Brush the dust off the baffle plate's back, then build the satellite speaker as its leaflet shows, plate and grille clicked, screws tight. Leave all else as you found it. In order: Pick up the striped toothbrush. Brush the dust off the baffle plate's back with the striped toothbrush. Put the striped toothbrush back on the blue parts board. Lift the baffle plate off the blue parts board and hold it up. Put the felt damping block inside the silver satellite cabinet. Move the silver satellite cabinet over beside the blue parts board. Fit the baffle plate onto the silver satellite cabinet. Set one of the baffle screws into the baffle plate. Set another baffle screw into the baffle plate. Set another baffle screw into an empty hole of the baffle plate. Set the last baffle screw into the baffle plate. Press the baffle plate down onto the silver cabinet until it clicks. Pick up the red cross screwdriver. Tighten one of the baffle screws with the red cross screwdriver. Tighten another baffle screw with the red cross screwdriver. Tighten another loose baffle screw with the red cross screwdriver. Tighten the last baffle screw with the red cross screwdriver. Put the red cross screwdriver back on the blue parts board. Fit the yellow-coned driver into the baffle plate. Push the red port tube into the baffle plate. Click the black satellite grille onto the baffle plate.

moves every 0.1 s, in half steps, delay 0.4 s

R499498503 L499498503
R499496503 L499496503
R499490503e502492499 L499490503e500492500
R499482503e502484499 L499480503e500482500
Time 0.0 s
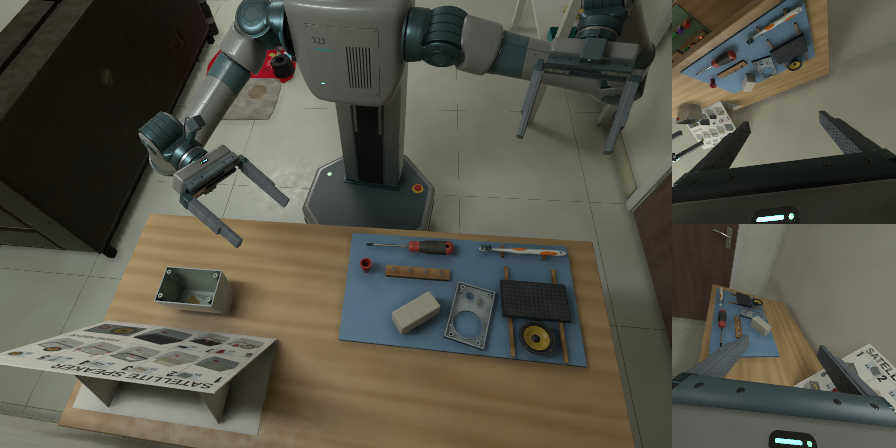C558 R447661354572536441449470419128e365701438 L583642373466550421589490455128e650677451

R499472503e500474500 L499470503e500472500
R499462503e500466500 L499462504e500464500
R499452503e500456500 L499454503e500454500
R499444503e501448497 L499444503e499446498
R499438504e501444496 L497436503e501440496
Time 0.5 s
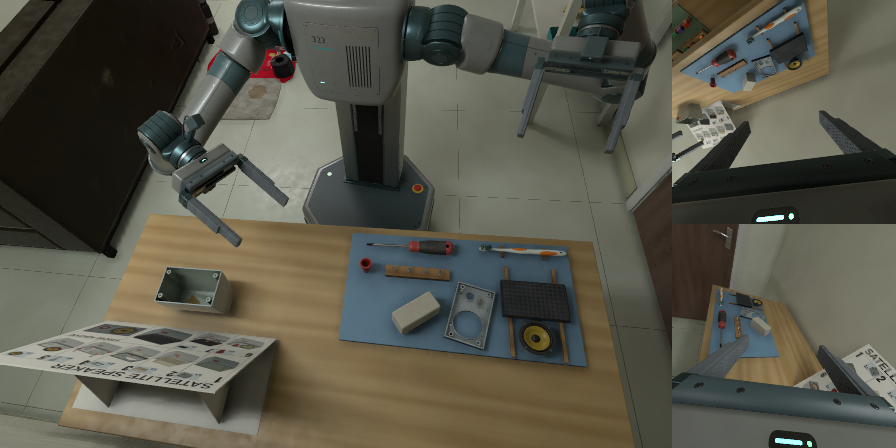C558 R447659354572536441449470419128e365699438 L583640373466550421589491455128e650674451

R499436503e501442496 L497434503e502438495
R499438503e501444496 L497438503e501440497
R499444503e499448498 L499444503e500446500
R499450503e500452500 L499450504e500452500
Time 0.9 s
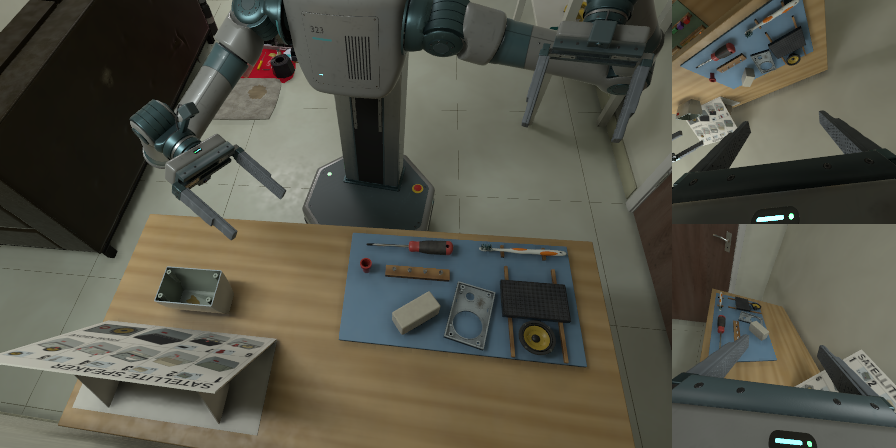C558 R447651354572536441449470419128e365690438 L583632373466550421589491456128e650665450

R497450503e500452500 L499450504e500452500
R497452503e501454502 L497450503e500452500
R497448503e502452499 L497448503e500448500
R499450503e502452499 L497448503e500450500
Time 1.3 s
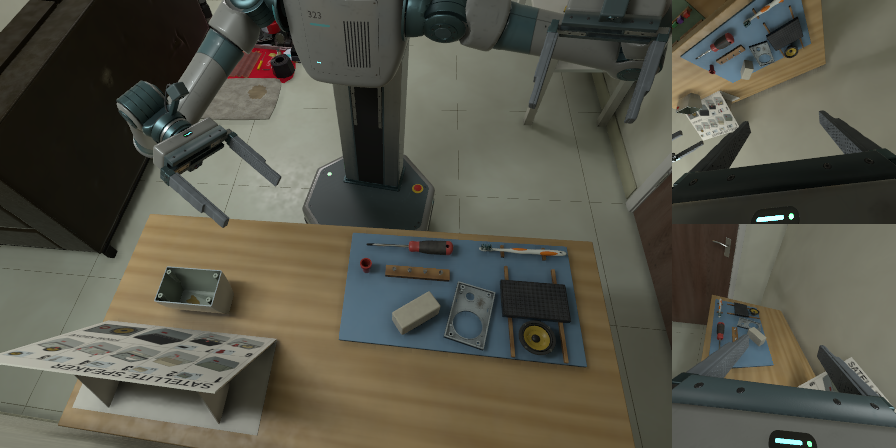C558 R447642354572536441449470419128e365682437 L583623373466550421589491456128e650657450

R499450503e502452499 L499450503e500452500
R499448503e500450500 L499446503e500450500
R499448504e500450500 L499448503e500450500
R499448504e500452500 L499448504e500450500
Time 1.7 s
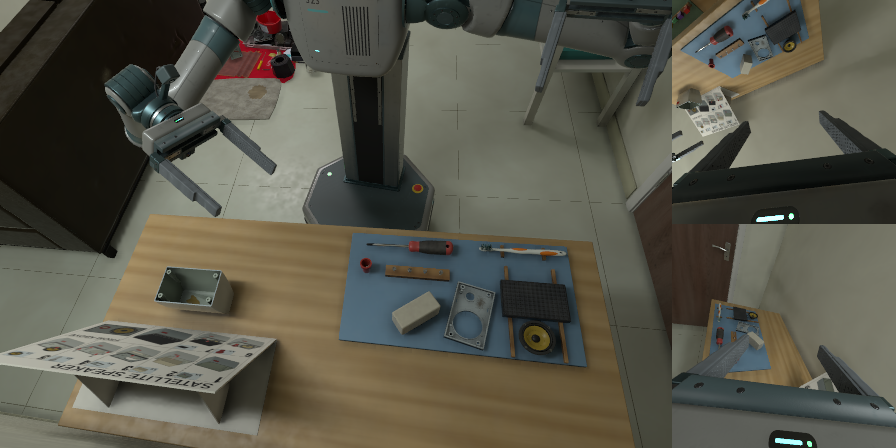C558 R447633354572536441449470419128e365674437 L583614373466550421589491455128e650649450

R499450504e502454499 L498450505e500452500
R499448503e502452499 L499446503e500448500
R499444503e502448499 L499444503e500444500
R497444503e500446500 L499442503e500444500
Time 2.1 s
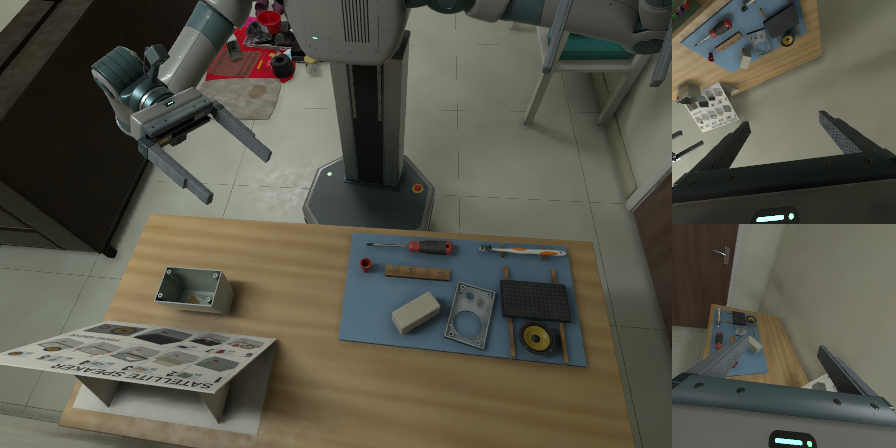C558 R447623354572536441449470419128e365662437 L583604373466550421589491455128e650638450

R497446503e500448500 L498446505e500448500
R497448503e500450500 L497446503e500448500
R499448503e502450499 L497448503e500448500
R499448503e502450499 L499446503e500448500
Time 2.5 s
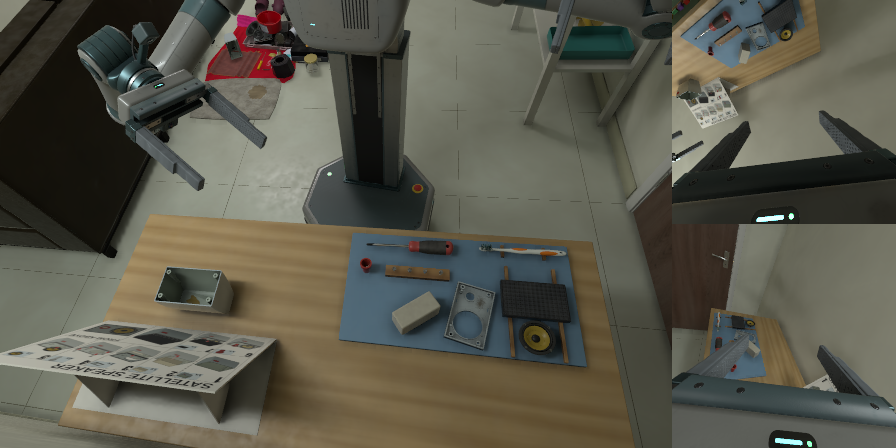C558 R447614354572536441449470419128e365653437 L583595373466550421589491456128e650628450

R499446503e502448499 L499446504e500448500
R499446504e502448499 L499444504e500446500
R499444504e502448499 L497444503e500446500
R499444504e502446499 L497444503e500444500
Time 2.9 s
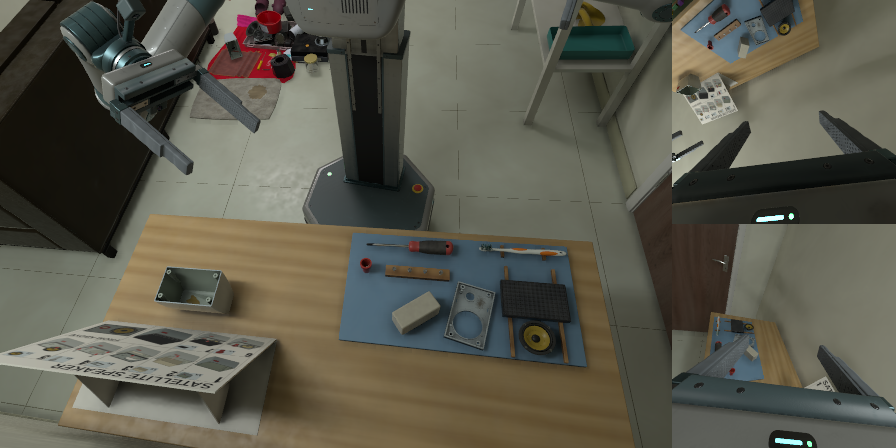C558 R447606354572536441449470419128e365646437 L583587373466550421589491455128e650621450

R497444503e500446500 L497444503e500444500
R497444503e500448500 L499444503e500446500
R497450503e501450502 L499448504e501450502
R499456503e501456504 L499456504e499456504
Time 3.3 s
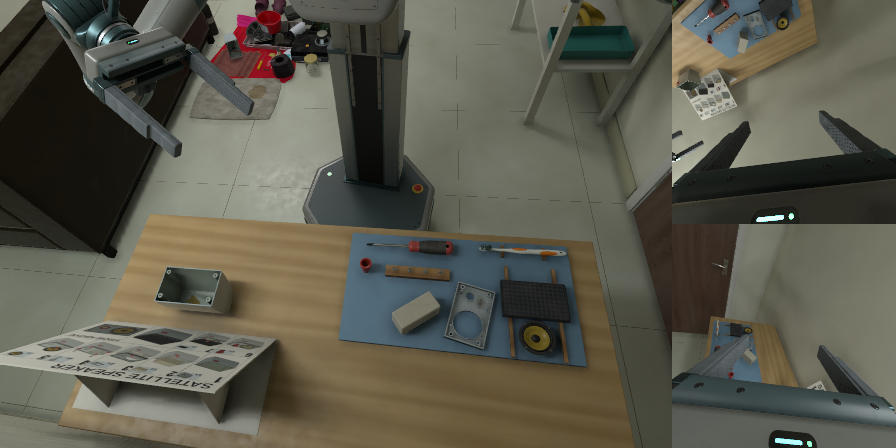C558 R447596354572536441449470419128e365637437 L583577373466550421589491455128e650612450

R499466503e501466504 L498466505e499466504
R499476503e503476501 L497476503e499476503
R499486503 L499484503
hold
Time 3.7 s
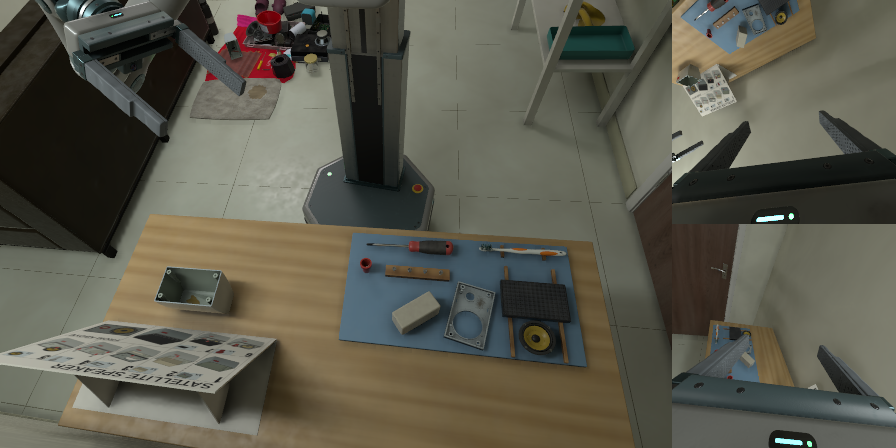C558 R447586354572536441449470419128e365625438 L583567373466550421589491455128e650601450

hold
hold
R498496505
hold
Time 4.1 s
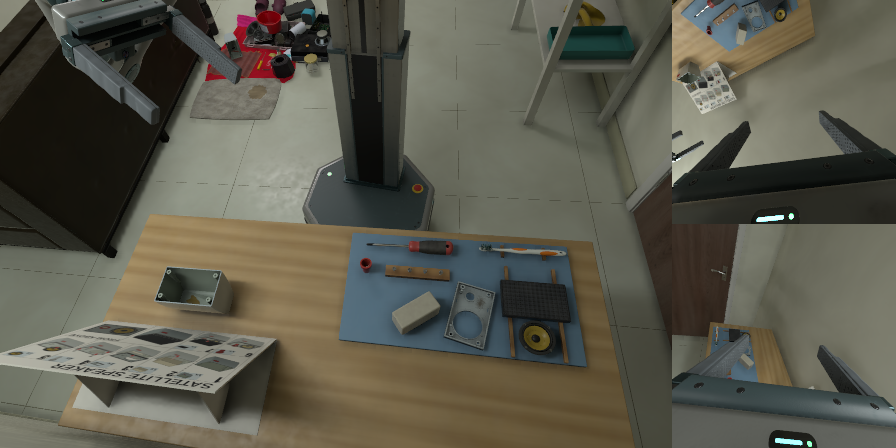C558 R447582354572536441449470419128e365623438 L583564373466550421589491456128e650598451

hold
B503504502
L497498503 B509515508
B517528514
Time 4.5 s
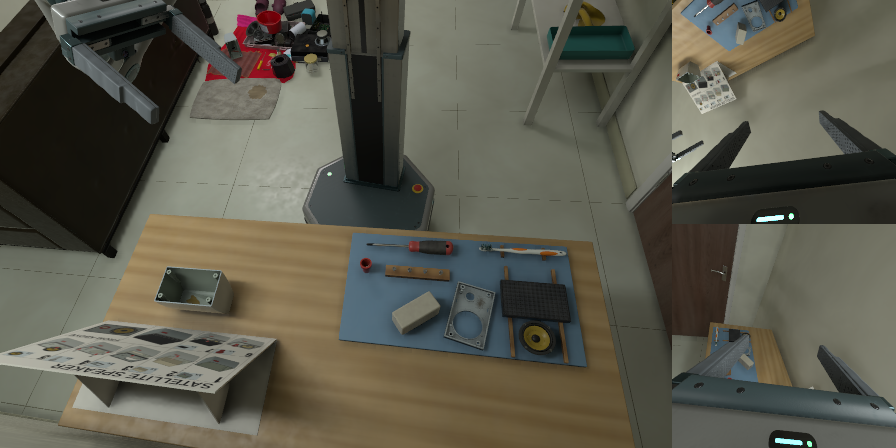C558 R447582354572536441449470419128e365622438 L583563373466550421589491456128e650598451

B523539519
B528547524
B530551526
B530550525
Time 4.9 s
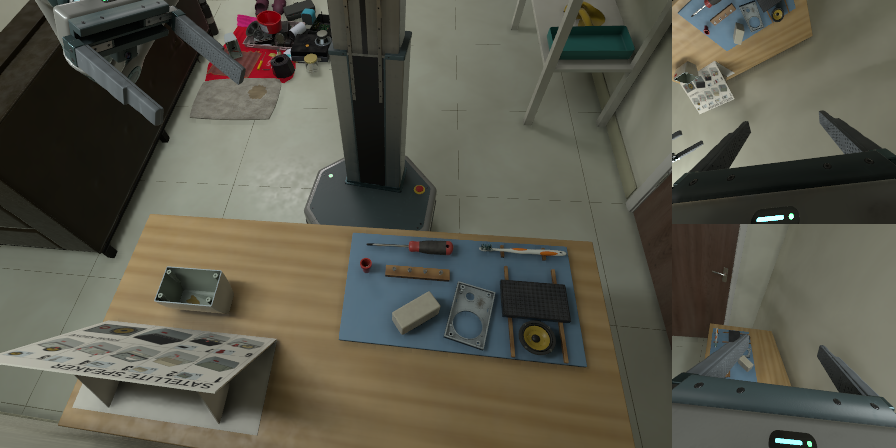C558 R452582349574535442451470418128e371622430 L588562372468550420590490458128e655598449

B526545523
B521536519
B515524513
B507511507
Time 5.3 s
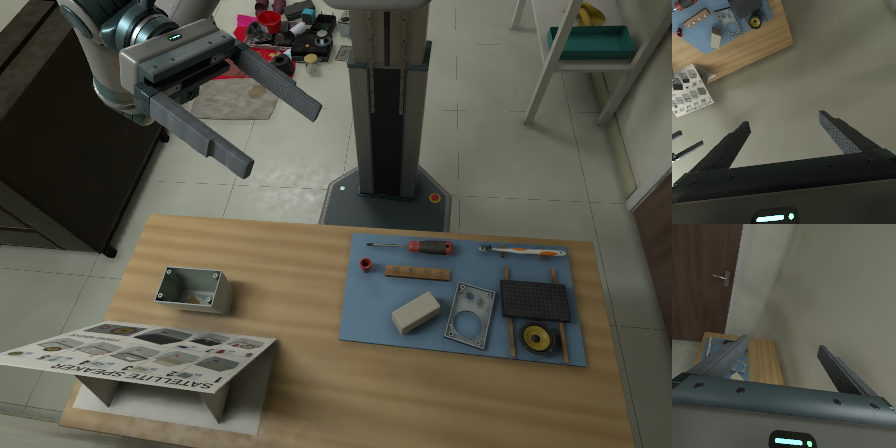C558 R480583329577536448456470415128e388622410 L614564360473551418593491463128e671598445

hold
hold
hold
hold
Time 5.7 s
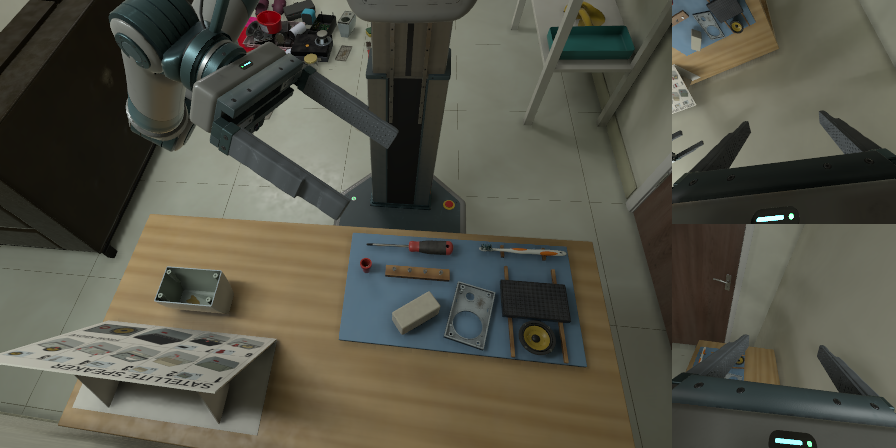C558 R500582318580536451461470413128e405622391 L633564355476550417594491468128e687598441

hold
hold
hold
hold
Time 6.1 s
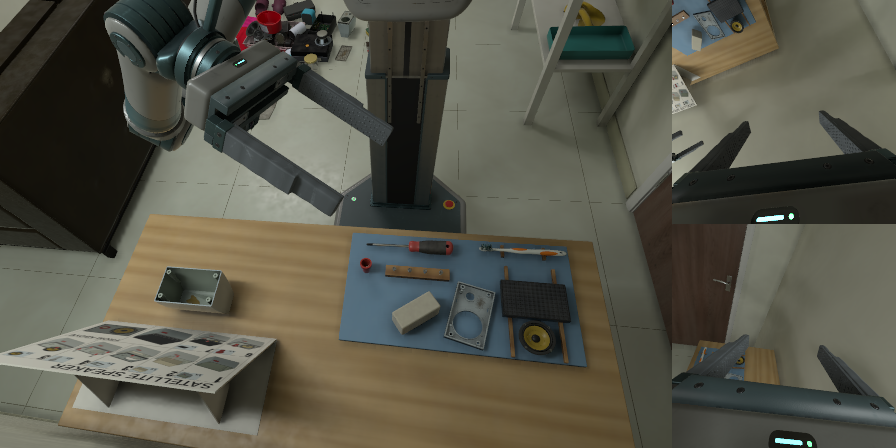C558 R498582319580536451461470413128e406622390 L631563356477550417594490468128e687598441

hold
hold
hold
R506516504498496507500 L490526501503508497500
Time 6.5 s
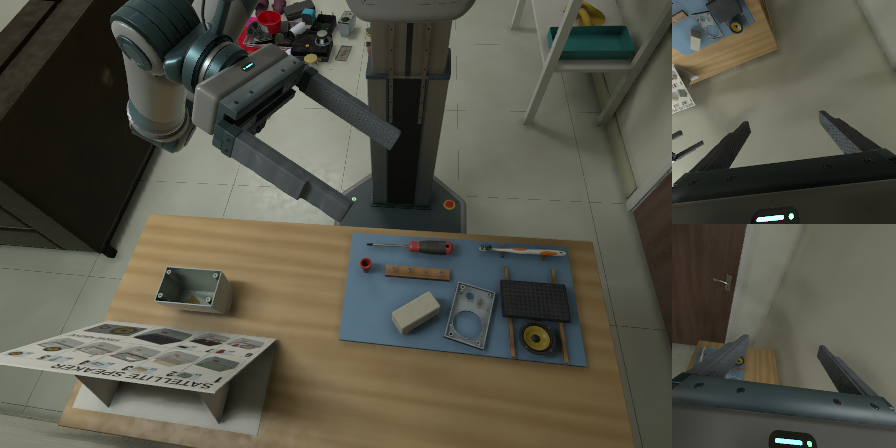C558 R500582318580536452461470413128e407622390 L632564355477550417594491468128e687598441

R513534508496490514500 L477556502506514492500
R522558513494486524500 L463590505509524488500
R526570514493482528500 L457608505510528486500
R529580515492480532500 L455618505512532485500e484550533
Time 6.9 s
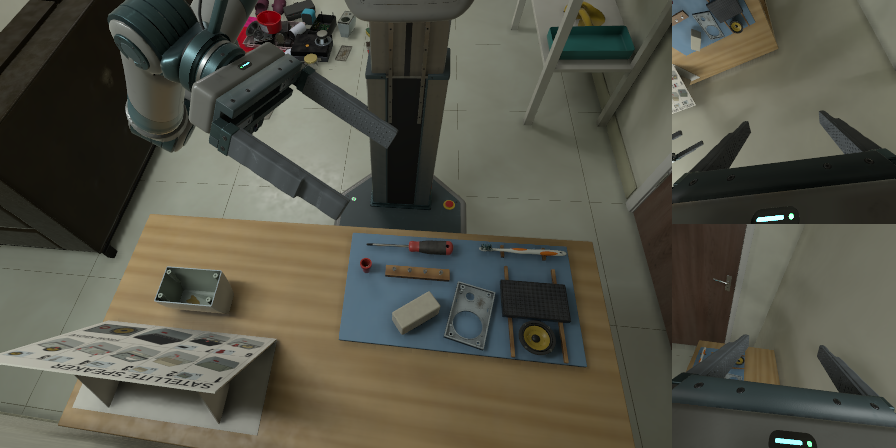C558 R499582318580536452461470413128e407622390 L632564356477550417594490468128e687598441

R531580515492480532500 L455622505514532485500e486540533
R529582517493480534500 L455622505514532485500e489532529
R529580517493480534500 L455622505513532483460e492526524
R527580516493478534500 L455622505513532483460e494518519
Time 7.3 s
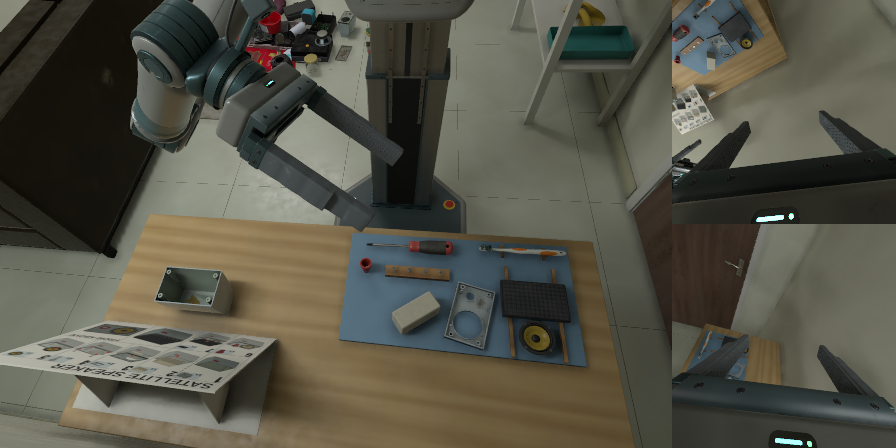C558 R504593320578545457474462411128e407622390 L626580355469557424588486454128e685605444

R528580513492478532500 L455622505513532483460e496508514
R528582513492480532500 L455622505514532485460e501500508
R528580513491480533500 L455622505514532485460e504494501
R526578514491480533500 L458620507514532485483e507484491
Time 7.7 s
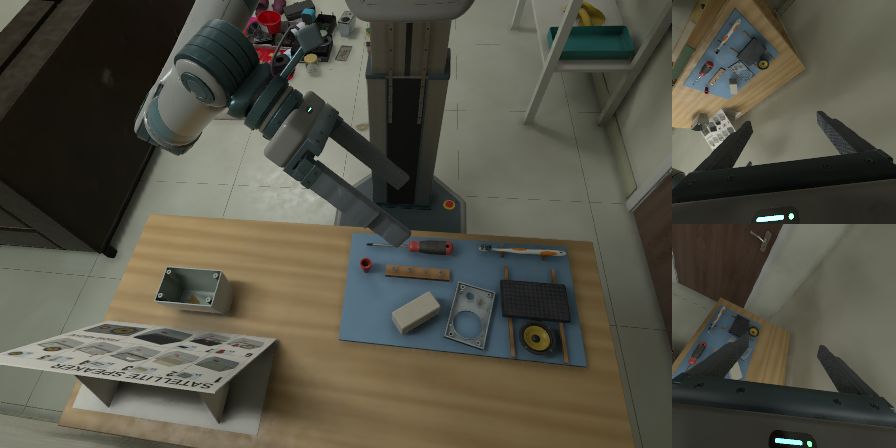C558 R509608322572559464494454411128e410622388 L618602356461566435575482437105e683612450

R526578514492480532500 L458620507512532485500e510474480
R526578514493480534500 L460620506511532483500e514462467
R526578514493480534500 L460620506511530483500e517448452
R524572513492482531500 L463610505512528485500
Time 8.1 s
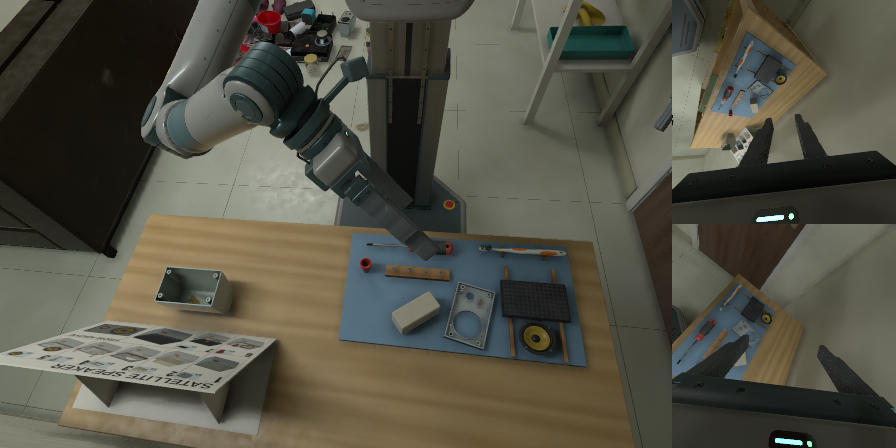C558 R515623324563571470515451414128e414622385 L610625356457575450559481422034e683613452

R521566512493482528500 L467600503510526486500
R517556511494484524500 L472586504509524488500
R513544508496488518500 L478568504507518489500
R511534507497492516500 L487554505506514492500e499466443
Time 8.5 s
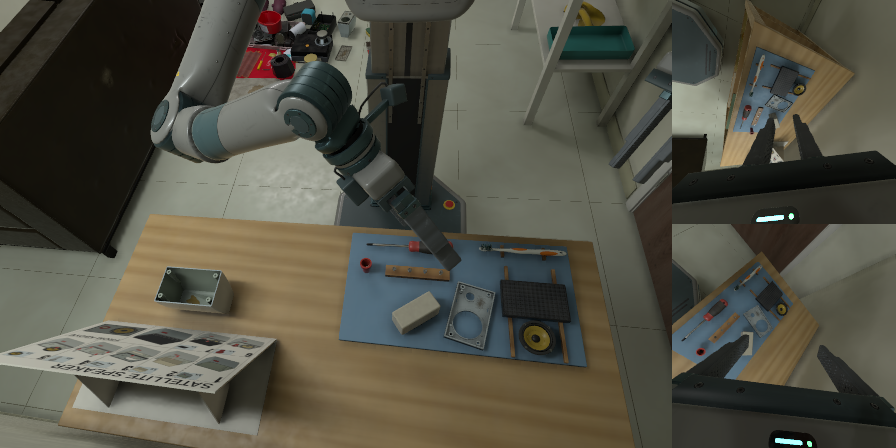C558 R521639326549583474538452420128e421621380 L602649356456583466539483409034e685605445

R509528507496492514500 L489544504504512492500e490520465
R509526507496492512500 L489542504504512494500e479574484
R512534509496490514500 L484550503506514494500e469602485
R515548507495488521500 L475576502509520490500e455626474
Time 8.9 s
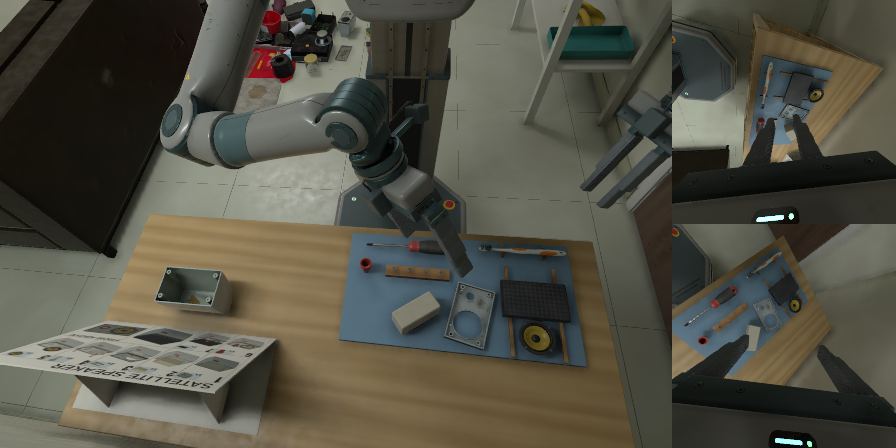C558 R524648327540588475550456425128e426621378 L598663357458587476526486404034e687593432

R520564510493484528500 L467600501510526486500
R524574508492480532500 L461616503511530483500
R527576510492478532500 L461614503511530483500
R525574510492480532500e565508485 L465606504512528485500
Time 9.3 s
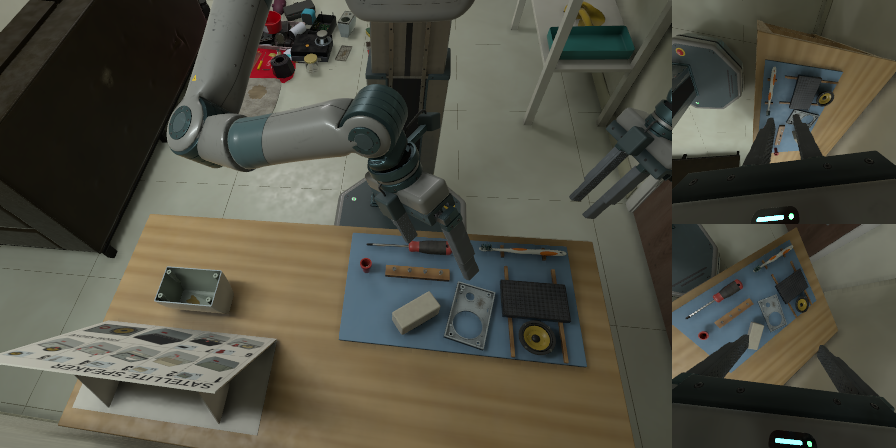C558 R526654328533591475559459430128e430621377 L596673357460590483516488402034e682608429

R524574513491480533500 L470590504510524486500
R526574512491480533500 L479568506507518489500
R525572510491480533500 L484548503504514492500
R527572510492480532500 L491530503502508495500
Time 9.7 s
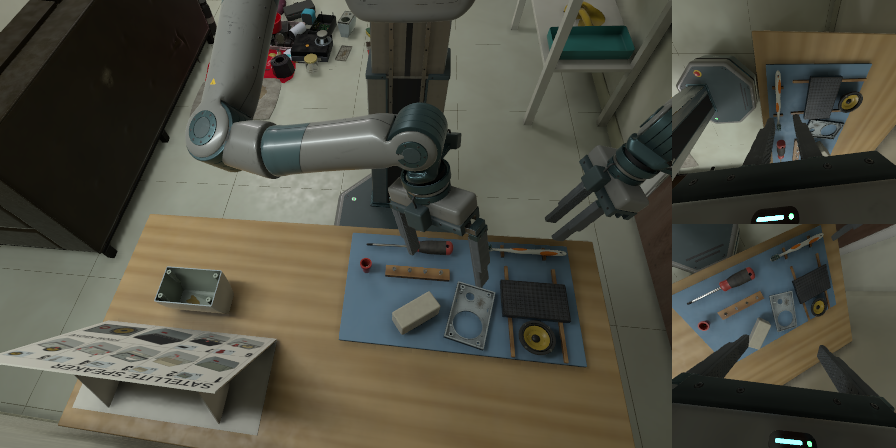C558 R531668329518595474574470440128e440621373 L589694357466594496497495400034e671629421

R526570508492480532500 L492520503501506497500
R522564509493482528500 L494510502
R518552508494484524500 L497506503499502498500
R513540506494488519500
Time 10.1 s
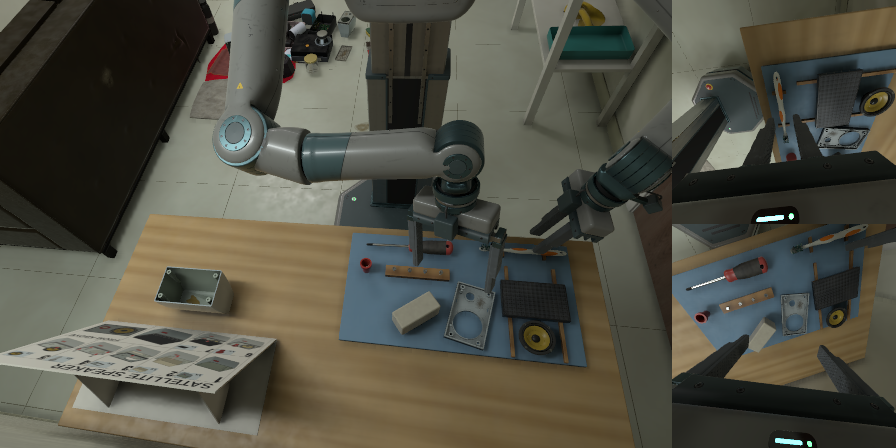C558 R536682330502595470586483451128e452623372 L586704357471596503487499401034e664636417

R510528505495490515500
R506518504497494510500e528510507
R504512505498496505500 L498498501
hold
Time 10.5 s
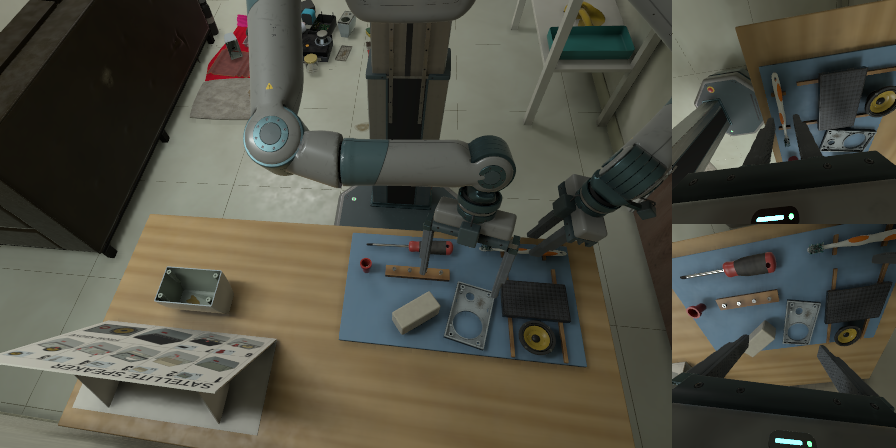C558 R539691331490594467591495460128e461623371 L586706358472596504486500401034e663637416

hold
R499498503500500500500
hold
hold
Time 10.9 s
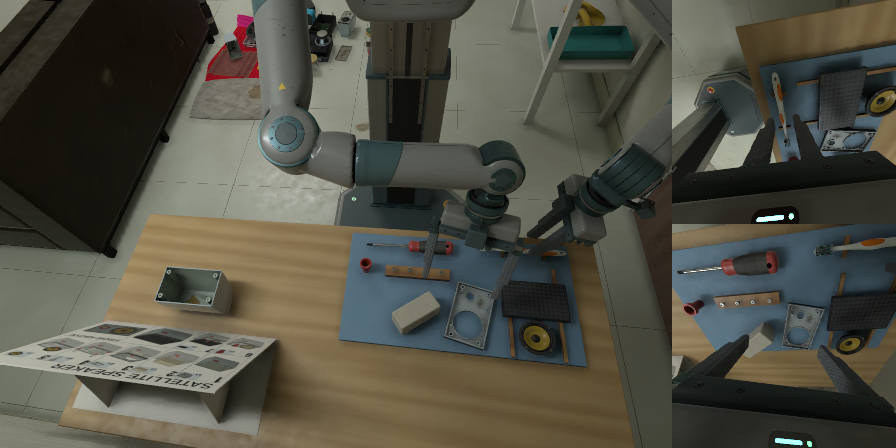C558 R541695331486592464593500463128e467625372 L585706357472596504486500401034e663637416

hold
hold
R497496503 L497496503
L498496505
hold
R497498503
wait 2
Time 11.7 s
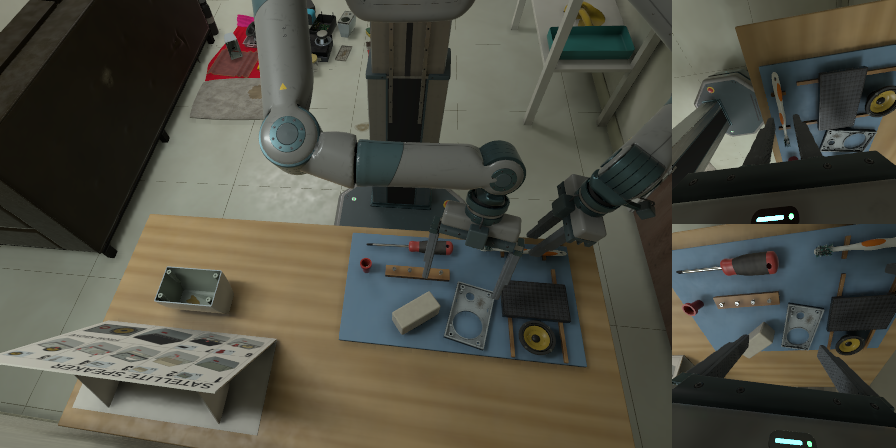C558 R541695331486592464593500463128e467625372 L585706358472596504486500401034e663637416

L487518505
L476536509
R499498503 L474548511
L481544507
L491536505
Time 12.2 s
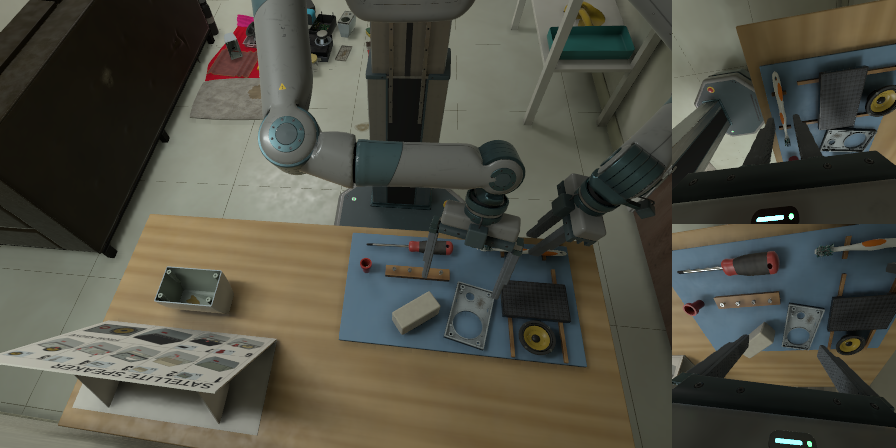C558 R540695332486592464593500463128e467625372 L585707358472596503486499401034e663638417

L495524504
L497514503500498500500
L496508501
hold
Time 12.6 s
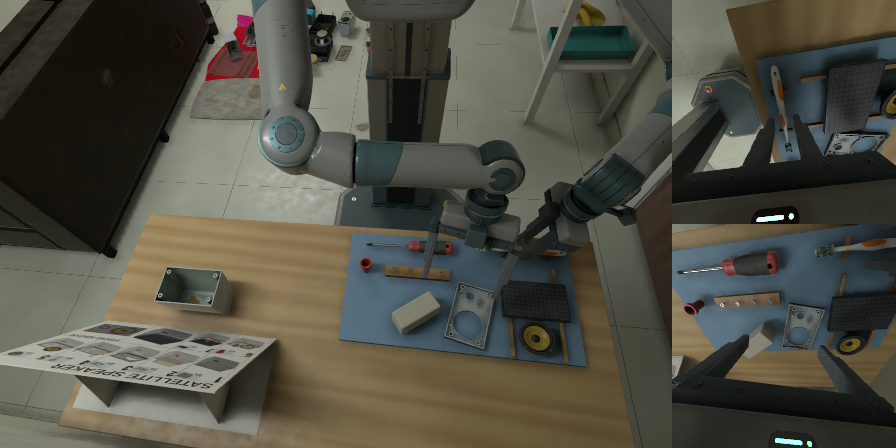C558 R540695332486592464593500463128e467625372 L582714359472596504486500401034e660642417

L498500501
hold
L499498503500500500466
hold
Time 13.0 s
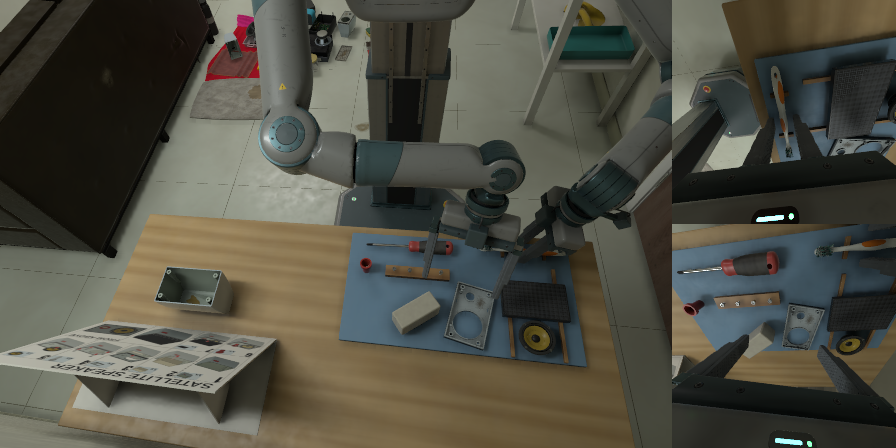C558 R540695332486592464593500463128e467625372 L581717359472596504486500401034e658643418

hold
hold
hold
hold
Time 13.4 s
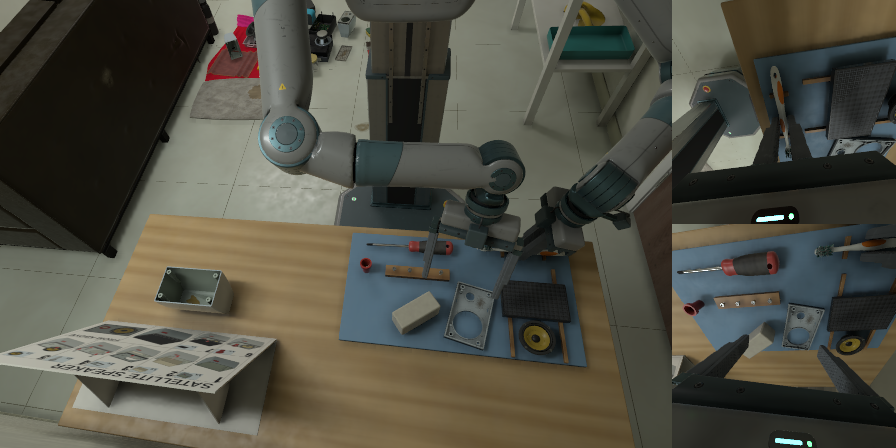C558 R540695332486592464593500463128e467625372 L581717359472596504487500401011e658643418

R513514500500500500464 L499482503
R527530499 L501468502
R537542497 L513454500
R537540497 L528452496
R531534497 L543458495e529468503
R523524500 L549470495
R515516499 L547478496
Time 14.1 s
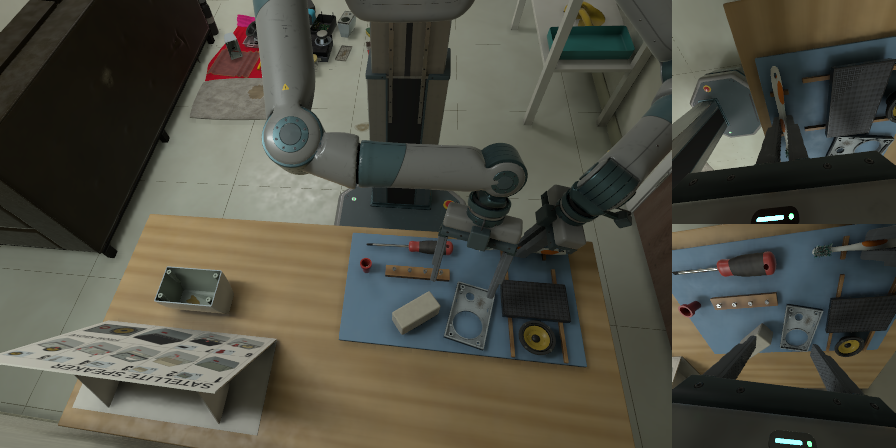C558 R542697331486593465593500463092e469626373 L581715359472596504486500401011e659643418

R511510500 L541482496
R504506501 L532486495
R503504501 L523490498
R501500502 L517494500
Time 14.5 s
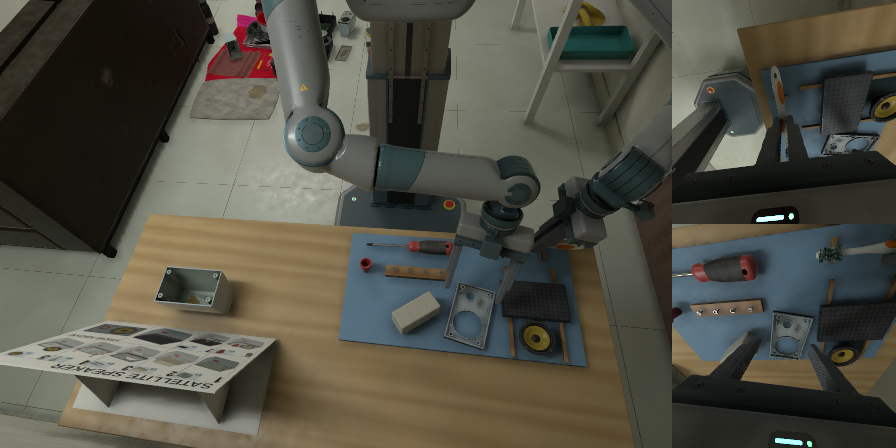C558 R548704330485592465593501463092e477628375 L588708358472596504487500401011e664637418

L511494500
hold
hold
hold
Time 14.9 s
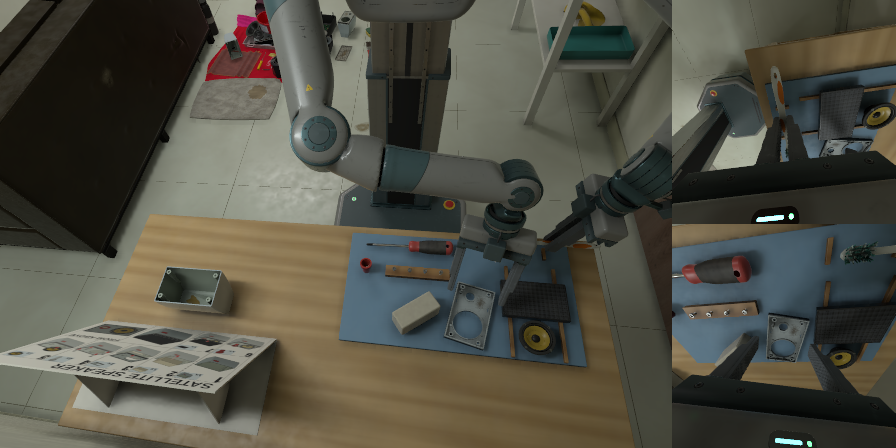C558 R550706330486592465593500463092e478629375 L594706357472596504486500401011e668632419

R499520503 L499498503
R501540504
R501552502
R500544500
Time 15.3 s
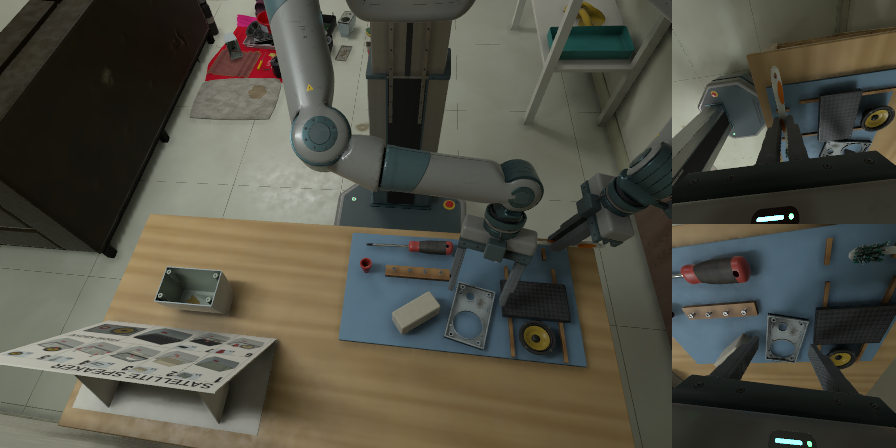C558 R550706330486592465593500463092e479629375 L596705357472596504487500401011e669631419

R497532497
R497522499
R498514501
R498508501
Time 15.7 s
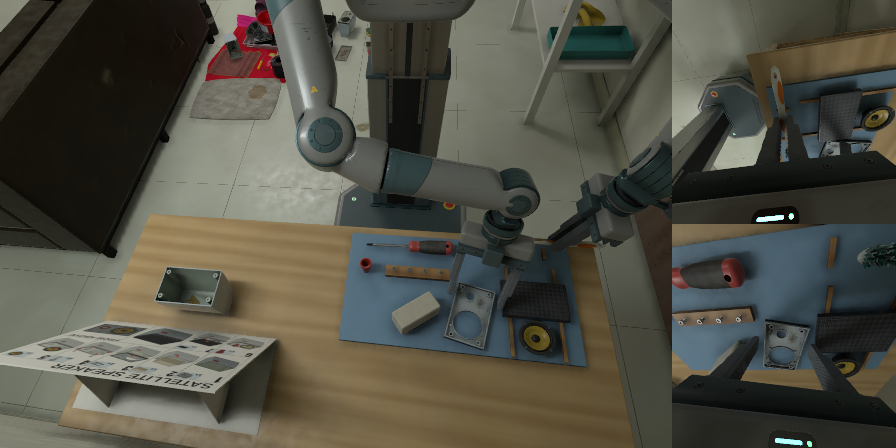C558 R551714330486592465593500463092e481632378 L596705357472596504487500401011e669631419

hold
hold
hold
R497500503500500500460
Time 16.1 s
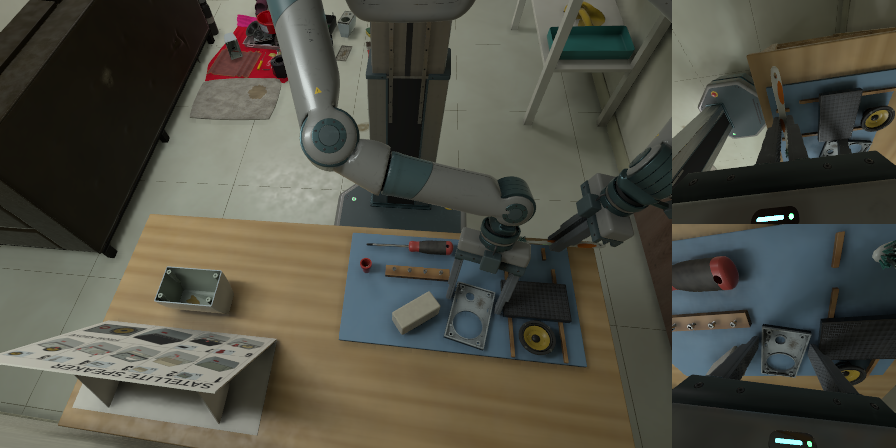C558 R550717330486592465593500463092e481633378 L596705357472596504487500401011e669631419

R497500503500500500460
R497500503500500500460
R497500503500500500490
R497500503500500500490
R497500503500500500490
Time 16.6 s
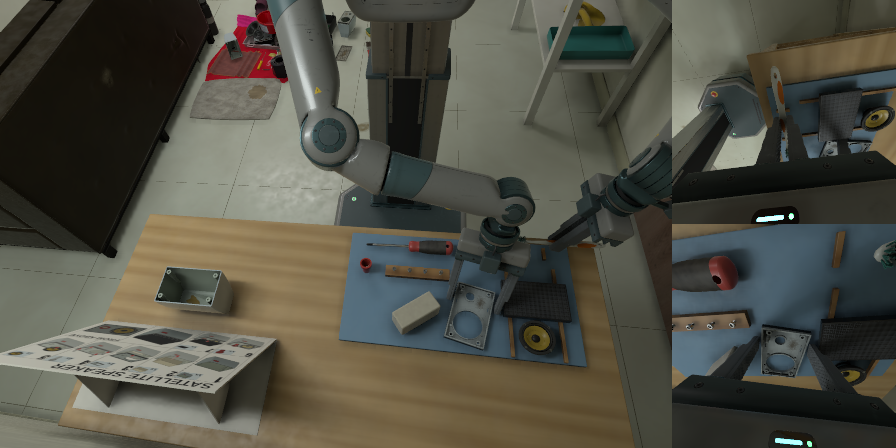C558 R551717329486592465593500463081e481633379 L596705357472596504487500401011e669631419

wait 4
R498486501 L487488507509496501500
R499470503 L476478511518490504500
R498452501499502496500e488488490 L464466513528484507500
R499444503499504492500e477488489 L457460515533480509500
R499440503499508485500e466490489 L451456517536478513500
R499438503499510479500e455492488 L450454520538478512500
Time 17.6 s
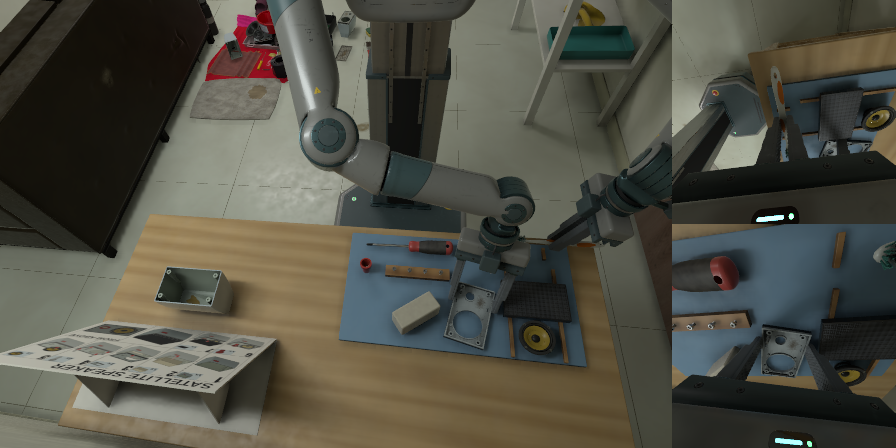C558 R550717330486592465593500463081e481633378 L595705357471596506488503401011e668631419

R491444505499510475500 L451454517538478512500
R484450508499510475500 L451454517538478512500
R472456512499510475500 L451454517538478512500
R465460515498510475500 L448452516538478512500
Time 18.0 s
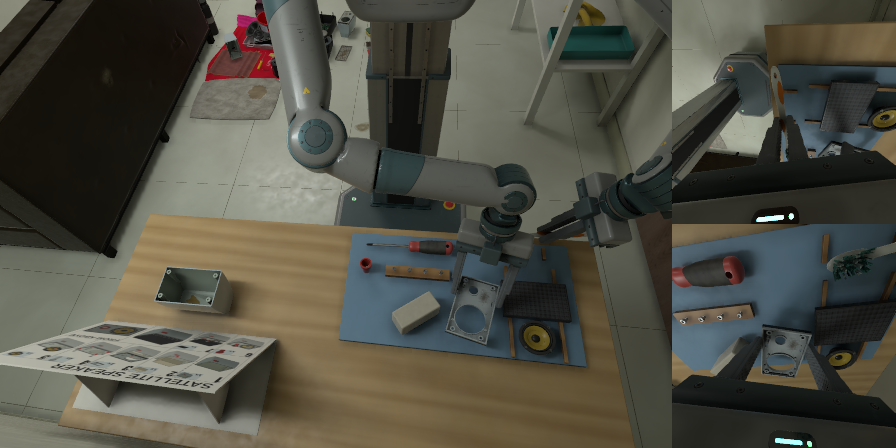C558 R551706330492593464591493460081e474630376 L587697360463590523501525403011e663635412

R461464516497510473500 L450452516538478510500
R461464516499512473500 L450452516538478510500
R459464515499512475500 L450452516538478510500
R459462515499510475500 L450452516538478512500
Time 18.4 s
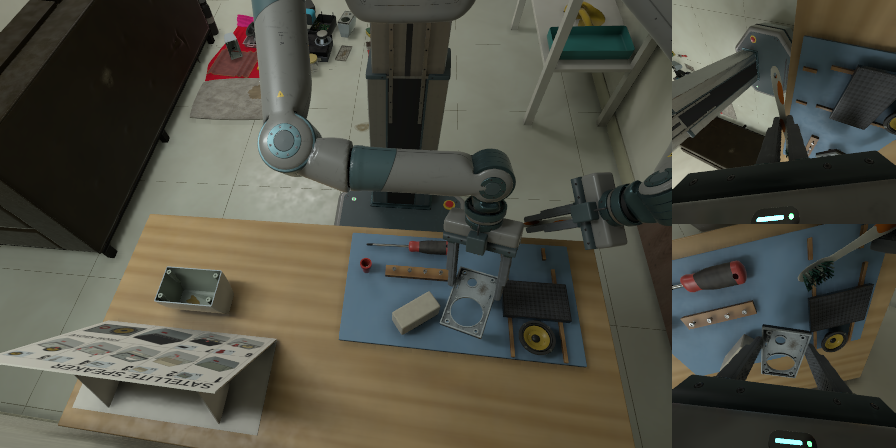C558 R547698331503593464587480455081e465630375 L579690362454581536510545411011e660637408

R459462515499510475500 L450450514538478512500
R459462515499510473500 L450450514538476512500
R461462516499510473500 L450450514538476512500
R459462515497510473500 L452452513538476512500
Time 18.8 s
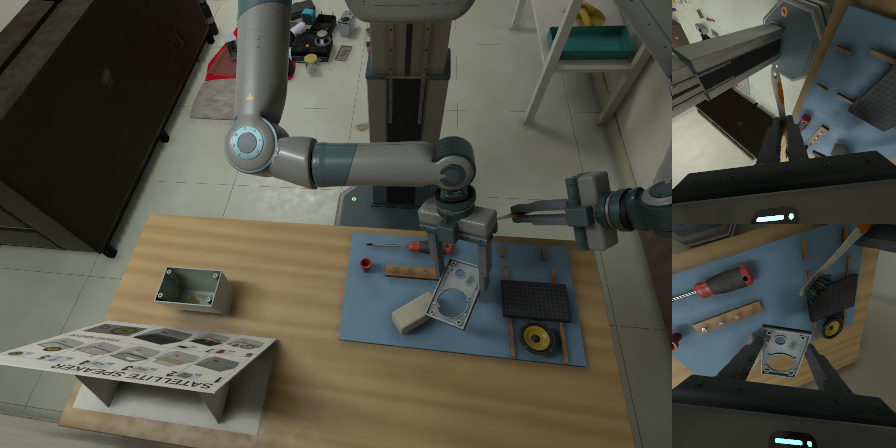C558 R541692333515591462579466449081e449633378 L571682365444568547518565426011e655640405

R460460514498510475500 L451450511536478513500
R459462515499512475500 L450450509536478513500
R459460515499512475500 L450450509538478512500e481524511
R459462515499510473500 L450452509538478512500e481526517
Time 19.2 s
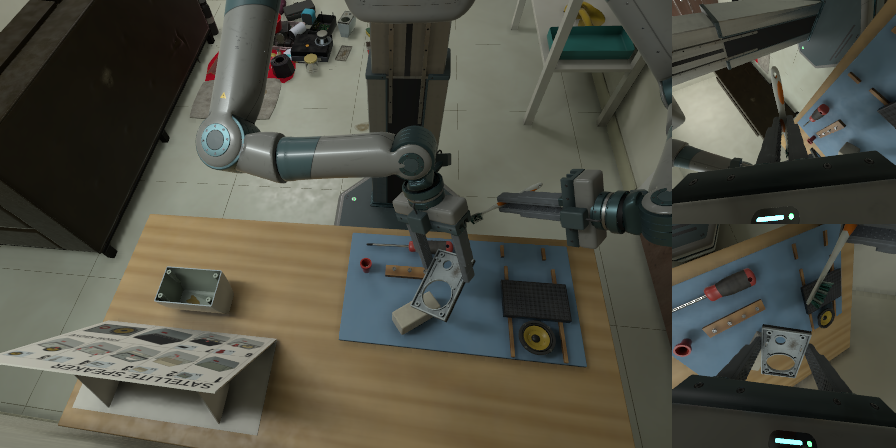C558 R533685336529587460568452445081e431635385 L561672367431550552522583450011e652643405

R459460515497510473500 L450450509538478512500
R459460515497510473500 L452450509538476512500
R459460515499510475500 L452450509538476512500
R458460513499512475500 L453452506538476512500
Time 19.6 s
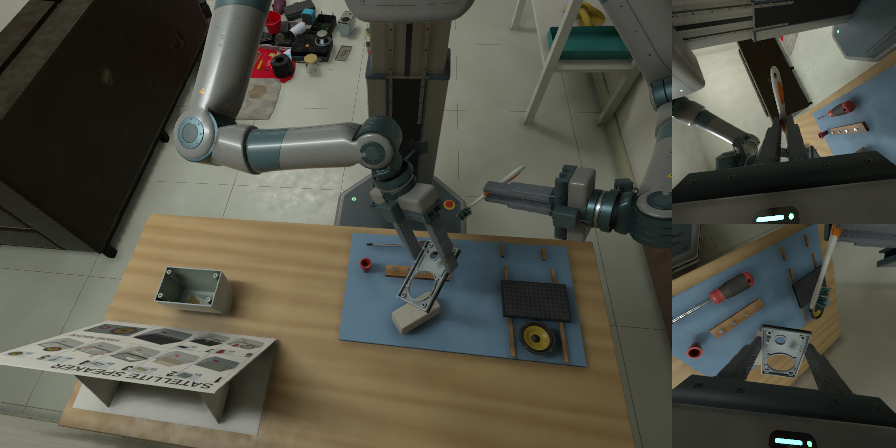C558 R526678338539581457556442441081e419636392 L552664368421532552521594473011e649647407

R458460513499512475500 L453450506538478512500
R459460515497510473500 L453452506538478512500
R462464513498508475500 L453450506538478512500
R466466512499508479500 L453452504538476512500
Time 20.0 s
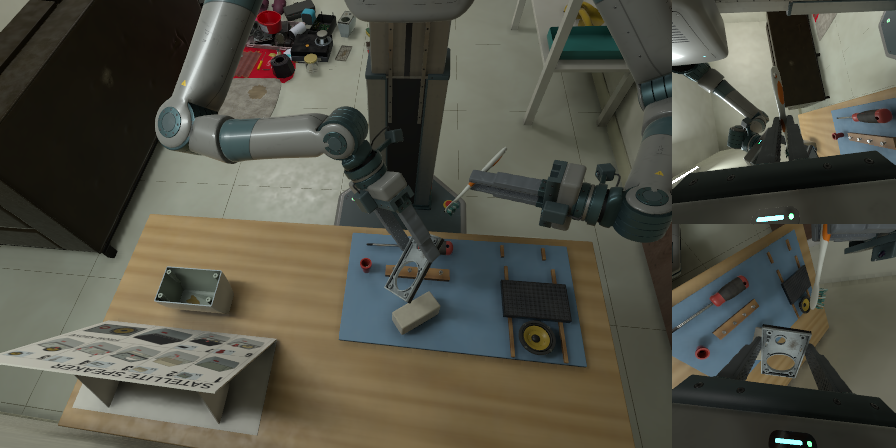C558 R519672340548575454543434438081e410637399 L545656369413517546517598496011e648650410

R474472509498508484500 L455452503538476512500
R479478507497506486500 L455452503536476513500
R483484506499504490500 L456454503536478513500
R487486505499502492500 L456454503538478512500
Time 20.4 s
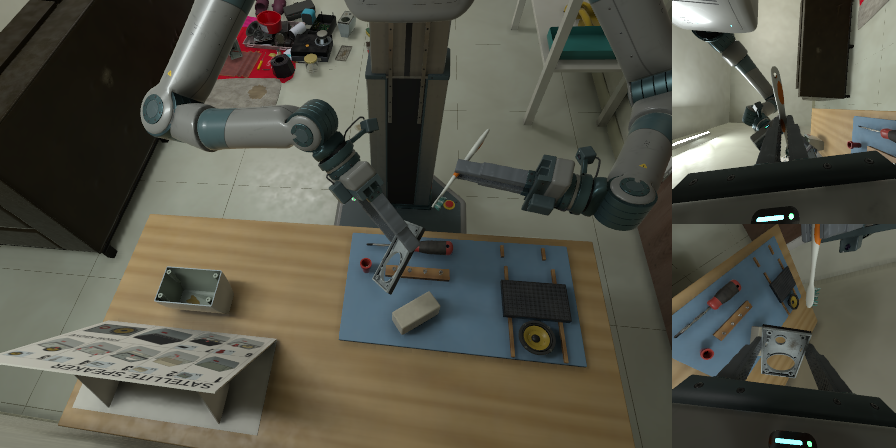C558 R511665342556566450527428436081e398637411 L536647370406499535508597524011e647654417

R489490506500502494500 L456454503538478512500
R491492505500502494500 L456458501538476510500
R493492505 L449474493531480510500e470526523
L441494485524484508500e457532509
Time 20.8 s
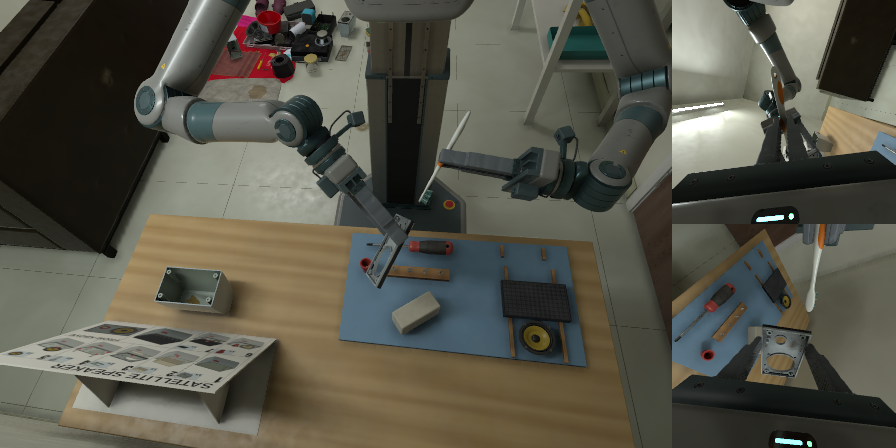C558 R508662343559561448520426436081e394637416 L528639370403486519497589546011e645658424

R496494501499502498500 L444512480515490505500e449532495
L455520480e459524487
L469520485e470514487
L480514492
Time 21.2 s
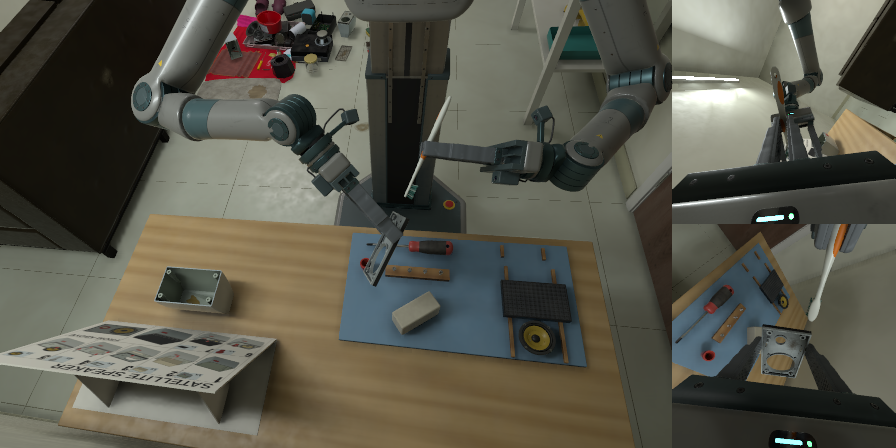C558 R507661344560560447518425436081e393637418 L520634369402479505486578561011e643660428

L489510498
L494506500
hold
hold
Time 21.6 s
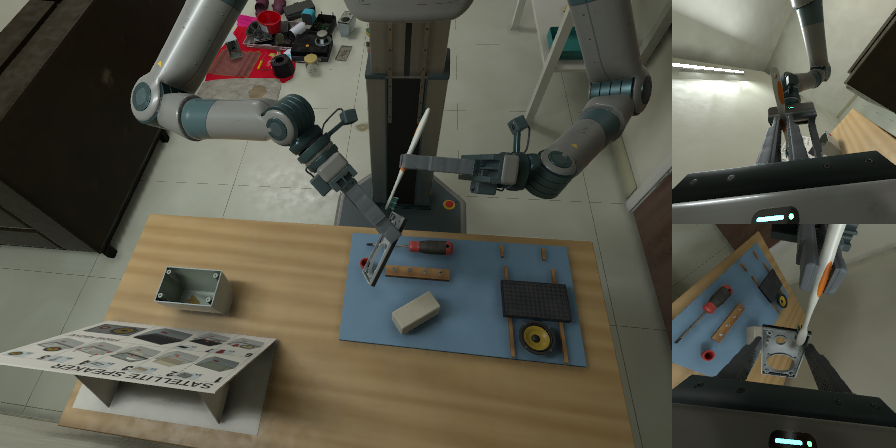C558 R506660343560559447517425436081e392637418 L512637366403477501483575564011e636665427

hold
hold
hold
hold
hold
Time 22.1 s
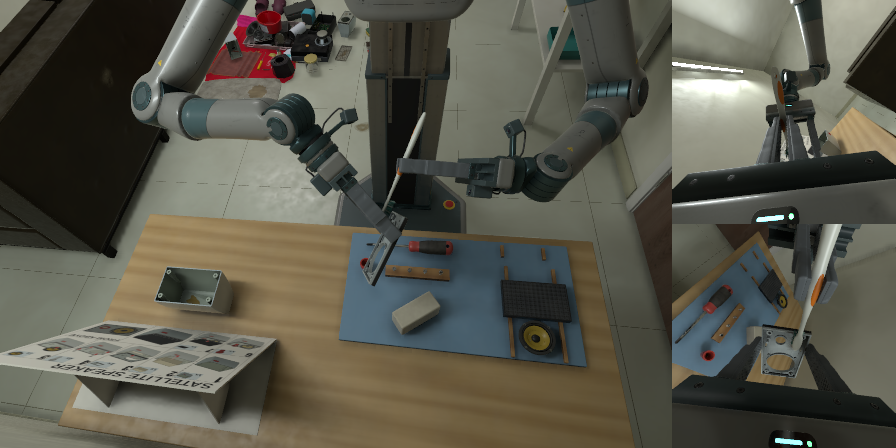C558 R507660344560559447517425436081e392637418 L511638365403477501483575564011e634665426

R501498504
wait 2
L498512488
L495524474
L499530467501500497500
L506526470502498495500
L512520479502496495500
L513514489501494496500
R501498504 L506510492
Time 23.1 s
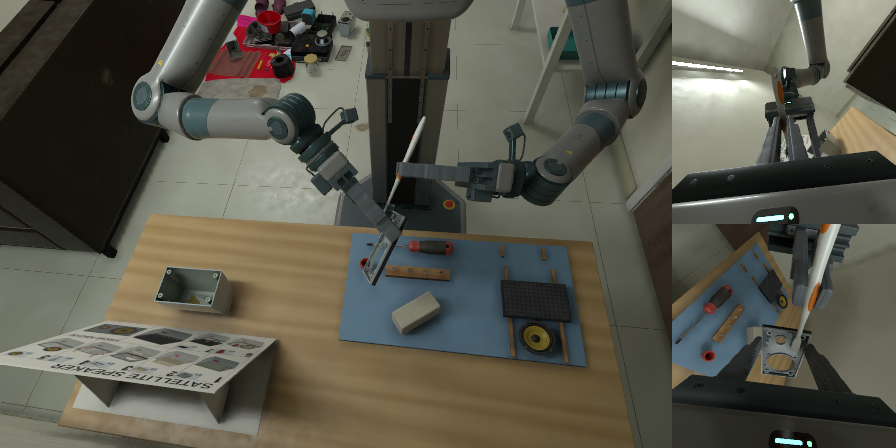C558 R507660344560559447517425436081e392637418 L511640363403477501483575564011e632666426

L497508491
L491512480
L487514477
L497506491
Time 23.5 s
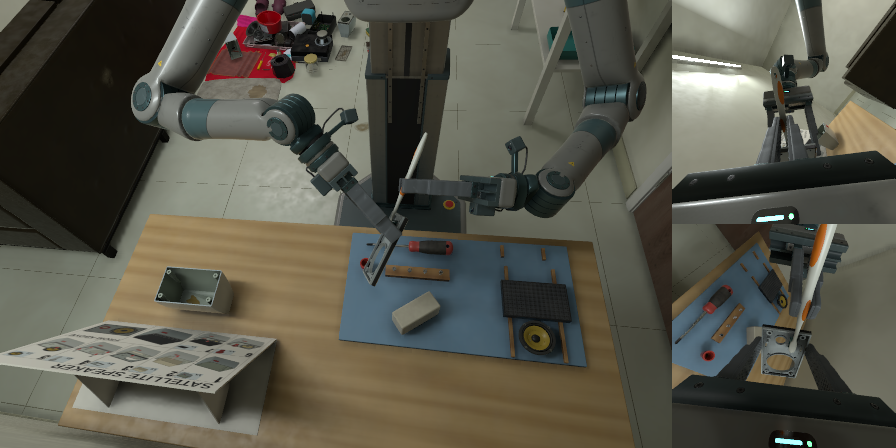C558 R507660344560559447517425436081e392637418 L512644358402480499484575564011e632666424

L508494510
L518486527
L521484529501498497500
L510490509
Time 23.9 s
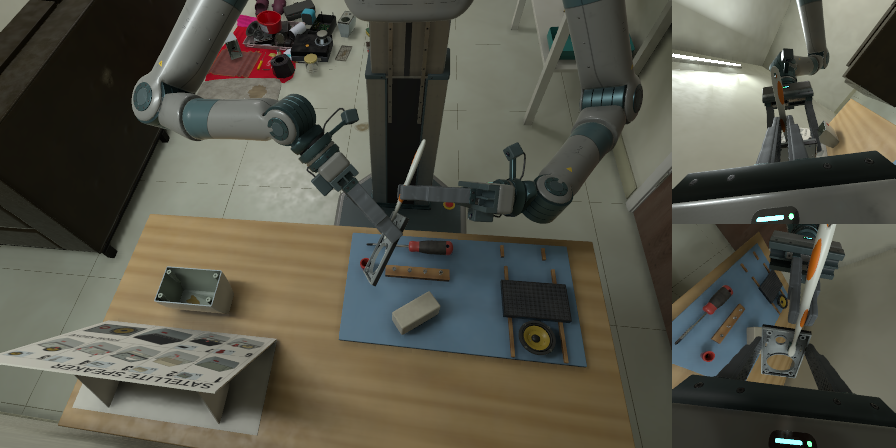C558 R507661344560559447517425436081e393637418 L511646356402479499484575564011e630667422

L498500488
L486510473
L484512472499498498500
L494504489
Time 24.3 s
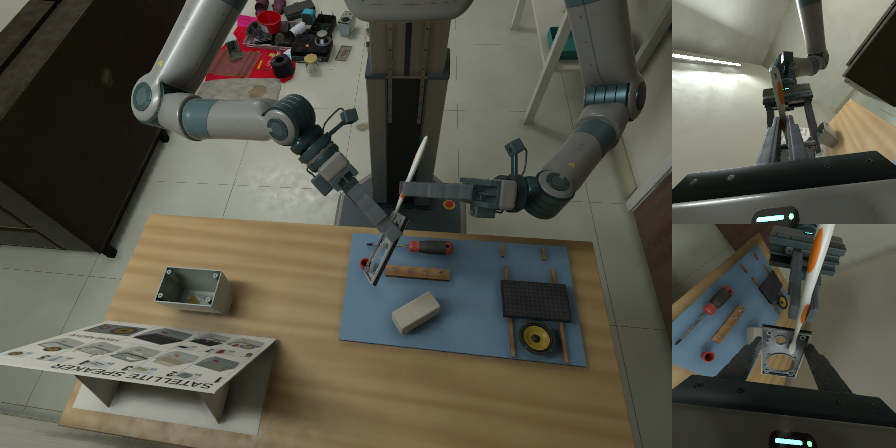C558 R507660344561559447517425436081e392637418 L512645358402480498484575564011e633665424

L508492512
L518484527
L519484529
L507496514
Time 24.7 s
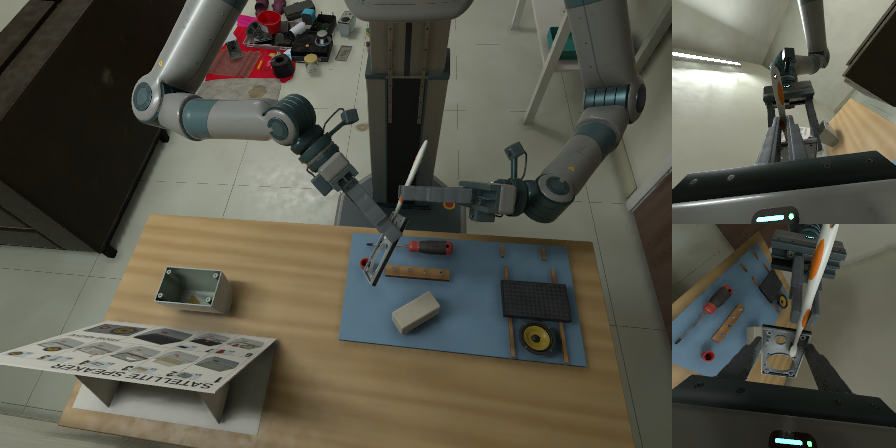C558 R507661343560559447517425436081e393637418 L511646355402480499484575565011e631666422

L494510494500498500500
L484518480
L483516476e474510486
L495504493e492504494
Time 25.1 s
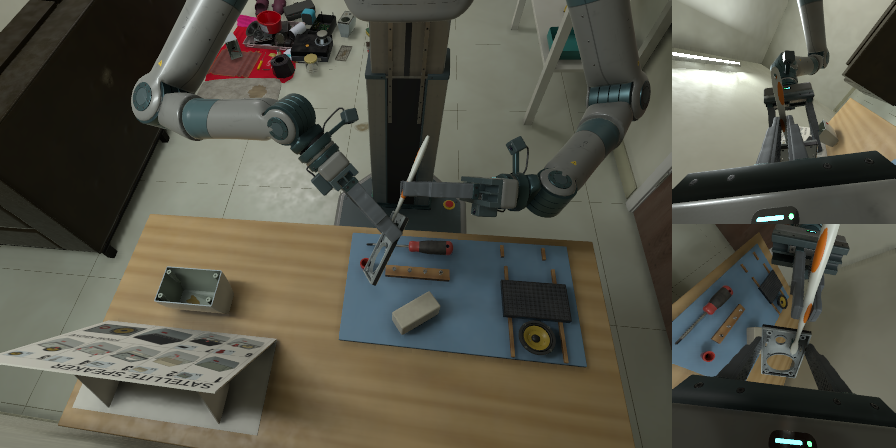C558 R507660344561559447517425436081e392637418 L513644358402481498484575564011e634665424

L507492513e509498507
L516486528499498498500e525492517
L519484529e525490517
L510490509e511494502
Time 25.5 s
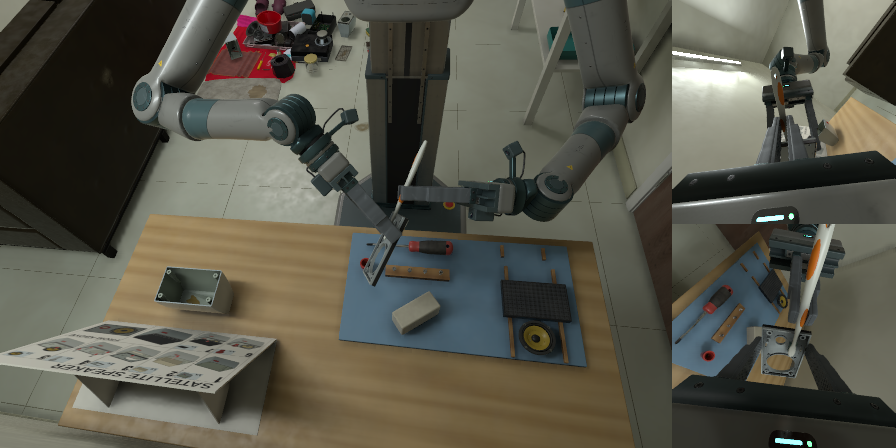C558 R507661343560559447517425436081e392637418 L511646355402480498483575564011e631666423

L495500487e491502486
L485510471e479506476
L484514472501498497500e477506478
L495504491
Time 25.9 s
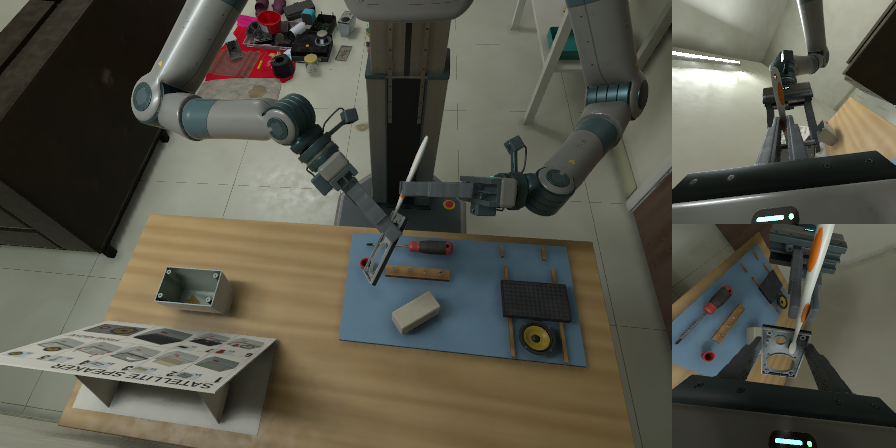C558 R507660344561559447517425436081e392637418 L513644359402481497484575564011e634665425

L509492514
L519484529
L519482529
L507496514
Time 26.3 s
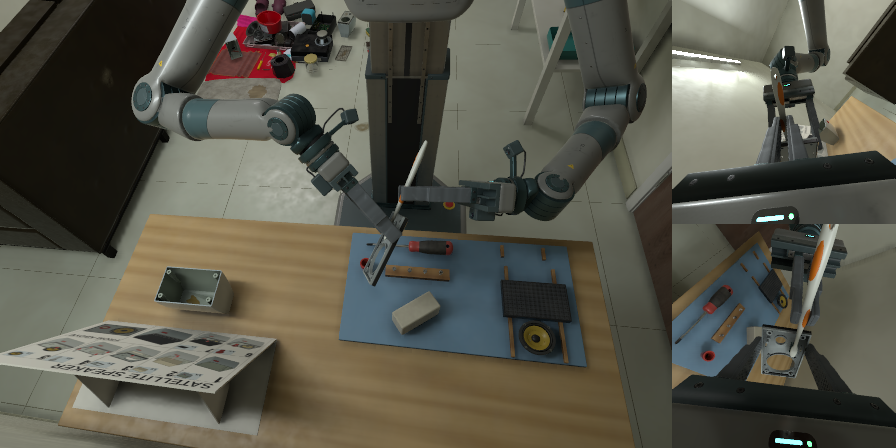C558 R507661343560559447517425436081e392637418 L511646355402481497484575564011e631666422

L492510494
L483518481
L481516477
L494504494499498498500
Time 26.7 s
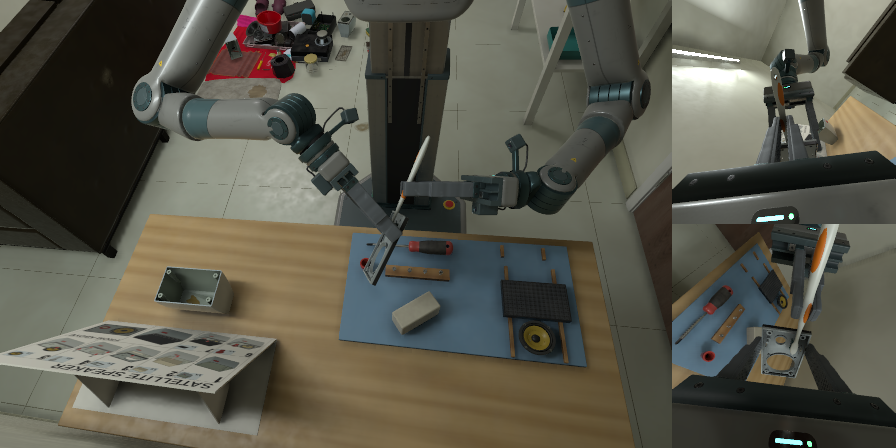C558 R507660344560559447517425436081e392637418 L513644358402482496484575564011e634665424

L507492514
L519484529
L519482529
L509490507500500500500
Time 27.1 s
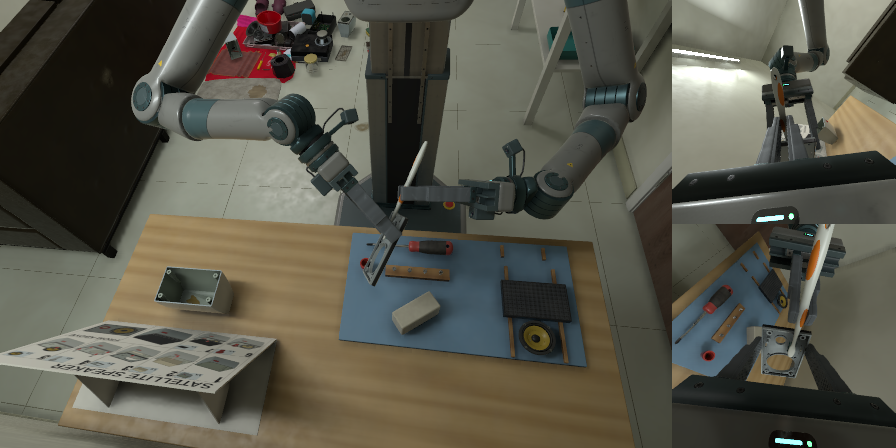C558 R507660343560559447517425436081e392637418 L510647355402482496484575565011e631666423

L495500485
L485510471
L484512474
L494502494
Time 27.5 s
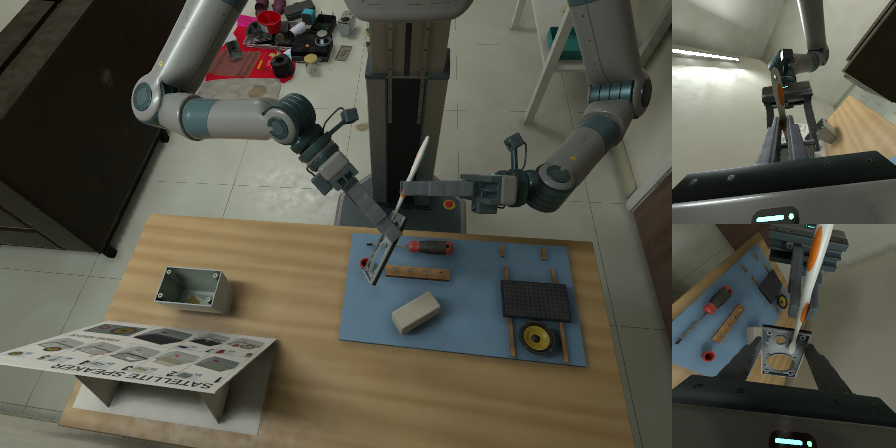C558 R507660344560559447517425436081e392637418 L513645359402483495484575564011e635664425

L507492514499498498500
L517484530
L517484530
L507496513
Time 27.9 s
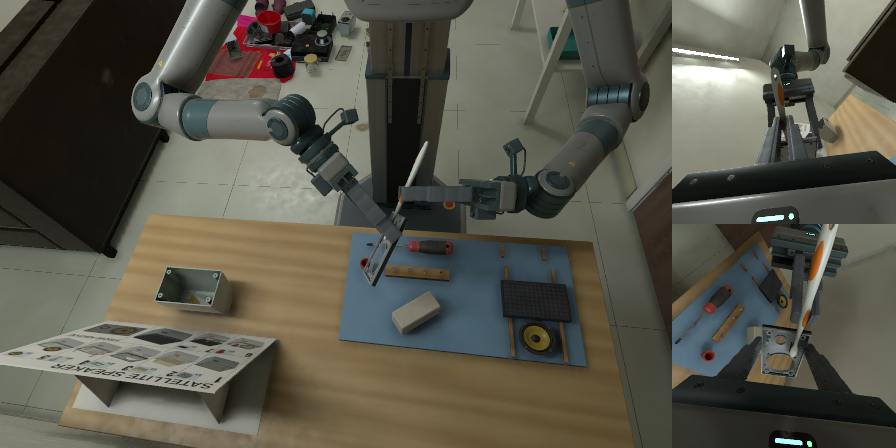C558 R507661343560559447517425436081e392637418 L511646355402482496484575564011e632665422

L494510494500500500500
L484518478
L483516476
L494504494
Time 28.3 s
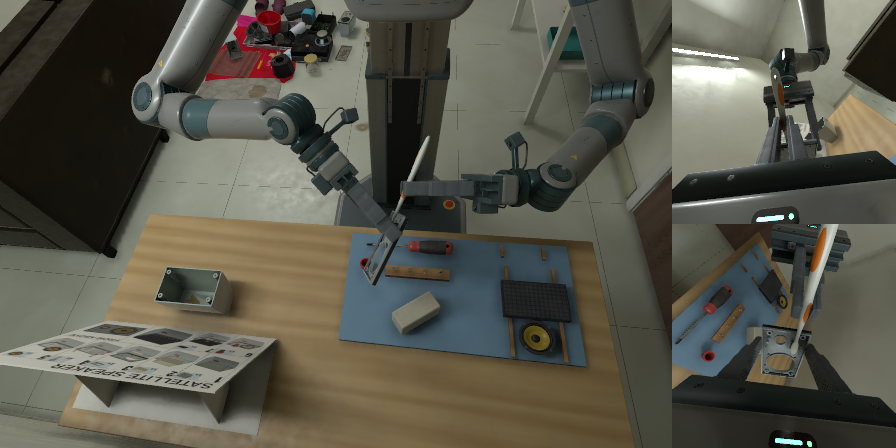C558 R507660344560559447517425436081e392637418 L513644358402483495484575564011e636664424

L507492514501498497500
L517484530
L519482529
L508490510e502502506
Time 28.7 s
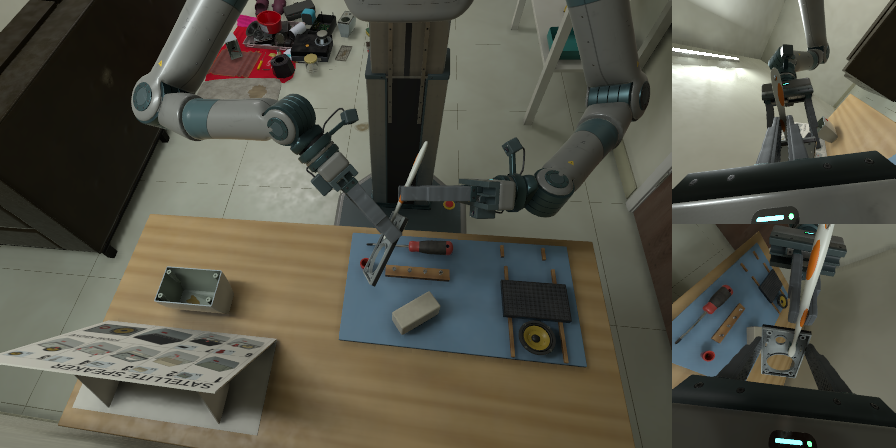C558 R507661343560559447517425436081e392637418 L511647355402483495484575564011e633665423

L495500487e482508492
L485510471e472510480
L484512472
L495504491499498498500
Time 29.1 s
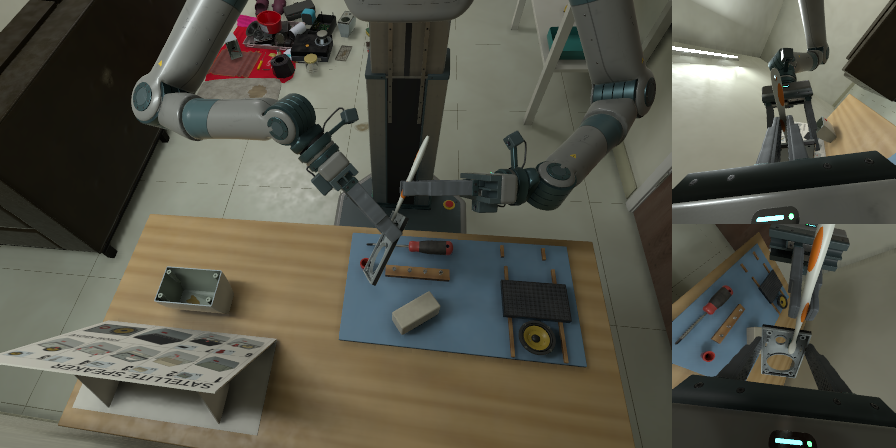C558 R507660344561559447517425436081e392637418 L513645358401484494484575565011e636664425

L507492513
L515486524
L515486524
L510490516
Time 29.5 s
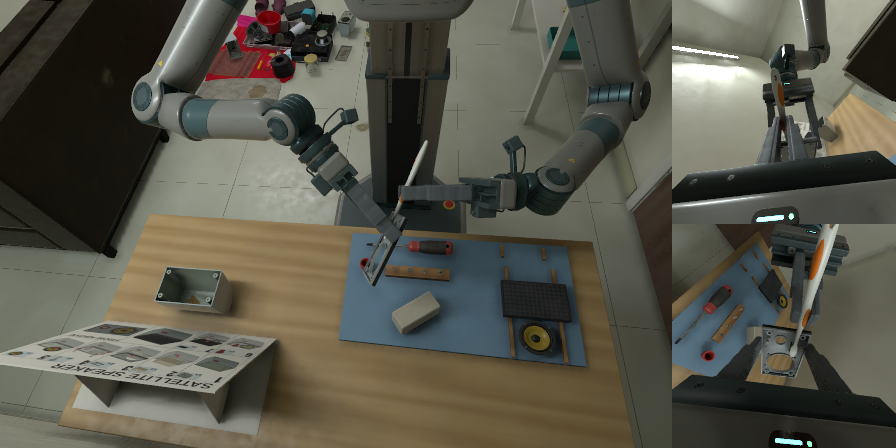C558 R507661343560559447517425436081e392637418 L511646355402484495484575565011e633665423

hold
hold
hold
hold
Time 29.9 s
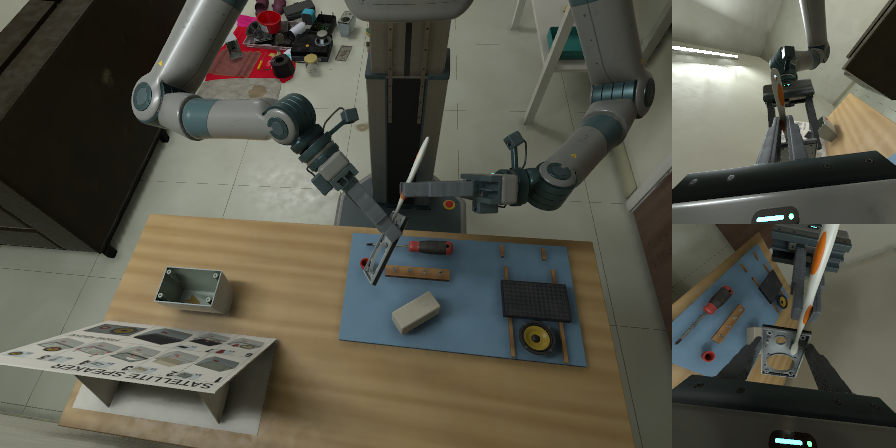C558 R507660344560559447517425436081e392637418 L513644358401484494484575564011e636664424

L486488514
L473474526
R501498502 L487454553
L517446572
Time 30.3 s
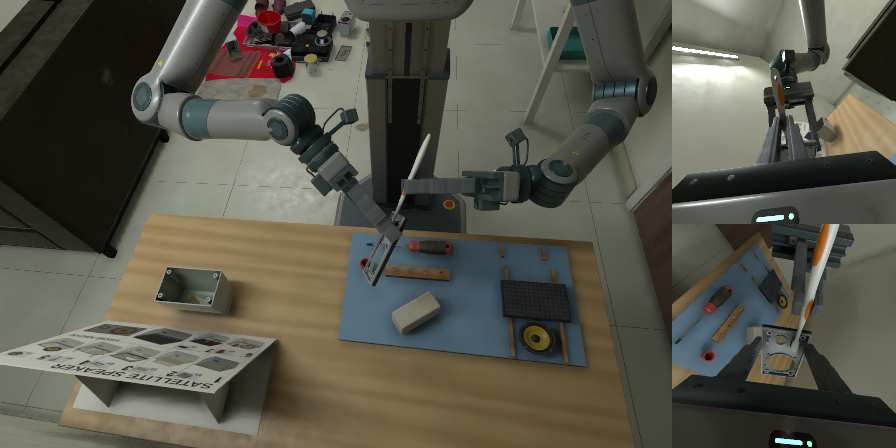C558 R507660344560559447517425436081e392637418 L513644358401484494484575564011e636664425

L542456576490506497500
L550476563482512496500
L547506536470518494500
L540528516467522491500
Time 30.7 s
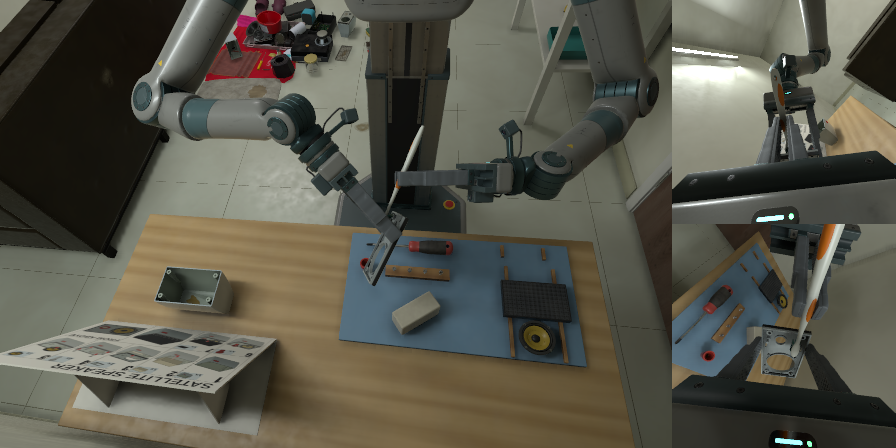C558 R507660344560559447517425436081e392637418 L510640361401484493484575564011e637663424

L537540504464524489500
L536544500462524490500
L538544499462524490500
L539546501462524488500
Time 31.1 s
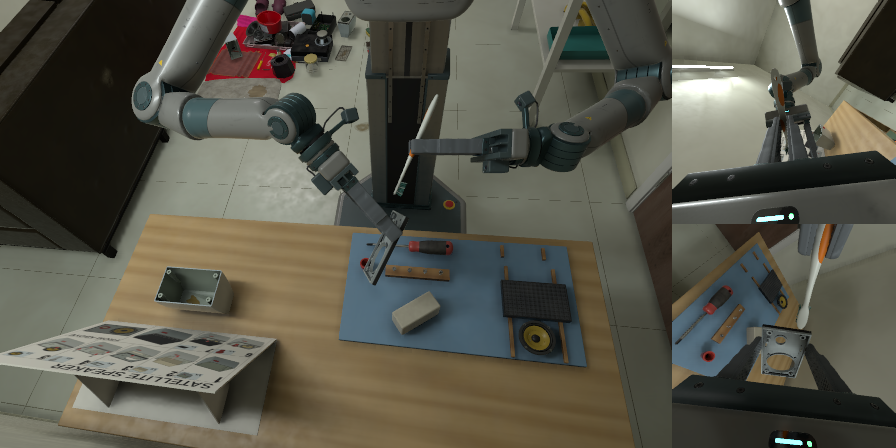C558 R507660344560559447517425436081e392637418 L518635373401487500489581558011e647657429

L539544501462524488500e498490465
L539546501462524488500
L538546499464522487500
L538546499464522487500
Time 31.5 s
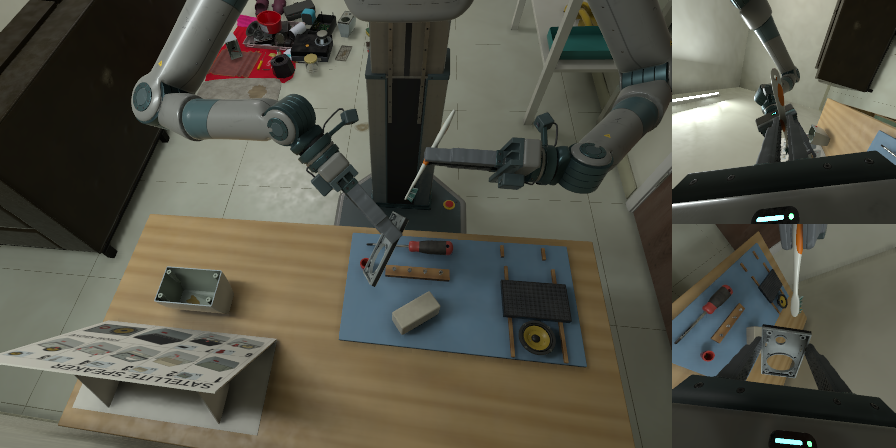C558 R507660343560559447517425436081e392637418 L524643372401495516501592539011e648656425

L537546497462522488500
L538548499462524488500
L539548497462524488500
L539548497464524487500
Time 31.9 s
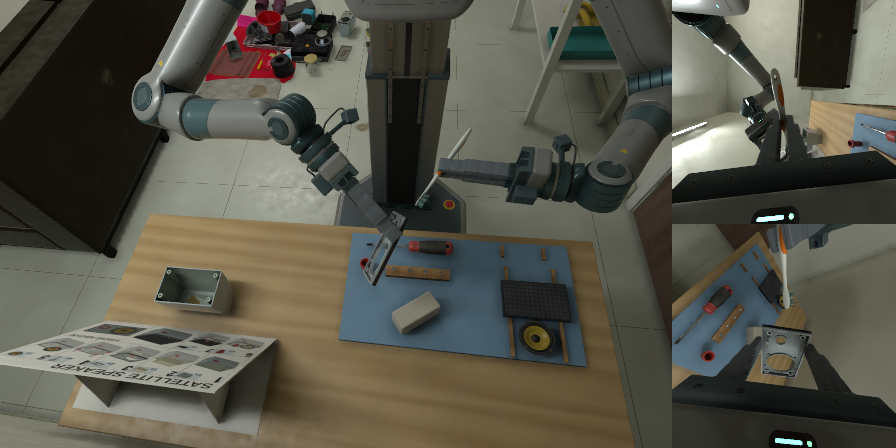C558 R507660344560559447517425436081e393637418 L532652372405507530512598515011e648654419

L539546497464522487500
L539548497464522487500
L541548496462522488500
L540548494462524488500
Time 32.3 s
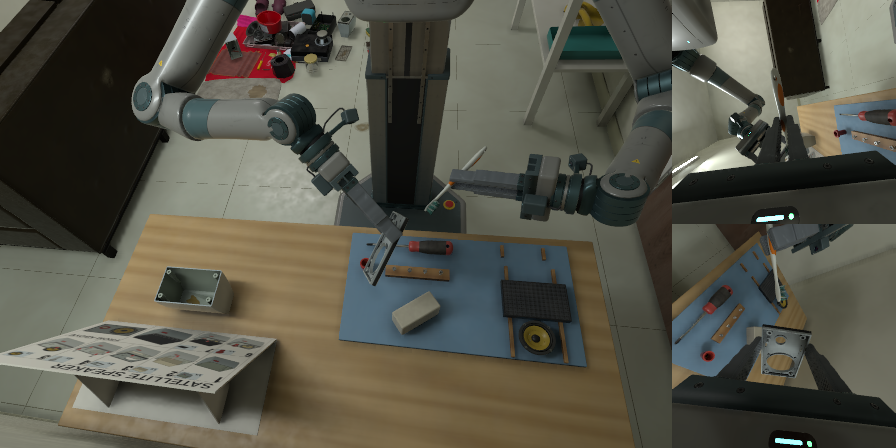C558 R507660344560559447517425436081e392637418 L538660371411521539519598490011e649651414

L542546492462524488500
L540548494464524487500
L540546494464522487500
L540546492462522488500
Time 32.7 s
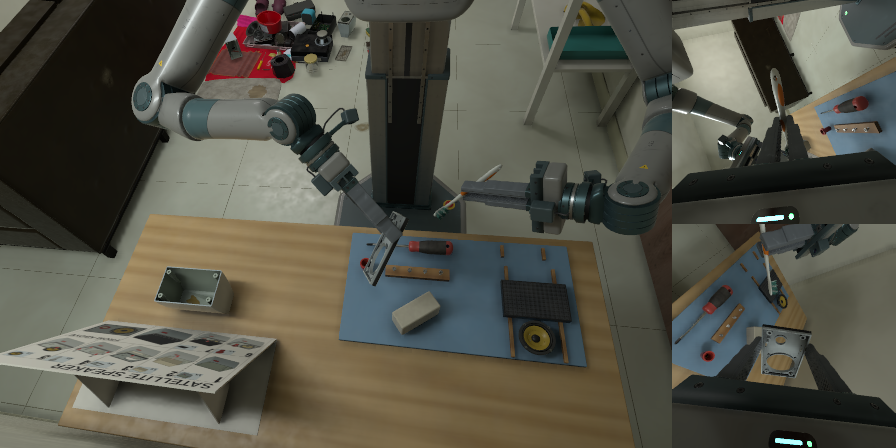C558 R507660344560559447517425436081e392637418 L546669370418537545523591466011e650648410

L542546492462522488500
L542548492462524490500
L541548490464522489500
L541546490464522487500
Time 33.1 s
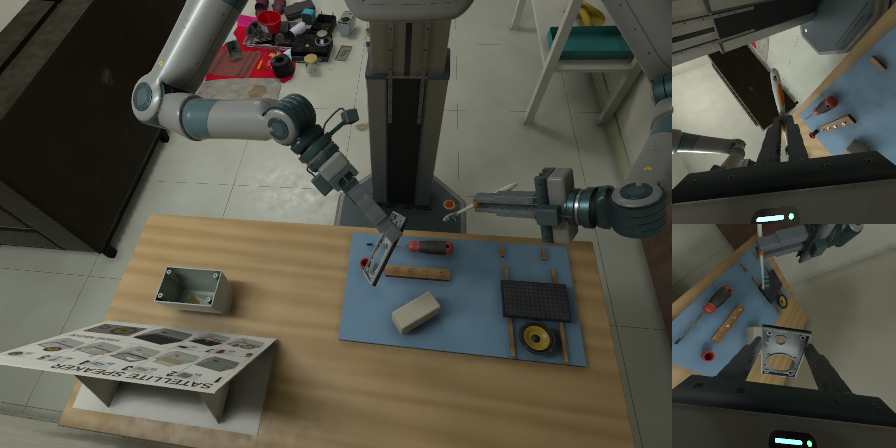C558 R507660343560559447517425436081e392637418 L554679368429555545522577440011e652644407

L541544490462522488500
L541544490462524488500
L541546490462524488500e511496513
L540546488462522488500
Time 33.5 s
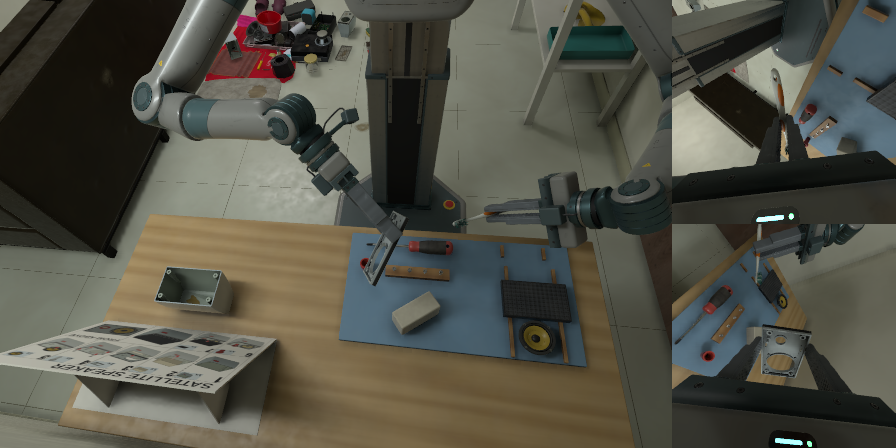C558 R507660344560559447517425436081e392637418 L560687367438567541517562424011e654643407

L540544486462522488500
L540542486462522488500
L540542486462522490500
L540542488464522489500
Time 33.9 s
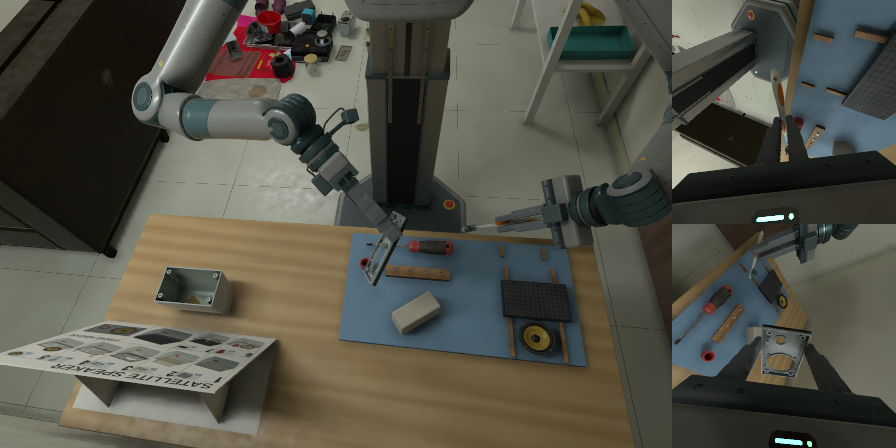C558 R507660344560559447517425436081e392637418 L568695364448579532508542410011e656641409

L538544488466520489500
L532542489471518489500
L521542493478512493500
L511540496
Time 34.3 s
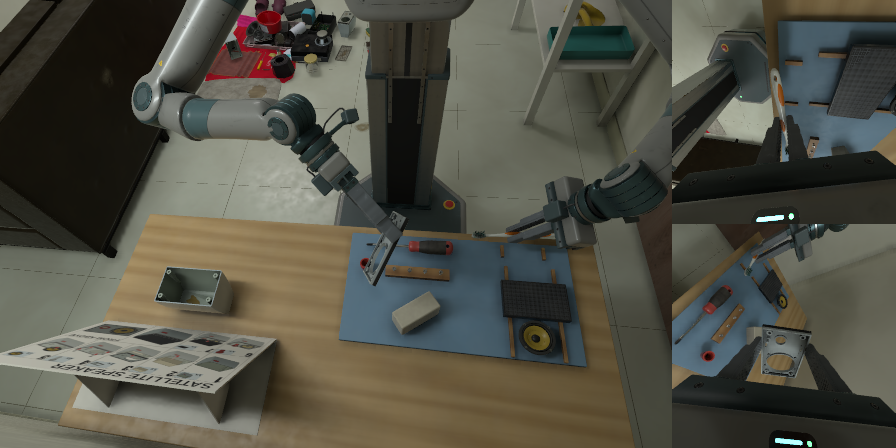C558 R507660344560559447517425436081e392637418 L576704361458589517496517401011e661639414

L503534501
L501526502
L499516503
L499508503
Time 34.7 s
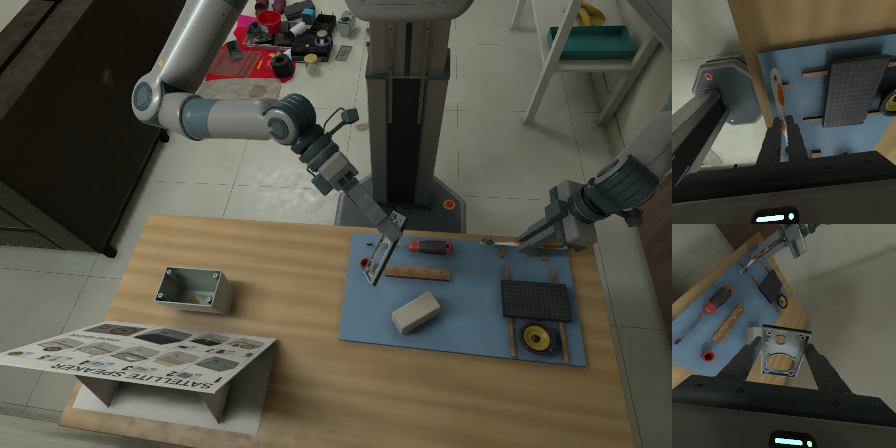C558 R507660344560559447517425436081e392637418 L581711359464593507487502401011e662638417

L499502503
hold
hold
R508500504502496493500 L500498500500500500513
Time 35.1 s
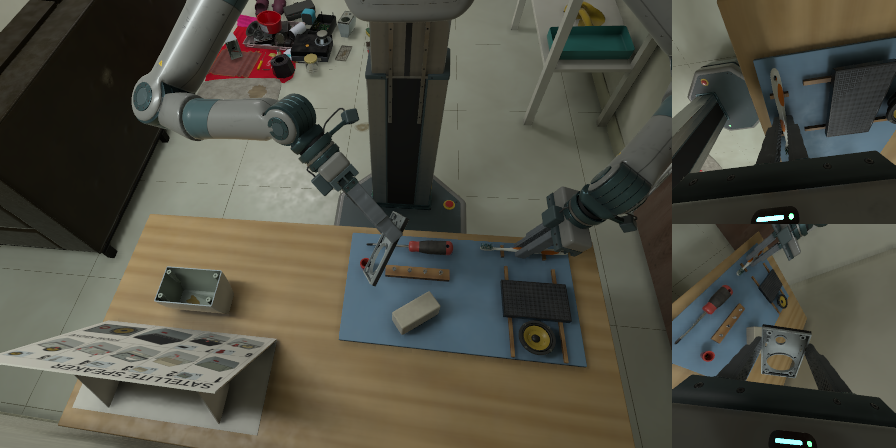C558 R507660343560559447517425436081e392637418 L581717359465593505486500401011e662640418

R519502506505492483500
R532506508508488474500
R539506509509484467500 L499494503
R545506512511484464500 L503474501
R545504512510484462500 L504448501497502503500
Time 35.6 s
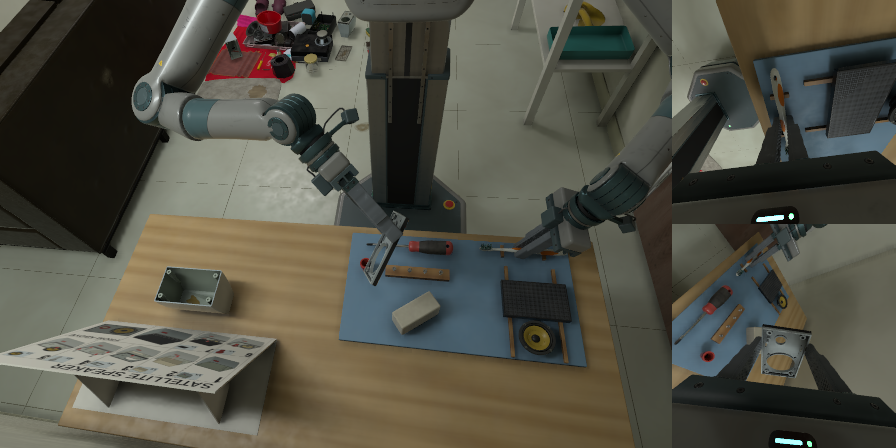C558 R508661344562558448516425436081e392637419 L581717359465593505486500401024e661640418

R545504512510484462500 L492424494493504511500
R542502511510484462500 L475416490488506519540
R537502508511484466500e506488475 L462418484483508525540
R532502506510486469500e520516491 L456424484482508528540
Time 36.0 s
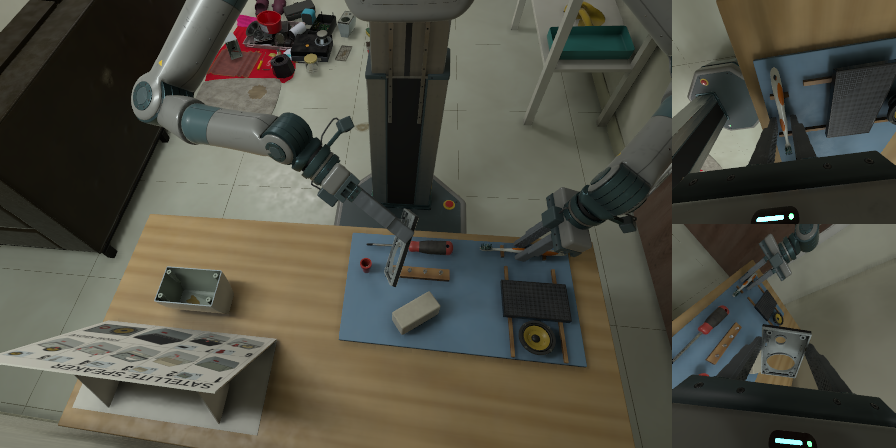C558 R514662345575549456509427433081e392637419 L581716359465593505486500401024e662639418

R534502505510486469500 L453426483481508530540
R537502508509486467500 L449422482480510533537
R540500511510484462500 L446416481479510535500e504500511
R540500511510484462500 L446414479479510535500e500506511
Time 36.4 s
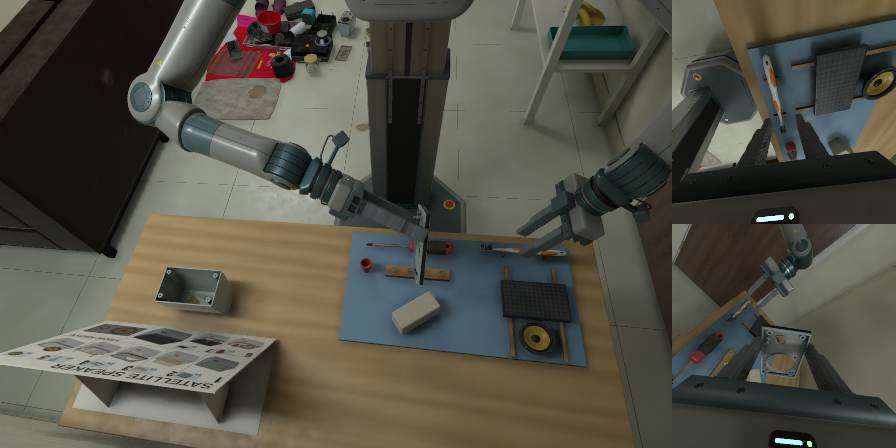C558 R522663346588533467500430428081e392635416 L578703357456590501483493402060e666634418

R538500512510484462500 L446412481479510535500
R538500510510486462500 L445412482477510536500
R533500509511486464500 L449418482479510535500
R529500509510488469500 L454426485481508530500
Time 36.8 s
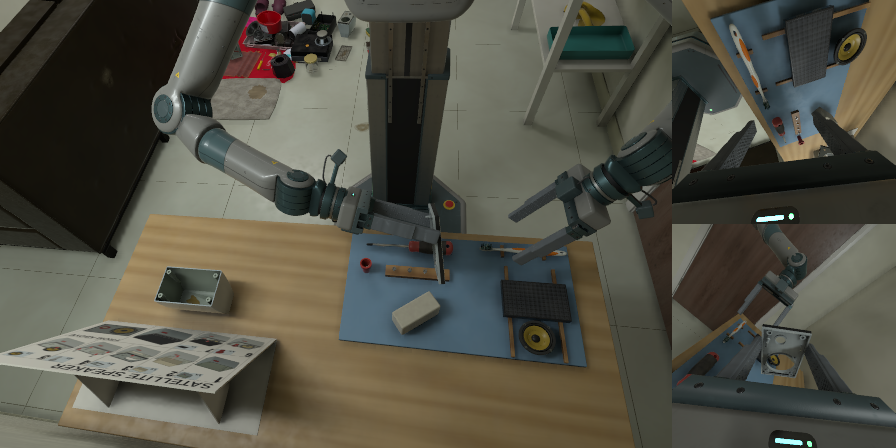C558 R528664347596517477494436423081e401647420 L570689353440580493481477405106e668632420

R522498507506490476500 L464440487485506524500
R517500507504492482500 L472456493489506517500
R510498505504496488500 L480468497492504513500
R508500504504496492500 L485478499494502508500
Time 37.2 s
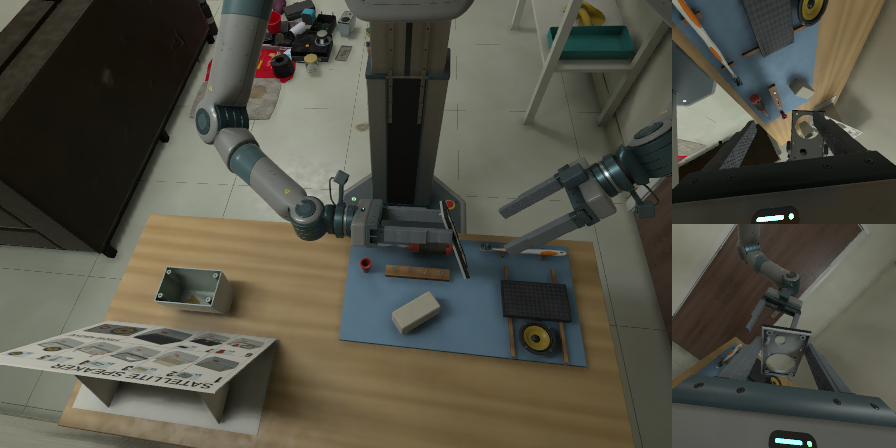C558 R536665349599494488487445418081e420663425 L560672349422562488482459411106e667634422

R503498503502498495500 L489484500496502506500
R503498503
L496494501499500503500
hold
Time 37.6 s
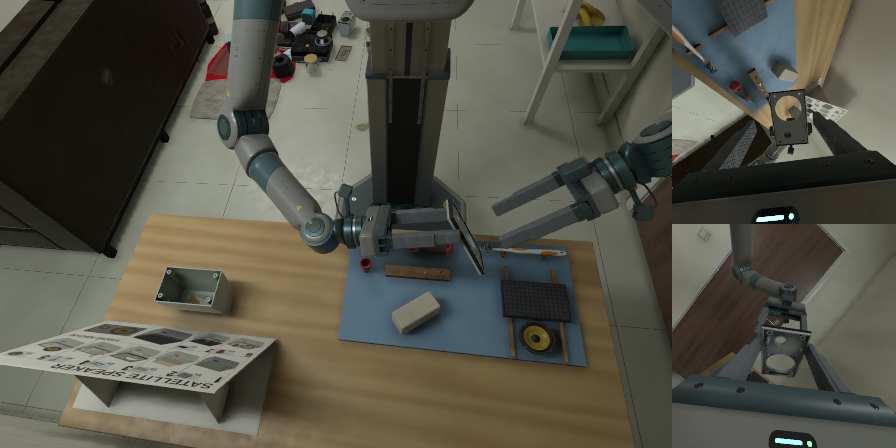C558 R539665349598484492485448416081e426665425 L555665348416553487483452414106e666636422

hold
hold
hold
hold
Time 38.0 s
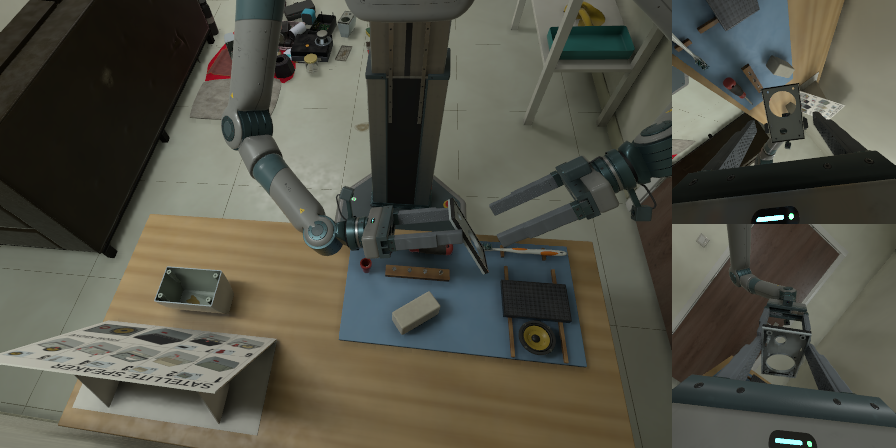C558 R540665349598482493484450415081e428666425 L554664347415550486484450415106e666637422

hold
hold
R496498501 L496498501
hold
hold
R497498503
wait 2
L481508500500502500500
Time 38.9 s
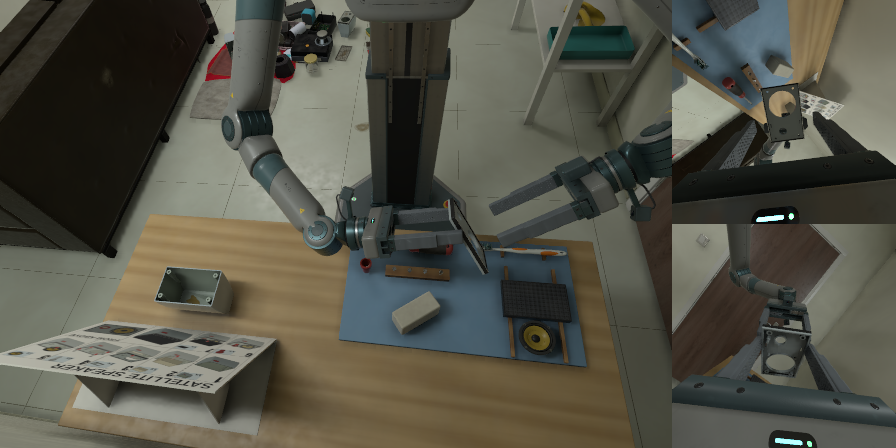C558 R539665349598482493484450415081e428666425 L554664347415550486485450415106e665637422

L465518498
L454526495
L454524495
L459520498
L468514499
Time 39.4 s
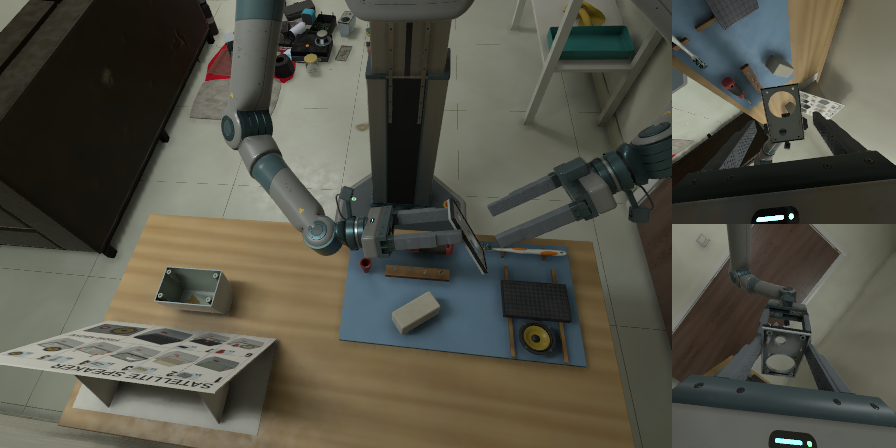C558 R539665349598482493484450415081e428666425 L552665347414550487484450415106e663639421

L477510500500500500500
L485508499
L489504500
hold
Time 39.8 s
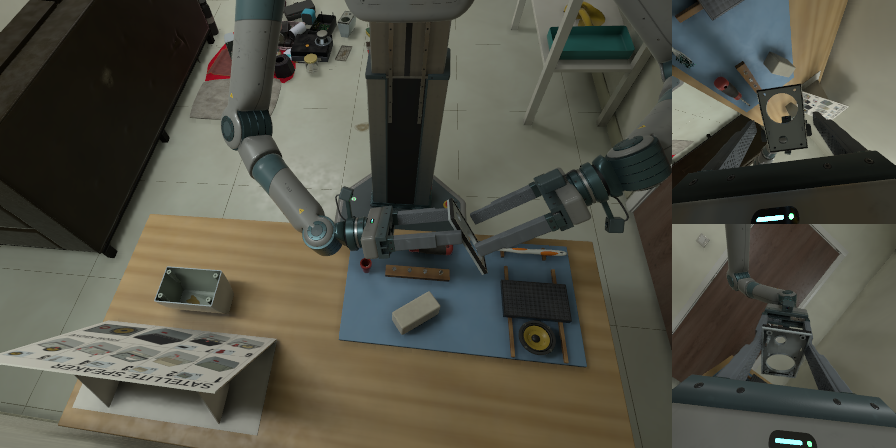C558 R539665349598482493484450415081e428666425 L545669346414550487484450415106e659643419

L496500501
hold
L497498503500500500460
L497498503500500500460
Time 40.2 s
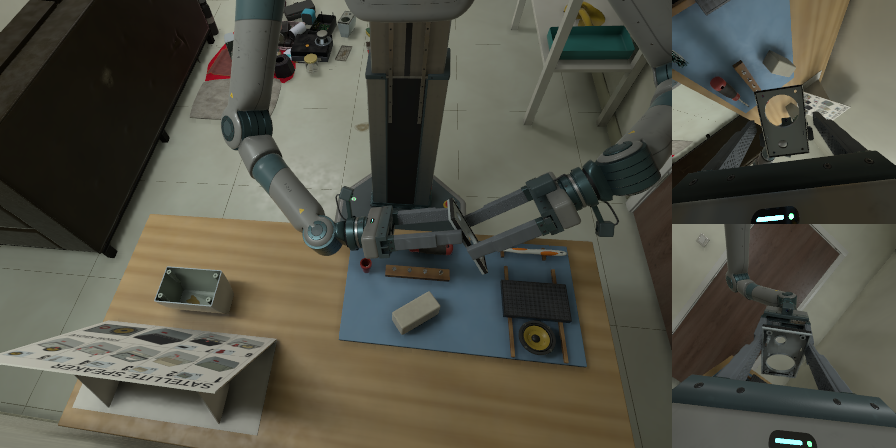C558 R539665349598482493484450415081e428666425 L542671345414550487484450415106e656645417

L499498503500500500460
L499498503500500500490
L499498503500500500490
L499498503500500500490
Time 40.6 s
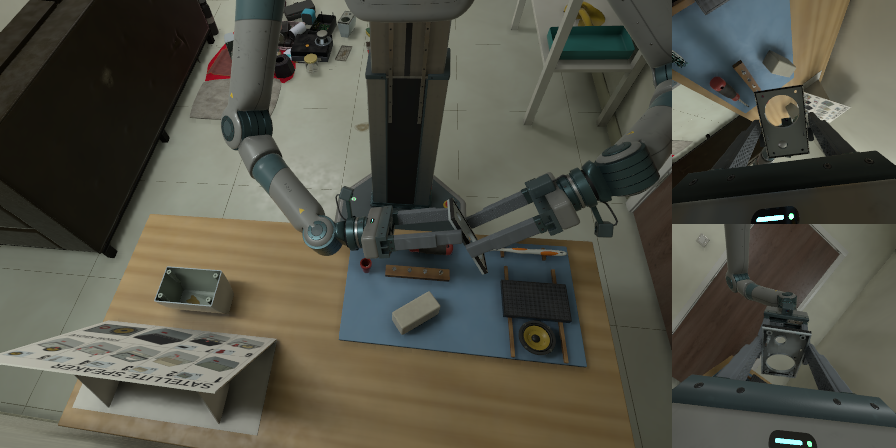C558 R539665349598482493484450415081e428666425 L542671345414550487484450415081e656646417

hold
hold
hold
R499498503499498498500
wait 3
R499498503500500500519
hold
hold
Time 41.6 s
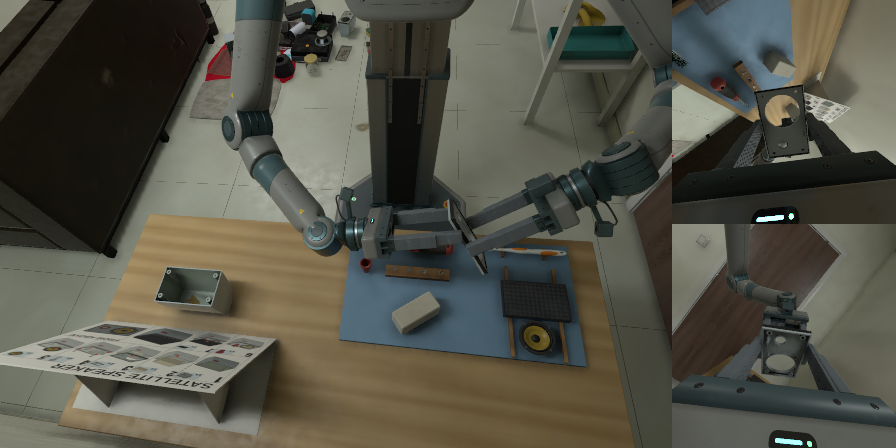C558 R539665349598481493484450415081e428666425 L542671345414550487484450415081e656646417

hold
hold
hold
R493498505
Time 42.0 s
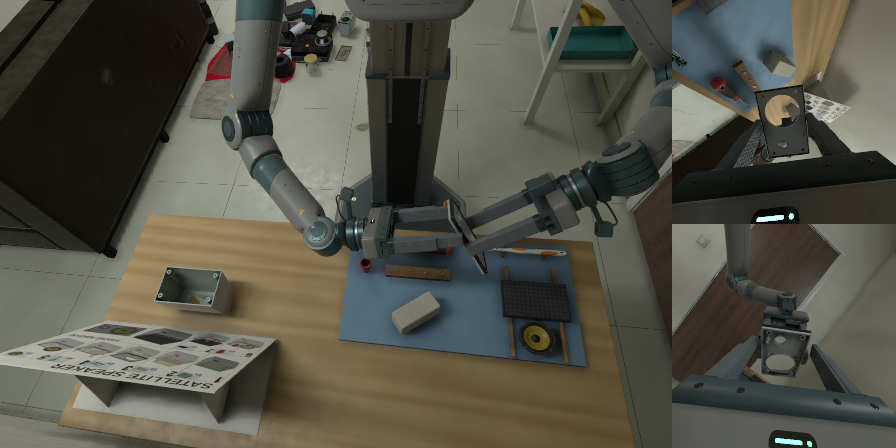C558 R539665349598481493484450415100e428666425 L542671345414550487484450415081e656646417

R472502506
R447508506
R434516500499500509500
R439522496500500519500 L499496503
R462524488503500531500 L507494502
R481528483503500539500 L519492500
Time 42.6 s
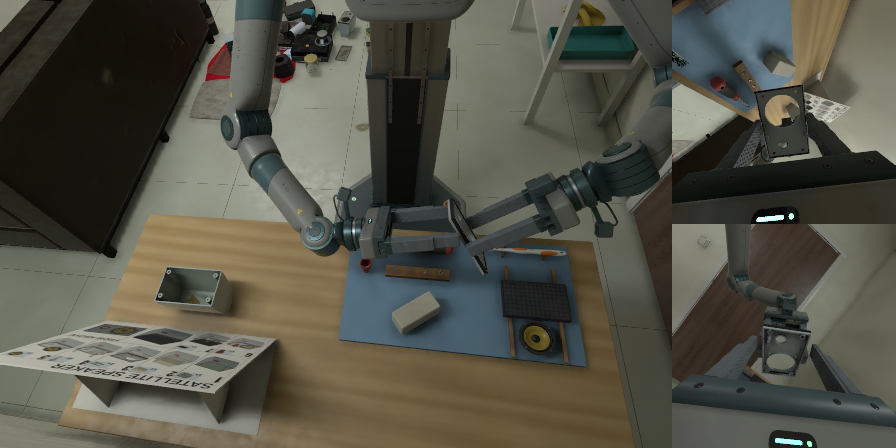C558 R537665349598481493485450415100e427666426 L542671345414550487484450415081e656646417

R494526479502500542500e445438441 L531490497
R497528480501500544500e451432435 L539490497
R497528480501498544500 L545488495
R494526479503500545472 L547486496
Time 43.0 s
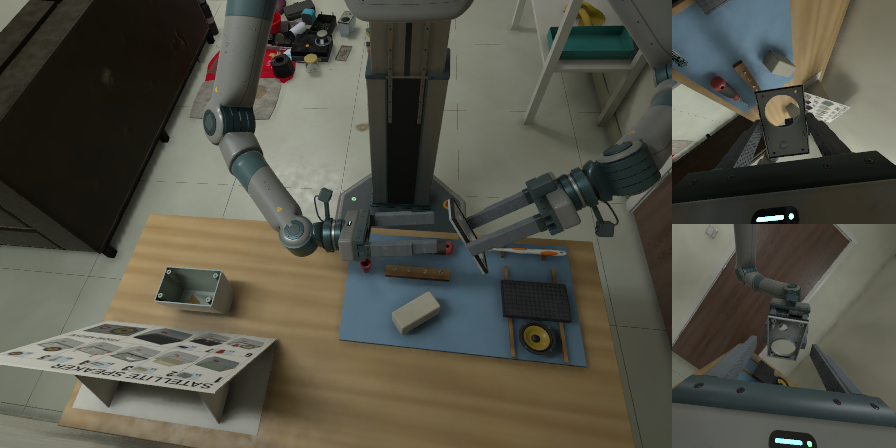C558 R528670348600497493493449414100e416660424 L543670345414550487484450415081e657645418

R493526479503500545500 L545486495
R493526479503500545500 L541486496
R493526479501500544500 L533488497
R491526480501500544500 L527490499
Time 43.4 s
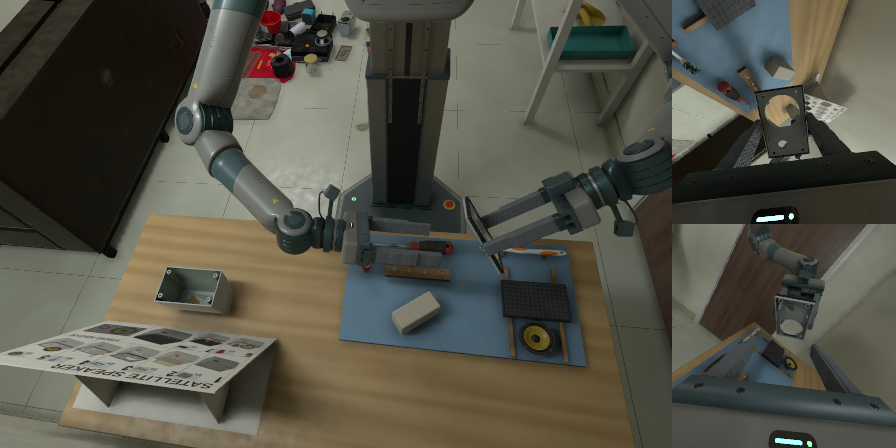C558 R528675343597524494507450414100e408648413 L551668344414550487484450415081e661641419

R491524480503500544500 L521492499
R489524481503500545500 L519494500
R491524480503500545500 L515494501
R488524479502500546500 L513496500
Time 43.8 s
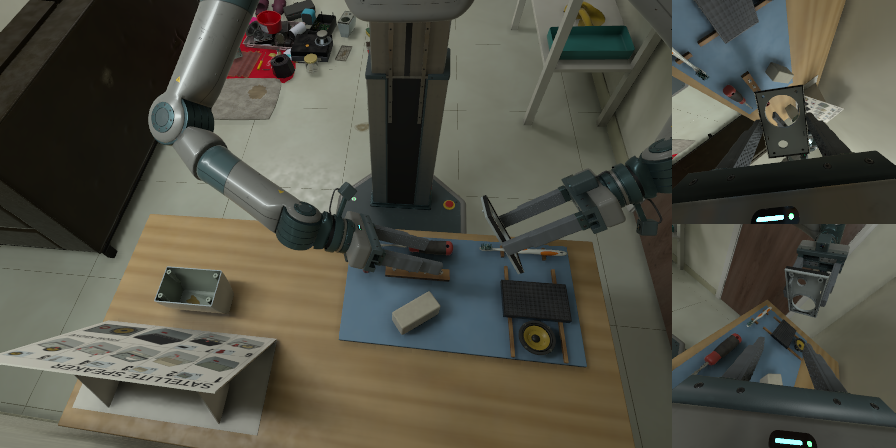C558 R527680339587549494519455413072e405634400 L558667343414550487484450415081e665637421

R488522479502500546500 L509496501
R486522479503500545500 L505496502
R486520479503500544500
R487520481503500544500e566448440 L499496503
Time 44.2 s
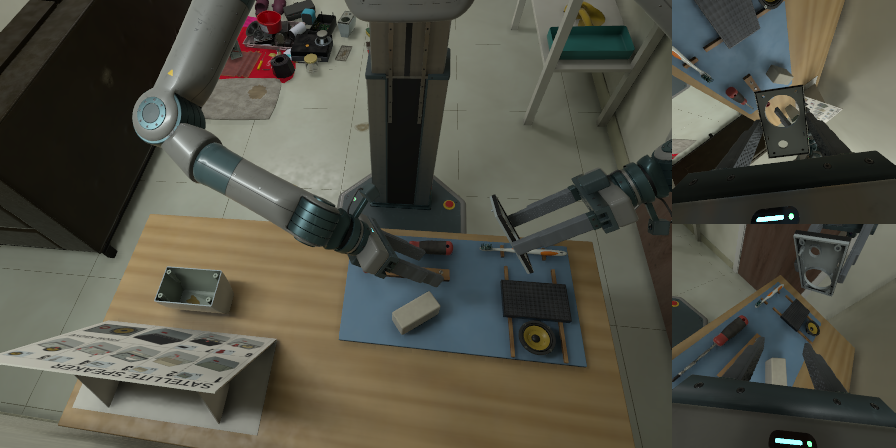C558 R525685336573568495529463412072e408625391 L561666342414550487484450415081e666636422

R486520479502500546500e573450444
R486518479502498546500e581456448
R484518480502500546500e587462452
R484516480503500544500 L499498503
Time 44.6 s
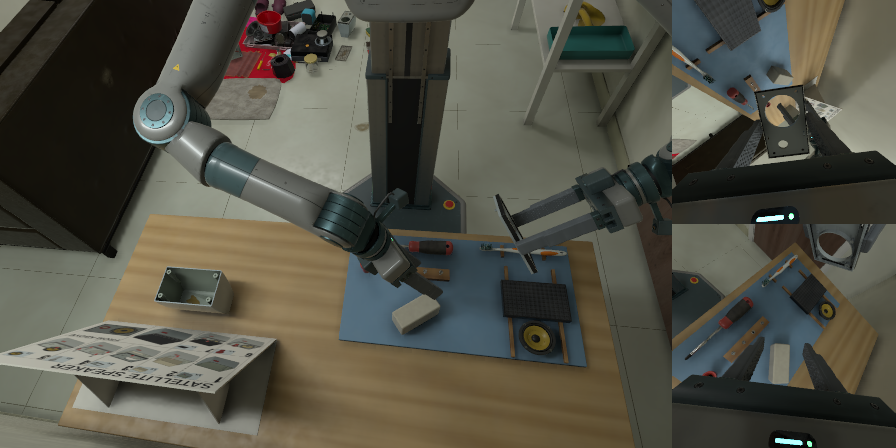C558 R523690331549587497539475411072e419613378 L562666342414550487484450415081e667635422

R485514482501500540500
R488512485502500535500
R490508489502500529500
R493504492501500521500
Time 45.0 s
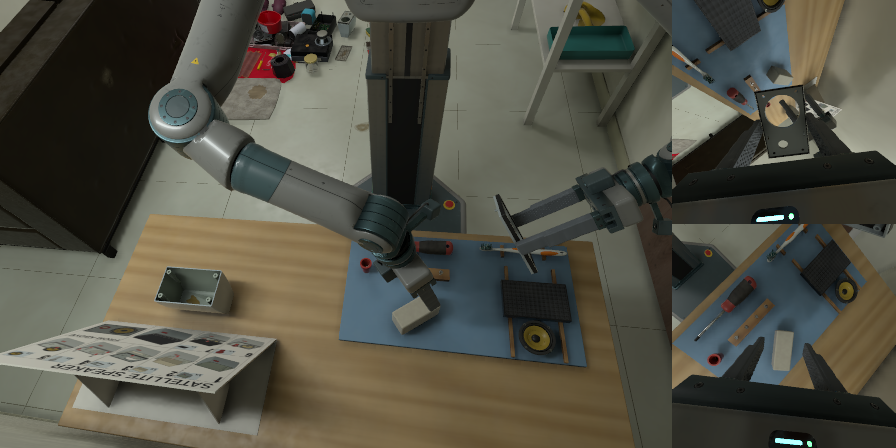C558 R521693328526596498544486411072e429607371 L562666342414550487484450415081e667635422

R494502496499500515500
R496502499499500509500
R496500501
R496500501499500503500
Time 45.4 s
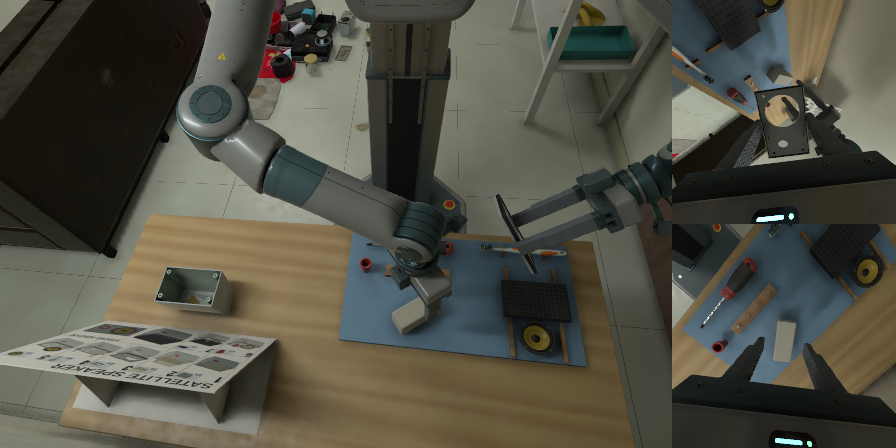C558 R519695325506600500546497411072e443603366 L562666342414550487484450415081e667635422

R498498501
hold
hold
hold
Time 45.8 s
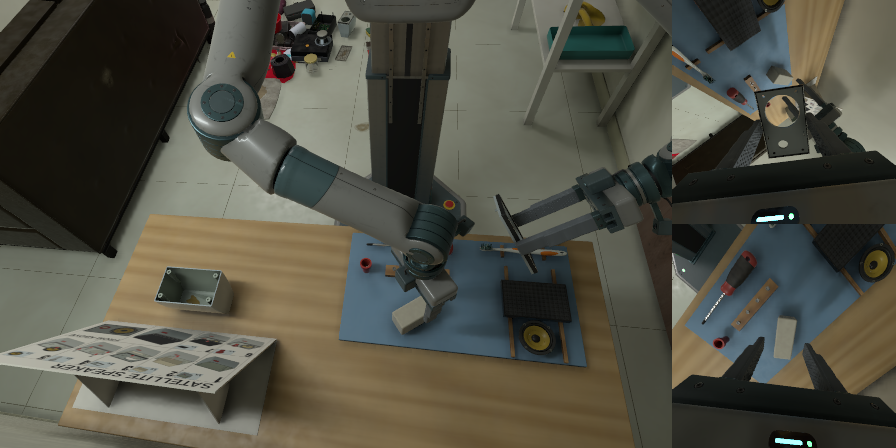C558 R519696324501600500546500411072e447602364 L562666342414550487484450415081e667635422

hold
R496520501500498500500
R497540499
R497552499
R497546499
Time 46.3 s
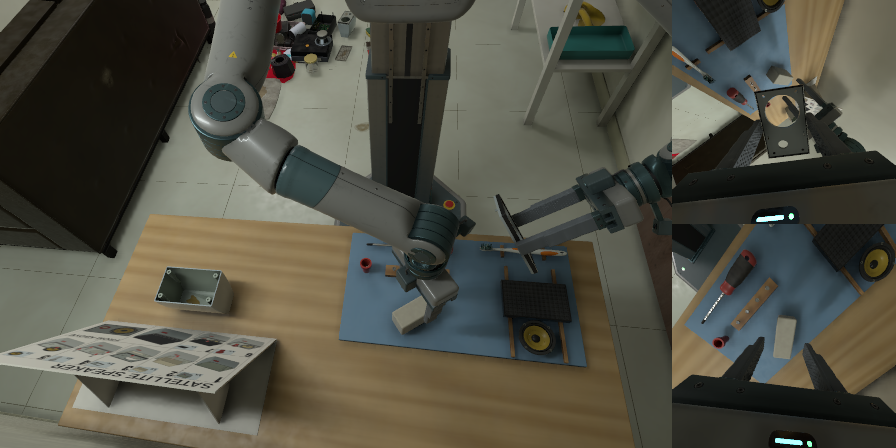C558 R519696324500600500546500411072e448602364 L562666342414550487484450415081e667635422

R498534501 L499498503
R499522503
R499512503
R499508503
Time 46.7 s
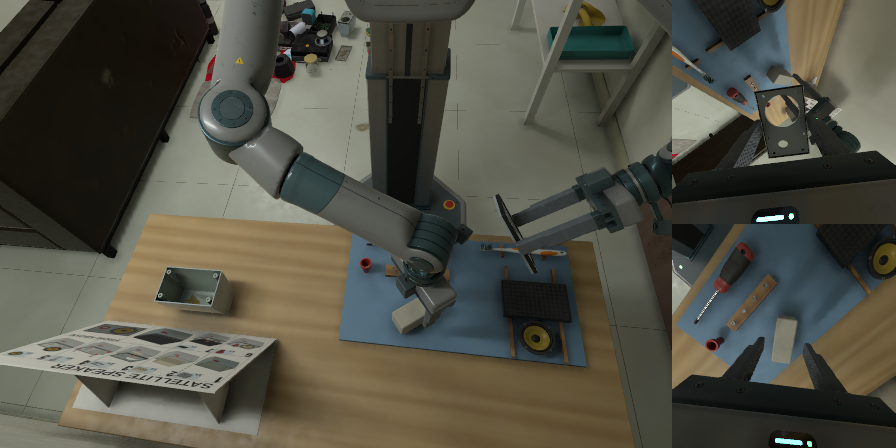C558 R519703323500600500547500412072e450606365 L562666342414550487484450415081e667635422

hold
R499500503
hold
R499498503500500500460
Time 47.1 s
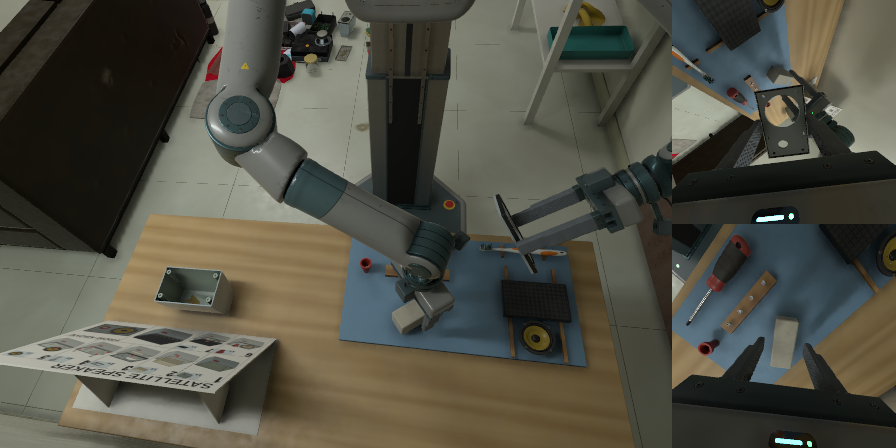C558 R519707323500600500547500412072e451609366 L562666342414550487484450415081e667635422

R499498503500500500460
R499498503500500500460
R499498503500500500490
R499498503500500500490
R497498503500500500490
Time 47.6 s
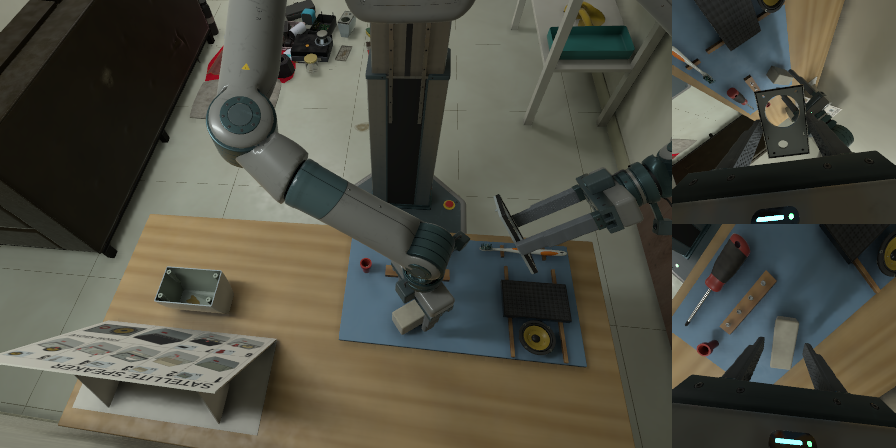C558 R519707323500600500547500412060e451609366 L562666342414550487484450415081e667635422

hold
hold
R499498503
hold
hold
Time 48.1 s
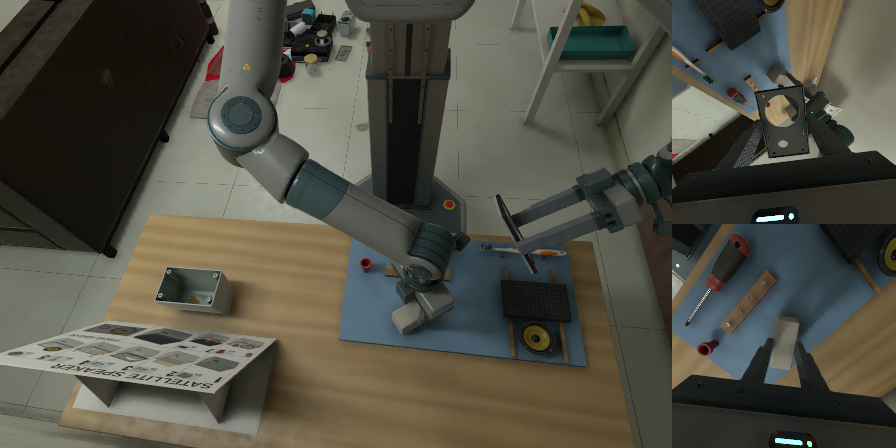C558 R519707323500600500547500412041e451609366 L562666342414550487484450415081e667635422

R494472502
R484448503500502500500
R448436508500508500500
R412444514500514500500
R383452518500516500500
R373456518502518499500
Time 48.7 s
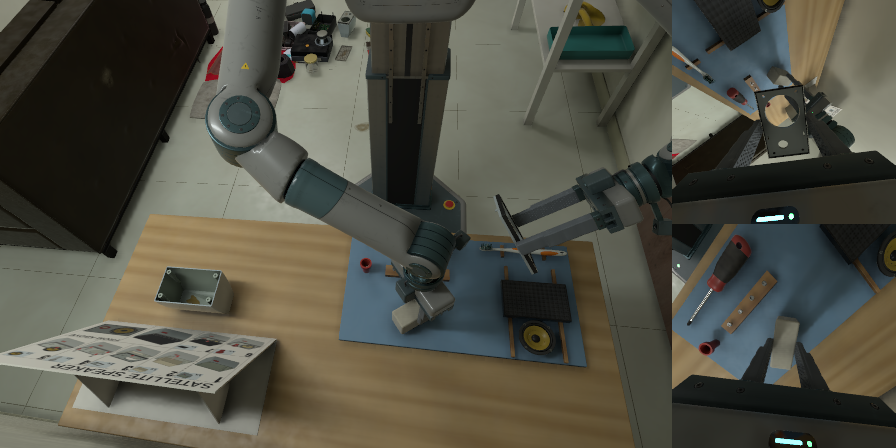C558 R518705323500600500547500412041e451609366 L562666342414550487484450415081e667635422

R371460519502518499500
R373460518502520499500
R373460520500520500500
R373460520500520500500
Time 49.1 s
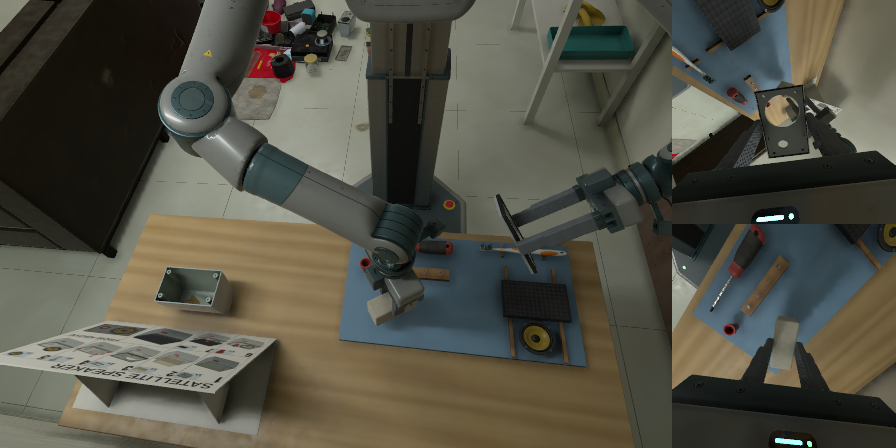C558 R500695326500600499539499408041e431600368 L562666342414550487484450415081e667635422

R371462519500518500500
R371462519503518501500e411466553
R371468519503518501500e418468555
R371472519503520501500
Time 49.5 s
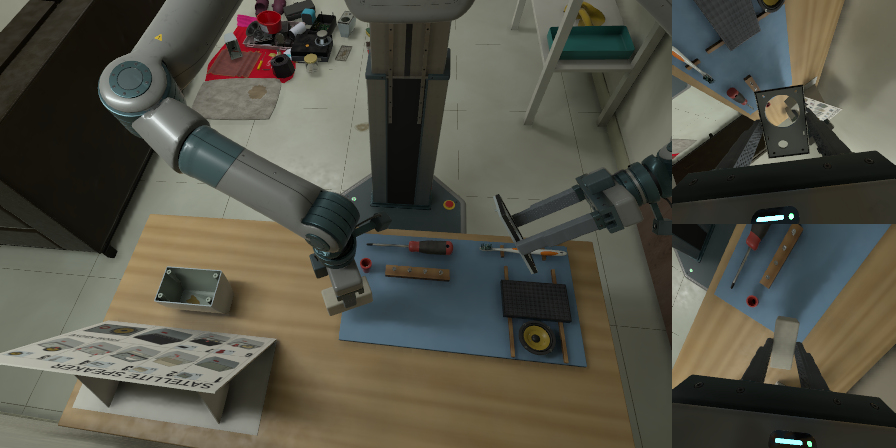C558 R478688329500600499527499404041e411595376 L562666342414550487484450415081e667635422

R369478519500520500500
R367484520500520500500
R367490520500520500500
R367494520500518500500
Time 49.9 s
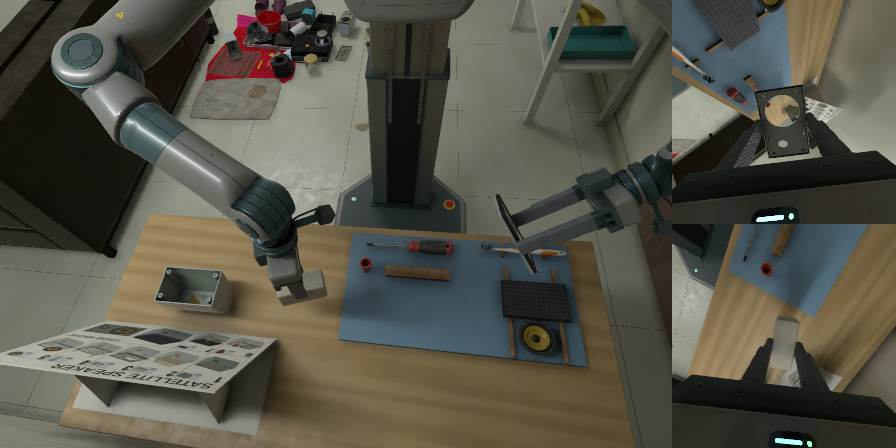C558 R458683331500600500517500402041e398591384 L562666342414550487484450415081e667635422

R367496520500518500500
R367496520501518502500e451488564
R369496519501520502500e459486557
R371496519501520502500
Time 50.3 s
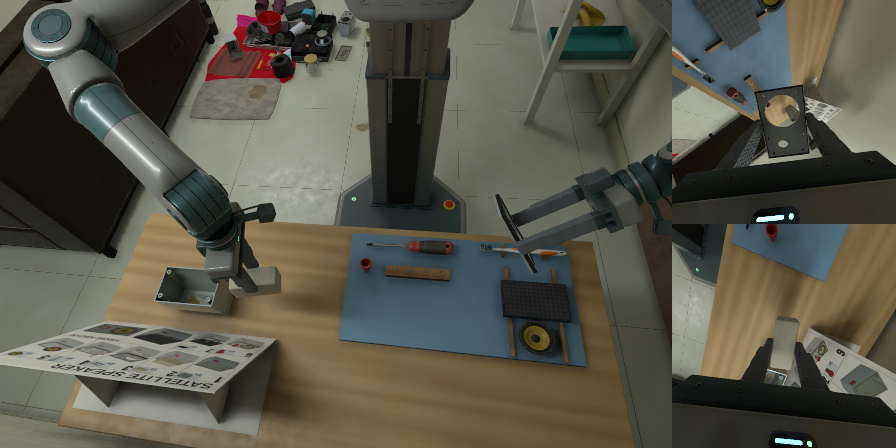C558 R431680335500600500504500400041e382587399 L562666342414550487484450415081e667635422

R376496517499518503500
R386496515498516501500
R409496513498512501500
R434498511500510500500
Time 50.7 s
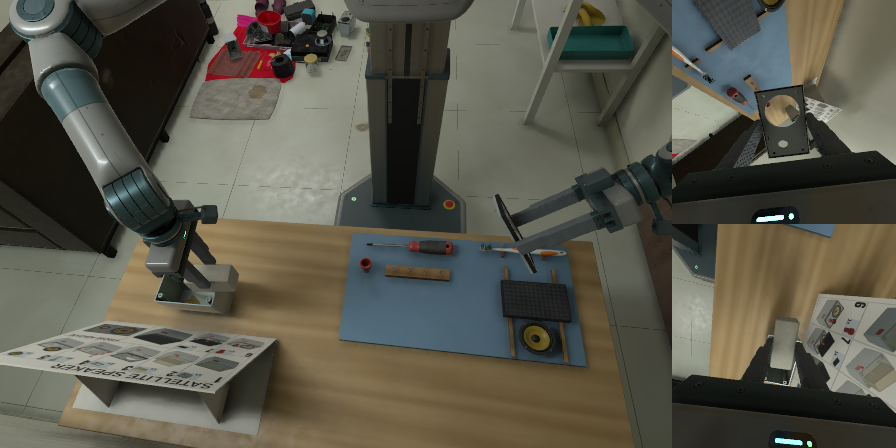C558 R408680338500600500492500400041e373585411 L562666342414550487484450415081e667635422

R458498508501506502500
R472498506501504502500
R484496503
R491498503500502500500
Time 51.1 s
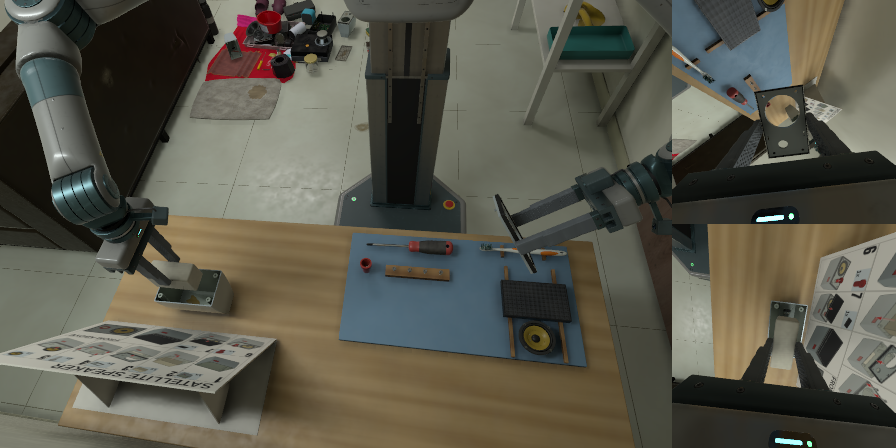C558 R391680340500600500484500401041e369585418 L562666342414550487484450415081e667635422

hold
R499498503
hold
hold
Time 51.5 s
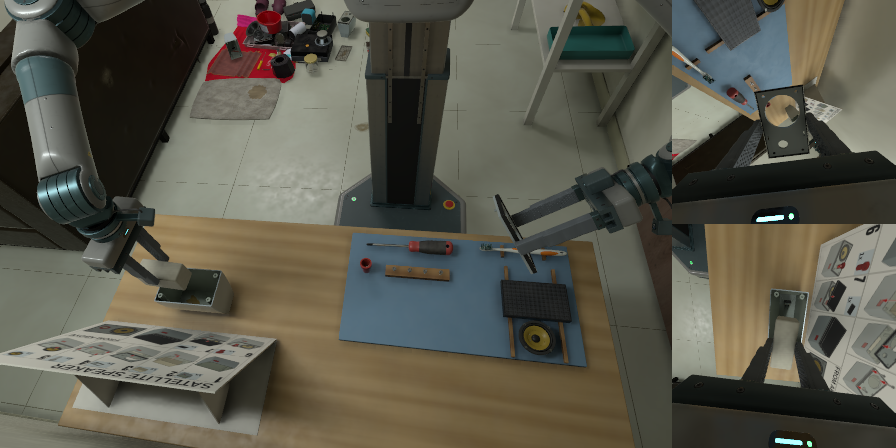C558 R387680340500600500482500402041e369585419 L562666342414550487484450415081e667635422

hold
hold
hold
R503498503
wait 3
R520500497499496503500
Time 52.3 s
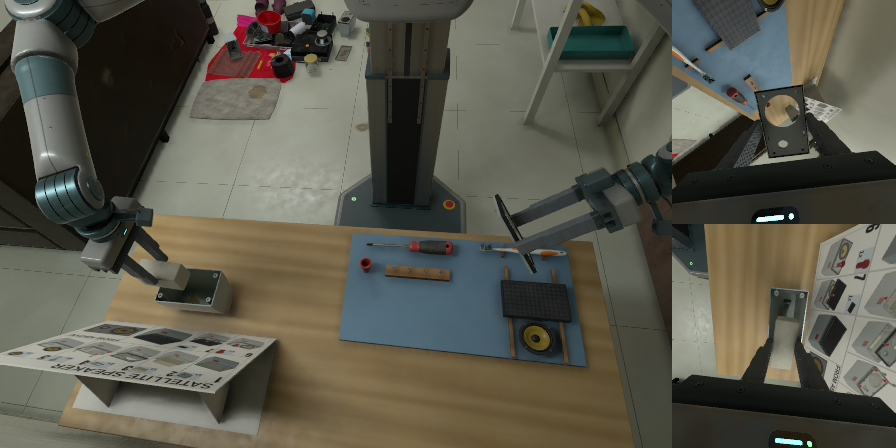C558 R386680340500600500481500402041e369585419 L562666342414550487484450415081e667635422

R538506493499492504500
R543528491499490504500
R532550495501492504500
R516570498e521528469
R506578500
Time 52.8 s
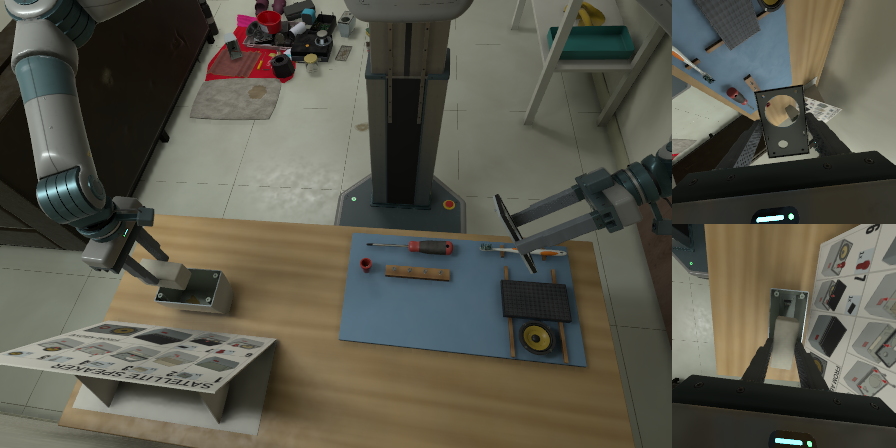C558 R388680340499600500482500402041e369585418 L562666342414550487484450415081e667635422

R501578502
R499574503
R499560504
R501546502
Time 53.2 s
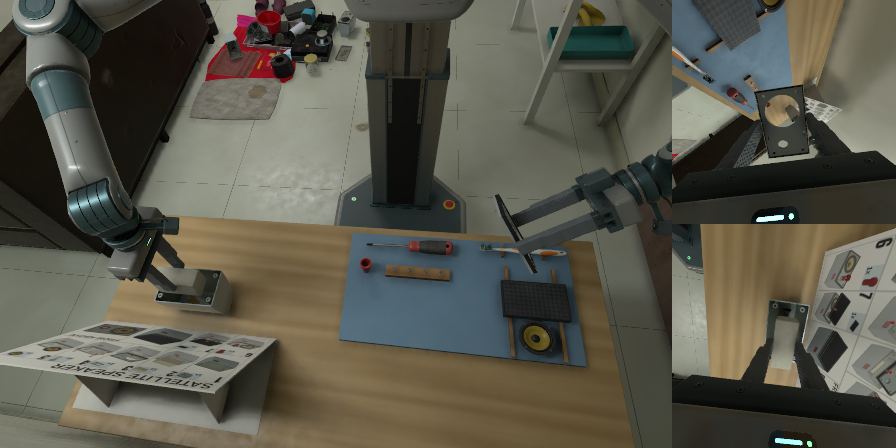C558 R393689339497600501487501401041e373590413 L562666342414550487484450415081e667635422

R501530502
R501520502
R501512502
R501506502
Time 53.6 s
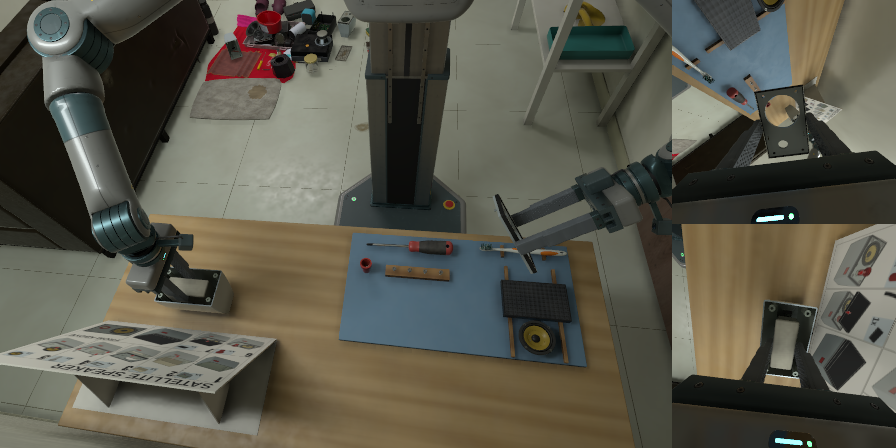C558 R393702339497600501487500401041e375596411 L562666342414550487484450415081e667635422

hold
R501500502500500500510
R501498502500500500504
hold
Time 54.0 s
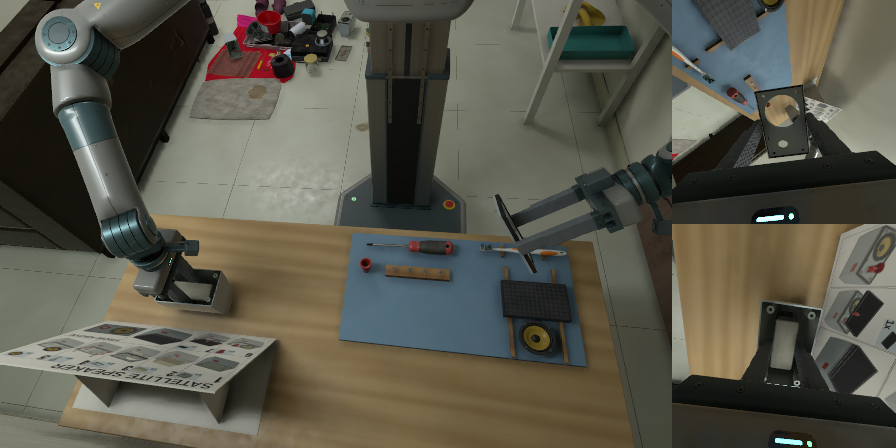C558 R393706339497600500487500401041e376597411 L562666342414550487484450415081e667635422

hold
hold
hold
R501468502
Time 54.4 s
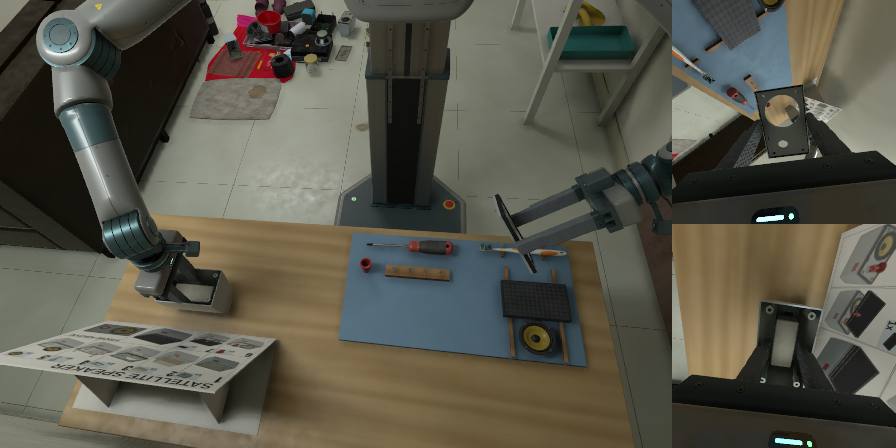C558 R393706339497600501487500401047e376597411 L562666342414550487484450415081e667635422

R501436502
R501408502498500494500
R501406504497500486540
R501428504497500473540
R503456503495500463540
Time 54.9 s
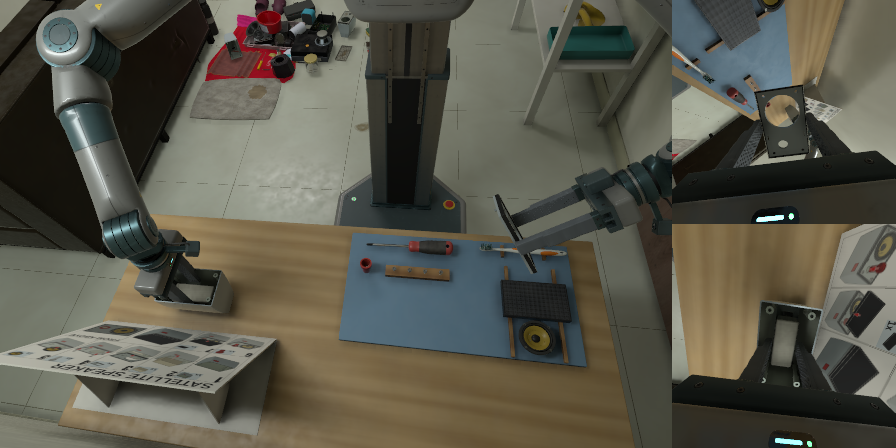C558 R393704339497600501487500401045e375595412 L562666342414550487484450415081e667635422

R503478501496500459534
R503486501495500462500
R503488501496500470500
R503490501496500478500
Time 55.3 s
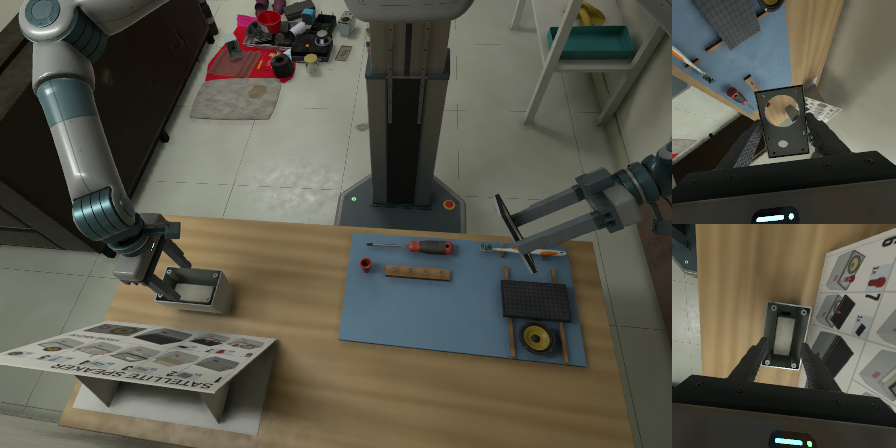C558 R394689339507600499487500401086e370590418 L562666342414550487484450415081e667635422

R503492501497500484500
R503494501499500490500
hold
R503498501501500496500
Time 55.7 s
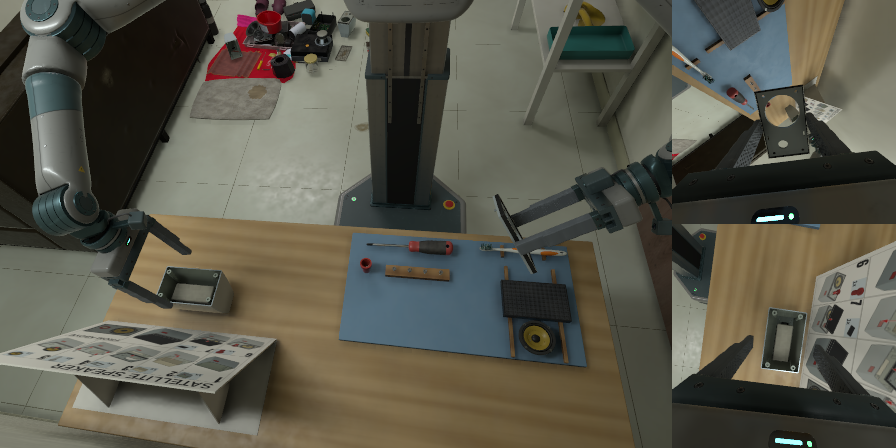C558 R394687339528596496487500401112e369593422 L561666342414550487484450415081e667635422

hold
hold
hold
hold
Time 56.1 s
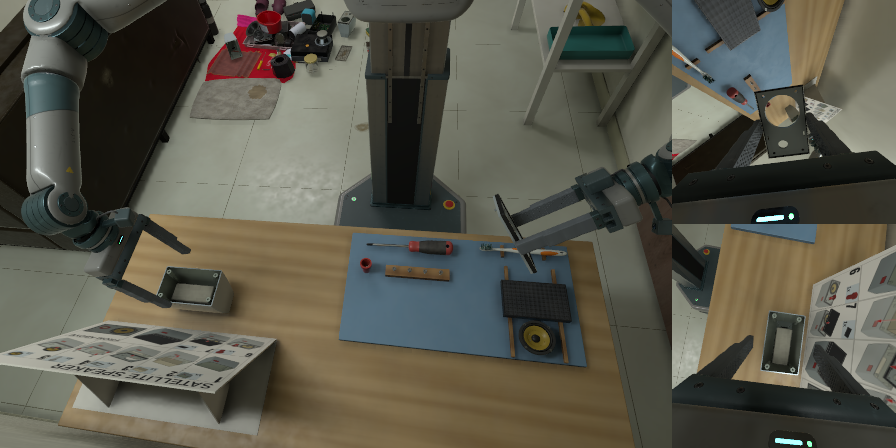C558 R394686339534594495487500401112e369593422 L562666342414550487484450415081e667635422

hold
R505520502
R507542502e512514485
R511560502
R511560500
R509554501
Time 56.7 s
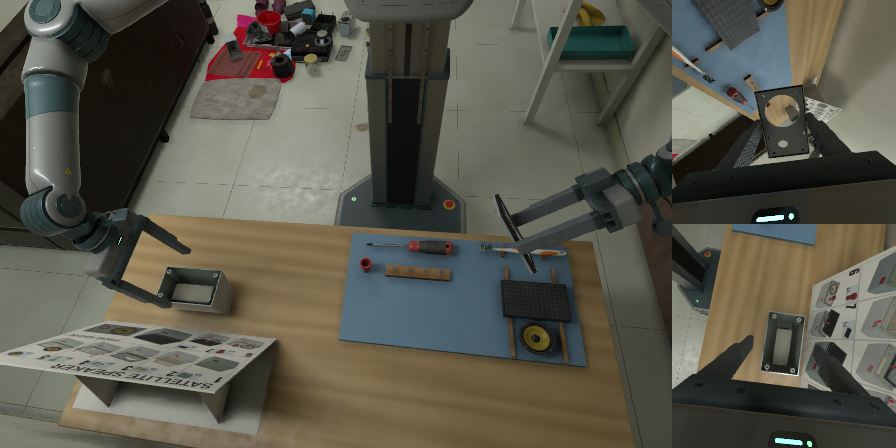C558 R394686339535593495487500401112e369594422 L562666342414550487484450415081e667635422

R509544501
R504532501
R505524502
R503514501
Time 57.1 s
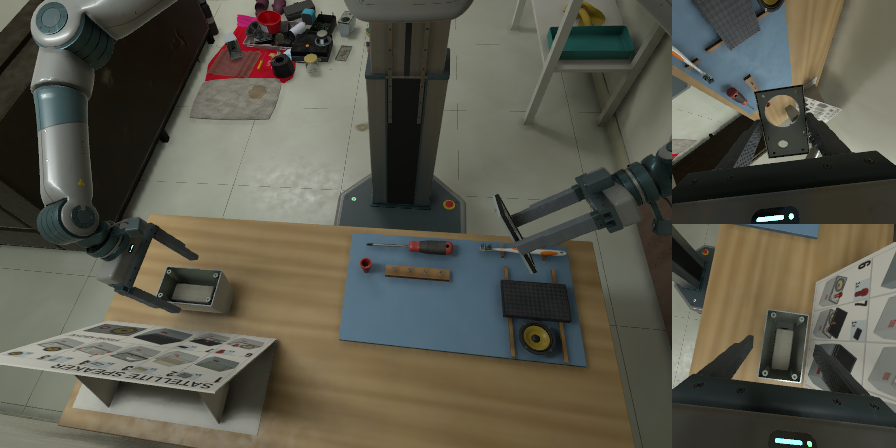C558 R396695338535593496487500401112e371597419 L562666342414550487484450415081e667635422

R503508501
hold
hold
R501498502498500501460
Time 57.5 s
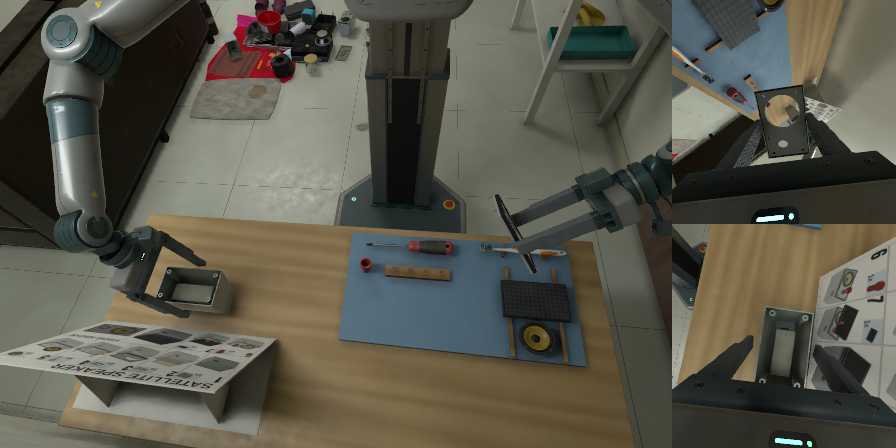C558 R397703338535593496487500401112e373601418 L562666342414550487484450415081e667635422

R501498502498500501460
R501498504500500500460
R501498502500500500490
R501498502500500500490
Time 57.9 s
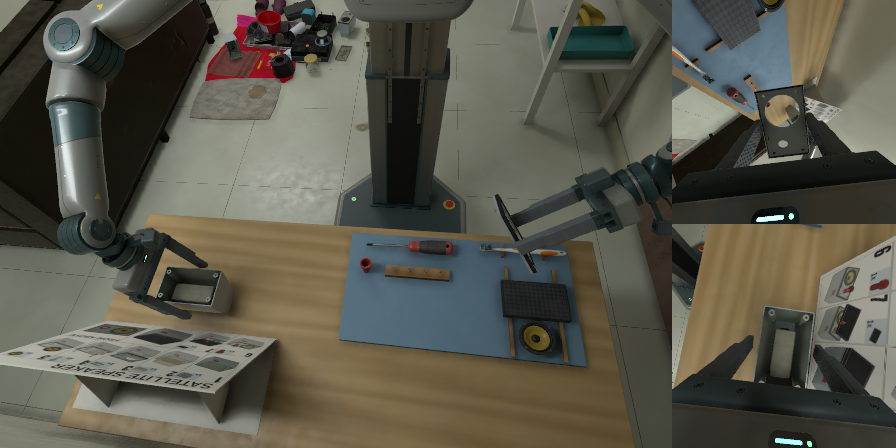C558 R397704338535593496487500401112e373602417 L562666342414550487484450415081e667635422

R501498502500500500490
hold
hold
hold
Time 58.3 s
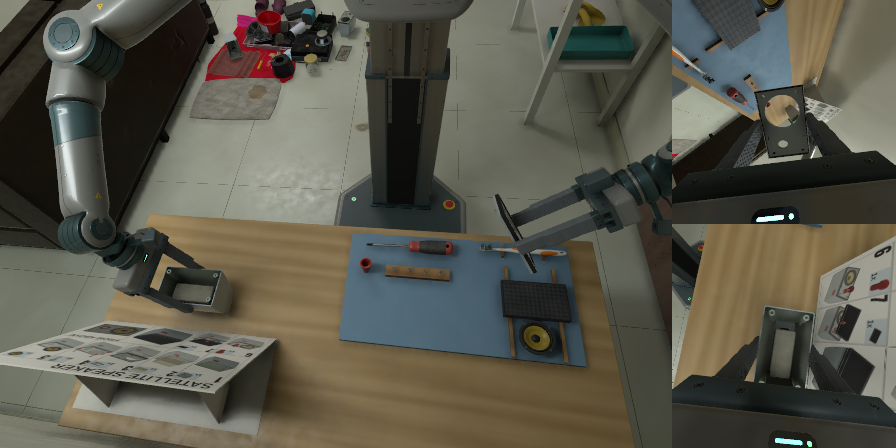C558 R397704338535594495487500401083e373602418 L562666342414550487484450415081e667635422

hold
R502472506
R505444513
R512420538
R527418565500502500500
R559432564500510500500
R589452542499518498500
R615478508501524497500
R626496483501528497500e516504462
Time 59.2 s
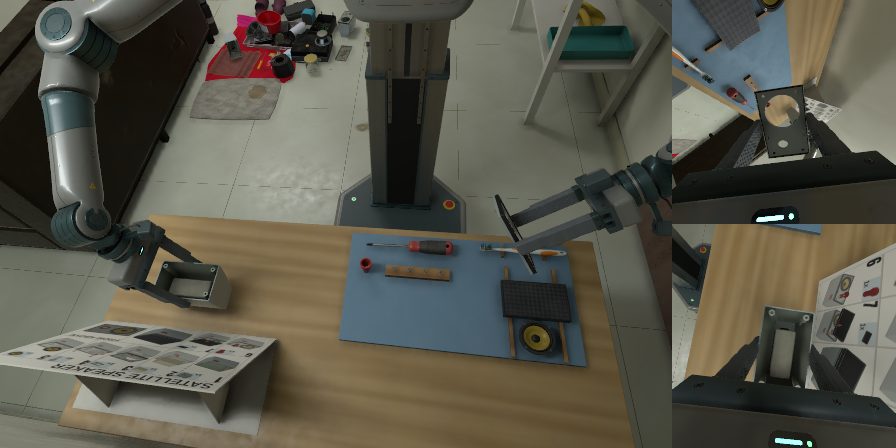C558 R398695342534594495487500401083e368595425 L561666342414550487484450415081e667635422

R630504471501532497500e526508442
R631506468499532498500
R629506469500532500500
R627506470499532498500
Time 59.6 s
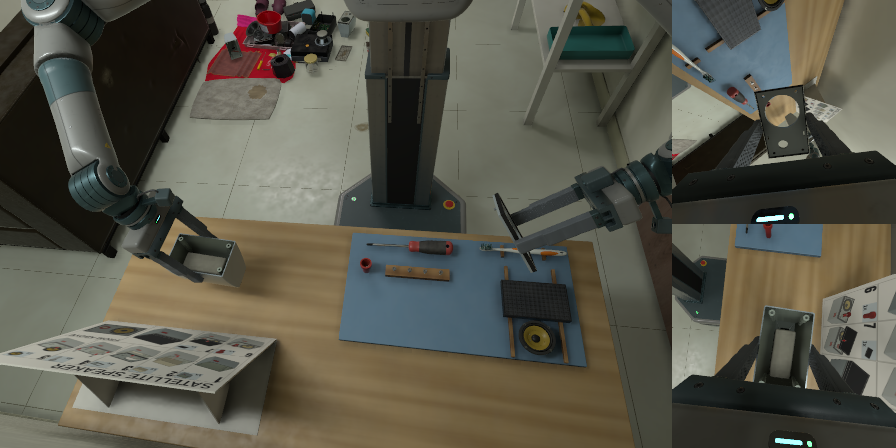C558 R414688348534594491475499403083e366592427 L562665343414550487484450415081e667635422

R627506470499534498500
R627508470497534499500
R629508469498532501500e565532420
R629508469500532500500e572534417
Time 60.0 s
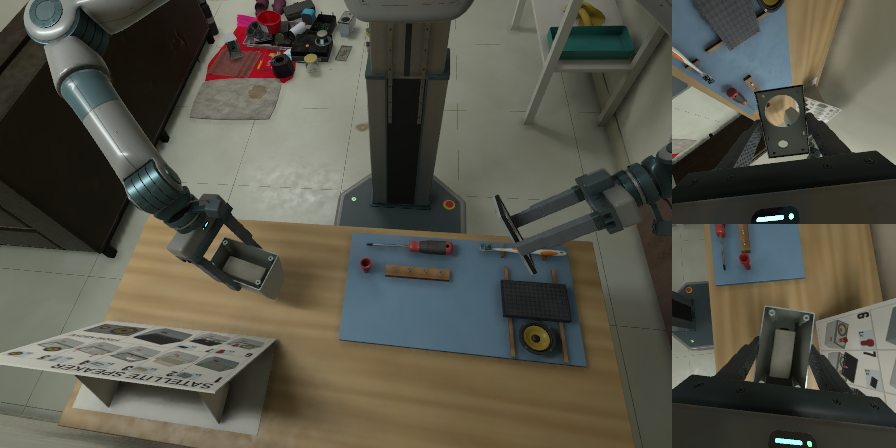C558 R437689342531594485457500410083e372595416 L562666342414550487484450415081e667635422

R626506468499532498500e579536419
R625506470499534498500e587542422
R625506470499534498500e593542427
R623508471500532500500
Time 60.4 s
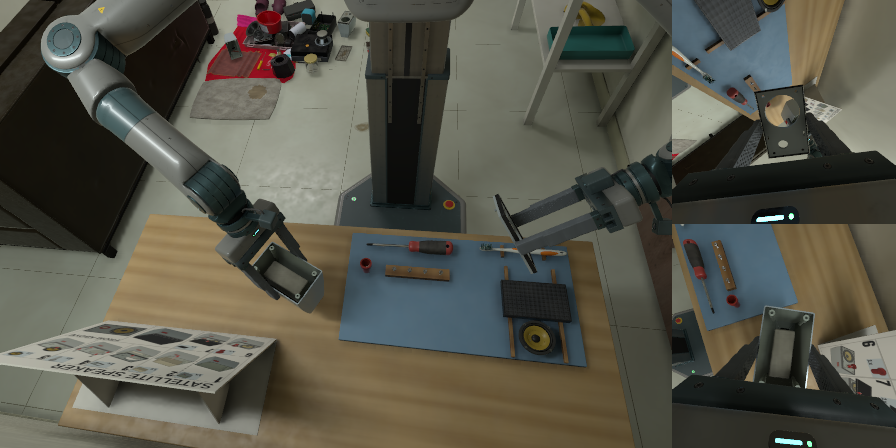C558 R457691337528594479441500419083e379599406 L562666342414550487484450415081e667635422

R615510472498530501500
R602512476497526499500
R569524486497518499500
R538530493499510498500
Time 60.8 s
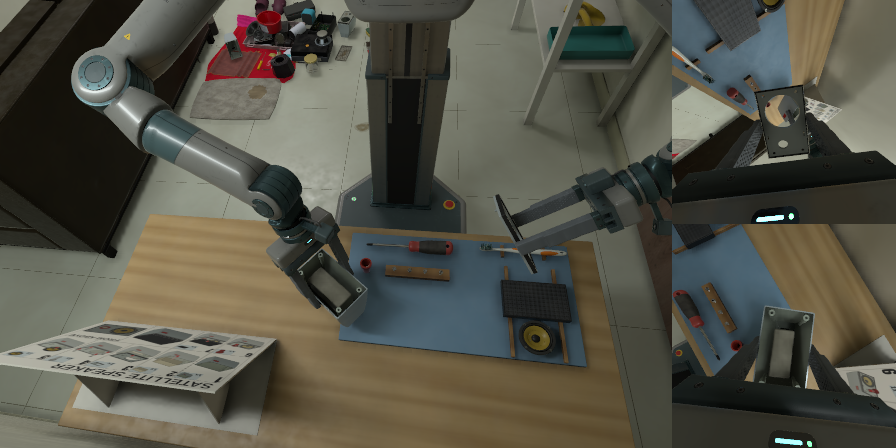C558 R479693330524594474426500433083e394606392 L562666342414550487484450415081e667635422

R512530498
R501524502
R499514503
R499508504
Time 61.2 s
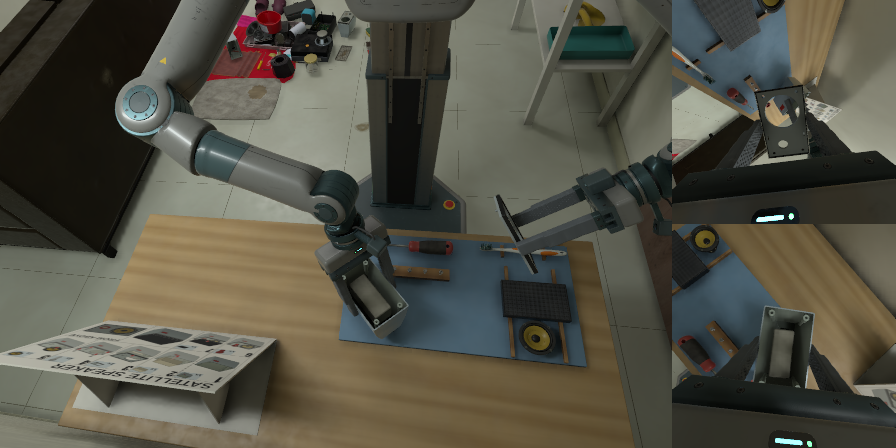C558 R498696326519594470416500446083e410614383 L562666342414550487484450415081e667635422

hold
R499500503
hold
hold
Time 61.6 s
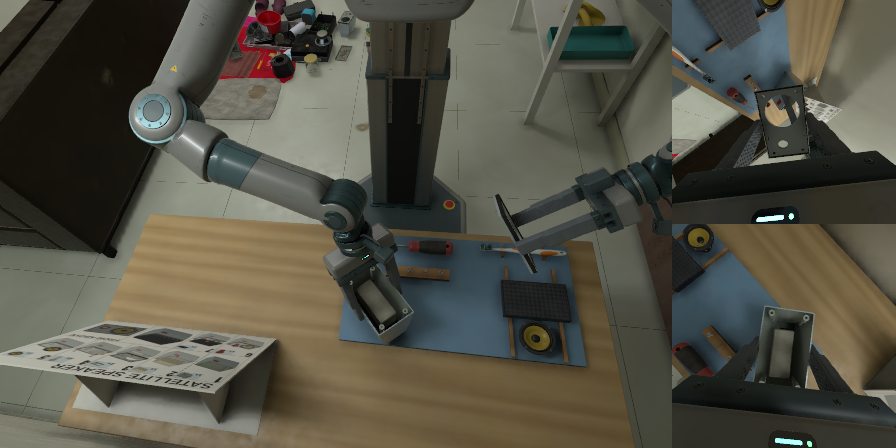C558 R499701325519594470415500447083e413617383 L562666342414550487484450415081e667635422

R499500503500500500521 L487504498497504492500
L472510493496508482500
L455518488496514472500
R496496501 L448522487496516465500
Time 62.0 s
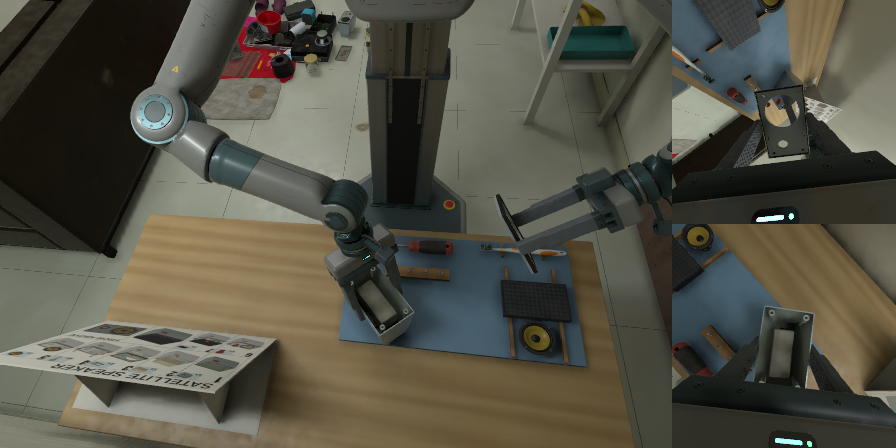C558 R500701325519593470415500447083e413618383 L562666342414550487484450415081e667635422

R495484504 L445524483495518462500
R494466506e492478494 L445524483494518460500
R495452510e487470494 L447524483494518460500
R491444512e485466493 L447524483495516462500
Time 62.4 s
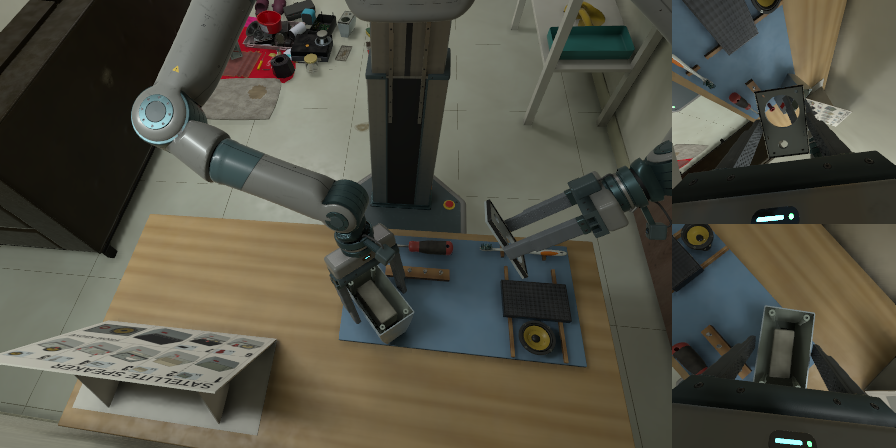C558 R500702325519594470415500447104e413618383 L557668341420559491474451417081e664636416

R485442512 L447524483495516462500
R472444512 L447522483495518462500
R454452514 L446520481494518460500
R435464515 L448520480494518460500
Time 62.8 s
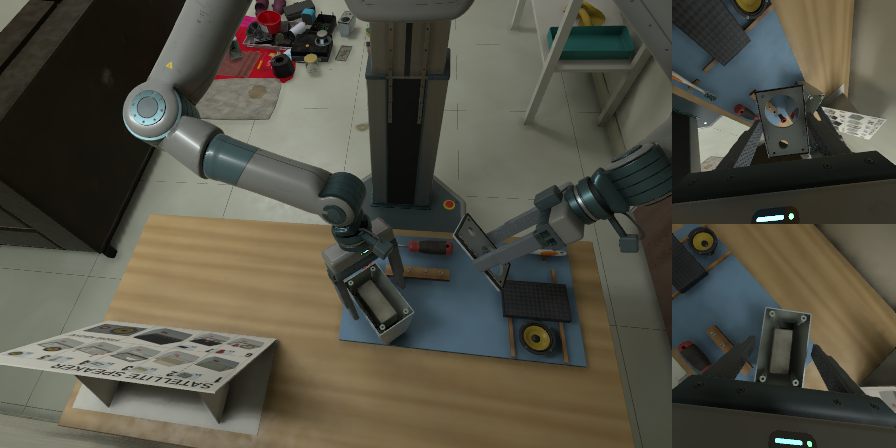C558 R499696326519594470415500447104e412615382 L547673337435576497453458422081e653637399

R423474515 L446520481494518460500
R418478514 L449520482495518462500
R420478514e440472540 L448520480495518462500
R420478514e443470542 L450518480493518462500
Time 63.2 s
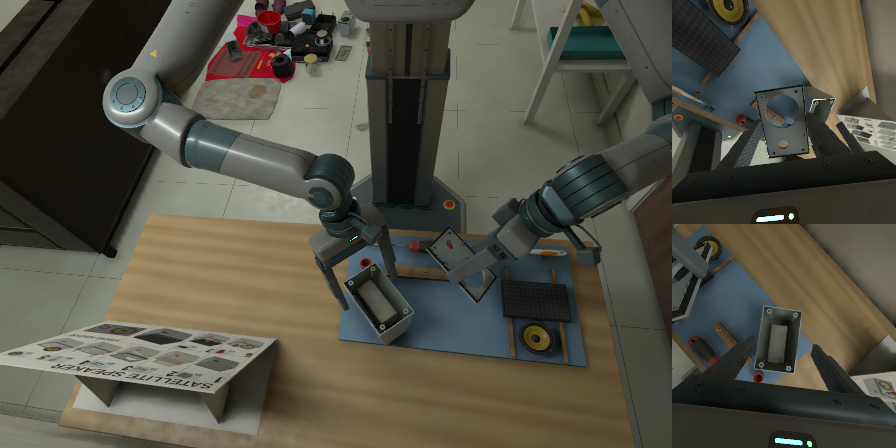C558 R494687328519593470415500447104e406609383 L538678334455589501436468430081e638638383

R420478514e445470543 L455514482494516464500
R419478516e447474547 L463512486494514470500
R421476516e447474549 L473508489496510478500
R423476515e453474547 L480506492497508484500
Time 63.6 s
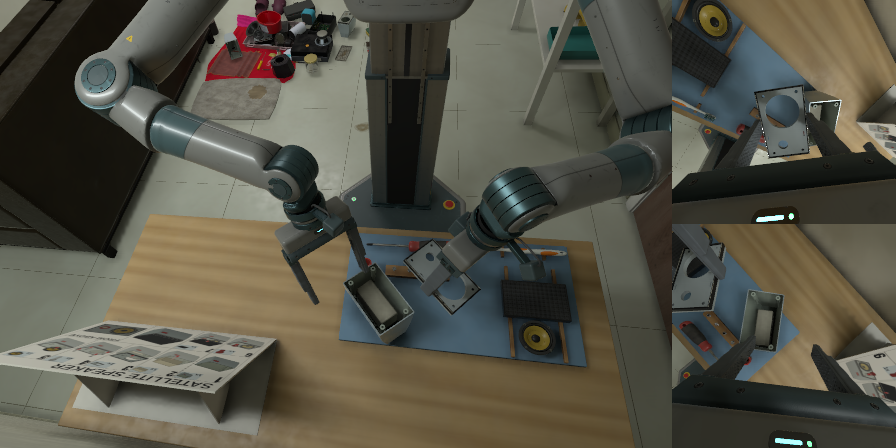C558 R479683330519593470415500447104e395605391 L529682330478597502423484438081e620636369

R428480513 L488502496499506490500
R438482511 L493502498497504492500e478484487
R450484509 L497500499
R460486508 L498500501e495480487
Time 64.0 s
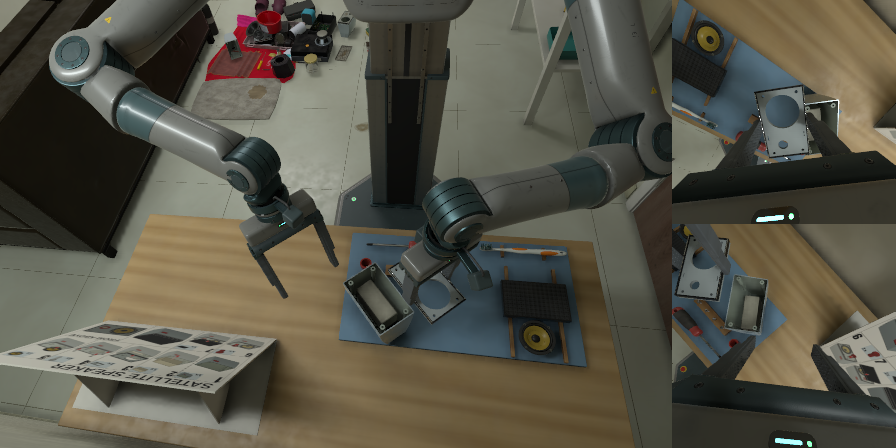C558 R463679332519593470415500447104e382598402 L522685327496600500416497446081e601632360

R469490507 L500498500500500500500
R476492504
R482494504
R491494503
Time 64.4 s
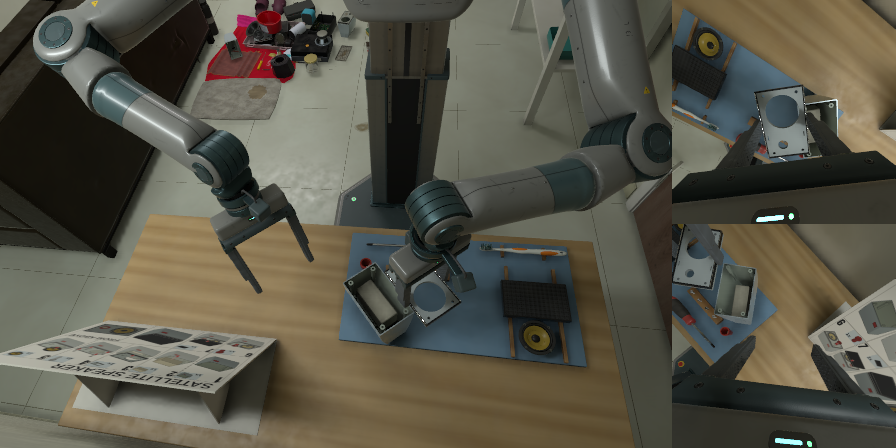C558 R453677334519593470415500447104e378596407 L521685326500600499415500447081e599630359

R495496504
hold
hold
hold
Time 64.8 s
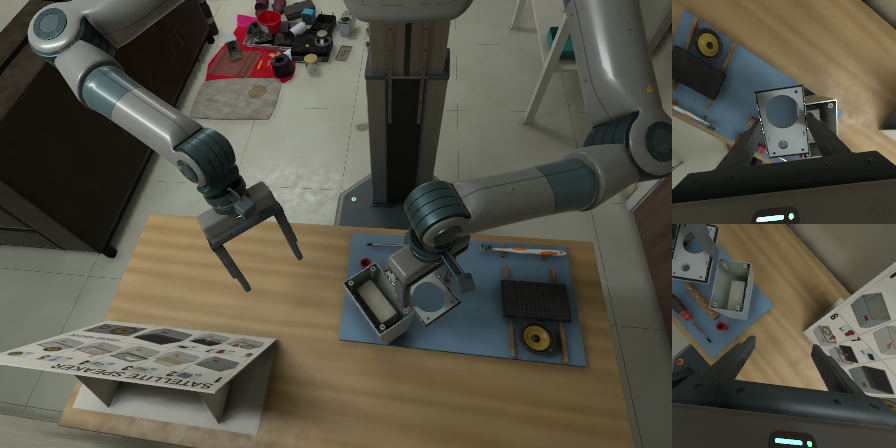C558 R449676334519593470415500447104e375594411 L520685326500600499415500447081e599628358

hold
hold
L503498503
L505498502
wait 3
L479500501
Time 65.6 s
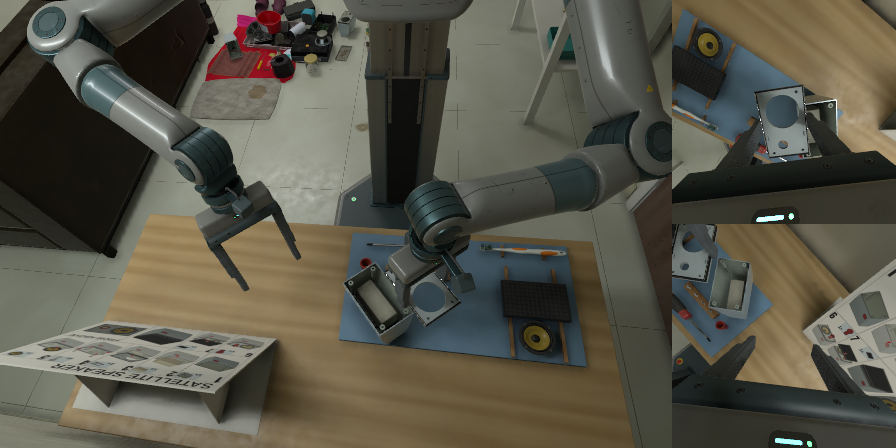C558 R448675335519594470415500447104e374594411 L520685326500600499415500447081e599628358

L458500502
L437502501
L430502501
L426502501
L430502501
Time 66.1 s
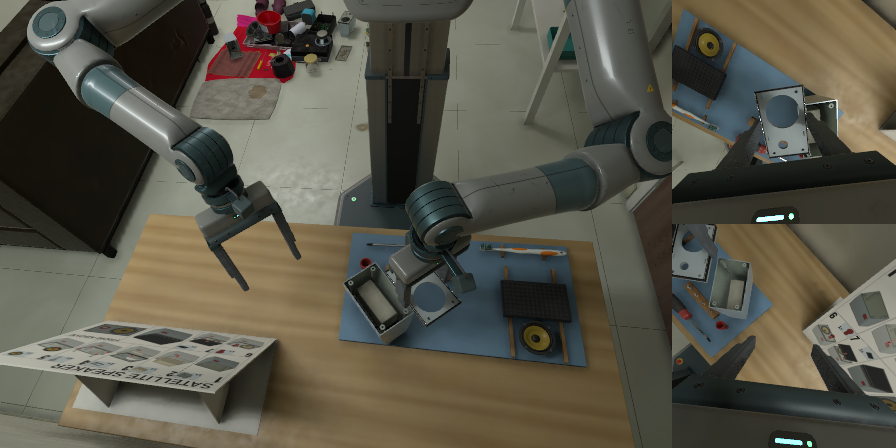C558 R448675335519594470415500447104e374594411 L519685326500600500415500447081e596628357

L446510502
L465520502
L484526502
L494528502
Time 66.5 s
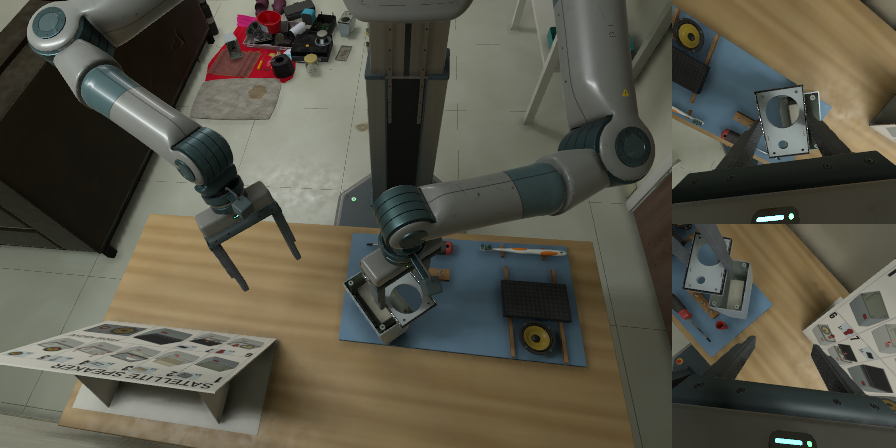C558 R448675335519594470415500447104e374594411 L508686326500600500415500447081e587628356

L501524502
L503520503
L503516501
L503516501
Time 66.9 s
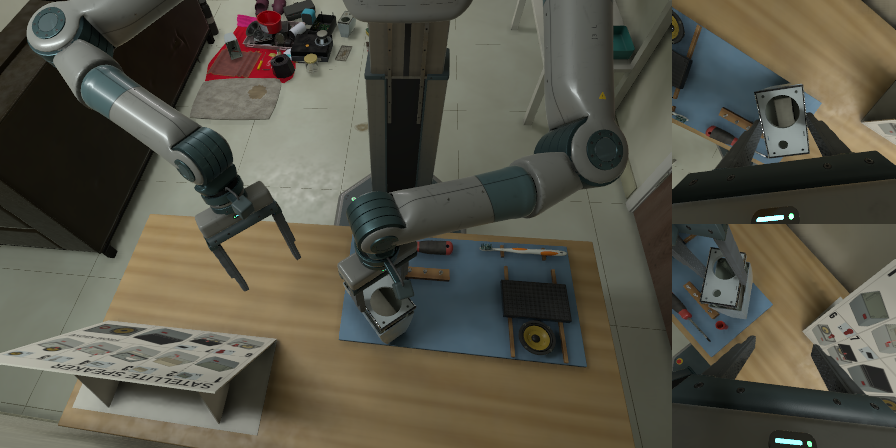C558 R448675335519594470415500447104e375594411 L500689326500600500415500447081e579628356

L501518502
L503522501
L503524501
Le495518510
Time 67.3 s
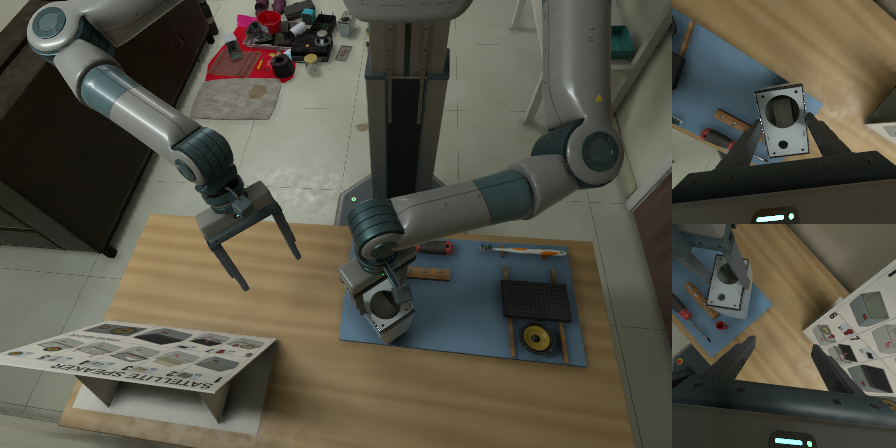C558 R448675335519593470415500447104e374594411 L500693326500600500415500447081e579629357

hold
R502498499
hold
L503520503
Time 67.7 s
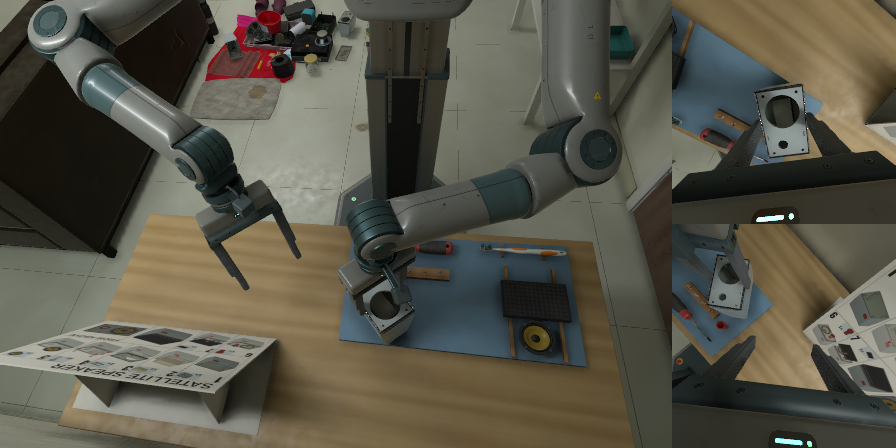C558 R448675335519593470415500447104e375594411 L500693326501600500415500447081e578629357

L503514503
L503506503500500500519
L503504503
hold
L501494502499500503500
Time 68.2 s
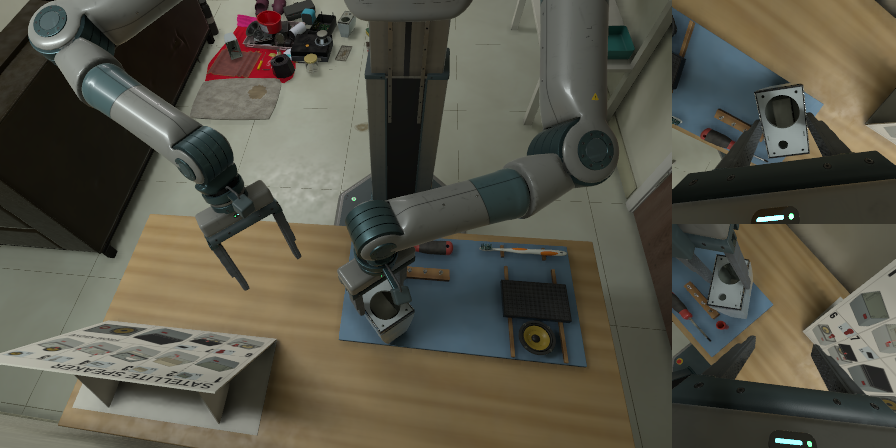C558 R448675335519593470415500447104e375594411 L500693326501600500415500447081e578630358

hold
hold
L503494501
L503476501
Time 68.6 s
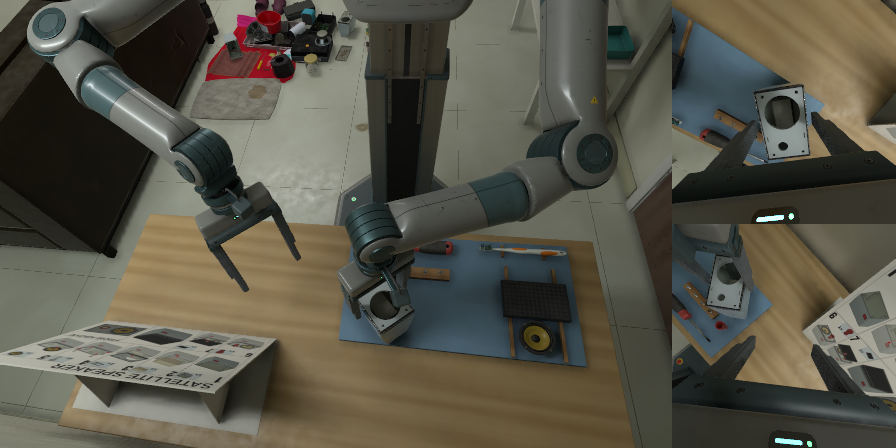C558 R448676334519594470415500447104e374594411 L500695326501600500415501447100e578630358

L506454504
L528448518500508500500
L557460535500514500460
L584484551500522500460
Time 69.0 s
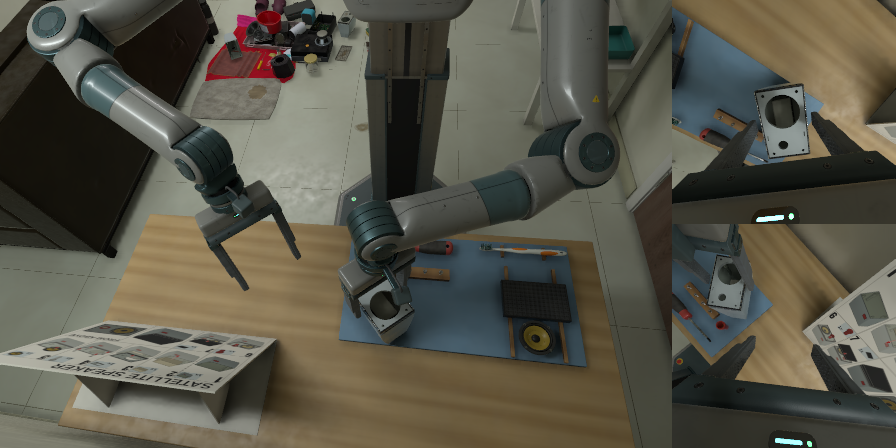C558 R448675335519593470415500447104e374594411 L500694326500600500415500447100e579630358

L600504560500526500460
L603520563502528499460
L601530562502528499466e601520532
L590550557502530499500e590524538
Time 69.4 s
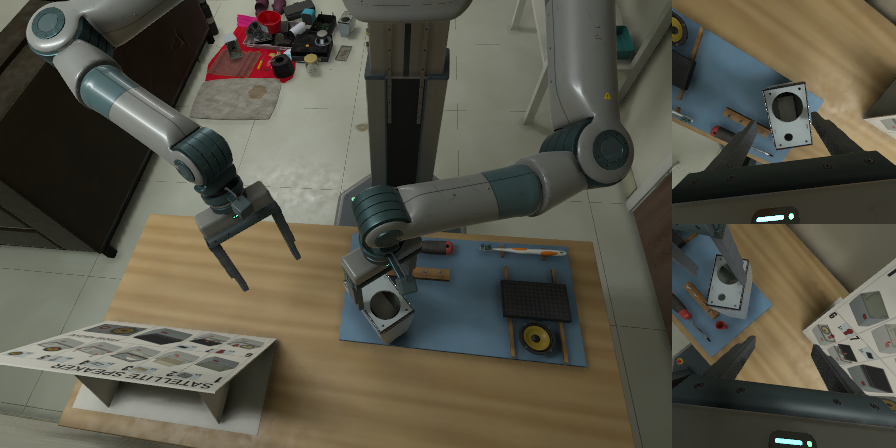C558 R448675335519593470415500447104e374594411 L505686329500600499412500452086e588628357

L579568548502530499500e578526540
L563576539502526499500
L546572528502522499500
L530558519502516499500
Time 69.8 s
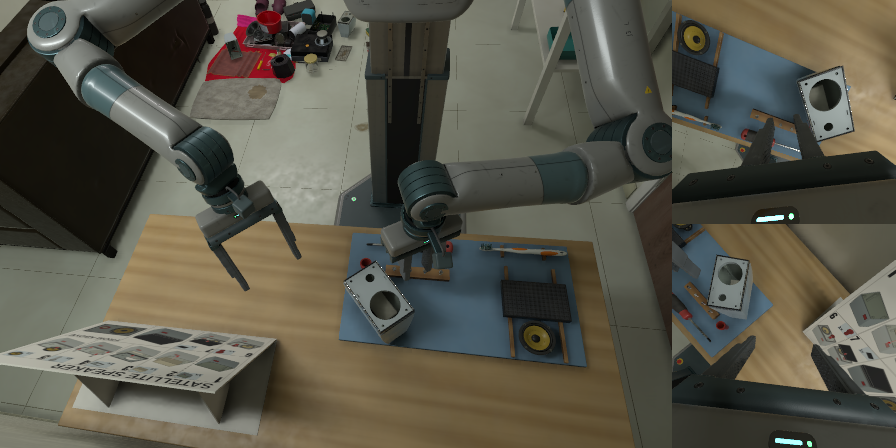C558 R448675335519593470415500447104e374594411 L523690340500600499405499467026e607632362

L522542513500512500500
L514528510500508500500
L512518509
L508512504500502500500
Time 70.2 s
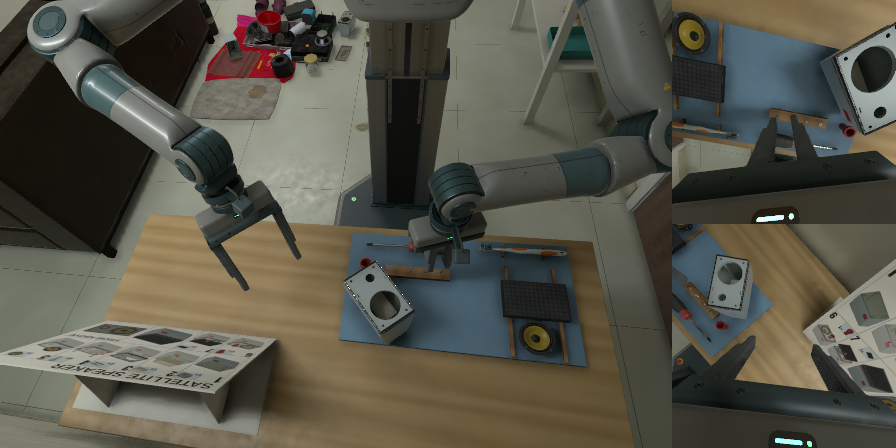C558 R448675335519594470415500447104e374594411 L532701346500600500402500481026e615635367

L505506502
hold
hold
hold
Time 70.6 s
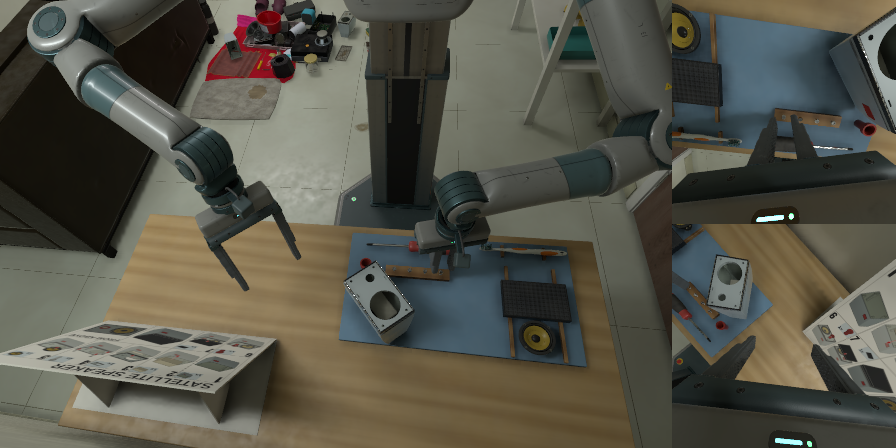C558 R448675335519594470415500447104e374594411 L535708347500600500401500487026e618636369

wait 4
L500512500
L497524499
L498530501500502500500
L501522502
L501514502
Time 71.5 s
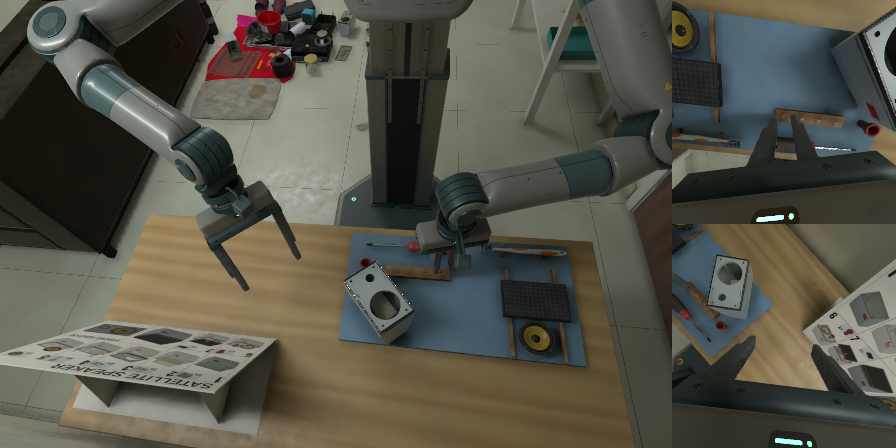C558 R448675335519594470415500447104e374594411 L536709347500600500401500488026e618637369

L501508502
hold
hold
hold
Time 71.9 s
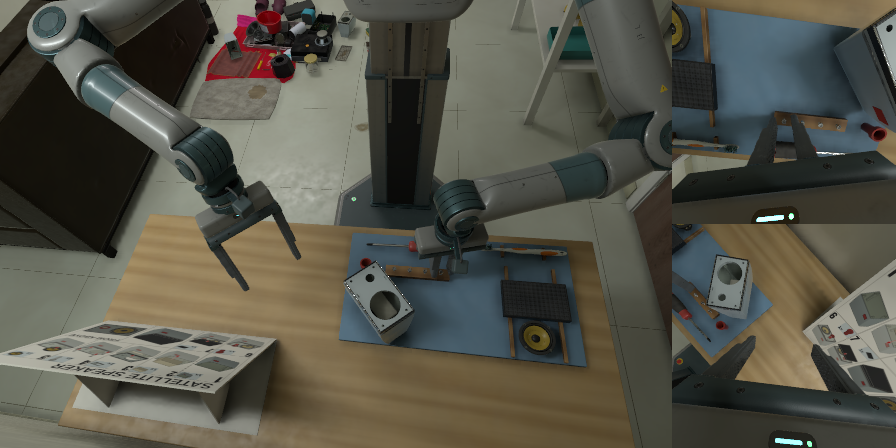C558 R448675335519594470415500447104e374594411 L535713347500600500401500488026e617638370

L501498502500500500474
hold
hold
hold
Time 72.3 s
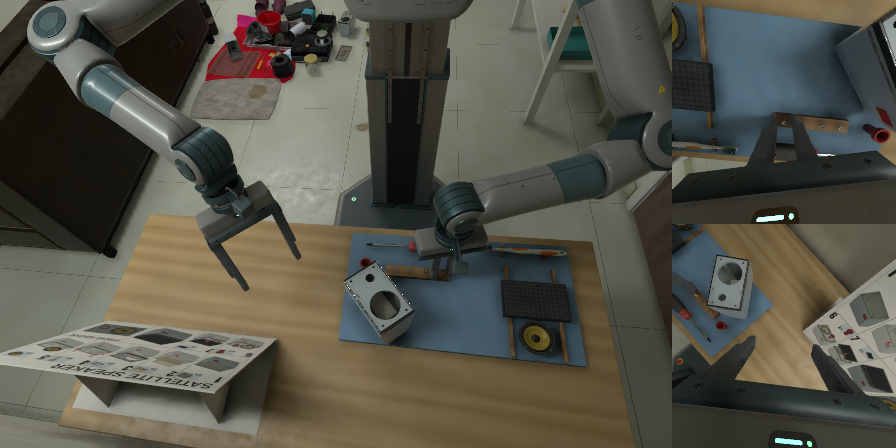C558 R448675335519594470415500447104e374594411 L535714347500600500401500488026e617638370

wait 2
L503484501
L502468499
L495450493499500504500
L487440481498500507500
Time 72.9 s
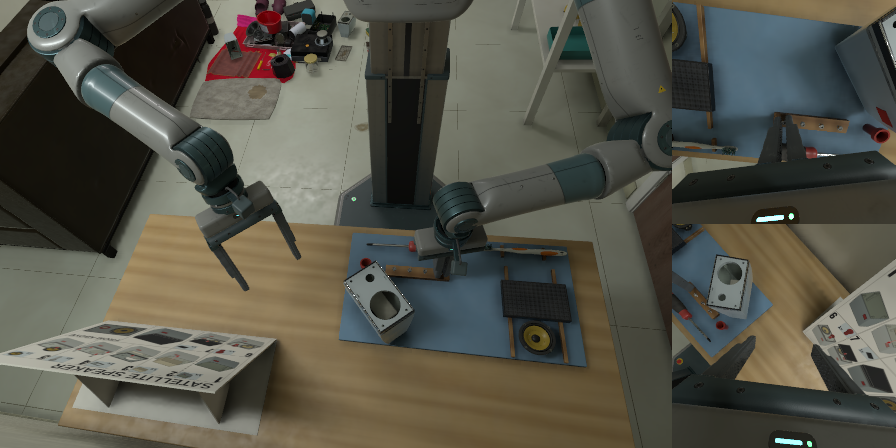C558 R448675335519594470415500447104e374594411 L535714347500600500401500488008e617638370

L474426463498500513500
L464416447498500518500e493472475
L457412433497500522500
L451416428497500522500
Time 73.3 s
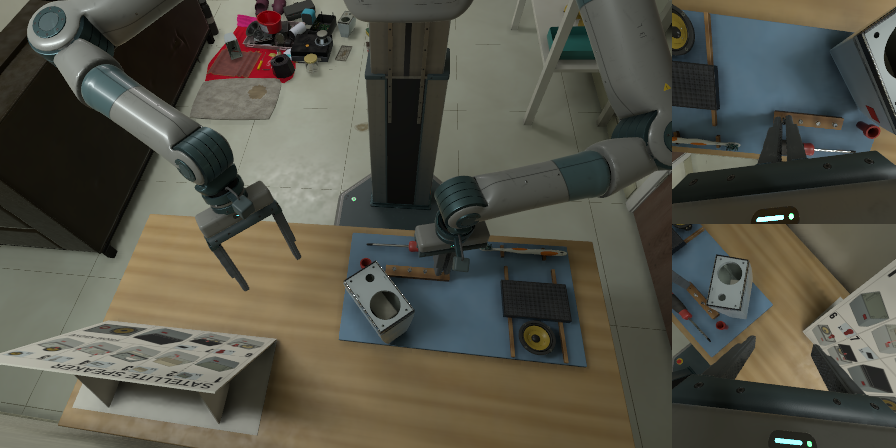C558 R448675335519594470415500447104e374594411 L535709346499600500401499488008e617637369

L448426421497500522500
L445438418497500522500
L449454423497500520500
L455468433496500518500
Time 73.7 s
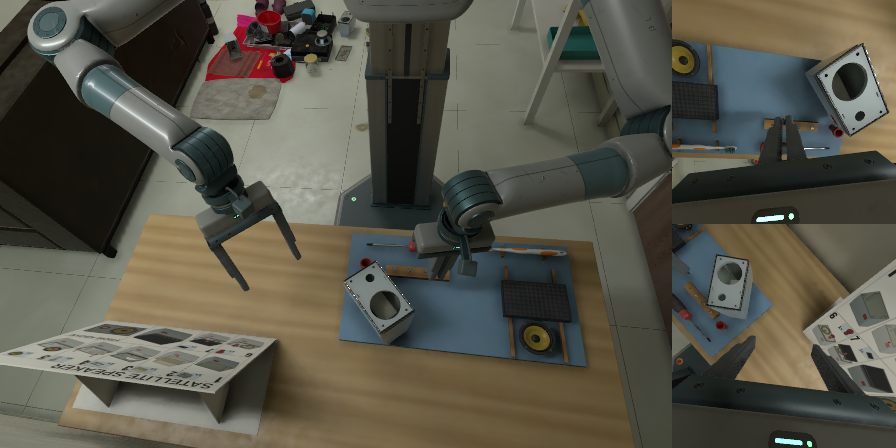C558 R448675335519594470415500447104e374594411 L528694336488599499401488489008e617632365

L466488453
L479504471498500507500
L489512487
L494514496499500503500
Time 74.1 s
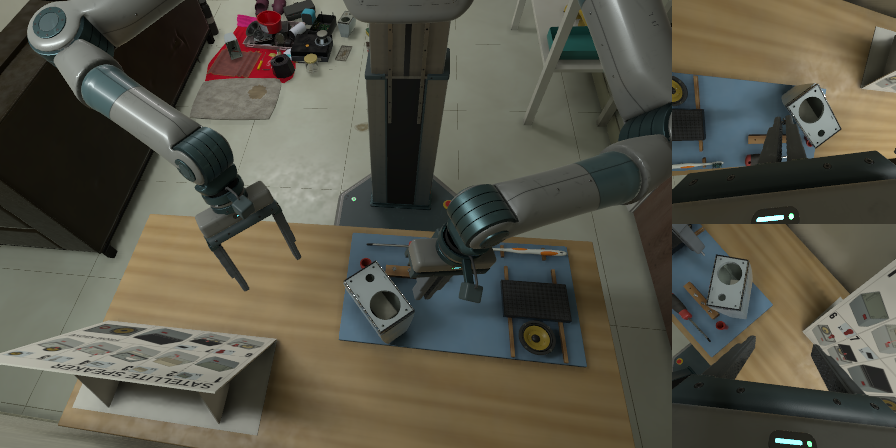C558 R448675335519594470415500447104e374594411 L519684322476597498404476489008e612626360

L498510501
L501508502
hold
hold
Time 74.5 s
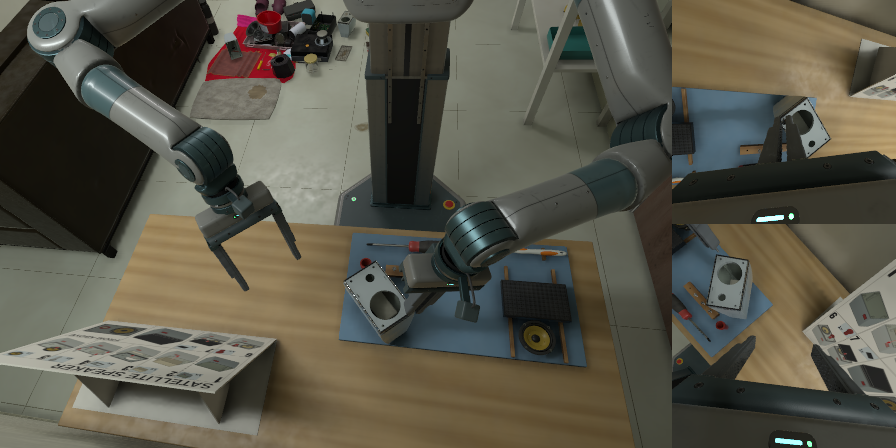C558 R448675335519594470415500447104e374594411 L514685317472596497405472489008e609626359

hold
hold
hold
L500500506
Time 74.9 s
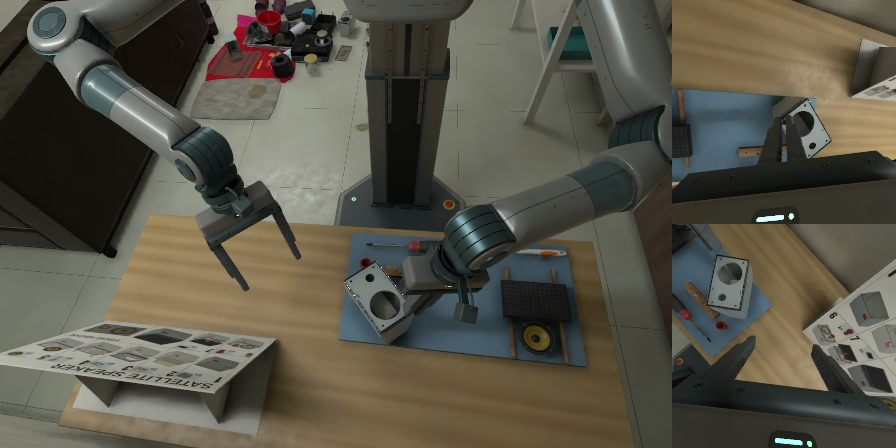C558 R448675335519594470415500447104e374594411 L514686316471596497405471489008e609627359

L498500511
L498502513
L498502511
L501504508
L502504506
hold
L505502502
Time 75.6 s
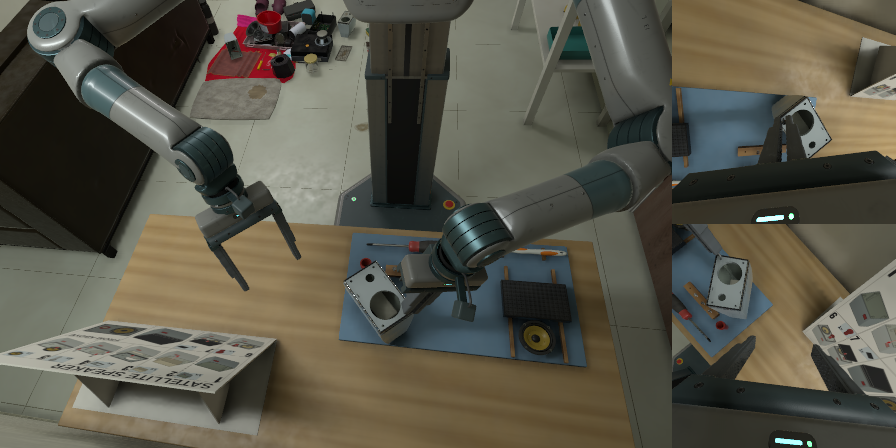C558 R448675335519594470415500447104e374594411 L514687318471596497405471489008e609627359

hold
L505500502499500498500
L503498501501500485500
L500500500503500467500
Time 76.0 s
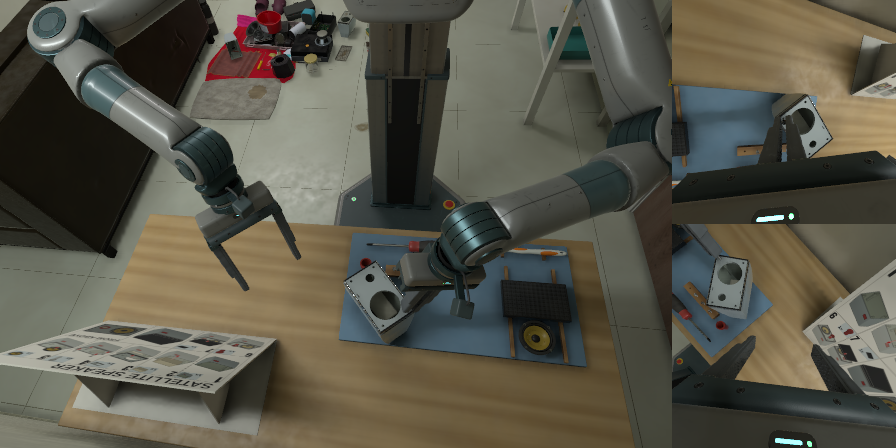C558 R448675335519594470415500447104e374594411 L514688318471596497405471489008e609628360

L494500500505500456500
L492500501505500454500
L494498502503500467500
hold
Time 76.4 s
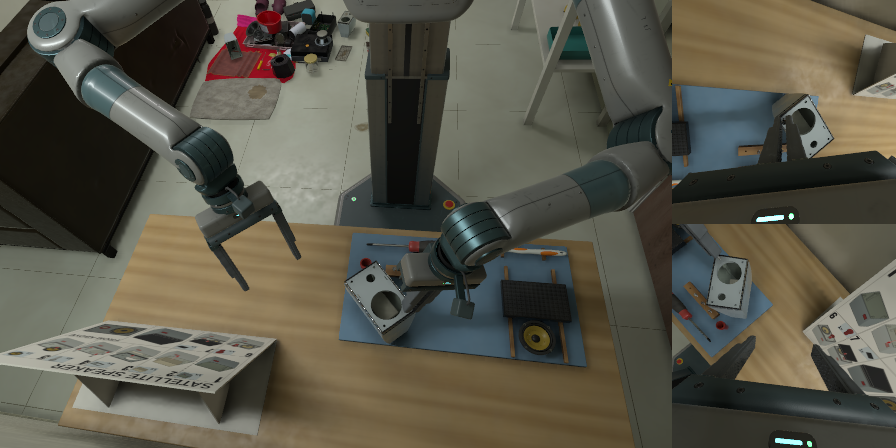C558 R448675335519594470415500447104e374594411 L514688319476597497404476489008e605626358

hold
hold
hold
hold
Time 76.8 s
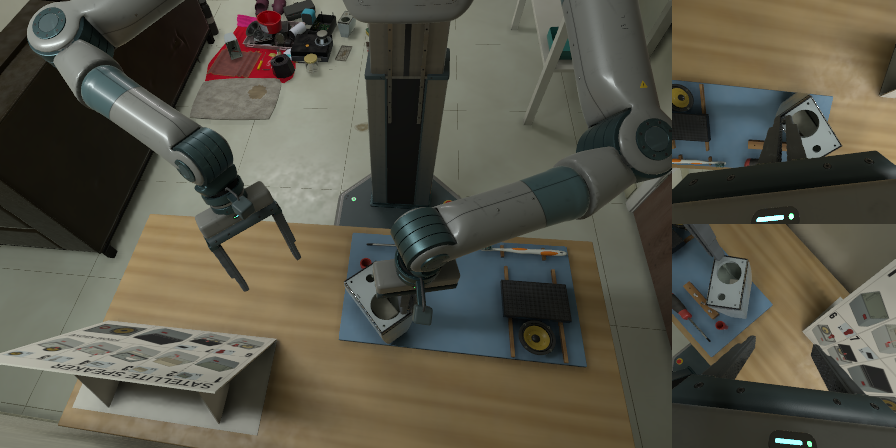C558 R448676335519594470415500447104e374594411 L512689318500600500401500489008e591621353

hold
L501502502
L503506501
L503508501
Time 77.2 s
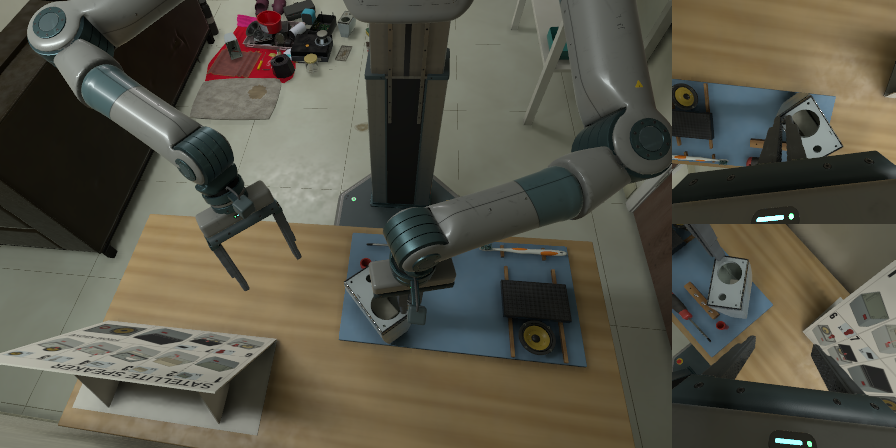C558 R448675335519594470415500447104e374594411 L513688318500600500401500489008e591621353

L503508501
hold
L501502504500500500510
L501498504500500500508
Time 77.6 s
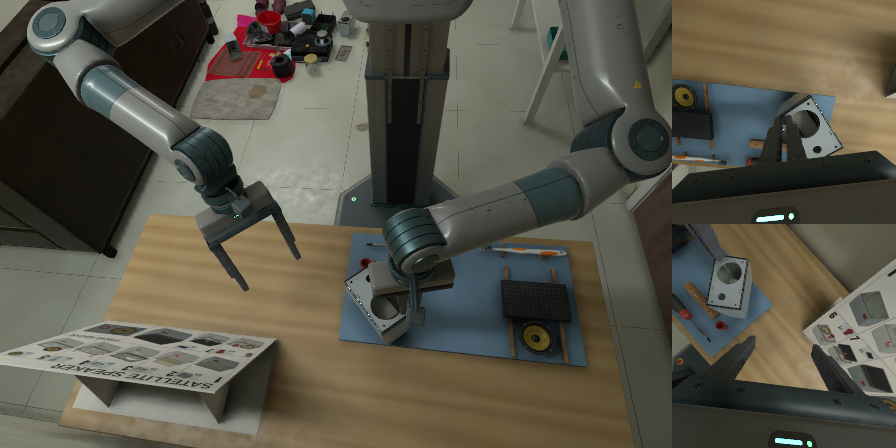C558 R448675335519594470415500447104e374594411 L513689318501600500401501489008e591622353

Le493508505
L503498501
hold
hold
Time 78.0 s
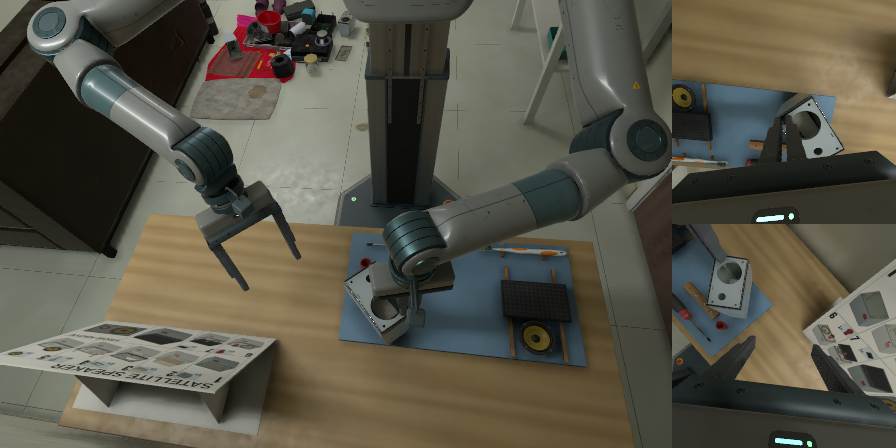C558 R448675335519594470415500447104e374594411 L513690318501600500401501489010e590622353

L503494503
L505476507
L510458516500502500500
L522466545501508502500
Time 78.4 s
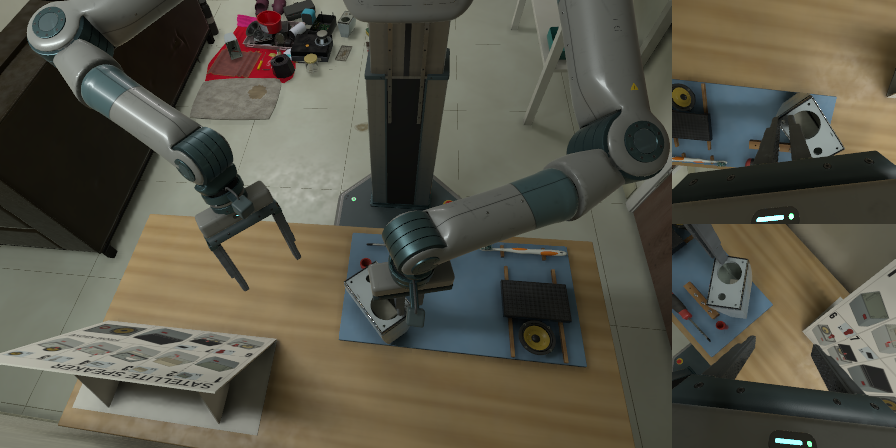C558 R448675335519594470415500447104e374594411 L513690318501600500401501489016e590623354

L536492578501514502510
L548518600500518500500
L550534603500520500500
L544554593500520500500
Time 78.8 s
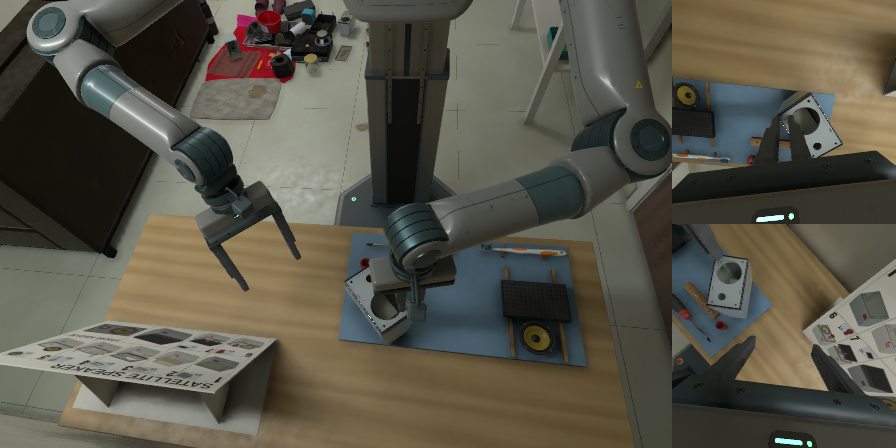C558 R448675335519594470415500447104e374594411 L513686320501600500401501489016e591622353

L537572580502520499500
L528578560502518499500
L519572542502514499500e517538530
L514558527500510500500
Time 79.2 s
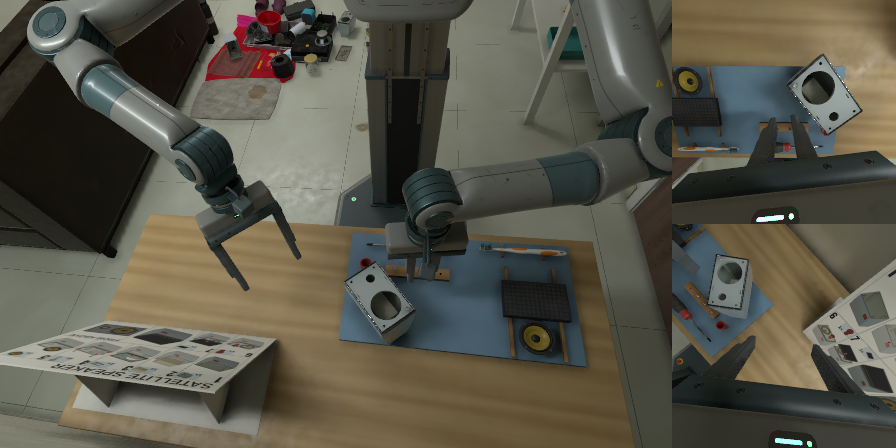C558 R448675335519593470415500447104e374594411 L521689336500600499400500500026e602625357

L509544520500508500500
L507528513
L505518509
L504510505501502502500
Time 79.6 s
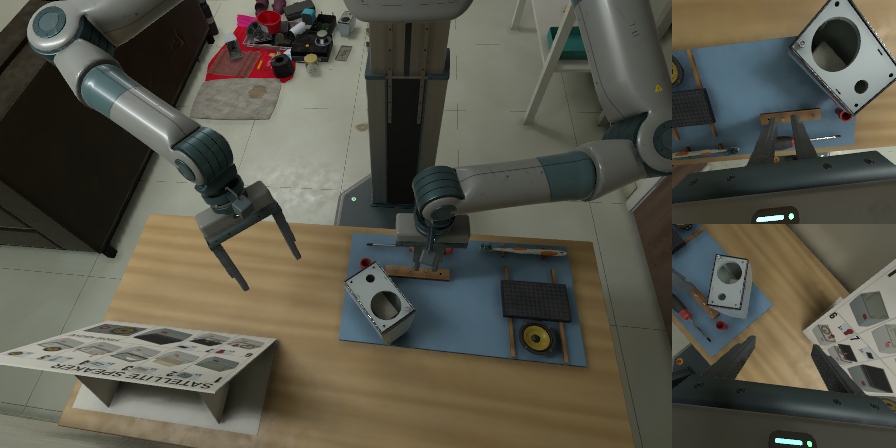C558 R448675335519594470415500447104e374594411 L526703346500600500401500511026e609632362

L504506505
hold
hold
hold
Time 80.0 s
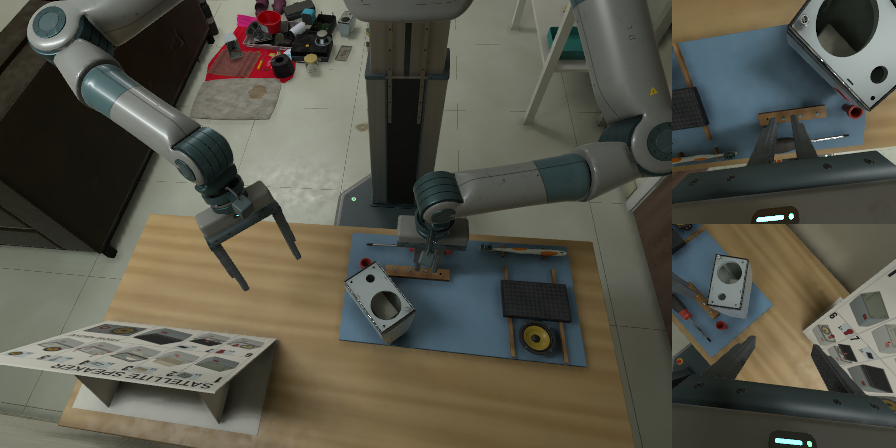C558 R448675335519594470415500447104e374594411 L527708348500600500401500513026e610635365

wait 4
L501512502
L501526502
L501530502
L501522502
L501514502
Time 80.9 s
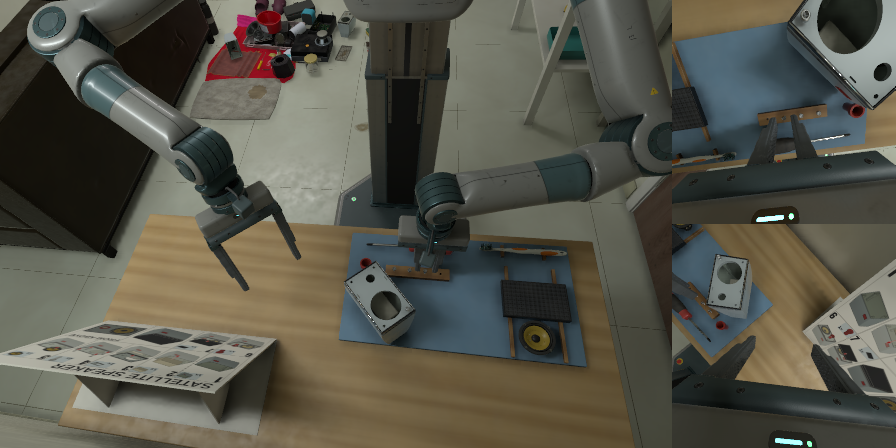C558 R448675335519594470415500447104e374594411 L527709348500600500401500514026e610635365

L501508502
hold
hold
hold
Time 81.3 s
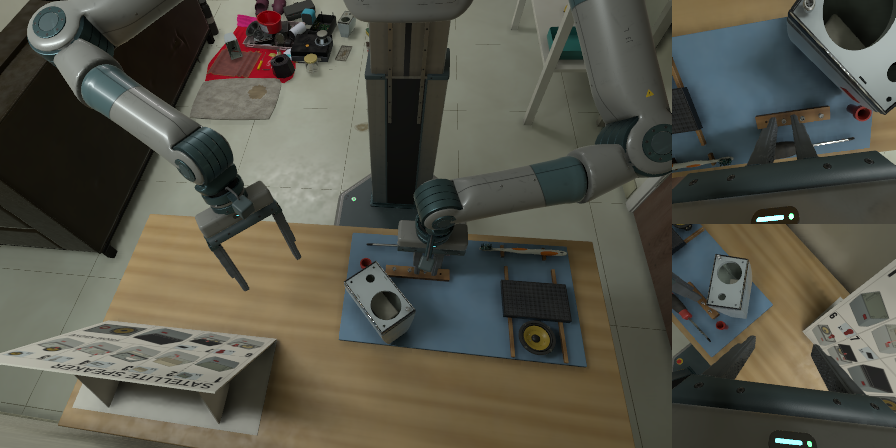C558 R448675335519594470415500447104e374594411 L527714348500600500401500514026e609637366

L503498501500500500474
hold
hold
hold
hold
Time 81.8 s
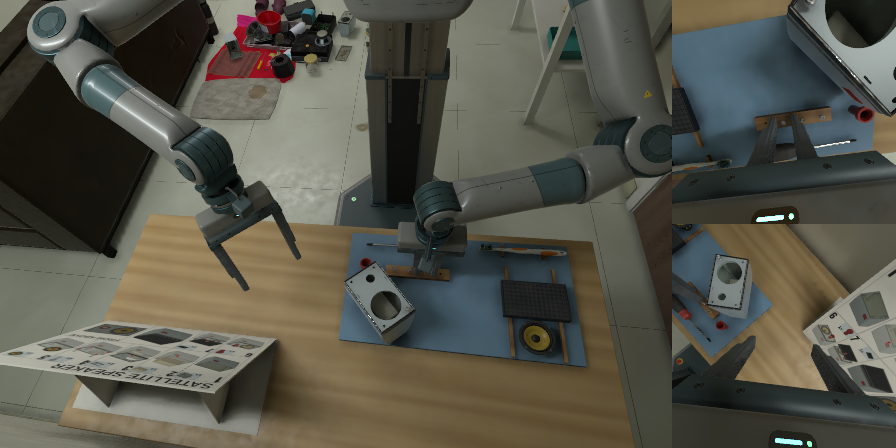C558 R448675335519594470415500447104e374594411 L527714348500600500401500514026e609637367

hold
L501482502
L500464500
L496442495499500503500
L493428487500500506500
L485410476501500510500
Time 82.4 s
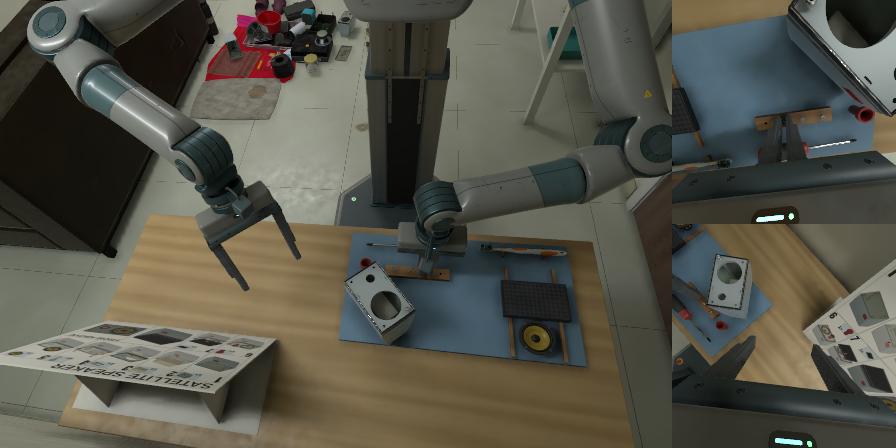C558 R448675335519594470415500447104e374594411 L527714348500600500401500514008e609637366

L478396463503500514500e503460473
L471392453503500516500
L465398443504500518500
L453422423502500518500
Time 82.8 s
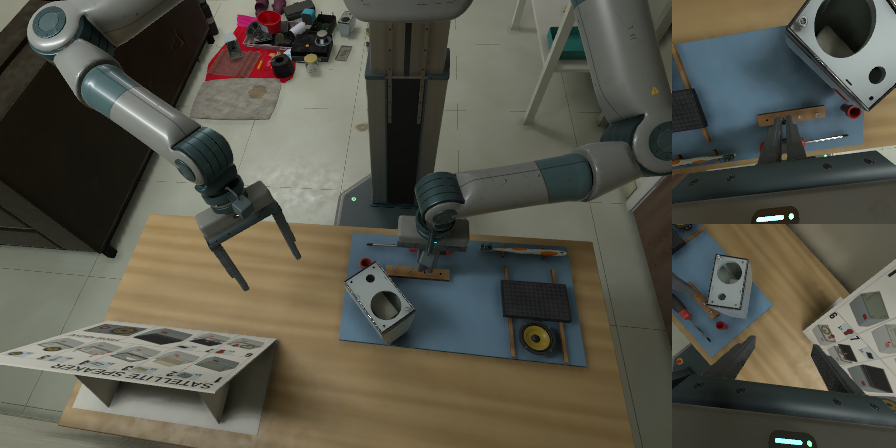C558 R448675335519594470415500447104e374594411 L525704347498600500401498514008e611632363

L444448409503500520500
L440474398502500518500
L439488394500500519500
L444500403500500517500
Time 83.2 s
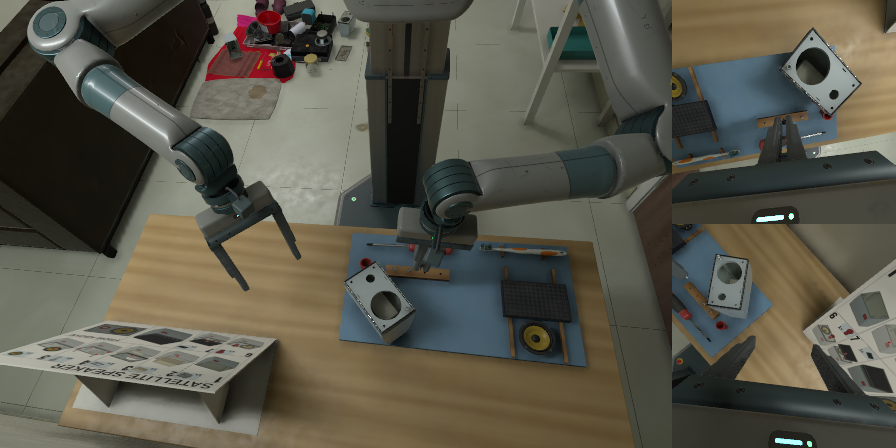C558 R448675335519594470415500447104e374594411 L521688339489599502402489514008e610626359

L453504417499500515500
L467512442
L476518464498498507500
L488522483
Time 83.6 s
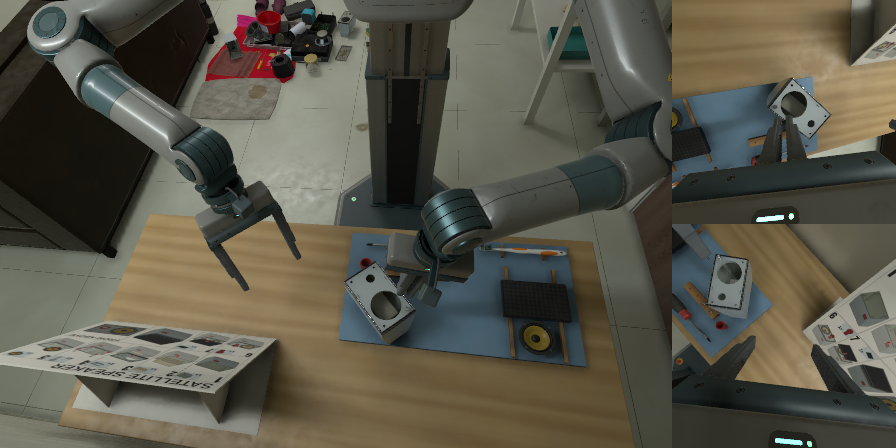C558 R448675335519594470415500447104e374594411 L509682320477597505404477514008e600621354

L494518496
L500512500
L501508502
hold
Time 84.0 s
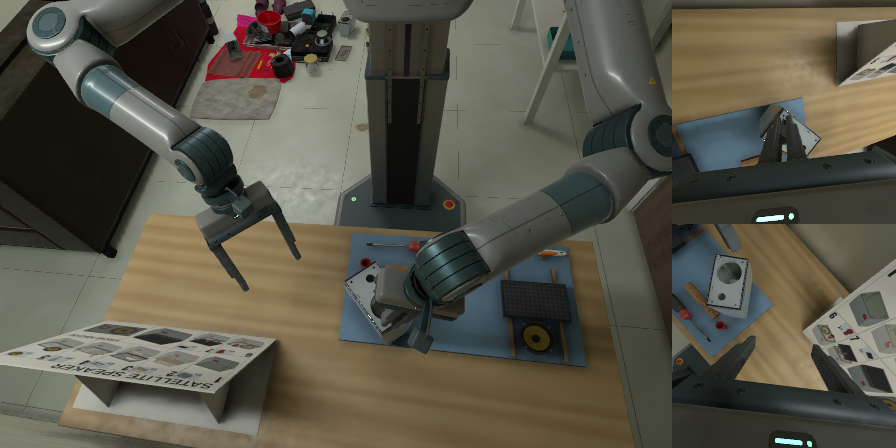C558 R448675335519594470415500447104e374594411 L503683310472596505405471514008e594621353

hold
hold
hold
hold
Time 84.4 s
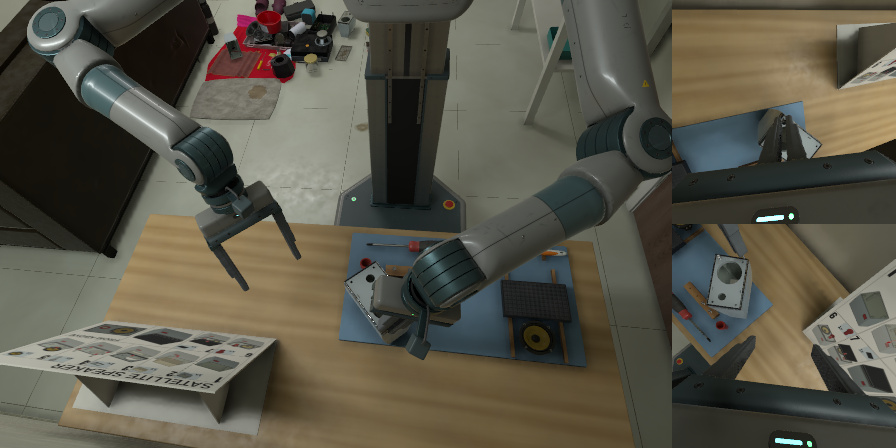C558 R448675335519594470415500447104e374594411 L502686309471596504405471513008e593622353

L505498507
L505500509
L504502511
L502504512
L503504509
L504504505
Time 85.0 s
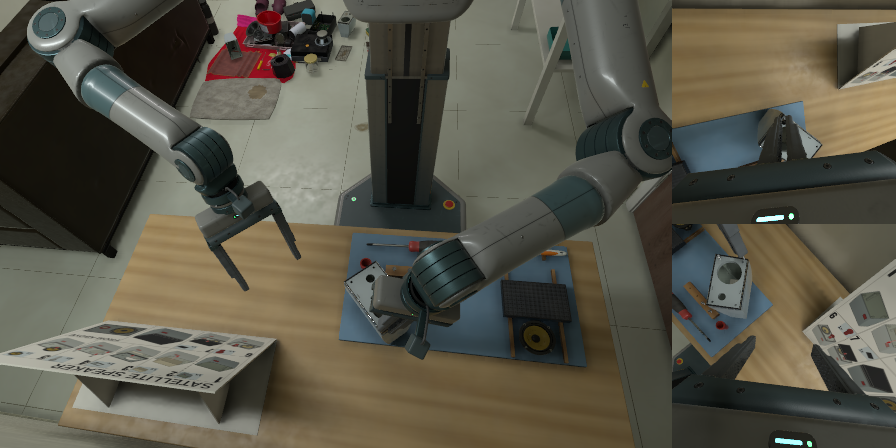C558 R448675335519594470415500447104e374594411 L502687309471596504405471513008e593622354

L505502502
L505502502
hold
L505500502499500496500
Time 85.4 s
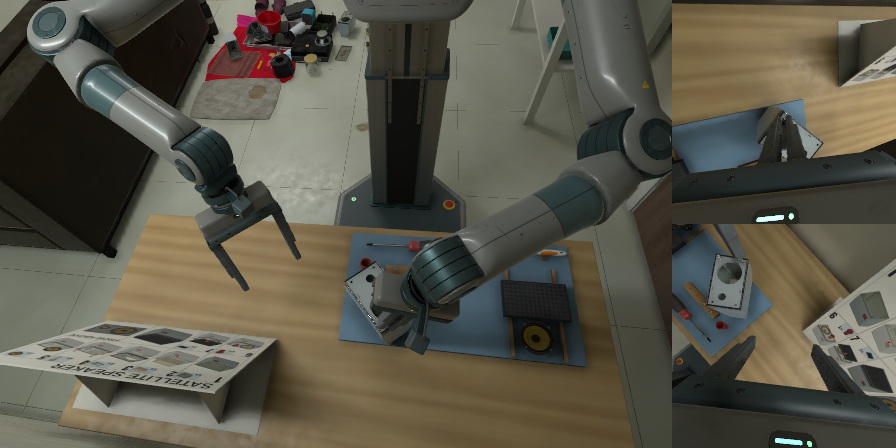C558 R448675335519594470415500447104e374594411 L502688311471596504405471513008e594623354

L503500501497500484500e466492493
L501500502495500468500
L496500501493500458500
L492498503493500456500
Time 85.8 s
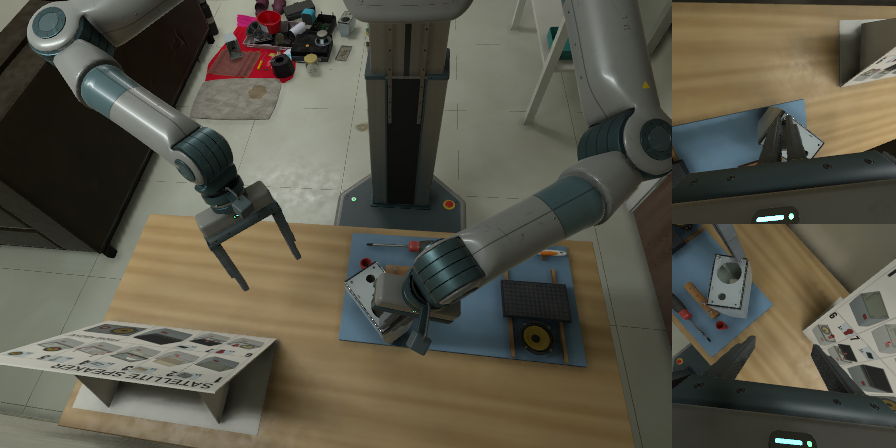C558 R448675335519594470415500447104e374594411 L502688311471596504405471513008e594623354

L495498504495500468500
hold
hold
hold
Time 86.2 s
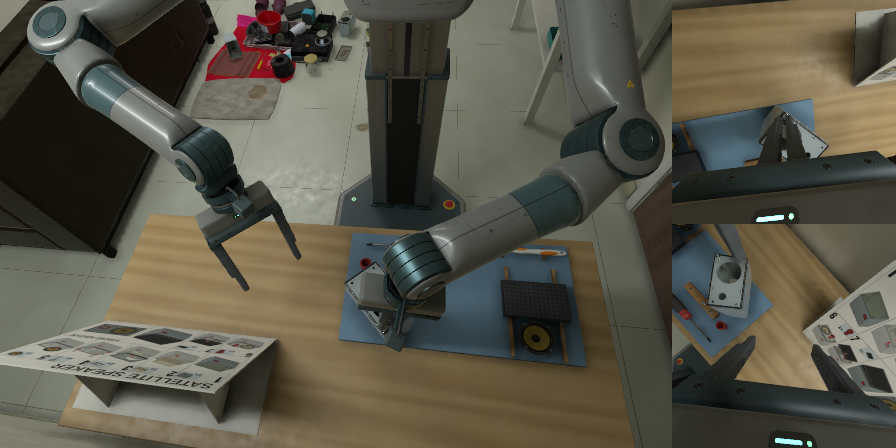C558 R448675335519594470415500447104e374594411 L502689311493600501401493514008e582619351

hold
hold
hold
L501502502
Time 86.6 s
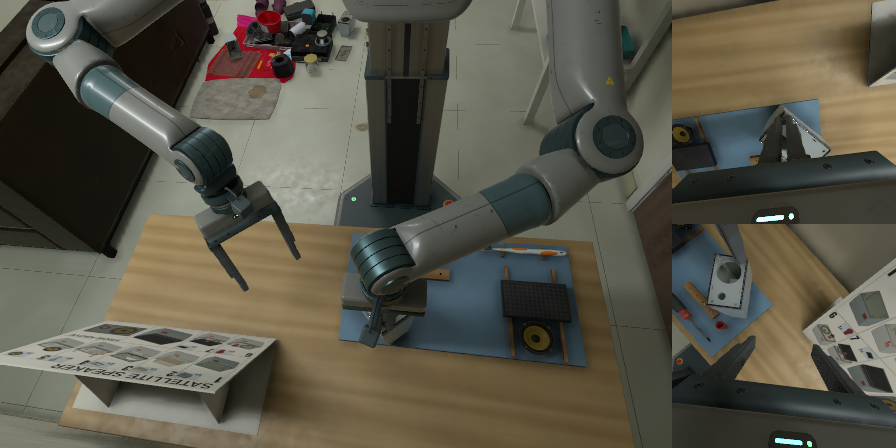C558 R448675335519594470415500447104e374594411 L502689311500600500401500514008e577617351

L503506501
L503508501
L503506501
L501504504
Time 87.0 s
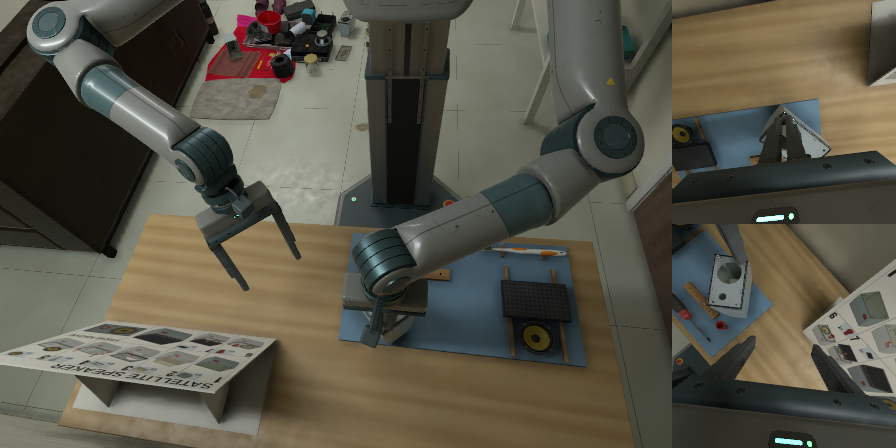C558 R448675335519593470415500447104e374594411 L501689311500600500401500514008e577617351

L501500504500500500510
L501498504500500500508
hold
L503498501
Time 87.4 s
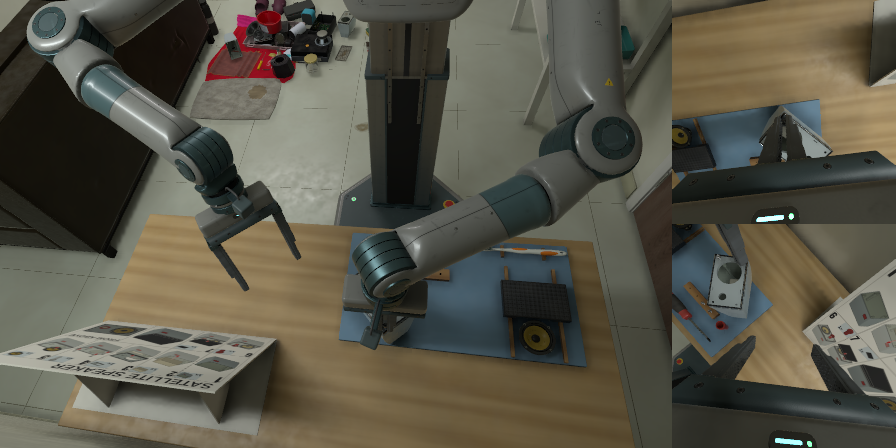C558 R448675335519594470415500447104e374594411 L502690311500600500401500514008e577617351

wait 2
L503494503
L505474507500502500500
L508456516500504500500
L521456546500512500500
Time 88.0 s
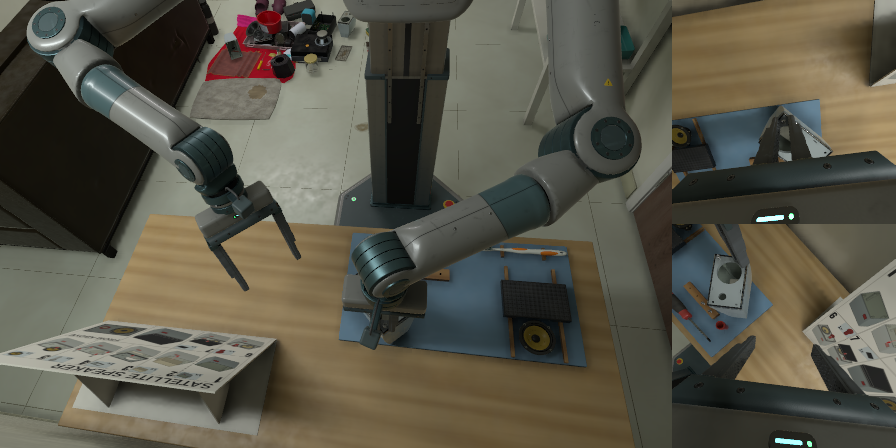C558 R448675335519594470415500447104e374594411 L502691311500600500401500514016e577618351

L535470581500522500510e559510504
L548486604500528500500
L550498612500530500500
L550516610502532499500
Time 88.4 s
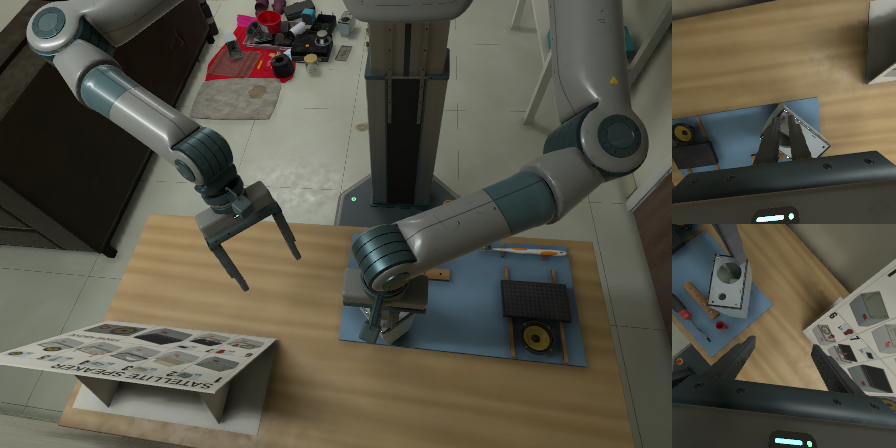C558 R448675335519594470415500447104e374594411 L502686312500600500401500516016e578616350

L545538603502536499500
L538566588502536499500
L530584572502534499500
L523588553502528499500e518546527
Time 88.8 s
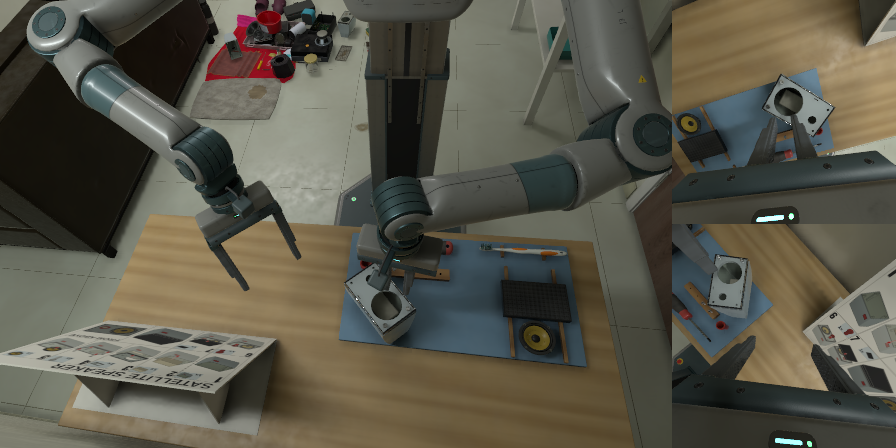C558 R448675335519593470415500447104e374594411 L509684329500600499405500532026e591618352

L518578538502524499500e511540524
L512562528500518500500
L509544520500512500500
L507530513500508500500
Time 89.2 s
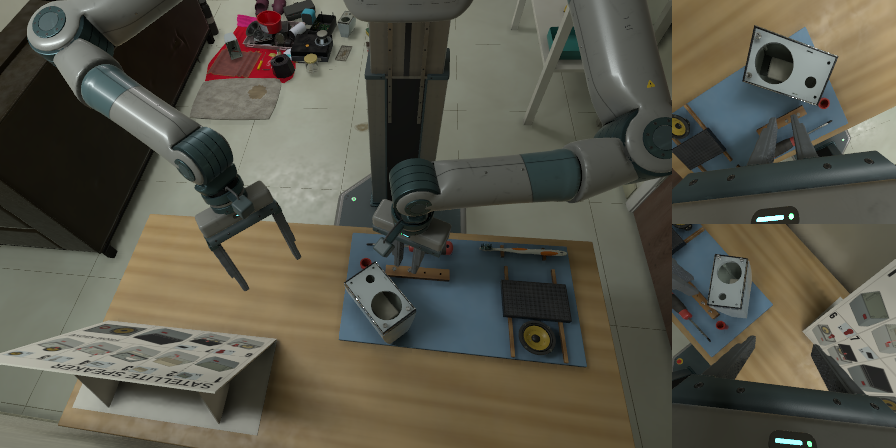C558 R448675335519594470415500447104e374594411 L516697345500600499415500553026e600626357

L505518509500506500500
L505512507
L502506506
hold
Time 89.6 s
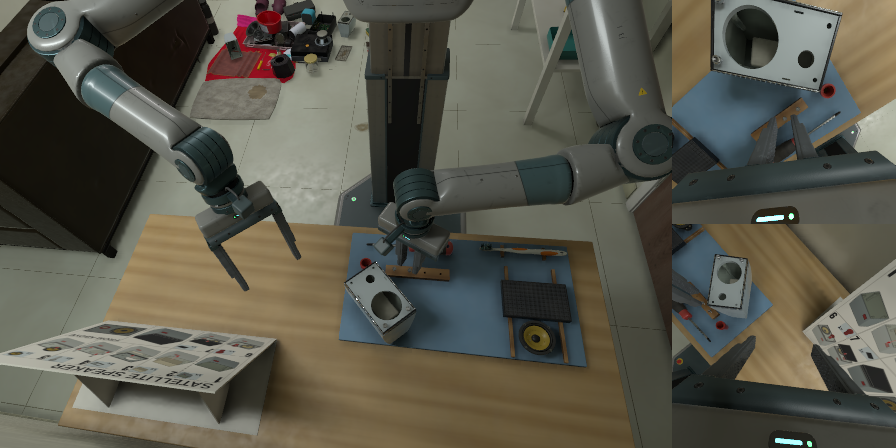C558 R448675335519594470415500447104e374594411 L517706349500600500420500560026e601630359

hold
hold
hold
L503498501
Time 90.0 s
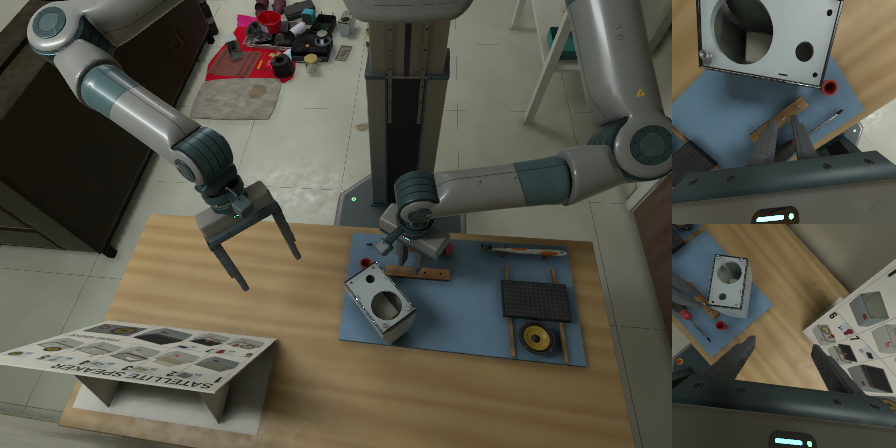C558 R448675335519594470415500447104e374594411 L518709350500600500421500562026e602631360

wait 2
L503512501
L503524501
L503530503
L503522501
L501514502
L501508502
hold
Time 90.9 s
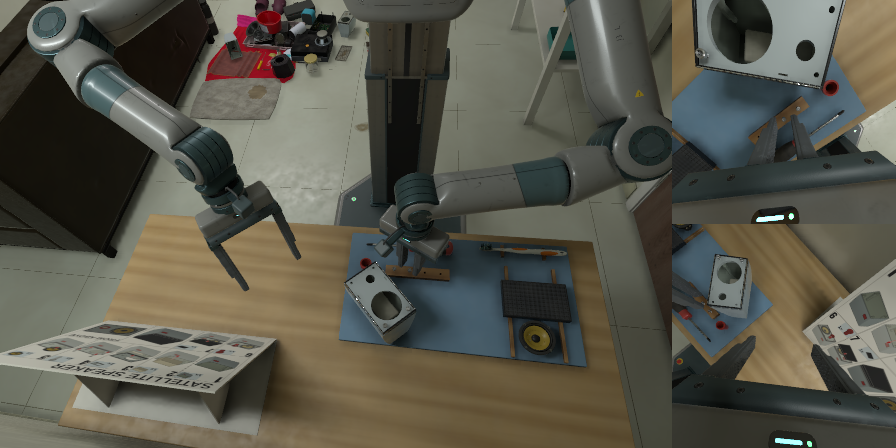C558 R448675335519594470415500447104e374594411 L518711349500600500421500562026e602632361

hold
hold
L503498501500500500474
hold
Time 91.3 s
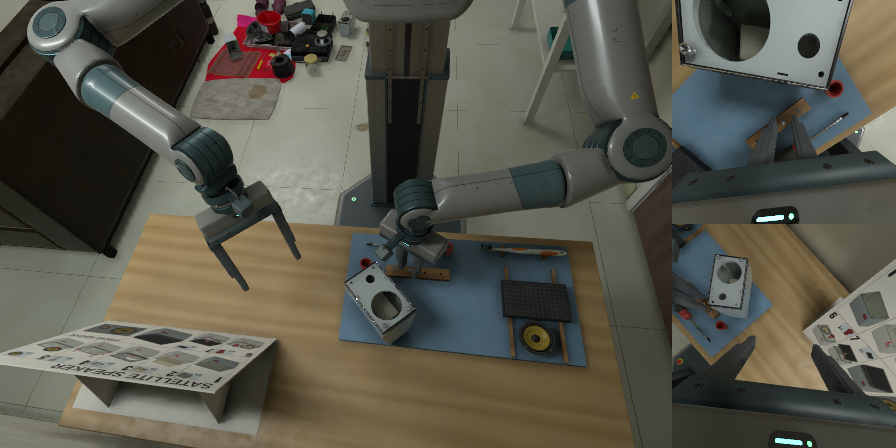C558 R448675335519594470415500447104e374594411 L518714349500600500421500562026e601633361

hold
hold
hold
hold
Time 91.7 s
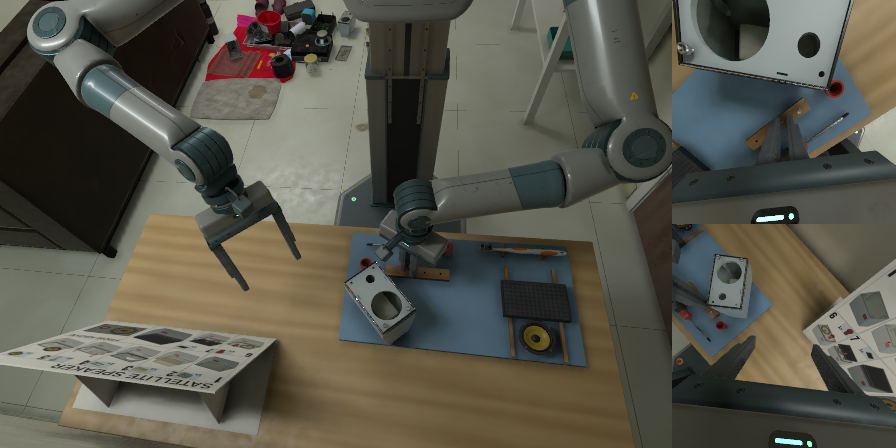C558 R448675335519594470415500447104e374594411 L518714349500600500421500562008e601634362

L503482501
L501464502
L495442498503500503500
L487428494507500508500
L474408488511500513500
L465394485515500518500e503464480
L457386479516500522500
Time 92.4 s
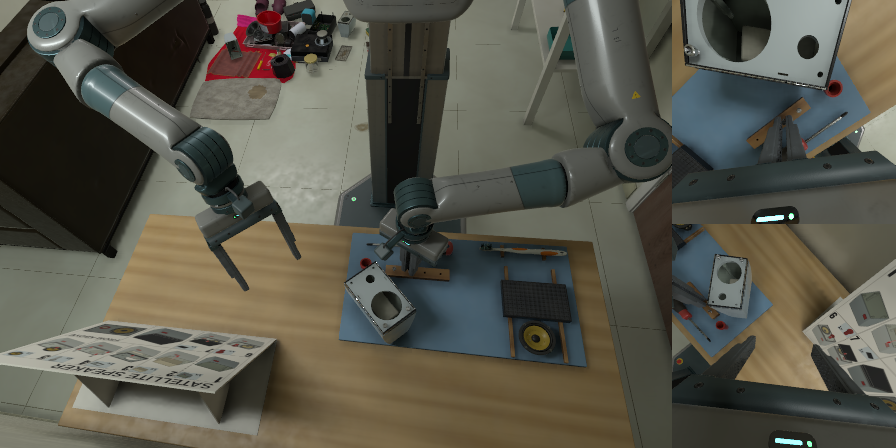C558 R448675335519594470415500447104e374594411 L518711349500600500421500562008e602631360

L451394475517500524500
L442422468516500522500
L437458465515500518500
L445492471511500513500
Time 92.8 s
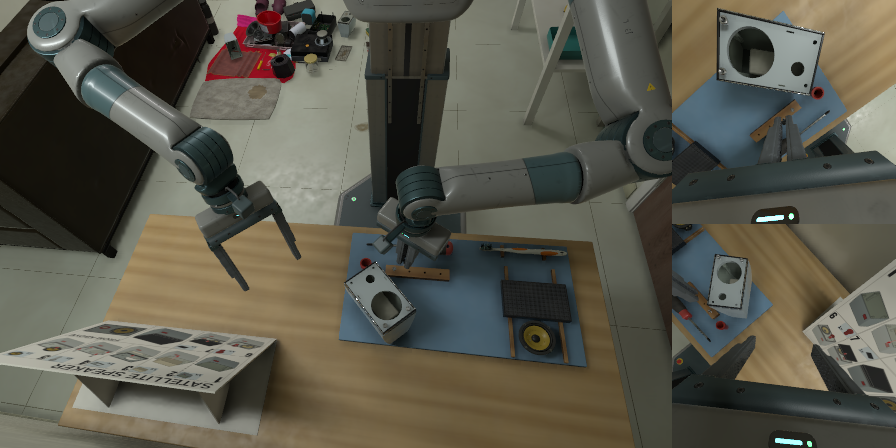C558 R448675335519594470415500447104e374594411 L514697347493600505421492561008e602626357

L462512482
L481520494
L494518500499500503500
L501512504
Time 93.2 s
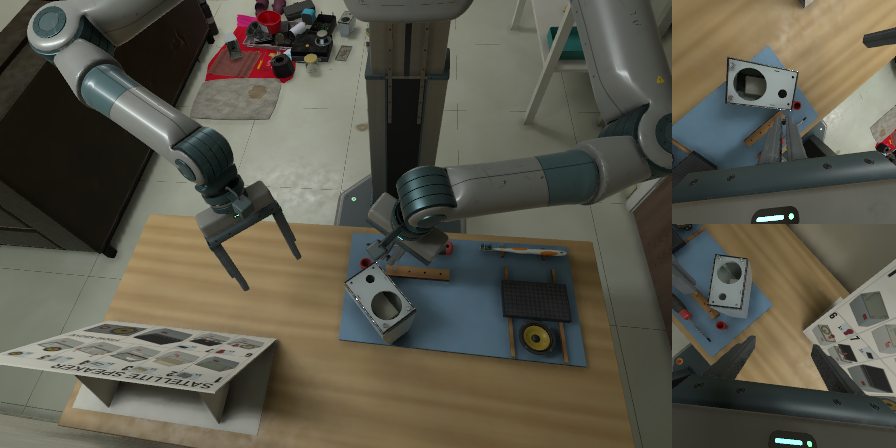C558 R448675335519594470415500447104e374594411 L502682341480597517424474559008e597621354

L501508504
hold
hold
hold
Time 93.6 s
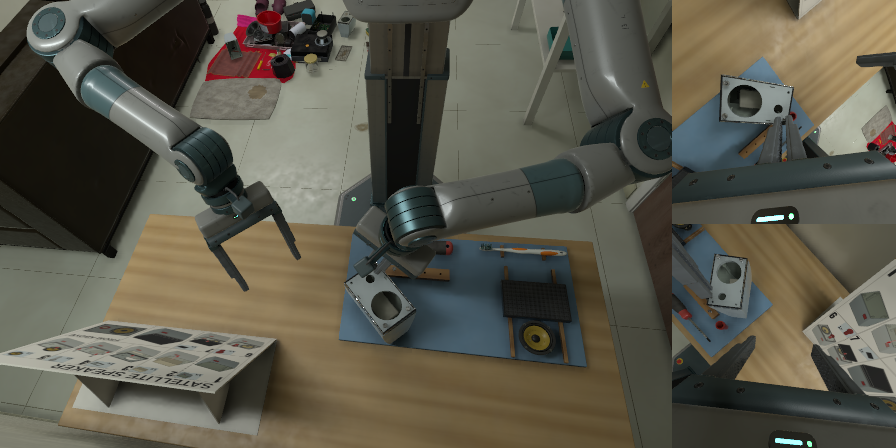C558 R448675335519594470415500447104e374594411 L498686339477596518425471559008e595623354

L503498501
hold
hold
L501500504
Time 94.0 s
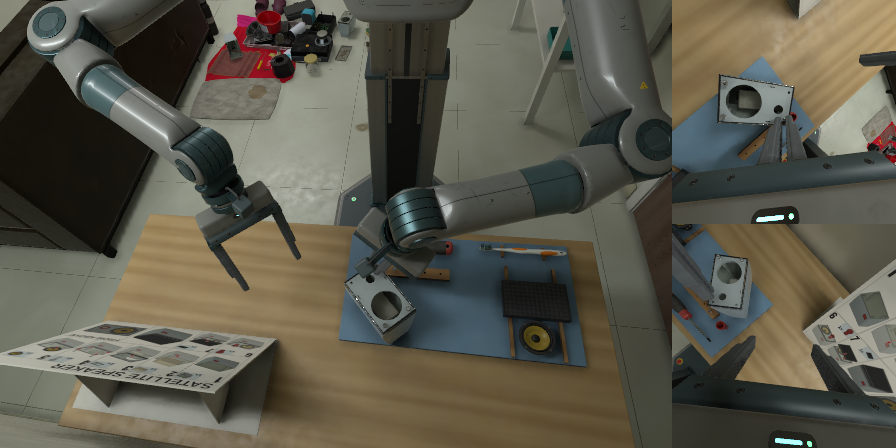C558 R448675335519594470415500447104e374594411 L498686340477596518425471559008e595624354

L500500506
L501502510
L504502511
L505504509
L504504505
L504504501
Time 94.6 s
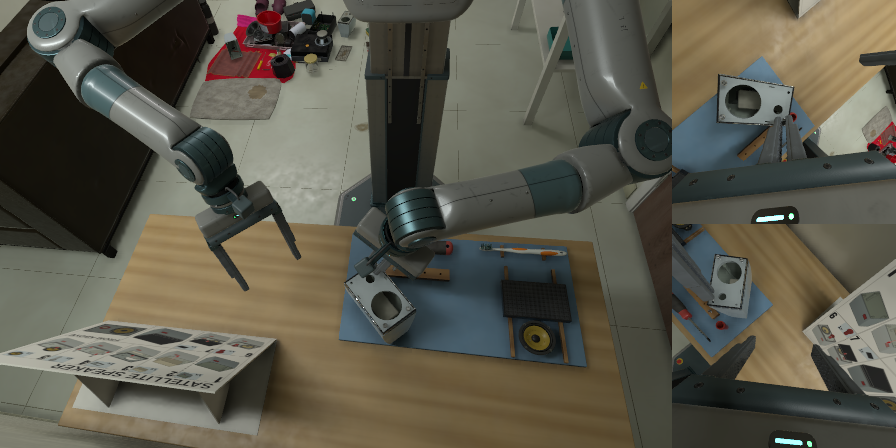C558 R448675335519594470415500447104e374594411 L498687340477596518425471559008e595624355

hold
L506500500
L506500500497500499500
L504500501489500487500
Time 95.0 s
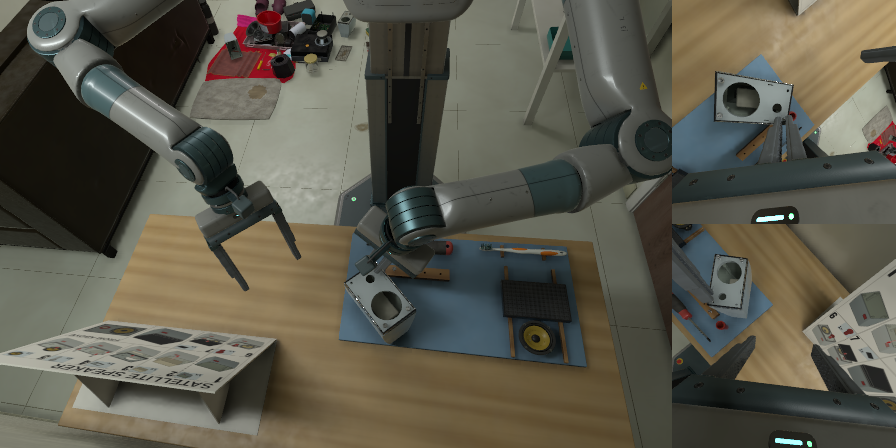C558 R448675335519594470415500447104e374594411 L498688341477596518425471559008e595624355

L501500502481500475500
L494500506473500465500
L494500506472500463500
L496500506480500473500
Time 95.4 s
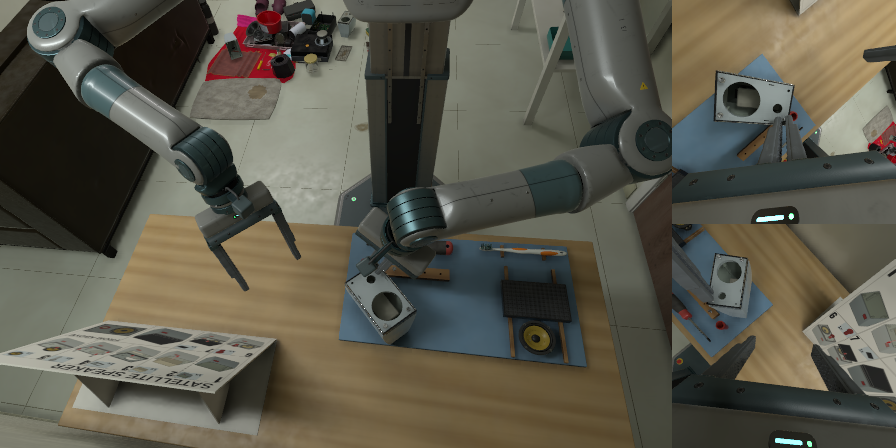C558 R448675335519594470415500447104e374594411 L499688341478596517425472559008e595624355

hold
hold
hold
hold
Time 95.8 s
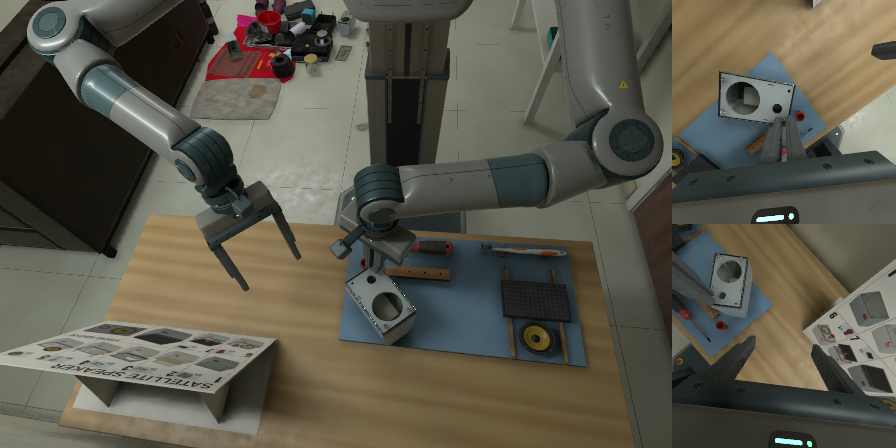C558 R448675335519593470415500447104e374594411 L498689341499600501421499562008e583620352

hold
L501502502
L501504502
L503508503
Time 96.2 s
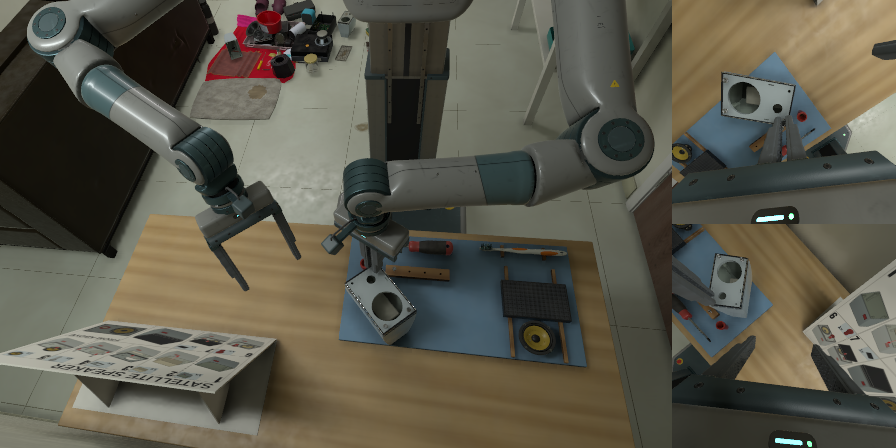C558 R448675335519594470415500447104e375594411 L498689341500600500421500562008e582619352

L503506503
L503504503
L503502501500500500510
L503500501500500500508
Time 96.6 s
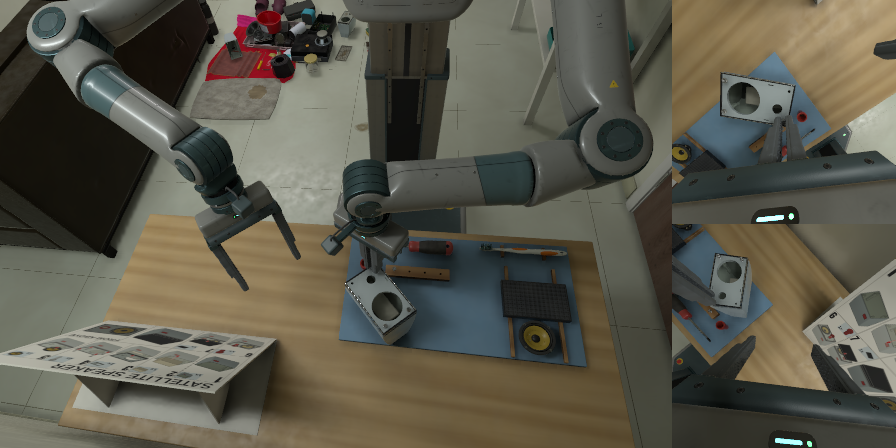C558 R448675335519593470415500447104e374594411 L498689341501600500421501562008e582620352

hold
hold
L503494501
L506474504e504496499
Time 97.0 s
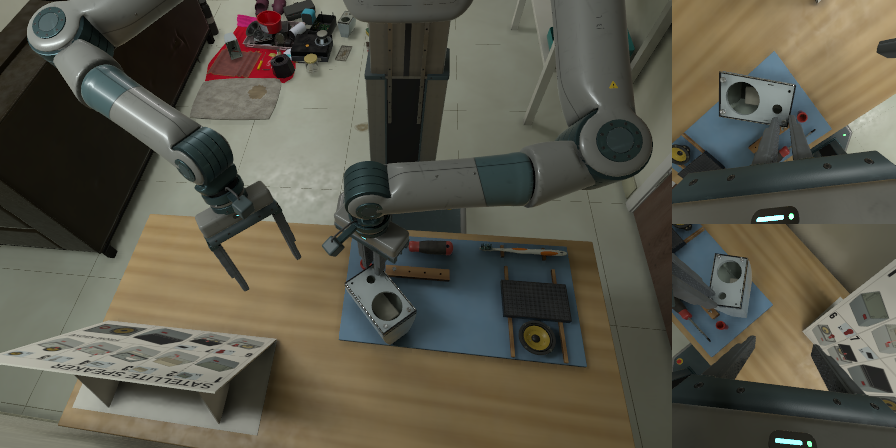C558 R448675335519594470415500447104e374594411 L498690341501600500421501562018e582620352

L512458509498502501510
L530470525498512501500
L546504541500520500500
L549550542502526499500
L541582532503526501500
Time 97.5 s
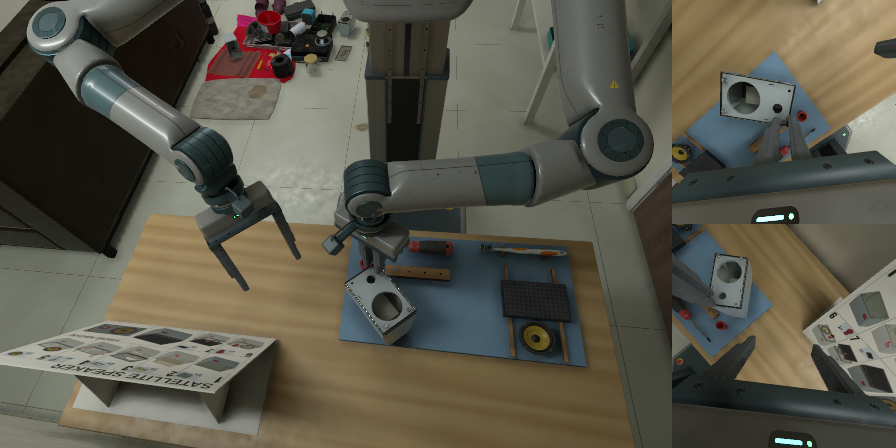C558 R448675335519594470415500447104e374594411 L498688342501600500421500562016e582620352

L527592522501522502500
L521582516500518500500
L514562514500514500500
L512544510500510500500
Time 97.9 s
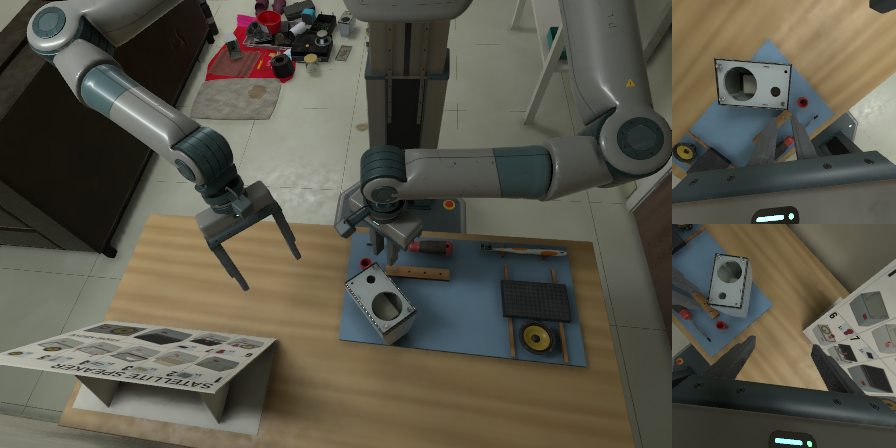C558 R448675335519593470415500447104e374594411 L505691347500600499429501571026e589620352

L509528507500506500500
L508518506500504500500
L505510502
L503506503498502501500
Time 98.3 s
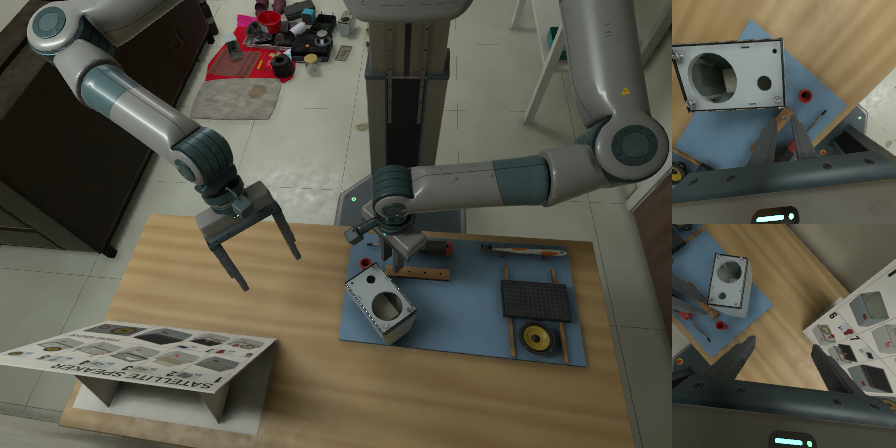C558 R448675335519594470415500447104e374594411 L508706350500600500438500578026e593627356

L503502501
hold
hold
hold
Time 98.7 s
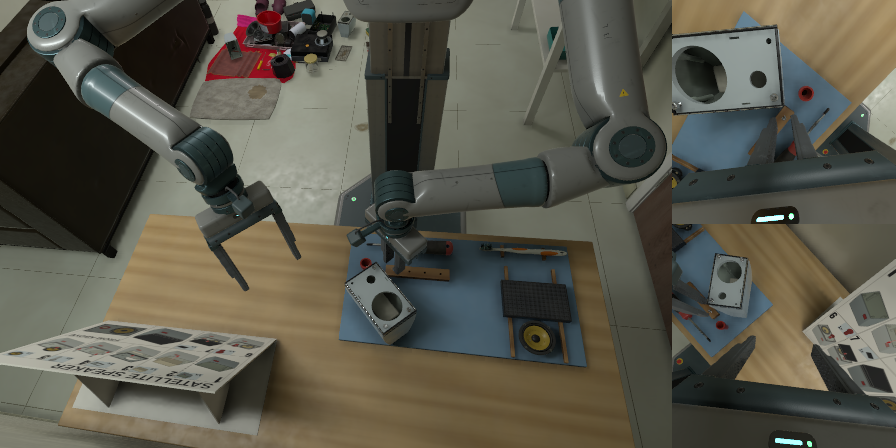C558 R448675335519594470415500447104e374594411 L509708351500600500439500580026e593628357

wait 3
L503512501e498512507
L503524503
L501530504
L501522504
L501514502
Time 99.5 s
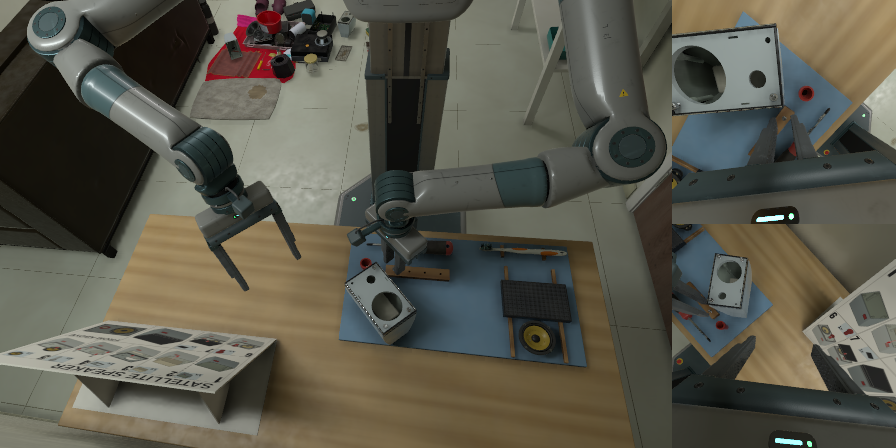C558 R448675335519594470415500447104e374594411 L509709350500600499440501580026e593629357

L503508501
hold
L503500501
hold
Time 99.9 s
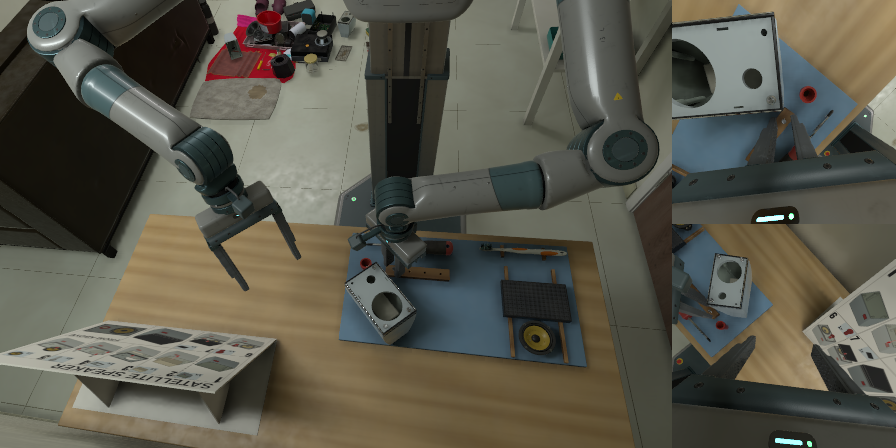C558 R448675335519594470415500447104e374594411 L509713351500600500440500580026e593631359

L501498502500500500474
hold
hold
L503498501
hold
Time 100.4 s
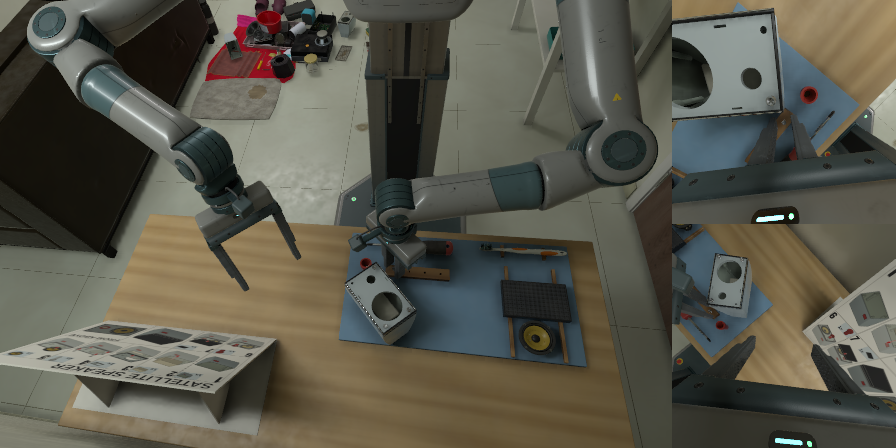C558 R448675335519594470415500447104e374594411 L509714351500600499440501580026e593631359

hold
R491494503 L503482501
R479490506 L501462502
R464484506 L497436499497500499500
R458482508 L492418494494500496500
R458482508 L488398490491500493500
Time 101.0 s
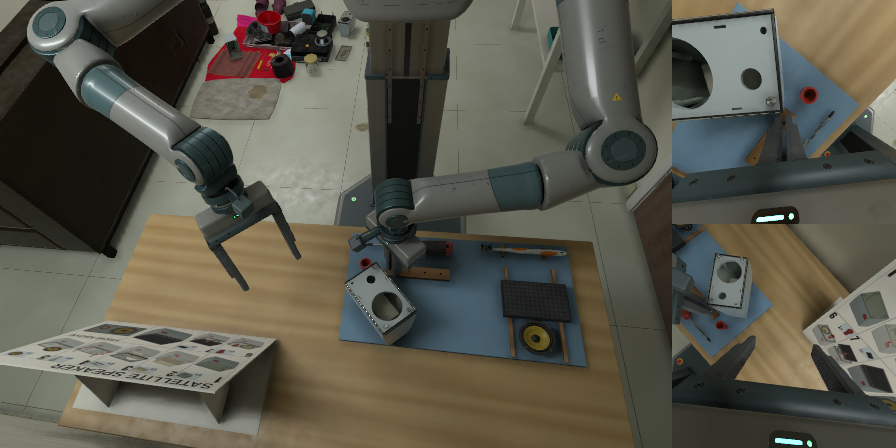C558 R448675335519594470415500447104e374594412 L509714351500600500440500580008e593631359

R463484509 L480384486488500490500e458442466
R469486507 L472378480485500486500e439438466
R474488505 L462384476484500485500e425438469
R480490505 L440416462482500485500
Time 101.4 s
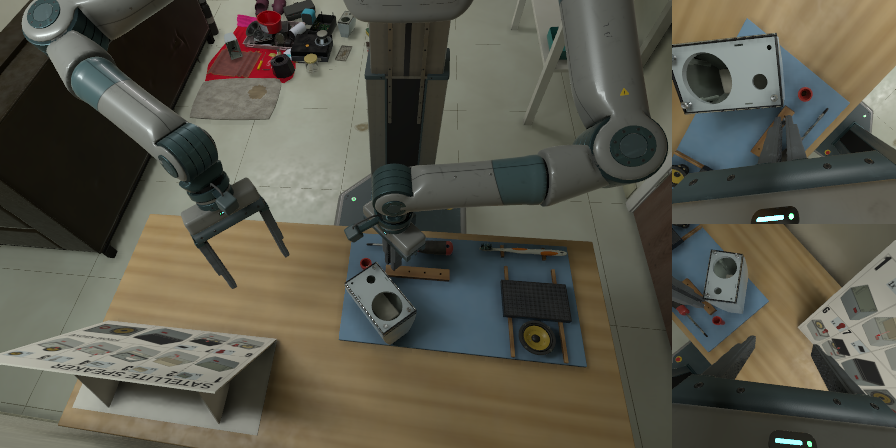C558 R442673336519593470415500447104e372592415 L508703350501600497440503580008e592627356

R485492505 L417454453482500485500
R489494504 L410492449483500487500
R492496503 L415512452484500491500
L438524463487500494500
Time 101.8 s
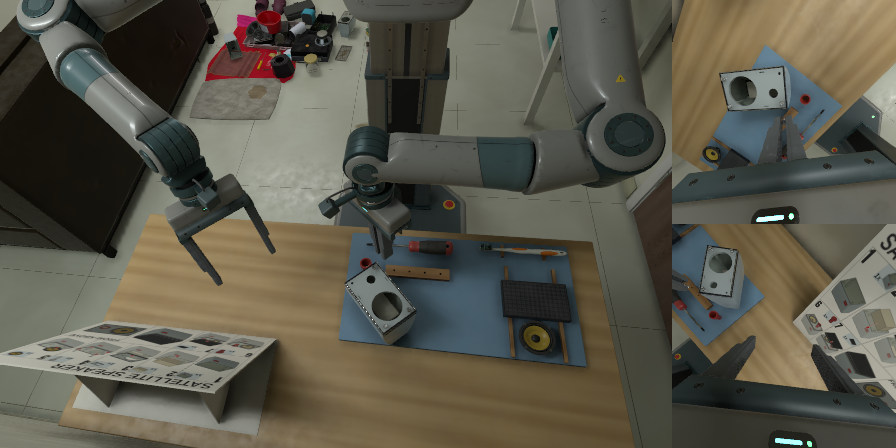C558 R436671336519593470415500447104e369590420 L502683346509599488441515579008e583616350

L462528476
L485526486
L497522492
L503514497498502501500
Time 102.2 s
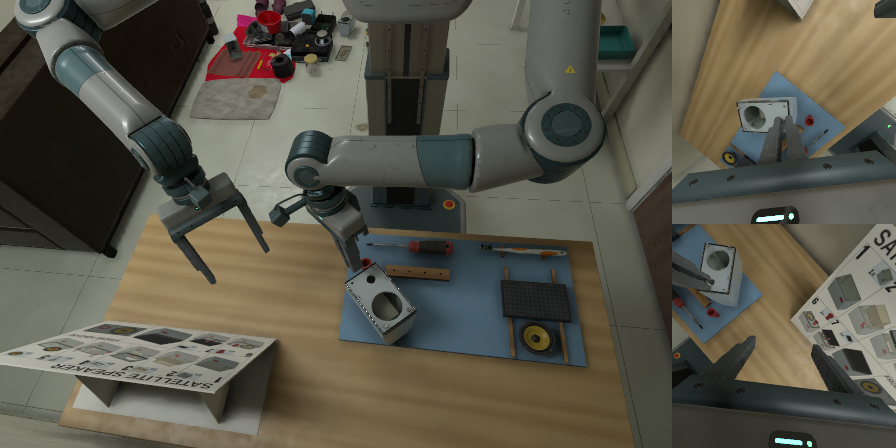C558 R433671337519593470415500447104e368590422 L487681337517596479442527577008e563610350

L503508501
hold
hold
L503498501
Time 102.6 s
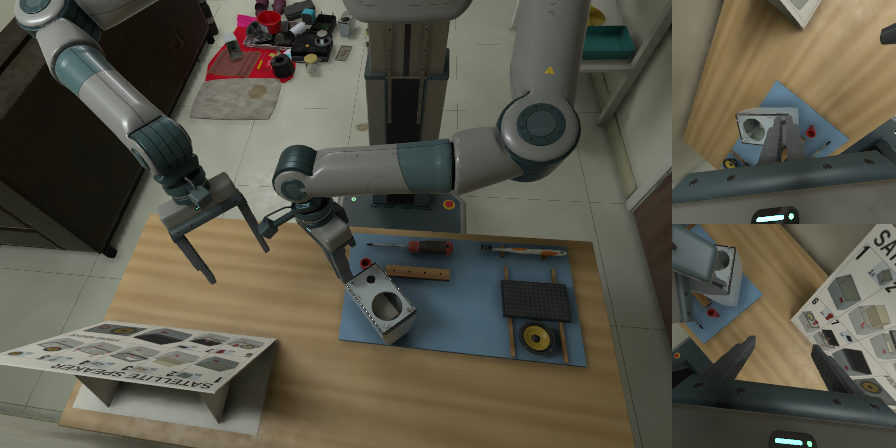C558 R434670337519594470415500447104e368590422 L483686334518596477443529576008e556611352

hold
R503496501
hold
L503498501
hold
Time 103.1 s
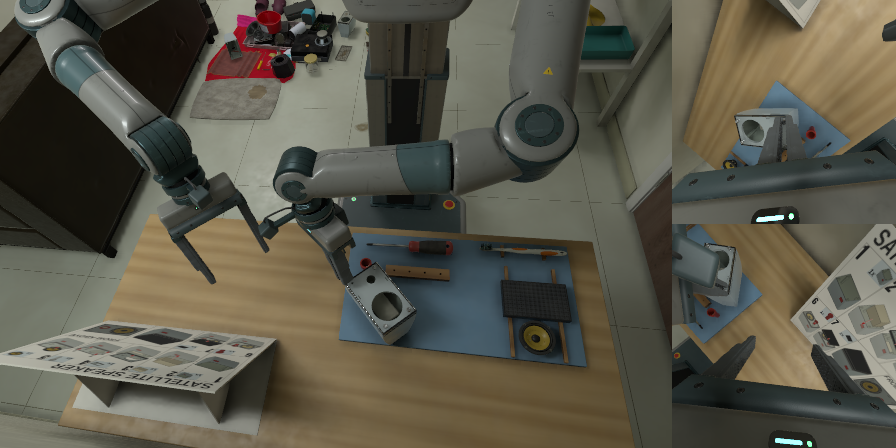C558 R433670337519593470415500447104e368590422 L483686334518595476443530577008e556611352

hold
L507500502
L513500502
L516502503
L515504505
L508504506
L506504504
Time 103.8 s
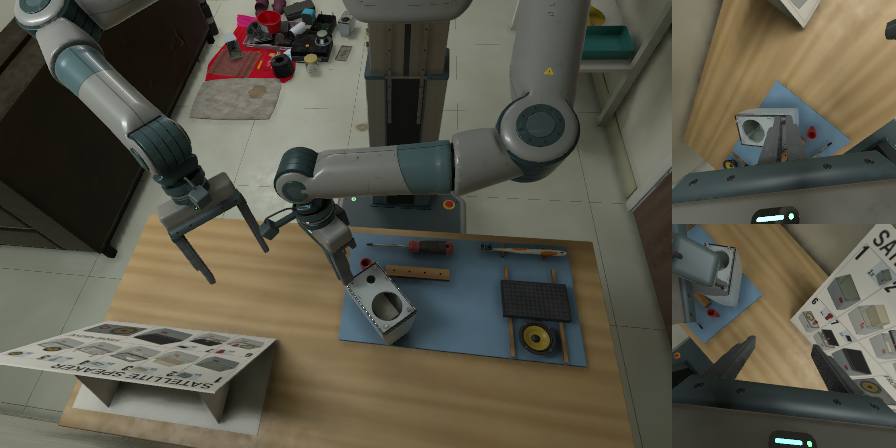C558 R433670337519593470415500447104e368590422 L484687334518595476443530577008e556611352

L501502504
L499502504
L499500504
L500500506503500501500
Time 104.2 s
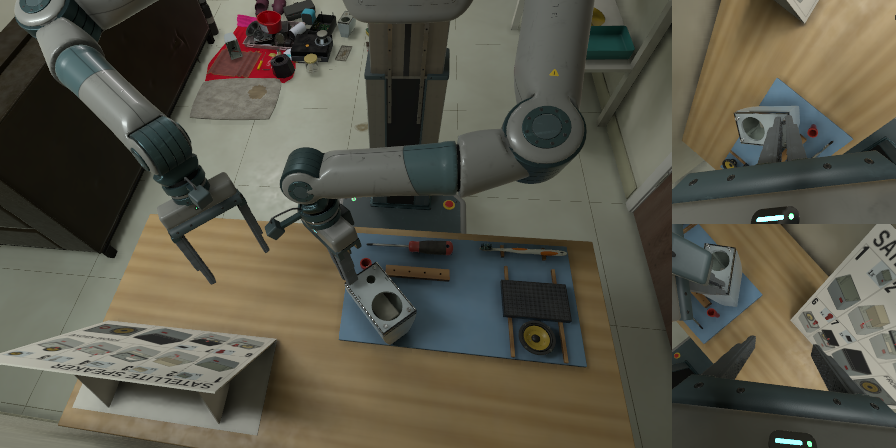C558 R433670337519594470415500447104e368590422 L486688334518595476443530577008e558612352

L501502504512500510500e522514501
L504502501526500520500
L507504495535498528500
L509500495535498528500
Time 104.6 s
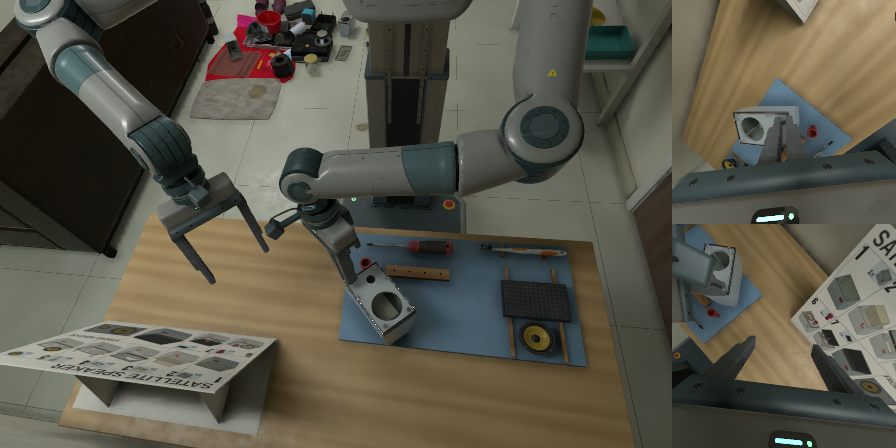C558 R433670337519593470415500447104e368590422 L485688335518595476443530576008e558612352

L507500495524500521500
L504498499
hold
hold
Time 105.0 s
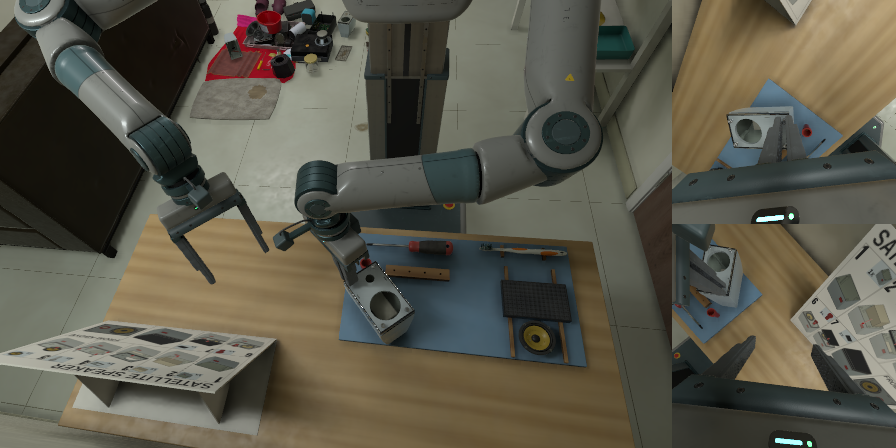C558 R433670337519594470415500447104e368590422 L486689334505600494440507580008e567615351

hold
hold
L503502503
L503506503
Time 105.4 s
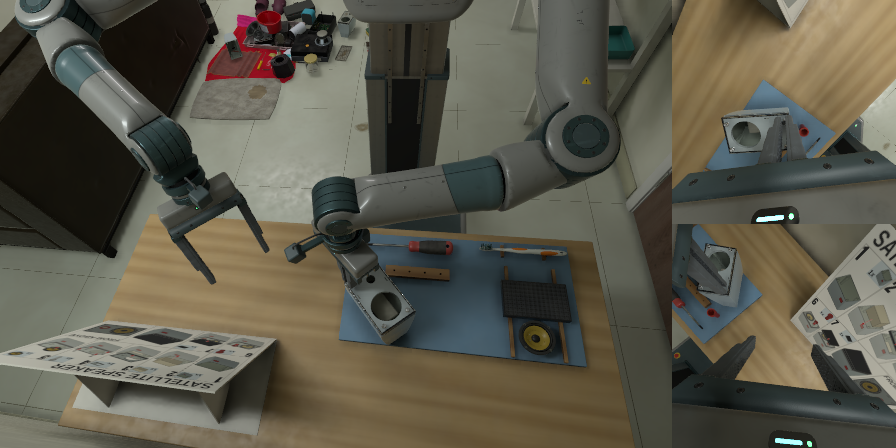C558 R433670337519593470415500447104e368590422 L486689334500600499440501580008e570616351

L503508503
L503506501
hold
L503500501500500500510
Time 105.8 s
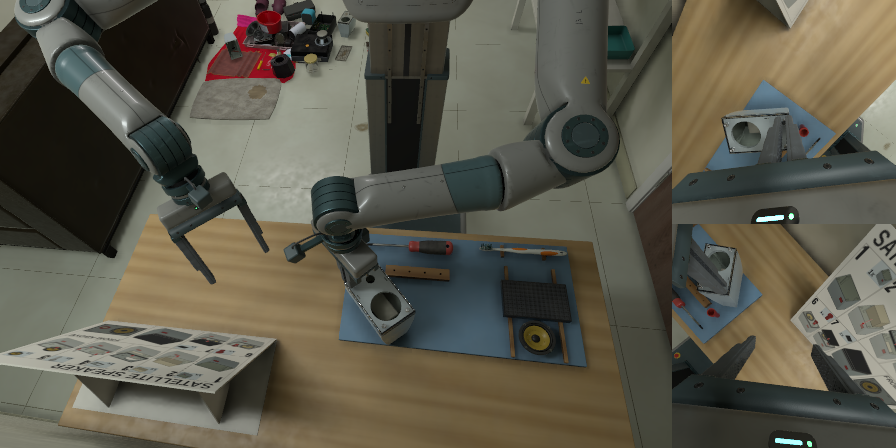C558 R433670337519594470415500447104e368590422 L486689334500600499440501580008e570616351

L503498501500500500508
hold
hold
L501494504
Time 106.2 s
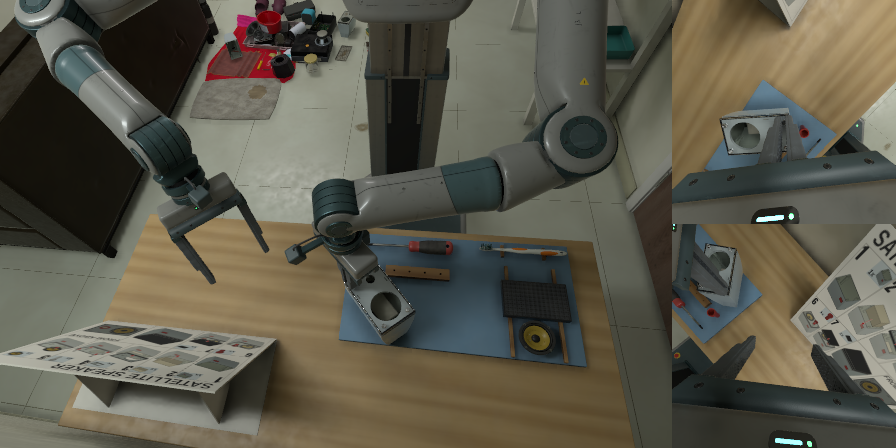C558 R433670337519593470415500447104e368590422 L486690334500600499440501580018e570617351

L503474503500496500500
L504456501500492500500
L509458497500478500500
L513478495500466500500
L515496495500458500500
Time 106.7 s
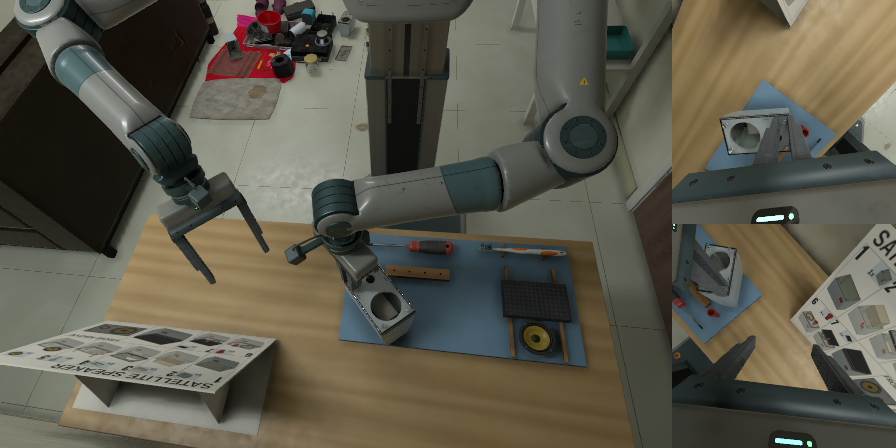C558 R433670337519594470415500447104e368590422 L486689334500600499440501580016e569616351

L517500494500456500540
L517502494500454500540e507518508
L517502494500454500540
L517502494500454500540
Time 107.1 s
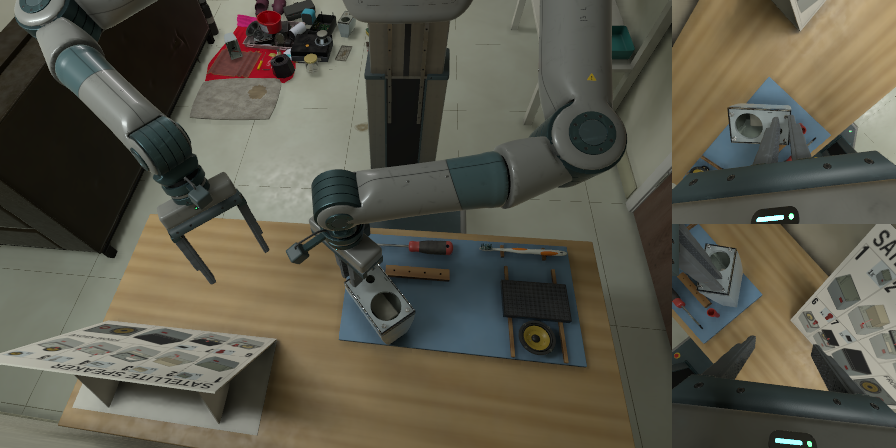C558 R433670337519593470415500447104e368590422 L487684333500600499429501570016e571614350

L516500492501454502536
L517502494501456502500
L517502494500456500500
L517500494500456500500
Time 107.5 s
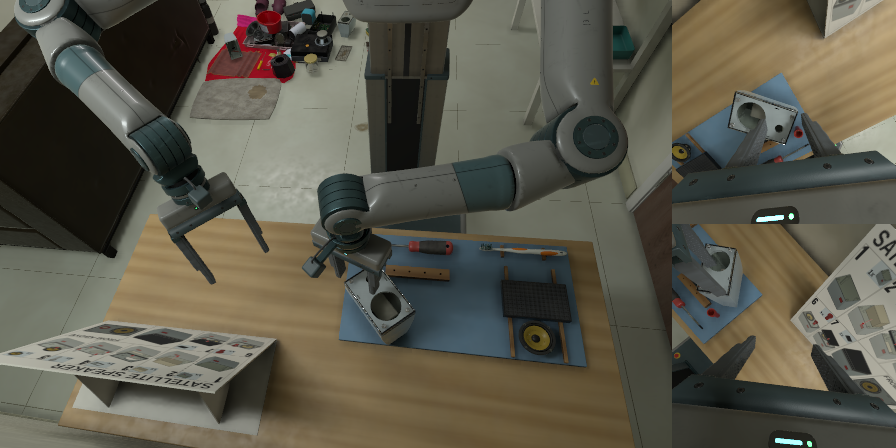C558 R433670337519593470415500447104e368590422 L490685331501600500411501545093e573617351

L516500492500454500500
L517500494500454500500
L517502494498454501500
L517502494498456501500e505518509
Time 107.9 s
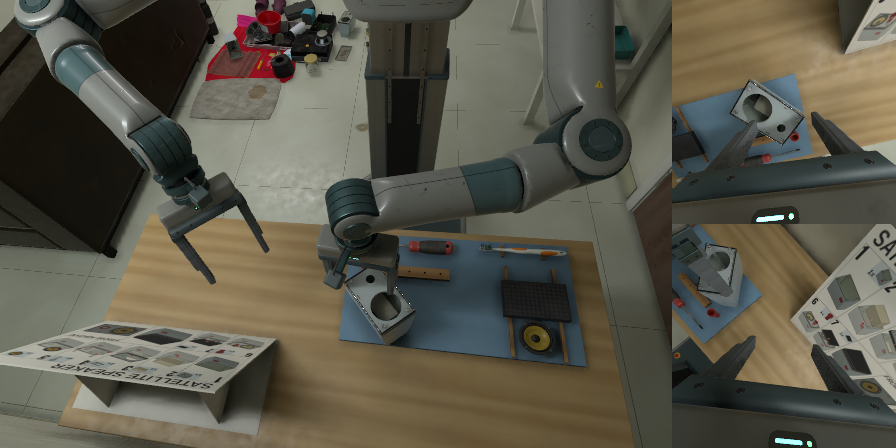C558 R433670337519594470415500447104e368590422 L492686330500600500402500522100e575619352

L517502494500456500500
L516500492500456500500
L516500492500454500500
L515500495500458500500
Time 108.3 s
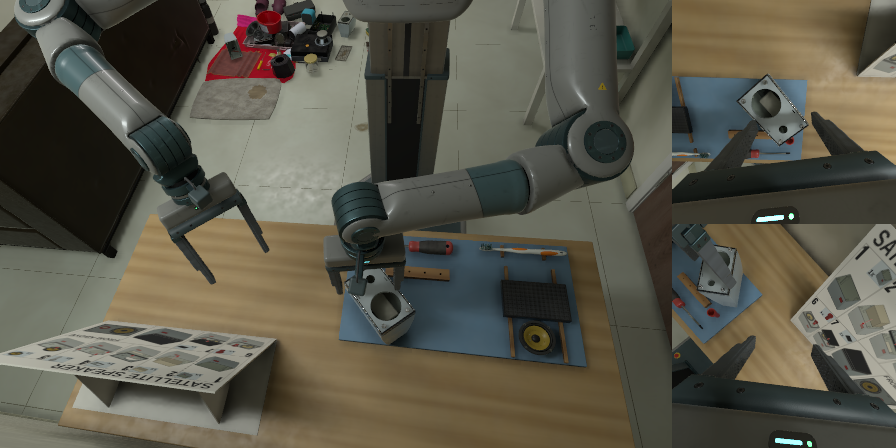C558 R433670337519593470415500447104e368590422 L495686329500600500400500493100e577620352

L513500495500462500500
L511500496500470500500
L509500497498478501500
L506500500498486501500
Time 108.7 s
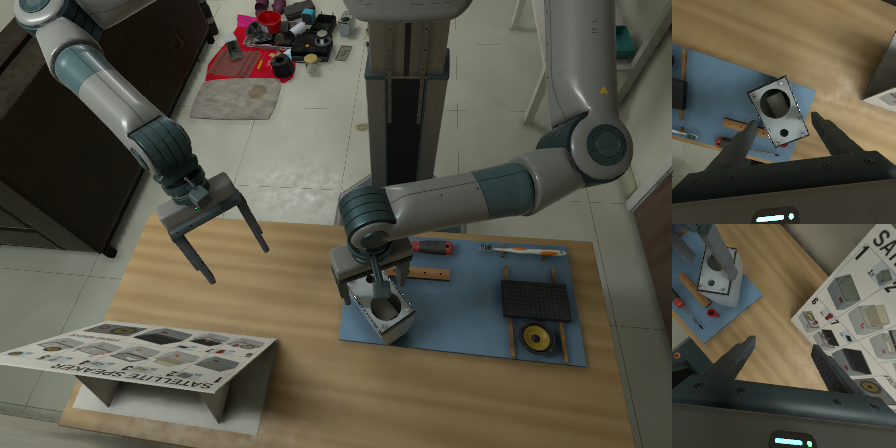C558 R433670337519593470415500447104e368589422 L498687327500600500407500463100e579624354

L504498501500492500500
L504498501500494500500
hold
hold
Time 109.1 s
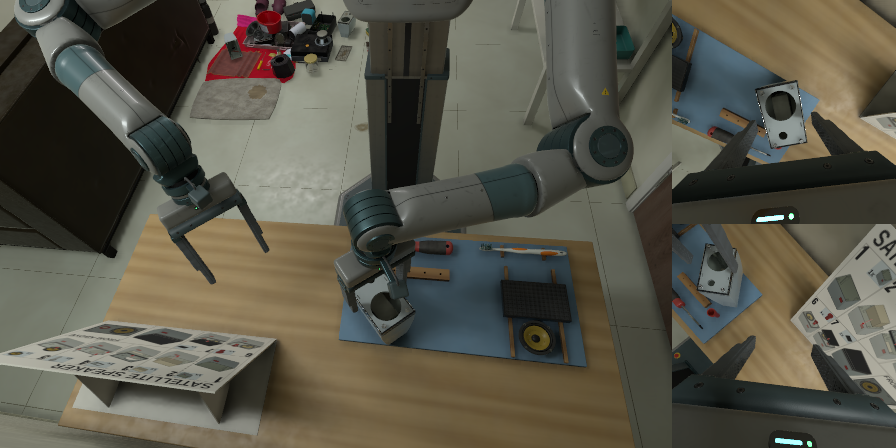C558 R433670337519594470415500447104e368589422 L499687326500600500414500449100e579625355

hold
hold
hold
hold
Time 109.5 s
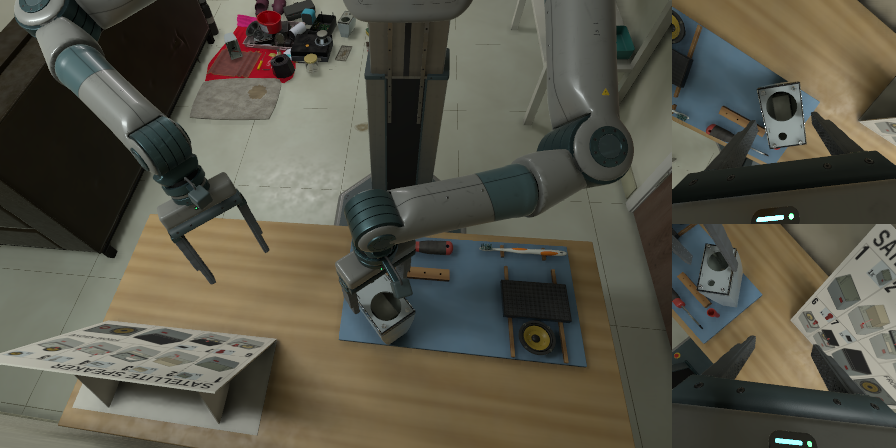C558 R433670337519594470415500447104e368589422 L499687326500600500415500447100e580625355

L503512503
L503526503
L503530503
L503524501
L503514501
L503508503
hold
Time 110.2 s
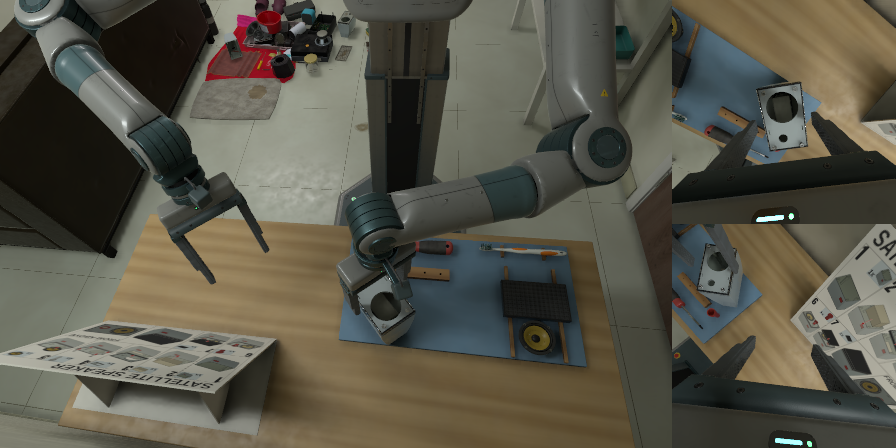C558 R433670337519593470415500447104e368589422 L499690326500600500415500447100e580626355

hold
hold
L503500501500500500460
L503500501500500500460
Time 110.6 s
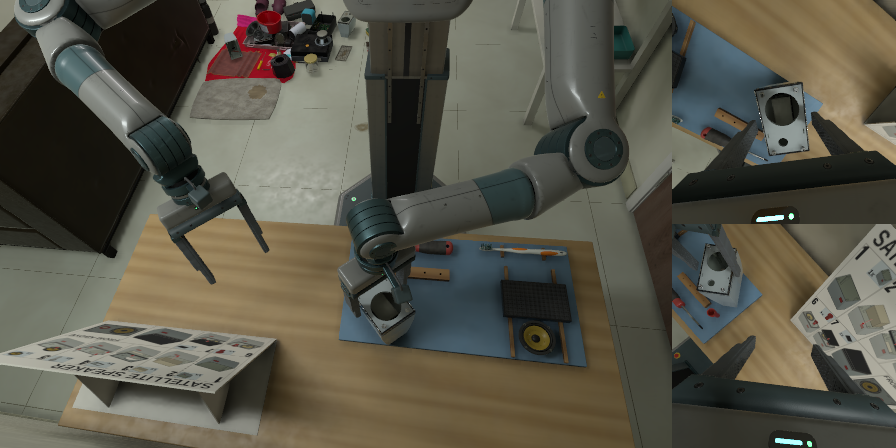C558 R433670337519594470415500447104e368589422 L499693326500600500415500447100e579627356

L501498502500500500460
L501498502500500500490
L501498502500500500490
L503498501501500502490
hold
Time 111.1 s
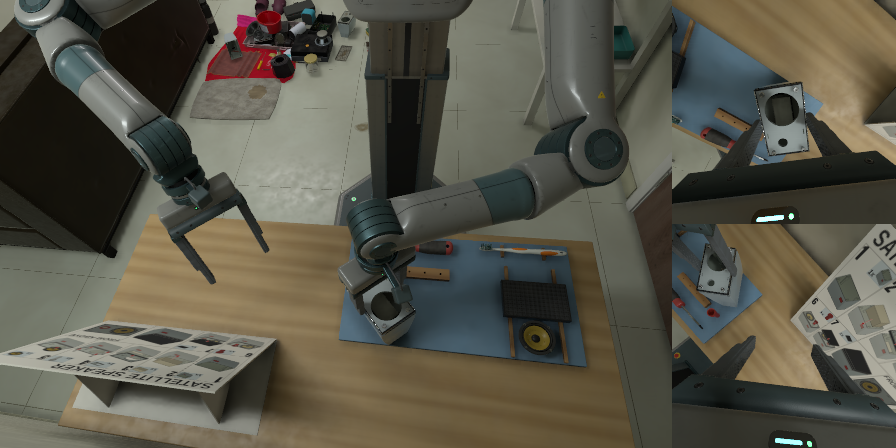C558 R433670337519593470415500447104e368589422 L500693326500600500415500447081e580627356

hold
L503498503500500500500
hold
hold
L501498502
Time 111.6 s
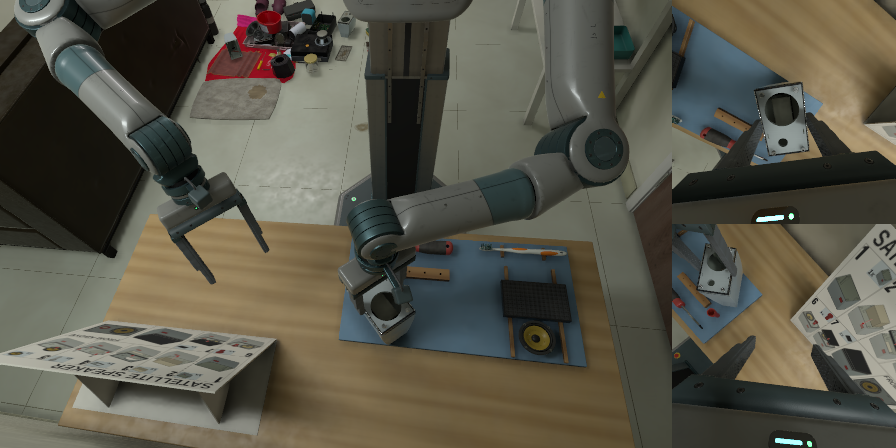C558 R433670337519594470415500447104e368589422 L499693326500600500415500447081e580627356

hold
hold
L503496501
L503492501
L503490501
L503492503
L503492501
L503494501
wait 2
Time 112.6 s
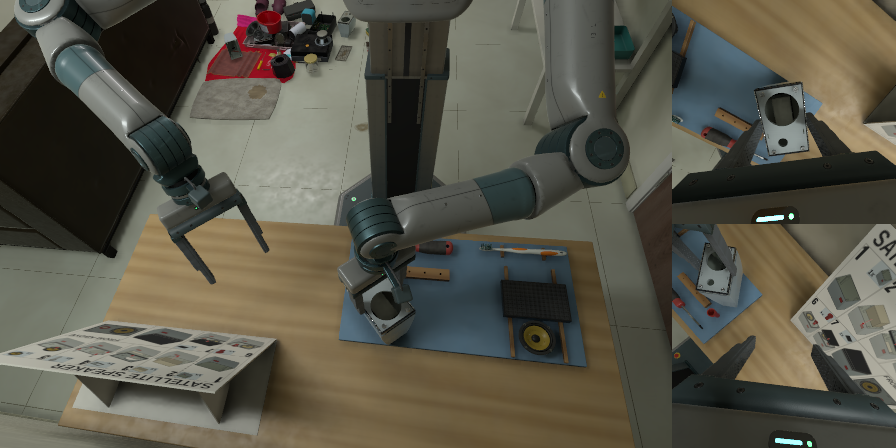C558 R433670337519593470415500447104e368589422 L499692326500600500415500447081e580627356

hold
L501492502e494504502
L501488502
L501488504
L503492503
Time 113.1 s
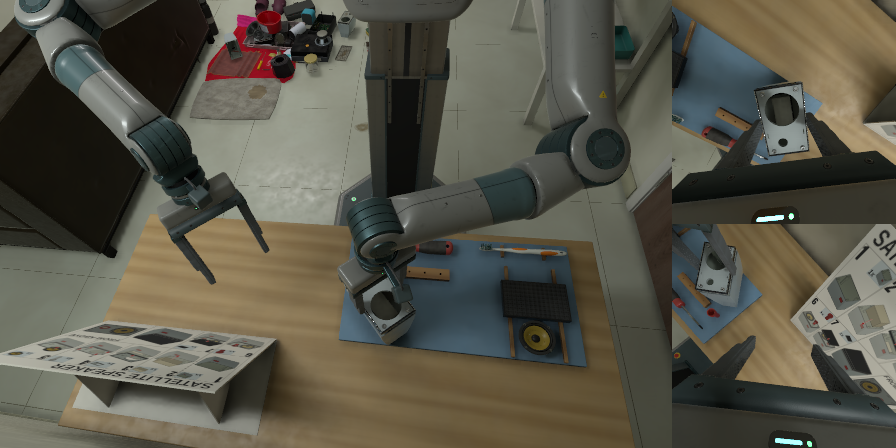C558 R433670337519594470415500447104e368589422 L499692326500600500415500447081e580627356

L503504503
L503512501
L503516501
L503514501
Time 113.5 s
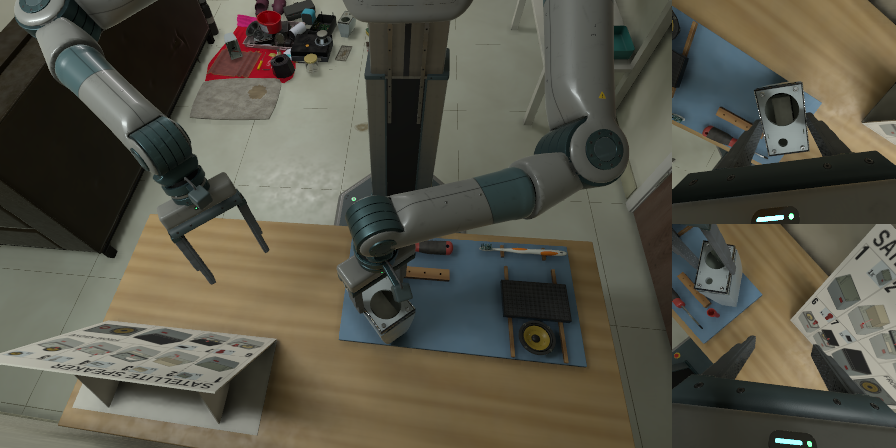C558 R433670337519594470415500447104e368590422 L499690326500600500415500447081e579627356

L503514503
L503518503
L503522503
L503526503
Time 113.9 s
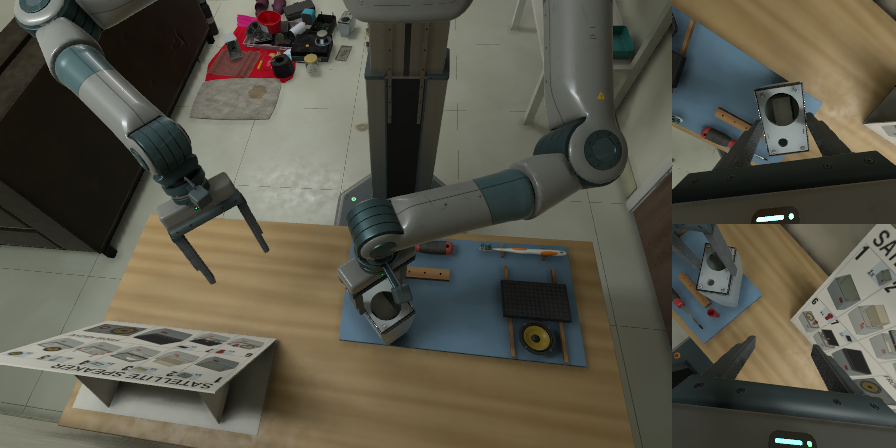C558 R433670337519593470415500447104e368590422 L499693326500600500415500447081e579628356

hold
hold
L503516501
L503506503
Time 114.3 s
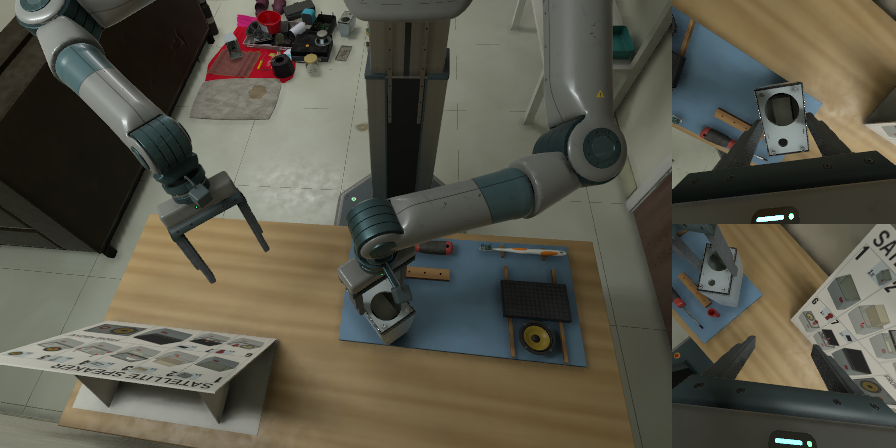C558 R433670337519593470415500447104e368590422 L499693326500600500415500447081e579628356

L503500503
L503494503
L503490503
L503486503
hold
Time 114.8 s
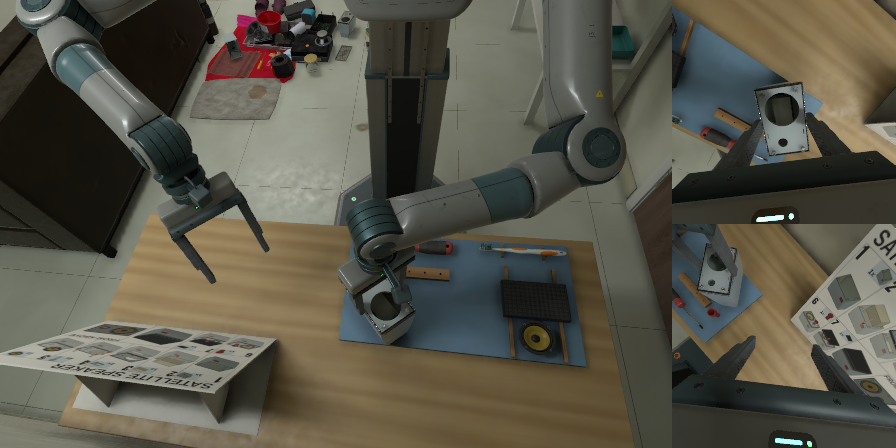C558 R433670337519593470415500447104e368590421 L499693326500600500415500447081e579628356

hold
hold
hold
hold
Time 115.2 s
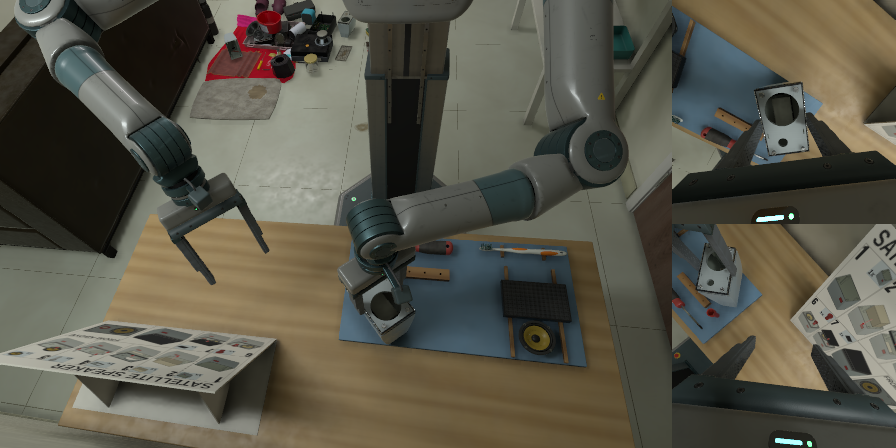C558 R433670337519594470415500447104e368590422 L499692326500600500415500447081e580627356

L501500502
L501504502
L503506501
R506500504 L503506503500500500519
R529504511500494500500
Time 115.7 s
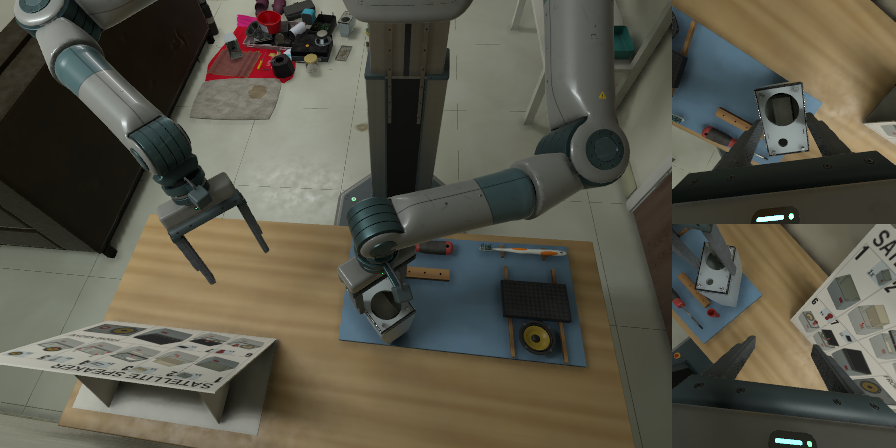C558 R433670337519594470415500447104e368590422 L499692326500600500415500447081e580627356

R558512520500486500500e515504471
R589518530501478502500e523512458
R610522535501472502500e534520446 L503496501
R620526540501470502500e539528442 L503476501
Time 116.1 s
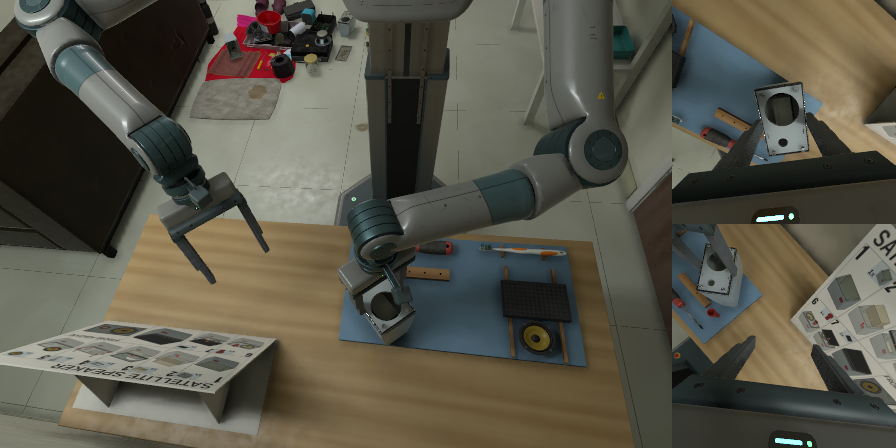C558 R434670337519594470415500447104e368590422 L499693326500600500415500447095e579627356

R623526541501468502460 L506452500
R623526541501468502460 L531440497
R623526541501468502460 L557442494
R623528541501468502479 L580456491e566486495
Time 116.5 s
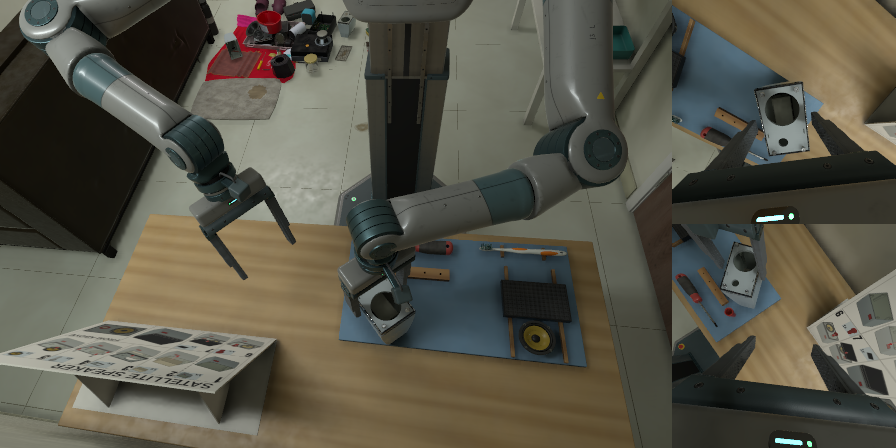C558 R449674342522594473423500436104e371591416 L499693326500600500415500447100e579628356

R623526541501468502500 L583468489
R623528541502468499500e573530431 L571480492
R619532541502470499500 L556486495
R616540539500470500500 L535490498500500500500
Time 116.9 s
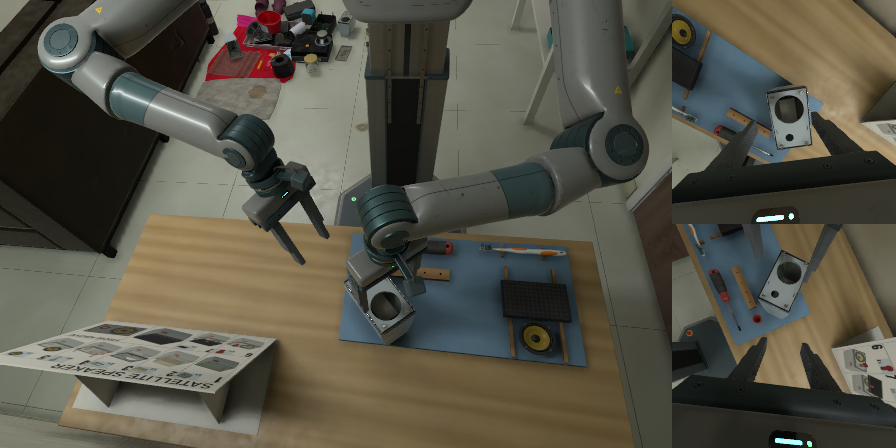C558 R473680349526594479439499421050e382599402 L507682325500600500415500447100e587623354

R612548539501468502500 L523492498
R607558538501468502500 L513494500
R600566536501468502500
R590566532500472500500e582544467
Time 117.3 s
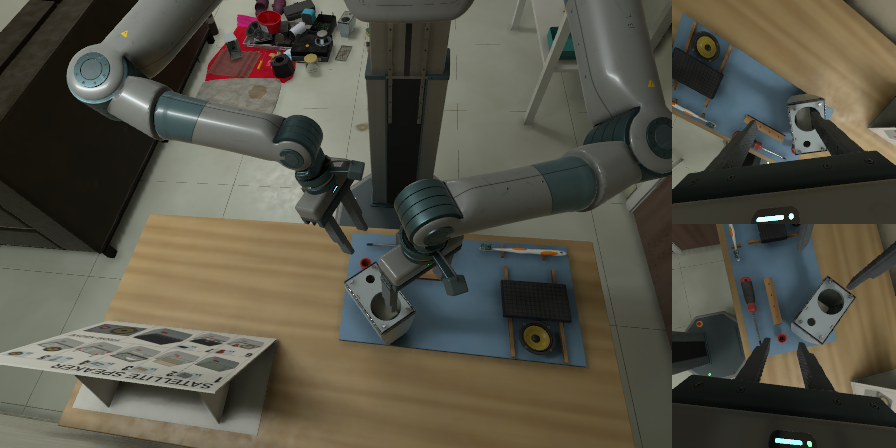C558 R492685355529595484453500411050e392603393 L517680323500600500415500447100e595623354

R576560528500476500500
R557548522500480500500
R542536517500486500500
R527522510500490500500
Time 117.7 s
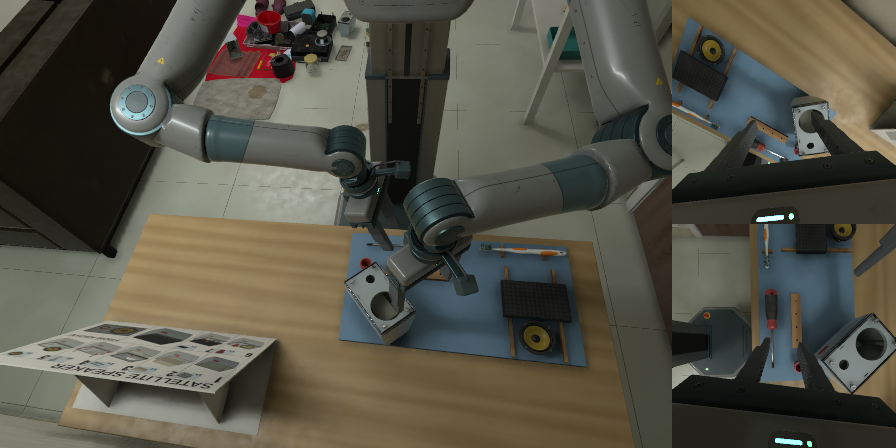C558 R511696361530595491472500404050e407612384 L519679323500600500415500447100e598622354

R518514508500494500500
R511508507
R506506504500498500500
R503502503
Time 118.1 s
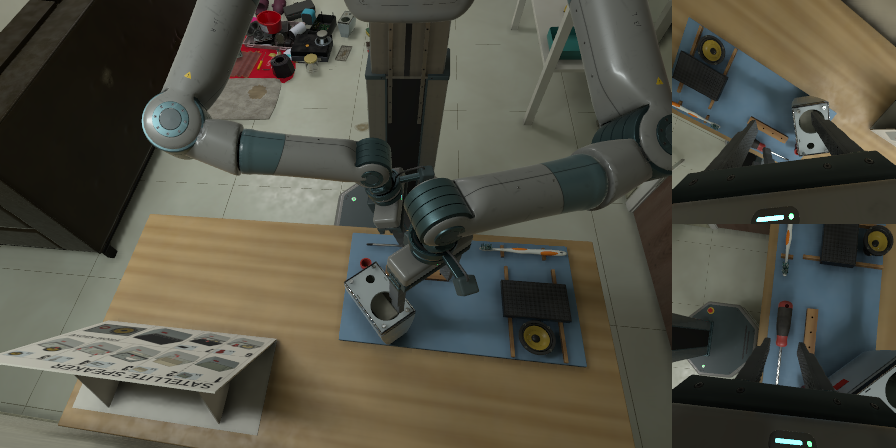C558 R521704365530595495483500401050e418618380 L520679323500600500415500447100e598622354

hold
hold
hold
hold
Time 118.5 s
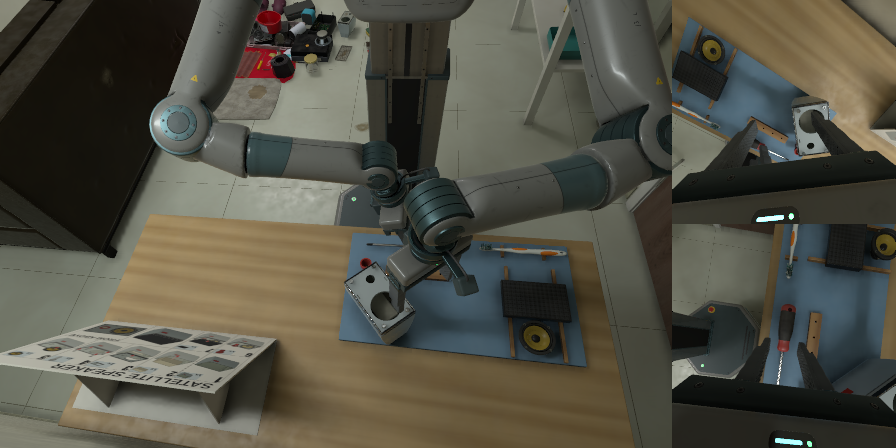C558 R523706365531595495485500401050e421620380 L519679323500600500415500447100e598622354

hold
hold
L499498503
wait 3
R502520499
R504540499
R504550499
R504544501
R504534501
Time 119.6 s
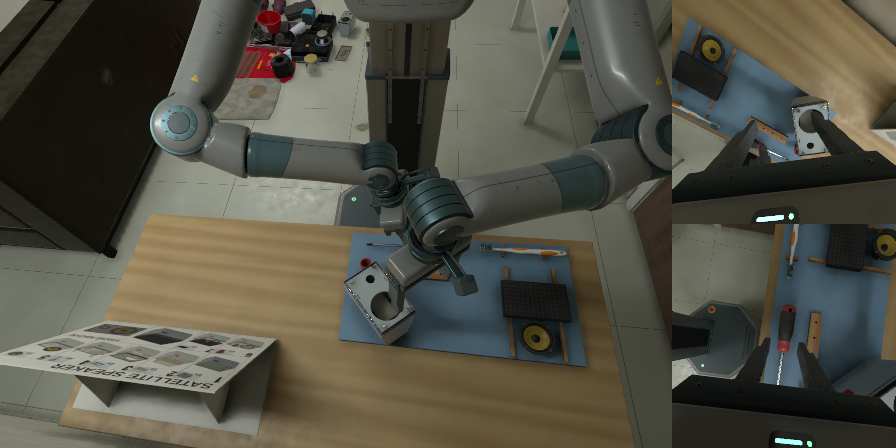C558 R523706365531595496486500401050e421620380 L519679323500600500415500447100e598622354

R504522501
R503514501
R501508502
hold
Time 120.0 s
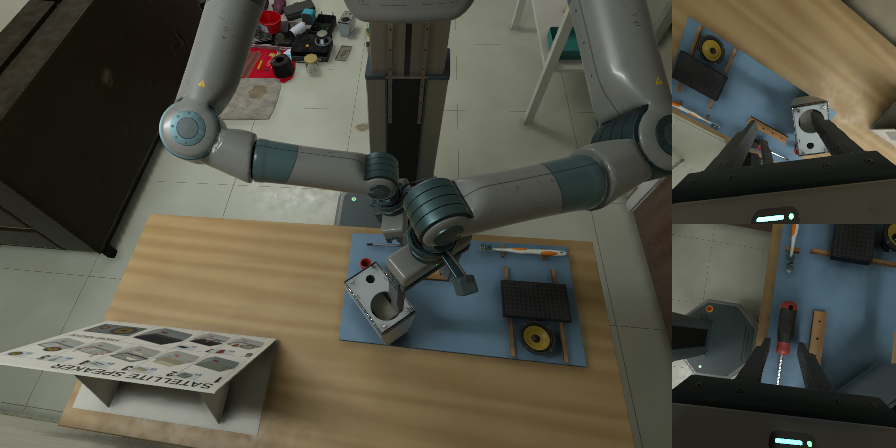C558 R523714365530595496486500401050e423624381 L519679323500600500415500447100e598622354

hold
hold
R501498502500500500460
R501498502500500500460
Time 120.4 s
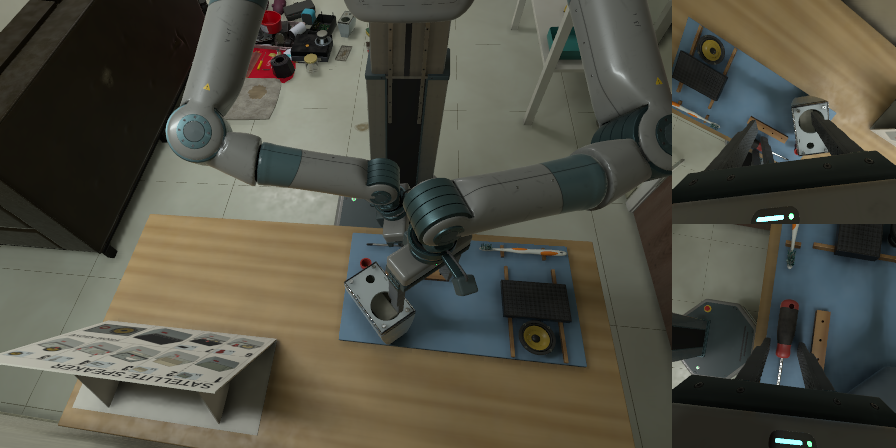C558 R524717365531595496486500401050e424626382 L519679323500600500415500447100e598622354

R501498502500500500460
R501498502500500500490
R501498502500500500490
R501498502500500500490
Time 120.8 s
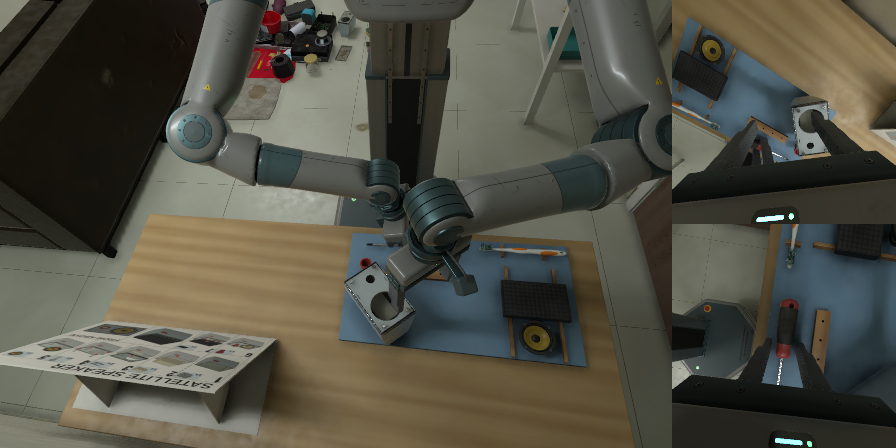C558 R524718365531595496486500401030e424626382 L519679323500600500415500447100e598622354

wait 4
L500494506504492501500
L501488508511482502500
L504484511518472504500e502486493
L505480513524466506500e507480491
L507478514525464506500
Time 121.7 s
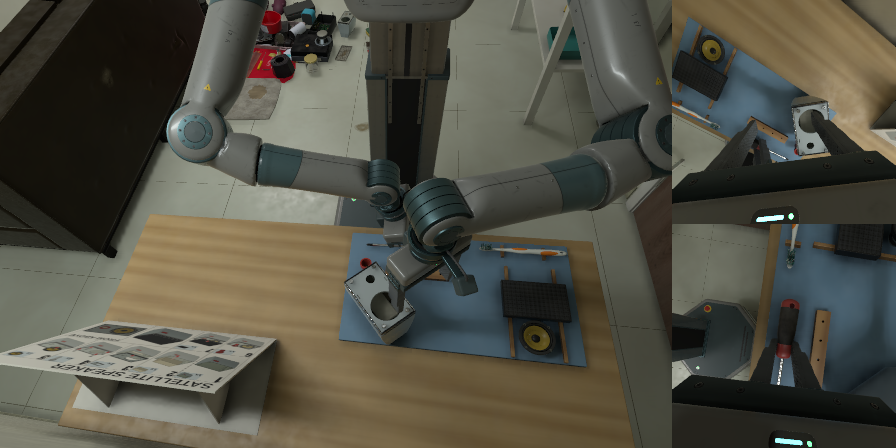C558 R524718365531595496486500401027e425626382 L519679323500600501416500446100e598622354

L505476515525464506500
L505476515525464506500
L503476514525462506460e513484495
L503478514525462506460e518482496
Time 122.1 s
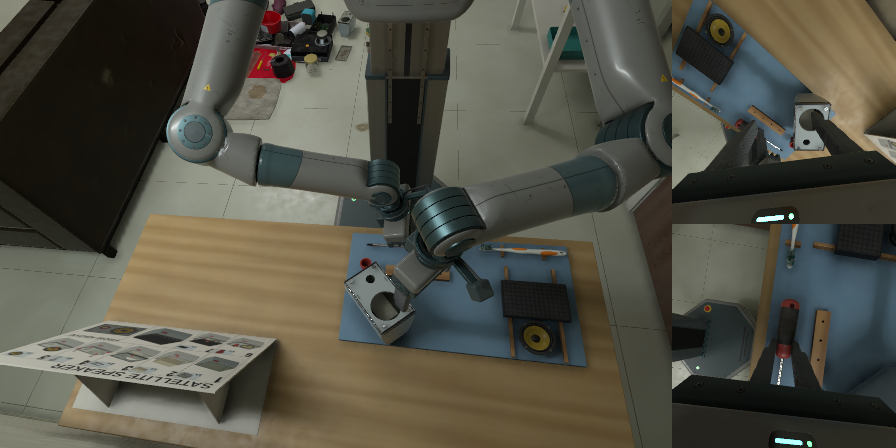C558 R524718365531595496486500401027e425626382 L520676325495599513428506431100e599620353

L502476512525462506460
R499498503 L502476512526464508487
L502474512526464508500
L502476512525464506500
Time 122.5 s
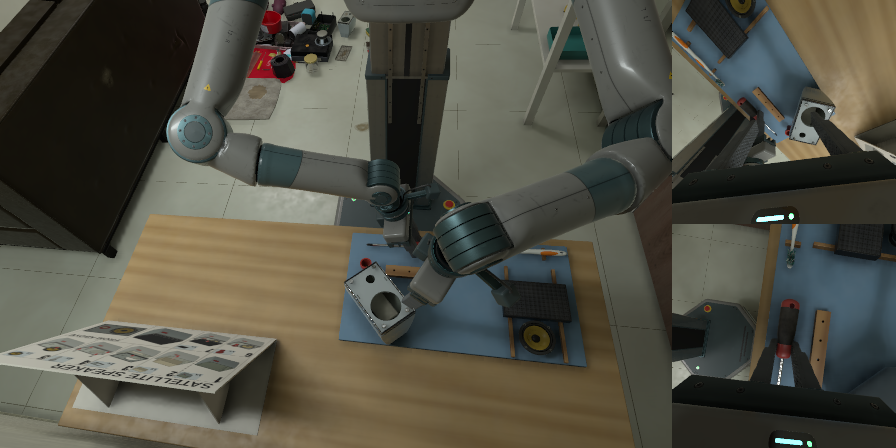C558 R524718365531595496486500401027e425626382 L521672327488596526445516418067e602618353

R499494503 L502476512525462506500
R498474501497502499500 L502476512525462506500
R495448498497502497500e483470489 L502474512525462506500
R484422485493506492500 L501474510525464506500
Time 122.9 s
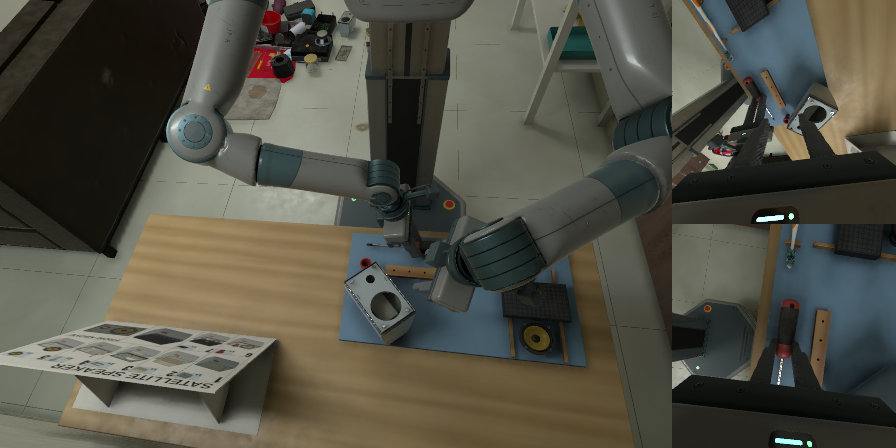C558 R524718365531595496486500401027e424626382 L521669328478591536461526411054e604618354

R470408470486510486500 L500474511525464506500
R459400457482516479500 L499474509525464506500
R453396451479518476500 L499474509525462506500
R450396448477518476500e408466546 L499474509525462506500
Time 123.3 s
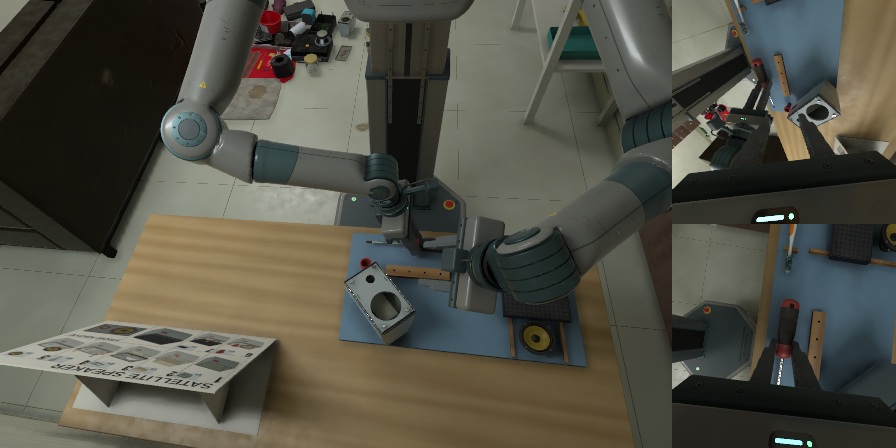C558 R524712364532595494484499401027e423625382 L522664330466583543481539410054e608620356

R450394448476518475500e414468550 L501474508525462506500
R450394448476518475500e421468552 L503474508524464506500
R450396450476518475500 L503474508526464508500
R456406454479516478500 L502474506526462508500
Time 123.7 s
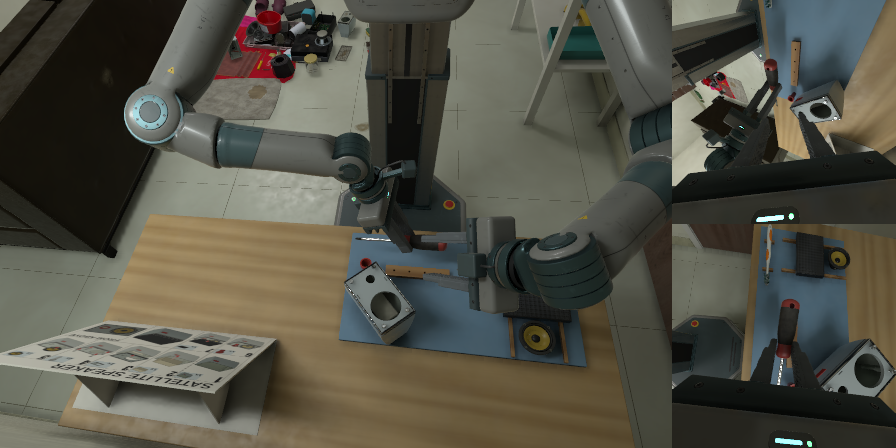C558 R515692355543588478473489404027e405617388 L521660331451574546502554416054e615624359

R461420463483514481500 L501474504526462508500
R470440470486512486500 L501474504525462506500
R478456480490508489500 L503474503524464506500
R486470486492506494500 L504476505524466506500
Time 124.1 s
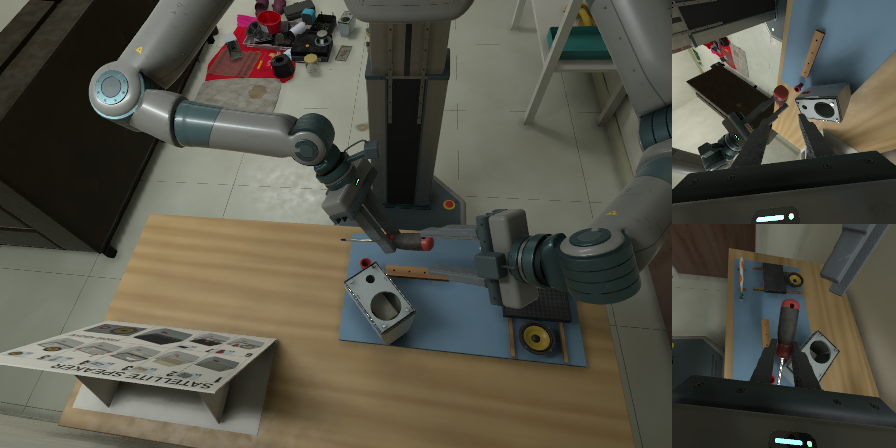C558 R507676347551578463462482409027e394613395 L522656332439566545516565426054e620626363

R491478493494504496500 L503478503521470505500
R496484495 L501482504517476505500
Re496492499 L501486502512482504500
R498494501499500498500 L501492504508488504500
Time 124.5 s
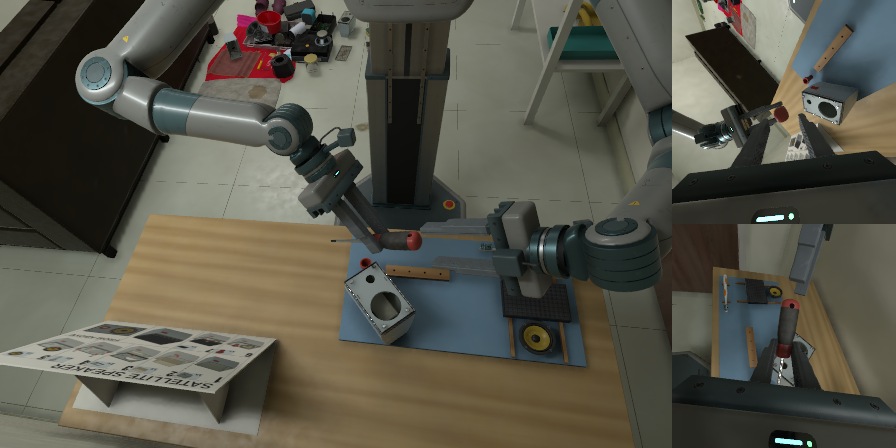C558 R502666341555570453454478414027e386611403 L522651332426556538530578445054e628630369

L501494504505492502500
L501494504503496501500
L499496503503496501500
hold
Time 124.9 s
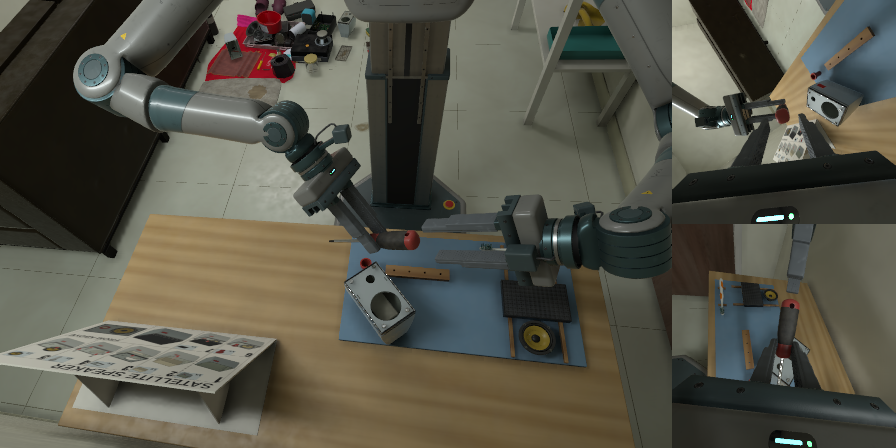C558 R501664340555568452453478415027e386611404 L522649332421551533535582455054e632631372

L501498502
hold
hold
hold
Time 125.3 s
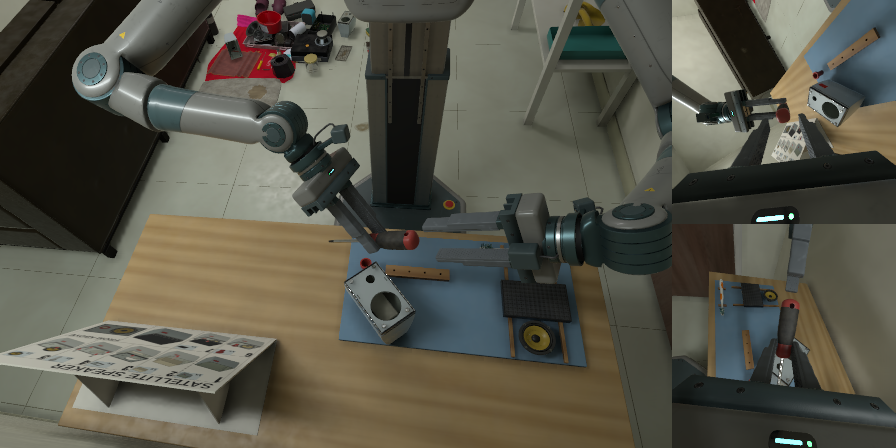C558 R501664340555568452453478415027e385610404 L522648333419550532535584458054e633631373

L479510512
L458522519
L442534527
L439536526
L443532525
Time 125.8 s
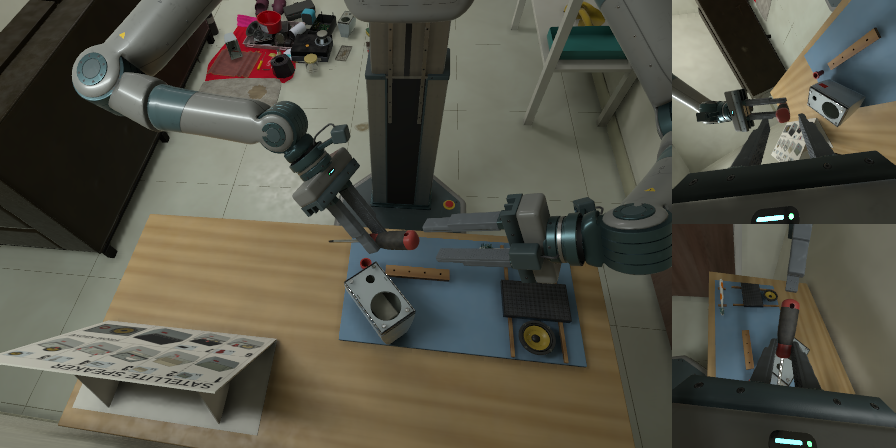C558 R501664340555568452453478415027e385610404 L523648332419550531535584458054e633632374

L454524521
R501498502 L467518516
L479512512
L486508507
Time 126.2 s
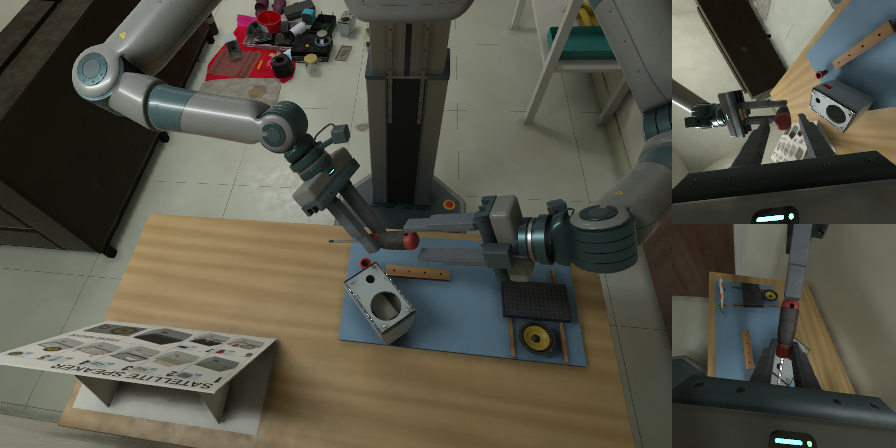C558 R501664340555568452453478415027e385610404 L514654336419550532535584459054e629635374

L491504505
hold
hold
L501498504499500498460
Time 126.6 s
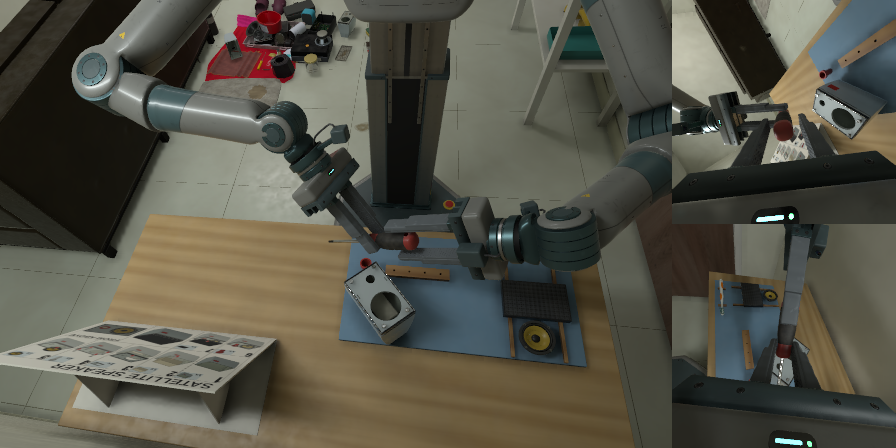C558 R501664340555568452453478415027e385610404 L507657339419550532535584458054e625638374

L501498504499500498460
L501498502500500500463
hold
hold
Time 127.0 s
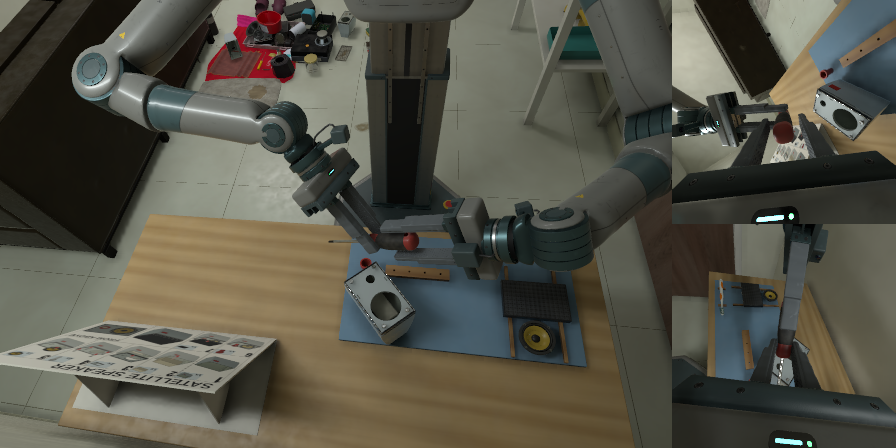C558 R501664340555568452453478415027e385610404 L506658339419550531535584458054e624638374

hold
R501498502498500501528
hold
hold
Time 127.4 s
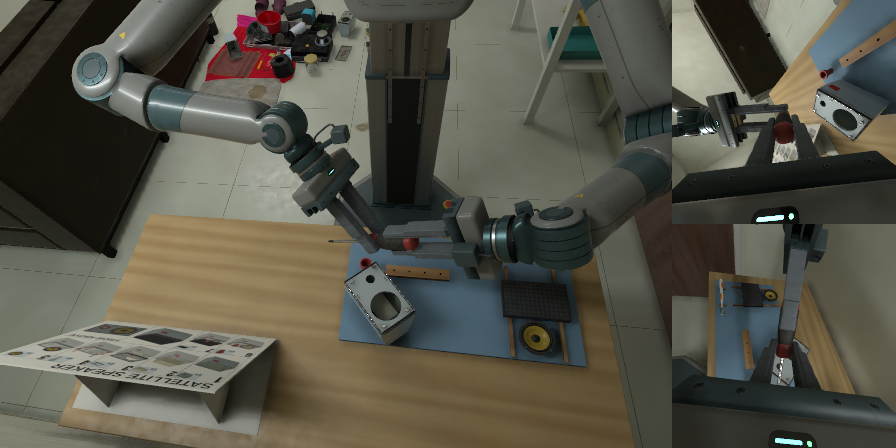C558 R501664340555568452453478415027e385610404 L506658339419550531535584458029e624638373

hold
hold
hold
R494492508
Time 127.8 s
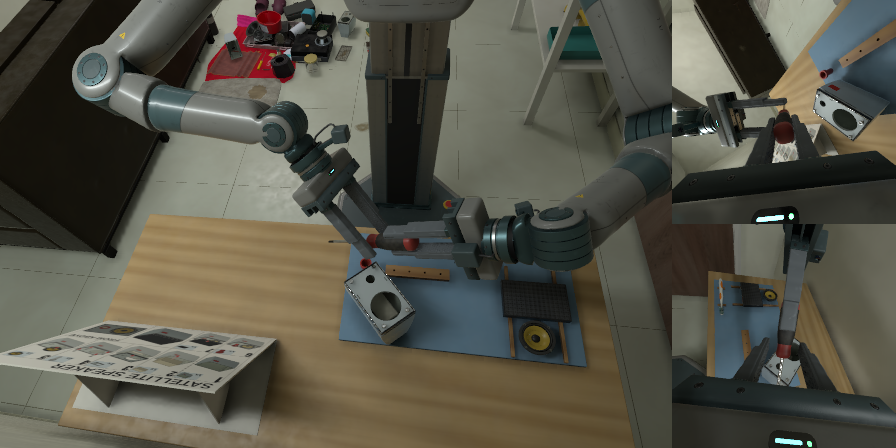C558 R501664340555568451453477415055e385610404 L506658339419550531536584458029e624638373

R485480516
R473466526
R465458534499502498500
R465470532500506494500 L497496503498500494500
R474500522497512486500e474518552 L490492501495498485500
R483530510495518480540e485550559 L478486499491498476500
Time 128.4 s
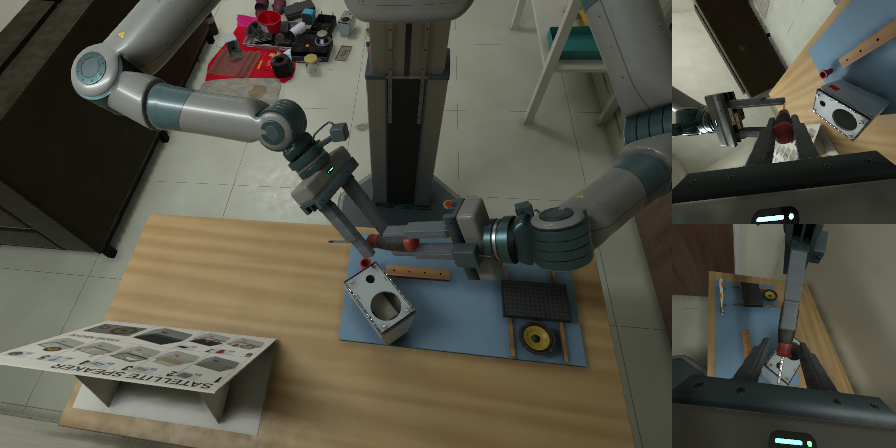C558 R500663341555568451453477415055e384609405 L506658339419550531535584458029e624638373

R486550503494522477540e494578568 L473482495488498466500
R488554502494522477540e502596578 L469480496486498460500
R488554502492522477526e509602586 L468478494485496459500
R490548501492520477500e520606593 L471476496486496460500
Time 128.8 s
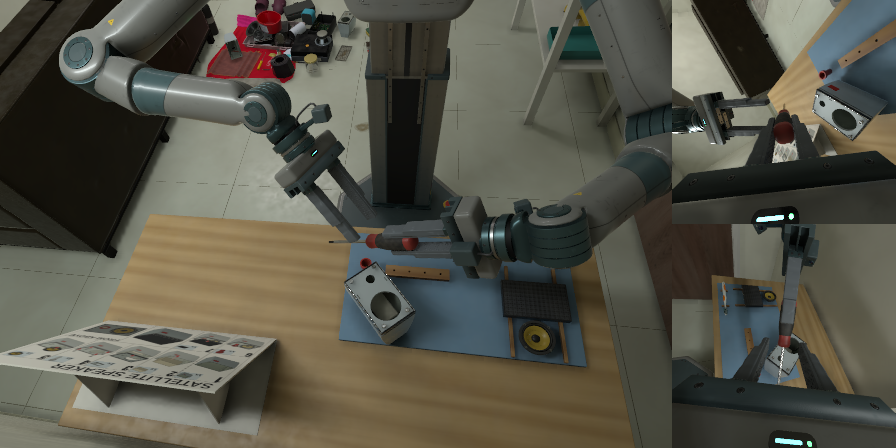C558 R494658346556566449449478417055e378608412 L505658339421553531538582458029e623637372

R492544501493518481500e531610597 L477478495488496466500
R492538503494516483500e542610600 L482482496489498470500
R492538501494518483500e555610606 L482482498489498470500
R492542501493520481500e568610614 L479480495488498466500
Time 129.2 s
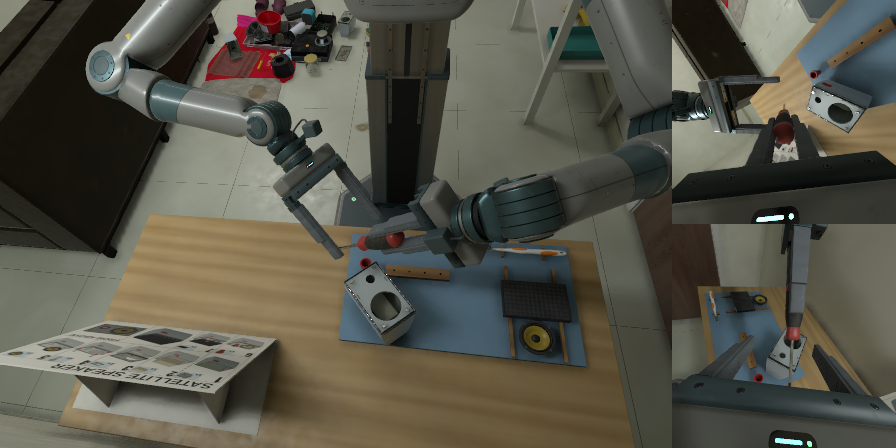C558 R492668346557555439435484426110e379627429 L499655338437574524559565452029e613625359

R487544500493520481500e577604615 L475476496487498462500
R488542502494520483500e577588602 L473474495486496460500
R488536502495518485500e568568582 L473472495485496459500
R494528500495514487500e556550561 L475472494485496459500
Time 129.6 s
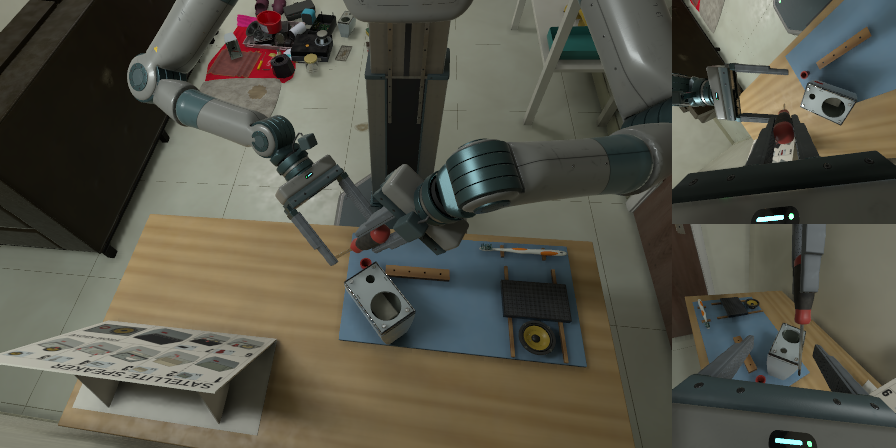C558 R490675346556547432427489432110e384641442 L496652337450585518569551449029e606618354

R496522499497510491500e545536543 L476472494485498459500
R498516501497508492500e535526532 L477476495487498462500e399424485
R499510503e528520524 L482488496489498468500e418432491
R501506502499504496500 L490510497493498479500e448462497
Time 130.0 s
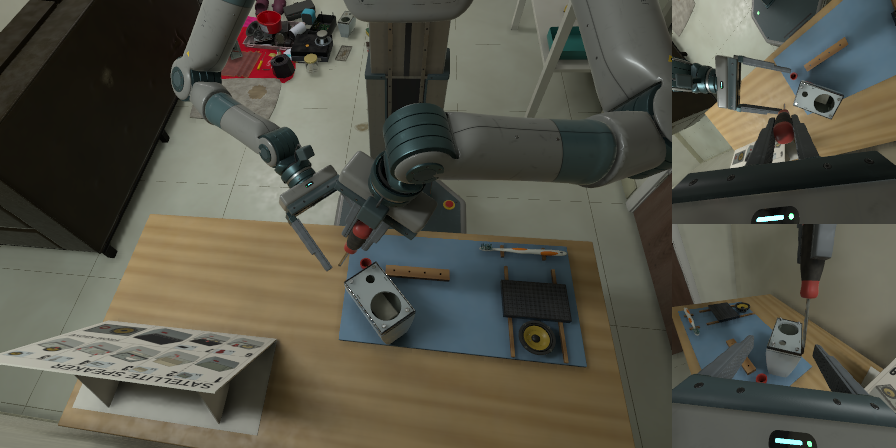C558 R488682346553539425419496441110e397657461 L491648336472596510580529448029e590606347

R501502502 L498526501
R503502501e519512510 L503530501
R503500501498502501500e518510508 L503522501
Re513508506 L503512501
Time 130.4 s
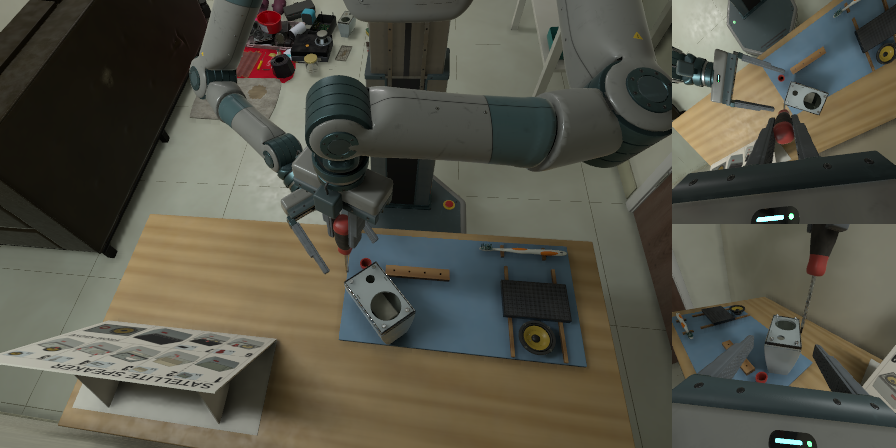C558 R487686346551535422416499445110e403662468 L486645334496600502585504447029e572593344

R501498502 L501506502
hold
hold
hold
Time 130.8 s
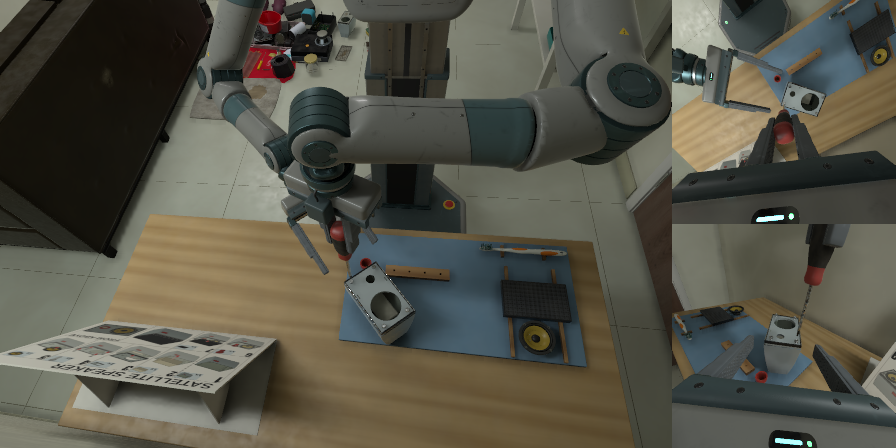C558 R487687346551534421416500446110e406664470 L486650334500600500585500448029e570593344

hold
hold
hold
L505496502
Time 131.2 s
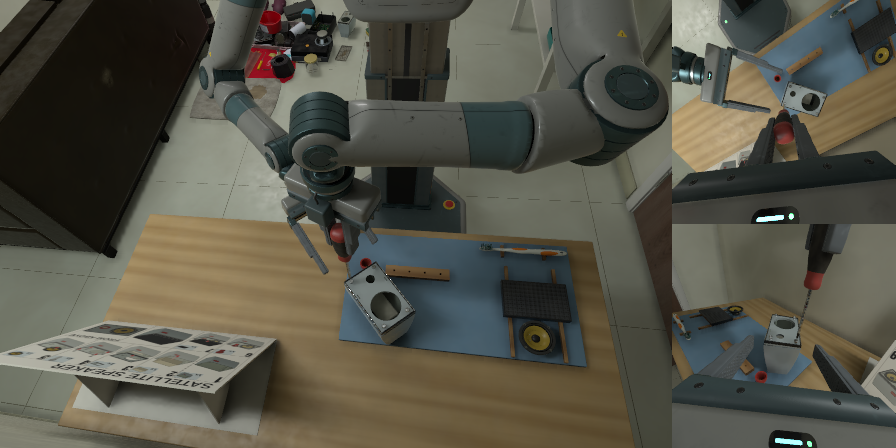C558 R487687346550534420415500447110e407665471 L485651334500600500585500448029e569594344

hold
hold
L505498502
hold
L503498503
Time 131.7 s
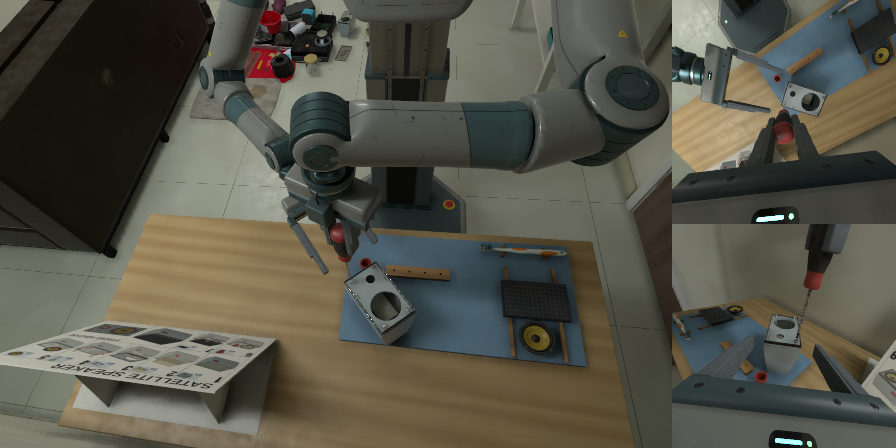C558 R487687346550534420415500447110e407665471 L486651334500600500585500448029e570594344

R503500501
R509512490e513508489
R520526478e531518480
R528536465e546526473
R530540460e552530469
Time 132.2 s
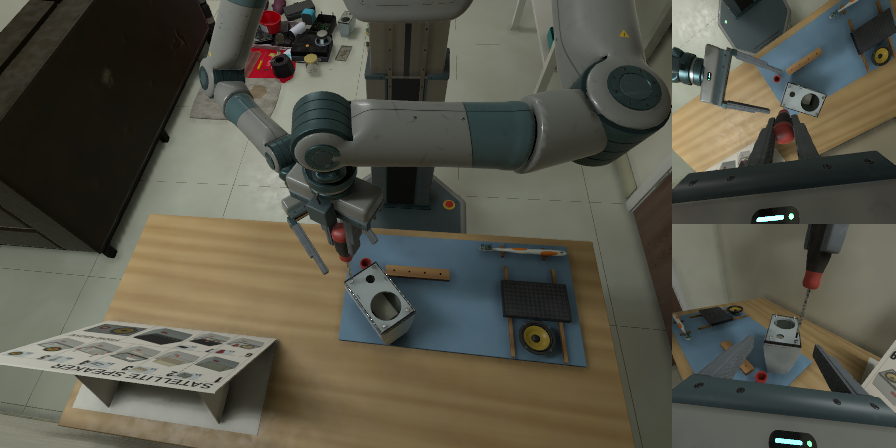C558 R487687346550534420415500447110e407665471 L486651334500600500585500448029e570594344

R529538458e554528466
R529536458e554526468
R527530463e553522470
R523524469e549520476
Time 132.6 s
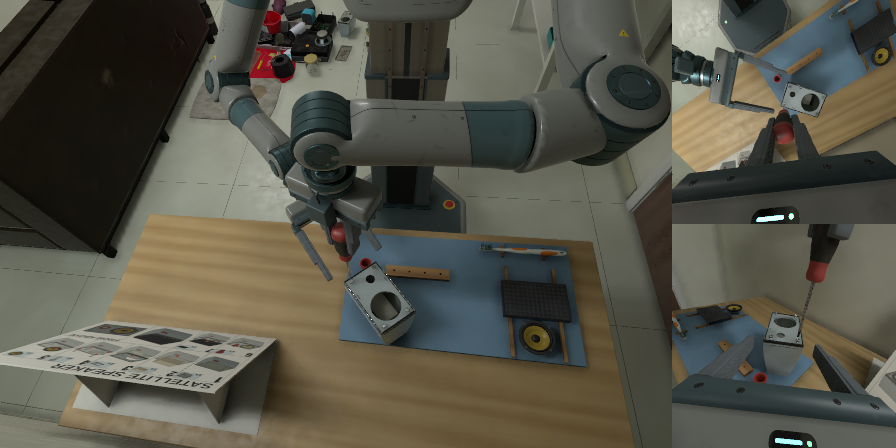C558 R490692341550534420415500447110e414669467 L486651334500600500585500448029e570594344

R518516479e539516484
R514512486e530512489
R508508493e523508492
R505504496e520508495
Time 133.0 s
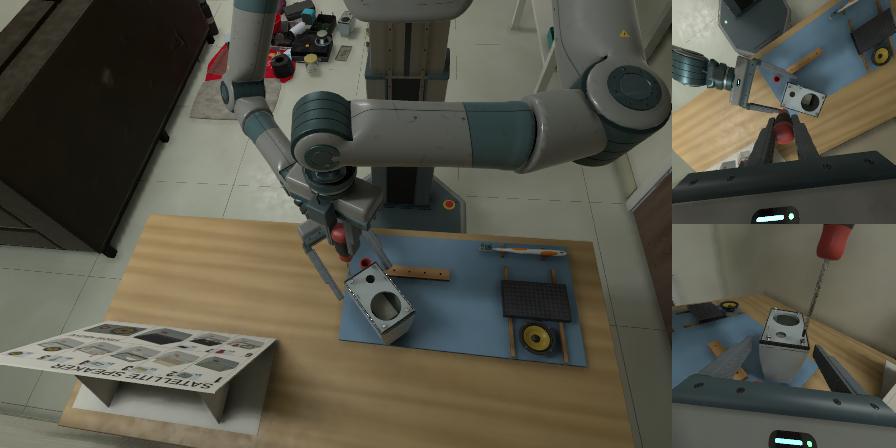C558 R494698334550534420416500447110e423673463 L486651334500600500585500448029e570594344

Re514506497
hold
R503498501
hold
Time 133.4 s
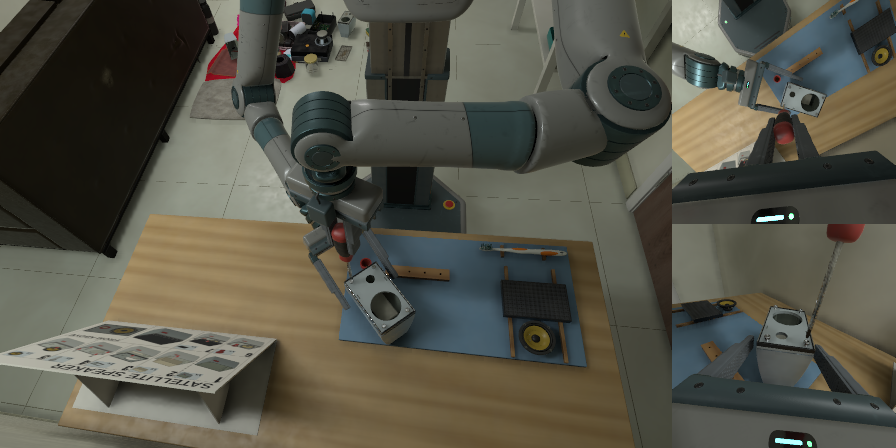C558 R496701331550534420415500447110e427674462 L486651334500600500585500448029e570594344

R503498501500500500460
R503498501500498500460
R503498501500498500460
R501498502500500500490
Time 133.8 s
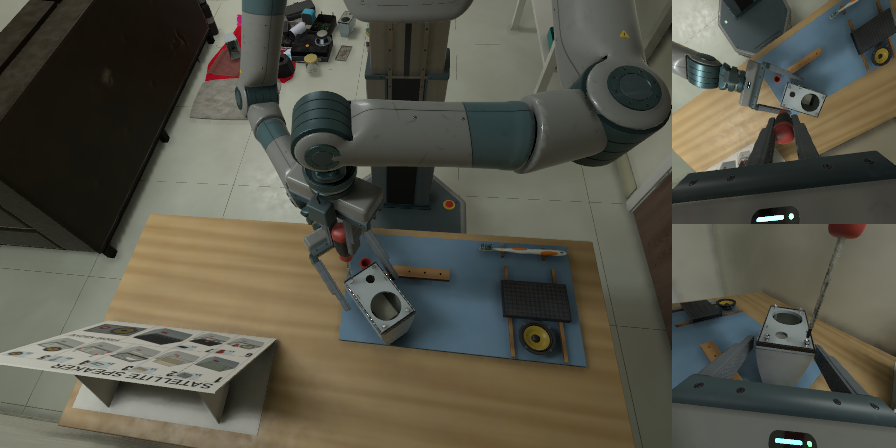C558 R497701330550534420415500447110e428675462 L486651334500600500585500448029e570594344

R501498502500500500490
R501498502500500500490
hold
hold
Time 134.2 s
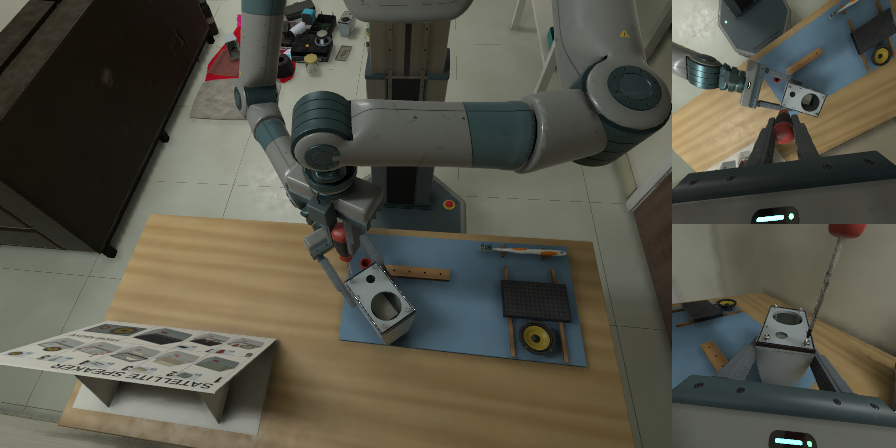C558 R497701330551534421416500446083e427675461 L486651334500600500585500448029e570594344

hold
hold
L503498501498466501500
L502500499497434499500
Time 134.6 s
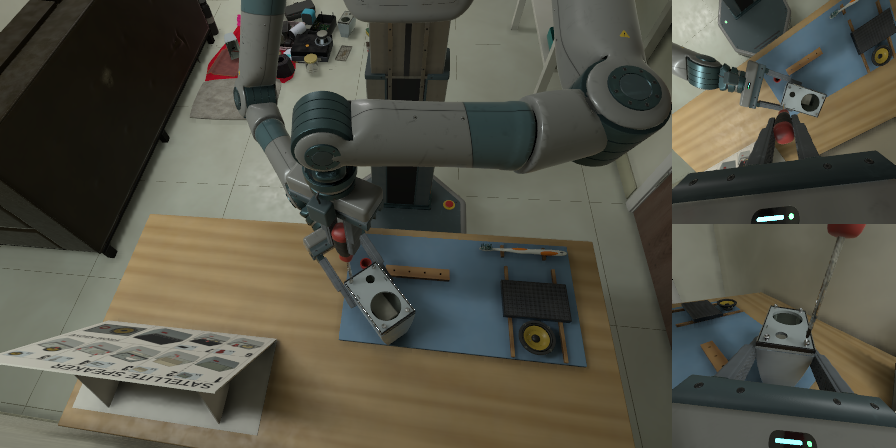C558 R496701330551534421416500446083e427675461 L486651334500600500585500448029e570594344

L502502499497410499500
L501500502500412500500e494506502
L501498502500438500500
hold
hold
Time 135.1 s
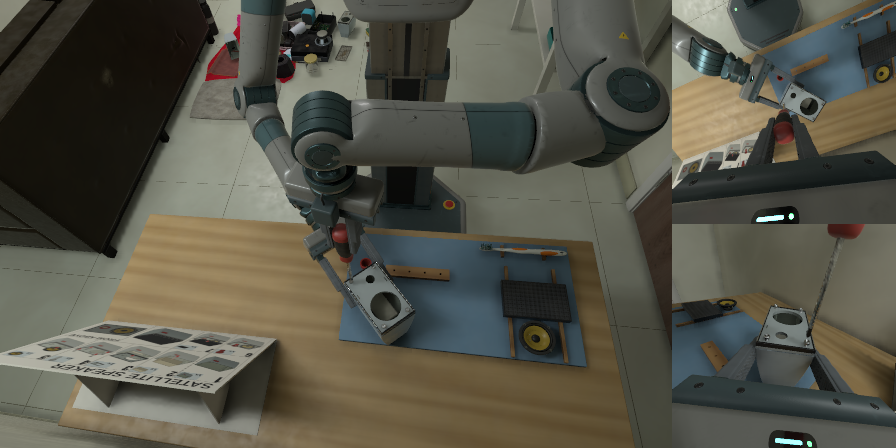C558 R496701330551534421416500446083e427675461 L486651334500600499597500477029e570595344

L503498503498498501500
hold
hold
hold
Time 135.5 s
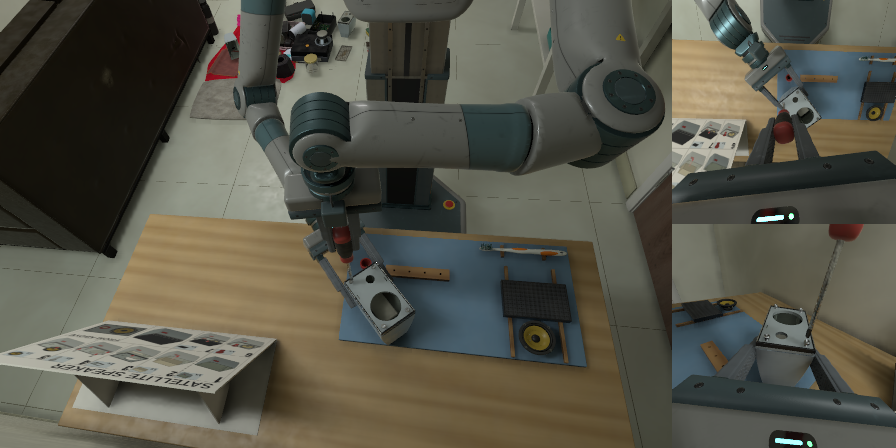C558 R496701330551534421416500446083e427674461 L486651334501600500600499504029e569595345

L501498502500504500500
L501500502500506500500
L501502502500508500500
L503504501501508502500
L503510501501508502500
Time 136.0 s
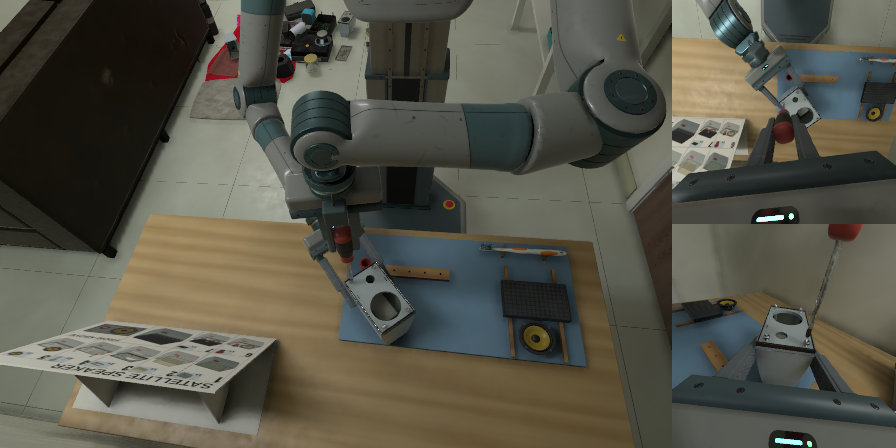C558 R496701330551534421416500446083e427674461 L486651334500600499600500505029e570595344

L503512501500512500500
L503510501500546500500
L503506501499584498500
L503506501500612500500
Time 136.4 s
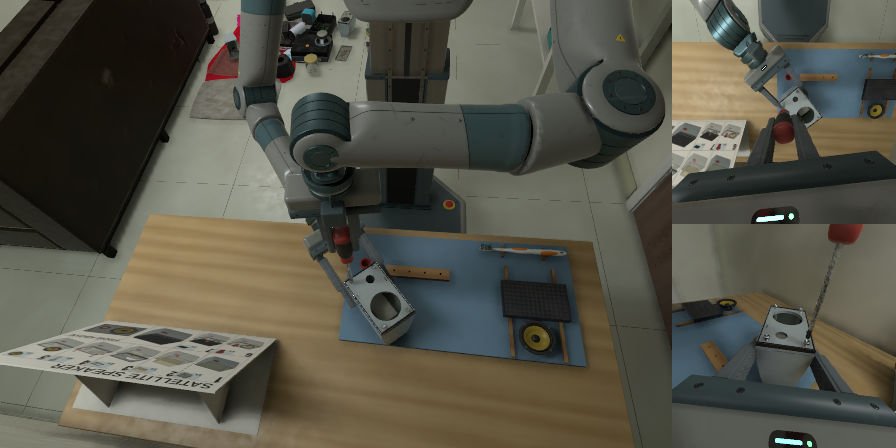C558 R496701330551534421416500446083e427674461 L486652334500600499600500500029e570596345

L503504501500622500500
L503504501498624501500
L503504501498624501500
L503504501498624501500
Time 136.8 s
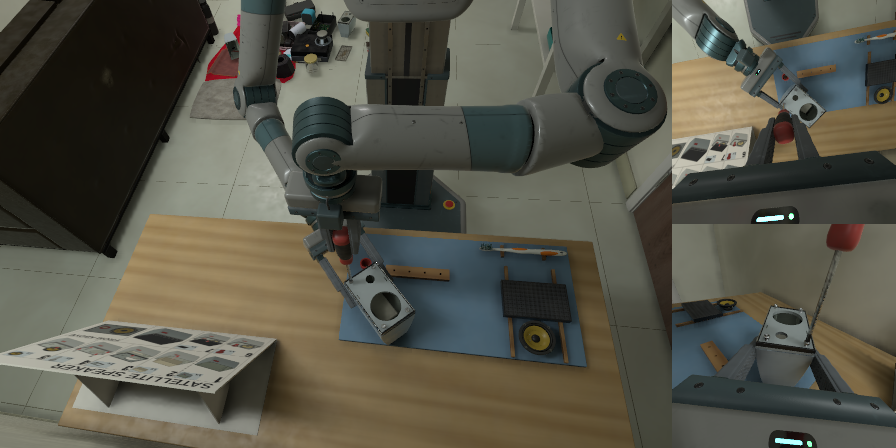C558 R496701330551534421416500446083e427674461 L486653334500600500594500467029e570594344

L503504501500624500500
L503504501500624500500
L503504501500624500500
L503504501498624501500
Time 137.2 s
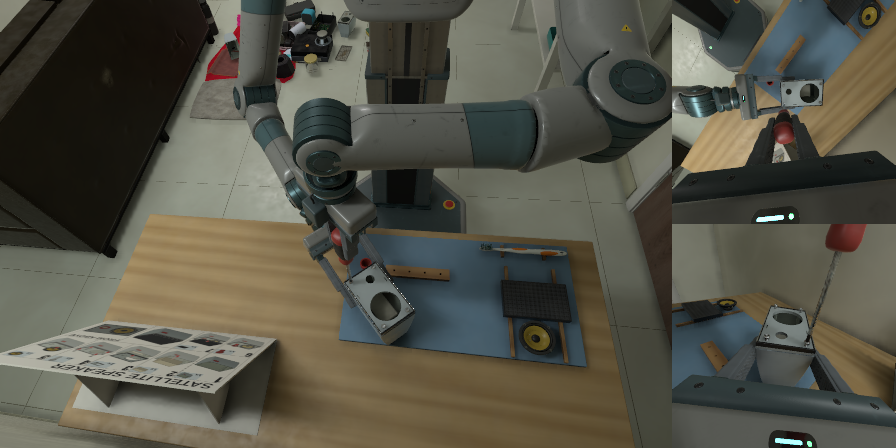C558 R496701330551534421416500446083e427674461 L486653334499600500554500416029e570592344

L503504501498624501500
L503504501498624501500
L503504501500624500500
L503504501500624500500
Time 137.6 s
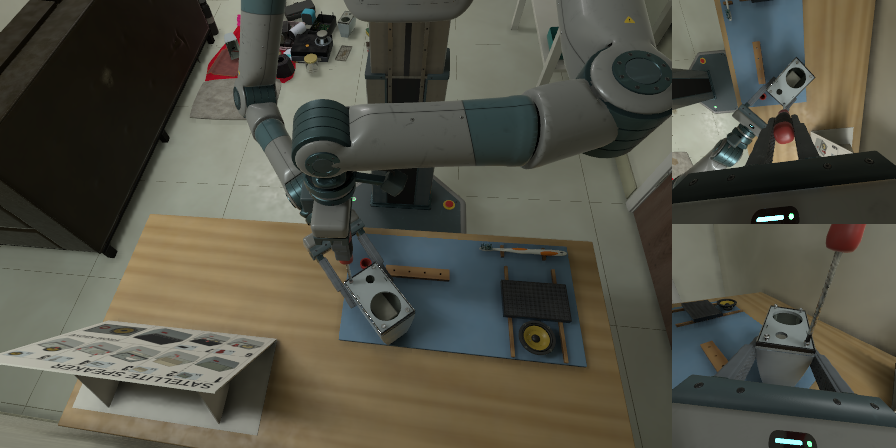C558 R496701330551534421416500446083e427674461 L486653334500600501472501404029e570588343

L503504501500624500500
L503504501500624500500
L503504501500624500500
L503504501500624500500
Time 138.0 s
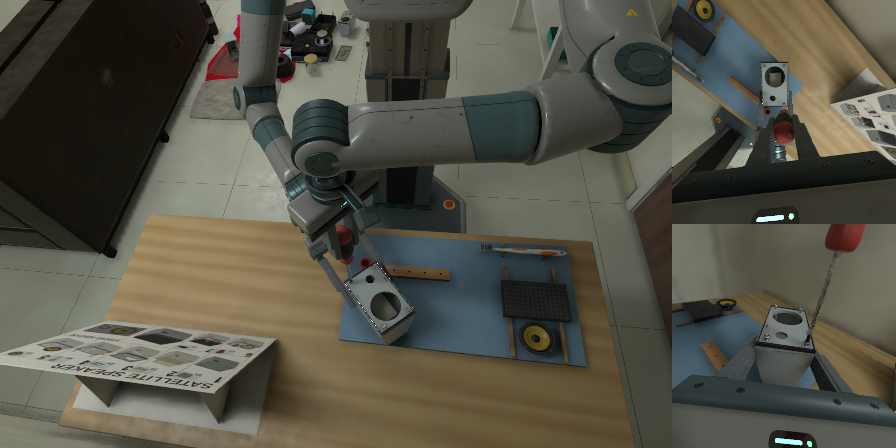C558 R496701330551534421416500446083e427674461 L486653334500600501414501450029e570586343

L503504503498616501500
L503504503498582501500
hold
hold
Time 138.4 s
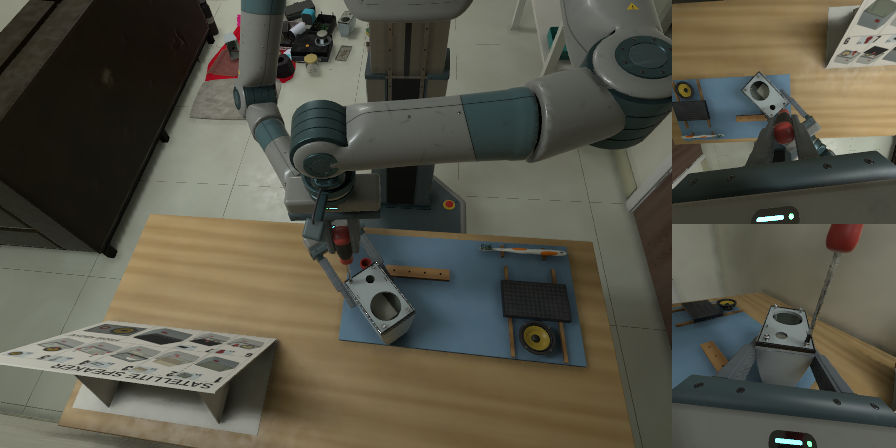C558 R496701330551534421416500446083e427674461 L486653334501600501403500523029e570584343

L503504501500502500500
hold
hold
L503498501500502500500
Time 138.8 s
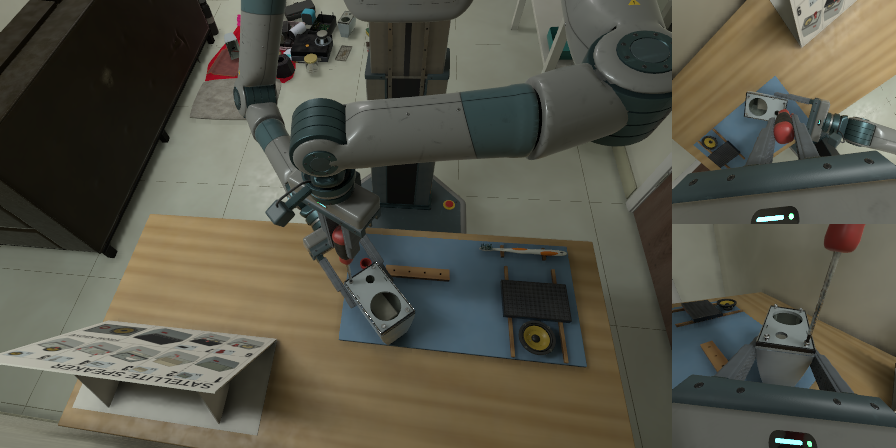C558 R496701330551534421416500446083e427674461 L486653334501600500422500563029e570583343

L503490503500498500500
L503488503500460500500
L503488503500414500500
L503494501498382501500
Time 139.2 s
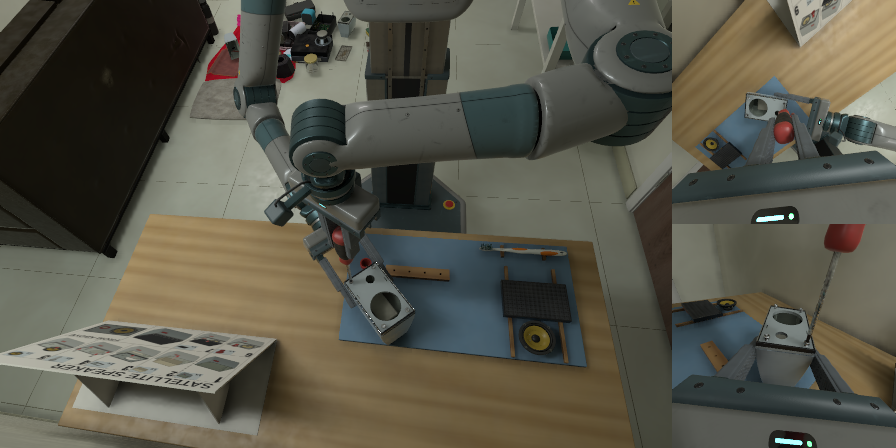C558 R496701330551534421416500446083e427674461 L486653334501600500423500564029e570583343

L503496501498370501500
L501498502500368500500
L501498504501368502500
L501498504501368502500
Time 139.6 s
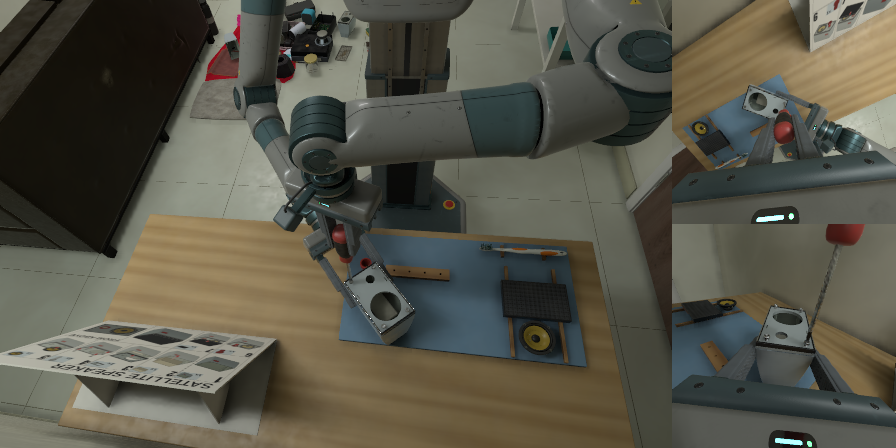C558 R496701330551534421416500446083e427675461 L486652334501600500404501528029e570583343

L503498501500368500500
L503498501500368500500
L503498501500368500500e499522503
L501498502498368501500
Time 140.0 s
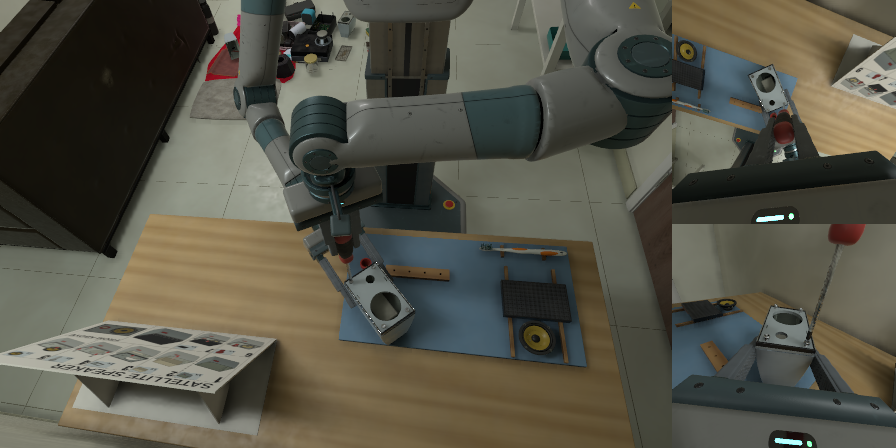C558 R496701330551534421416500446083e427674461 L486652334500600501414500449029e571584343

L503498503498366501500
L501498502498366501500
L503498501500368500500
L503498503500368500500
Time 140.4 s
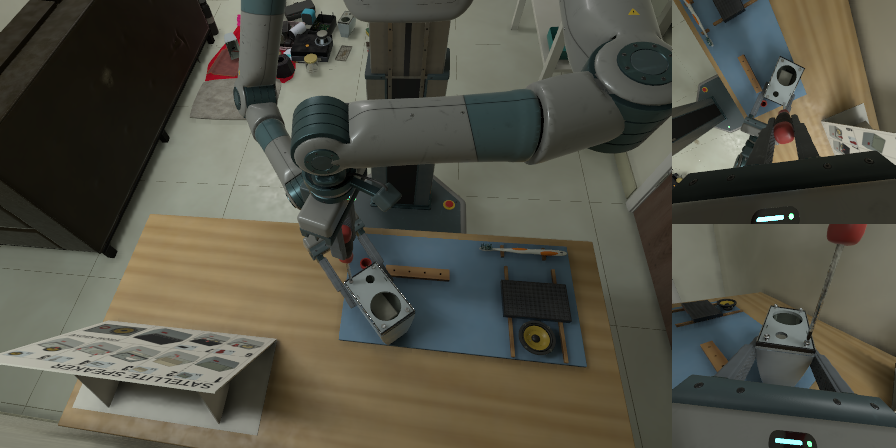C558 R496701330551534421416500446083e427674461 L486652334500600501468501405029e571586343

L503498503500368500500
L501498504500368500500
L503498501500368500500
L501498502500366500500
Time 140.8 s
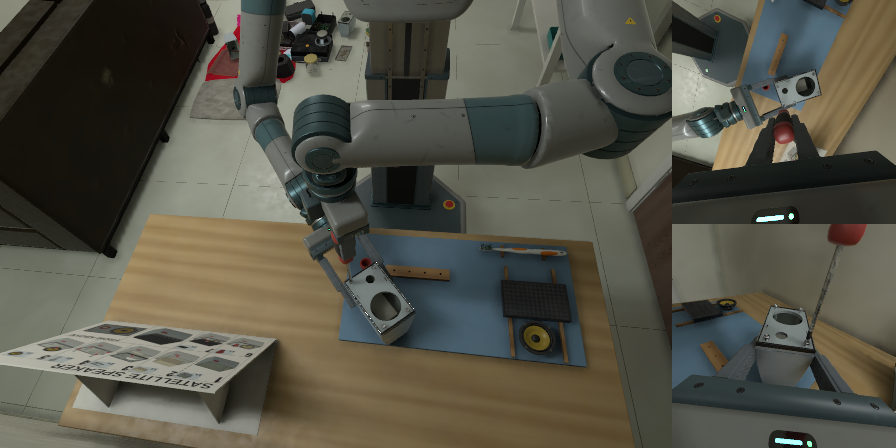C558 R496701330551534421416500446083e427674461 L486652334500600500547500412029e571589343

L501498502498366501500
L503498503500368500500
L503498503500368500500
L503496503500368500500
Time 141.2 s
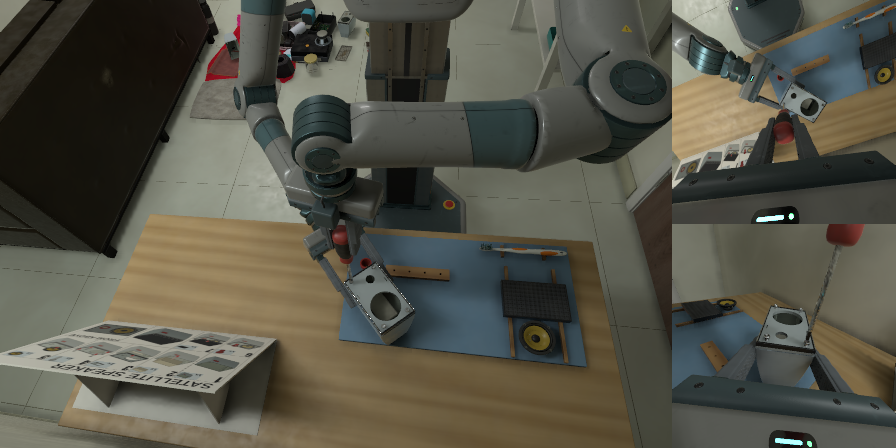C558 R496701330551534421416500446083e427674461 L486652334500600500597500474029e570592344

L501500504499374498500
L501504502500412500500
L501510502500464500500
L503510501500532500500
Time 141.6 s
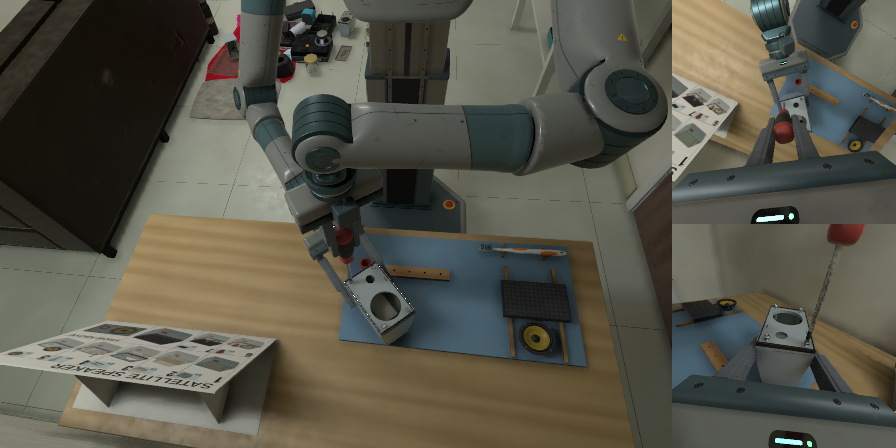C558 R496701330551534421416500446083e427674461 L486652334500600500585500553029e570595344

L503506503500586500500
L503506503500618500500
L503504501500630500500
L503504501500634500500
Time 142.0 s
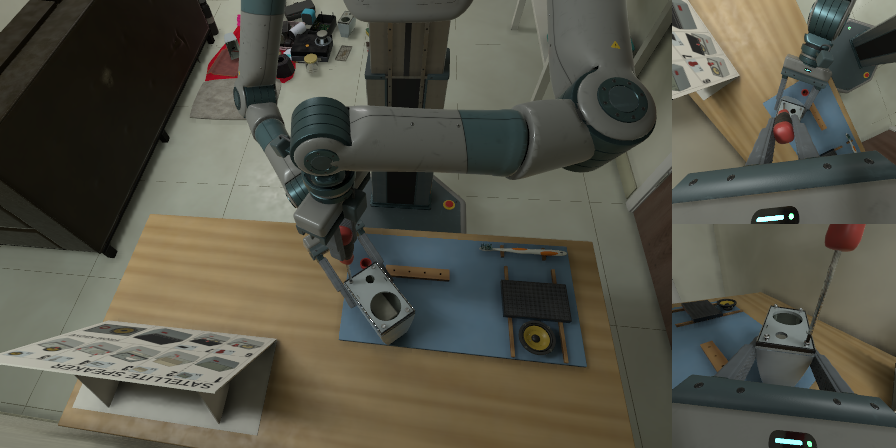C558 R496701330551534421416500446083e427674461 L486653334500600500552500585029e569598345

L503504501500634500500
L503504503500634500500
L503504503500634500500
L503504501500634500500
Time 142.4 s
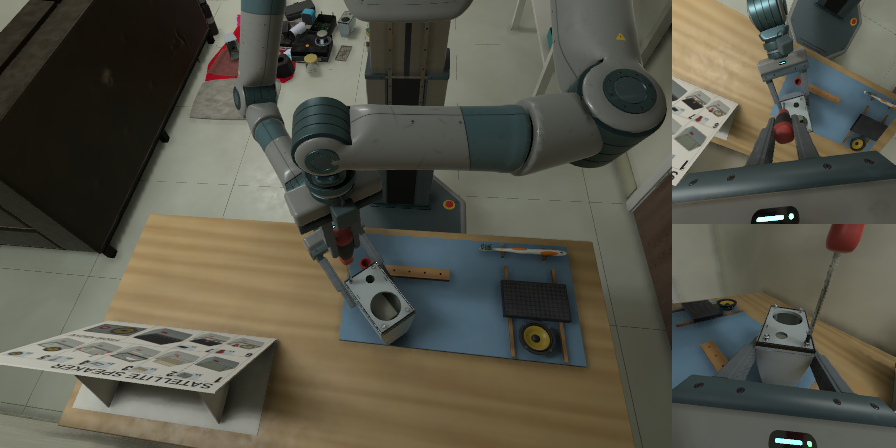C558 R496701330551534421416500446083e427674461 L486653334500600499595500532029e570595344

L503504501500634500500
L503504501500634500500
L503504503500634500500
L503504503500634500500
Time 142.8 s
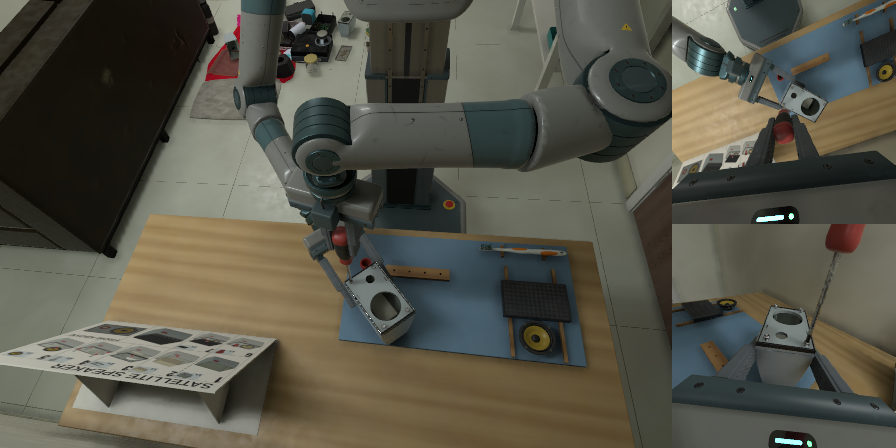C558 R496701330551534421416500446083e427674461 L486653334500600500588500453029e570592344

L503504503500634500500
L503504501500634500500
L503504501500634500500
L504504501500634500500
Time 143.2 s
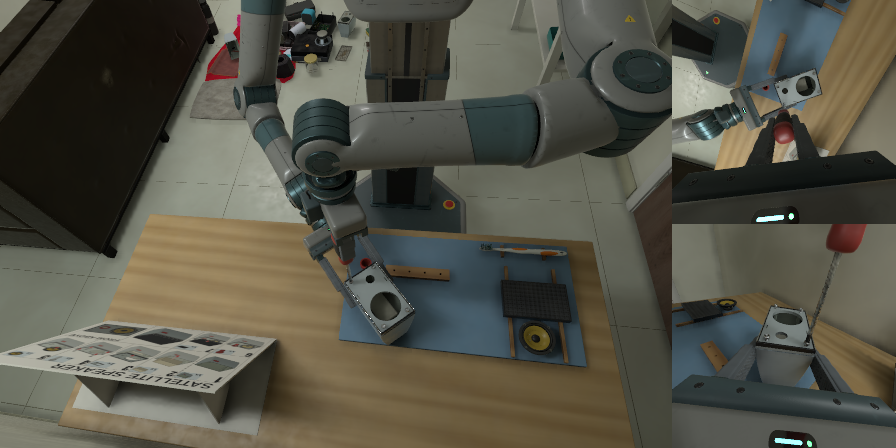C558 R496701330551534421416500446083e427674461 L486653334500600500517500401029e571588343

L503504501500634500500
L503504501500634500500
L503504501500634500500
L503504501500634500500
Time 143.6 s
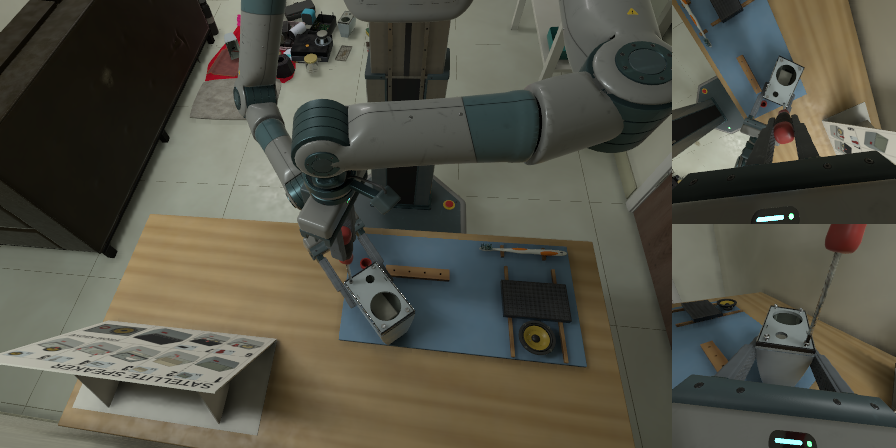C558 R496701330551534421416500446083e427674461 L486653334500600501448500415029e570586343

L503504501500634500500
L503504503500634500500
L503504503500626500500
L503504503500588500500
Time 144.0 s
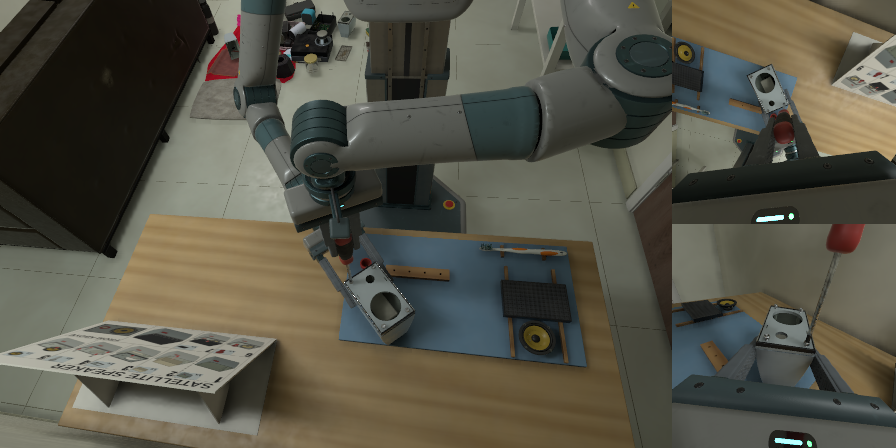C558 R496701330551534421416500446083e427674461 L486653334500600501402501479029e570584343

L503504501500546500500
hold
hold
hold
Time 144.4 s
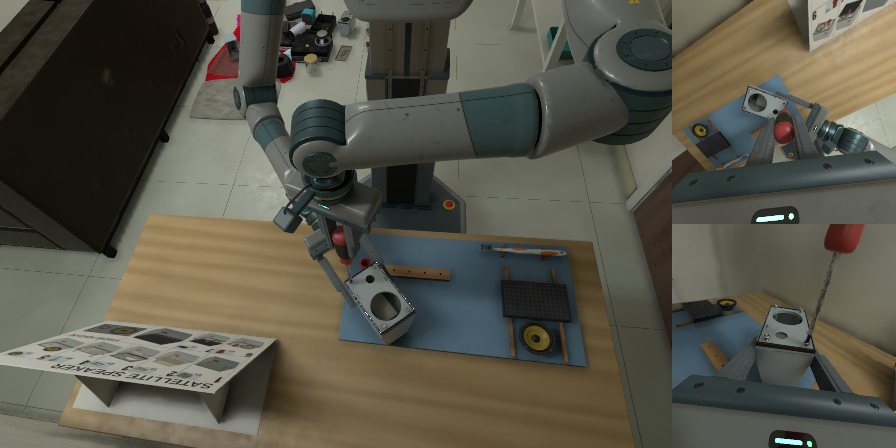C558 R496701330551534421416500446083e427674461 L486653334501600500416500554029e570582343

L503496503500502500500
L503490503500498500500
L503488503500460500500
L503488501500414500500
L503492501500382500500
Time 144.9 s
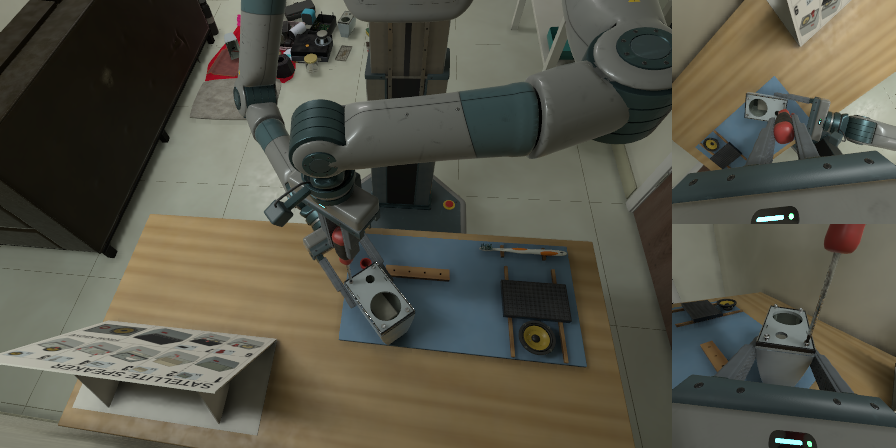C558 R496701330551534421416500446083e427675461 L486653334501600500423500564029e570582343

L501496502500370500500
L503498503500368500500
L503498503498368501500e503518501
L503498503498368501500
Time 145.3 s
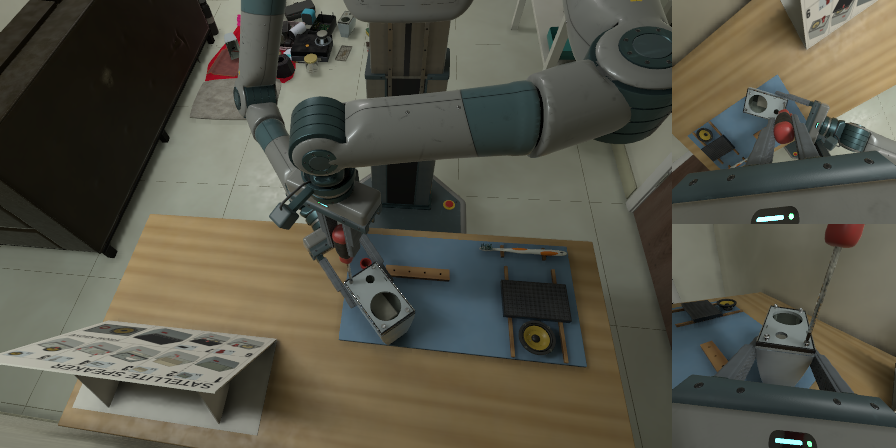C558 R496701330551534421416500446083e427675461 L486652334501600501411501546029e570581343

L501498502498368501500
L501498502501368502500
L501498502501368502500
L503498501500366500500
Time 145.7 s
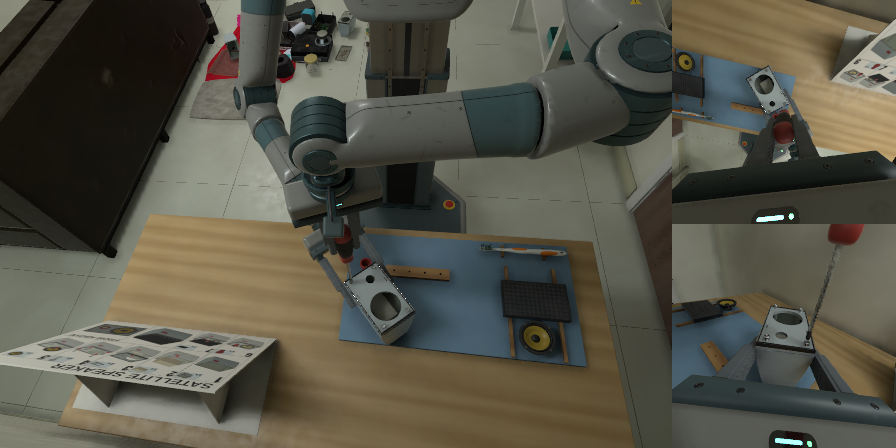C558 R496701330551534421416500446083e427675461 L486652334500600501409501458029e571584343

L503498501500366500500
L503498503500368500500
L503500503498368501500
L503498503498368501500
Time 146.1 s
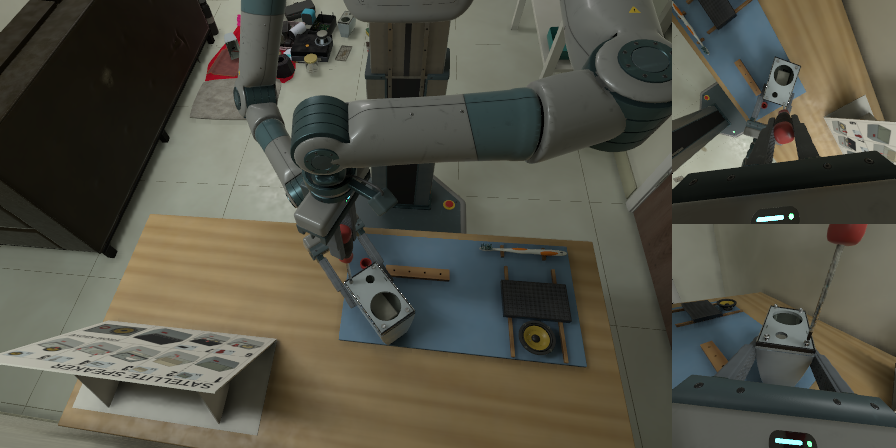C558 R496701330551534421416500446083e427675461 L486652334499600501458500409029e571586343

L501498502500368500500
L501498502500368500500
L501498502500366500500
L503498501500366500500
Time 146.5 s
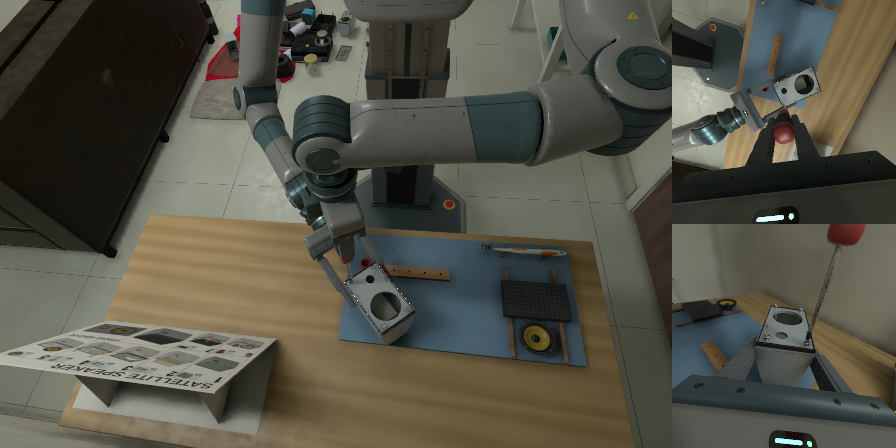C558 R496701330551534421416500446083e427675461 L486652334499600500547500412029e571588343

L503498503500368500500
L503498503500368500500
L501498504500368500500
L501498502500368500500
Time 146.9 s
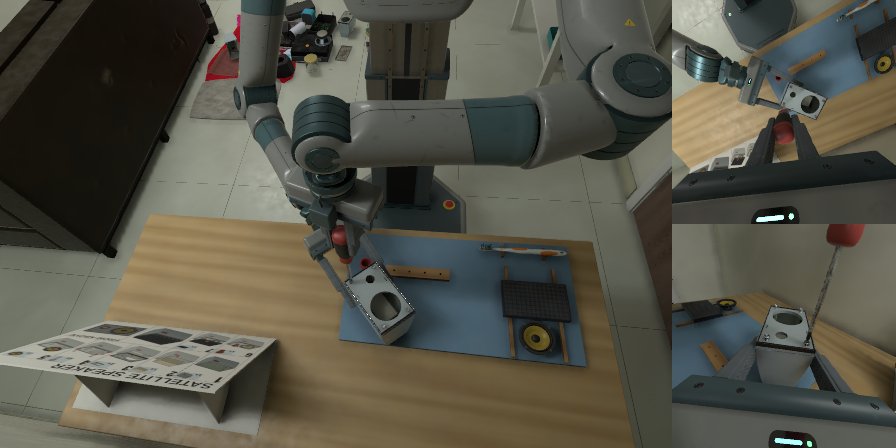C558 R496701330551534421416500446083e427675461 L486652334500600500594500465029e570590343

L503500501499374498500
L503504501500412500500
L503510503500464500500
L503510503500532500500
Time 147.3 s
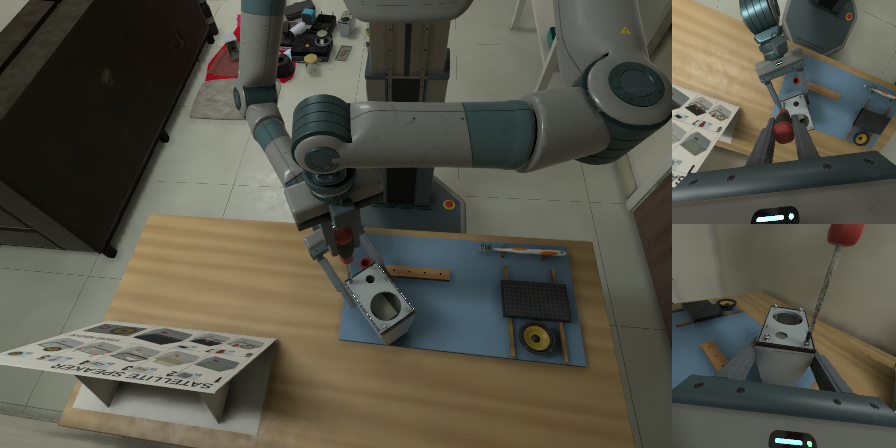C558 R496701330551534421416500446083e427675461 L486652334500600500585500553029e570594344

L503506503500586500500
L503506503500618500500
L503504501500630500500
L503504501500634500500
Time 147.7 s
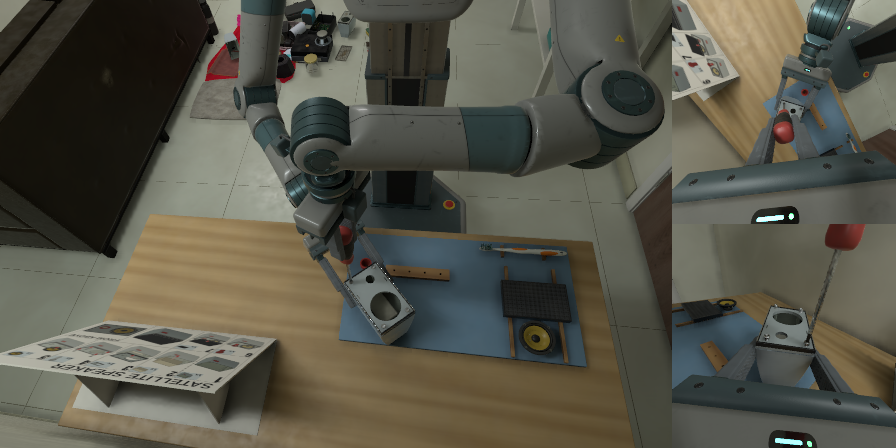C558 R496701330551534421416500446083e427675461 L486653334500600500551500586029e569596345

L503504501500634500500
L503504503500634500500
L503504503500634500500
L503504503500634500500
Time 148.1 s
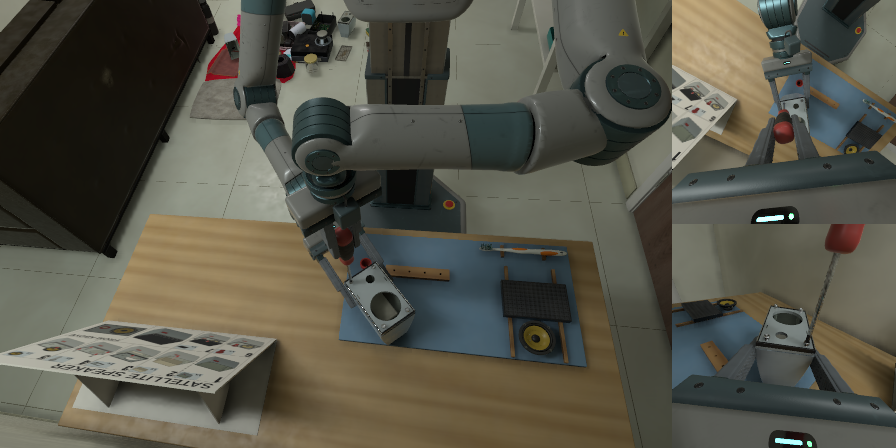C558 R496701330551534421416500446083e427675461 L486653334500600499595500532029e570592344

L503504501499634498500
L503504501500634500500
L503504501500634500500
L503504501500634500500
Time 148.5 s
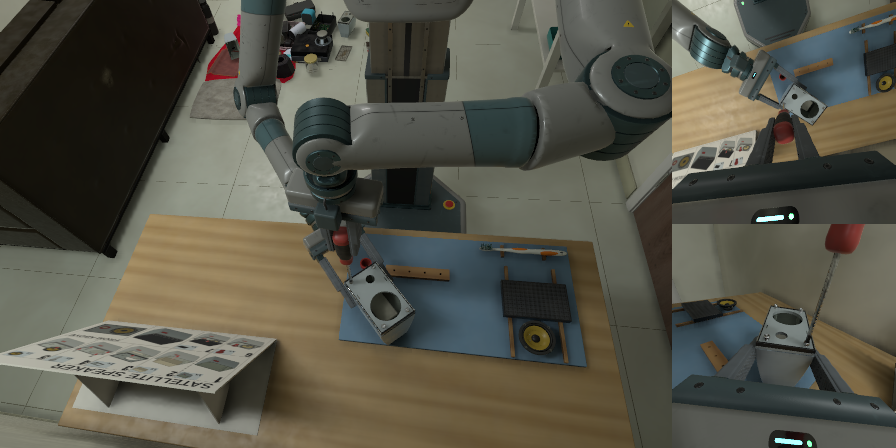C558 R496701330551534421416500446083e427675461 L486653334499600499593500462029e571590343

L503504503500634500500
L503504503500634500500
L503504503500634500500
L503504501500634500500
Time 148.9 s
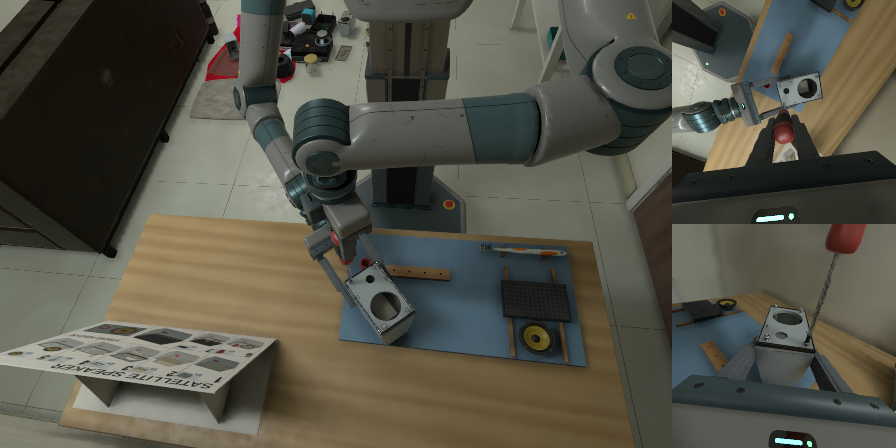C558 R496701330551534421416500446083e427675461 L486653334499600500536500407029e571587343

L503504501500634500500
L503504501500634500500
L503504501500634500500
L503504501500634500500
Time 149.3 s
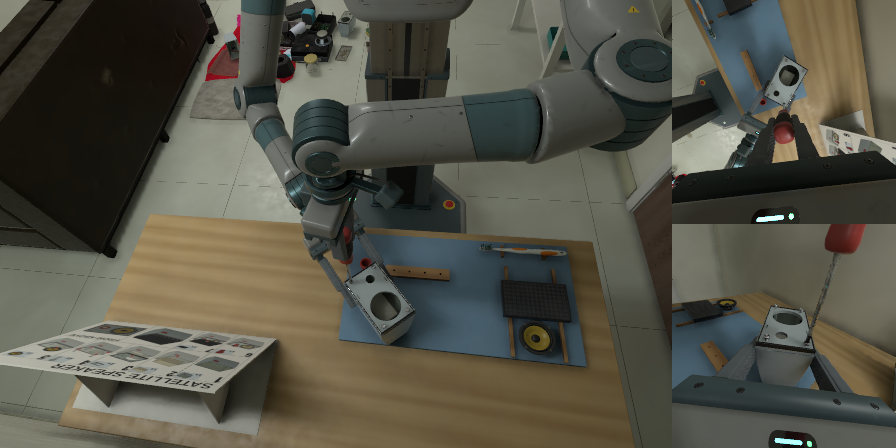C558 R496701330551534421416500446083e427675461 L486653334500600500448500415029e571585343

L503504501500634500500
L503504503500634500500
L503504503500626500500
L503504503500588500500
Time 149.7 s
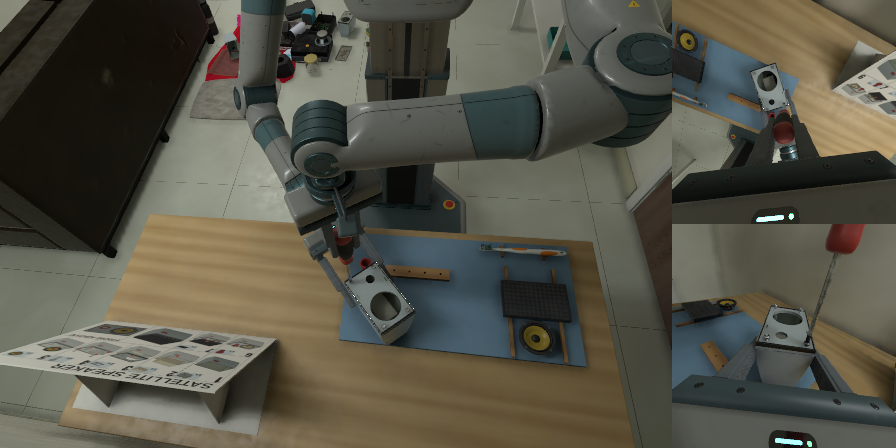C558 R496701330551534421416500446083e427675461 L486653334500600501405500469029e570583343

L503502501500546500500
hold
hold
hold
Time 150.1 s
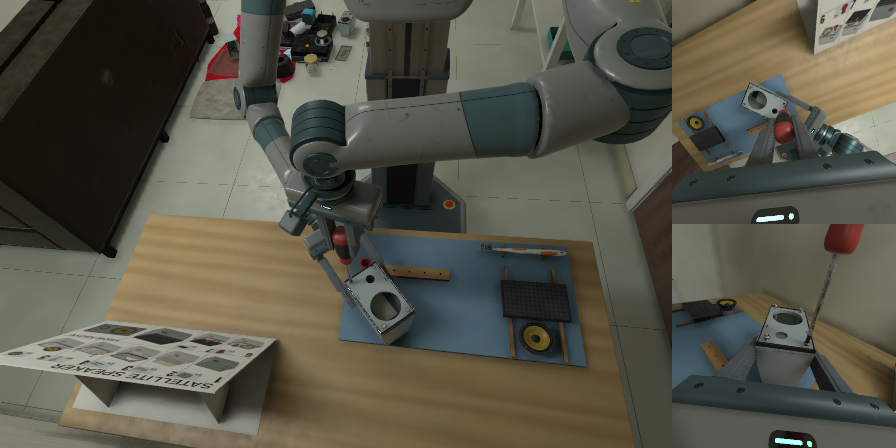C558 R496701330551534421416500446083e427675461 L486653334501600500416500554029e570582343

L503496503500504500500
L503490503500498500500
L503488503500460500500
L503488501500414500500
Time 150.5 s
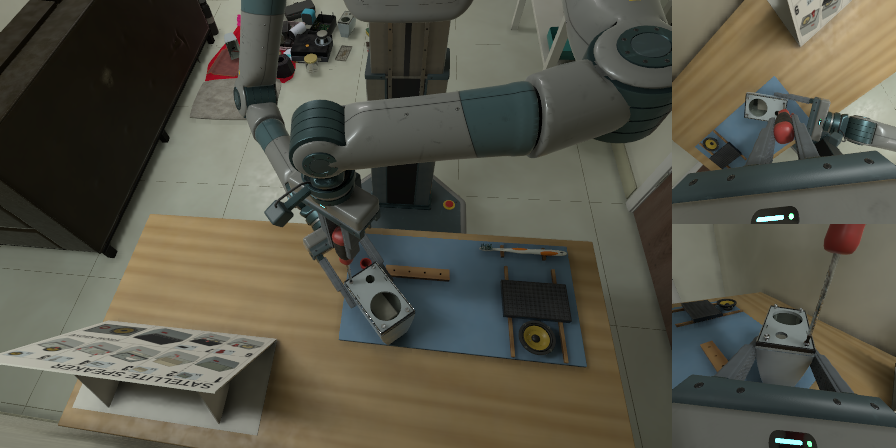C558 R496701330551534421416500446083e427675461 L486653334501600500423500564029e570581343

L503494501500382500500
L501496502500370500500
L501498504498368501500
L501498502498368501500
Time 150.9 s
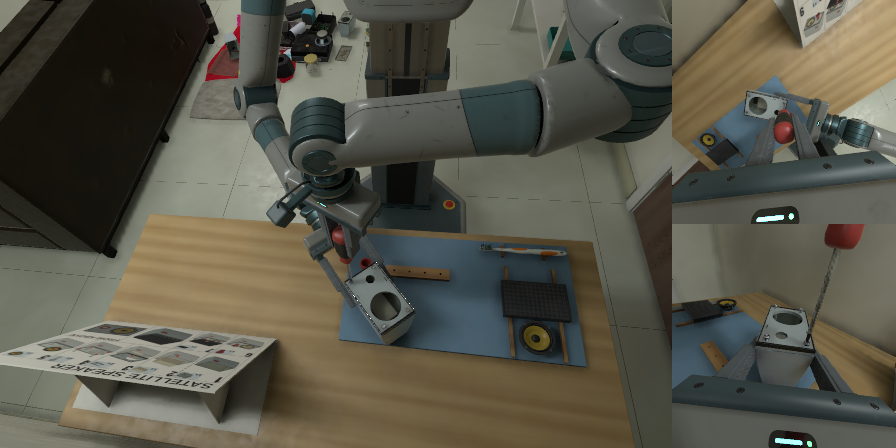C558 R496701330551534421416500446083e427675461 L486652334501600501411501546029e570581343

L503498503498368501500
L503498501501368502500
L503498501501368502500
L503498501500368500500e501518502
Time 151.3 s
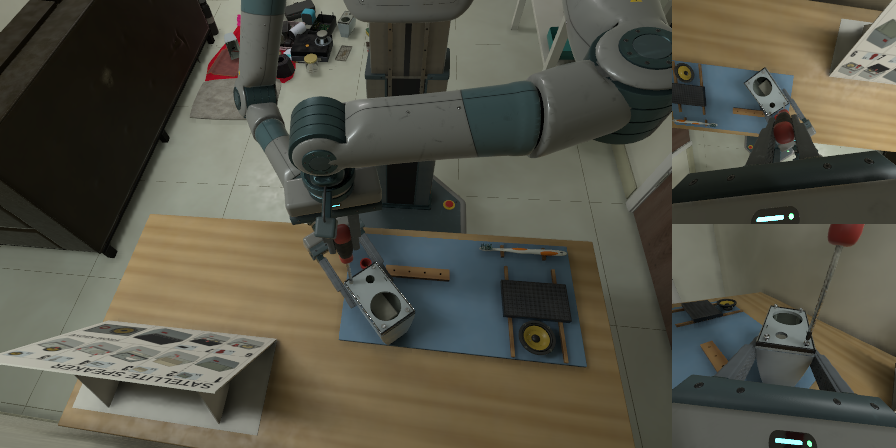C558 R496701330551534421416500446083e427675461 L486652334501600501403501477029e570582343

L503498501500368500500
L501498504500366500500
L501498502498366501500
L503498503498368501500
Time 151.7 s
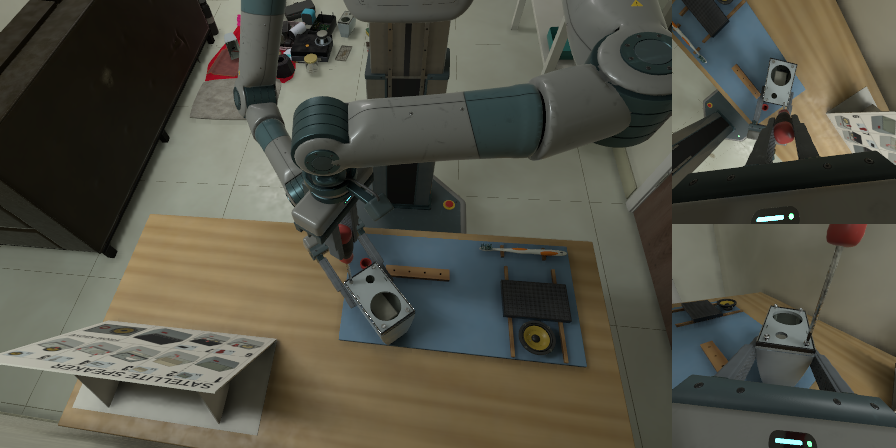C558 R496701330551534421416500446083e427675461 L486652334500600501449500414029e571583343

L503498503500368500500
L503498503500368500500
L503498501500366500500
L501498502500368500500
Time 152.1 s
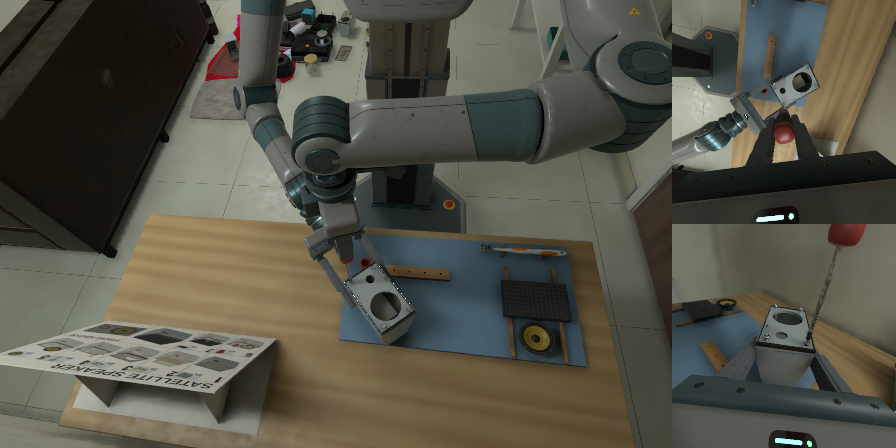C558 R496701330551534421416500446083e427675461 L486652334499600500529500404029e571586343

L501498502500368500500
L503498503500368500500
L503498503500366500500
L503498501500366500500
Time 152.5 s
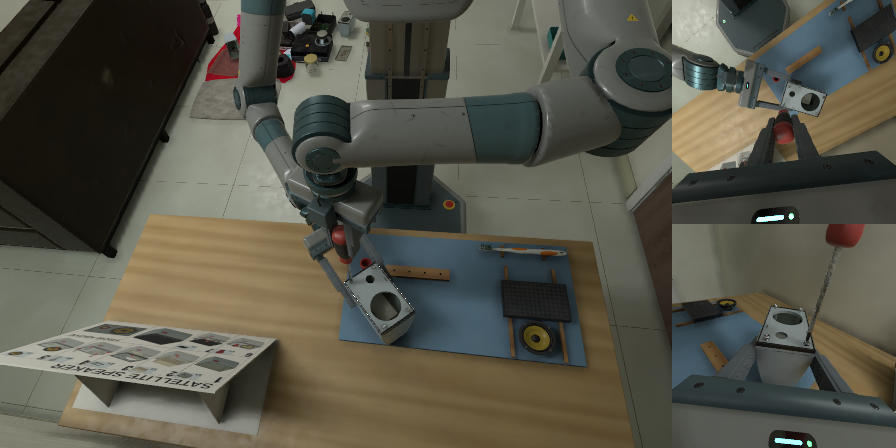C558 R496701330551534421416500446083e427675461 L486652334500600500590500456029e571588343

L503498501499368498500
L501500504499376498500
L501504504500414500500
L501510504500464500500
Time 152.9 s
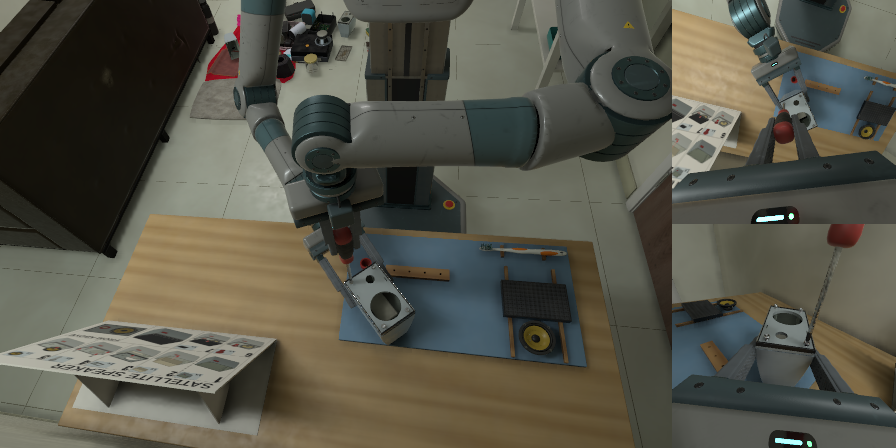C558 R496701330551534421416500446083e427675461 L486652334500600500594500535029e571591344

L503508501500532500500
L503506503500586500500
L503504501500618500500
L503504501500630500500
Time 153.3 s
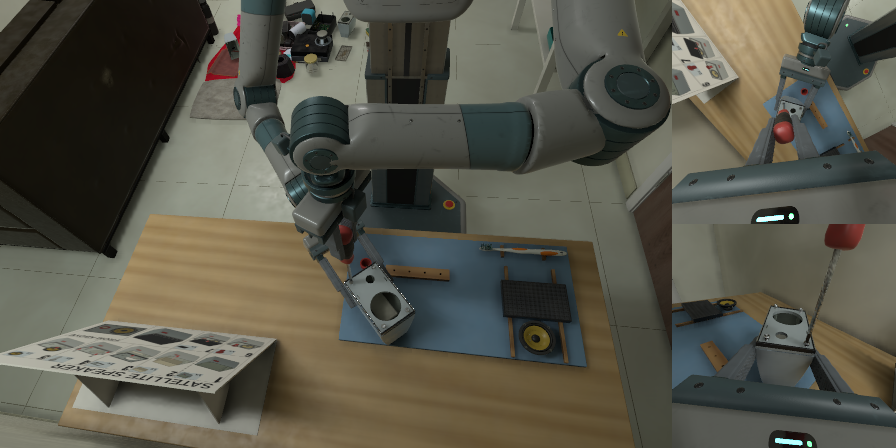C558 R496701330551534421416500446083e427675461 L486653334501600500552500585029e570593344

L503504501500632500500
L503504503500634500500
L503504503500634500500
L503504503500634500500
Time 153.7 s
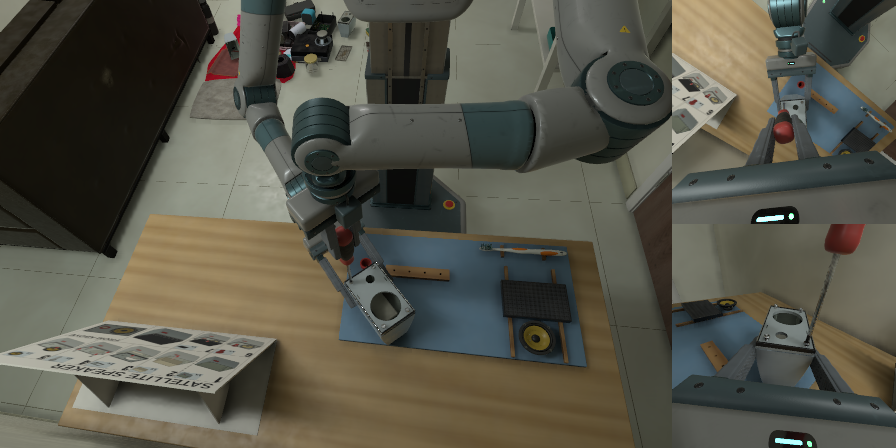C558 R496701330551534421416500446083e427674461 L486653334500600499591500542029e570591344

L503504501500634500500
L503504501500634500500
L503504501500634500500
L503504503500634500500
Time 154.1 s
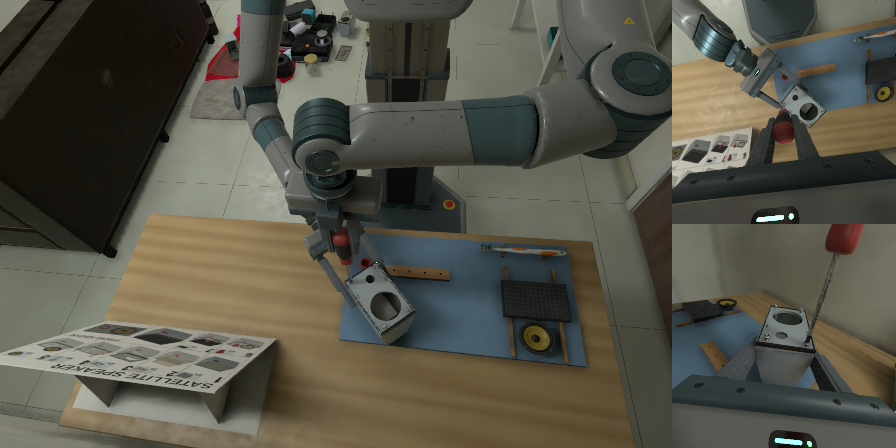C558 R496701330551534421416500446083e427675461 L486653334500600499593500462029e571589343

L503504503500634500500
L503504503500634500500
L503504501500634500500
L503504501500634500500
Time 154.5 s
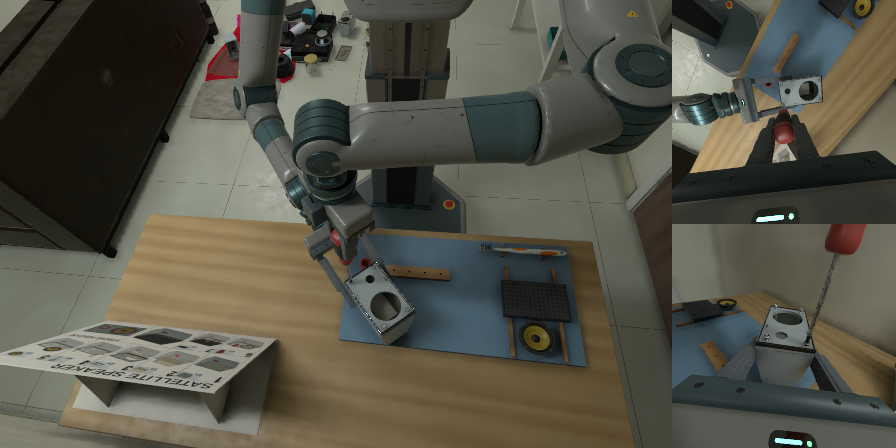C558 R496701330551534421416500446083e427675461 L486653334499600500536500407029e571586343

L503504501500634500500
L503504501500634500500
L503504501500634500500
L503504503500634500500
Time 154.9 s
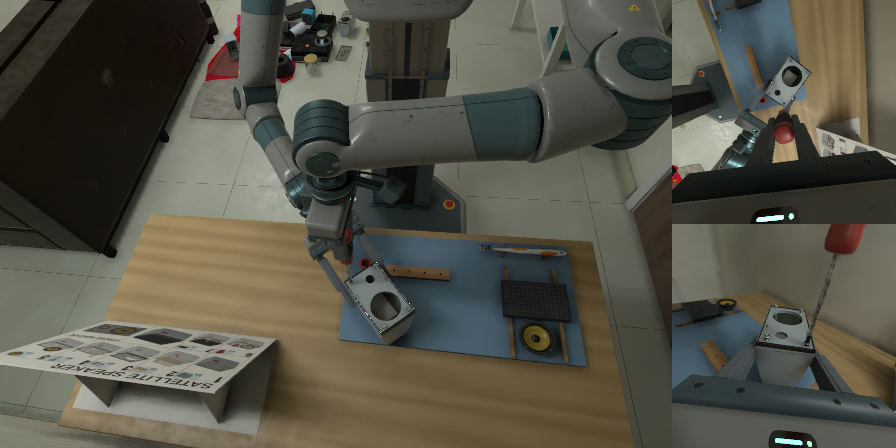C558 R496701330551534421416500446083e427675461 L486653334500600501457500410029e571584343

L503504503500634500500
L503504503500634500500
L503504501500634500500
L503504501500626500500
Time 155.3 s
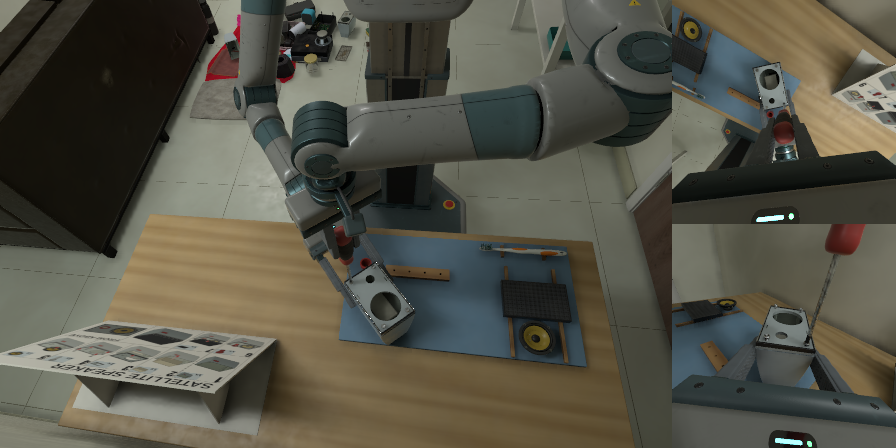C558 R496701330551534421416500446083e427675461 L486653334500600501408501460029e570583343

L503504501500588500500
L503502503500546500500
hold
hold
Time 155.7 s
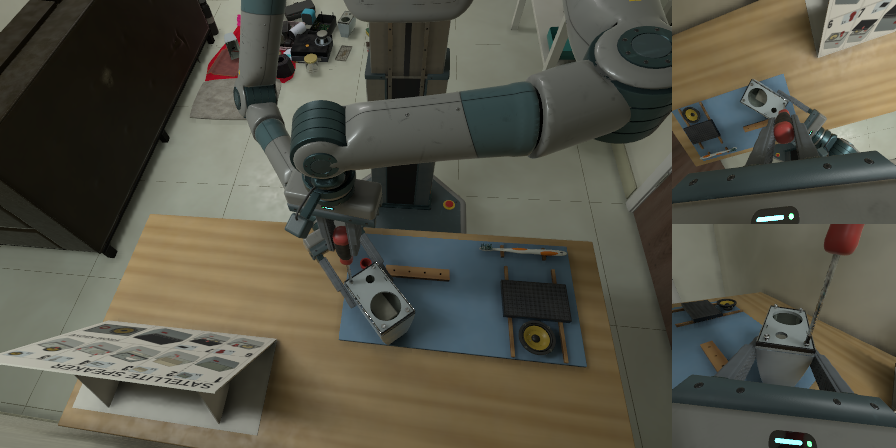C558 R496701330551534421416500446083e427675461 L486653334501600501408500539029e570582343

hold
L503496501500504500500
L503490501500498500500
L503488501500460500500
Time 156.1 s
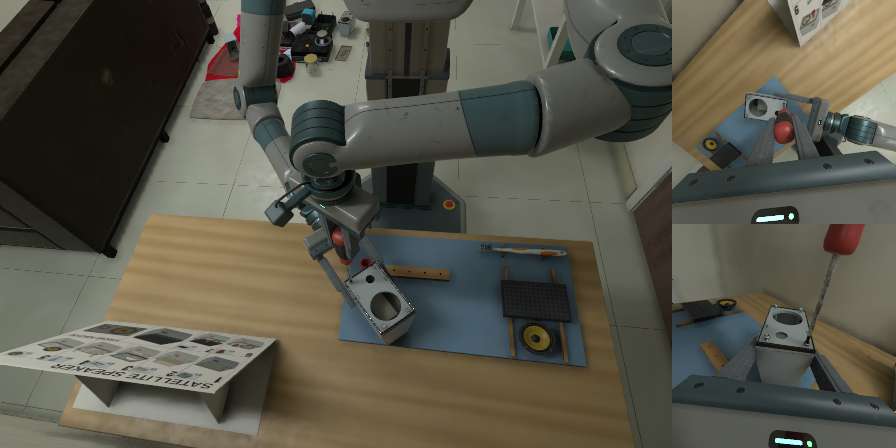C558 R496701330551534421416500446083e427675461 L486653334501600500423500564029e570581343

L503488503500414500500
L503494503500382500500
L503496503500370500500
L501498502500368500500
L501498502498368501500
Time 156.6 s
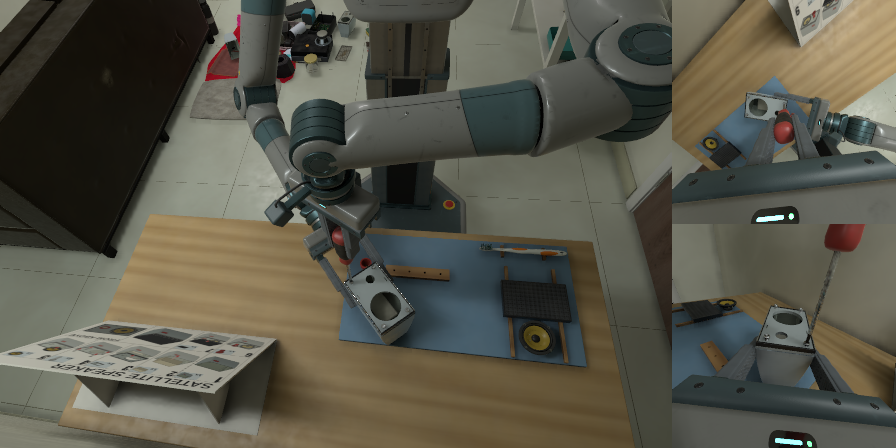C558 R496701330551534421416500446083e427675461 L486652334501600500419500559029e570580342

L501498502498368501500
L501498504498368501500
L503498501501366502500
L503498501501366502500
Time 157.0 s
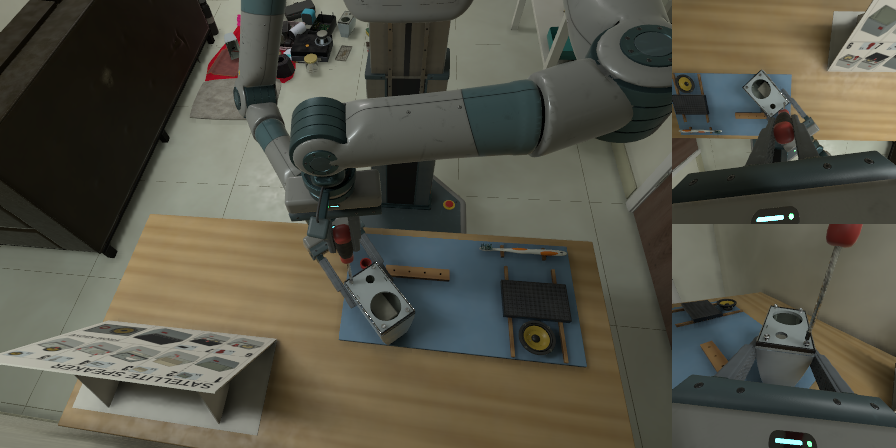C558 R496701330551534421416500446083e427675461 L486652334501600501401501488029e570581343

L503498501500366500500
L503498503500368500500
L501498504498368501500
L503498503498368501500
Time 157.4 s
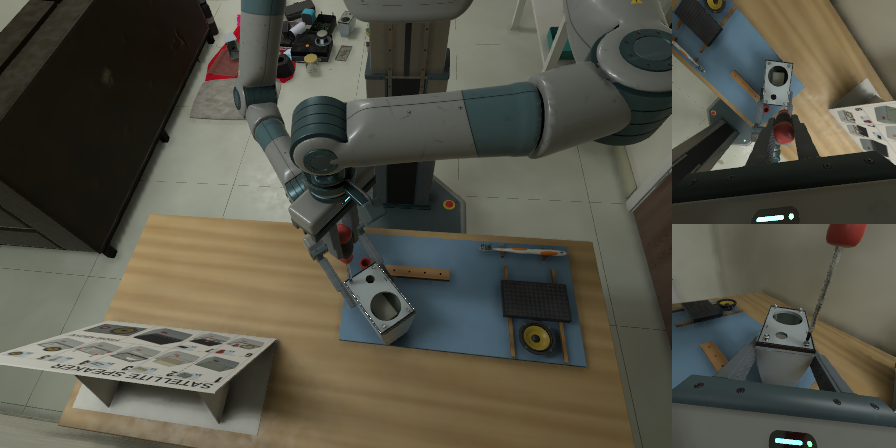C558 R496701330551534421416500446083e427675461 L486652334500600500441500419029e571582343

L503498501500368500500
L503498501500368500500
L501498502500368500500
L501498504500366500500
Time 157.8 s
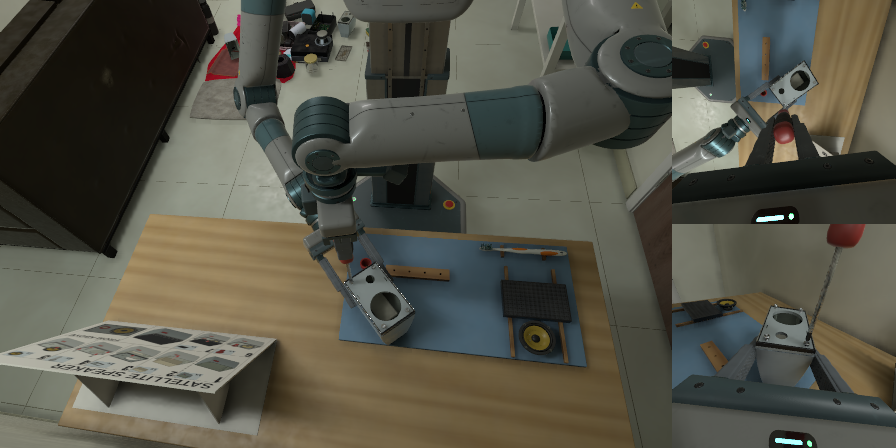C558 R496701330551534421416500446083e427675461 L486652334499600500519500402029e571584343

L503498503500366500500
L503498503500368500500
L503498501500368500500e495524504
L501498502500368500500
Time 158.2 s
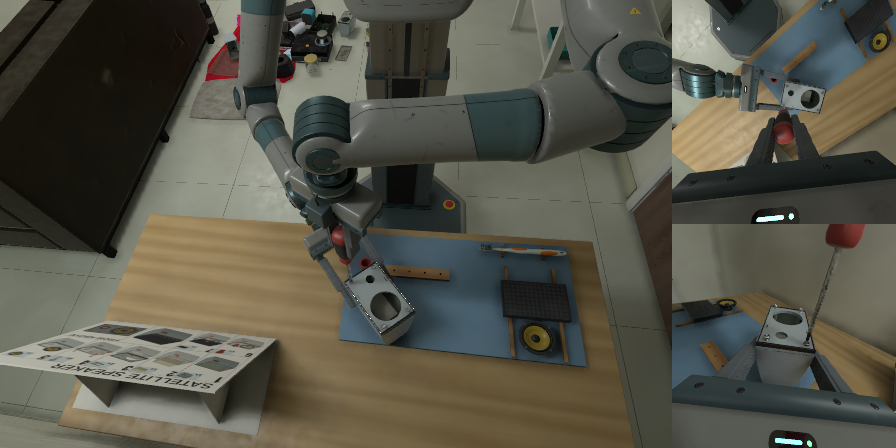C558 R496701330551534421416500446083e427675461 L486652334500600500589500455029e571586343

L503498501500366500500
L503500501499374498500
L503504503499412498500
L501510504500464500500
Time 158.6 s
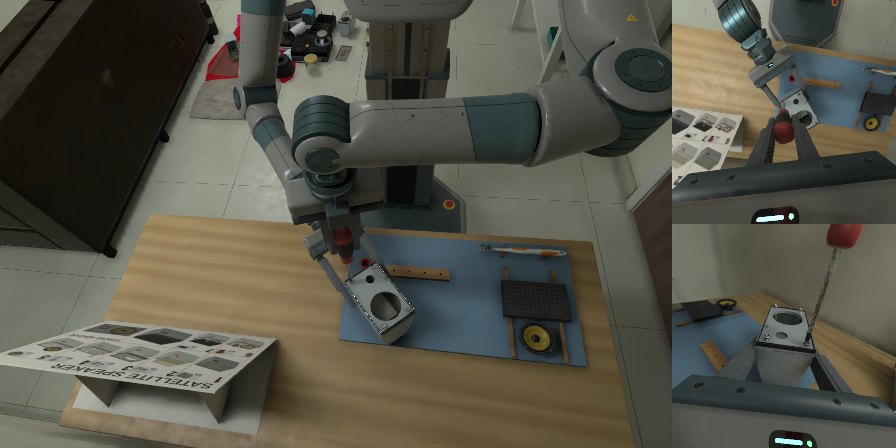C558 R496701330551534421416500446083e427675461 L486652334500600500597500525029e571589343

L501508504500532500500
L503506503500586500500
L503506501500620500500
L503504501500630500500
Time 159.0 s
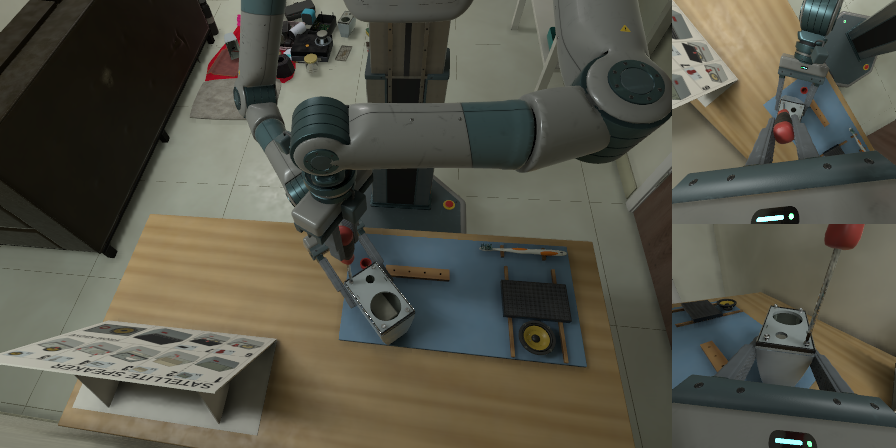C558 R496701330551534421416500446083e427675461 L486653334501600500554500584029e570592344

L503504501500634500500
L503504503500634500500
L503504503500634500500
L503504503500634500500
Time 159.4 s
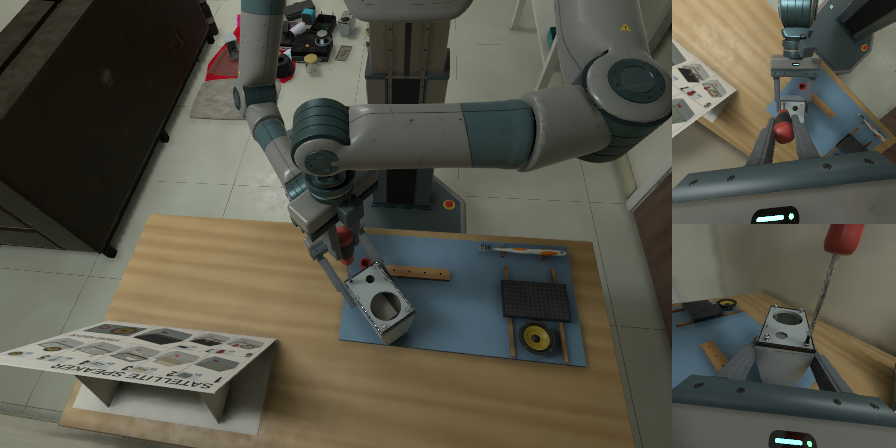C558 R496701330551534421416500446083e427674461 L486653334500600499586500550029e570590344

L503504501500634500500
L503504501500634500500
L503504501500634500500
L503504503500634500500
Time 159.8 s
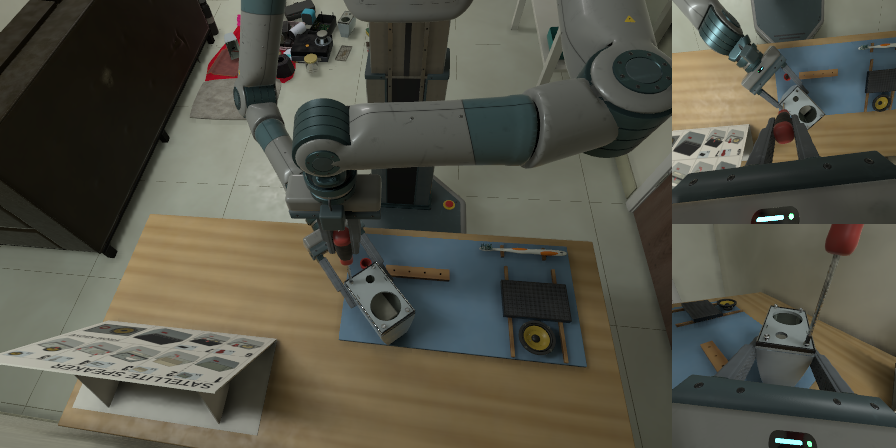C558 R496701330551534421416500446083e427674461 L486653334500600499598500482029e571588343

L503504503500634500500
L503504503500634500500
L503504501500634500500
L503504501500634500500
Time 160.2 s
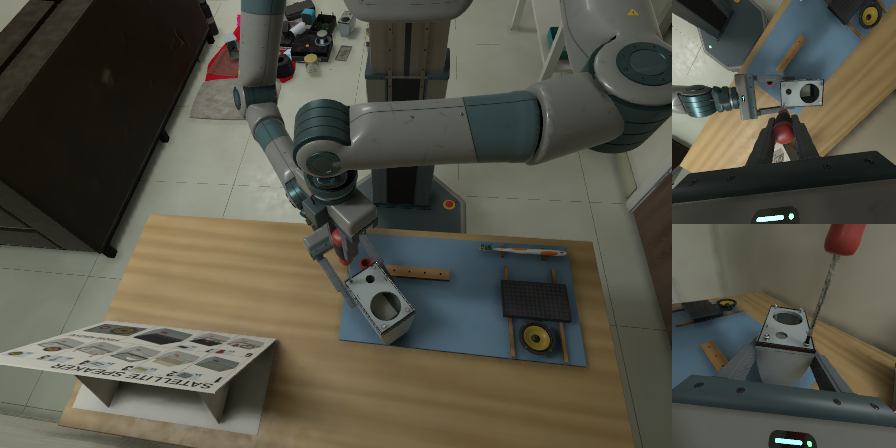C558 R496701330551534421416500446083e427674461 L486653334499600500545500411029e571586343

L503504501500632500500
L503504503500632500500
L503504503500634500500
L503504503500634500500
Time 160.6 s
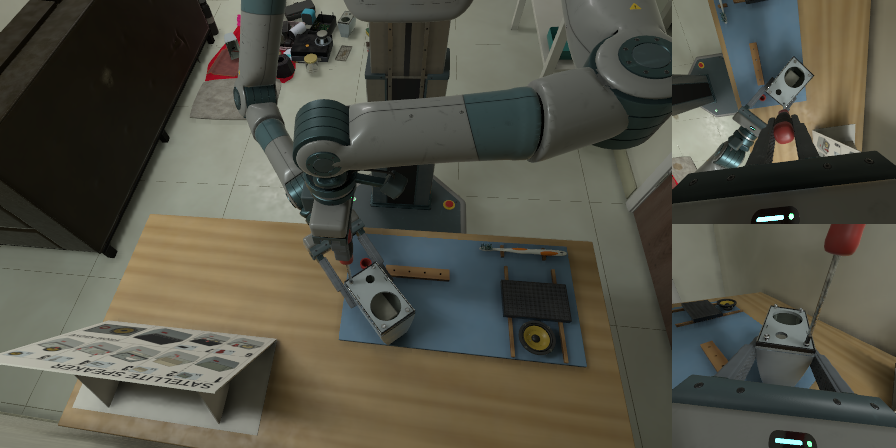C558 R496701330551534421416500446083e427674461 L486653334499600500476500403029e571584343

L503504501500634500500
L503502501500634500500
L503504501500634500500
L503504501500626500500
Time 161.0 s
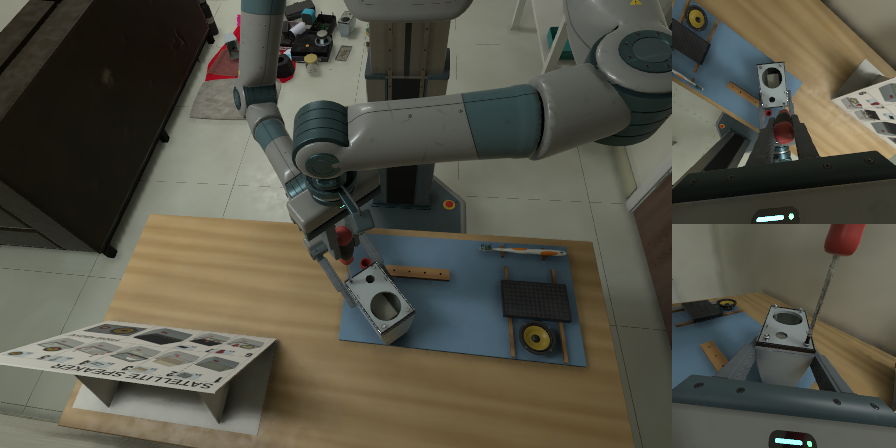C558 R496701330551534421416500446083e427675461 L486653334500600501408500460029e570582343

L503504501500588500500
L503502503500546500500
hold
hold
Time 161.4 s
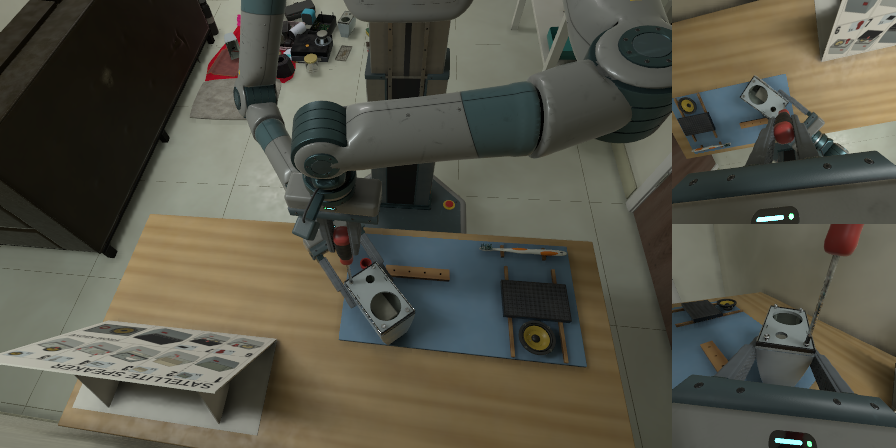C558 R496701330551534421416500446083e427675461 L486653334500600501404500530029e570581343

hold
L503496501500504500500
L503490501500498500500
L503488501500460500500
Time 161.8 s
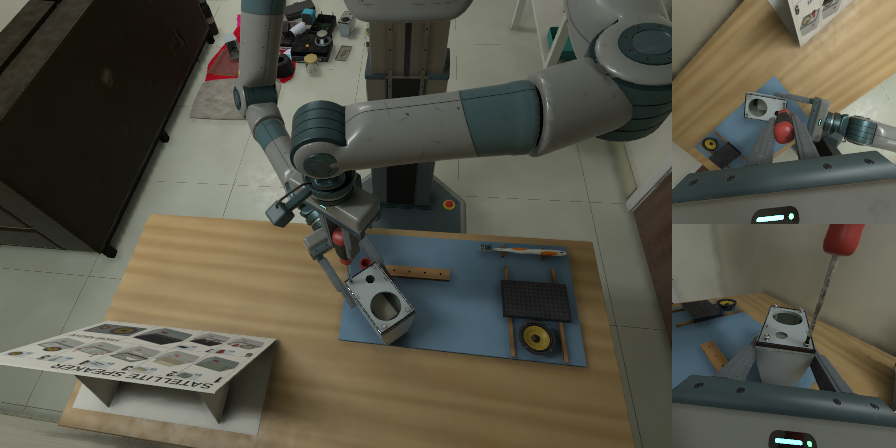C558 R496701330551534421416500446083e427675461 L486653334501600500423500564029e570581342

L503488503500414500500
L501494504500382500500
L501498504500370500500
L503498501500368500500
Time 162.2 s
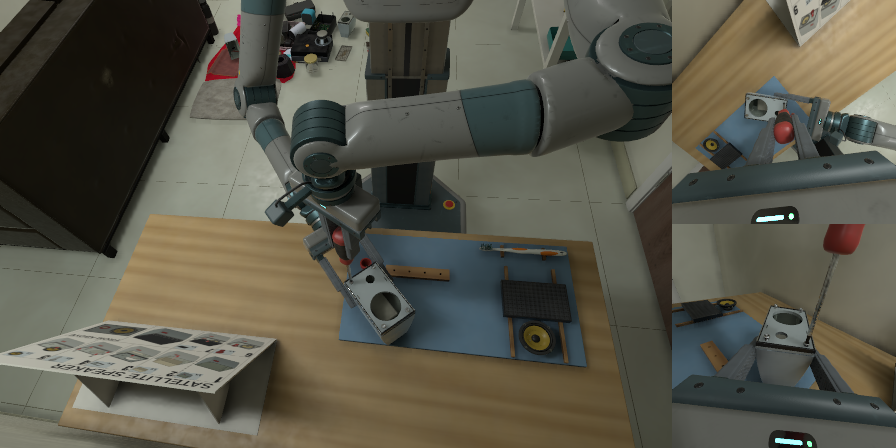C558 R496701330551534421416500446083e427675461 L486653334501600501419500559029e570580342

L503498501500368500500
L503496501500368500500
L501498502498368501500
L501498502498366501500
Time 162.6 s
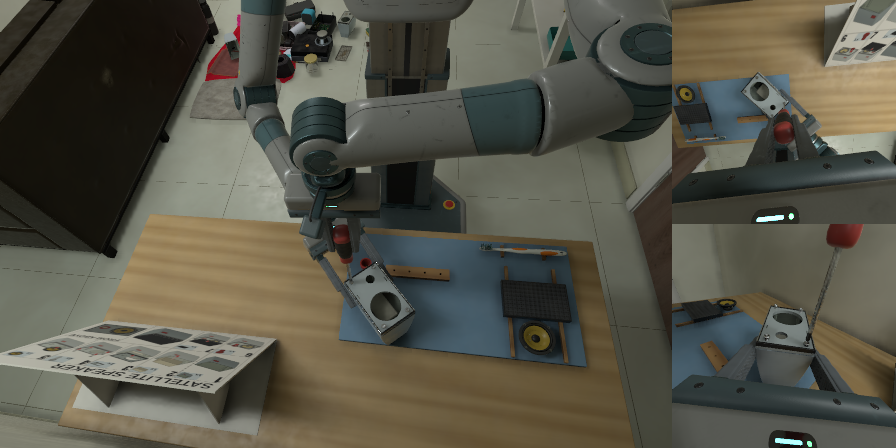C558 R496701330551534421416500446083e427675461 L486652334500600501401501488029e570581342

L501498504498366501500
L503498503501366502500
L503498501501368502500
L503498501500368500500
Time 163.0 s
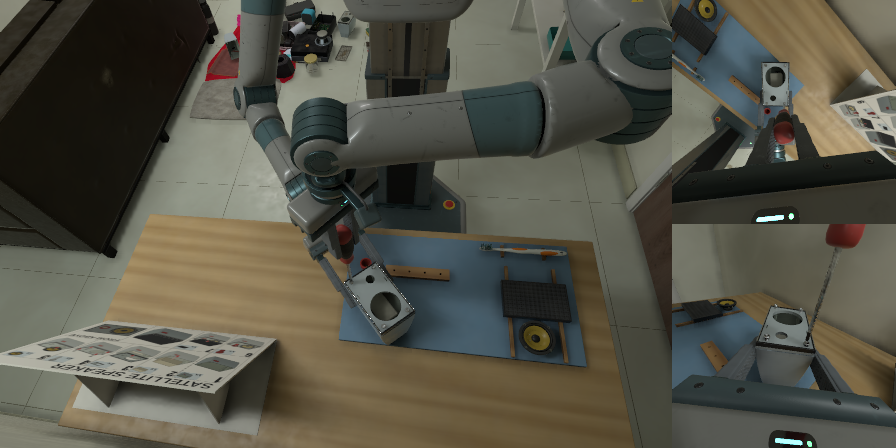C558 R496701330551534421416500446083e427675461 L486652334500600501433500426029e570582343

L503498501500368500500
L501498504500368500500
L503498503500368500500
L503498501500368500500
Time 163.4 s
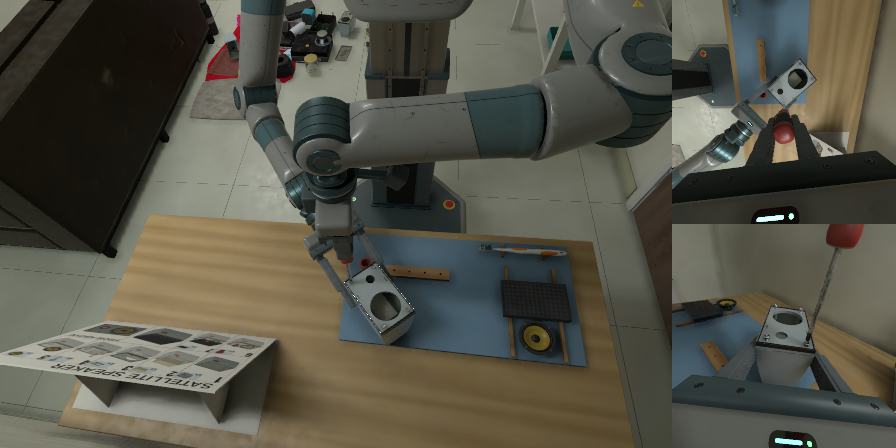C558 R496701330551534421416500446083e427675461 L486652334499600500519500402029e571584343

L503498501500368500500
L501498502499366498500
L501498504499366498500
L503498503499368498500
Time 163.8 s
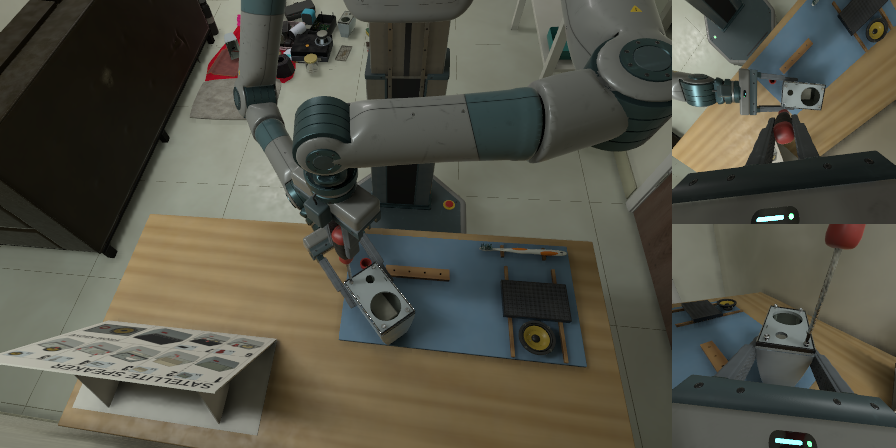C558 R496701330551534421416500446083e427675461 L486652334499600500584500446029e571585343

L503498503498368501500
L503498501498368501500
L503498501500374500500
L503504503500412500500
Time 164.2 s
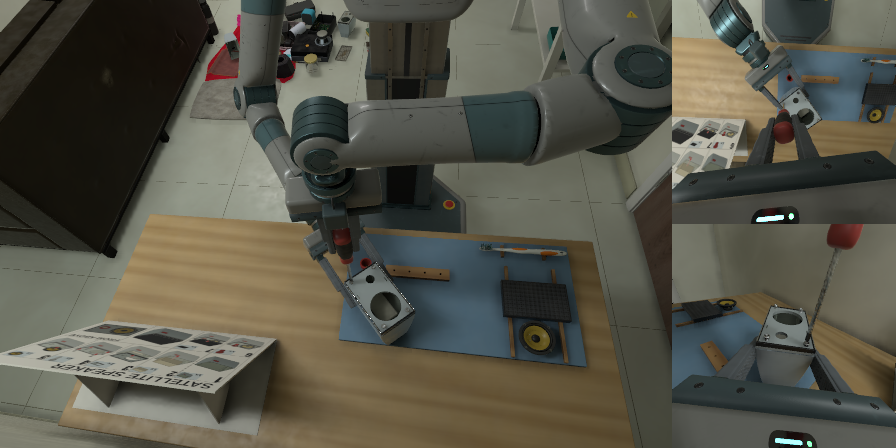C558 R496701330551534421416500446083e427675461 L486652334500600500599500515029e570587343

L501510504500464500500
L501510502500532500500
L503506501500586500500
L503506501500618500500
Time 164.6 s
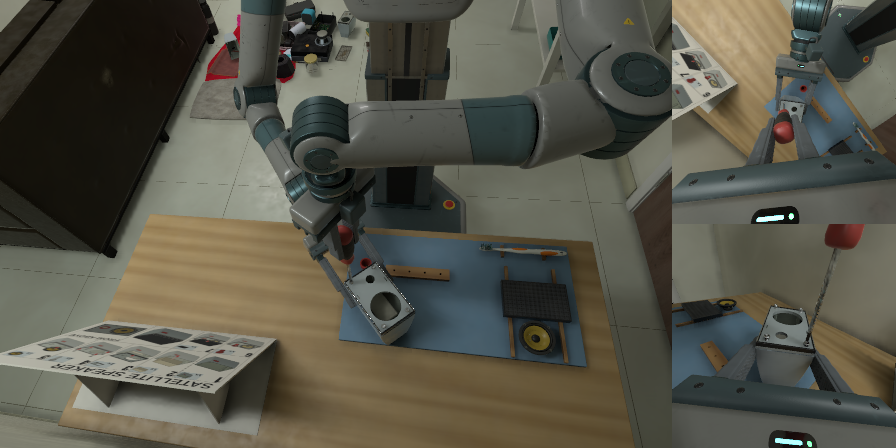C558 R496701330551534421416500446083e427675461 L486652334501600500559500581029e570589343

L503504501500630500500
L503504503500634500500
L503504503500634500500
L503504503500634500500
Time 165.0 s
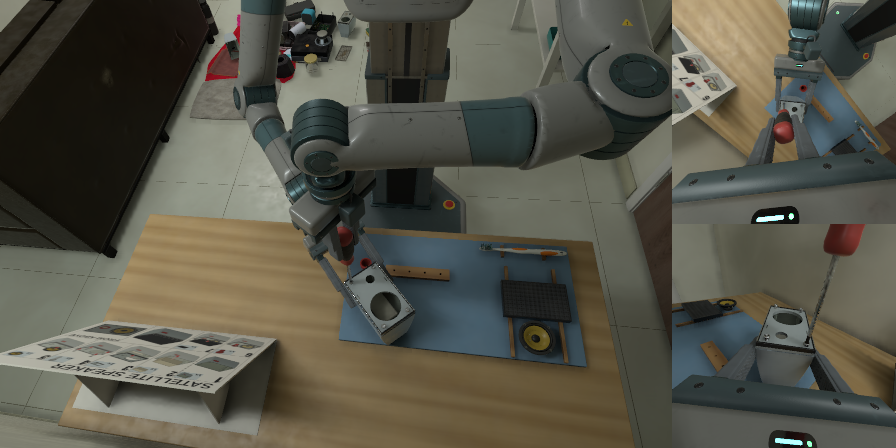C558 R496701330551534421416500446083e427674461 L486654334500600499581500559029e570589343

L503504501500634500500
L503504501500634500500
L503504501500634500500
L503504503500634500500
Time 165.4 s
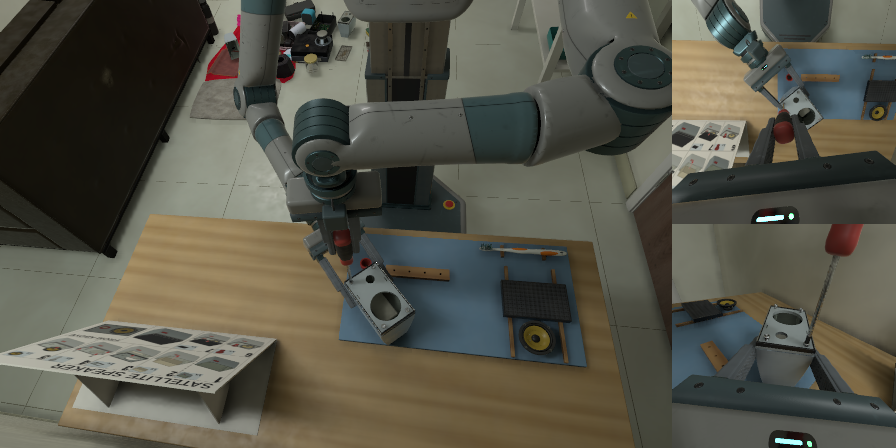C558 R496701330551534421416500446083e427674461 L486654334500600499600500492029e571587343

L503504503500634500500
L503504503500634500500
L503504501500634500500
L503504501500634500500
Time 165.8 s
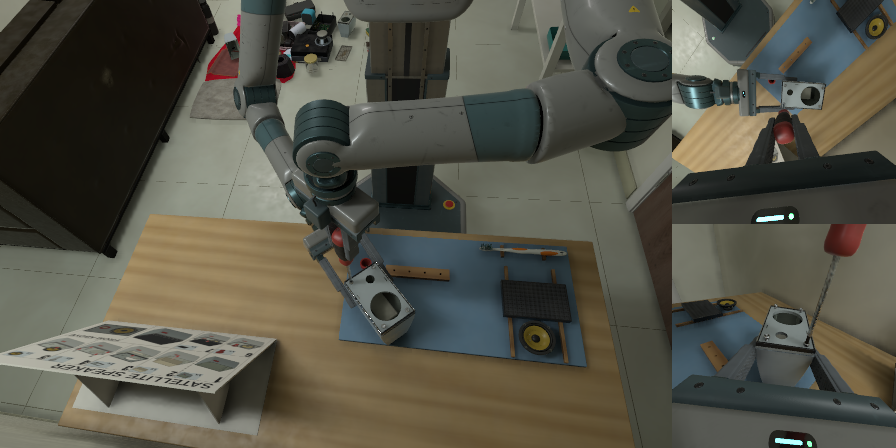C558 R496701330551534421416500446083e427674461 L486654334499600500554500416029e571585343

L503504503500634500500
L503504503500634500500
L503504503500634500500
L503504501500634500500
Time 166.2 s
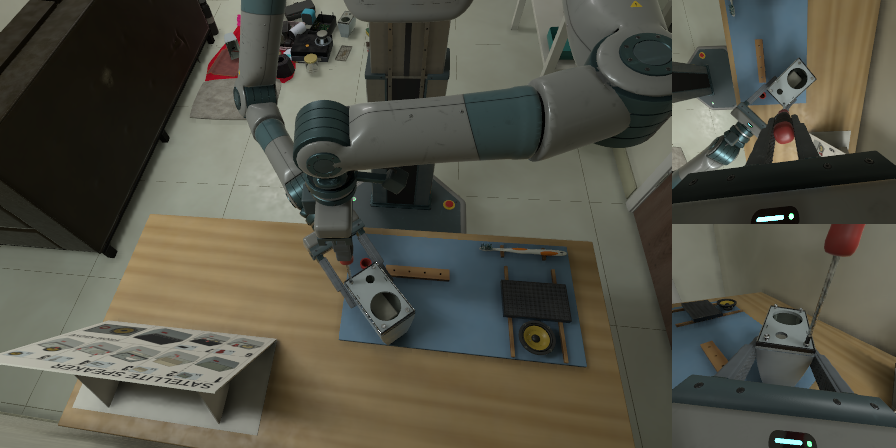C558 R496701330551534421416500446083e427675461 L486654334499600501476500403029e571583343

L503504501500634500500
L503504501500634500500
L503502503500634500500
L503504503500634500500
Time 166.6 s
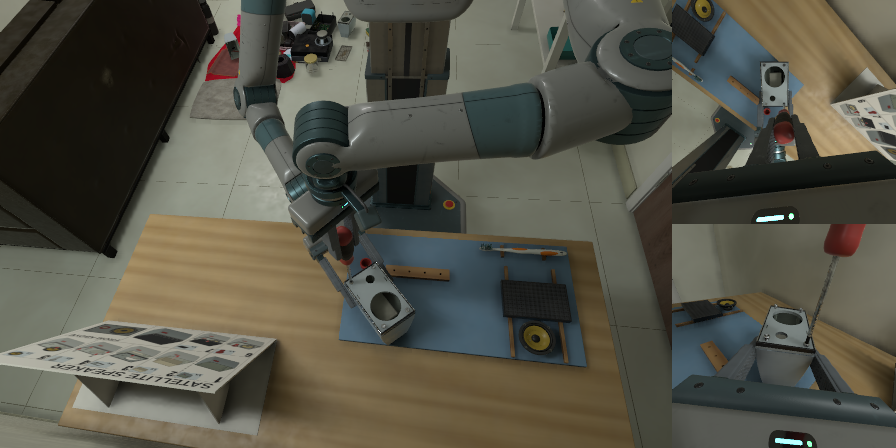C558 R496701330551534421416500446083e427675461 L486654334500600501419500442029e571582343

L503504503500626500500
L503504501500588500500
L503502501500546500500
hold
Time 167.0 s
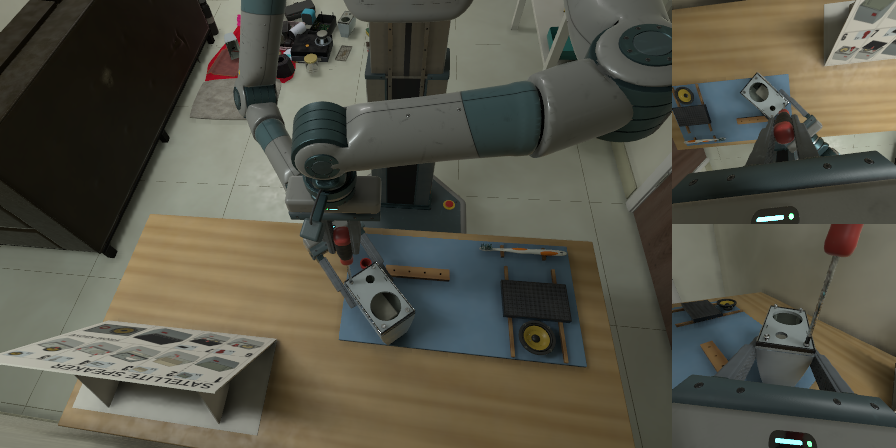C558 R496701330551534421416500446083e427675461 L486654334500600501402500519029e570581342

hold
hold
L503496503500504500500
L503490503500498500500
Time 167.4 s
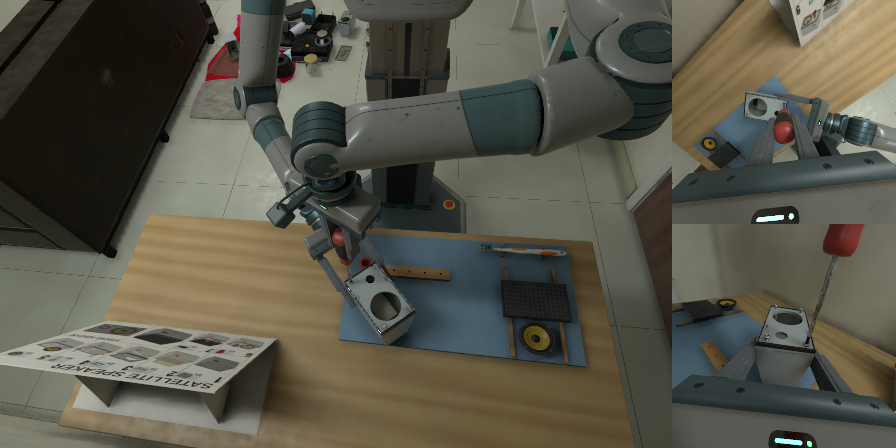C558 R496701330551534421416500446083e427675461 L486654334501600501422500563029e570580342

L503488503500460500500
L501488504500414500500
L501494502500382500500
L501496502500372500500
L503498501500368500500
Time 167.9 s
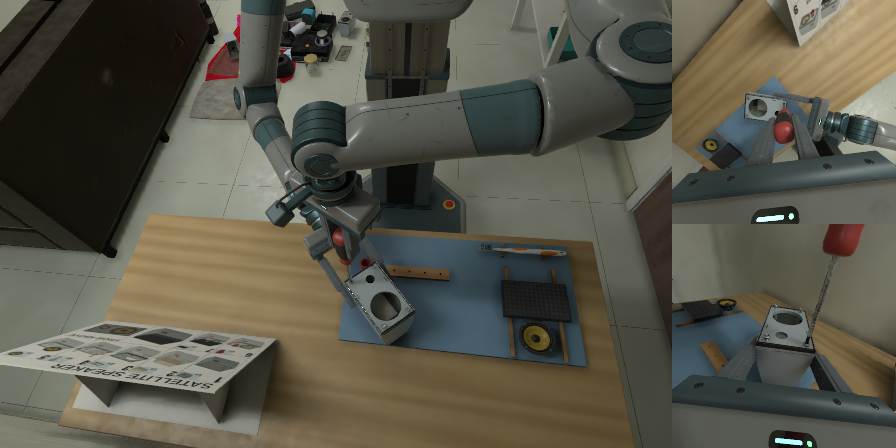C558 R496701330551534421416500446083e427675461 L486653334500600501423500564029e570580342

L503498501500368500500
L503498503500368500500
L503498503500368500500
L501498504498366501500
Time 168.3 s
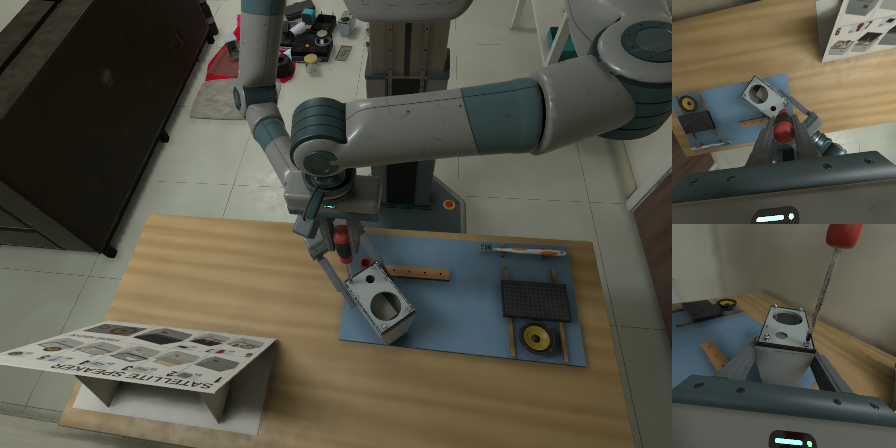C558 R496701330551534421416500446083e427675461 L486652334500600501400500508029e570580342

L501498502498366501500
L501498502500368500500
L503498501500368500500
L503498501500368500500
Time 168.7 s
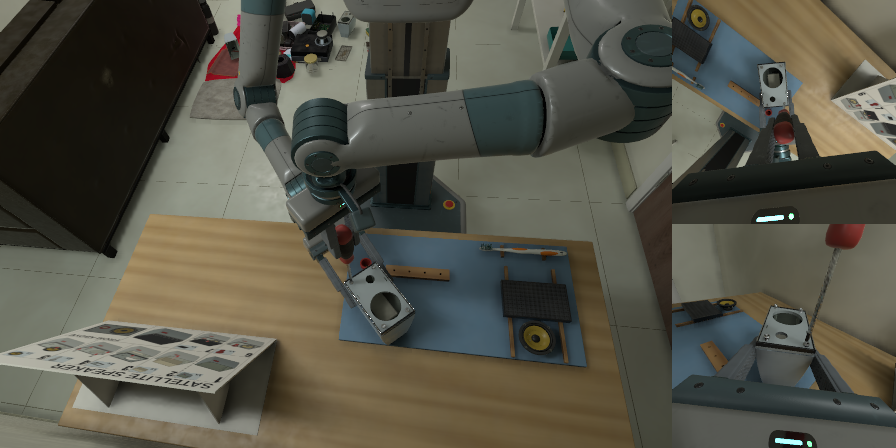C558 R496701330551534421416500446083e427675461 L486652334500600501426501433029e571581342

L503498501498368501500
L503498501498368501500
L503498503500366500500
L501498504500366500500
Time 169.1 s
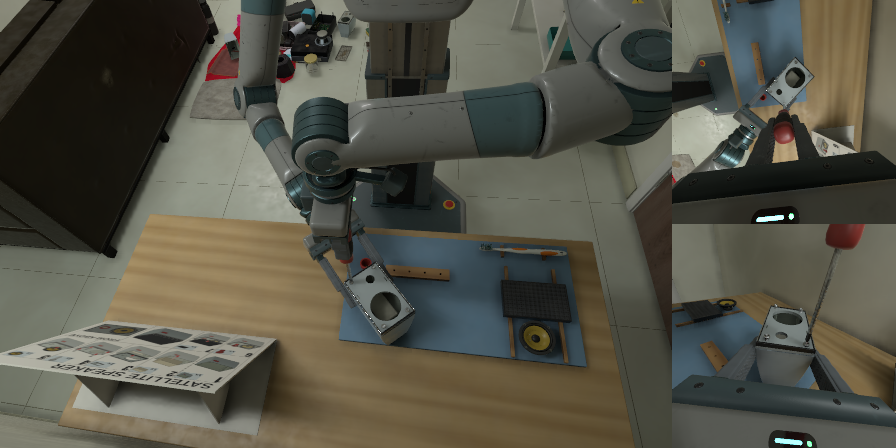C558 R496701330551534421416500446083e427675461 L486652334500600501498500400029e571582343

L501498502500368500500
L503498501498368501500
L503498501500368500500
L503498503500366500500
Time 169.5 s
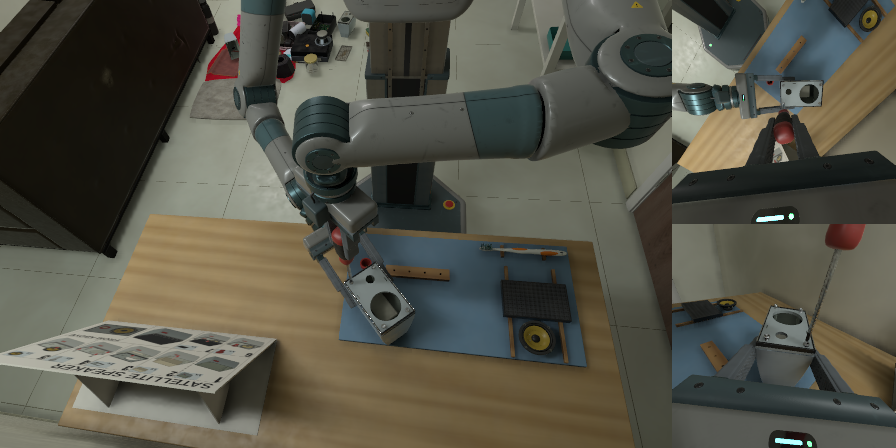C558 R496701330551534421416500446083e427675461 L486652334500600500579500438029e571584343

L503498503500368500500
L503498503500368500500
L501498504500374500500
L501504502500412500500
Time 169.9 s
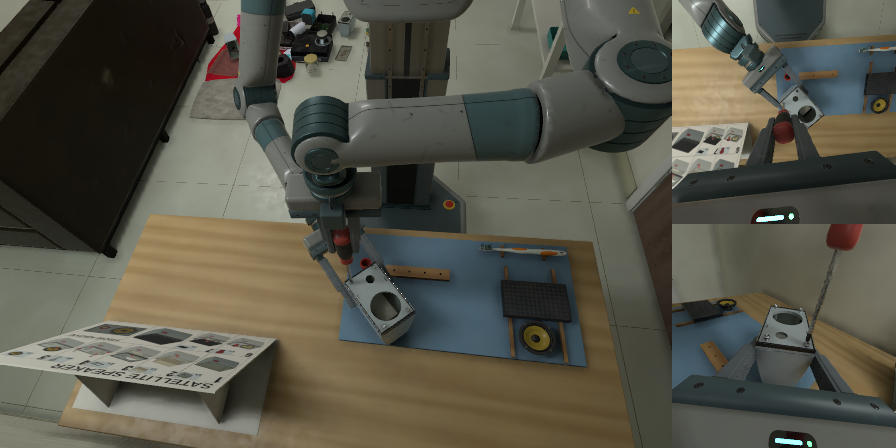C558 R496701330551534421416500446083e427675461 L486652334500600499599500515029e571586343

L501510502500462500500
L503510501500530500500
L503506503500580500500
L503506503500610500500
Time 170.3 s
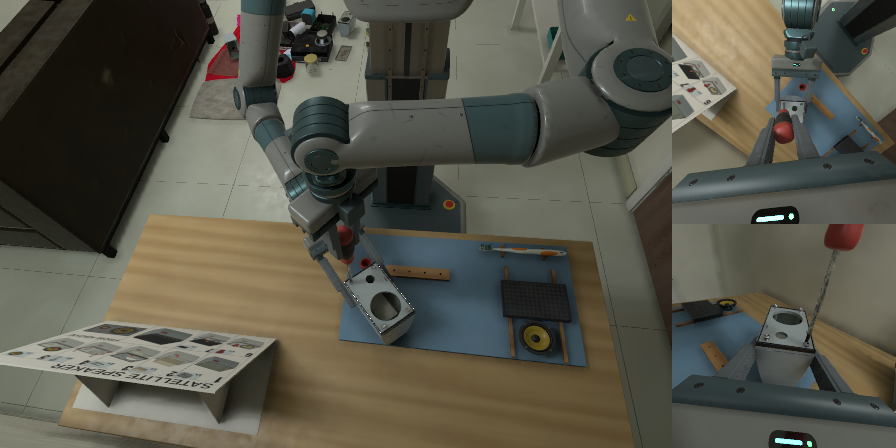C558 R496701330551534421416500446083e427675461 L486653334500600500559500581029e570589343

L503504503500620500500
L503504501500624500500
L503504501500626500500
L503504501500626500500
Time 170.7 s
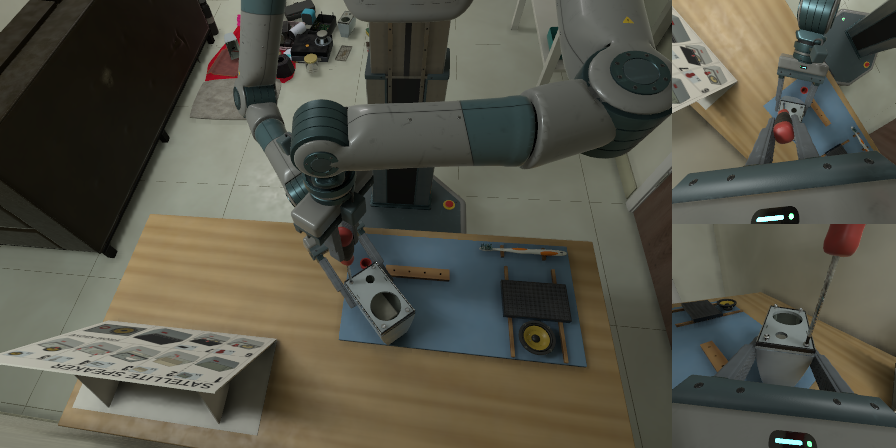C558 R496701330551534421416500446083e427674461 L486654334500600499573500568029e570588343

L503504503500624500500
L503504503500624500500
L503504503500624500500
L503504503500624500500
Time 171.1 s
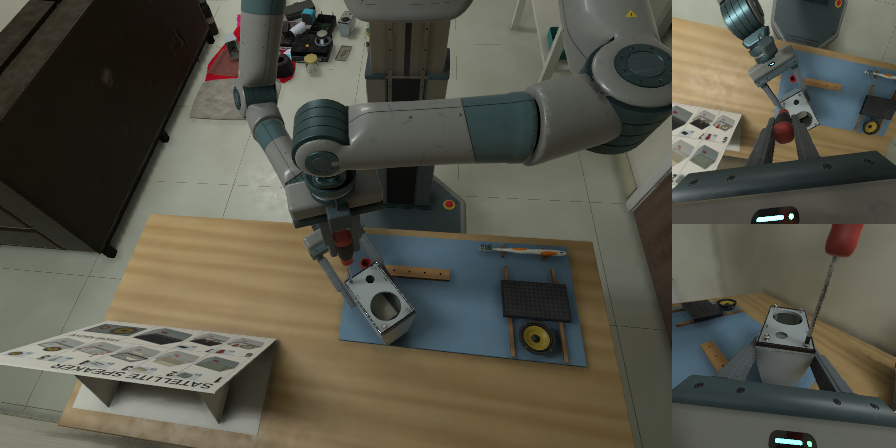C558 R496701330551534421416500446083e427674461 L486654334500600499600500509029e571587343

L503504503500624500500
L503504501500626500500
L503504501500626500500
L503504501500624500500
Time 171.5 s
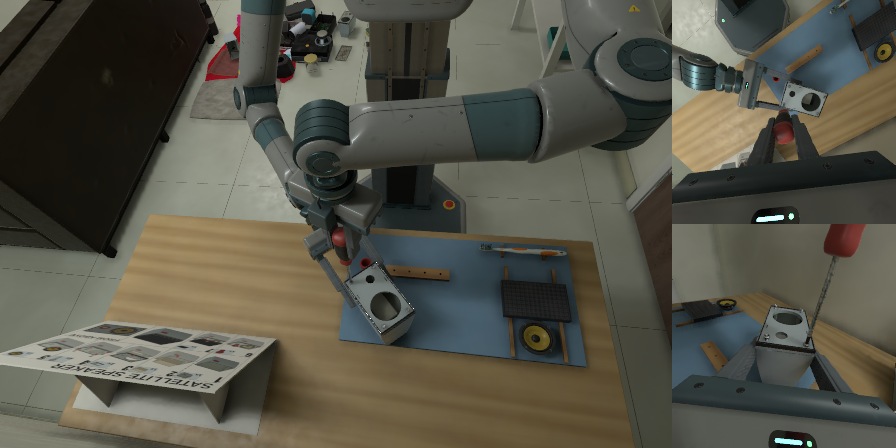C558 R496701330551534421416500446083e427675461 L486654334499600500573500431029e571584343

L503504503500624500500
L503504503500624500500
L503504503500626500500
L503504503500626500500
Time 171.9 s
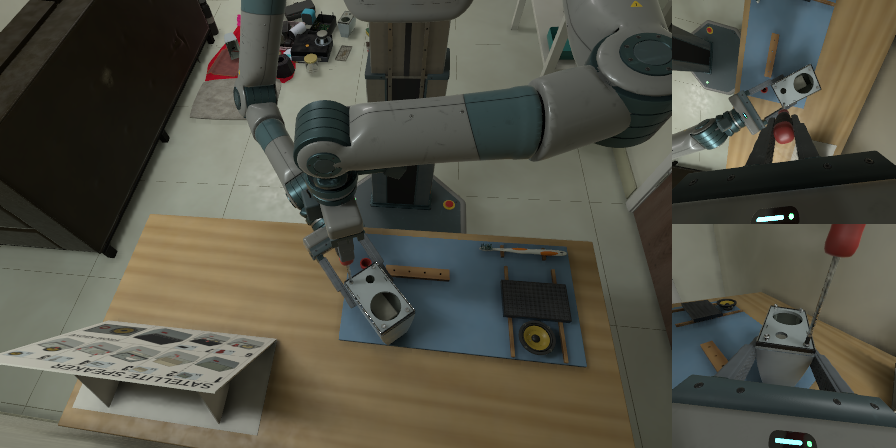C558 R496701330551534421416500446083e427675461 L486654334499600500505500400029e571583343

L503504501500624500500
L503504501500624500500
L503504501500618500500
L503504503500592500500
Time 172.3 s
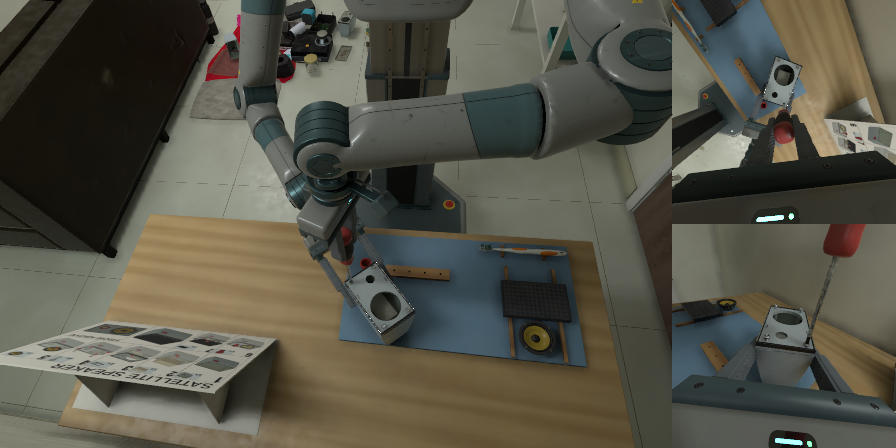C558 R496701330551534421416500446083e427675461 L486654334499600501443500418029e571582342

L503504503500560500500
L503504503500536500500
L503504501500528500500
L503504501500526500500
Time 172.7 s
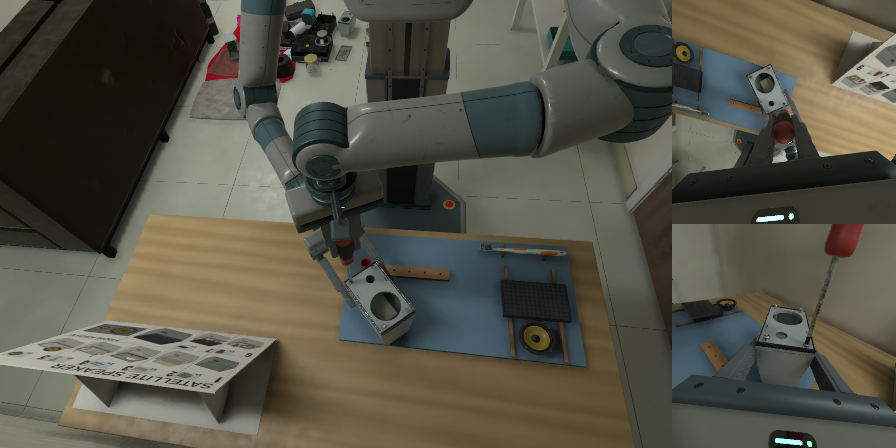C558 R496701330551534421416500446083e427675461 L486654334500600501402500479029e570581342

L503504501500528500500
L503504503500528500500
L503504503500526500500
L503504503500520500500
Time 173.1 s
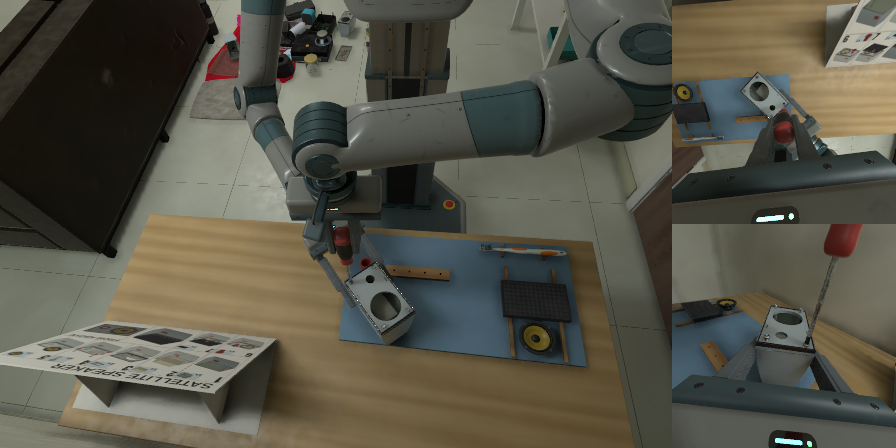C558 R496701330551534421416500446083e427675461 L486654334500600501400500508029e570581342

L503504501500516500500
L503504501500512500500
L503504501500512500500
L501504504500512500500
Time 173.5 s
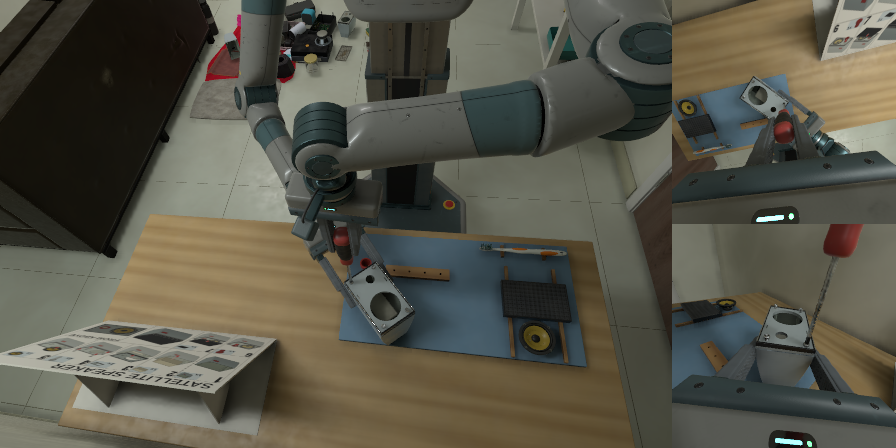C558 R496701330550534421416500446083e428675462 L486654334500600501403500524029e570580342

L501504504499512498500
L503504503500510500500
L503504503500510500500
L503504503500510500500
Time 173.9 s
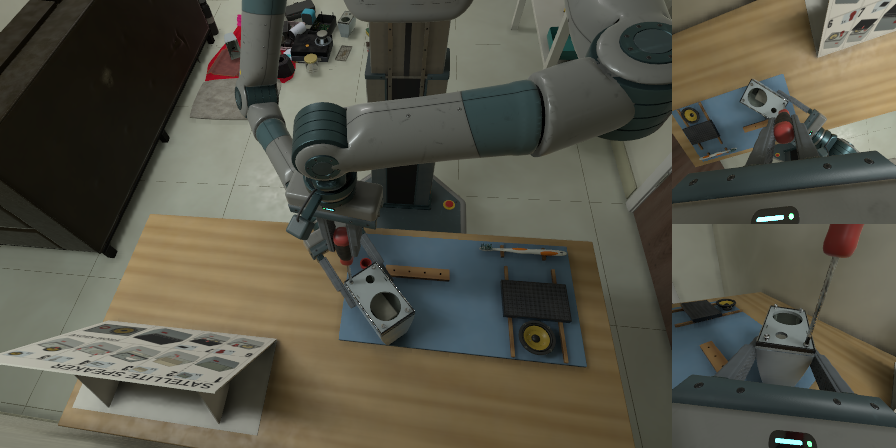C558 R496701330550534421416500447083e428675462 L486654334500600501405500531029e570580342

L503504503500512500500
L503504501500512500500
L503504501500512500500
L503504501500516500500
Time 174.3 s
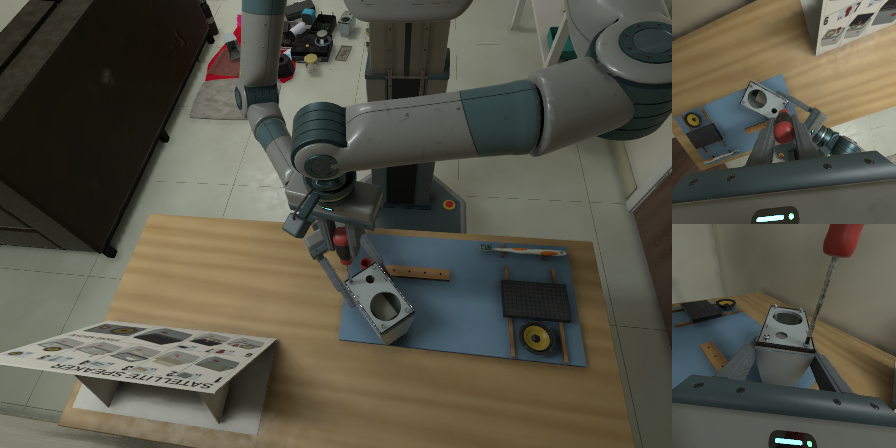C558 R496701330550534421415500447083e428675462 L486654334500600501407500536029e570580342

R503498501500500500500 L503498501500500500500
hold
hold
R501498502
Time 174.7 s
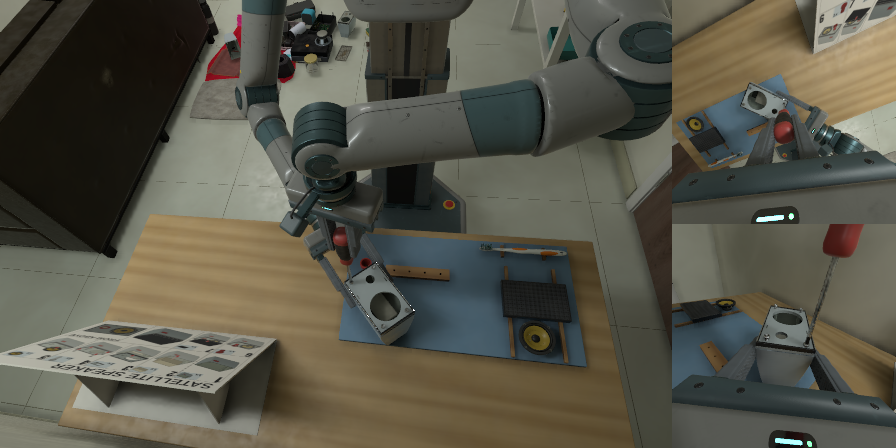C558 R496701330550534420415500447083e429675462 L486654334500600501408500540029e570580342

hold
hold
L501502504500506500500
L501504504498512501500
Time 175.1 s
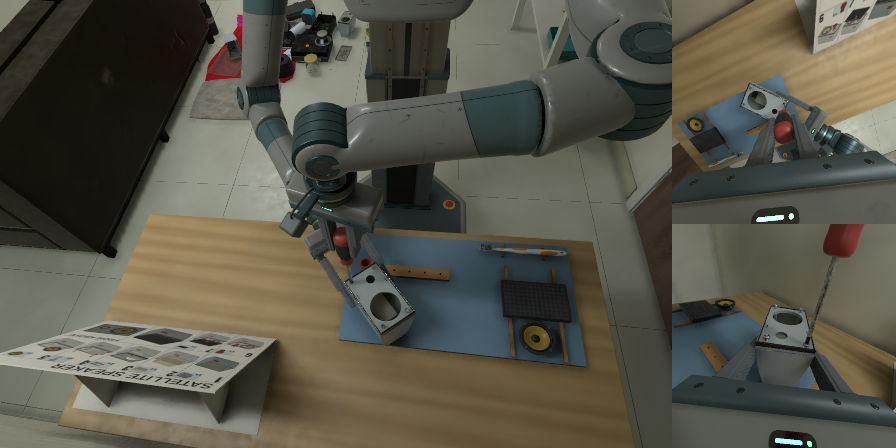C558 R496701330550534420415500447083e429675462 L486654334500600501408500540029e570580342

hold
hold
L503504503500506500500
hold
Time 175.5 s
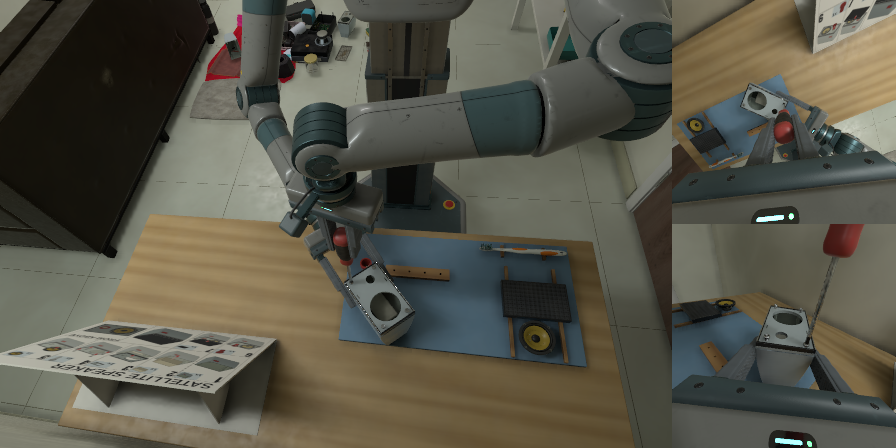C558 R496701330549534420415500448083e429675462 L486654334500600501409500542029e570580342

hold
L503504503499492498500
L503504503499482498500
L503504501500482500500
hold
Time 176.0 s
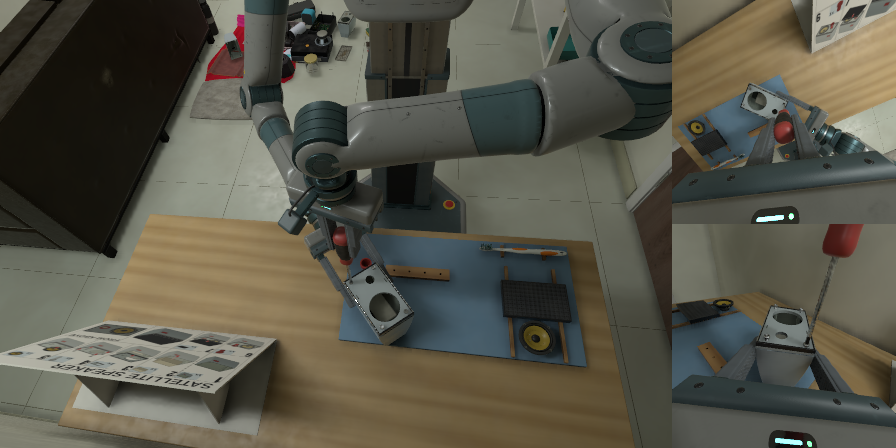C558 R496701330548534419414500449083e431676463 L486654334500600500410500543029e570580342

L503498501500496500500
L503492501500498500500
L508480493500494500500
L515470482500488500500
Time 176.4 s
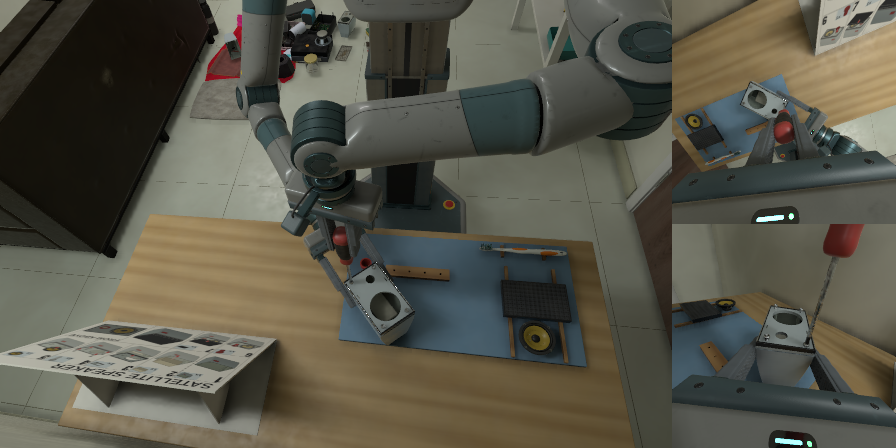C558 R496701330550534420415500447083e429675462 L486654334500600500406500535029e570580342

L529474462500478500500
L540486445500470500500
L548496432500464500500
L549498429498462501500
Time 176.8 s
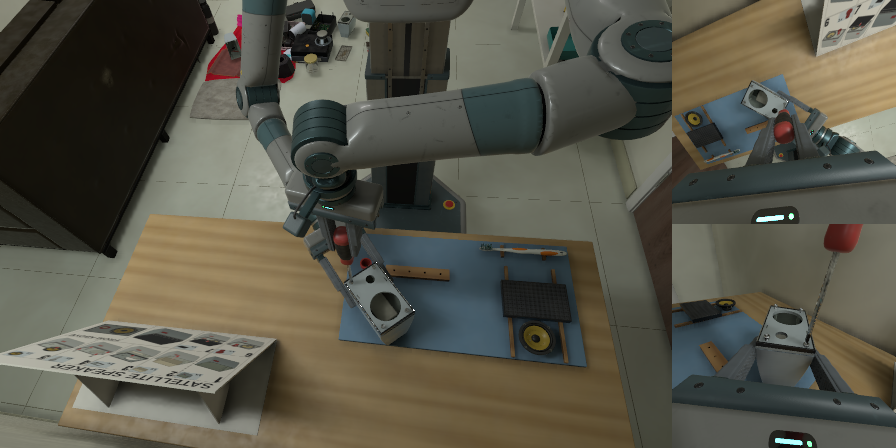C558 R496701330550534420415500447083e429675462 L487651333500600500405500532029e571579342

L547498434498464501500
L540498445498468501500
L531498457500476500500
L523498469500482500500
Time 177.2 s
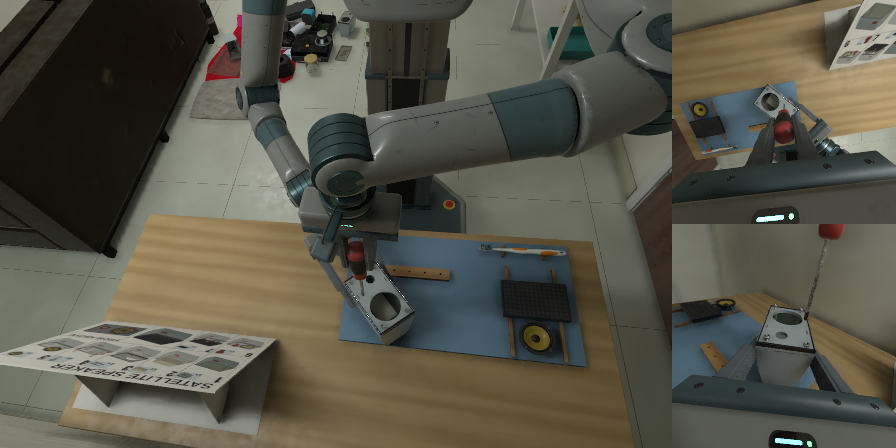C558 R496701330550534420415500447083e429675462 L493650323500600501401500515029e575578342

L516498479500488500500
L510498488498484501500
L507500495498452501500
L504502499498414501500
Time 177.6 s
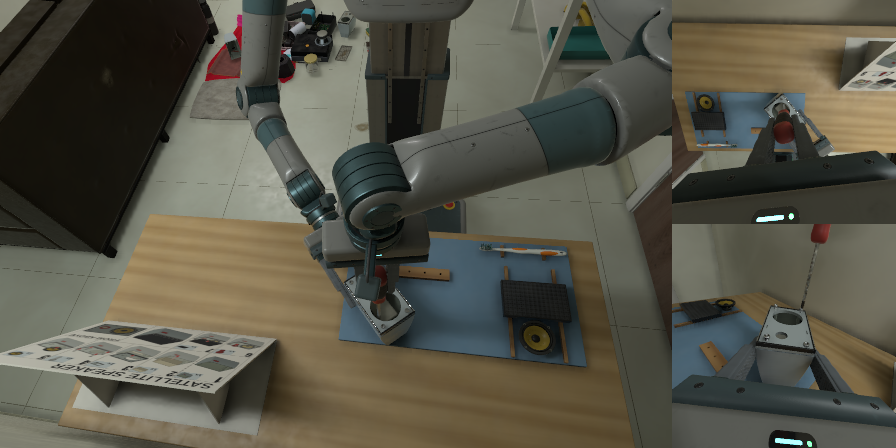C558 R496701330550534420415500447083e429675462 L500650313500600501400500497029e580578342

L503502501500386500500
L501500502500378500500
L501498502500376500500
L501496504501376502500
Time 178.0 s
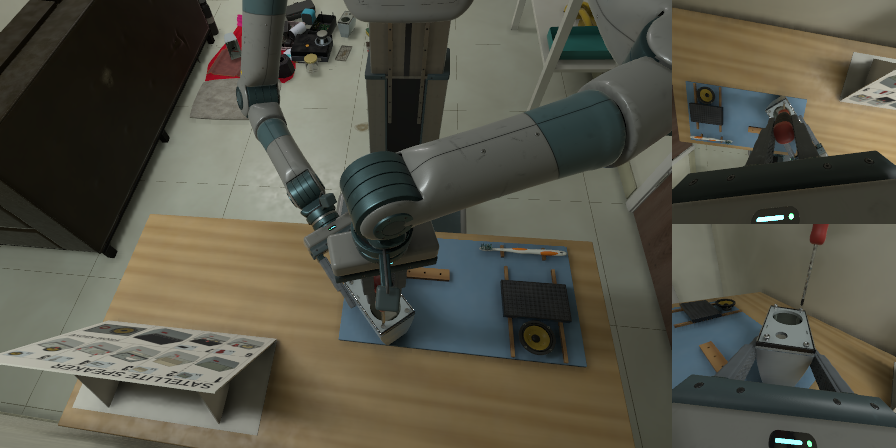C558 R496701330550534420415500447083e429675462 L501651311500600500405500469029e581579342

L501496504501374502500
L503498503501374502500
L503498501500374500500
L503498501500374500500
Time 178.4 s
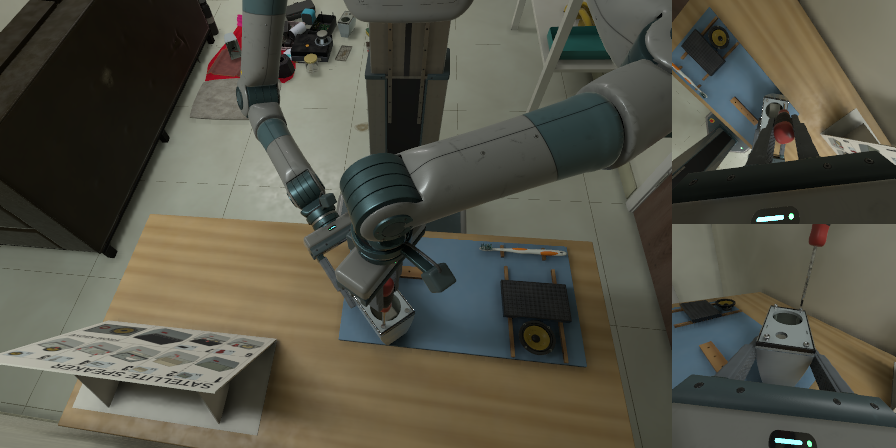C558 R496701330550534420415500447083e429675462 L501651310500600500452500412029e581579342

L501498502500374500500
L501498504500374500500
L501498504500374500500
L501498502500374500500
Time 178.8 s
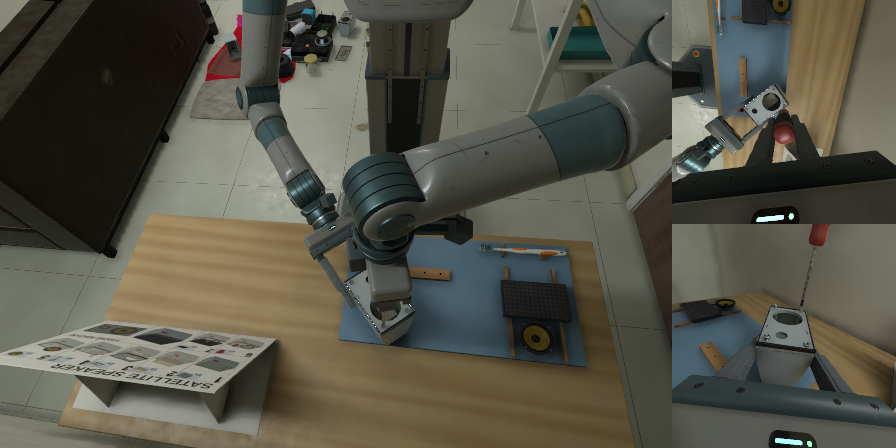C558 R496701330550534420415500447083e429675462 L501651310499600500518500402029e581580342

L501498502500374500500
L503496501498382501500
L503496501498418501500
hold
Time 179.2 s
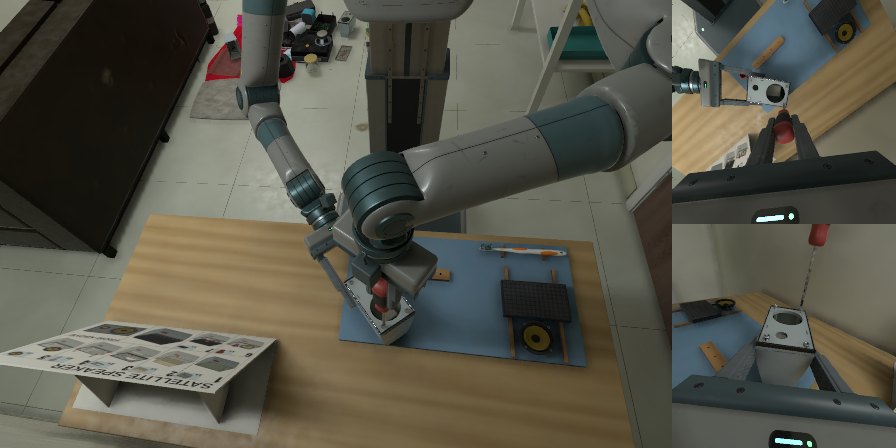C558 R496701330550534420415500447083e429675462 L501651311499600500582500443029e581581342

L501498504500488500500
hold
hold
hold
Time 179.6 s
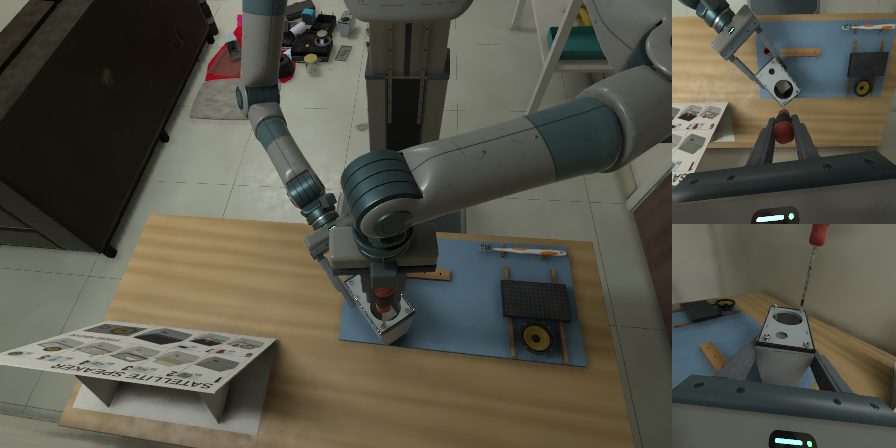C558 R496701330550534420415500447083e429675462 L501651310500600499600500502029e581581342

L503498501500502500500
L503500501500504500500
L500502500500508500500
L498506501502508499500
L498508501502508499500
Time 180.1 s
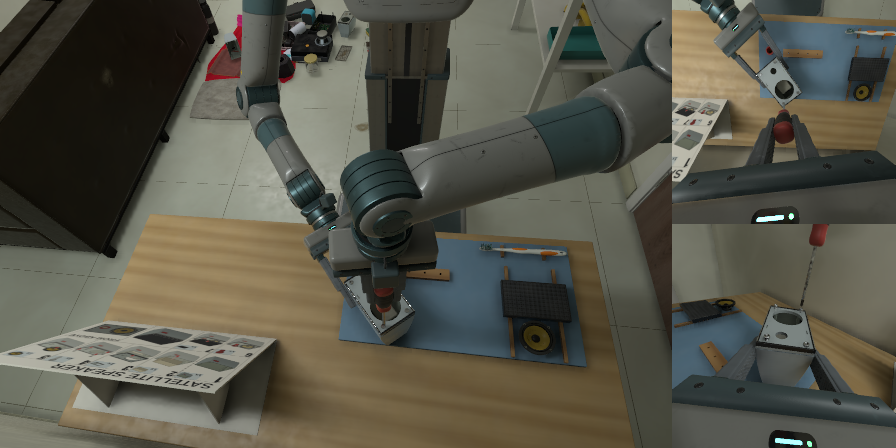C558 R496701330550534420415500447083e429675462 L501651311500600499600500504029e581582342

L501512502500514500500
L501508502498548501500
L503506503498586501500
L503506501500616500500
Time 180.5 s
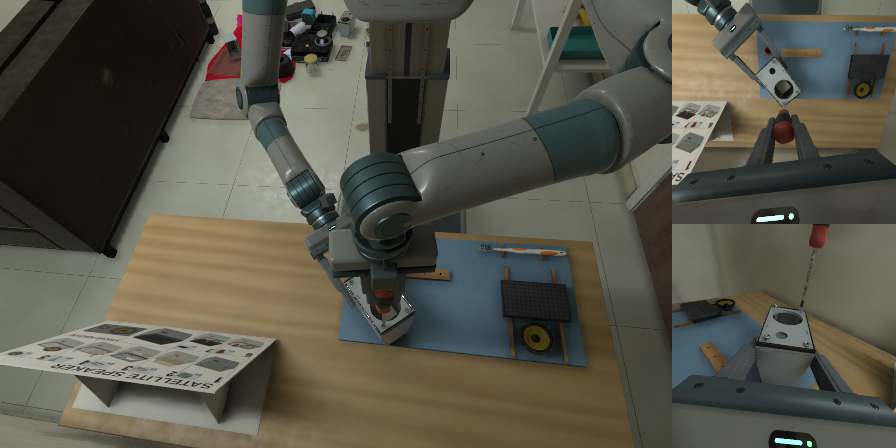C558 R496701330550534420415500447083e429675462 L501652310500600500600500500029e580582342

L503504501500626500500
L503504501500628500500
L503504503500628500500
L503504503500630500500
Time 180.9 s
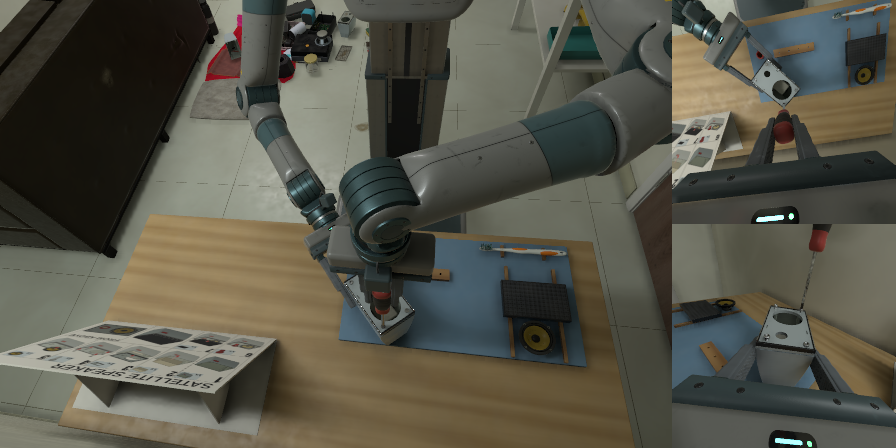C558 R496701330550534420415500447083e429675462 L501653310500600499594500467029e580582342

L503504503500630500500
L501504502500630500500
L501504502500628500500
L501504502500628500500
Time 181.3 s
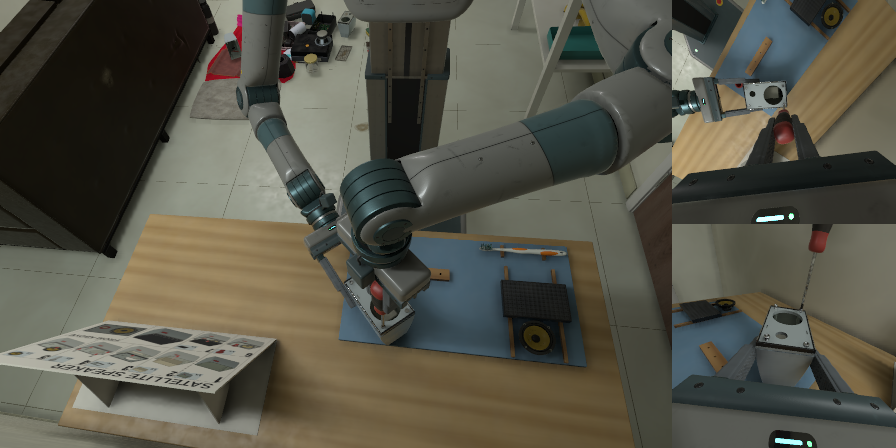C558 R496701330550534420415500447083e429675462 L501653310499600500552500415029e580582342

L503504503500628500500
L503504503500630500500
L503504503500630500500
L503504503500630500500
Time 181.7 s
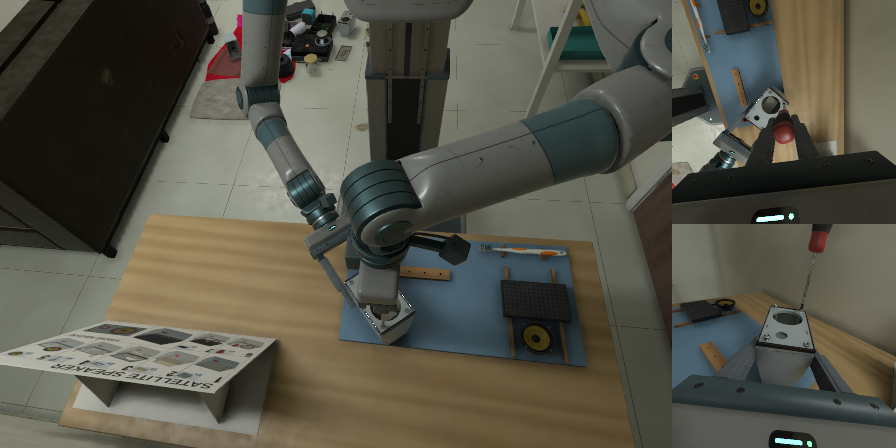C558 R496701330550534420415500447083e429675462 L501653310500600500466500406029e580581342

L501504504500628500500
L501504502500628500500
L501504502500622500500
L503504503500586500500
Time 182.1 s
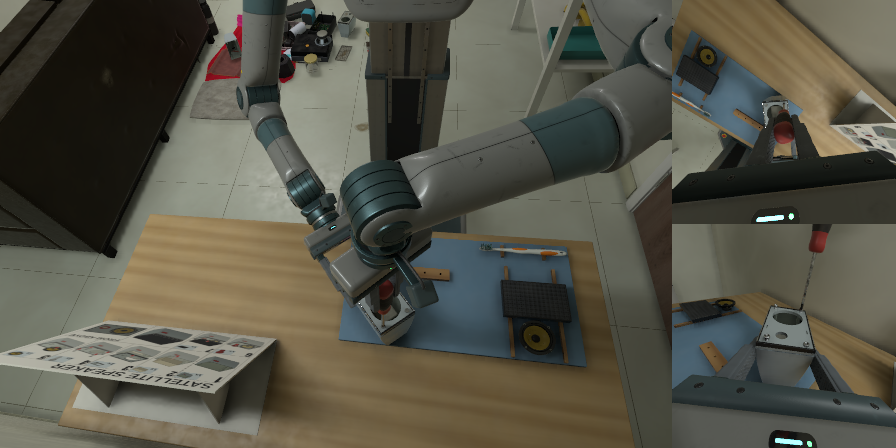C558 R496701330550534420415500447083e429675462 L501653310500600501409500458029e580580342

hold
hold
hold
hold
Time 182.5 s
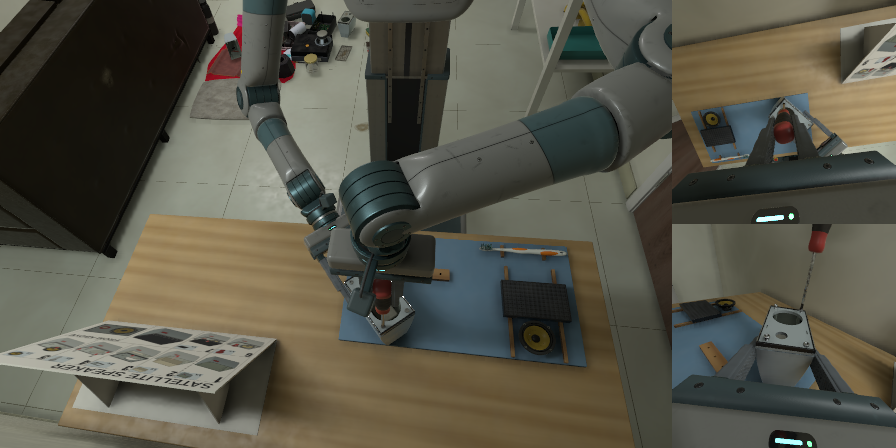C558 R496701330550534420415500447083e429675462 L501653310500600501403500524029e580580342

L501496502500504500500
L501490502500498500500
L501488502500460500500
L501488504500414500500
L501494504500382500500
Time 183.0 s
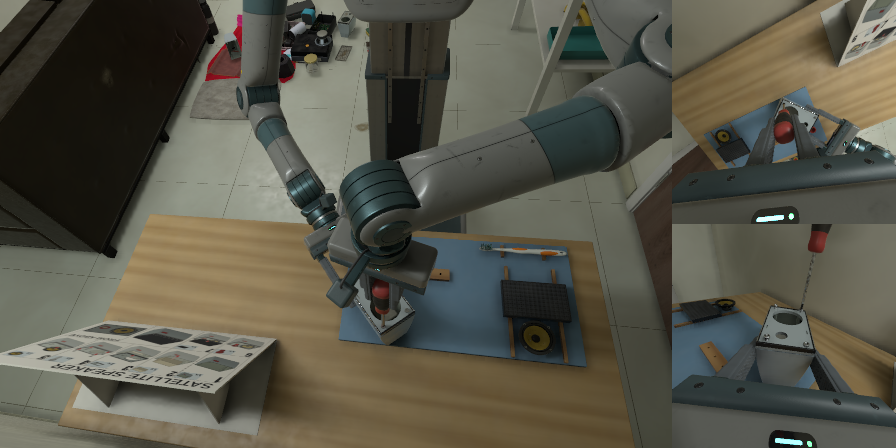C558 R496701330550534420415500447083e429675462 L501653310500600500409500542029e580580342

L503496503500370500500
L503498501500368500500
L501498502500368500500
L501498502500368500500e498498501
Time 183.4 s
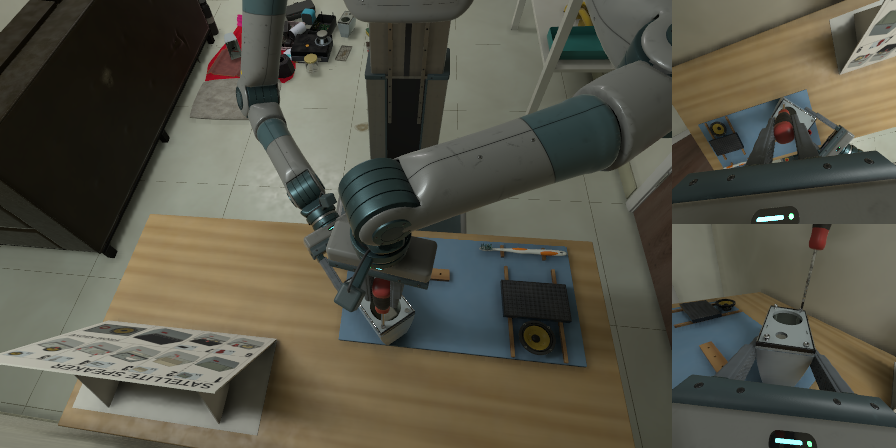C558 R496701330550534420415500447083e429675462 L501652310500600501403500522029e580579342

L501498502500368500500
L501496502500368500500
L501498504500368500500
L501498504498368501500
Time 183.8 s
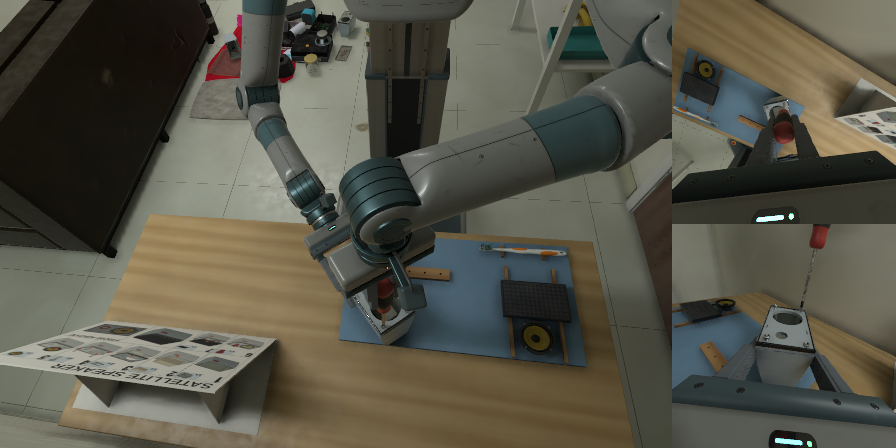C558 R496701330550534420415500447083e429675462 L501652310500600501422500437029e580580342

L503498501498366501500
L503498501498366501500
L503498501500368500500
L501498504500368500500
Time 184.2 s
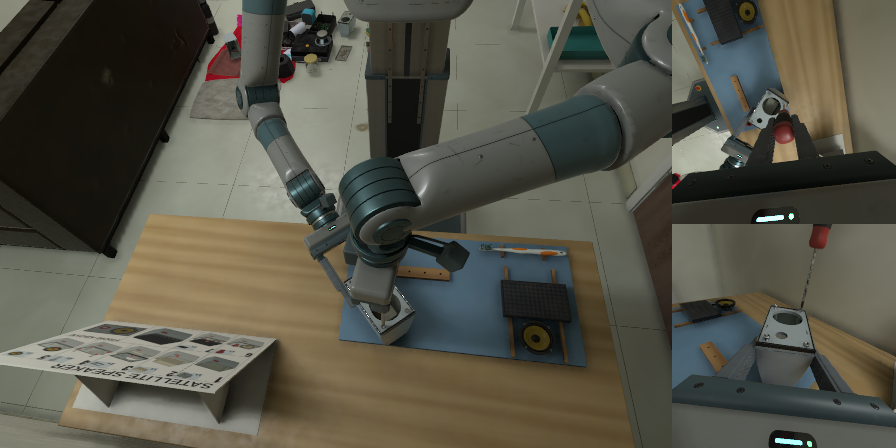C558 R496701330550534420415500447083e429675462 L501652310500600501482501402029e580579342

L501498504500368500500
L501498504500366500500
L503498501500368500500
L503496501500368500500
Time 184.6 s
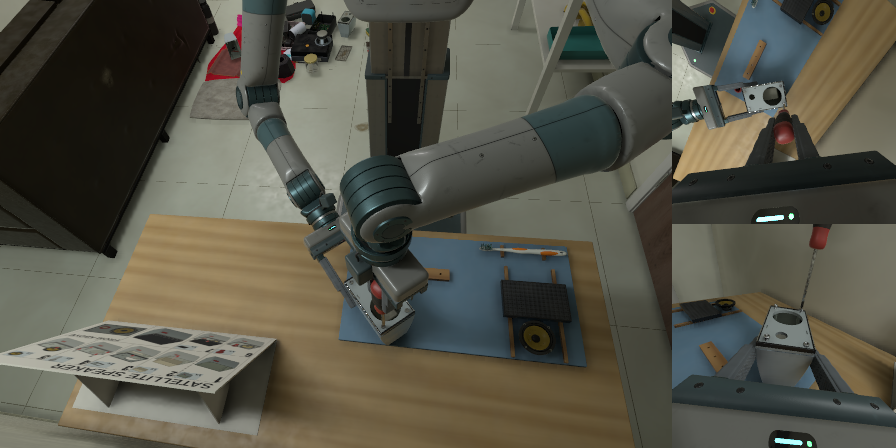C558 R496701330550534420415500447083e429675462 L501652310500600500560500420029e580580342

L503496501500368500500
L501498504500366500500
L501498504500366500500
L501498504499368498500
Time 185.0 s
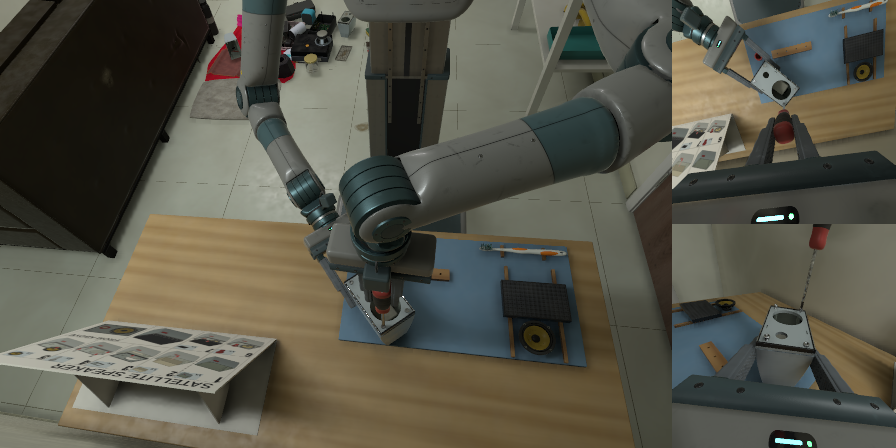C558 R496701330550534420415500447083e429675462 L501652310500600500600500499029e580581342

L501498502499376498500
L501506502500412500500
L501512502500462500500
L503510503500532500500
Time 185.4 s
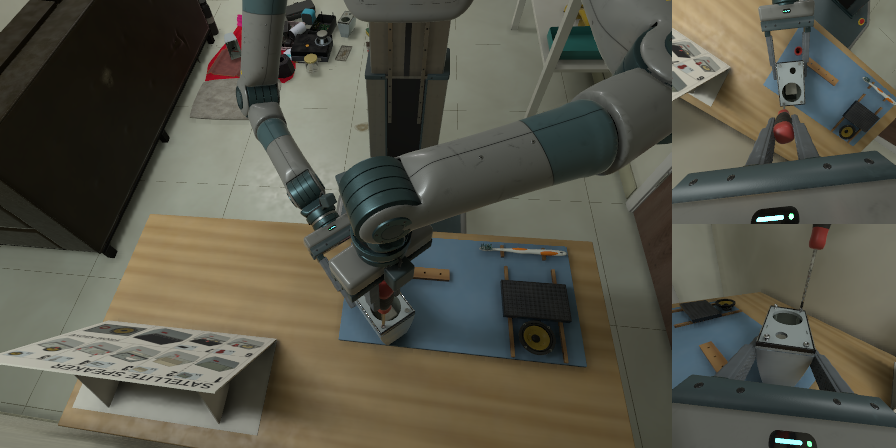C558 R496701330550534420415500447083e429675462 L501652310500600500576500565029e580582342

L503506503500586500500
L503506503500620500500
L503504501500630500500
L503504501500634500500
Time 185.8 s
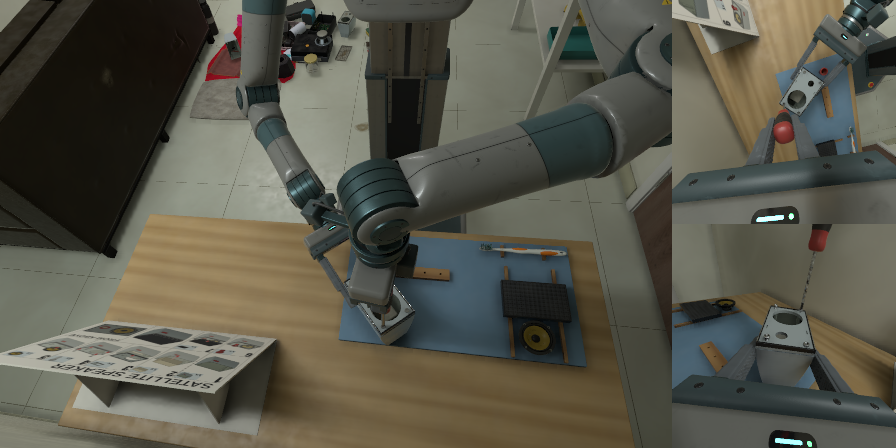C558 R496701330550534420415500447083e429675462 L501653310501600500528500596029e580583342

L503504501500634500500
L503504501500634500500
L503504503500634500500
L503504503500634500500
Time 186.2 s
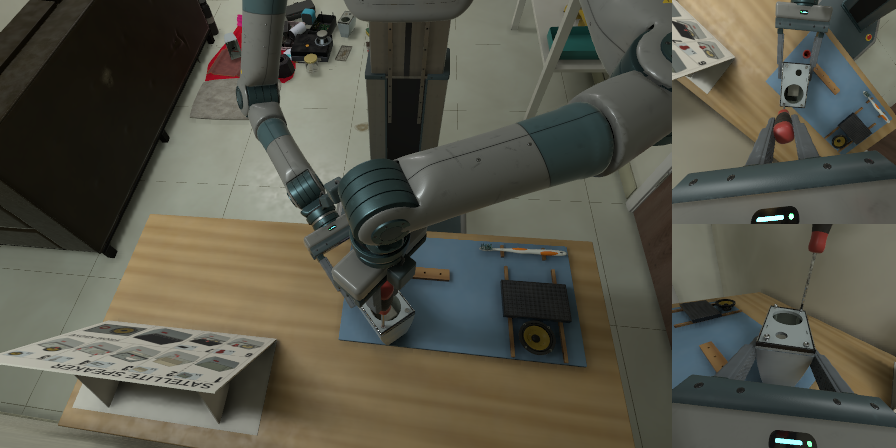C558 R496701330550534420415500447083e429675462 L501653310500600500584500555029e580583342

L503504503500634500500
L503504501500634500500
L503504501500634500500
L503504501500634500500
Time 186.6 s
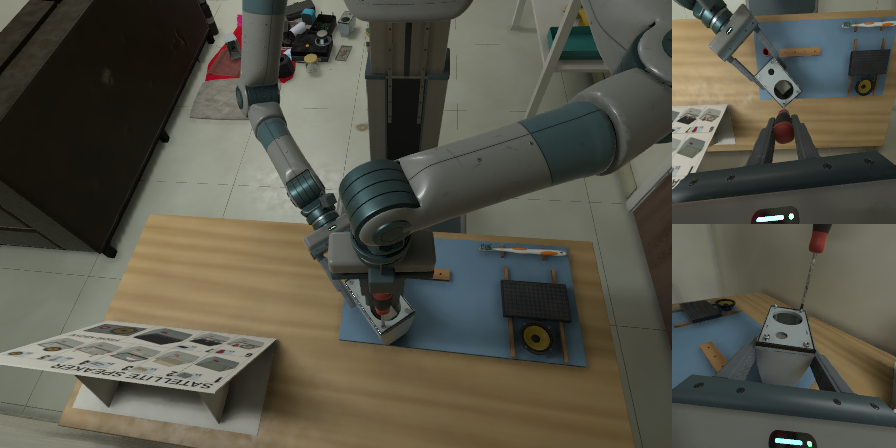C558 R496701330550534420415500447083e429675462 L501653310500600500597500477029e580582342

L501504504500634500500
L501504504500634500500
L501504504500634500500
L503504501500634500500
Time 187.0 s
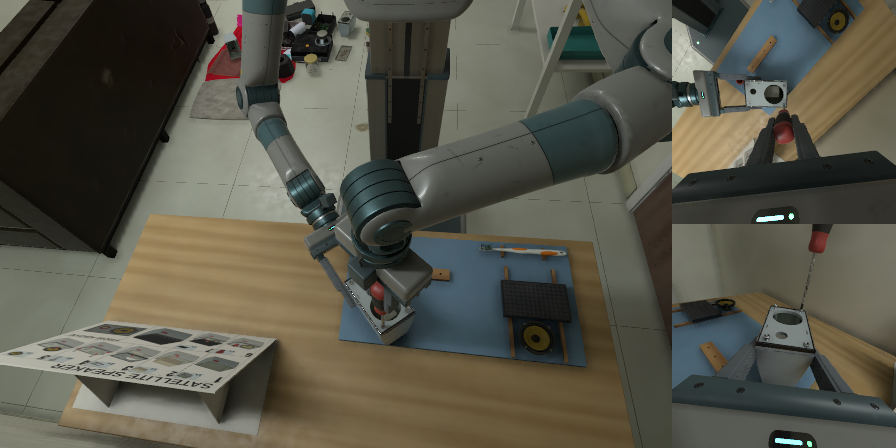C558 R496701330550534420415500447083e429675462 L501653310499600500550500413029e580581342

L503504501500634500500
L503504501500634500500
L503504503500634500500
L503504503500634500500
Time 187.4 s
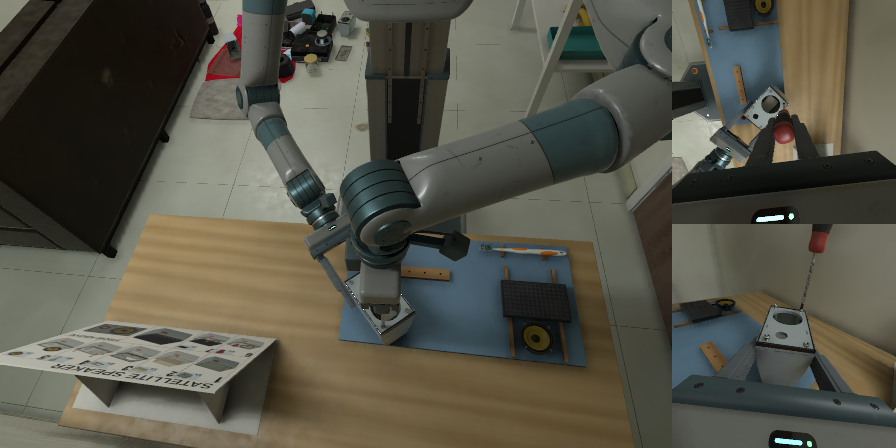C558 R496701330550534420415500447083e429675462 L501653310500600500481500402029e580581342

L503504503500634500500
L503504503500634500500
L501504502500628500500
L501504502499590498500
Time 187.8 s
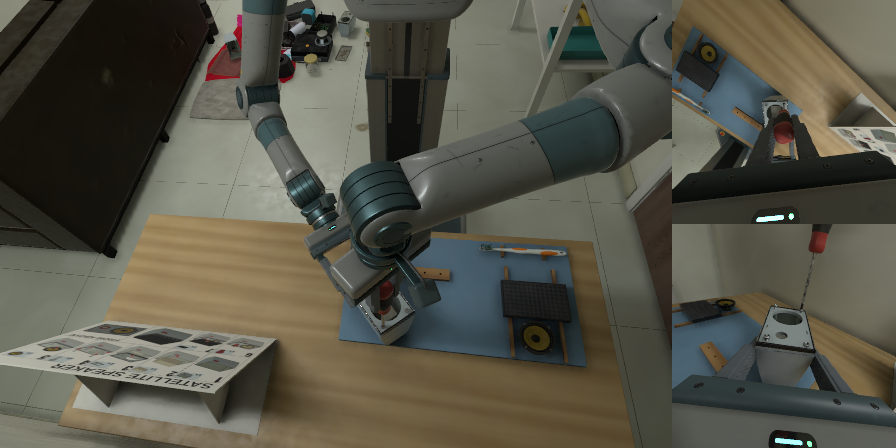C558 R496701330550534420415500447083e429675462 L501653310500600501411500455029e580580342

hold
hold
L503504503500504500500
hold
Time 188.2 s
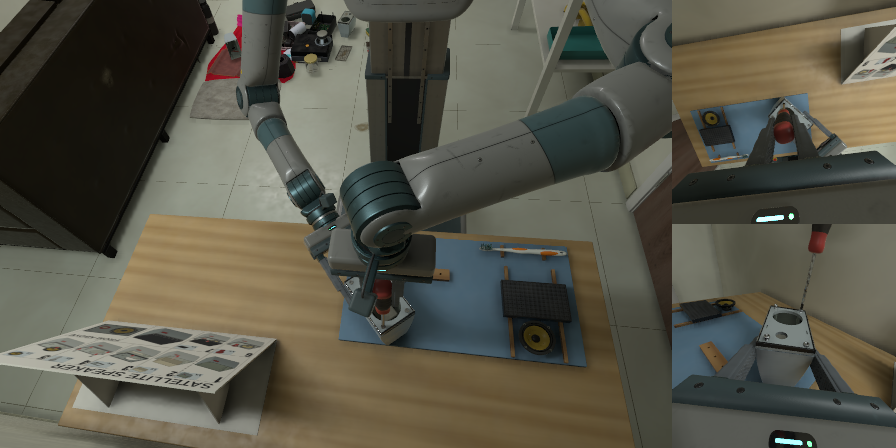C558 R496701330550534420415500447083e429675462 L501653310500600501405500532029e579580342

hold
L503496503500504500500
L503490503500500500500
L503488503500460500500
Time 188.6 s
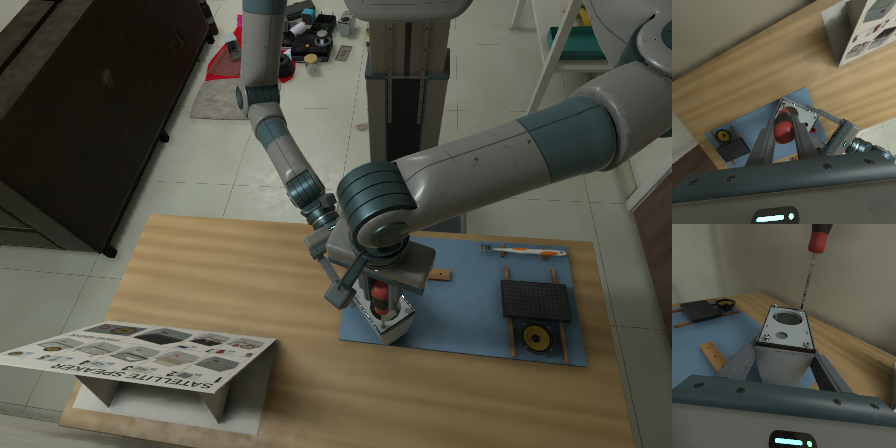C558 R496701330550534420415500447083e429675462 L501653310500600501409500542029e579579342

L501488502500414500500
L501492502500382500500
L501496502500370500500
L501498504500368500500e496498499
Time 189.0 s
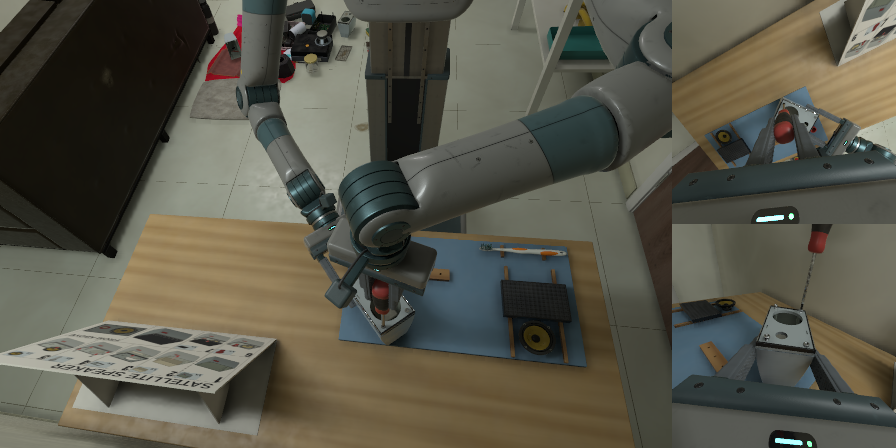C558 R496701330550534420415500447083e429675462 L501653310500600501409500542029e580579342

L501498504500368500500
L501498502500368500500
L501498502500368500500
L503498501498368501500
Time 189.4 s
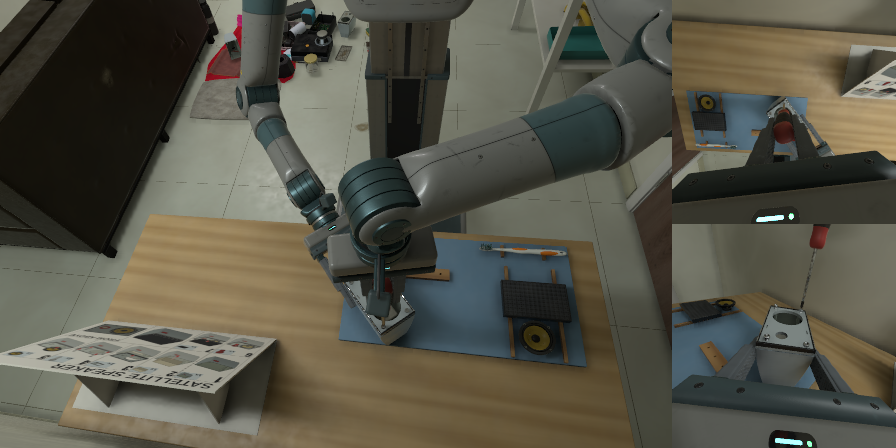C558 R496701330550534420415500447083e429675462 L501652310500600501404500473029e580579342

L501498504498368501500
L503498503498366501500
L503498501500366500500
L503498501500366500500
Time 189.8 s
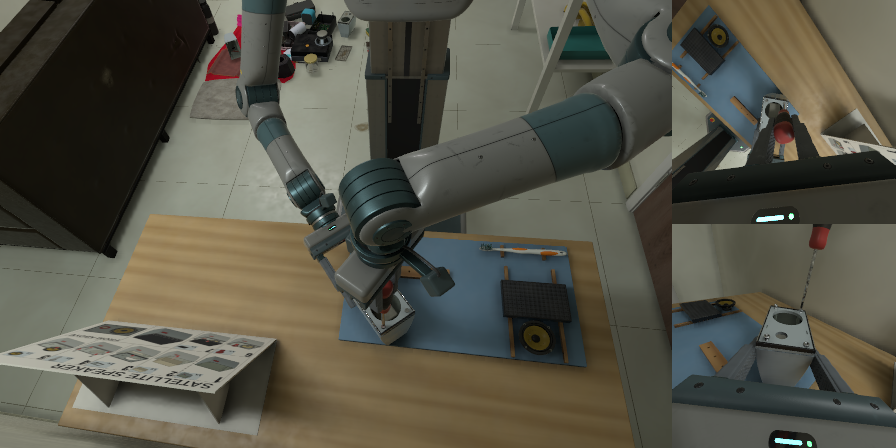C558 R496701330550534420415500447083e429674462 L501652310500600501445501417029e580579342

L501498502500368500500
L501498502500368500500
L501498504500368500500
L501498504500368500500
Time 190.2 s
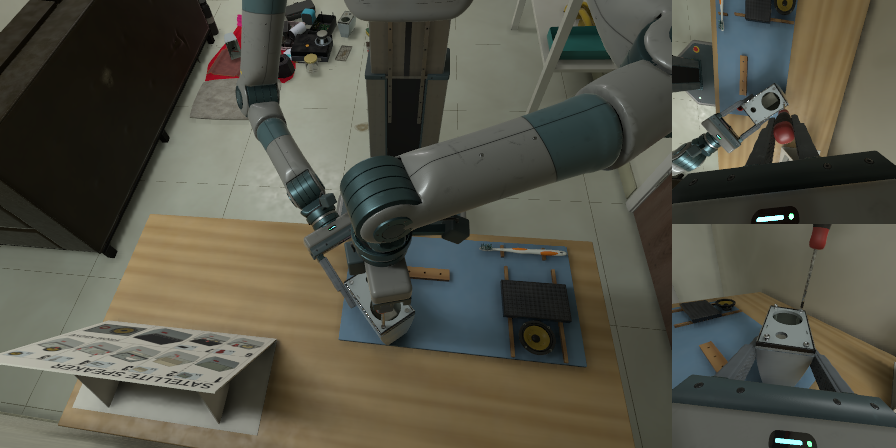C558 R496701330550534420415500447083e429674462 L501652310500600500533500406029e580579342

L501496504498368501500
L503496501500368500500e496498499
L503498501500366500500
L503498501500366500500
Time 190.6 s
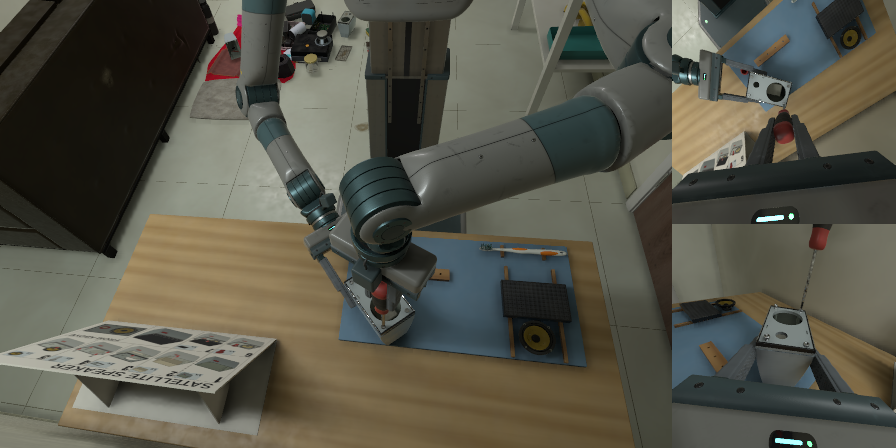C558 R496701330550534420415500447083e429674462 L501652310500600500591500460029e580580342

L501498504500368500500
L501498504500368500500
L501500504500374500500
L501504504500412500500
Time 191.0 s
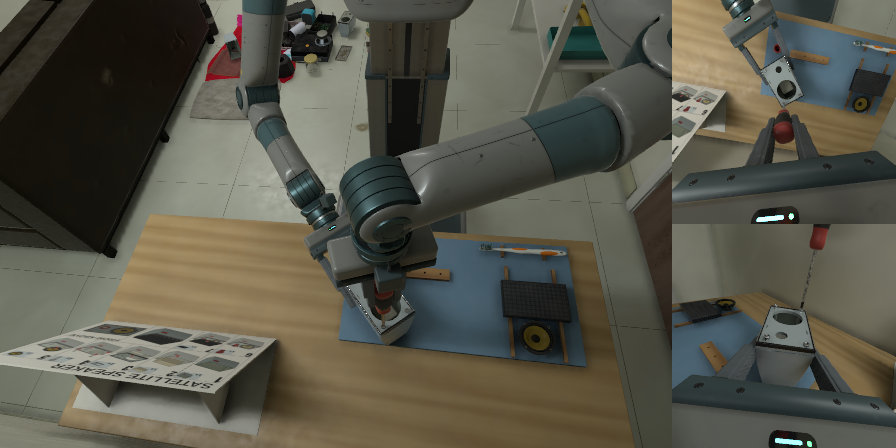C558 R496701330550534420415500447083e429675462 L501652310500600500592500539029e580580342

L501510502500464500500
L503508501500532500500
L503506501500586500500
L503506501500620500500
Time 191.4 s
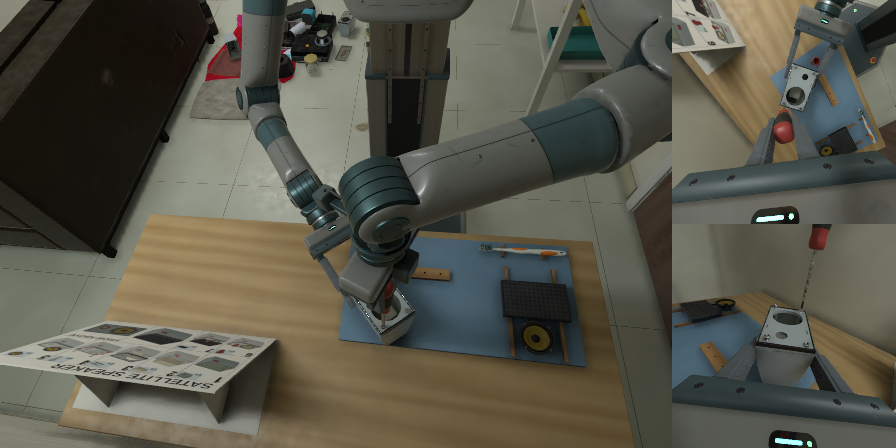C558 R496701330550534420415500447083e429675462 L501652310500600500537500593029e580581342

L503504501500630500500
L501504502500632500500
L501504504500634500500
L501504504500634500500
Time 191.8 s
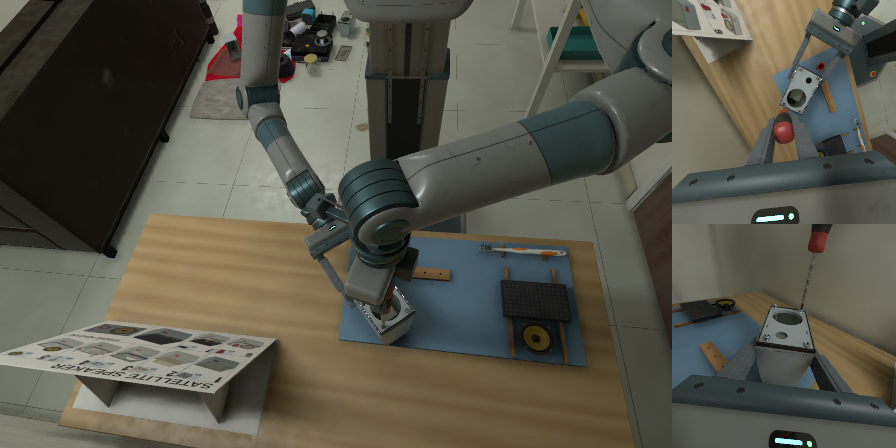C558 R496701330550534420415500447083e429675462 L501653310500600500548500588029e580582342

L503504503500634500500
L503504501500634500500
L503504501500634500500
L503504501500634500500
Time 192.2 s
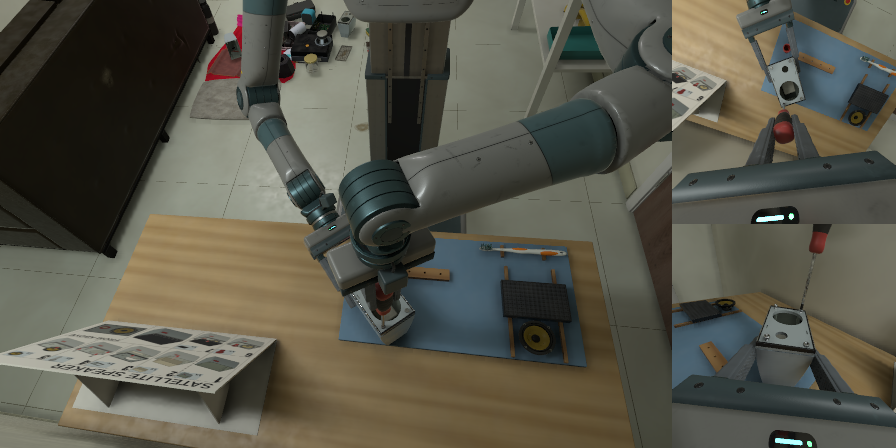C558 R496701330550534420415500447083e429675462 L501653310500600500596500527029e580581342

L503504503500634500500
L503504503500634500500
L503504503500634500500
L503504503500634500500
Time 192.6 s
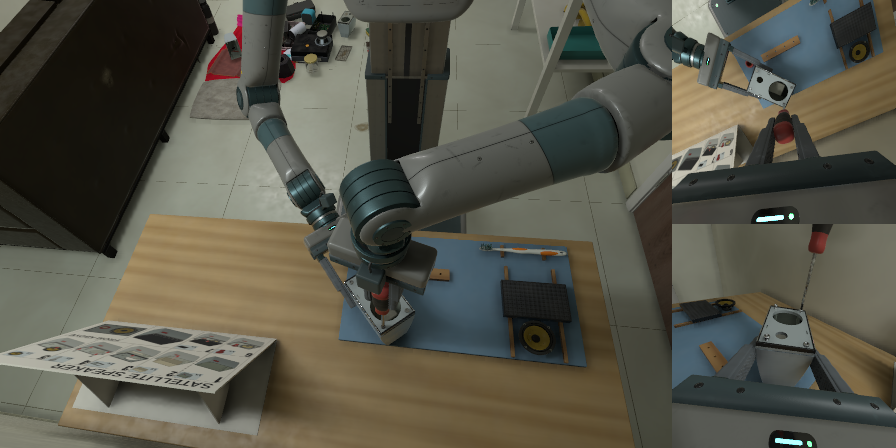C558 R496701330550534420415500447083e429675462 L501653310500600500586500448029e580580342

L503504501500634500500
L503504501500634500500
L503504501500634500500
L501504504500634500500
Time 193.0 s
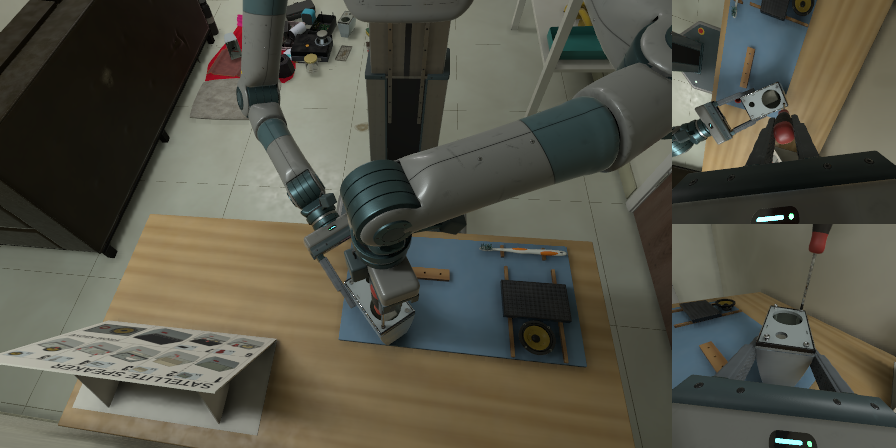C558 R496701330550534420415500447083e429675462 L501653310499600500521500402029e580580342

L501504504500634500500
L501504504500634500500
L503504503500634500500
L503504503500634500500
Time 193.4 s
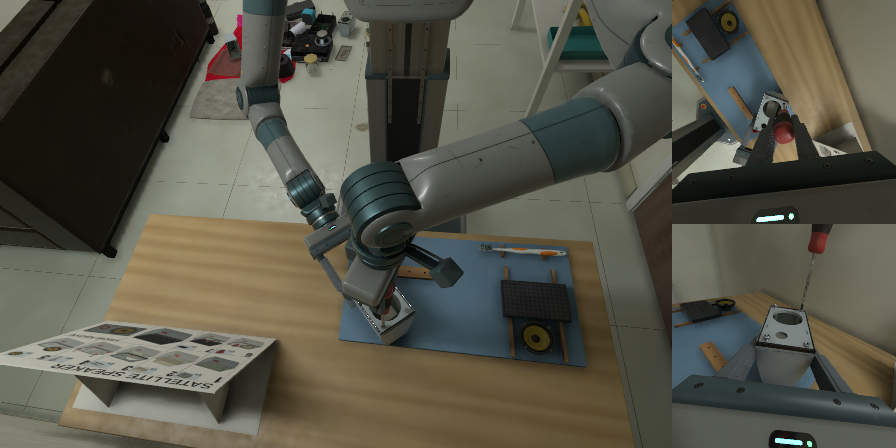C558 R496701330550534420415500447083e429675462 L501653310499600501435500424029e580580342

L503504503500626500500
L503504501500588500500
L503504501500546500500
hold
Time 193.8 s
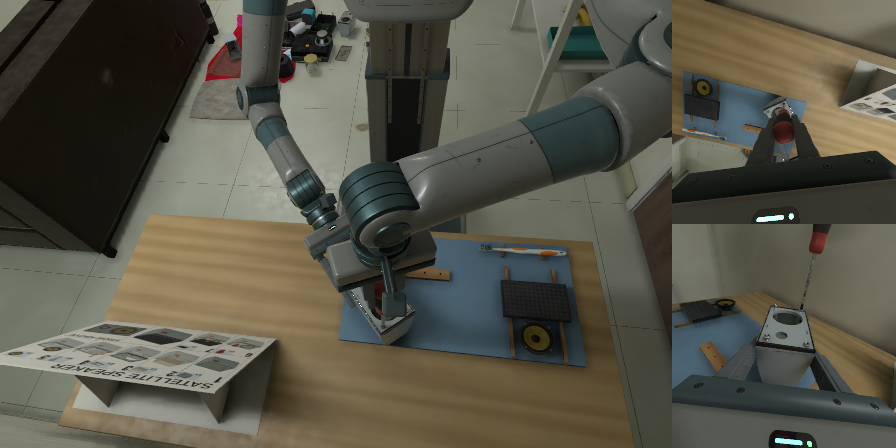C558 R496701330550534420415500447083e429675462 L501653310500600501400500495029e580579342

L501504504
hold
L501502504
L501496504500504500500
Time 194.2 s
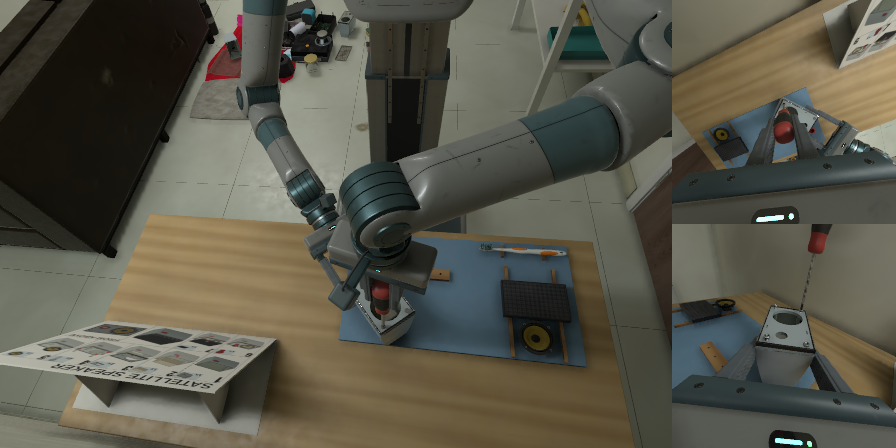C558 R496701330550534420415500447083e429675462 L501653310500600501409500541029e580579342

L503490501500500500500
L503488501500460500500
L501488502500414500500
L501492504500382500500
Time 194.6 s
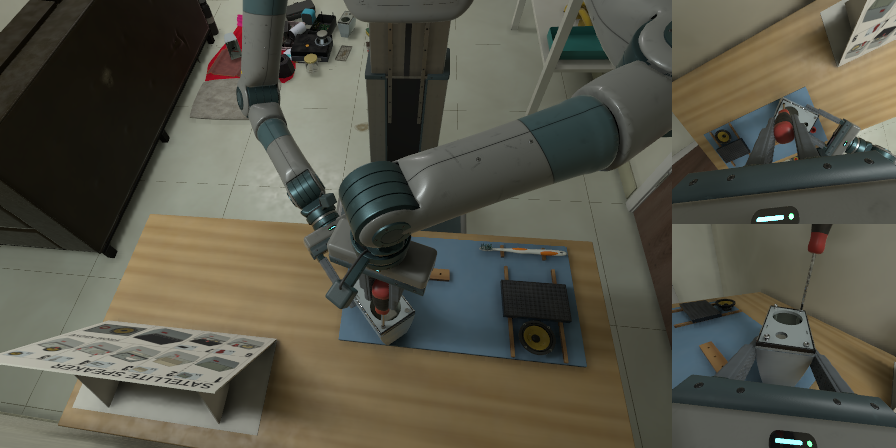C558 R496701330550534420415500447083e429675462 L501653310500600501409500542029e580579342

L501496504500370500500e496496499
L501498504500368500500
L501498502500368500500
L501498502500368500500
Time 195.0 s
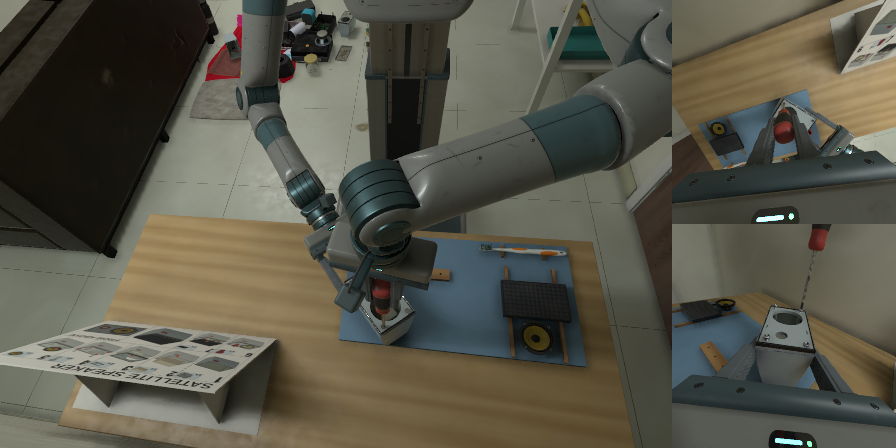C558 R496701330550534420415500447083e429675462 L501652310500600501401500513029e580579342

L501498502500368500500
L503498501500368500500
L503498501498368501500
L503498501498366501500
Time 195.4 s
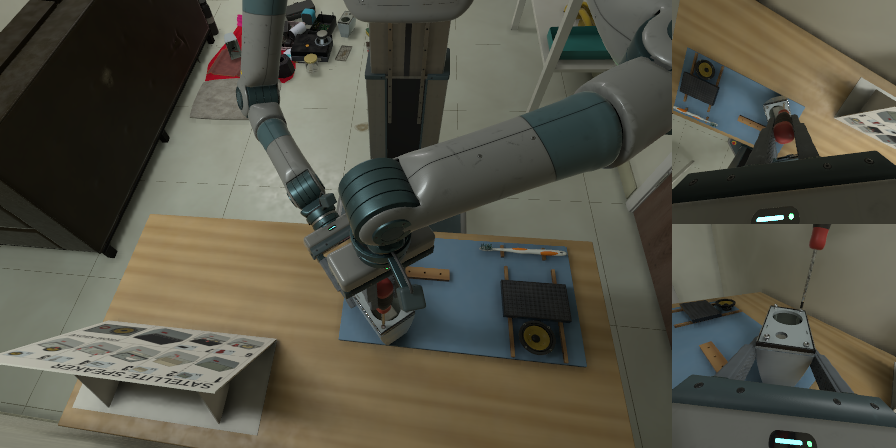C558 R496701330550534420415500447083e429675462 L501652310500600501416500445029e580578342

L501498504498366501500
L501498504500366500500
L501498504500368500500
L501498502500368500500
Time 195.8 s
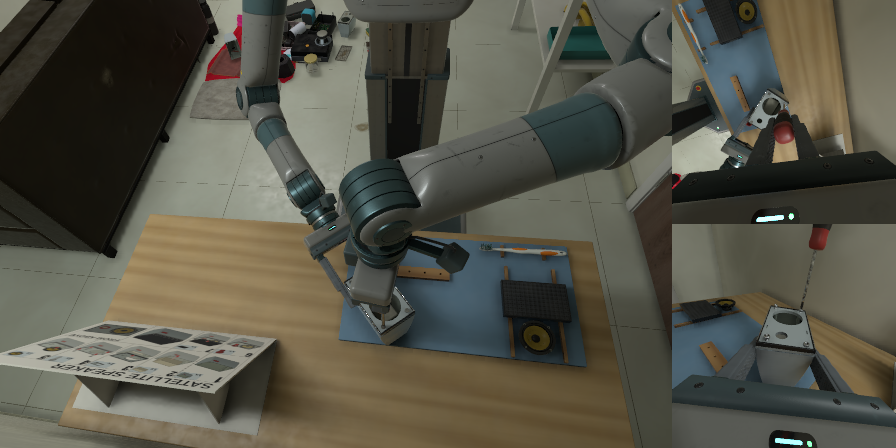C558 R496701330550534420415500447083e429675462 L501652310500600501482501402029e580578342

L503498501500368500500
L503498501500368500500
L503498503500368500500
L501498504500366500500
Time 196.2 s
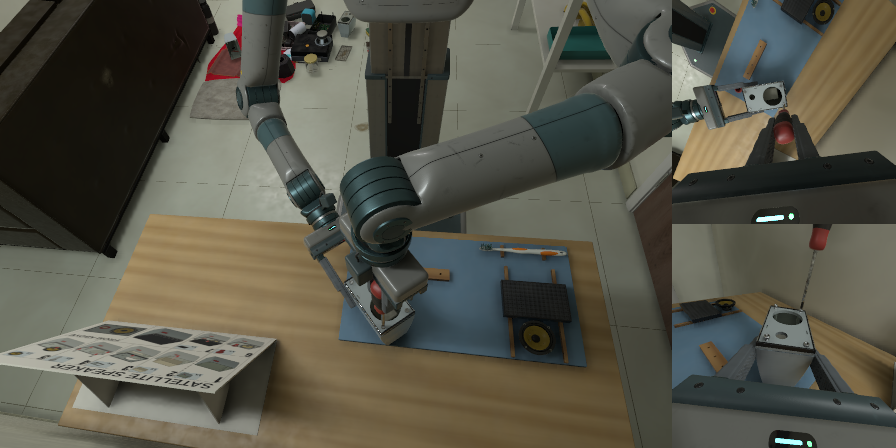C558 R496701330550534420415500447083e429675462 L501652310500600500568500427029e580579342

L501498504500366500500
L501498502500368500500e494498500
L501496502500368500500
L501496502499368498500
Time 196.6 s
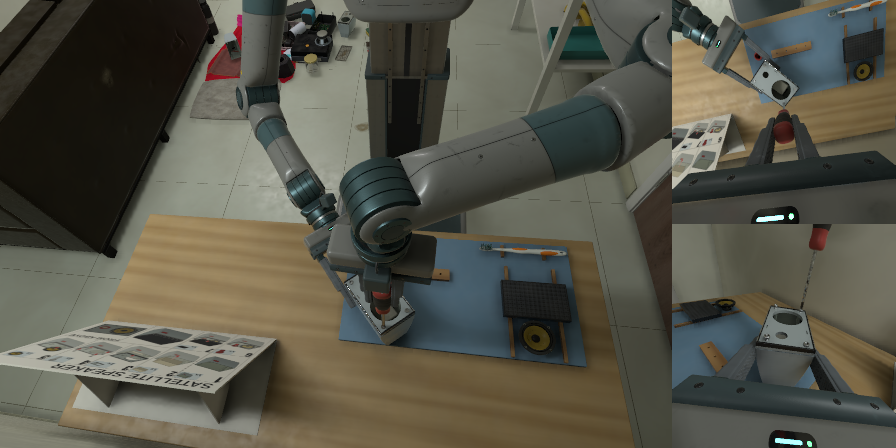C558 R496701330550534420415500447083e429675462 L501652310500600500600500499029e580580342

L503498503499374498500
L503506503500412500500
L501510504500464500500
L501510502500532500500
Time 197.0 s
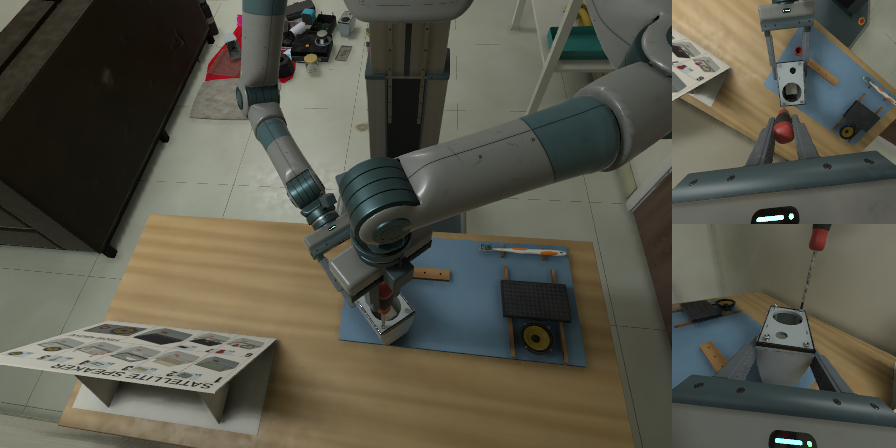C558 R496701330550534420415500447083e429675462 L501652310500600500569500573029e580579342

L503506501500586500500
L503506501500618500500
L503504501500630500500
L501504504500634500500
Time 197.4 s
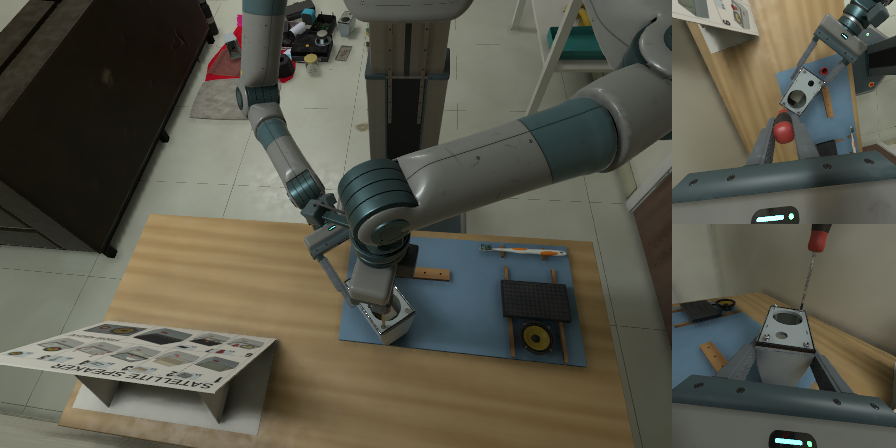C558 R496701330550534420415500447083e429675462 L501653310500600500530500595029e580580342

L501504504500634500500
L501504504500634500500
L503504503500634500500
L503504503500634500500
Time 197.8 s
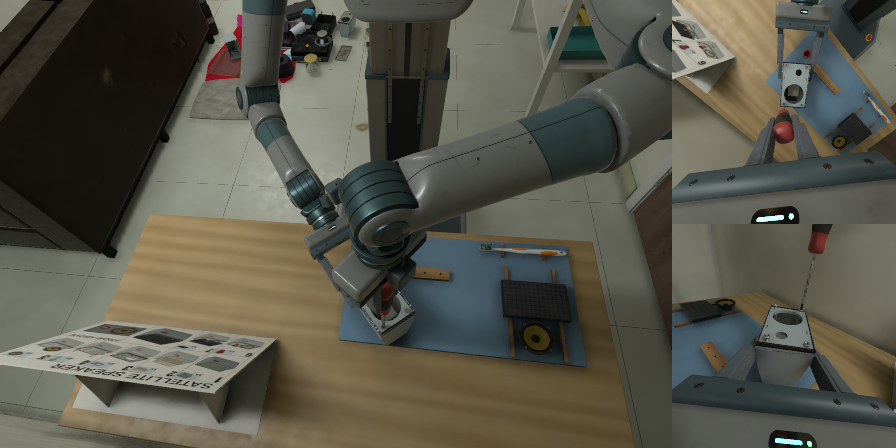C558 R496701330550534420415500447083e429675462 L501653310500600500578500563029e580580342

L503504503500634500500
L503504501500634500500
L503504501500634500500
L503504501500634500500
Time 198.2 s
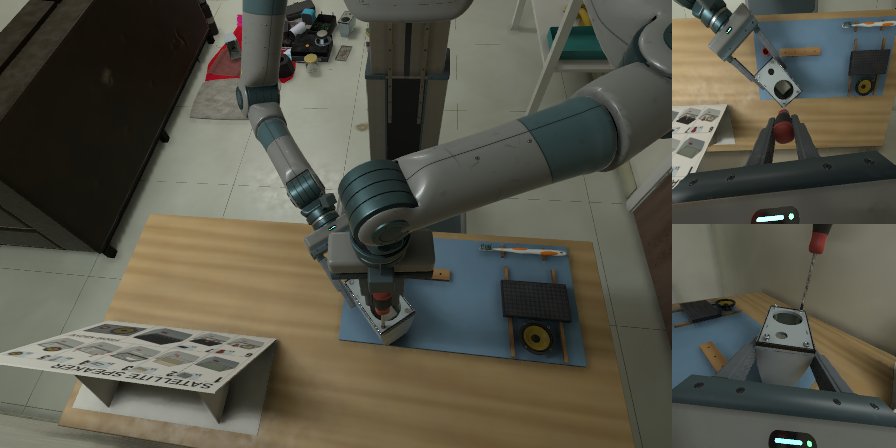C558 R496701330550534420415500447083e429675462 L501653310500600500599500487029e580580342

L503504503500634500500
L503504503500634500500
L503504503500634500500
L503504501500634500500
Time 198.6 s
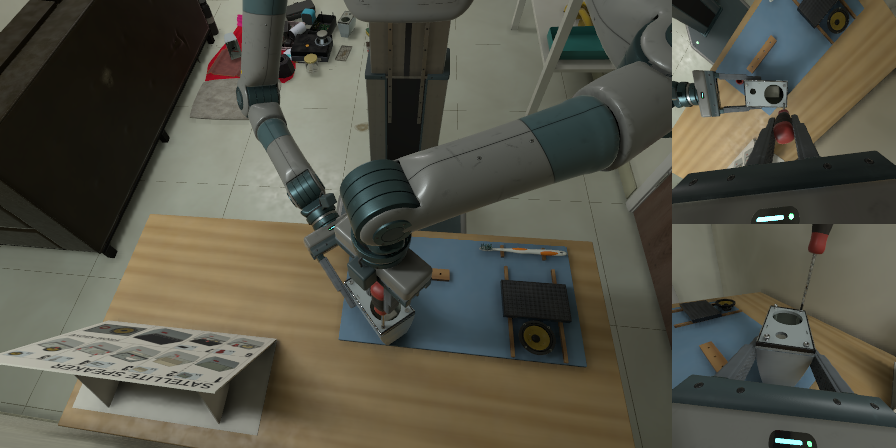C558 R496701330550534420415500447083e429675462 L501653310499600500550500413029e580579342

L503504501500634500500
L501504502500634500500
L501504504500634500500
L501504504500634500500
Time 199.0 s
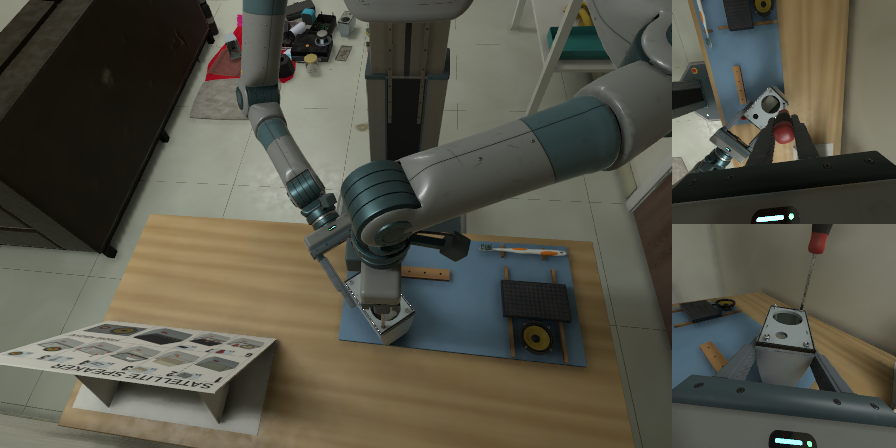C558 R496701330550534420415500447083e429675462 L501653310499600500471500404029e580579342

L503504503500634500500
L503504503500634500500
L503504503500628500500
L501504504500590500500
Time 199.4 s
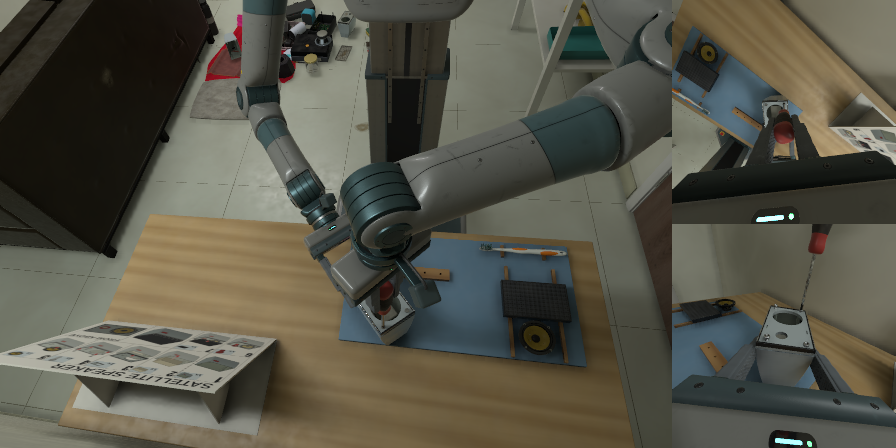C558 R496701330550534420415500447083e429675462 L501653310500600501411500455029e580579342

hold
hold
L503504501500504500500
hold
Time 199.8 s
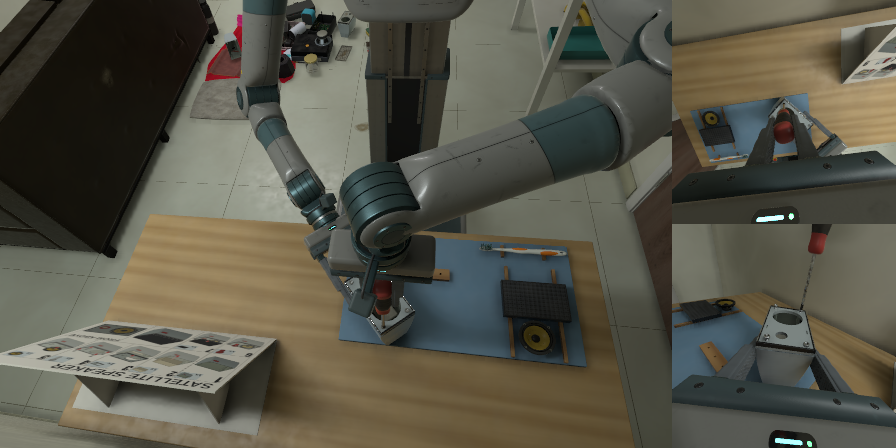C558 R496701330550534420415500447083e429675462 L501653310500600501403500524029e580579342

hold
L501496504500504500500
L501490504500498500500
L501488504500460500500
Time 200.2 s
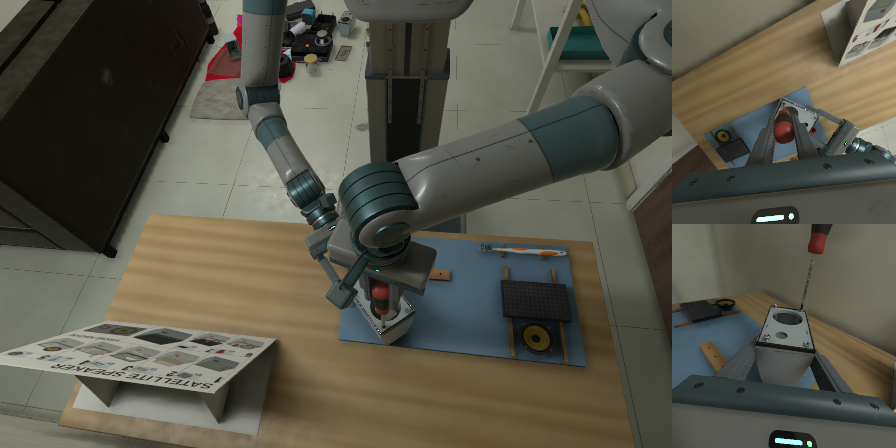C558 R496701330550534420415500447083e429675462 L501653310500600501409500542029e579579342

L501488502500414500500
L501492502500382500500
L501496502500372500500e496494499
L501498504500368500500
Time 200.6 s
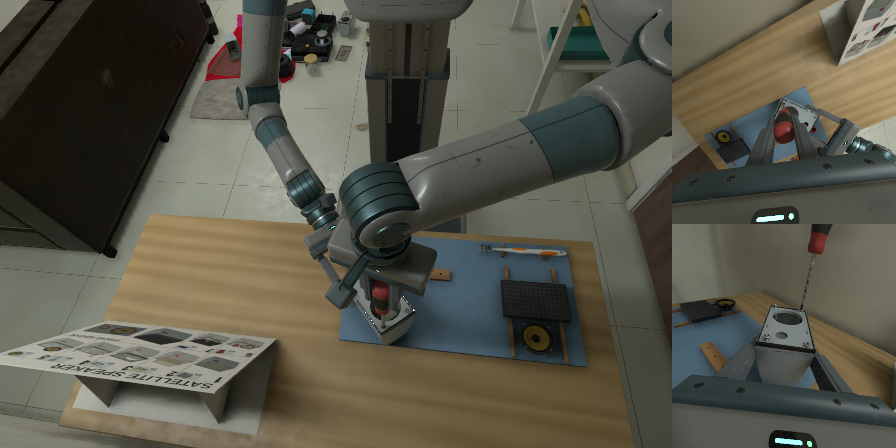C558 R496701330550534420415500447083e429675462 L501653310500600501410500543029e580579342

L503498501500368500500
L503498503500368500500
L503498501500368500500
L501498504500366500500
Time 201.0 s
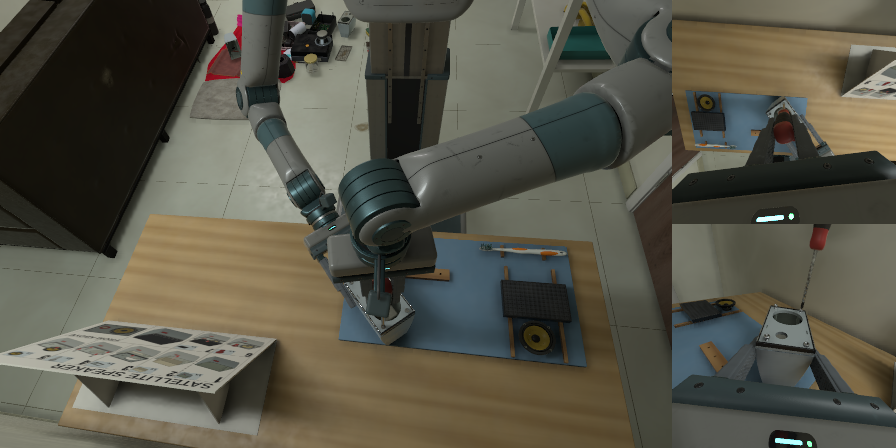C558 R496701330550534420415500447083e429676462 L501652310500600501404500473029e580577342

L501498502500366500500
L501498502500368500500
L501498502498368501500
L501498504498368501500
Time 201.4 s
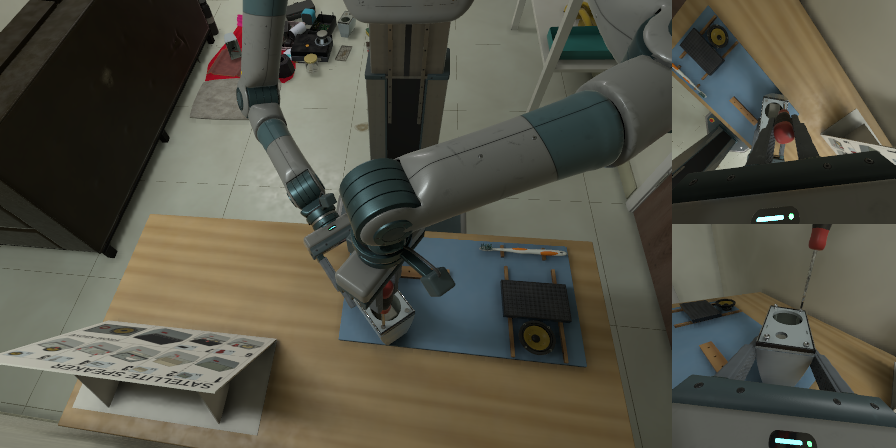C558 R496701330550534420415500447083e429676462 L501652310500600501453500412029e580577342

L503498503500368500500
L503498503500368500500
L503498501500366500500
L501498502500366500500
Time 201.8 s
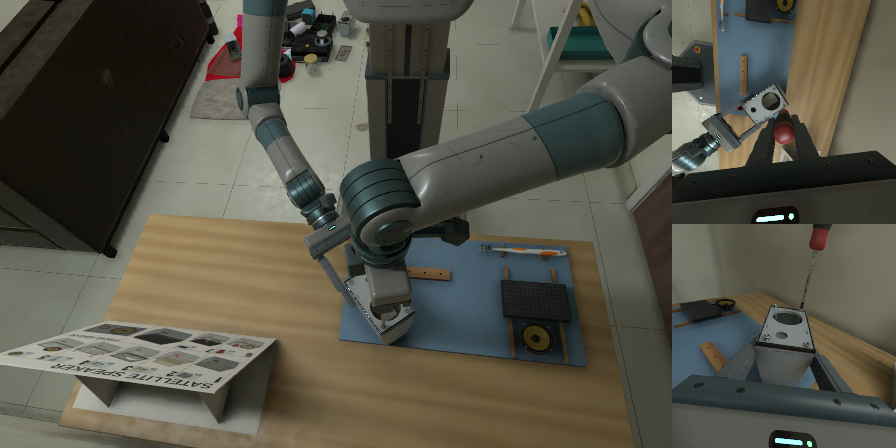C558 R496701330550534420415500447083e429676462 L501652310499600500533500406029e580578342

L501498502500368500500
L501498504500368500500
L501496504500368500500
L501496504500366500500
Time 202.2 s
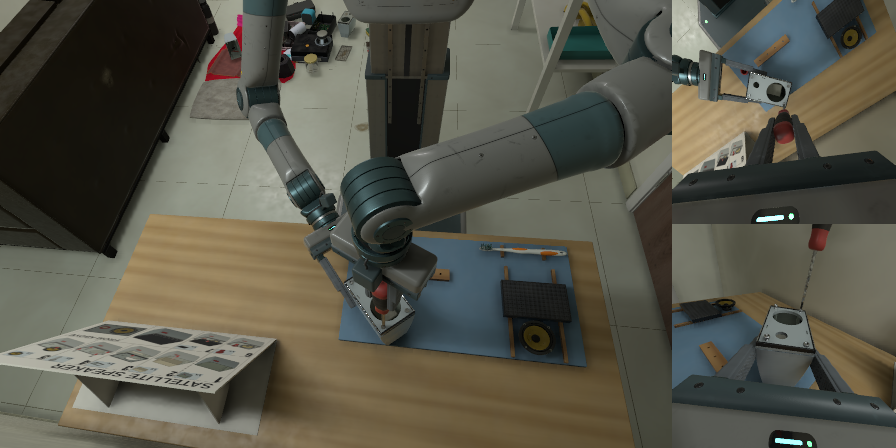C558 R496701330550534420415500447083e429676462 L501652310500600500592500460029e580578342

L503496501500366500500
L503498501499368498500
L503500501500376500500
L501506504500414500500
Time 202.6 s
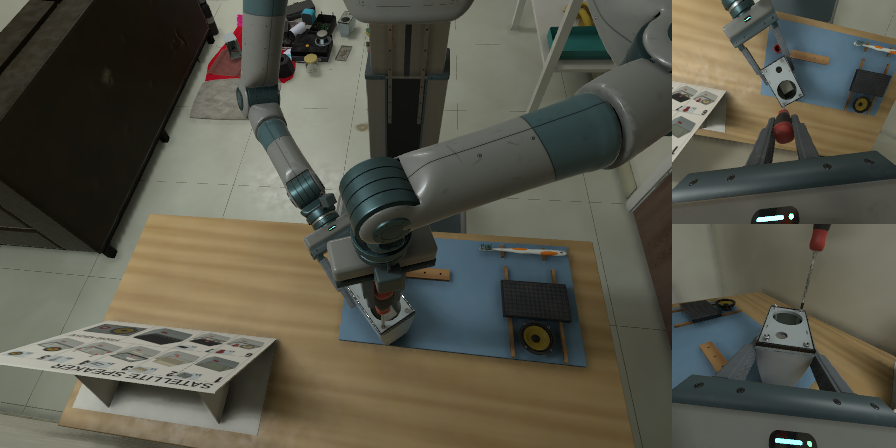C558 R496701330550534420415500447083e429676462 L501652310500600500596500529029e580579342

L501510504500462500500
L501508504500532500500
L503506501500586500500
L503506501500620500500
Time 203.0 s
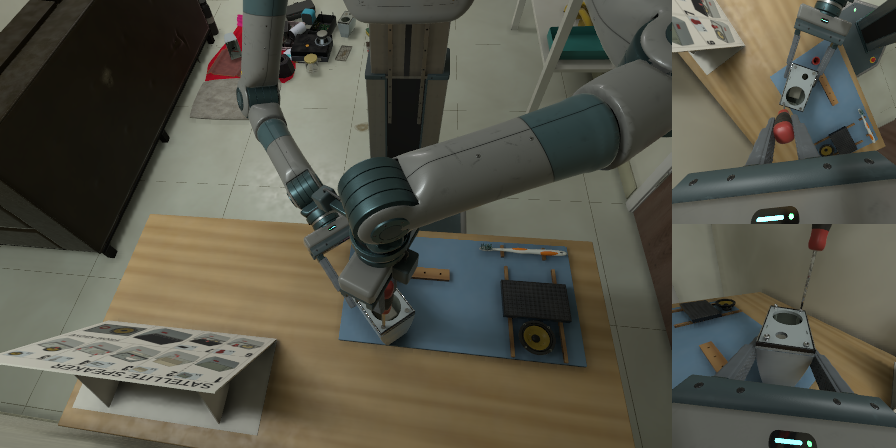C558 R496701330550534420415500447083e429676462 L501652310501600500537500593029e580579342

L503504501500630500500
L503504501500632500500
L503504501500634500500
L503504501500634500500
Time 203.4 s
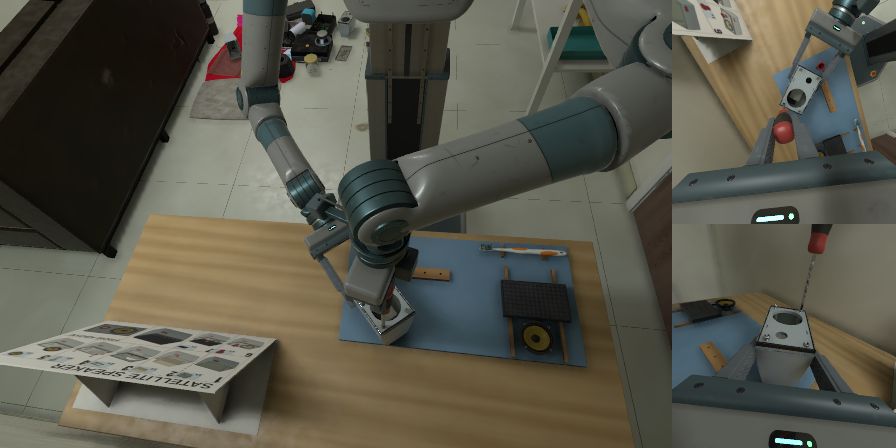C558 R496701330550534420415500447083e429676462 L501653310500600500556500583029e580580342

L503504503500634500500
L503504503500634500500
L503504503500634500500
L503504503500634500500
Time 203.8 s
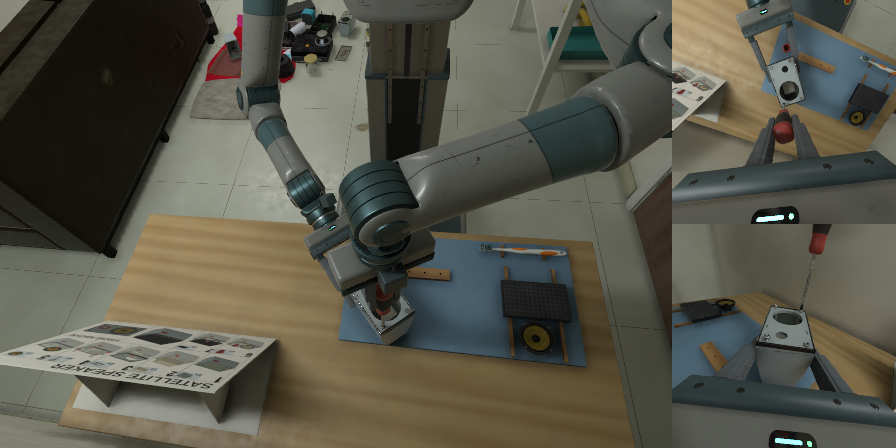C558 R496701330550534420415500447083e429676462 L501653310500600500596500527029e580580342

L503504503500634500500
L503504501500634500500
L503504501500634500500e491496499
L501504502500634500500
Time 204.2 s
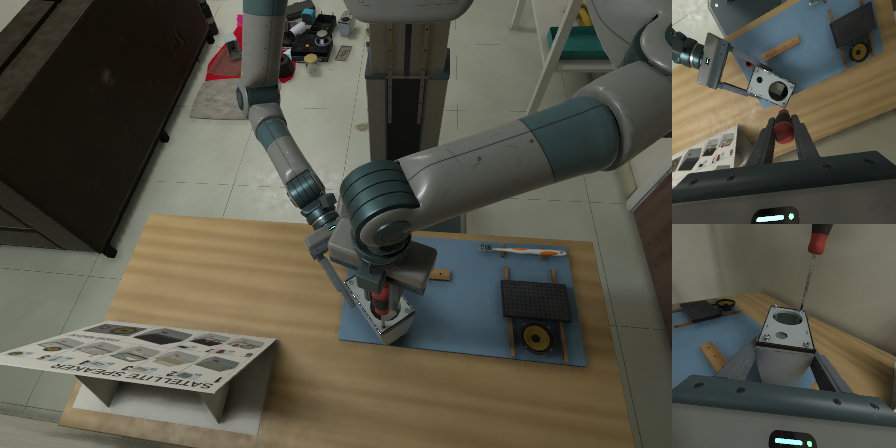C558 R496701330550534420415500447083e429676462 L501653310500600500580500440029e580579342

L501504504500634500500
L501504504500634500500
L503504503500634500500
L503504503500634500500
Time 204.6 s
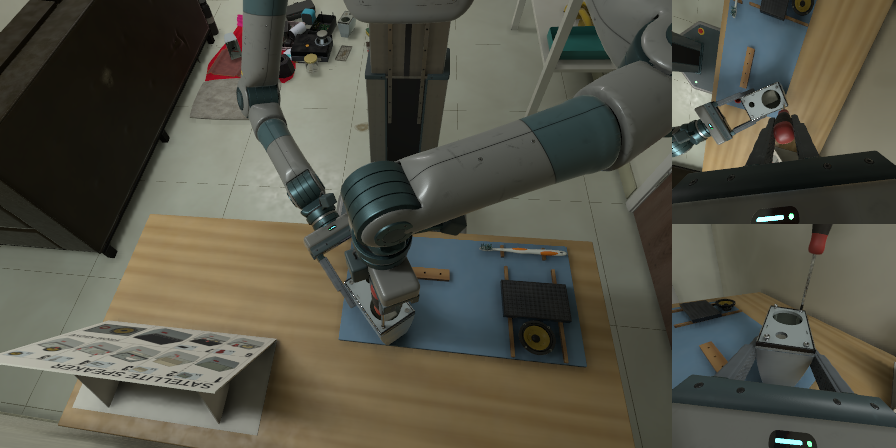C558 R496701330550534420415500447083e429675462 L501653310499600500511500401029e580578342

L503504503500634500500
L503504501500634500500
L503504501500634500500
L503504501500634500500
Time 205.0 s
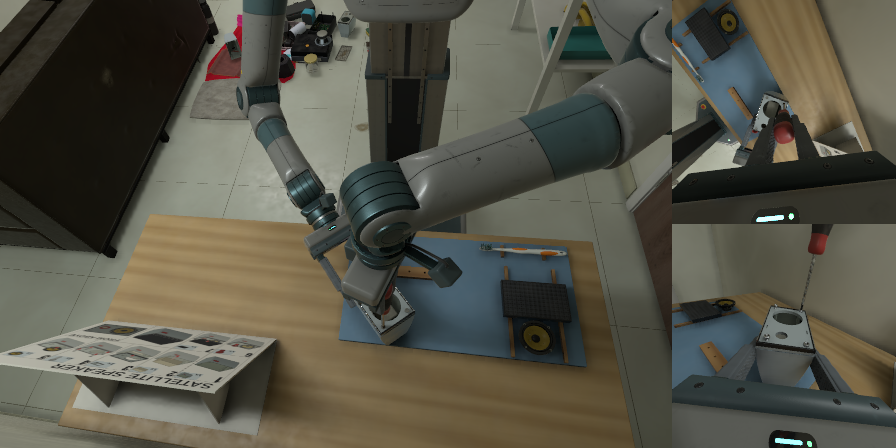C558 R496701330550534420415500447083e429675462 L501653310500600500443500418029e580578342

L501504504500626500500
L501504504500588500500
L501504504500546500500
hold
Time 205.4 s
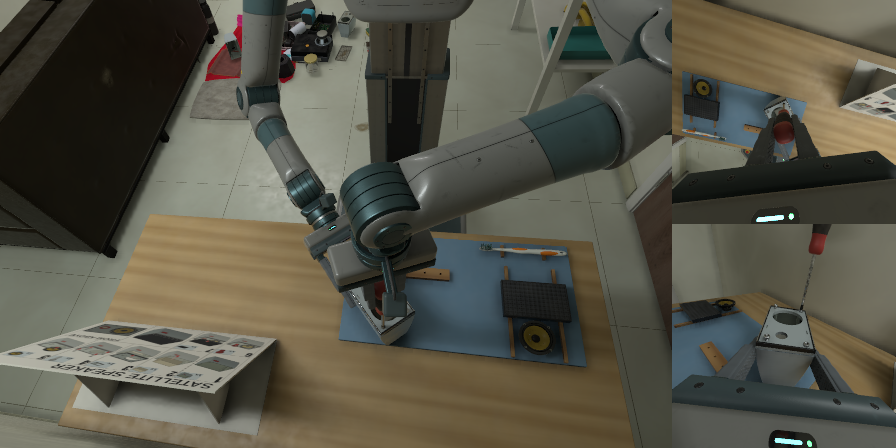C558 R496701330550534420415500447083e429675462 L501653310500600501400500495029e580578342

hold
hold
L503496501500504500500
L503490501500498500500
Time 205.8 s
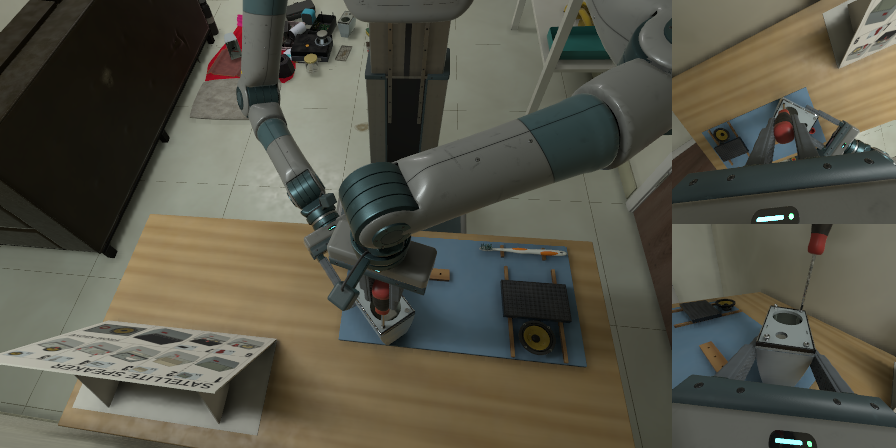C558 R496701330550534420415500447083e429675462 L501654310500600501409500541029e579578342

L503488501500460500500
L501488504500414500500
L501494504500382500500
L501496504500370500500
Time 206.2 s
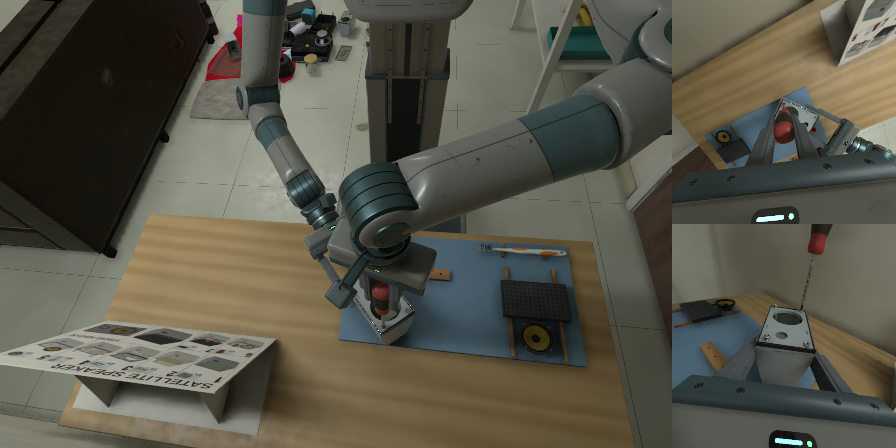C558 R496701330550534420415500447083e429675462 L501653310500600501410500543029e580578342

L501498502500368500500
L501498502500368500500
L501498502500368500500
L501498504500368500500e496496499
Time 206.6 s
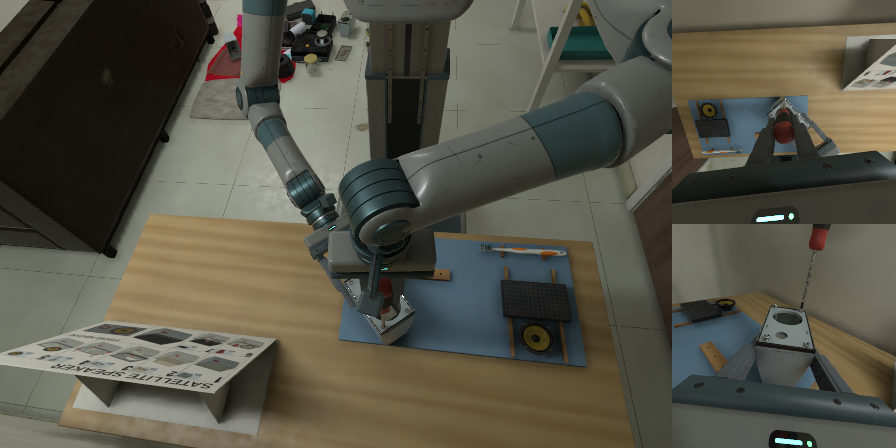C558 R496701330550534420415500447083e429675462 L501652310500600501400500493029e580578342

L503498503500368500500
L503496501498366501500
L503498501498366501500
L501498502500368500500
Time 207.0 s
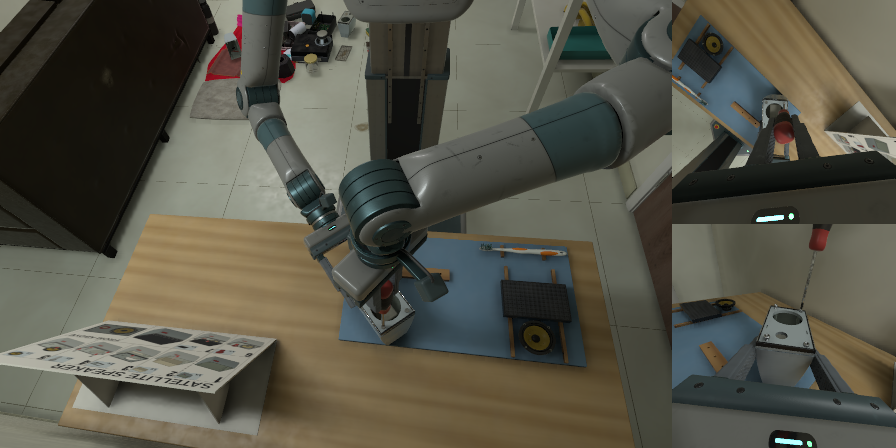C558 R496701330550534420415500447083e429675462 L501652310500600501445501417029e580578342

L501498502500368500500
L501498504500368500500
L501498504500366500500
L503498503500368500500
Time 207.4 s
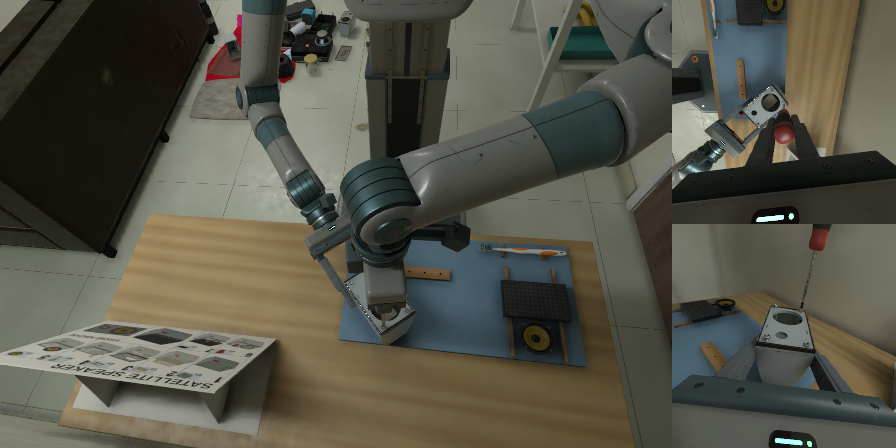C558 R496701330550534420415500447083e429675462 L501652310499600500513500401029e580577342

L503498501500368500500
L503498501500368500500
L501498502500366500500
L501496504499366498500
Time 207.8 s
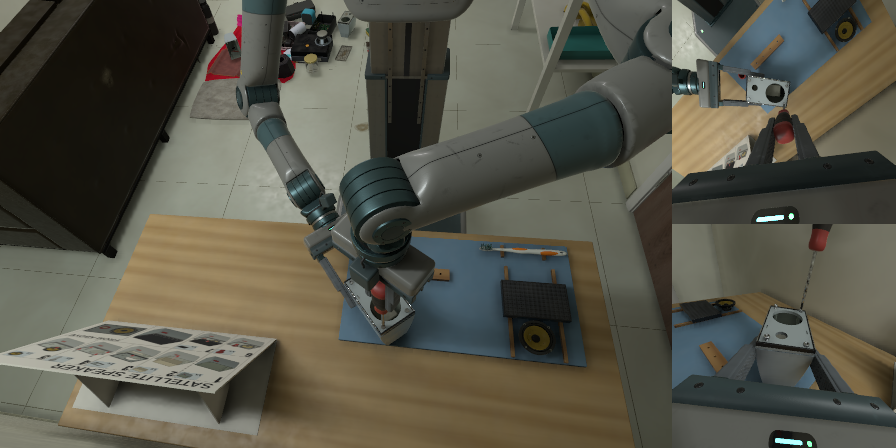C558 R496701330550534420415500447083e429675462 L501652310500600500581500442029e580578342

L501496504499368498500
L501496504500368500500e491496499
L501498502500368500500
L503498501500374500500
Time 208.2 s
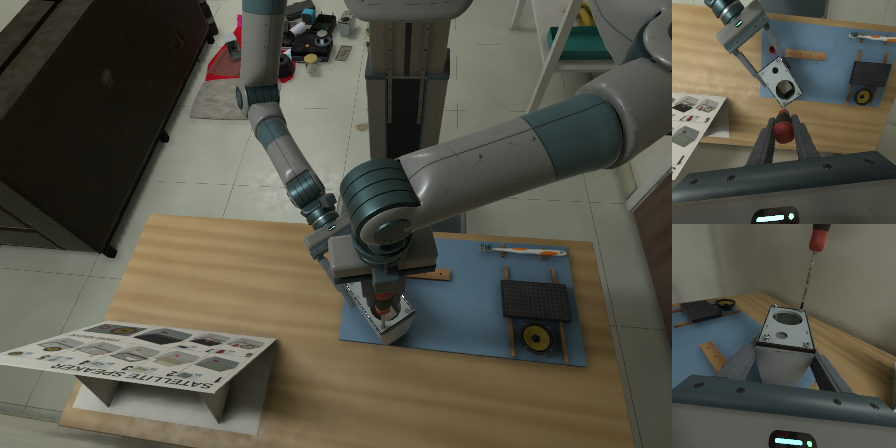C558 R496701330550534420415500447083e429675462 L501652310500600500598500520029e580578342

L503506503500412500500
L503510503500464500500
L501510504500532500500
L501506502500586500500
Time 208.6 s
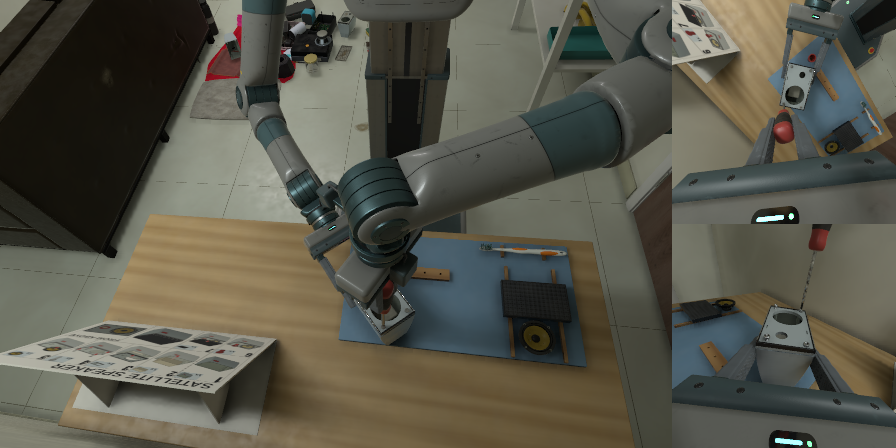C558 R496701330550534420415500447083e429675462 L501652310500600500553500585029e580578342

L501506502500618500500
L503504501500630500500
L503504503500634500500
L503504503500634500500
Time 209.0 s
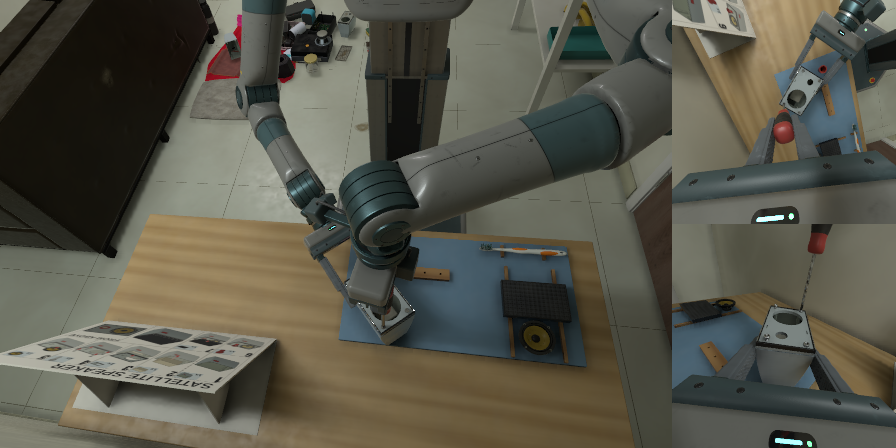C558 R496701330550534420415500447083e429675462 L501654310500600500548500588029e580578342

L503504503500634500500
L501504502500634500500
L501504502500634500500
L503504503500634500500
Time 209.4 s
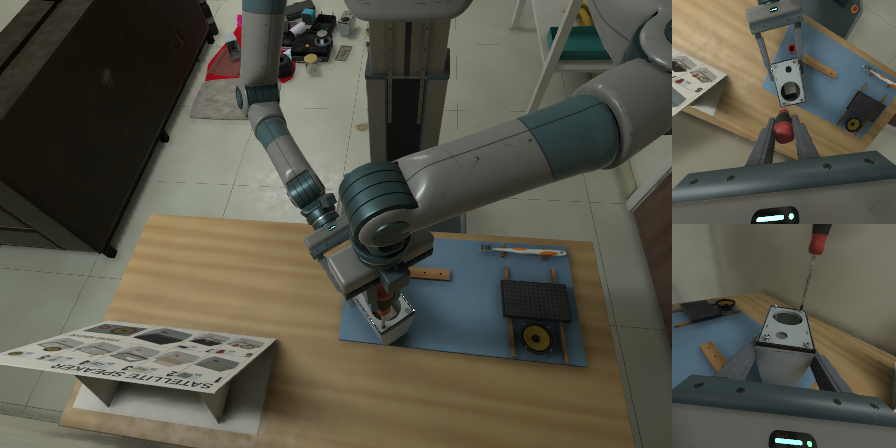C558 R496701330550534420415500447083e429675462 L501654310500600500596500527029e580578342

L503504503500634500500
L503504503500634500500
L503504501500634500500
L503504501500634500500
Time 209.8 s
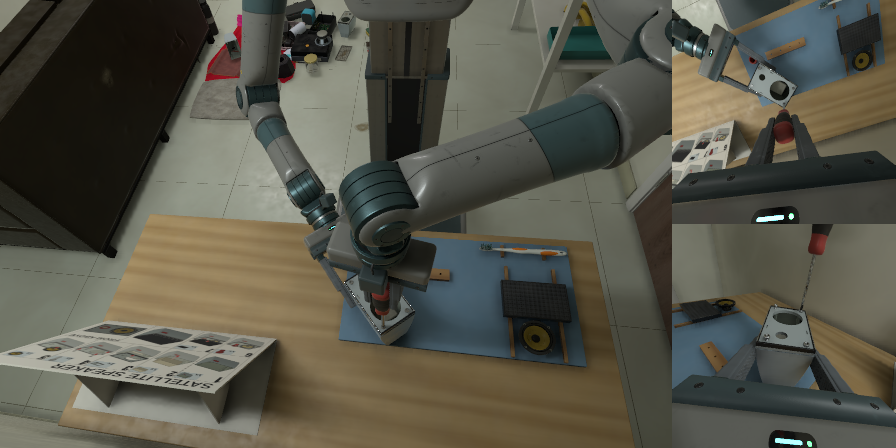C558 R496701330550534420415500447083e429675462 L501654310500600500591500457029e580578342

L503504503500634500500
L503504503500634500500
L503504503500634500500
L503504501500634500500
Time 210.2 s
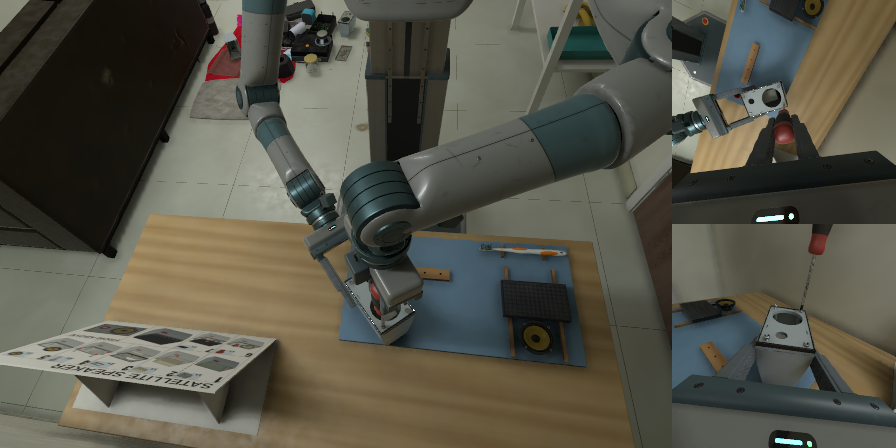C558 R496701330550534420415500447083e429675462 L501654310499600500531500405029e580578342

L503504501500634500500
L503504501500634500500
L501504504500634500500
L501504504500634500500
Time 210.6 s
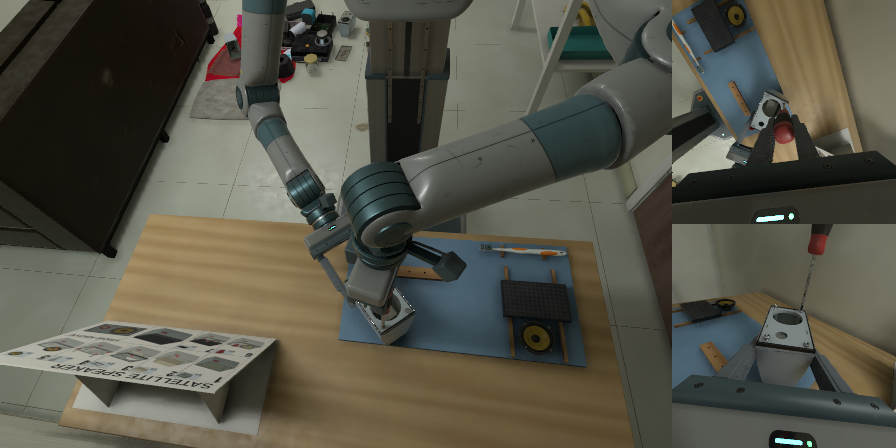C558 R496701330550534420415500447083e429675462 L501654310499600500452500412029e580578342

L501504504500634500500
L503504503500626500500
L503504503500588500500
L503504503500546500500
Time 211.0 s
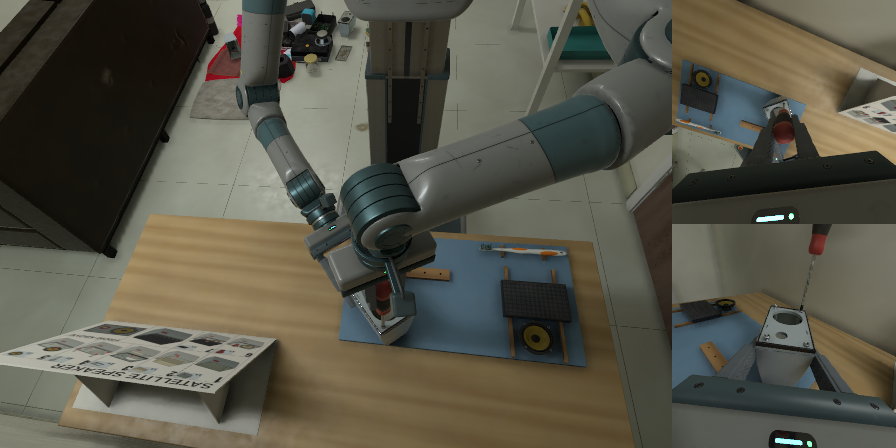C558 R496701330550534420415500447083e429675462 L501654310500600501403500474029e580578342

hold
hold
hold
L501496502500504500500
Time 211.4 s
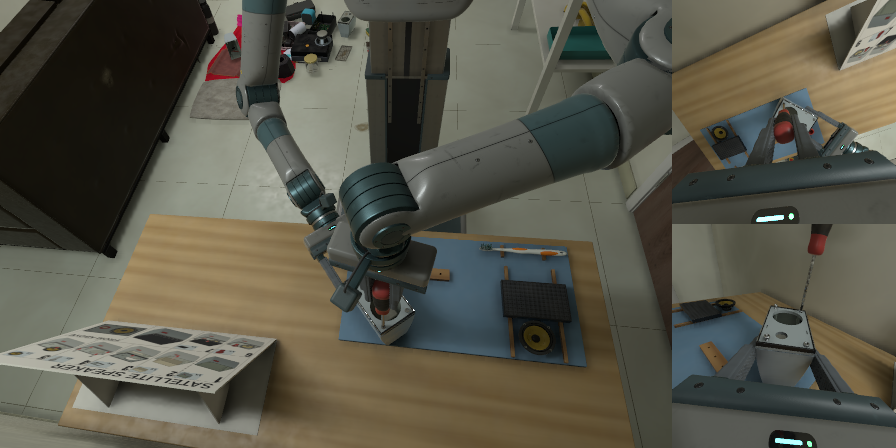C558 R496701330550534420415500447083e429675462 L501654310500600501408500539029e579578342

L501490502500500500500
L501488502500460500500
L501488504500414500500
L501494504500382500500
L503496503500372500500e500496500
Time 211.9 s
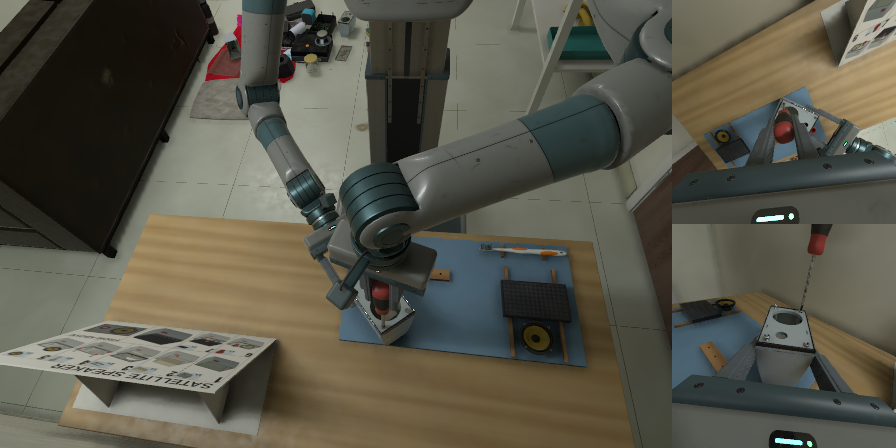C558 R496701330550534420415500447083e429675462 L501654310500600501410500543029e580578342

L503498501500368500500
L503496501500368500500
L501498504500368500500
L501498504500368500500
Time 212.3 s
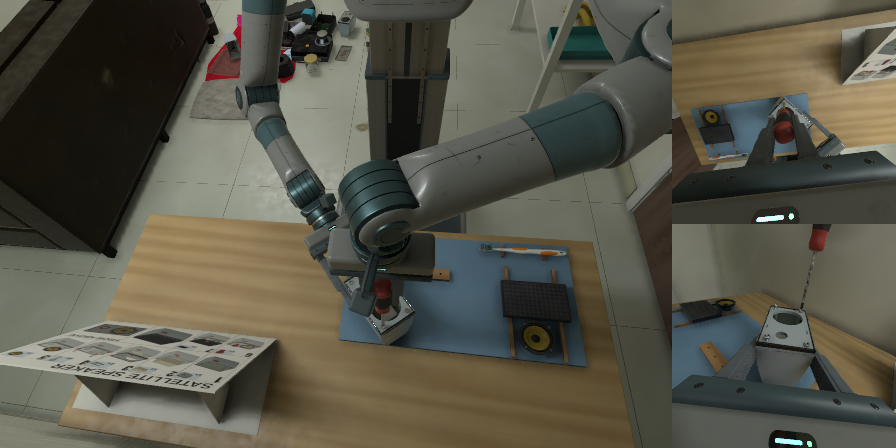C558 R496701330550534420415500447083e429675462 L501652310500600501400500503029e580578342

L501498504500366500500
L501498502500366500500
L501498502500368500500
L503498501498368501500
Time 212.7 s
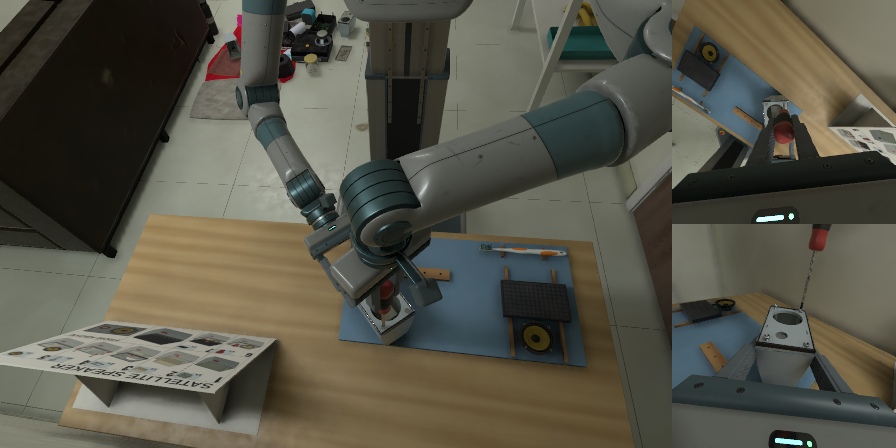C558 R496701330550534420415500447083e429675462 L501652310500600501436500423029e580577342

L503498501498368501500
L503498501500366500500
L501498504500366500500e491496499
L501498504500368500500
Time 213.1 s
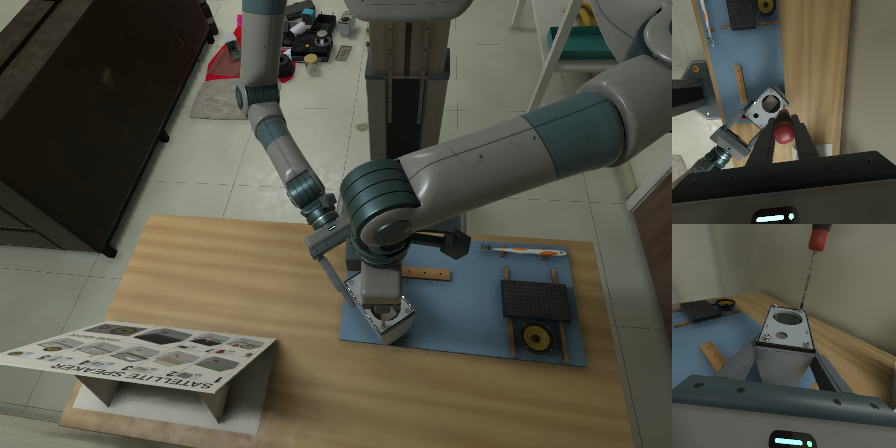C558 R496701330550534420415500447083e429675462 L501652310499600501503501400029e580577342

L501496502500368500500
L501496502500368500500
L503496501500368500500
L503498503500368500500
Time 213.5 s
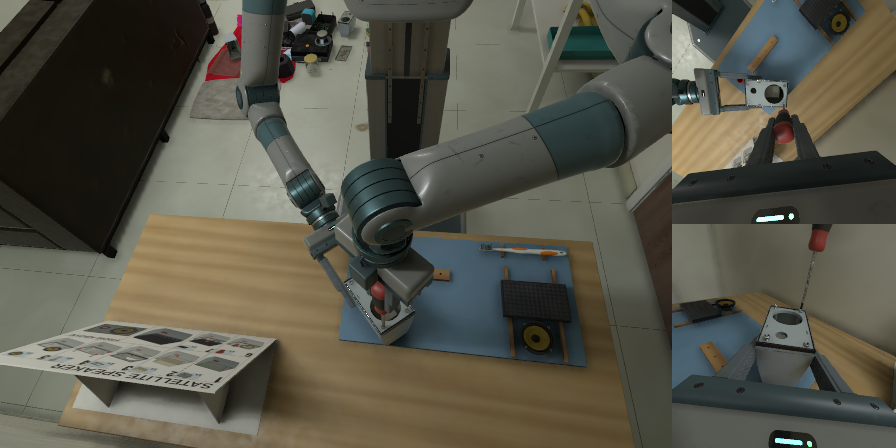C558 R496701330550534420415500447083e429675462 L501653310499600500575500434029e580577342

L503498503500366500500
L501498504500366500500
L501498504500368500500
L501500502500376500500
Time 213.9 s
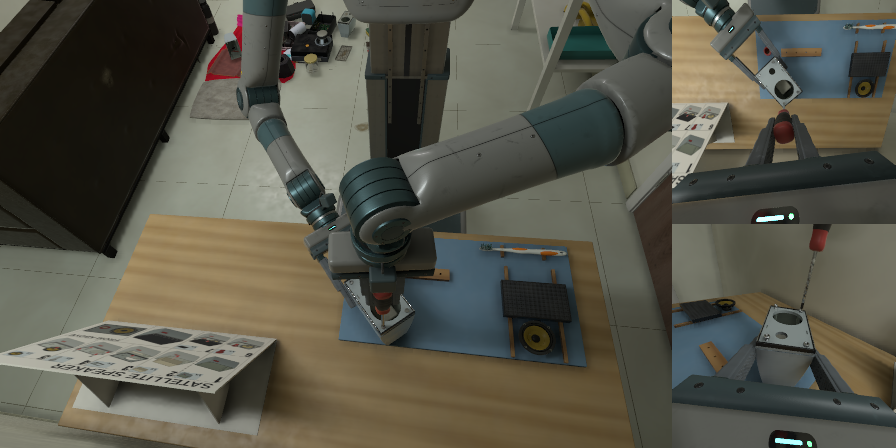C558 R496701330550534420415500447083e429676462 L501652310500600500600500509029e580577342

L501506502500412500500
L501510502500462500500
L501508504500532500500
L503506501500586500500
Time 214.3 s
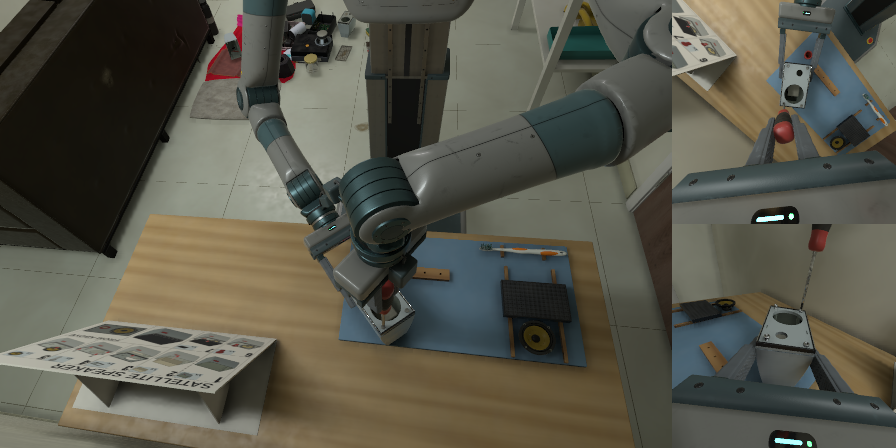C558 R496701330550534420415500447083e429676462 L501652310500600500561500579029e580577342

L503506501500618500500
L503504501500630500500
L503504503500632500500
L503504503500634500500
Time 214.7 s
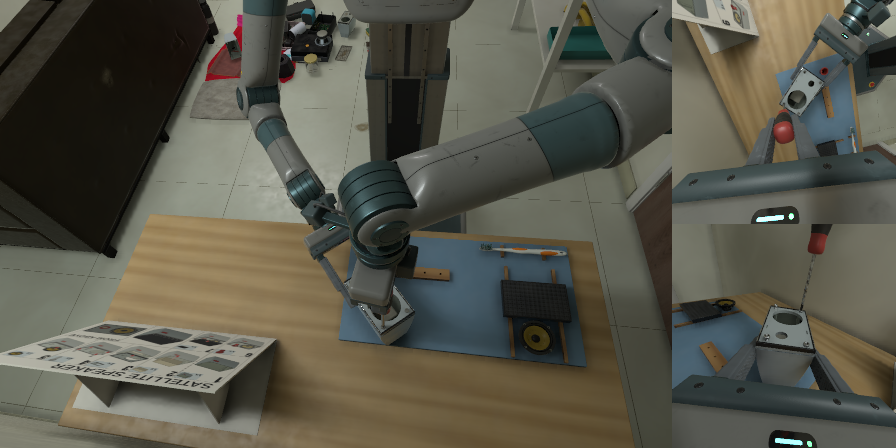C558 R496701330550534420415500447083e429676462 L501653310500600500534500594029e579578342

L503504503500632500500
L501504502500634500500
L501504502500632500500
L503504503500634500500e496498499
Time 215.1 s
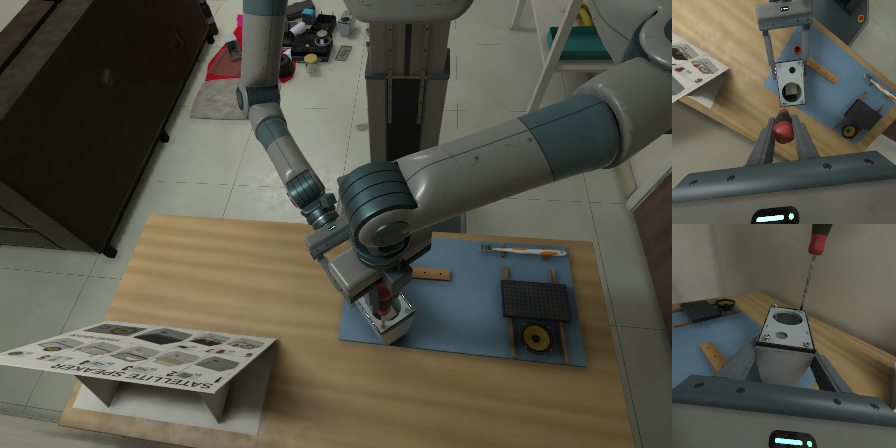C558 R496701330550534420415500447083e429676462 L501654310500600500589500546029e580578342

L503504503500632500500
L503504503500634500500
L503504503500634500500
L503504501500634500500
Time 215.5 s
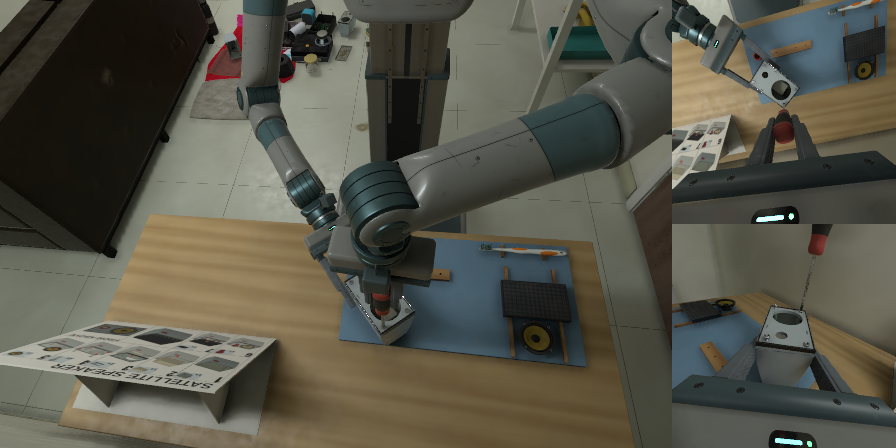C558 R496701330550534420415500447083e429676462 L501654310500600500595500468029e580578342

L503504501500632500500
L503504501500632500500
L503504503500632500500
L503504503500634500500
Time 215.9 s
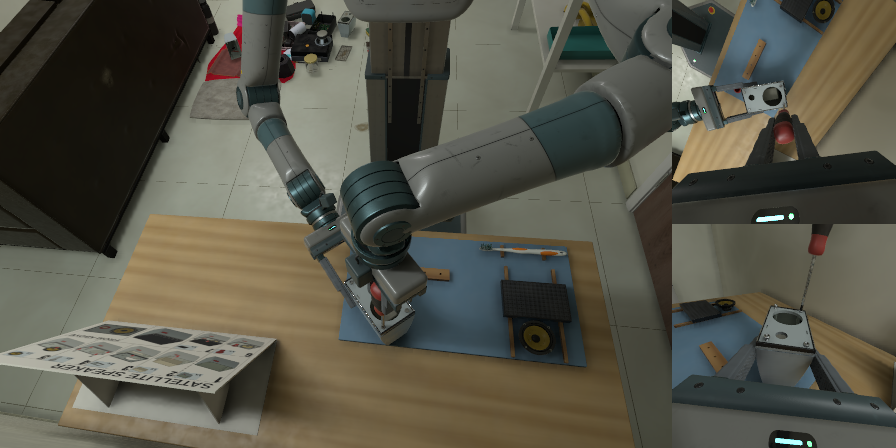C558 R496701330550534420415500447083e429675462 L501654310499600500542500409029e580577342

L503504503500634500500
L503504503500634500500
L501504504500632500500
L501504504500626500500
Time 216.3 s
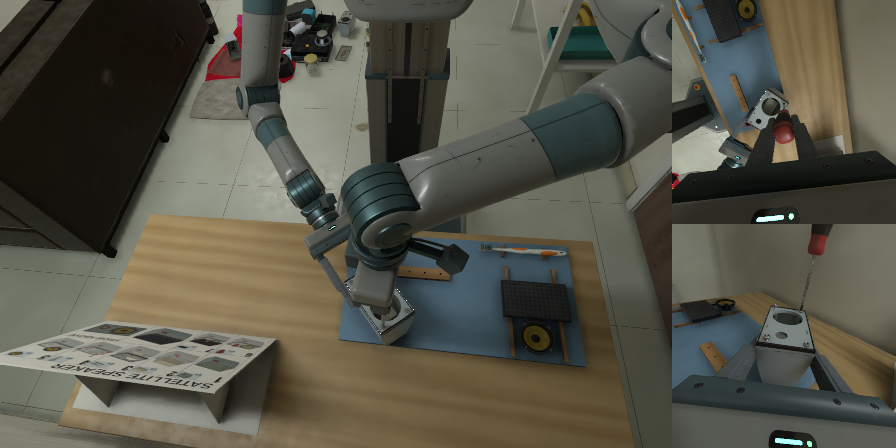C558 R496701330550534420415500447083e429675462 L501654310499600501464500407029e580578342

L501504504500596500500
L503504503500562500500
L503504501500538500500
L503504501500528500500
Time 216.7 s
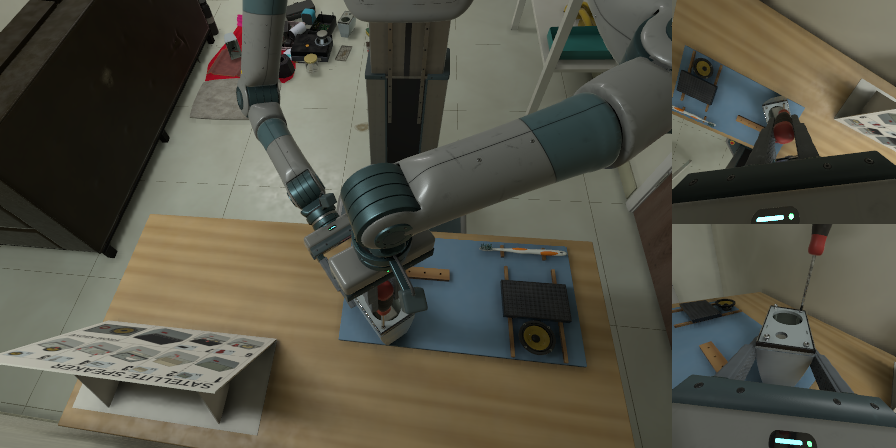C558 R496701330550534420415500447083e429675462 L501654310500600501408500462029e580578342

L503504501500526500500
L501504504500526500500
L501504504500526500500
L501504504499526498500
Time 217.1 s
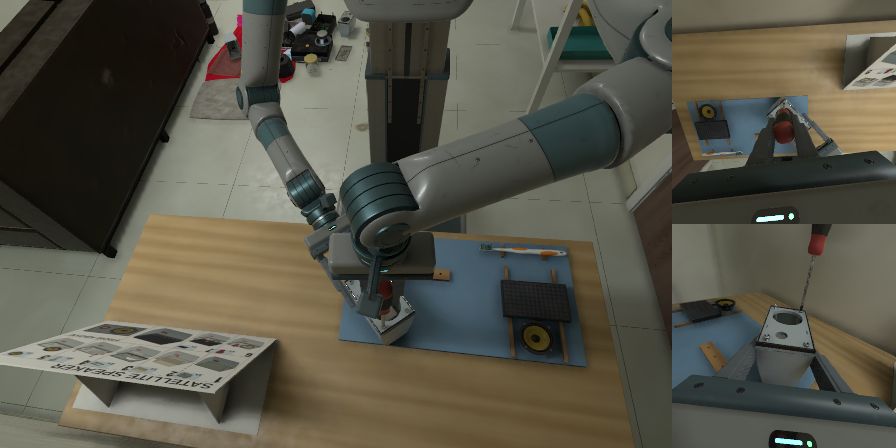C558 R496701330550534420415500447083e429675462 L501654310500600501400500507029e580578342

L501504504500520500500
L503504503500516500500
L503504503500512500500
L503504503500512500500
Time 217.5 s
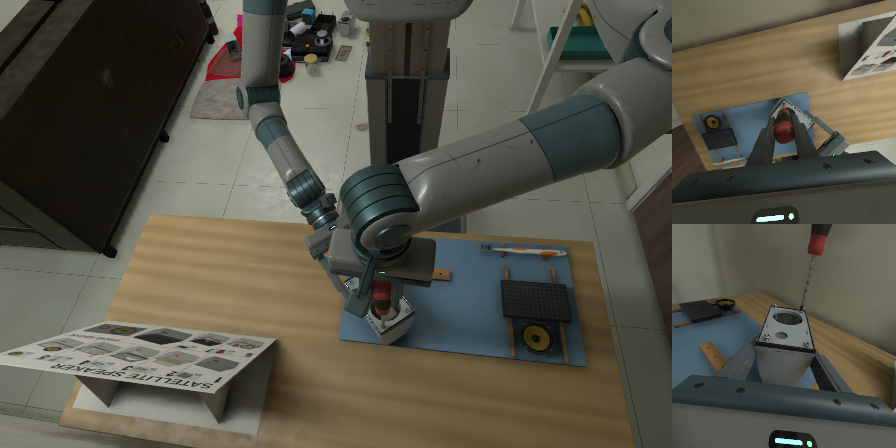C558 R496701330550534420415500447083e429675462 L501654310500600501402500522029e579578342

L501504504500510500500
L501504502500510500500
L501504502499510498500
L503504501500512500500
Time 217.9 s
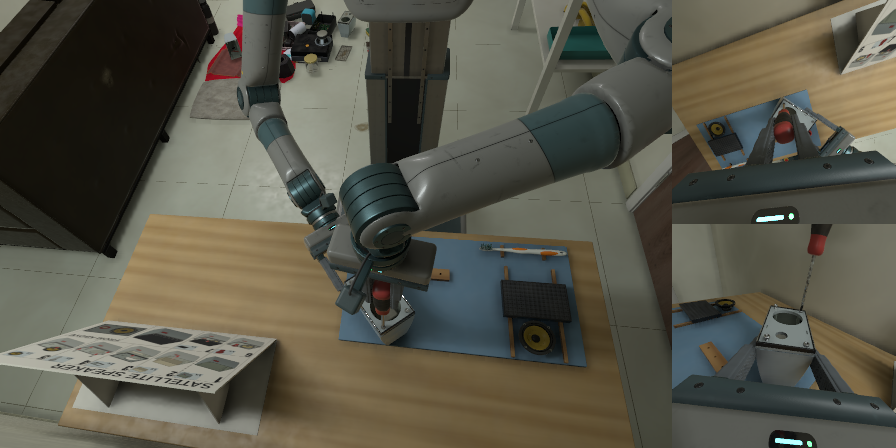C558 R496701330550534420415500447083e429675462 L501654310500600501405500531029e580578342

L503504503500512500500
L503504503500512500500
L501504504500510500500
L501504504500512500500
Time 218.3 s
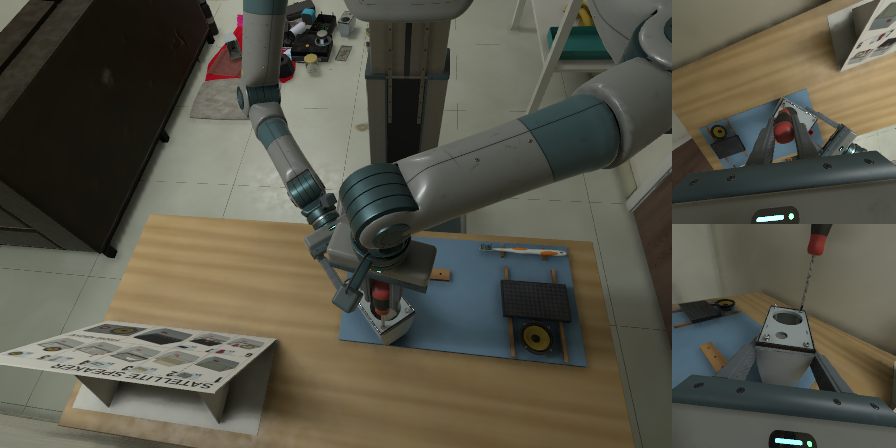C558 R496701330550534420415500447083e429675462 L501654310500600501406500535029e579578342

L501504504500516500500
L501504504500522500500
L503504503500526500500
R503498501500498500500 L503498501500496500500
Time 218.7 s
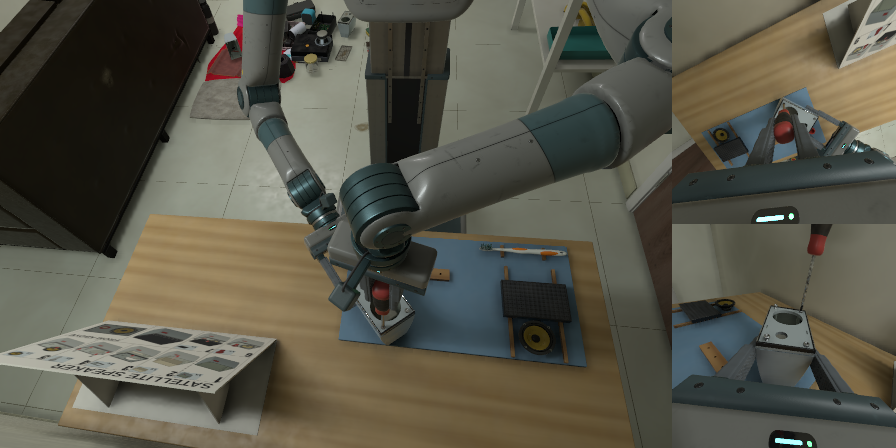C558 R496701330549534420415500447083e429675462 L501654310500600501409500540029e579578342

hold
hold
R501498502
hold
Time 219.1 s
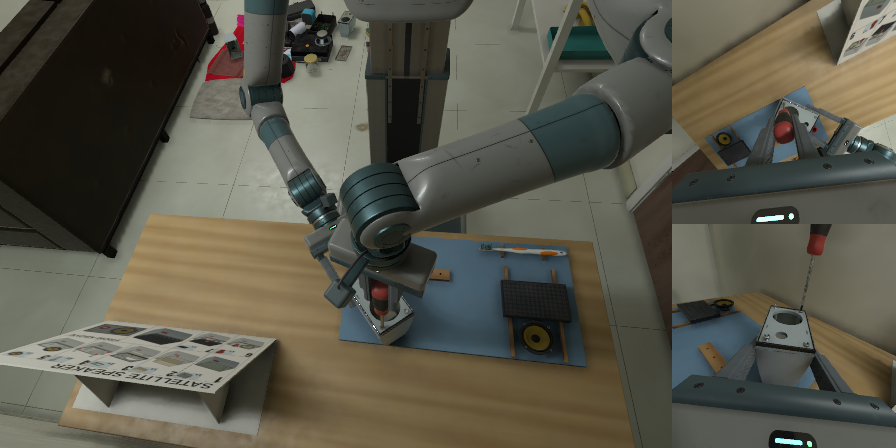C558 R496701330548534419414500449083e431676463 L501654310499600501412499547029e580578342

L501500504498504501500
L502502506500510500500
L501504504499512498500
L501504504
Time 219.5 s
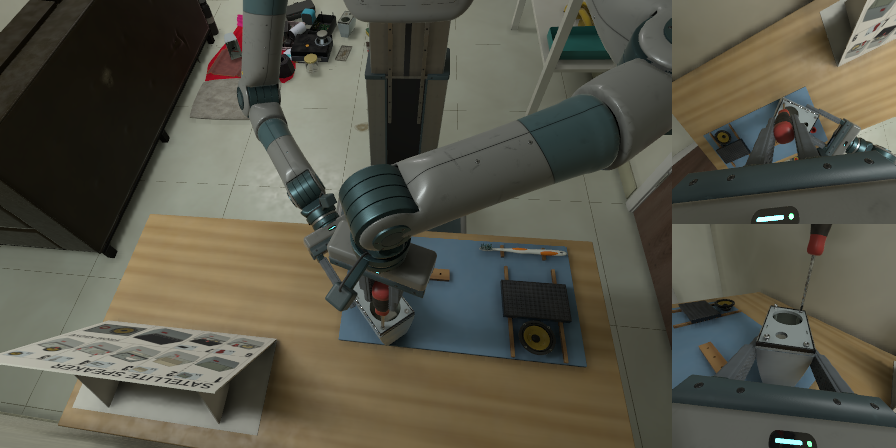C558 R496701330550534420415500447083e429675462 L501654310500600501410500543029e579578342

L501504504500506500500
hold
hold
hold
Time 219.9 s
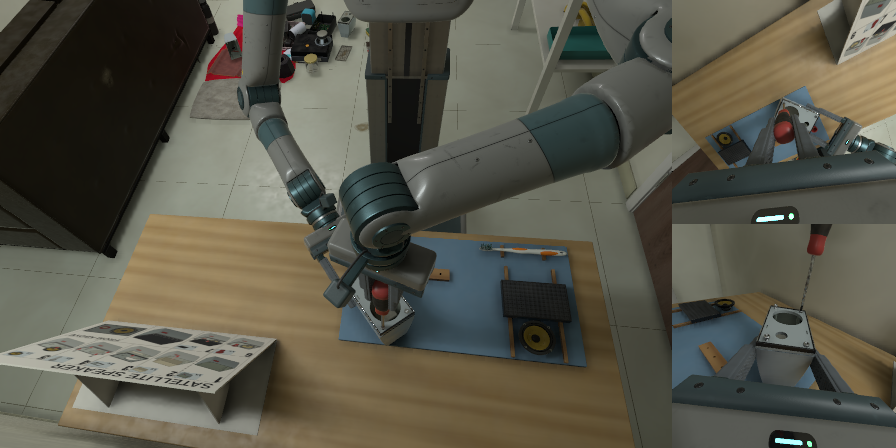C558 R496701330549534420415500448083e430676463 L501654310500600500411500546029e579578342

L503504503499492498500
L503504503500482500500
L503504503500482500500
hold
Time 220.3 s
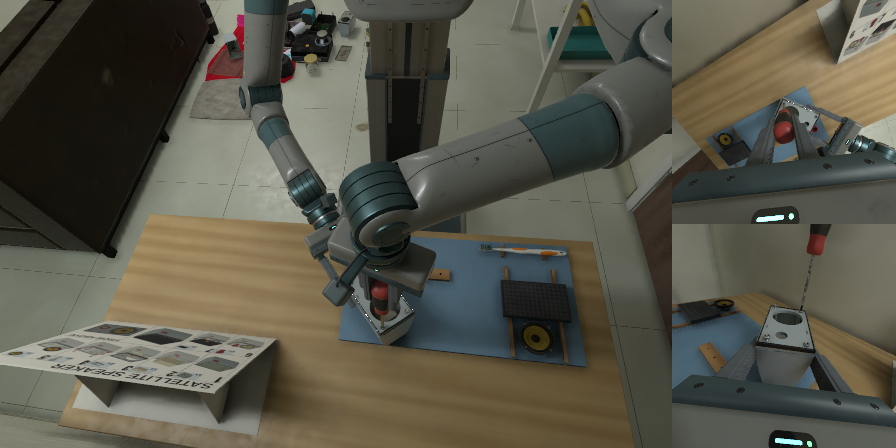C558 R496701330549534420414500448083e430676463 L501654310500600500412500547029e579578342

L503498503
L503492503500498500500
L506480504500494500500
L512470509500488500500
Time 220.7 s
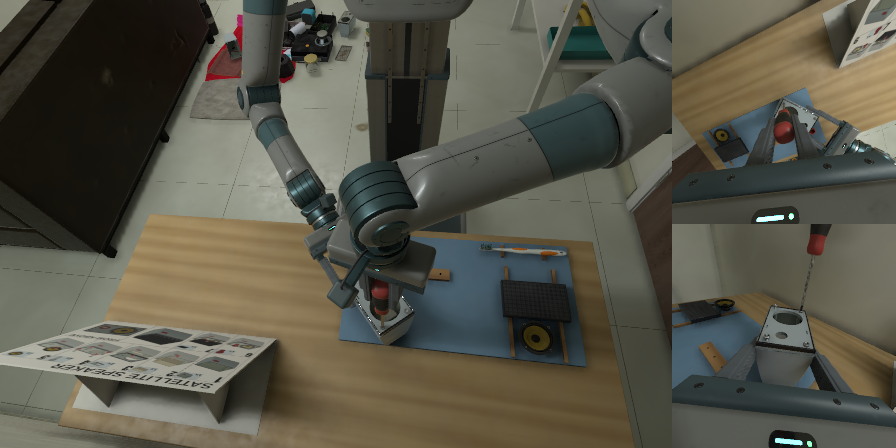C558 R496701330549534420415500447083e429675462 L501654310500600500408500539029e580578342

L522474515500478500500
L531486523500470500500
L537496525502464499500
L538498524502462499500
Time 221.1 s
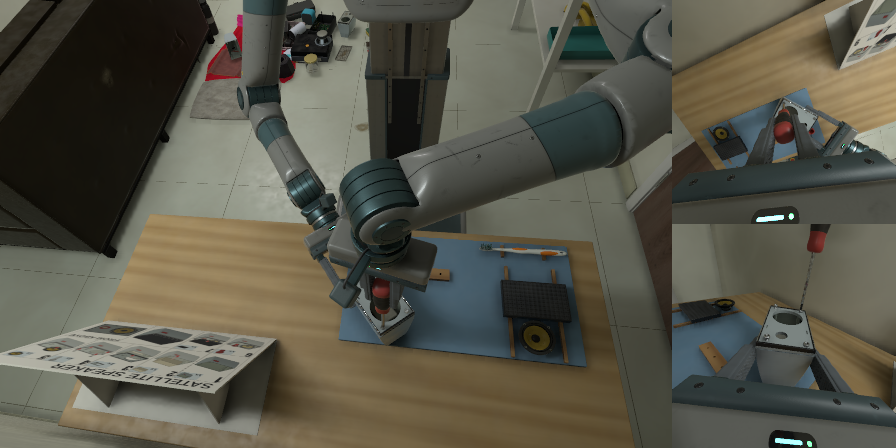C558 R496701330549534420415500447083e429675462 L501651311500600500407500536029e581576342

L536498523502464499500
L531498521500468500500
L523498517500476500500
L517500513500482500500
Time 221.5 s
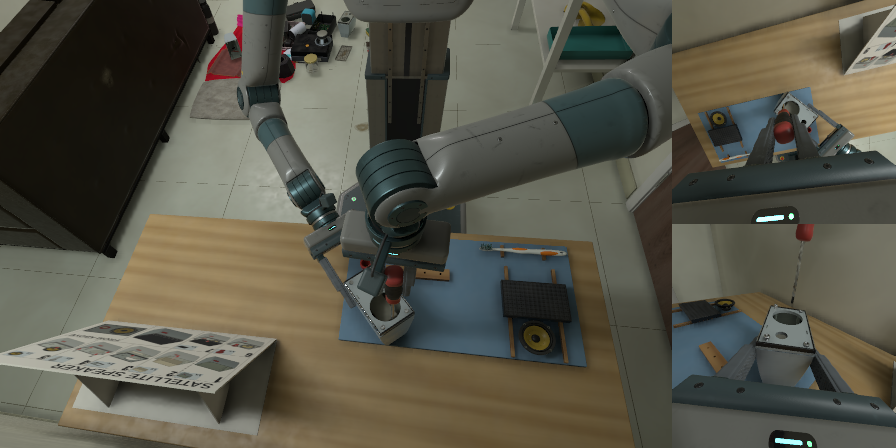C558 R496701330549534420415500447083e429675462 L506650314500600500402500519029e586576342

L512500509500488500500
L509500507500484500500
L506500504500452500500
L503500503500412500500
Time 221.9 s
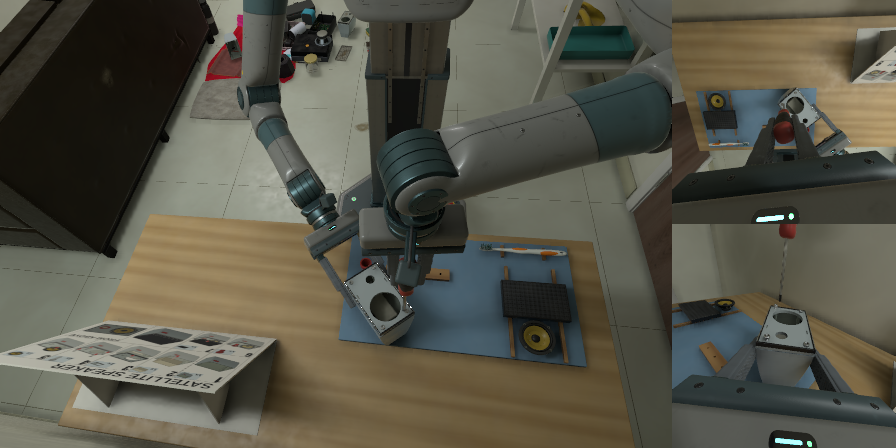C558 R496701330549534420415500447083e429675462 L512650317500600500400500500029e593575342

L501500502500386500500
L501500502500376500500
L501498504498374501500
L501498504499372503500e504498501
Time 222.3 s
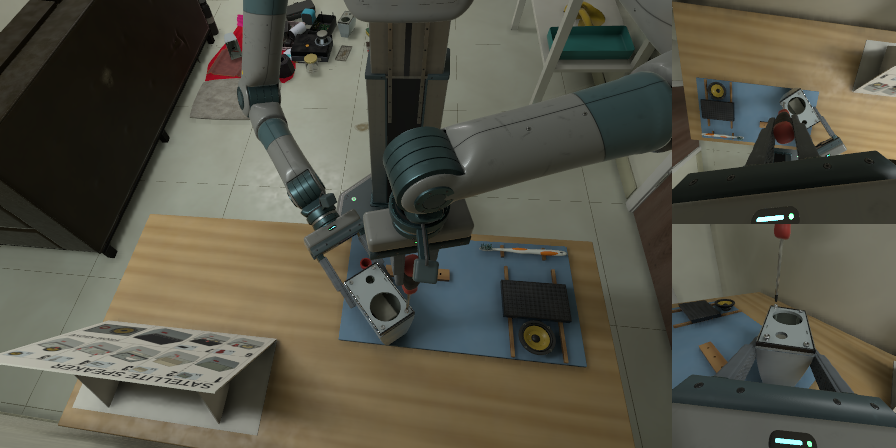C558 R496701330549534420415500447083e429675462 L513651318500600500402500481029e594576342

L501498504499374503500
L501498502501374502500
L501498502500374500500
L501498502500372500500
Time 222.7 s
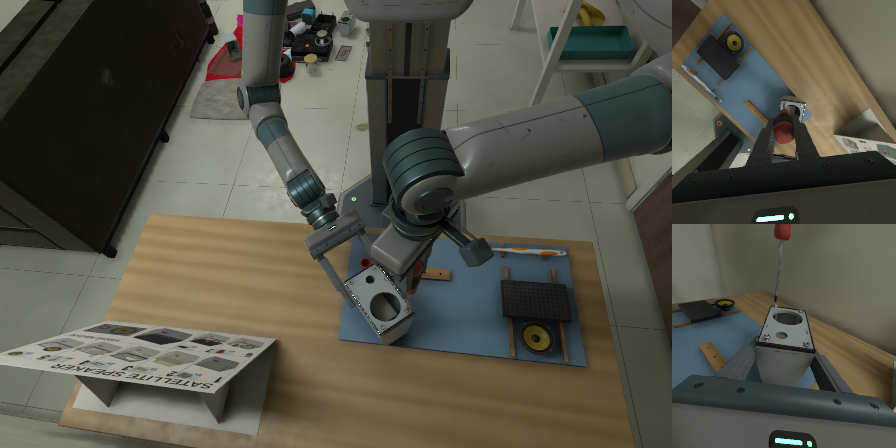C558 R496701330549534420415500447083e429675462 L513651318500600500442500419029e594577342

L501498502500372500500
L501498504500372500500
L503496501498372501500
L501496502498374501500e500498500
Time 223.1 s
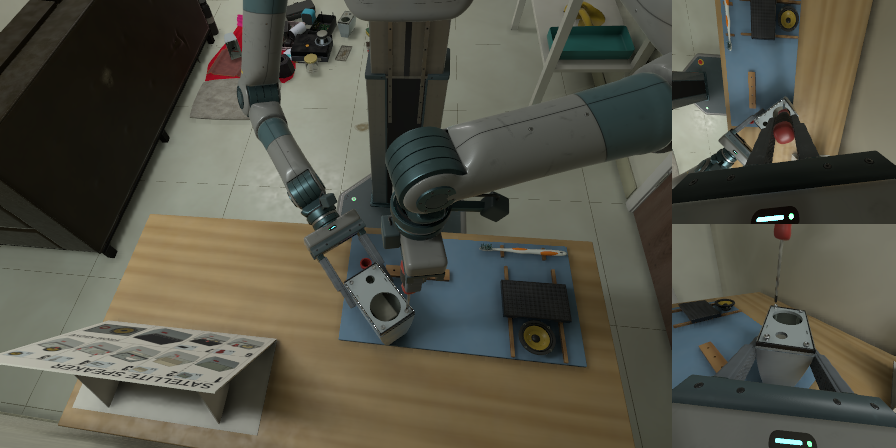C558 R496701330549534420415500447083e429675462 L513651318500600500516500401029e594576342

L501498502498374501500
L501498504500380500500
L501498504500416500500
L501496502500458500500
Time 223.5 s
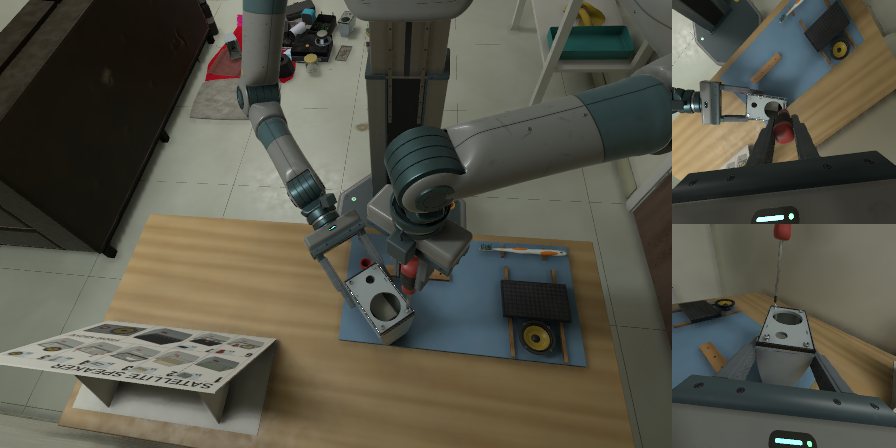C558 R496701330549534420415500447083e429675462 L513651318500600499581500442029e594577342

hold
hold
hold
hold
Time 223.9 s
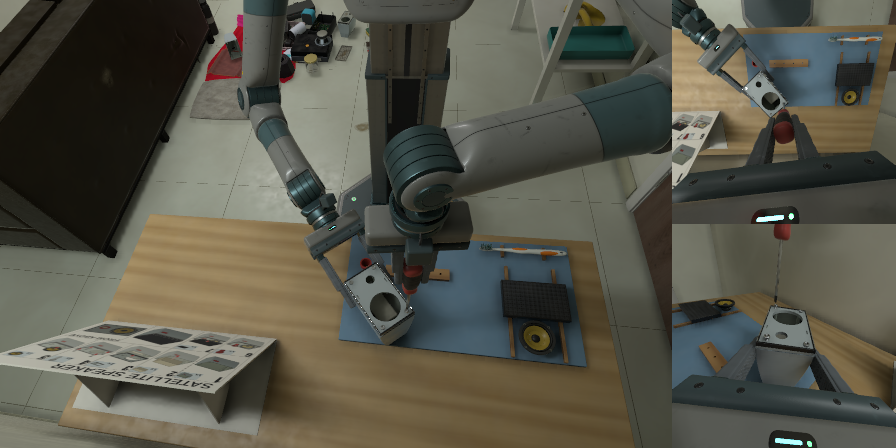C558 R496701330549534420415500447083e429676462 L513651318500600499600500502029e594577342

L501498504500498500500
hold
L501498502
hold
L501498502
hold
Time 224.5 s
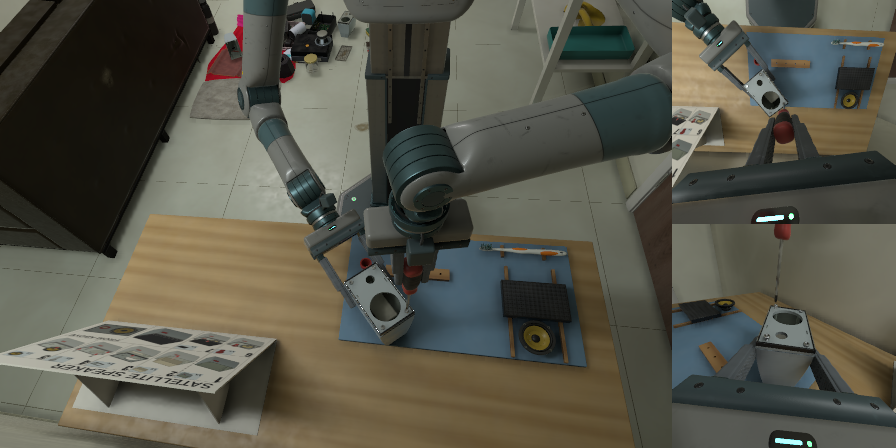C558 R496701330549534420415500447083e429676462 L512651318500600499600500505029e594577342

hold
L501500502500504500500
L501500502500506500500
L501502502500508500500
L500504500501508502500
L500510500501508502500
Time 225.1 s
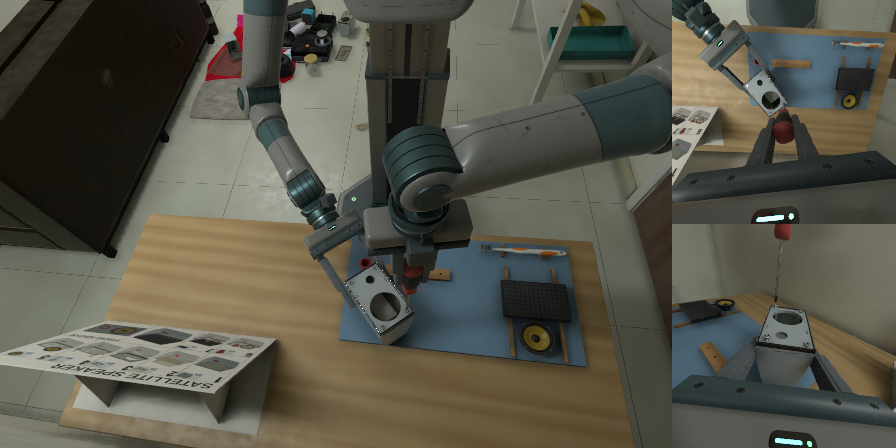C558 R496701330549534420415500447083e429676462 L512651318500600499600500505029e594577342

L501512502499514503500
L501510502498548501500
L501506502500590500500
L501506502500618500500
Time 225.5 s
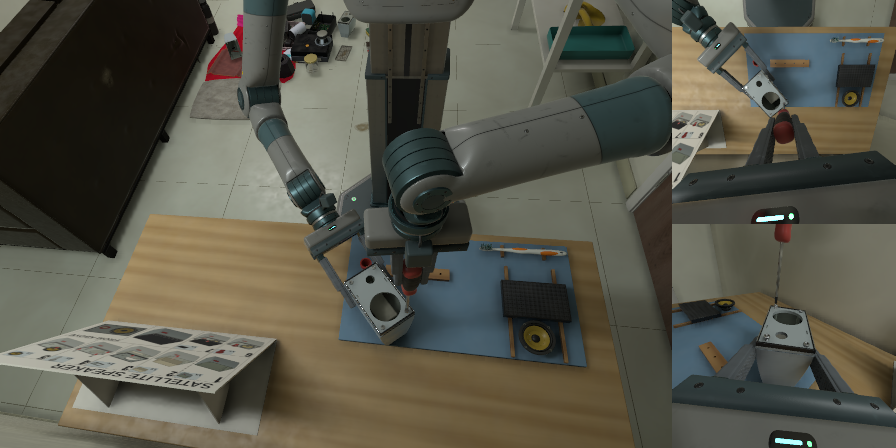C558 R496701330549534420415500447083e429676462 L512652317500600499600500500029e594577342

L501506502500630500500
L501504502500632500500
L501504502500632500500
L501504502500632500500e503498501
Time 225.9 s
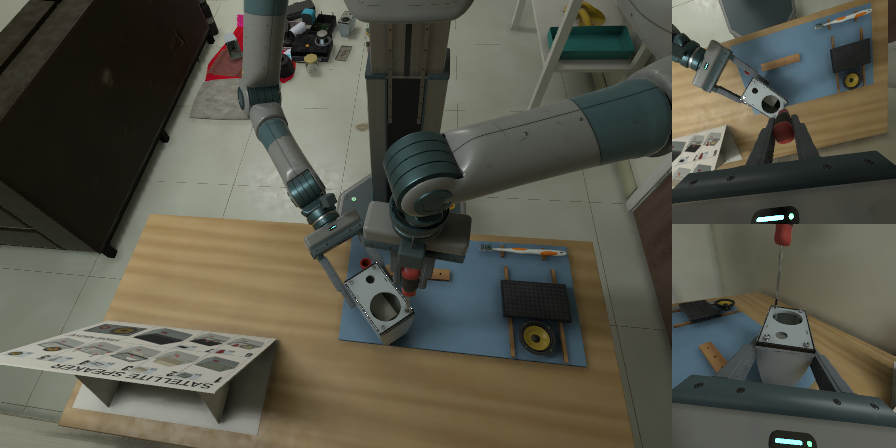C558 R496701330549534420415500447083e429676462 L512653317500600499594500466029e594578342

L501504502500632500500
L501504502500632500500
L501504502500632500500
L501504502500632500500
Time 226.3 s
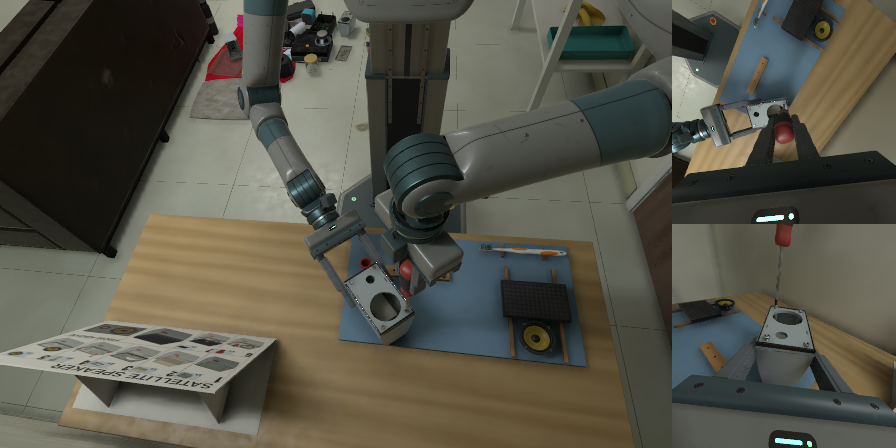C558 R496701330549534420415500447083e429676462 L512653317500600500540500408029e594578342

L501504502500632500500
L501504504498632501500
L501504504498632501500
L501504502500632500500
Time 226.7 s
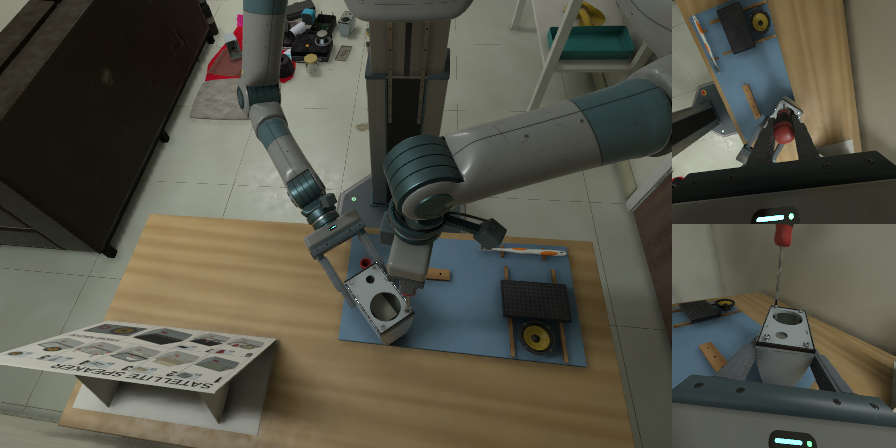C558 R496701330549534420415500447083e429675462 L512653317500600501462500408029e593577342

L501504502500632500500
L501504502500632500500
L501504502498626501500
L501504502500588500500
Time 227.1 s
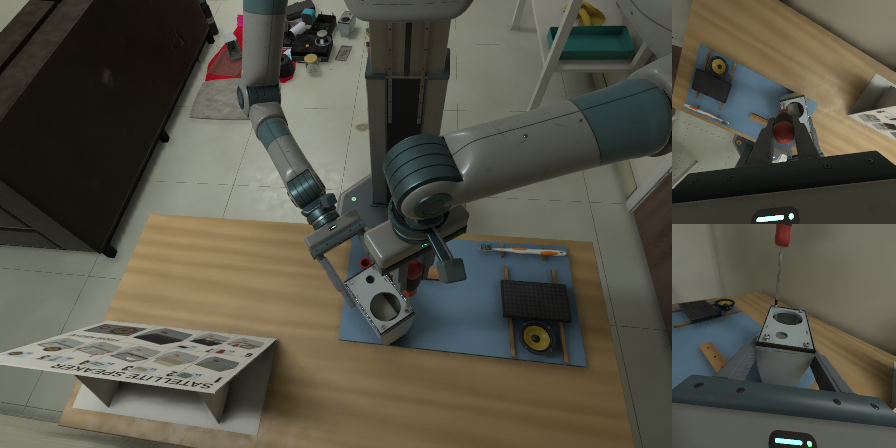C558 R496701330549534420415500447083e429675462 L512653318500600501404500474029e593577342

hold
L501504502500514500500
hold
hold
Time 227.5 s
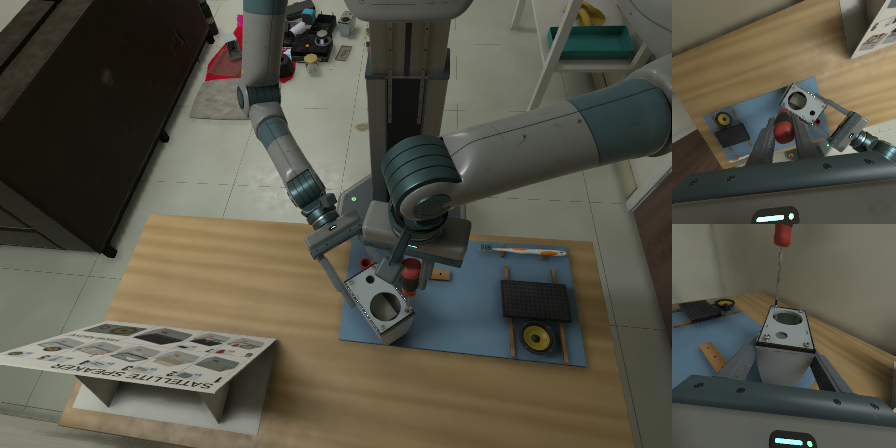C558 R496701330549534420415500447083e429675462 L512653318501600501408500540029e593577342

L501496502498504501500
L501490502498498501500e500492500
L501488502500460500500e500490500
L501490502500414500500e500490500
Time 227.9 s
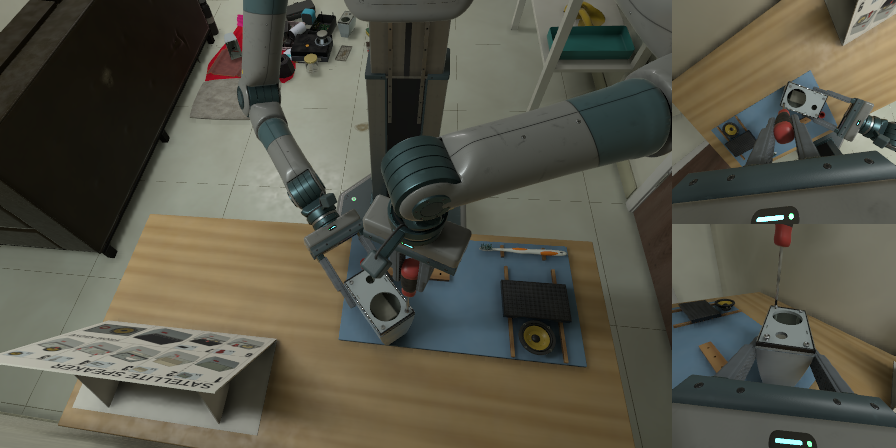C558 R496701330549534420415500447083e429675462 L512653317501600501414500550029e593577342

L499494504500382500500
L499496504500370500500
L501496504501368502500
L501498502501368502500
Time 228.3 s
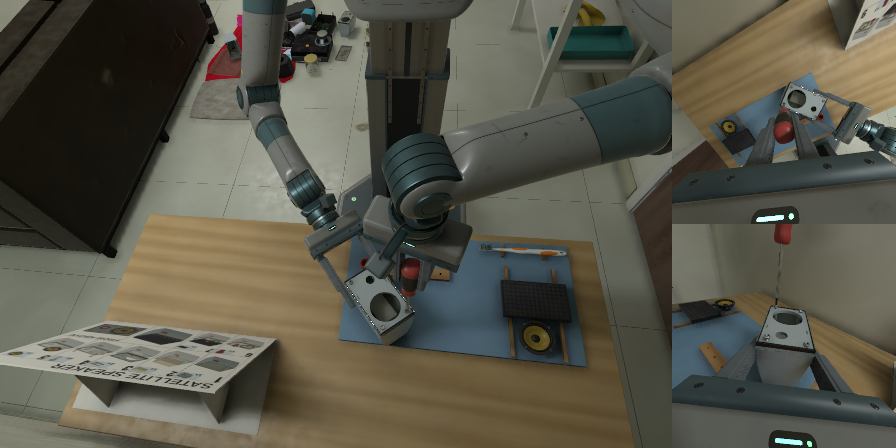C558 R496701330549534420415500447083e429675462 L512652317501600501405500531029e593576342

L501498502501368502500
L501498502500368500500
L501498502500366500500
L501498502500366500500
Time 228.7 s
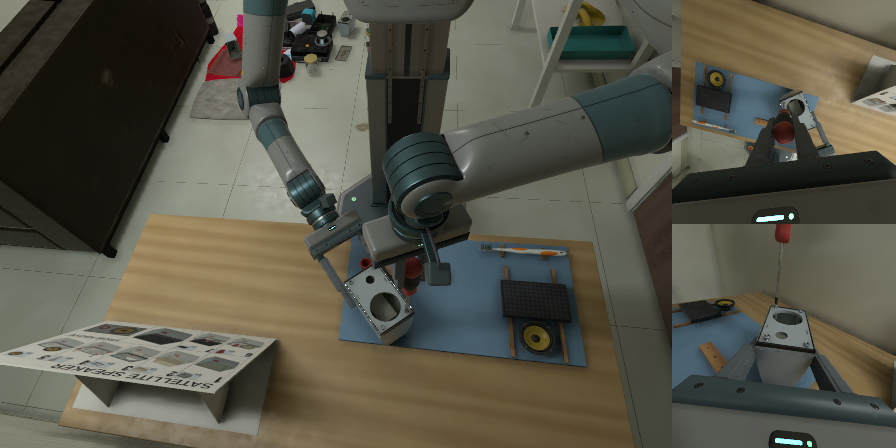C558 R496701330550534420415500447083e429676462 L512652318500600501407500462029e593576342

L501498502500368500500
L503498501500368500500
L503498501500368500500e500494500
L501498502500366500500
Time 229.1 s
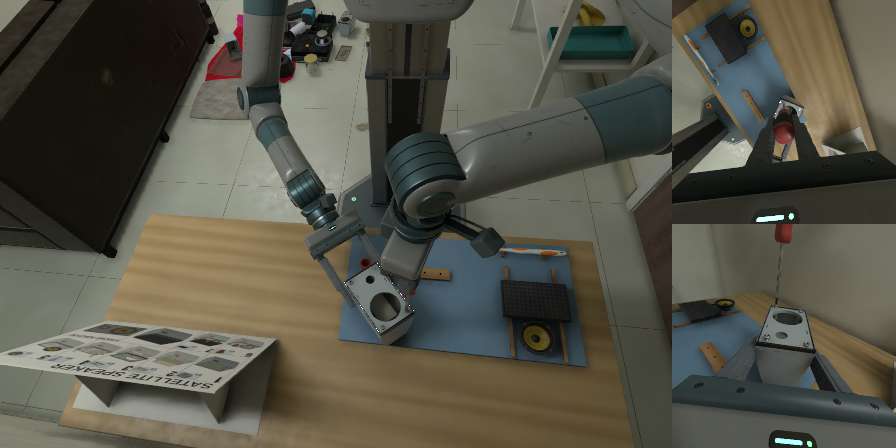C558 R496701330549534420415500447083e429676462 L512652317499600501474500403029e594576342

L501496502500368500500
L501496502500368500500
L501498502498368501500
L501498504500366500500
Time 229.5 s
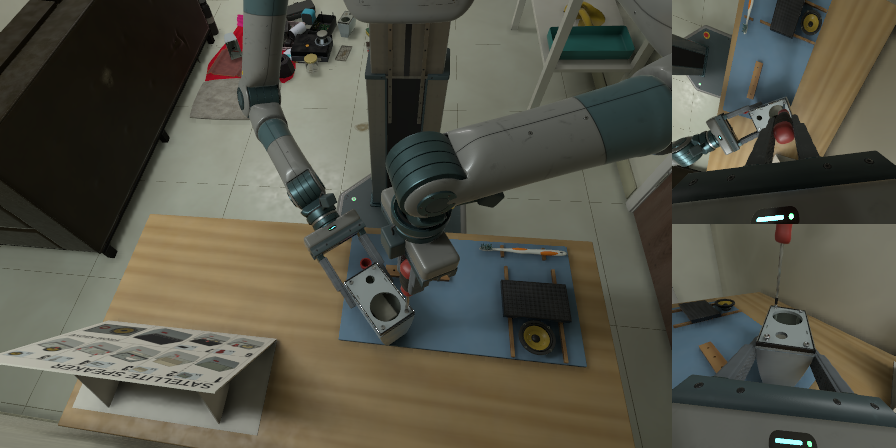C558 R496701330549534420415500447083e429676462 L512652317499600500544501410029e594577342

L501498504500366500500
L501498504500368500500
L501498502500368500500
L501498502500368500500
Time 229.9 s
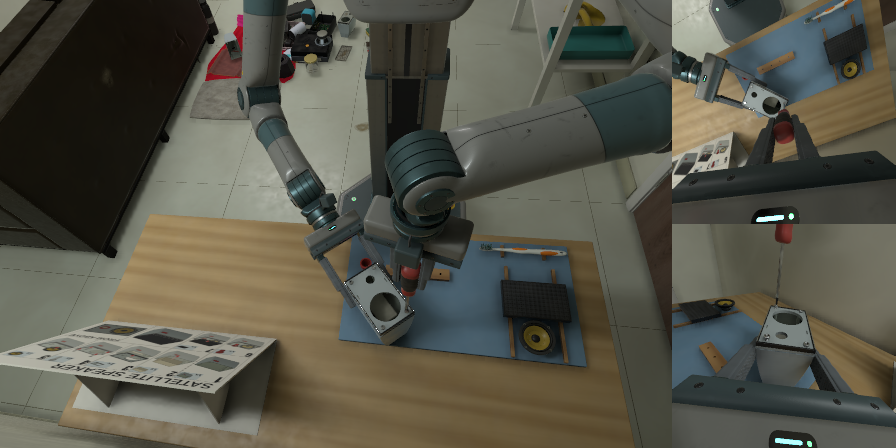C558 R496701330549534420415500447083e429676462 L512652317499600499595500470029e594576342

L501498502500366500500
L501500504500374500500
L501506504500412500500
L501510504500464500500
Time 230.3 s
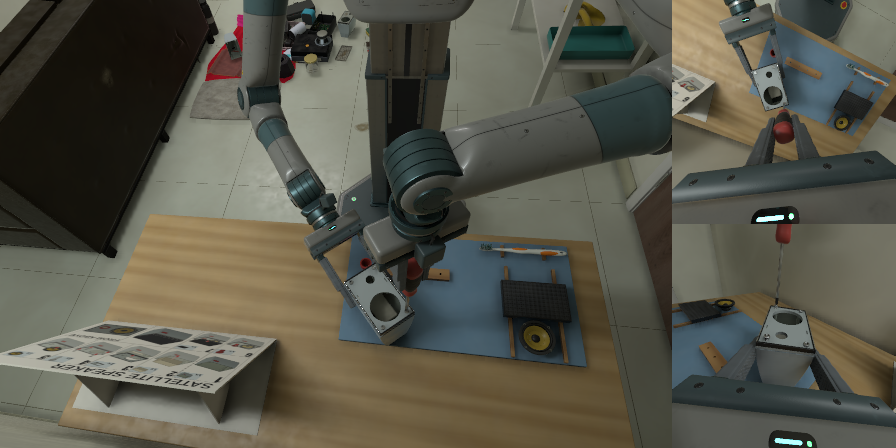C558 R496701330549534420415500447083e429676462 L512652317500600499581501558029e594577342

L501510502500532500500
L501506502500586500500
L501506502500620500500e500496500
L501504502500632500500
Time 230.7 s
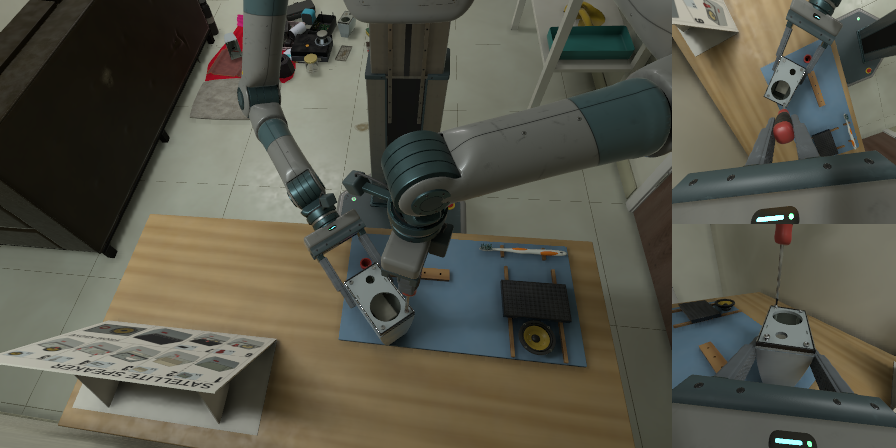C558 R496701330549534420415500447083e429676462 L512653317501600499536500593029e593578342

L501504502500634500500
L501504502500634500500
L501504502501634502500
L501504502501634502500
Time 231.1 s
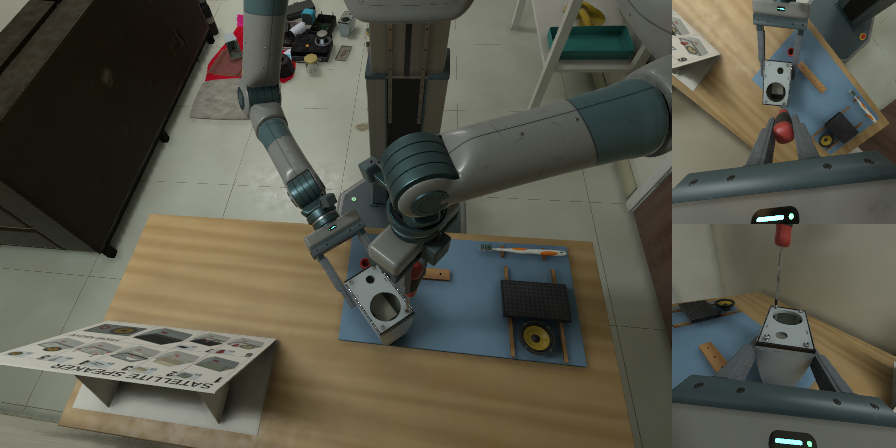C558 R496701330549534420415500447083e429676462 L512653317501600499577500564029e593578342

L501504502501634502500
L501504504500634500500
L501504504500634500500
L501504504500634500500
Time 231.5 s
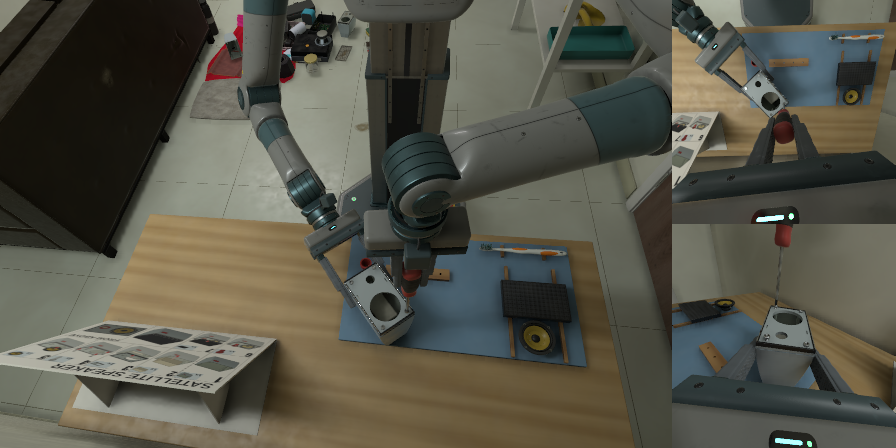C558 R496701330549534420415500447083e429676462 L512653317500600499599500488029e593577342

L501504502501634502500e500500500
L501504502501634502500
L501504504501634502500
L501504504500634500500
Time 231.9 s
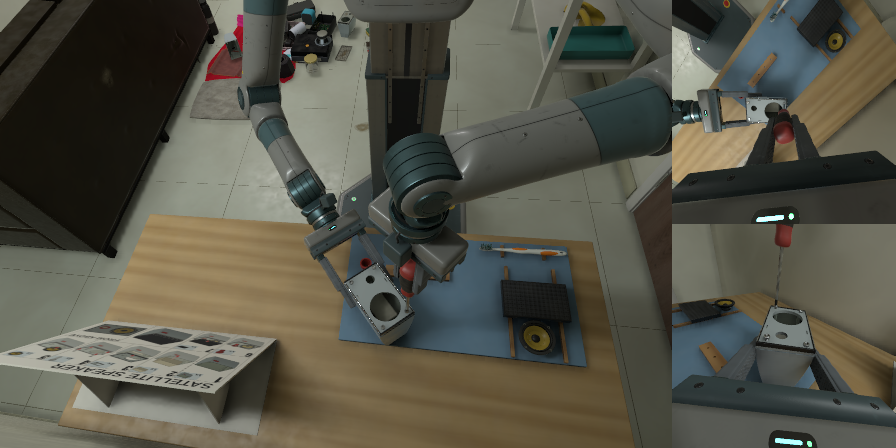C558 R496701330549534420415500447083e429676462 L512653317500600499559500419029e594577342

L501504504500634500500
L501504502500634500500
L501504502500634500500
L501504502500634500500
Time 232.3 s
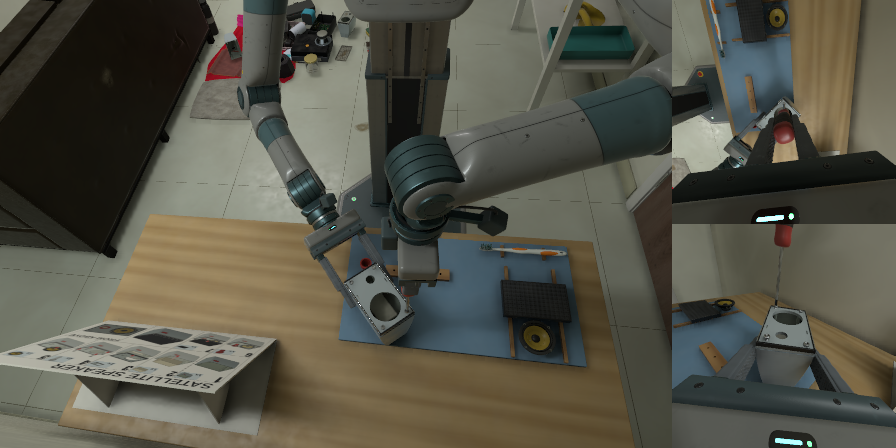C558 R496701330549534420415500447083e429675462 L512653317499600500482500402029e594576342

L501504504501634502500
L501504504501634502500
L501504504501636502500e500496500
L501504504500628500500
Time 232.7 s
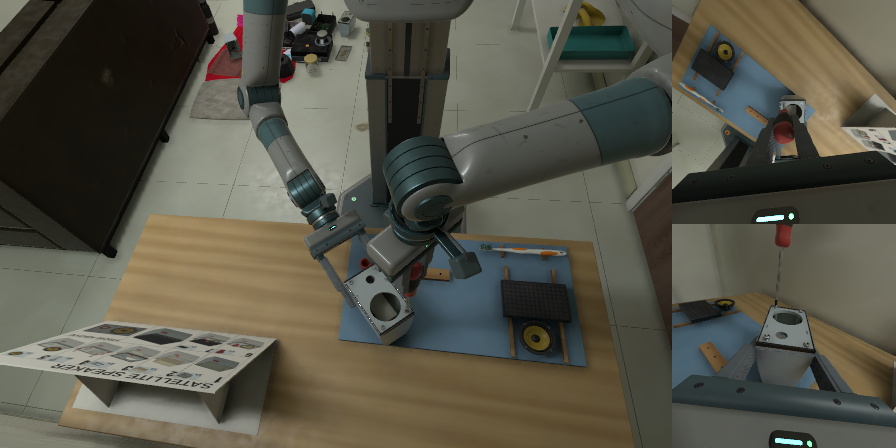C558 R496701330549534420415500447083e429675462 L512653317500600501411501454029e593577342

L501504502500590500500
hold
hold
hold
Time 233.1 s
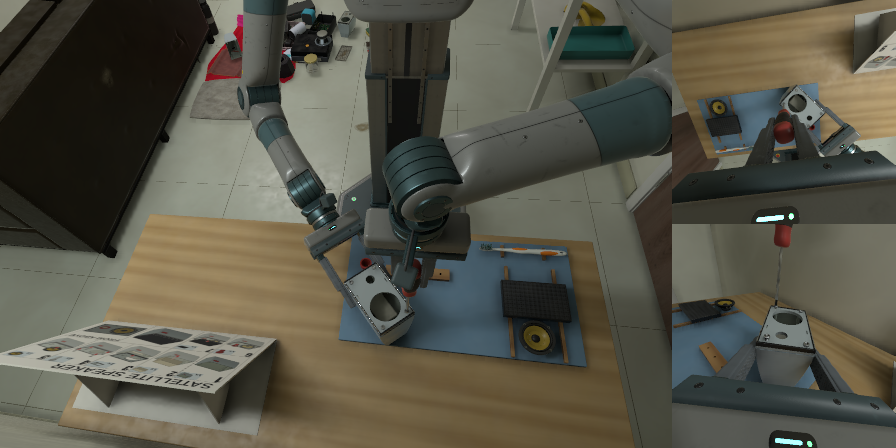C558 R496701330549534420415500447083e429675462 L513653317500600501403500523029e593576342

L501504504
L501502504498502501500
L501496504498506501500
L501490502500500500500
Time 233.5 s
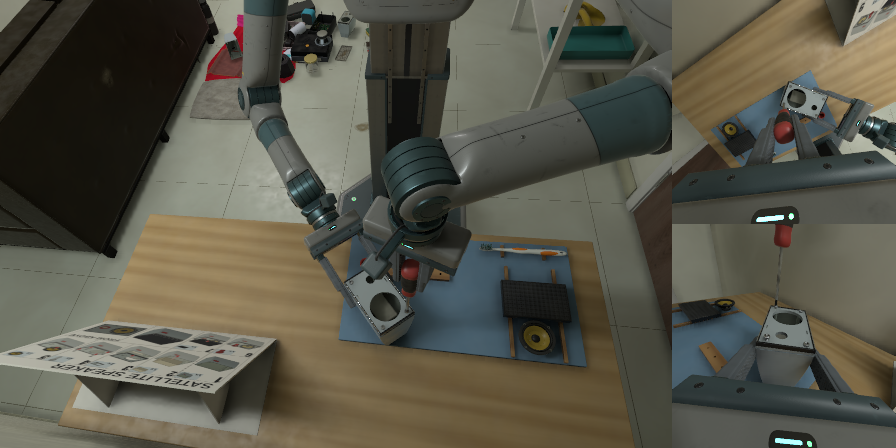C558 R496701330549534420415500447083e429676462 L512653317501600501413500550029e593576342

L501488502500460500500
L501490502500414500500
L499494504500382500500
L501496504501370502500
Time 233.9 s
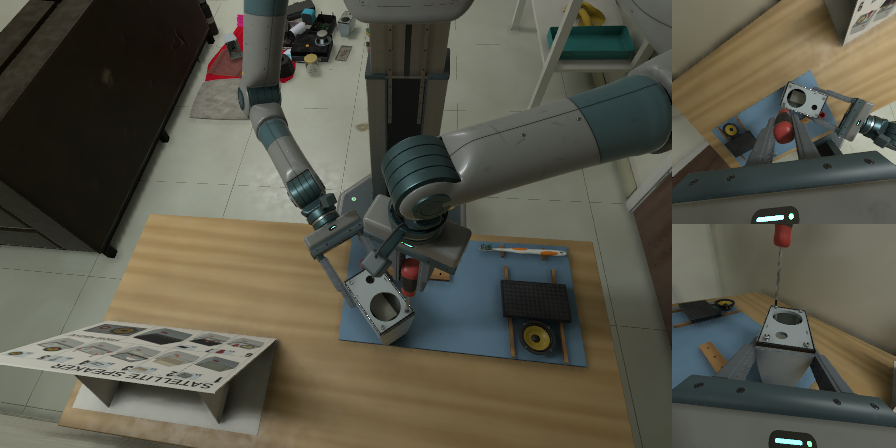C558 R496701330549534420415500447083e429676462 L512653318501600500414500551029e593575342

L501498504501368502500
L501498502501368502500
L501498502500368500500
L501498502500368500500
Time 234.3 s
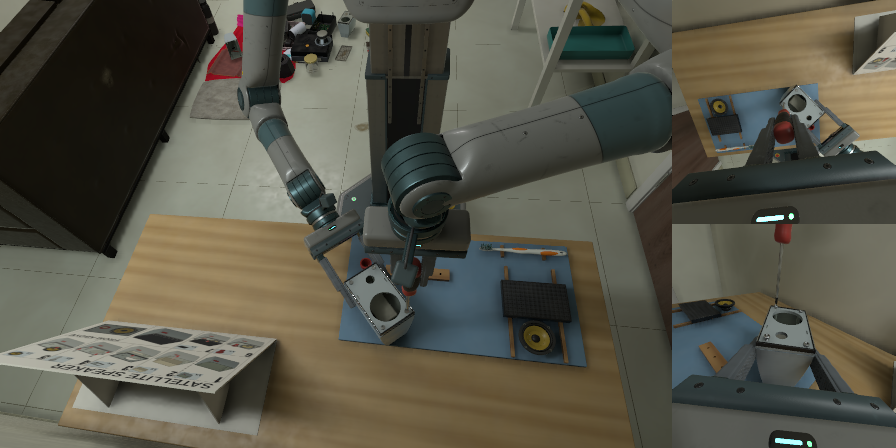C558 R496701330549534420415500447083e429676462 L512652318501600501400501502029e593575342

L501498502500368500500
L501498502500368500500e500494500
L501498502500366500500
L501498502500366500500
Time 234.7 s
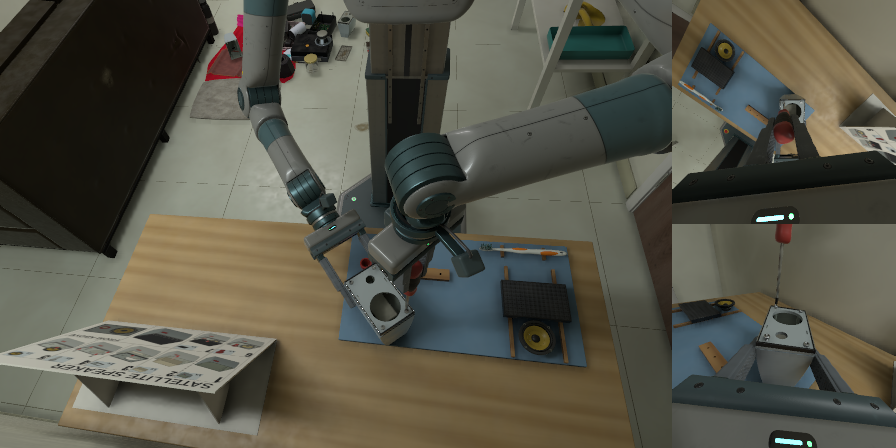C558 R496701330549534420415500447083e429676462 L512652317499600501430500429029e594576342

L501498502500368500500
L501498502500368500500
L503498501500368500500
L503498503498366501500
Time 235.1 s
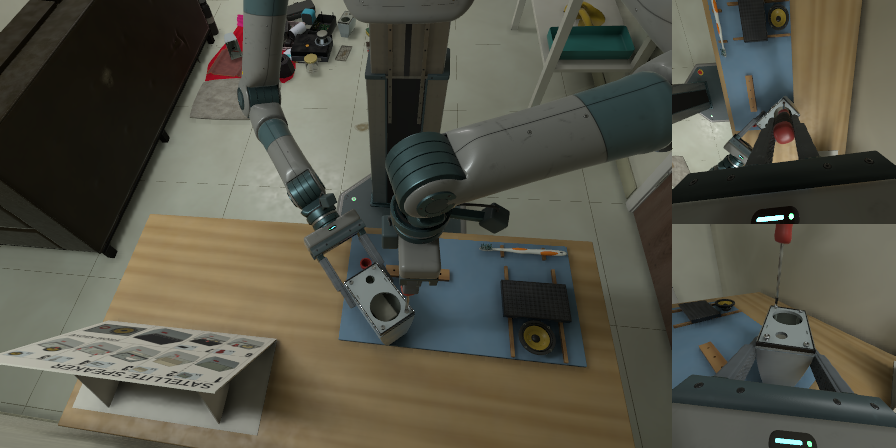C558 R496701330549534420415500447083e429676462 L512652317499600500504500400029e594575342

L503498503498366501500
L501498502500368500500
L501498502500368500500
L501498502500368500500
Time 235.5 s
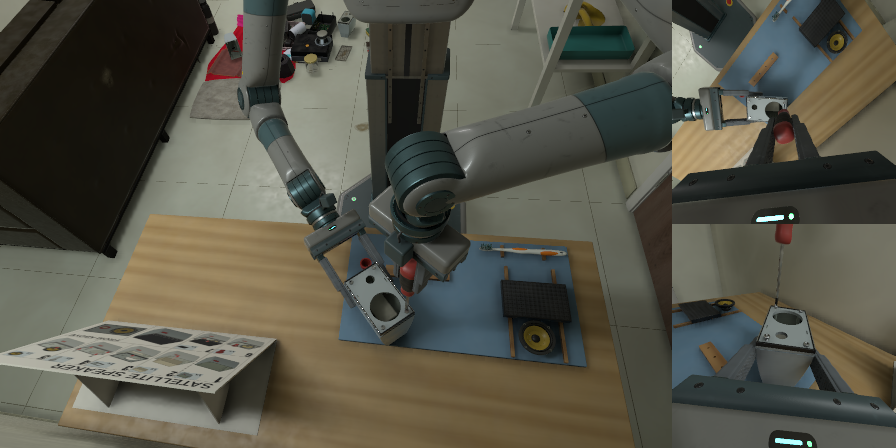C558 R496701330549534420415500447083e429676462 L512652317499600499582500443029e594575342

L501496504500368500500
L501496504500368500500e491498499
L501498504500366500500
L501500502500374500500
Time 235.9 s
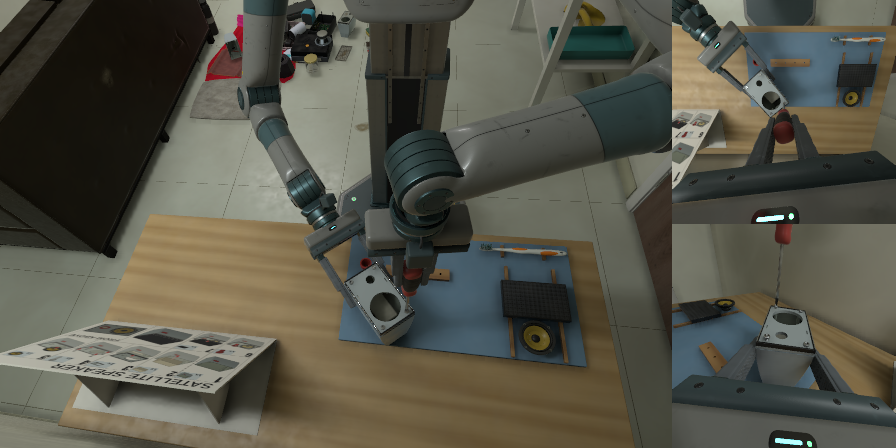C558 R496701330549534420415500447083e429676462 L512652317500600499599500511029e594576342

L501506502500412500500
L501510502500464500500
L501508502500532500500
L501506502500586500500
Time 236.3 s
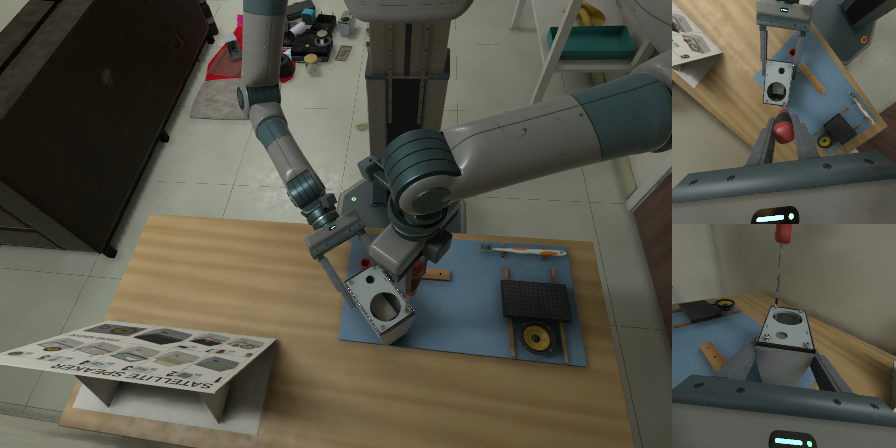C558 R496701330549534420415500447083e429675462 L512652317501600499560501580029e593575342

L501506502501620502500
L501504502501630502500
L501504504501634502500e504500501
L501504504498634501500
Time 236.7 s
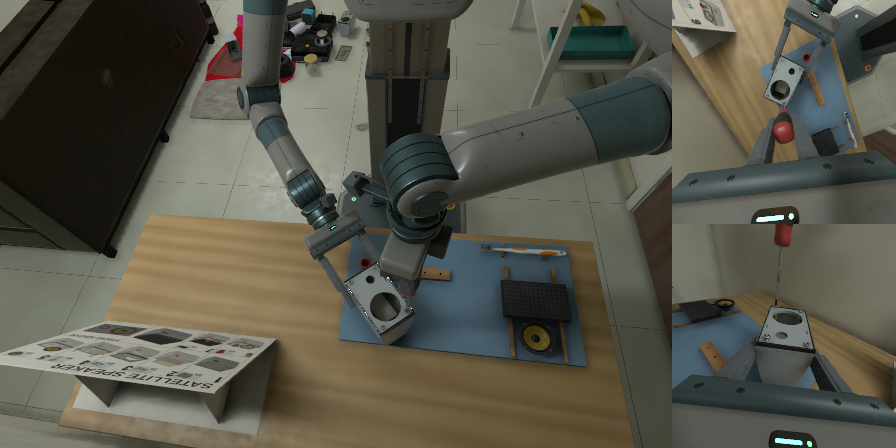C558 R496701330549534420415500447083e429675462 L512653317501600499548500588029e593576342

L501504504498634501500
L501504502500634500500
L501504502500634500500
L501504502500634500500
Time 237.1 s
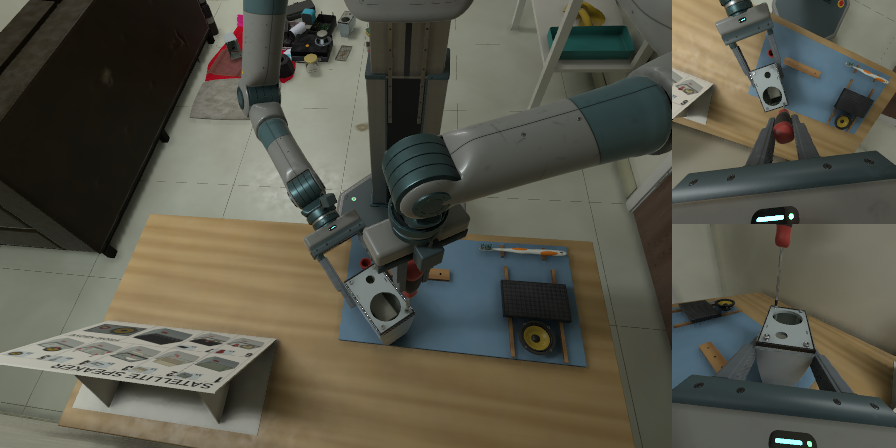C558 R496701330549534420415500447083e429675462 L512653317500600499598500518029e593576342

L501504502500634500500
L501504502500634500500
L501504502500634500500
L501504502500634500500e496500499
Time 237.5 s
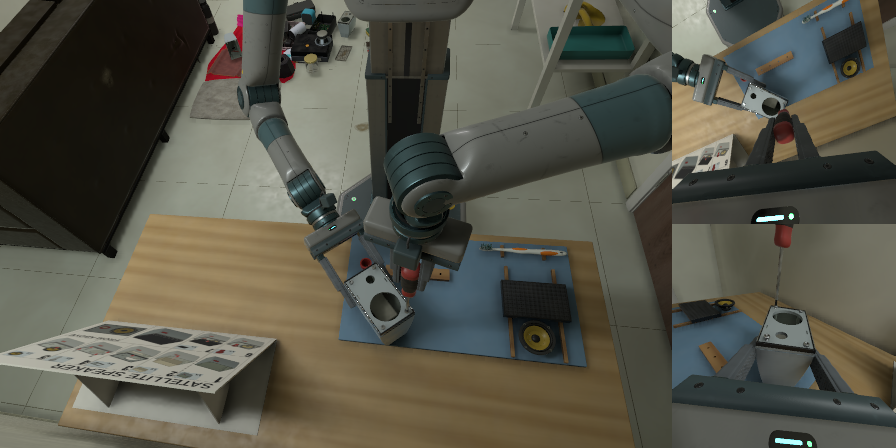C558 R496701330549534420415500447083e429675462 L512653317500600499586500449029e594576342

L501504502500634500500
L501504504500634500500
L501504504500634500500
L501504502501634502500
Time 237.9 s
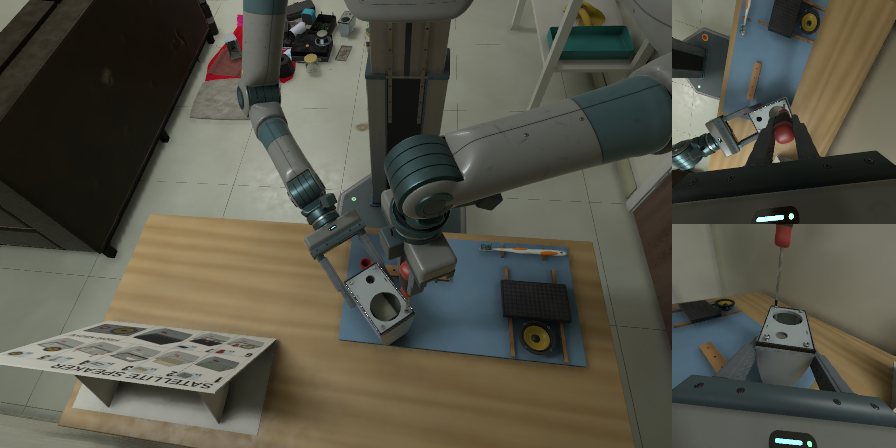C558 R496701330549534420415500447083e429675462 L512653317499600500512500401029e594576342

L501504502501634502500
L501504502500634500500
L501504504498634501500
L501504504498634501500
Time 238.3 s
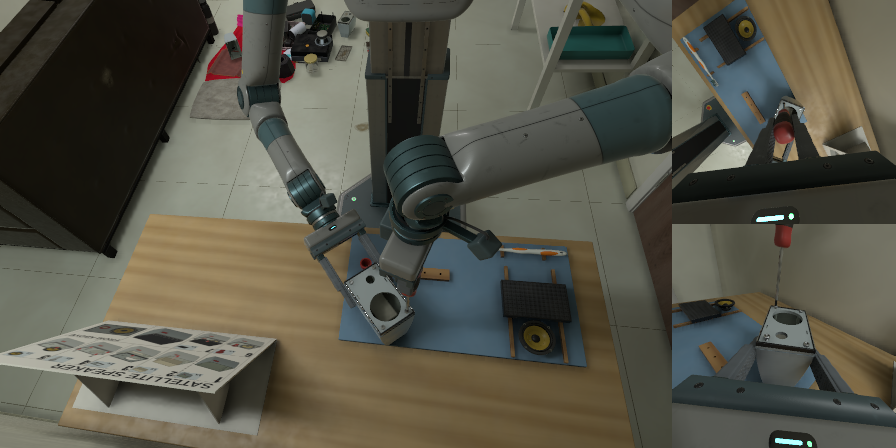C558 R496701330549534420415500447083e429675462 L512653318500600501436500423029e593576342

L501504502500634500500
L501504502500626500500e496496499
L501504502500588500500
L501504502500546500500
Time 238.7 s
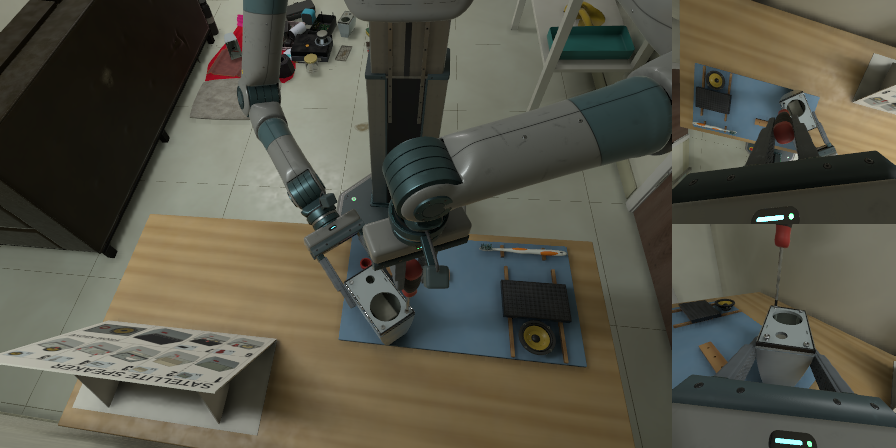C558 R496701330549534420415500447083e429675462 L512653318500600501400500493029e593576342

hold
hold
hold
L501496504499504503500
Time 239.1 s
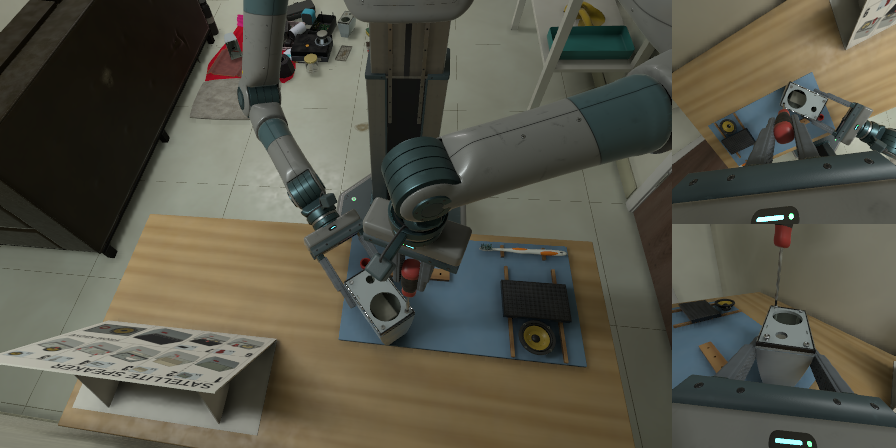C558 R496701330549534420415500447083e429676462 L512653317501600501412500547029e593575342

L501490504498498501500
L501488504500460500500
L499490503500414500500
L499494503501382502500
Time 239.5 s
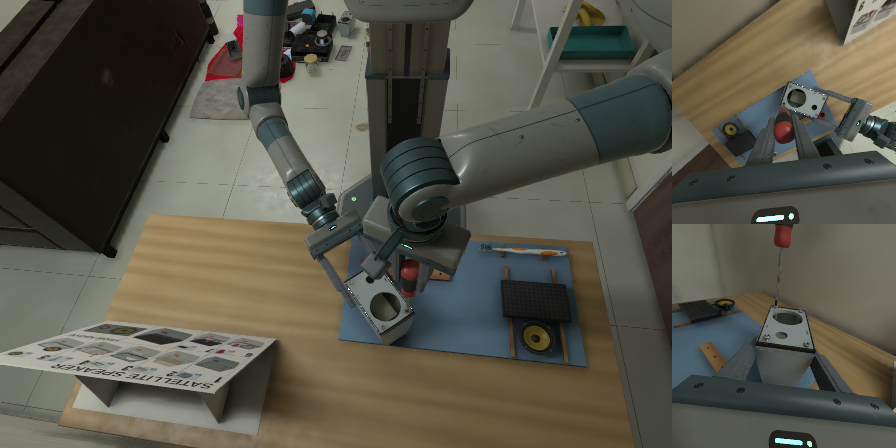C558 R496701330549534420415500447083e429676462 L512653317501600501414500550029e592575342

L501496502501372502500
L501498504500368500500
L501498504500368500500
L501498502500368500500
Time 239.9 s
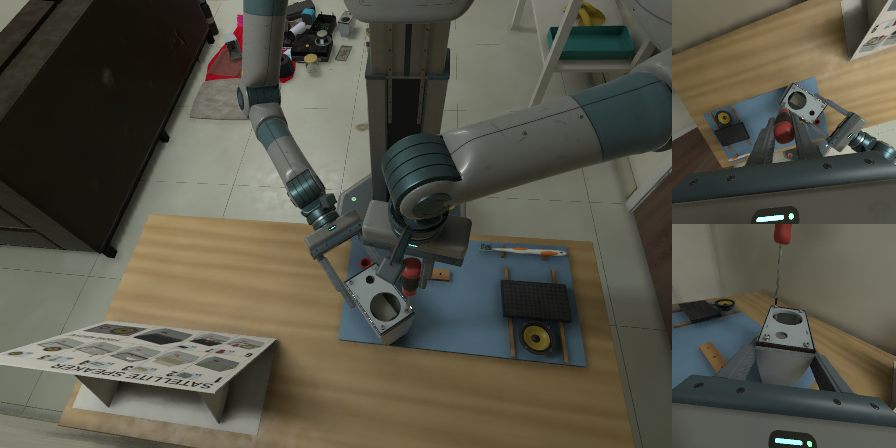C558 R496701330549534420415500447083e429676462 L512652318501600501402500522029e593574342

L501498502500368500500
L501498502500366500500e500496500
L501498502498366501500
L501496502498368501500
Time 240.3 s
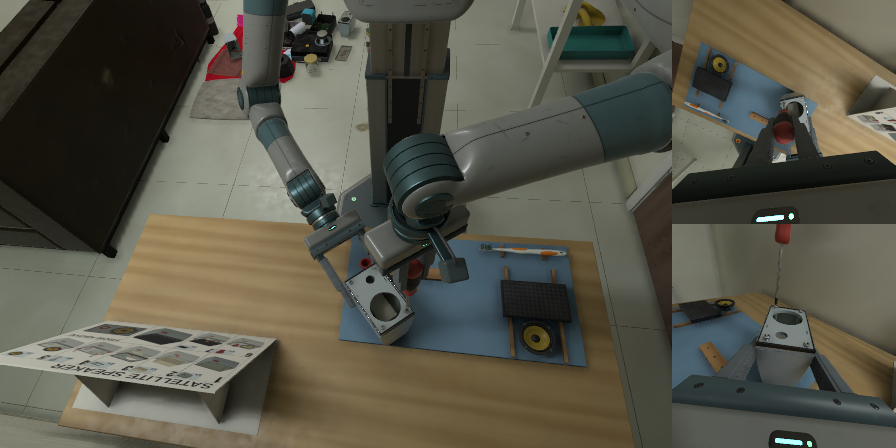C558 R496701330549534420415500447083e429676462 L512652318500600501423500436029e594575342

L501498502500368500500
L503498501501368502500
L501498502501366502500
L503498501500366500500
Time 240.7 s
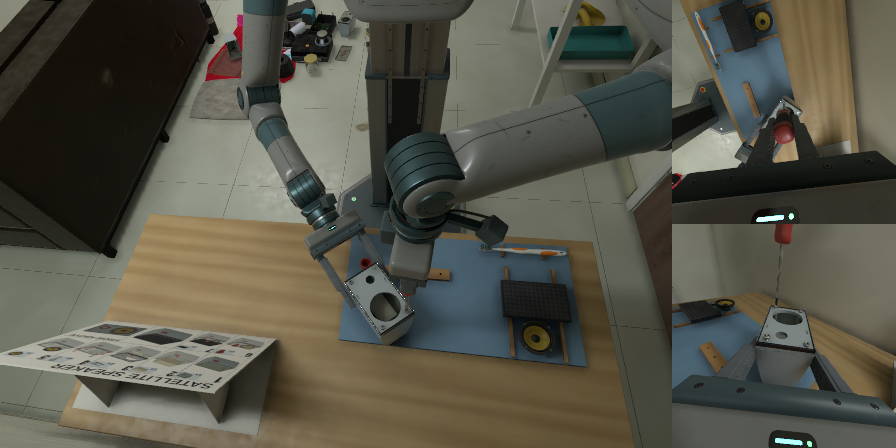C558 R496701330549534420415500447083e429675462 L512652317499600500484500401029e594574342

L501498504500368500500
L501498504500368500500e493494498
L501498502500368500500
L501496502500368500500
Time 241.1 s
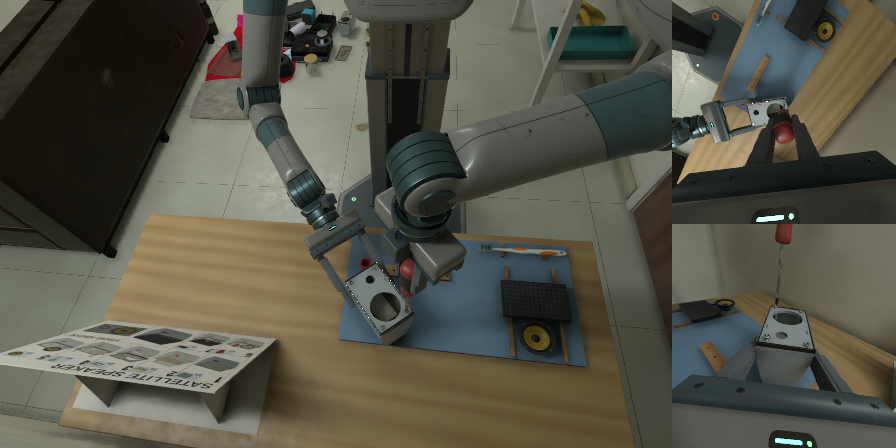C558 R496701330549534420415500447083e429675462 L512652317498600500561501421029e594575342

L501498502500368500500
L501498504500368500500
L503498503500366500500
L503498503500366500500
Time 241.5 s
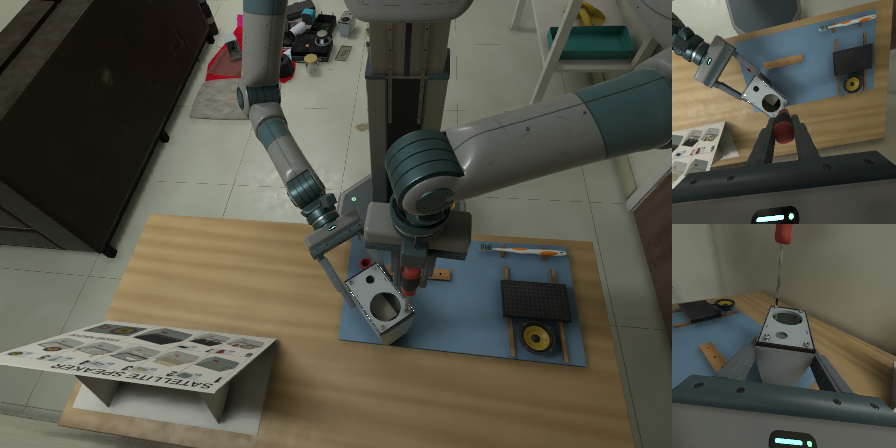C558 R496701330549534420415500447083e429675462 L512652317499600499600501490029e594574342

L501500502500374500500
L501506502500414500500
L501510502500464500500
L501508502500532500500
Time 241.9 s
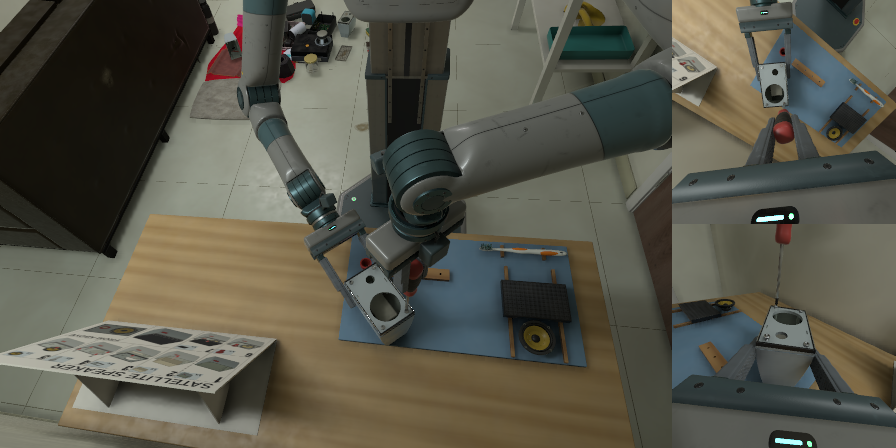C558 R496701330549534420415500447083e429675462 L512652317500600499575501566029e594574342

L501506502500586500500
L501506502500620500500e500500500
L501504502500630500500
L501504502500632500500
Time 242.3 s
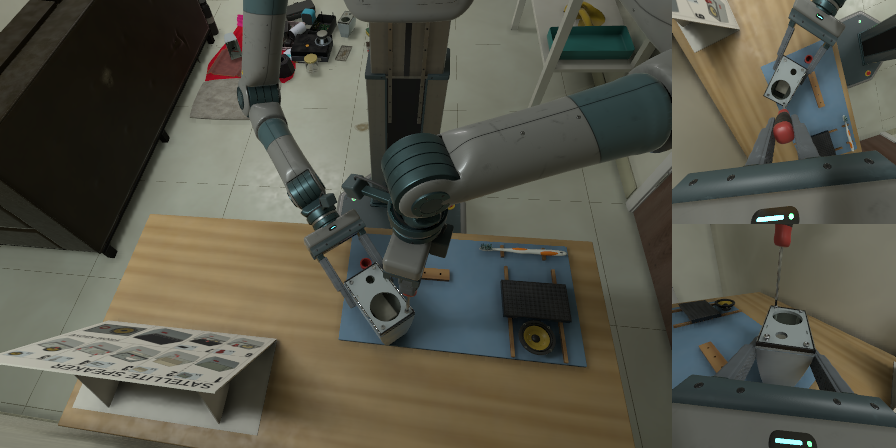C558 R496701330549534420415500447083e429675462 L513653317501600499538500593029e593575342

L501504502500634500500
L501504502500634500500
L501504502501634502500
L501504504501634502500
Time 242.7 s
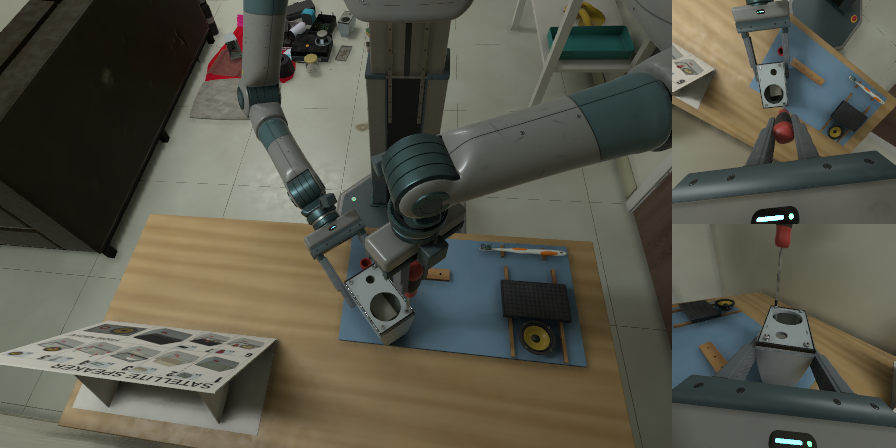C558 R496701330549534420415500447083e429675462 L512653317501600499588500547029e593575342

L501504504501634502500
L501504504498634501500e504500501
L501504502500634500500
L501504502500634500500
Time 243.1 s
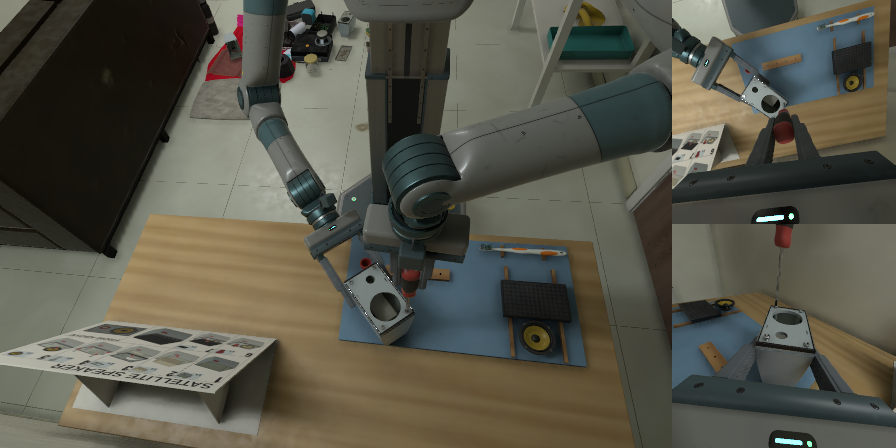C558 R496701330549534420415500447083e429675462 L512653317500600499595500468029e593575342

L501504502500634500500
L501504504500634500500
L501504504500634500500
L501504504501634502500
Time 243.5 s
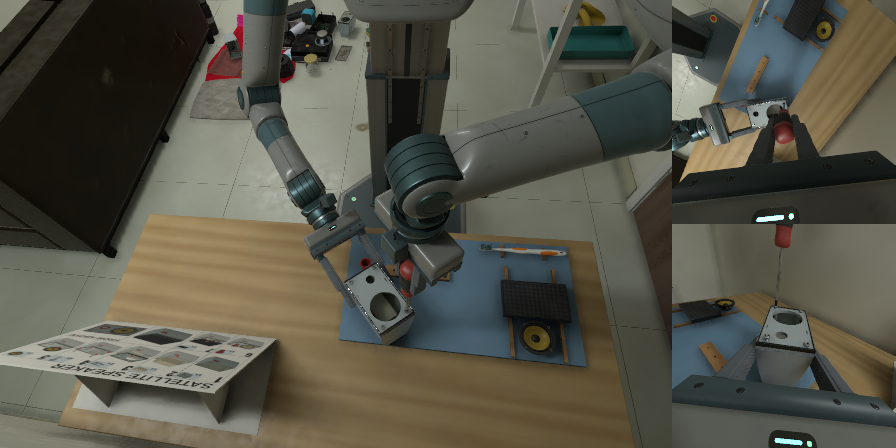C558 R496701330549534420415500447083e429676462 L512653317499600500542500409029e594575342

L501504502501634502500e496502499
L501504502500634500500
L501504504500636500500
L501504504498636501500
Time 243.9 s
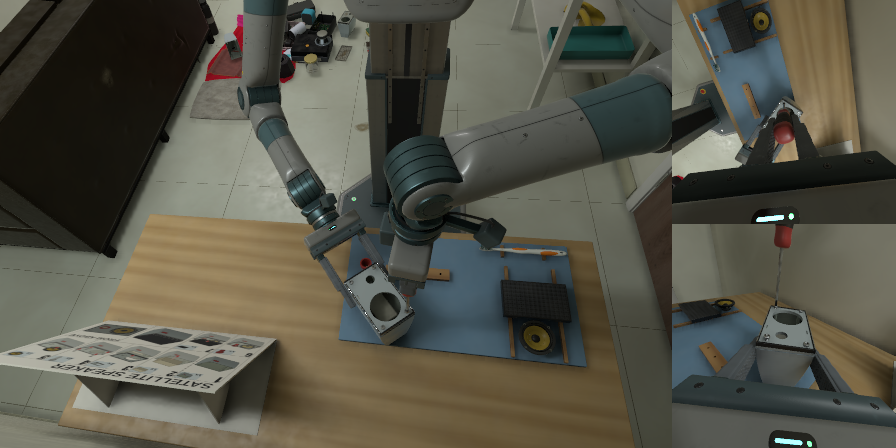C558 R496701330549534420415500447083e429676462 L512653318500600501454500411029e593575342

L501504504501634502500
L501504502501634502500
L501504502500626500500
L501504502500590500500
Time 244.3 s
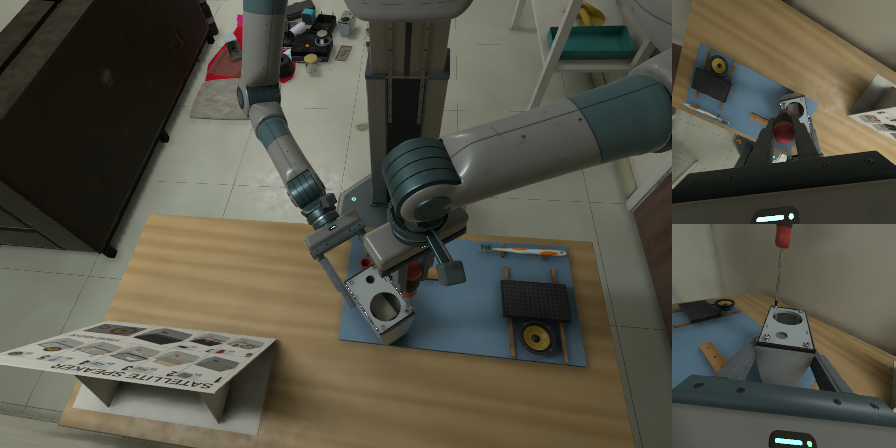C558 R496701330549534420415500447083e429675462 L512653318500600501404501473029e593575342

hold
hold
hold
hold
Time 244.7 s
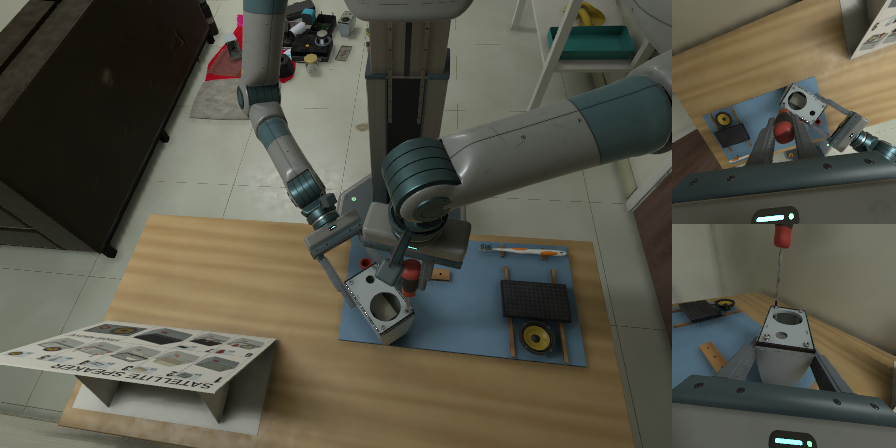C558 R496701330549534420415500447083e429675462 L512653317501600501408500540029e593575342

L501496504498504501500
L501490504498500501500
L501488502500462500500
L501490502501416502500e499490498
L499494504501382502500e500494500
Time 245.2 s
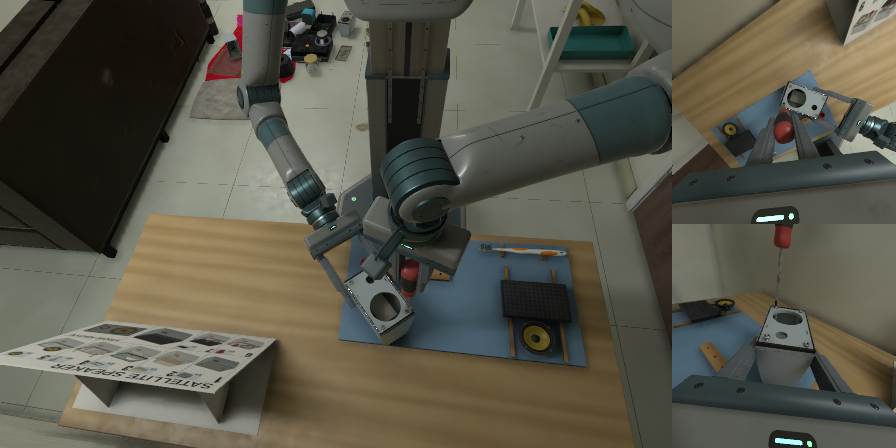C558 R496701330549534420415500447083e429675462 L512653317501600501413500550029e592575342

L501496504500370500500
L501498504500368500500
L501498502500368500500
L501498502500368500500
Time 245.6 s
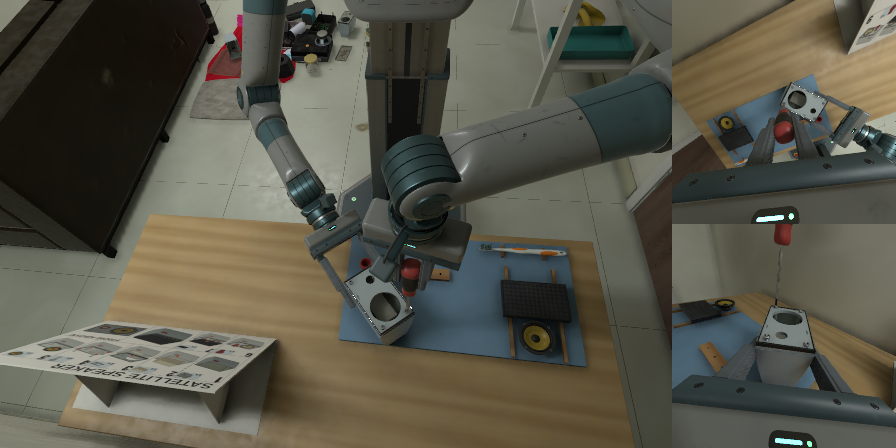C558 R496701330550534420415500447083e429675462 L512652317500600501402500522029e593574342

L501498502500366500500
L501498502500366500500
L501498502498368501500
L501498502499368503500e501498497
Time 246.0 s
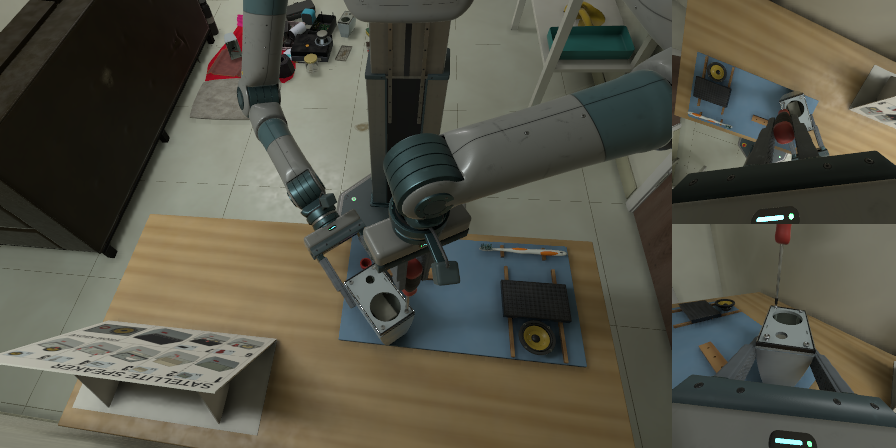C558 R496701330549534420415500447083e429675462 L512652318500600501412500453029e593574342

L501498502501368502500
L503498501501366502500
L503498501500366500500
L503498501500368500500
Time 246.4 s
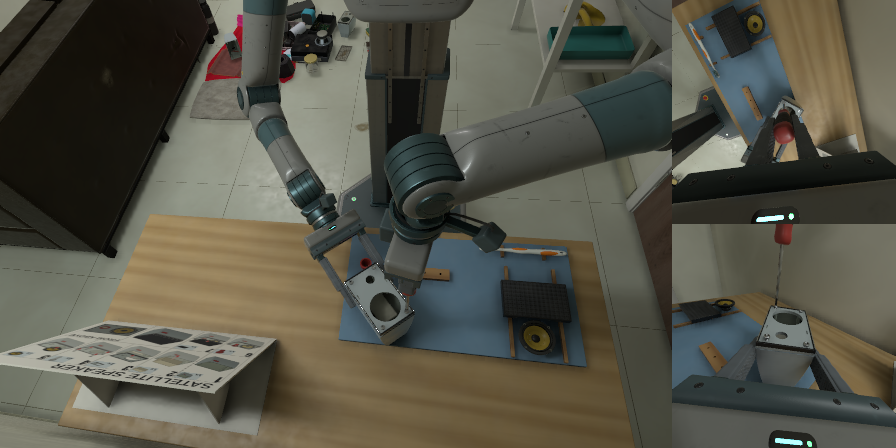C558 R496701330549534420415500447083e429675462 L512652317499600500474500403029e594574342

L501498504500368500500
L501498504500368500500e494496500
L501498504500366500500
L501496502500368500500
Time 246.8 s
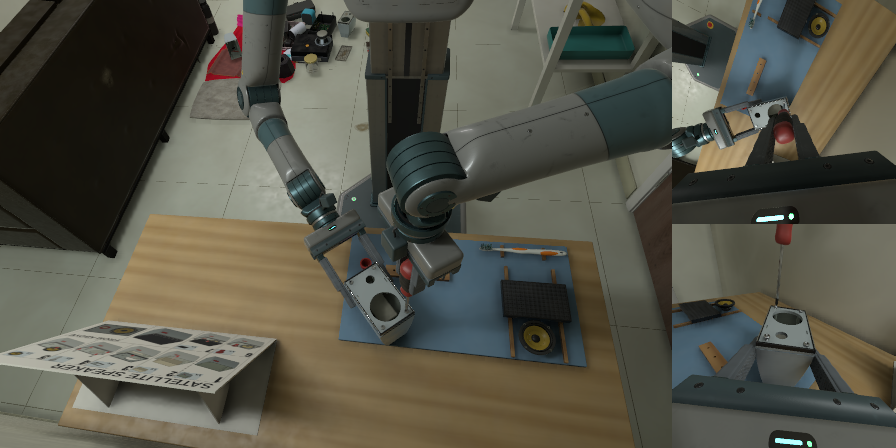C558 R496701330549534420415500447083e429675462 L512652317499600499561500421029e594574342

L501496502500368500500
L501496502500368500500
L501498504500366500500
L501498504500366500500e491498499
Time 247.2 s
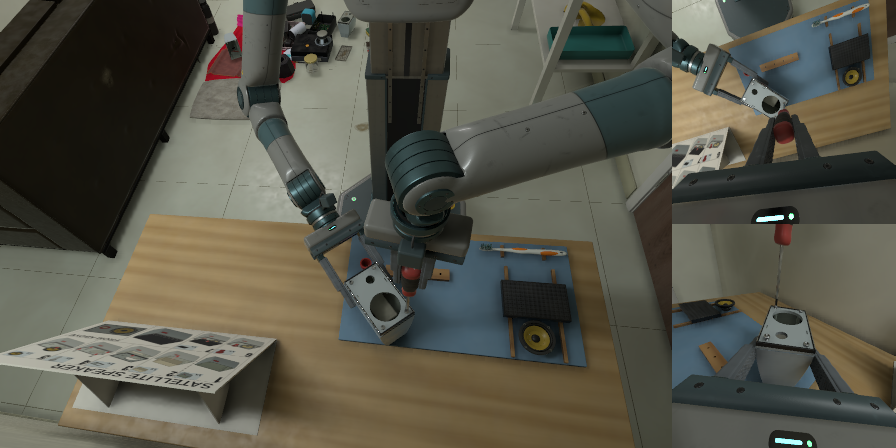C558 R496701330549534420415500447083e429675462 L512652317499600499600500491029e594573342

L501500504500374500500
L501504502500414500500
L501510502500464500500
L501510502500532500500
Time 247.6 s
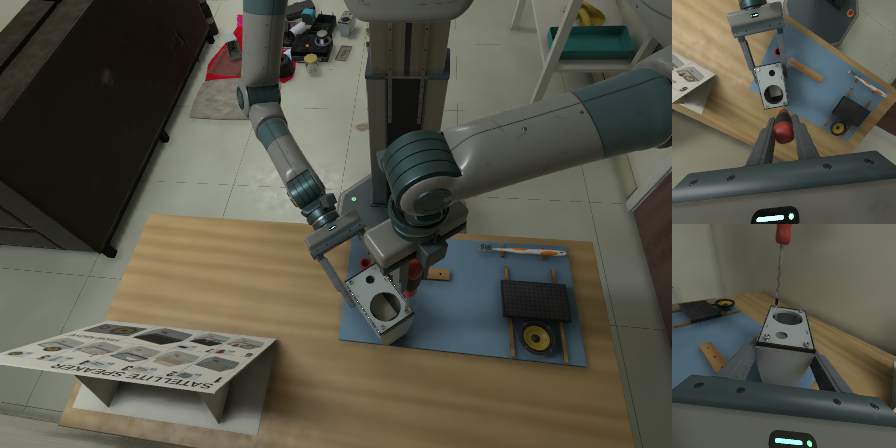C558 R496701330549534420415500447083e429675462 L512652317500600499575500566029e593573342

L501506502500586500500
L501506502500620500500
L501504502500630500500
L501504502501632502500
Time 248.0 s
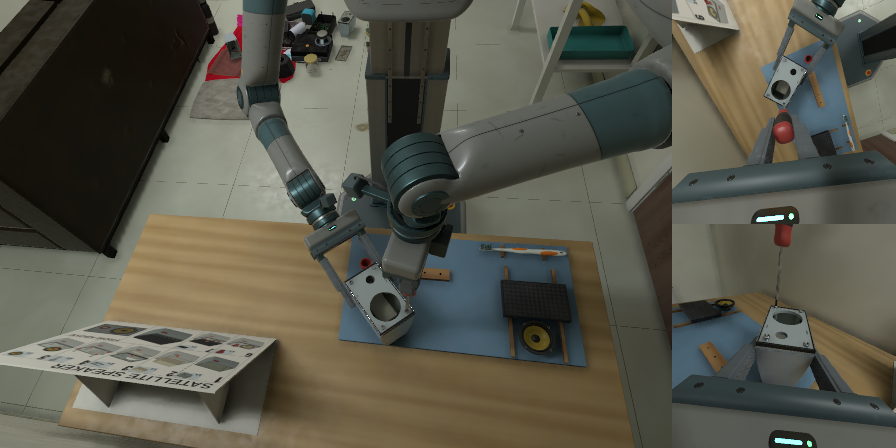C558 R496701330549534420415500447083e429675462 L512653317501600499538500593029e592573342

L501504502501634502500e502502499
L501504502501634502500
L501504504500634500500
L501504504498634501500
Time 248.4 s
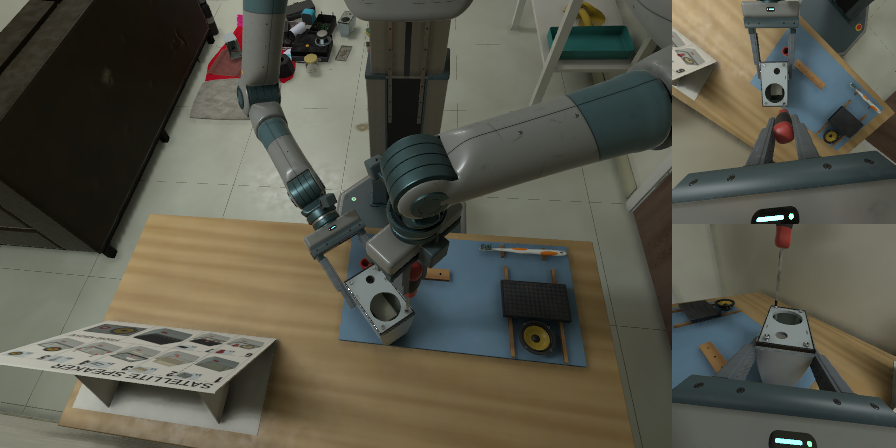C558 R496701330549534420415500447083e429675462 L512653317501600499583500556029e593574342

L501504504500634500500
L501504502500634500500
L501504502500634500500
L501504502500634500500
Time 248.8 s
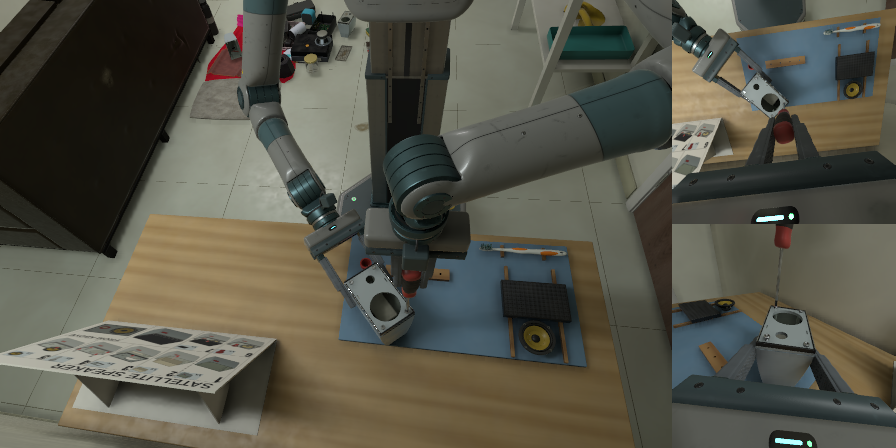C558 R496701330549534420415500447083e429675462 L512653317500600499595500468029e593574342

L501504502501634502500
L501504502501634502500e500502500
L501504504501634502500
L501504504498634501500
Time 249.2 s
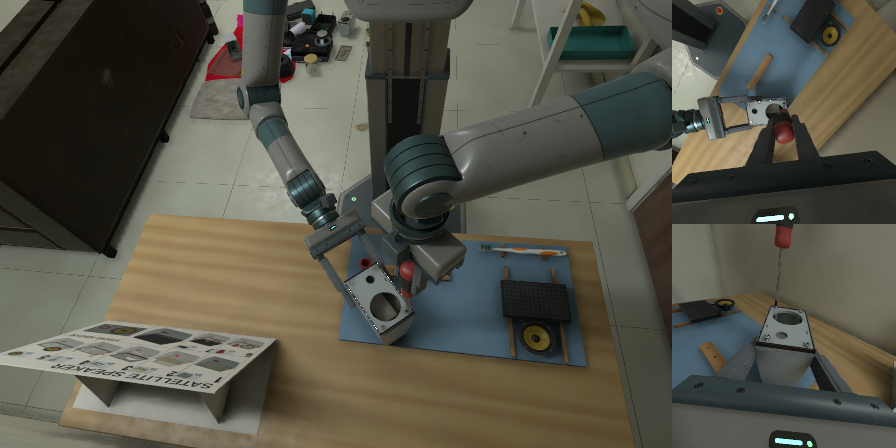C558 R496701330549534420415500447083e429675462 L512653317499600500542500409029e593574342

L501504504498634501500
L501504502500634500500
L501504502500634500500
L501504502500634500500
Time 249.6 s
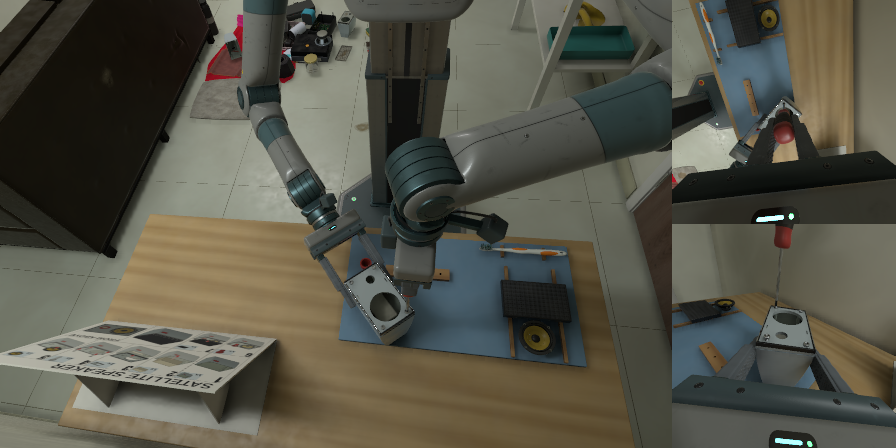C558 R496701330549534420415500447083e429675462 L512653317499600501472500404029e593574342

L501504504500634500500
L501504502500634500500
L501504502500628500500e496498499
L501504502501590502500
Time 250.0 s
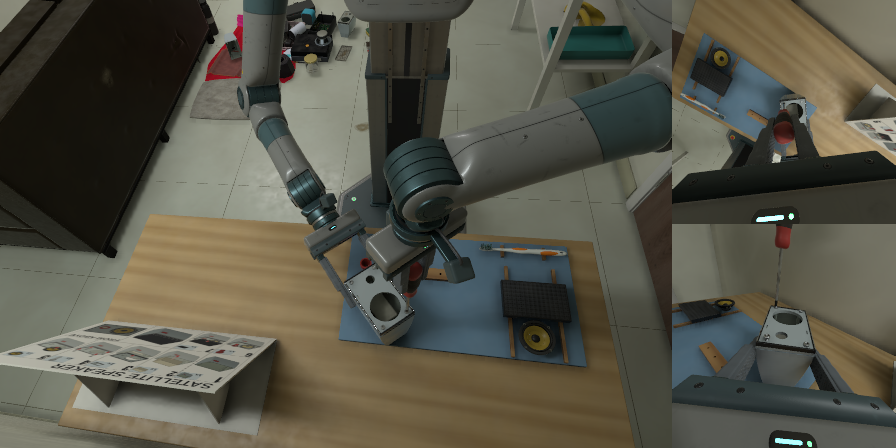C558 R496701330549534420415500447083e429675462 L512653317500600501411500454029e593575342

hold
hold
L501504504498504501500
hold
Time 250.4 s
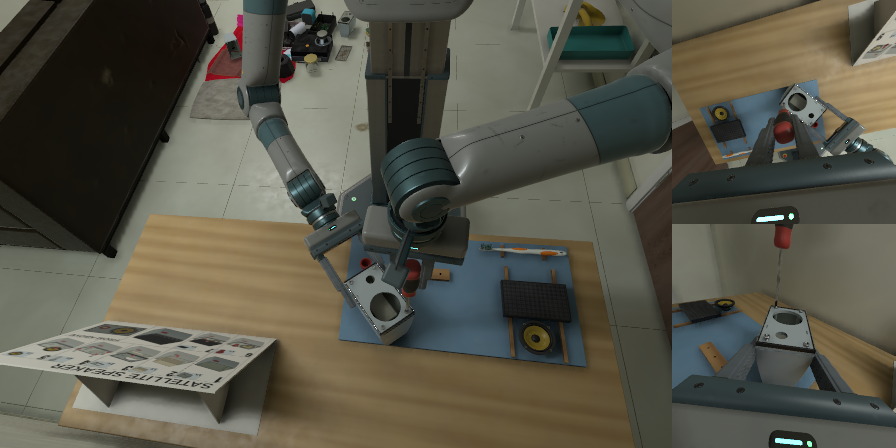C558 R496701330549534420415500447083e429675462 L512654317501600501405501532029e592575342

hold
L501496502501504502500
L501490502501500502500
L501488502501460502500
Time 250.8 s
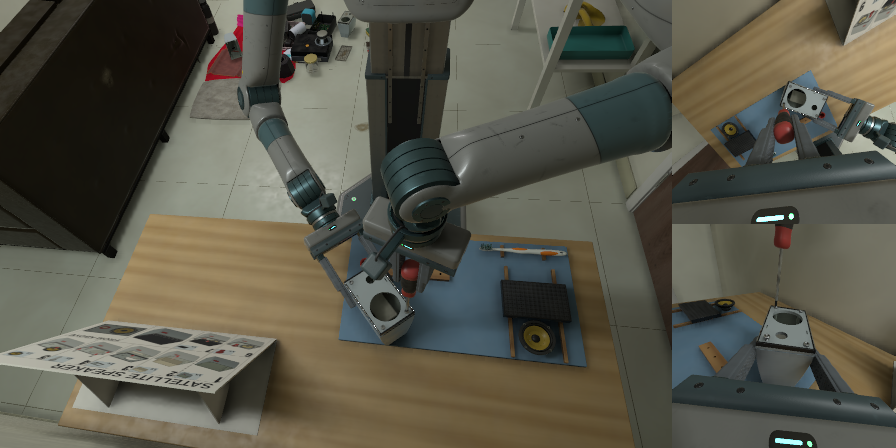C558 R496701330549534420415500447083e429676462 L512654317501600501413500550029e592574342

L501490502500414500500
L501494504500382500500
L501496504500370500500
L501498504500368500500
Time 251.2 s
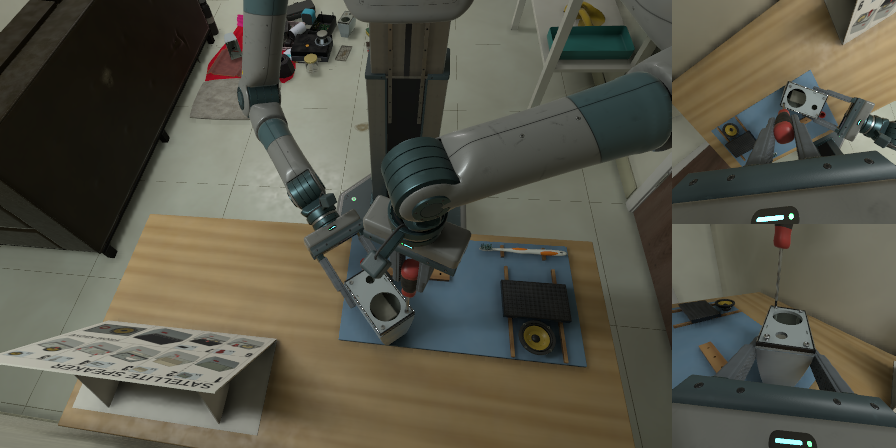C558 R496701330549534420415500447083e429676462 L512653317501600501414500551029e593574342

L501498502500368500500
L501498502500368500500
L501498502500368500500e500498500
L501498502500368500500
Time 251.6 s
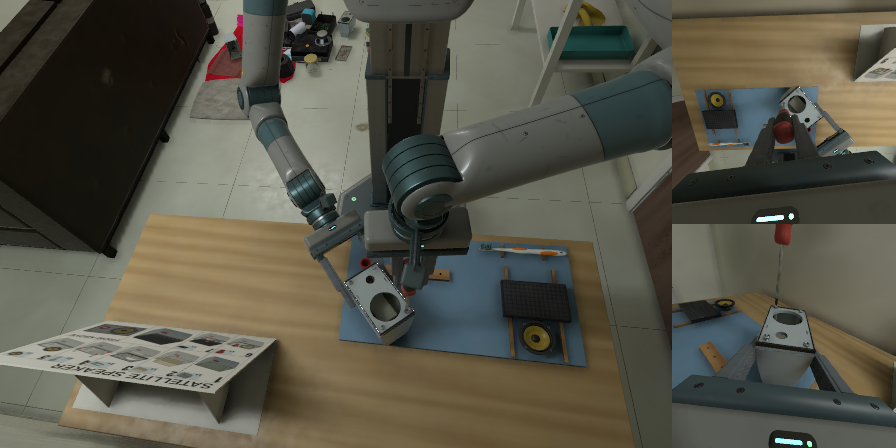C558 R496701330549534420415500447083e429676462 L512652318500600501400500492029e593574342

L501498502498368501500
L501498502498366501500
L501498502499366503500
L501498502501366502500e496496499
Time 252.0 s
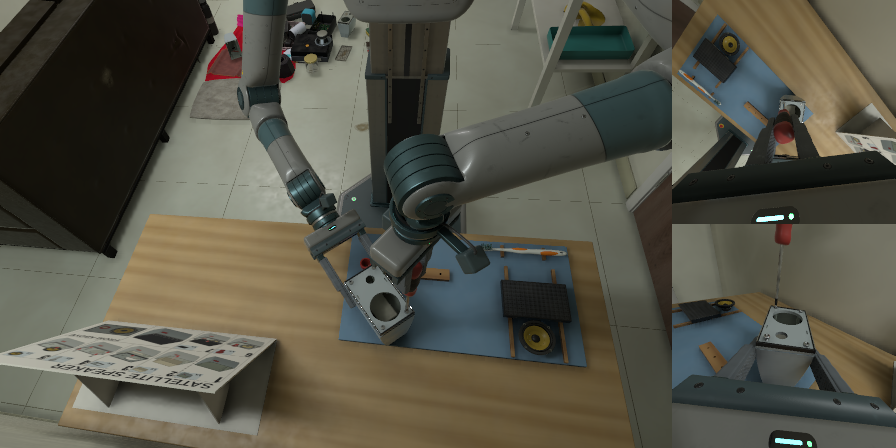C558 R496701330549534420415500447083e429675462 L512652318499600501446501416029e593573342

L501498502501368502500
L503496501500368500500
L503496501500368500500
L503498501500368500500
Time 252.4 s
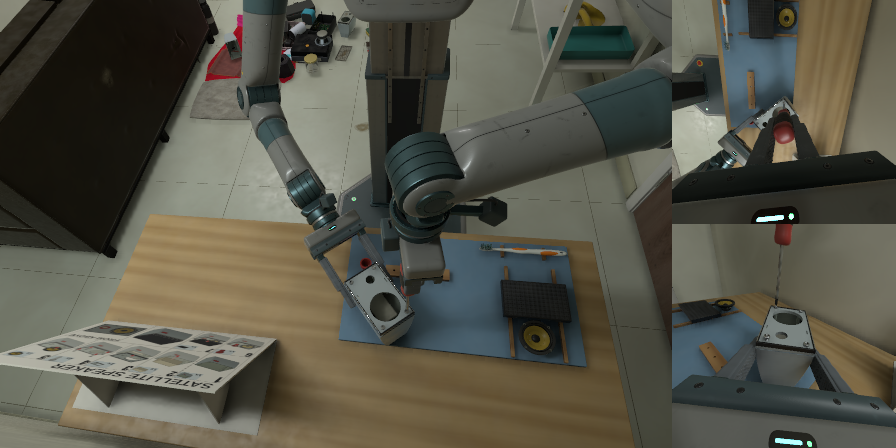C558 R496701330549534420415500447083e429675462 L512652317499600500525500403029e594573342

L501498504500368500500
L501498504500366500500e491498499
L501498504500366500500
L501498502500368500500
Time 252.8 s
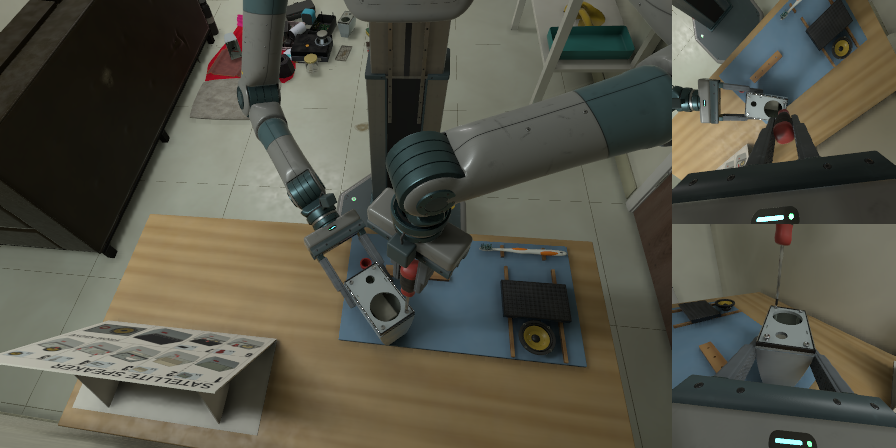C558 R496701330549534420415500447083e429675462 L512652317499600499582500443029e594572342

L501498502500368500500
L501498504500368500500e491498499
L501498504500374500500
L501504504500412500500
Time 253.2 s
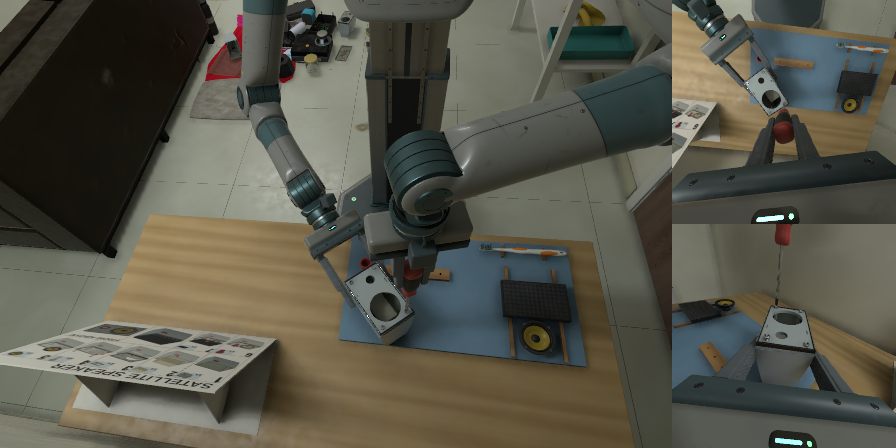C558 R496701330549534420415500447083e429675462 L512652317500600499598501521029e593572342

L501510502500464500500
L501510502500532500500
L501506502500586500500
L501506502500620500500
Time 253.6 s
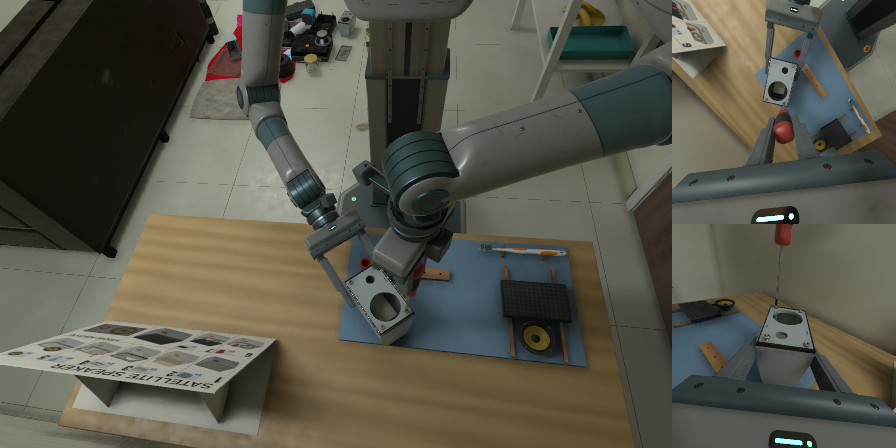C558 R496701330549534420415500447083e429675462 L512653317501600499552501585029e593571342

L501504502501630502500
L501504502501634502500
Re498502494 L501504502500634500500e503502501
L501504502500634500500
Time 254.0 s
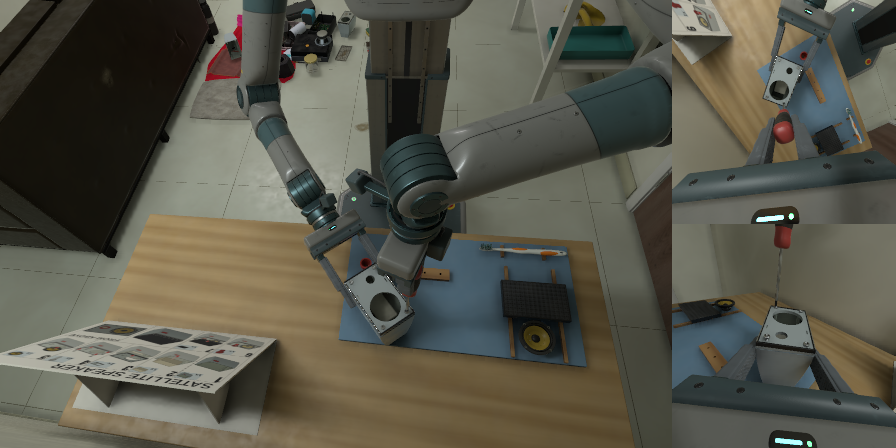C558 R496701330549534420415500447083e429674462 L512654317501600499563500578029e592572342

L501504502500634500500
L501504502500634500500
L501504504501634502500
L501504504501634502500
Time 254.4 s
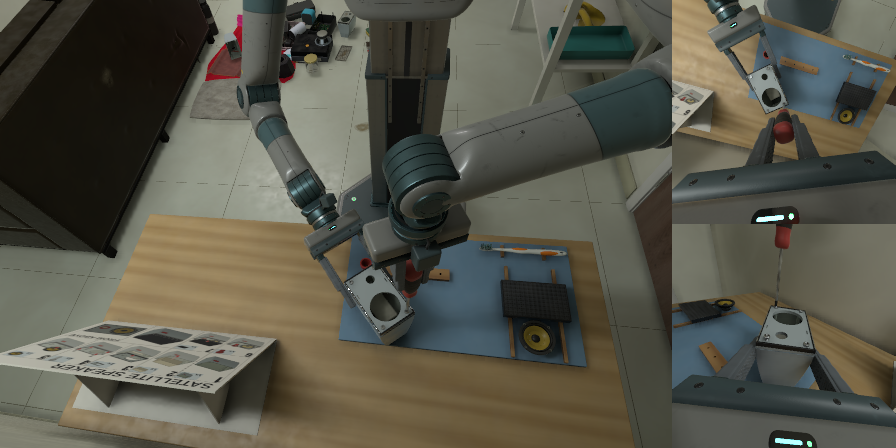C558 R496701330549534420415500447083e429675462 L512654317500600499598500518029e593573342

L501504504501634502500
L501504504500634500500e502504499
L501504502500634500500
L501504502500634500500
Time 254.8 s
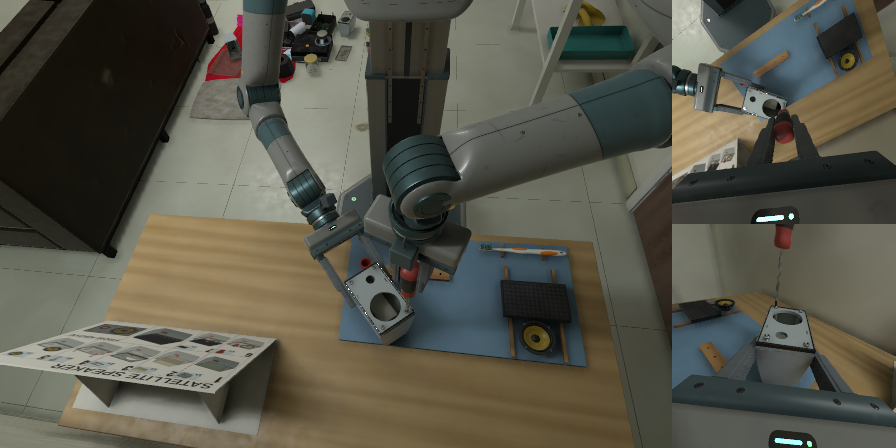C558 R496701330549534420415500447083e429675462 L512654317500600499581500441029e593573342

L501504502500634500500
L501504504500634500500
L501504504500634500500
L501504504500634500500
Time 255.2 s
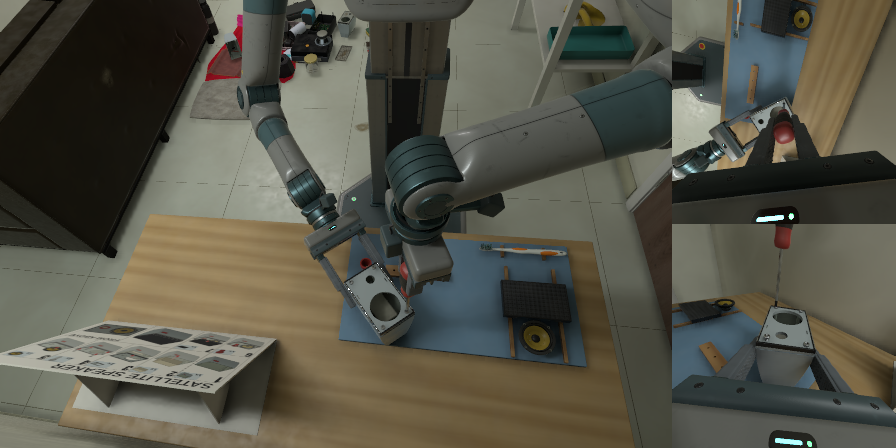C558 R496701330549534420415500447083e429675462 L512654317499600500502500400029e593573342

L501504502500634500500e496502499
L501504502500634500500
L501504502500634500500
L501504502500634500500
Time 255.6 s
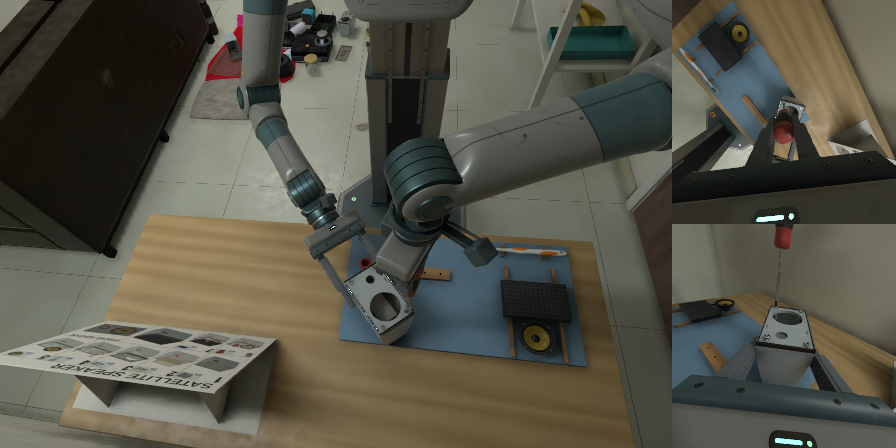C558 R496701330549534420415500447083e429675462 L512654318500600501429500430029e593574342

L501504502501626502500
L501504502501590502500
hold
L501504504
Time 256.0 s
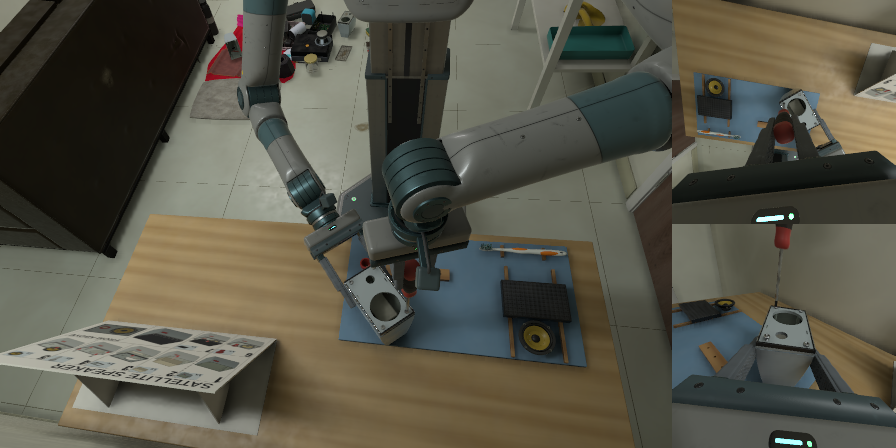C558 R496701330549534420415500447083e429675462 L512654318501600501400501493029e592574342

L501504504498504501500
hold
hold
L501496502501504502500
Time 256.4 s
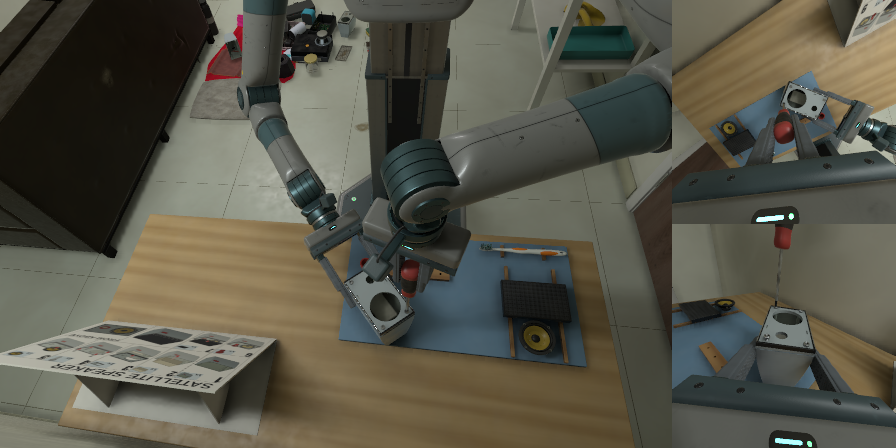C558 R496701330549534420415500447083e429675462 L512654317501600501413500550029e592574342

L501490502501498502500
L501488502500460500500
L501490504500414500500e503490501
L501494504500382500500
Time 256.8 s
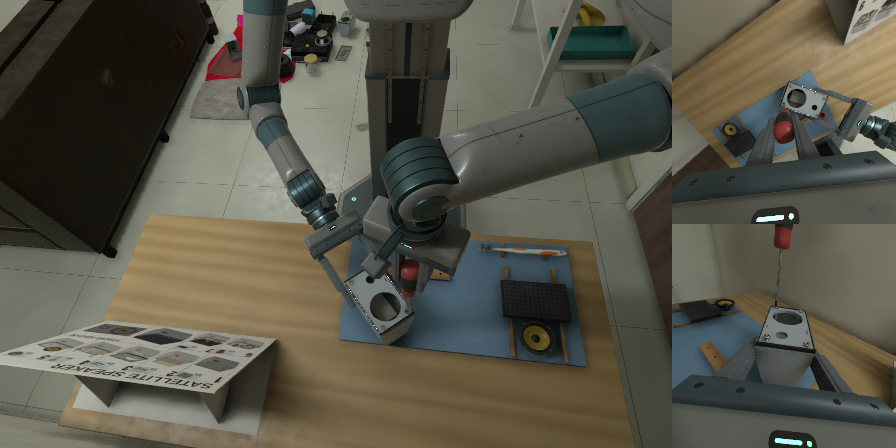C558 R496701330549534420415500447083e429675462 L512654318501600501414501550029e592574342

L501496504500372500500
L499496503501368502500
L501498502501368502500
L501498502500368500500
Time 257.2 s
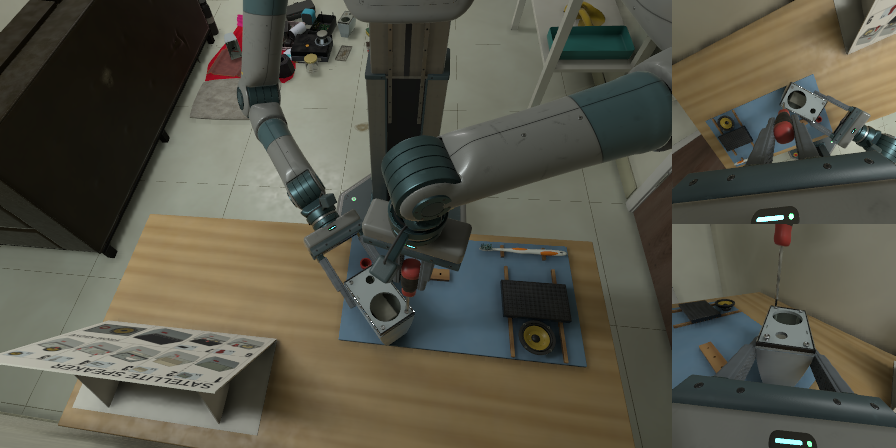C558 R496701330549534420415500447083e429675462 L512653318501600501402500522029e593573342

L501498502500368500500
L501498502500368500500e496494499
L501498502498366501500
L501498502500366500500
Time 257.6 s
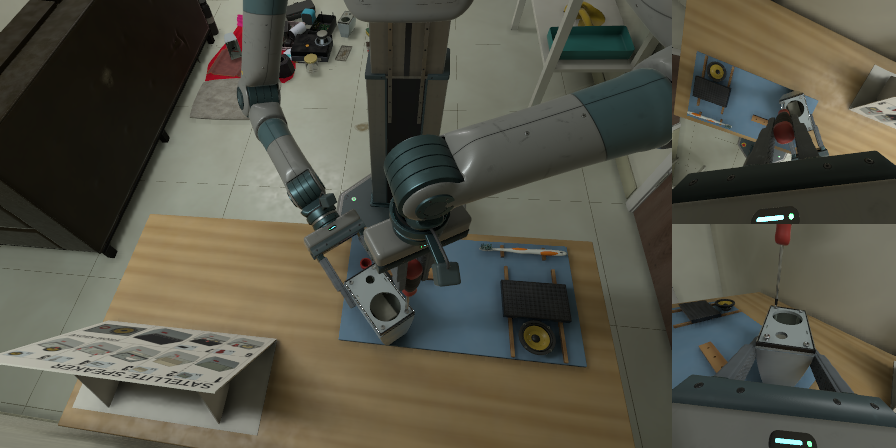C558 R496701330549534420415500447083e429675462 L512652318499600501412500453029e593573342

L501498502500366500500
L501498502500368500500
L501498502500368500500
L503498503500368500500
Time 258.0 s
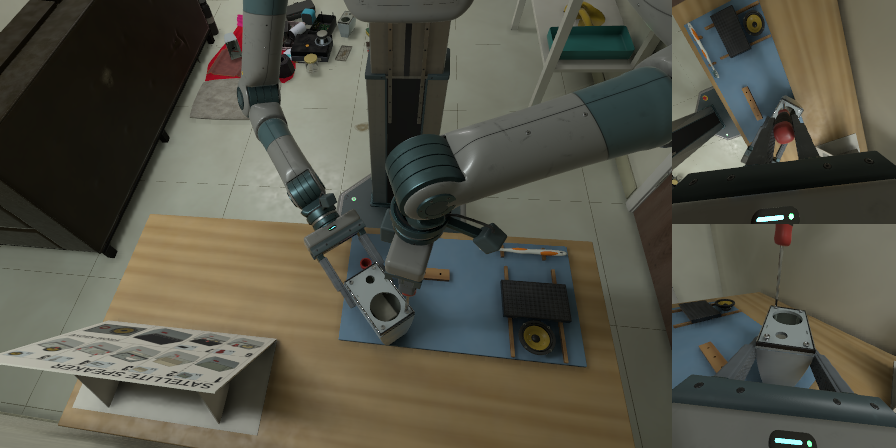C558 R496701330549534420415500447083e429675462 L512653317499600500474500404029e594572342

L503498501500368500500
L503498501500368500500e496496499
L501498502500368500500
L501498504500366500500
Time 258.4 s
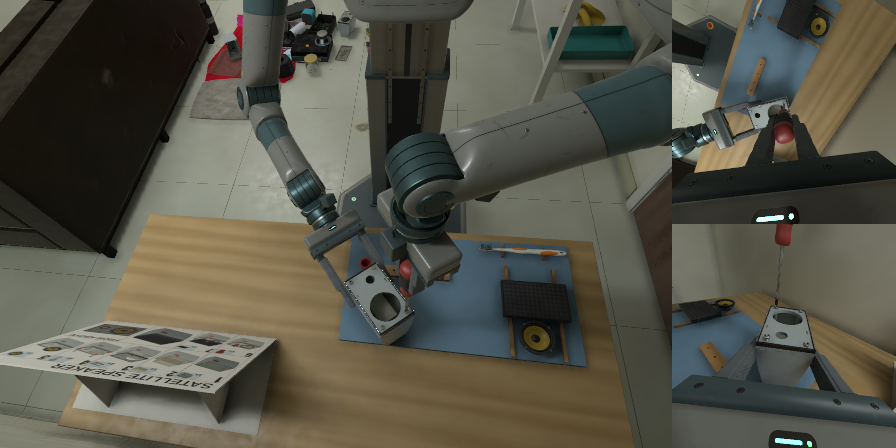C558 R496701330549534420415500447083e429675462 L512653317499600500561500421029e594572342

L501498504500366500500
L501498502500366500500e494494500
L501496502500368500500
L501496502500368500500
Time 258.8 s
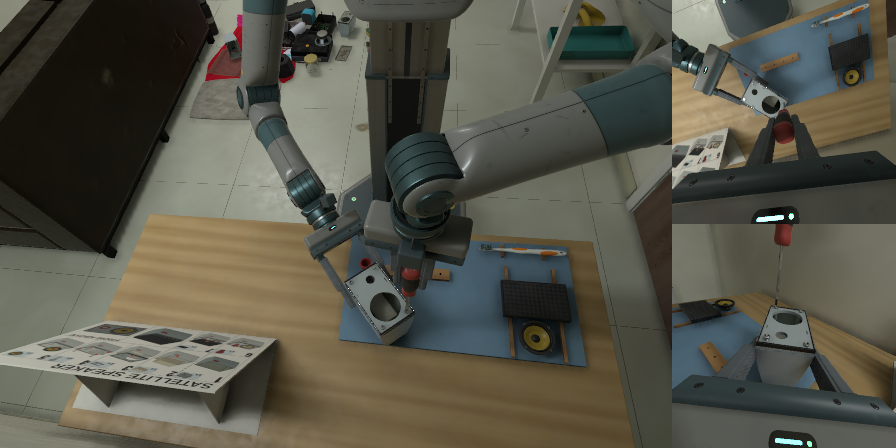C558 R496701330549534420415500447083e429675462 L512653317499600499598500480029e593571342

L501498504500376500500
L501504504500412500500
L501510504500462500500
L501510502500530500500
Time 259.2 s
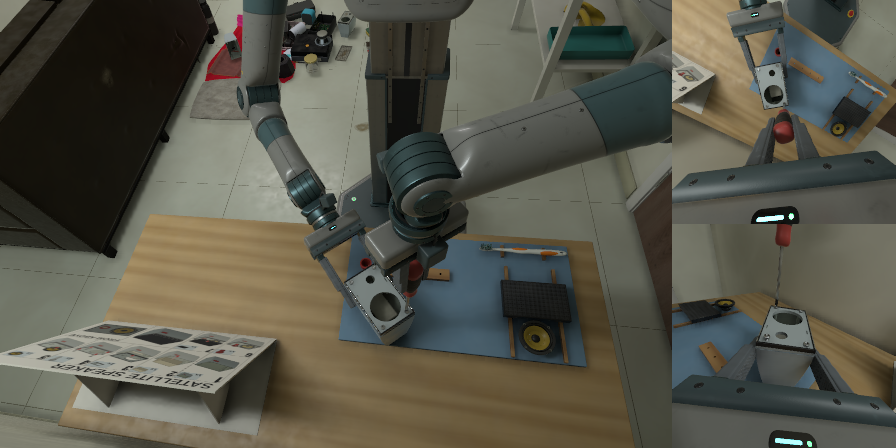C558 R496701330549534420415500447083e429675462 L512653317500600499581501558029e593570342

L499506503500584500500
L501506502500616500500
L501504502500626500500
L501504502501630502500
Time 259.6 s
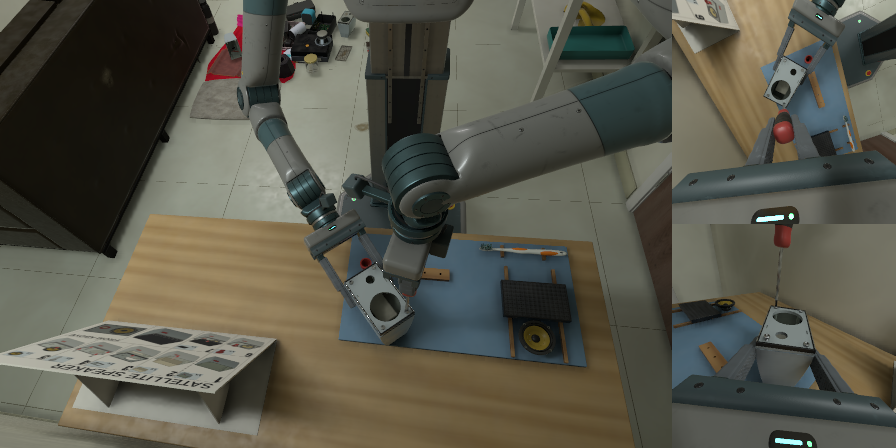C558 R496701330549534420415500447083e429675462 L513653317501600499537500593029e592570342

L501504502501630502500e504504501
L501504502501630502500
L501504504500630500500
L501504504498630501500
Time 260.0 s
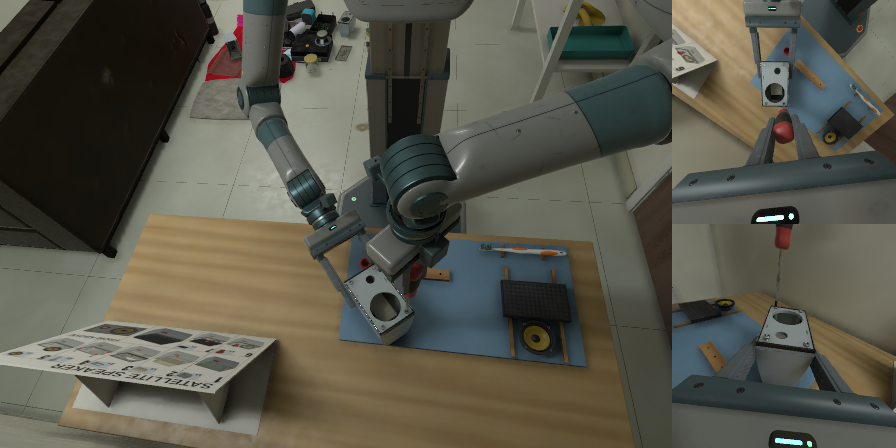C558 R496701330549534420415500447083e429675462 L512654317501600499582500557029e592571342

L501504504500630500500
L501504502501630502500
L501504502500630500500
L501504502500630500500
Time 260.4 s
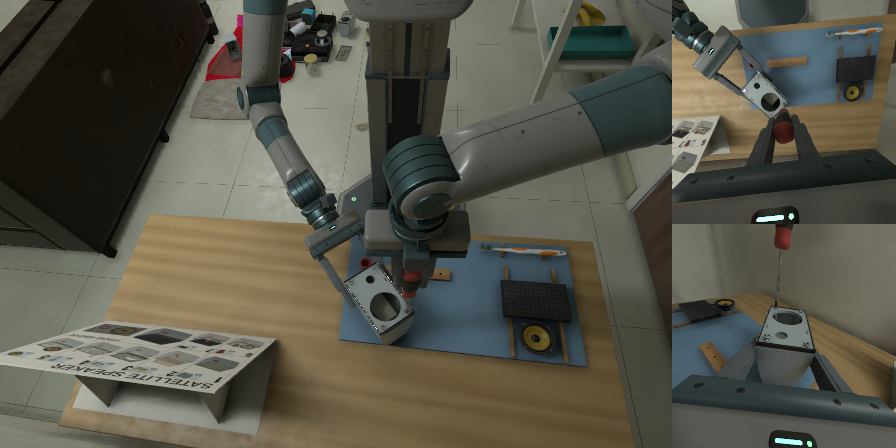C558 R496701330549534420415500447083e429675462 L512654317500600499596500473029e593571342

L501504502500630500500e503504501
L501504502500630500500
L501504504500630500500
L501504504500628500500
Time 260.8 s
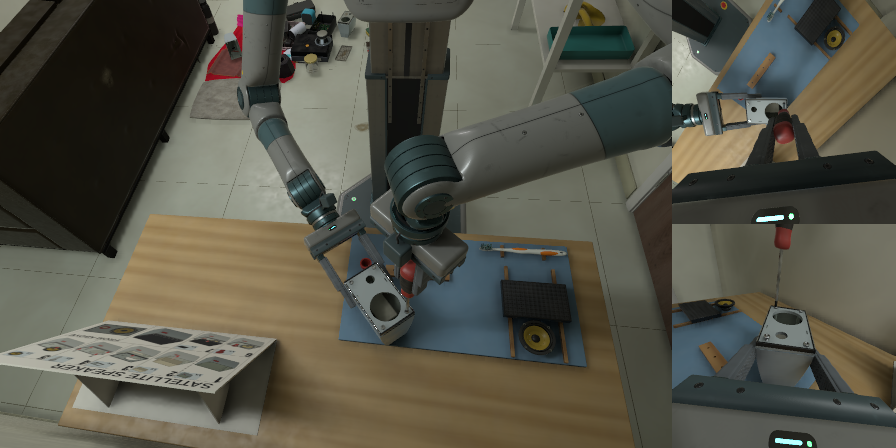C558 R496701330549534420415500447083e429675462 L512654317499600499557500418029e593572342

L501504504501628502500
L501504502501630502500
L501504502500630500500
L501504504500630500500
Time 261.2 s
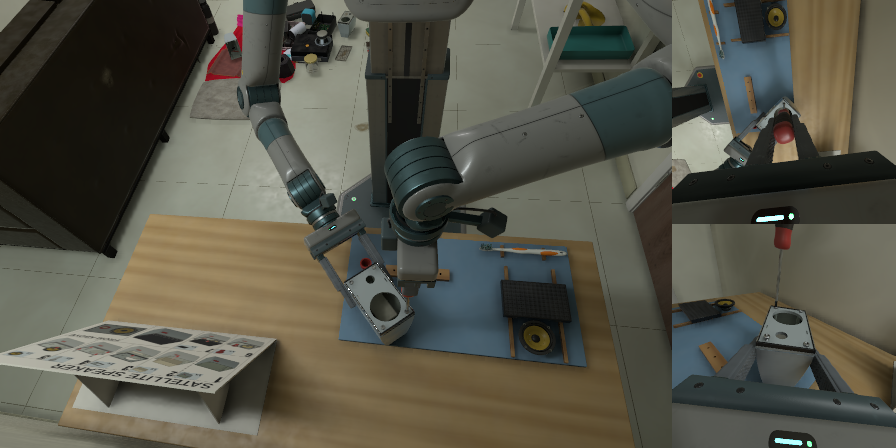C558 R496701330549534420415500447083e429675462 L512654317499600500481500402029e593573342

L501504504500624500500e496502499
L501504502501596502500
L501506502500562500500
L501506502500538500500
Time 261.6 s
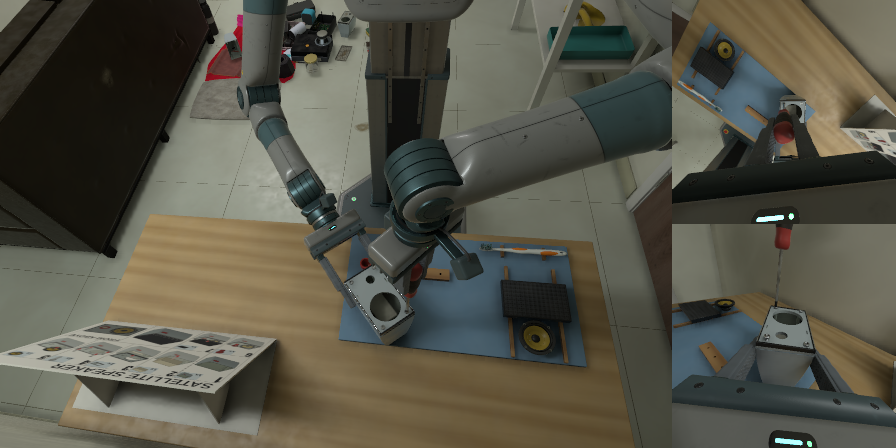C558 R496701330549534420415500447083e429675462 L512654317500600501417500444029e593574342

L501506504498528501500
L501506504499526503500
L501506504501526502500
L501506502501526502500
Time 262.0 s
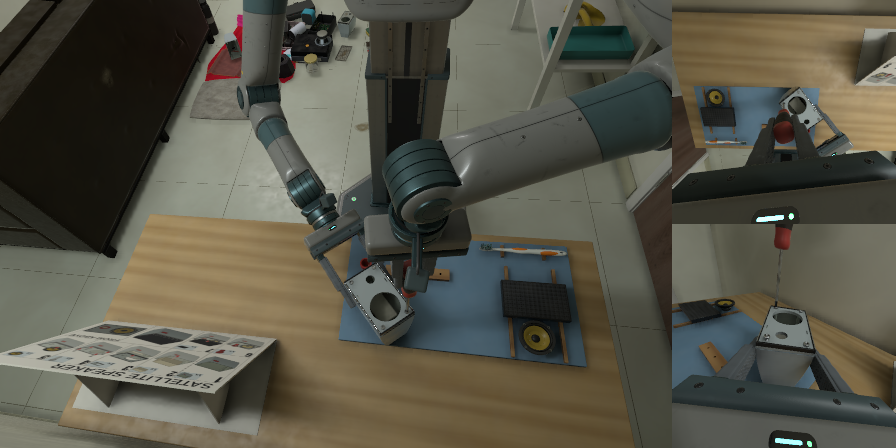C558 R496701330549534420415500447083e429675462 L512654317501600501400501503029e592573342

L501506502500526500500
L501506502500528500500
L501506502500526500500
L501506502500522500500
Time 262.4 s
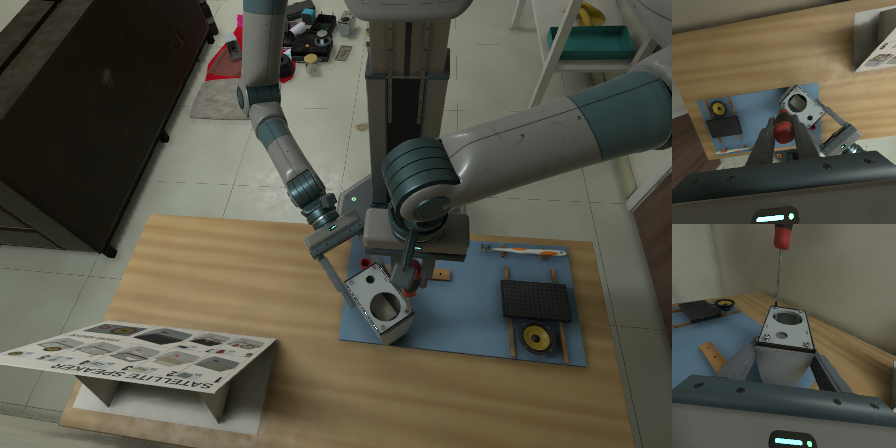C558 R496701330549534420415500447083e429675462 L512654318501600501401500517029e592573342

L501506504498516501500
L501506504499514503500
L501506504501512502500
L501506502501512502500
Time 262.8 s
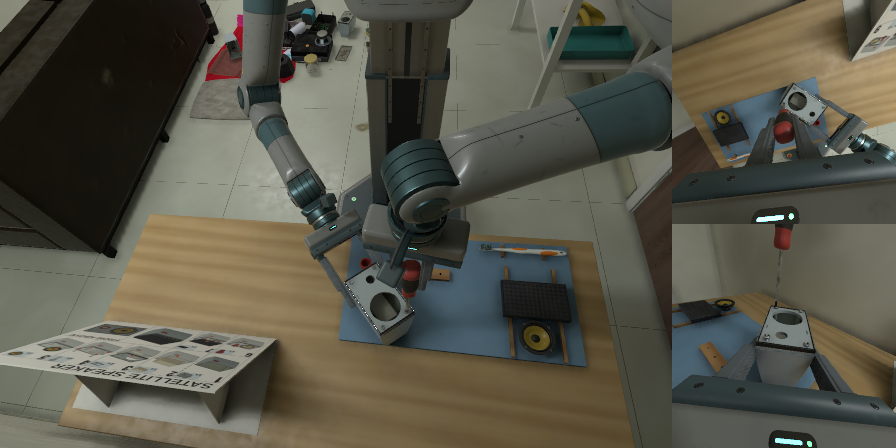C558 R496701330549534420415500448083e429675462 L512654317501600501405501531029e592574342

L501506502500510500500
L501506502500510500500
L501506504500512500500
L501506504500512500500
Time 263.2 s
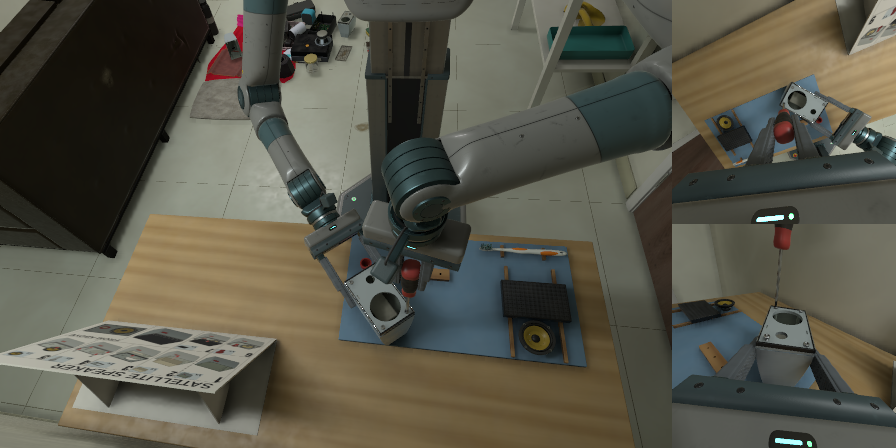C558 R496701330549534420415500448083e430675462 L512654318501600501408500538029e592574342

L501506504500512500500
L501506502501512502500
L501506502501512502500
L501506504500516500500
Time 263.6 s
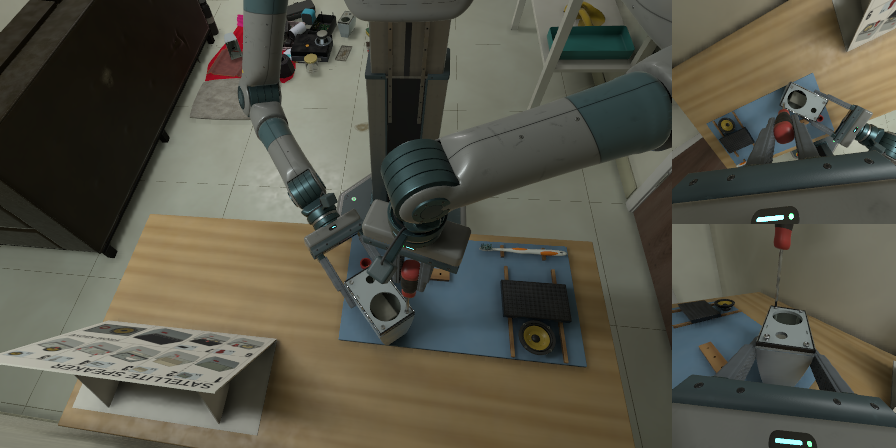C558 R496701330549534420415500448083e430675462 L512654317501600501410500543029e592574342

R501498502500500500500 L501498502500500500500
hold
hold
hold
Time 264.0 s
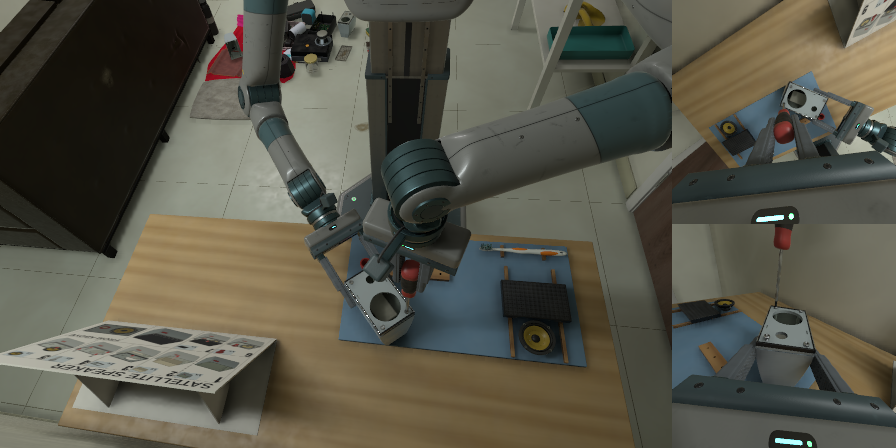C558 R496701330549534420415500448083e430675463 L512654317501600501412500547029e592574342

hold
L504502505500508500500
L504504505500512500500
hold
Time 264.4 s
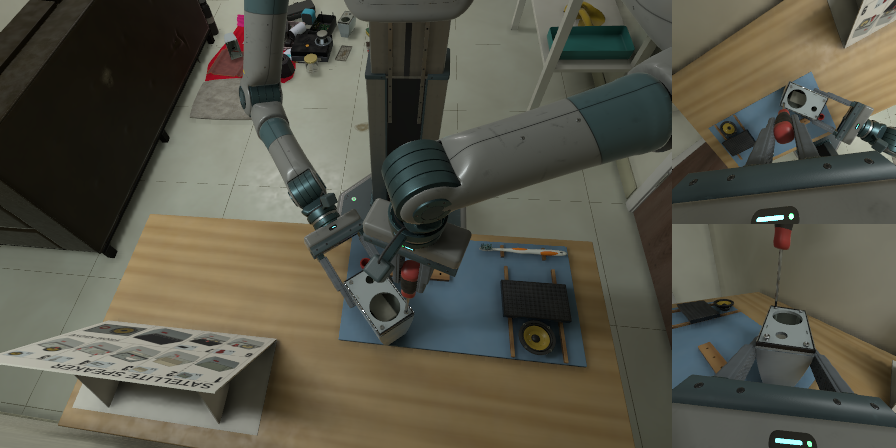C558 R496701330549534420414500448083e430675463 L512654317501600501412500547029e592574342

L504504505499510498500
hold
hold
hold
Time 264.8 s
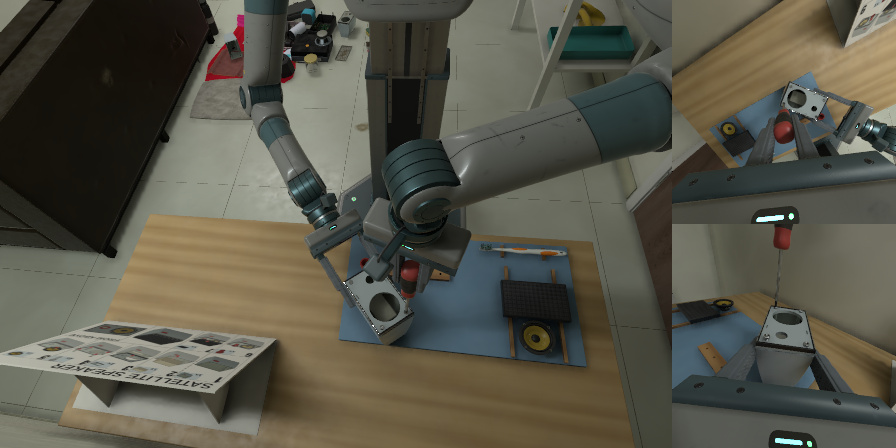C558 R496701330548534419414500449083e431676463 L512654317500600501412500548029e593574342

L503504503501490497500
L503504503501476497500
L503504503501476497500
hold
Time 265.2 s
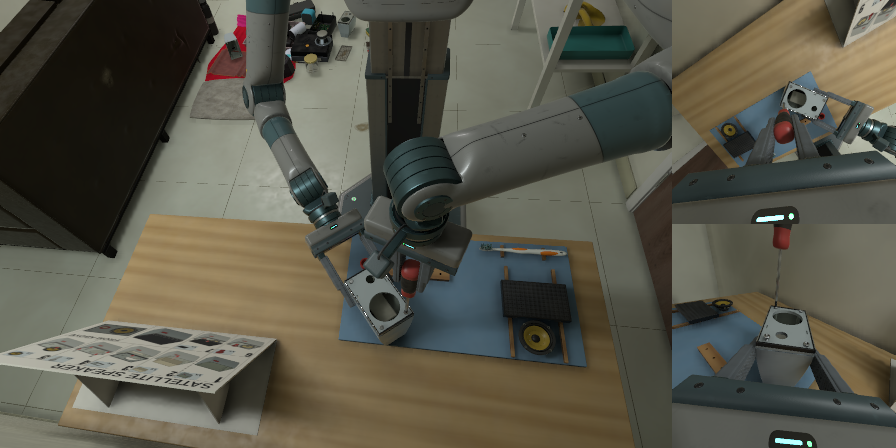C558 R496701330547534419414500450083e432676464 L512654317500600500413500549029e593574342

L503498503
L502492506
L498480511500494500500
L489470523500490500500
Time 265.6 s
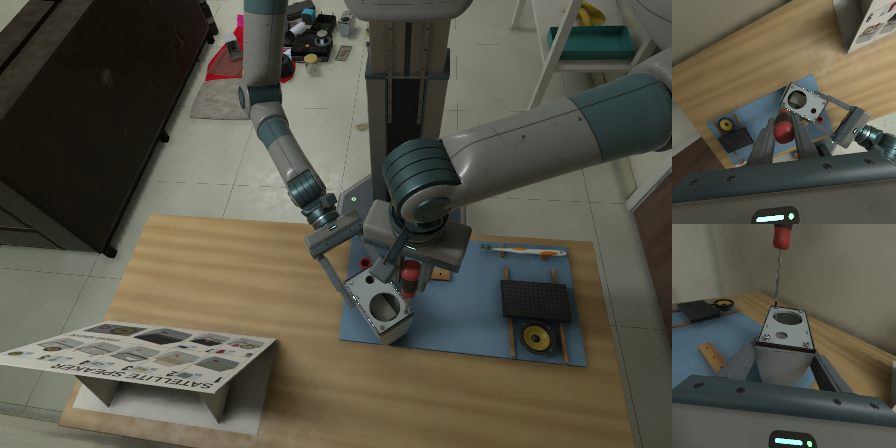C558 R496701330549534420415500448083e430675463 L512654317500600501408500539029e593574342

L476474545500478500500
L463486562500470500500
L456496573500462500500
L455498576500462500500
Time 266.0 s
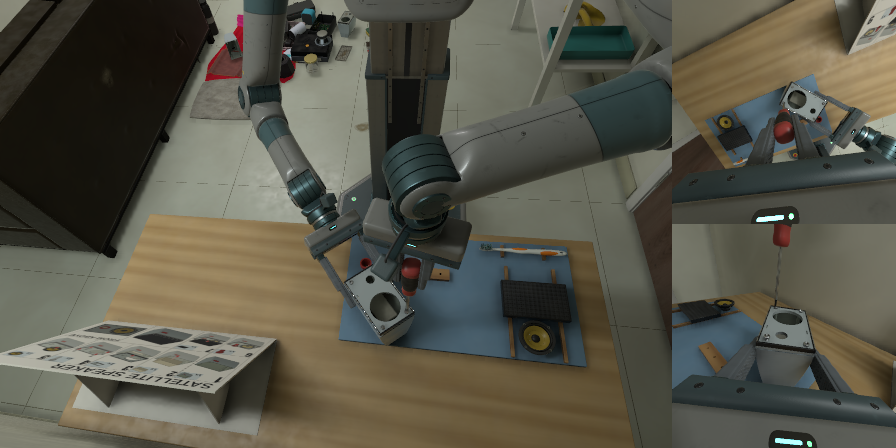C558 R496701330549534420415500448083e430675463 L512652318501600501407500537029e593573342

L459500570502464499500
L465500561502470499500
L473500548500476500500
L480498539501482502500
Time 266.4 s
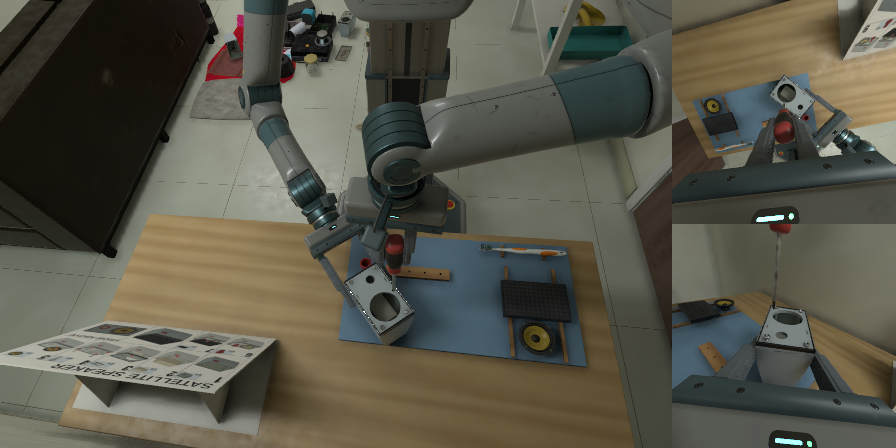C558 R496701330549534420415500448083e430675463 L506650329501600500402500519029e589571342

L488498526501486502500
L492498518501484502500
L497500510500452500500e494496500
L500502506500414500500
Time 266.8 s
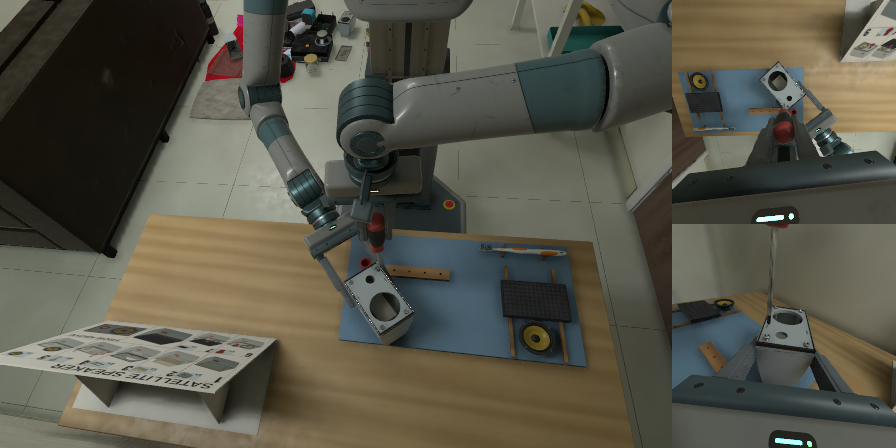C558 R496701330549534420415500448083e430675463 L499650339501600501400501501029e584572342

L501500504500386500500
L501500502500376500500
L501498502500374500500
L501498502498372501500
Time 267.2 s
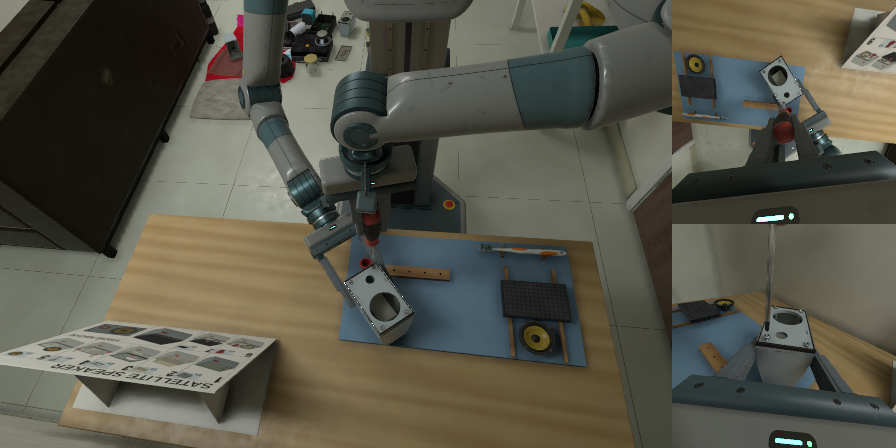C558 R496701330549534420415500448083e430675463 L498651341500600501402500481029e582572342

L501498502498372501500e500498500
L501498502498372501500
L501498502501374502500
L501498502500374500500
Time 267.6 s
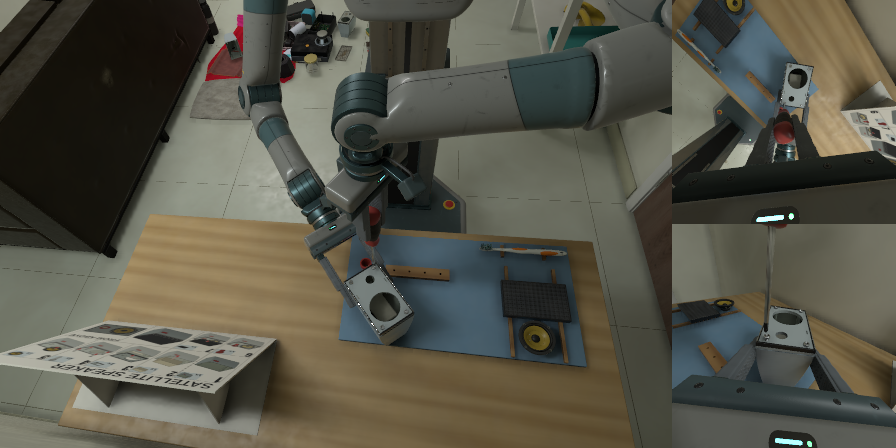C558 R496701330549534420415500448083e430675463 L498651341500600501450501414029e582572342

L503498501500374500500e500498500
L503496501498372501500
L503496501498372501500
L503498503500372500500
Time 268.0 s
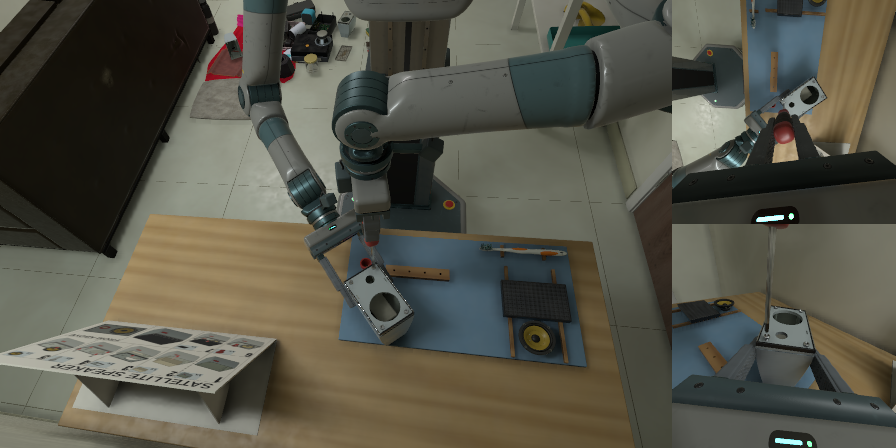C558 R496701330549534420415500448083e430675463 L498651341499600500516500401029e582571342

L503498503500374500500e494500500
L501498502500380500500
L501498502498416501500
L501498502500458500500
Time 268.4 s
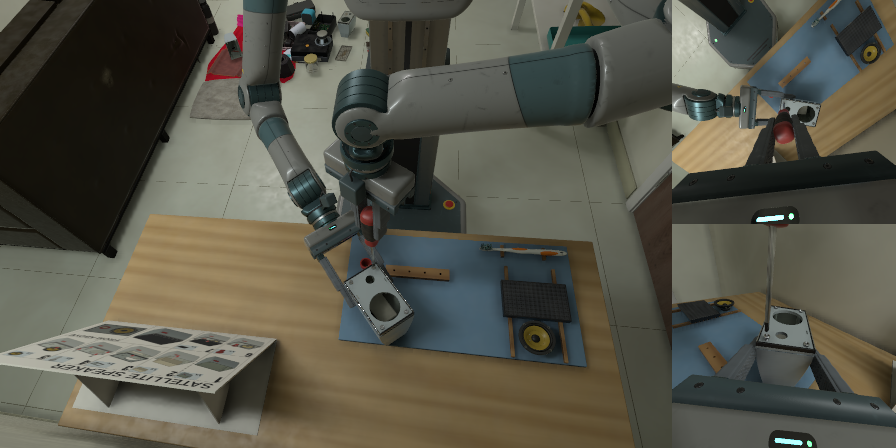C558 R496701330549534420415500448083e430675463 L498651341499600499586500450029e582571342

hold
L503498503500498500500
hold
hold
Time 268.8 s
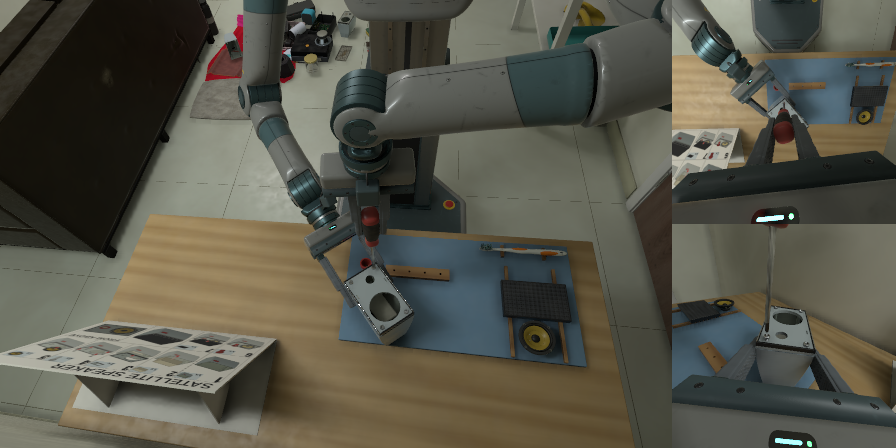C558 R496701330549534420415500448083e430675463 L498651341500600499600500503029e582571342

L501498502
hold
hold
L501498502500502500500
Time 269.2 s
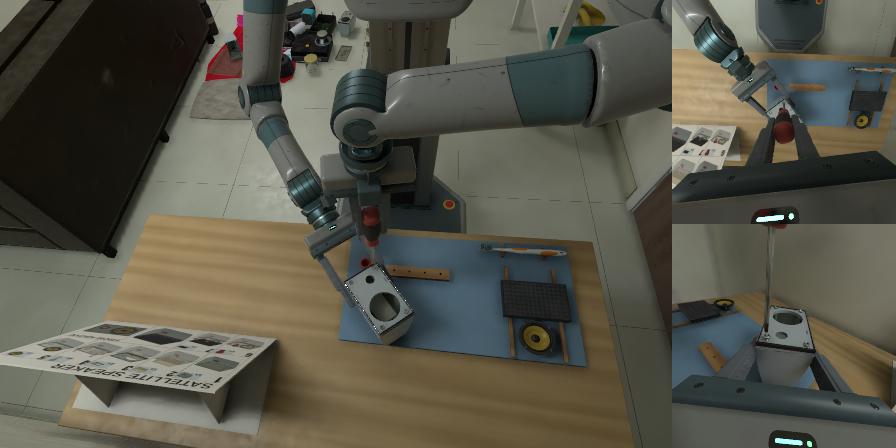C558 R496701330549534420415500448083e430675463 L498651341500600499600500504029e582571342

L501500502500504500500
L501502502500508500500
L501504502500508500500
L501508502500508500500
L503510501500512500500
L503508501500548500500
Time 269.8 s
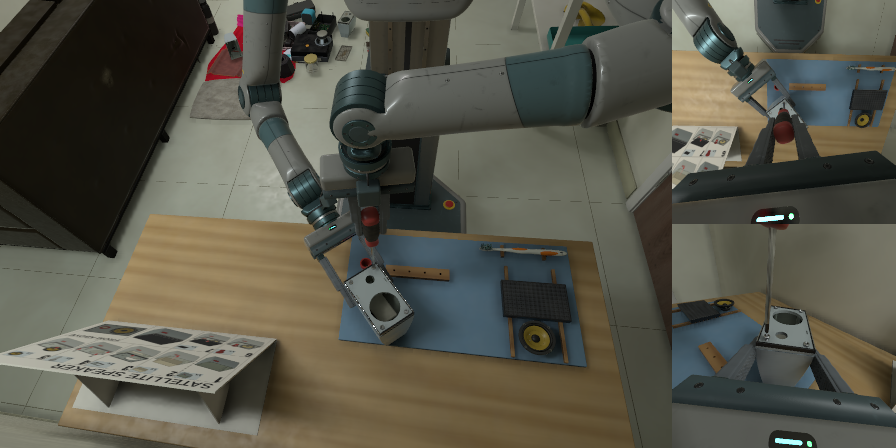C558 R496701330549534420415500448083e430675463 L498651341500600499600500502029e582571342

L503506503500588500500
L503506503500616500500
L503504501500624500500e500504500
L501504502500626500500
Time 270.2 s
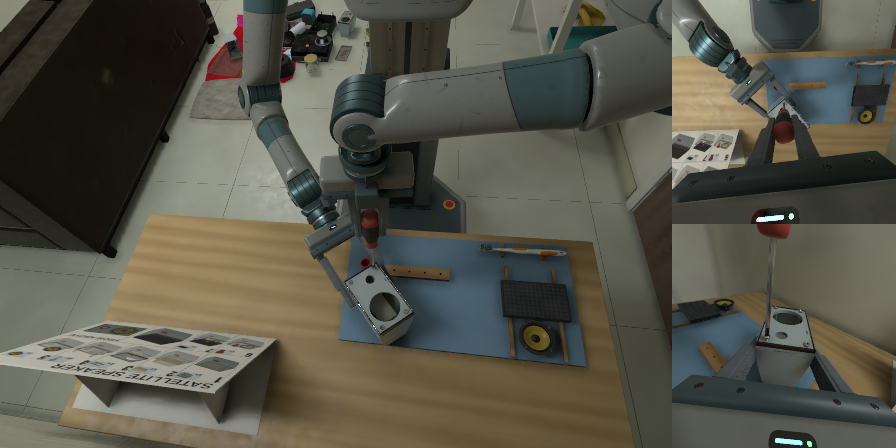C558 R496701330549534420415500448083e430675463 L498653341500600499600500495029e581572342

L501504502500628500500
L501504504500628500500
L503504503500628500500
L503504503500628500500
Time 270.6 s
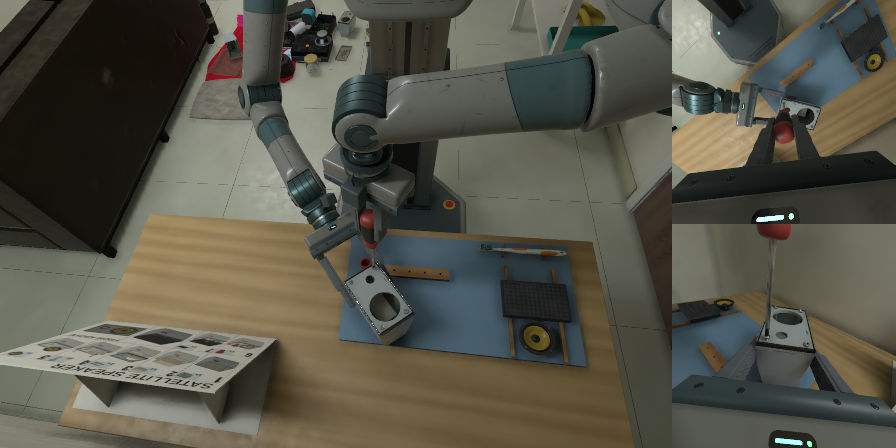C558 R496701330549534420415500448083e430675463 L498653341499600499574500433029e582572342

L503504501500630500500e498502501
L503504501500630500500
L503504501500628500500
L503504503500628500500
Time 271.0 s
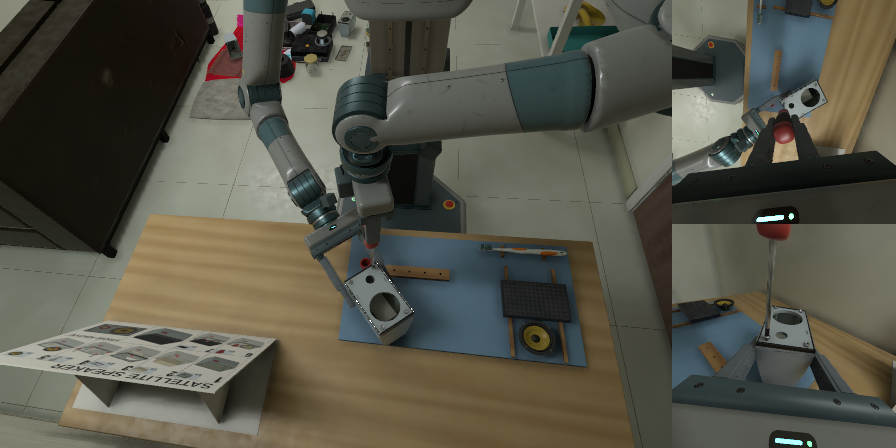C558 R496701330549534420415500448083e430675463 L497653341499600500506500400029e582572342

L503504503500628500500
L501504504500628500500
L501504502500628500500e494500500
L503504501500628500500
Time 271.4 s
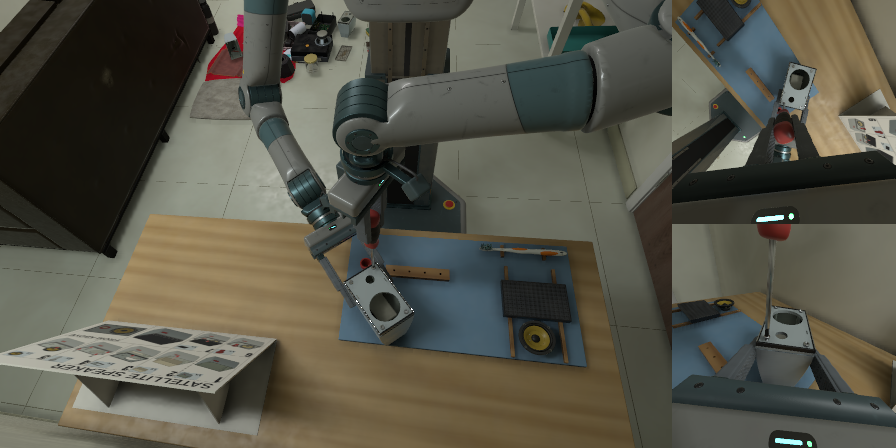C558 R496701330549534420415500448083e430675463 L498653341499600501433500426029e582572342

L503504501500628500500
L503504503500628500500
L503504503498622501500
L503504501500586500500
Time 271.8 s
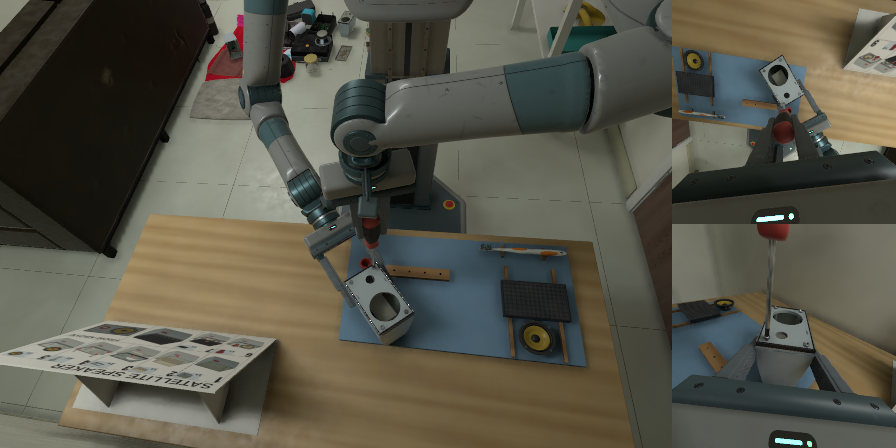C558 R496701330549534420415500448083e430675463 L498653341500600502400500495029e581572342

hold
hold
hold
hold
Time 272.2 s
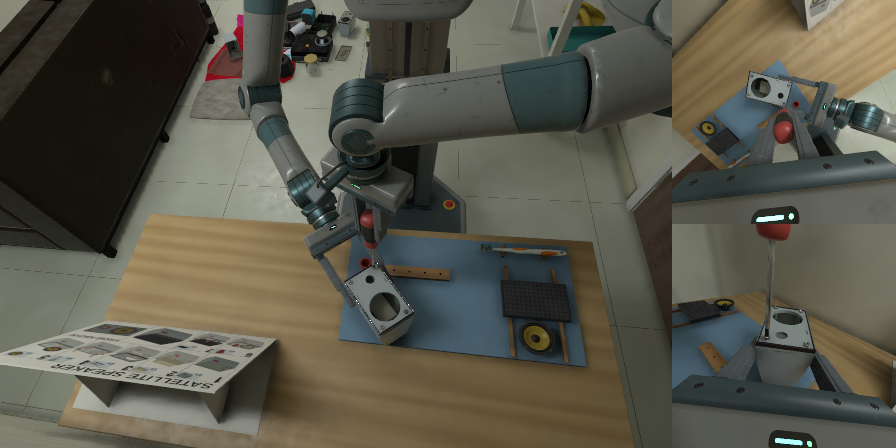C558 R496701330549534420415500448083e430675463 L498653341501600501428500569029e581572342

L503496503498504501500
L503490503498498501500
L501488504500460500500
L501488502500414500500e500494500
L501492502500382500500e500496500
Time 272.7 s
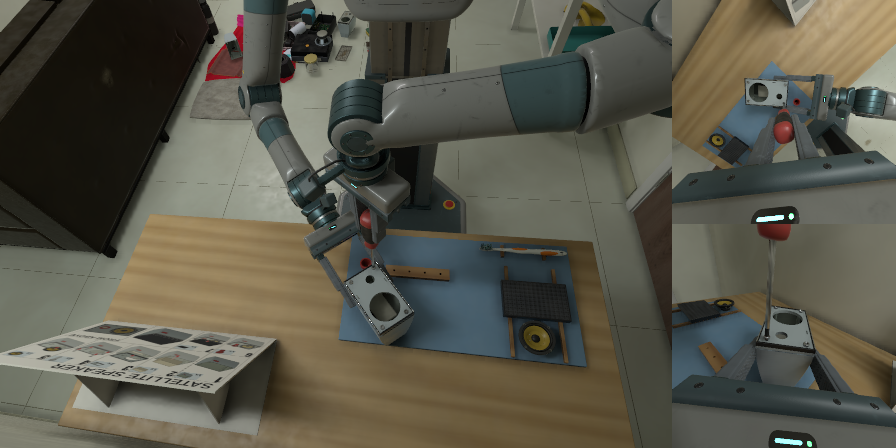C558 R496701330549534420415500448083e430675463 L498653341501600501431500573029e581572342

L501496502500370500500e500496500
L501498504500368500500
L501498504500368500500
L501498502500368500500
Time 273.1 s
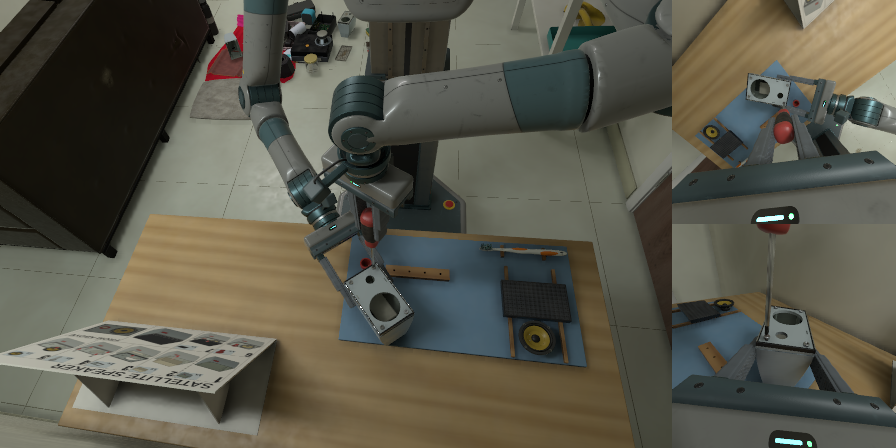C558 R496701330549534420415500448083e430675463 L498652341501600501413500549029e581571342

L501498502500368500500
L501498502498368501500e504494501
L503498501498368501500
L503498501498368501500
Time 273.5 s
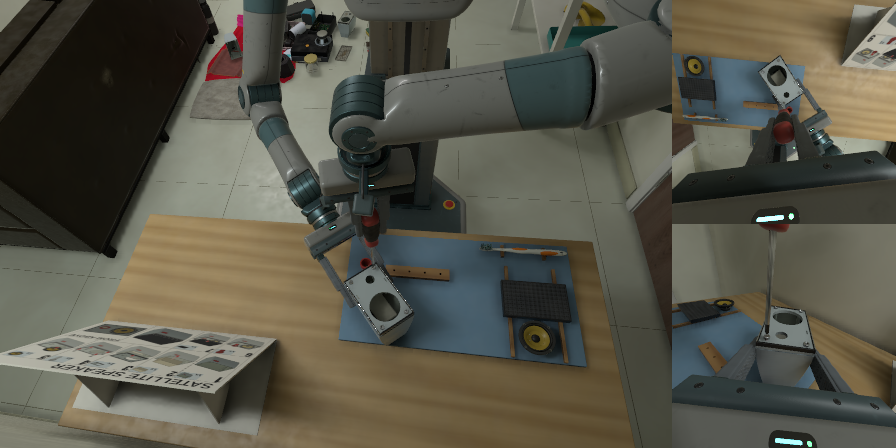C558 R496701330549534420415500448083e430675463 L498651341500600501404501470029e582571342

L501498502501366502500
L501498502500366500500
L501498502500366500500
L501498502500368500500
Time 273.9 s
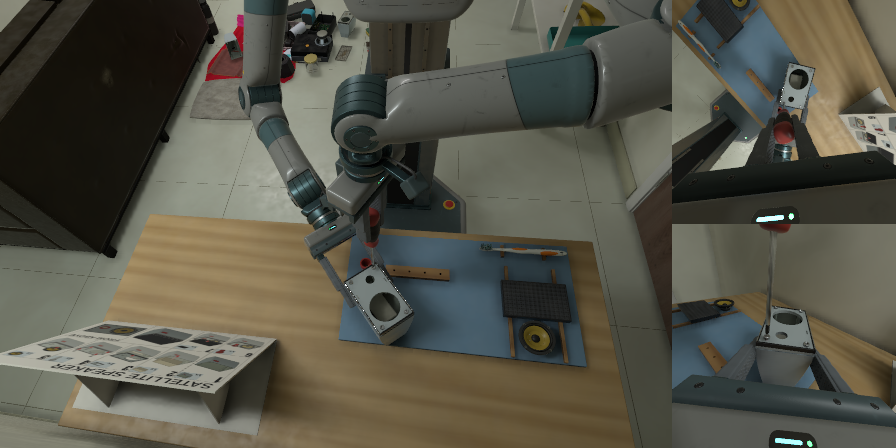C558 R496701330549534420415500448083e430676463 L498652341499600501456500410029e582570342

L501498502498368501500e500492500
L503498501500368500500
L503498501500368500500
L503498503500368500500
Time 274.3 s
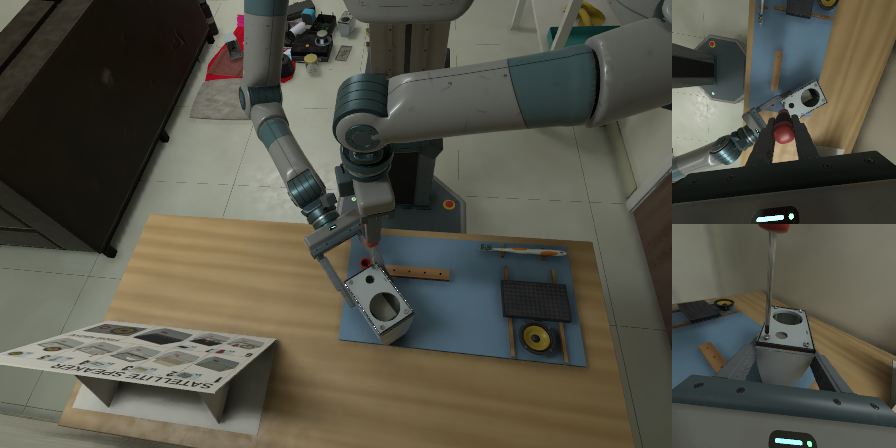C558 R496701330549534420415500448083e430676463 L498652341499600500526500404029e582570342

L503498503500368500500
L501498504500366500500
L501498504500366500500
L501498502499366498500e494496500
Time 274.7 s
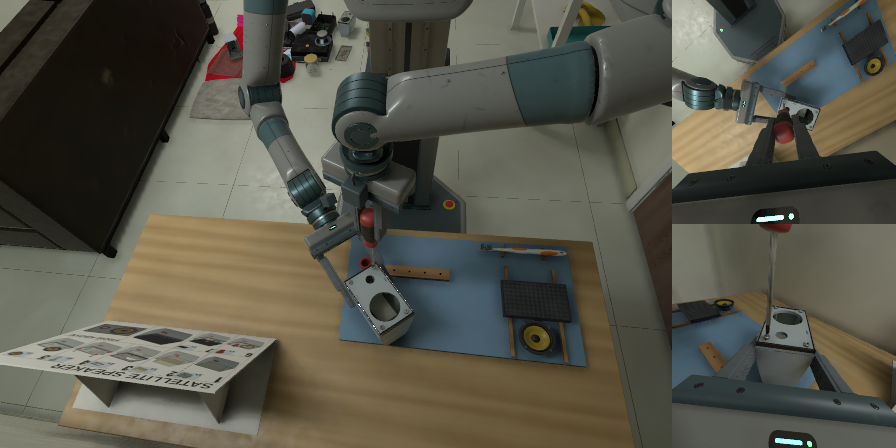C558 R496701330549534420415500448083e430675463 L498652341499600499588500453029e582569342

L503498501499376498500
L503504501500414500500
L503510503500464500500
L503510503500532500500
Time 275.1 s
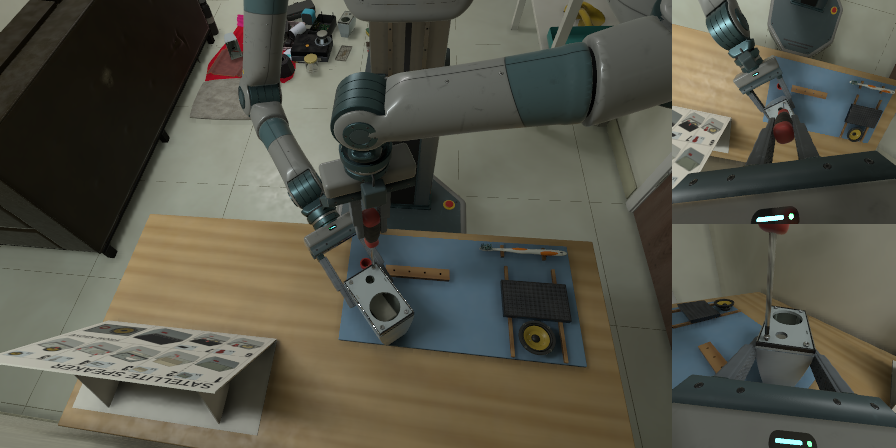C558 R496701330549534420415500448083e430675463 L498652341500600499595500533029e581570342

L501506502500586500500
L501504502500618500500
L501504502500630500500e500504500
L501504504500632500500
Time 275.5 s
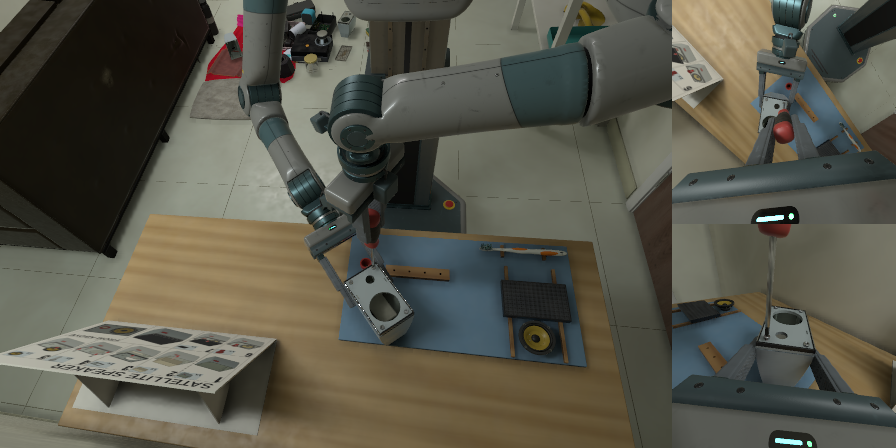C558 R496701330549534420415500448083e430675463 L498653341501600499563500578029e581570342

L501504504501634502500
L503504503501634502500
L503504501500634500500
L501504502500634500500e500502500
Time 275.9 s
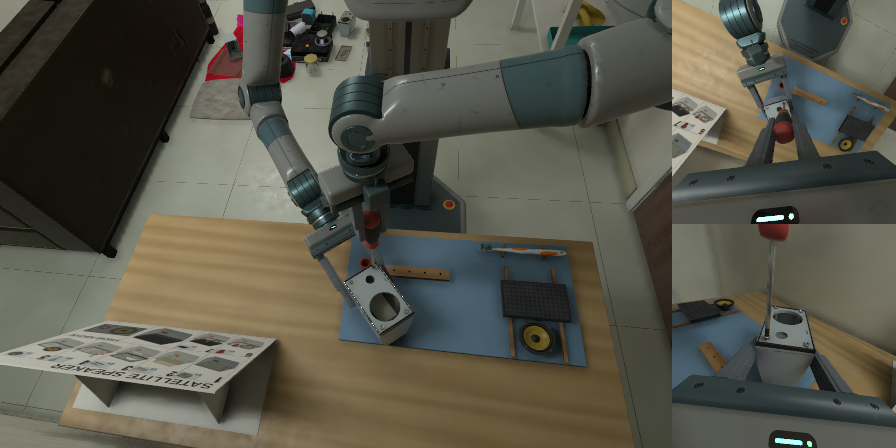C558 R496701330549534420415500448083e430675463 L498653341501600499596500529029e581570342

L501504502500634500500
L501504504500634500500
L503504503500634500500
L503504503500634500500
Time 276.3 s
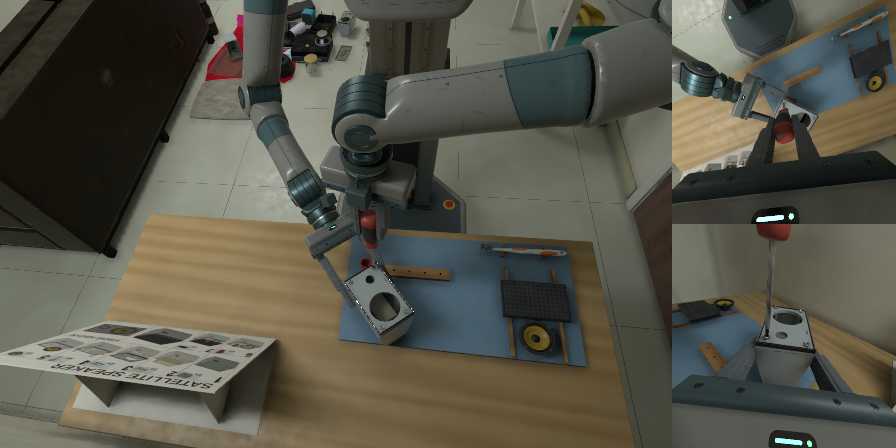C558 R496701330549534420415500448083e430675463 L498653341499600499587500451029e582570342

L503504503500632500500
L503504501500632500500
L503504501500634500500
L503504501500634500500e494500500
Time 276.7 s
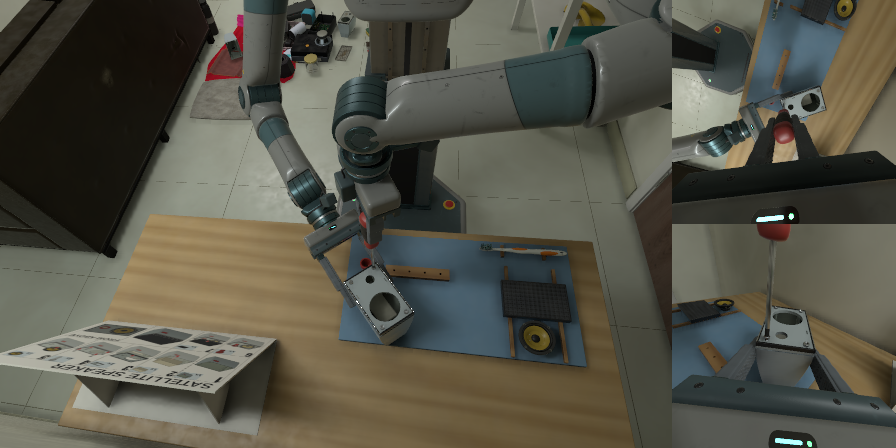C558 R496701330549534420415500448083e430675463 L497653341499600500514500401029e582571342

L501504504500634500500
L501504504500634500500
L501504504500634500500
L503504501500634500500
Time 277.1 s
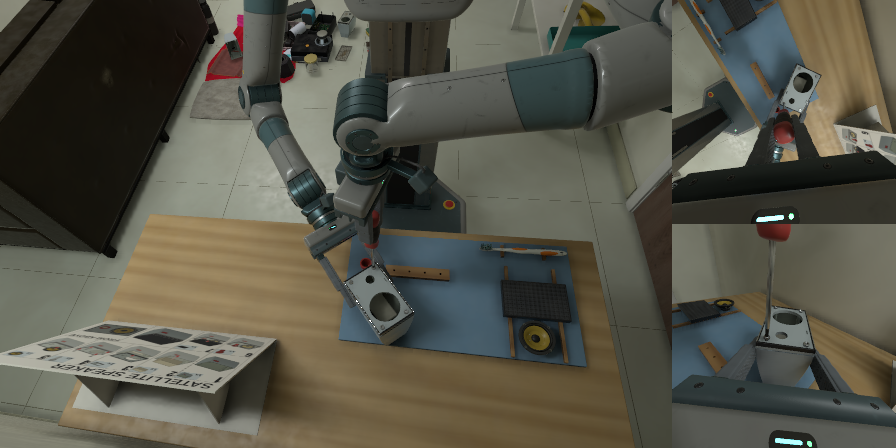C558 R496701330549534420415500448083e430675463 L498653341499600501446500416029e582571342

L503502501500634500500
L503502501500634500500
L503502503500626500500
L503502503500588500500
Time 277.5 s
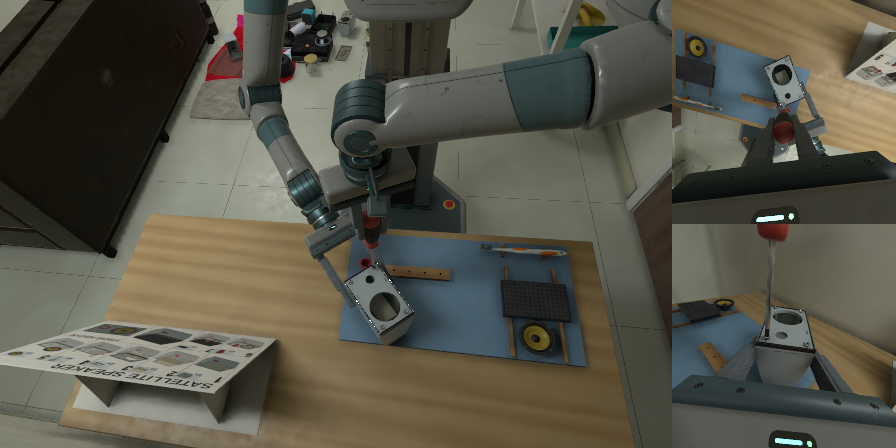C558 R496701330549534420415500448083e430675463 L498653341500600501402500482029e581571342

L501502504500546500500
hold
hold
hold
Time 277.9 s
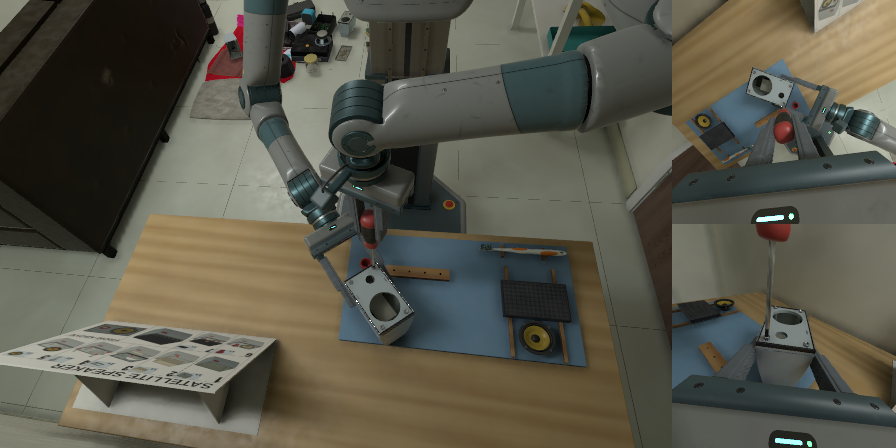C558 R496701330549534420415500448083e430675463 L498653341501600501424500565029e581572342

L503496501500504500500
L503490501500498500500e500492500
L503488503500460500500e504488501
L501490504500414500500e500492500
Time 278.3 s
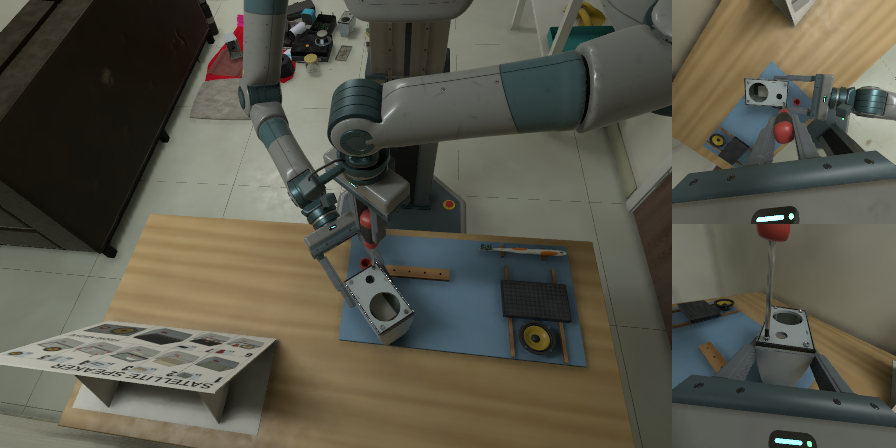C558 R496701330549534420415500448083e430675463 L498653341502600501432500573029e581572342

L501494504500382500500e500498500
L501494502500370500500
L501498502500368500500
L501500504500368500500
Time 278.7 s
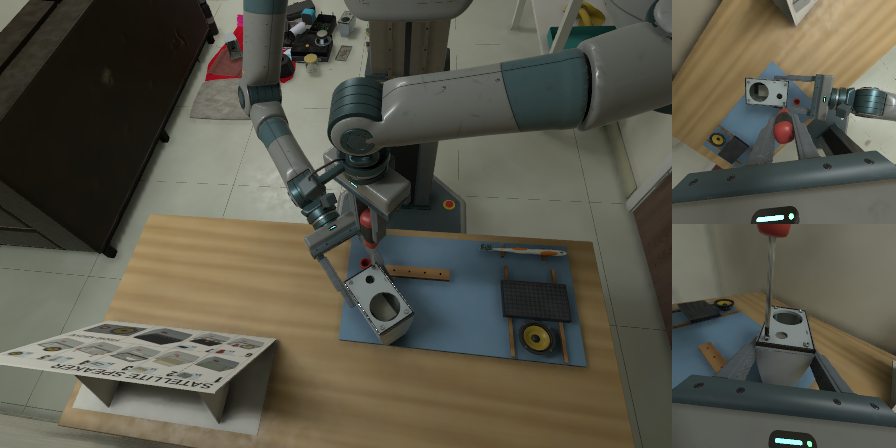C558 R496701330549534420415500448083e430675463 L498652341501600501428500569029e581570342

L501498502498368501500
L501498502498368501500e504492501
L501498502498368501500
L501498502501366502500
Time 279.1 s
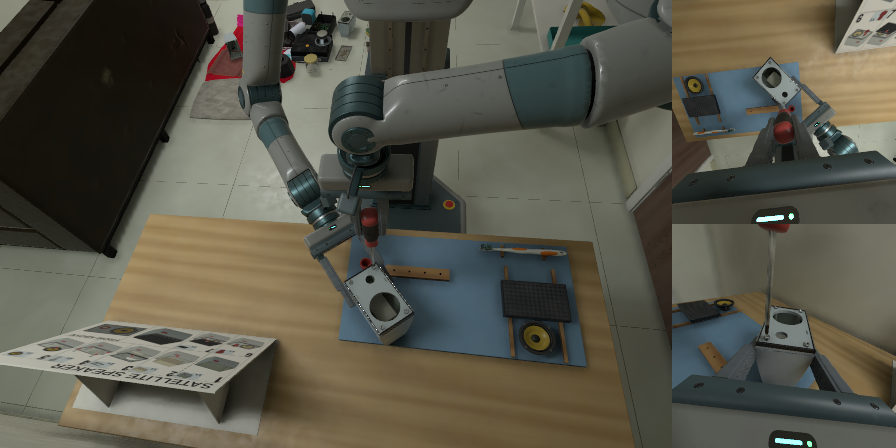C558 R496701330549534420415500448083e430675463 L498652341501600502400501490029e581570342

L503496501501366502500
L503498501500366500500
L503498501500368500500
L501498502500368500500
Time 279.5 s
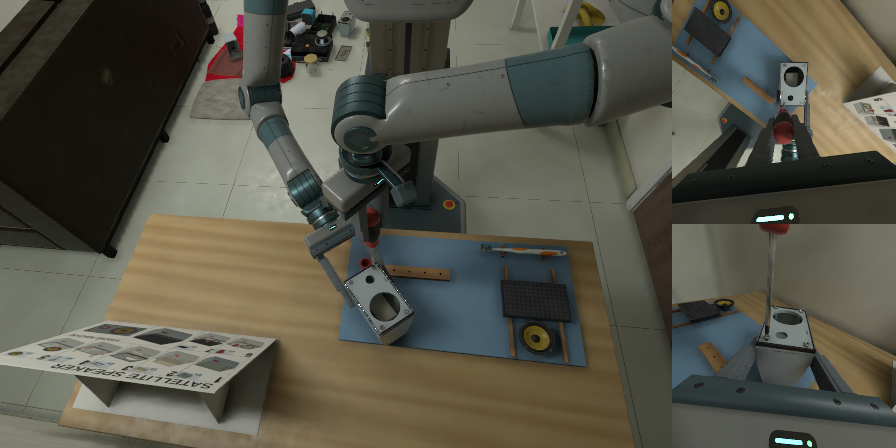C558 R496701330549534420415500448083e430676463 L498652341499600501431500428029e582569342

L501498502500368500500e494494500
L501498502500368500500
L501498502500368500500
L503498503500368500500
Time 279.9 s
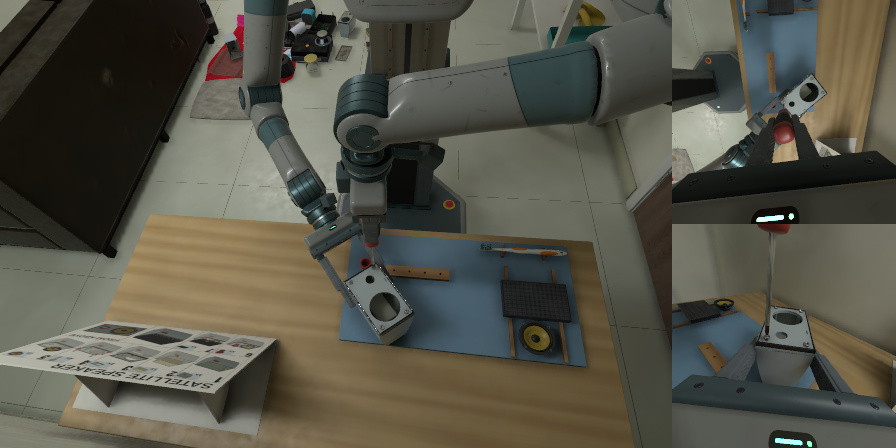C558 R496701330549534420415500448083e430676463 L498652341499600500516500401029e582569342

L503498503500366500500
L503498501499366498500
L501498502499368498500e492490501
L501498502499368498500
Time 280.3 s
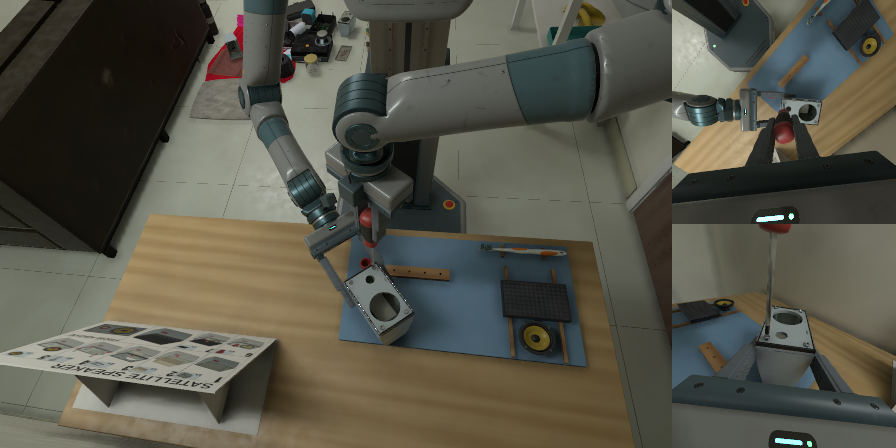C558 R496701330549534420415500448083e430675463 L498652341499600499583501444029e582568342

L503498503498368501500
L503498503500374500500
L503504503500412500500
L501510502500462500500
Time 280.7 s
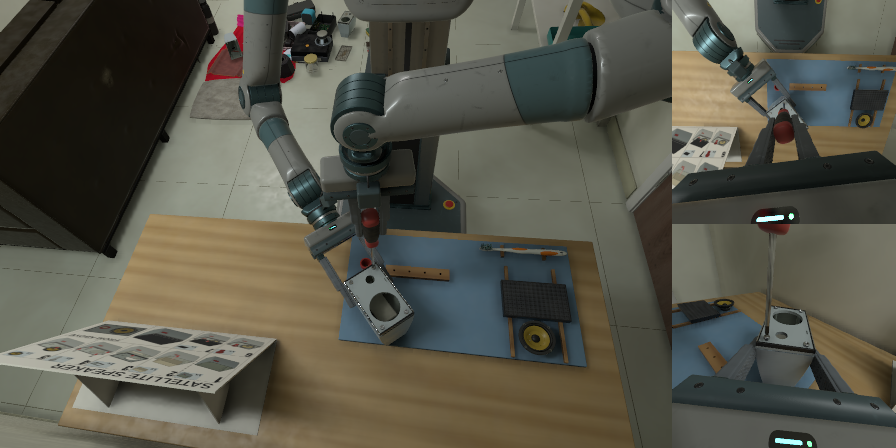C558 R496701330549534420415500448083e430675463 L498652341500600499597500522029e580567342

L501510502500532500500
L501506502500586500500
L501504504500620500500
L501504504500630500500
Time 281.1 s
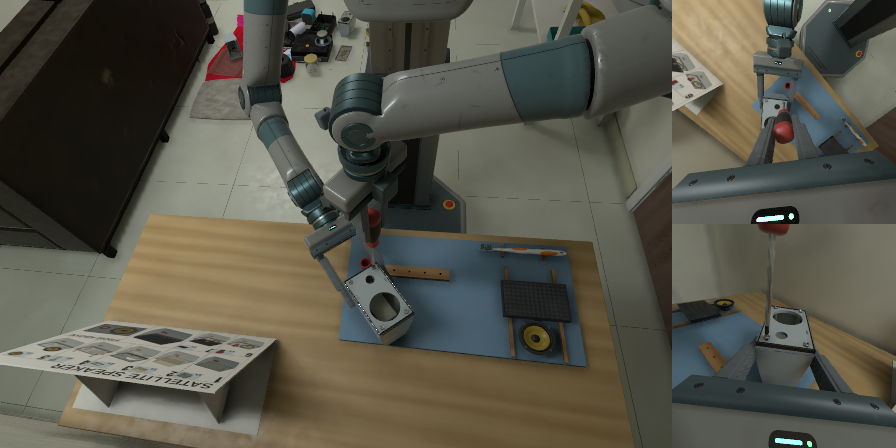C558 R496701330549534420415500448083e430675463 L498653341501600499562500578029e580567342

L503504503500634500500e506502500
L503504501500634500500
L503504501500634500500
L501504502500634500500
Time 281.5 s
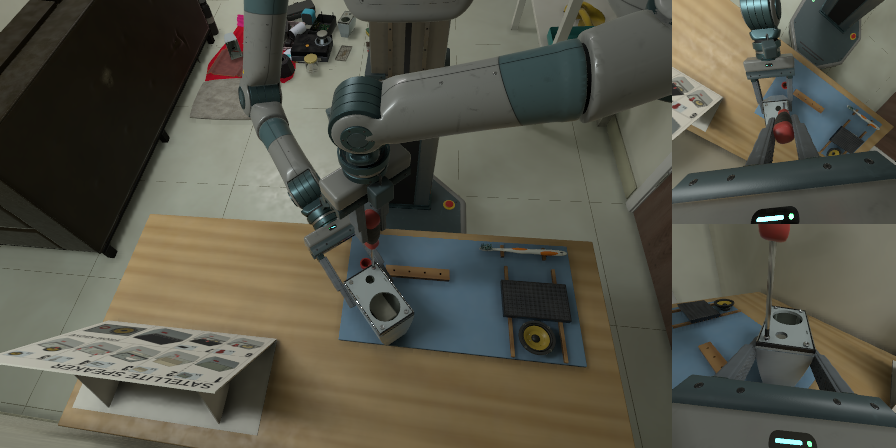C558 R496701330549534420415500448083e430675463 L498653341501600499592500539029e580568342

L503504501500634500500
L503504501500634500500
L503504501500634500500
L503504501500634500500e500502500
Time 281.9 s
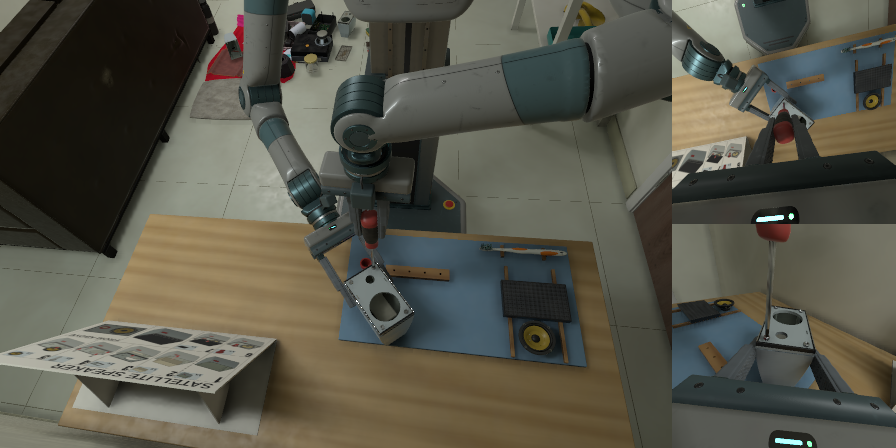C558 R496701330549534420415500448083e430676463 L498653341500600499592500460029e581568342

L503504501500634500500
L501502504500634500500
L501502504500634500500
L503502503500634500500
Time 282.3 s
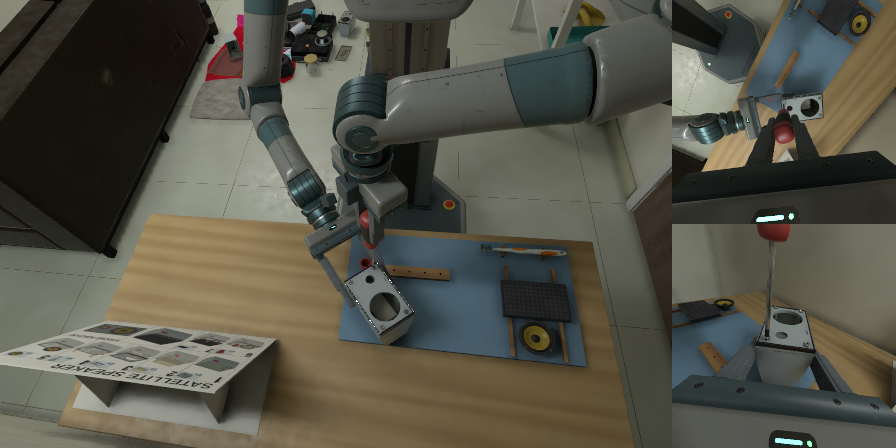C558 R496701330549534420415500448083e430676463 L498653341499600499543500410029e582569342

L503502501500634500500
L503502501500632500500
L503502501500632500500
L503502503500634500500e494500500
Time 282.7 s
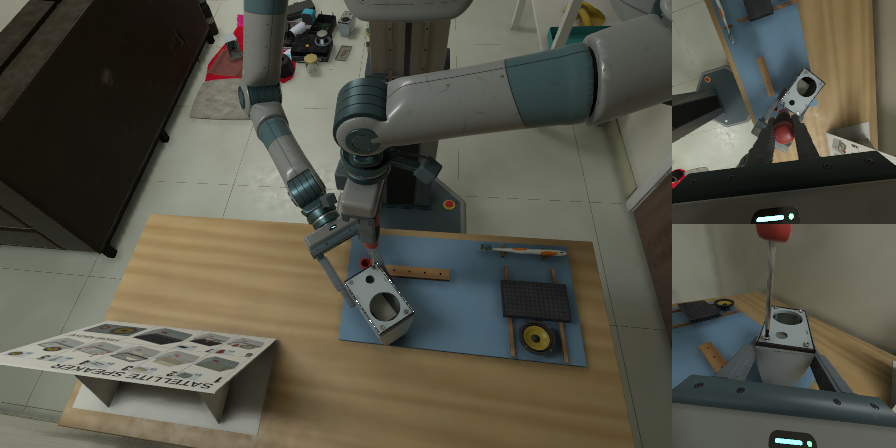C558 R496701330549534420415500448083e430675463 L498653341499600501464500407029e582569342

L503502503500634500500
L503502503500634500500
L503502501500634500500
L503502501500626500500
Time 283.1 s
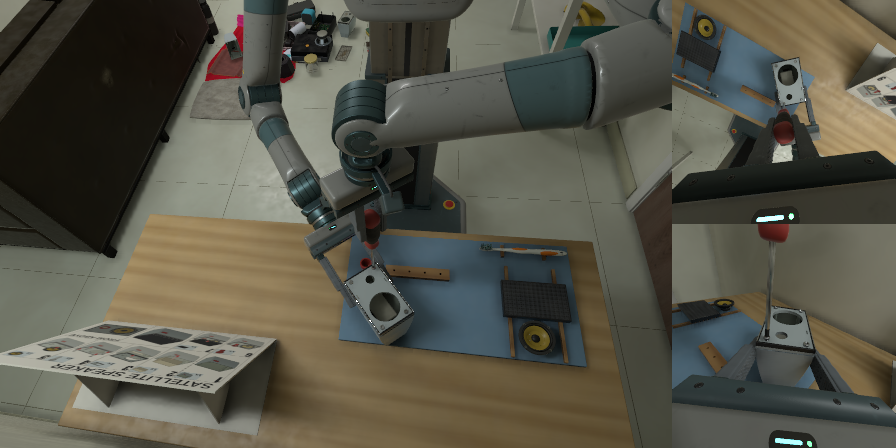C558 R496701330549534420415500448083e430675463 L498653341500600502404500471029e581570342

L503502501500590500500
hold
hold
hold
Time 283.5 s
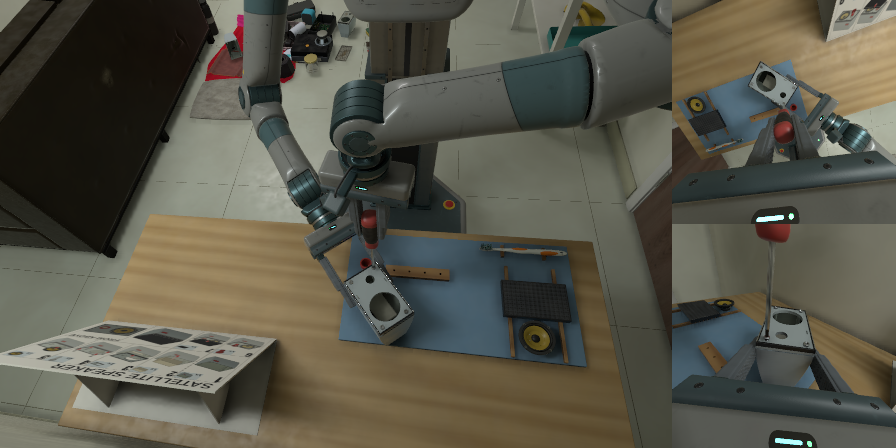C558 R496701330549534420415500448083e430675463 L498653341501600501409500541029e581570342

hold
L501496504500504500500
L501490504500500500500
L501488504500460500500
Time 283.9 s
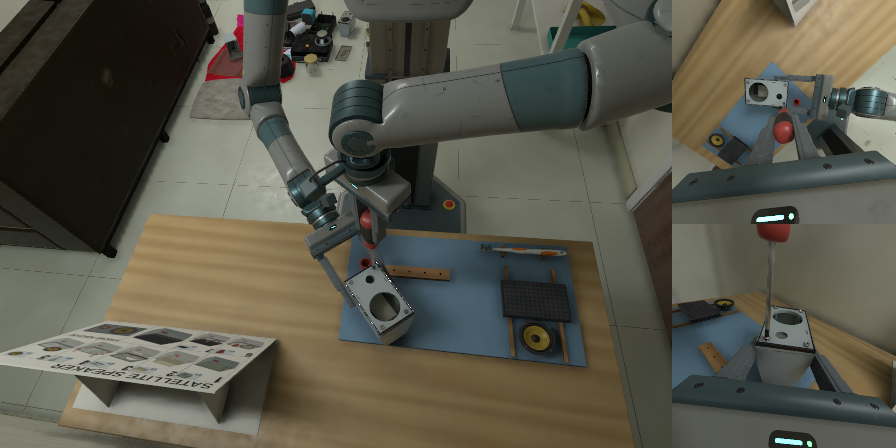C558 R496701330549534420415500448083e430675463 L498653341501600501431500573029e581571342

L501488502500414500500e500492500
L503494501500382500500e500494500
L501496502500370500500
L501498504500368500500
L501498504500368500500
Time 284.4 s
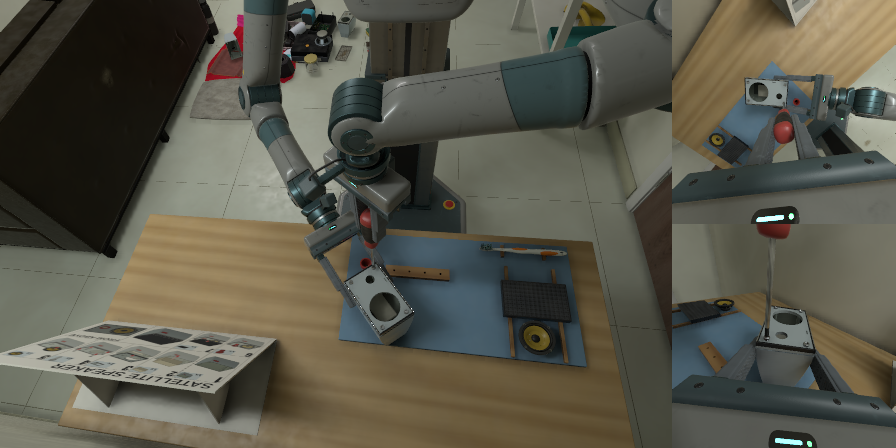C558 R496701330549534420415500448083e430675463 L498652341501600501423500564029e581570342

L501498502498368501500
L501498502498368501500e504492501
L501498502500368500500
L503498501500368500500
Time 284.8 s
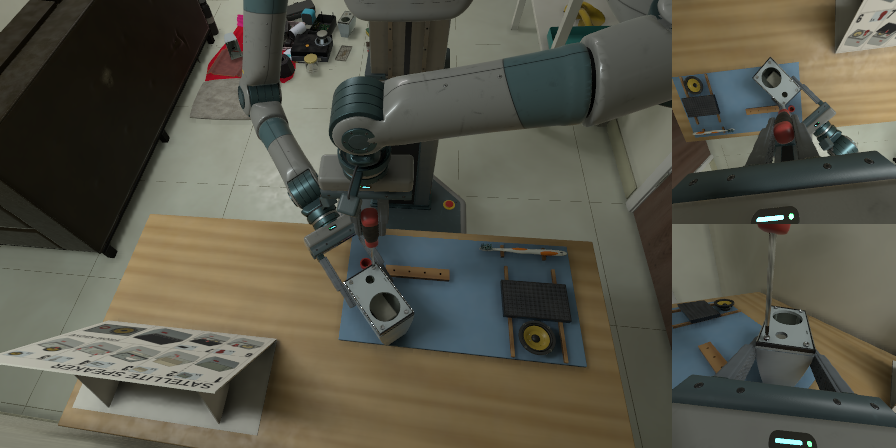C558 R496701330549534420415500448083e430675463 L498652341501600502400501500029e581569342

L503498501500366500500
L503498501498366501500
L501498502498368501500
L501498502500368500500e498490501
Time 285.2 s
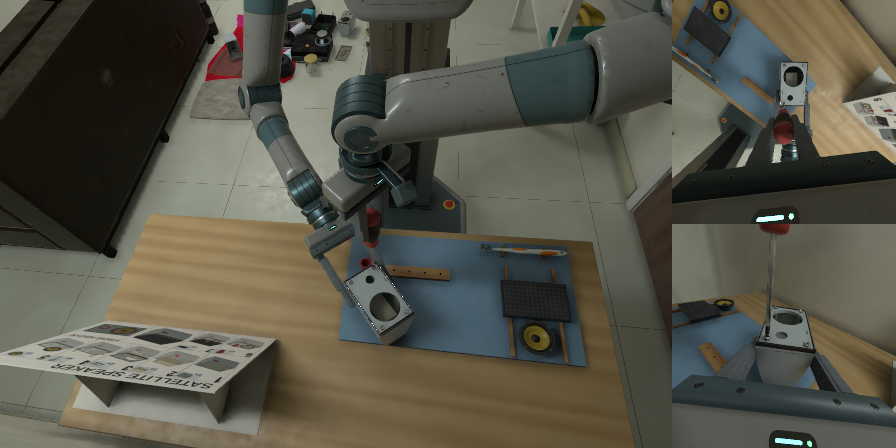C558 R496701330549534420415500448083e430675463 L498652341499600501431500428029e581568342

L501498502500368500500
L501498502500366500500
L503498501498368501500
L503498501498368501500
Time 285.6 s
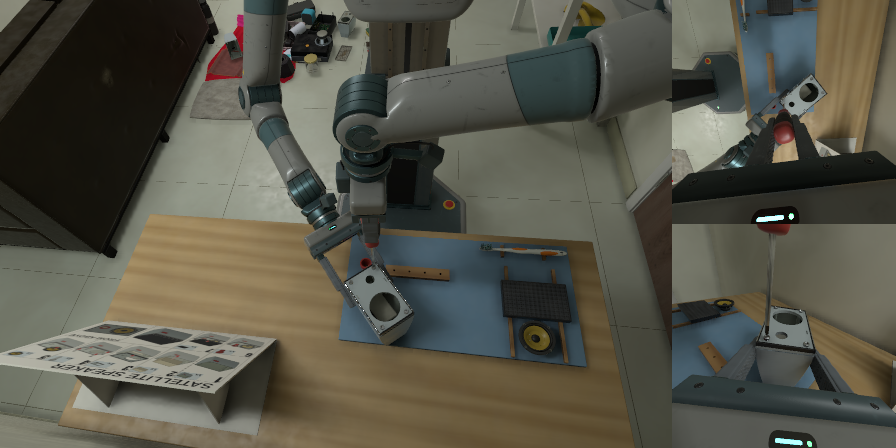C558 R496701330549534420415500448083e430675463 L498652341499600500516500401029e582567342

L503496503500368500500
L503498503500366500500
L503498503500366500500e494496500
L503498501500368500500
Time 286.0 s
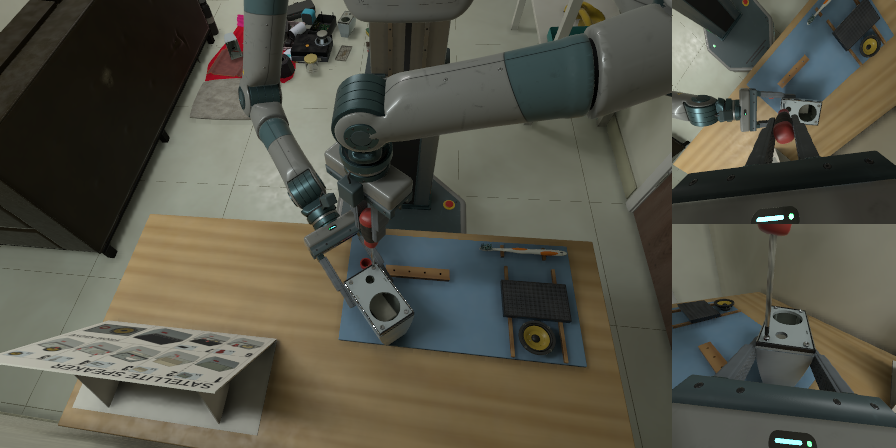C558 R496701330549534420415500448083e430676463 L497652341499600499577500436029e581566342

L501496502500368500500
L501498504500374500500
L501506504500412500500e492496501
L501512502500464500500
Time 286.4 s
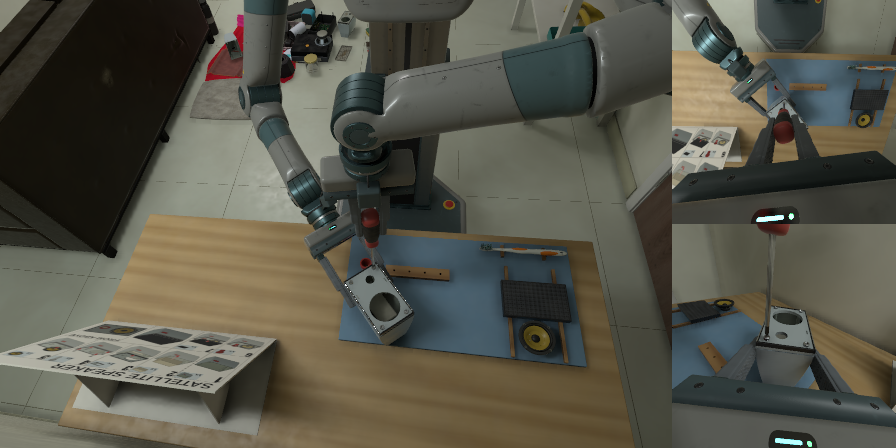C558 R496701330549534420415500448083e430675463 L498652341500600499599500513029e581566342

L501510502500532500500
L501504502500586500500
L501504504500620500500
L503504501500630500500
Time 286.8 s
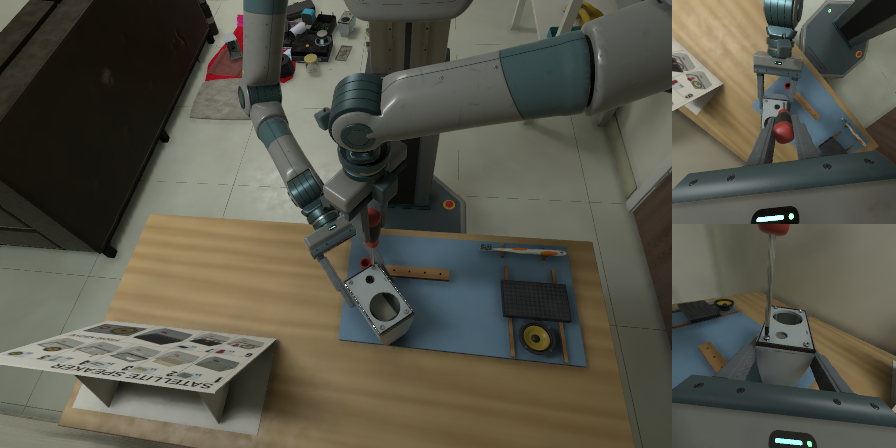C558 R496701330549534420415500448083e430675463 L498652341501600499565500576029e580565342

L503504503500634500500
L503504503500634500500
L501504504500634500500
L501504502500634500500e502508499
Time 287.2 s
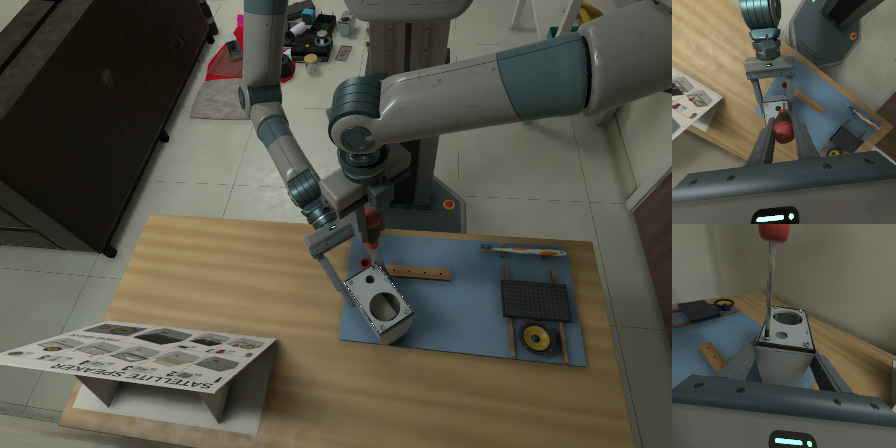C558 R496701330549534420415500448083e430675463 L498653341501600499592500539029e580566342

L503504501500634500500
L503502501500634500500
L503504501500634500500
L503504501500634500500
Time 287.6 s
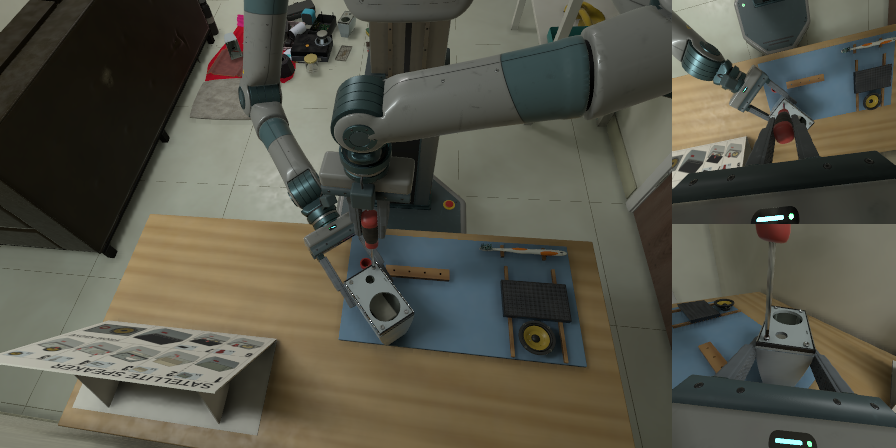C558 R496701330549534420415500448083e430675463 L498653341500600498592500460029e581567342

L503504501500634500500
L503502503500634500500e500504500
L503504503500634500500
L503504501500634500500
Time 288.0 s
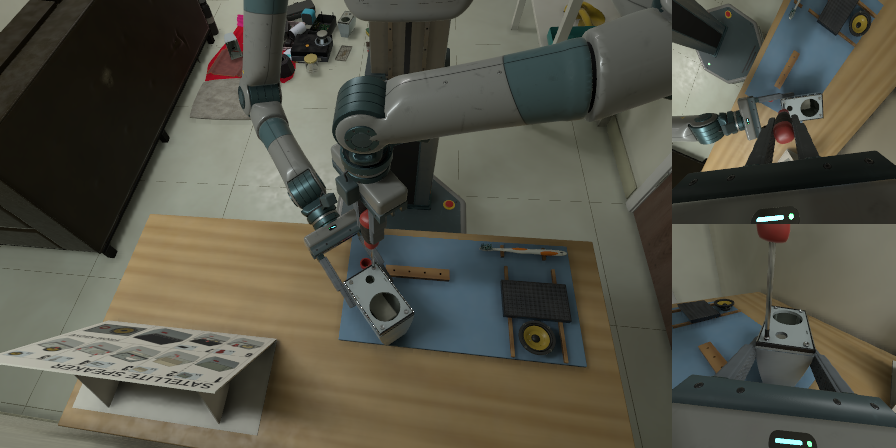C558 R496701330549534420415500448083e430675463 L497653341499600499534500406029e581568342

L503504501500634500500
L503502501500634500500
L503502503500634500500
L503502503500634500500e496504499
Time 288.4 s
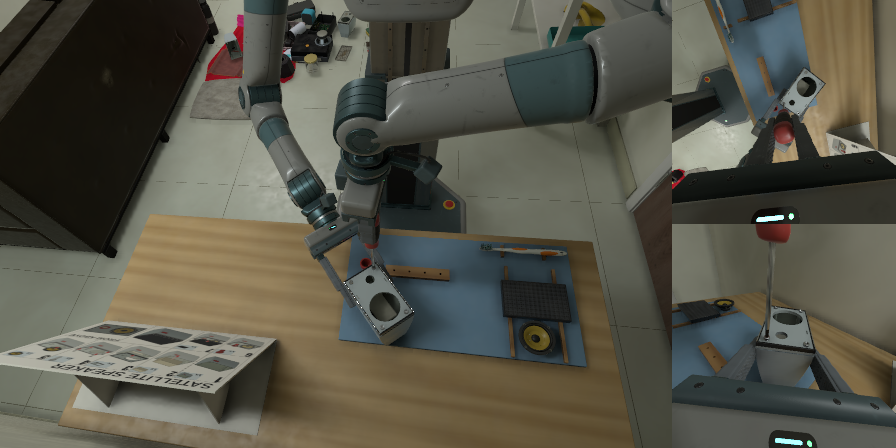C558 R496701330549534420415500448083e430676463 L498653341499600500464500407029e581568342

L503502503500634500500
L503502503500634500500
L503502501500634500500
L503502501500626500500
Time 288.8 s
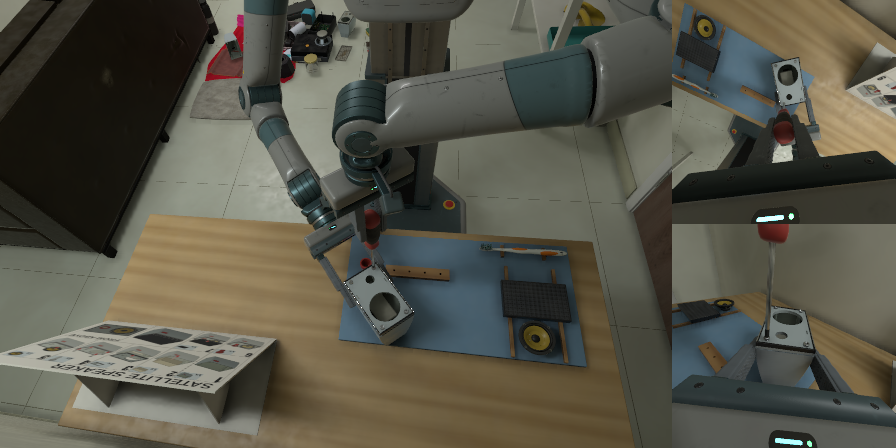C558 R496701330549534420415500448083e430676463 L498653341500600501407500462029e581569342

L503502501500588500500
hold
L501502504500514500500
hold
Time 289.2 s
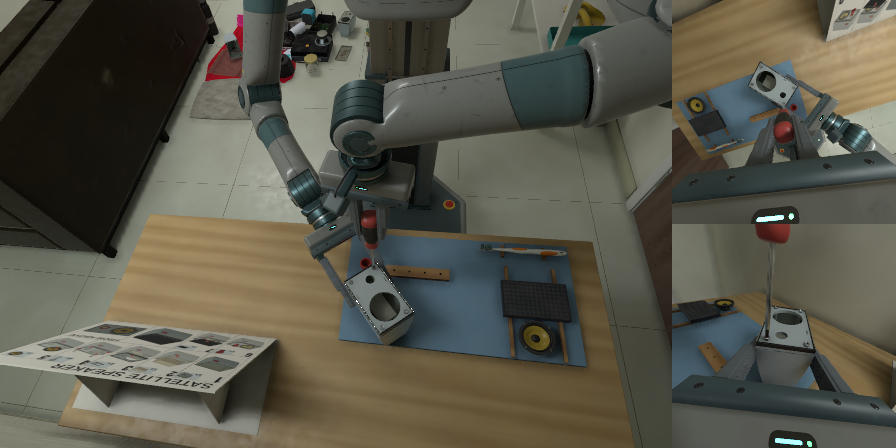C558 R496701330549534420415500448083e430675463 L498653341501600501414500551029e581570342

L501502502500502500500
hold
hold
L503496503500504500500
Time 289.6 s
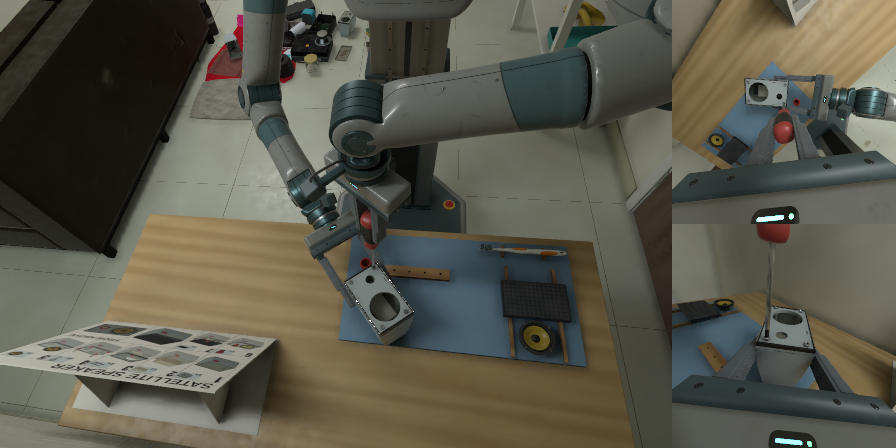C558 R496701330549534420415500448083e430675463 L498653341501600501431500573029e581570342

L503490503500498500500
L503488503500460500500e504490501
L501488504500414500500e498488501
L501494502500382500500e498490501
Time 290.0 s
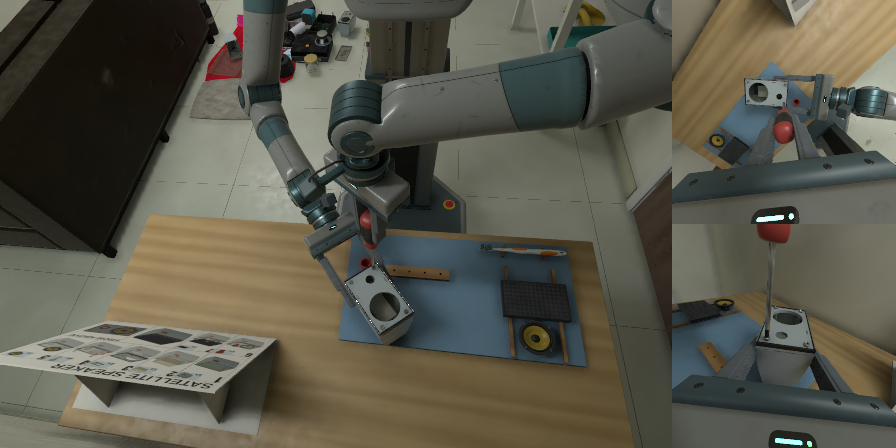C558 R496701330549534420415500448083e430675463 L498653341501600501432500573029e580570342

L501496502500370500500
L501498502500368500500
L501498502500368500500
L501498502498368501500
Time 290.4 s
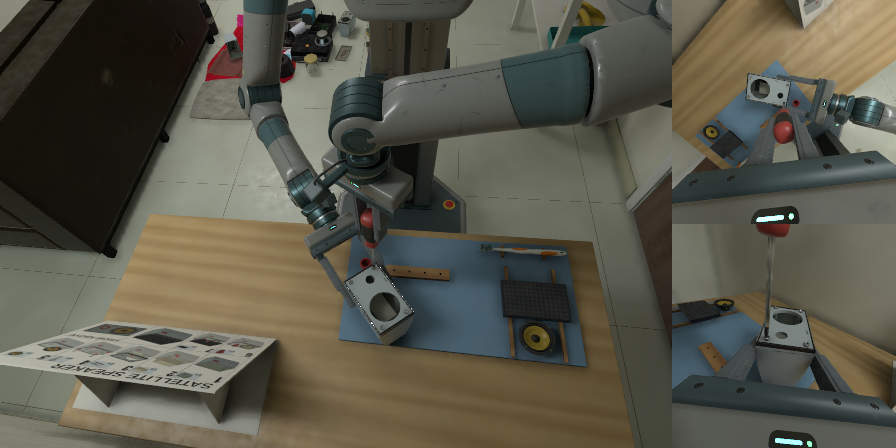C558 R496701330549534420415500448083e430675463 L498652341501600501418500557029e581569342

L501498502498368501500
L501498502498368501500
L501498502501368502500e500496500
L503498501501366502500
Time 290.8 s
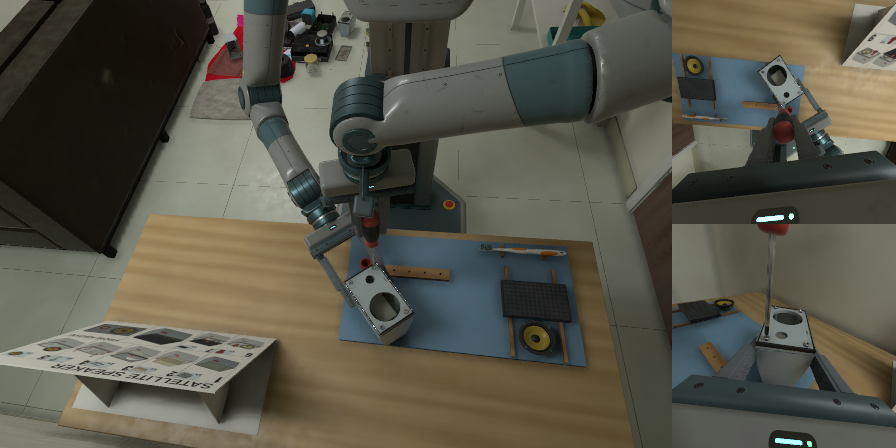C558 R496701330549534420415500448083e430676463 L498652341500600502404501470029e581568342

L503498501500366500500
L503498503500368500500
L501498502500368500500e498492501
L501498502500368500500
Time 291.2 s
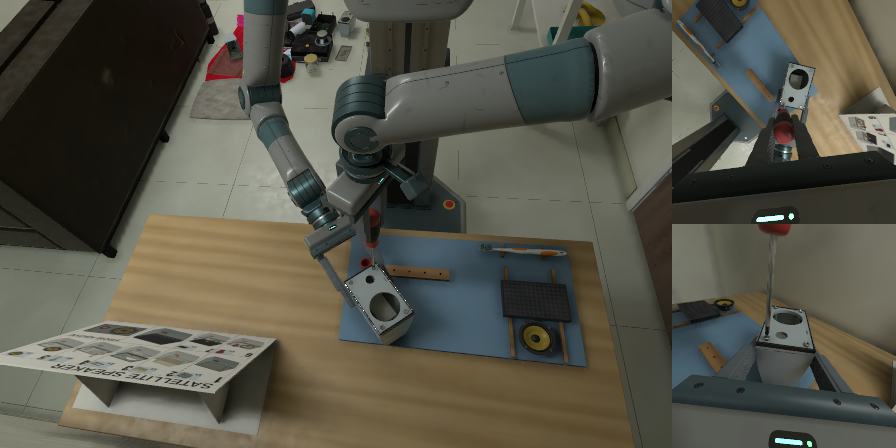C558 R496701330549534420415500448083e430675463 L497652341499600501456500410029e582567342

L501498502500366500500
L503496501500368500500
L503496501500368500500
L503498503499368498500e492492501
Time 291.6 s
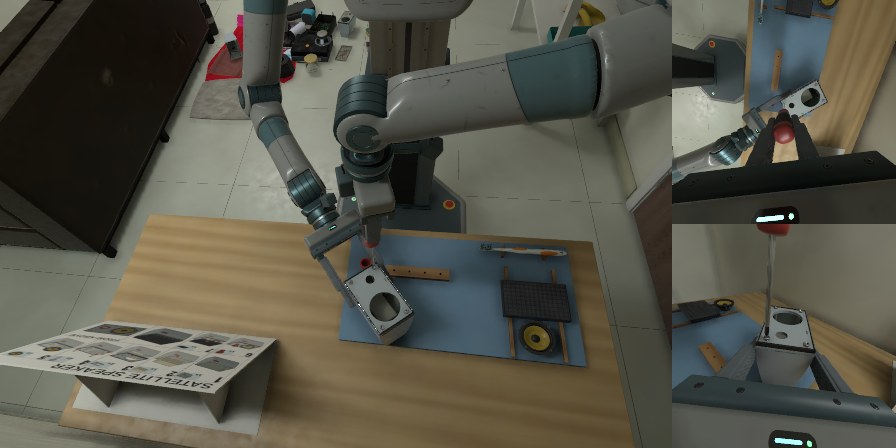C558 R496701330549534420415500448083e430675463 L498652341499600500526500403029e582566342

L503498503499366498500
L501498504499366498500
L501498502500368500500
L501498502498368501500e492494501
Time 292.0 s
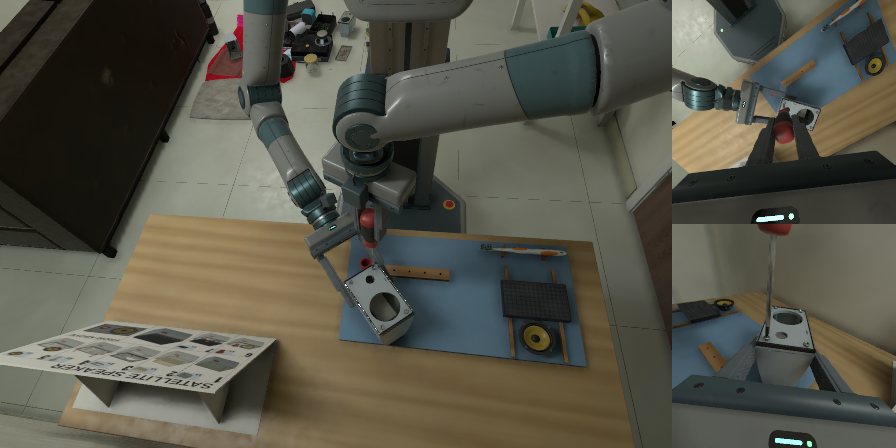C558 R496701330549534420415500448083e430675463 L498652341499600499593501462029e581564342

L503500501498374501500
L503504503500412500500
L503510503500464500500
L501510504500532500500
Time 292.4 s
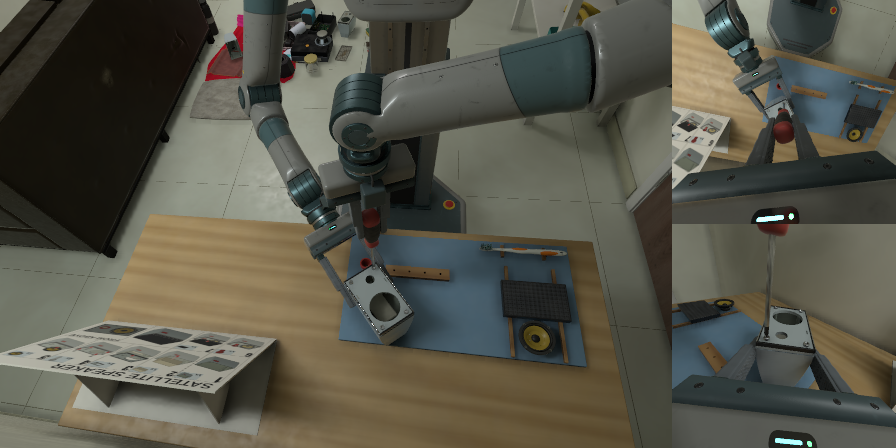C558 R496701330549534420415500448083e430675463 L498652341501600499595500533029e580563342

L501504502500586500500
L501504502500620500500e502508499
L501504502500630500500
L501504502500632500500
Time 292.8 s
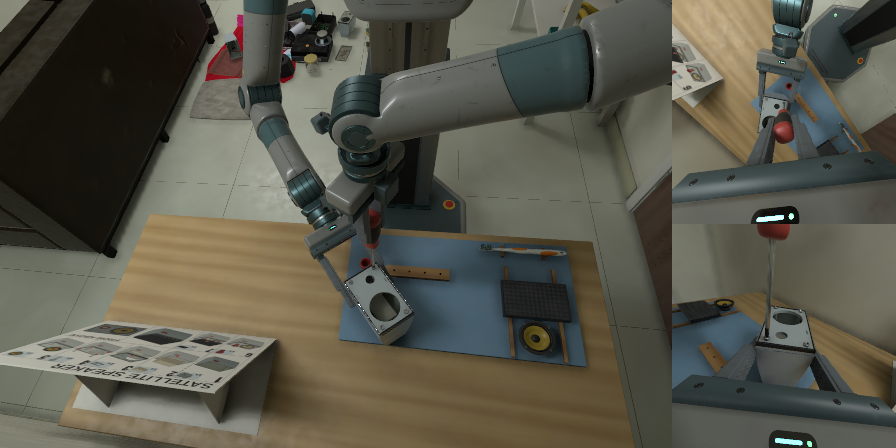C558 R496701330549534420415500448083e430675463 L498653341501600499562500579029e579563342

L501502502500634500500
L503504501500634500500
L503504501500634500500e508508499
L503504503500634500500
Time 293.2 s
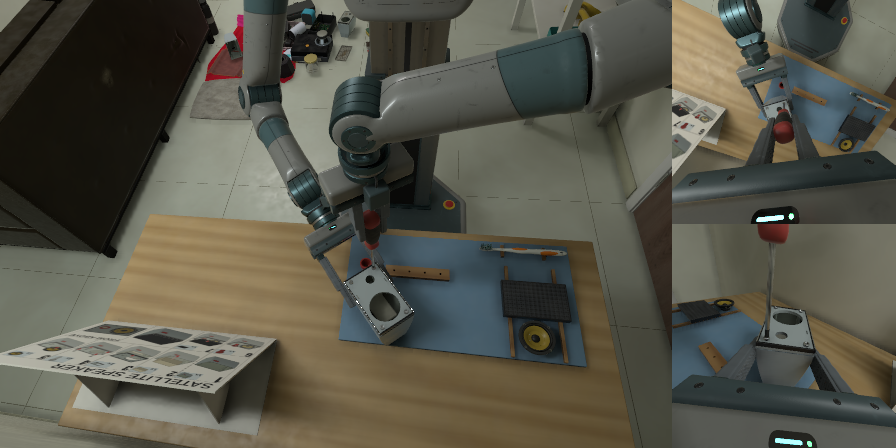C558 R496701330549534420415500448083e430675463 L498653341501600499598500520029e579564342

L503502503500634500500
L503502503500634500500
L503502501500634500500
L503502501500634500500
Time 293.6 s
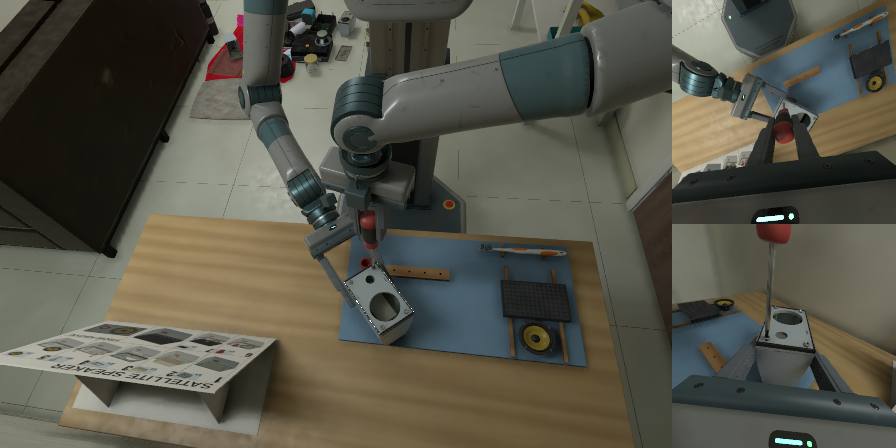C558 R496701330549534420415500448083e430675463 L498653341500600499587500451029e580565342

L503502501500634500500e502510499
L503502501500634500500
L503502503500634500500
L503502503500634500500e496508499
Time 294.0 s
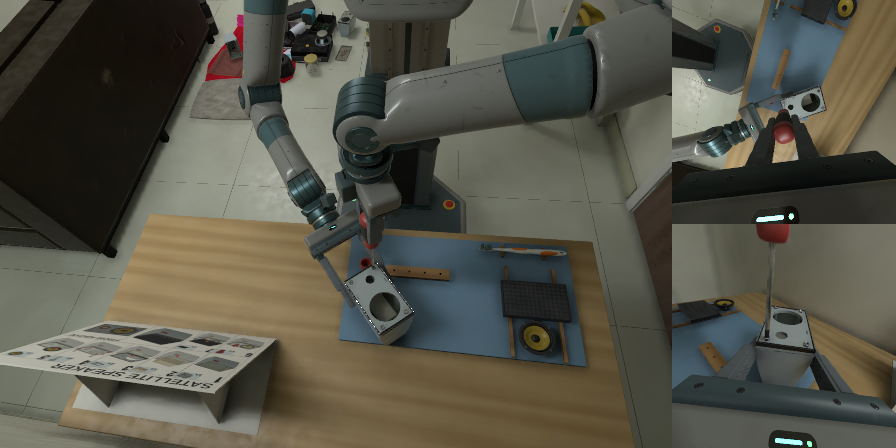C558 R496701330549534420415500448083e430675463 L498653341499600500514500401029e581567342

L503502503500634500500
L503502501500634500500
L503502503500634500500
L503502501500634500500
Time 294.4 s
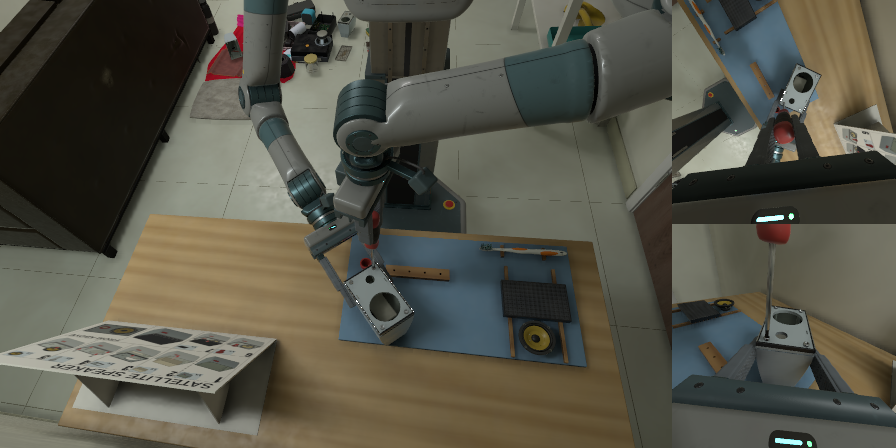C558 R496701330549534420415500448083e430675463 L498653341499600501446500416029e581568342

L503502503500634500500e494502500
L501502502500632500500
L501502502500626500500
L501502502500588500500
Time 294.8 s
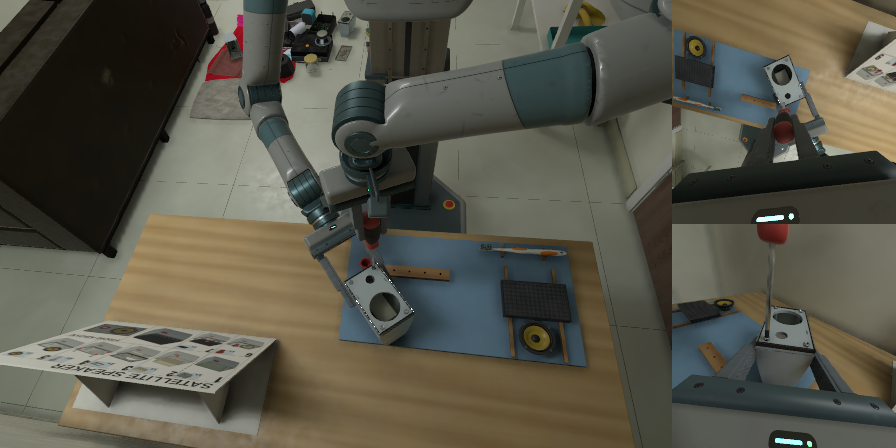C558 R496701330549534420415500448083e430675463 L498654341500600502402500482029e581568342

L503502503500546500500
hold
hold
hold
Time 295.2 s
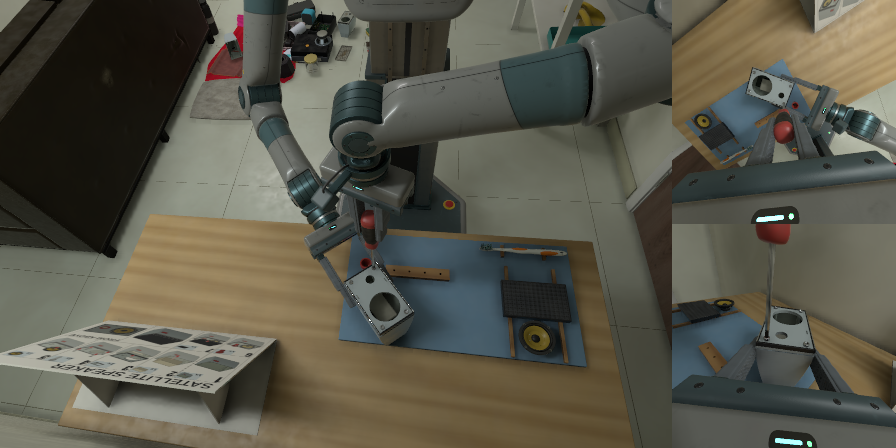C558 R496701330549534420415500448083e430675463 L498654341501600501419500558029e580569342

L501496502500504500500
L501490502500498500500
L501488502500460500500
L501488504500414500500
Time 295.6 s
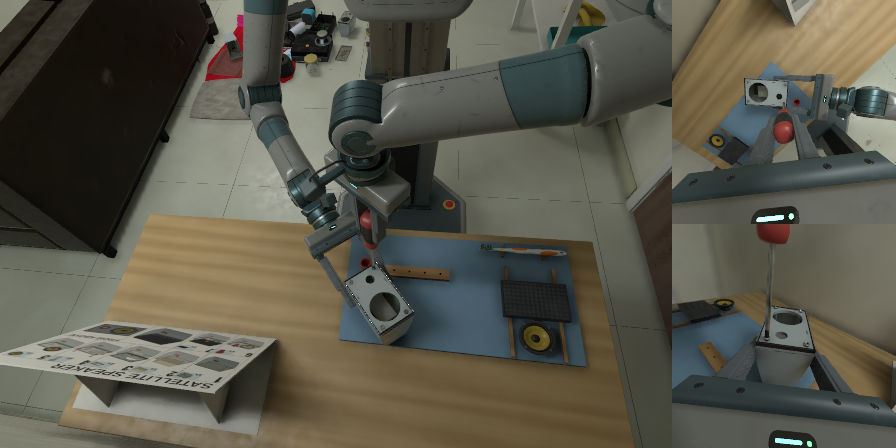C558 R496701330549534420415500448083e430675463 L498654341501600501432500573029e580569342

L503494503500382500500e504490501
L503496503500370500500
L501498502500368500500
L501498502500368500500
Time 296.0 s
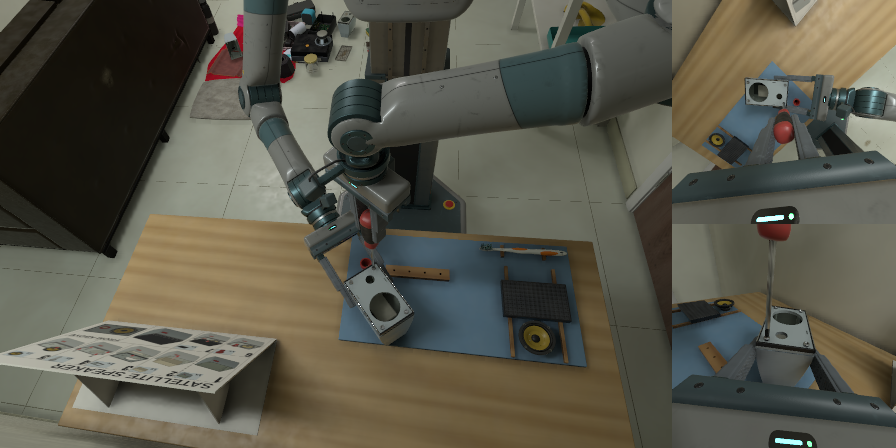C558 R496701330549534420415500448083e430675463 L498653341501600501428500569029e580568342

L501498502500368500500
L501498502498368501500
L501498502498368501500
L503498501498366501500e498490501
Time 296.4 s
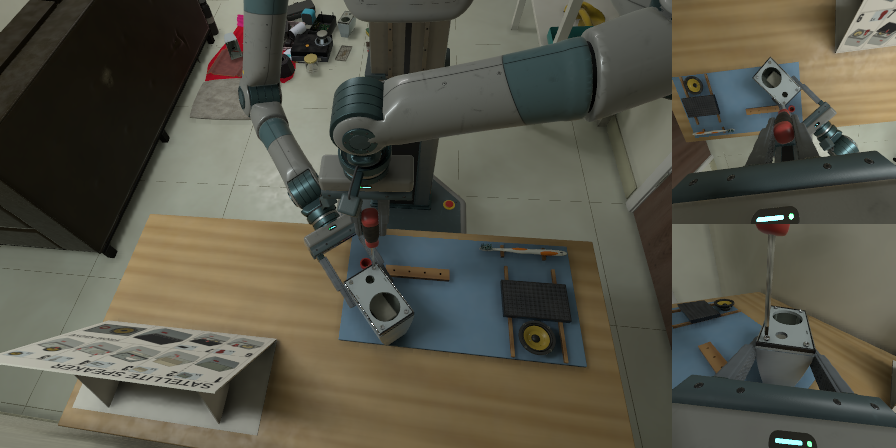C558 R496701330549534420415500448083e430675463 L498652341500600502400501490029e581567342

L503498501500366500500
L501498502501368502500
L501498502501368502500
L503498501500368500500
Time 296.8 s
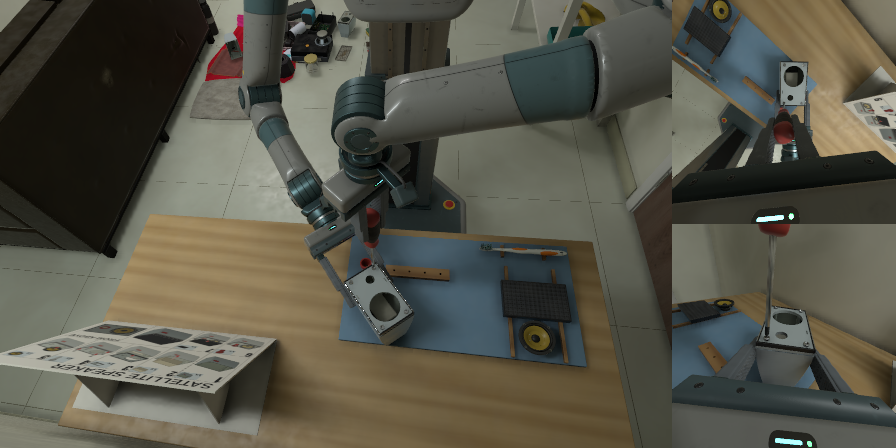C558 R496701330549534420415500448083e430675463 L497652341499600501431500428029e581566342

L503498501500366500500e492492501
L503498503500368500500
L501498504500368500500
L501496502500368500500
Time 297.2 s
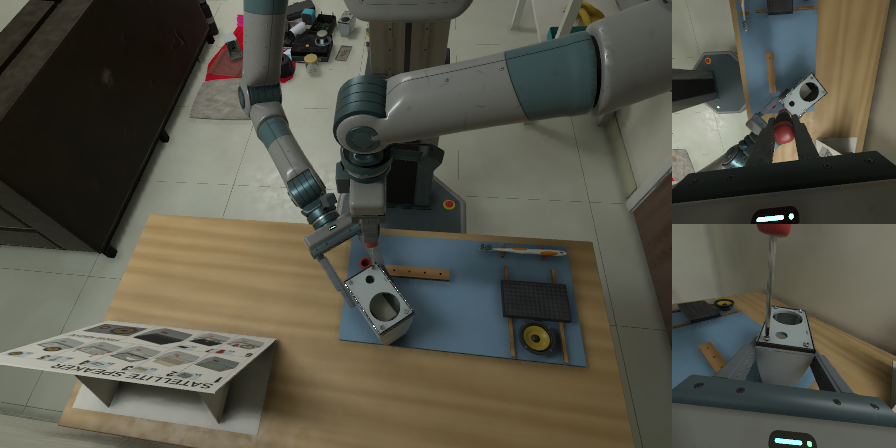C558 R496701330549534420415500448083e430675463 L497652341498600500506500400029e581565342

L501496502500366500500
L503498501499366498500e490488501
L503498503499368498500
L501498502499368498500
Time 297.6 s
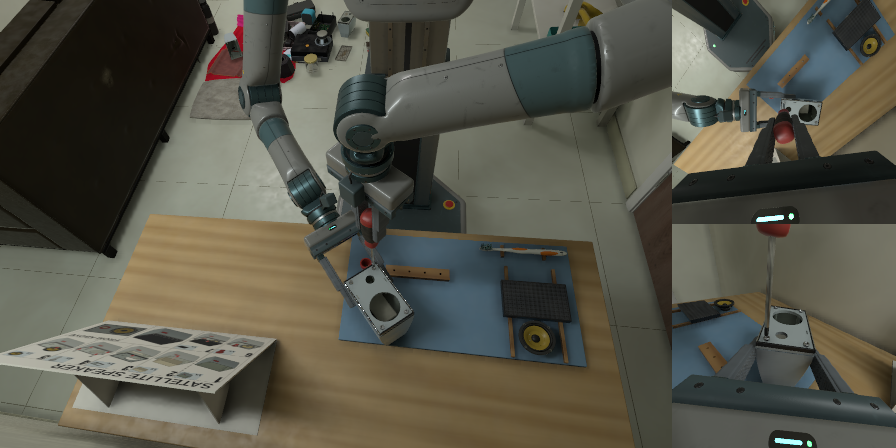C558 R496701330549534420415500448083e430675463 L498652341499600499577501436029e581563342

L501498504500368500500
L503500501500374500500
L503504501498412501500
L503510501500464500500
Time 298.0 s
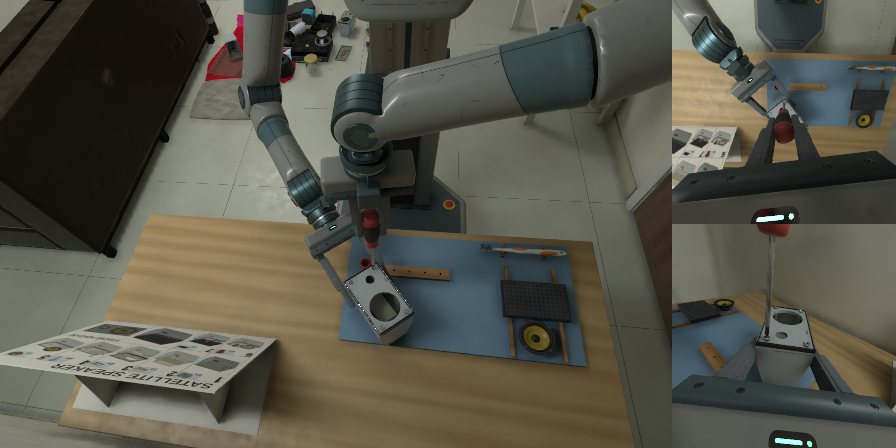C558 R496701330549534420415500448083e430675463 L498652341500600499597500523029e579561342

L501510504500532500500e496506499
L501506504500586500500e502506499
L501504504500618500500
L503504501500630500500
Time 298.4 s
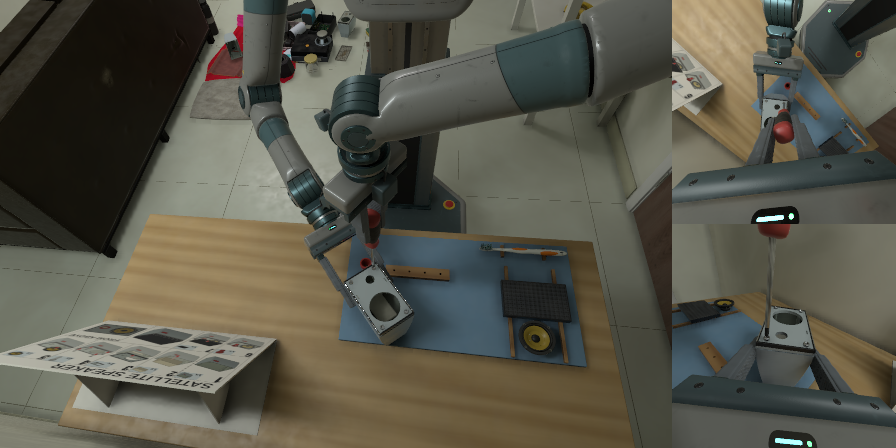C558 R496701330549534420415500448083e430675463 L498653341501600499565500576029e579561342

L503504501500634500500
L503502501500634500500
L501504504500634500500
L501504502500634500500e504512499
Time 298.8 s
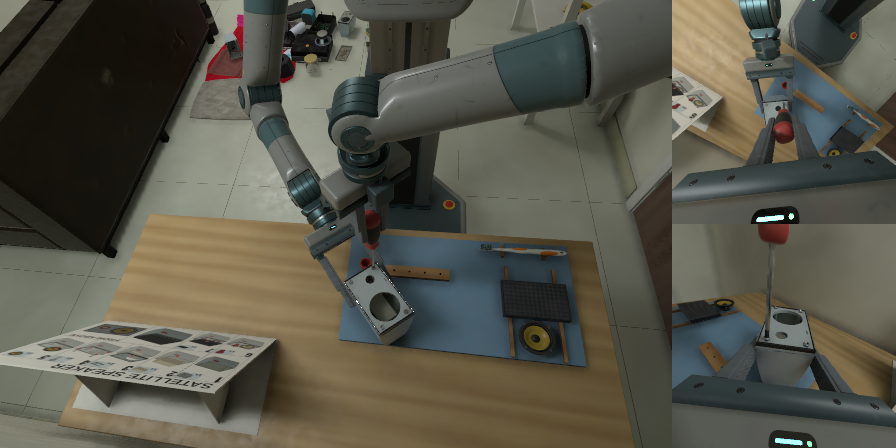C558 R496701330549534420415500448083e430675463 L498654341501600498588500548029e578561342

L501504502500634500500
L503502501500634500500
L503502503500634500500
L503502503500634500500
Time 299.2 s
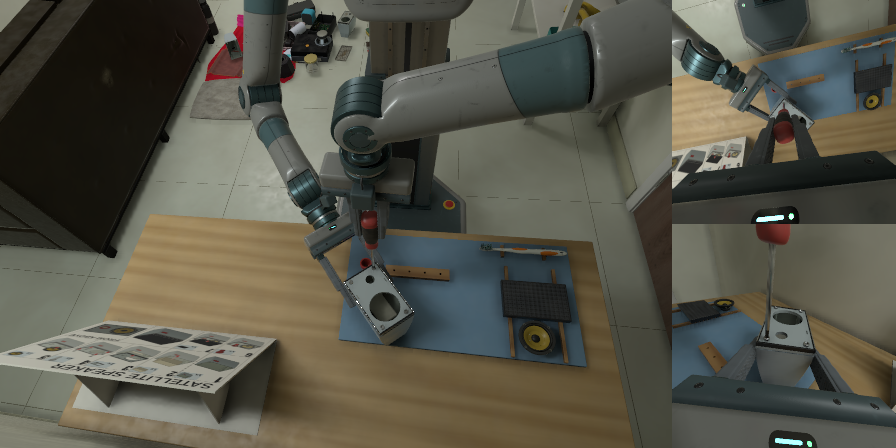C558 R496701330549534420415500448083e430675463 L498654341500600499595500470029e580563342

L503502503500634500500e502510499
L503502501500634500500
L503502501500634500500
L503502501500634500500
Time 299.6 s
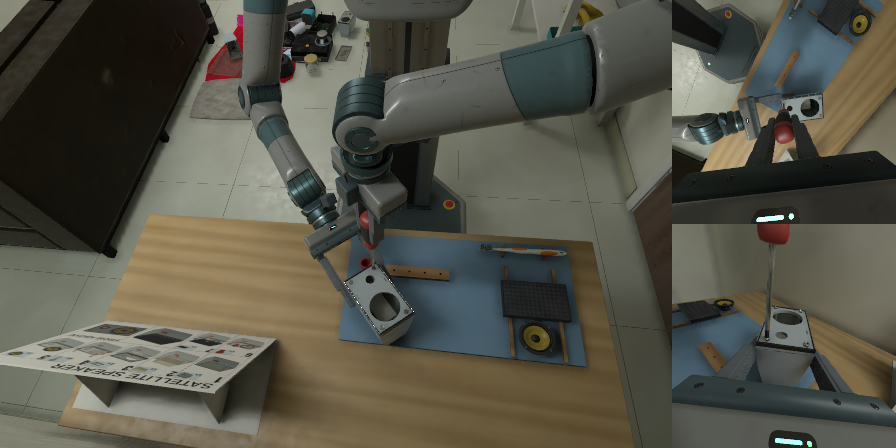C558 R496701330549534420415500448083e430675463 L497654341499600499543500410029e581565342

L503502501500634500500e496508499
L503502501500634500500
L503502503500634500500
L503502503500634500500
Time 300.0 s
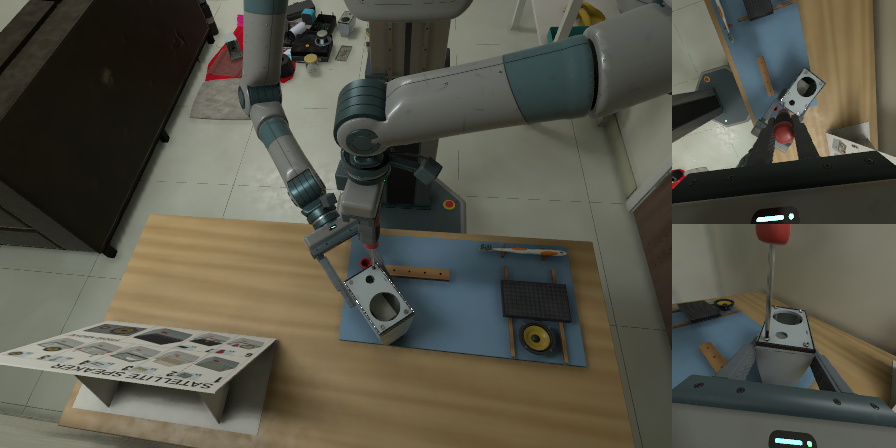C558 R496701330549534420415500448083e430675463 L498654341499600501455500411029e581566342

L503502503500634500500
L503502501500634500500e494504500
L503502501500634500500
L501502502500626500500
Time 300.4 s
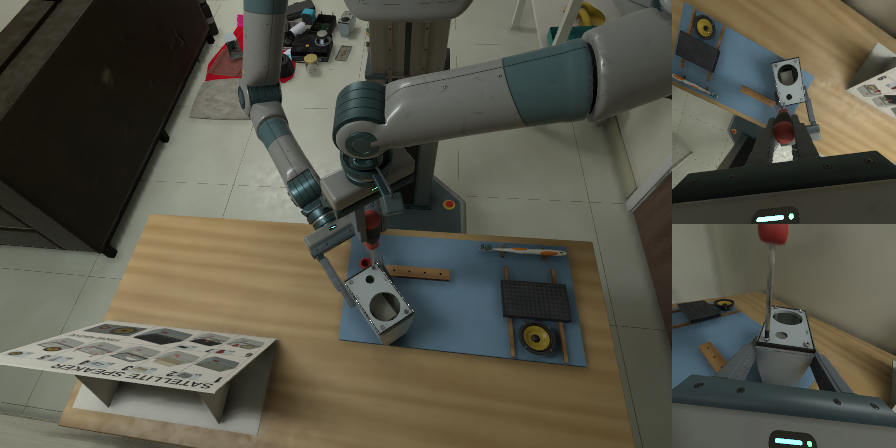C558 R496701330549534420415500448083e430675463 L498654341500600502404500472029e581567342

L501502504500588500500
L501502504500546500500
hold
hold
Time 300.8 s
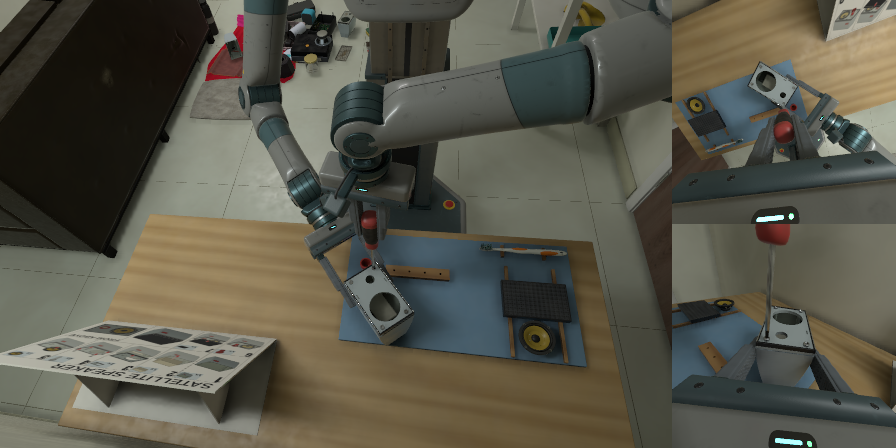C558 R496701330549534420415500448083e430676463 L498654341501600502409500542029e580568342

hold
L503496501500504500500
L503490501500498500500
L501488502500460500500
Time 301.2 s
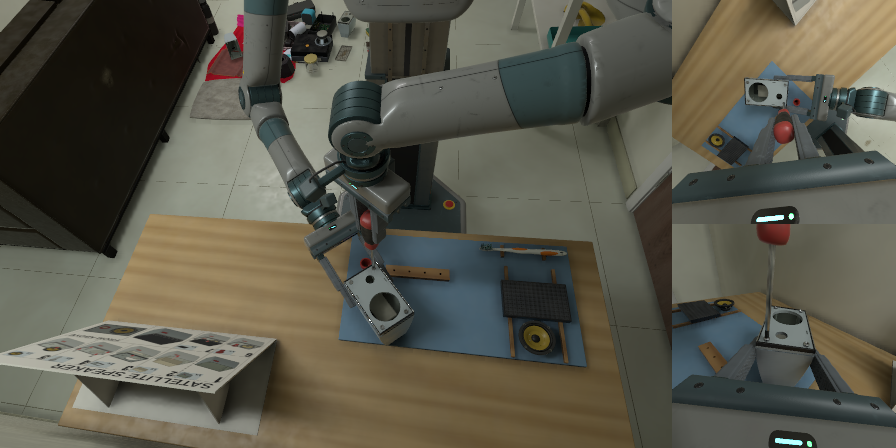C558 R496701330549534420415500448083e430676463 L498654341501600501431500573029e580568342

L501490504500414500500
L501494504500382500500e500494500
L501496504500370500500
L501496502500368500500
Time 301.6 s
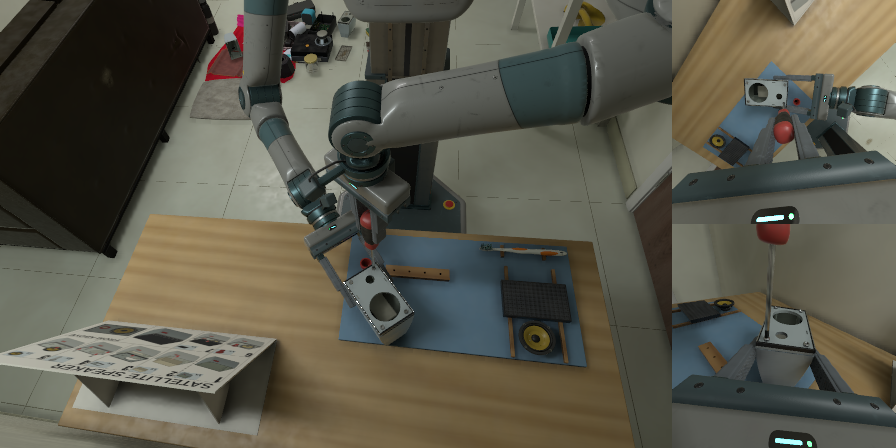C558 R496701330549534420415500448083e430676463 L498653341501600501432500573029e580568342

L501498502500368500500
L503498501498368501500e504494501
L503498501498368501500
L501498504500368500500
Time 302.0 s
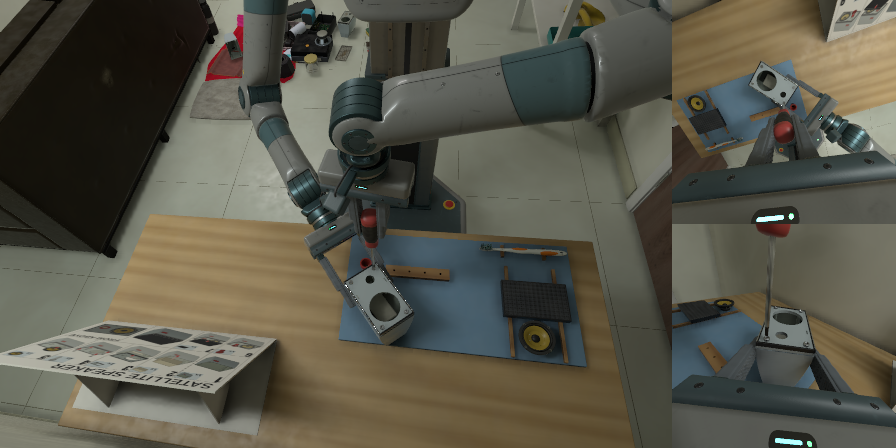C558 R496701330549534420415500448083e430675463 L498652341501600502401500511029e580566342

L501498502501368502500e498492501
L501498502500366500500
L501498502500366500500
L501498504500368500500
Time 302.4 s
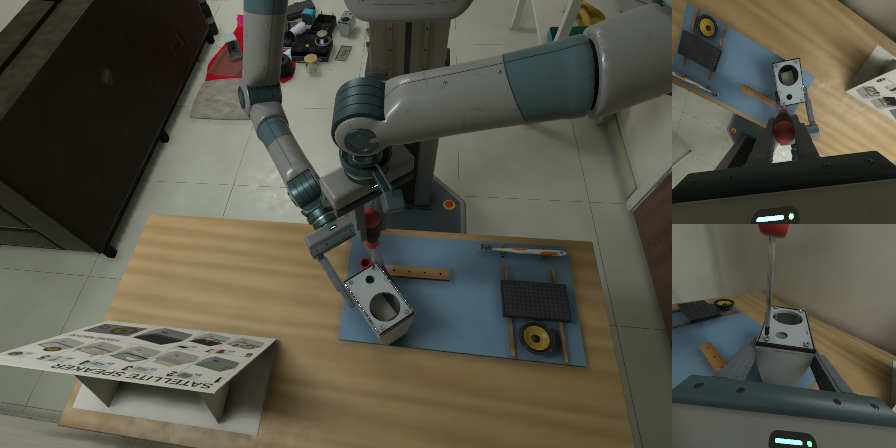C558 R496701330549534420415500448083e430675463 L498652341499600501424500435029e581565342

L503498501498368501500
L503496501498368501500e496488501
L503496501500366500500
L501498502500368500500
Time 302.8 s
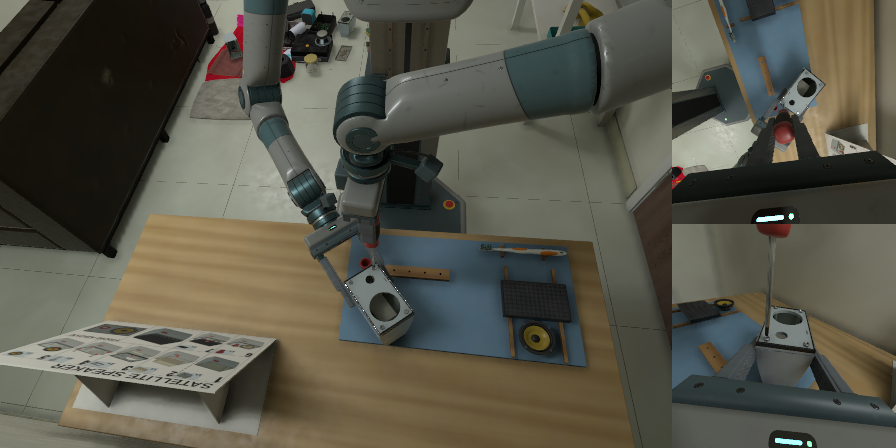C558 R496701330549534420415500448083e430675463 L498652341499600501486501401029e581564342

L501500502500368500500
L503498501500368500500e490488501
L503498503500366500500
L503496503500366500500
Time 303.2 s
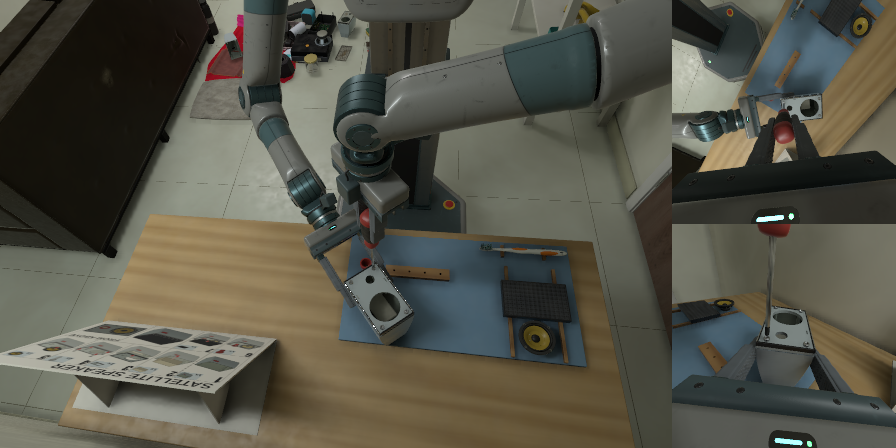C558 R496701330549534420415500448083e430675463 L498652341499600499562500422029e580562342

L501498504500368500500
L503498501500368500500
L503500501499374498500
L503504501499412498500
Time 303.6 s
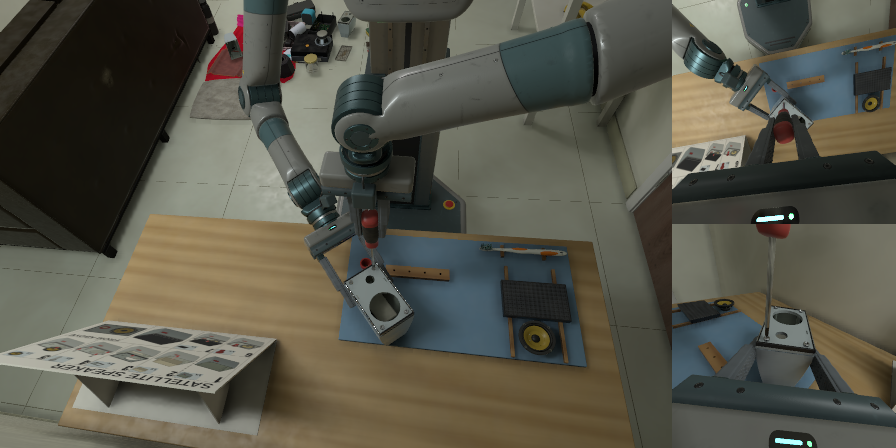C558 R496701330549534420415500448083e430675463 L498652341500600499600500492029e579560342

L501510504500464500500e494502500
L501510504500532500500e496506499
L501504504500586500500
L501504502500620500500
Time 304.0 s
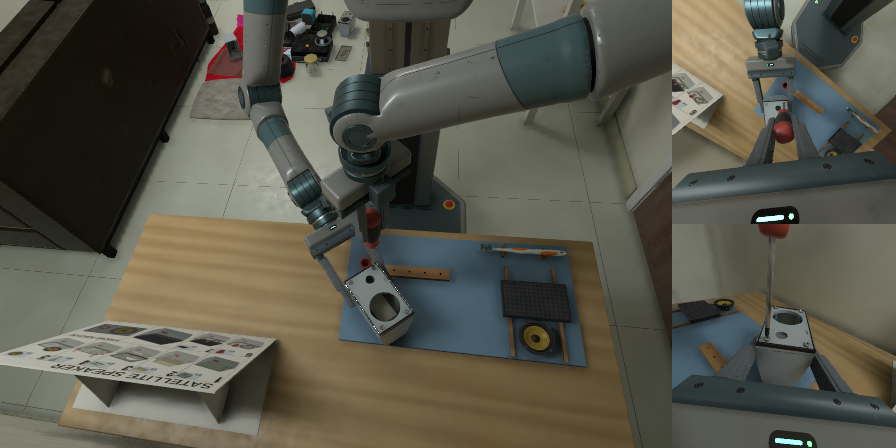C558 R496701330549534420415500448083e430675463 L498653341501600499574500567029e578559343

L503504501500630500500
L503504501501632502500
L503502501501632502500
L503502501500634500500e504512499
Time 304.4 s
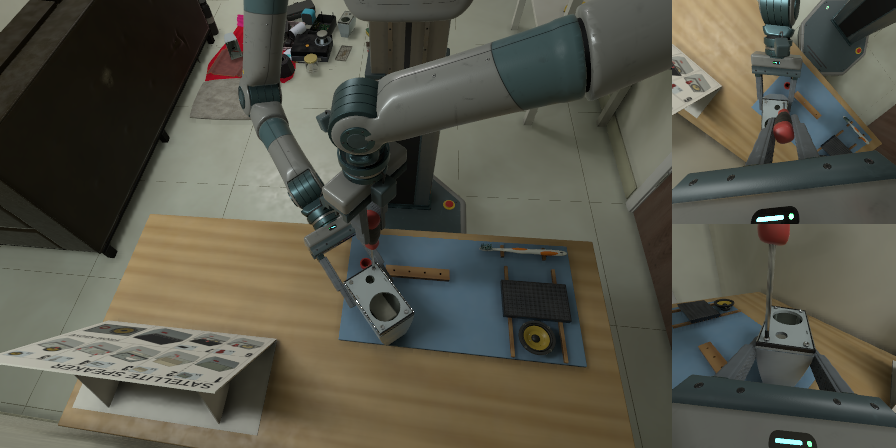C558 R496701330549534420415500448083e430675463 L498654341501600499583500556029e578559343

L501504504500634500500
L501504504500634500500
L501502504500634500500
L501502504500634500500e504512499
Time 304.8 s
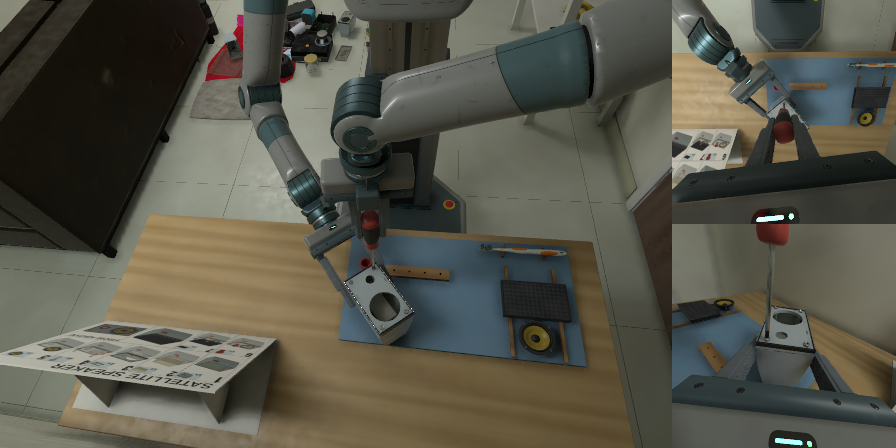C558 R496701330549534420415500448083e430675463 L498654341500600499599500490029e579561342

L501504504500634500500
L503504501500634500500
L503502501500634500500
L503502501500632500500
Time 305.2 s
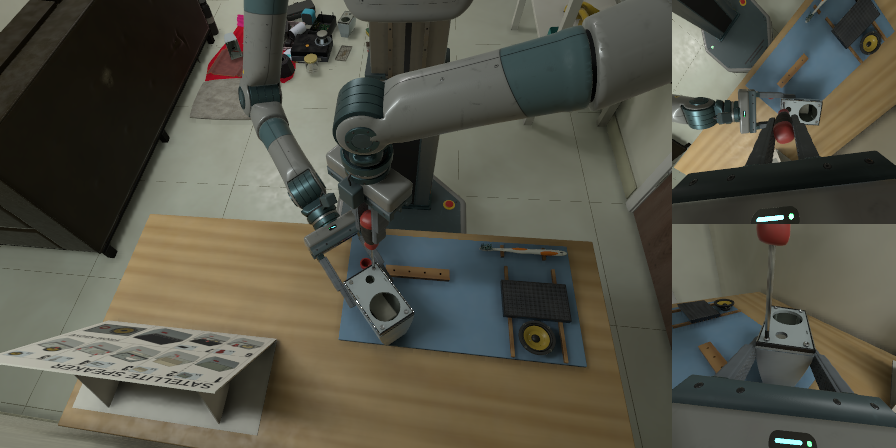C558 R496701330549534420415500448083e430675463 L498654341499600499561500420029e580563342

L503504501500632500500e496508499
L503504501500632500500
L503502503500634500500
L501504504500634500500
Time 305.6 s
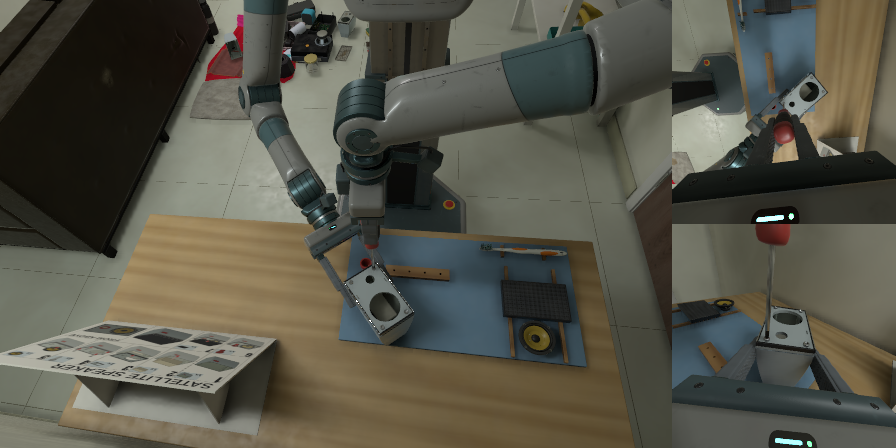C558 R496701330549534420415500448083e430675463 L498654341499600500484500401029e581564342

L503504503500628500500
L503504503500598500500
L503504503500562500500
L501504502500536500500
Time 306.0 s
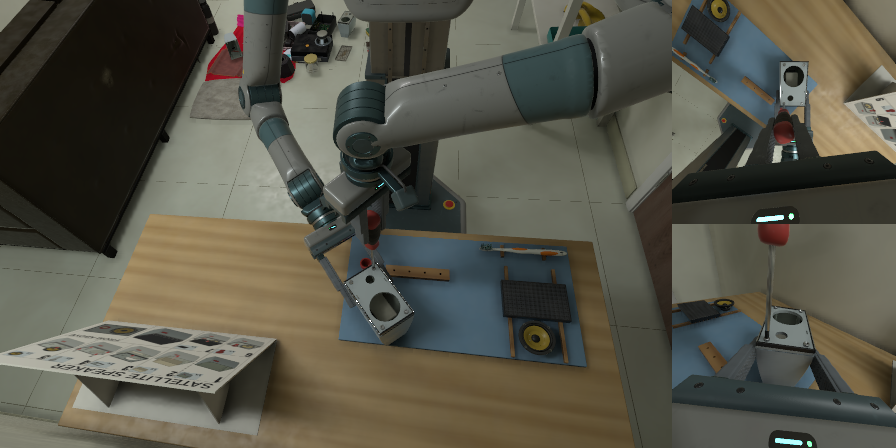C558 R496701330549534420415500448083e430675463 L498654341499600501417500444029e581565342

L501504502500528500500
L501504502500526500500
L503504503500526500500
L503504503500526500500
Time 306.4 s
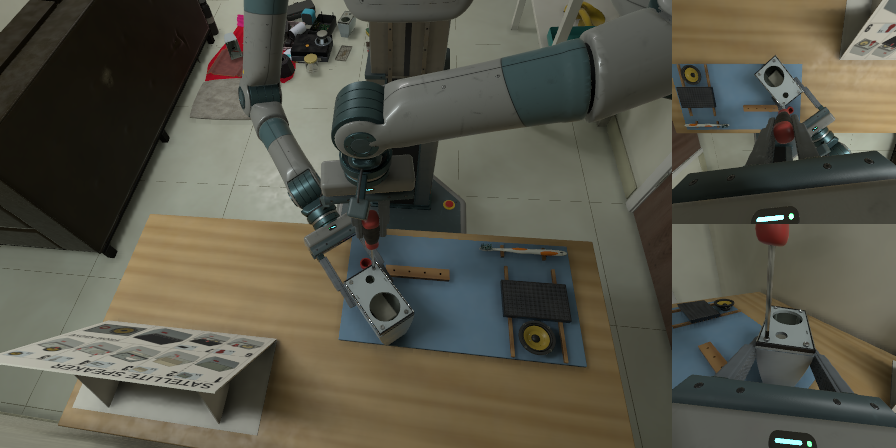C558 R496701330549534420415500448083e430675463 L498654341500600501400500503029e580567342

L503504501500526500500
L503504501500526500500
L501504502500524500500e500500500
L501504504500520500500
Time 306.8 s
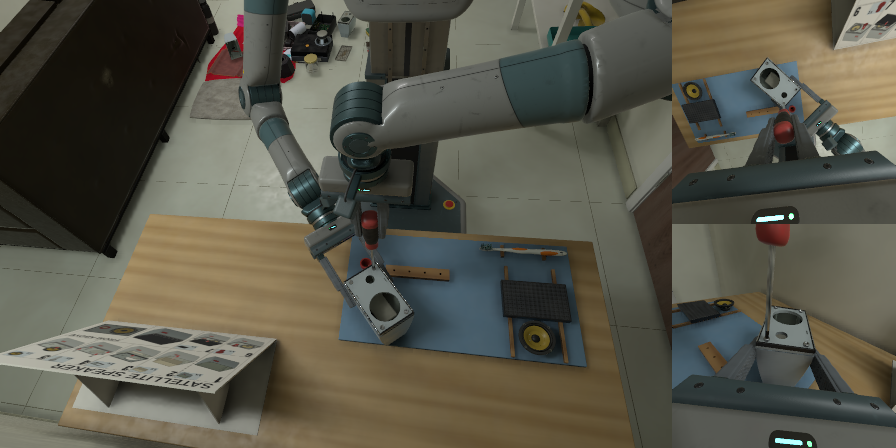C558 R496701330549534420414500448083e430676463 L498654341501600501402500520029e580567342

L501504504500516500500
L501504504500512500500
R503498501 L503504501500512500500
L503504501500512500500
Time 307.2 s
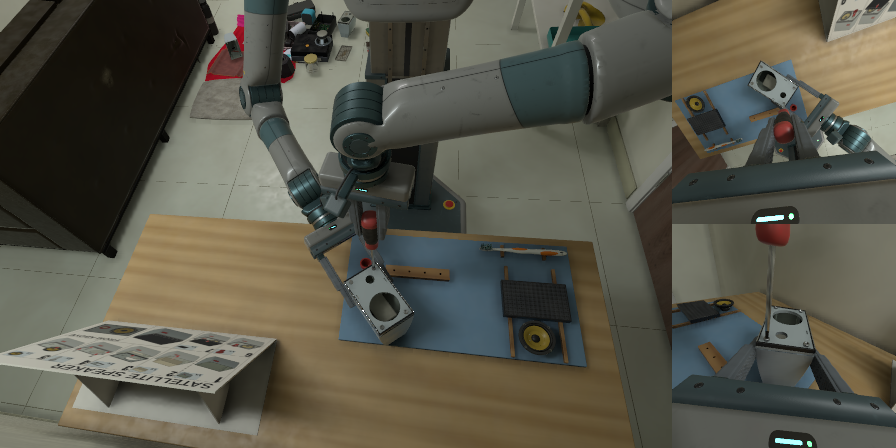C558 R496701330548534420414500448083e430676463 L498654341501600502405500532029e580567342

L503504501500512500500
L501504504500510500500
L501504504500510500500
L501504504500510500500
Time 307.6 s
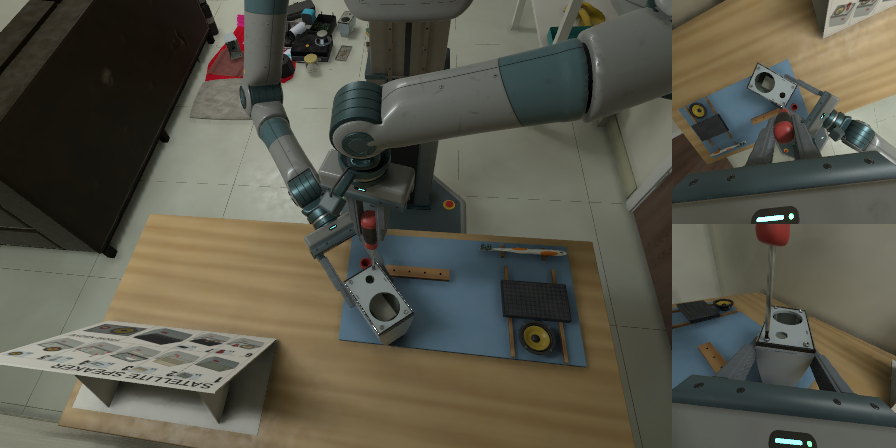C558 R496701330548534419414500449083e431676463 L498654341501600501408500539029e580567342

L503504501500512500500
L503504501500512500500
L503504501500512500500
L503504503500516500500
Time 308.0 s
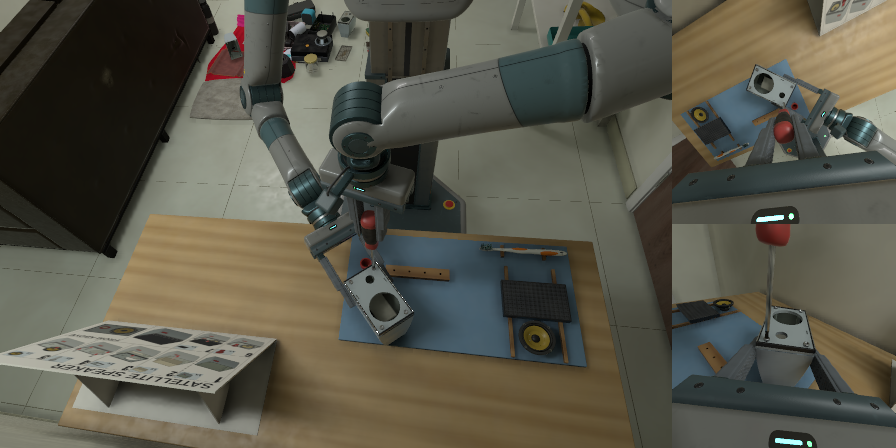C558 R496701330548534419414500449083e431676463 L498654341501600501410500543029e580567342

L503504503500522500500
R503498501500500500500 L503498501500500500500
hold
R503498501 L501498502
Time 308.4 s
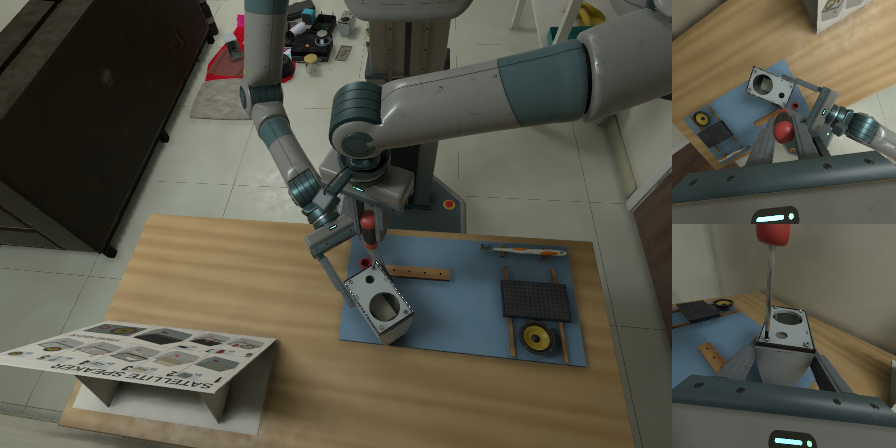C558 R496701330548534419414500449083e431676463 L498654341501600501412500548029e580567342

hold
hold
L501502504500508500500
L501504504500512500500
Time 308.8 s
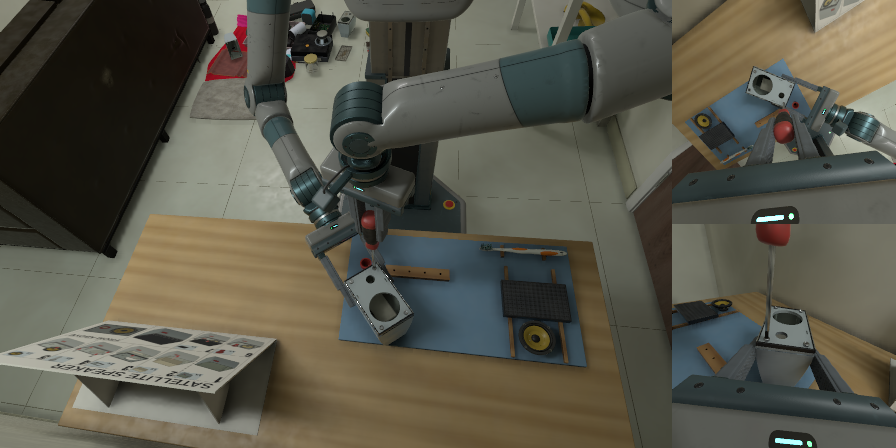C558 R496701330547534419414500450083e432676464 L498654341501600501413500550029e580567342

L501504504500512500500
hold
hold
hold
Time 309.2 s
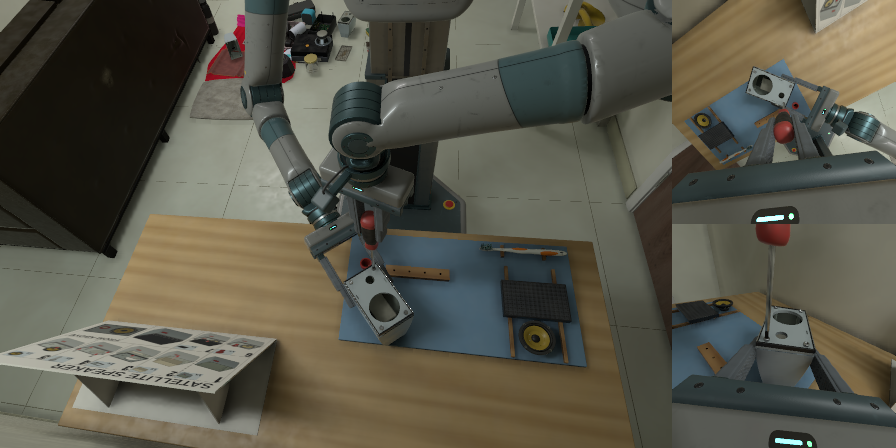C558 R496701330547534419414500449083e432676464 L498654341501600501414500550029e580567342

L501504504500492500500
L501504504501480502500
L501504504501480502500
R501498502500498500527
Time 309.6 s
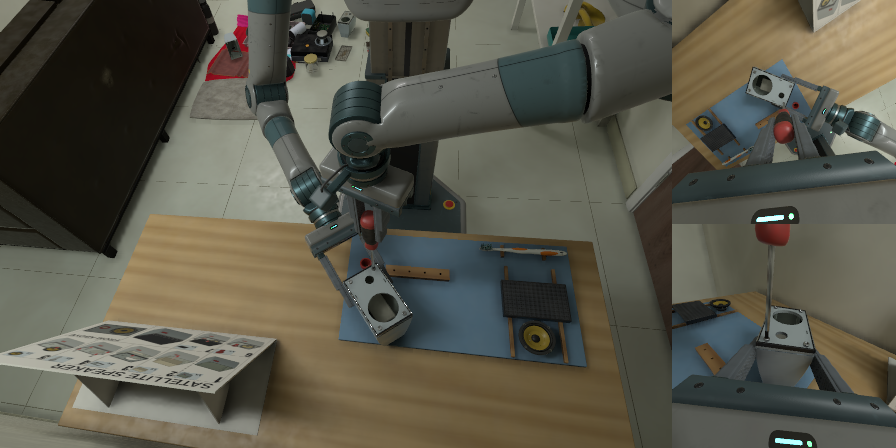C558 R496701330546535418413500451083e434677465 L498654341501600501415501552029e580567342

L501498504
L501492504
L501484504
R501496504 L501478502500492500500
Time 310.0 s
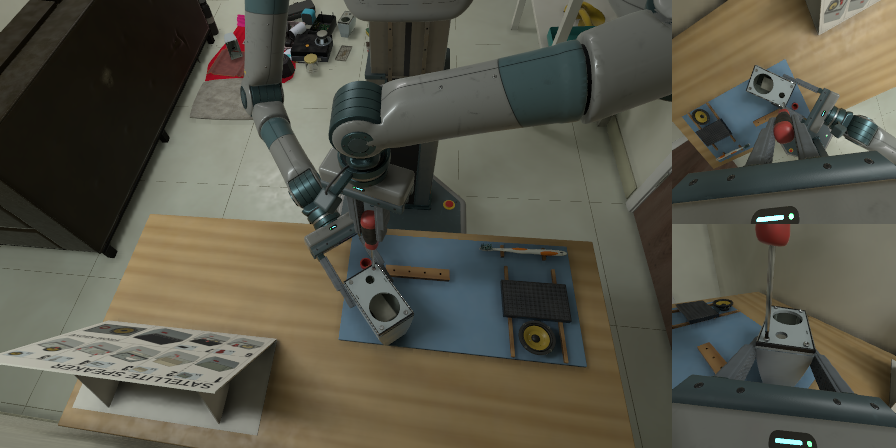C558 R496701330548534419414500449083e431676463 L498654341501600501410501544029e580567342

R498490511 L503480501500452500500
R490484520 L503488501499410498500e498490501
R484474531 L503494503499380498500e496486501
R478468540 L501498504499370498500
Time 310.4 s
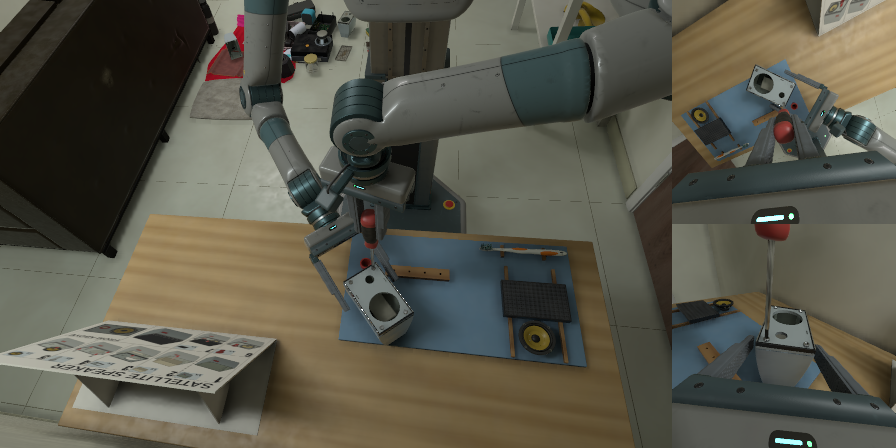C558 R496701330548534420414500449110e431676463 L498653342500600501410500543029e580567342

R474462545 L501498504499368498500
R473460550 L501498502500366500500
R471456551 L501498502498366501500
R473456548501498502500 L503498501497366499500e496488501
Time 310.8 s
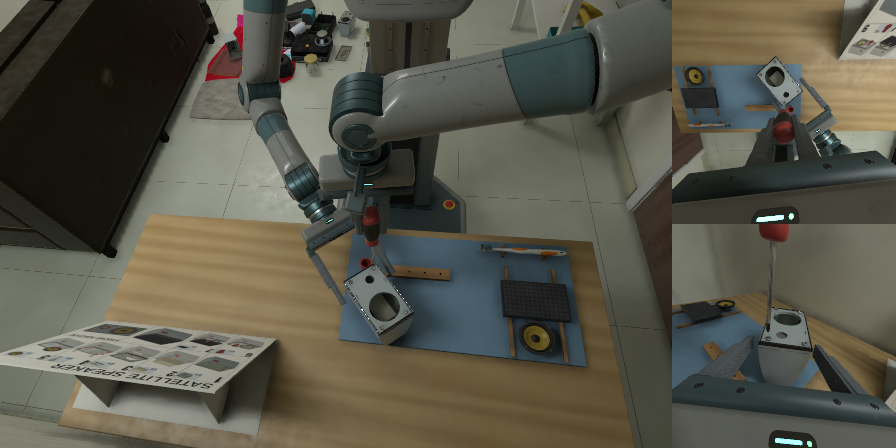C558 R494698334548535420414500449110e429675466 L498651341501600501400501491029e580565342

R476454538499492504500 L503498501499368498500
R478454529499486509460 L501498502499368498500
R481458519498482511460 L501498502499366498500
R486460514498478511460 L501498502499366498500e494486502
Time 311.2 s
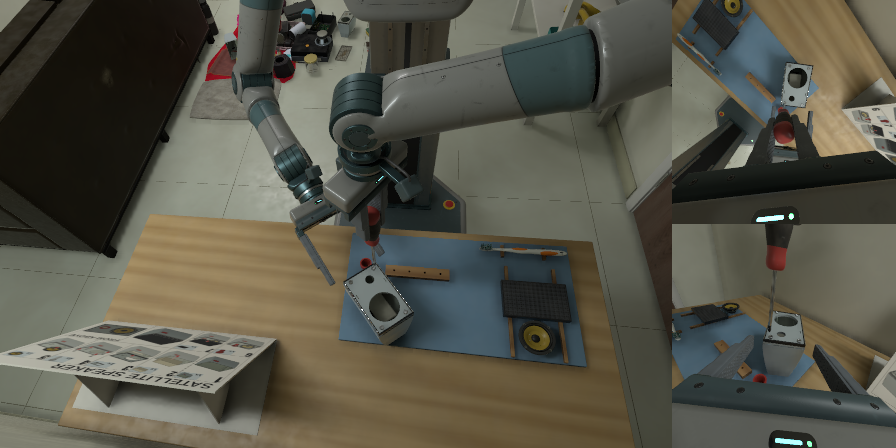C558 R489691342548535420414500449110e425673474 L498651342500600501439501421029e580563342

R487462511498478511480 L503498501497366499500
R488460508500478513500e412442449 L503494501498374501500
R489460510500478513500 L501478504501412504500
R489462510500478513500 L501466504505456509500
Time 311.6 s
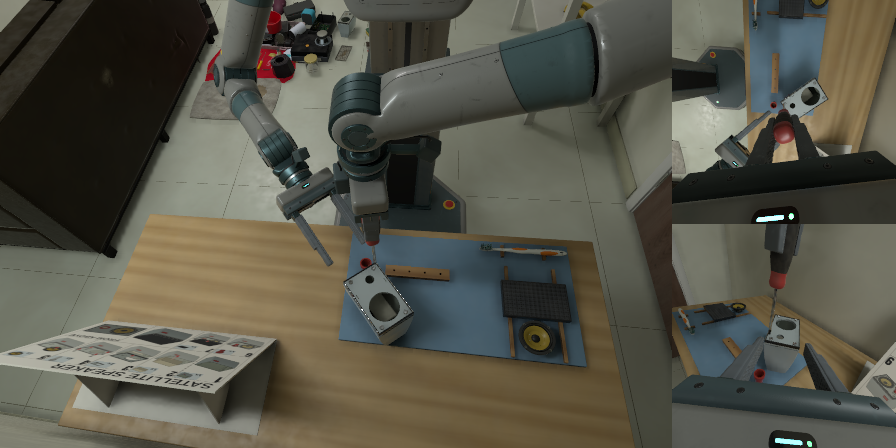C558 R485684347553537423419495442068e414668475 L498651341501600501517501401029e579561342

R489464510500480511500 L497484503509486520500
R491466510500480511500 L492514503513496531500
R492472507499484509500 L492540501516498539500
R493476505499486509500 L491546499517500543500
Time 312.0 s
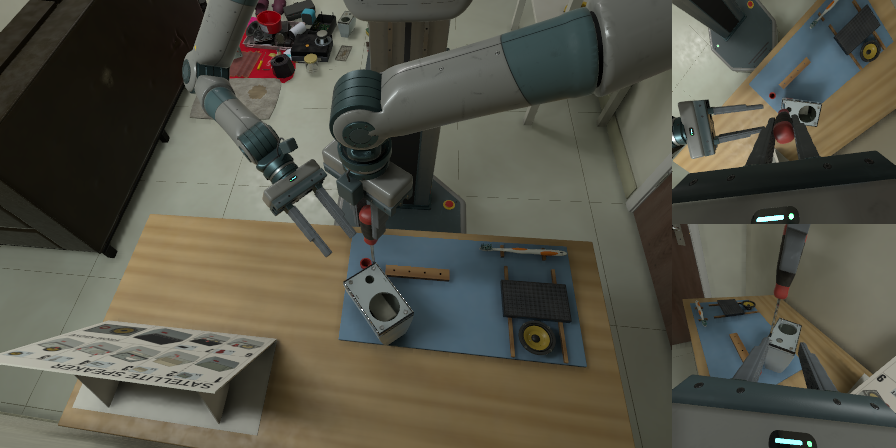C558 R482676349560542432429489431054e396656466 L497648342498600502576503435029e581557343

R496480506500490506500 L490546501517500543500
R496484506499490504500 L490544501517498543500
R498488505499492504500 L489542504517498543500
R499488503 L490542501517498543500
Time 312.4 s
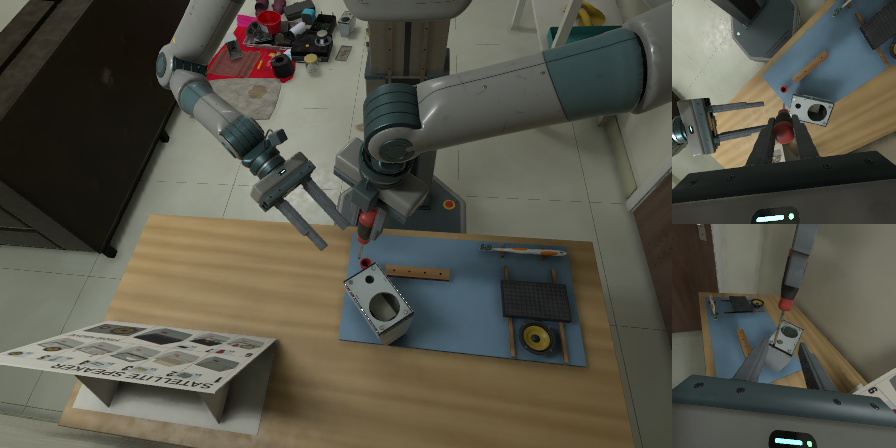C558 R480671350564545438437484424054e387648460 L495653341478597511574524437029e593568342

R499490504499496503500 L490540501517498541500
R499492504 L494534500515498535500
R501494504501496502500 L496526501510500528500
R501494502 L496518501507500521500
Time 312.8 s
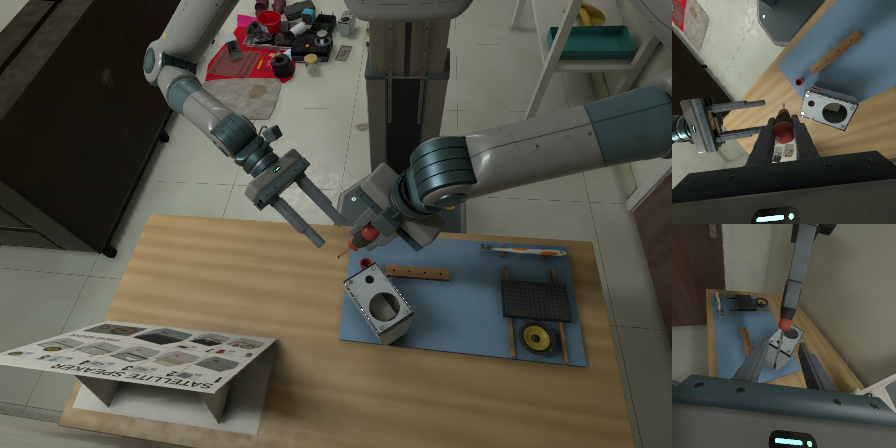C558 R479669350566547441442482421054e384644458 L493661342454586521565549442029e606585345

R501496502 L498512501505500515500
L499506503503498509500
L499504504502498506500
L501500502501498504500
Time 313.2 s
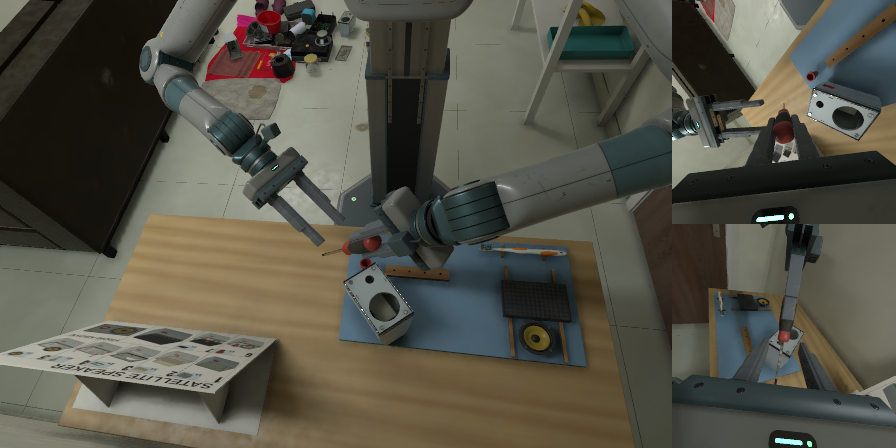C558 R479668350566547442443482420054e383643457 L492666341440575527555564446029e612597348

hold
hold
hold
hold
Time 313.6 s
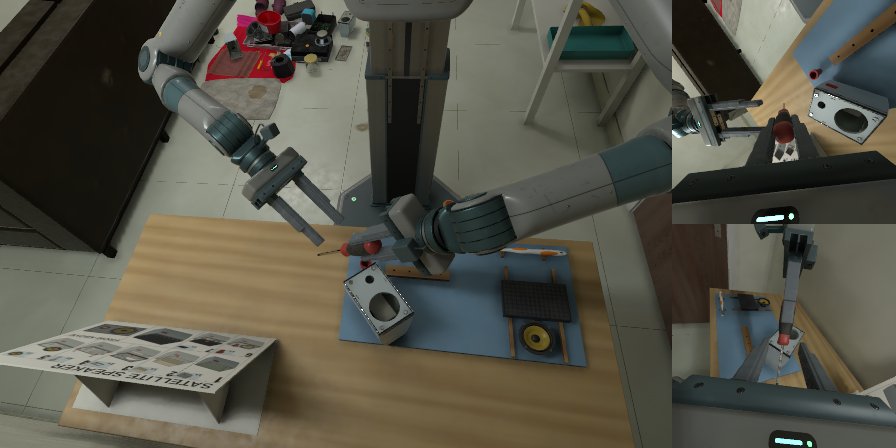C558 R479668350567548443444482419054e382642457 L491668341435571528552568448029e614602350

hold
R516506492498500501500
R527516480498498501500
R537524472
R534524471
R532518476
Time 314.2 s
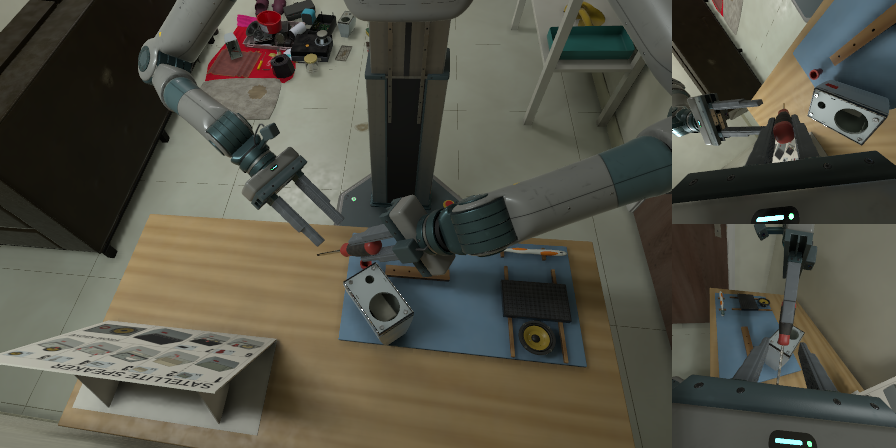C558 R479668350567548443444482420054e383643456 L491668341435570528552568448029e614603351

R526514482 L501498504
R517508490
R513506493
R508502497
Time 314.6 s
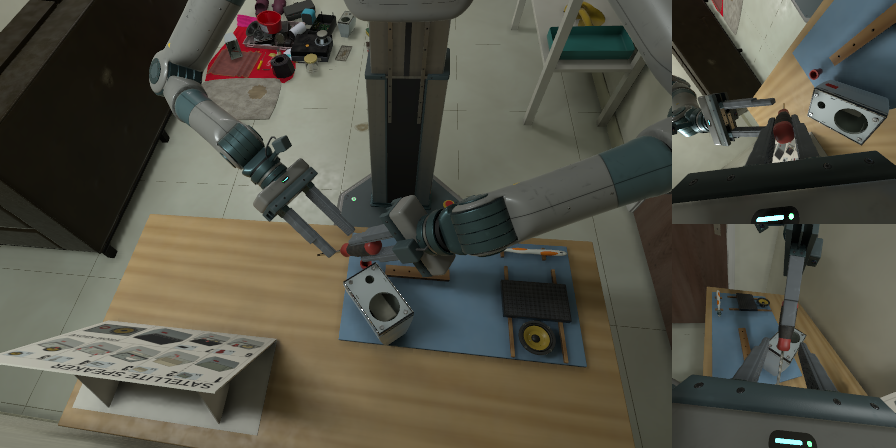C558 R484672345567547443444481419054e387647452 L491668341435571528552568448029e614603351

R506502498
hold
hold
R503498501
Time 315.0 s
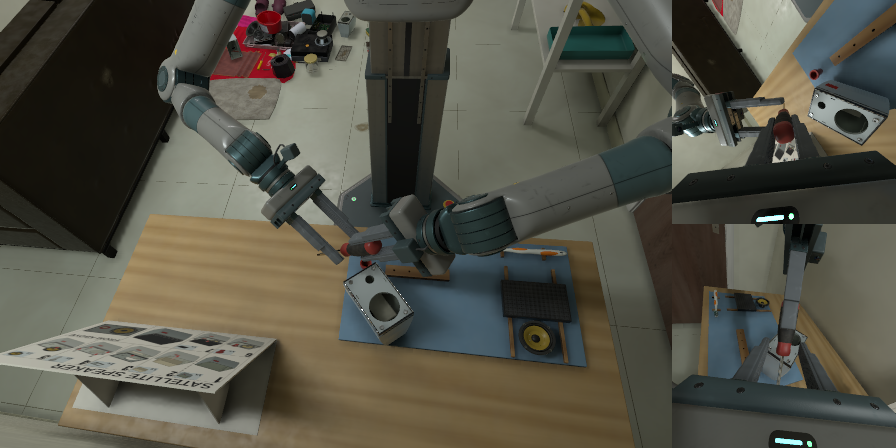C558 R487674343567547443444481419054e391650450 L491668341435570528552568448029e614603351

R503498501498500501460
R503498501498500501460
R501498502501500502460
R501498502501500502490
R501498502500500500490
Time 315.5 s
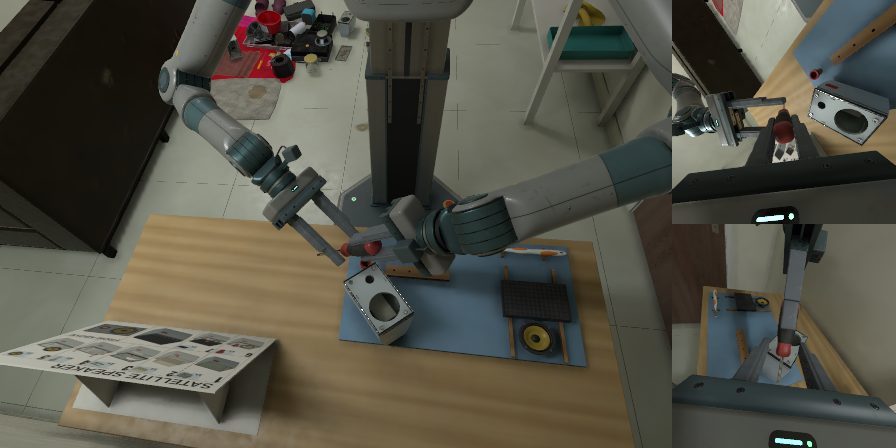C558 R488674343567547443444481419054e392651449 L491668341435570528552568448029e614603351

R501498502500500500490
hold
R501498502
hold
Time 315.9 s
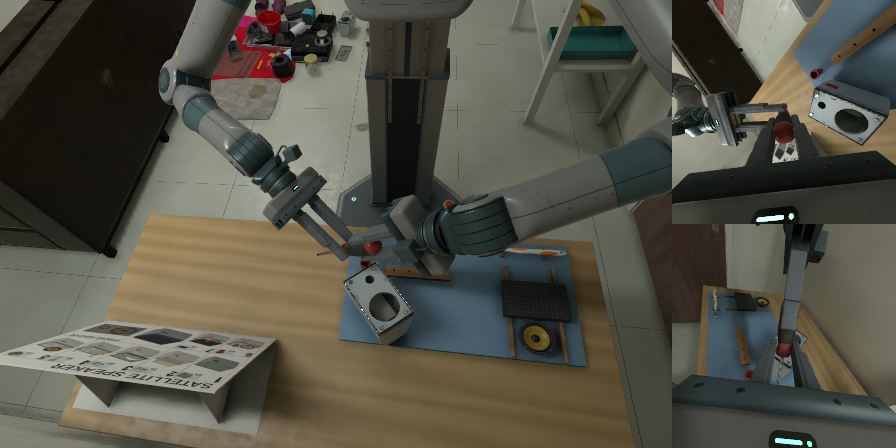C558 R488674343567547443444481419027e392651449 L491668341434570528552569449029e614603351

hold
hold
hold
L501498504500502500525
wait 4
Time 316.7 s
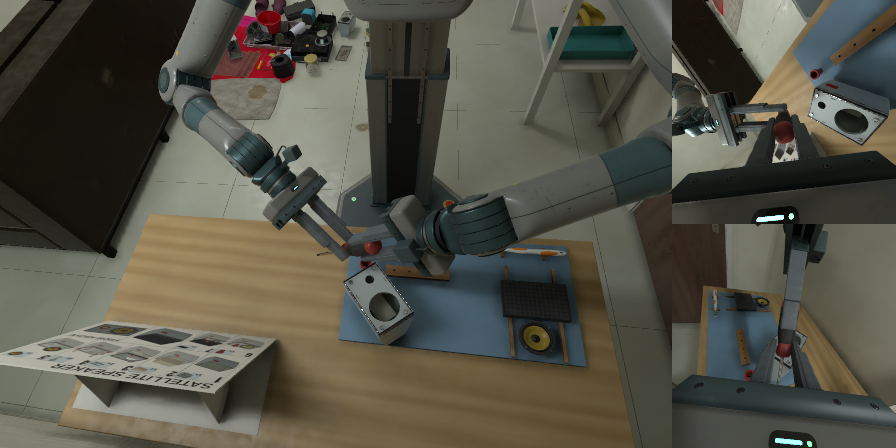C558 R488675342567548443444481419027e392651449 L491668341435570528552569449046e614603351

hold
L511488496
L526470491
L545450482
L558438479
R509500507501498504500 L568438476497498499500
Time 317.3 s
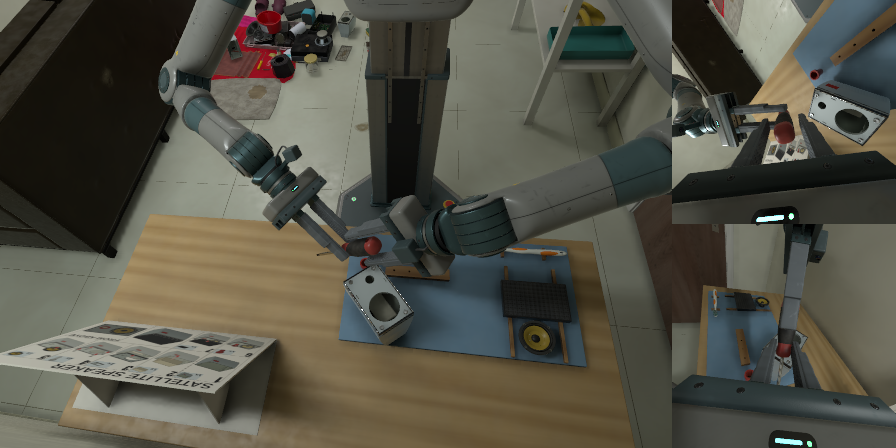C558 R488674342567548443444481419027e392651449 L491668341435570529551569448054e614603351

R522506513505496507500 L577450472496496495500e555456512
R537512521509494514500 L584480468492490490500
R551518529513490519500 L594522465490484483500
R559522534514488522500 L601554462485478476538
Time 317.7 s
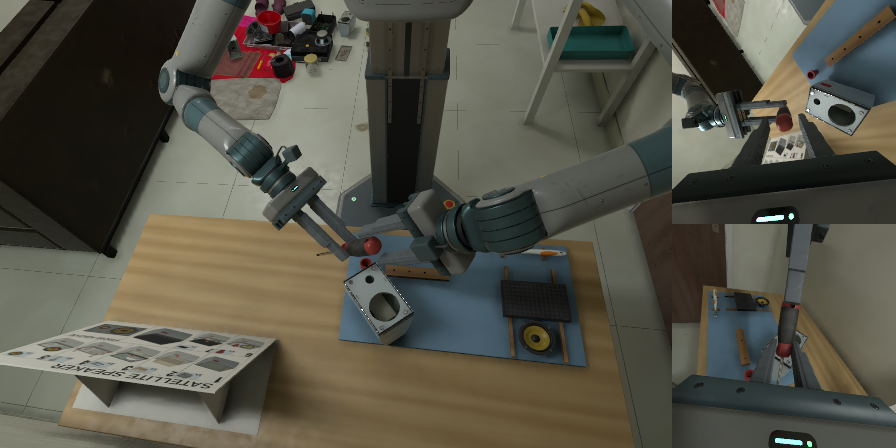C558 R488675342567548443445481419027e392651449 L499660338435570528551568448054e620599351

R564526537517486524500 L605570462482476473500
R562530537518486526500 L605570462482474473500
R560536536518486526500 L605570462482474473500
R555542536518484526500 L605570462482474473500
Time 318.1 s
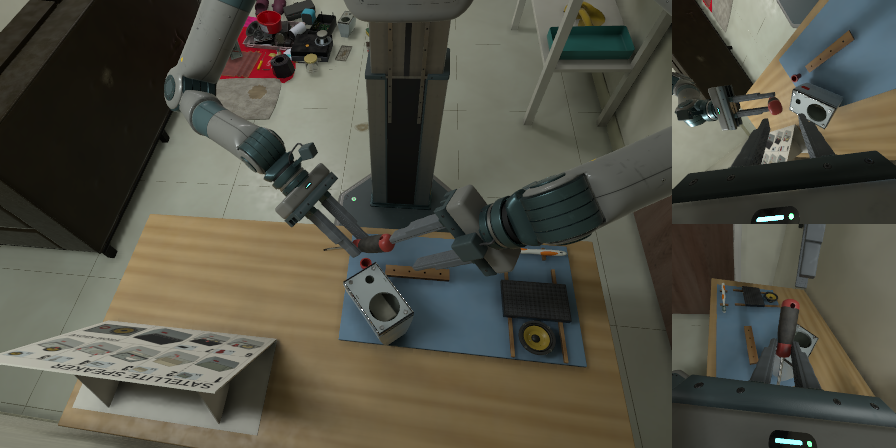C558 R494677346565556449450481416027e395653445 L514658332438576520560562449056e630592354

R550548533518484526500 L605570462482474473500e530494519
R546552533519486525500 L605570462482474473500e525498517
R543556531518486526500 L605570462479474471500
R540560530518486526500 L605568462479476471500
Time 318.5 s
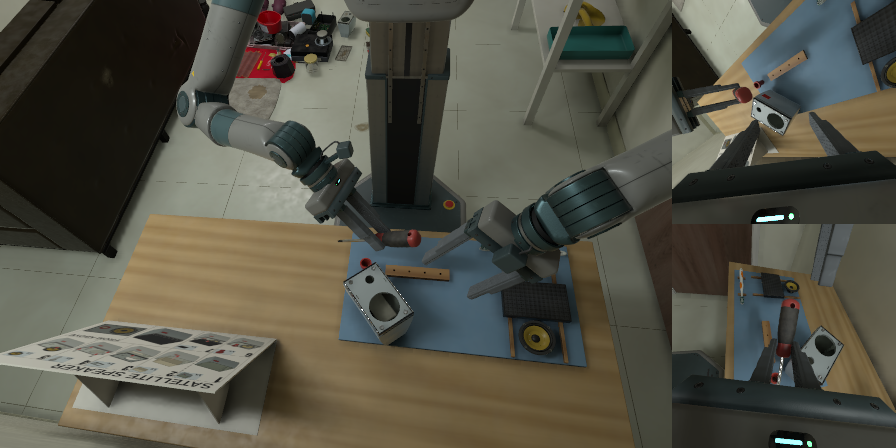C558 R505683352559571461460484410027e403656435 L533671324450587502576545454092e639590359

R538560529518486526500 L608566464481474471500
R538560529518486526500 L602562466482476473500
R538560529517486524500 L591556470483478476500e505520509
R533558527516486522500 L572544476487482481500
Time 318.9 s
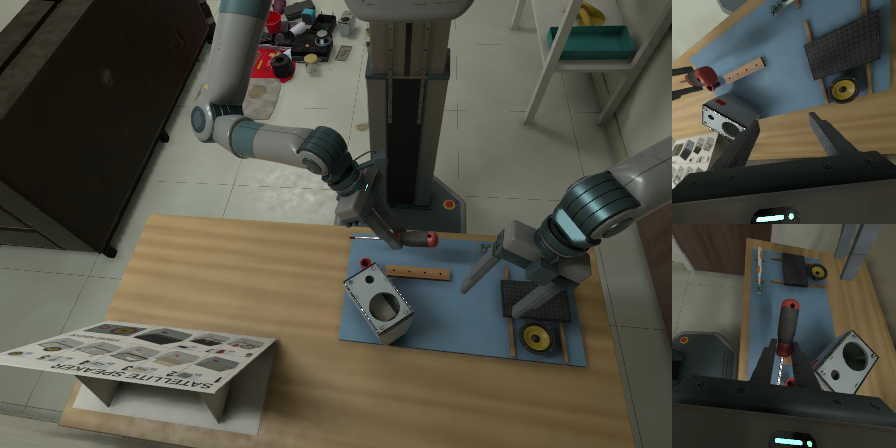C558 R514693357550583474470488405027e413658425 L552684317466593485589526463092e645589363

R528554524513488519500 L553532483490486484500
R519546519509492514500 L536522489492490490500
R510540511505496509500 L523514494495494491500
R504532505 L516506497496496495500
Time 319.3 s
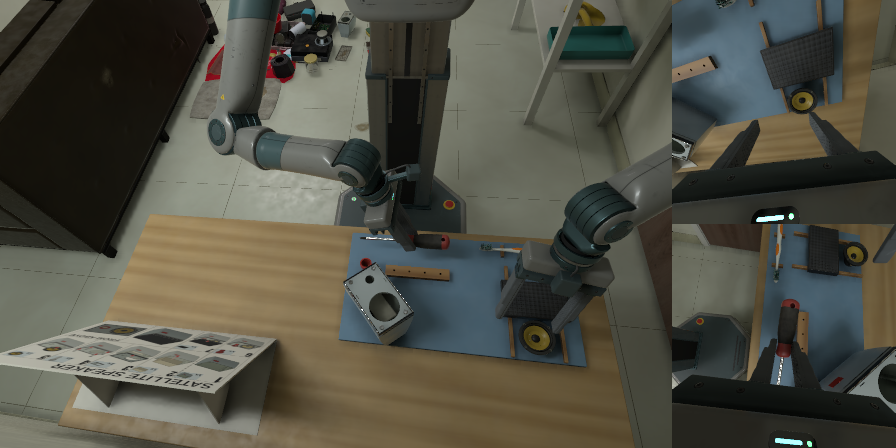C558 R521705362538592488480495402027e424660417 L570695311484594471596508474092e648593366

R499526503 L508502497
R499518503500500500500 L504500501
R499512503
R499508503
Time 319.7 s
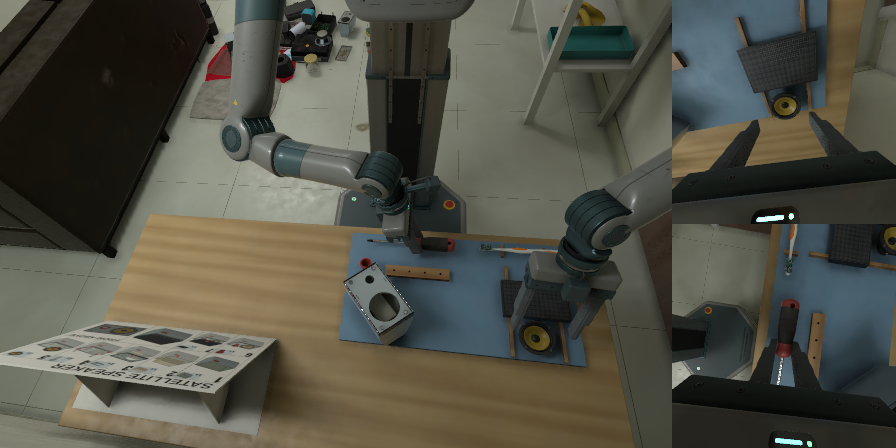C558 R524713365531595495485500401027e432661413 L576700308492594467598501480092e648596367

R499504503
hold
hold
hold
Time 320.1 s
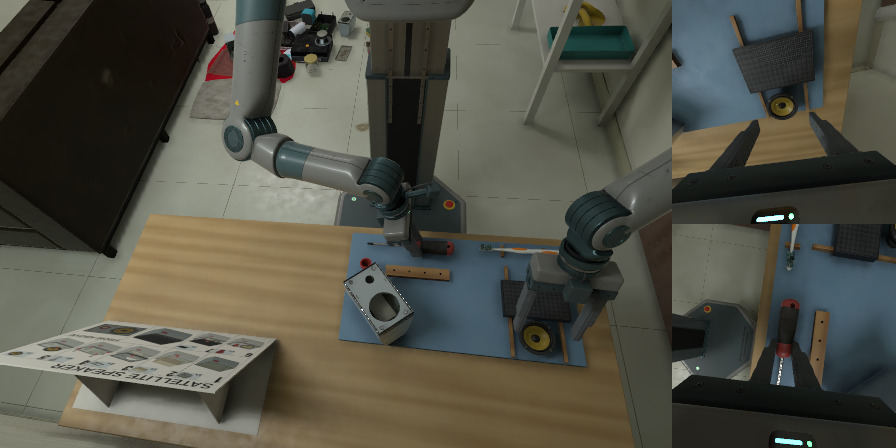C558 R524717365531595495485500401027e432661414 L578700308493594466598501480092e648596367

hold
L496498501
L494498502
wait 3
R499500503500500500517 L498518501499494498500
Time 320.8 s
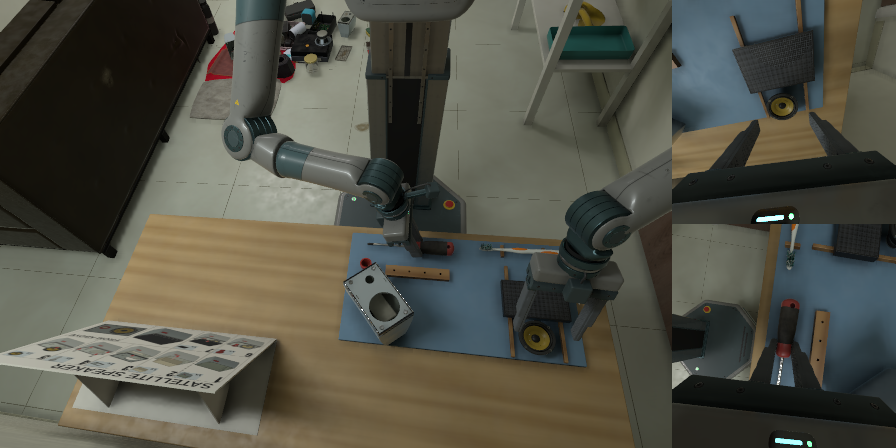C558 R524717365531595495485500401027e432662414 L577700308493594466598501480092e648596367

L497538497499488498500
L496548495
R498494501 L497542492
R494474502 L499532496
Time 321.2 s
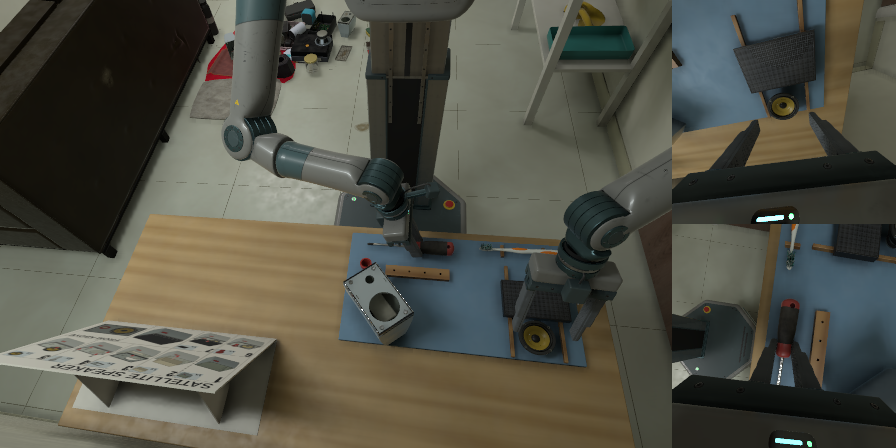C558 R524717365531595495485500401029e432662414 L577700308493594466598501480092e647597366

R485452501500502500500 L499520498
R466440493500512500500 L498512501
R443444482501524502504 L498506501e492500494
R427454475500534500500
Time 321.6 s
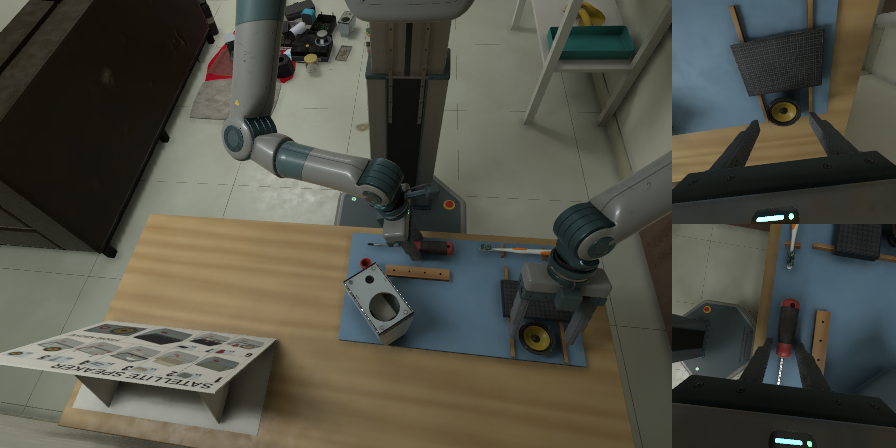C558 R524717365531595495485500401044e432661414 L577709307495594466599500486092e644602365

R418462472500540500500 L498498501500500500460
R416468473500542500500 L499498503500500500460
R418470472500540500500 L499498503500500500460
R427474473500536500500 L499498503500498500490
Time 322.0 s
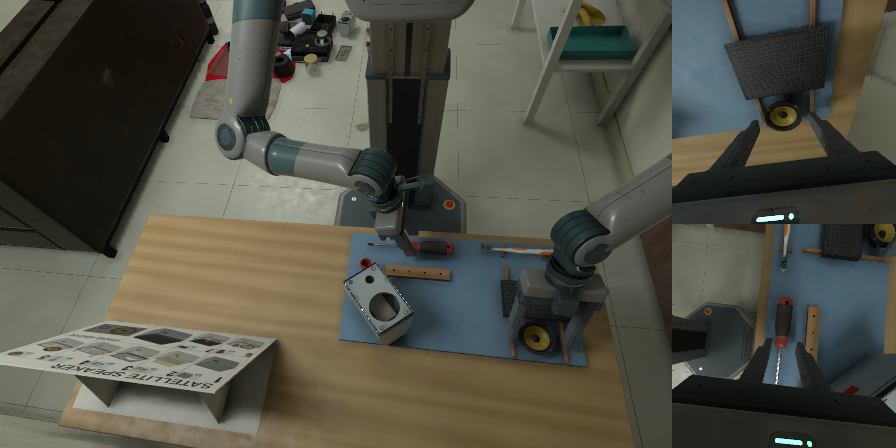C558 R518708363530595492476500403048e426659414 L577711306495594466599500485092e643603365

R437478478500530500500 L499498503500498500490
R452484483499524503500 L499498503500500500490
R464488489499518503500
R476490494500512500500
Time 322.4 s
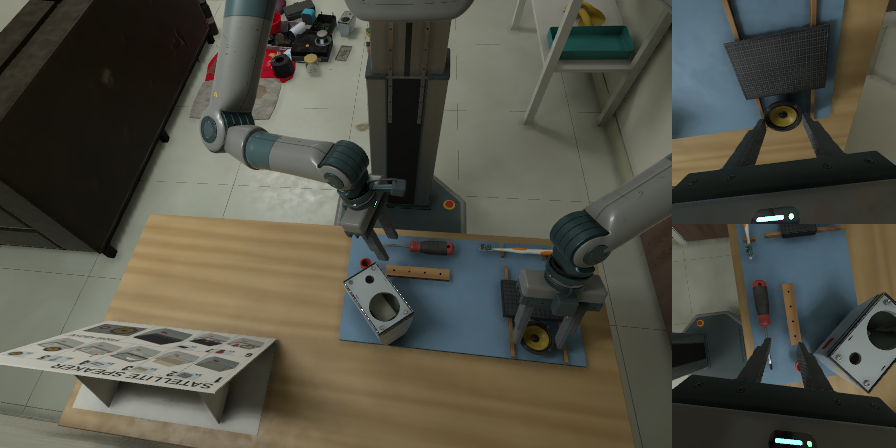C558 R503702357528595485453500412048e418657418 L577711306495594466599500485068e643603365

R484492497500508500500
R491494499
R494496500
hold
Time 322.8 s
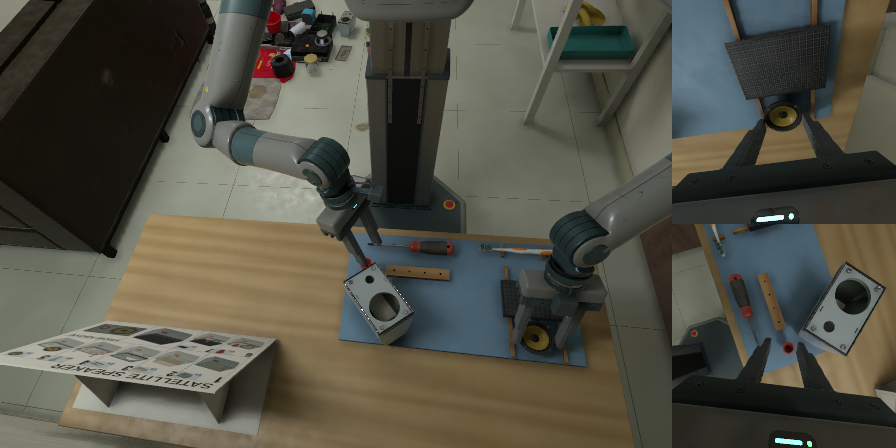C558 R496699354525595481441500419048e415656419 L577711306495594466599500486068e643603365

R498498501
hold
hold
hold
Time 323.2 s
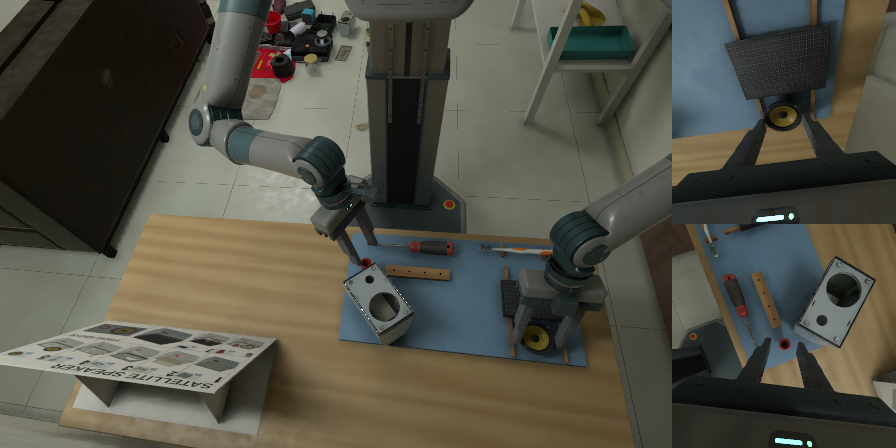C558 R493699354524595481439500421048e414656420 L577711306495594466599500486068e643603365

hold
hold
R497500503
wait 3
R501518497
R504538494
R506550494
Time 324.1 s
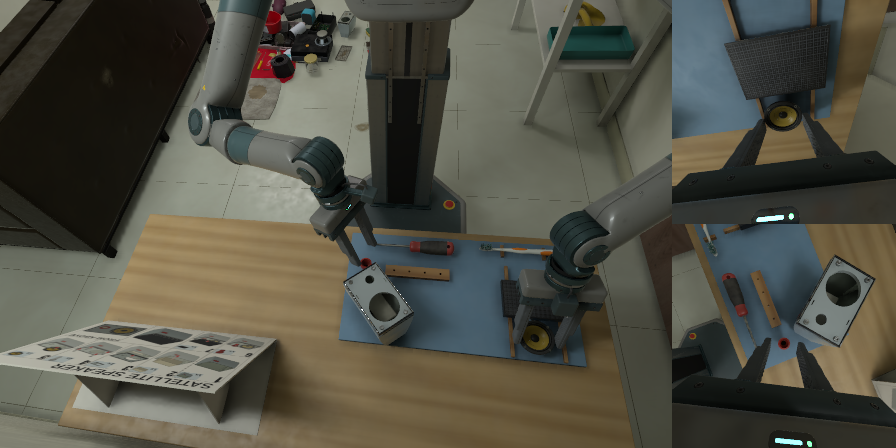C558 R493699354524595481439500421048e414656420 L577711306495594466599500486068e643603365

R504544494
R503532497
R502522499
R501514502
R501508502
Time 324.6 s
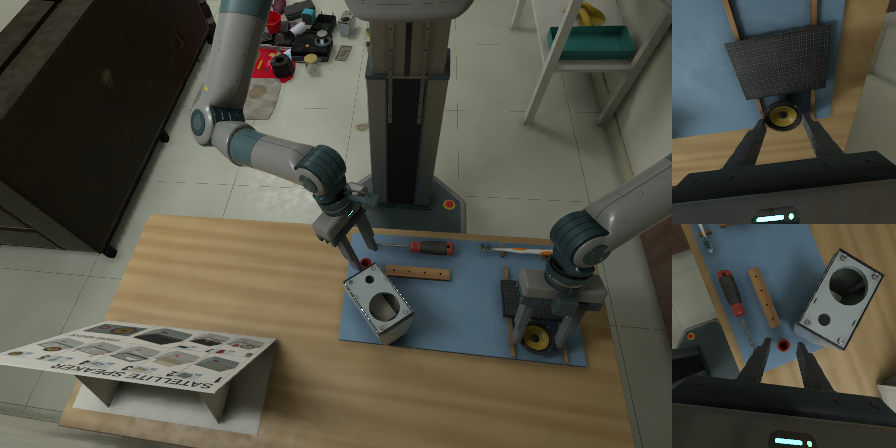C558 R494704353524595481439500421048e415657421 L577711306495594466599500486068e643603365

hold
hold
hold
R498500501500502500460
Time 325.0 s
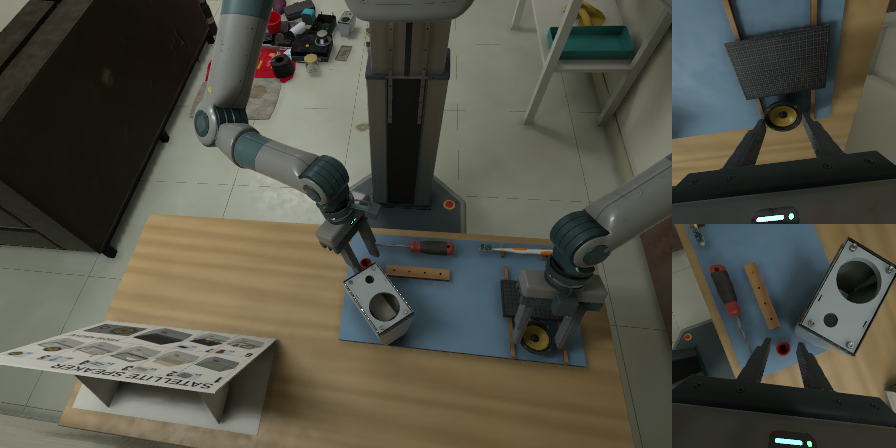C558 R494709352524595481439500421048e416658422 L577711306495594466599500486068e643603365

R498500501500502500460
R499498503500500500460
R499498503499500498490
R499498503499500498490
R499498503500500500490
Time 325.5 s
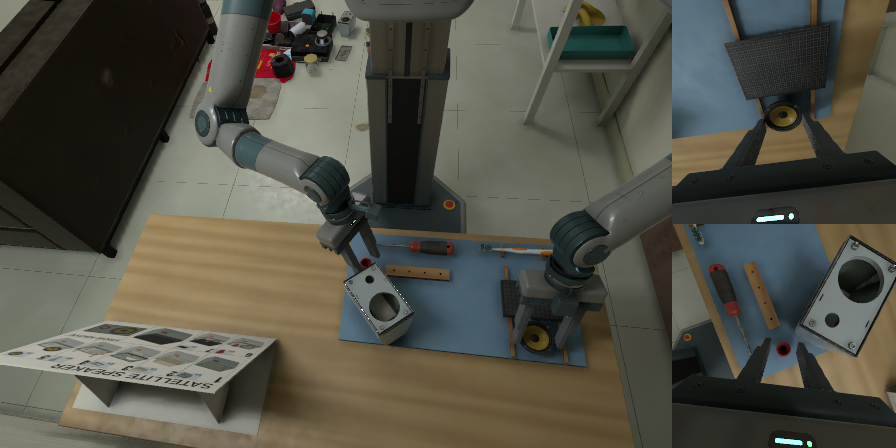C558 R494710352524595481438500421043e416658422 L577711306495594466599500486068e643603365

hold
hold
hold
hold
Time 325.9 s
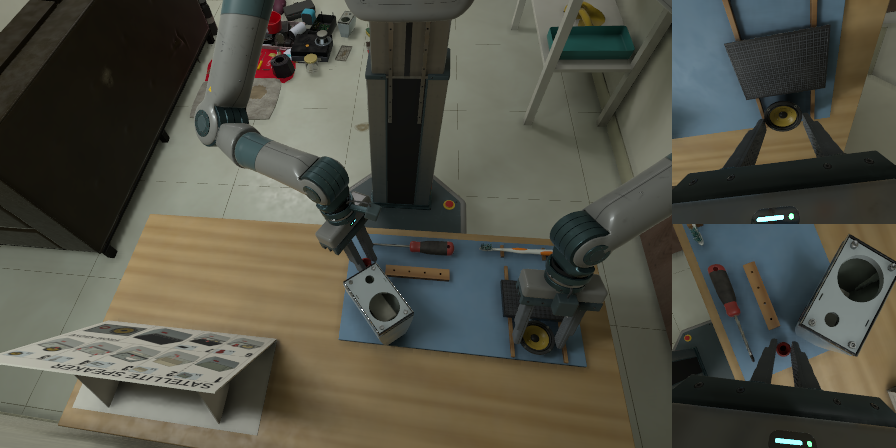C558 R494710352525595481438500421026e416658422 L577711306495594466599500486068e643603365

hold
R498488501 L497472503
R499478503 L489446504498504501500
R499470503 L460426508498516501500
R496468501 L429424515500530500500e483460476
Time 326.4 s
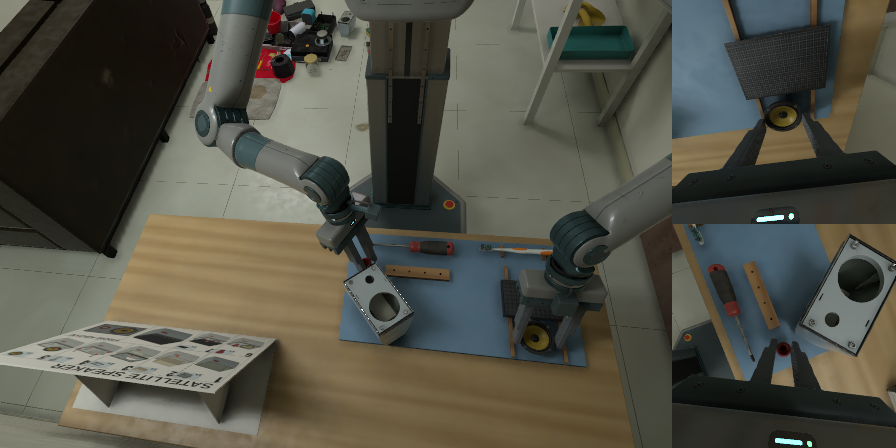C558 R494710352524595481438500421026e416658422 L577711306495594466599500486068e643603365

R487464498503504501500 L406428521501540497500e466460465
R476458494506508504500 L397430522499544498500e459458462
R462450488509512507500 L394434523500546500500
R453446487510514509500 L391438522501546502500
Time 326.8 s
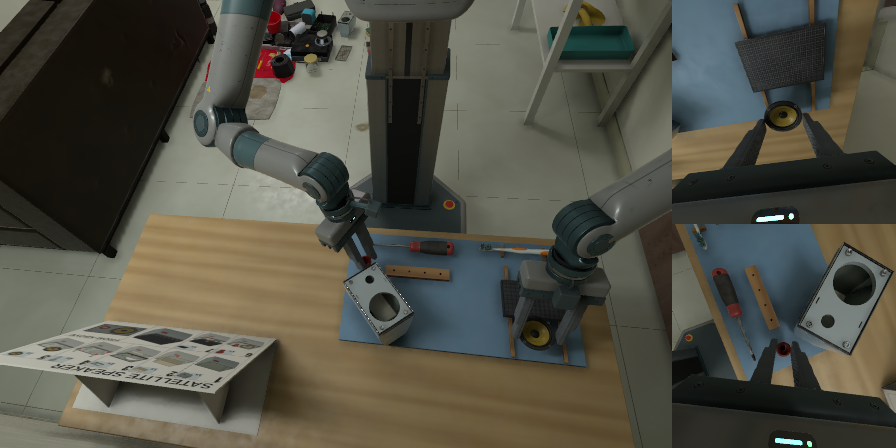C558 R494706352524595481438500421026e416658421 L573703307493594466598500480068e645599365

R448442485512514510500 L392446524502546499500
R446442485512516510500e486460456 L388454525500544500500e435474462
R445440483513516512500e474440446 L384460526500544500500
R445442483513516512500e461422439 L384468526500544500500
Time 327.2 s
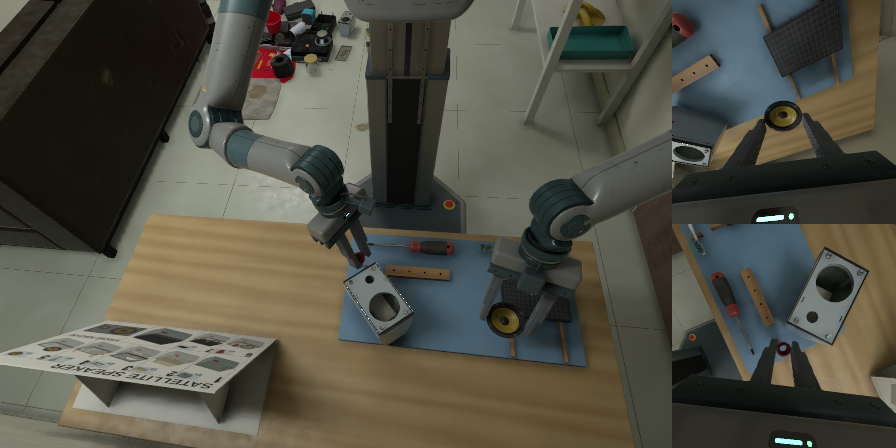C558 R489698350520597483433501425026e414654416 L553690311483594469588500452068e637591358

R445442483512516510500e454408438 L390474524500542500500
R445442483512516510500e454404442 L402480522500538500500
R446440485512516510500e458402447 L423484517501530502500
R448442487512516510500e462404454 L444488516501522502500
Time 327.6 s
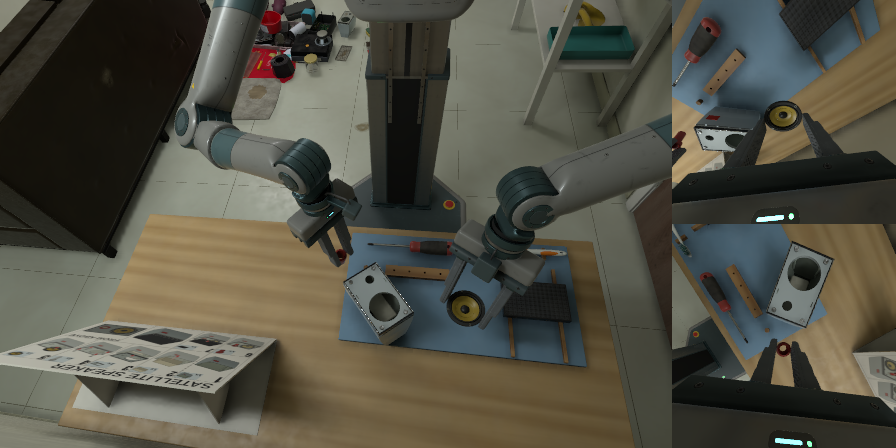C558 R481689347513598488427501431026e411648410 L535683314477594474574500432068e628587353

R454448489512514509500e471412459 L464492511501514502500
R462454490509512507500e478424468 L477494508500508500500
R469462492509510507500e484438474 L485496505500506500500
R474468492506508506500e491452480 L491496505
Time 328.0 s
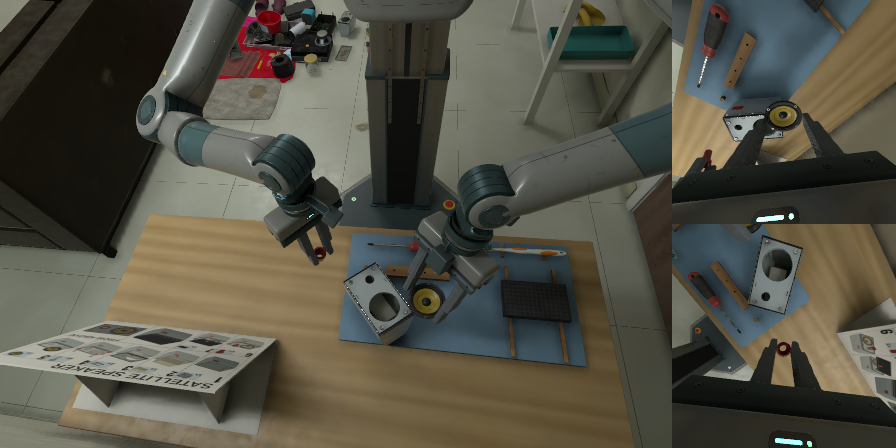C558 R471679344505600495421501439026e403632400 L518680318472594481557500418068e616585347

R479476495506506504500e495462485
R484480497503506503500e494470489
R489486500e497476491
R494490500501502502500e500488494
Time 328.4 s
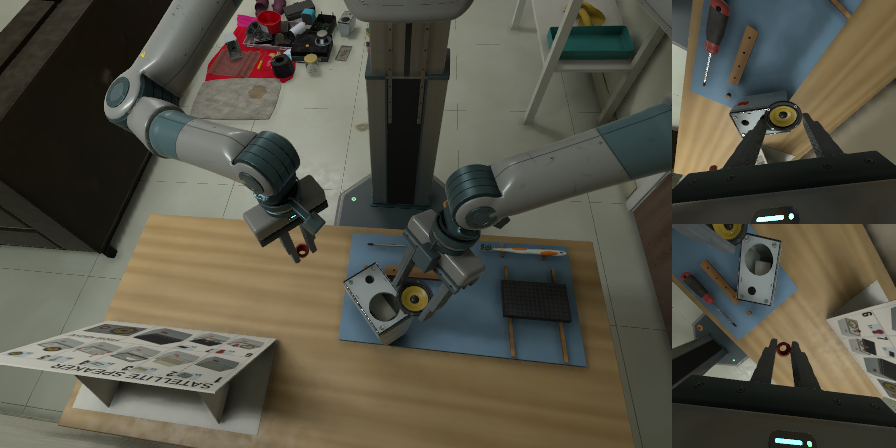C558 R463671342500600501416500446026e398615394 L514680319471594483552500414068e611584346

hold
hold
R501498502
hold
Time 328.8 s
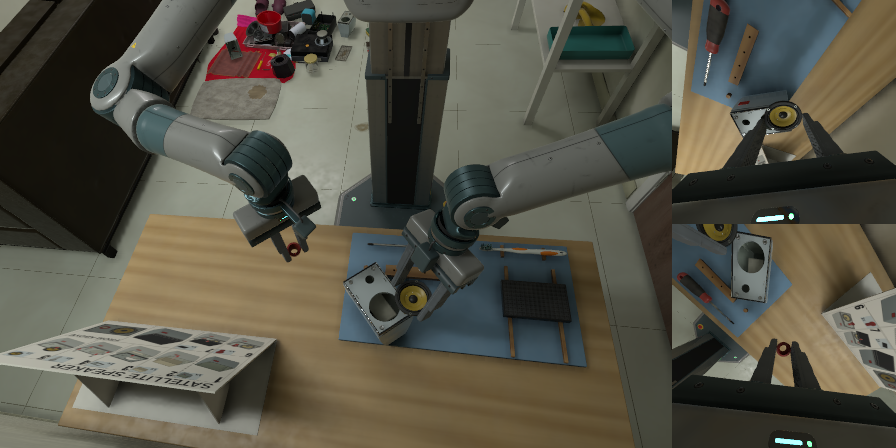C558 R461668341498600503415500448026e396611392 L513680319471594482552500414068e611584346

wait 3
R503496503 L503498503
hold
hold
R501498502
hold
hold
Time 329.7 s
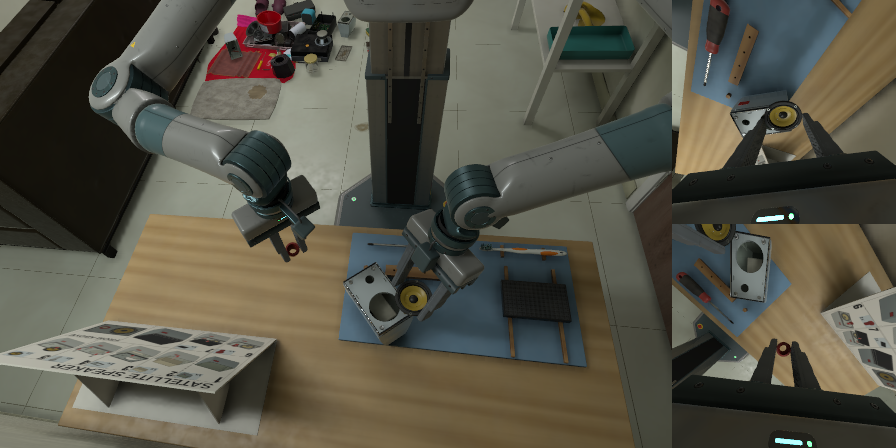C558 R461668341498600503415500448026e396611392 L514680319471594482552500414068e611584346

L482498502
L463500503
L446502504
L443504506
L449506505498500501500
L459510504
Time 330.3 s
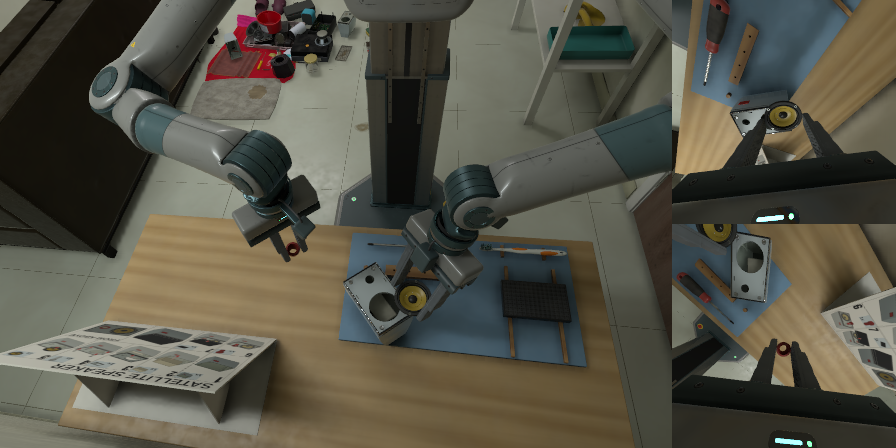C558 R461668341498600503415500448026e396611392 L512680319471594483552500414068e611584346

L473518503
L488524502
L497530503
L501530502
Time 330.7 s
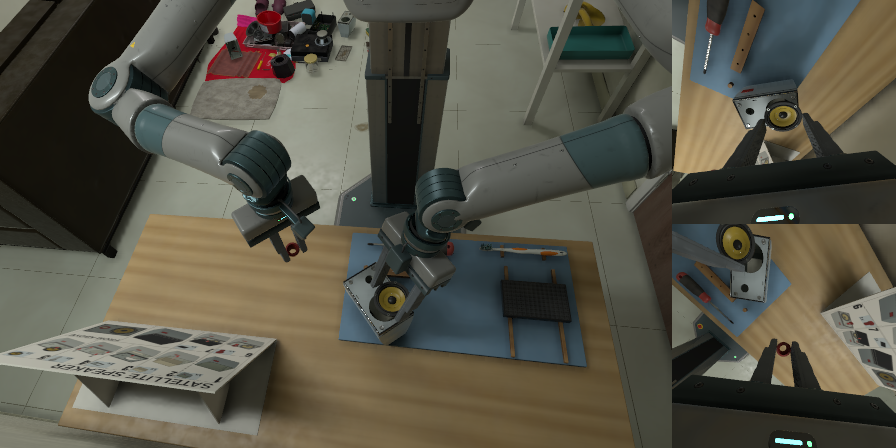C558 R460668341498600503415500448026e396611392 L502681319471594482552500414068e600587344

L503526501
L503520501
L501514504
L501508504
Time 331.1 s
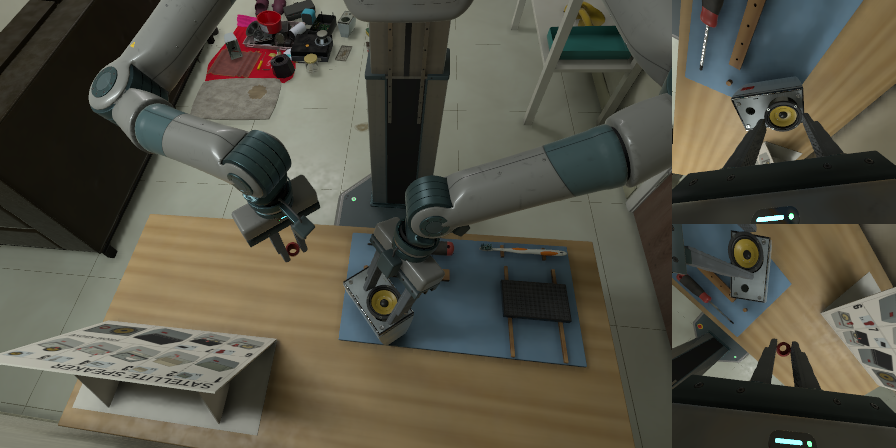C558 R461668341498600503415500448026e396611392 L500686320471594482552500414068e598590344

hold
hold
hold
L501498502500500500510
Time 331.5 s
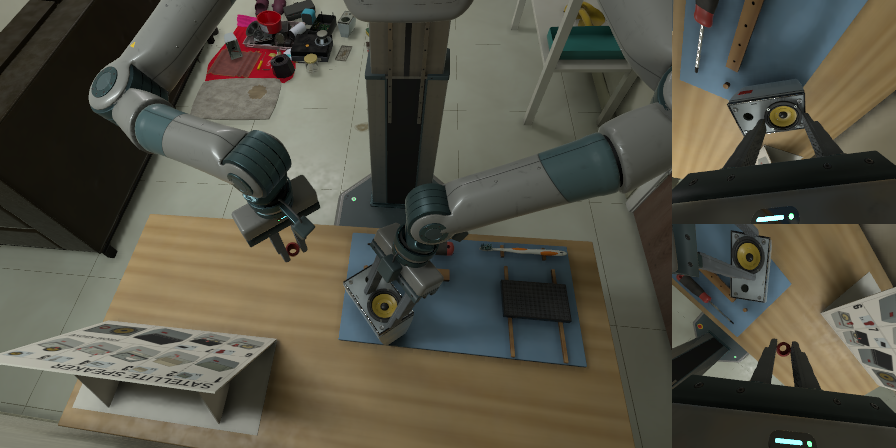C558 R461668341498600503415500448026e396611392 L500690319471594482552500414068e598593344

L501498502500500500508
hold
hold
hold
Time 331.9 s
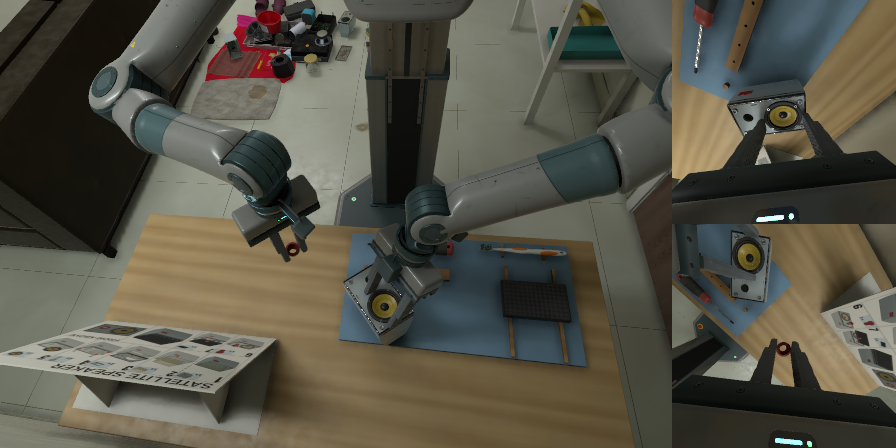C558 R461668341498600503415500448026e396611392 L500690319471594482552500414079e598594344

hold
L503494503e495492498
L508472504
L515450507500496500500
L530452506500482500500
L545472507500468500500
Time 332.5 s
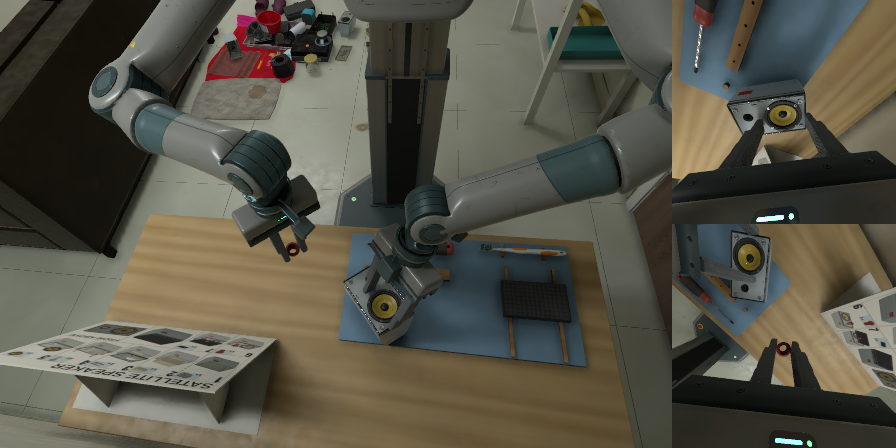C558 R461668341498600503415500448026e396611392 L500690319471594482552500414076e597594344

L553490505500458500500
L554498504502454499500
L554502504502454499500e526512508
L555502506500454500500e526510508
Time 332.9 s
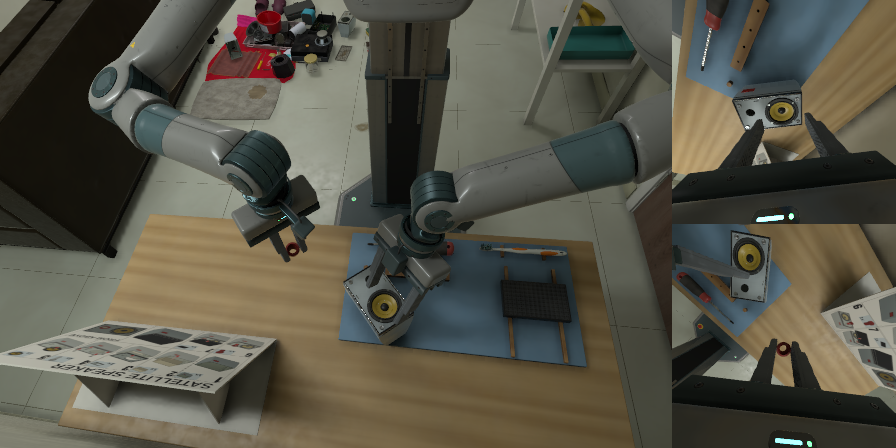C558 R461668341498600503415500448026e396611392 L504683320472594479559500419076e602589344

L555504506500456500500e524512508
L555506506500456500500e524512508
L555508506500454500500
R507500502 L553508506500454500526
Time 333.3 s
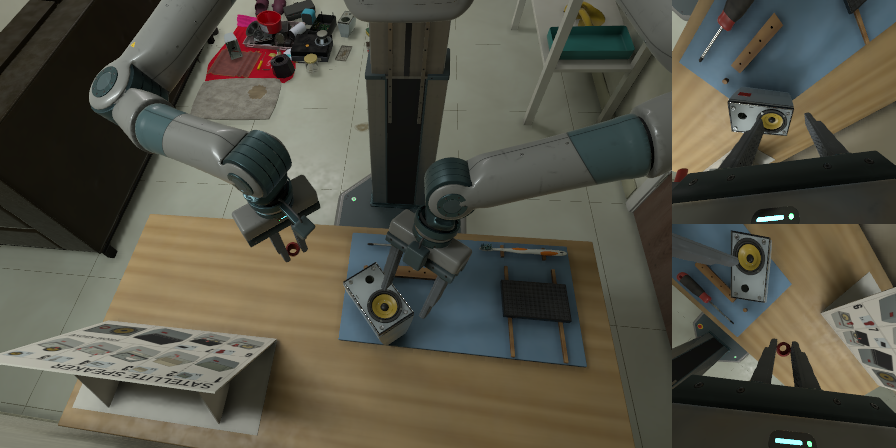C558 R461668341498600503415500448026e396611392 L514683320479594473579500439076e608591346

R531508497 L553510506500454500500
R559518494 L553514505500456500500
R591528489 L553516506502456499500
R614534485 L555516506502454499500
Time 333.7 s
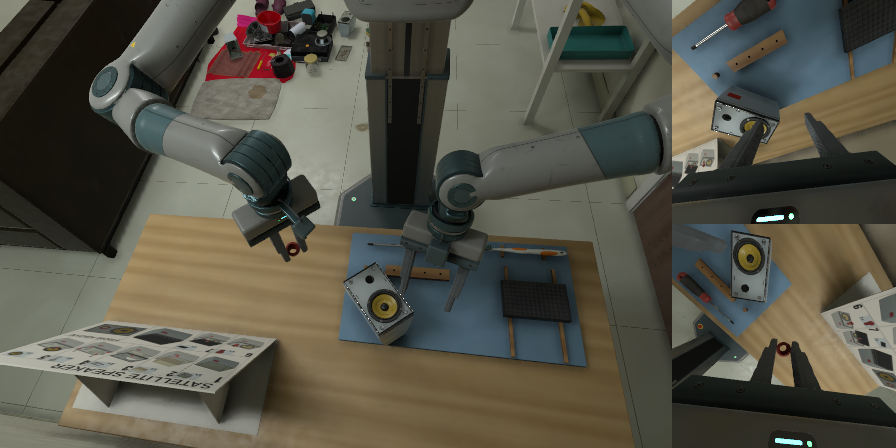C558 R461668341498600503415500448026e397611392 L524685321487594468593501464094e613593348

R620534485 L553516506500454500500e514520510
R610532486 L553514506500454500500e512516509
R586526491 L552514509500456500500
R563520492 L552514509500456500500
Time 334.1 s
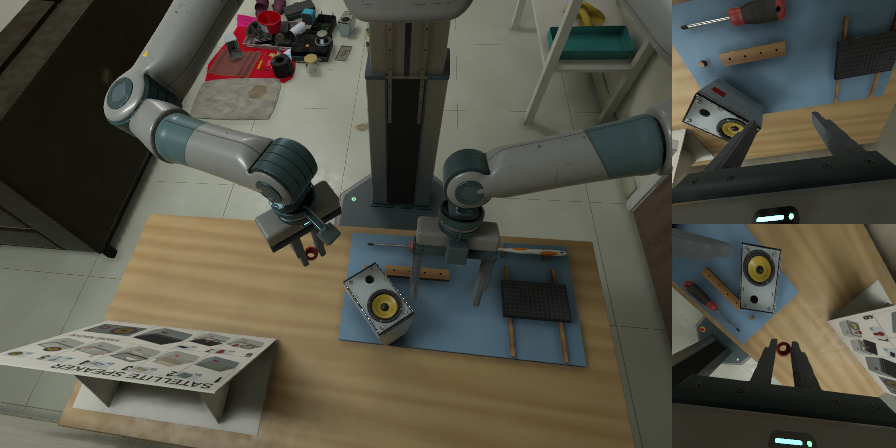C558 R474672339498600503415500448026e407615385 L533688322496594467600501491102e616598350

R541512496 L552514509500456500500
R527506499 L550516510500454500500
R517504500 L550516508502454499500
R509502501 L552516509501454497500e512514509
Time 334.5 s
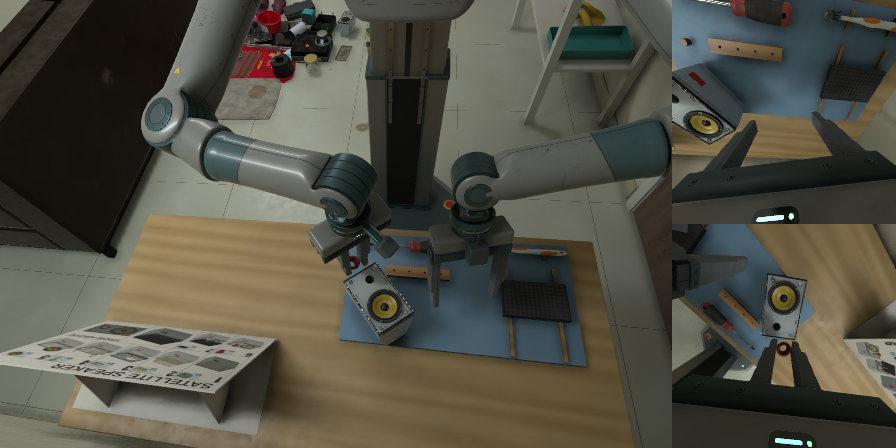C558 R491678336498600503415500448026e421618379 L542691323505594467598502519102e620601352

L550514510501456497500
L550514510499456498500
L550514510500454500500
L551516512500454500500
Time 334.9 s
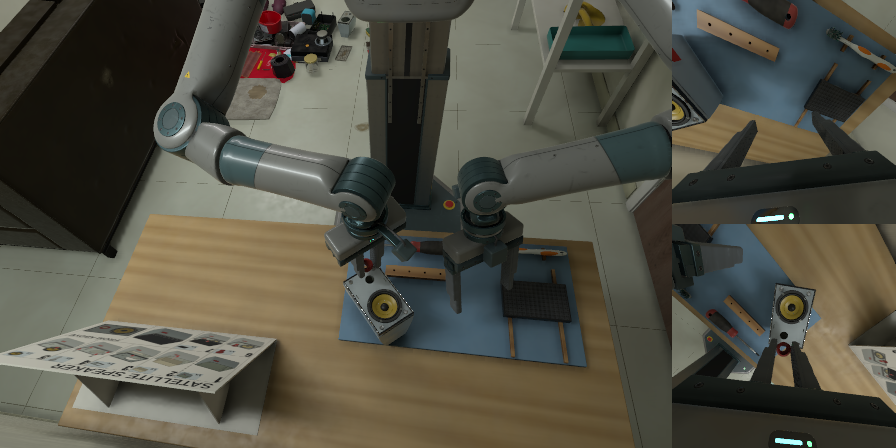C558 R495679336498600503415500448026e424619378 L550693324512595470591502543102e622604354

L551516512500454500500
L548514510500456500500
L550514510500456500500e515510512
L550514510500454500500e517506511
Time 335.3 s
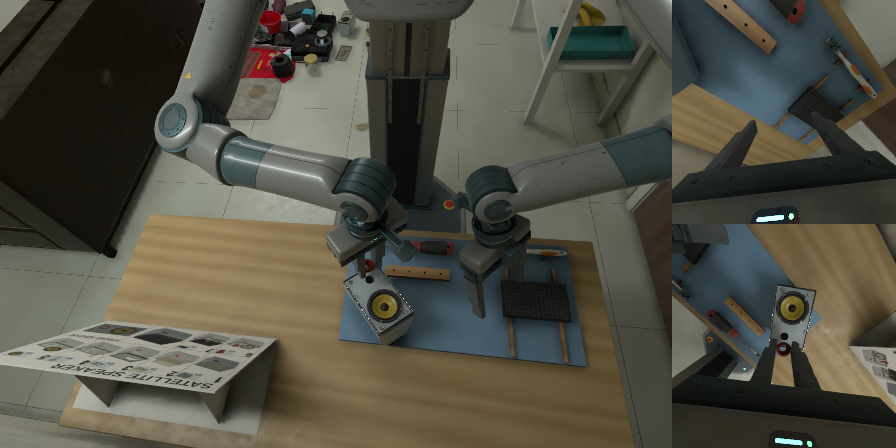C558 R495679336498600503415500448026e424619378 L560696325521595475575501566102e625607356

L549516512502454499500
L547516513502456499500
L545514512500458500500
L541510509500462500500
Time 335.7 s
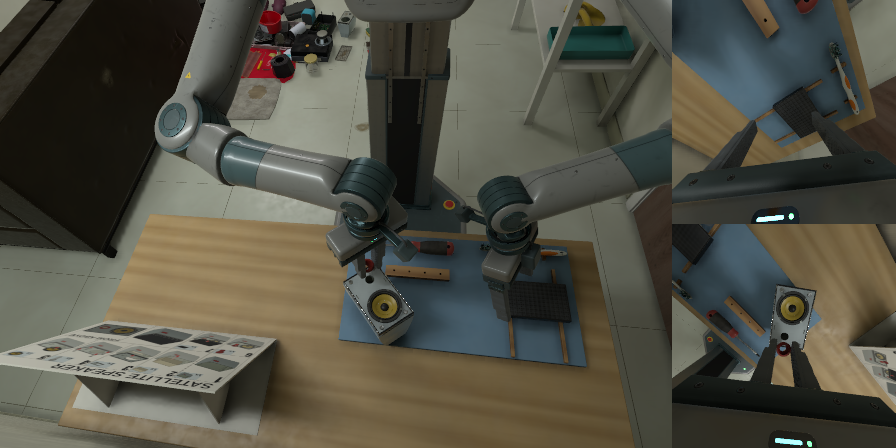C558 R495679336498600503415500448026e424619378 L569699327527595482554501584102e629609359

L532508508500470500500
L524506506500478500500
L515502505500486500500
L508500504499490498500
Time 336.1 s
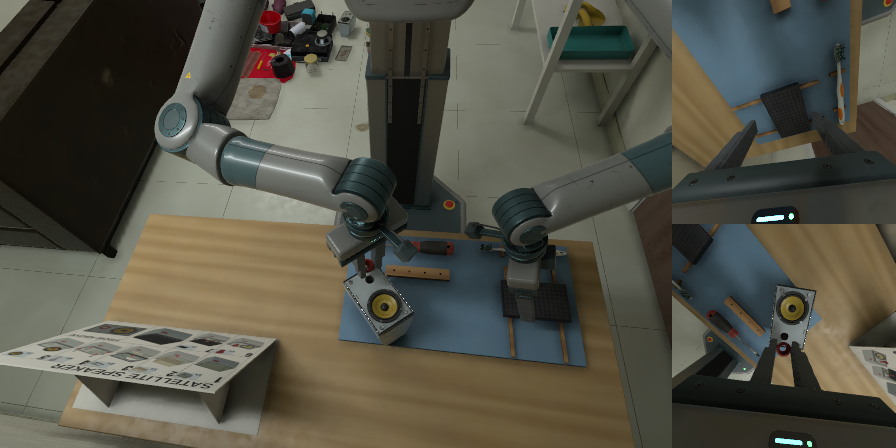C558 R495679336498600503415500448026e424619378 L577702328530595490529500596102e632611361

L503500503
L501500504
L501498504500498500500
hold
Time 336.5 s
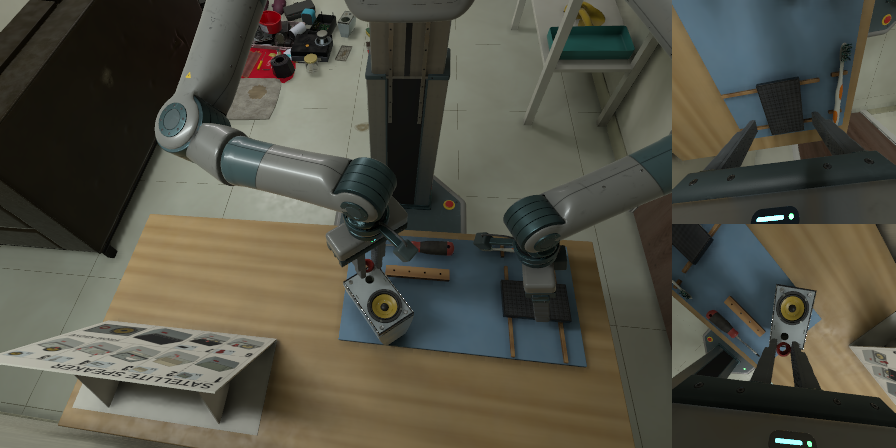C558 R495679336498600503415500448026e424619378 L581704329531595495516500599102e635612363

L499498503
hold
hold
hold
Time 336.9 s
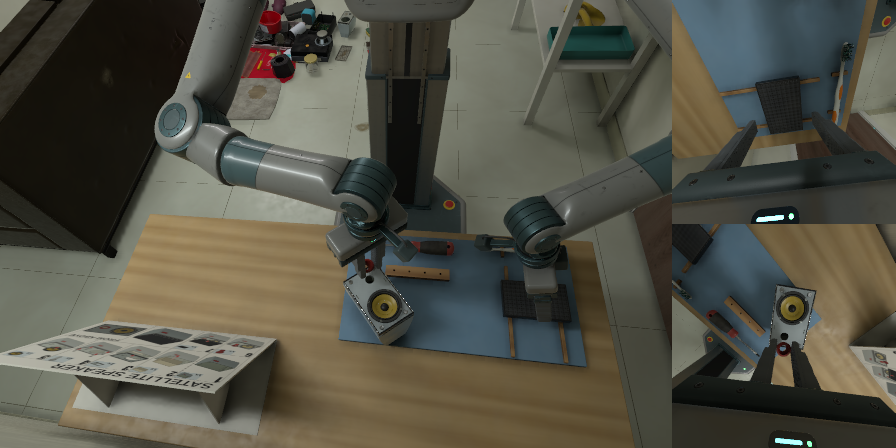C558 R495679336498600503415500448026e424619378 L582704329532595495514500599102e635612364

hold
L496496501
R497498503
hold
L499498503
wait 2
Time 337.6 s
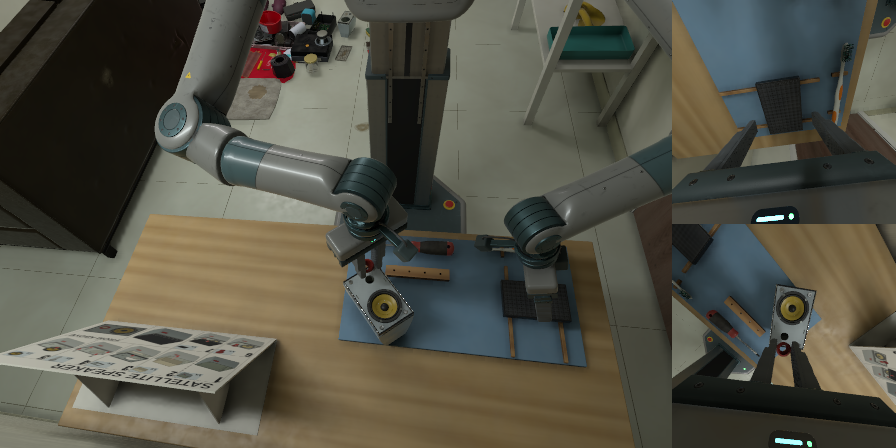C558 R495679336498600503415500448026e424619378 L582704329532595496514500599102e635612363

R505504490
R508512482
R510516480
R508518487
R504516494
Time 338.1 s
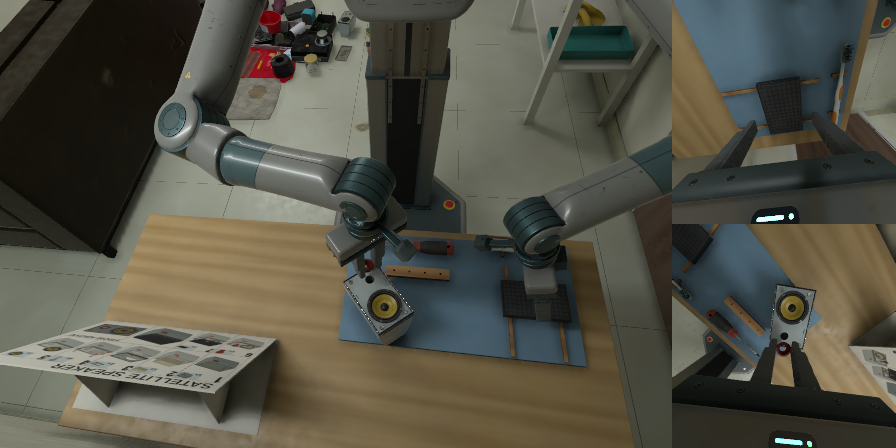C558 R495679336498600503415500448026e425619378 L582704329532595496514500599102e635612363

R500514500
R500508500
R500504500
R502502499
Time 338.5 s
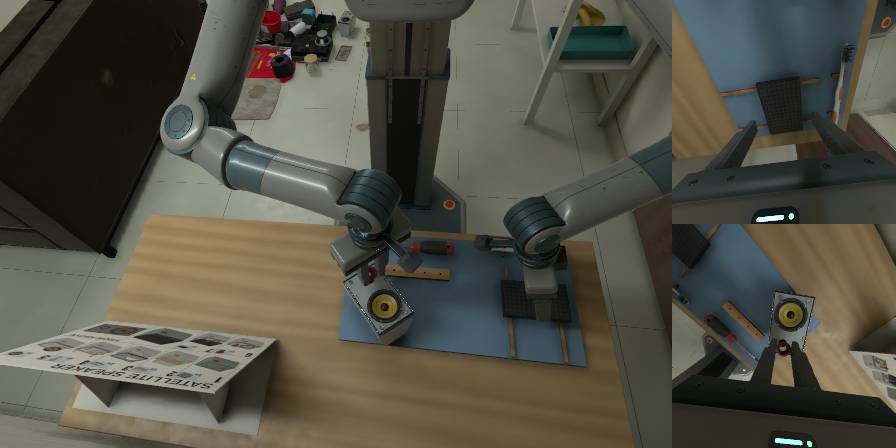C558 R497682332498600503415500448026e428620377 L582704329532595496514500599102e635612363

R500500500497502499500
R498500501489502493500
R496498506478500487500
R493498509471500483500
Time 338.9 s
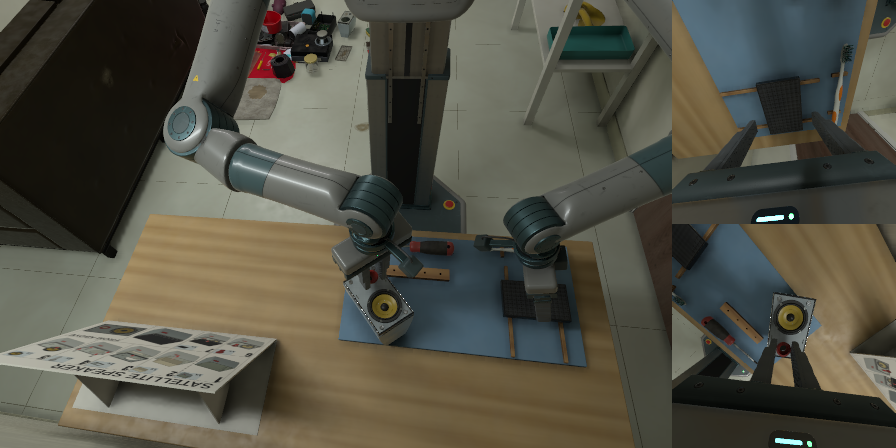C558 R497684332498600503415500448026e428620377 L582704329532595495514500599102e635612363

R492498513467500480500
R492498513467500480500
R492500513470500481500
R495500510481500488500
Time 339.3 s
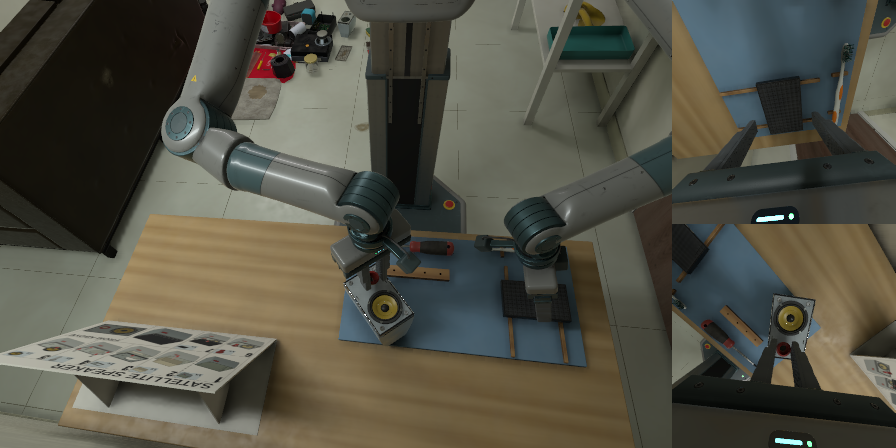C558 R497684331501600497414500448026e425622379 L582704329532595496514500599102e635612363

hold
hold
hold
hold
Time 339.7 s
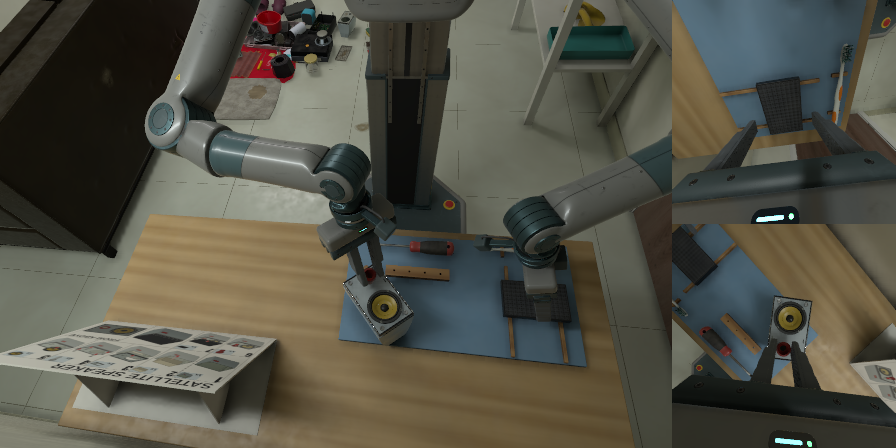C558 R496684333514596475414499449026e411627391 L582704329532595495514500599102e635612363

hold
R499508503
R499518503
R499524503
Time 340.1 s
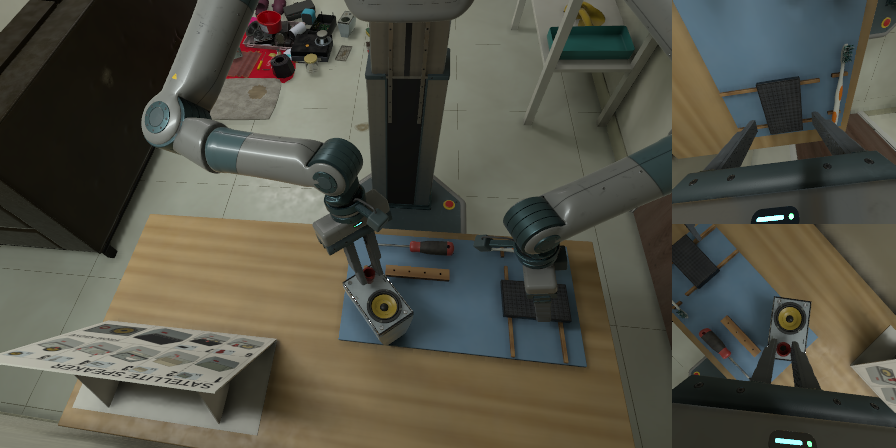C558 R496685334515595474414500449026e411628391 L582704329532595496514500599102e635612363

R499522503
R499518503
R499514503
hold
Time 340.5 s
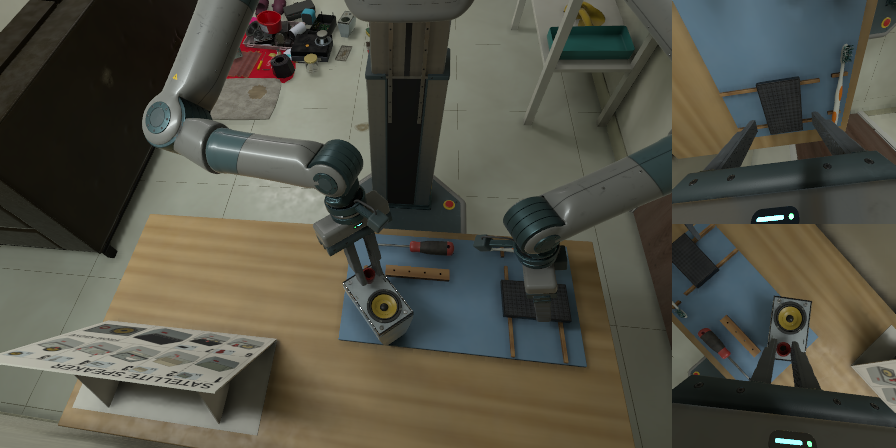C558 R496687334515595474414500449026e411629392 L582704329532595495514500599102e635612363

R501504502
hold
hold
R499498503
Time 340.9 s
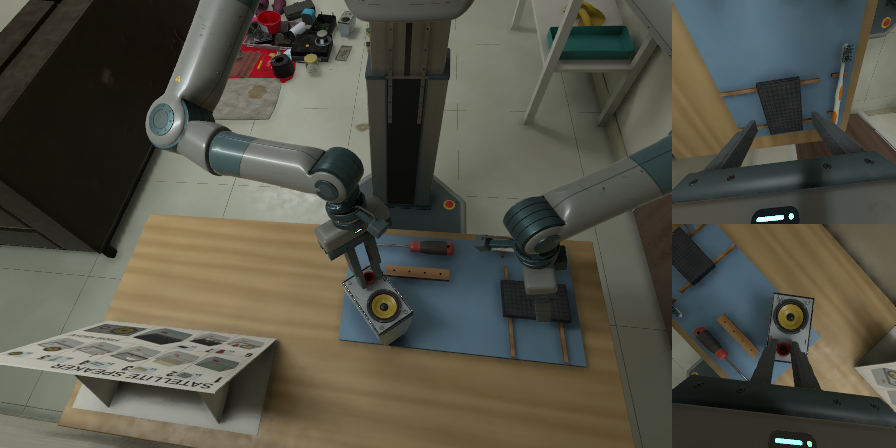C558 R496690334515595474414500449026e411630392 L582704329532595496514500599102e635612363

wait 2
L503520501
L504540499
L506550500
L506544498
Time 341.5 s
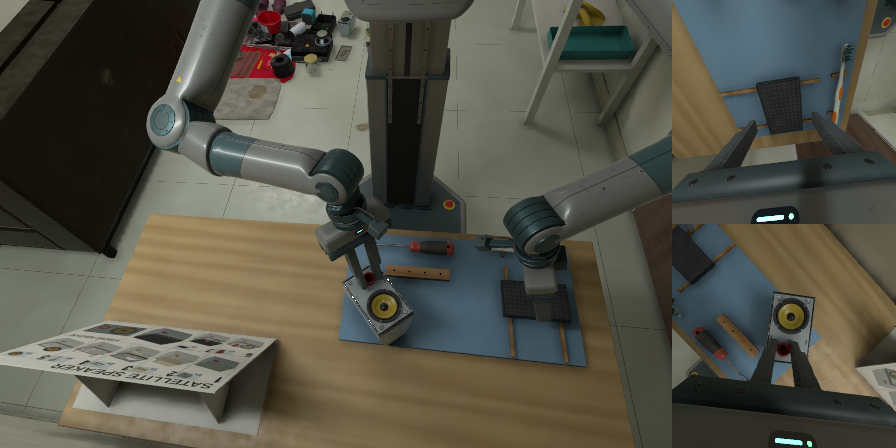C558 R496690334515595474414500449026e411630393 L582704329532595496514500599102e635612363

L504532501
L503522503
L501512502
L501508502
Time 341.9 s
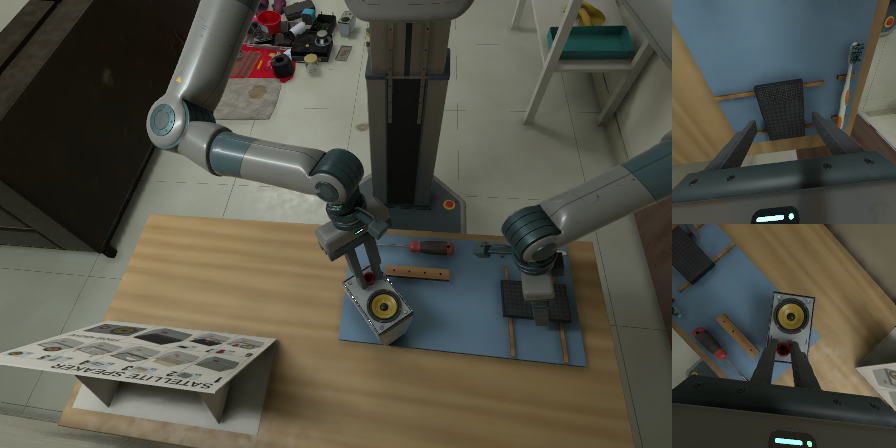C558 R496690334515595474414500449026e411630393 L582711329532595496514500599102e634615364

hold
hold
hold
L499498503500498500460
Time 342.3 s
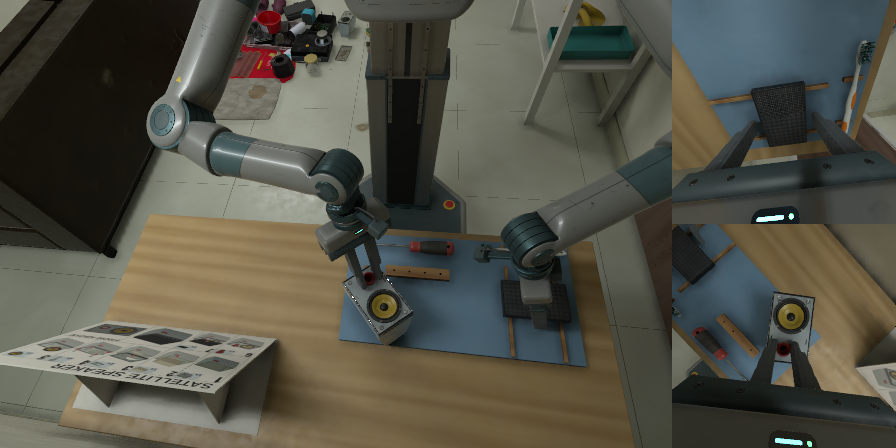C558 R496690334515595474414500449026e411630393 L583715329532595496514500599102e633618365

L499498503500498500460
L499498503500500500460
L498498501500500500490
L501496502500500500490
L501496502500500500490
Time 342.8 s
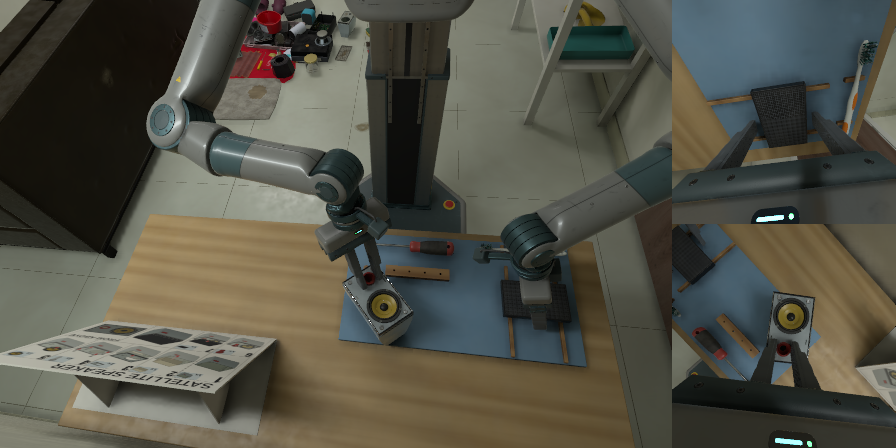C558 R496690334515595474414500449026e411630393 L583715329532595496513500599083e633618365

hold
L499498503
hold
hold
hold
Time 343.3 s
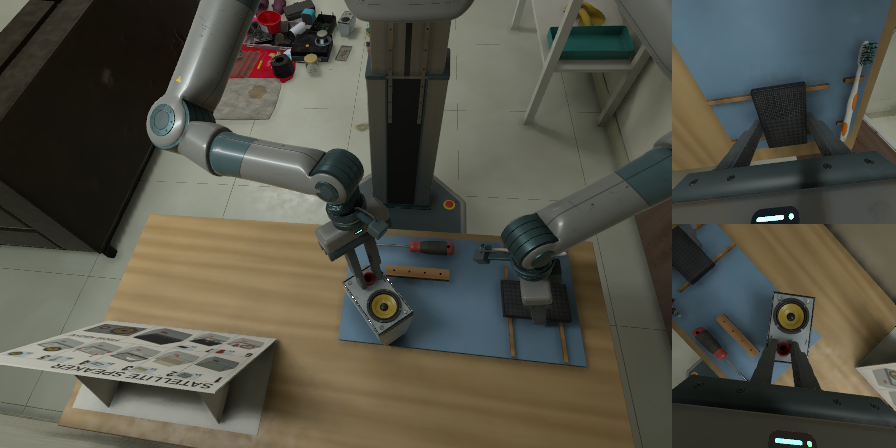C558 R496690334515595474414500449026e411630393 L583715329532595496513500599081e633618365

hold
R501498502499500498510 L496474501e502484493
L489450504498504501500e502474489
R499498503 L458438508498514501500e489474481
R499496503 L426442518500526500500e465484472
R498486505 L400452523502536499500e440494464
R494472506 L387454523501540497500e429496462
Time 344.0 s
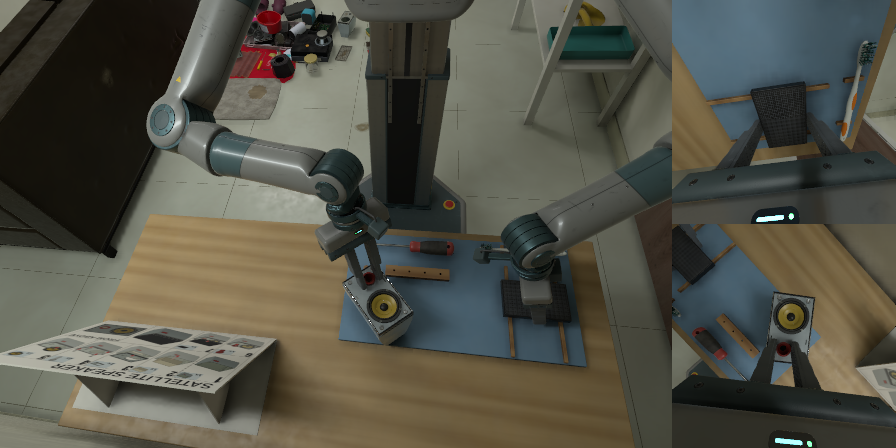C558 R496690334515595474414500449036e411630393 L583715329532595496513500599081e633618365

R488458508 L384458526500540500500e421496462
R478454510 L383458525500540500500
R460462512 L384458526500540500500
R441474513 L384458526500540500500
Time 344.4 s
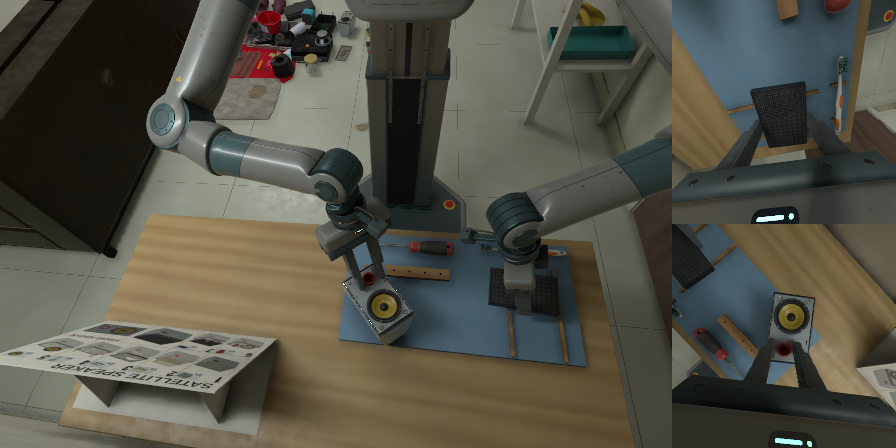C558 R496689334516595474414500449036e410630393 L570704331530595490530500596081e626614359

R429484515 L384458526500540500500
R424488514 L384460526500540500500e405486472
R426490514 L384460526500540500500e403480473
R426490514 L386458526500538500500
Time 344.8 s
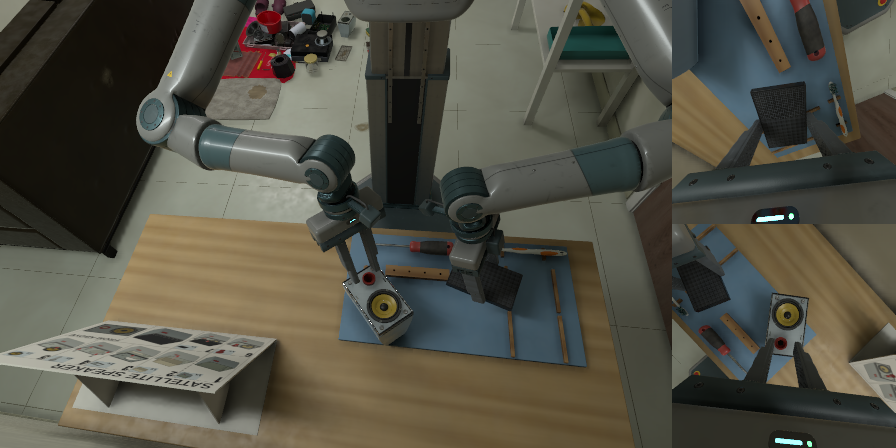C558 R492683335516595473414500449036e407627393 L552697335528595484550500587081e615613355

R426490512 L398462524501534502500
R426488514 L412468521501530502500
R428490513 L434476517501524502500
R431490514501500502500 L452482513500518500500
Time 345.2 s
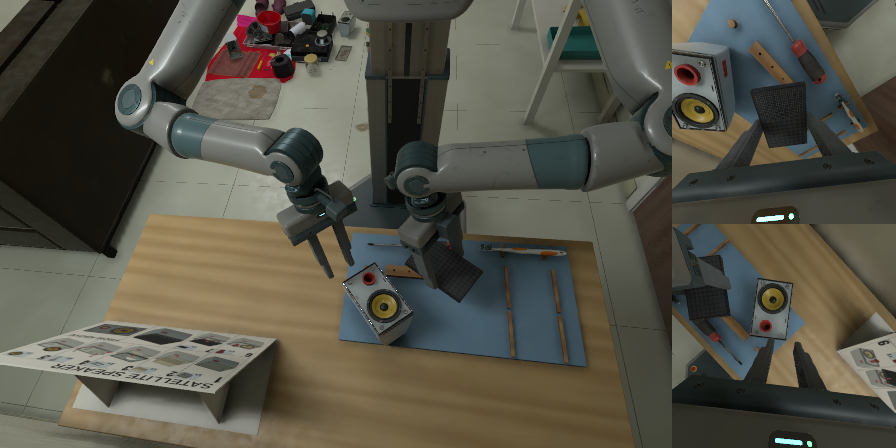C558 R478681338516595473414500449036e394623402 L529690340523595477572500570081e595610348

R438492511 L469486509498512501500
R446492509 L480490505498508501500
R458492508 L491494503
R467492508 L494496502500502500500
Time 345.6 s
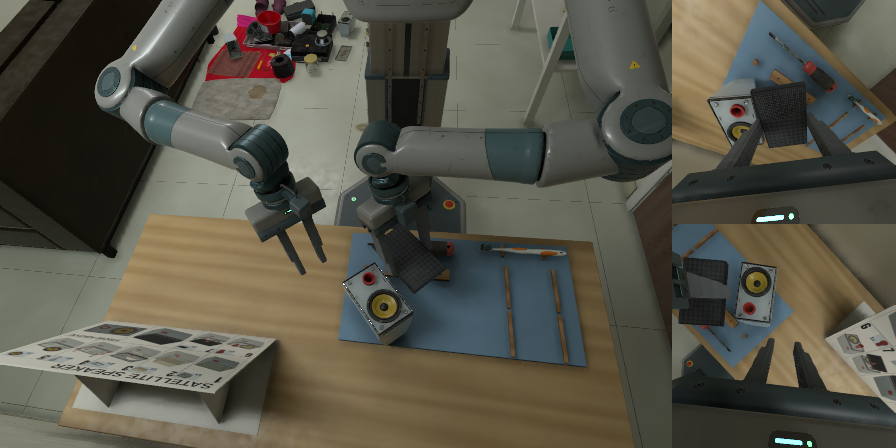C558 R466679339516595473414500449036e387620408 L514685343518595474582500557081e585608347

R475494507
R480496505
R487498505
R491498503
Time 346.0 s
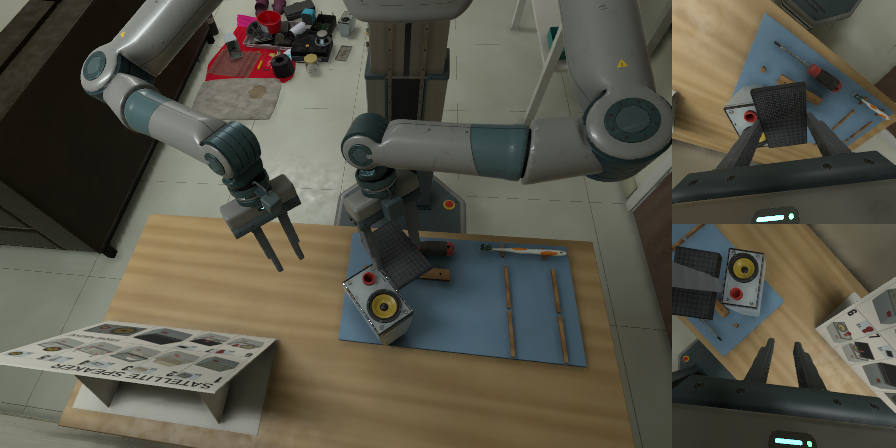C558 R455678341516595474414500449036e380616415 L509683344517595472585500552081e581607347

hold
L503498503
hold
hold
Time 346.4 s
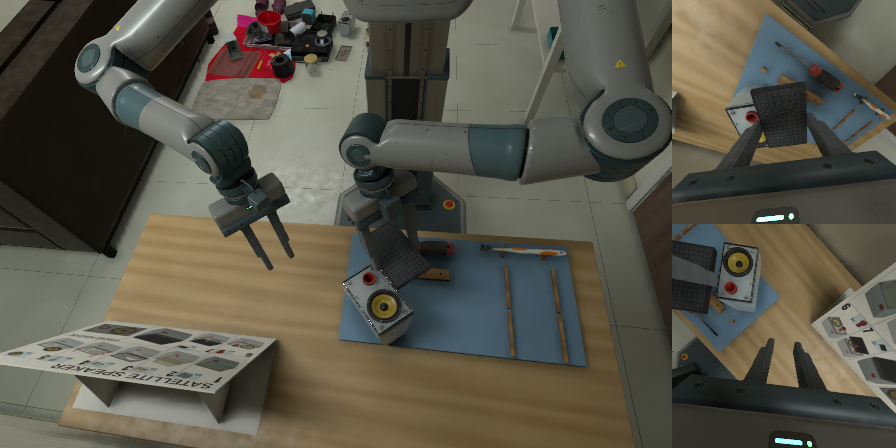C558 R451677342516595474414500449036e378615417 L509683344517595472586500552081e581607347

hold
hold
R505496502 L504498501
R507496502
L505498502
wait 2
L503498501
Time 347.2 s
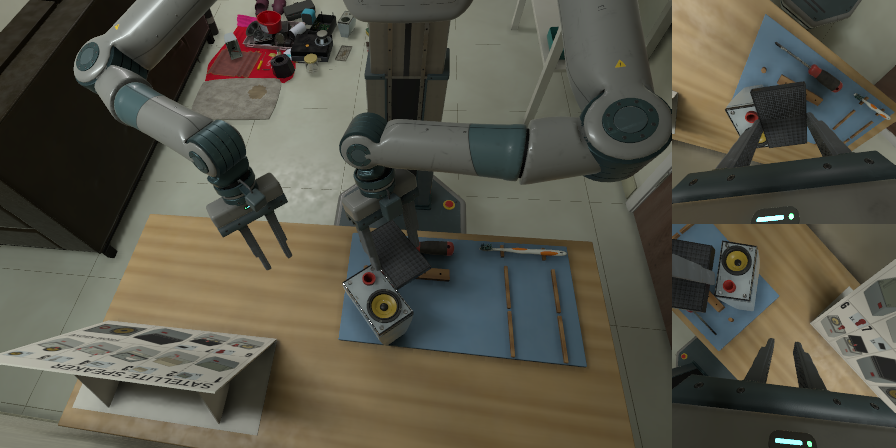C558 R450677342516595474414500449036e378614417 L509683344517595472586500552081e581607347

L502498499
L491500482
L480500461
L470502441
L465502432e470488498
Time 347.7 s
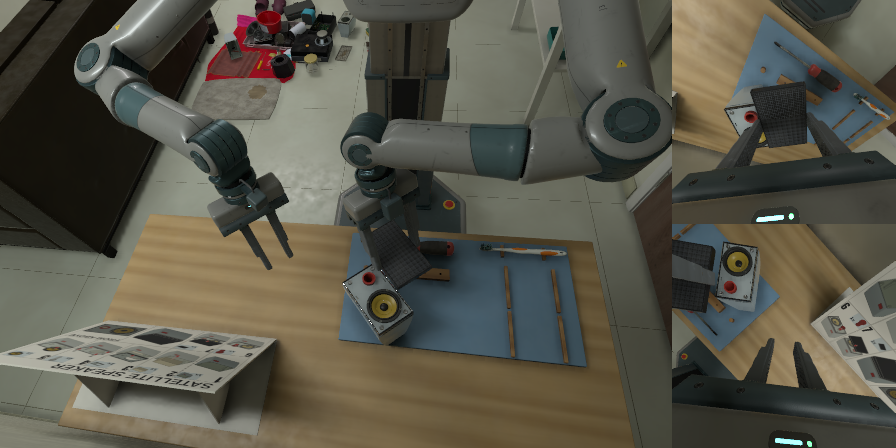C558 R451677342516595474414500449036e378615417 L510683344517595472586500552081e581607347

L465504432e463486498
L466504436499498503500
L476512451
L487520471
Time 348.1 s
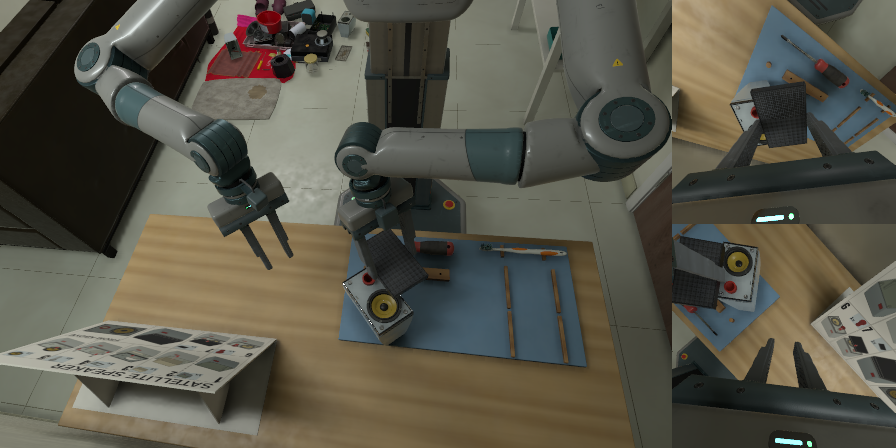C558 R451677342516595474414500449036e378615417 L506683338517595473585499552081e578607347

L496526489
L501524497
L501522502
L501520502
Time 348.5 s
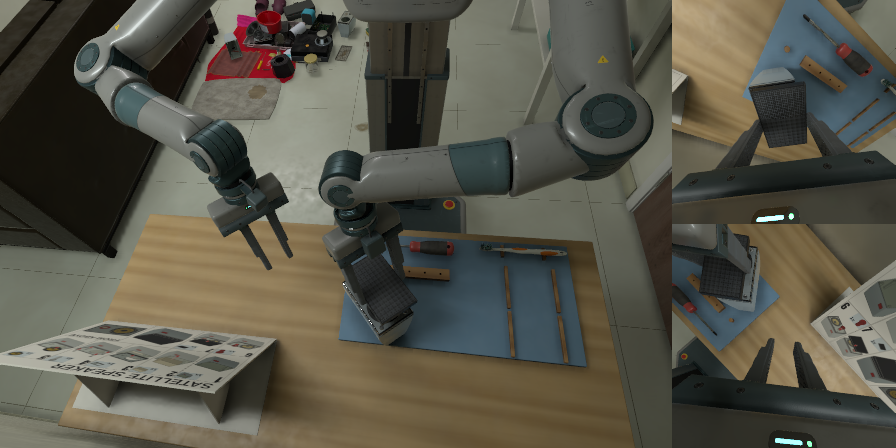C558 R451677342516595474414500449036e378614417 L500685326517595473585500553081e572605347

L503518501
L503522501
L503524501
hold
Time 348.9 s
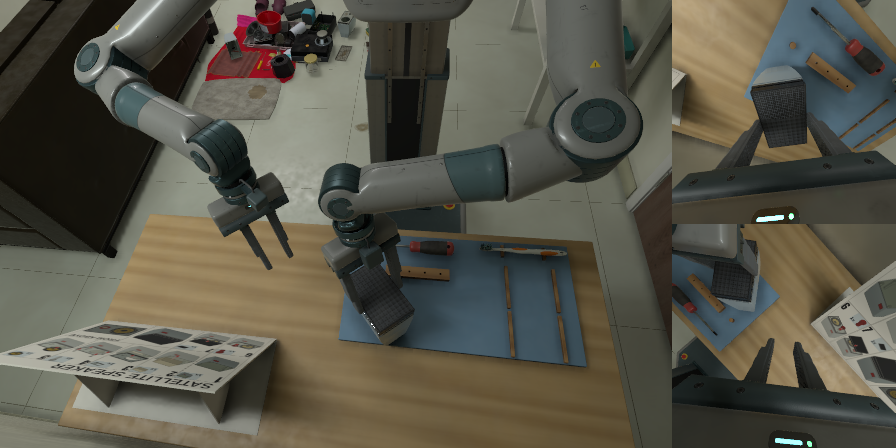C558 R451677342516595474414500449036e378614417 L499690325517595473585500553081e571607348

hold
L503512503
L503504503
L501498504
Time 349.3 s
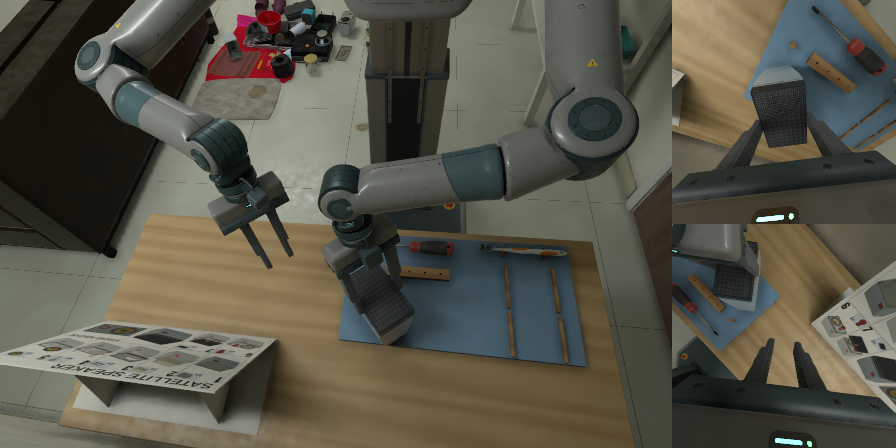C558 R451677342516595474414500449036e378614417 L499690325517595472585500553081e571608348

L501492504
L501486504
L501482504
hold
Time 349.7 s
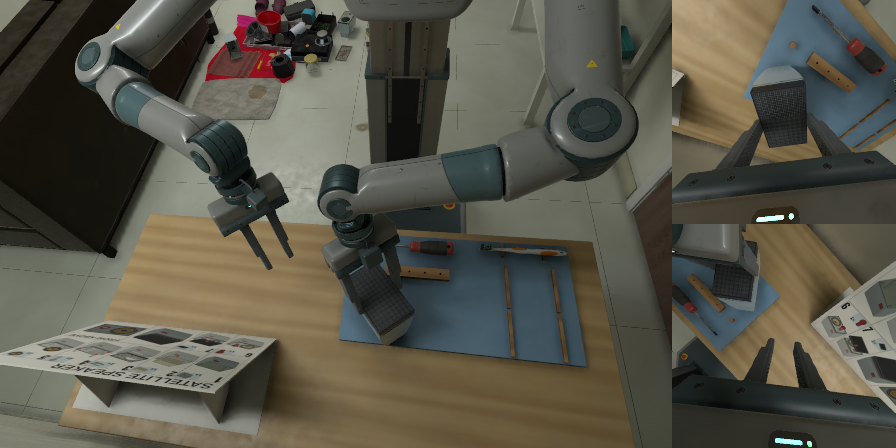C558 R451678342516595474414500449036e378615417 L499690325517594472585500553081e571608348

hold
L503494501
hold
hold
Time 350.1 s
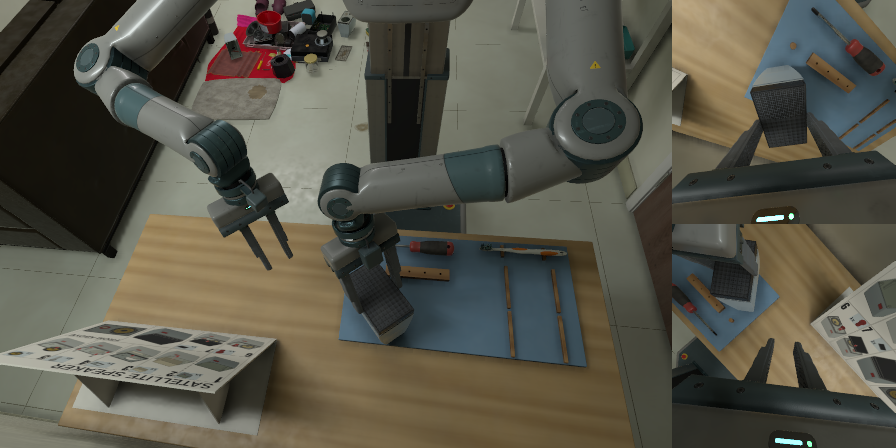C558 R451677342516595474414500449036e378614417 L499688325516595473585500553081e572607347

hold
L503500503
L503506503
L503508503
L501508502500500500519
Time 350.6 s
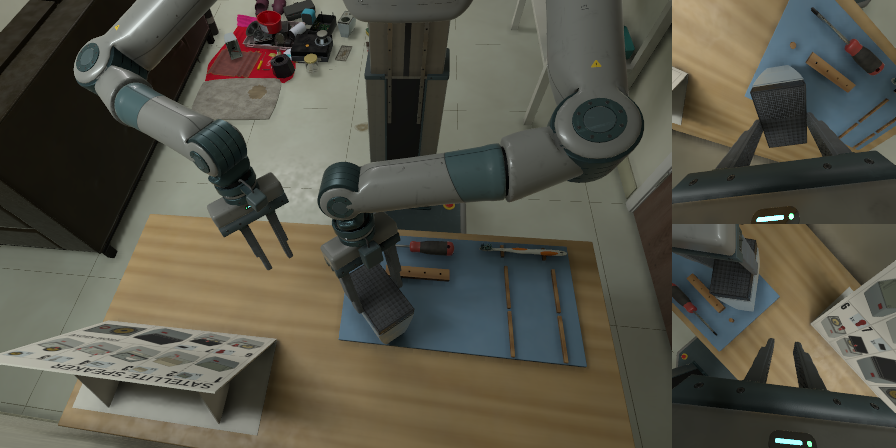C558 R451677342516595474414500449036e378614417 L499688325516595473585500553081e572607347

hold
hold
hold
hold
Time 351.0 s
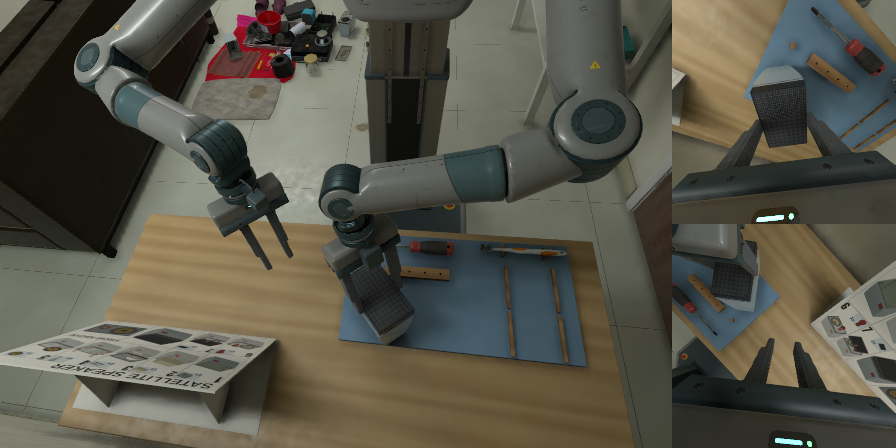C558 R451677342516595474414500449036e378614417 L499690325517595473585500553081e572608348

hold
L503496503
L502476506
L503452509
L516432522
L536426536
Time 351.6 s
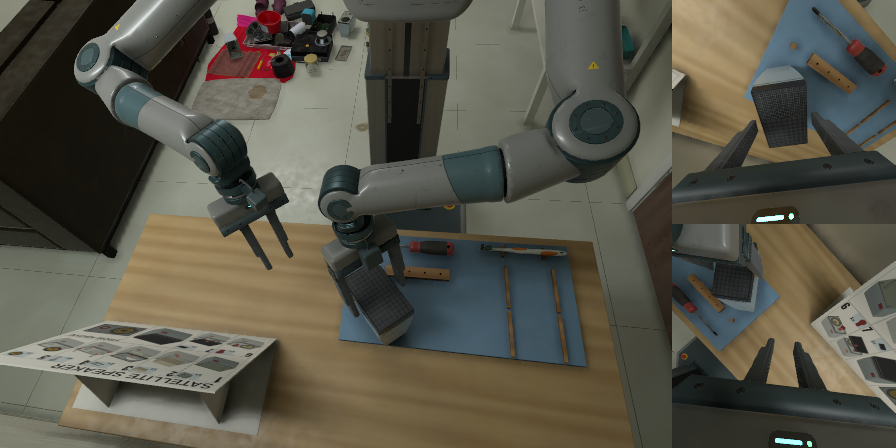C558 R451677342516595474414500449036e378614417 L499690325517595473585500553100e571608348

L557426548
L569430552
L569438552e561466491
L564444547
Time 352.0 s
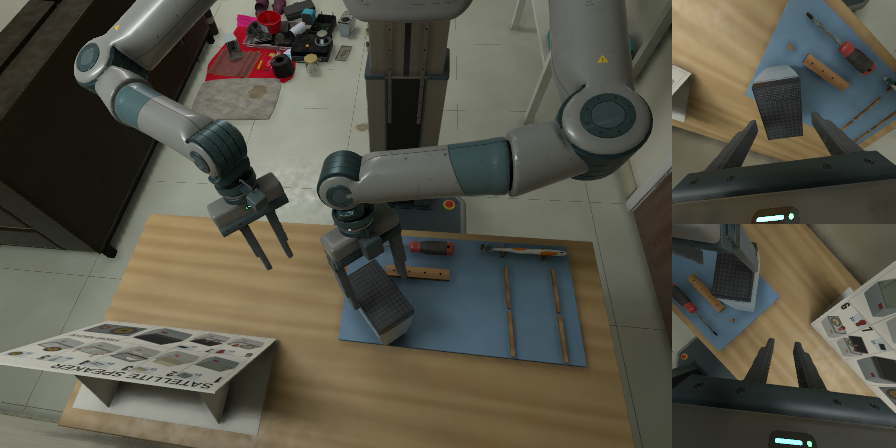C558 R451677342516595474414500449036e378614417 L500682327516595473585500553100e573605347

L550456539
L539466531501500497500
L526478520e516480497
L520486514e511478496
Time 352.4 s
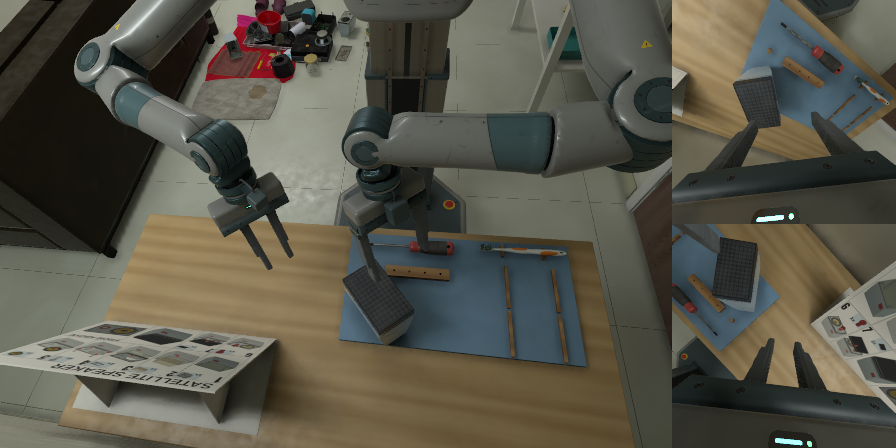C558 R451677342516595474414500449036e378614417 L513669336516595472585501552100e586597344

Le505480496
hold
L503498503
hold
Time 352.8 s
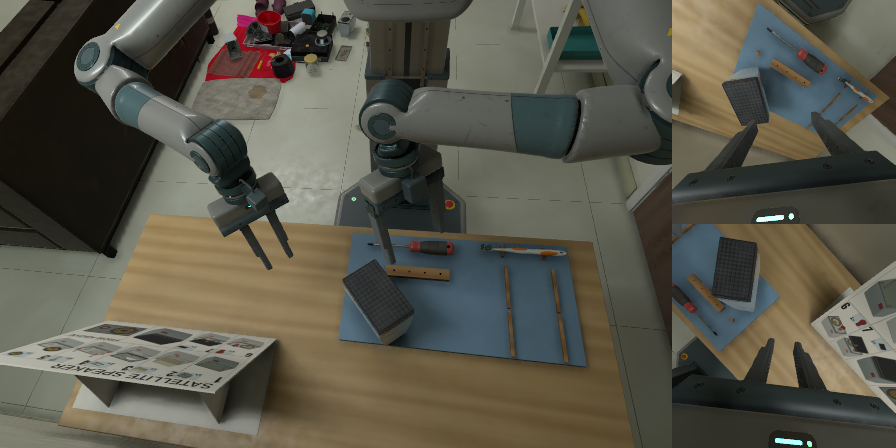C558 R451677342516595474414500449036e378614417 L518664340517595472585500552100e590594344

hold
hold
hold
hold
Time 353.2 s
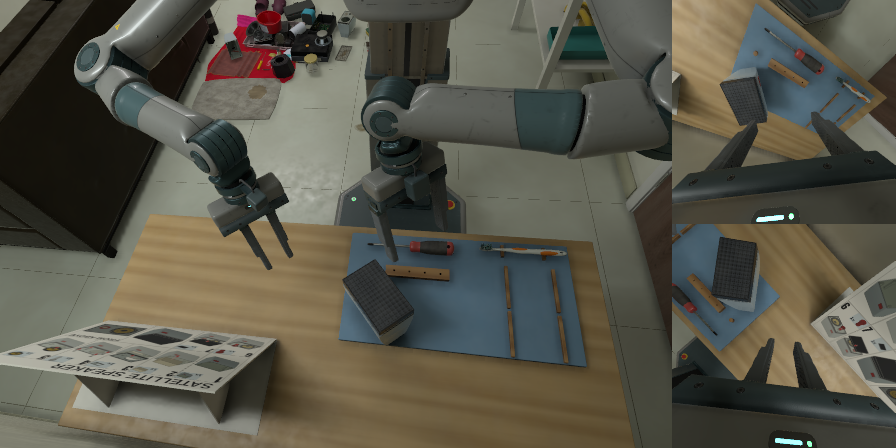C558 R451677342516595474414500449036e378614417 L519664340517595473585500552100e590592343

hold
hold
hold
hold
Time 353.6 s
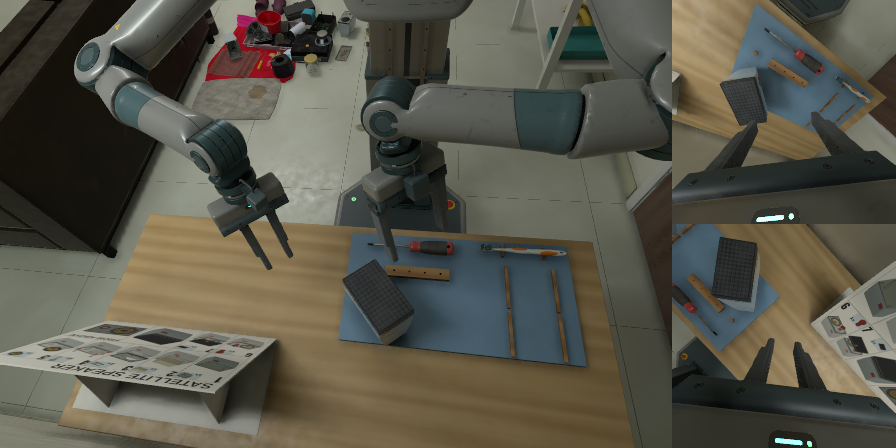C558 R451677342516595474414500449036e378614417 L519664340517595473585500552100e590592343

hold
hold
hold
hold
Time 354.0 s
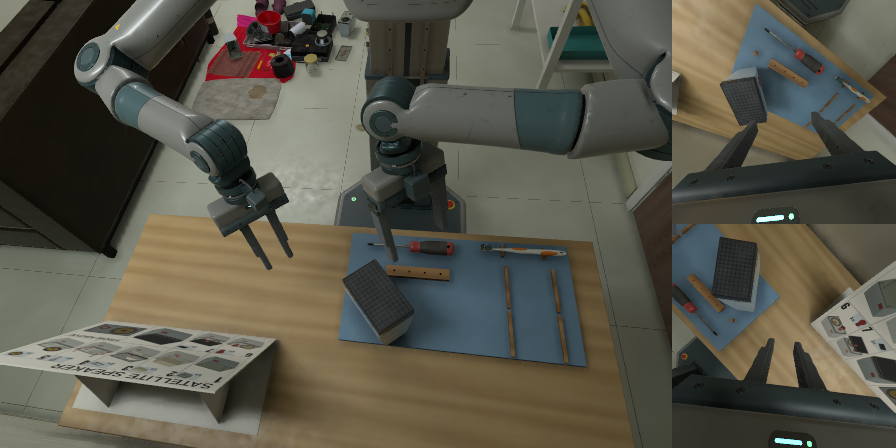C558 R451677342516595474414500449036e378614417 L519664340517595473585500552100e590592343

done
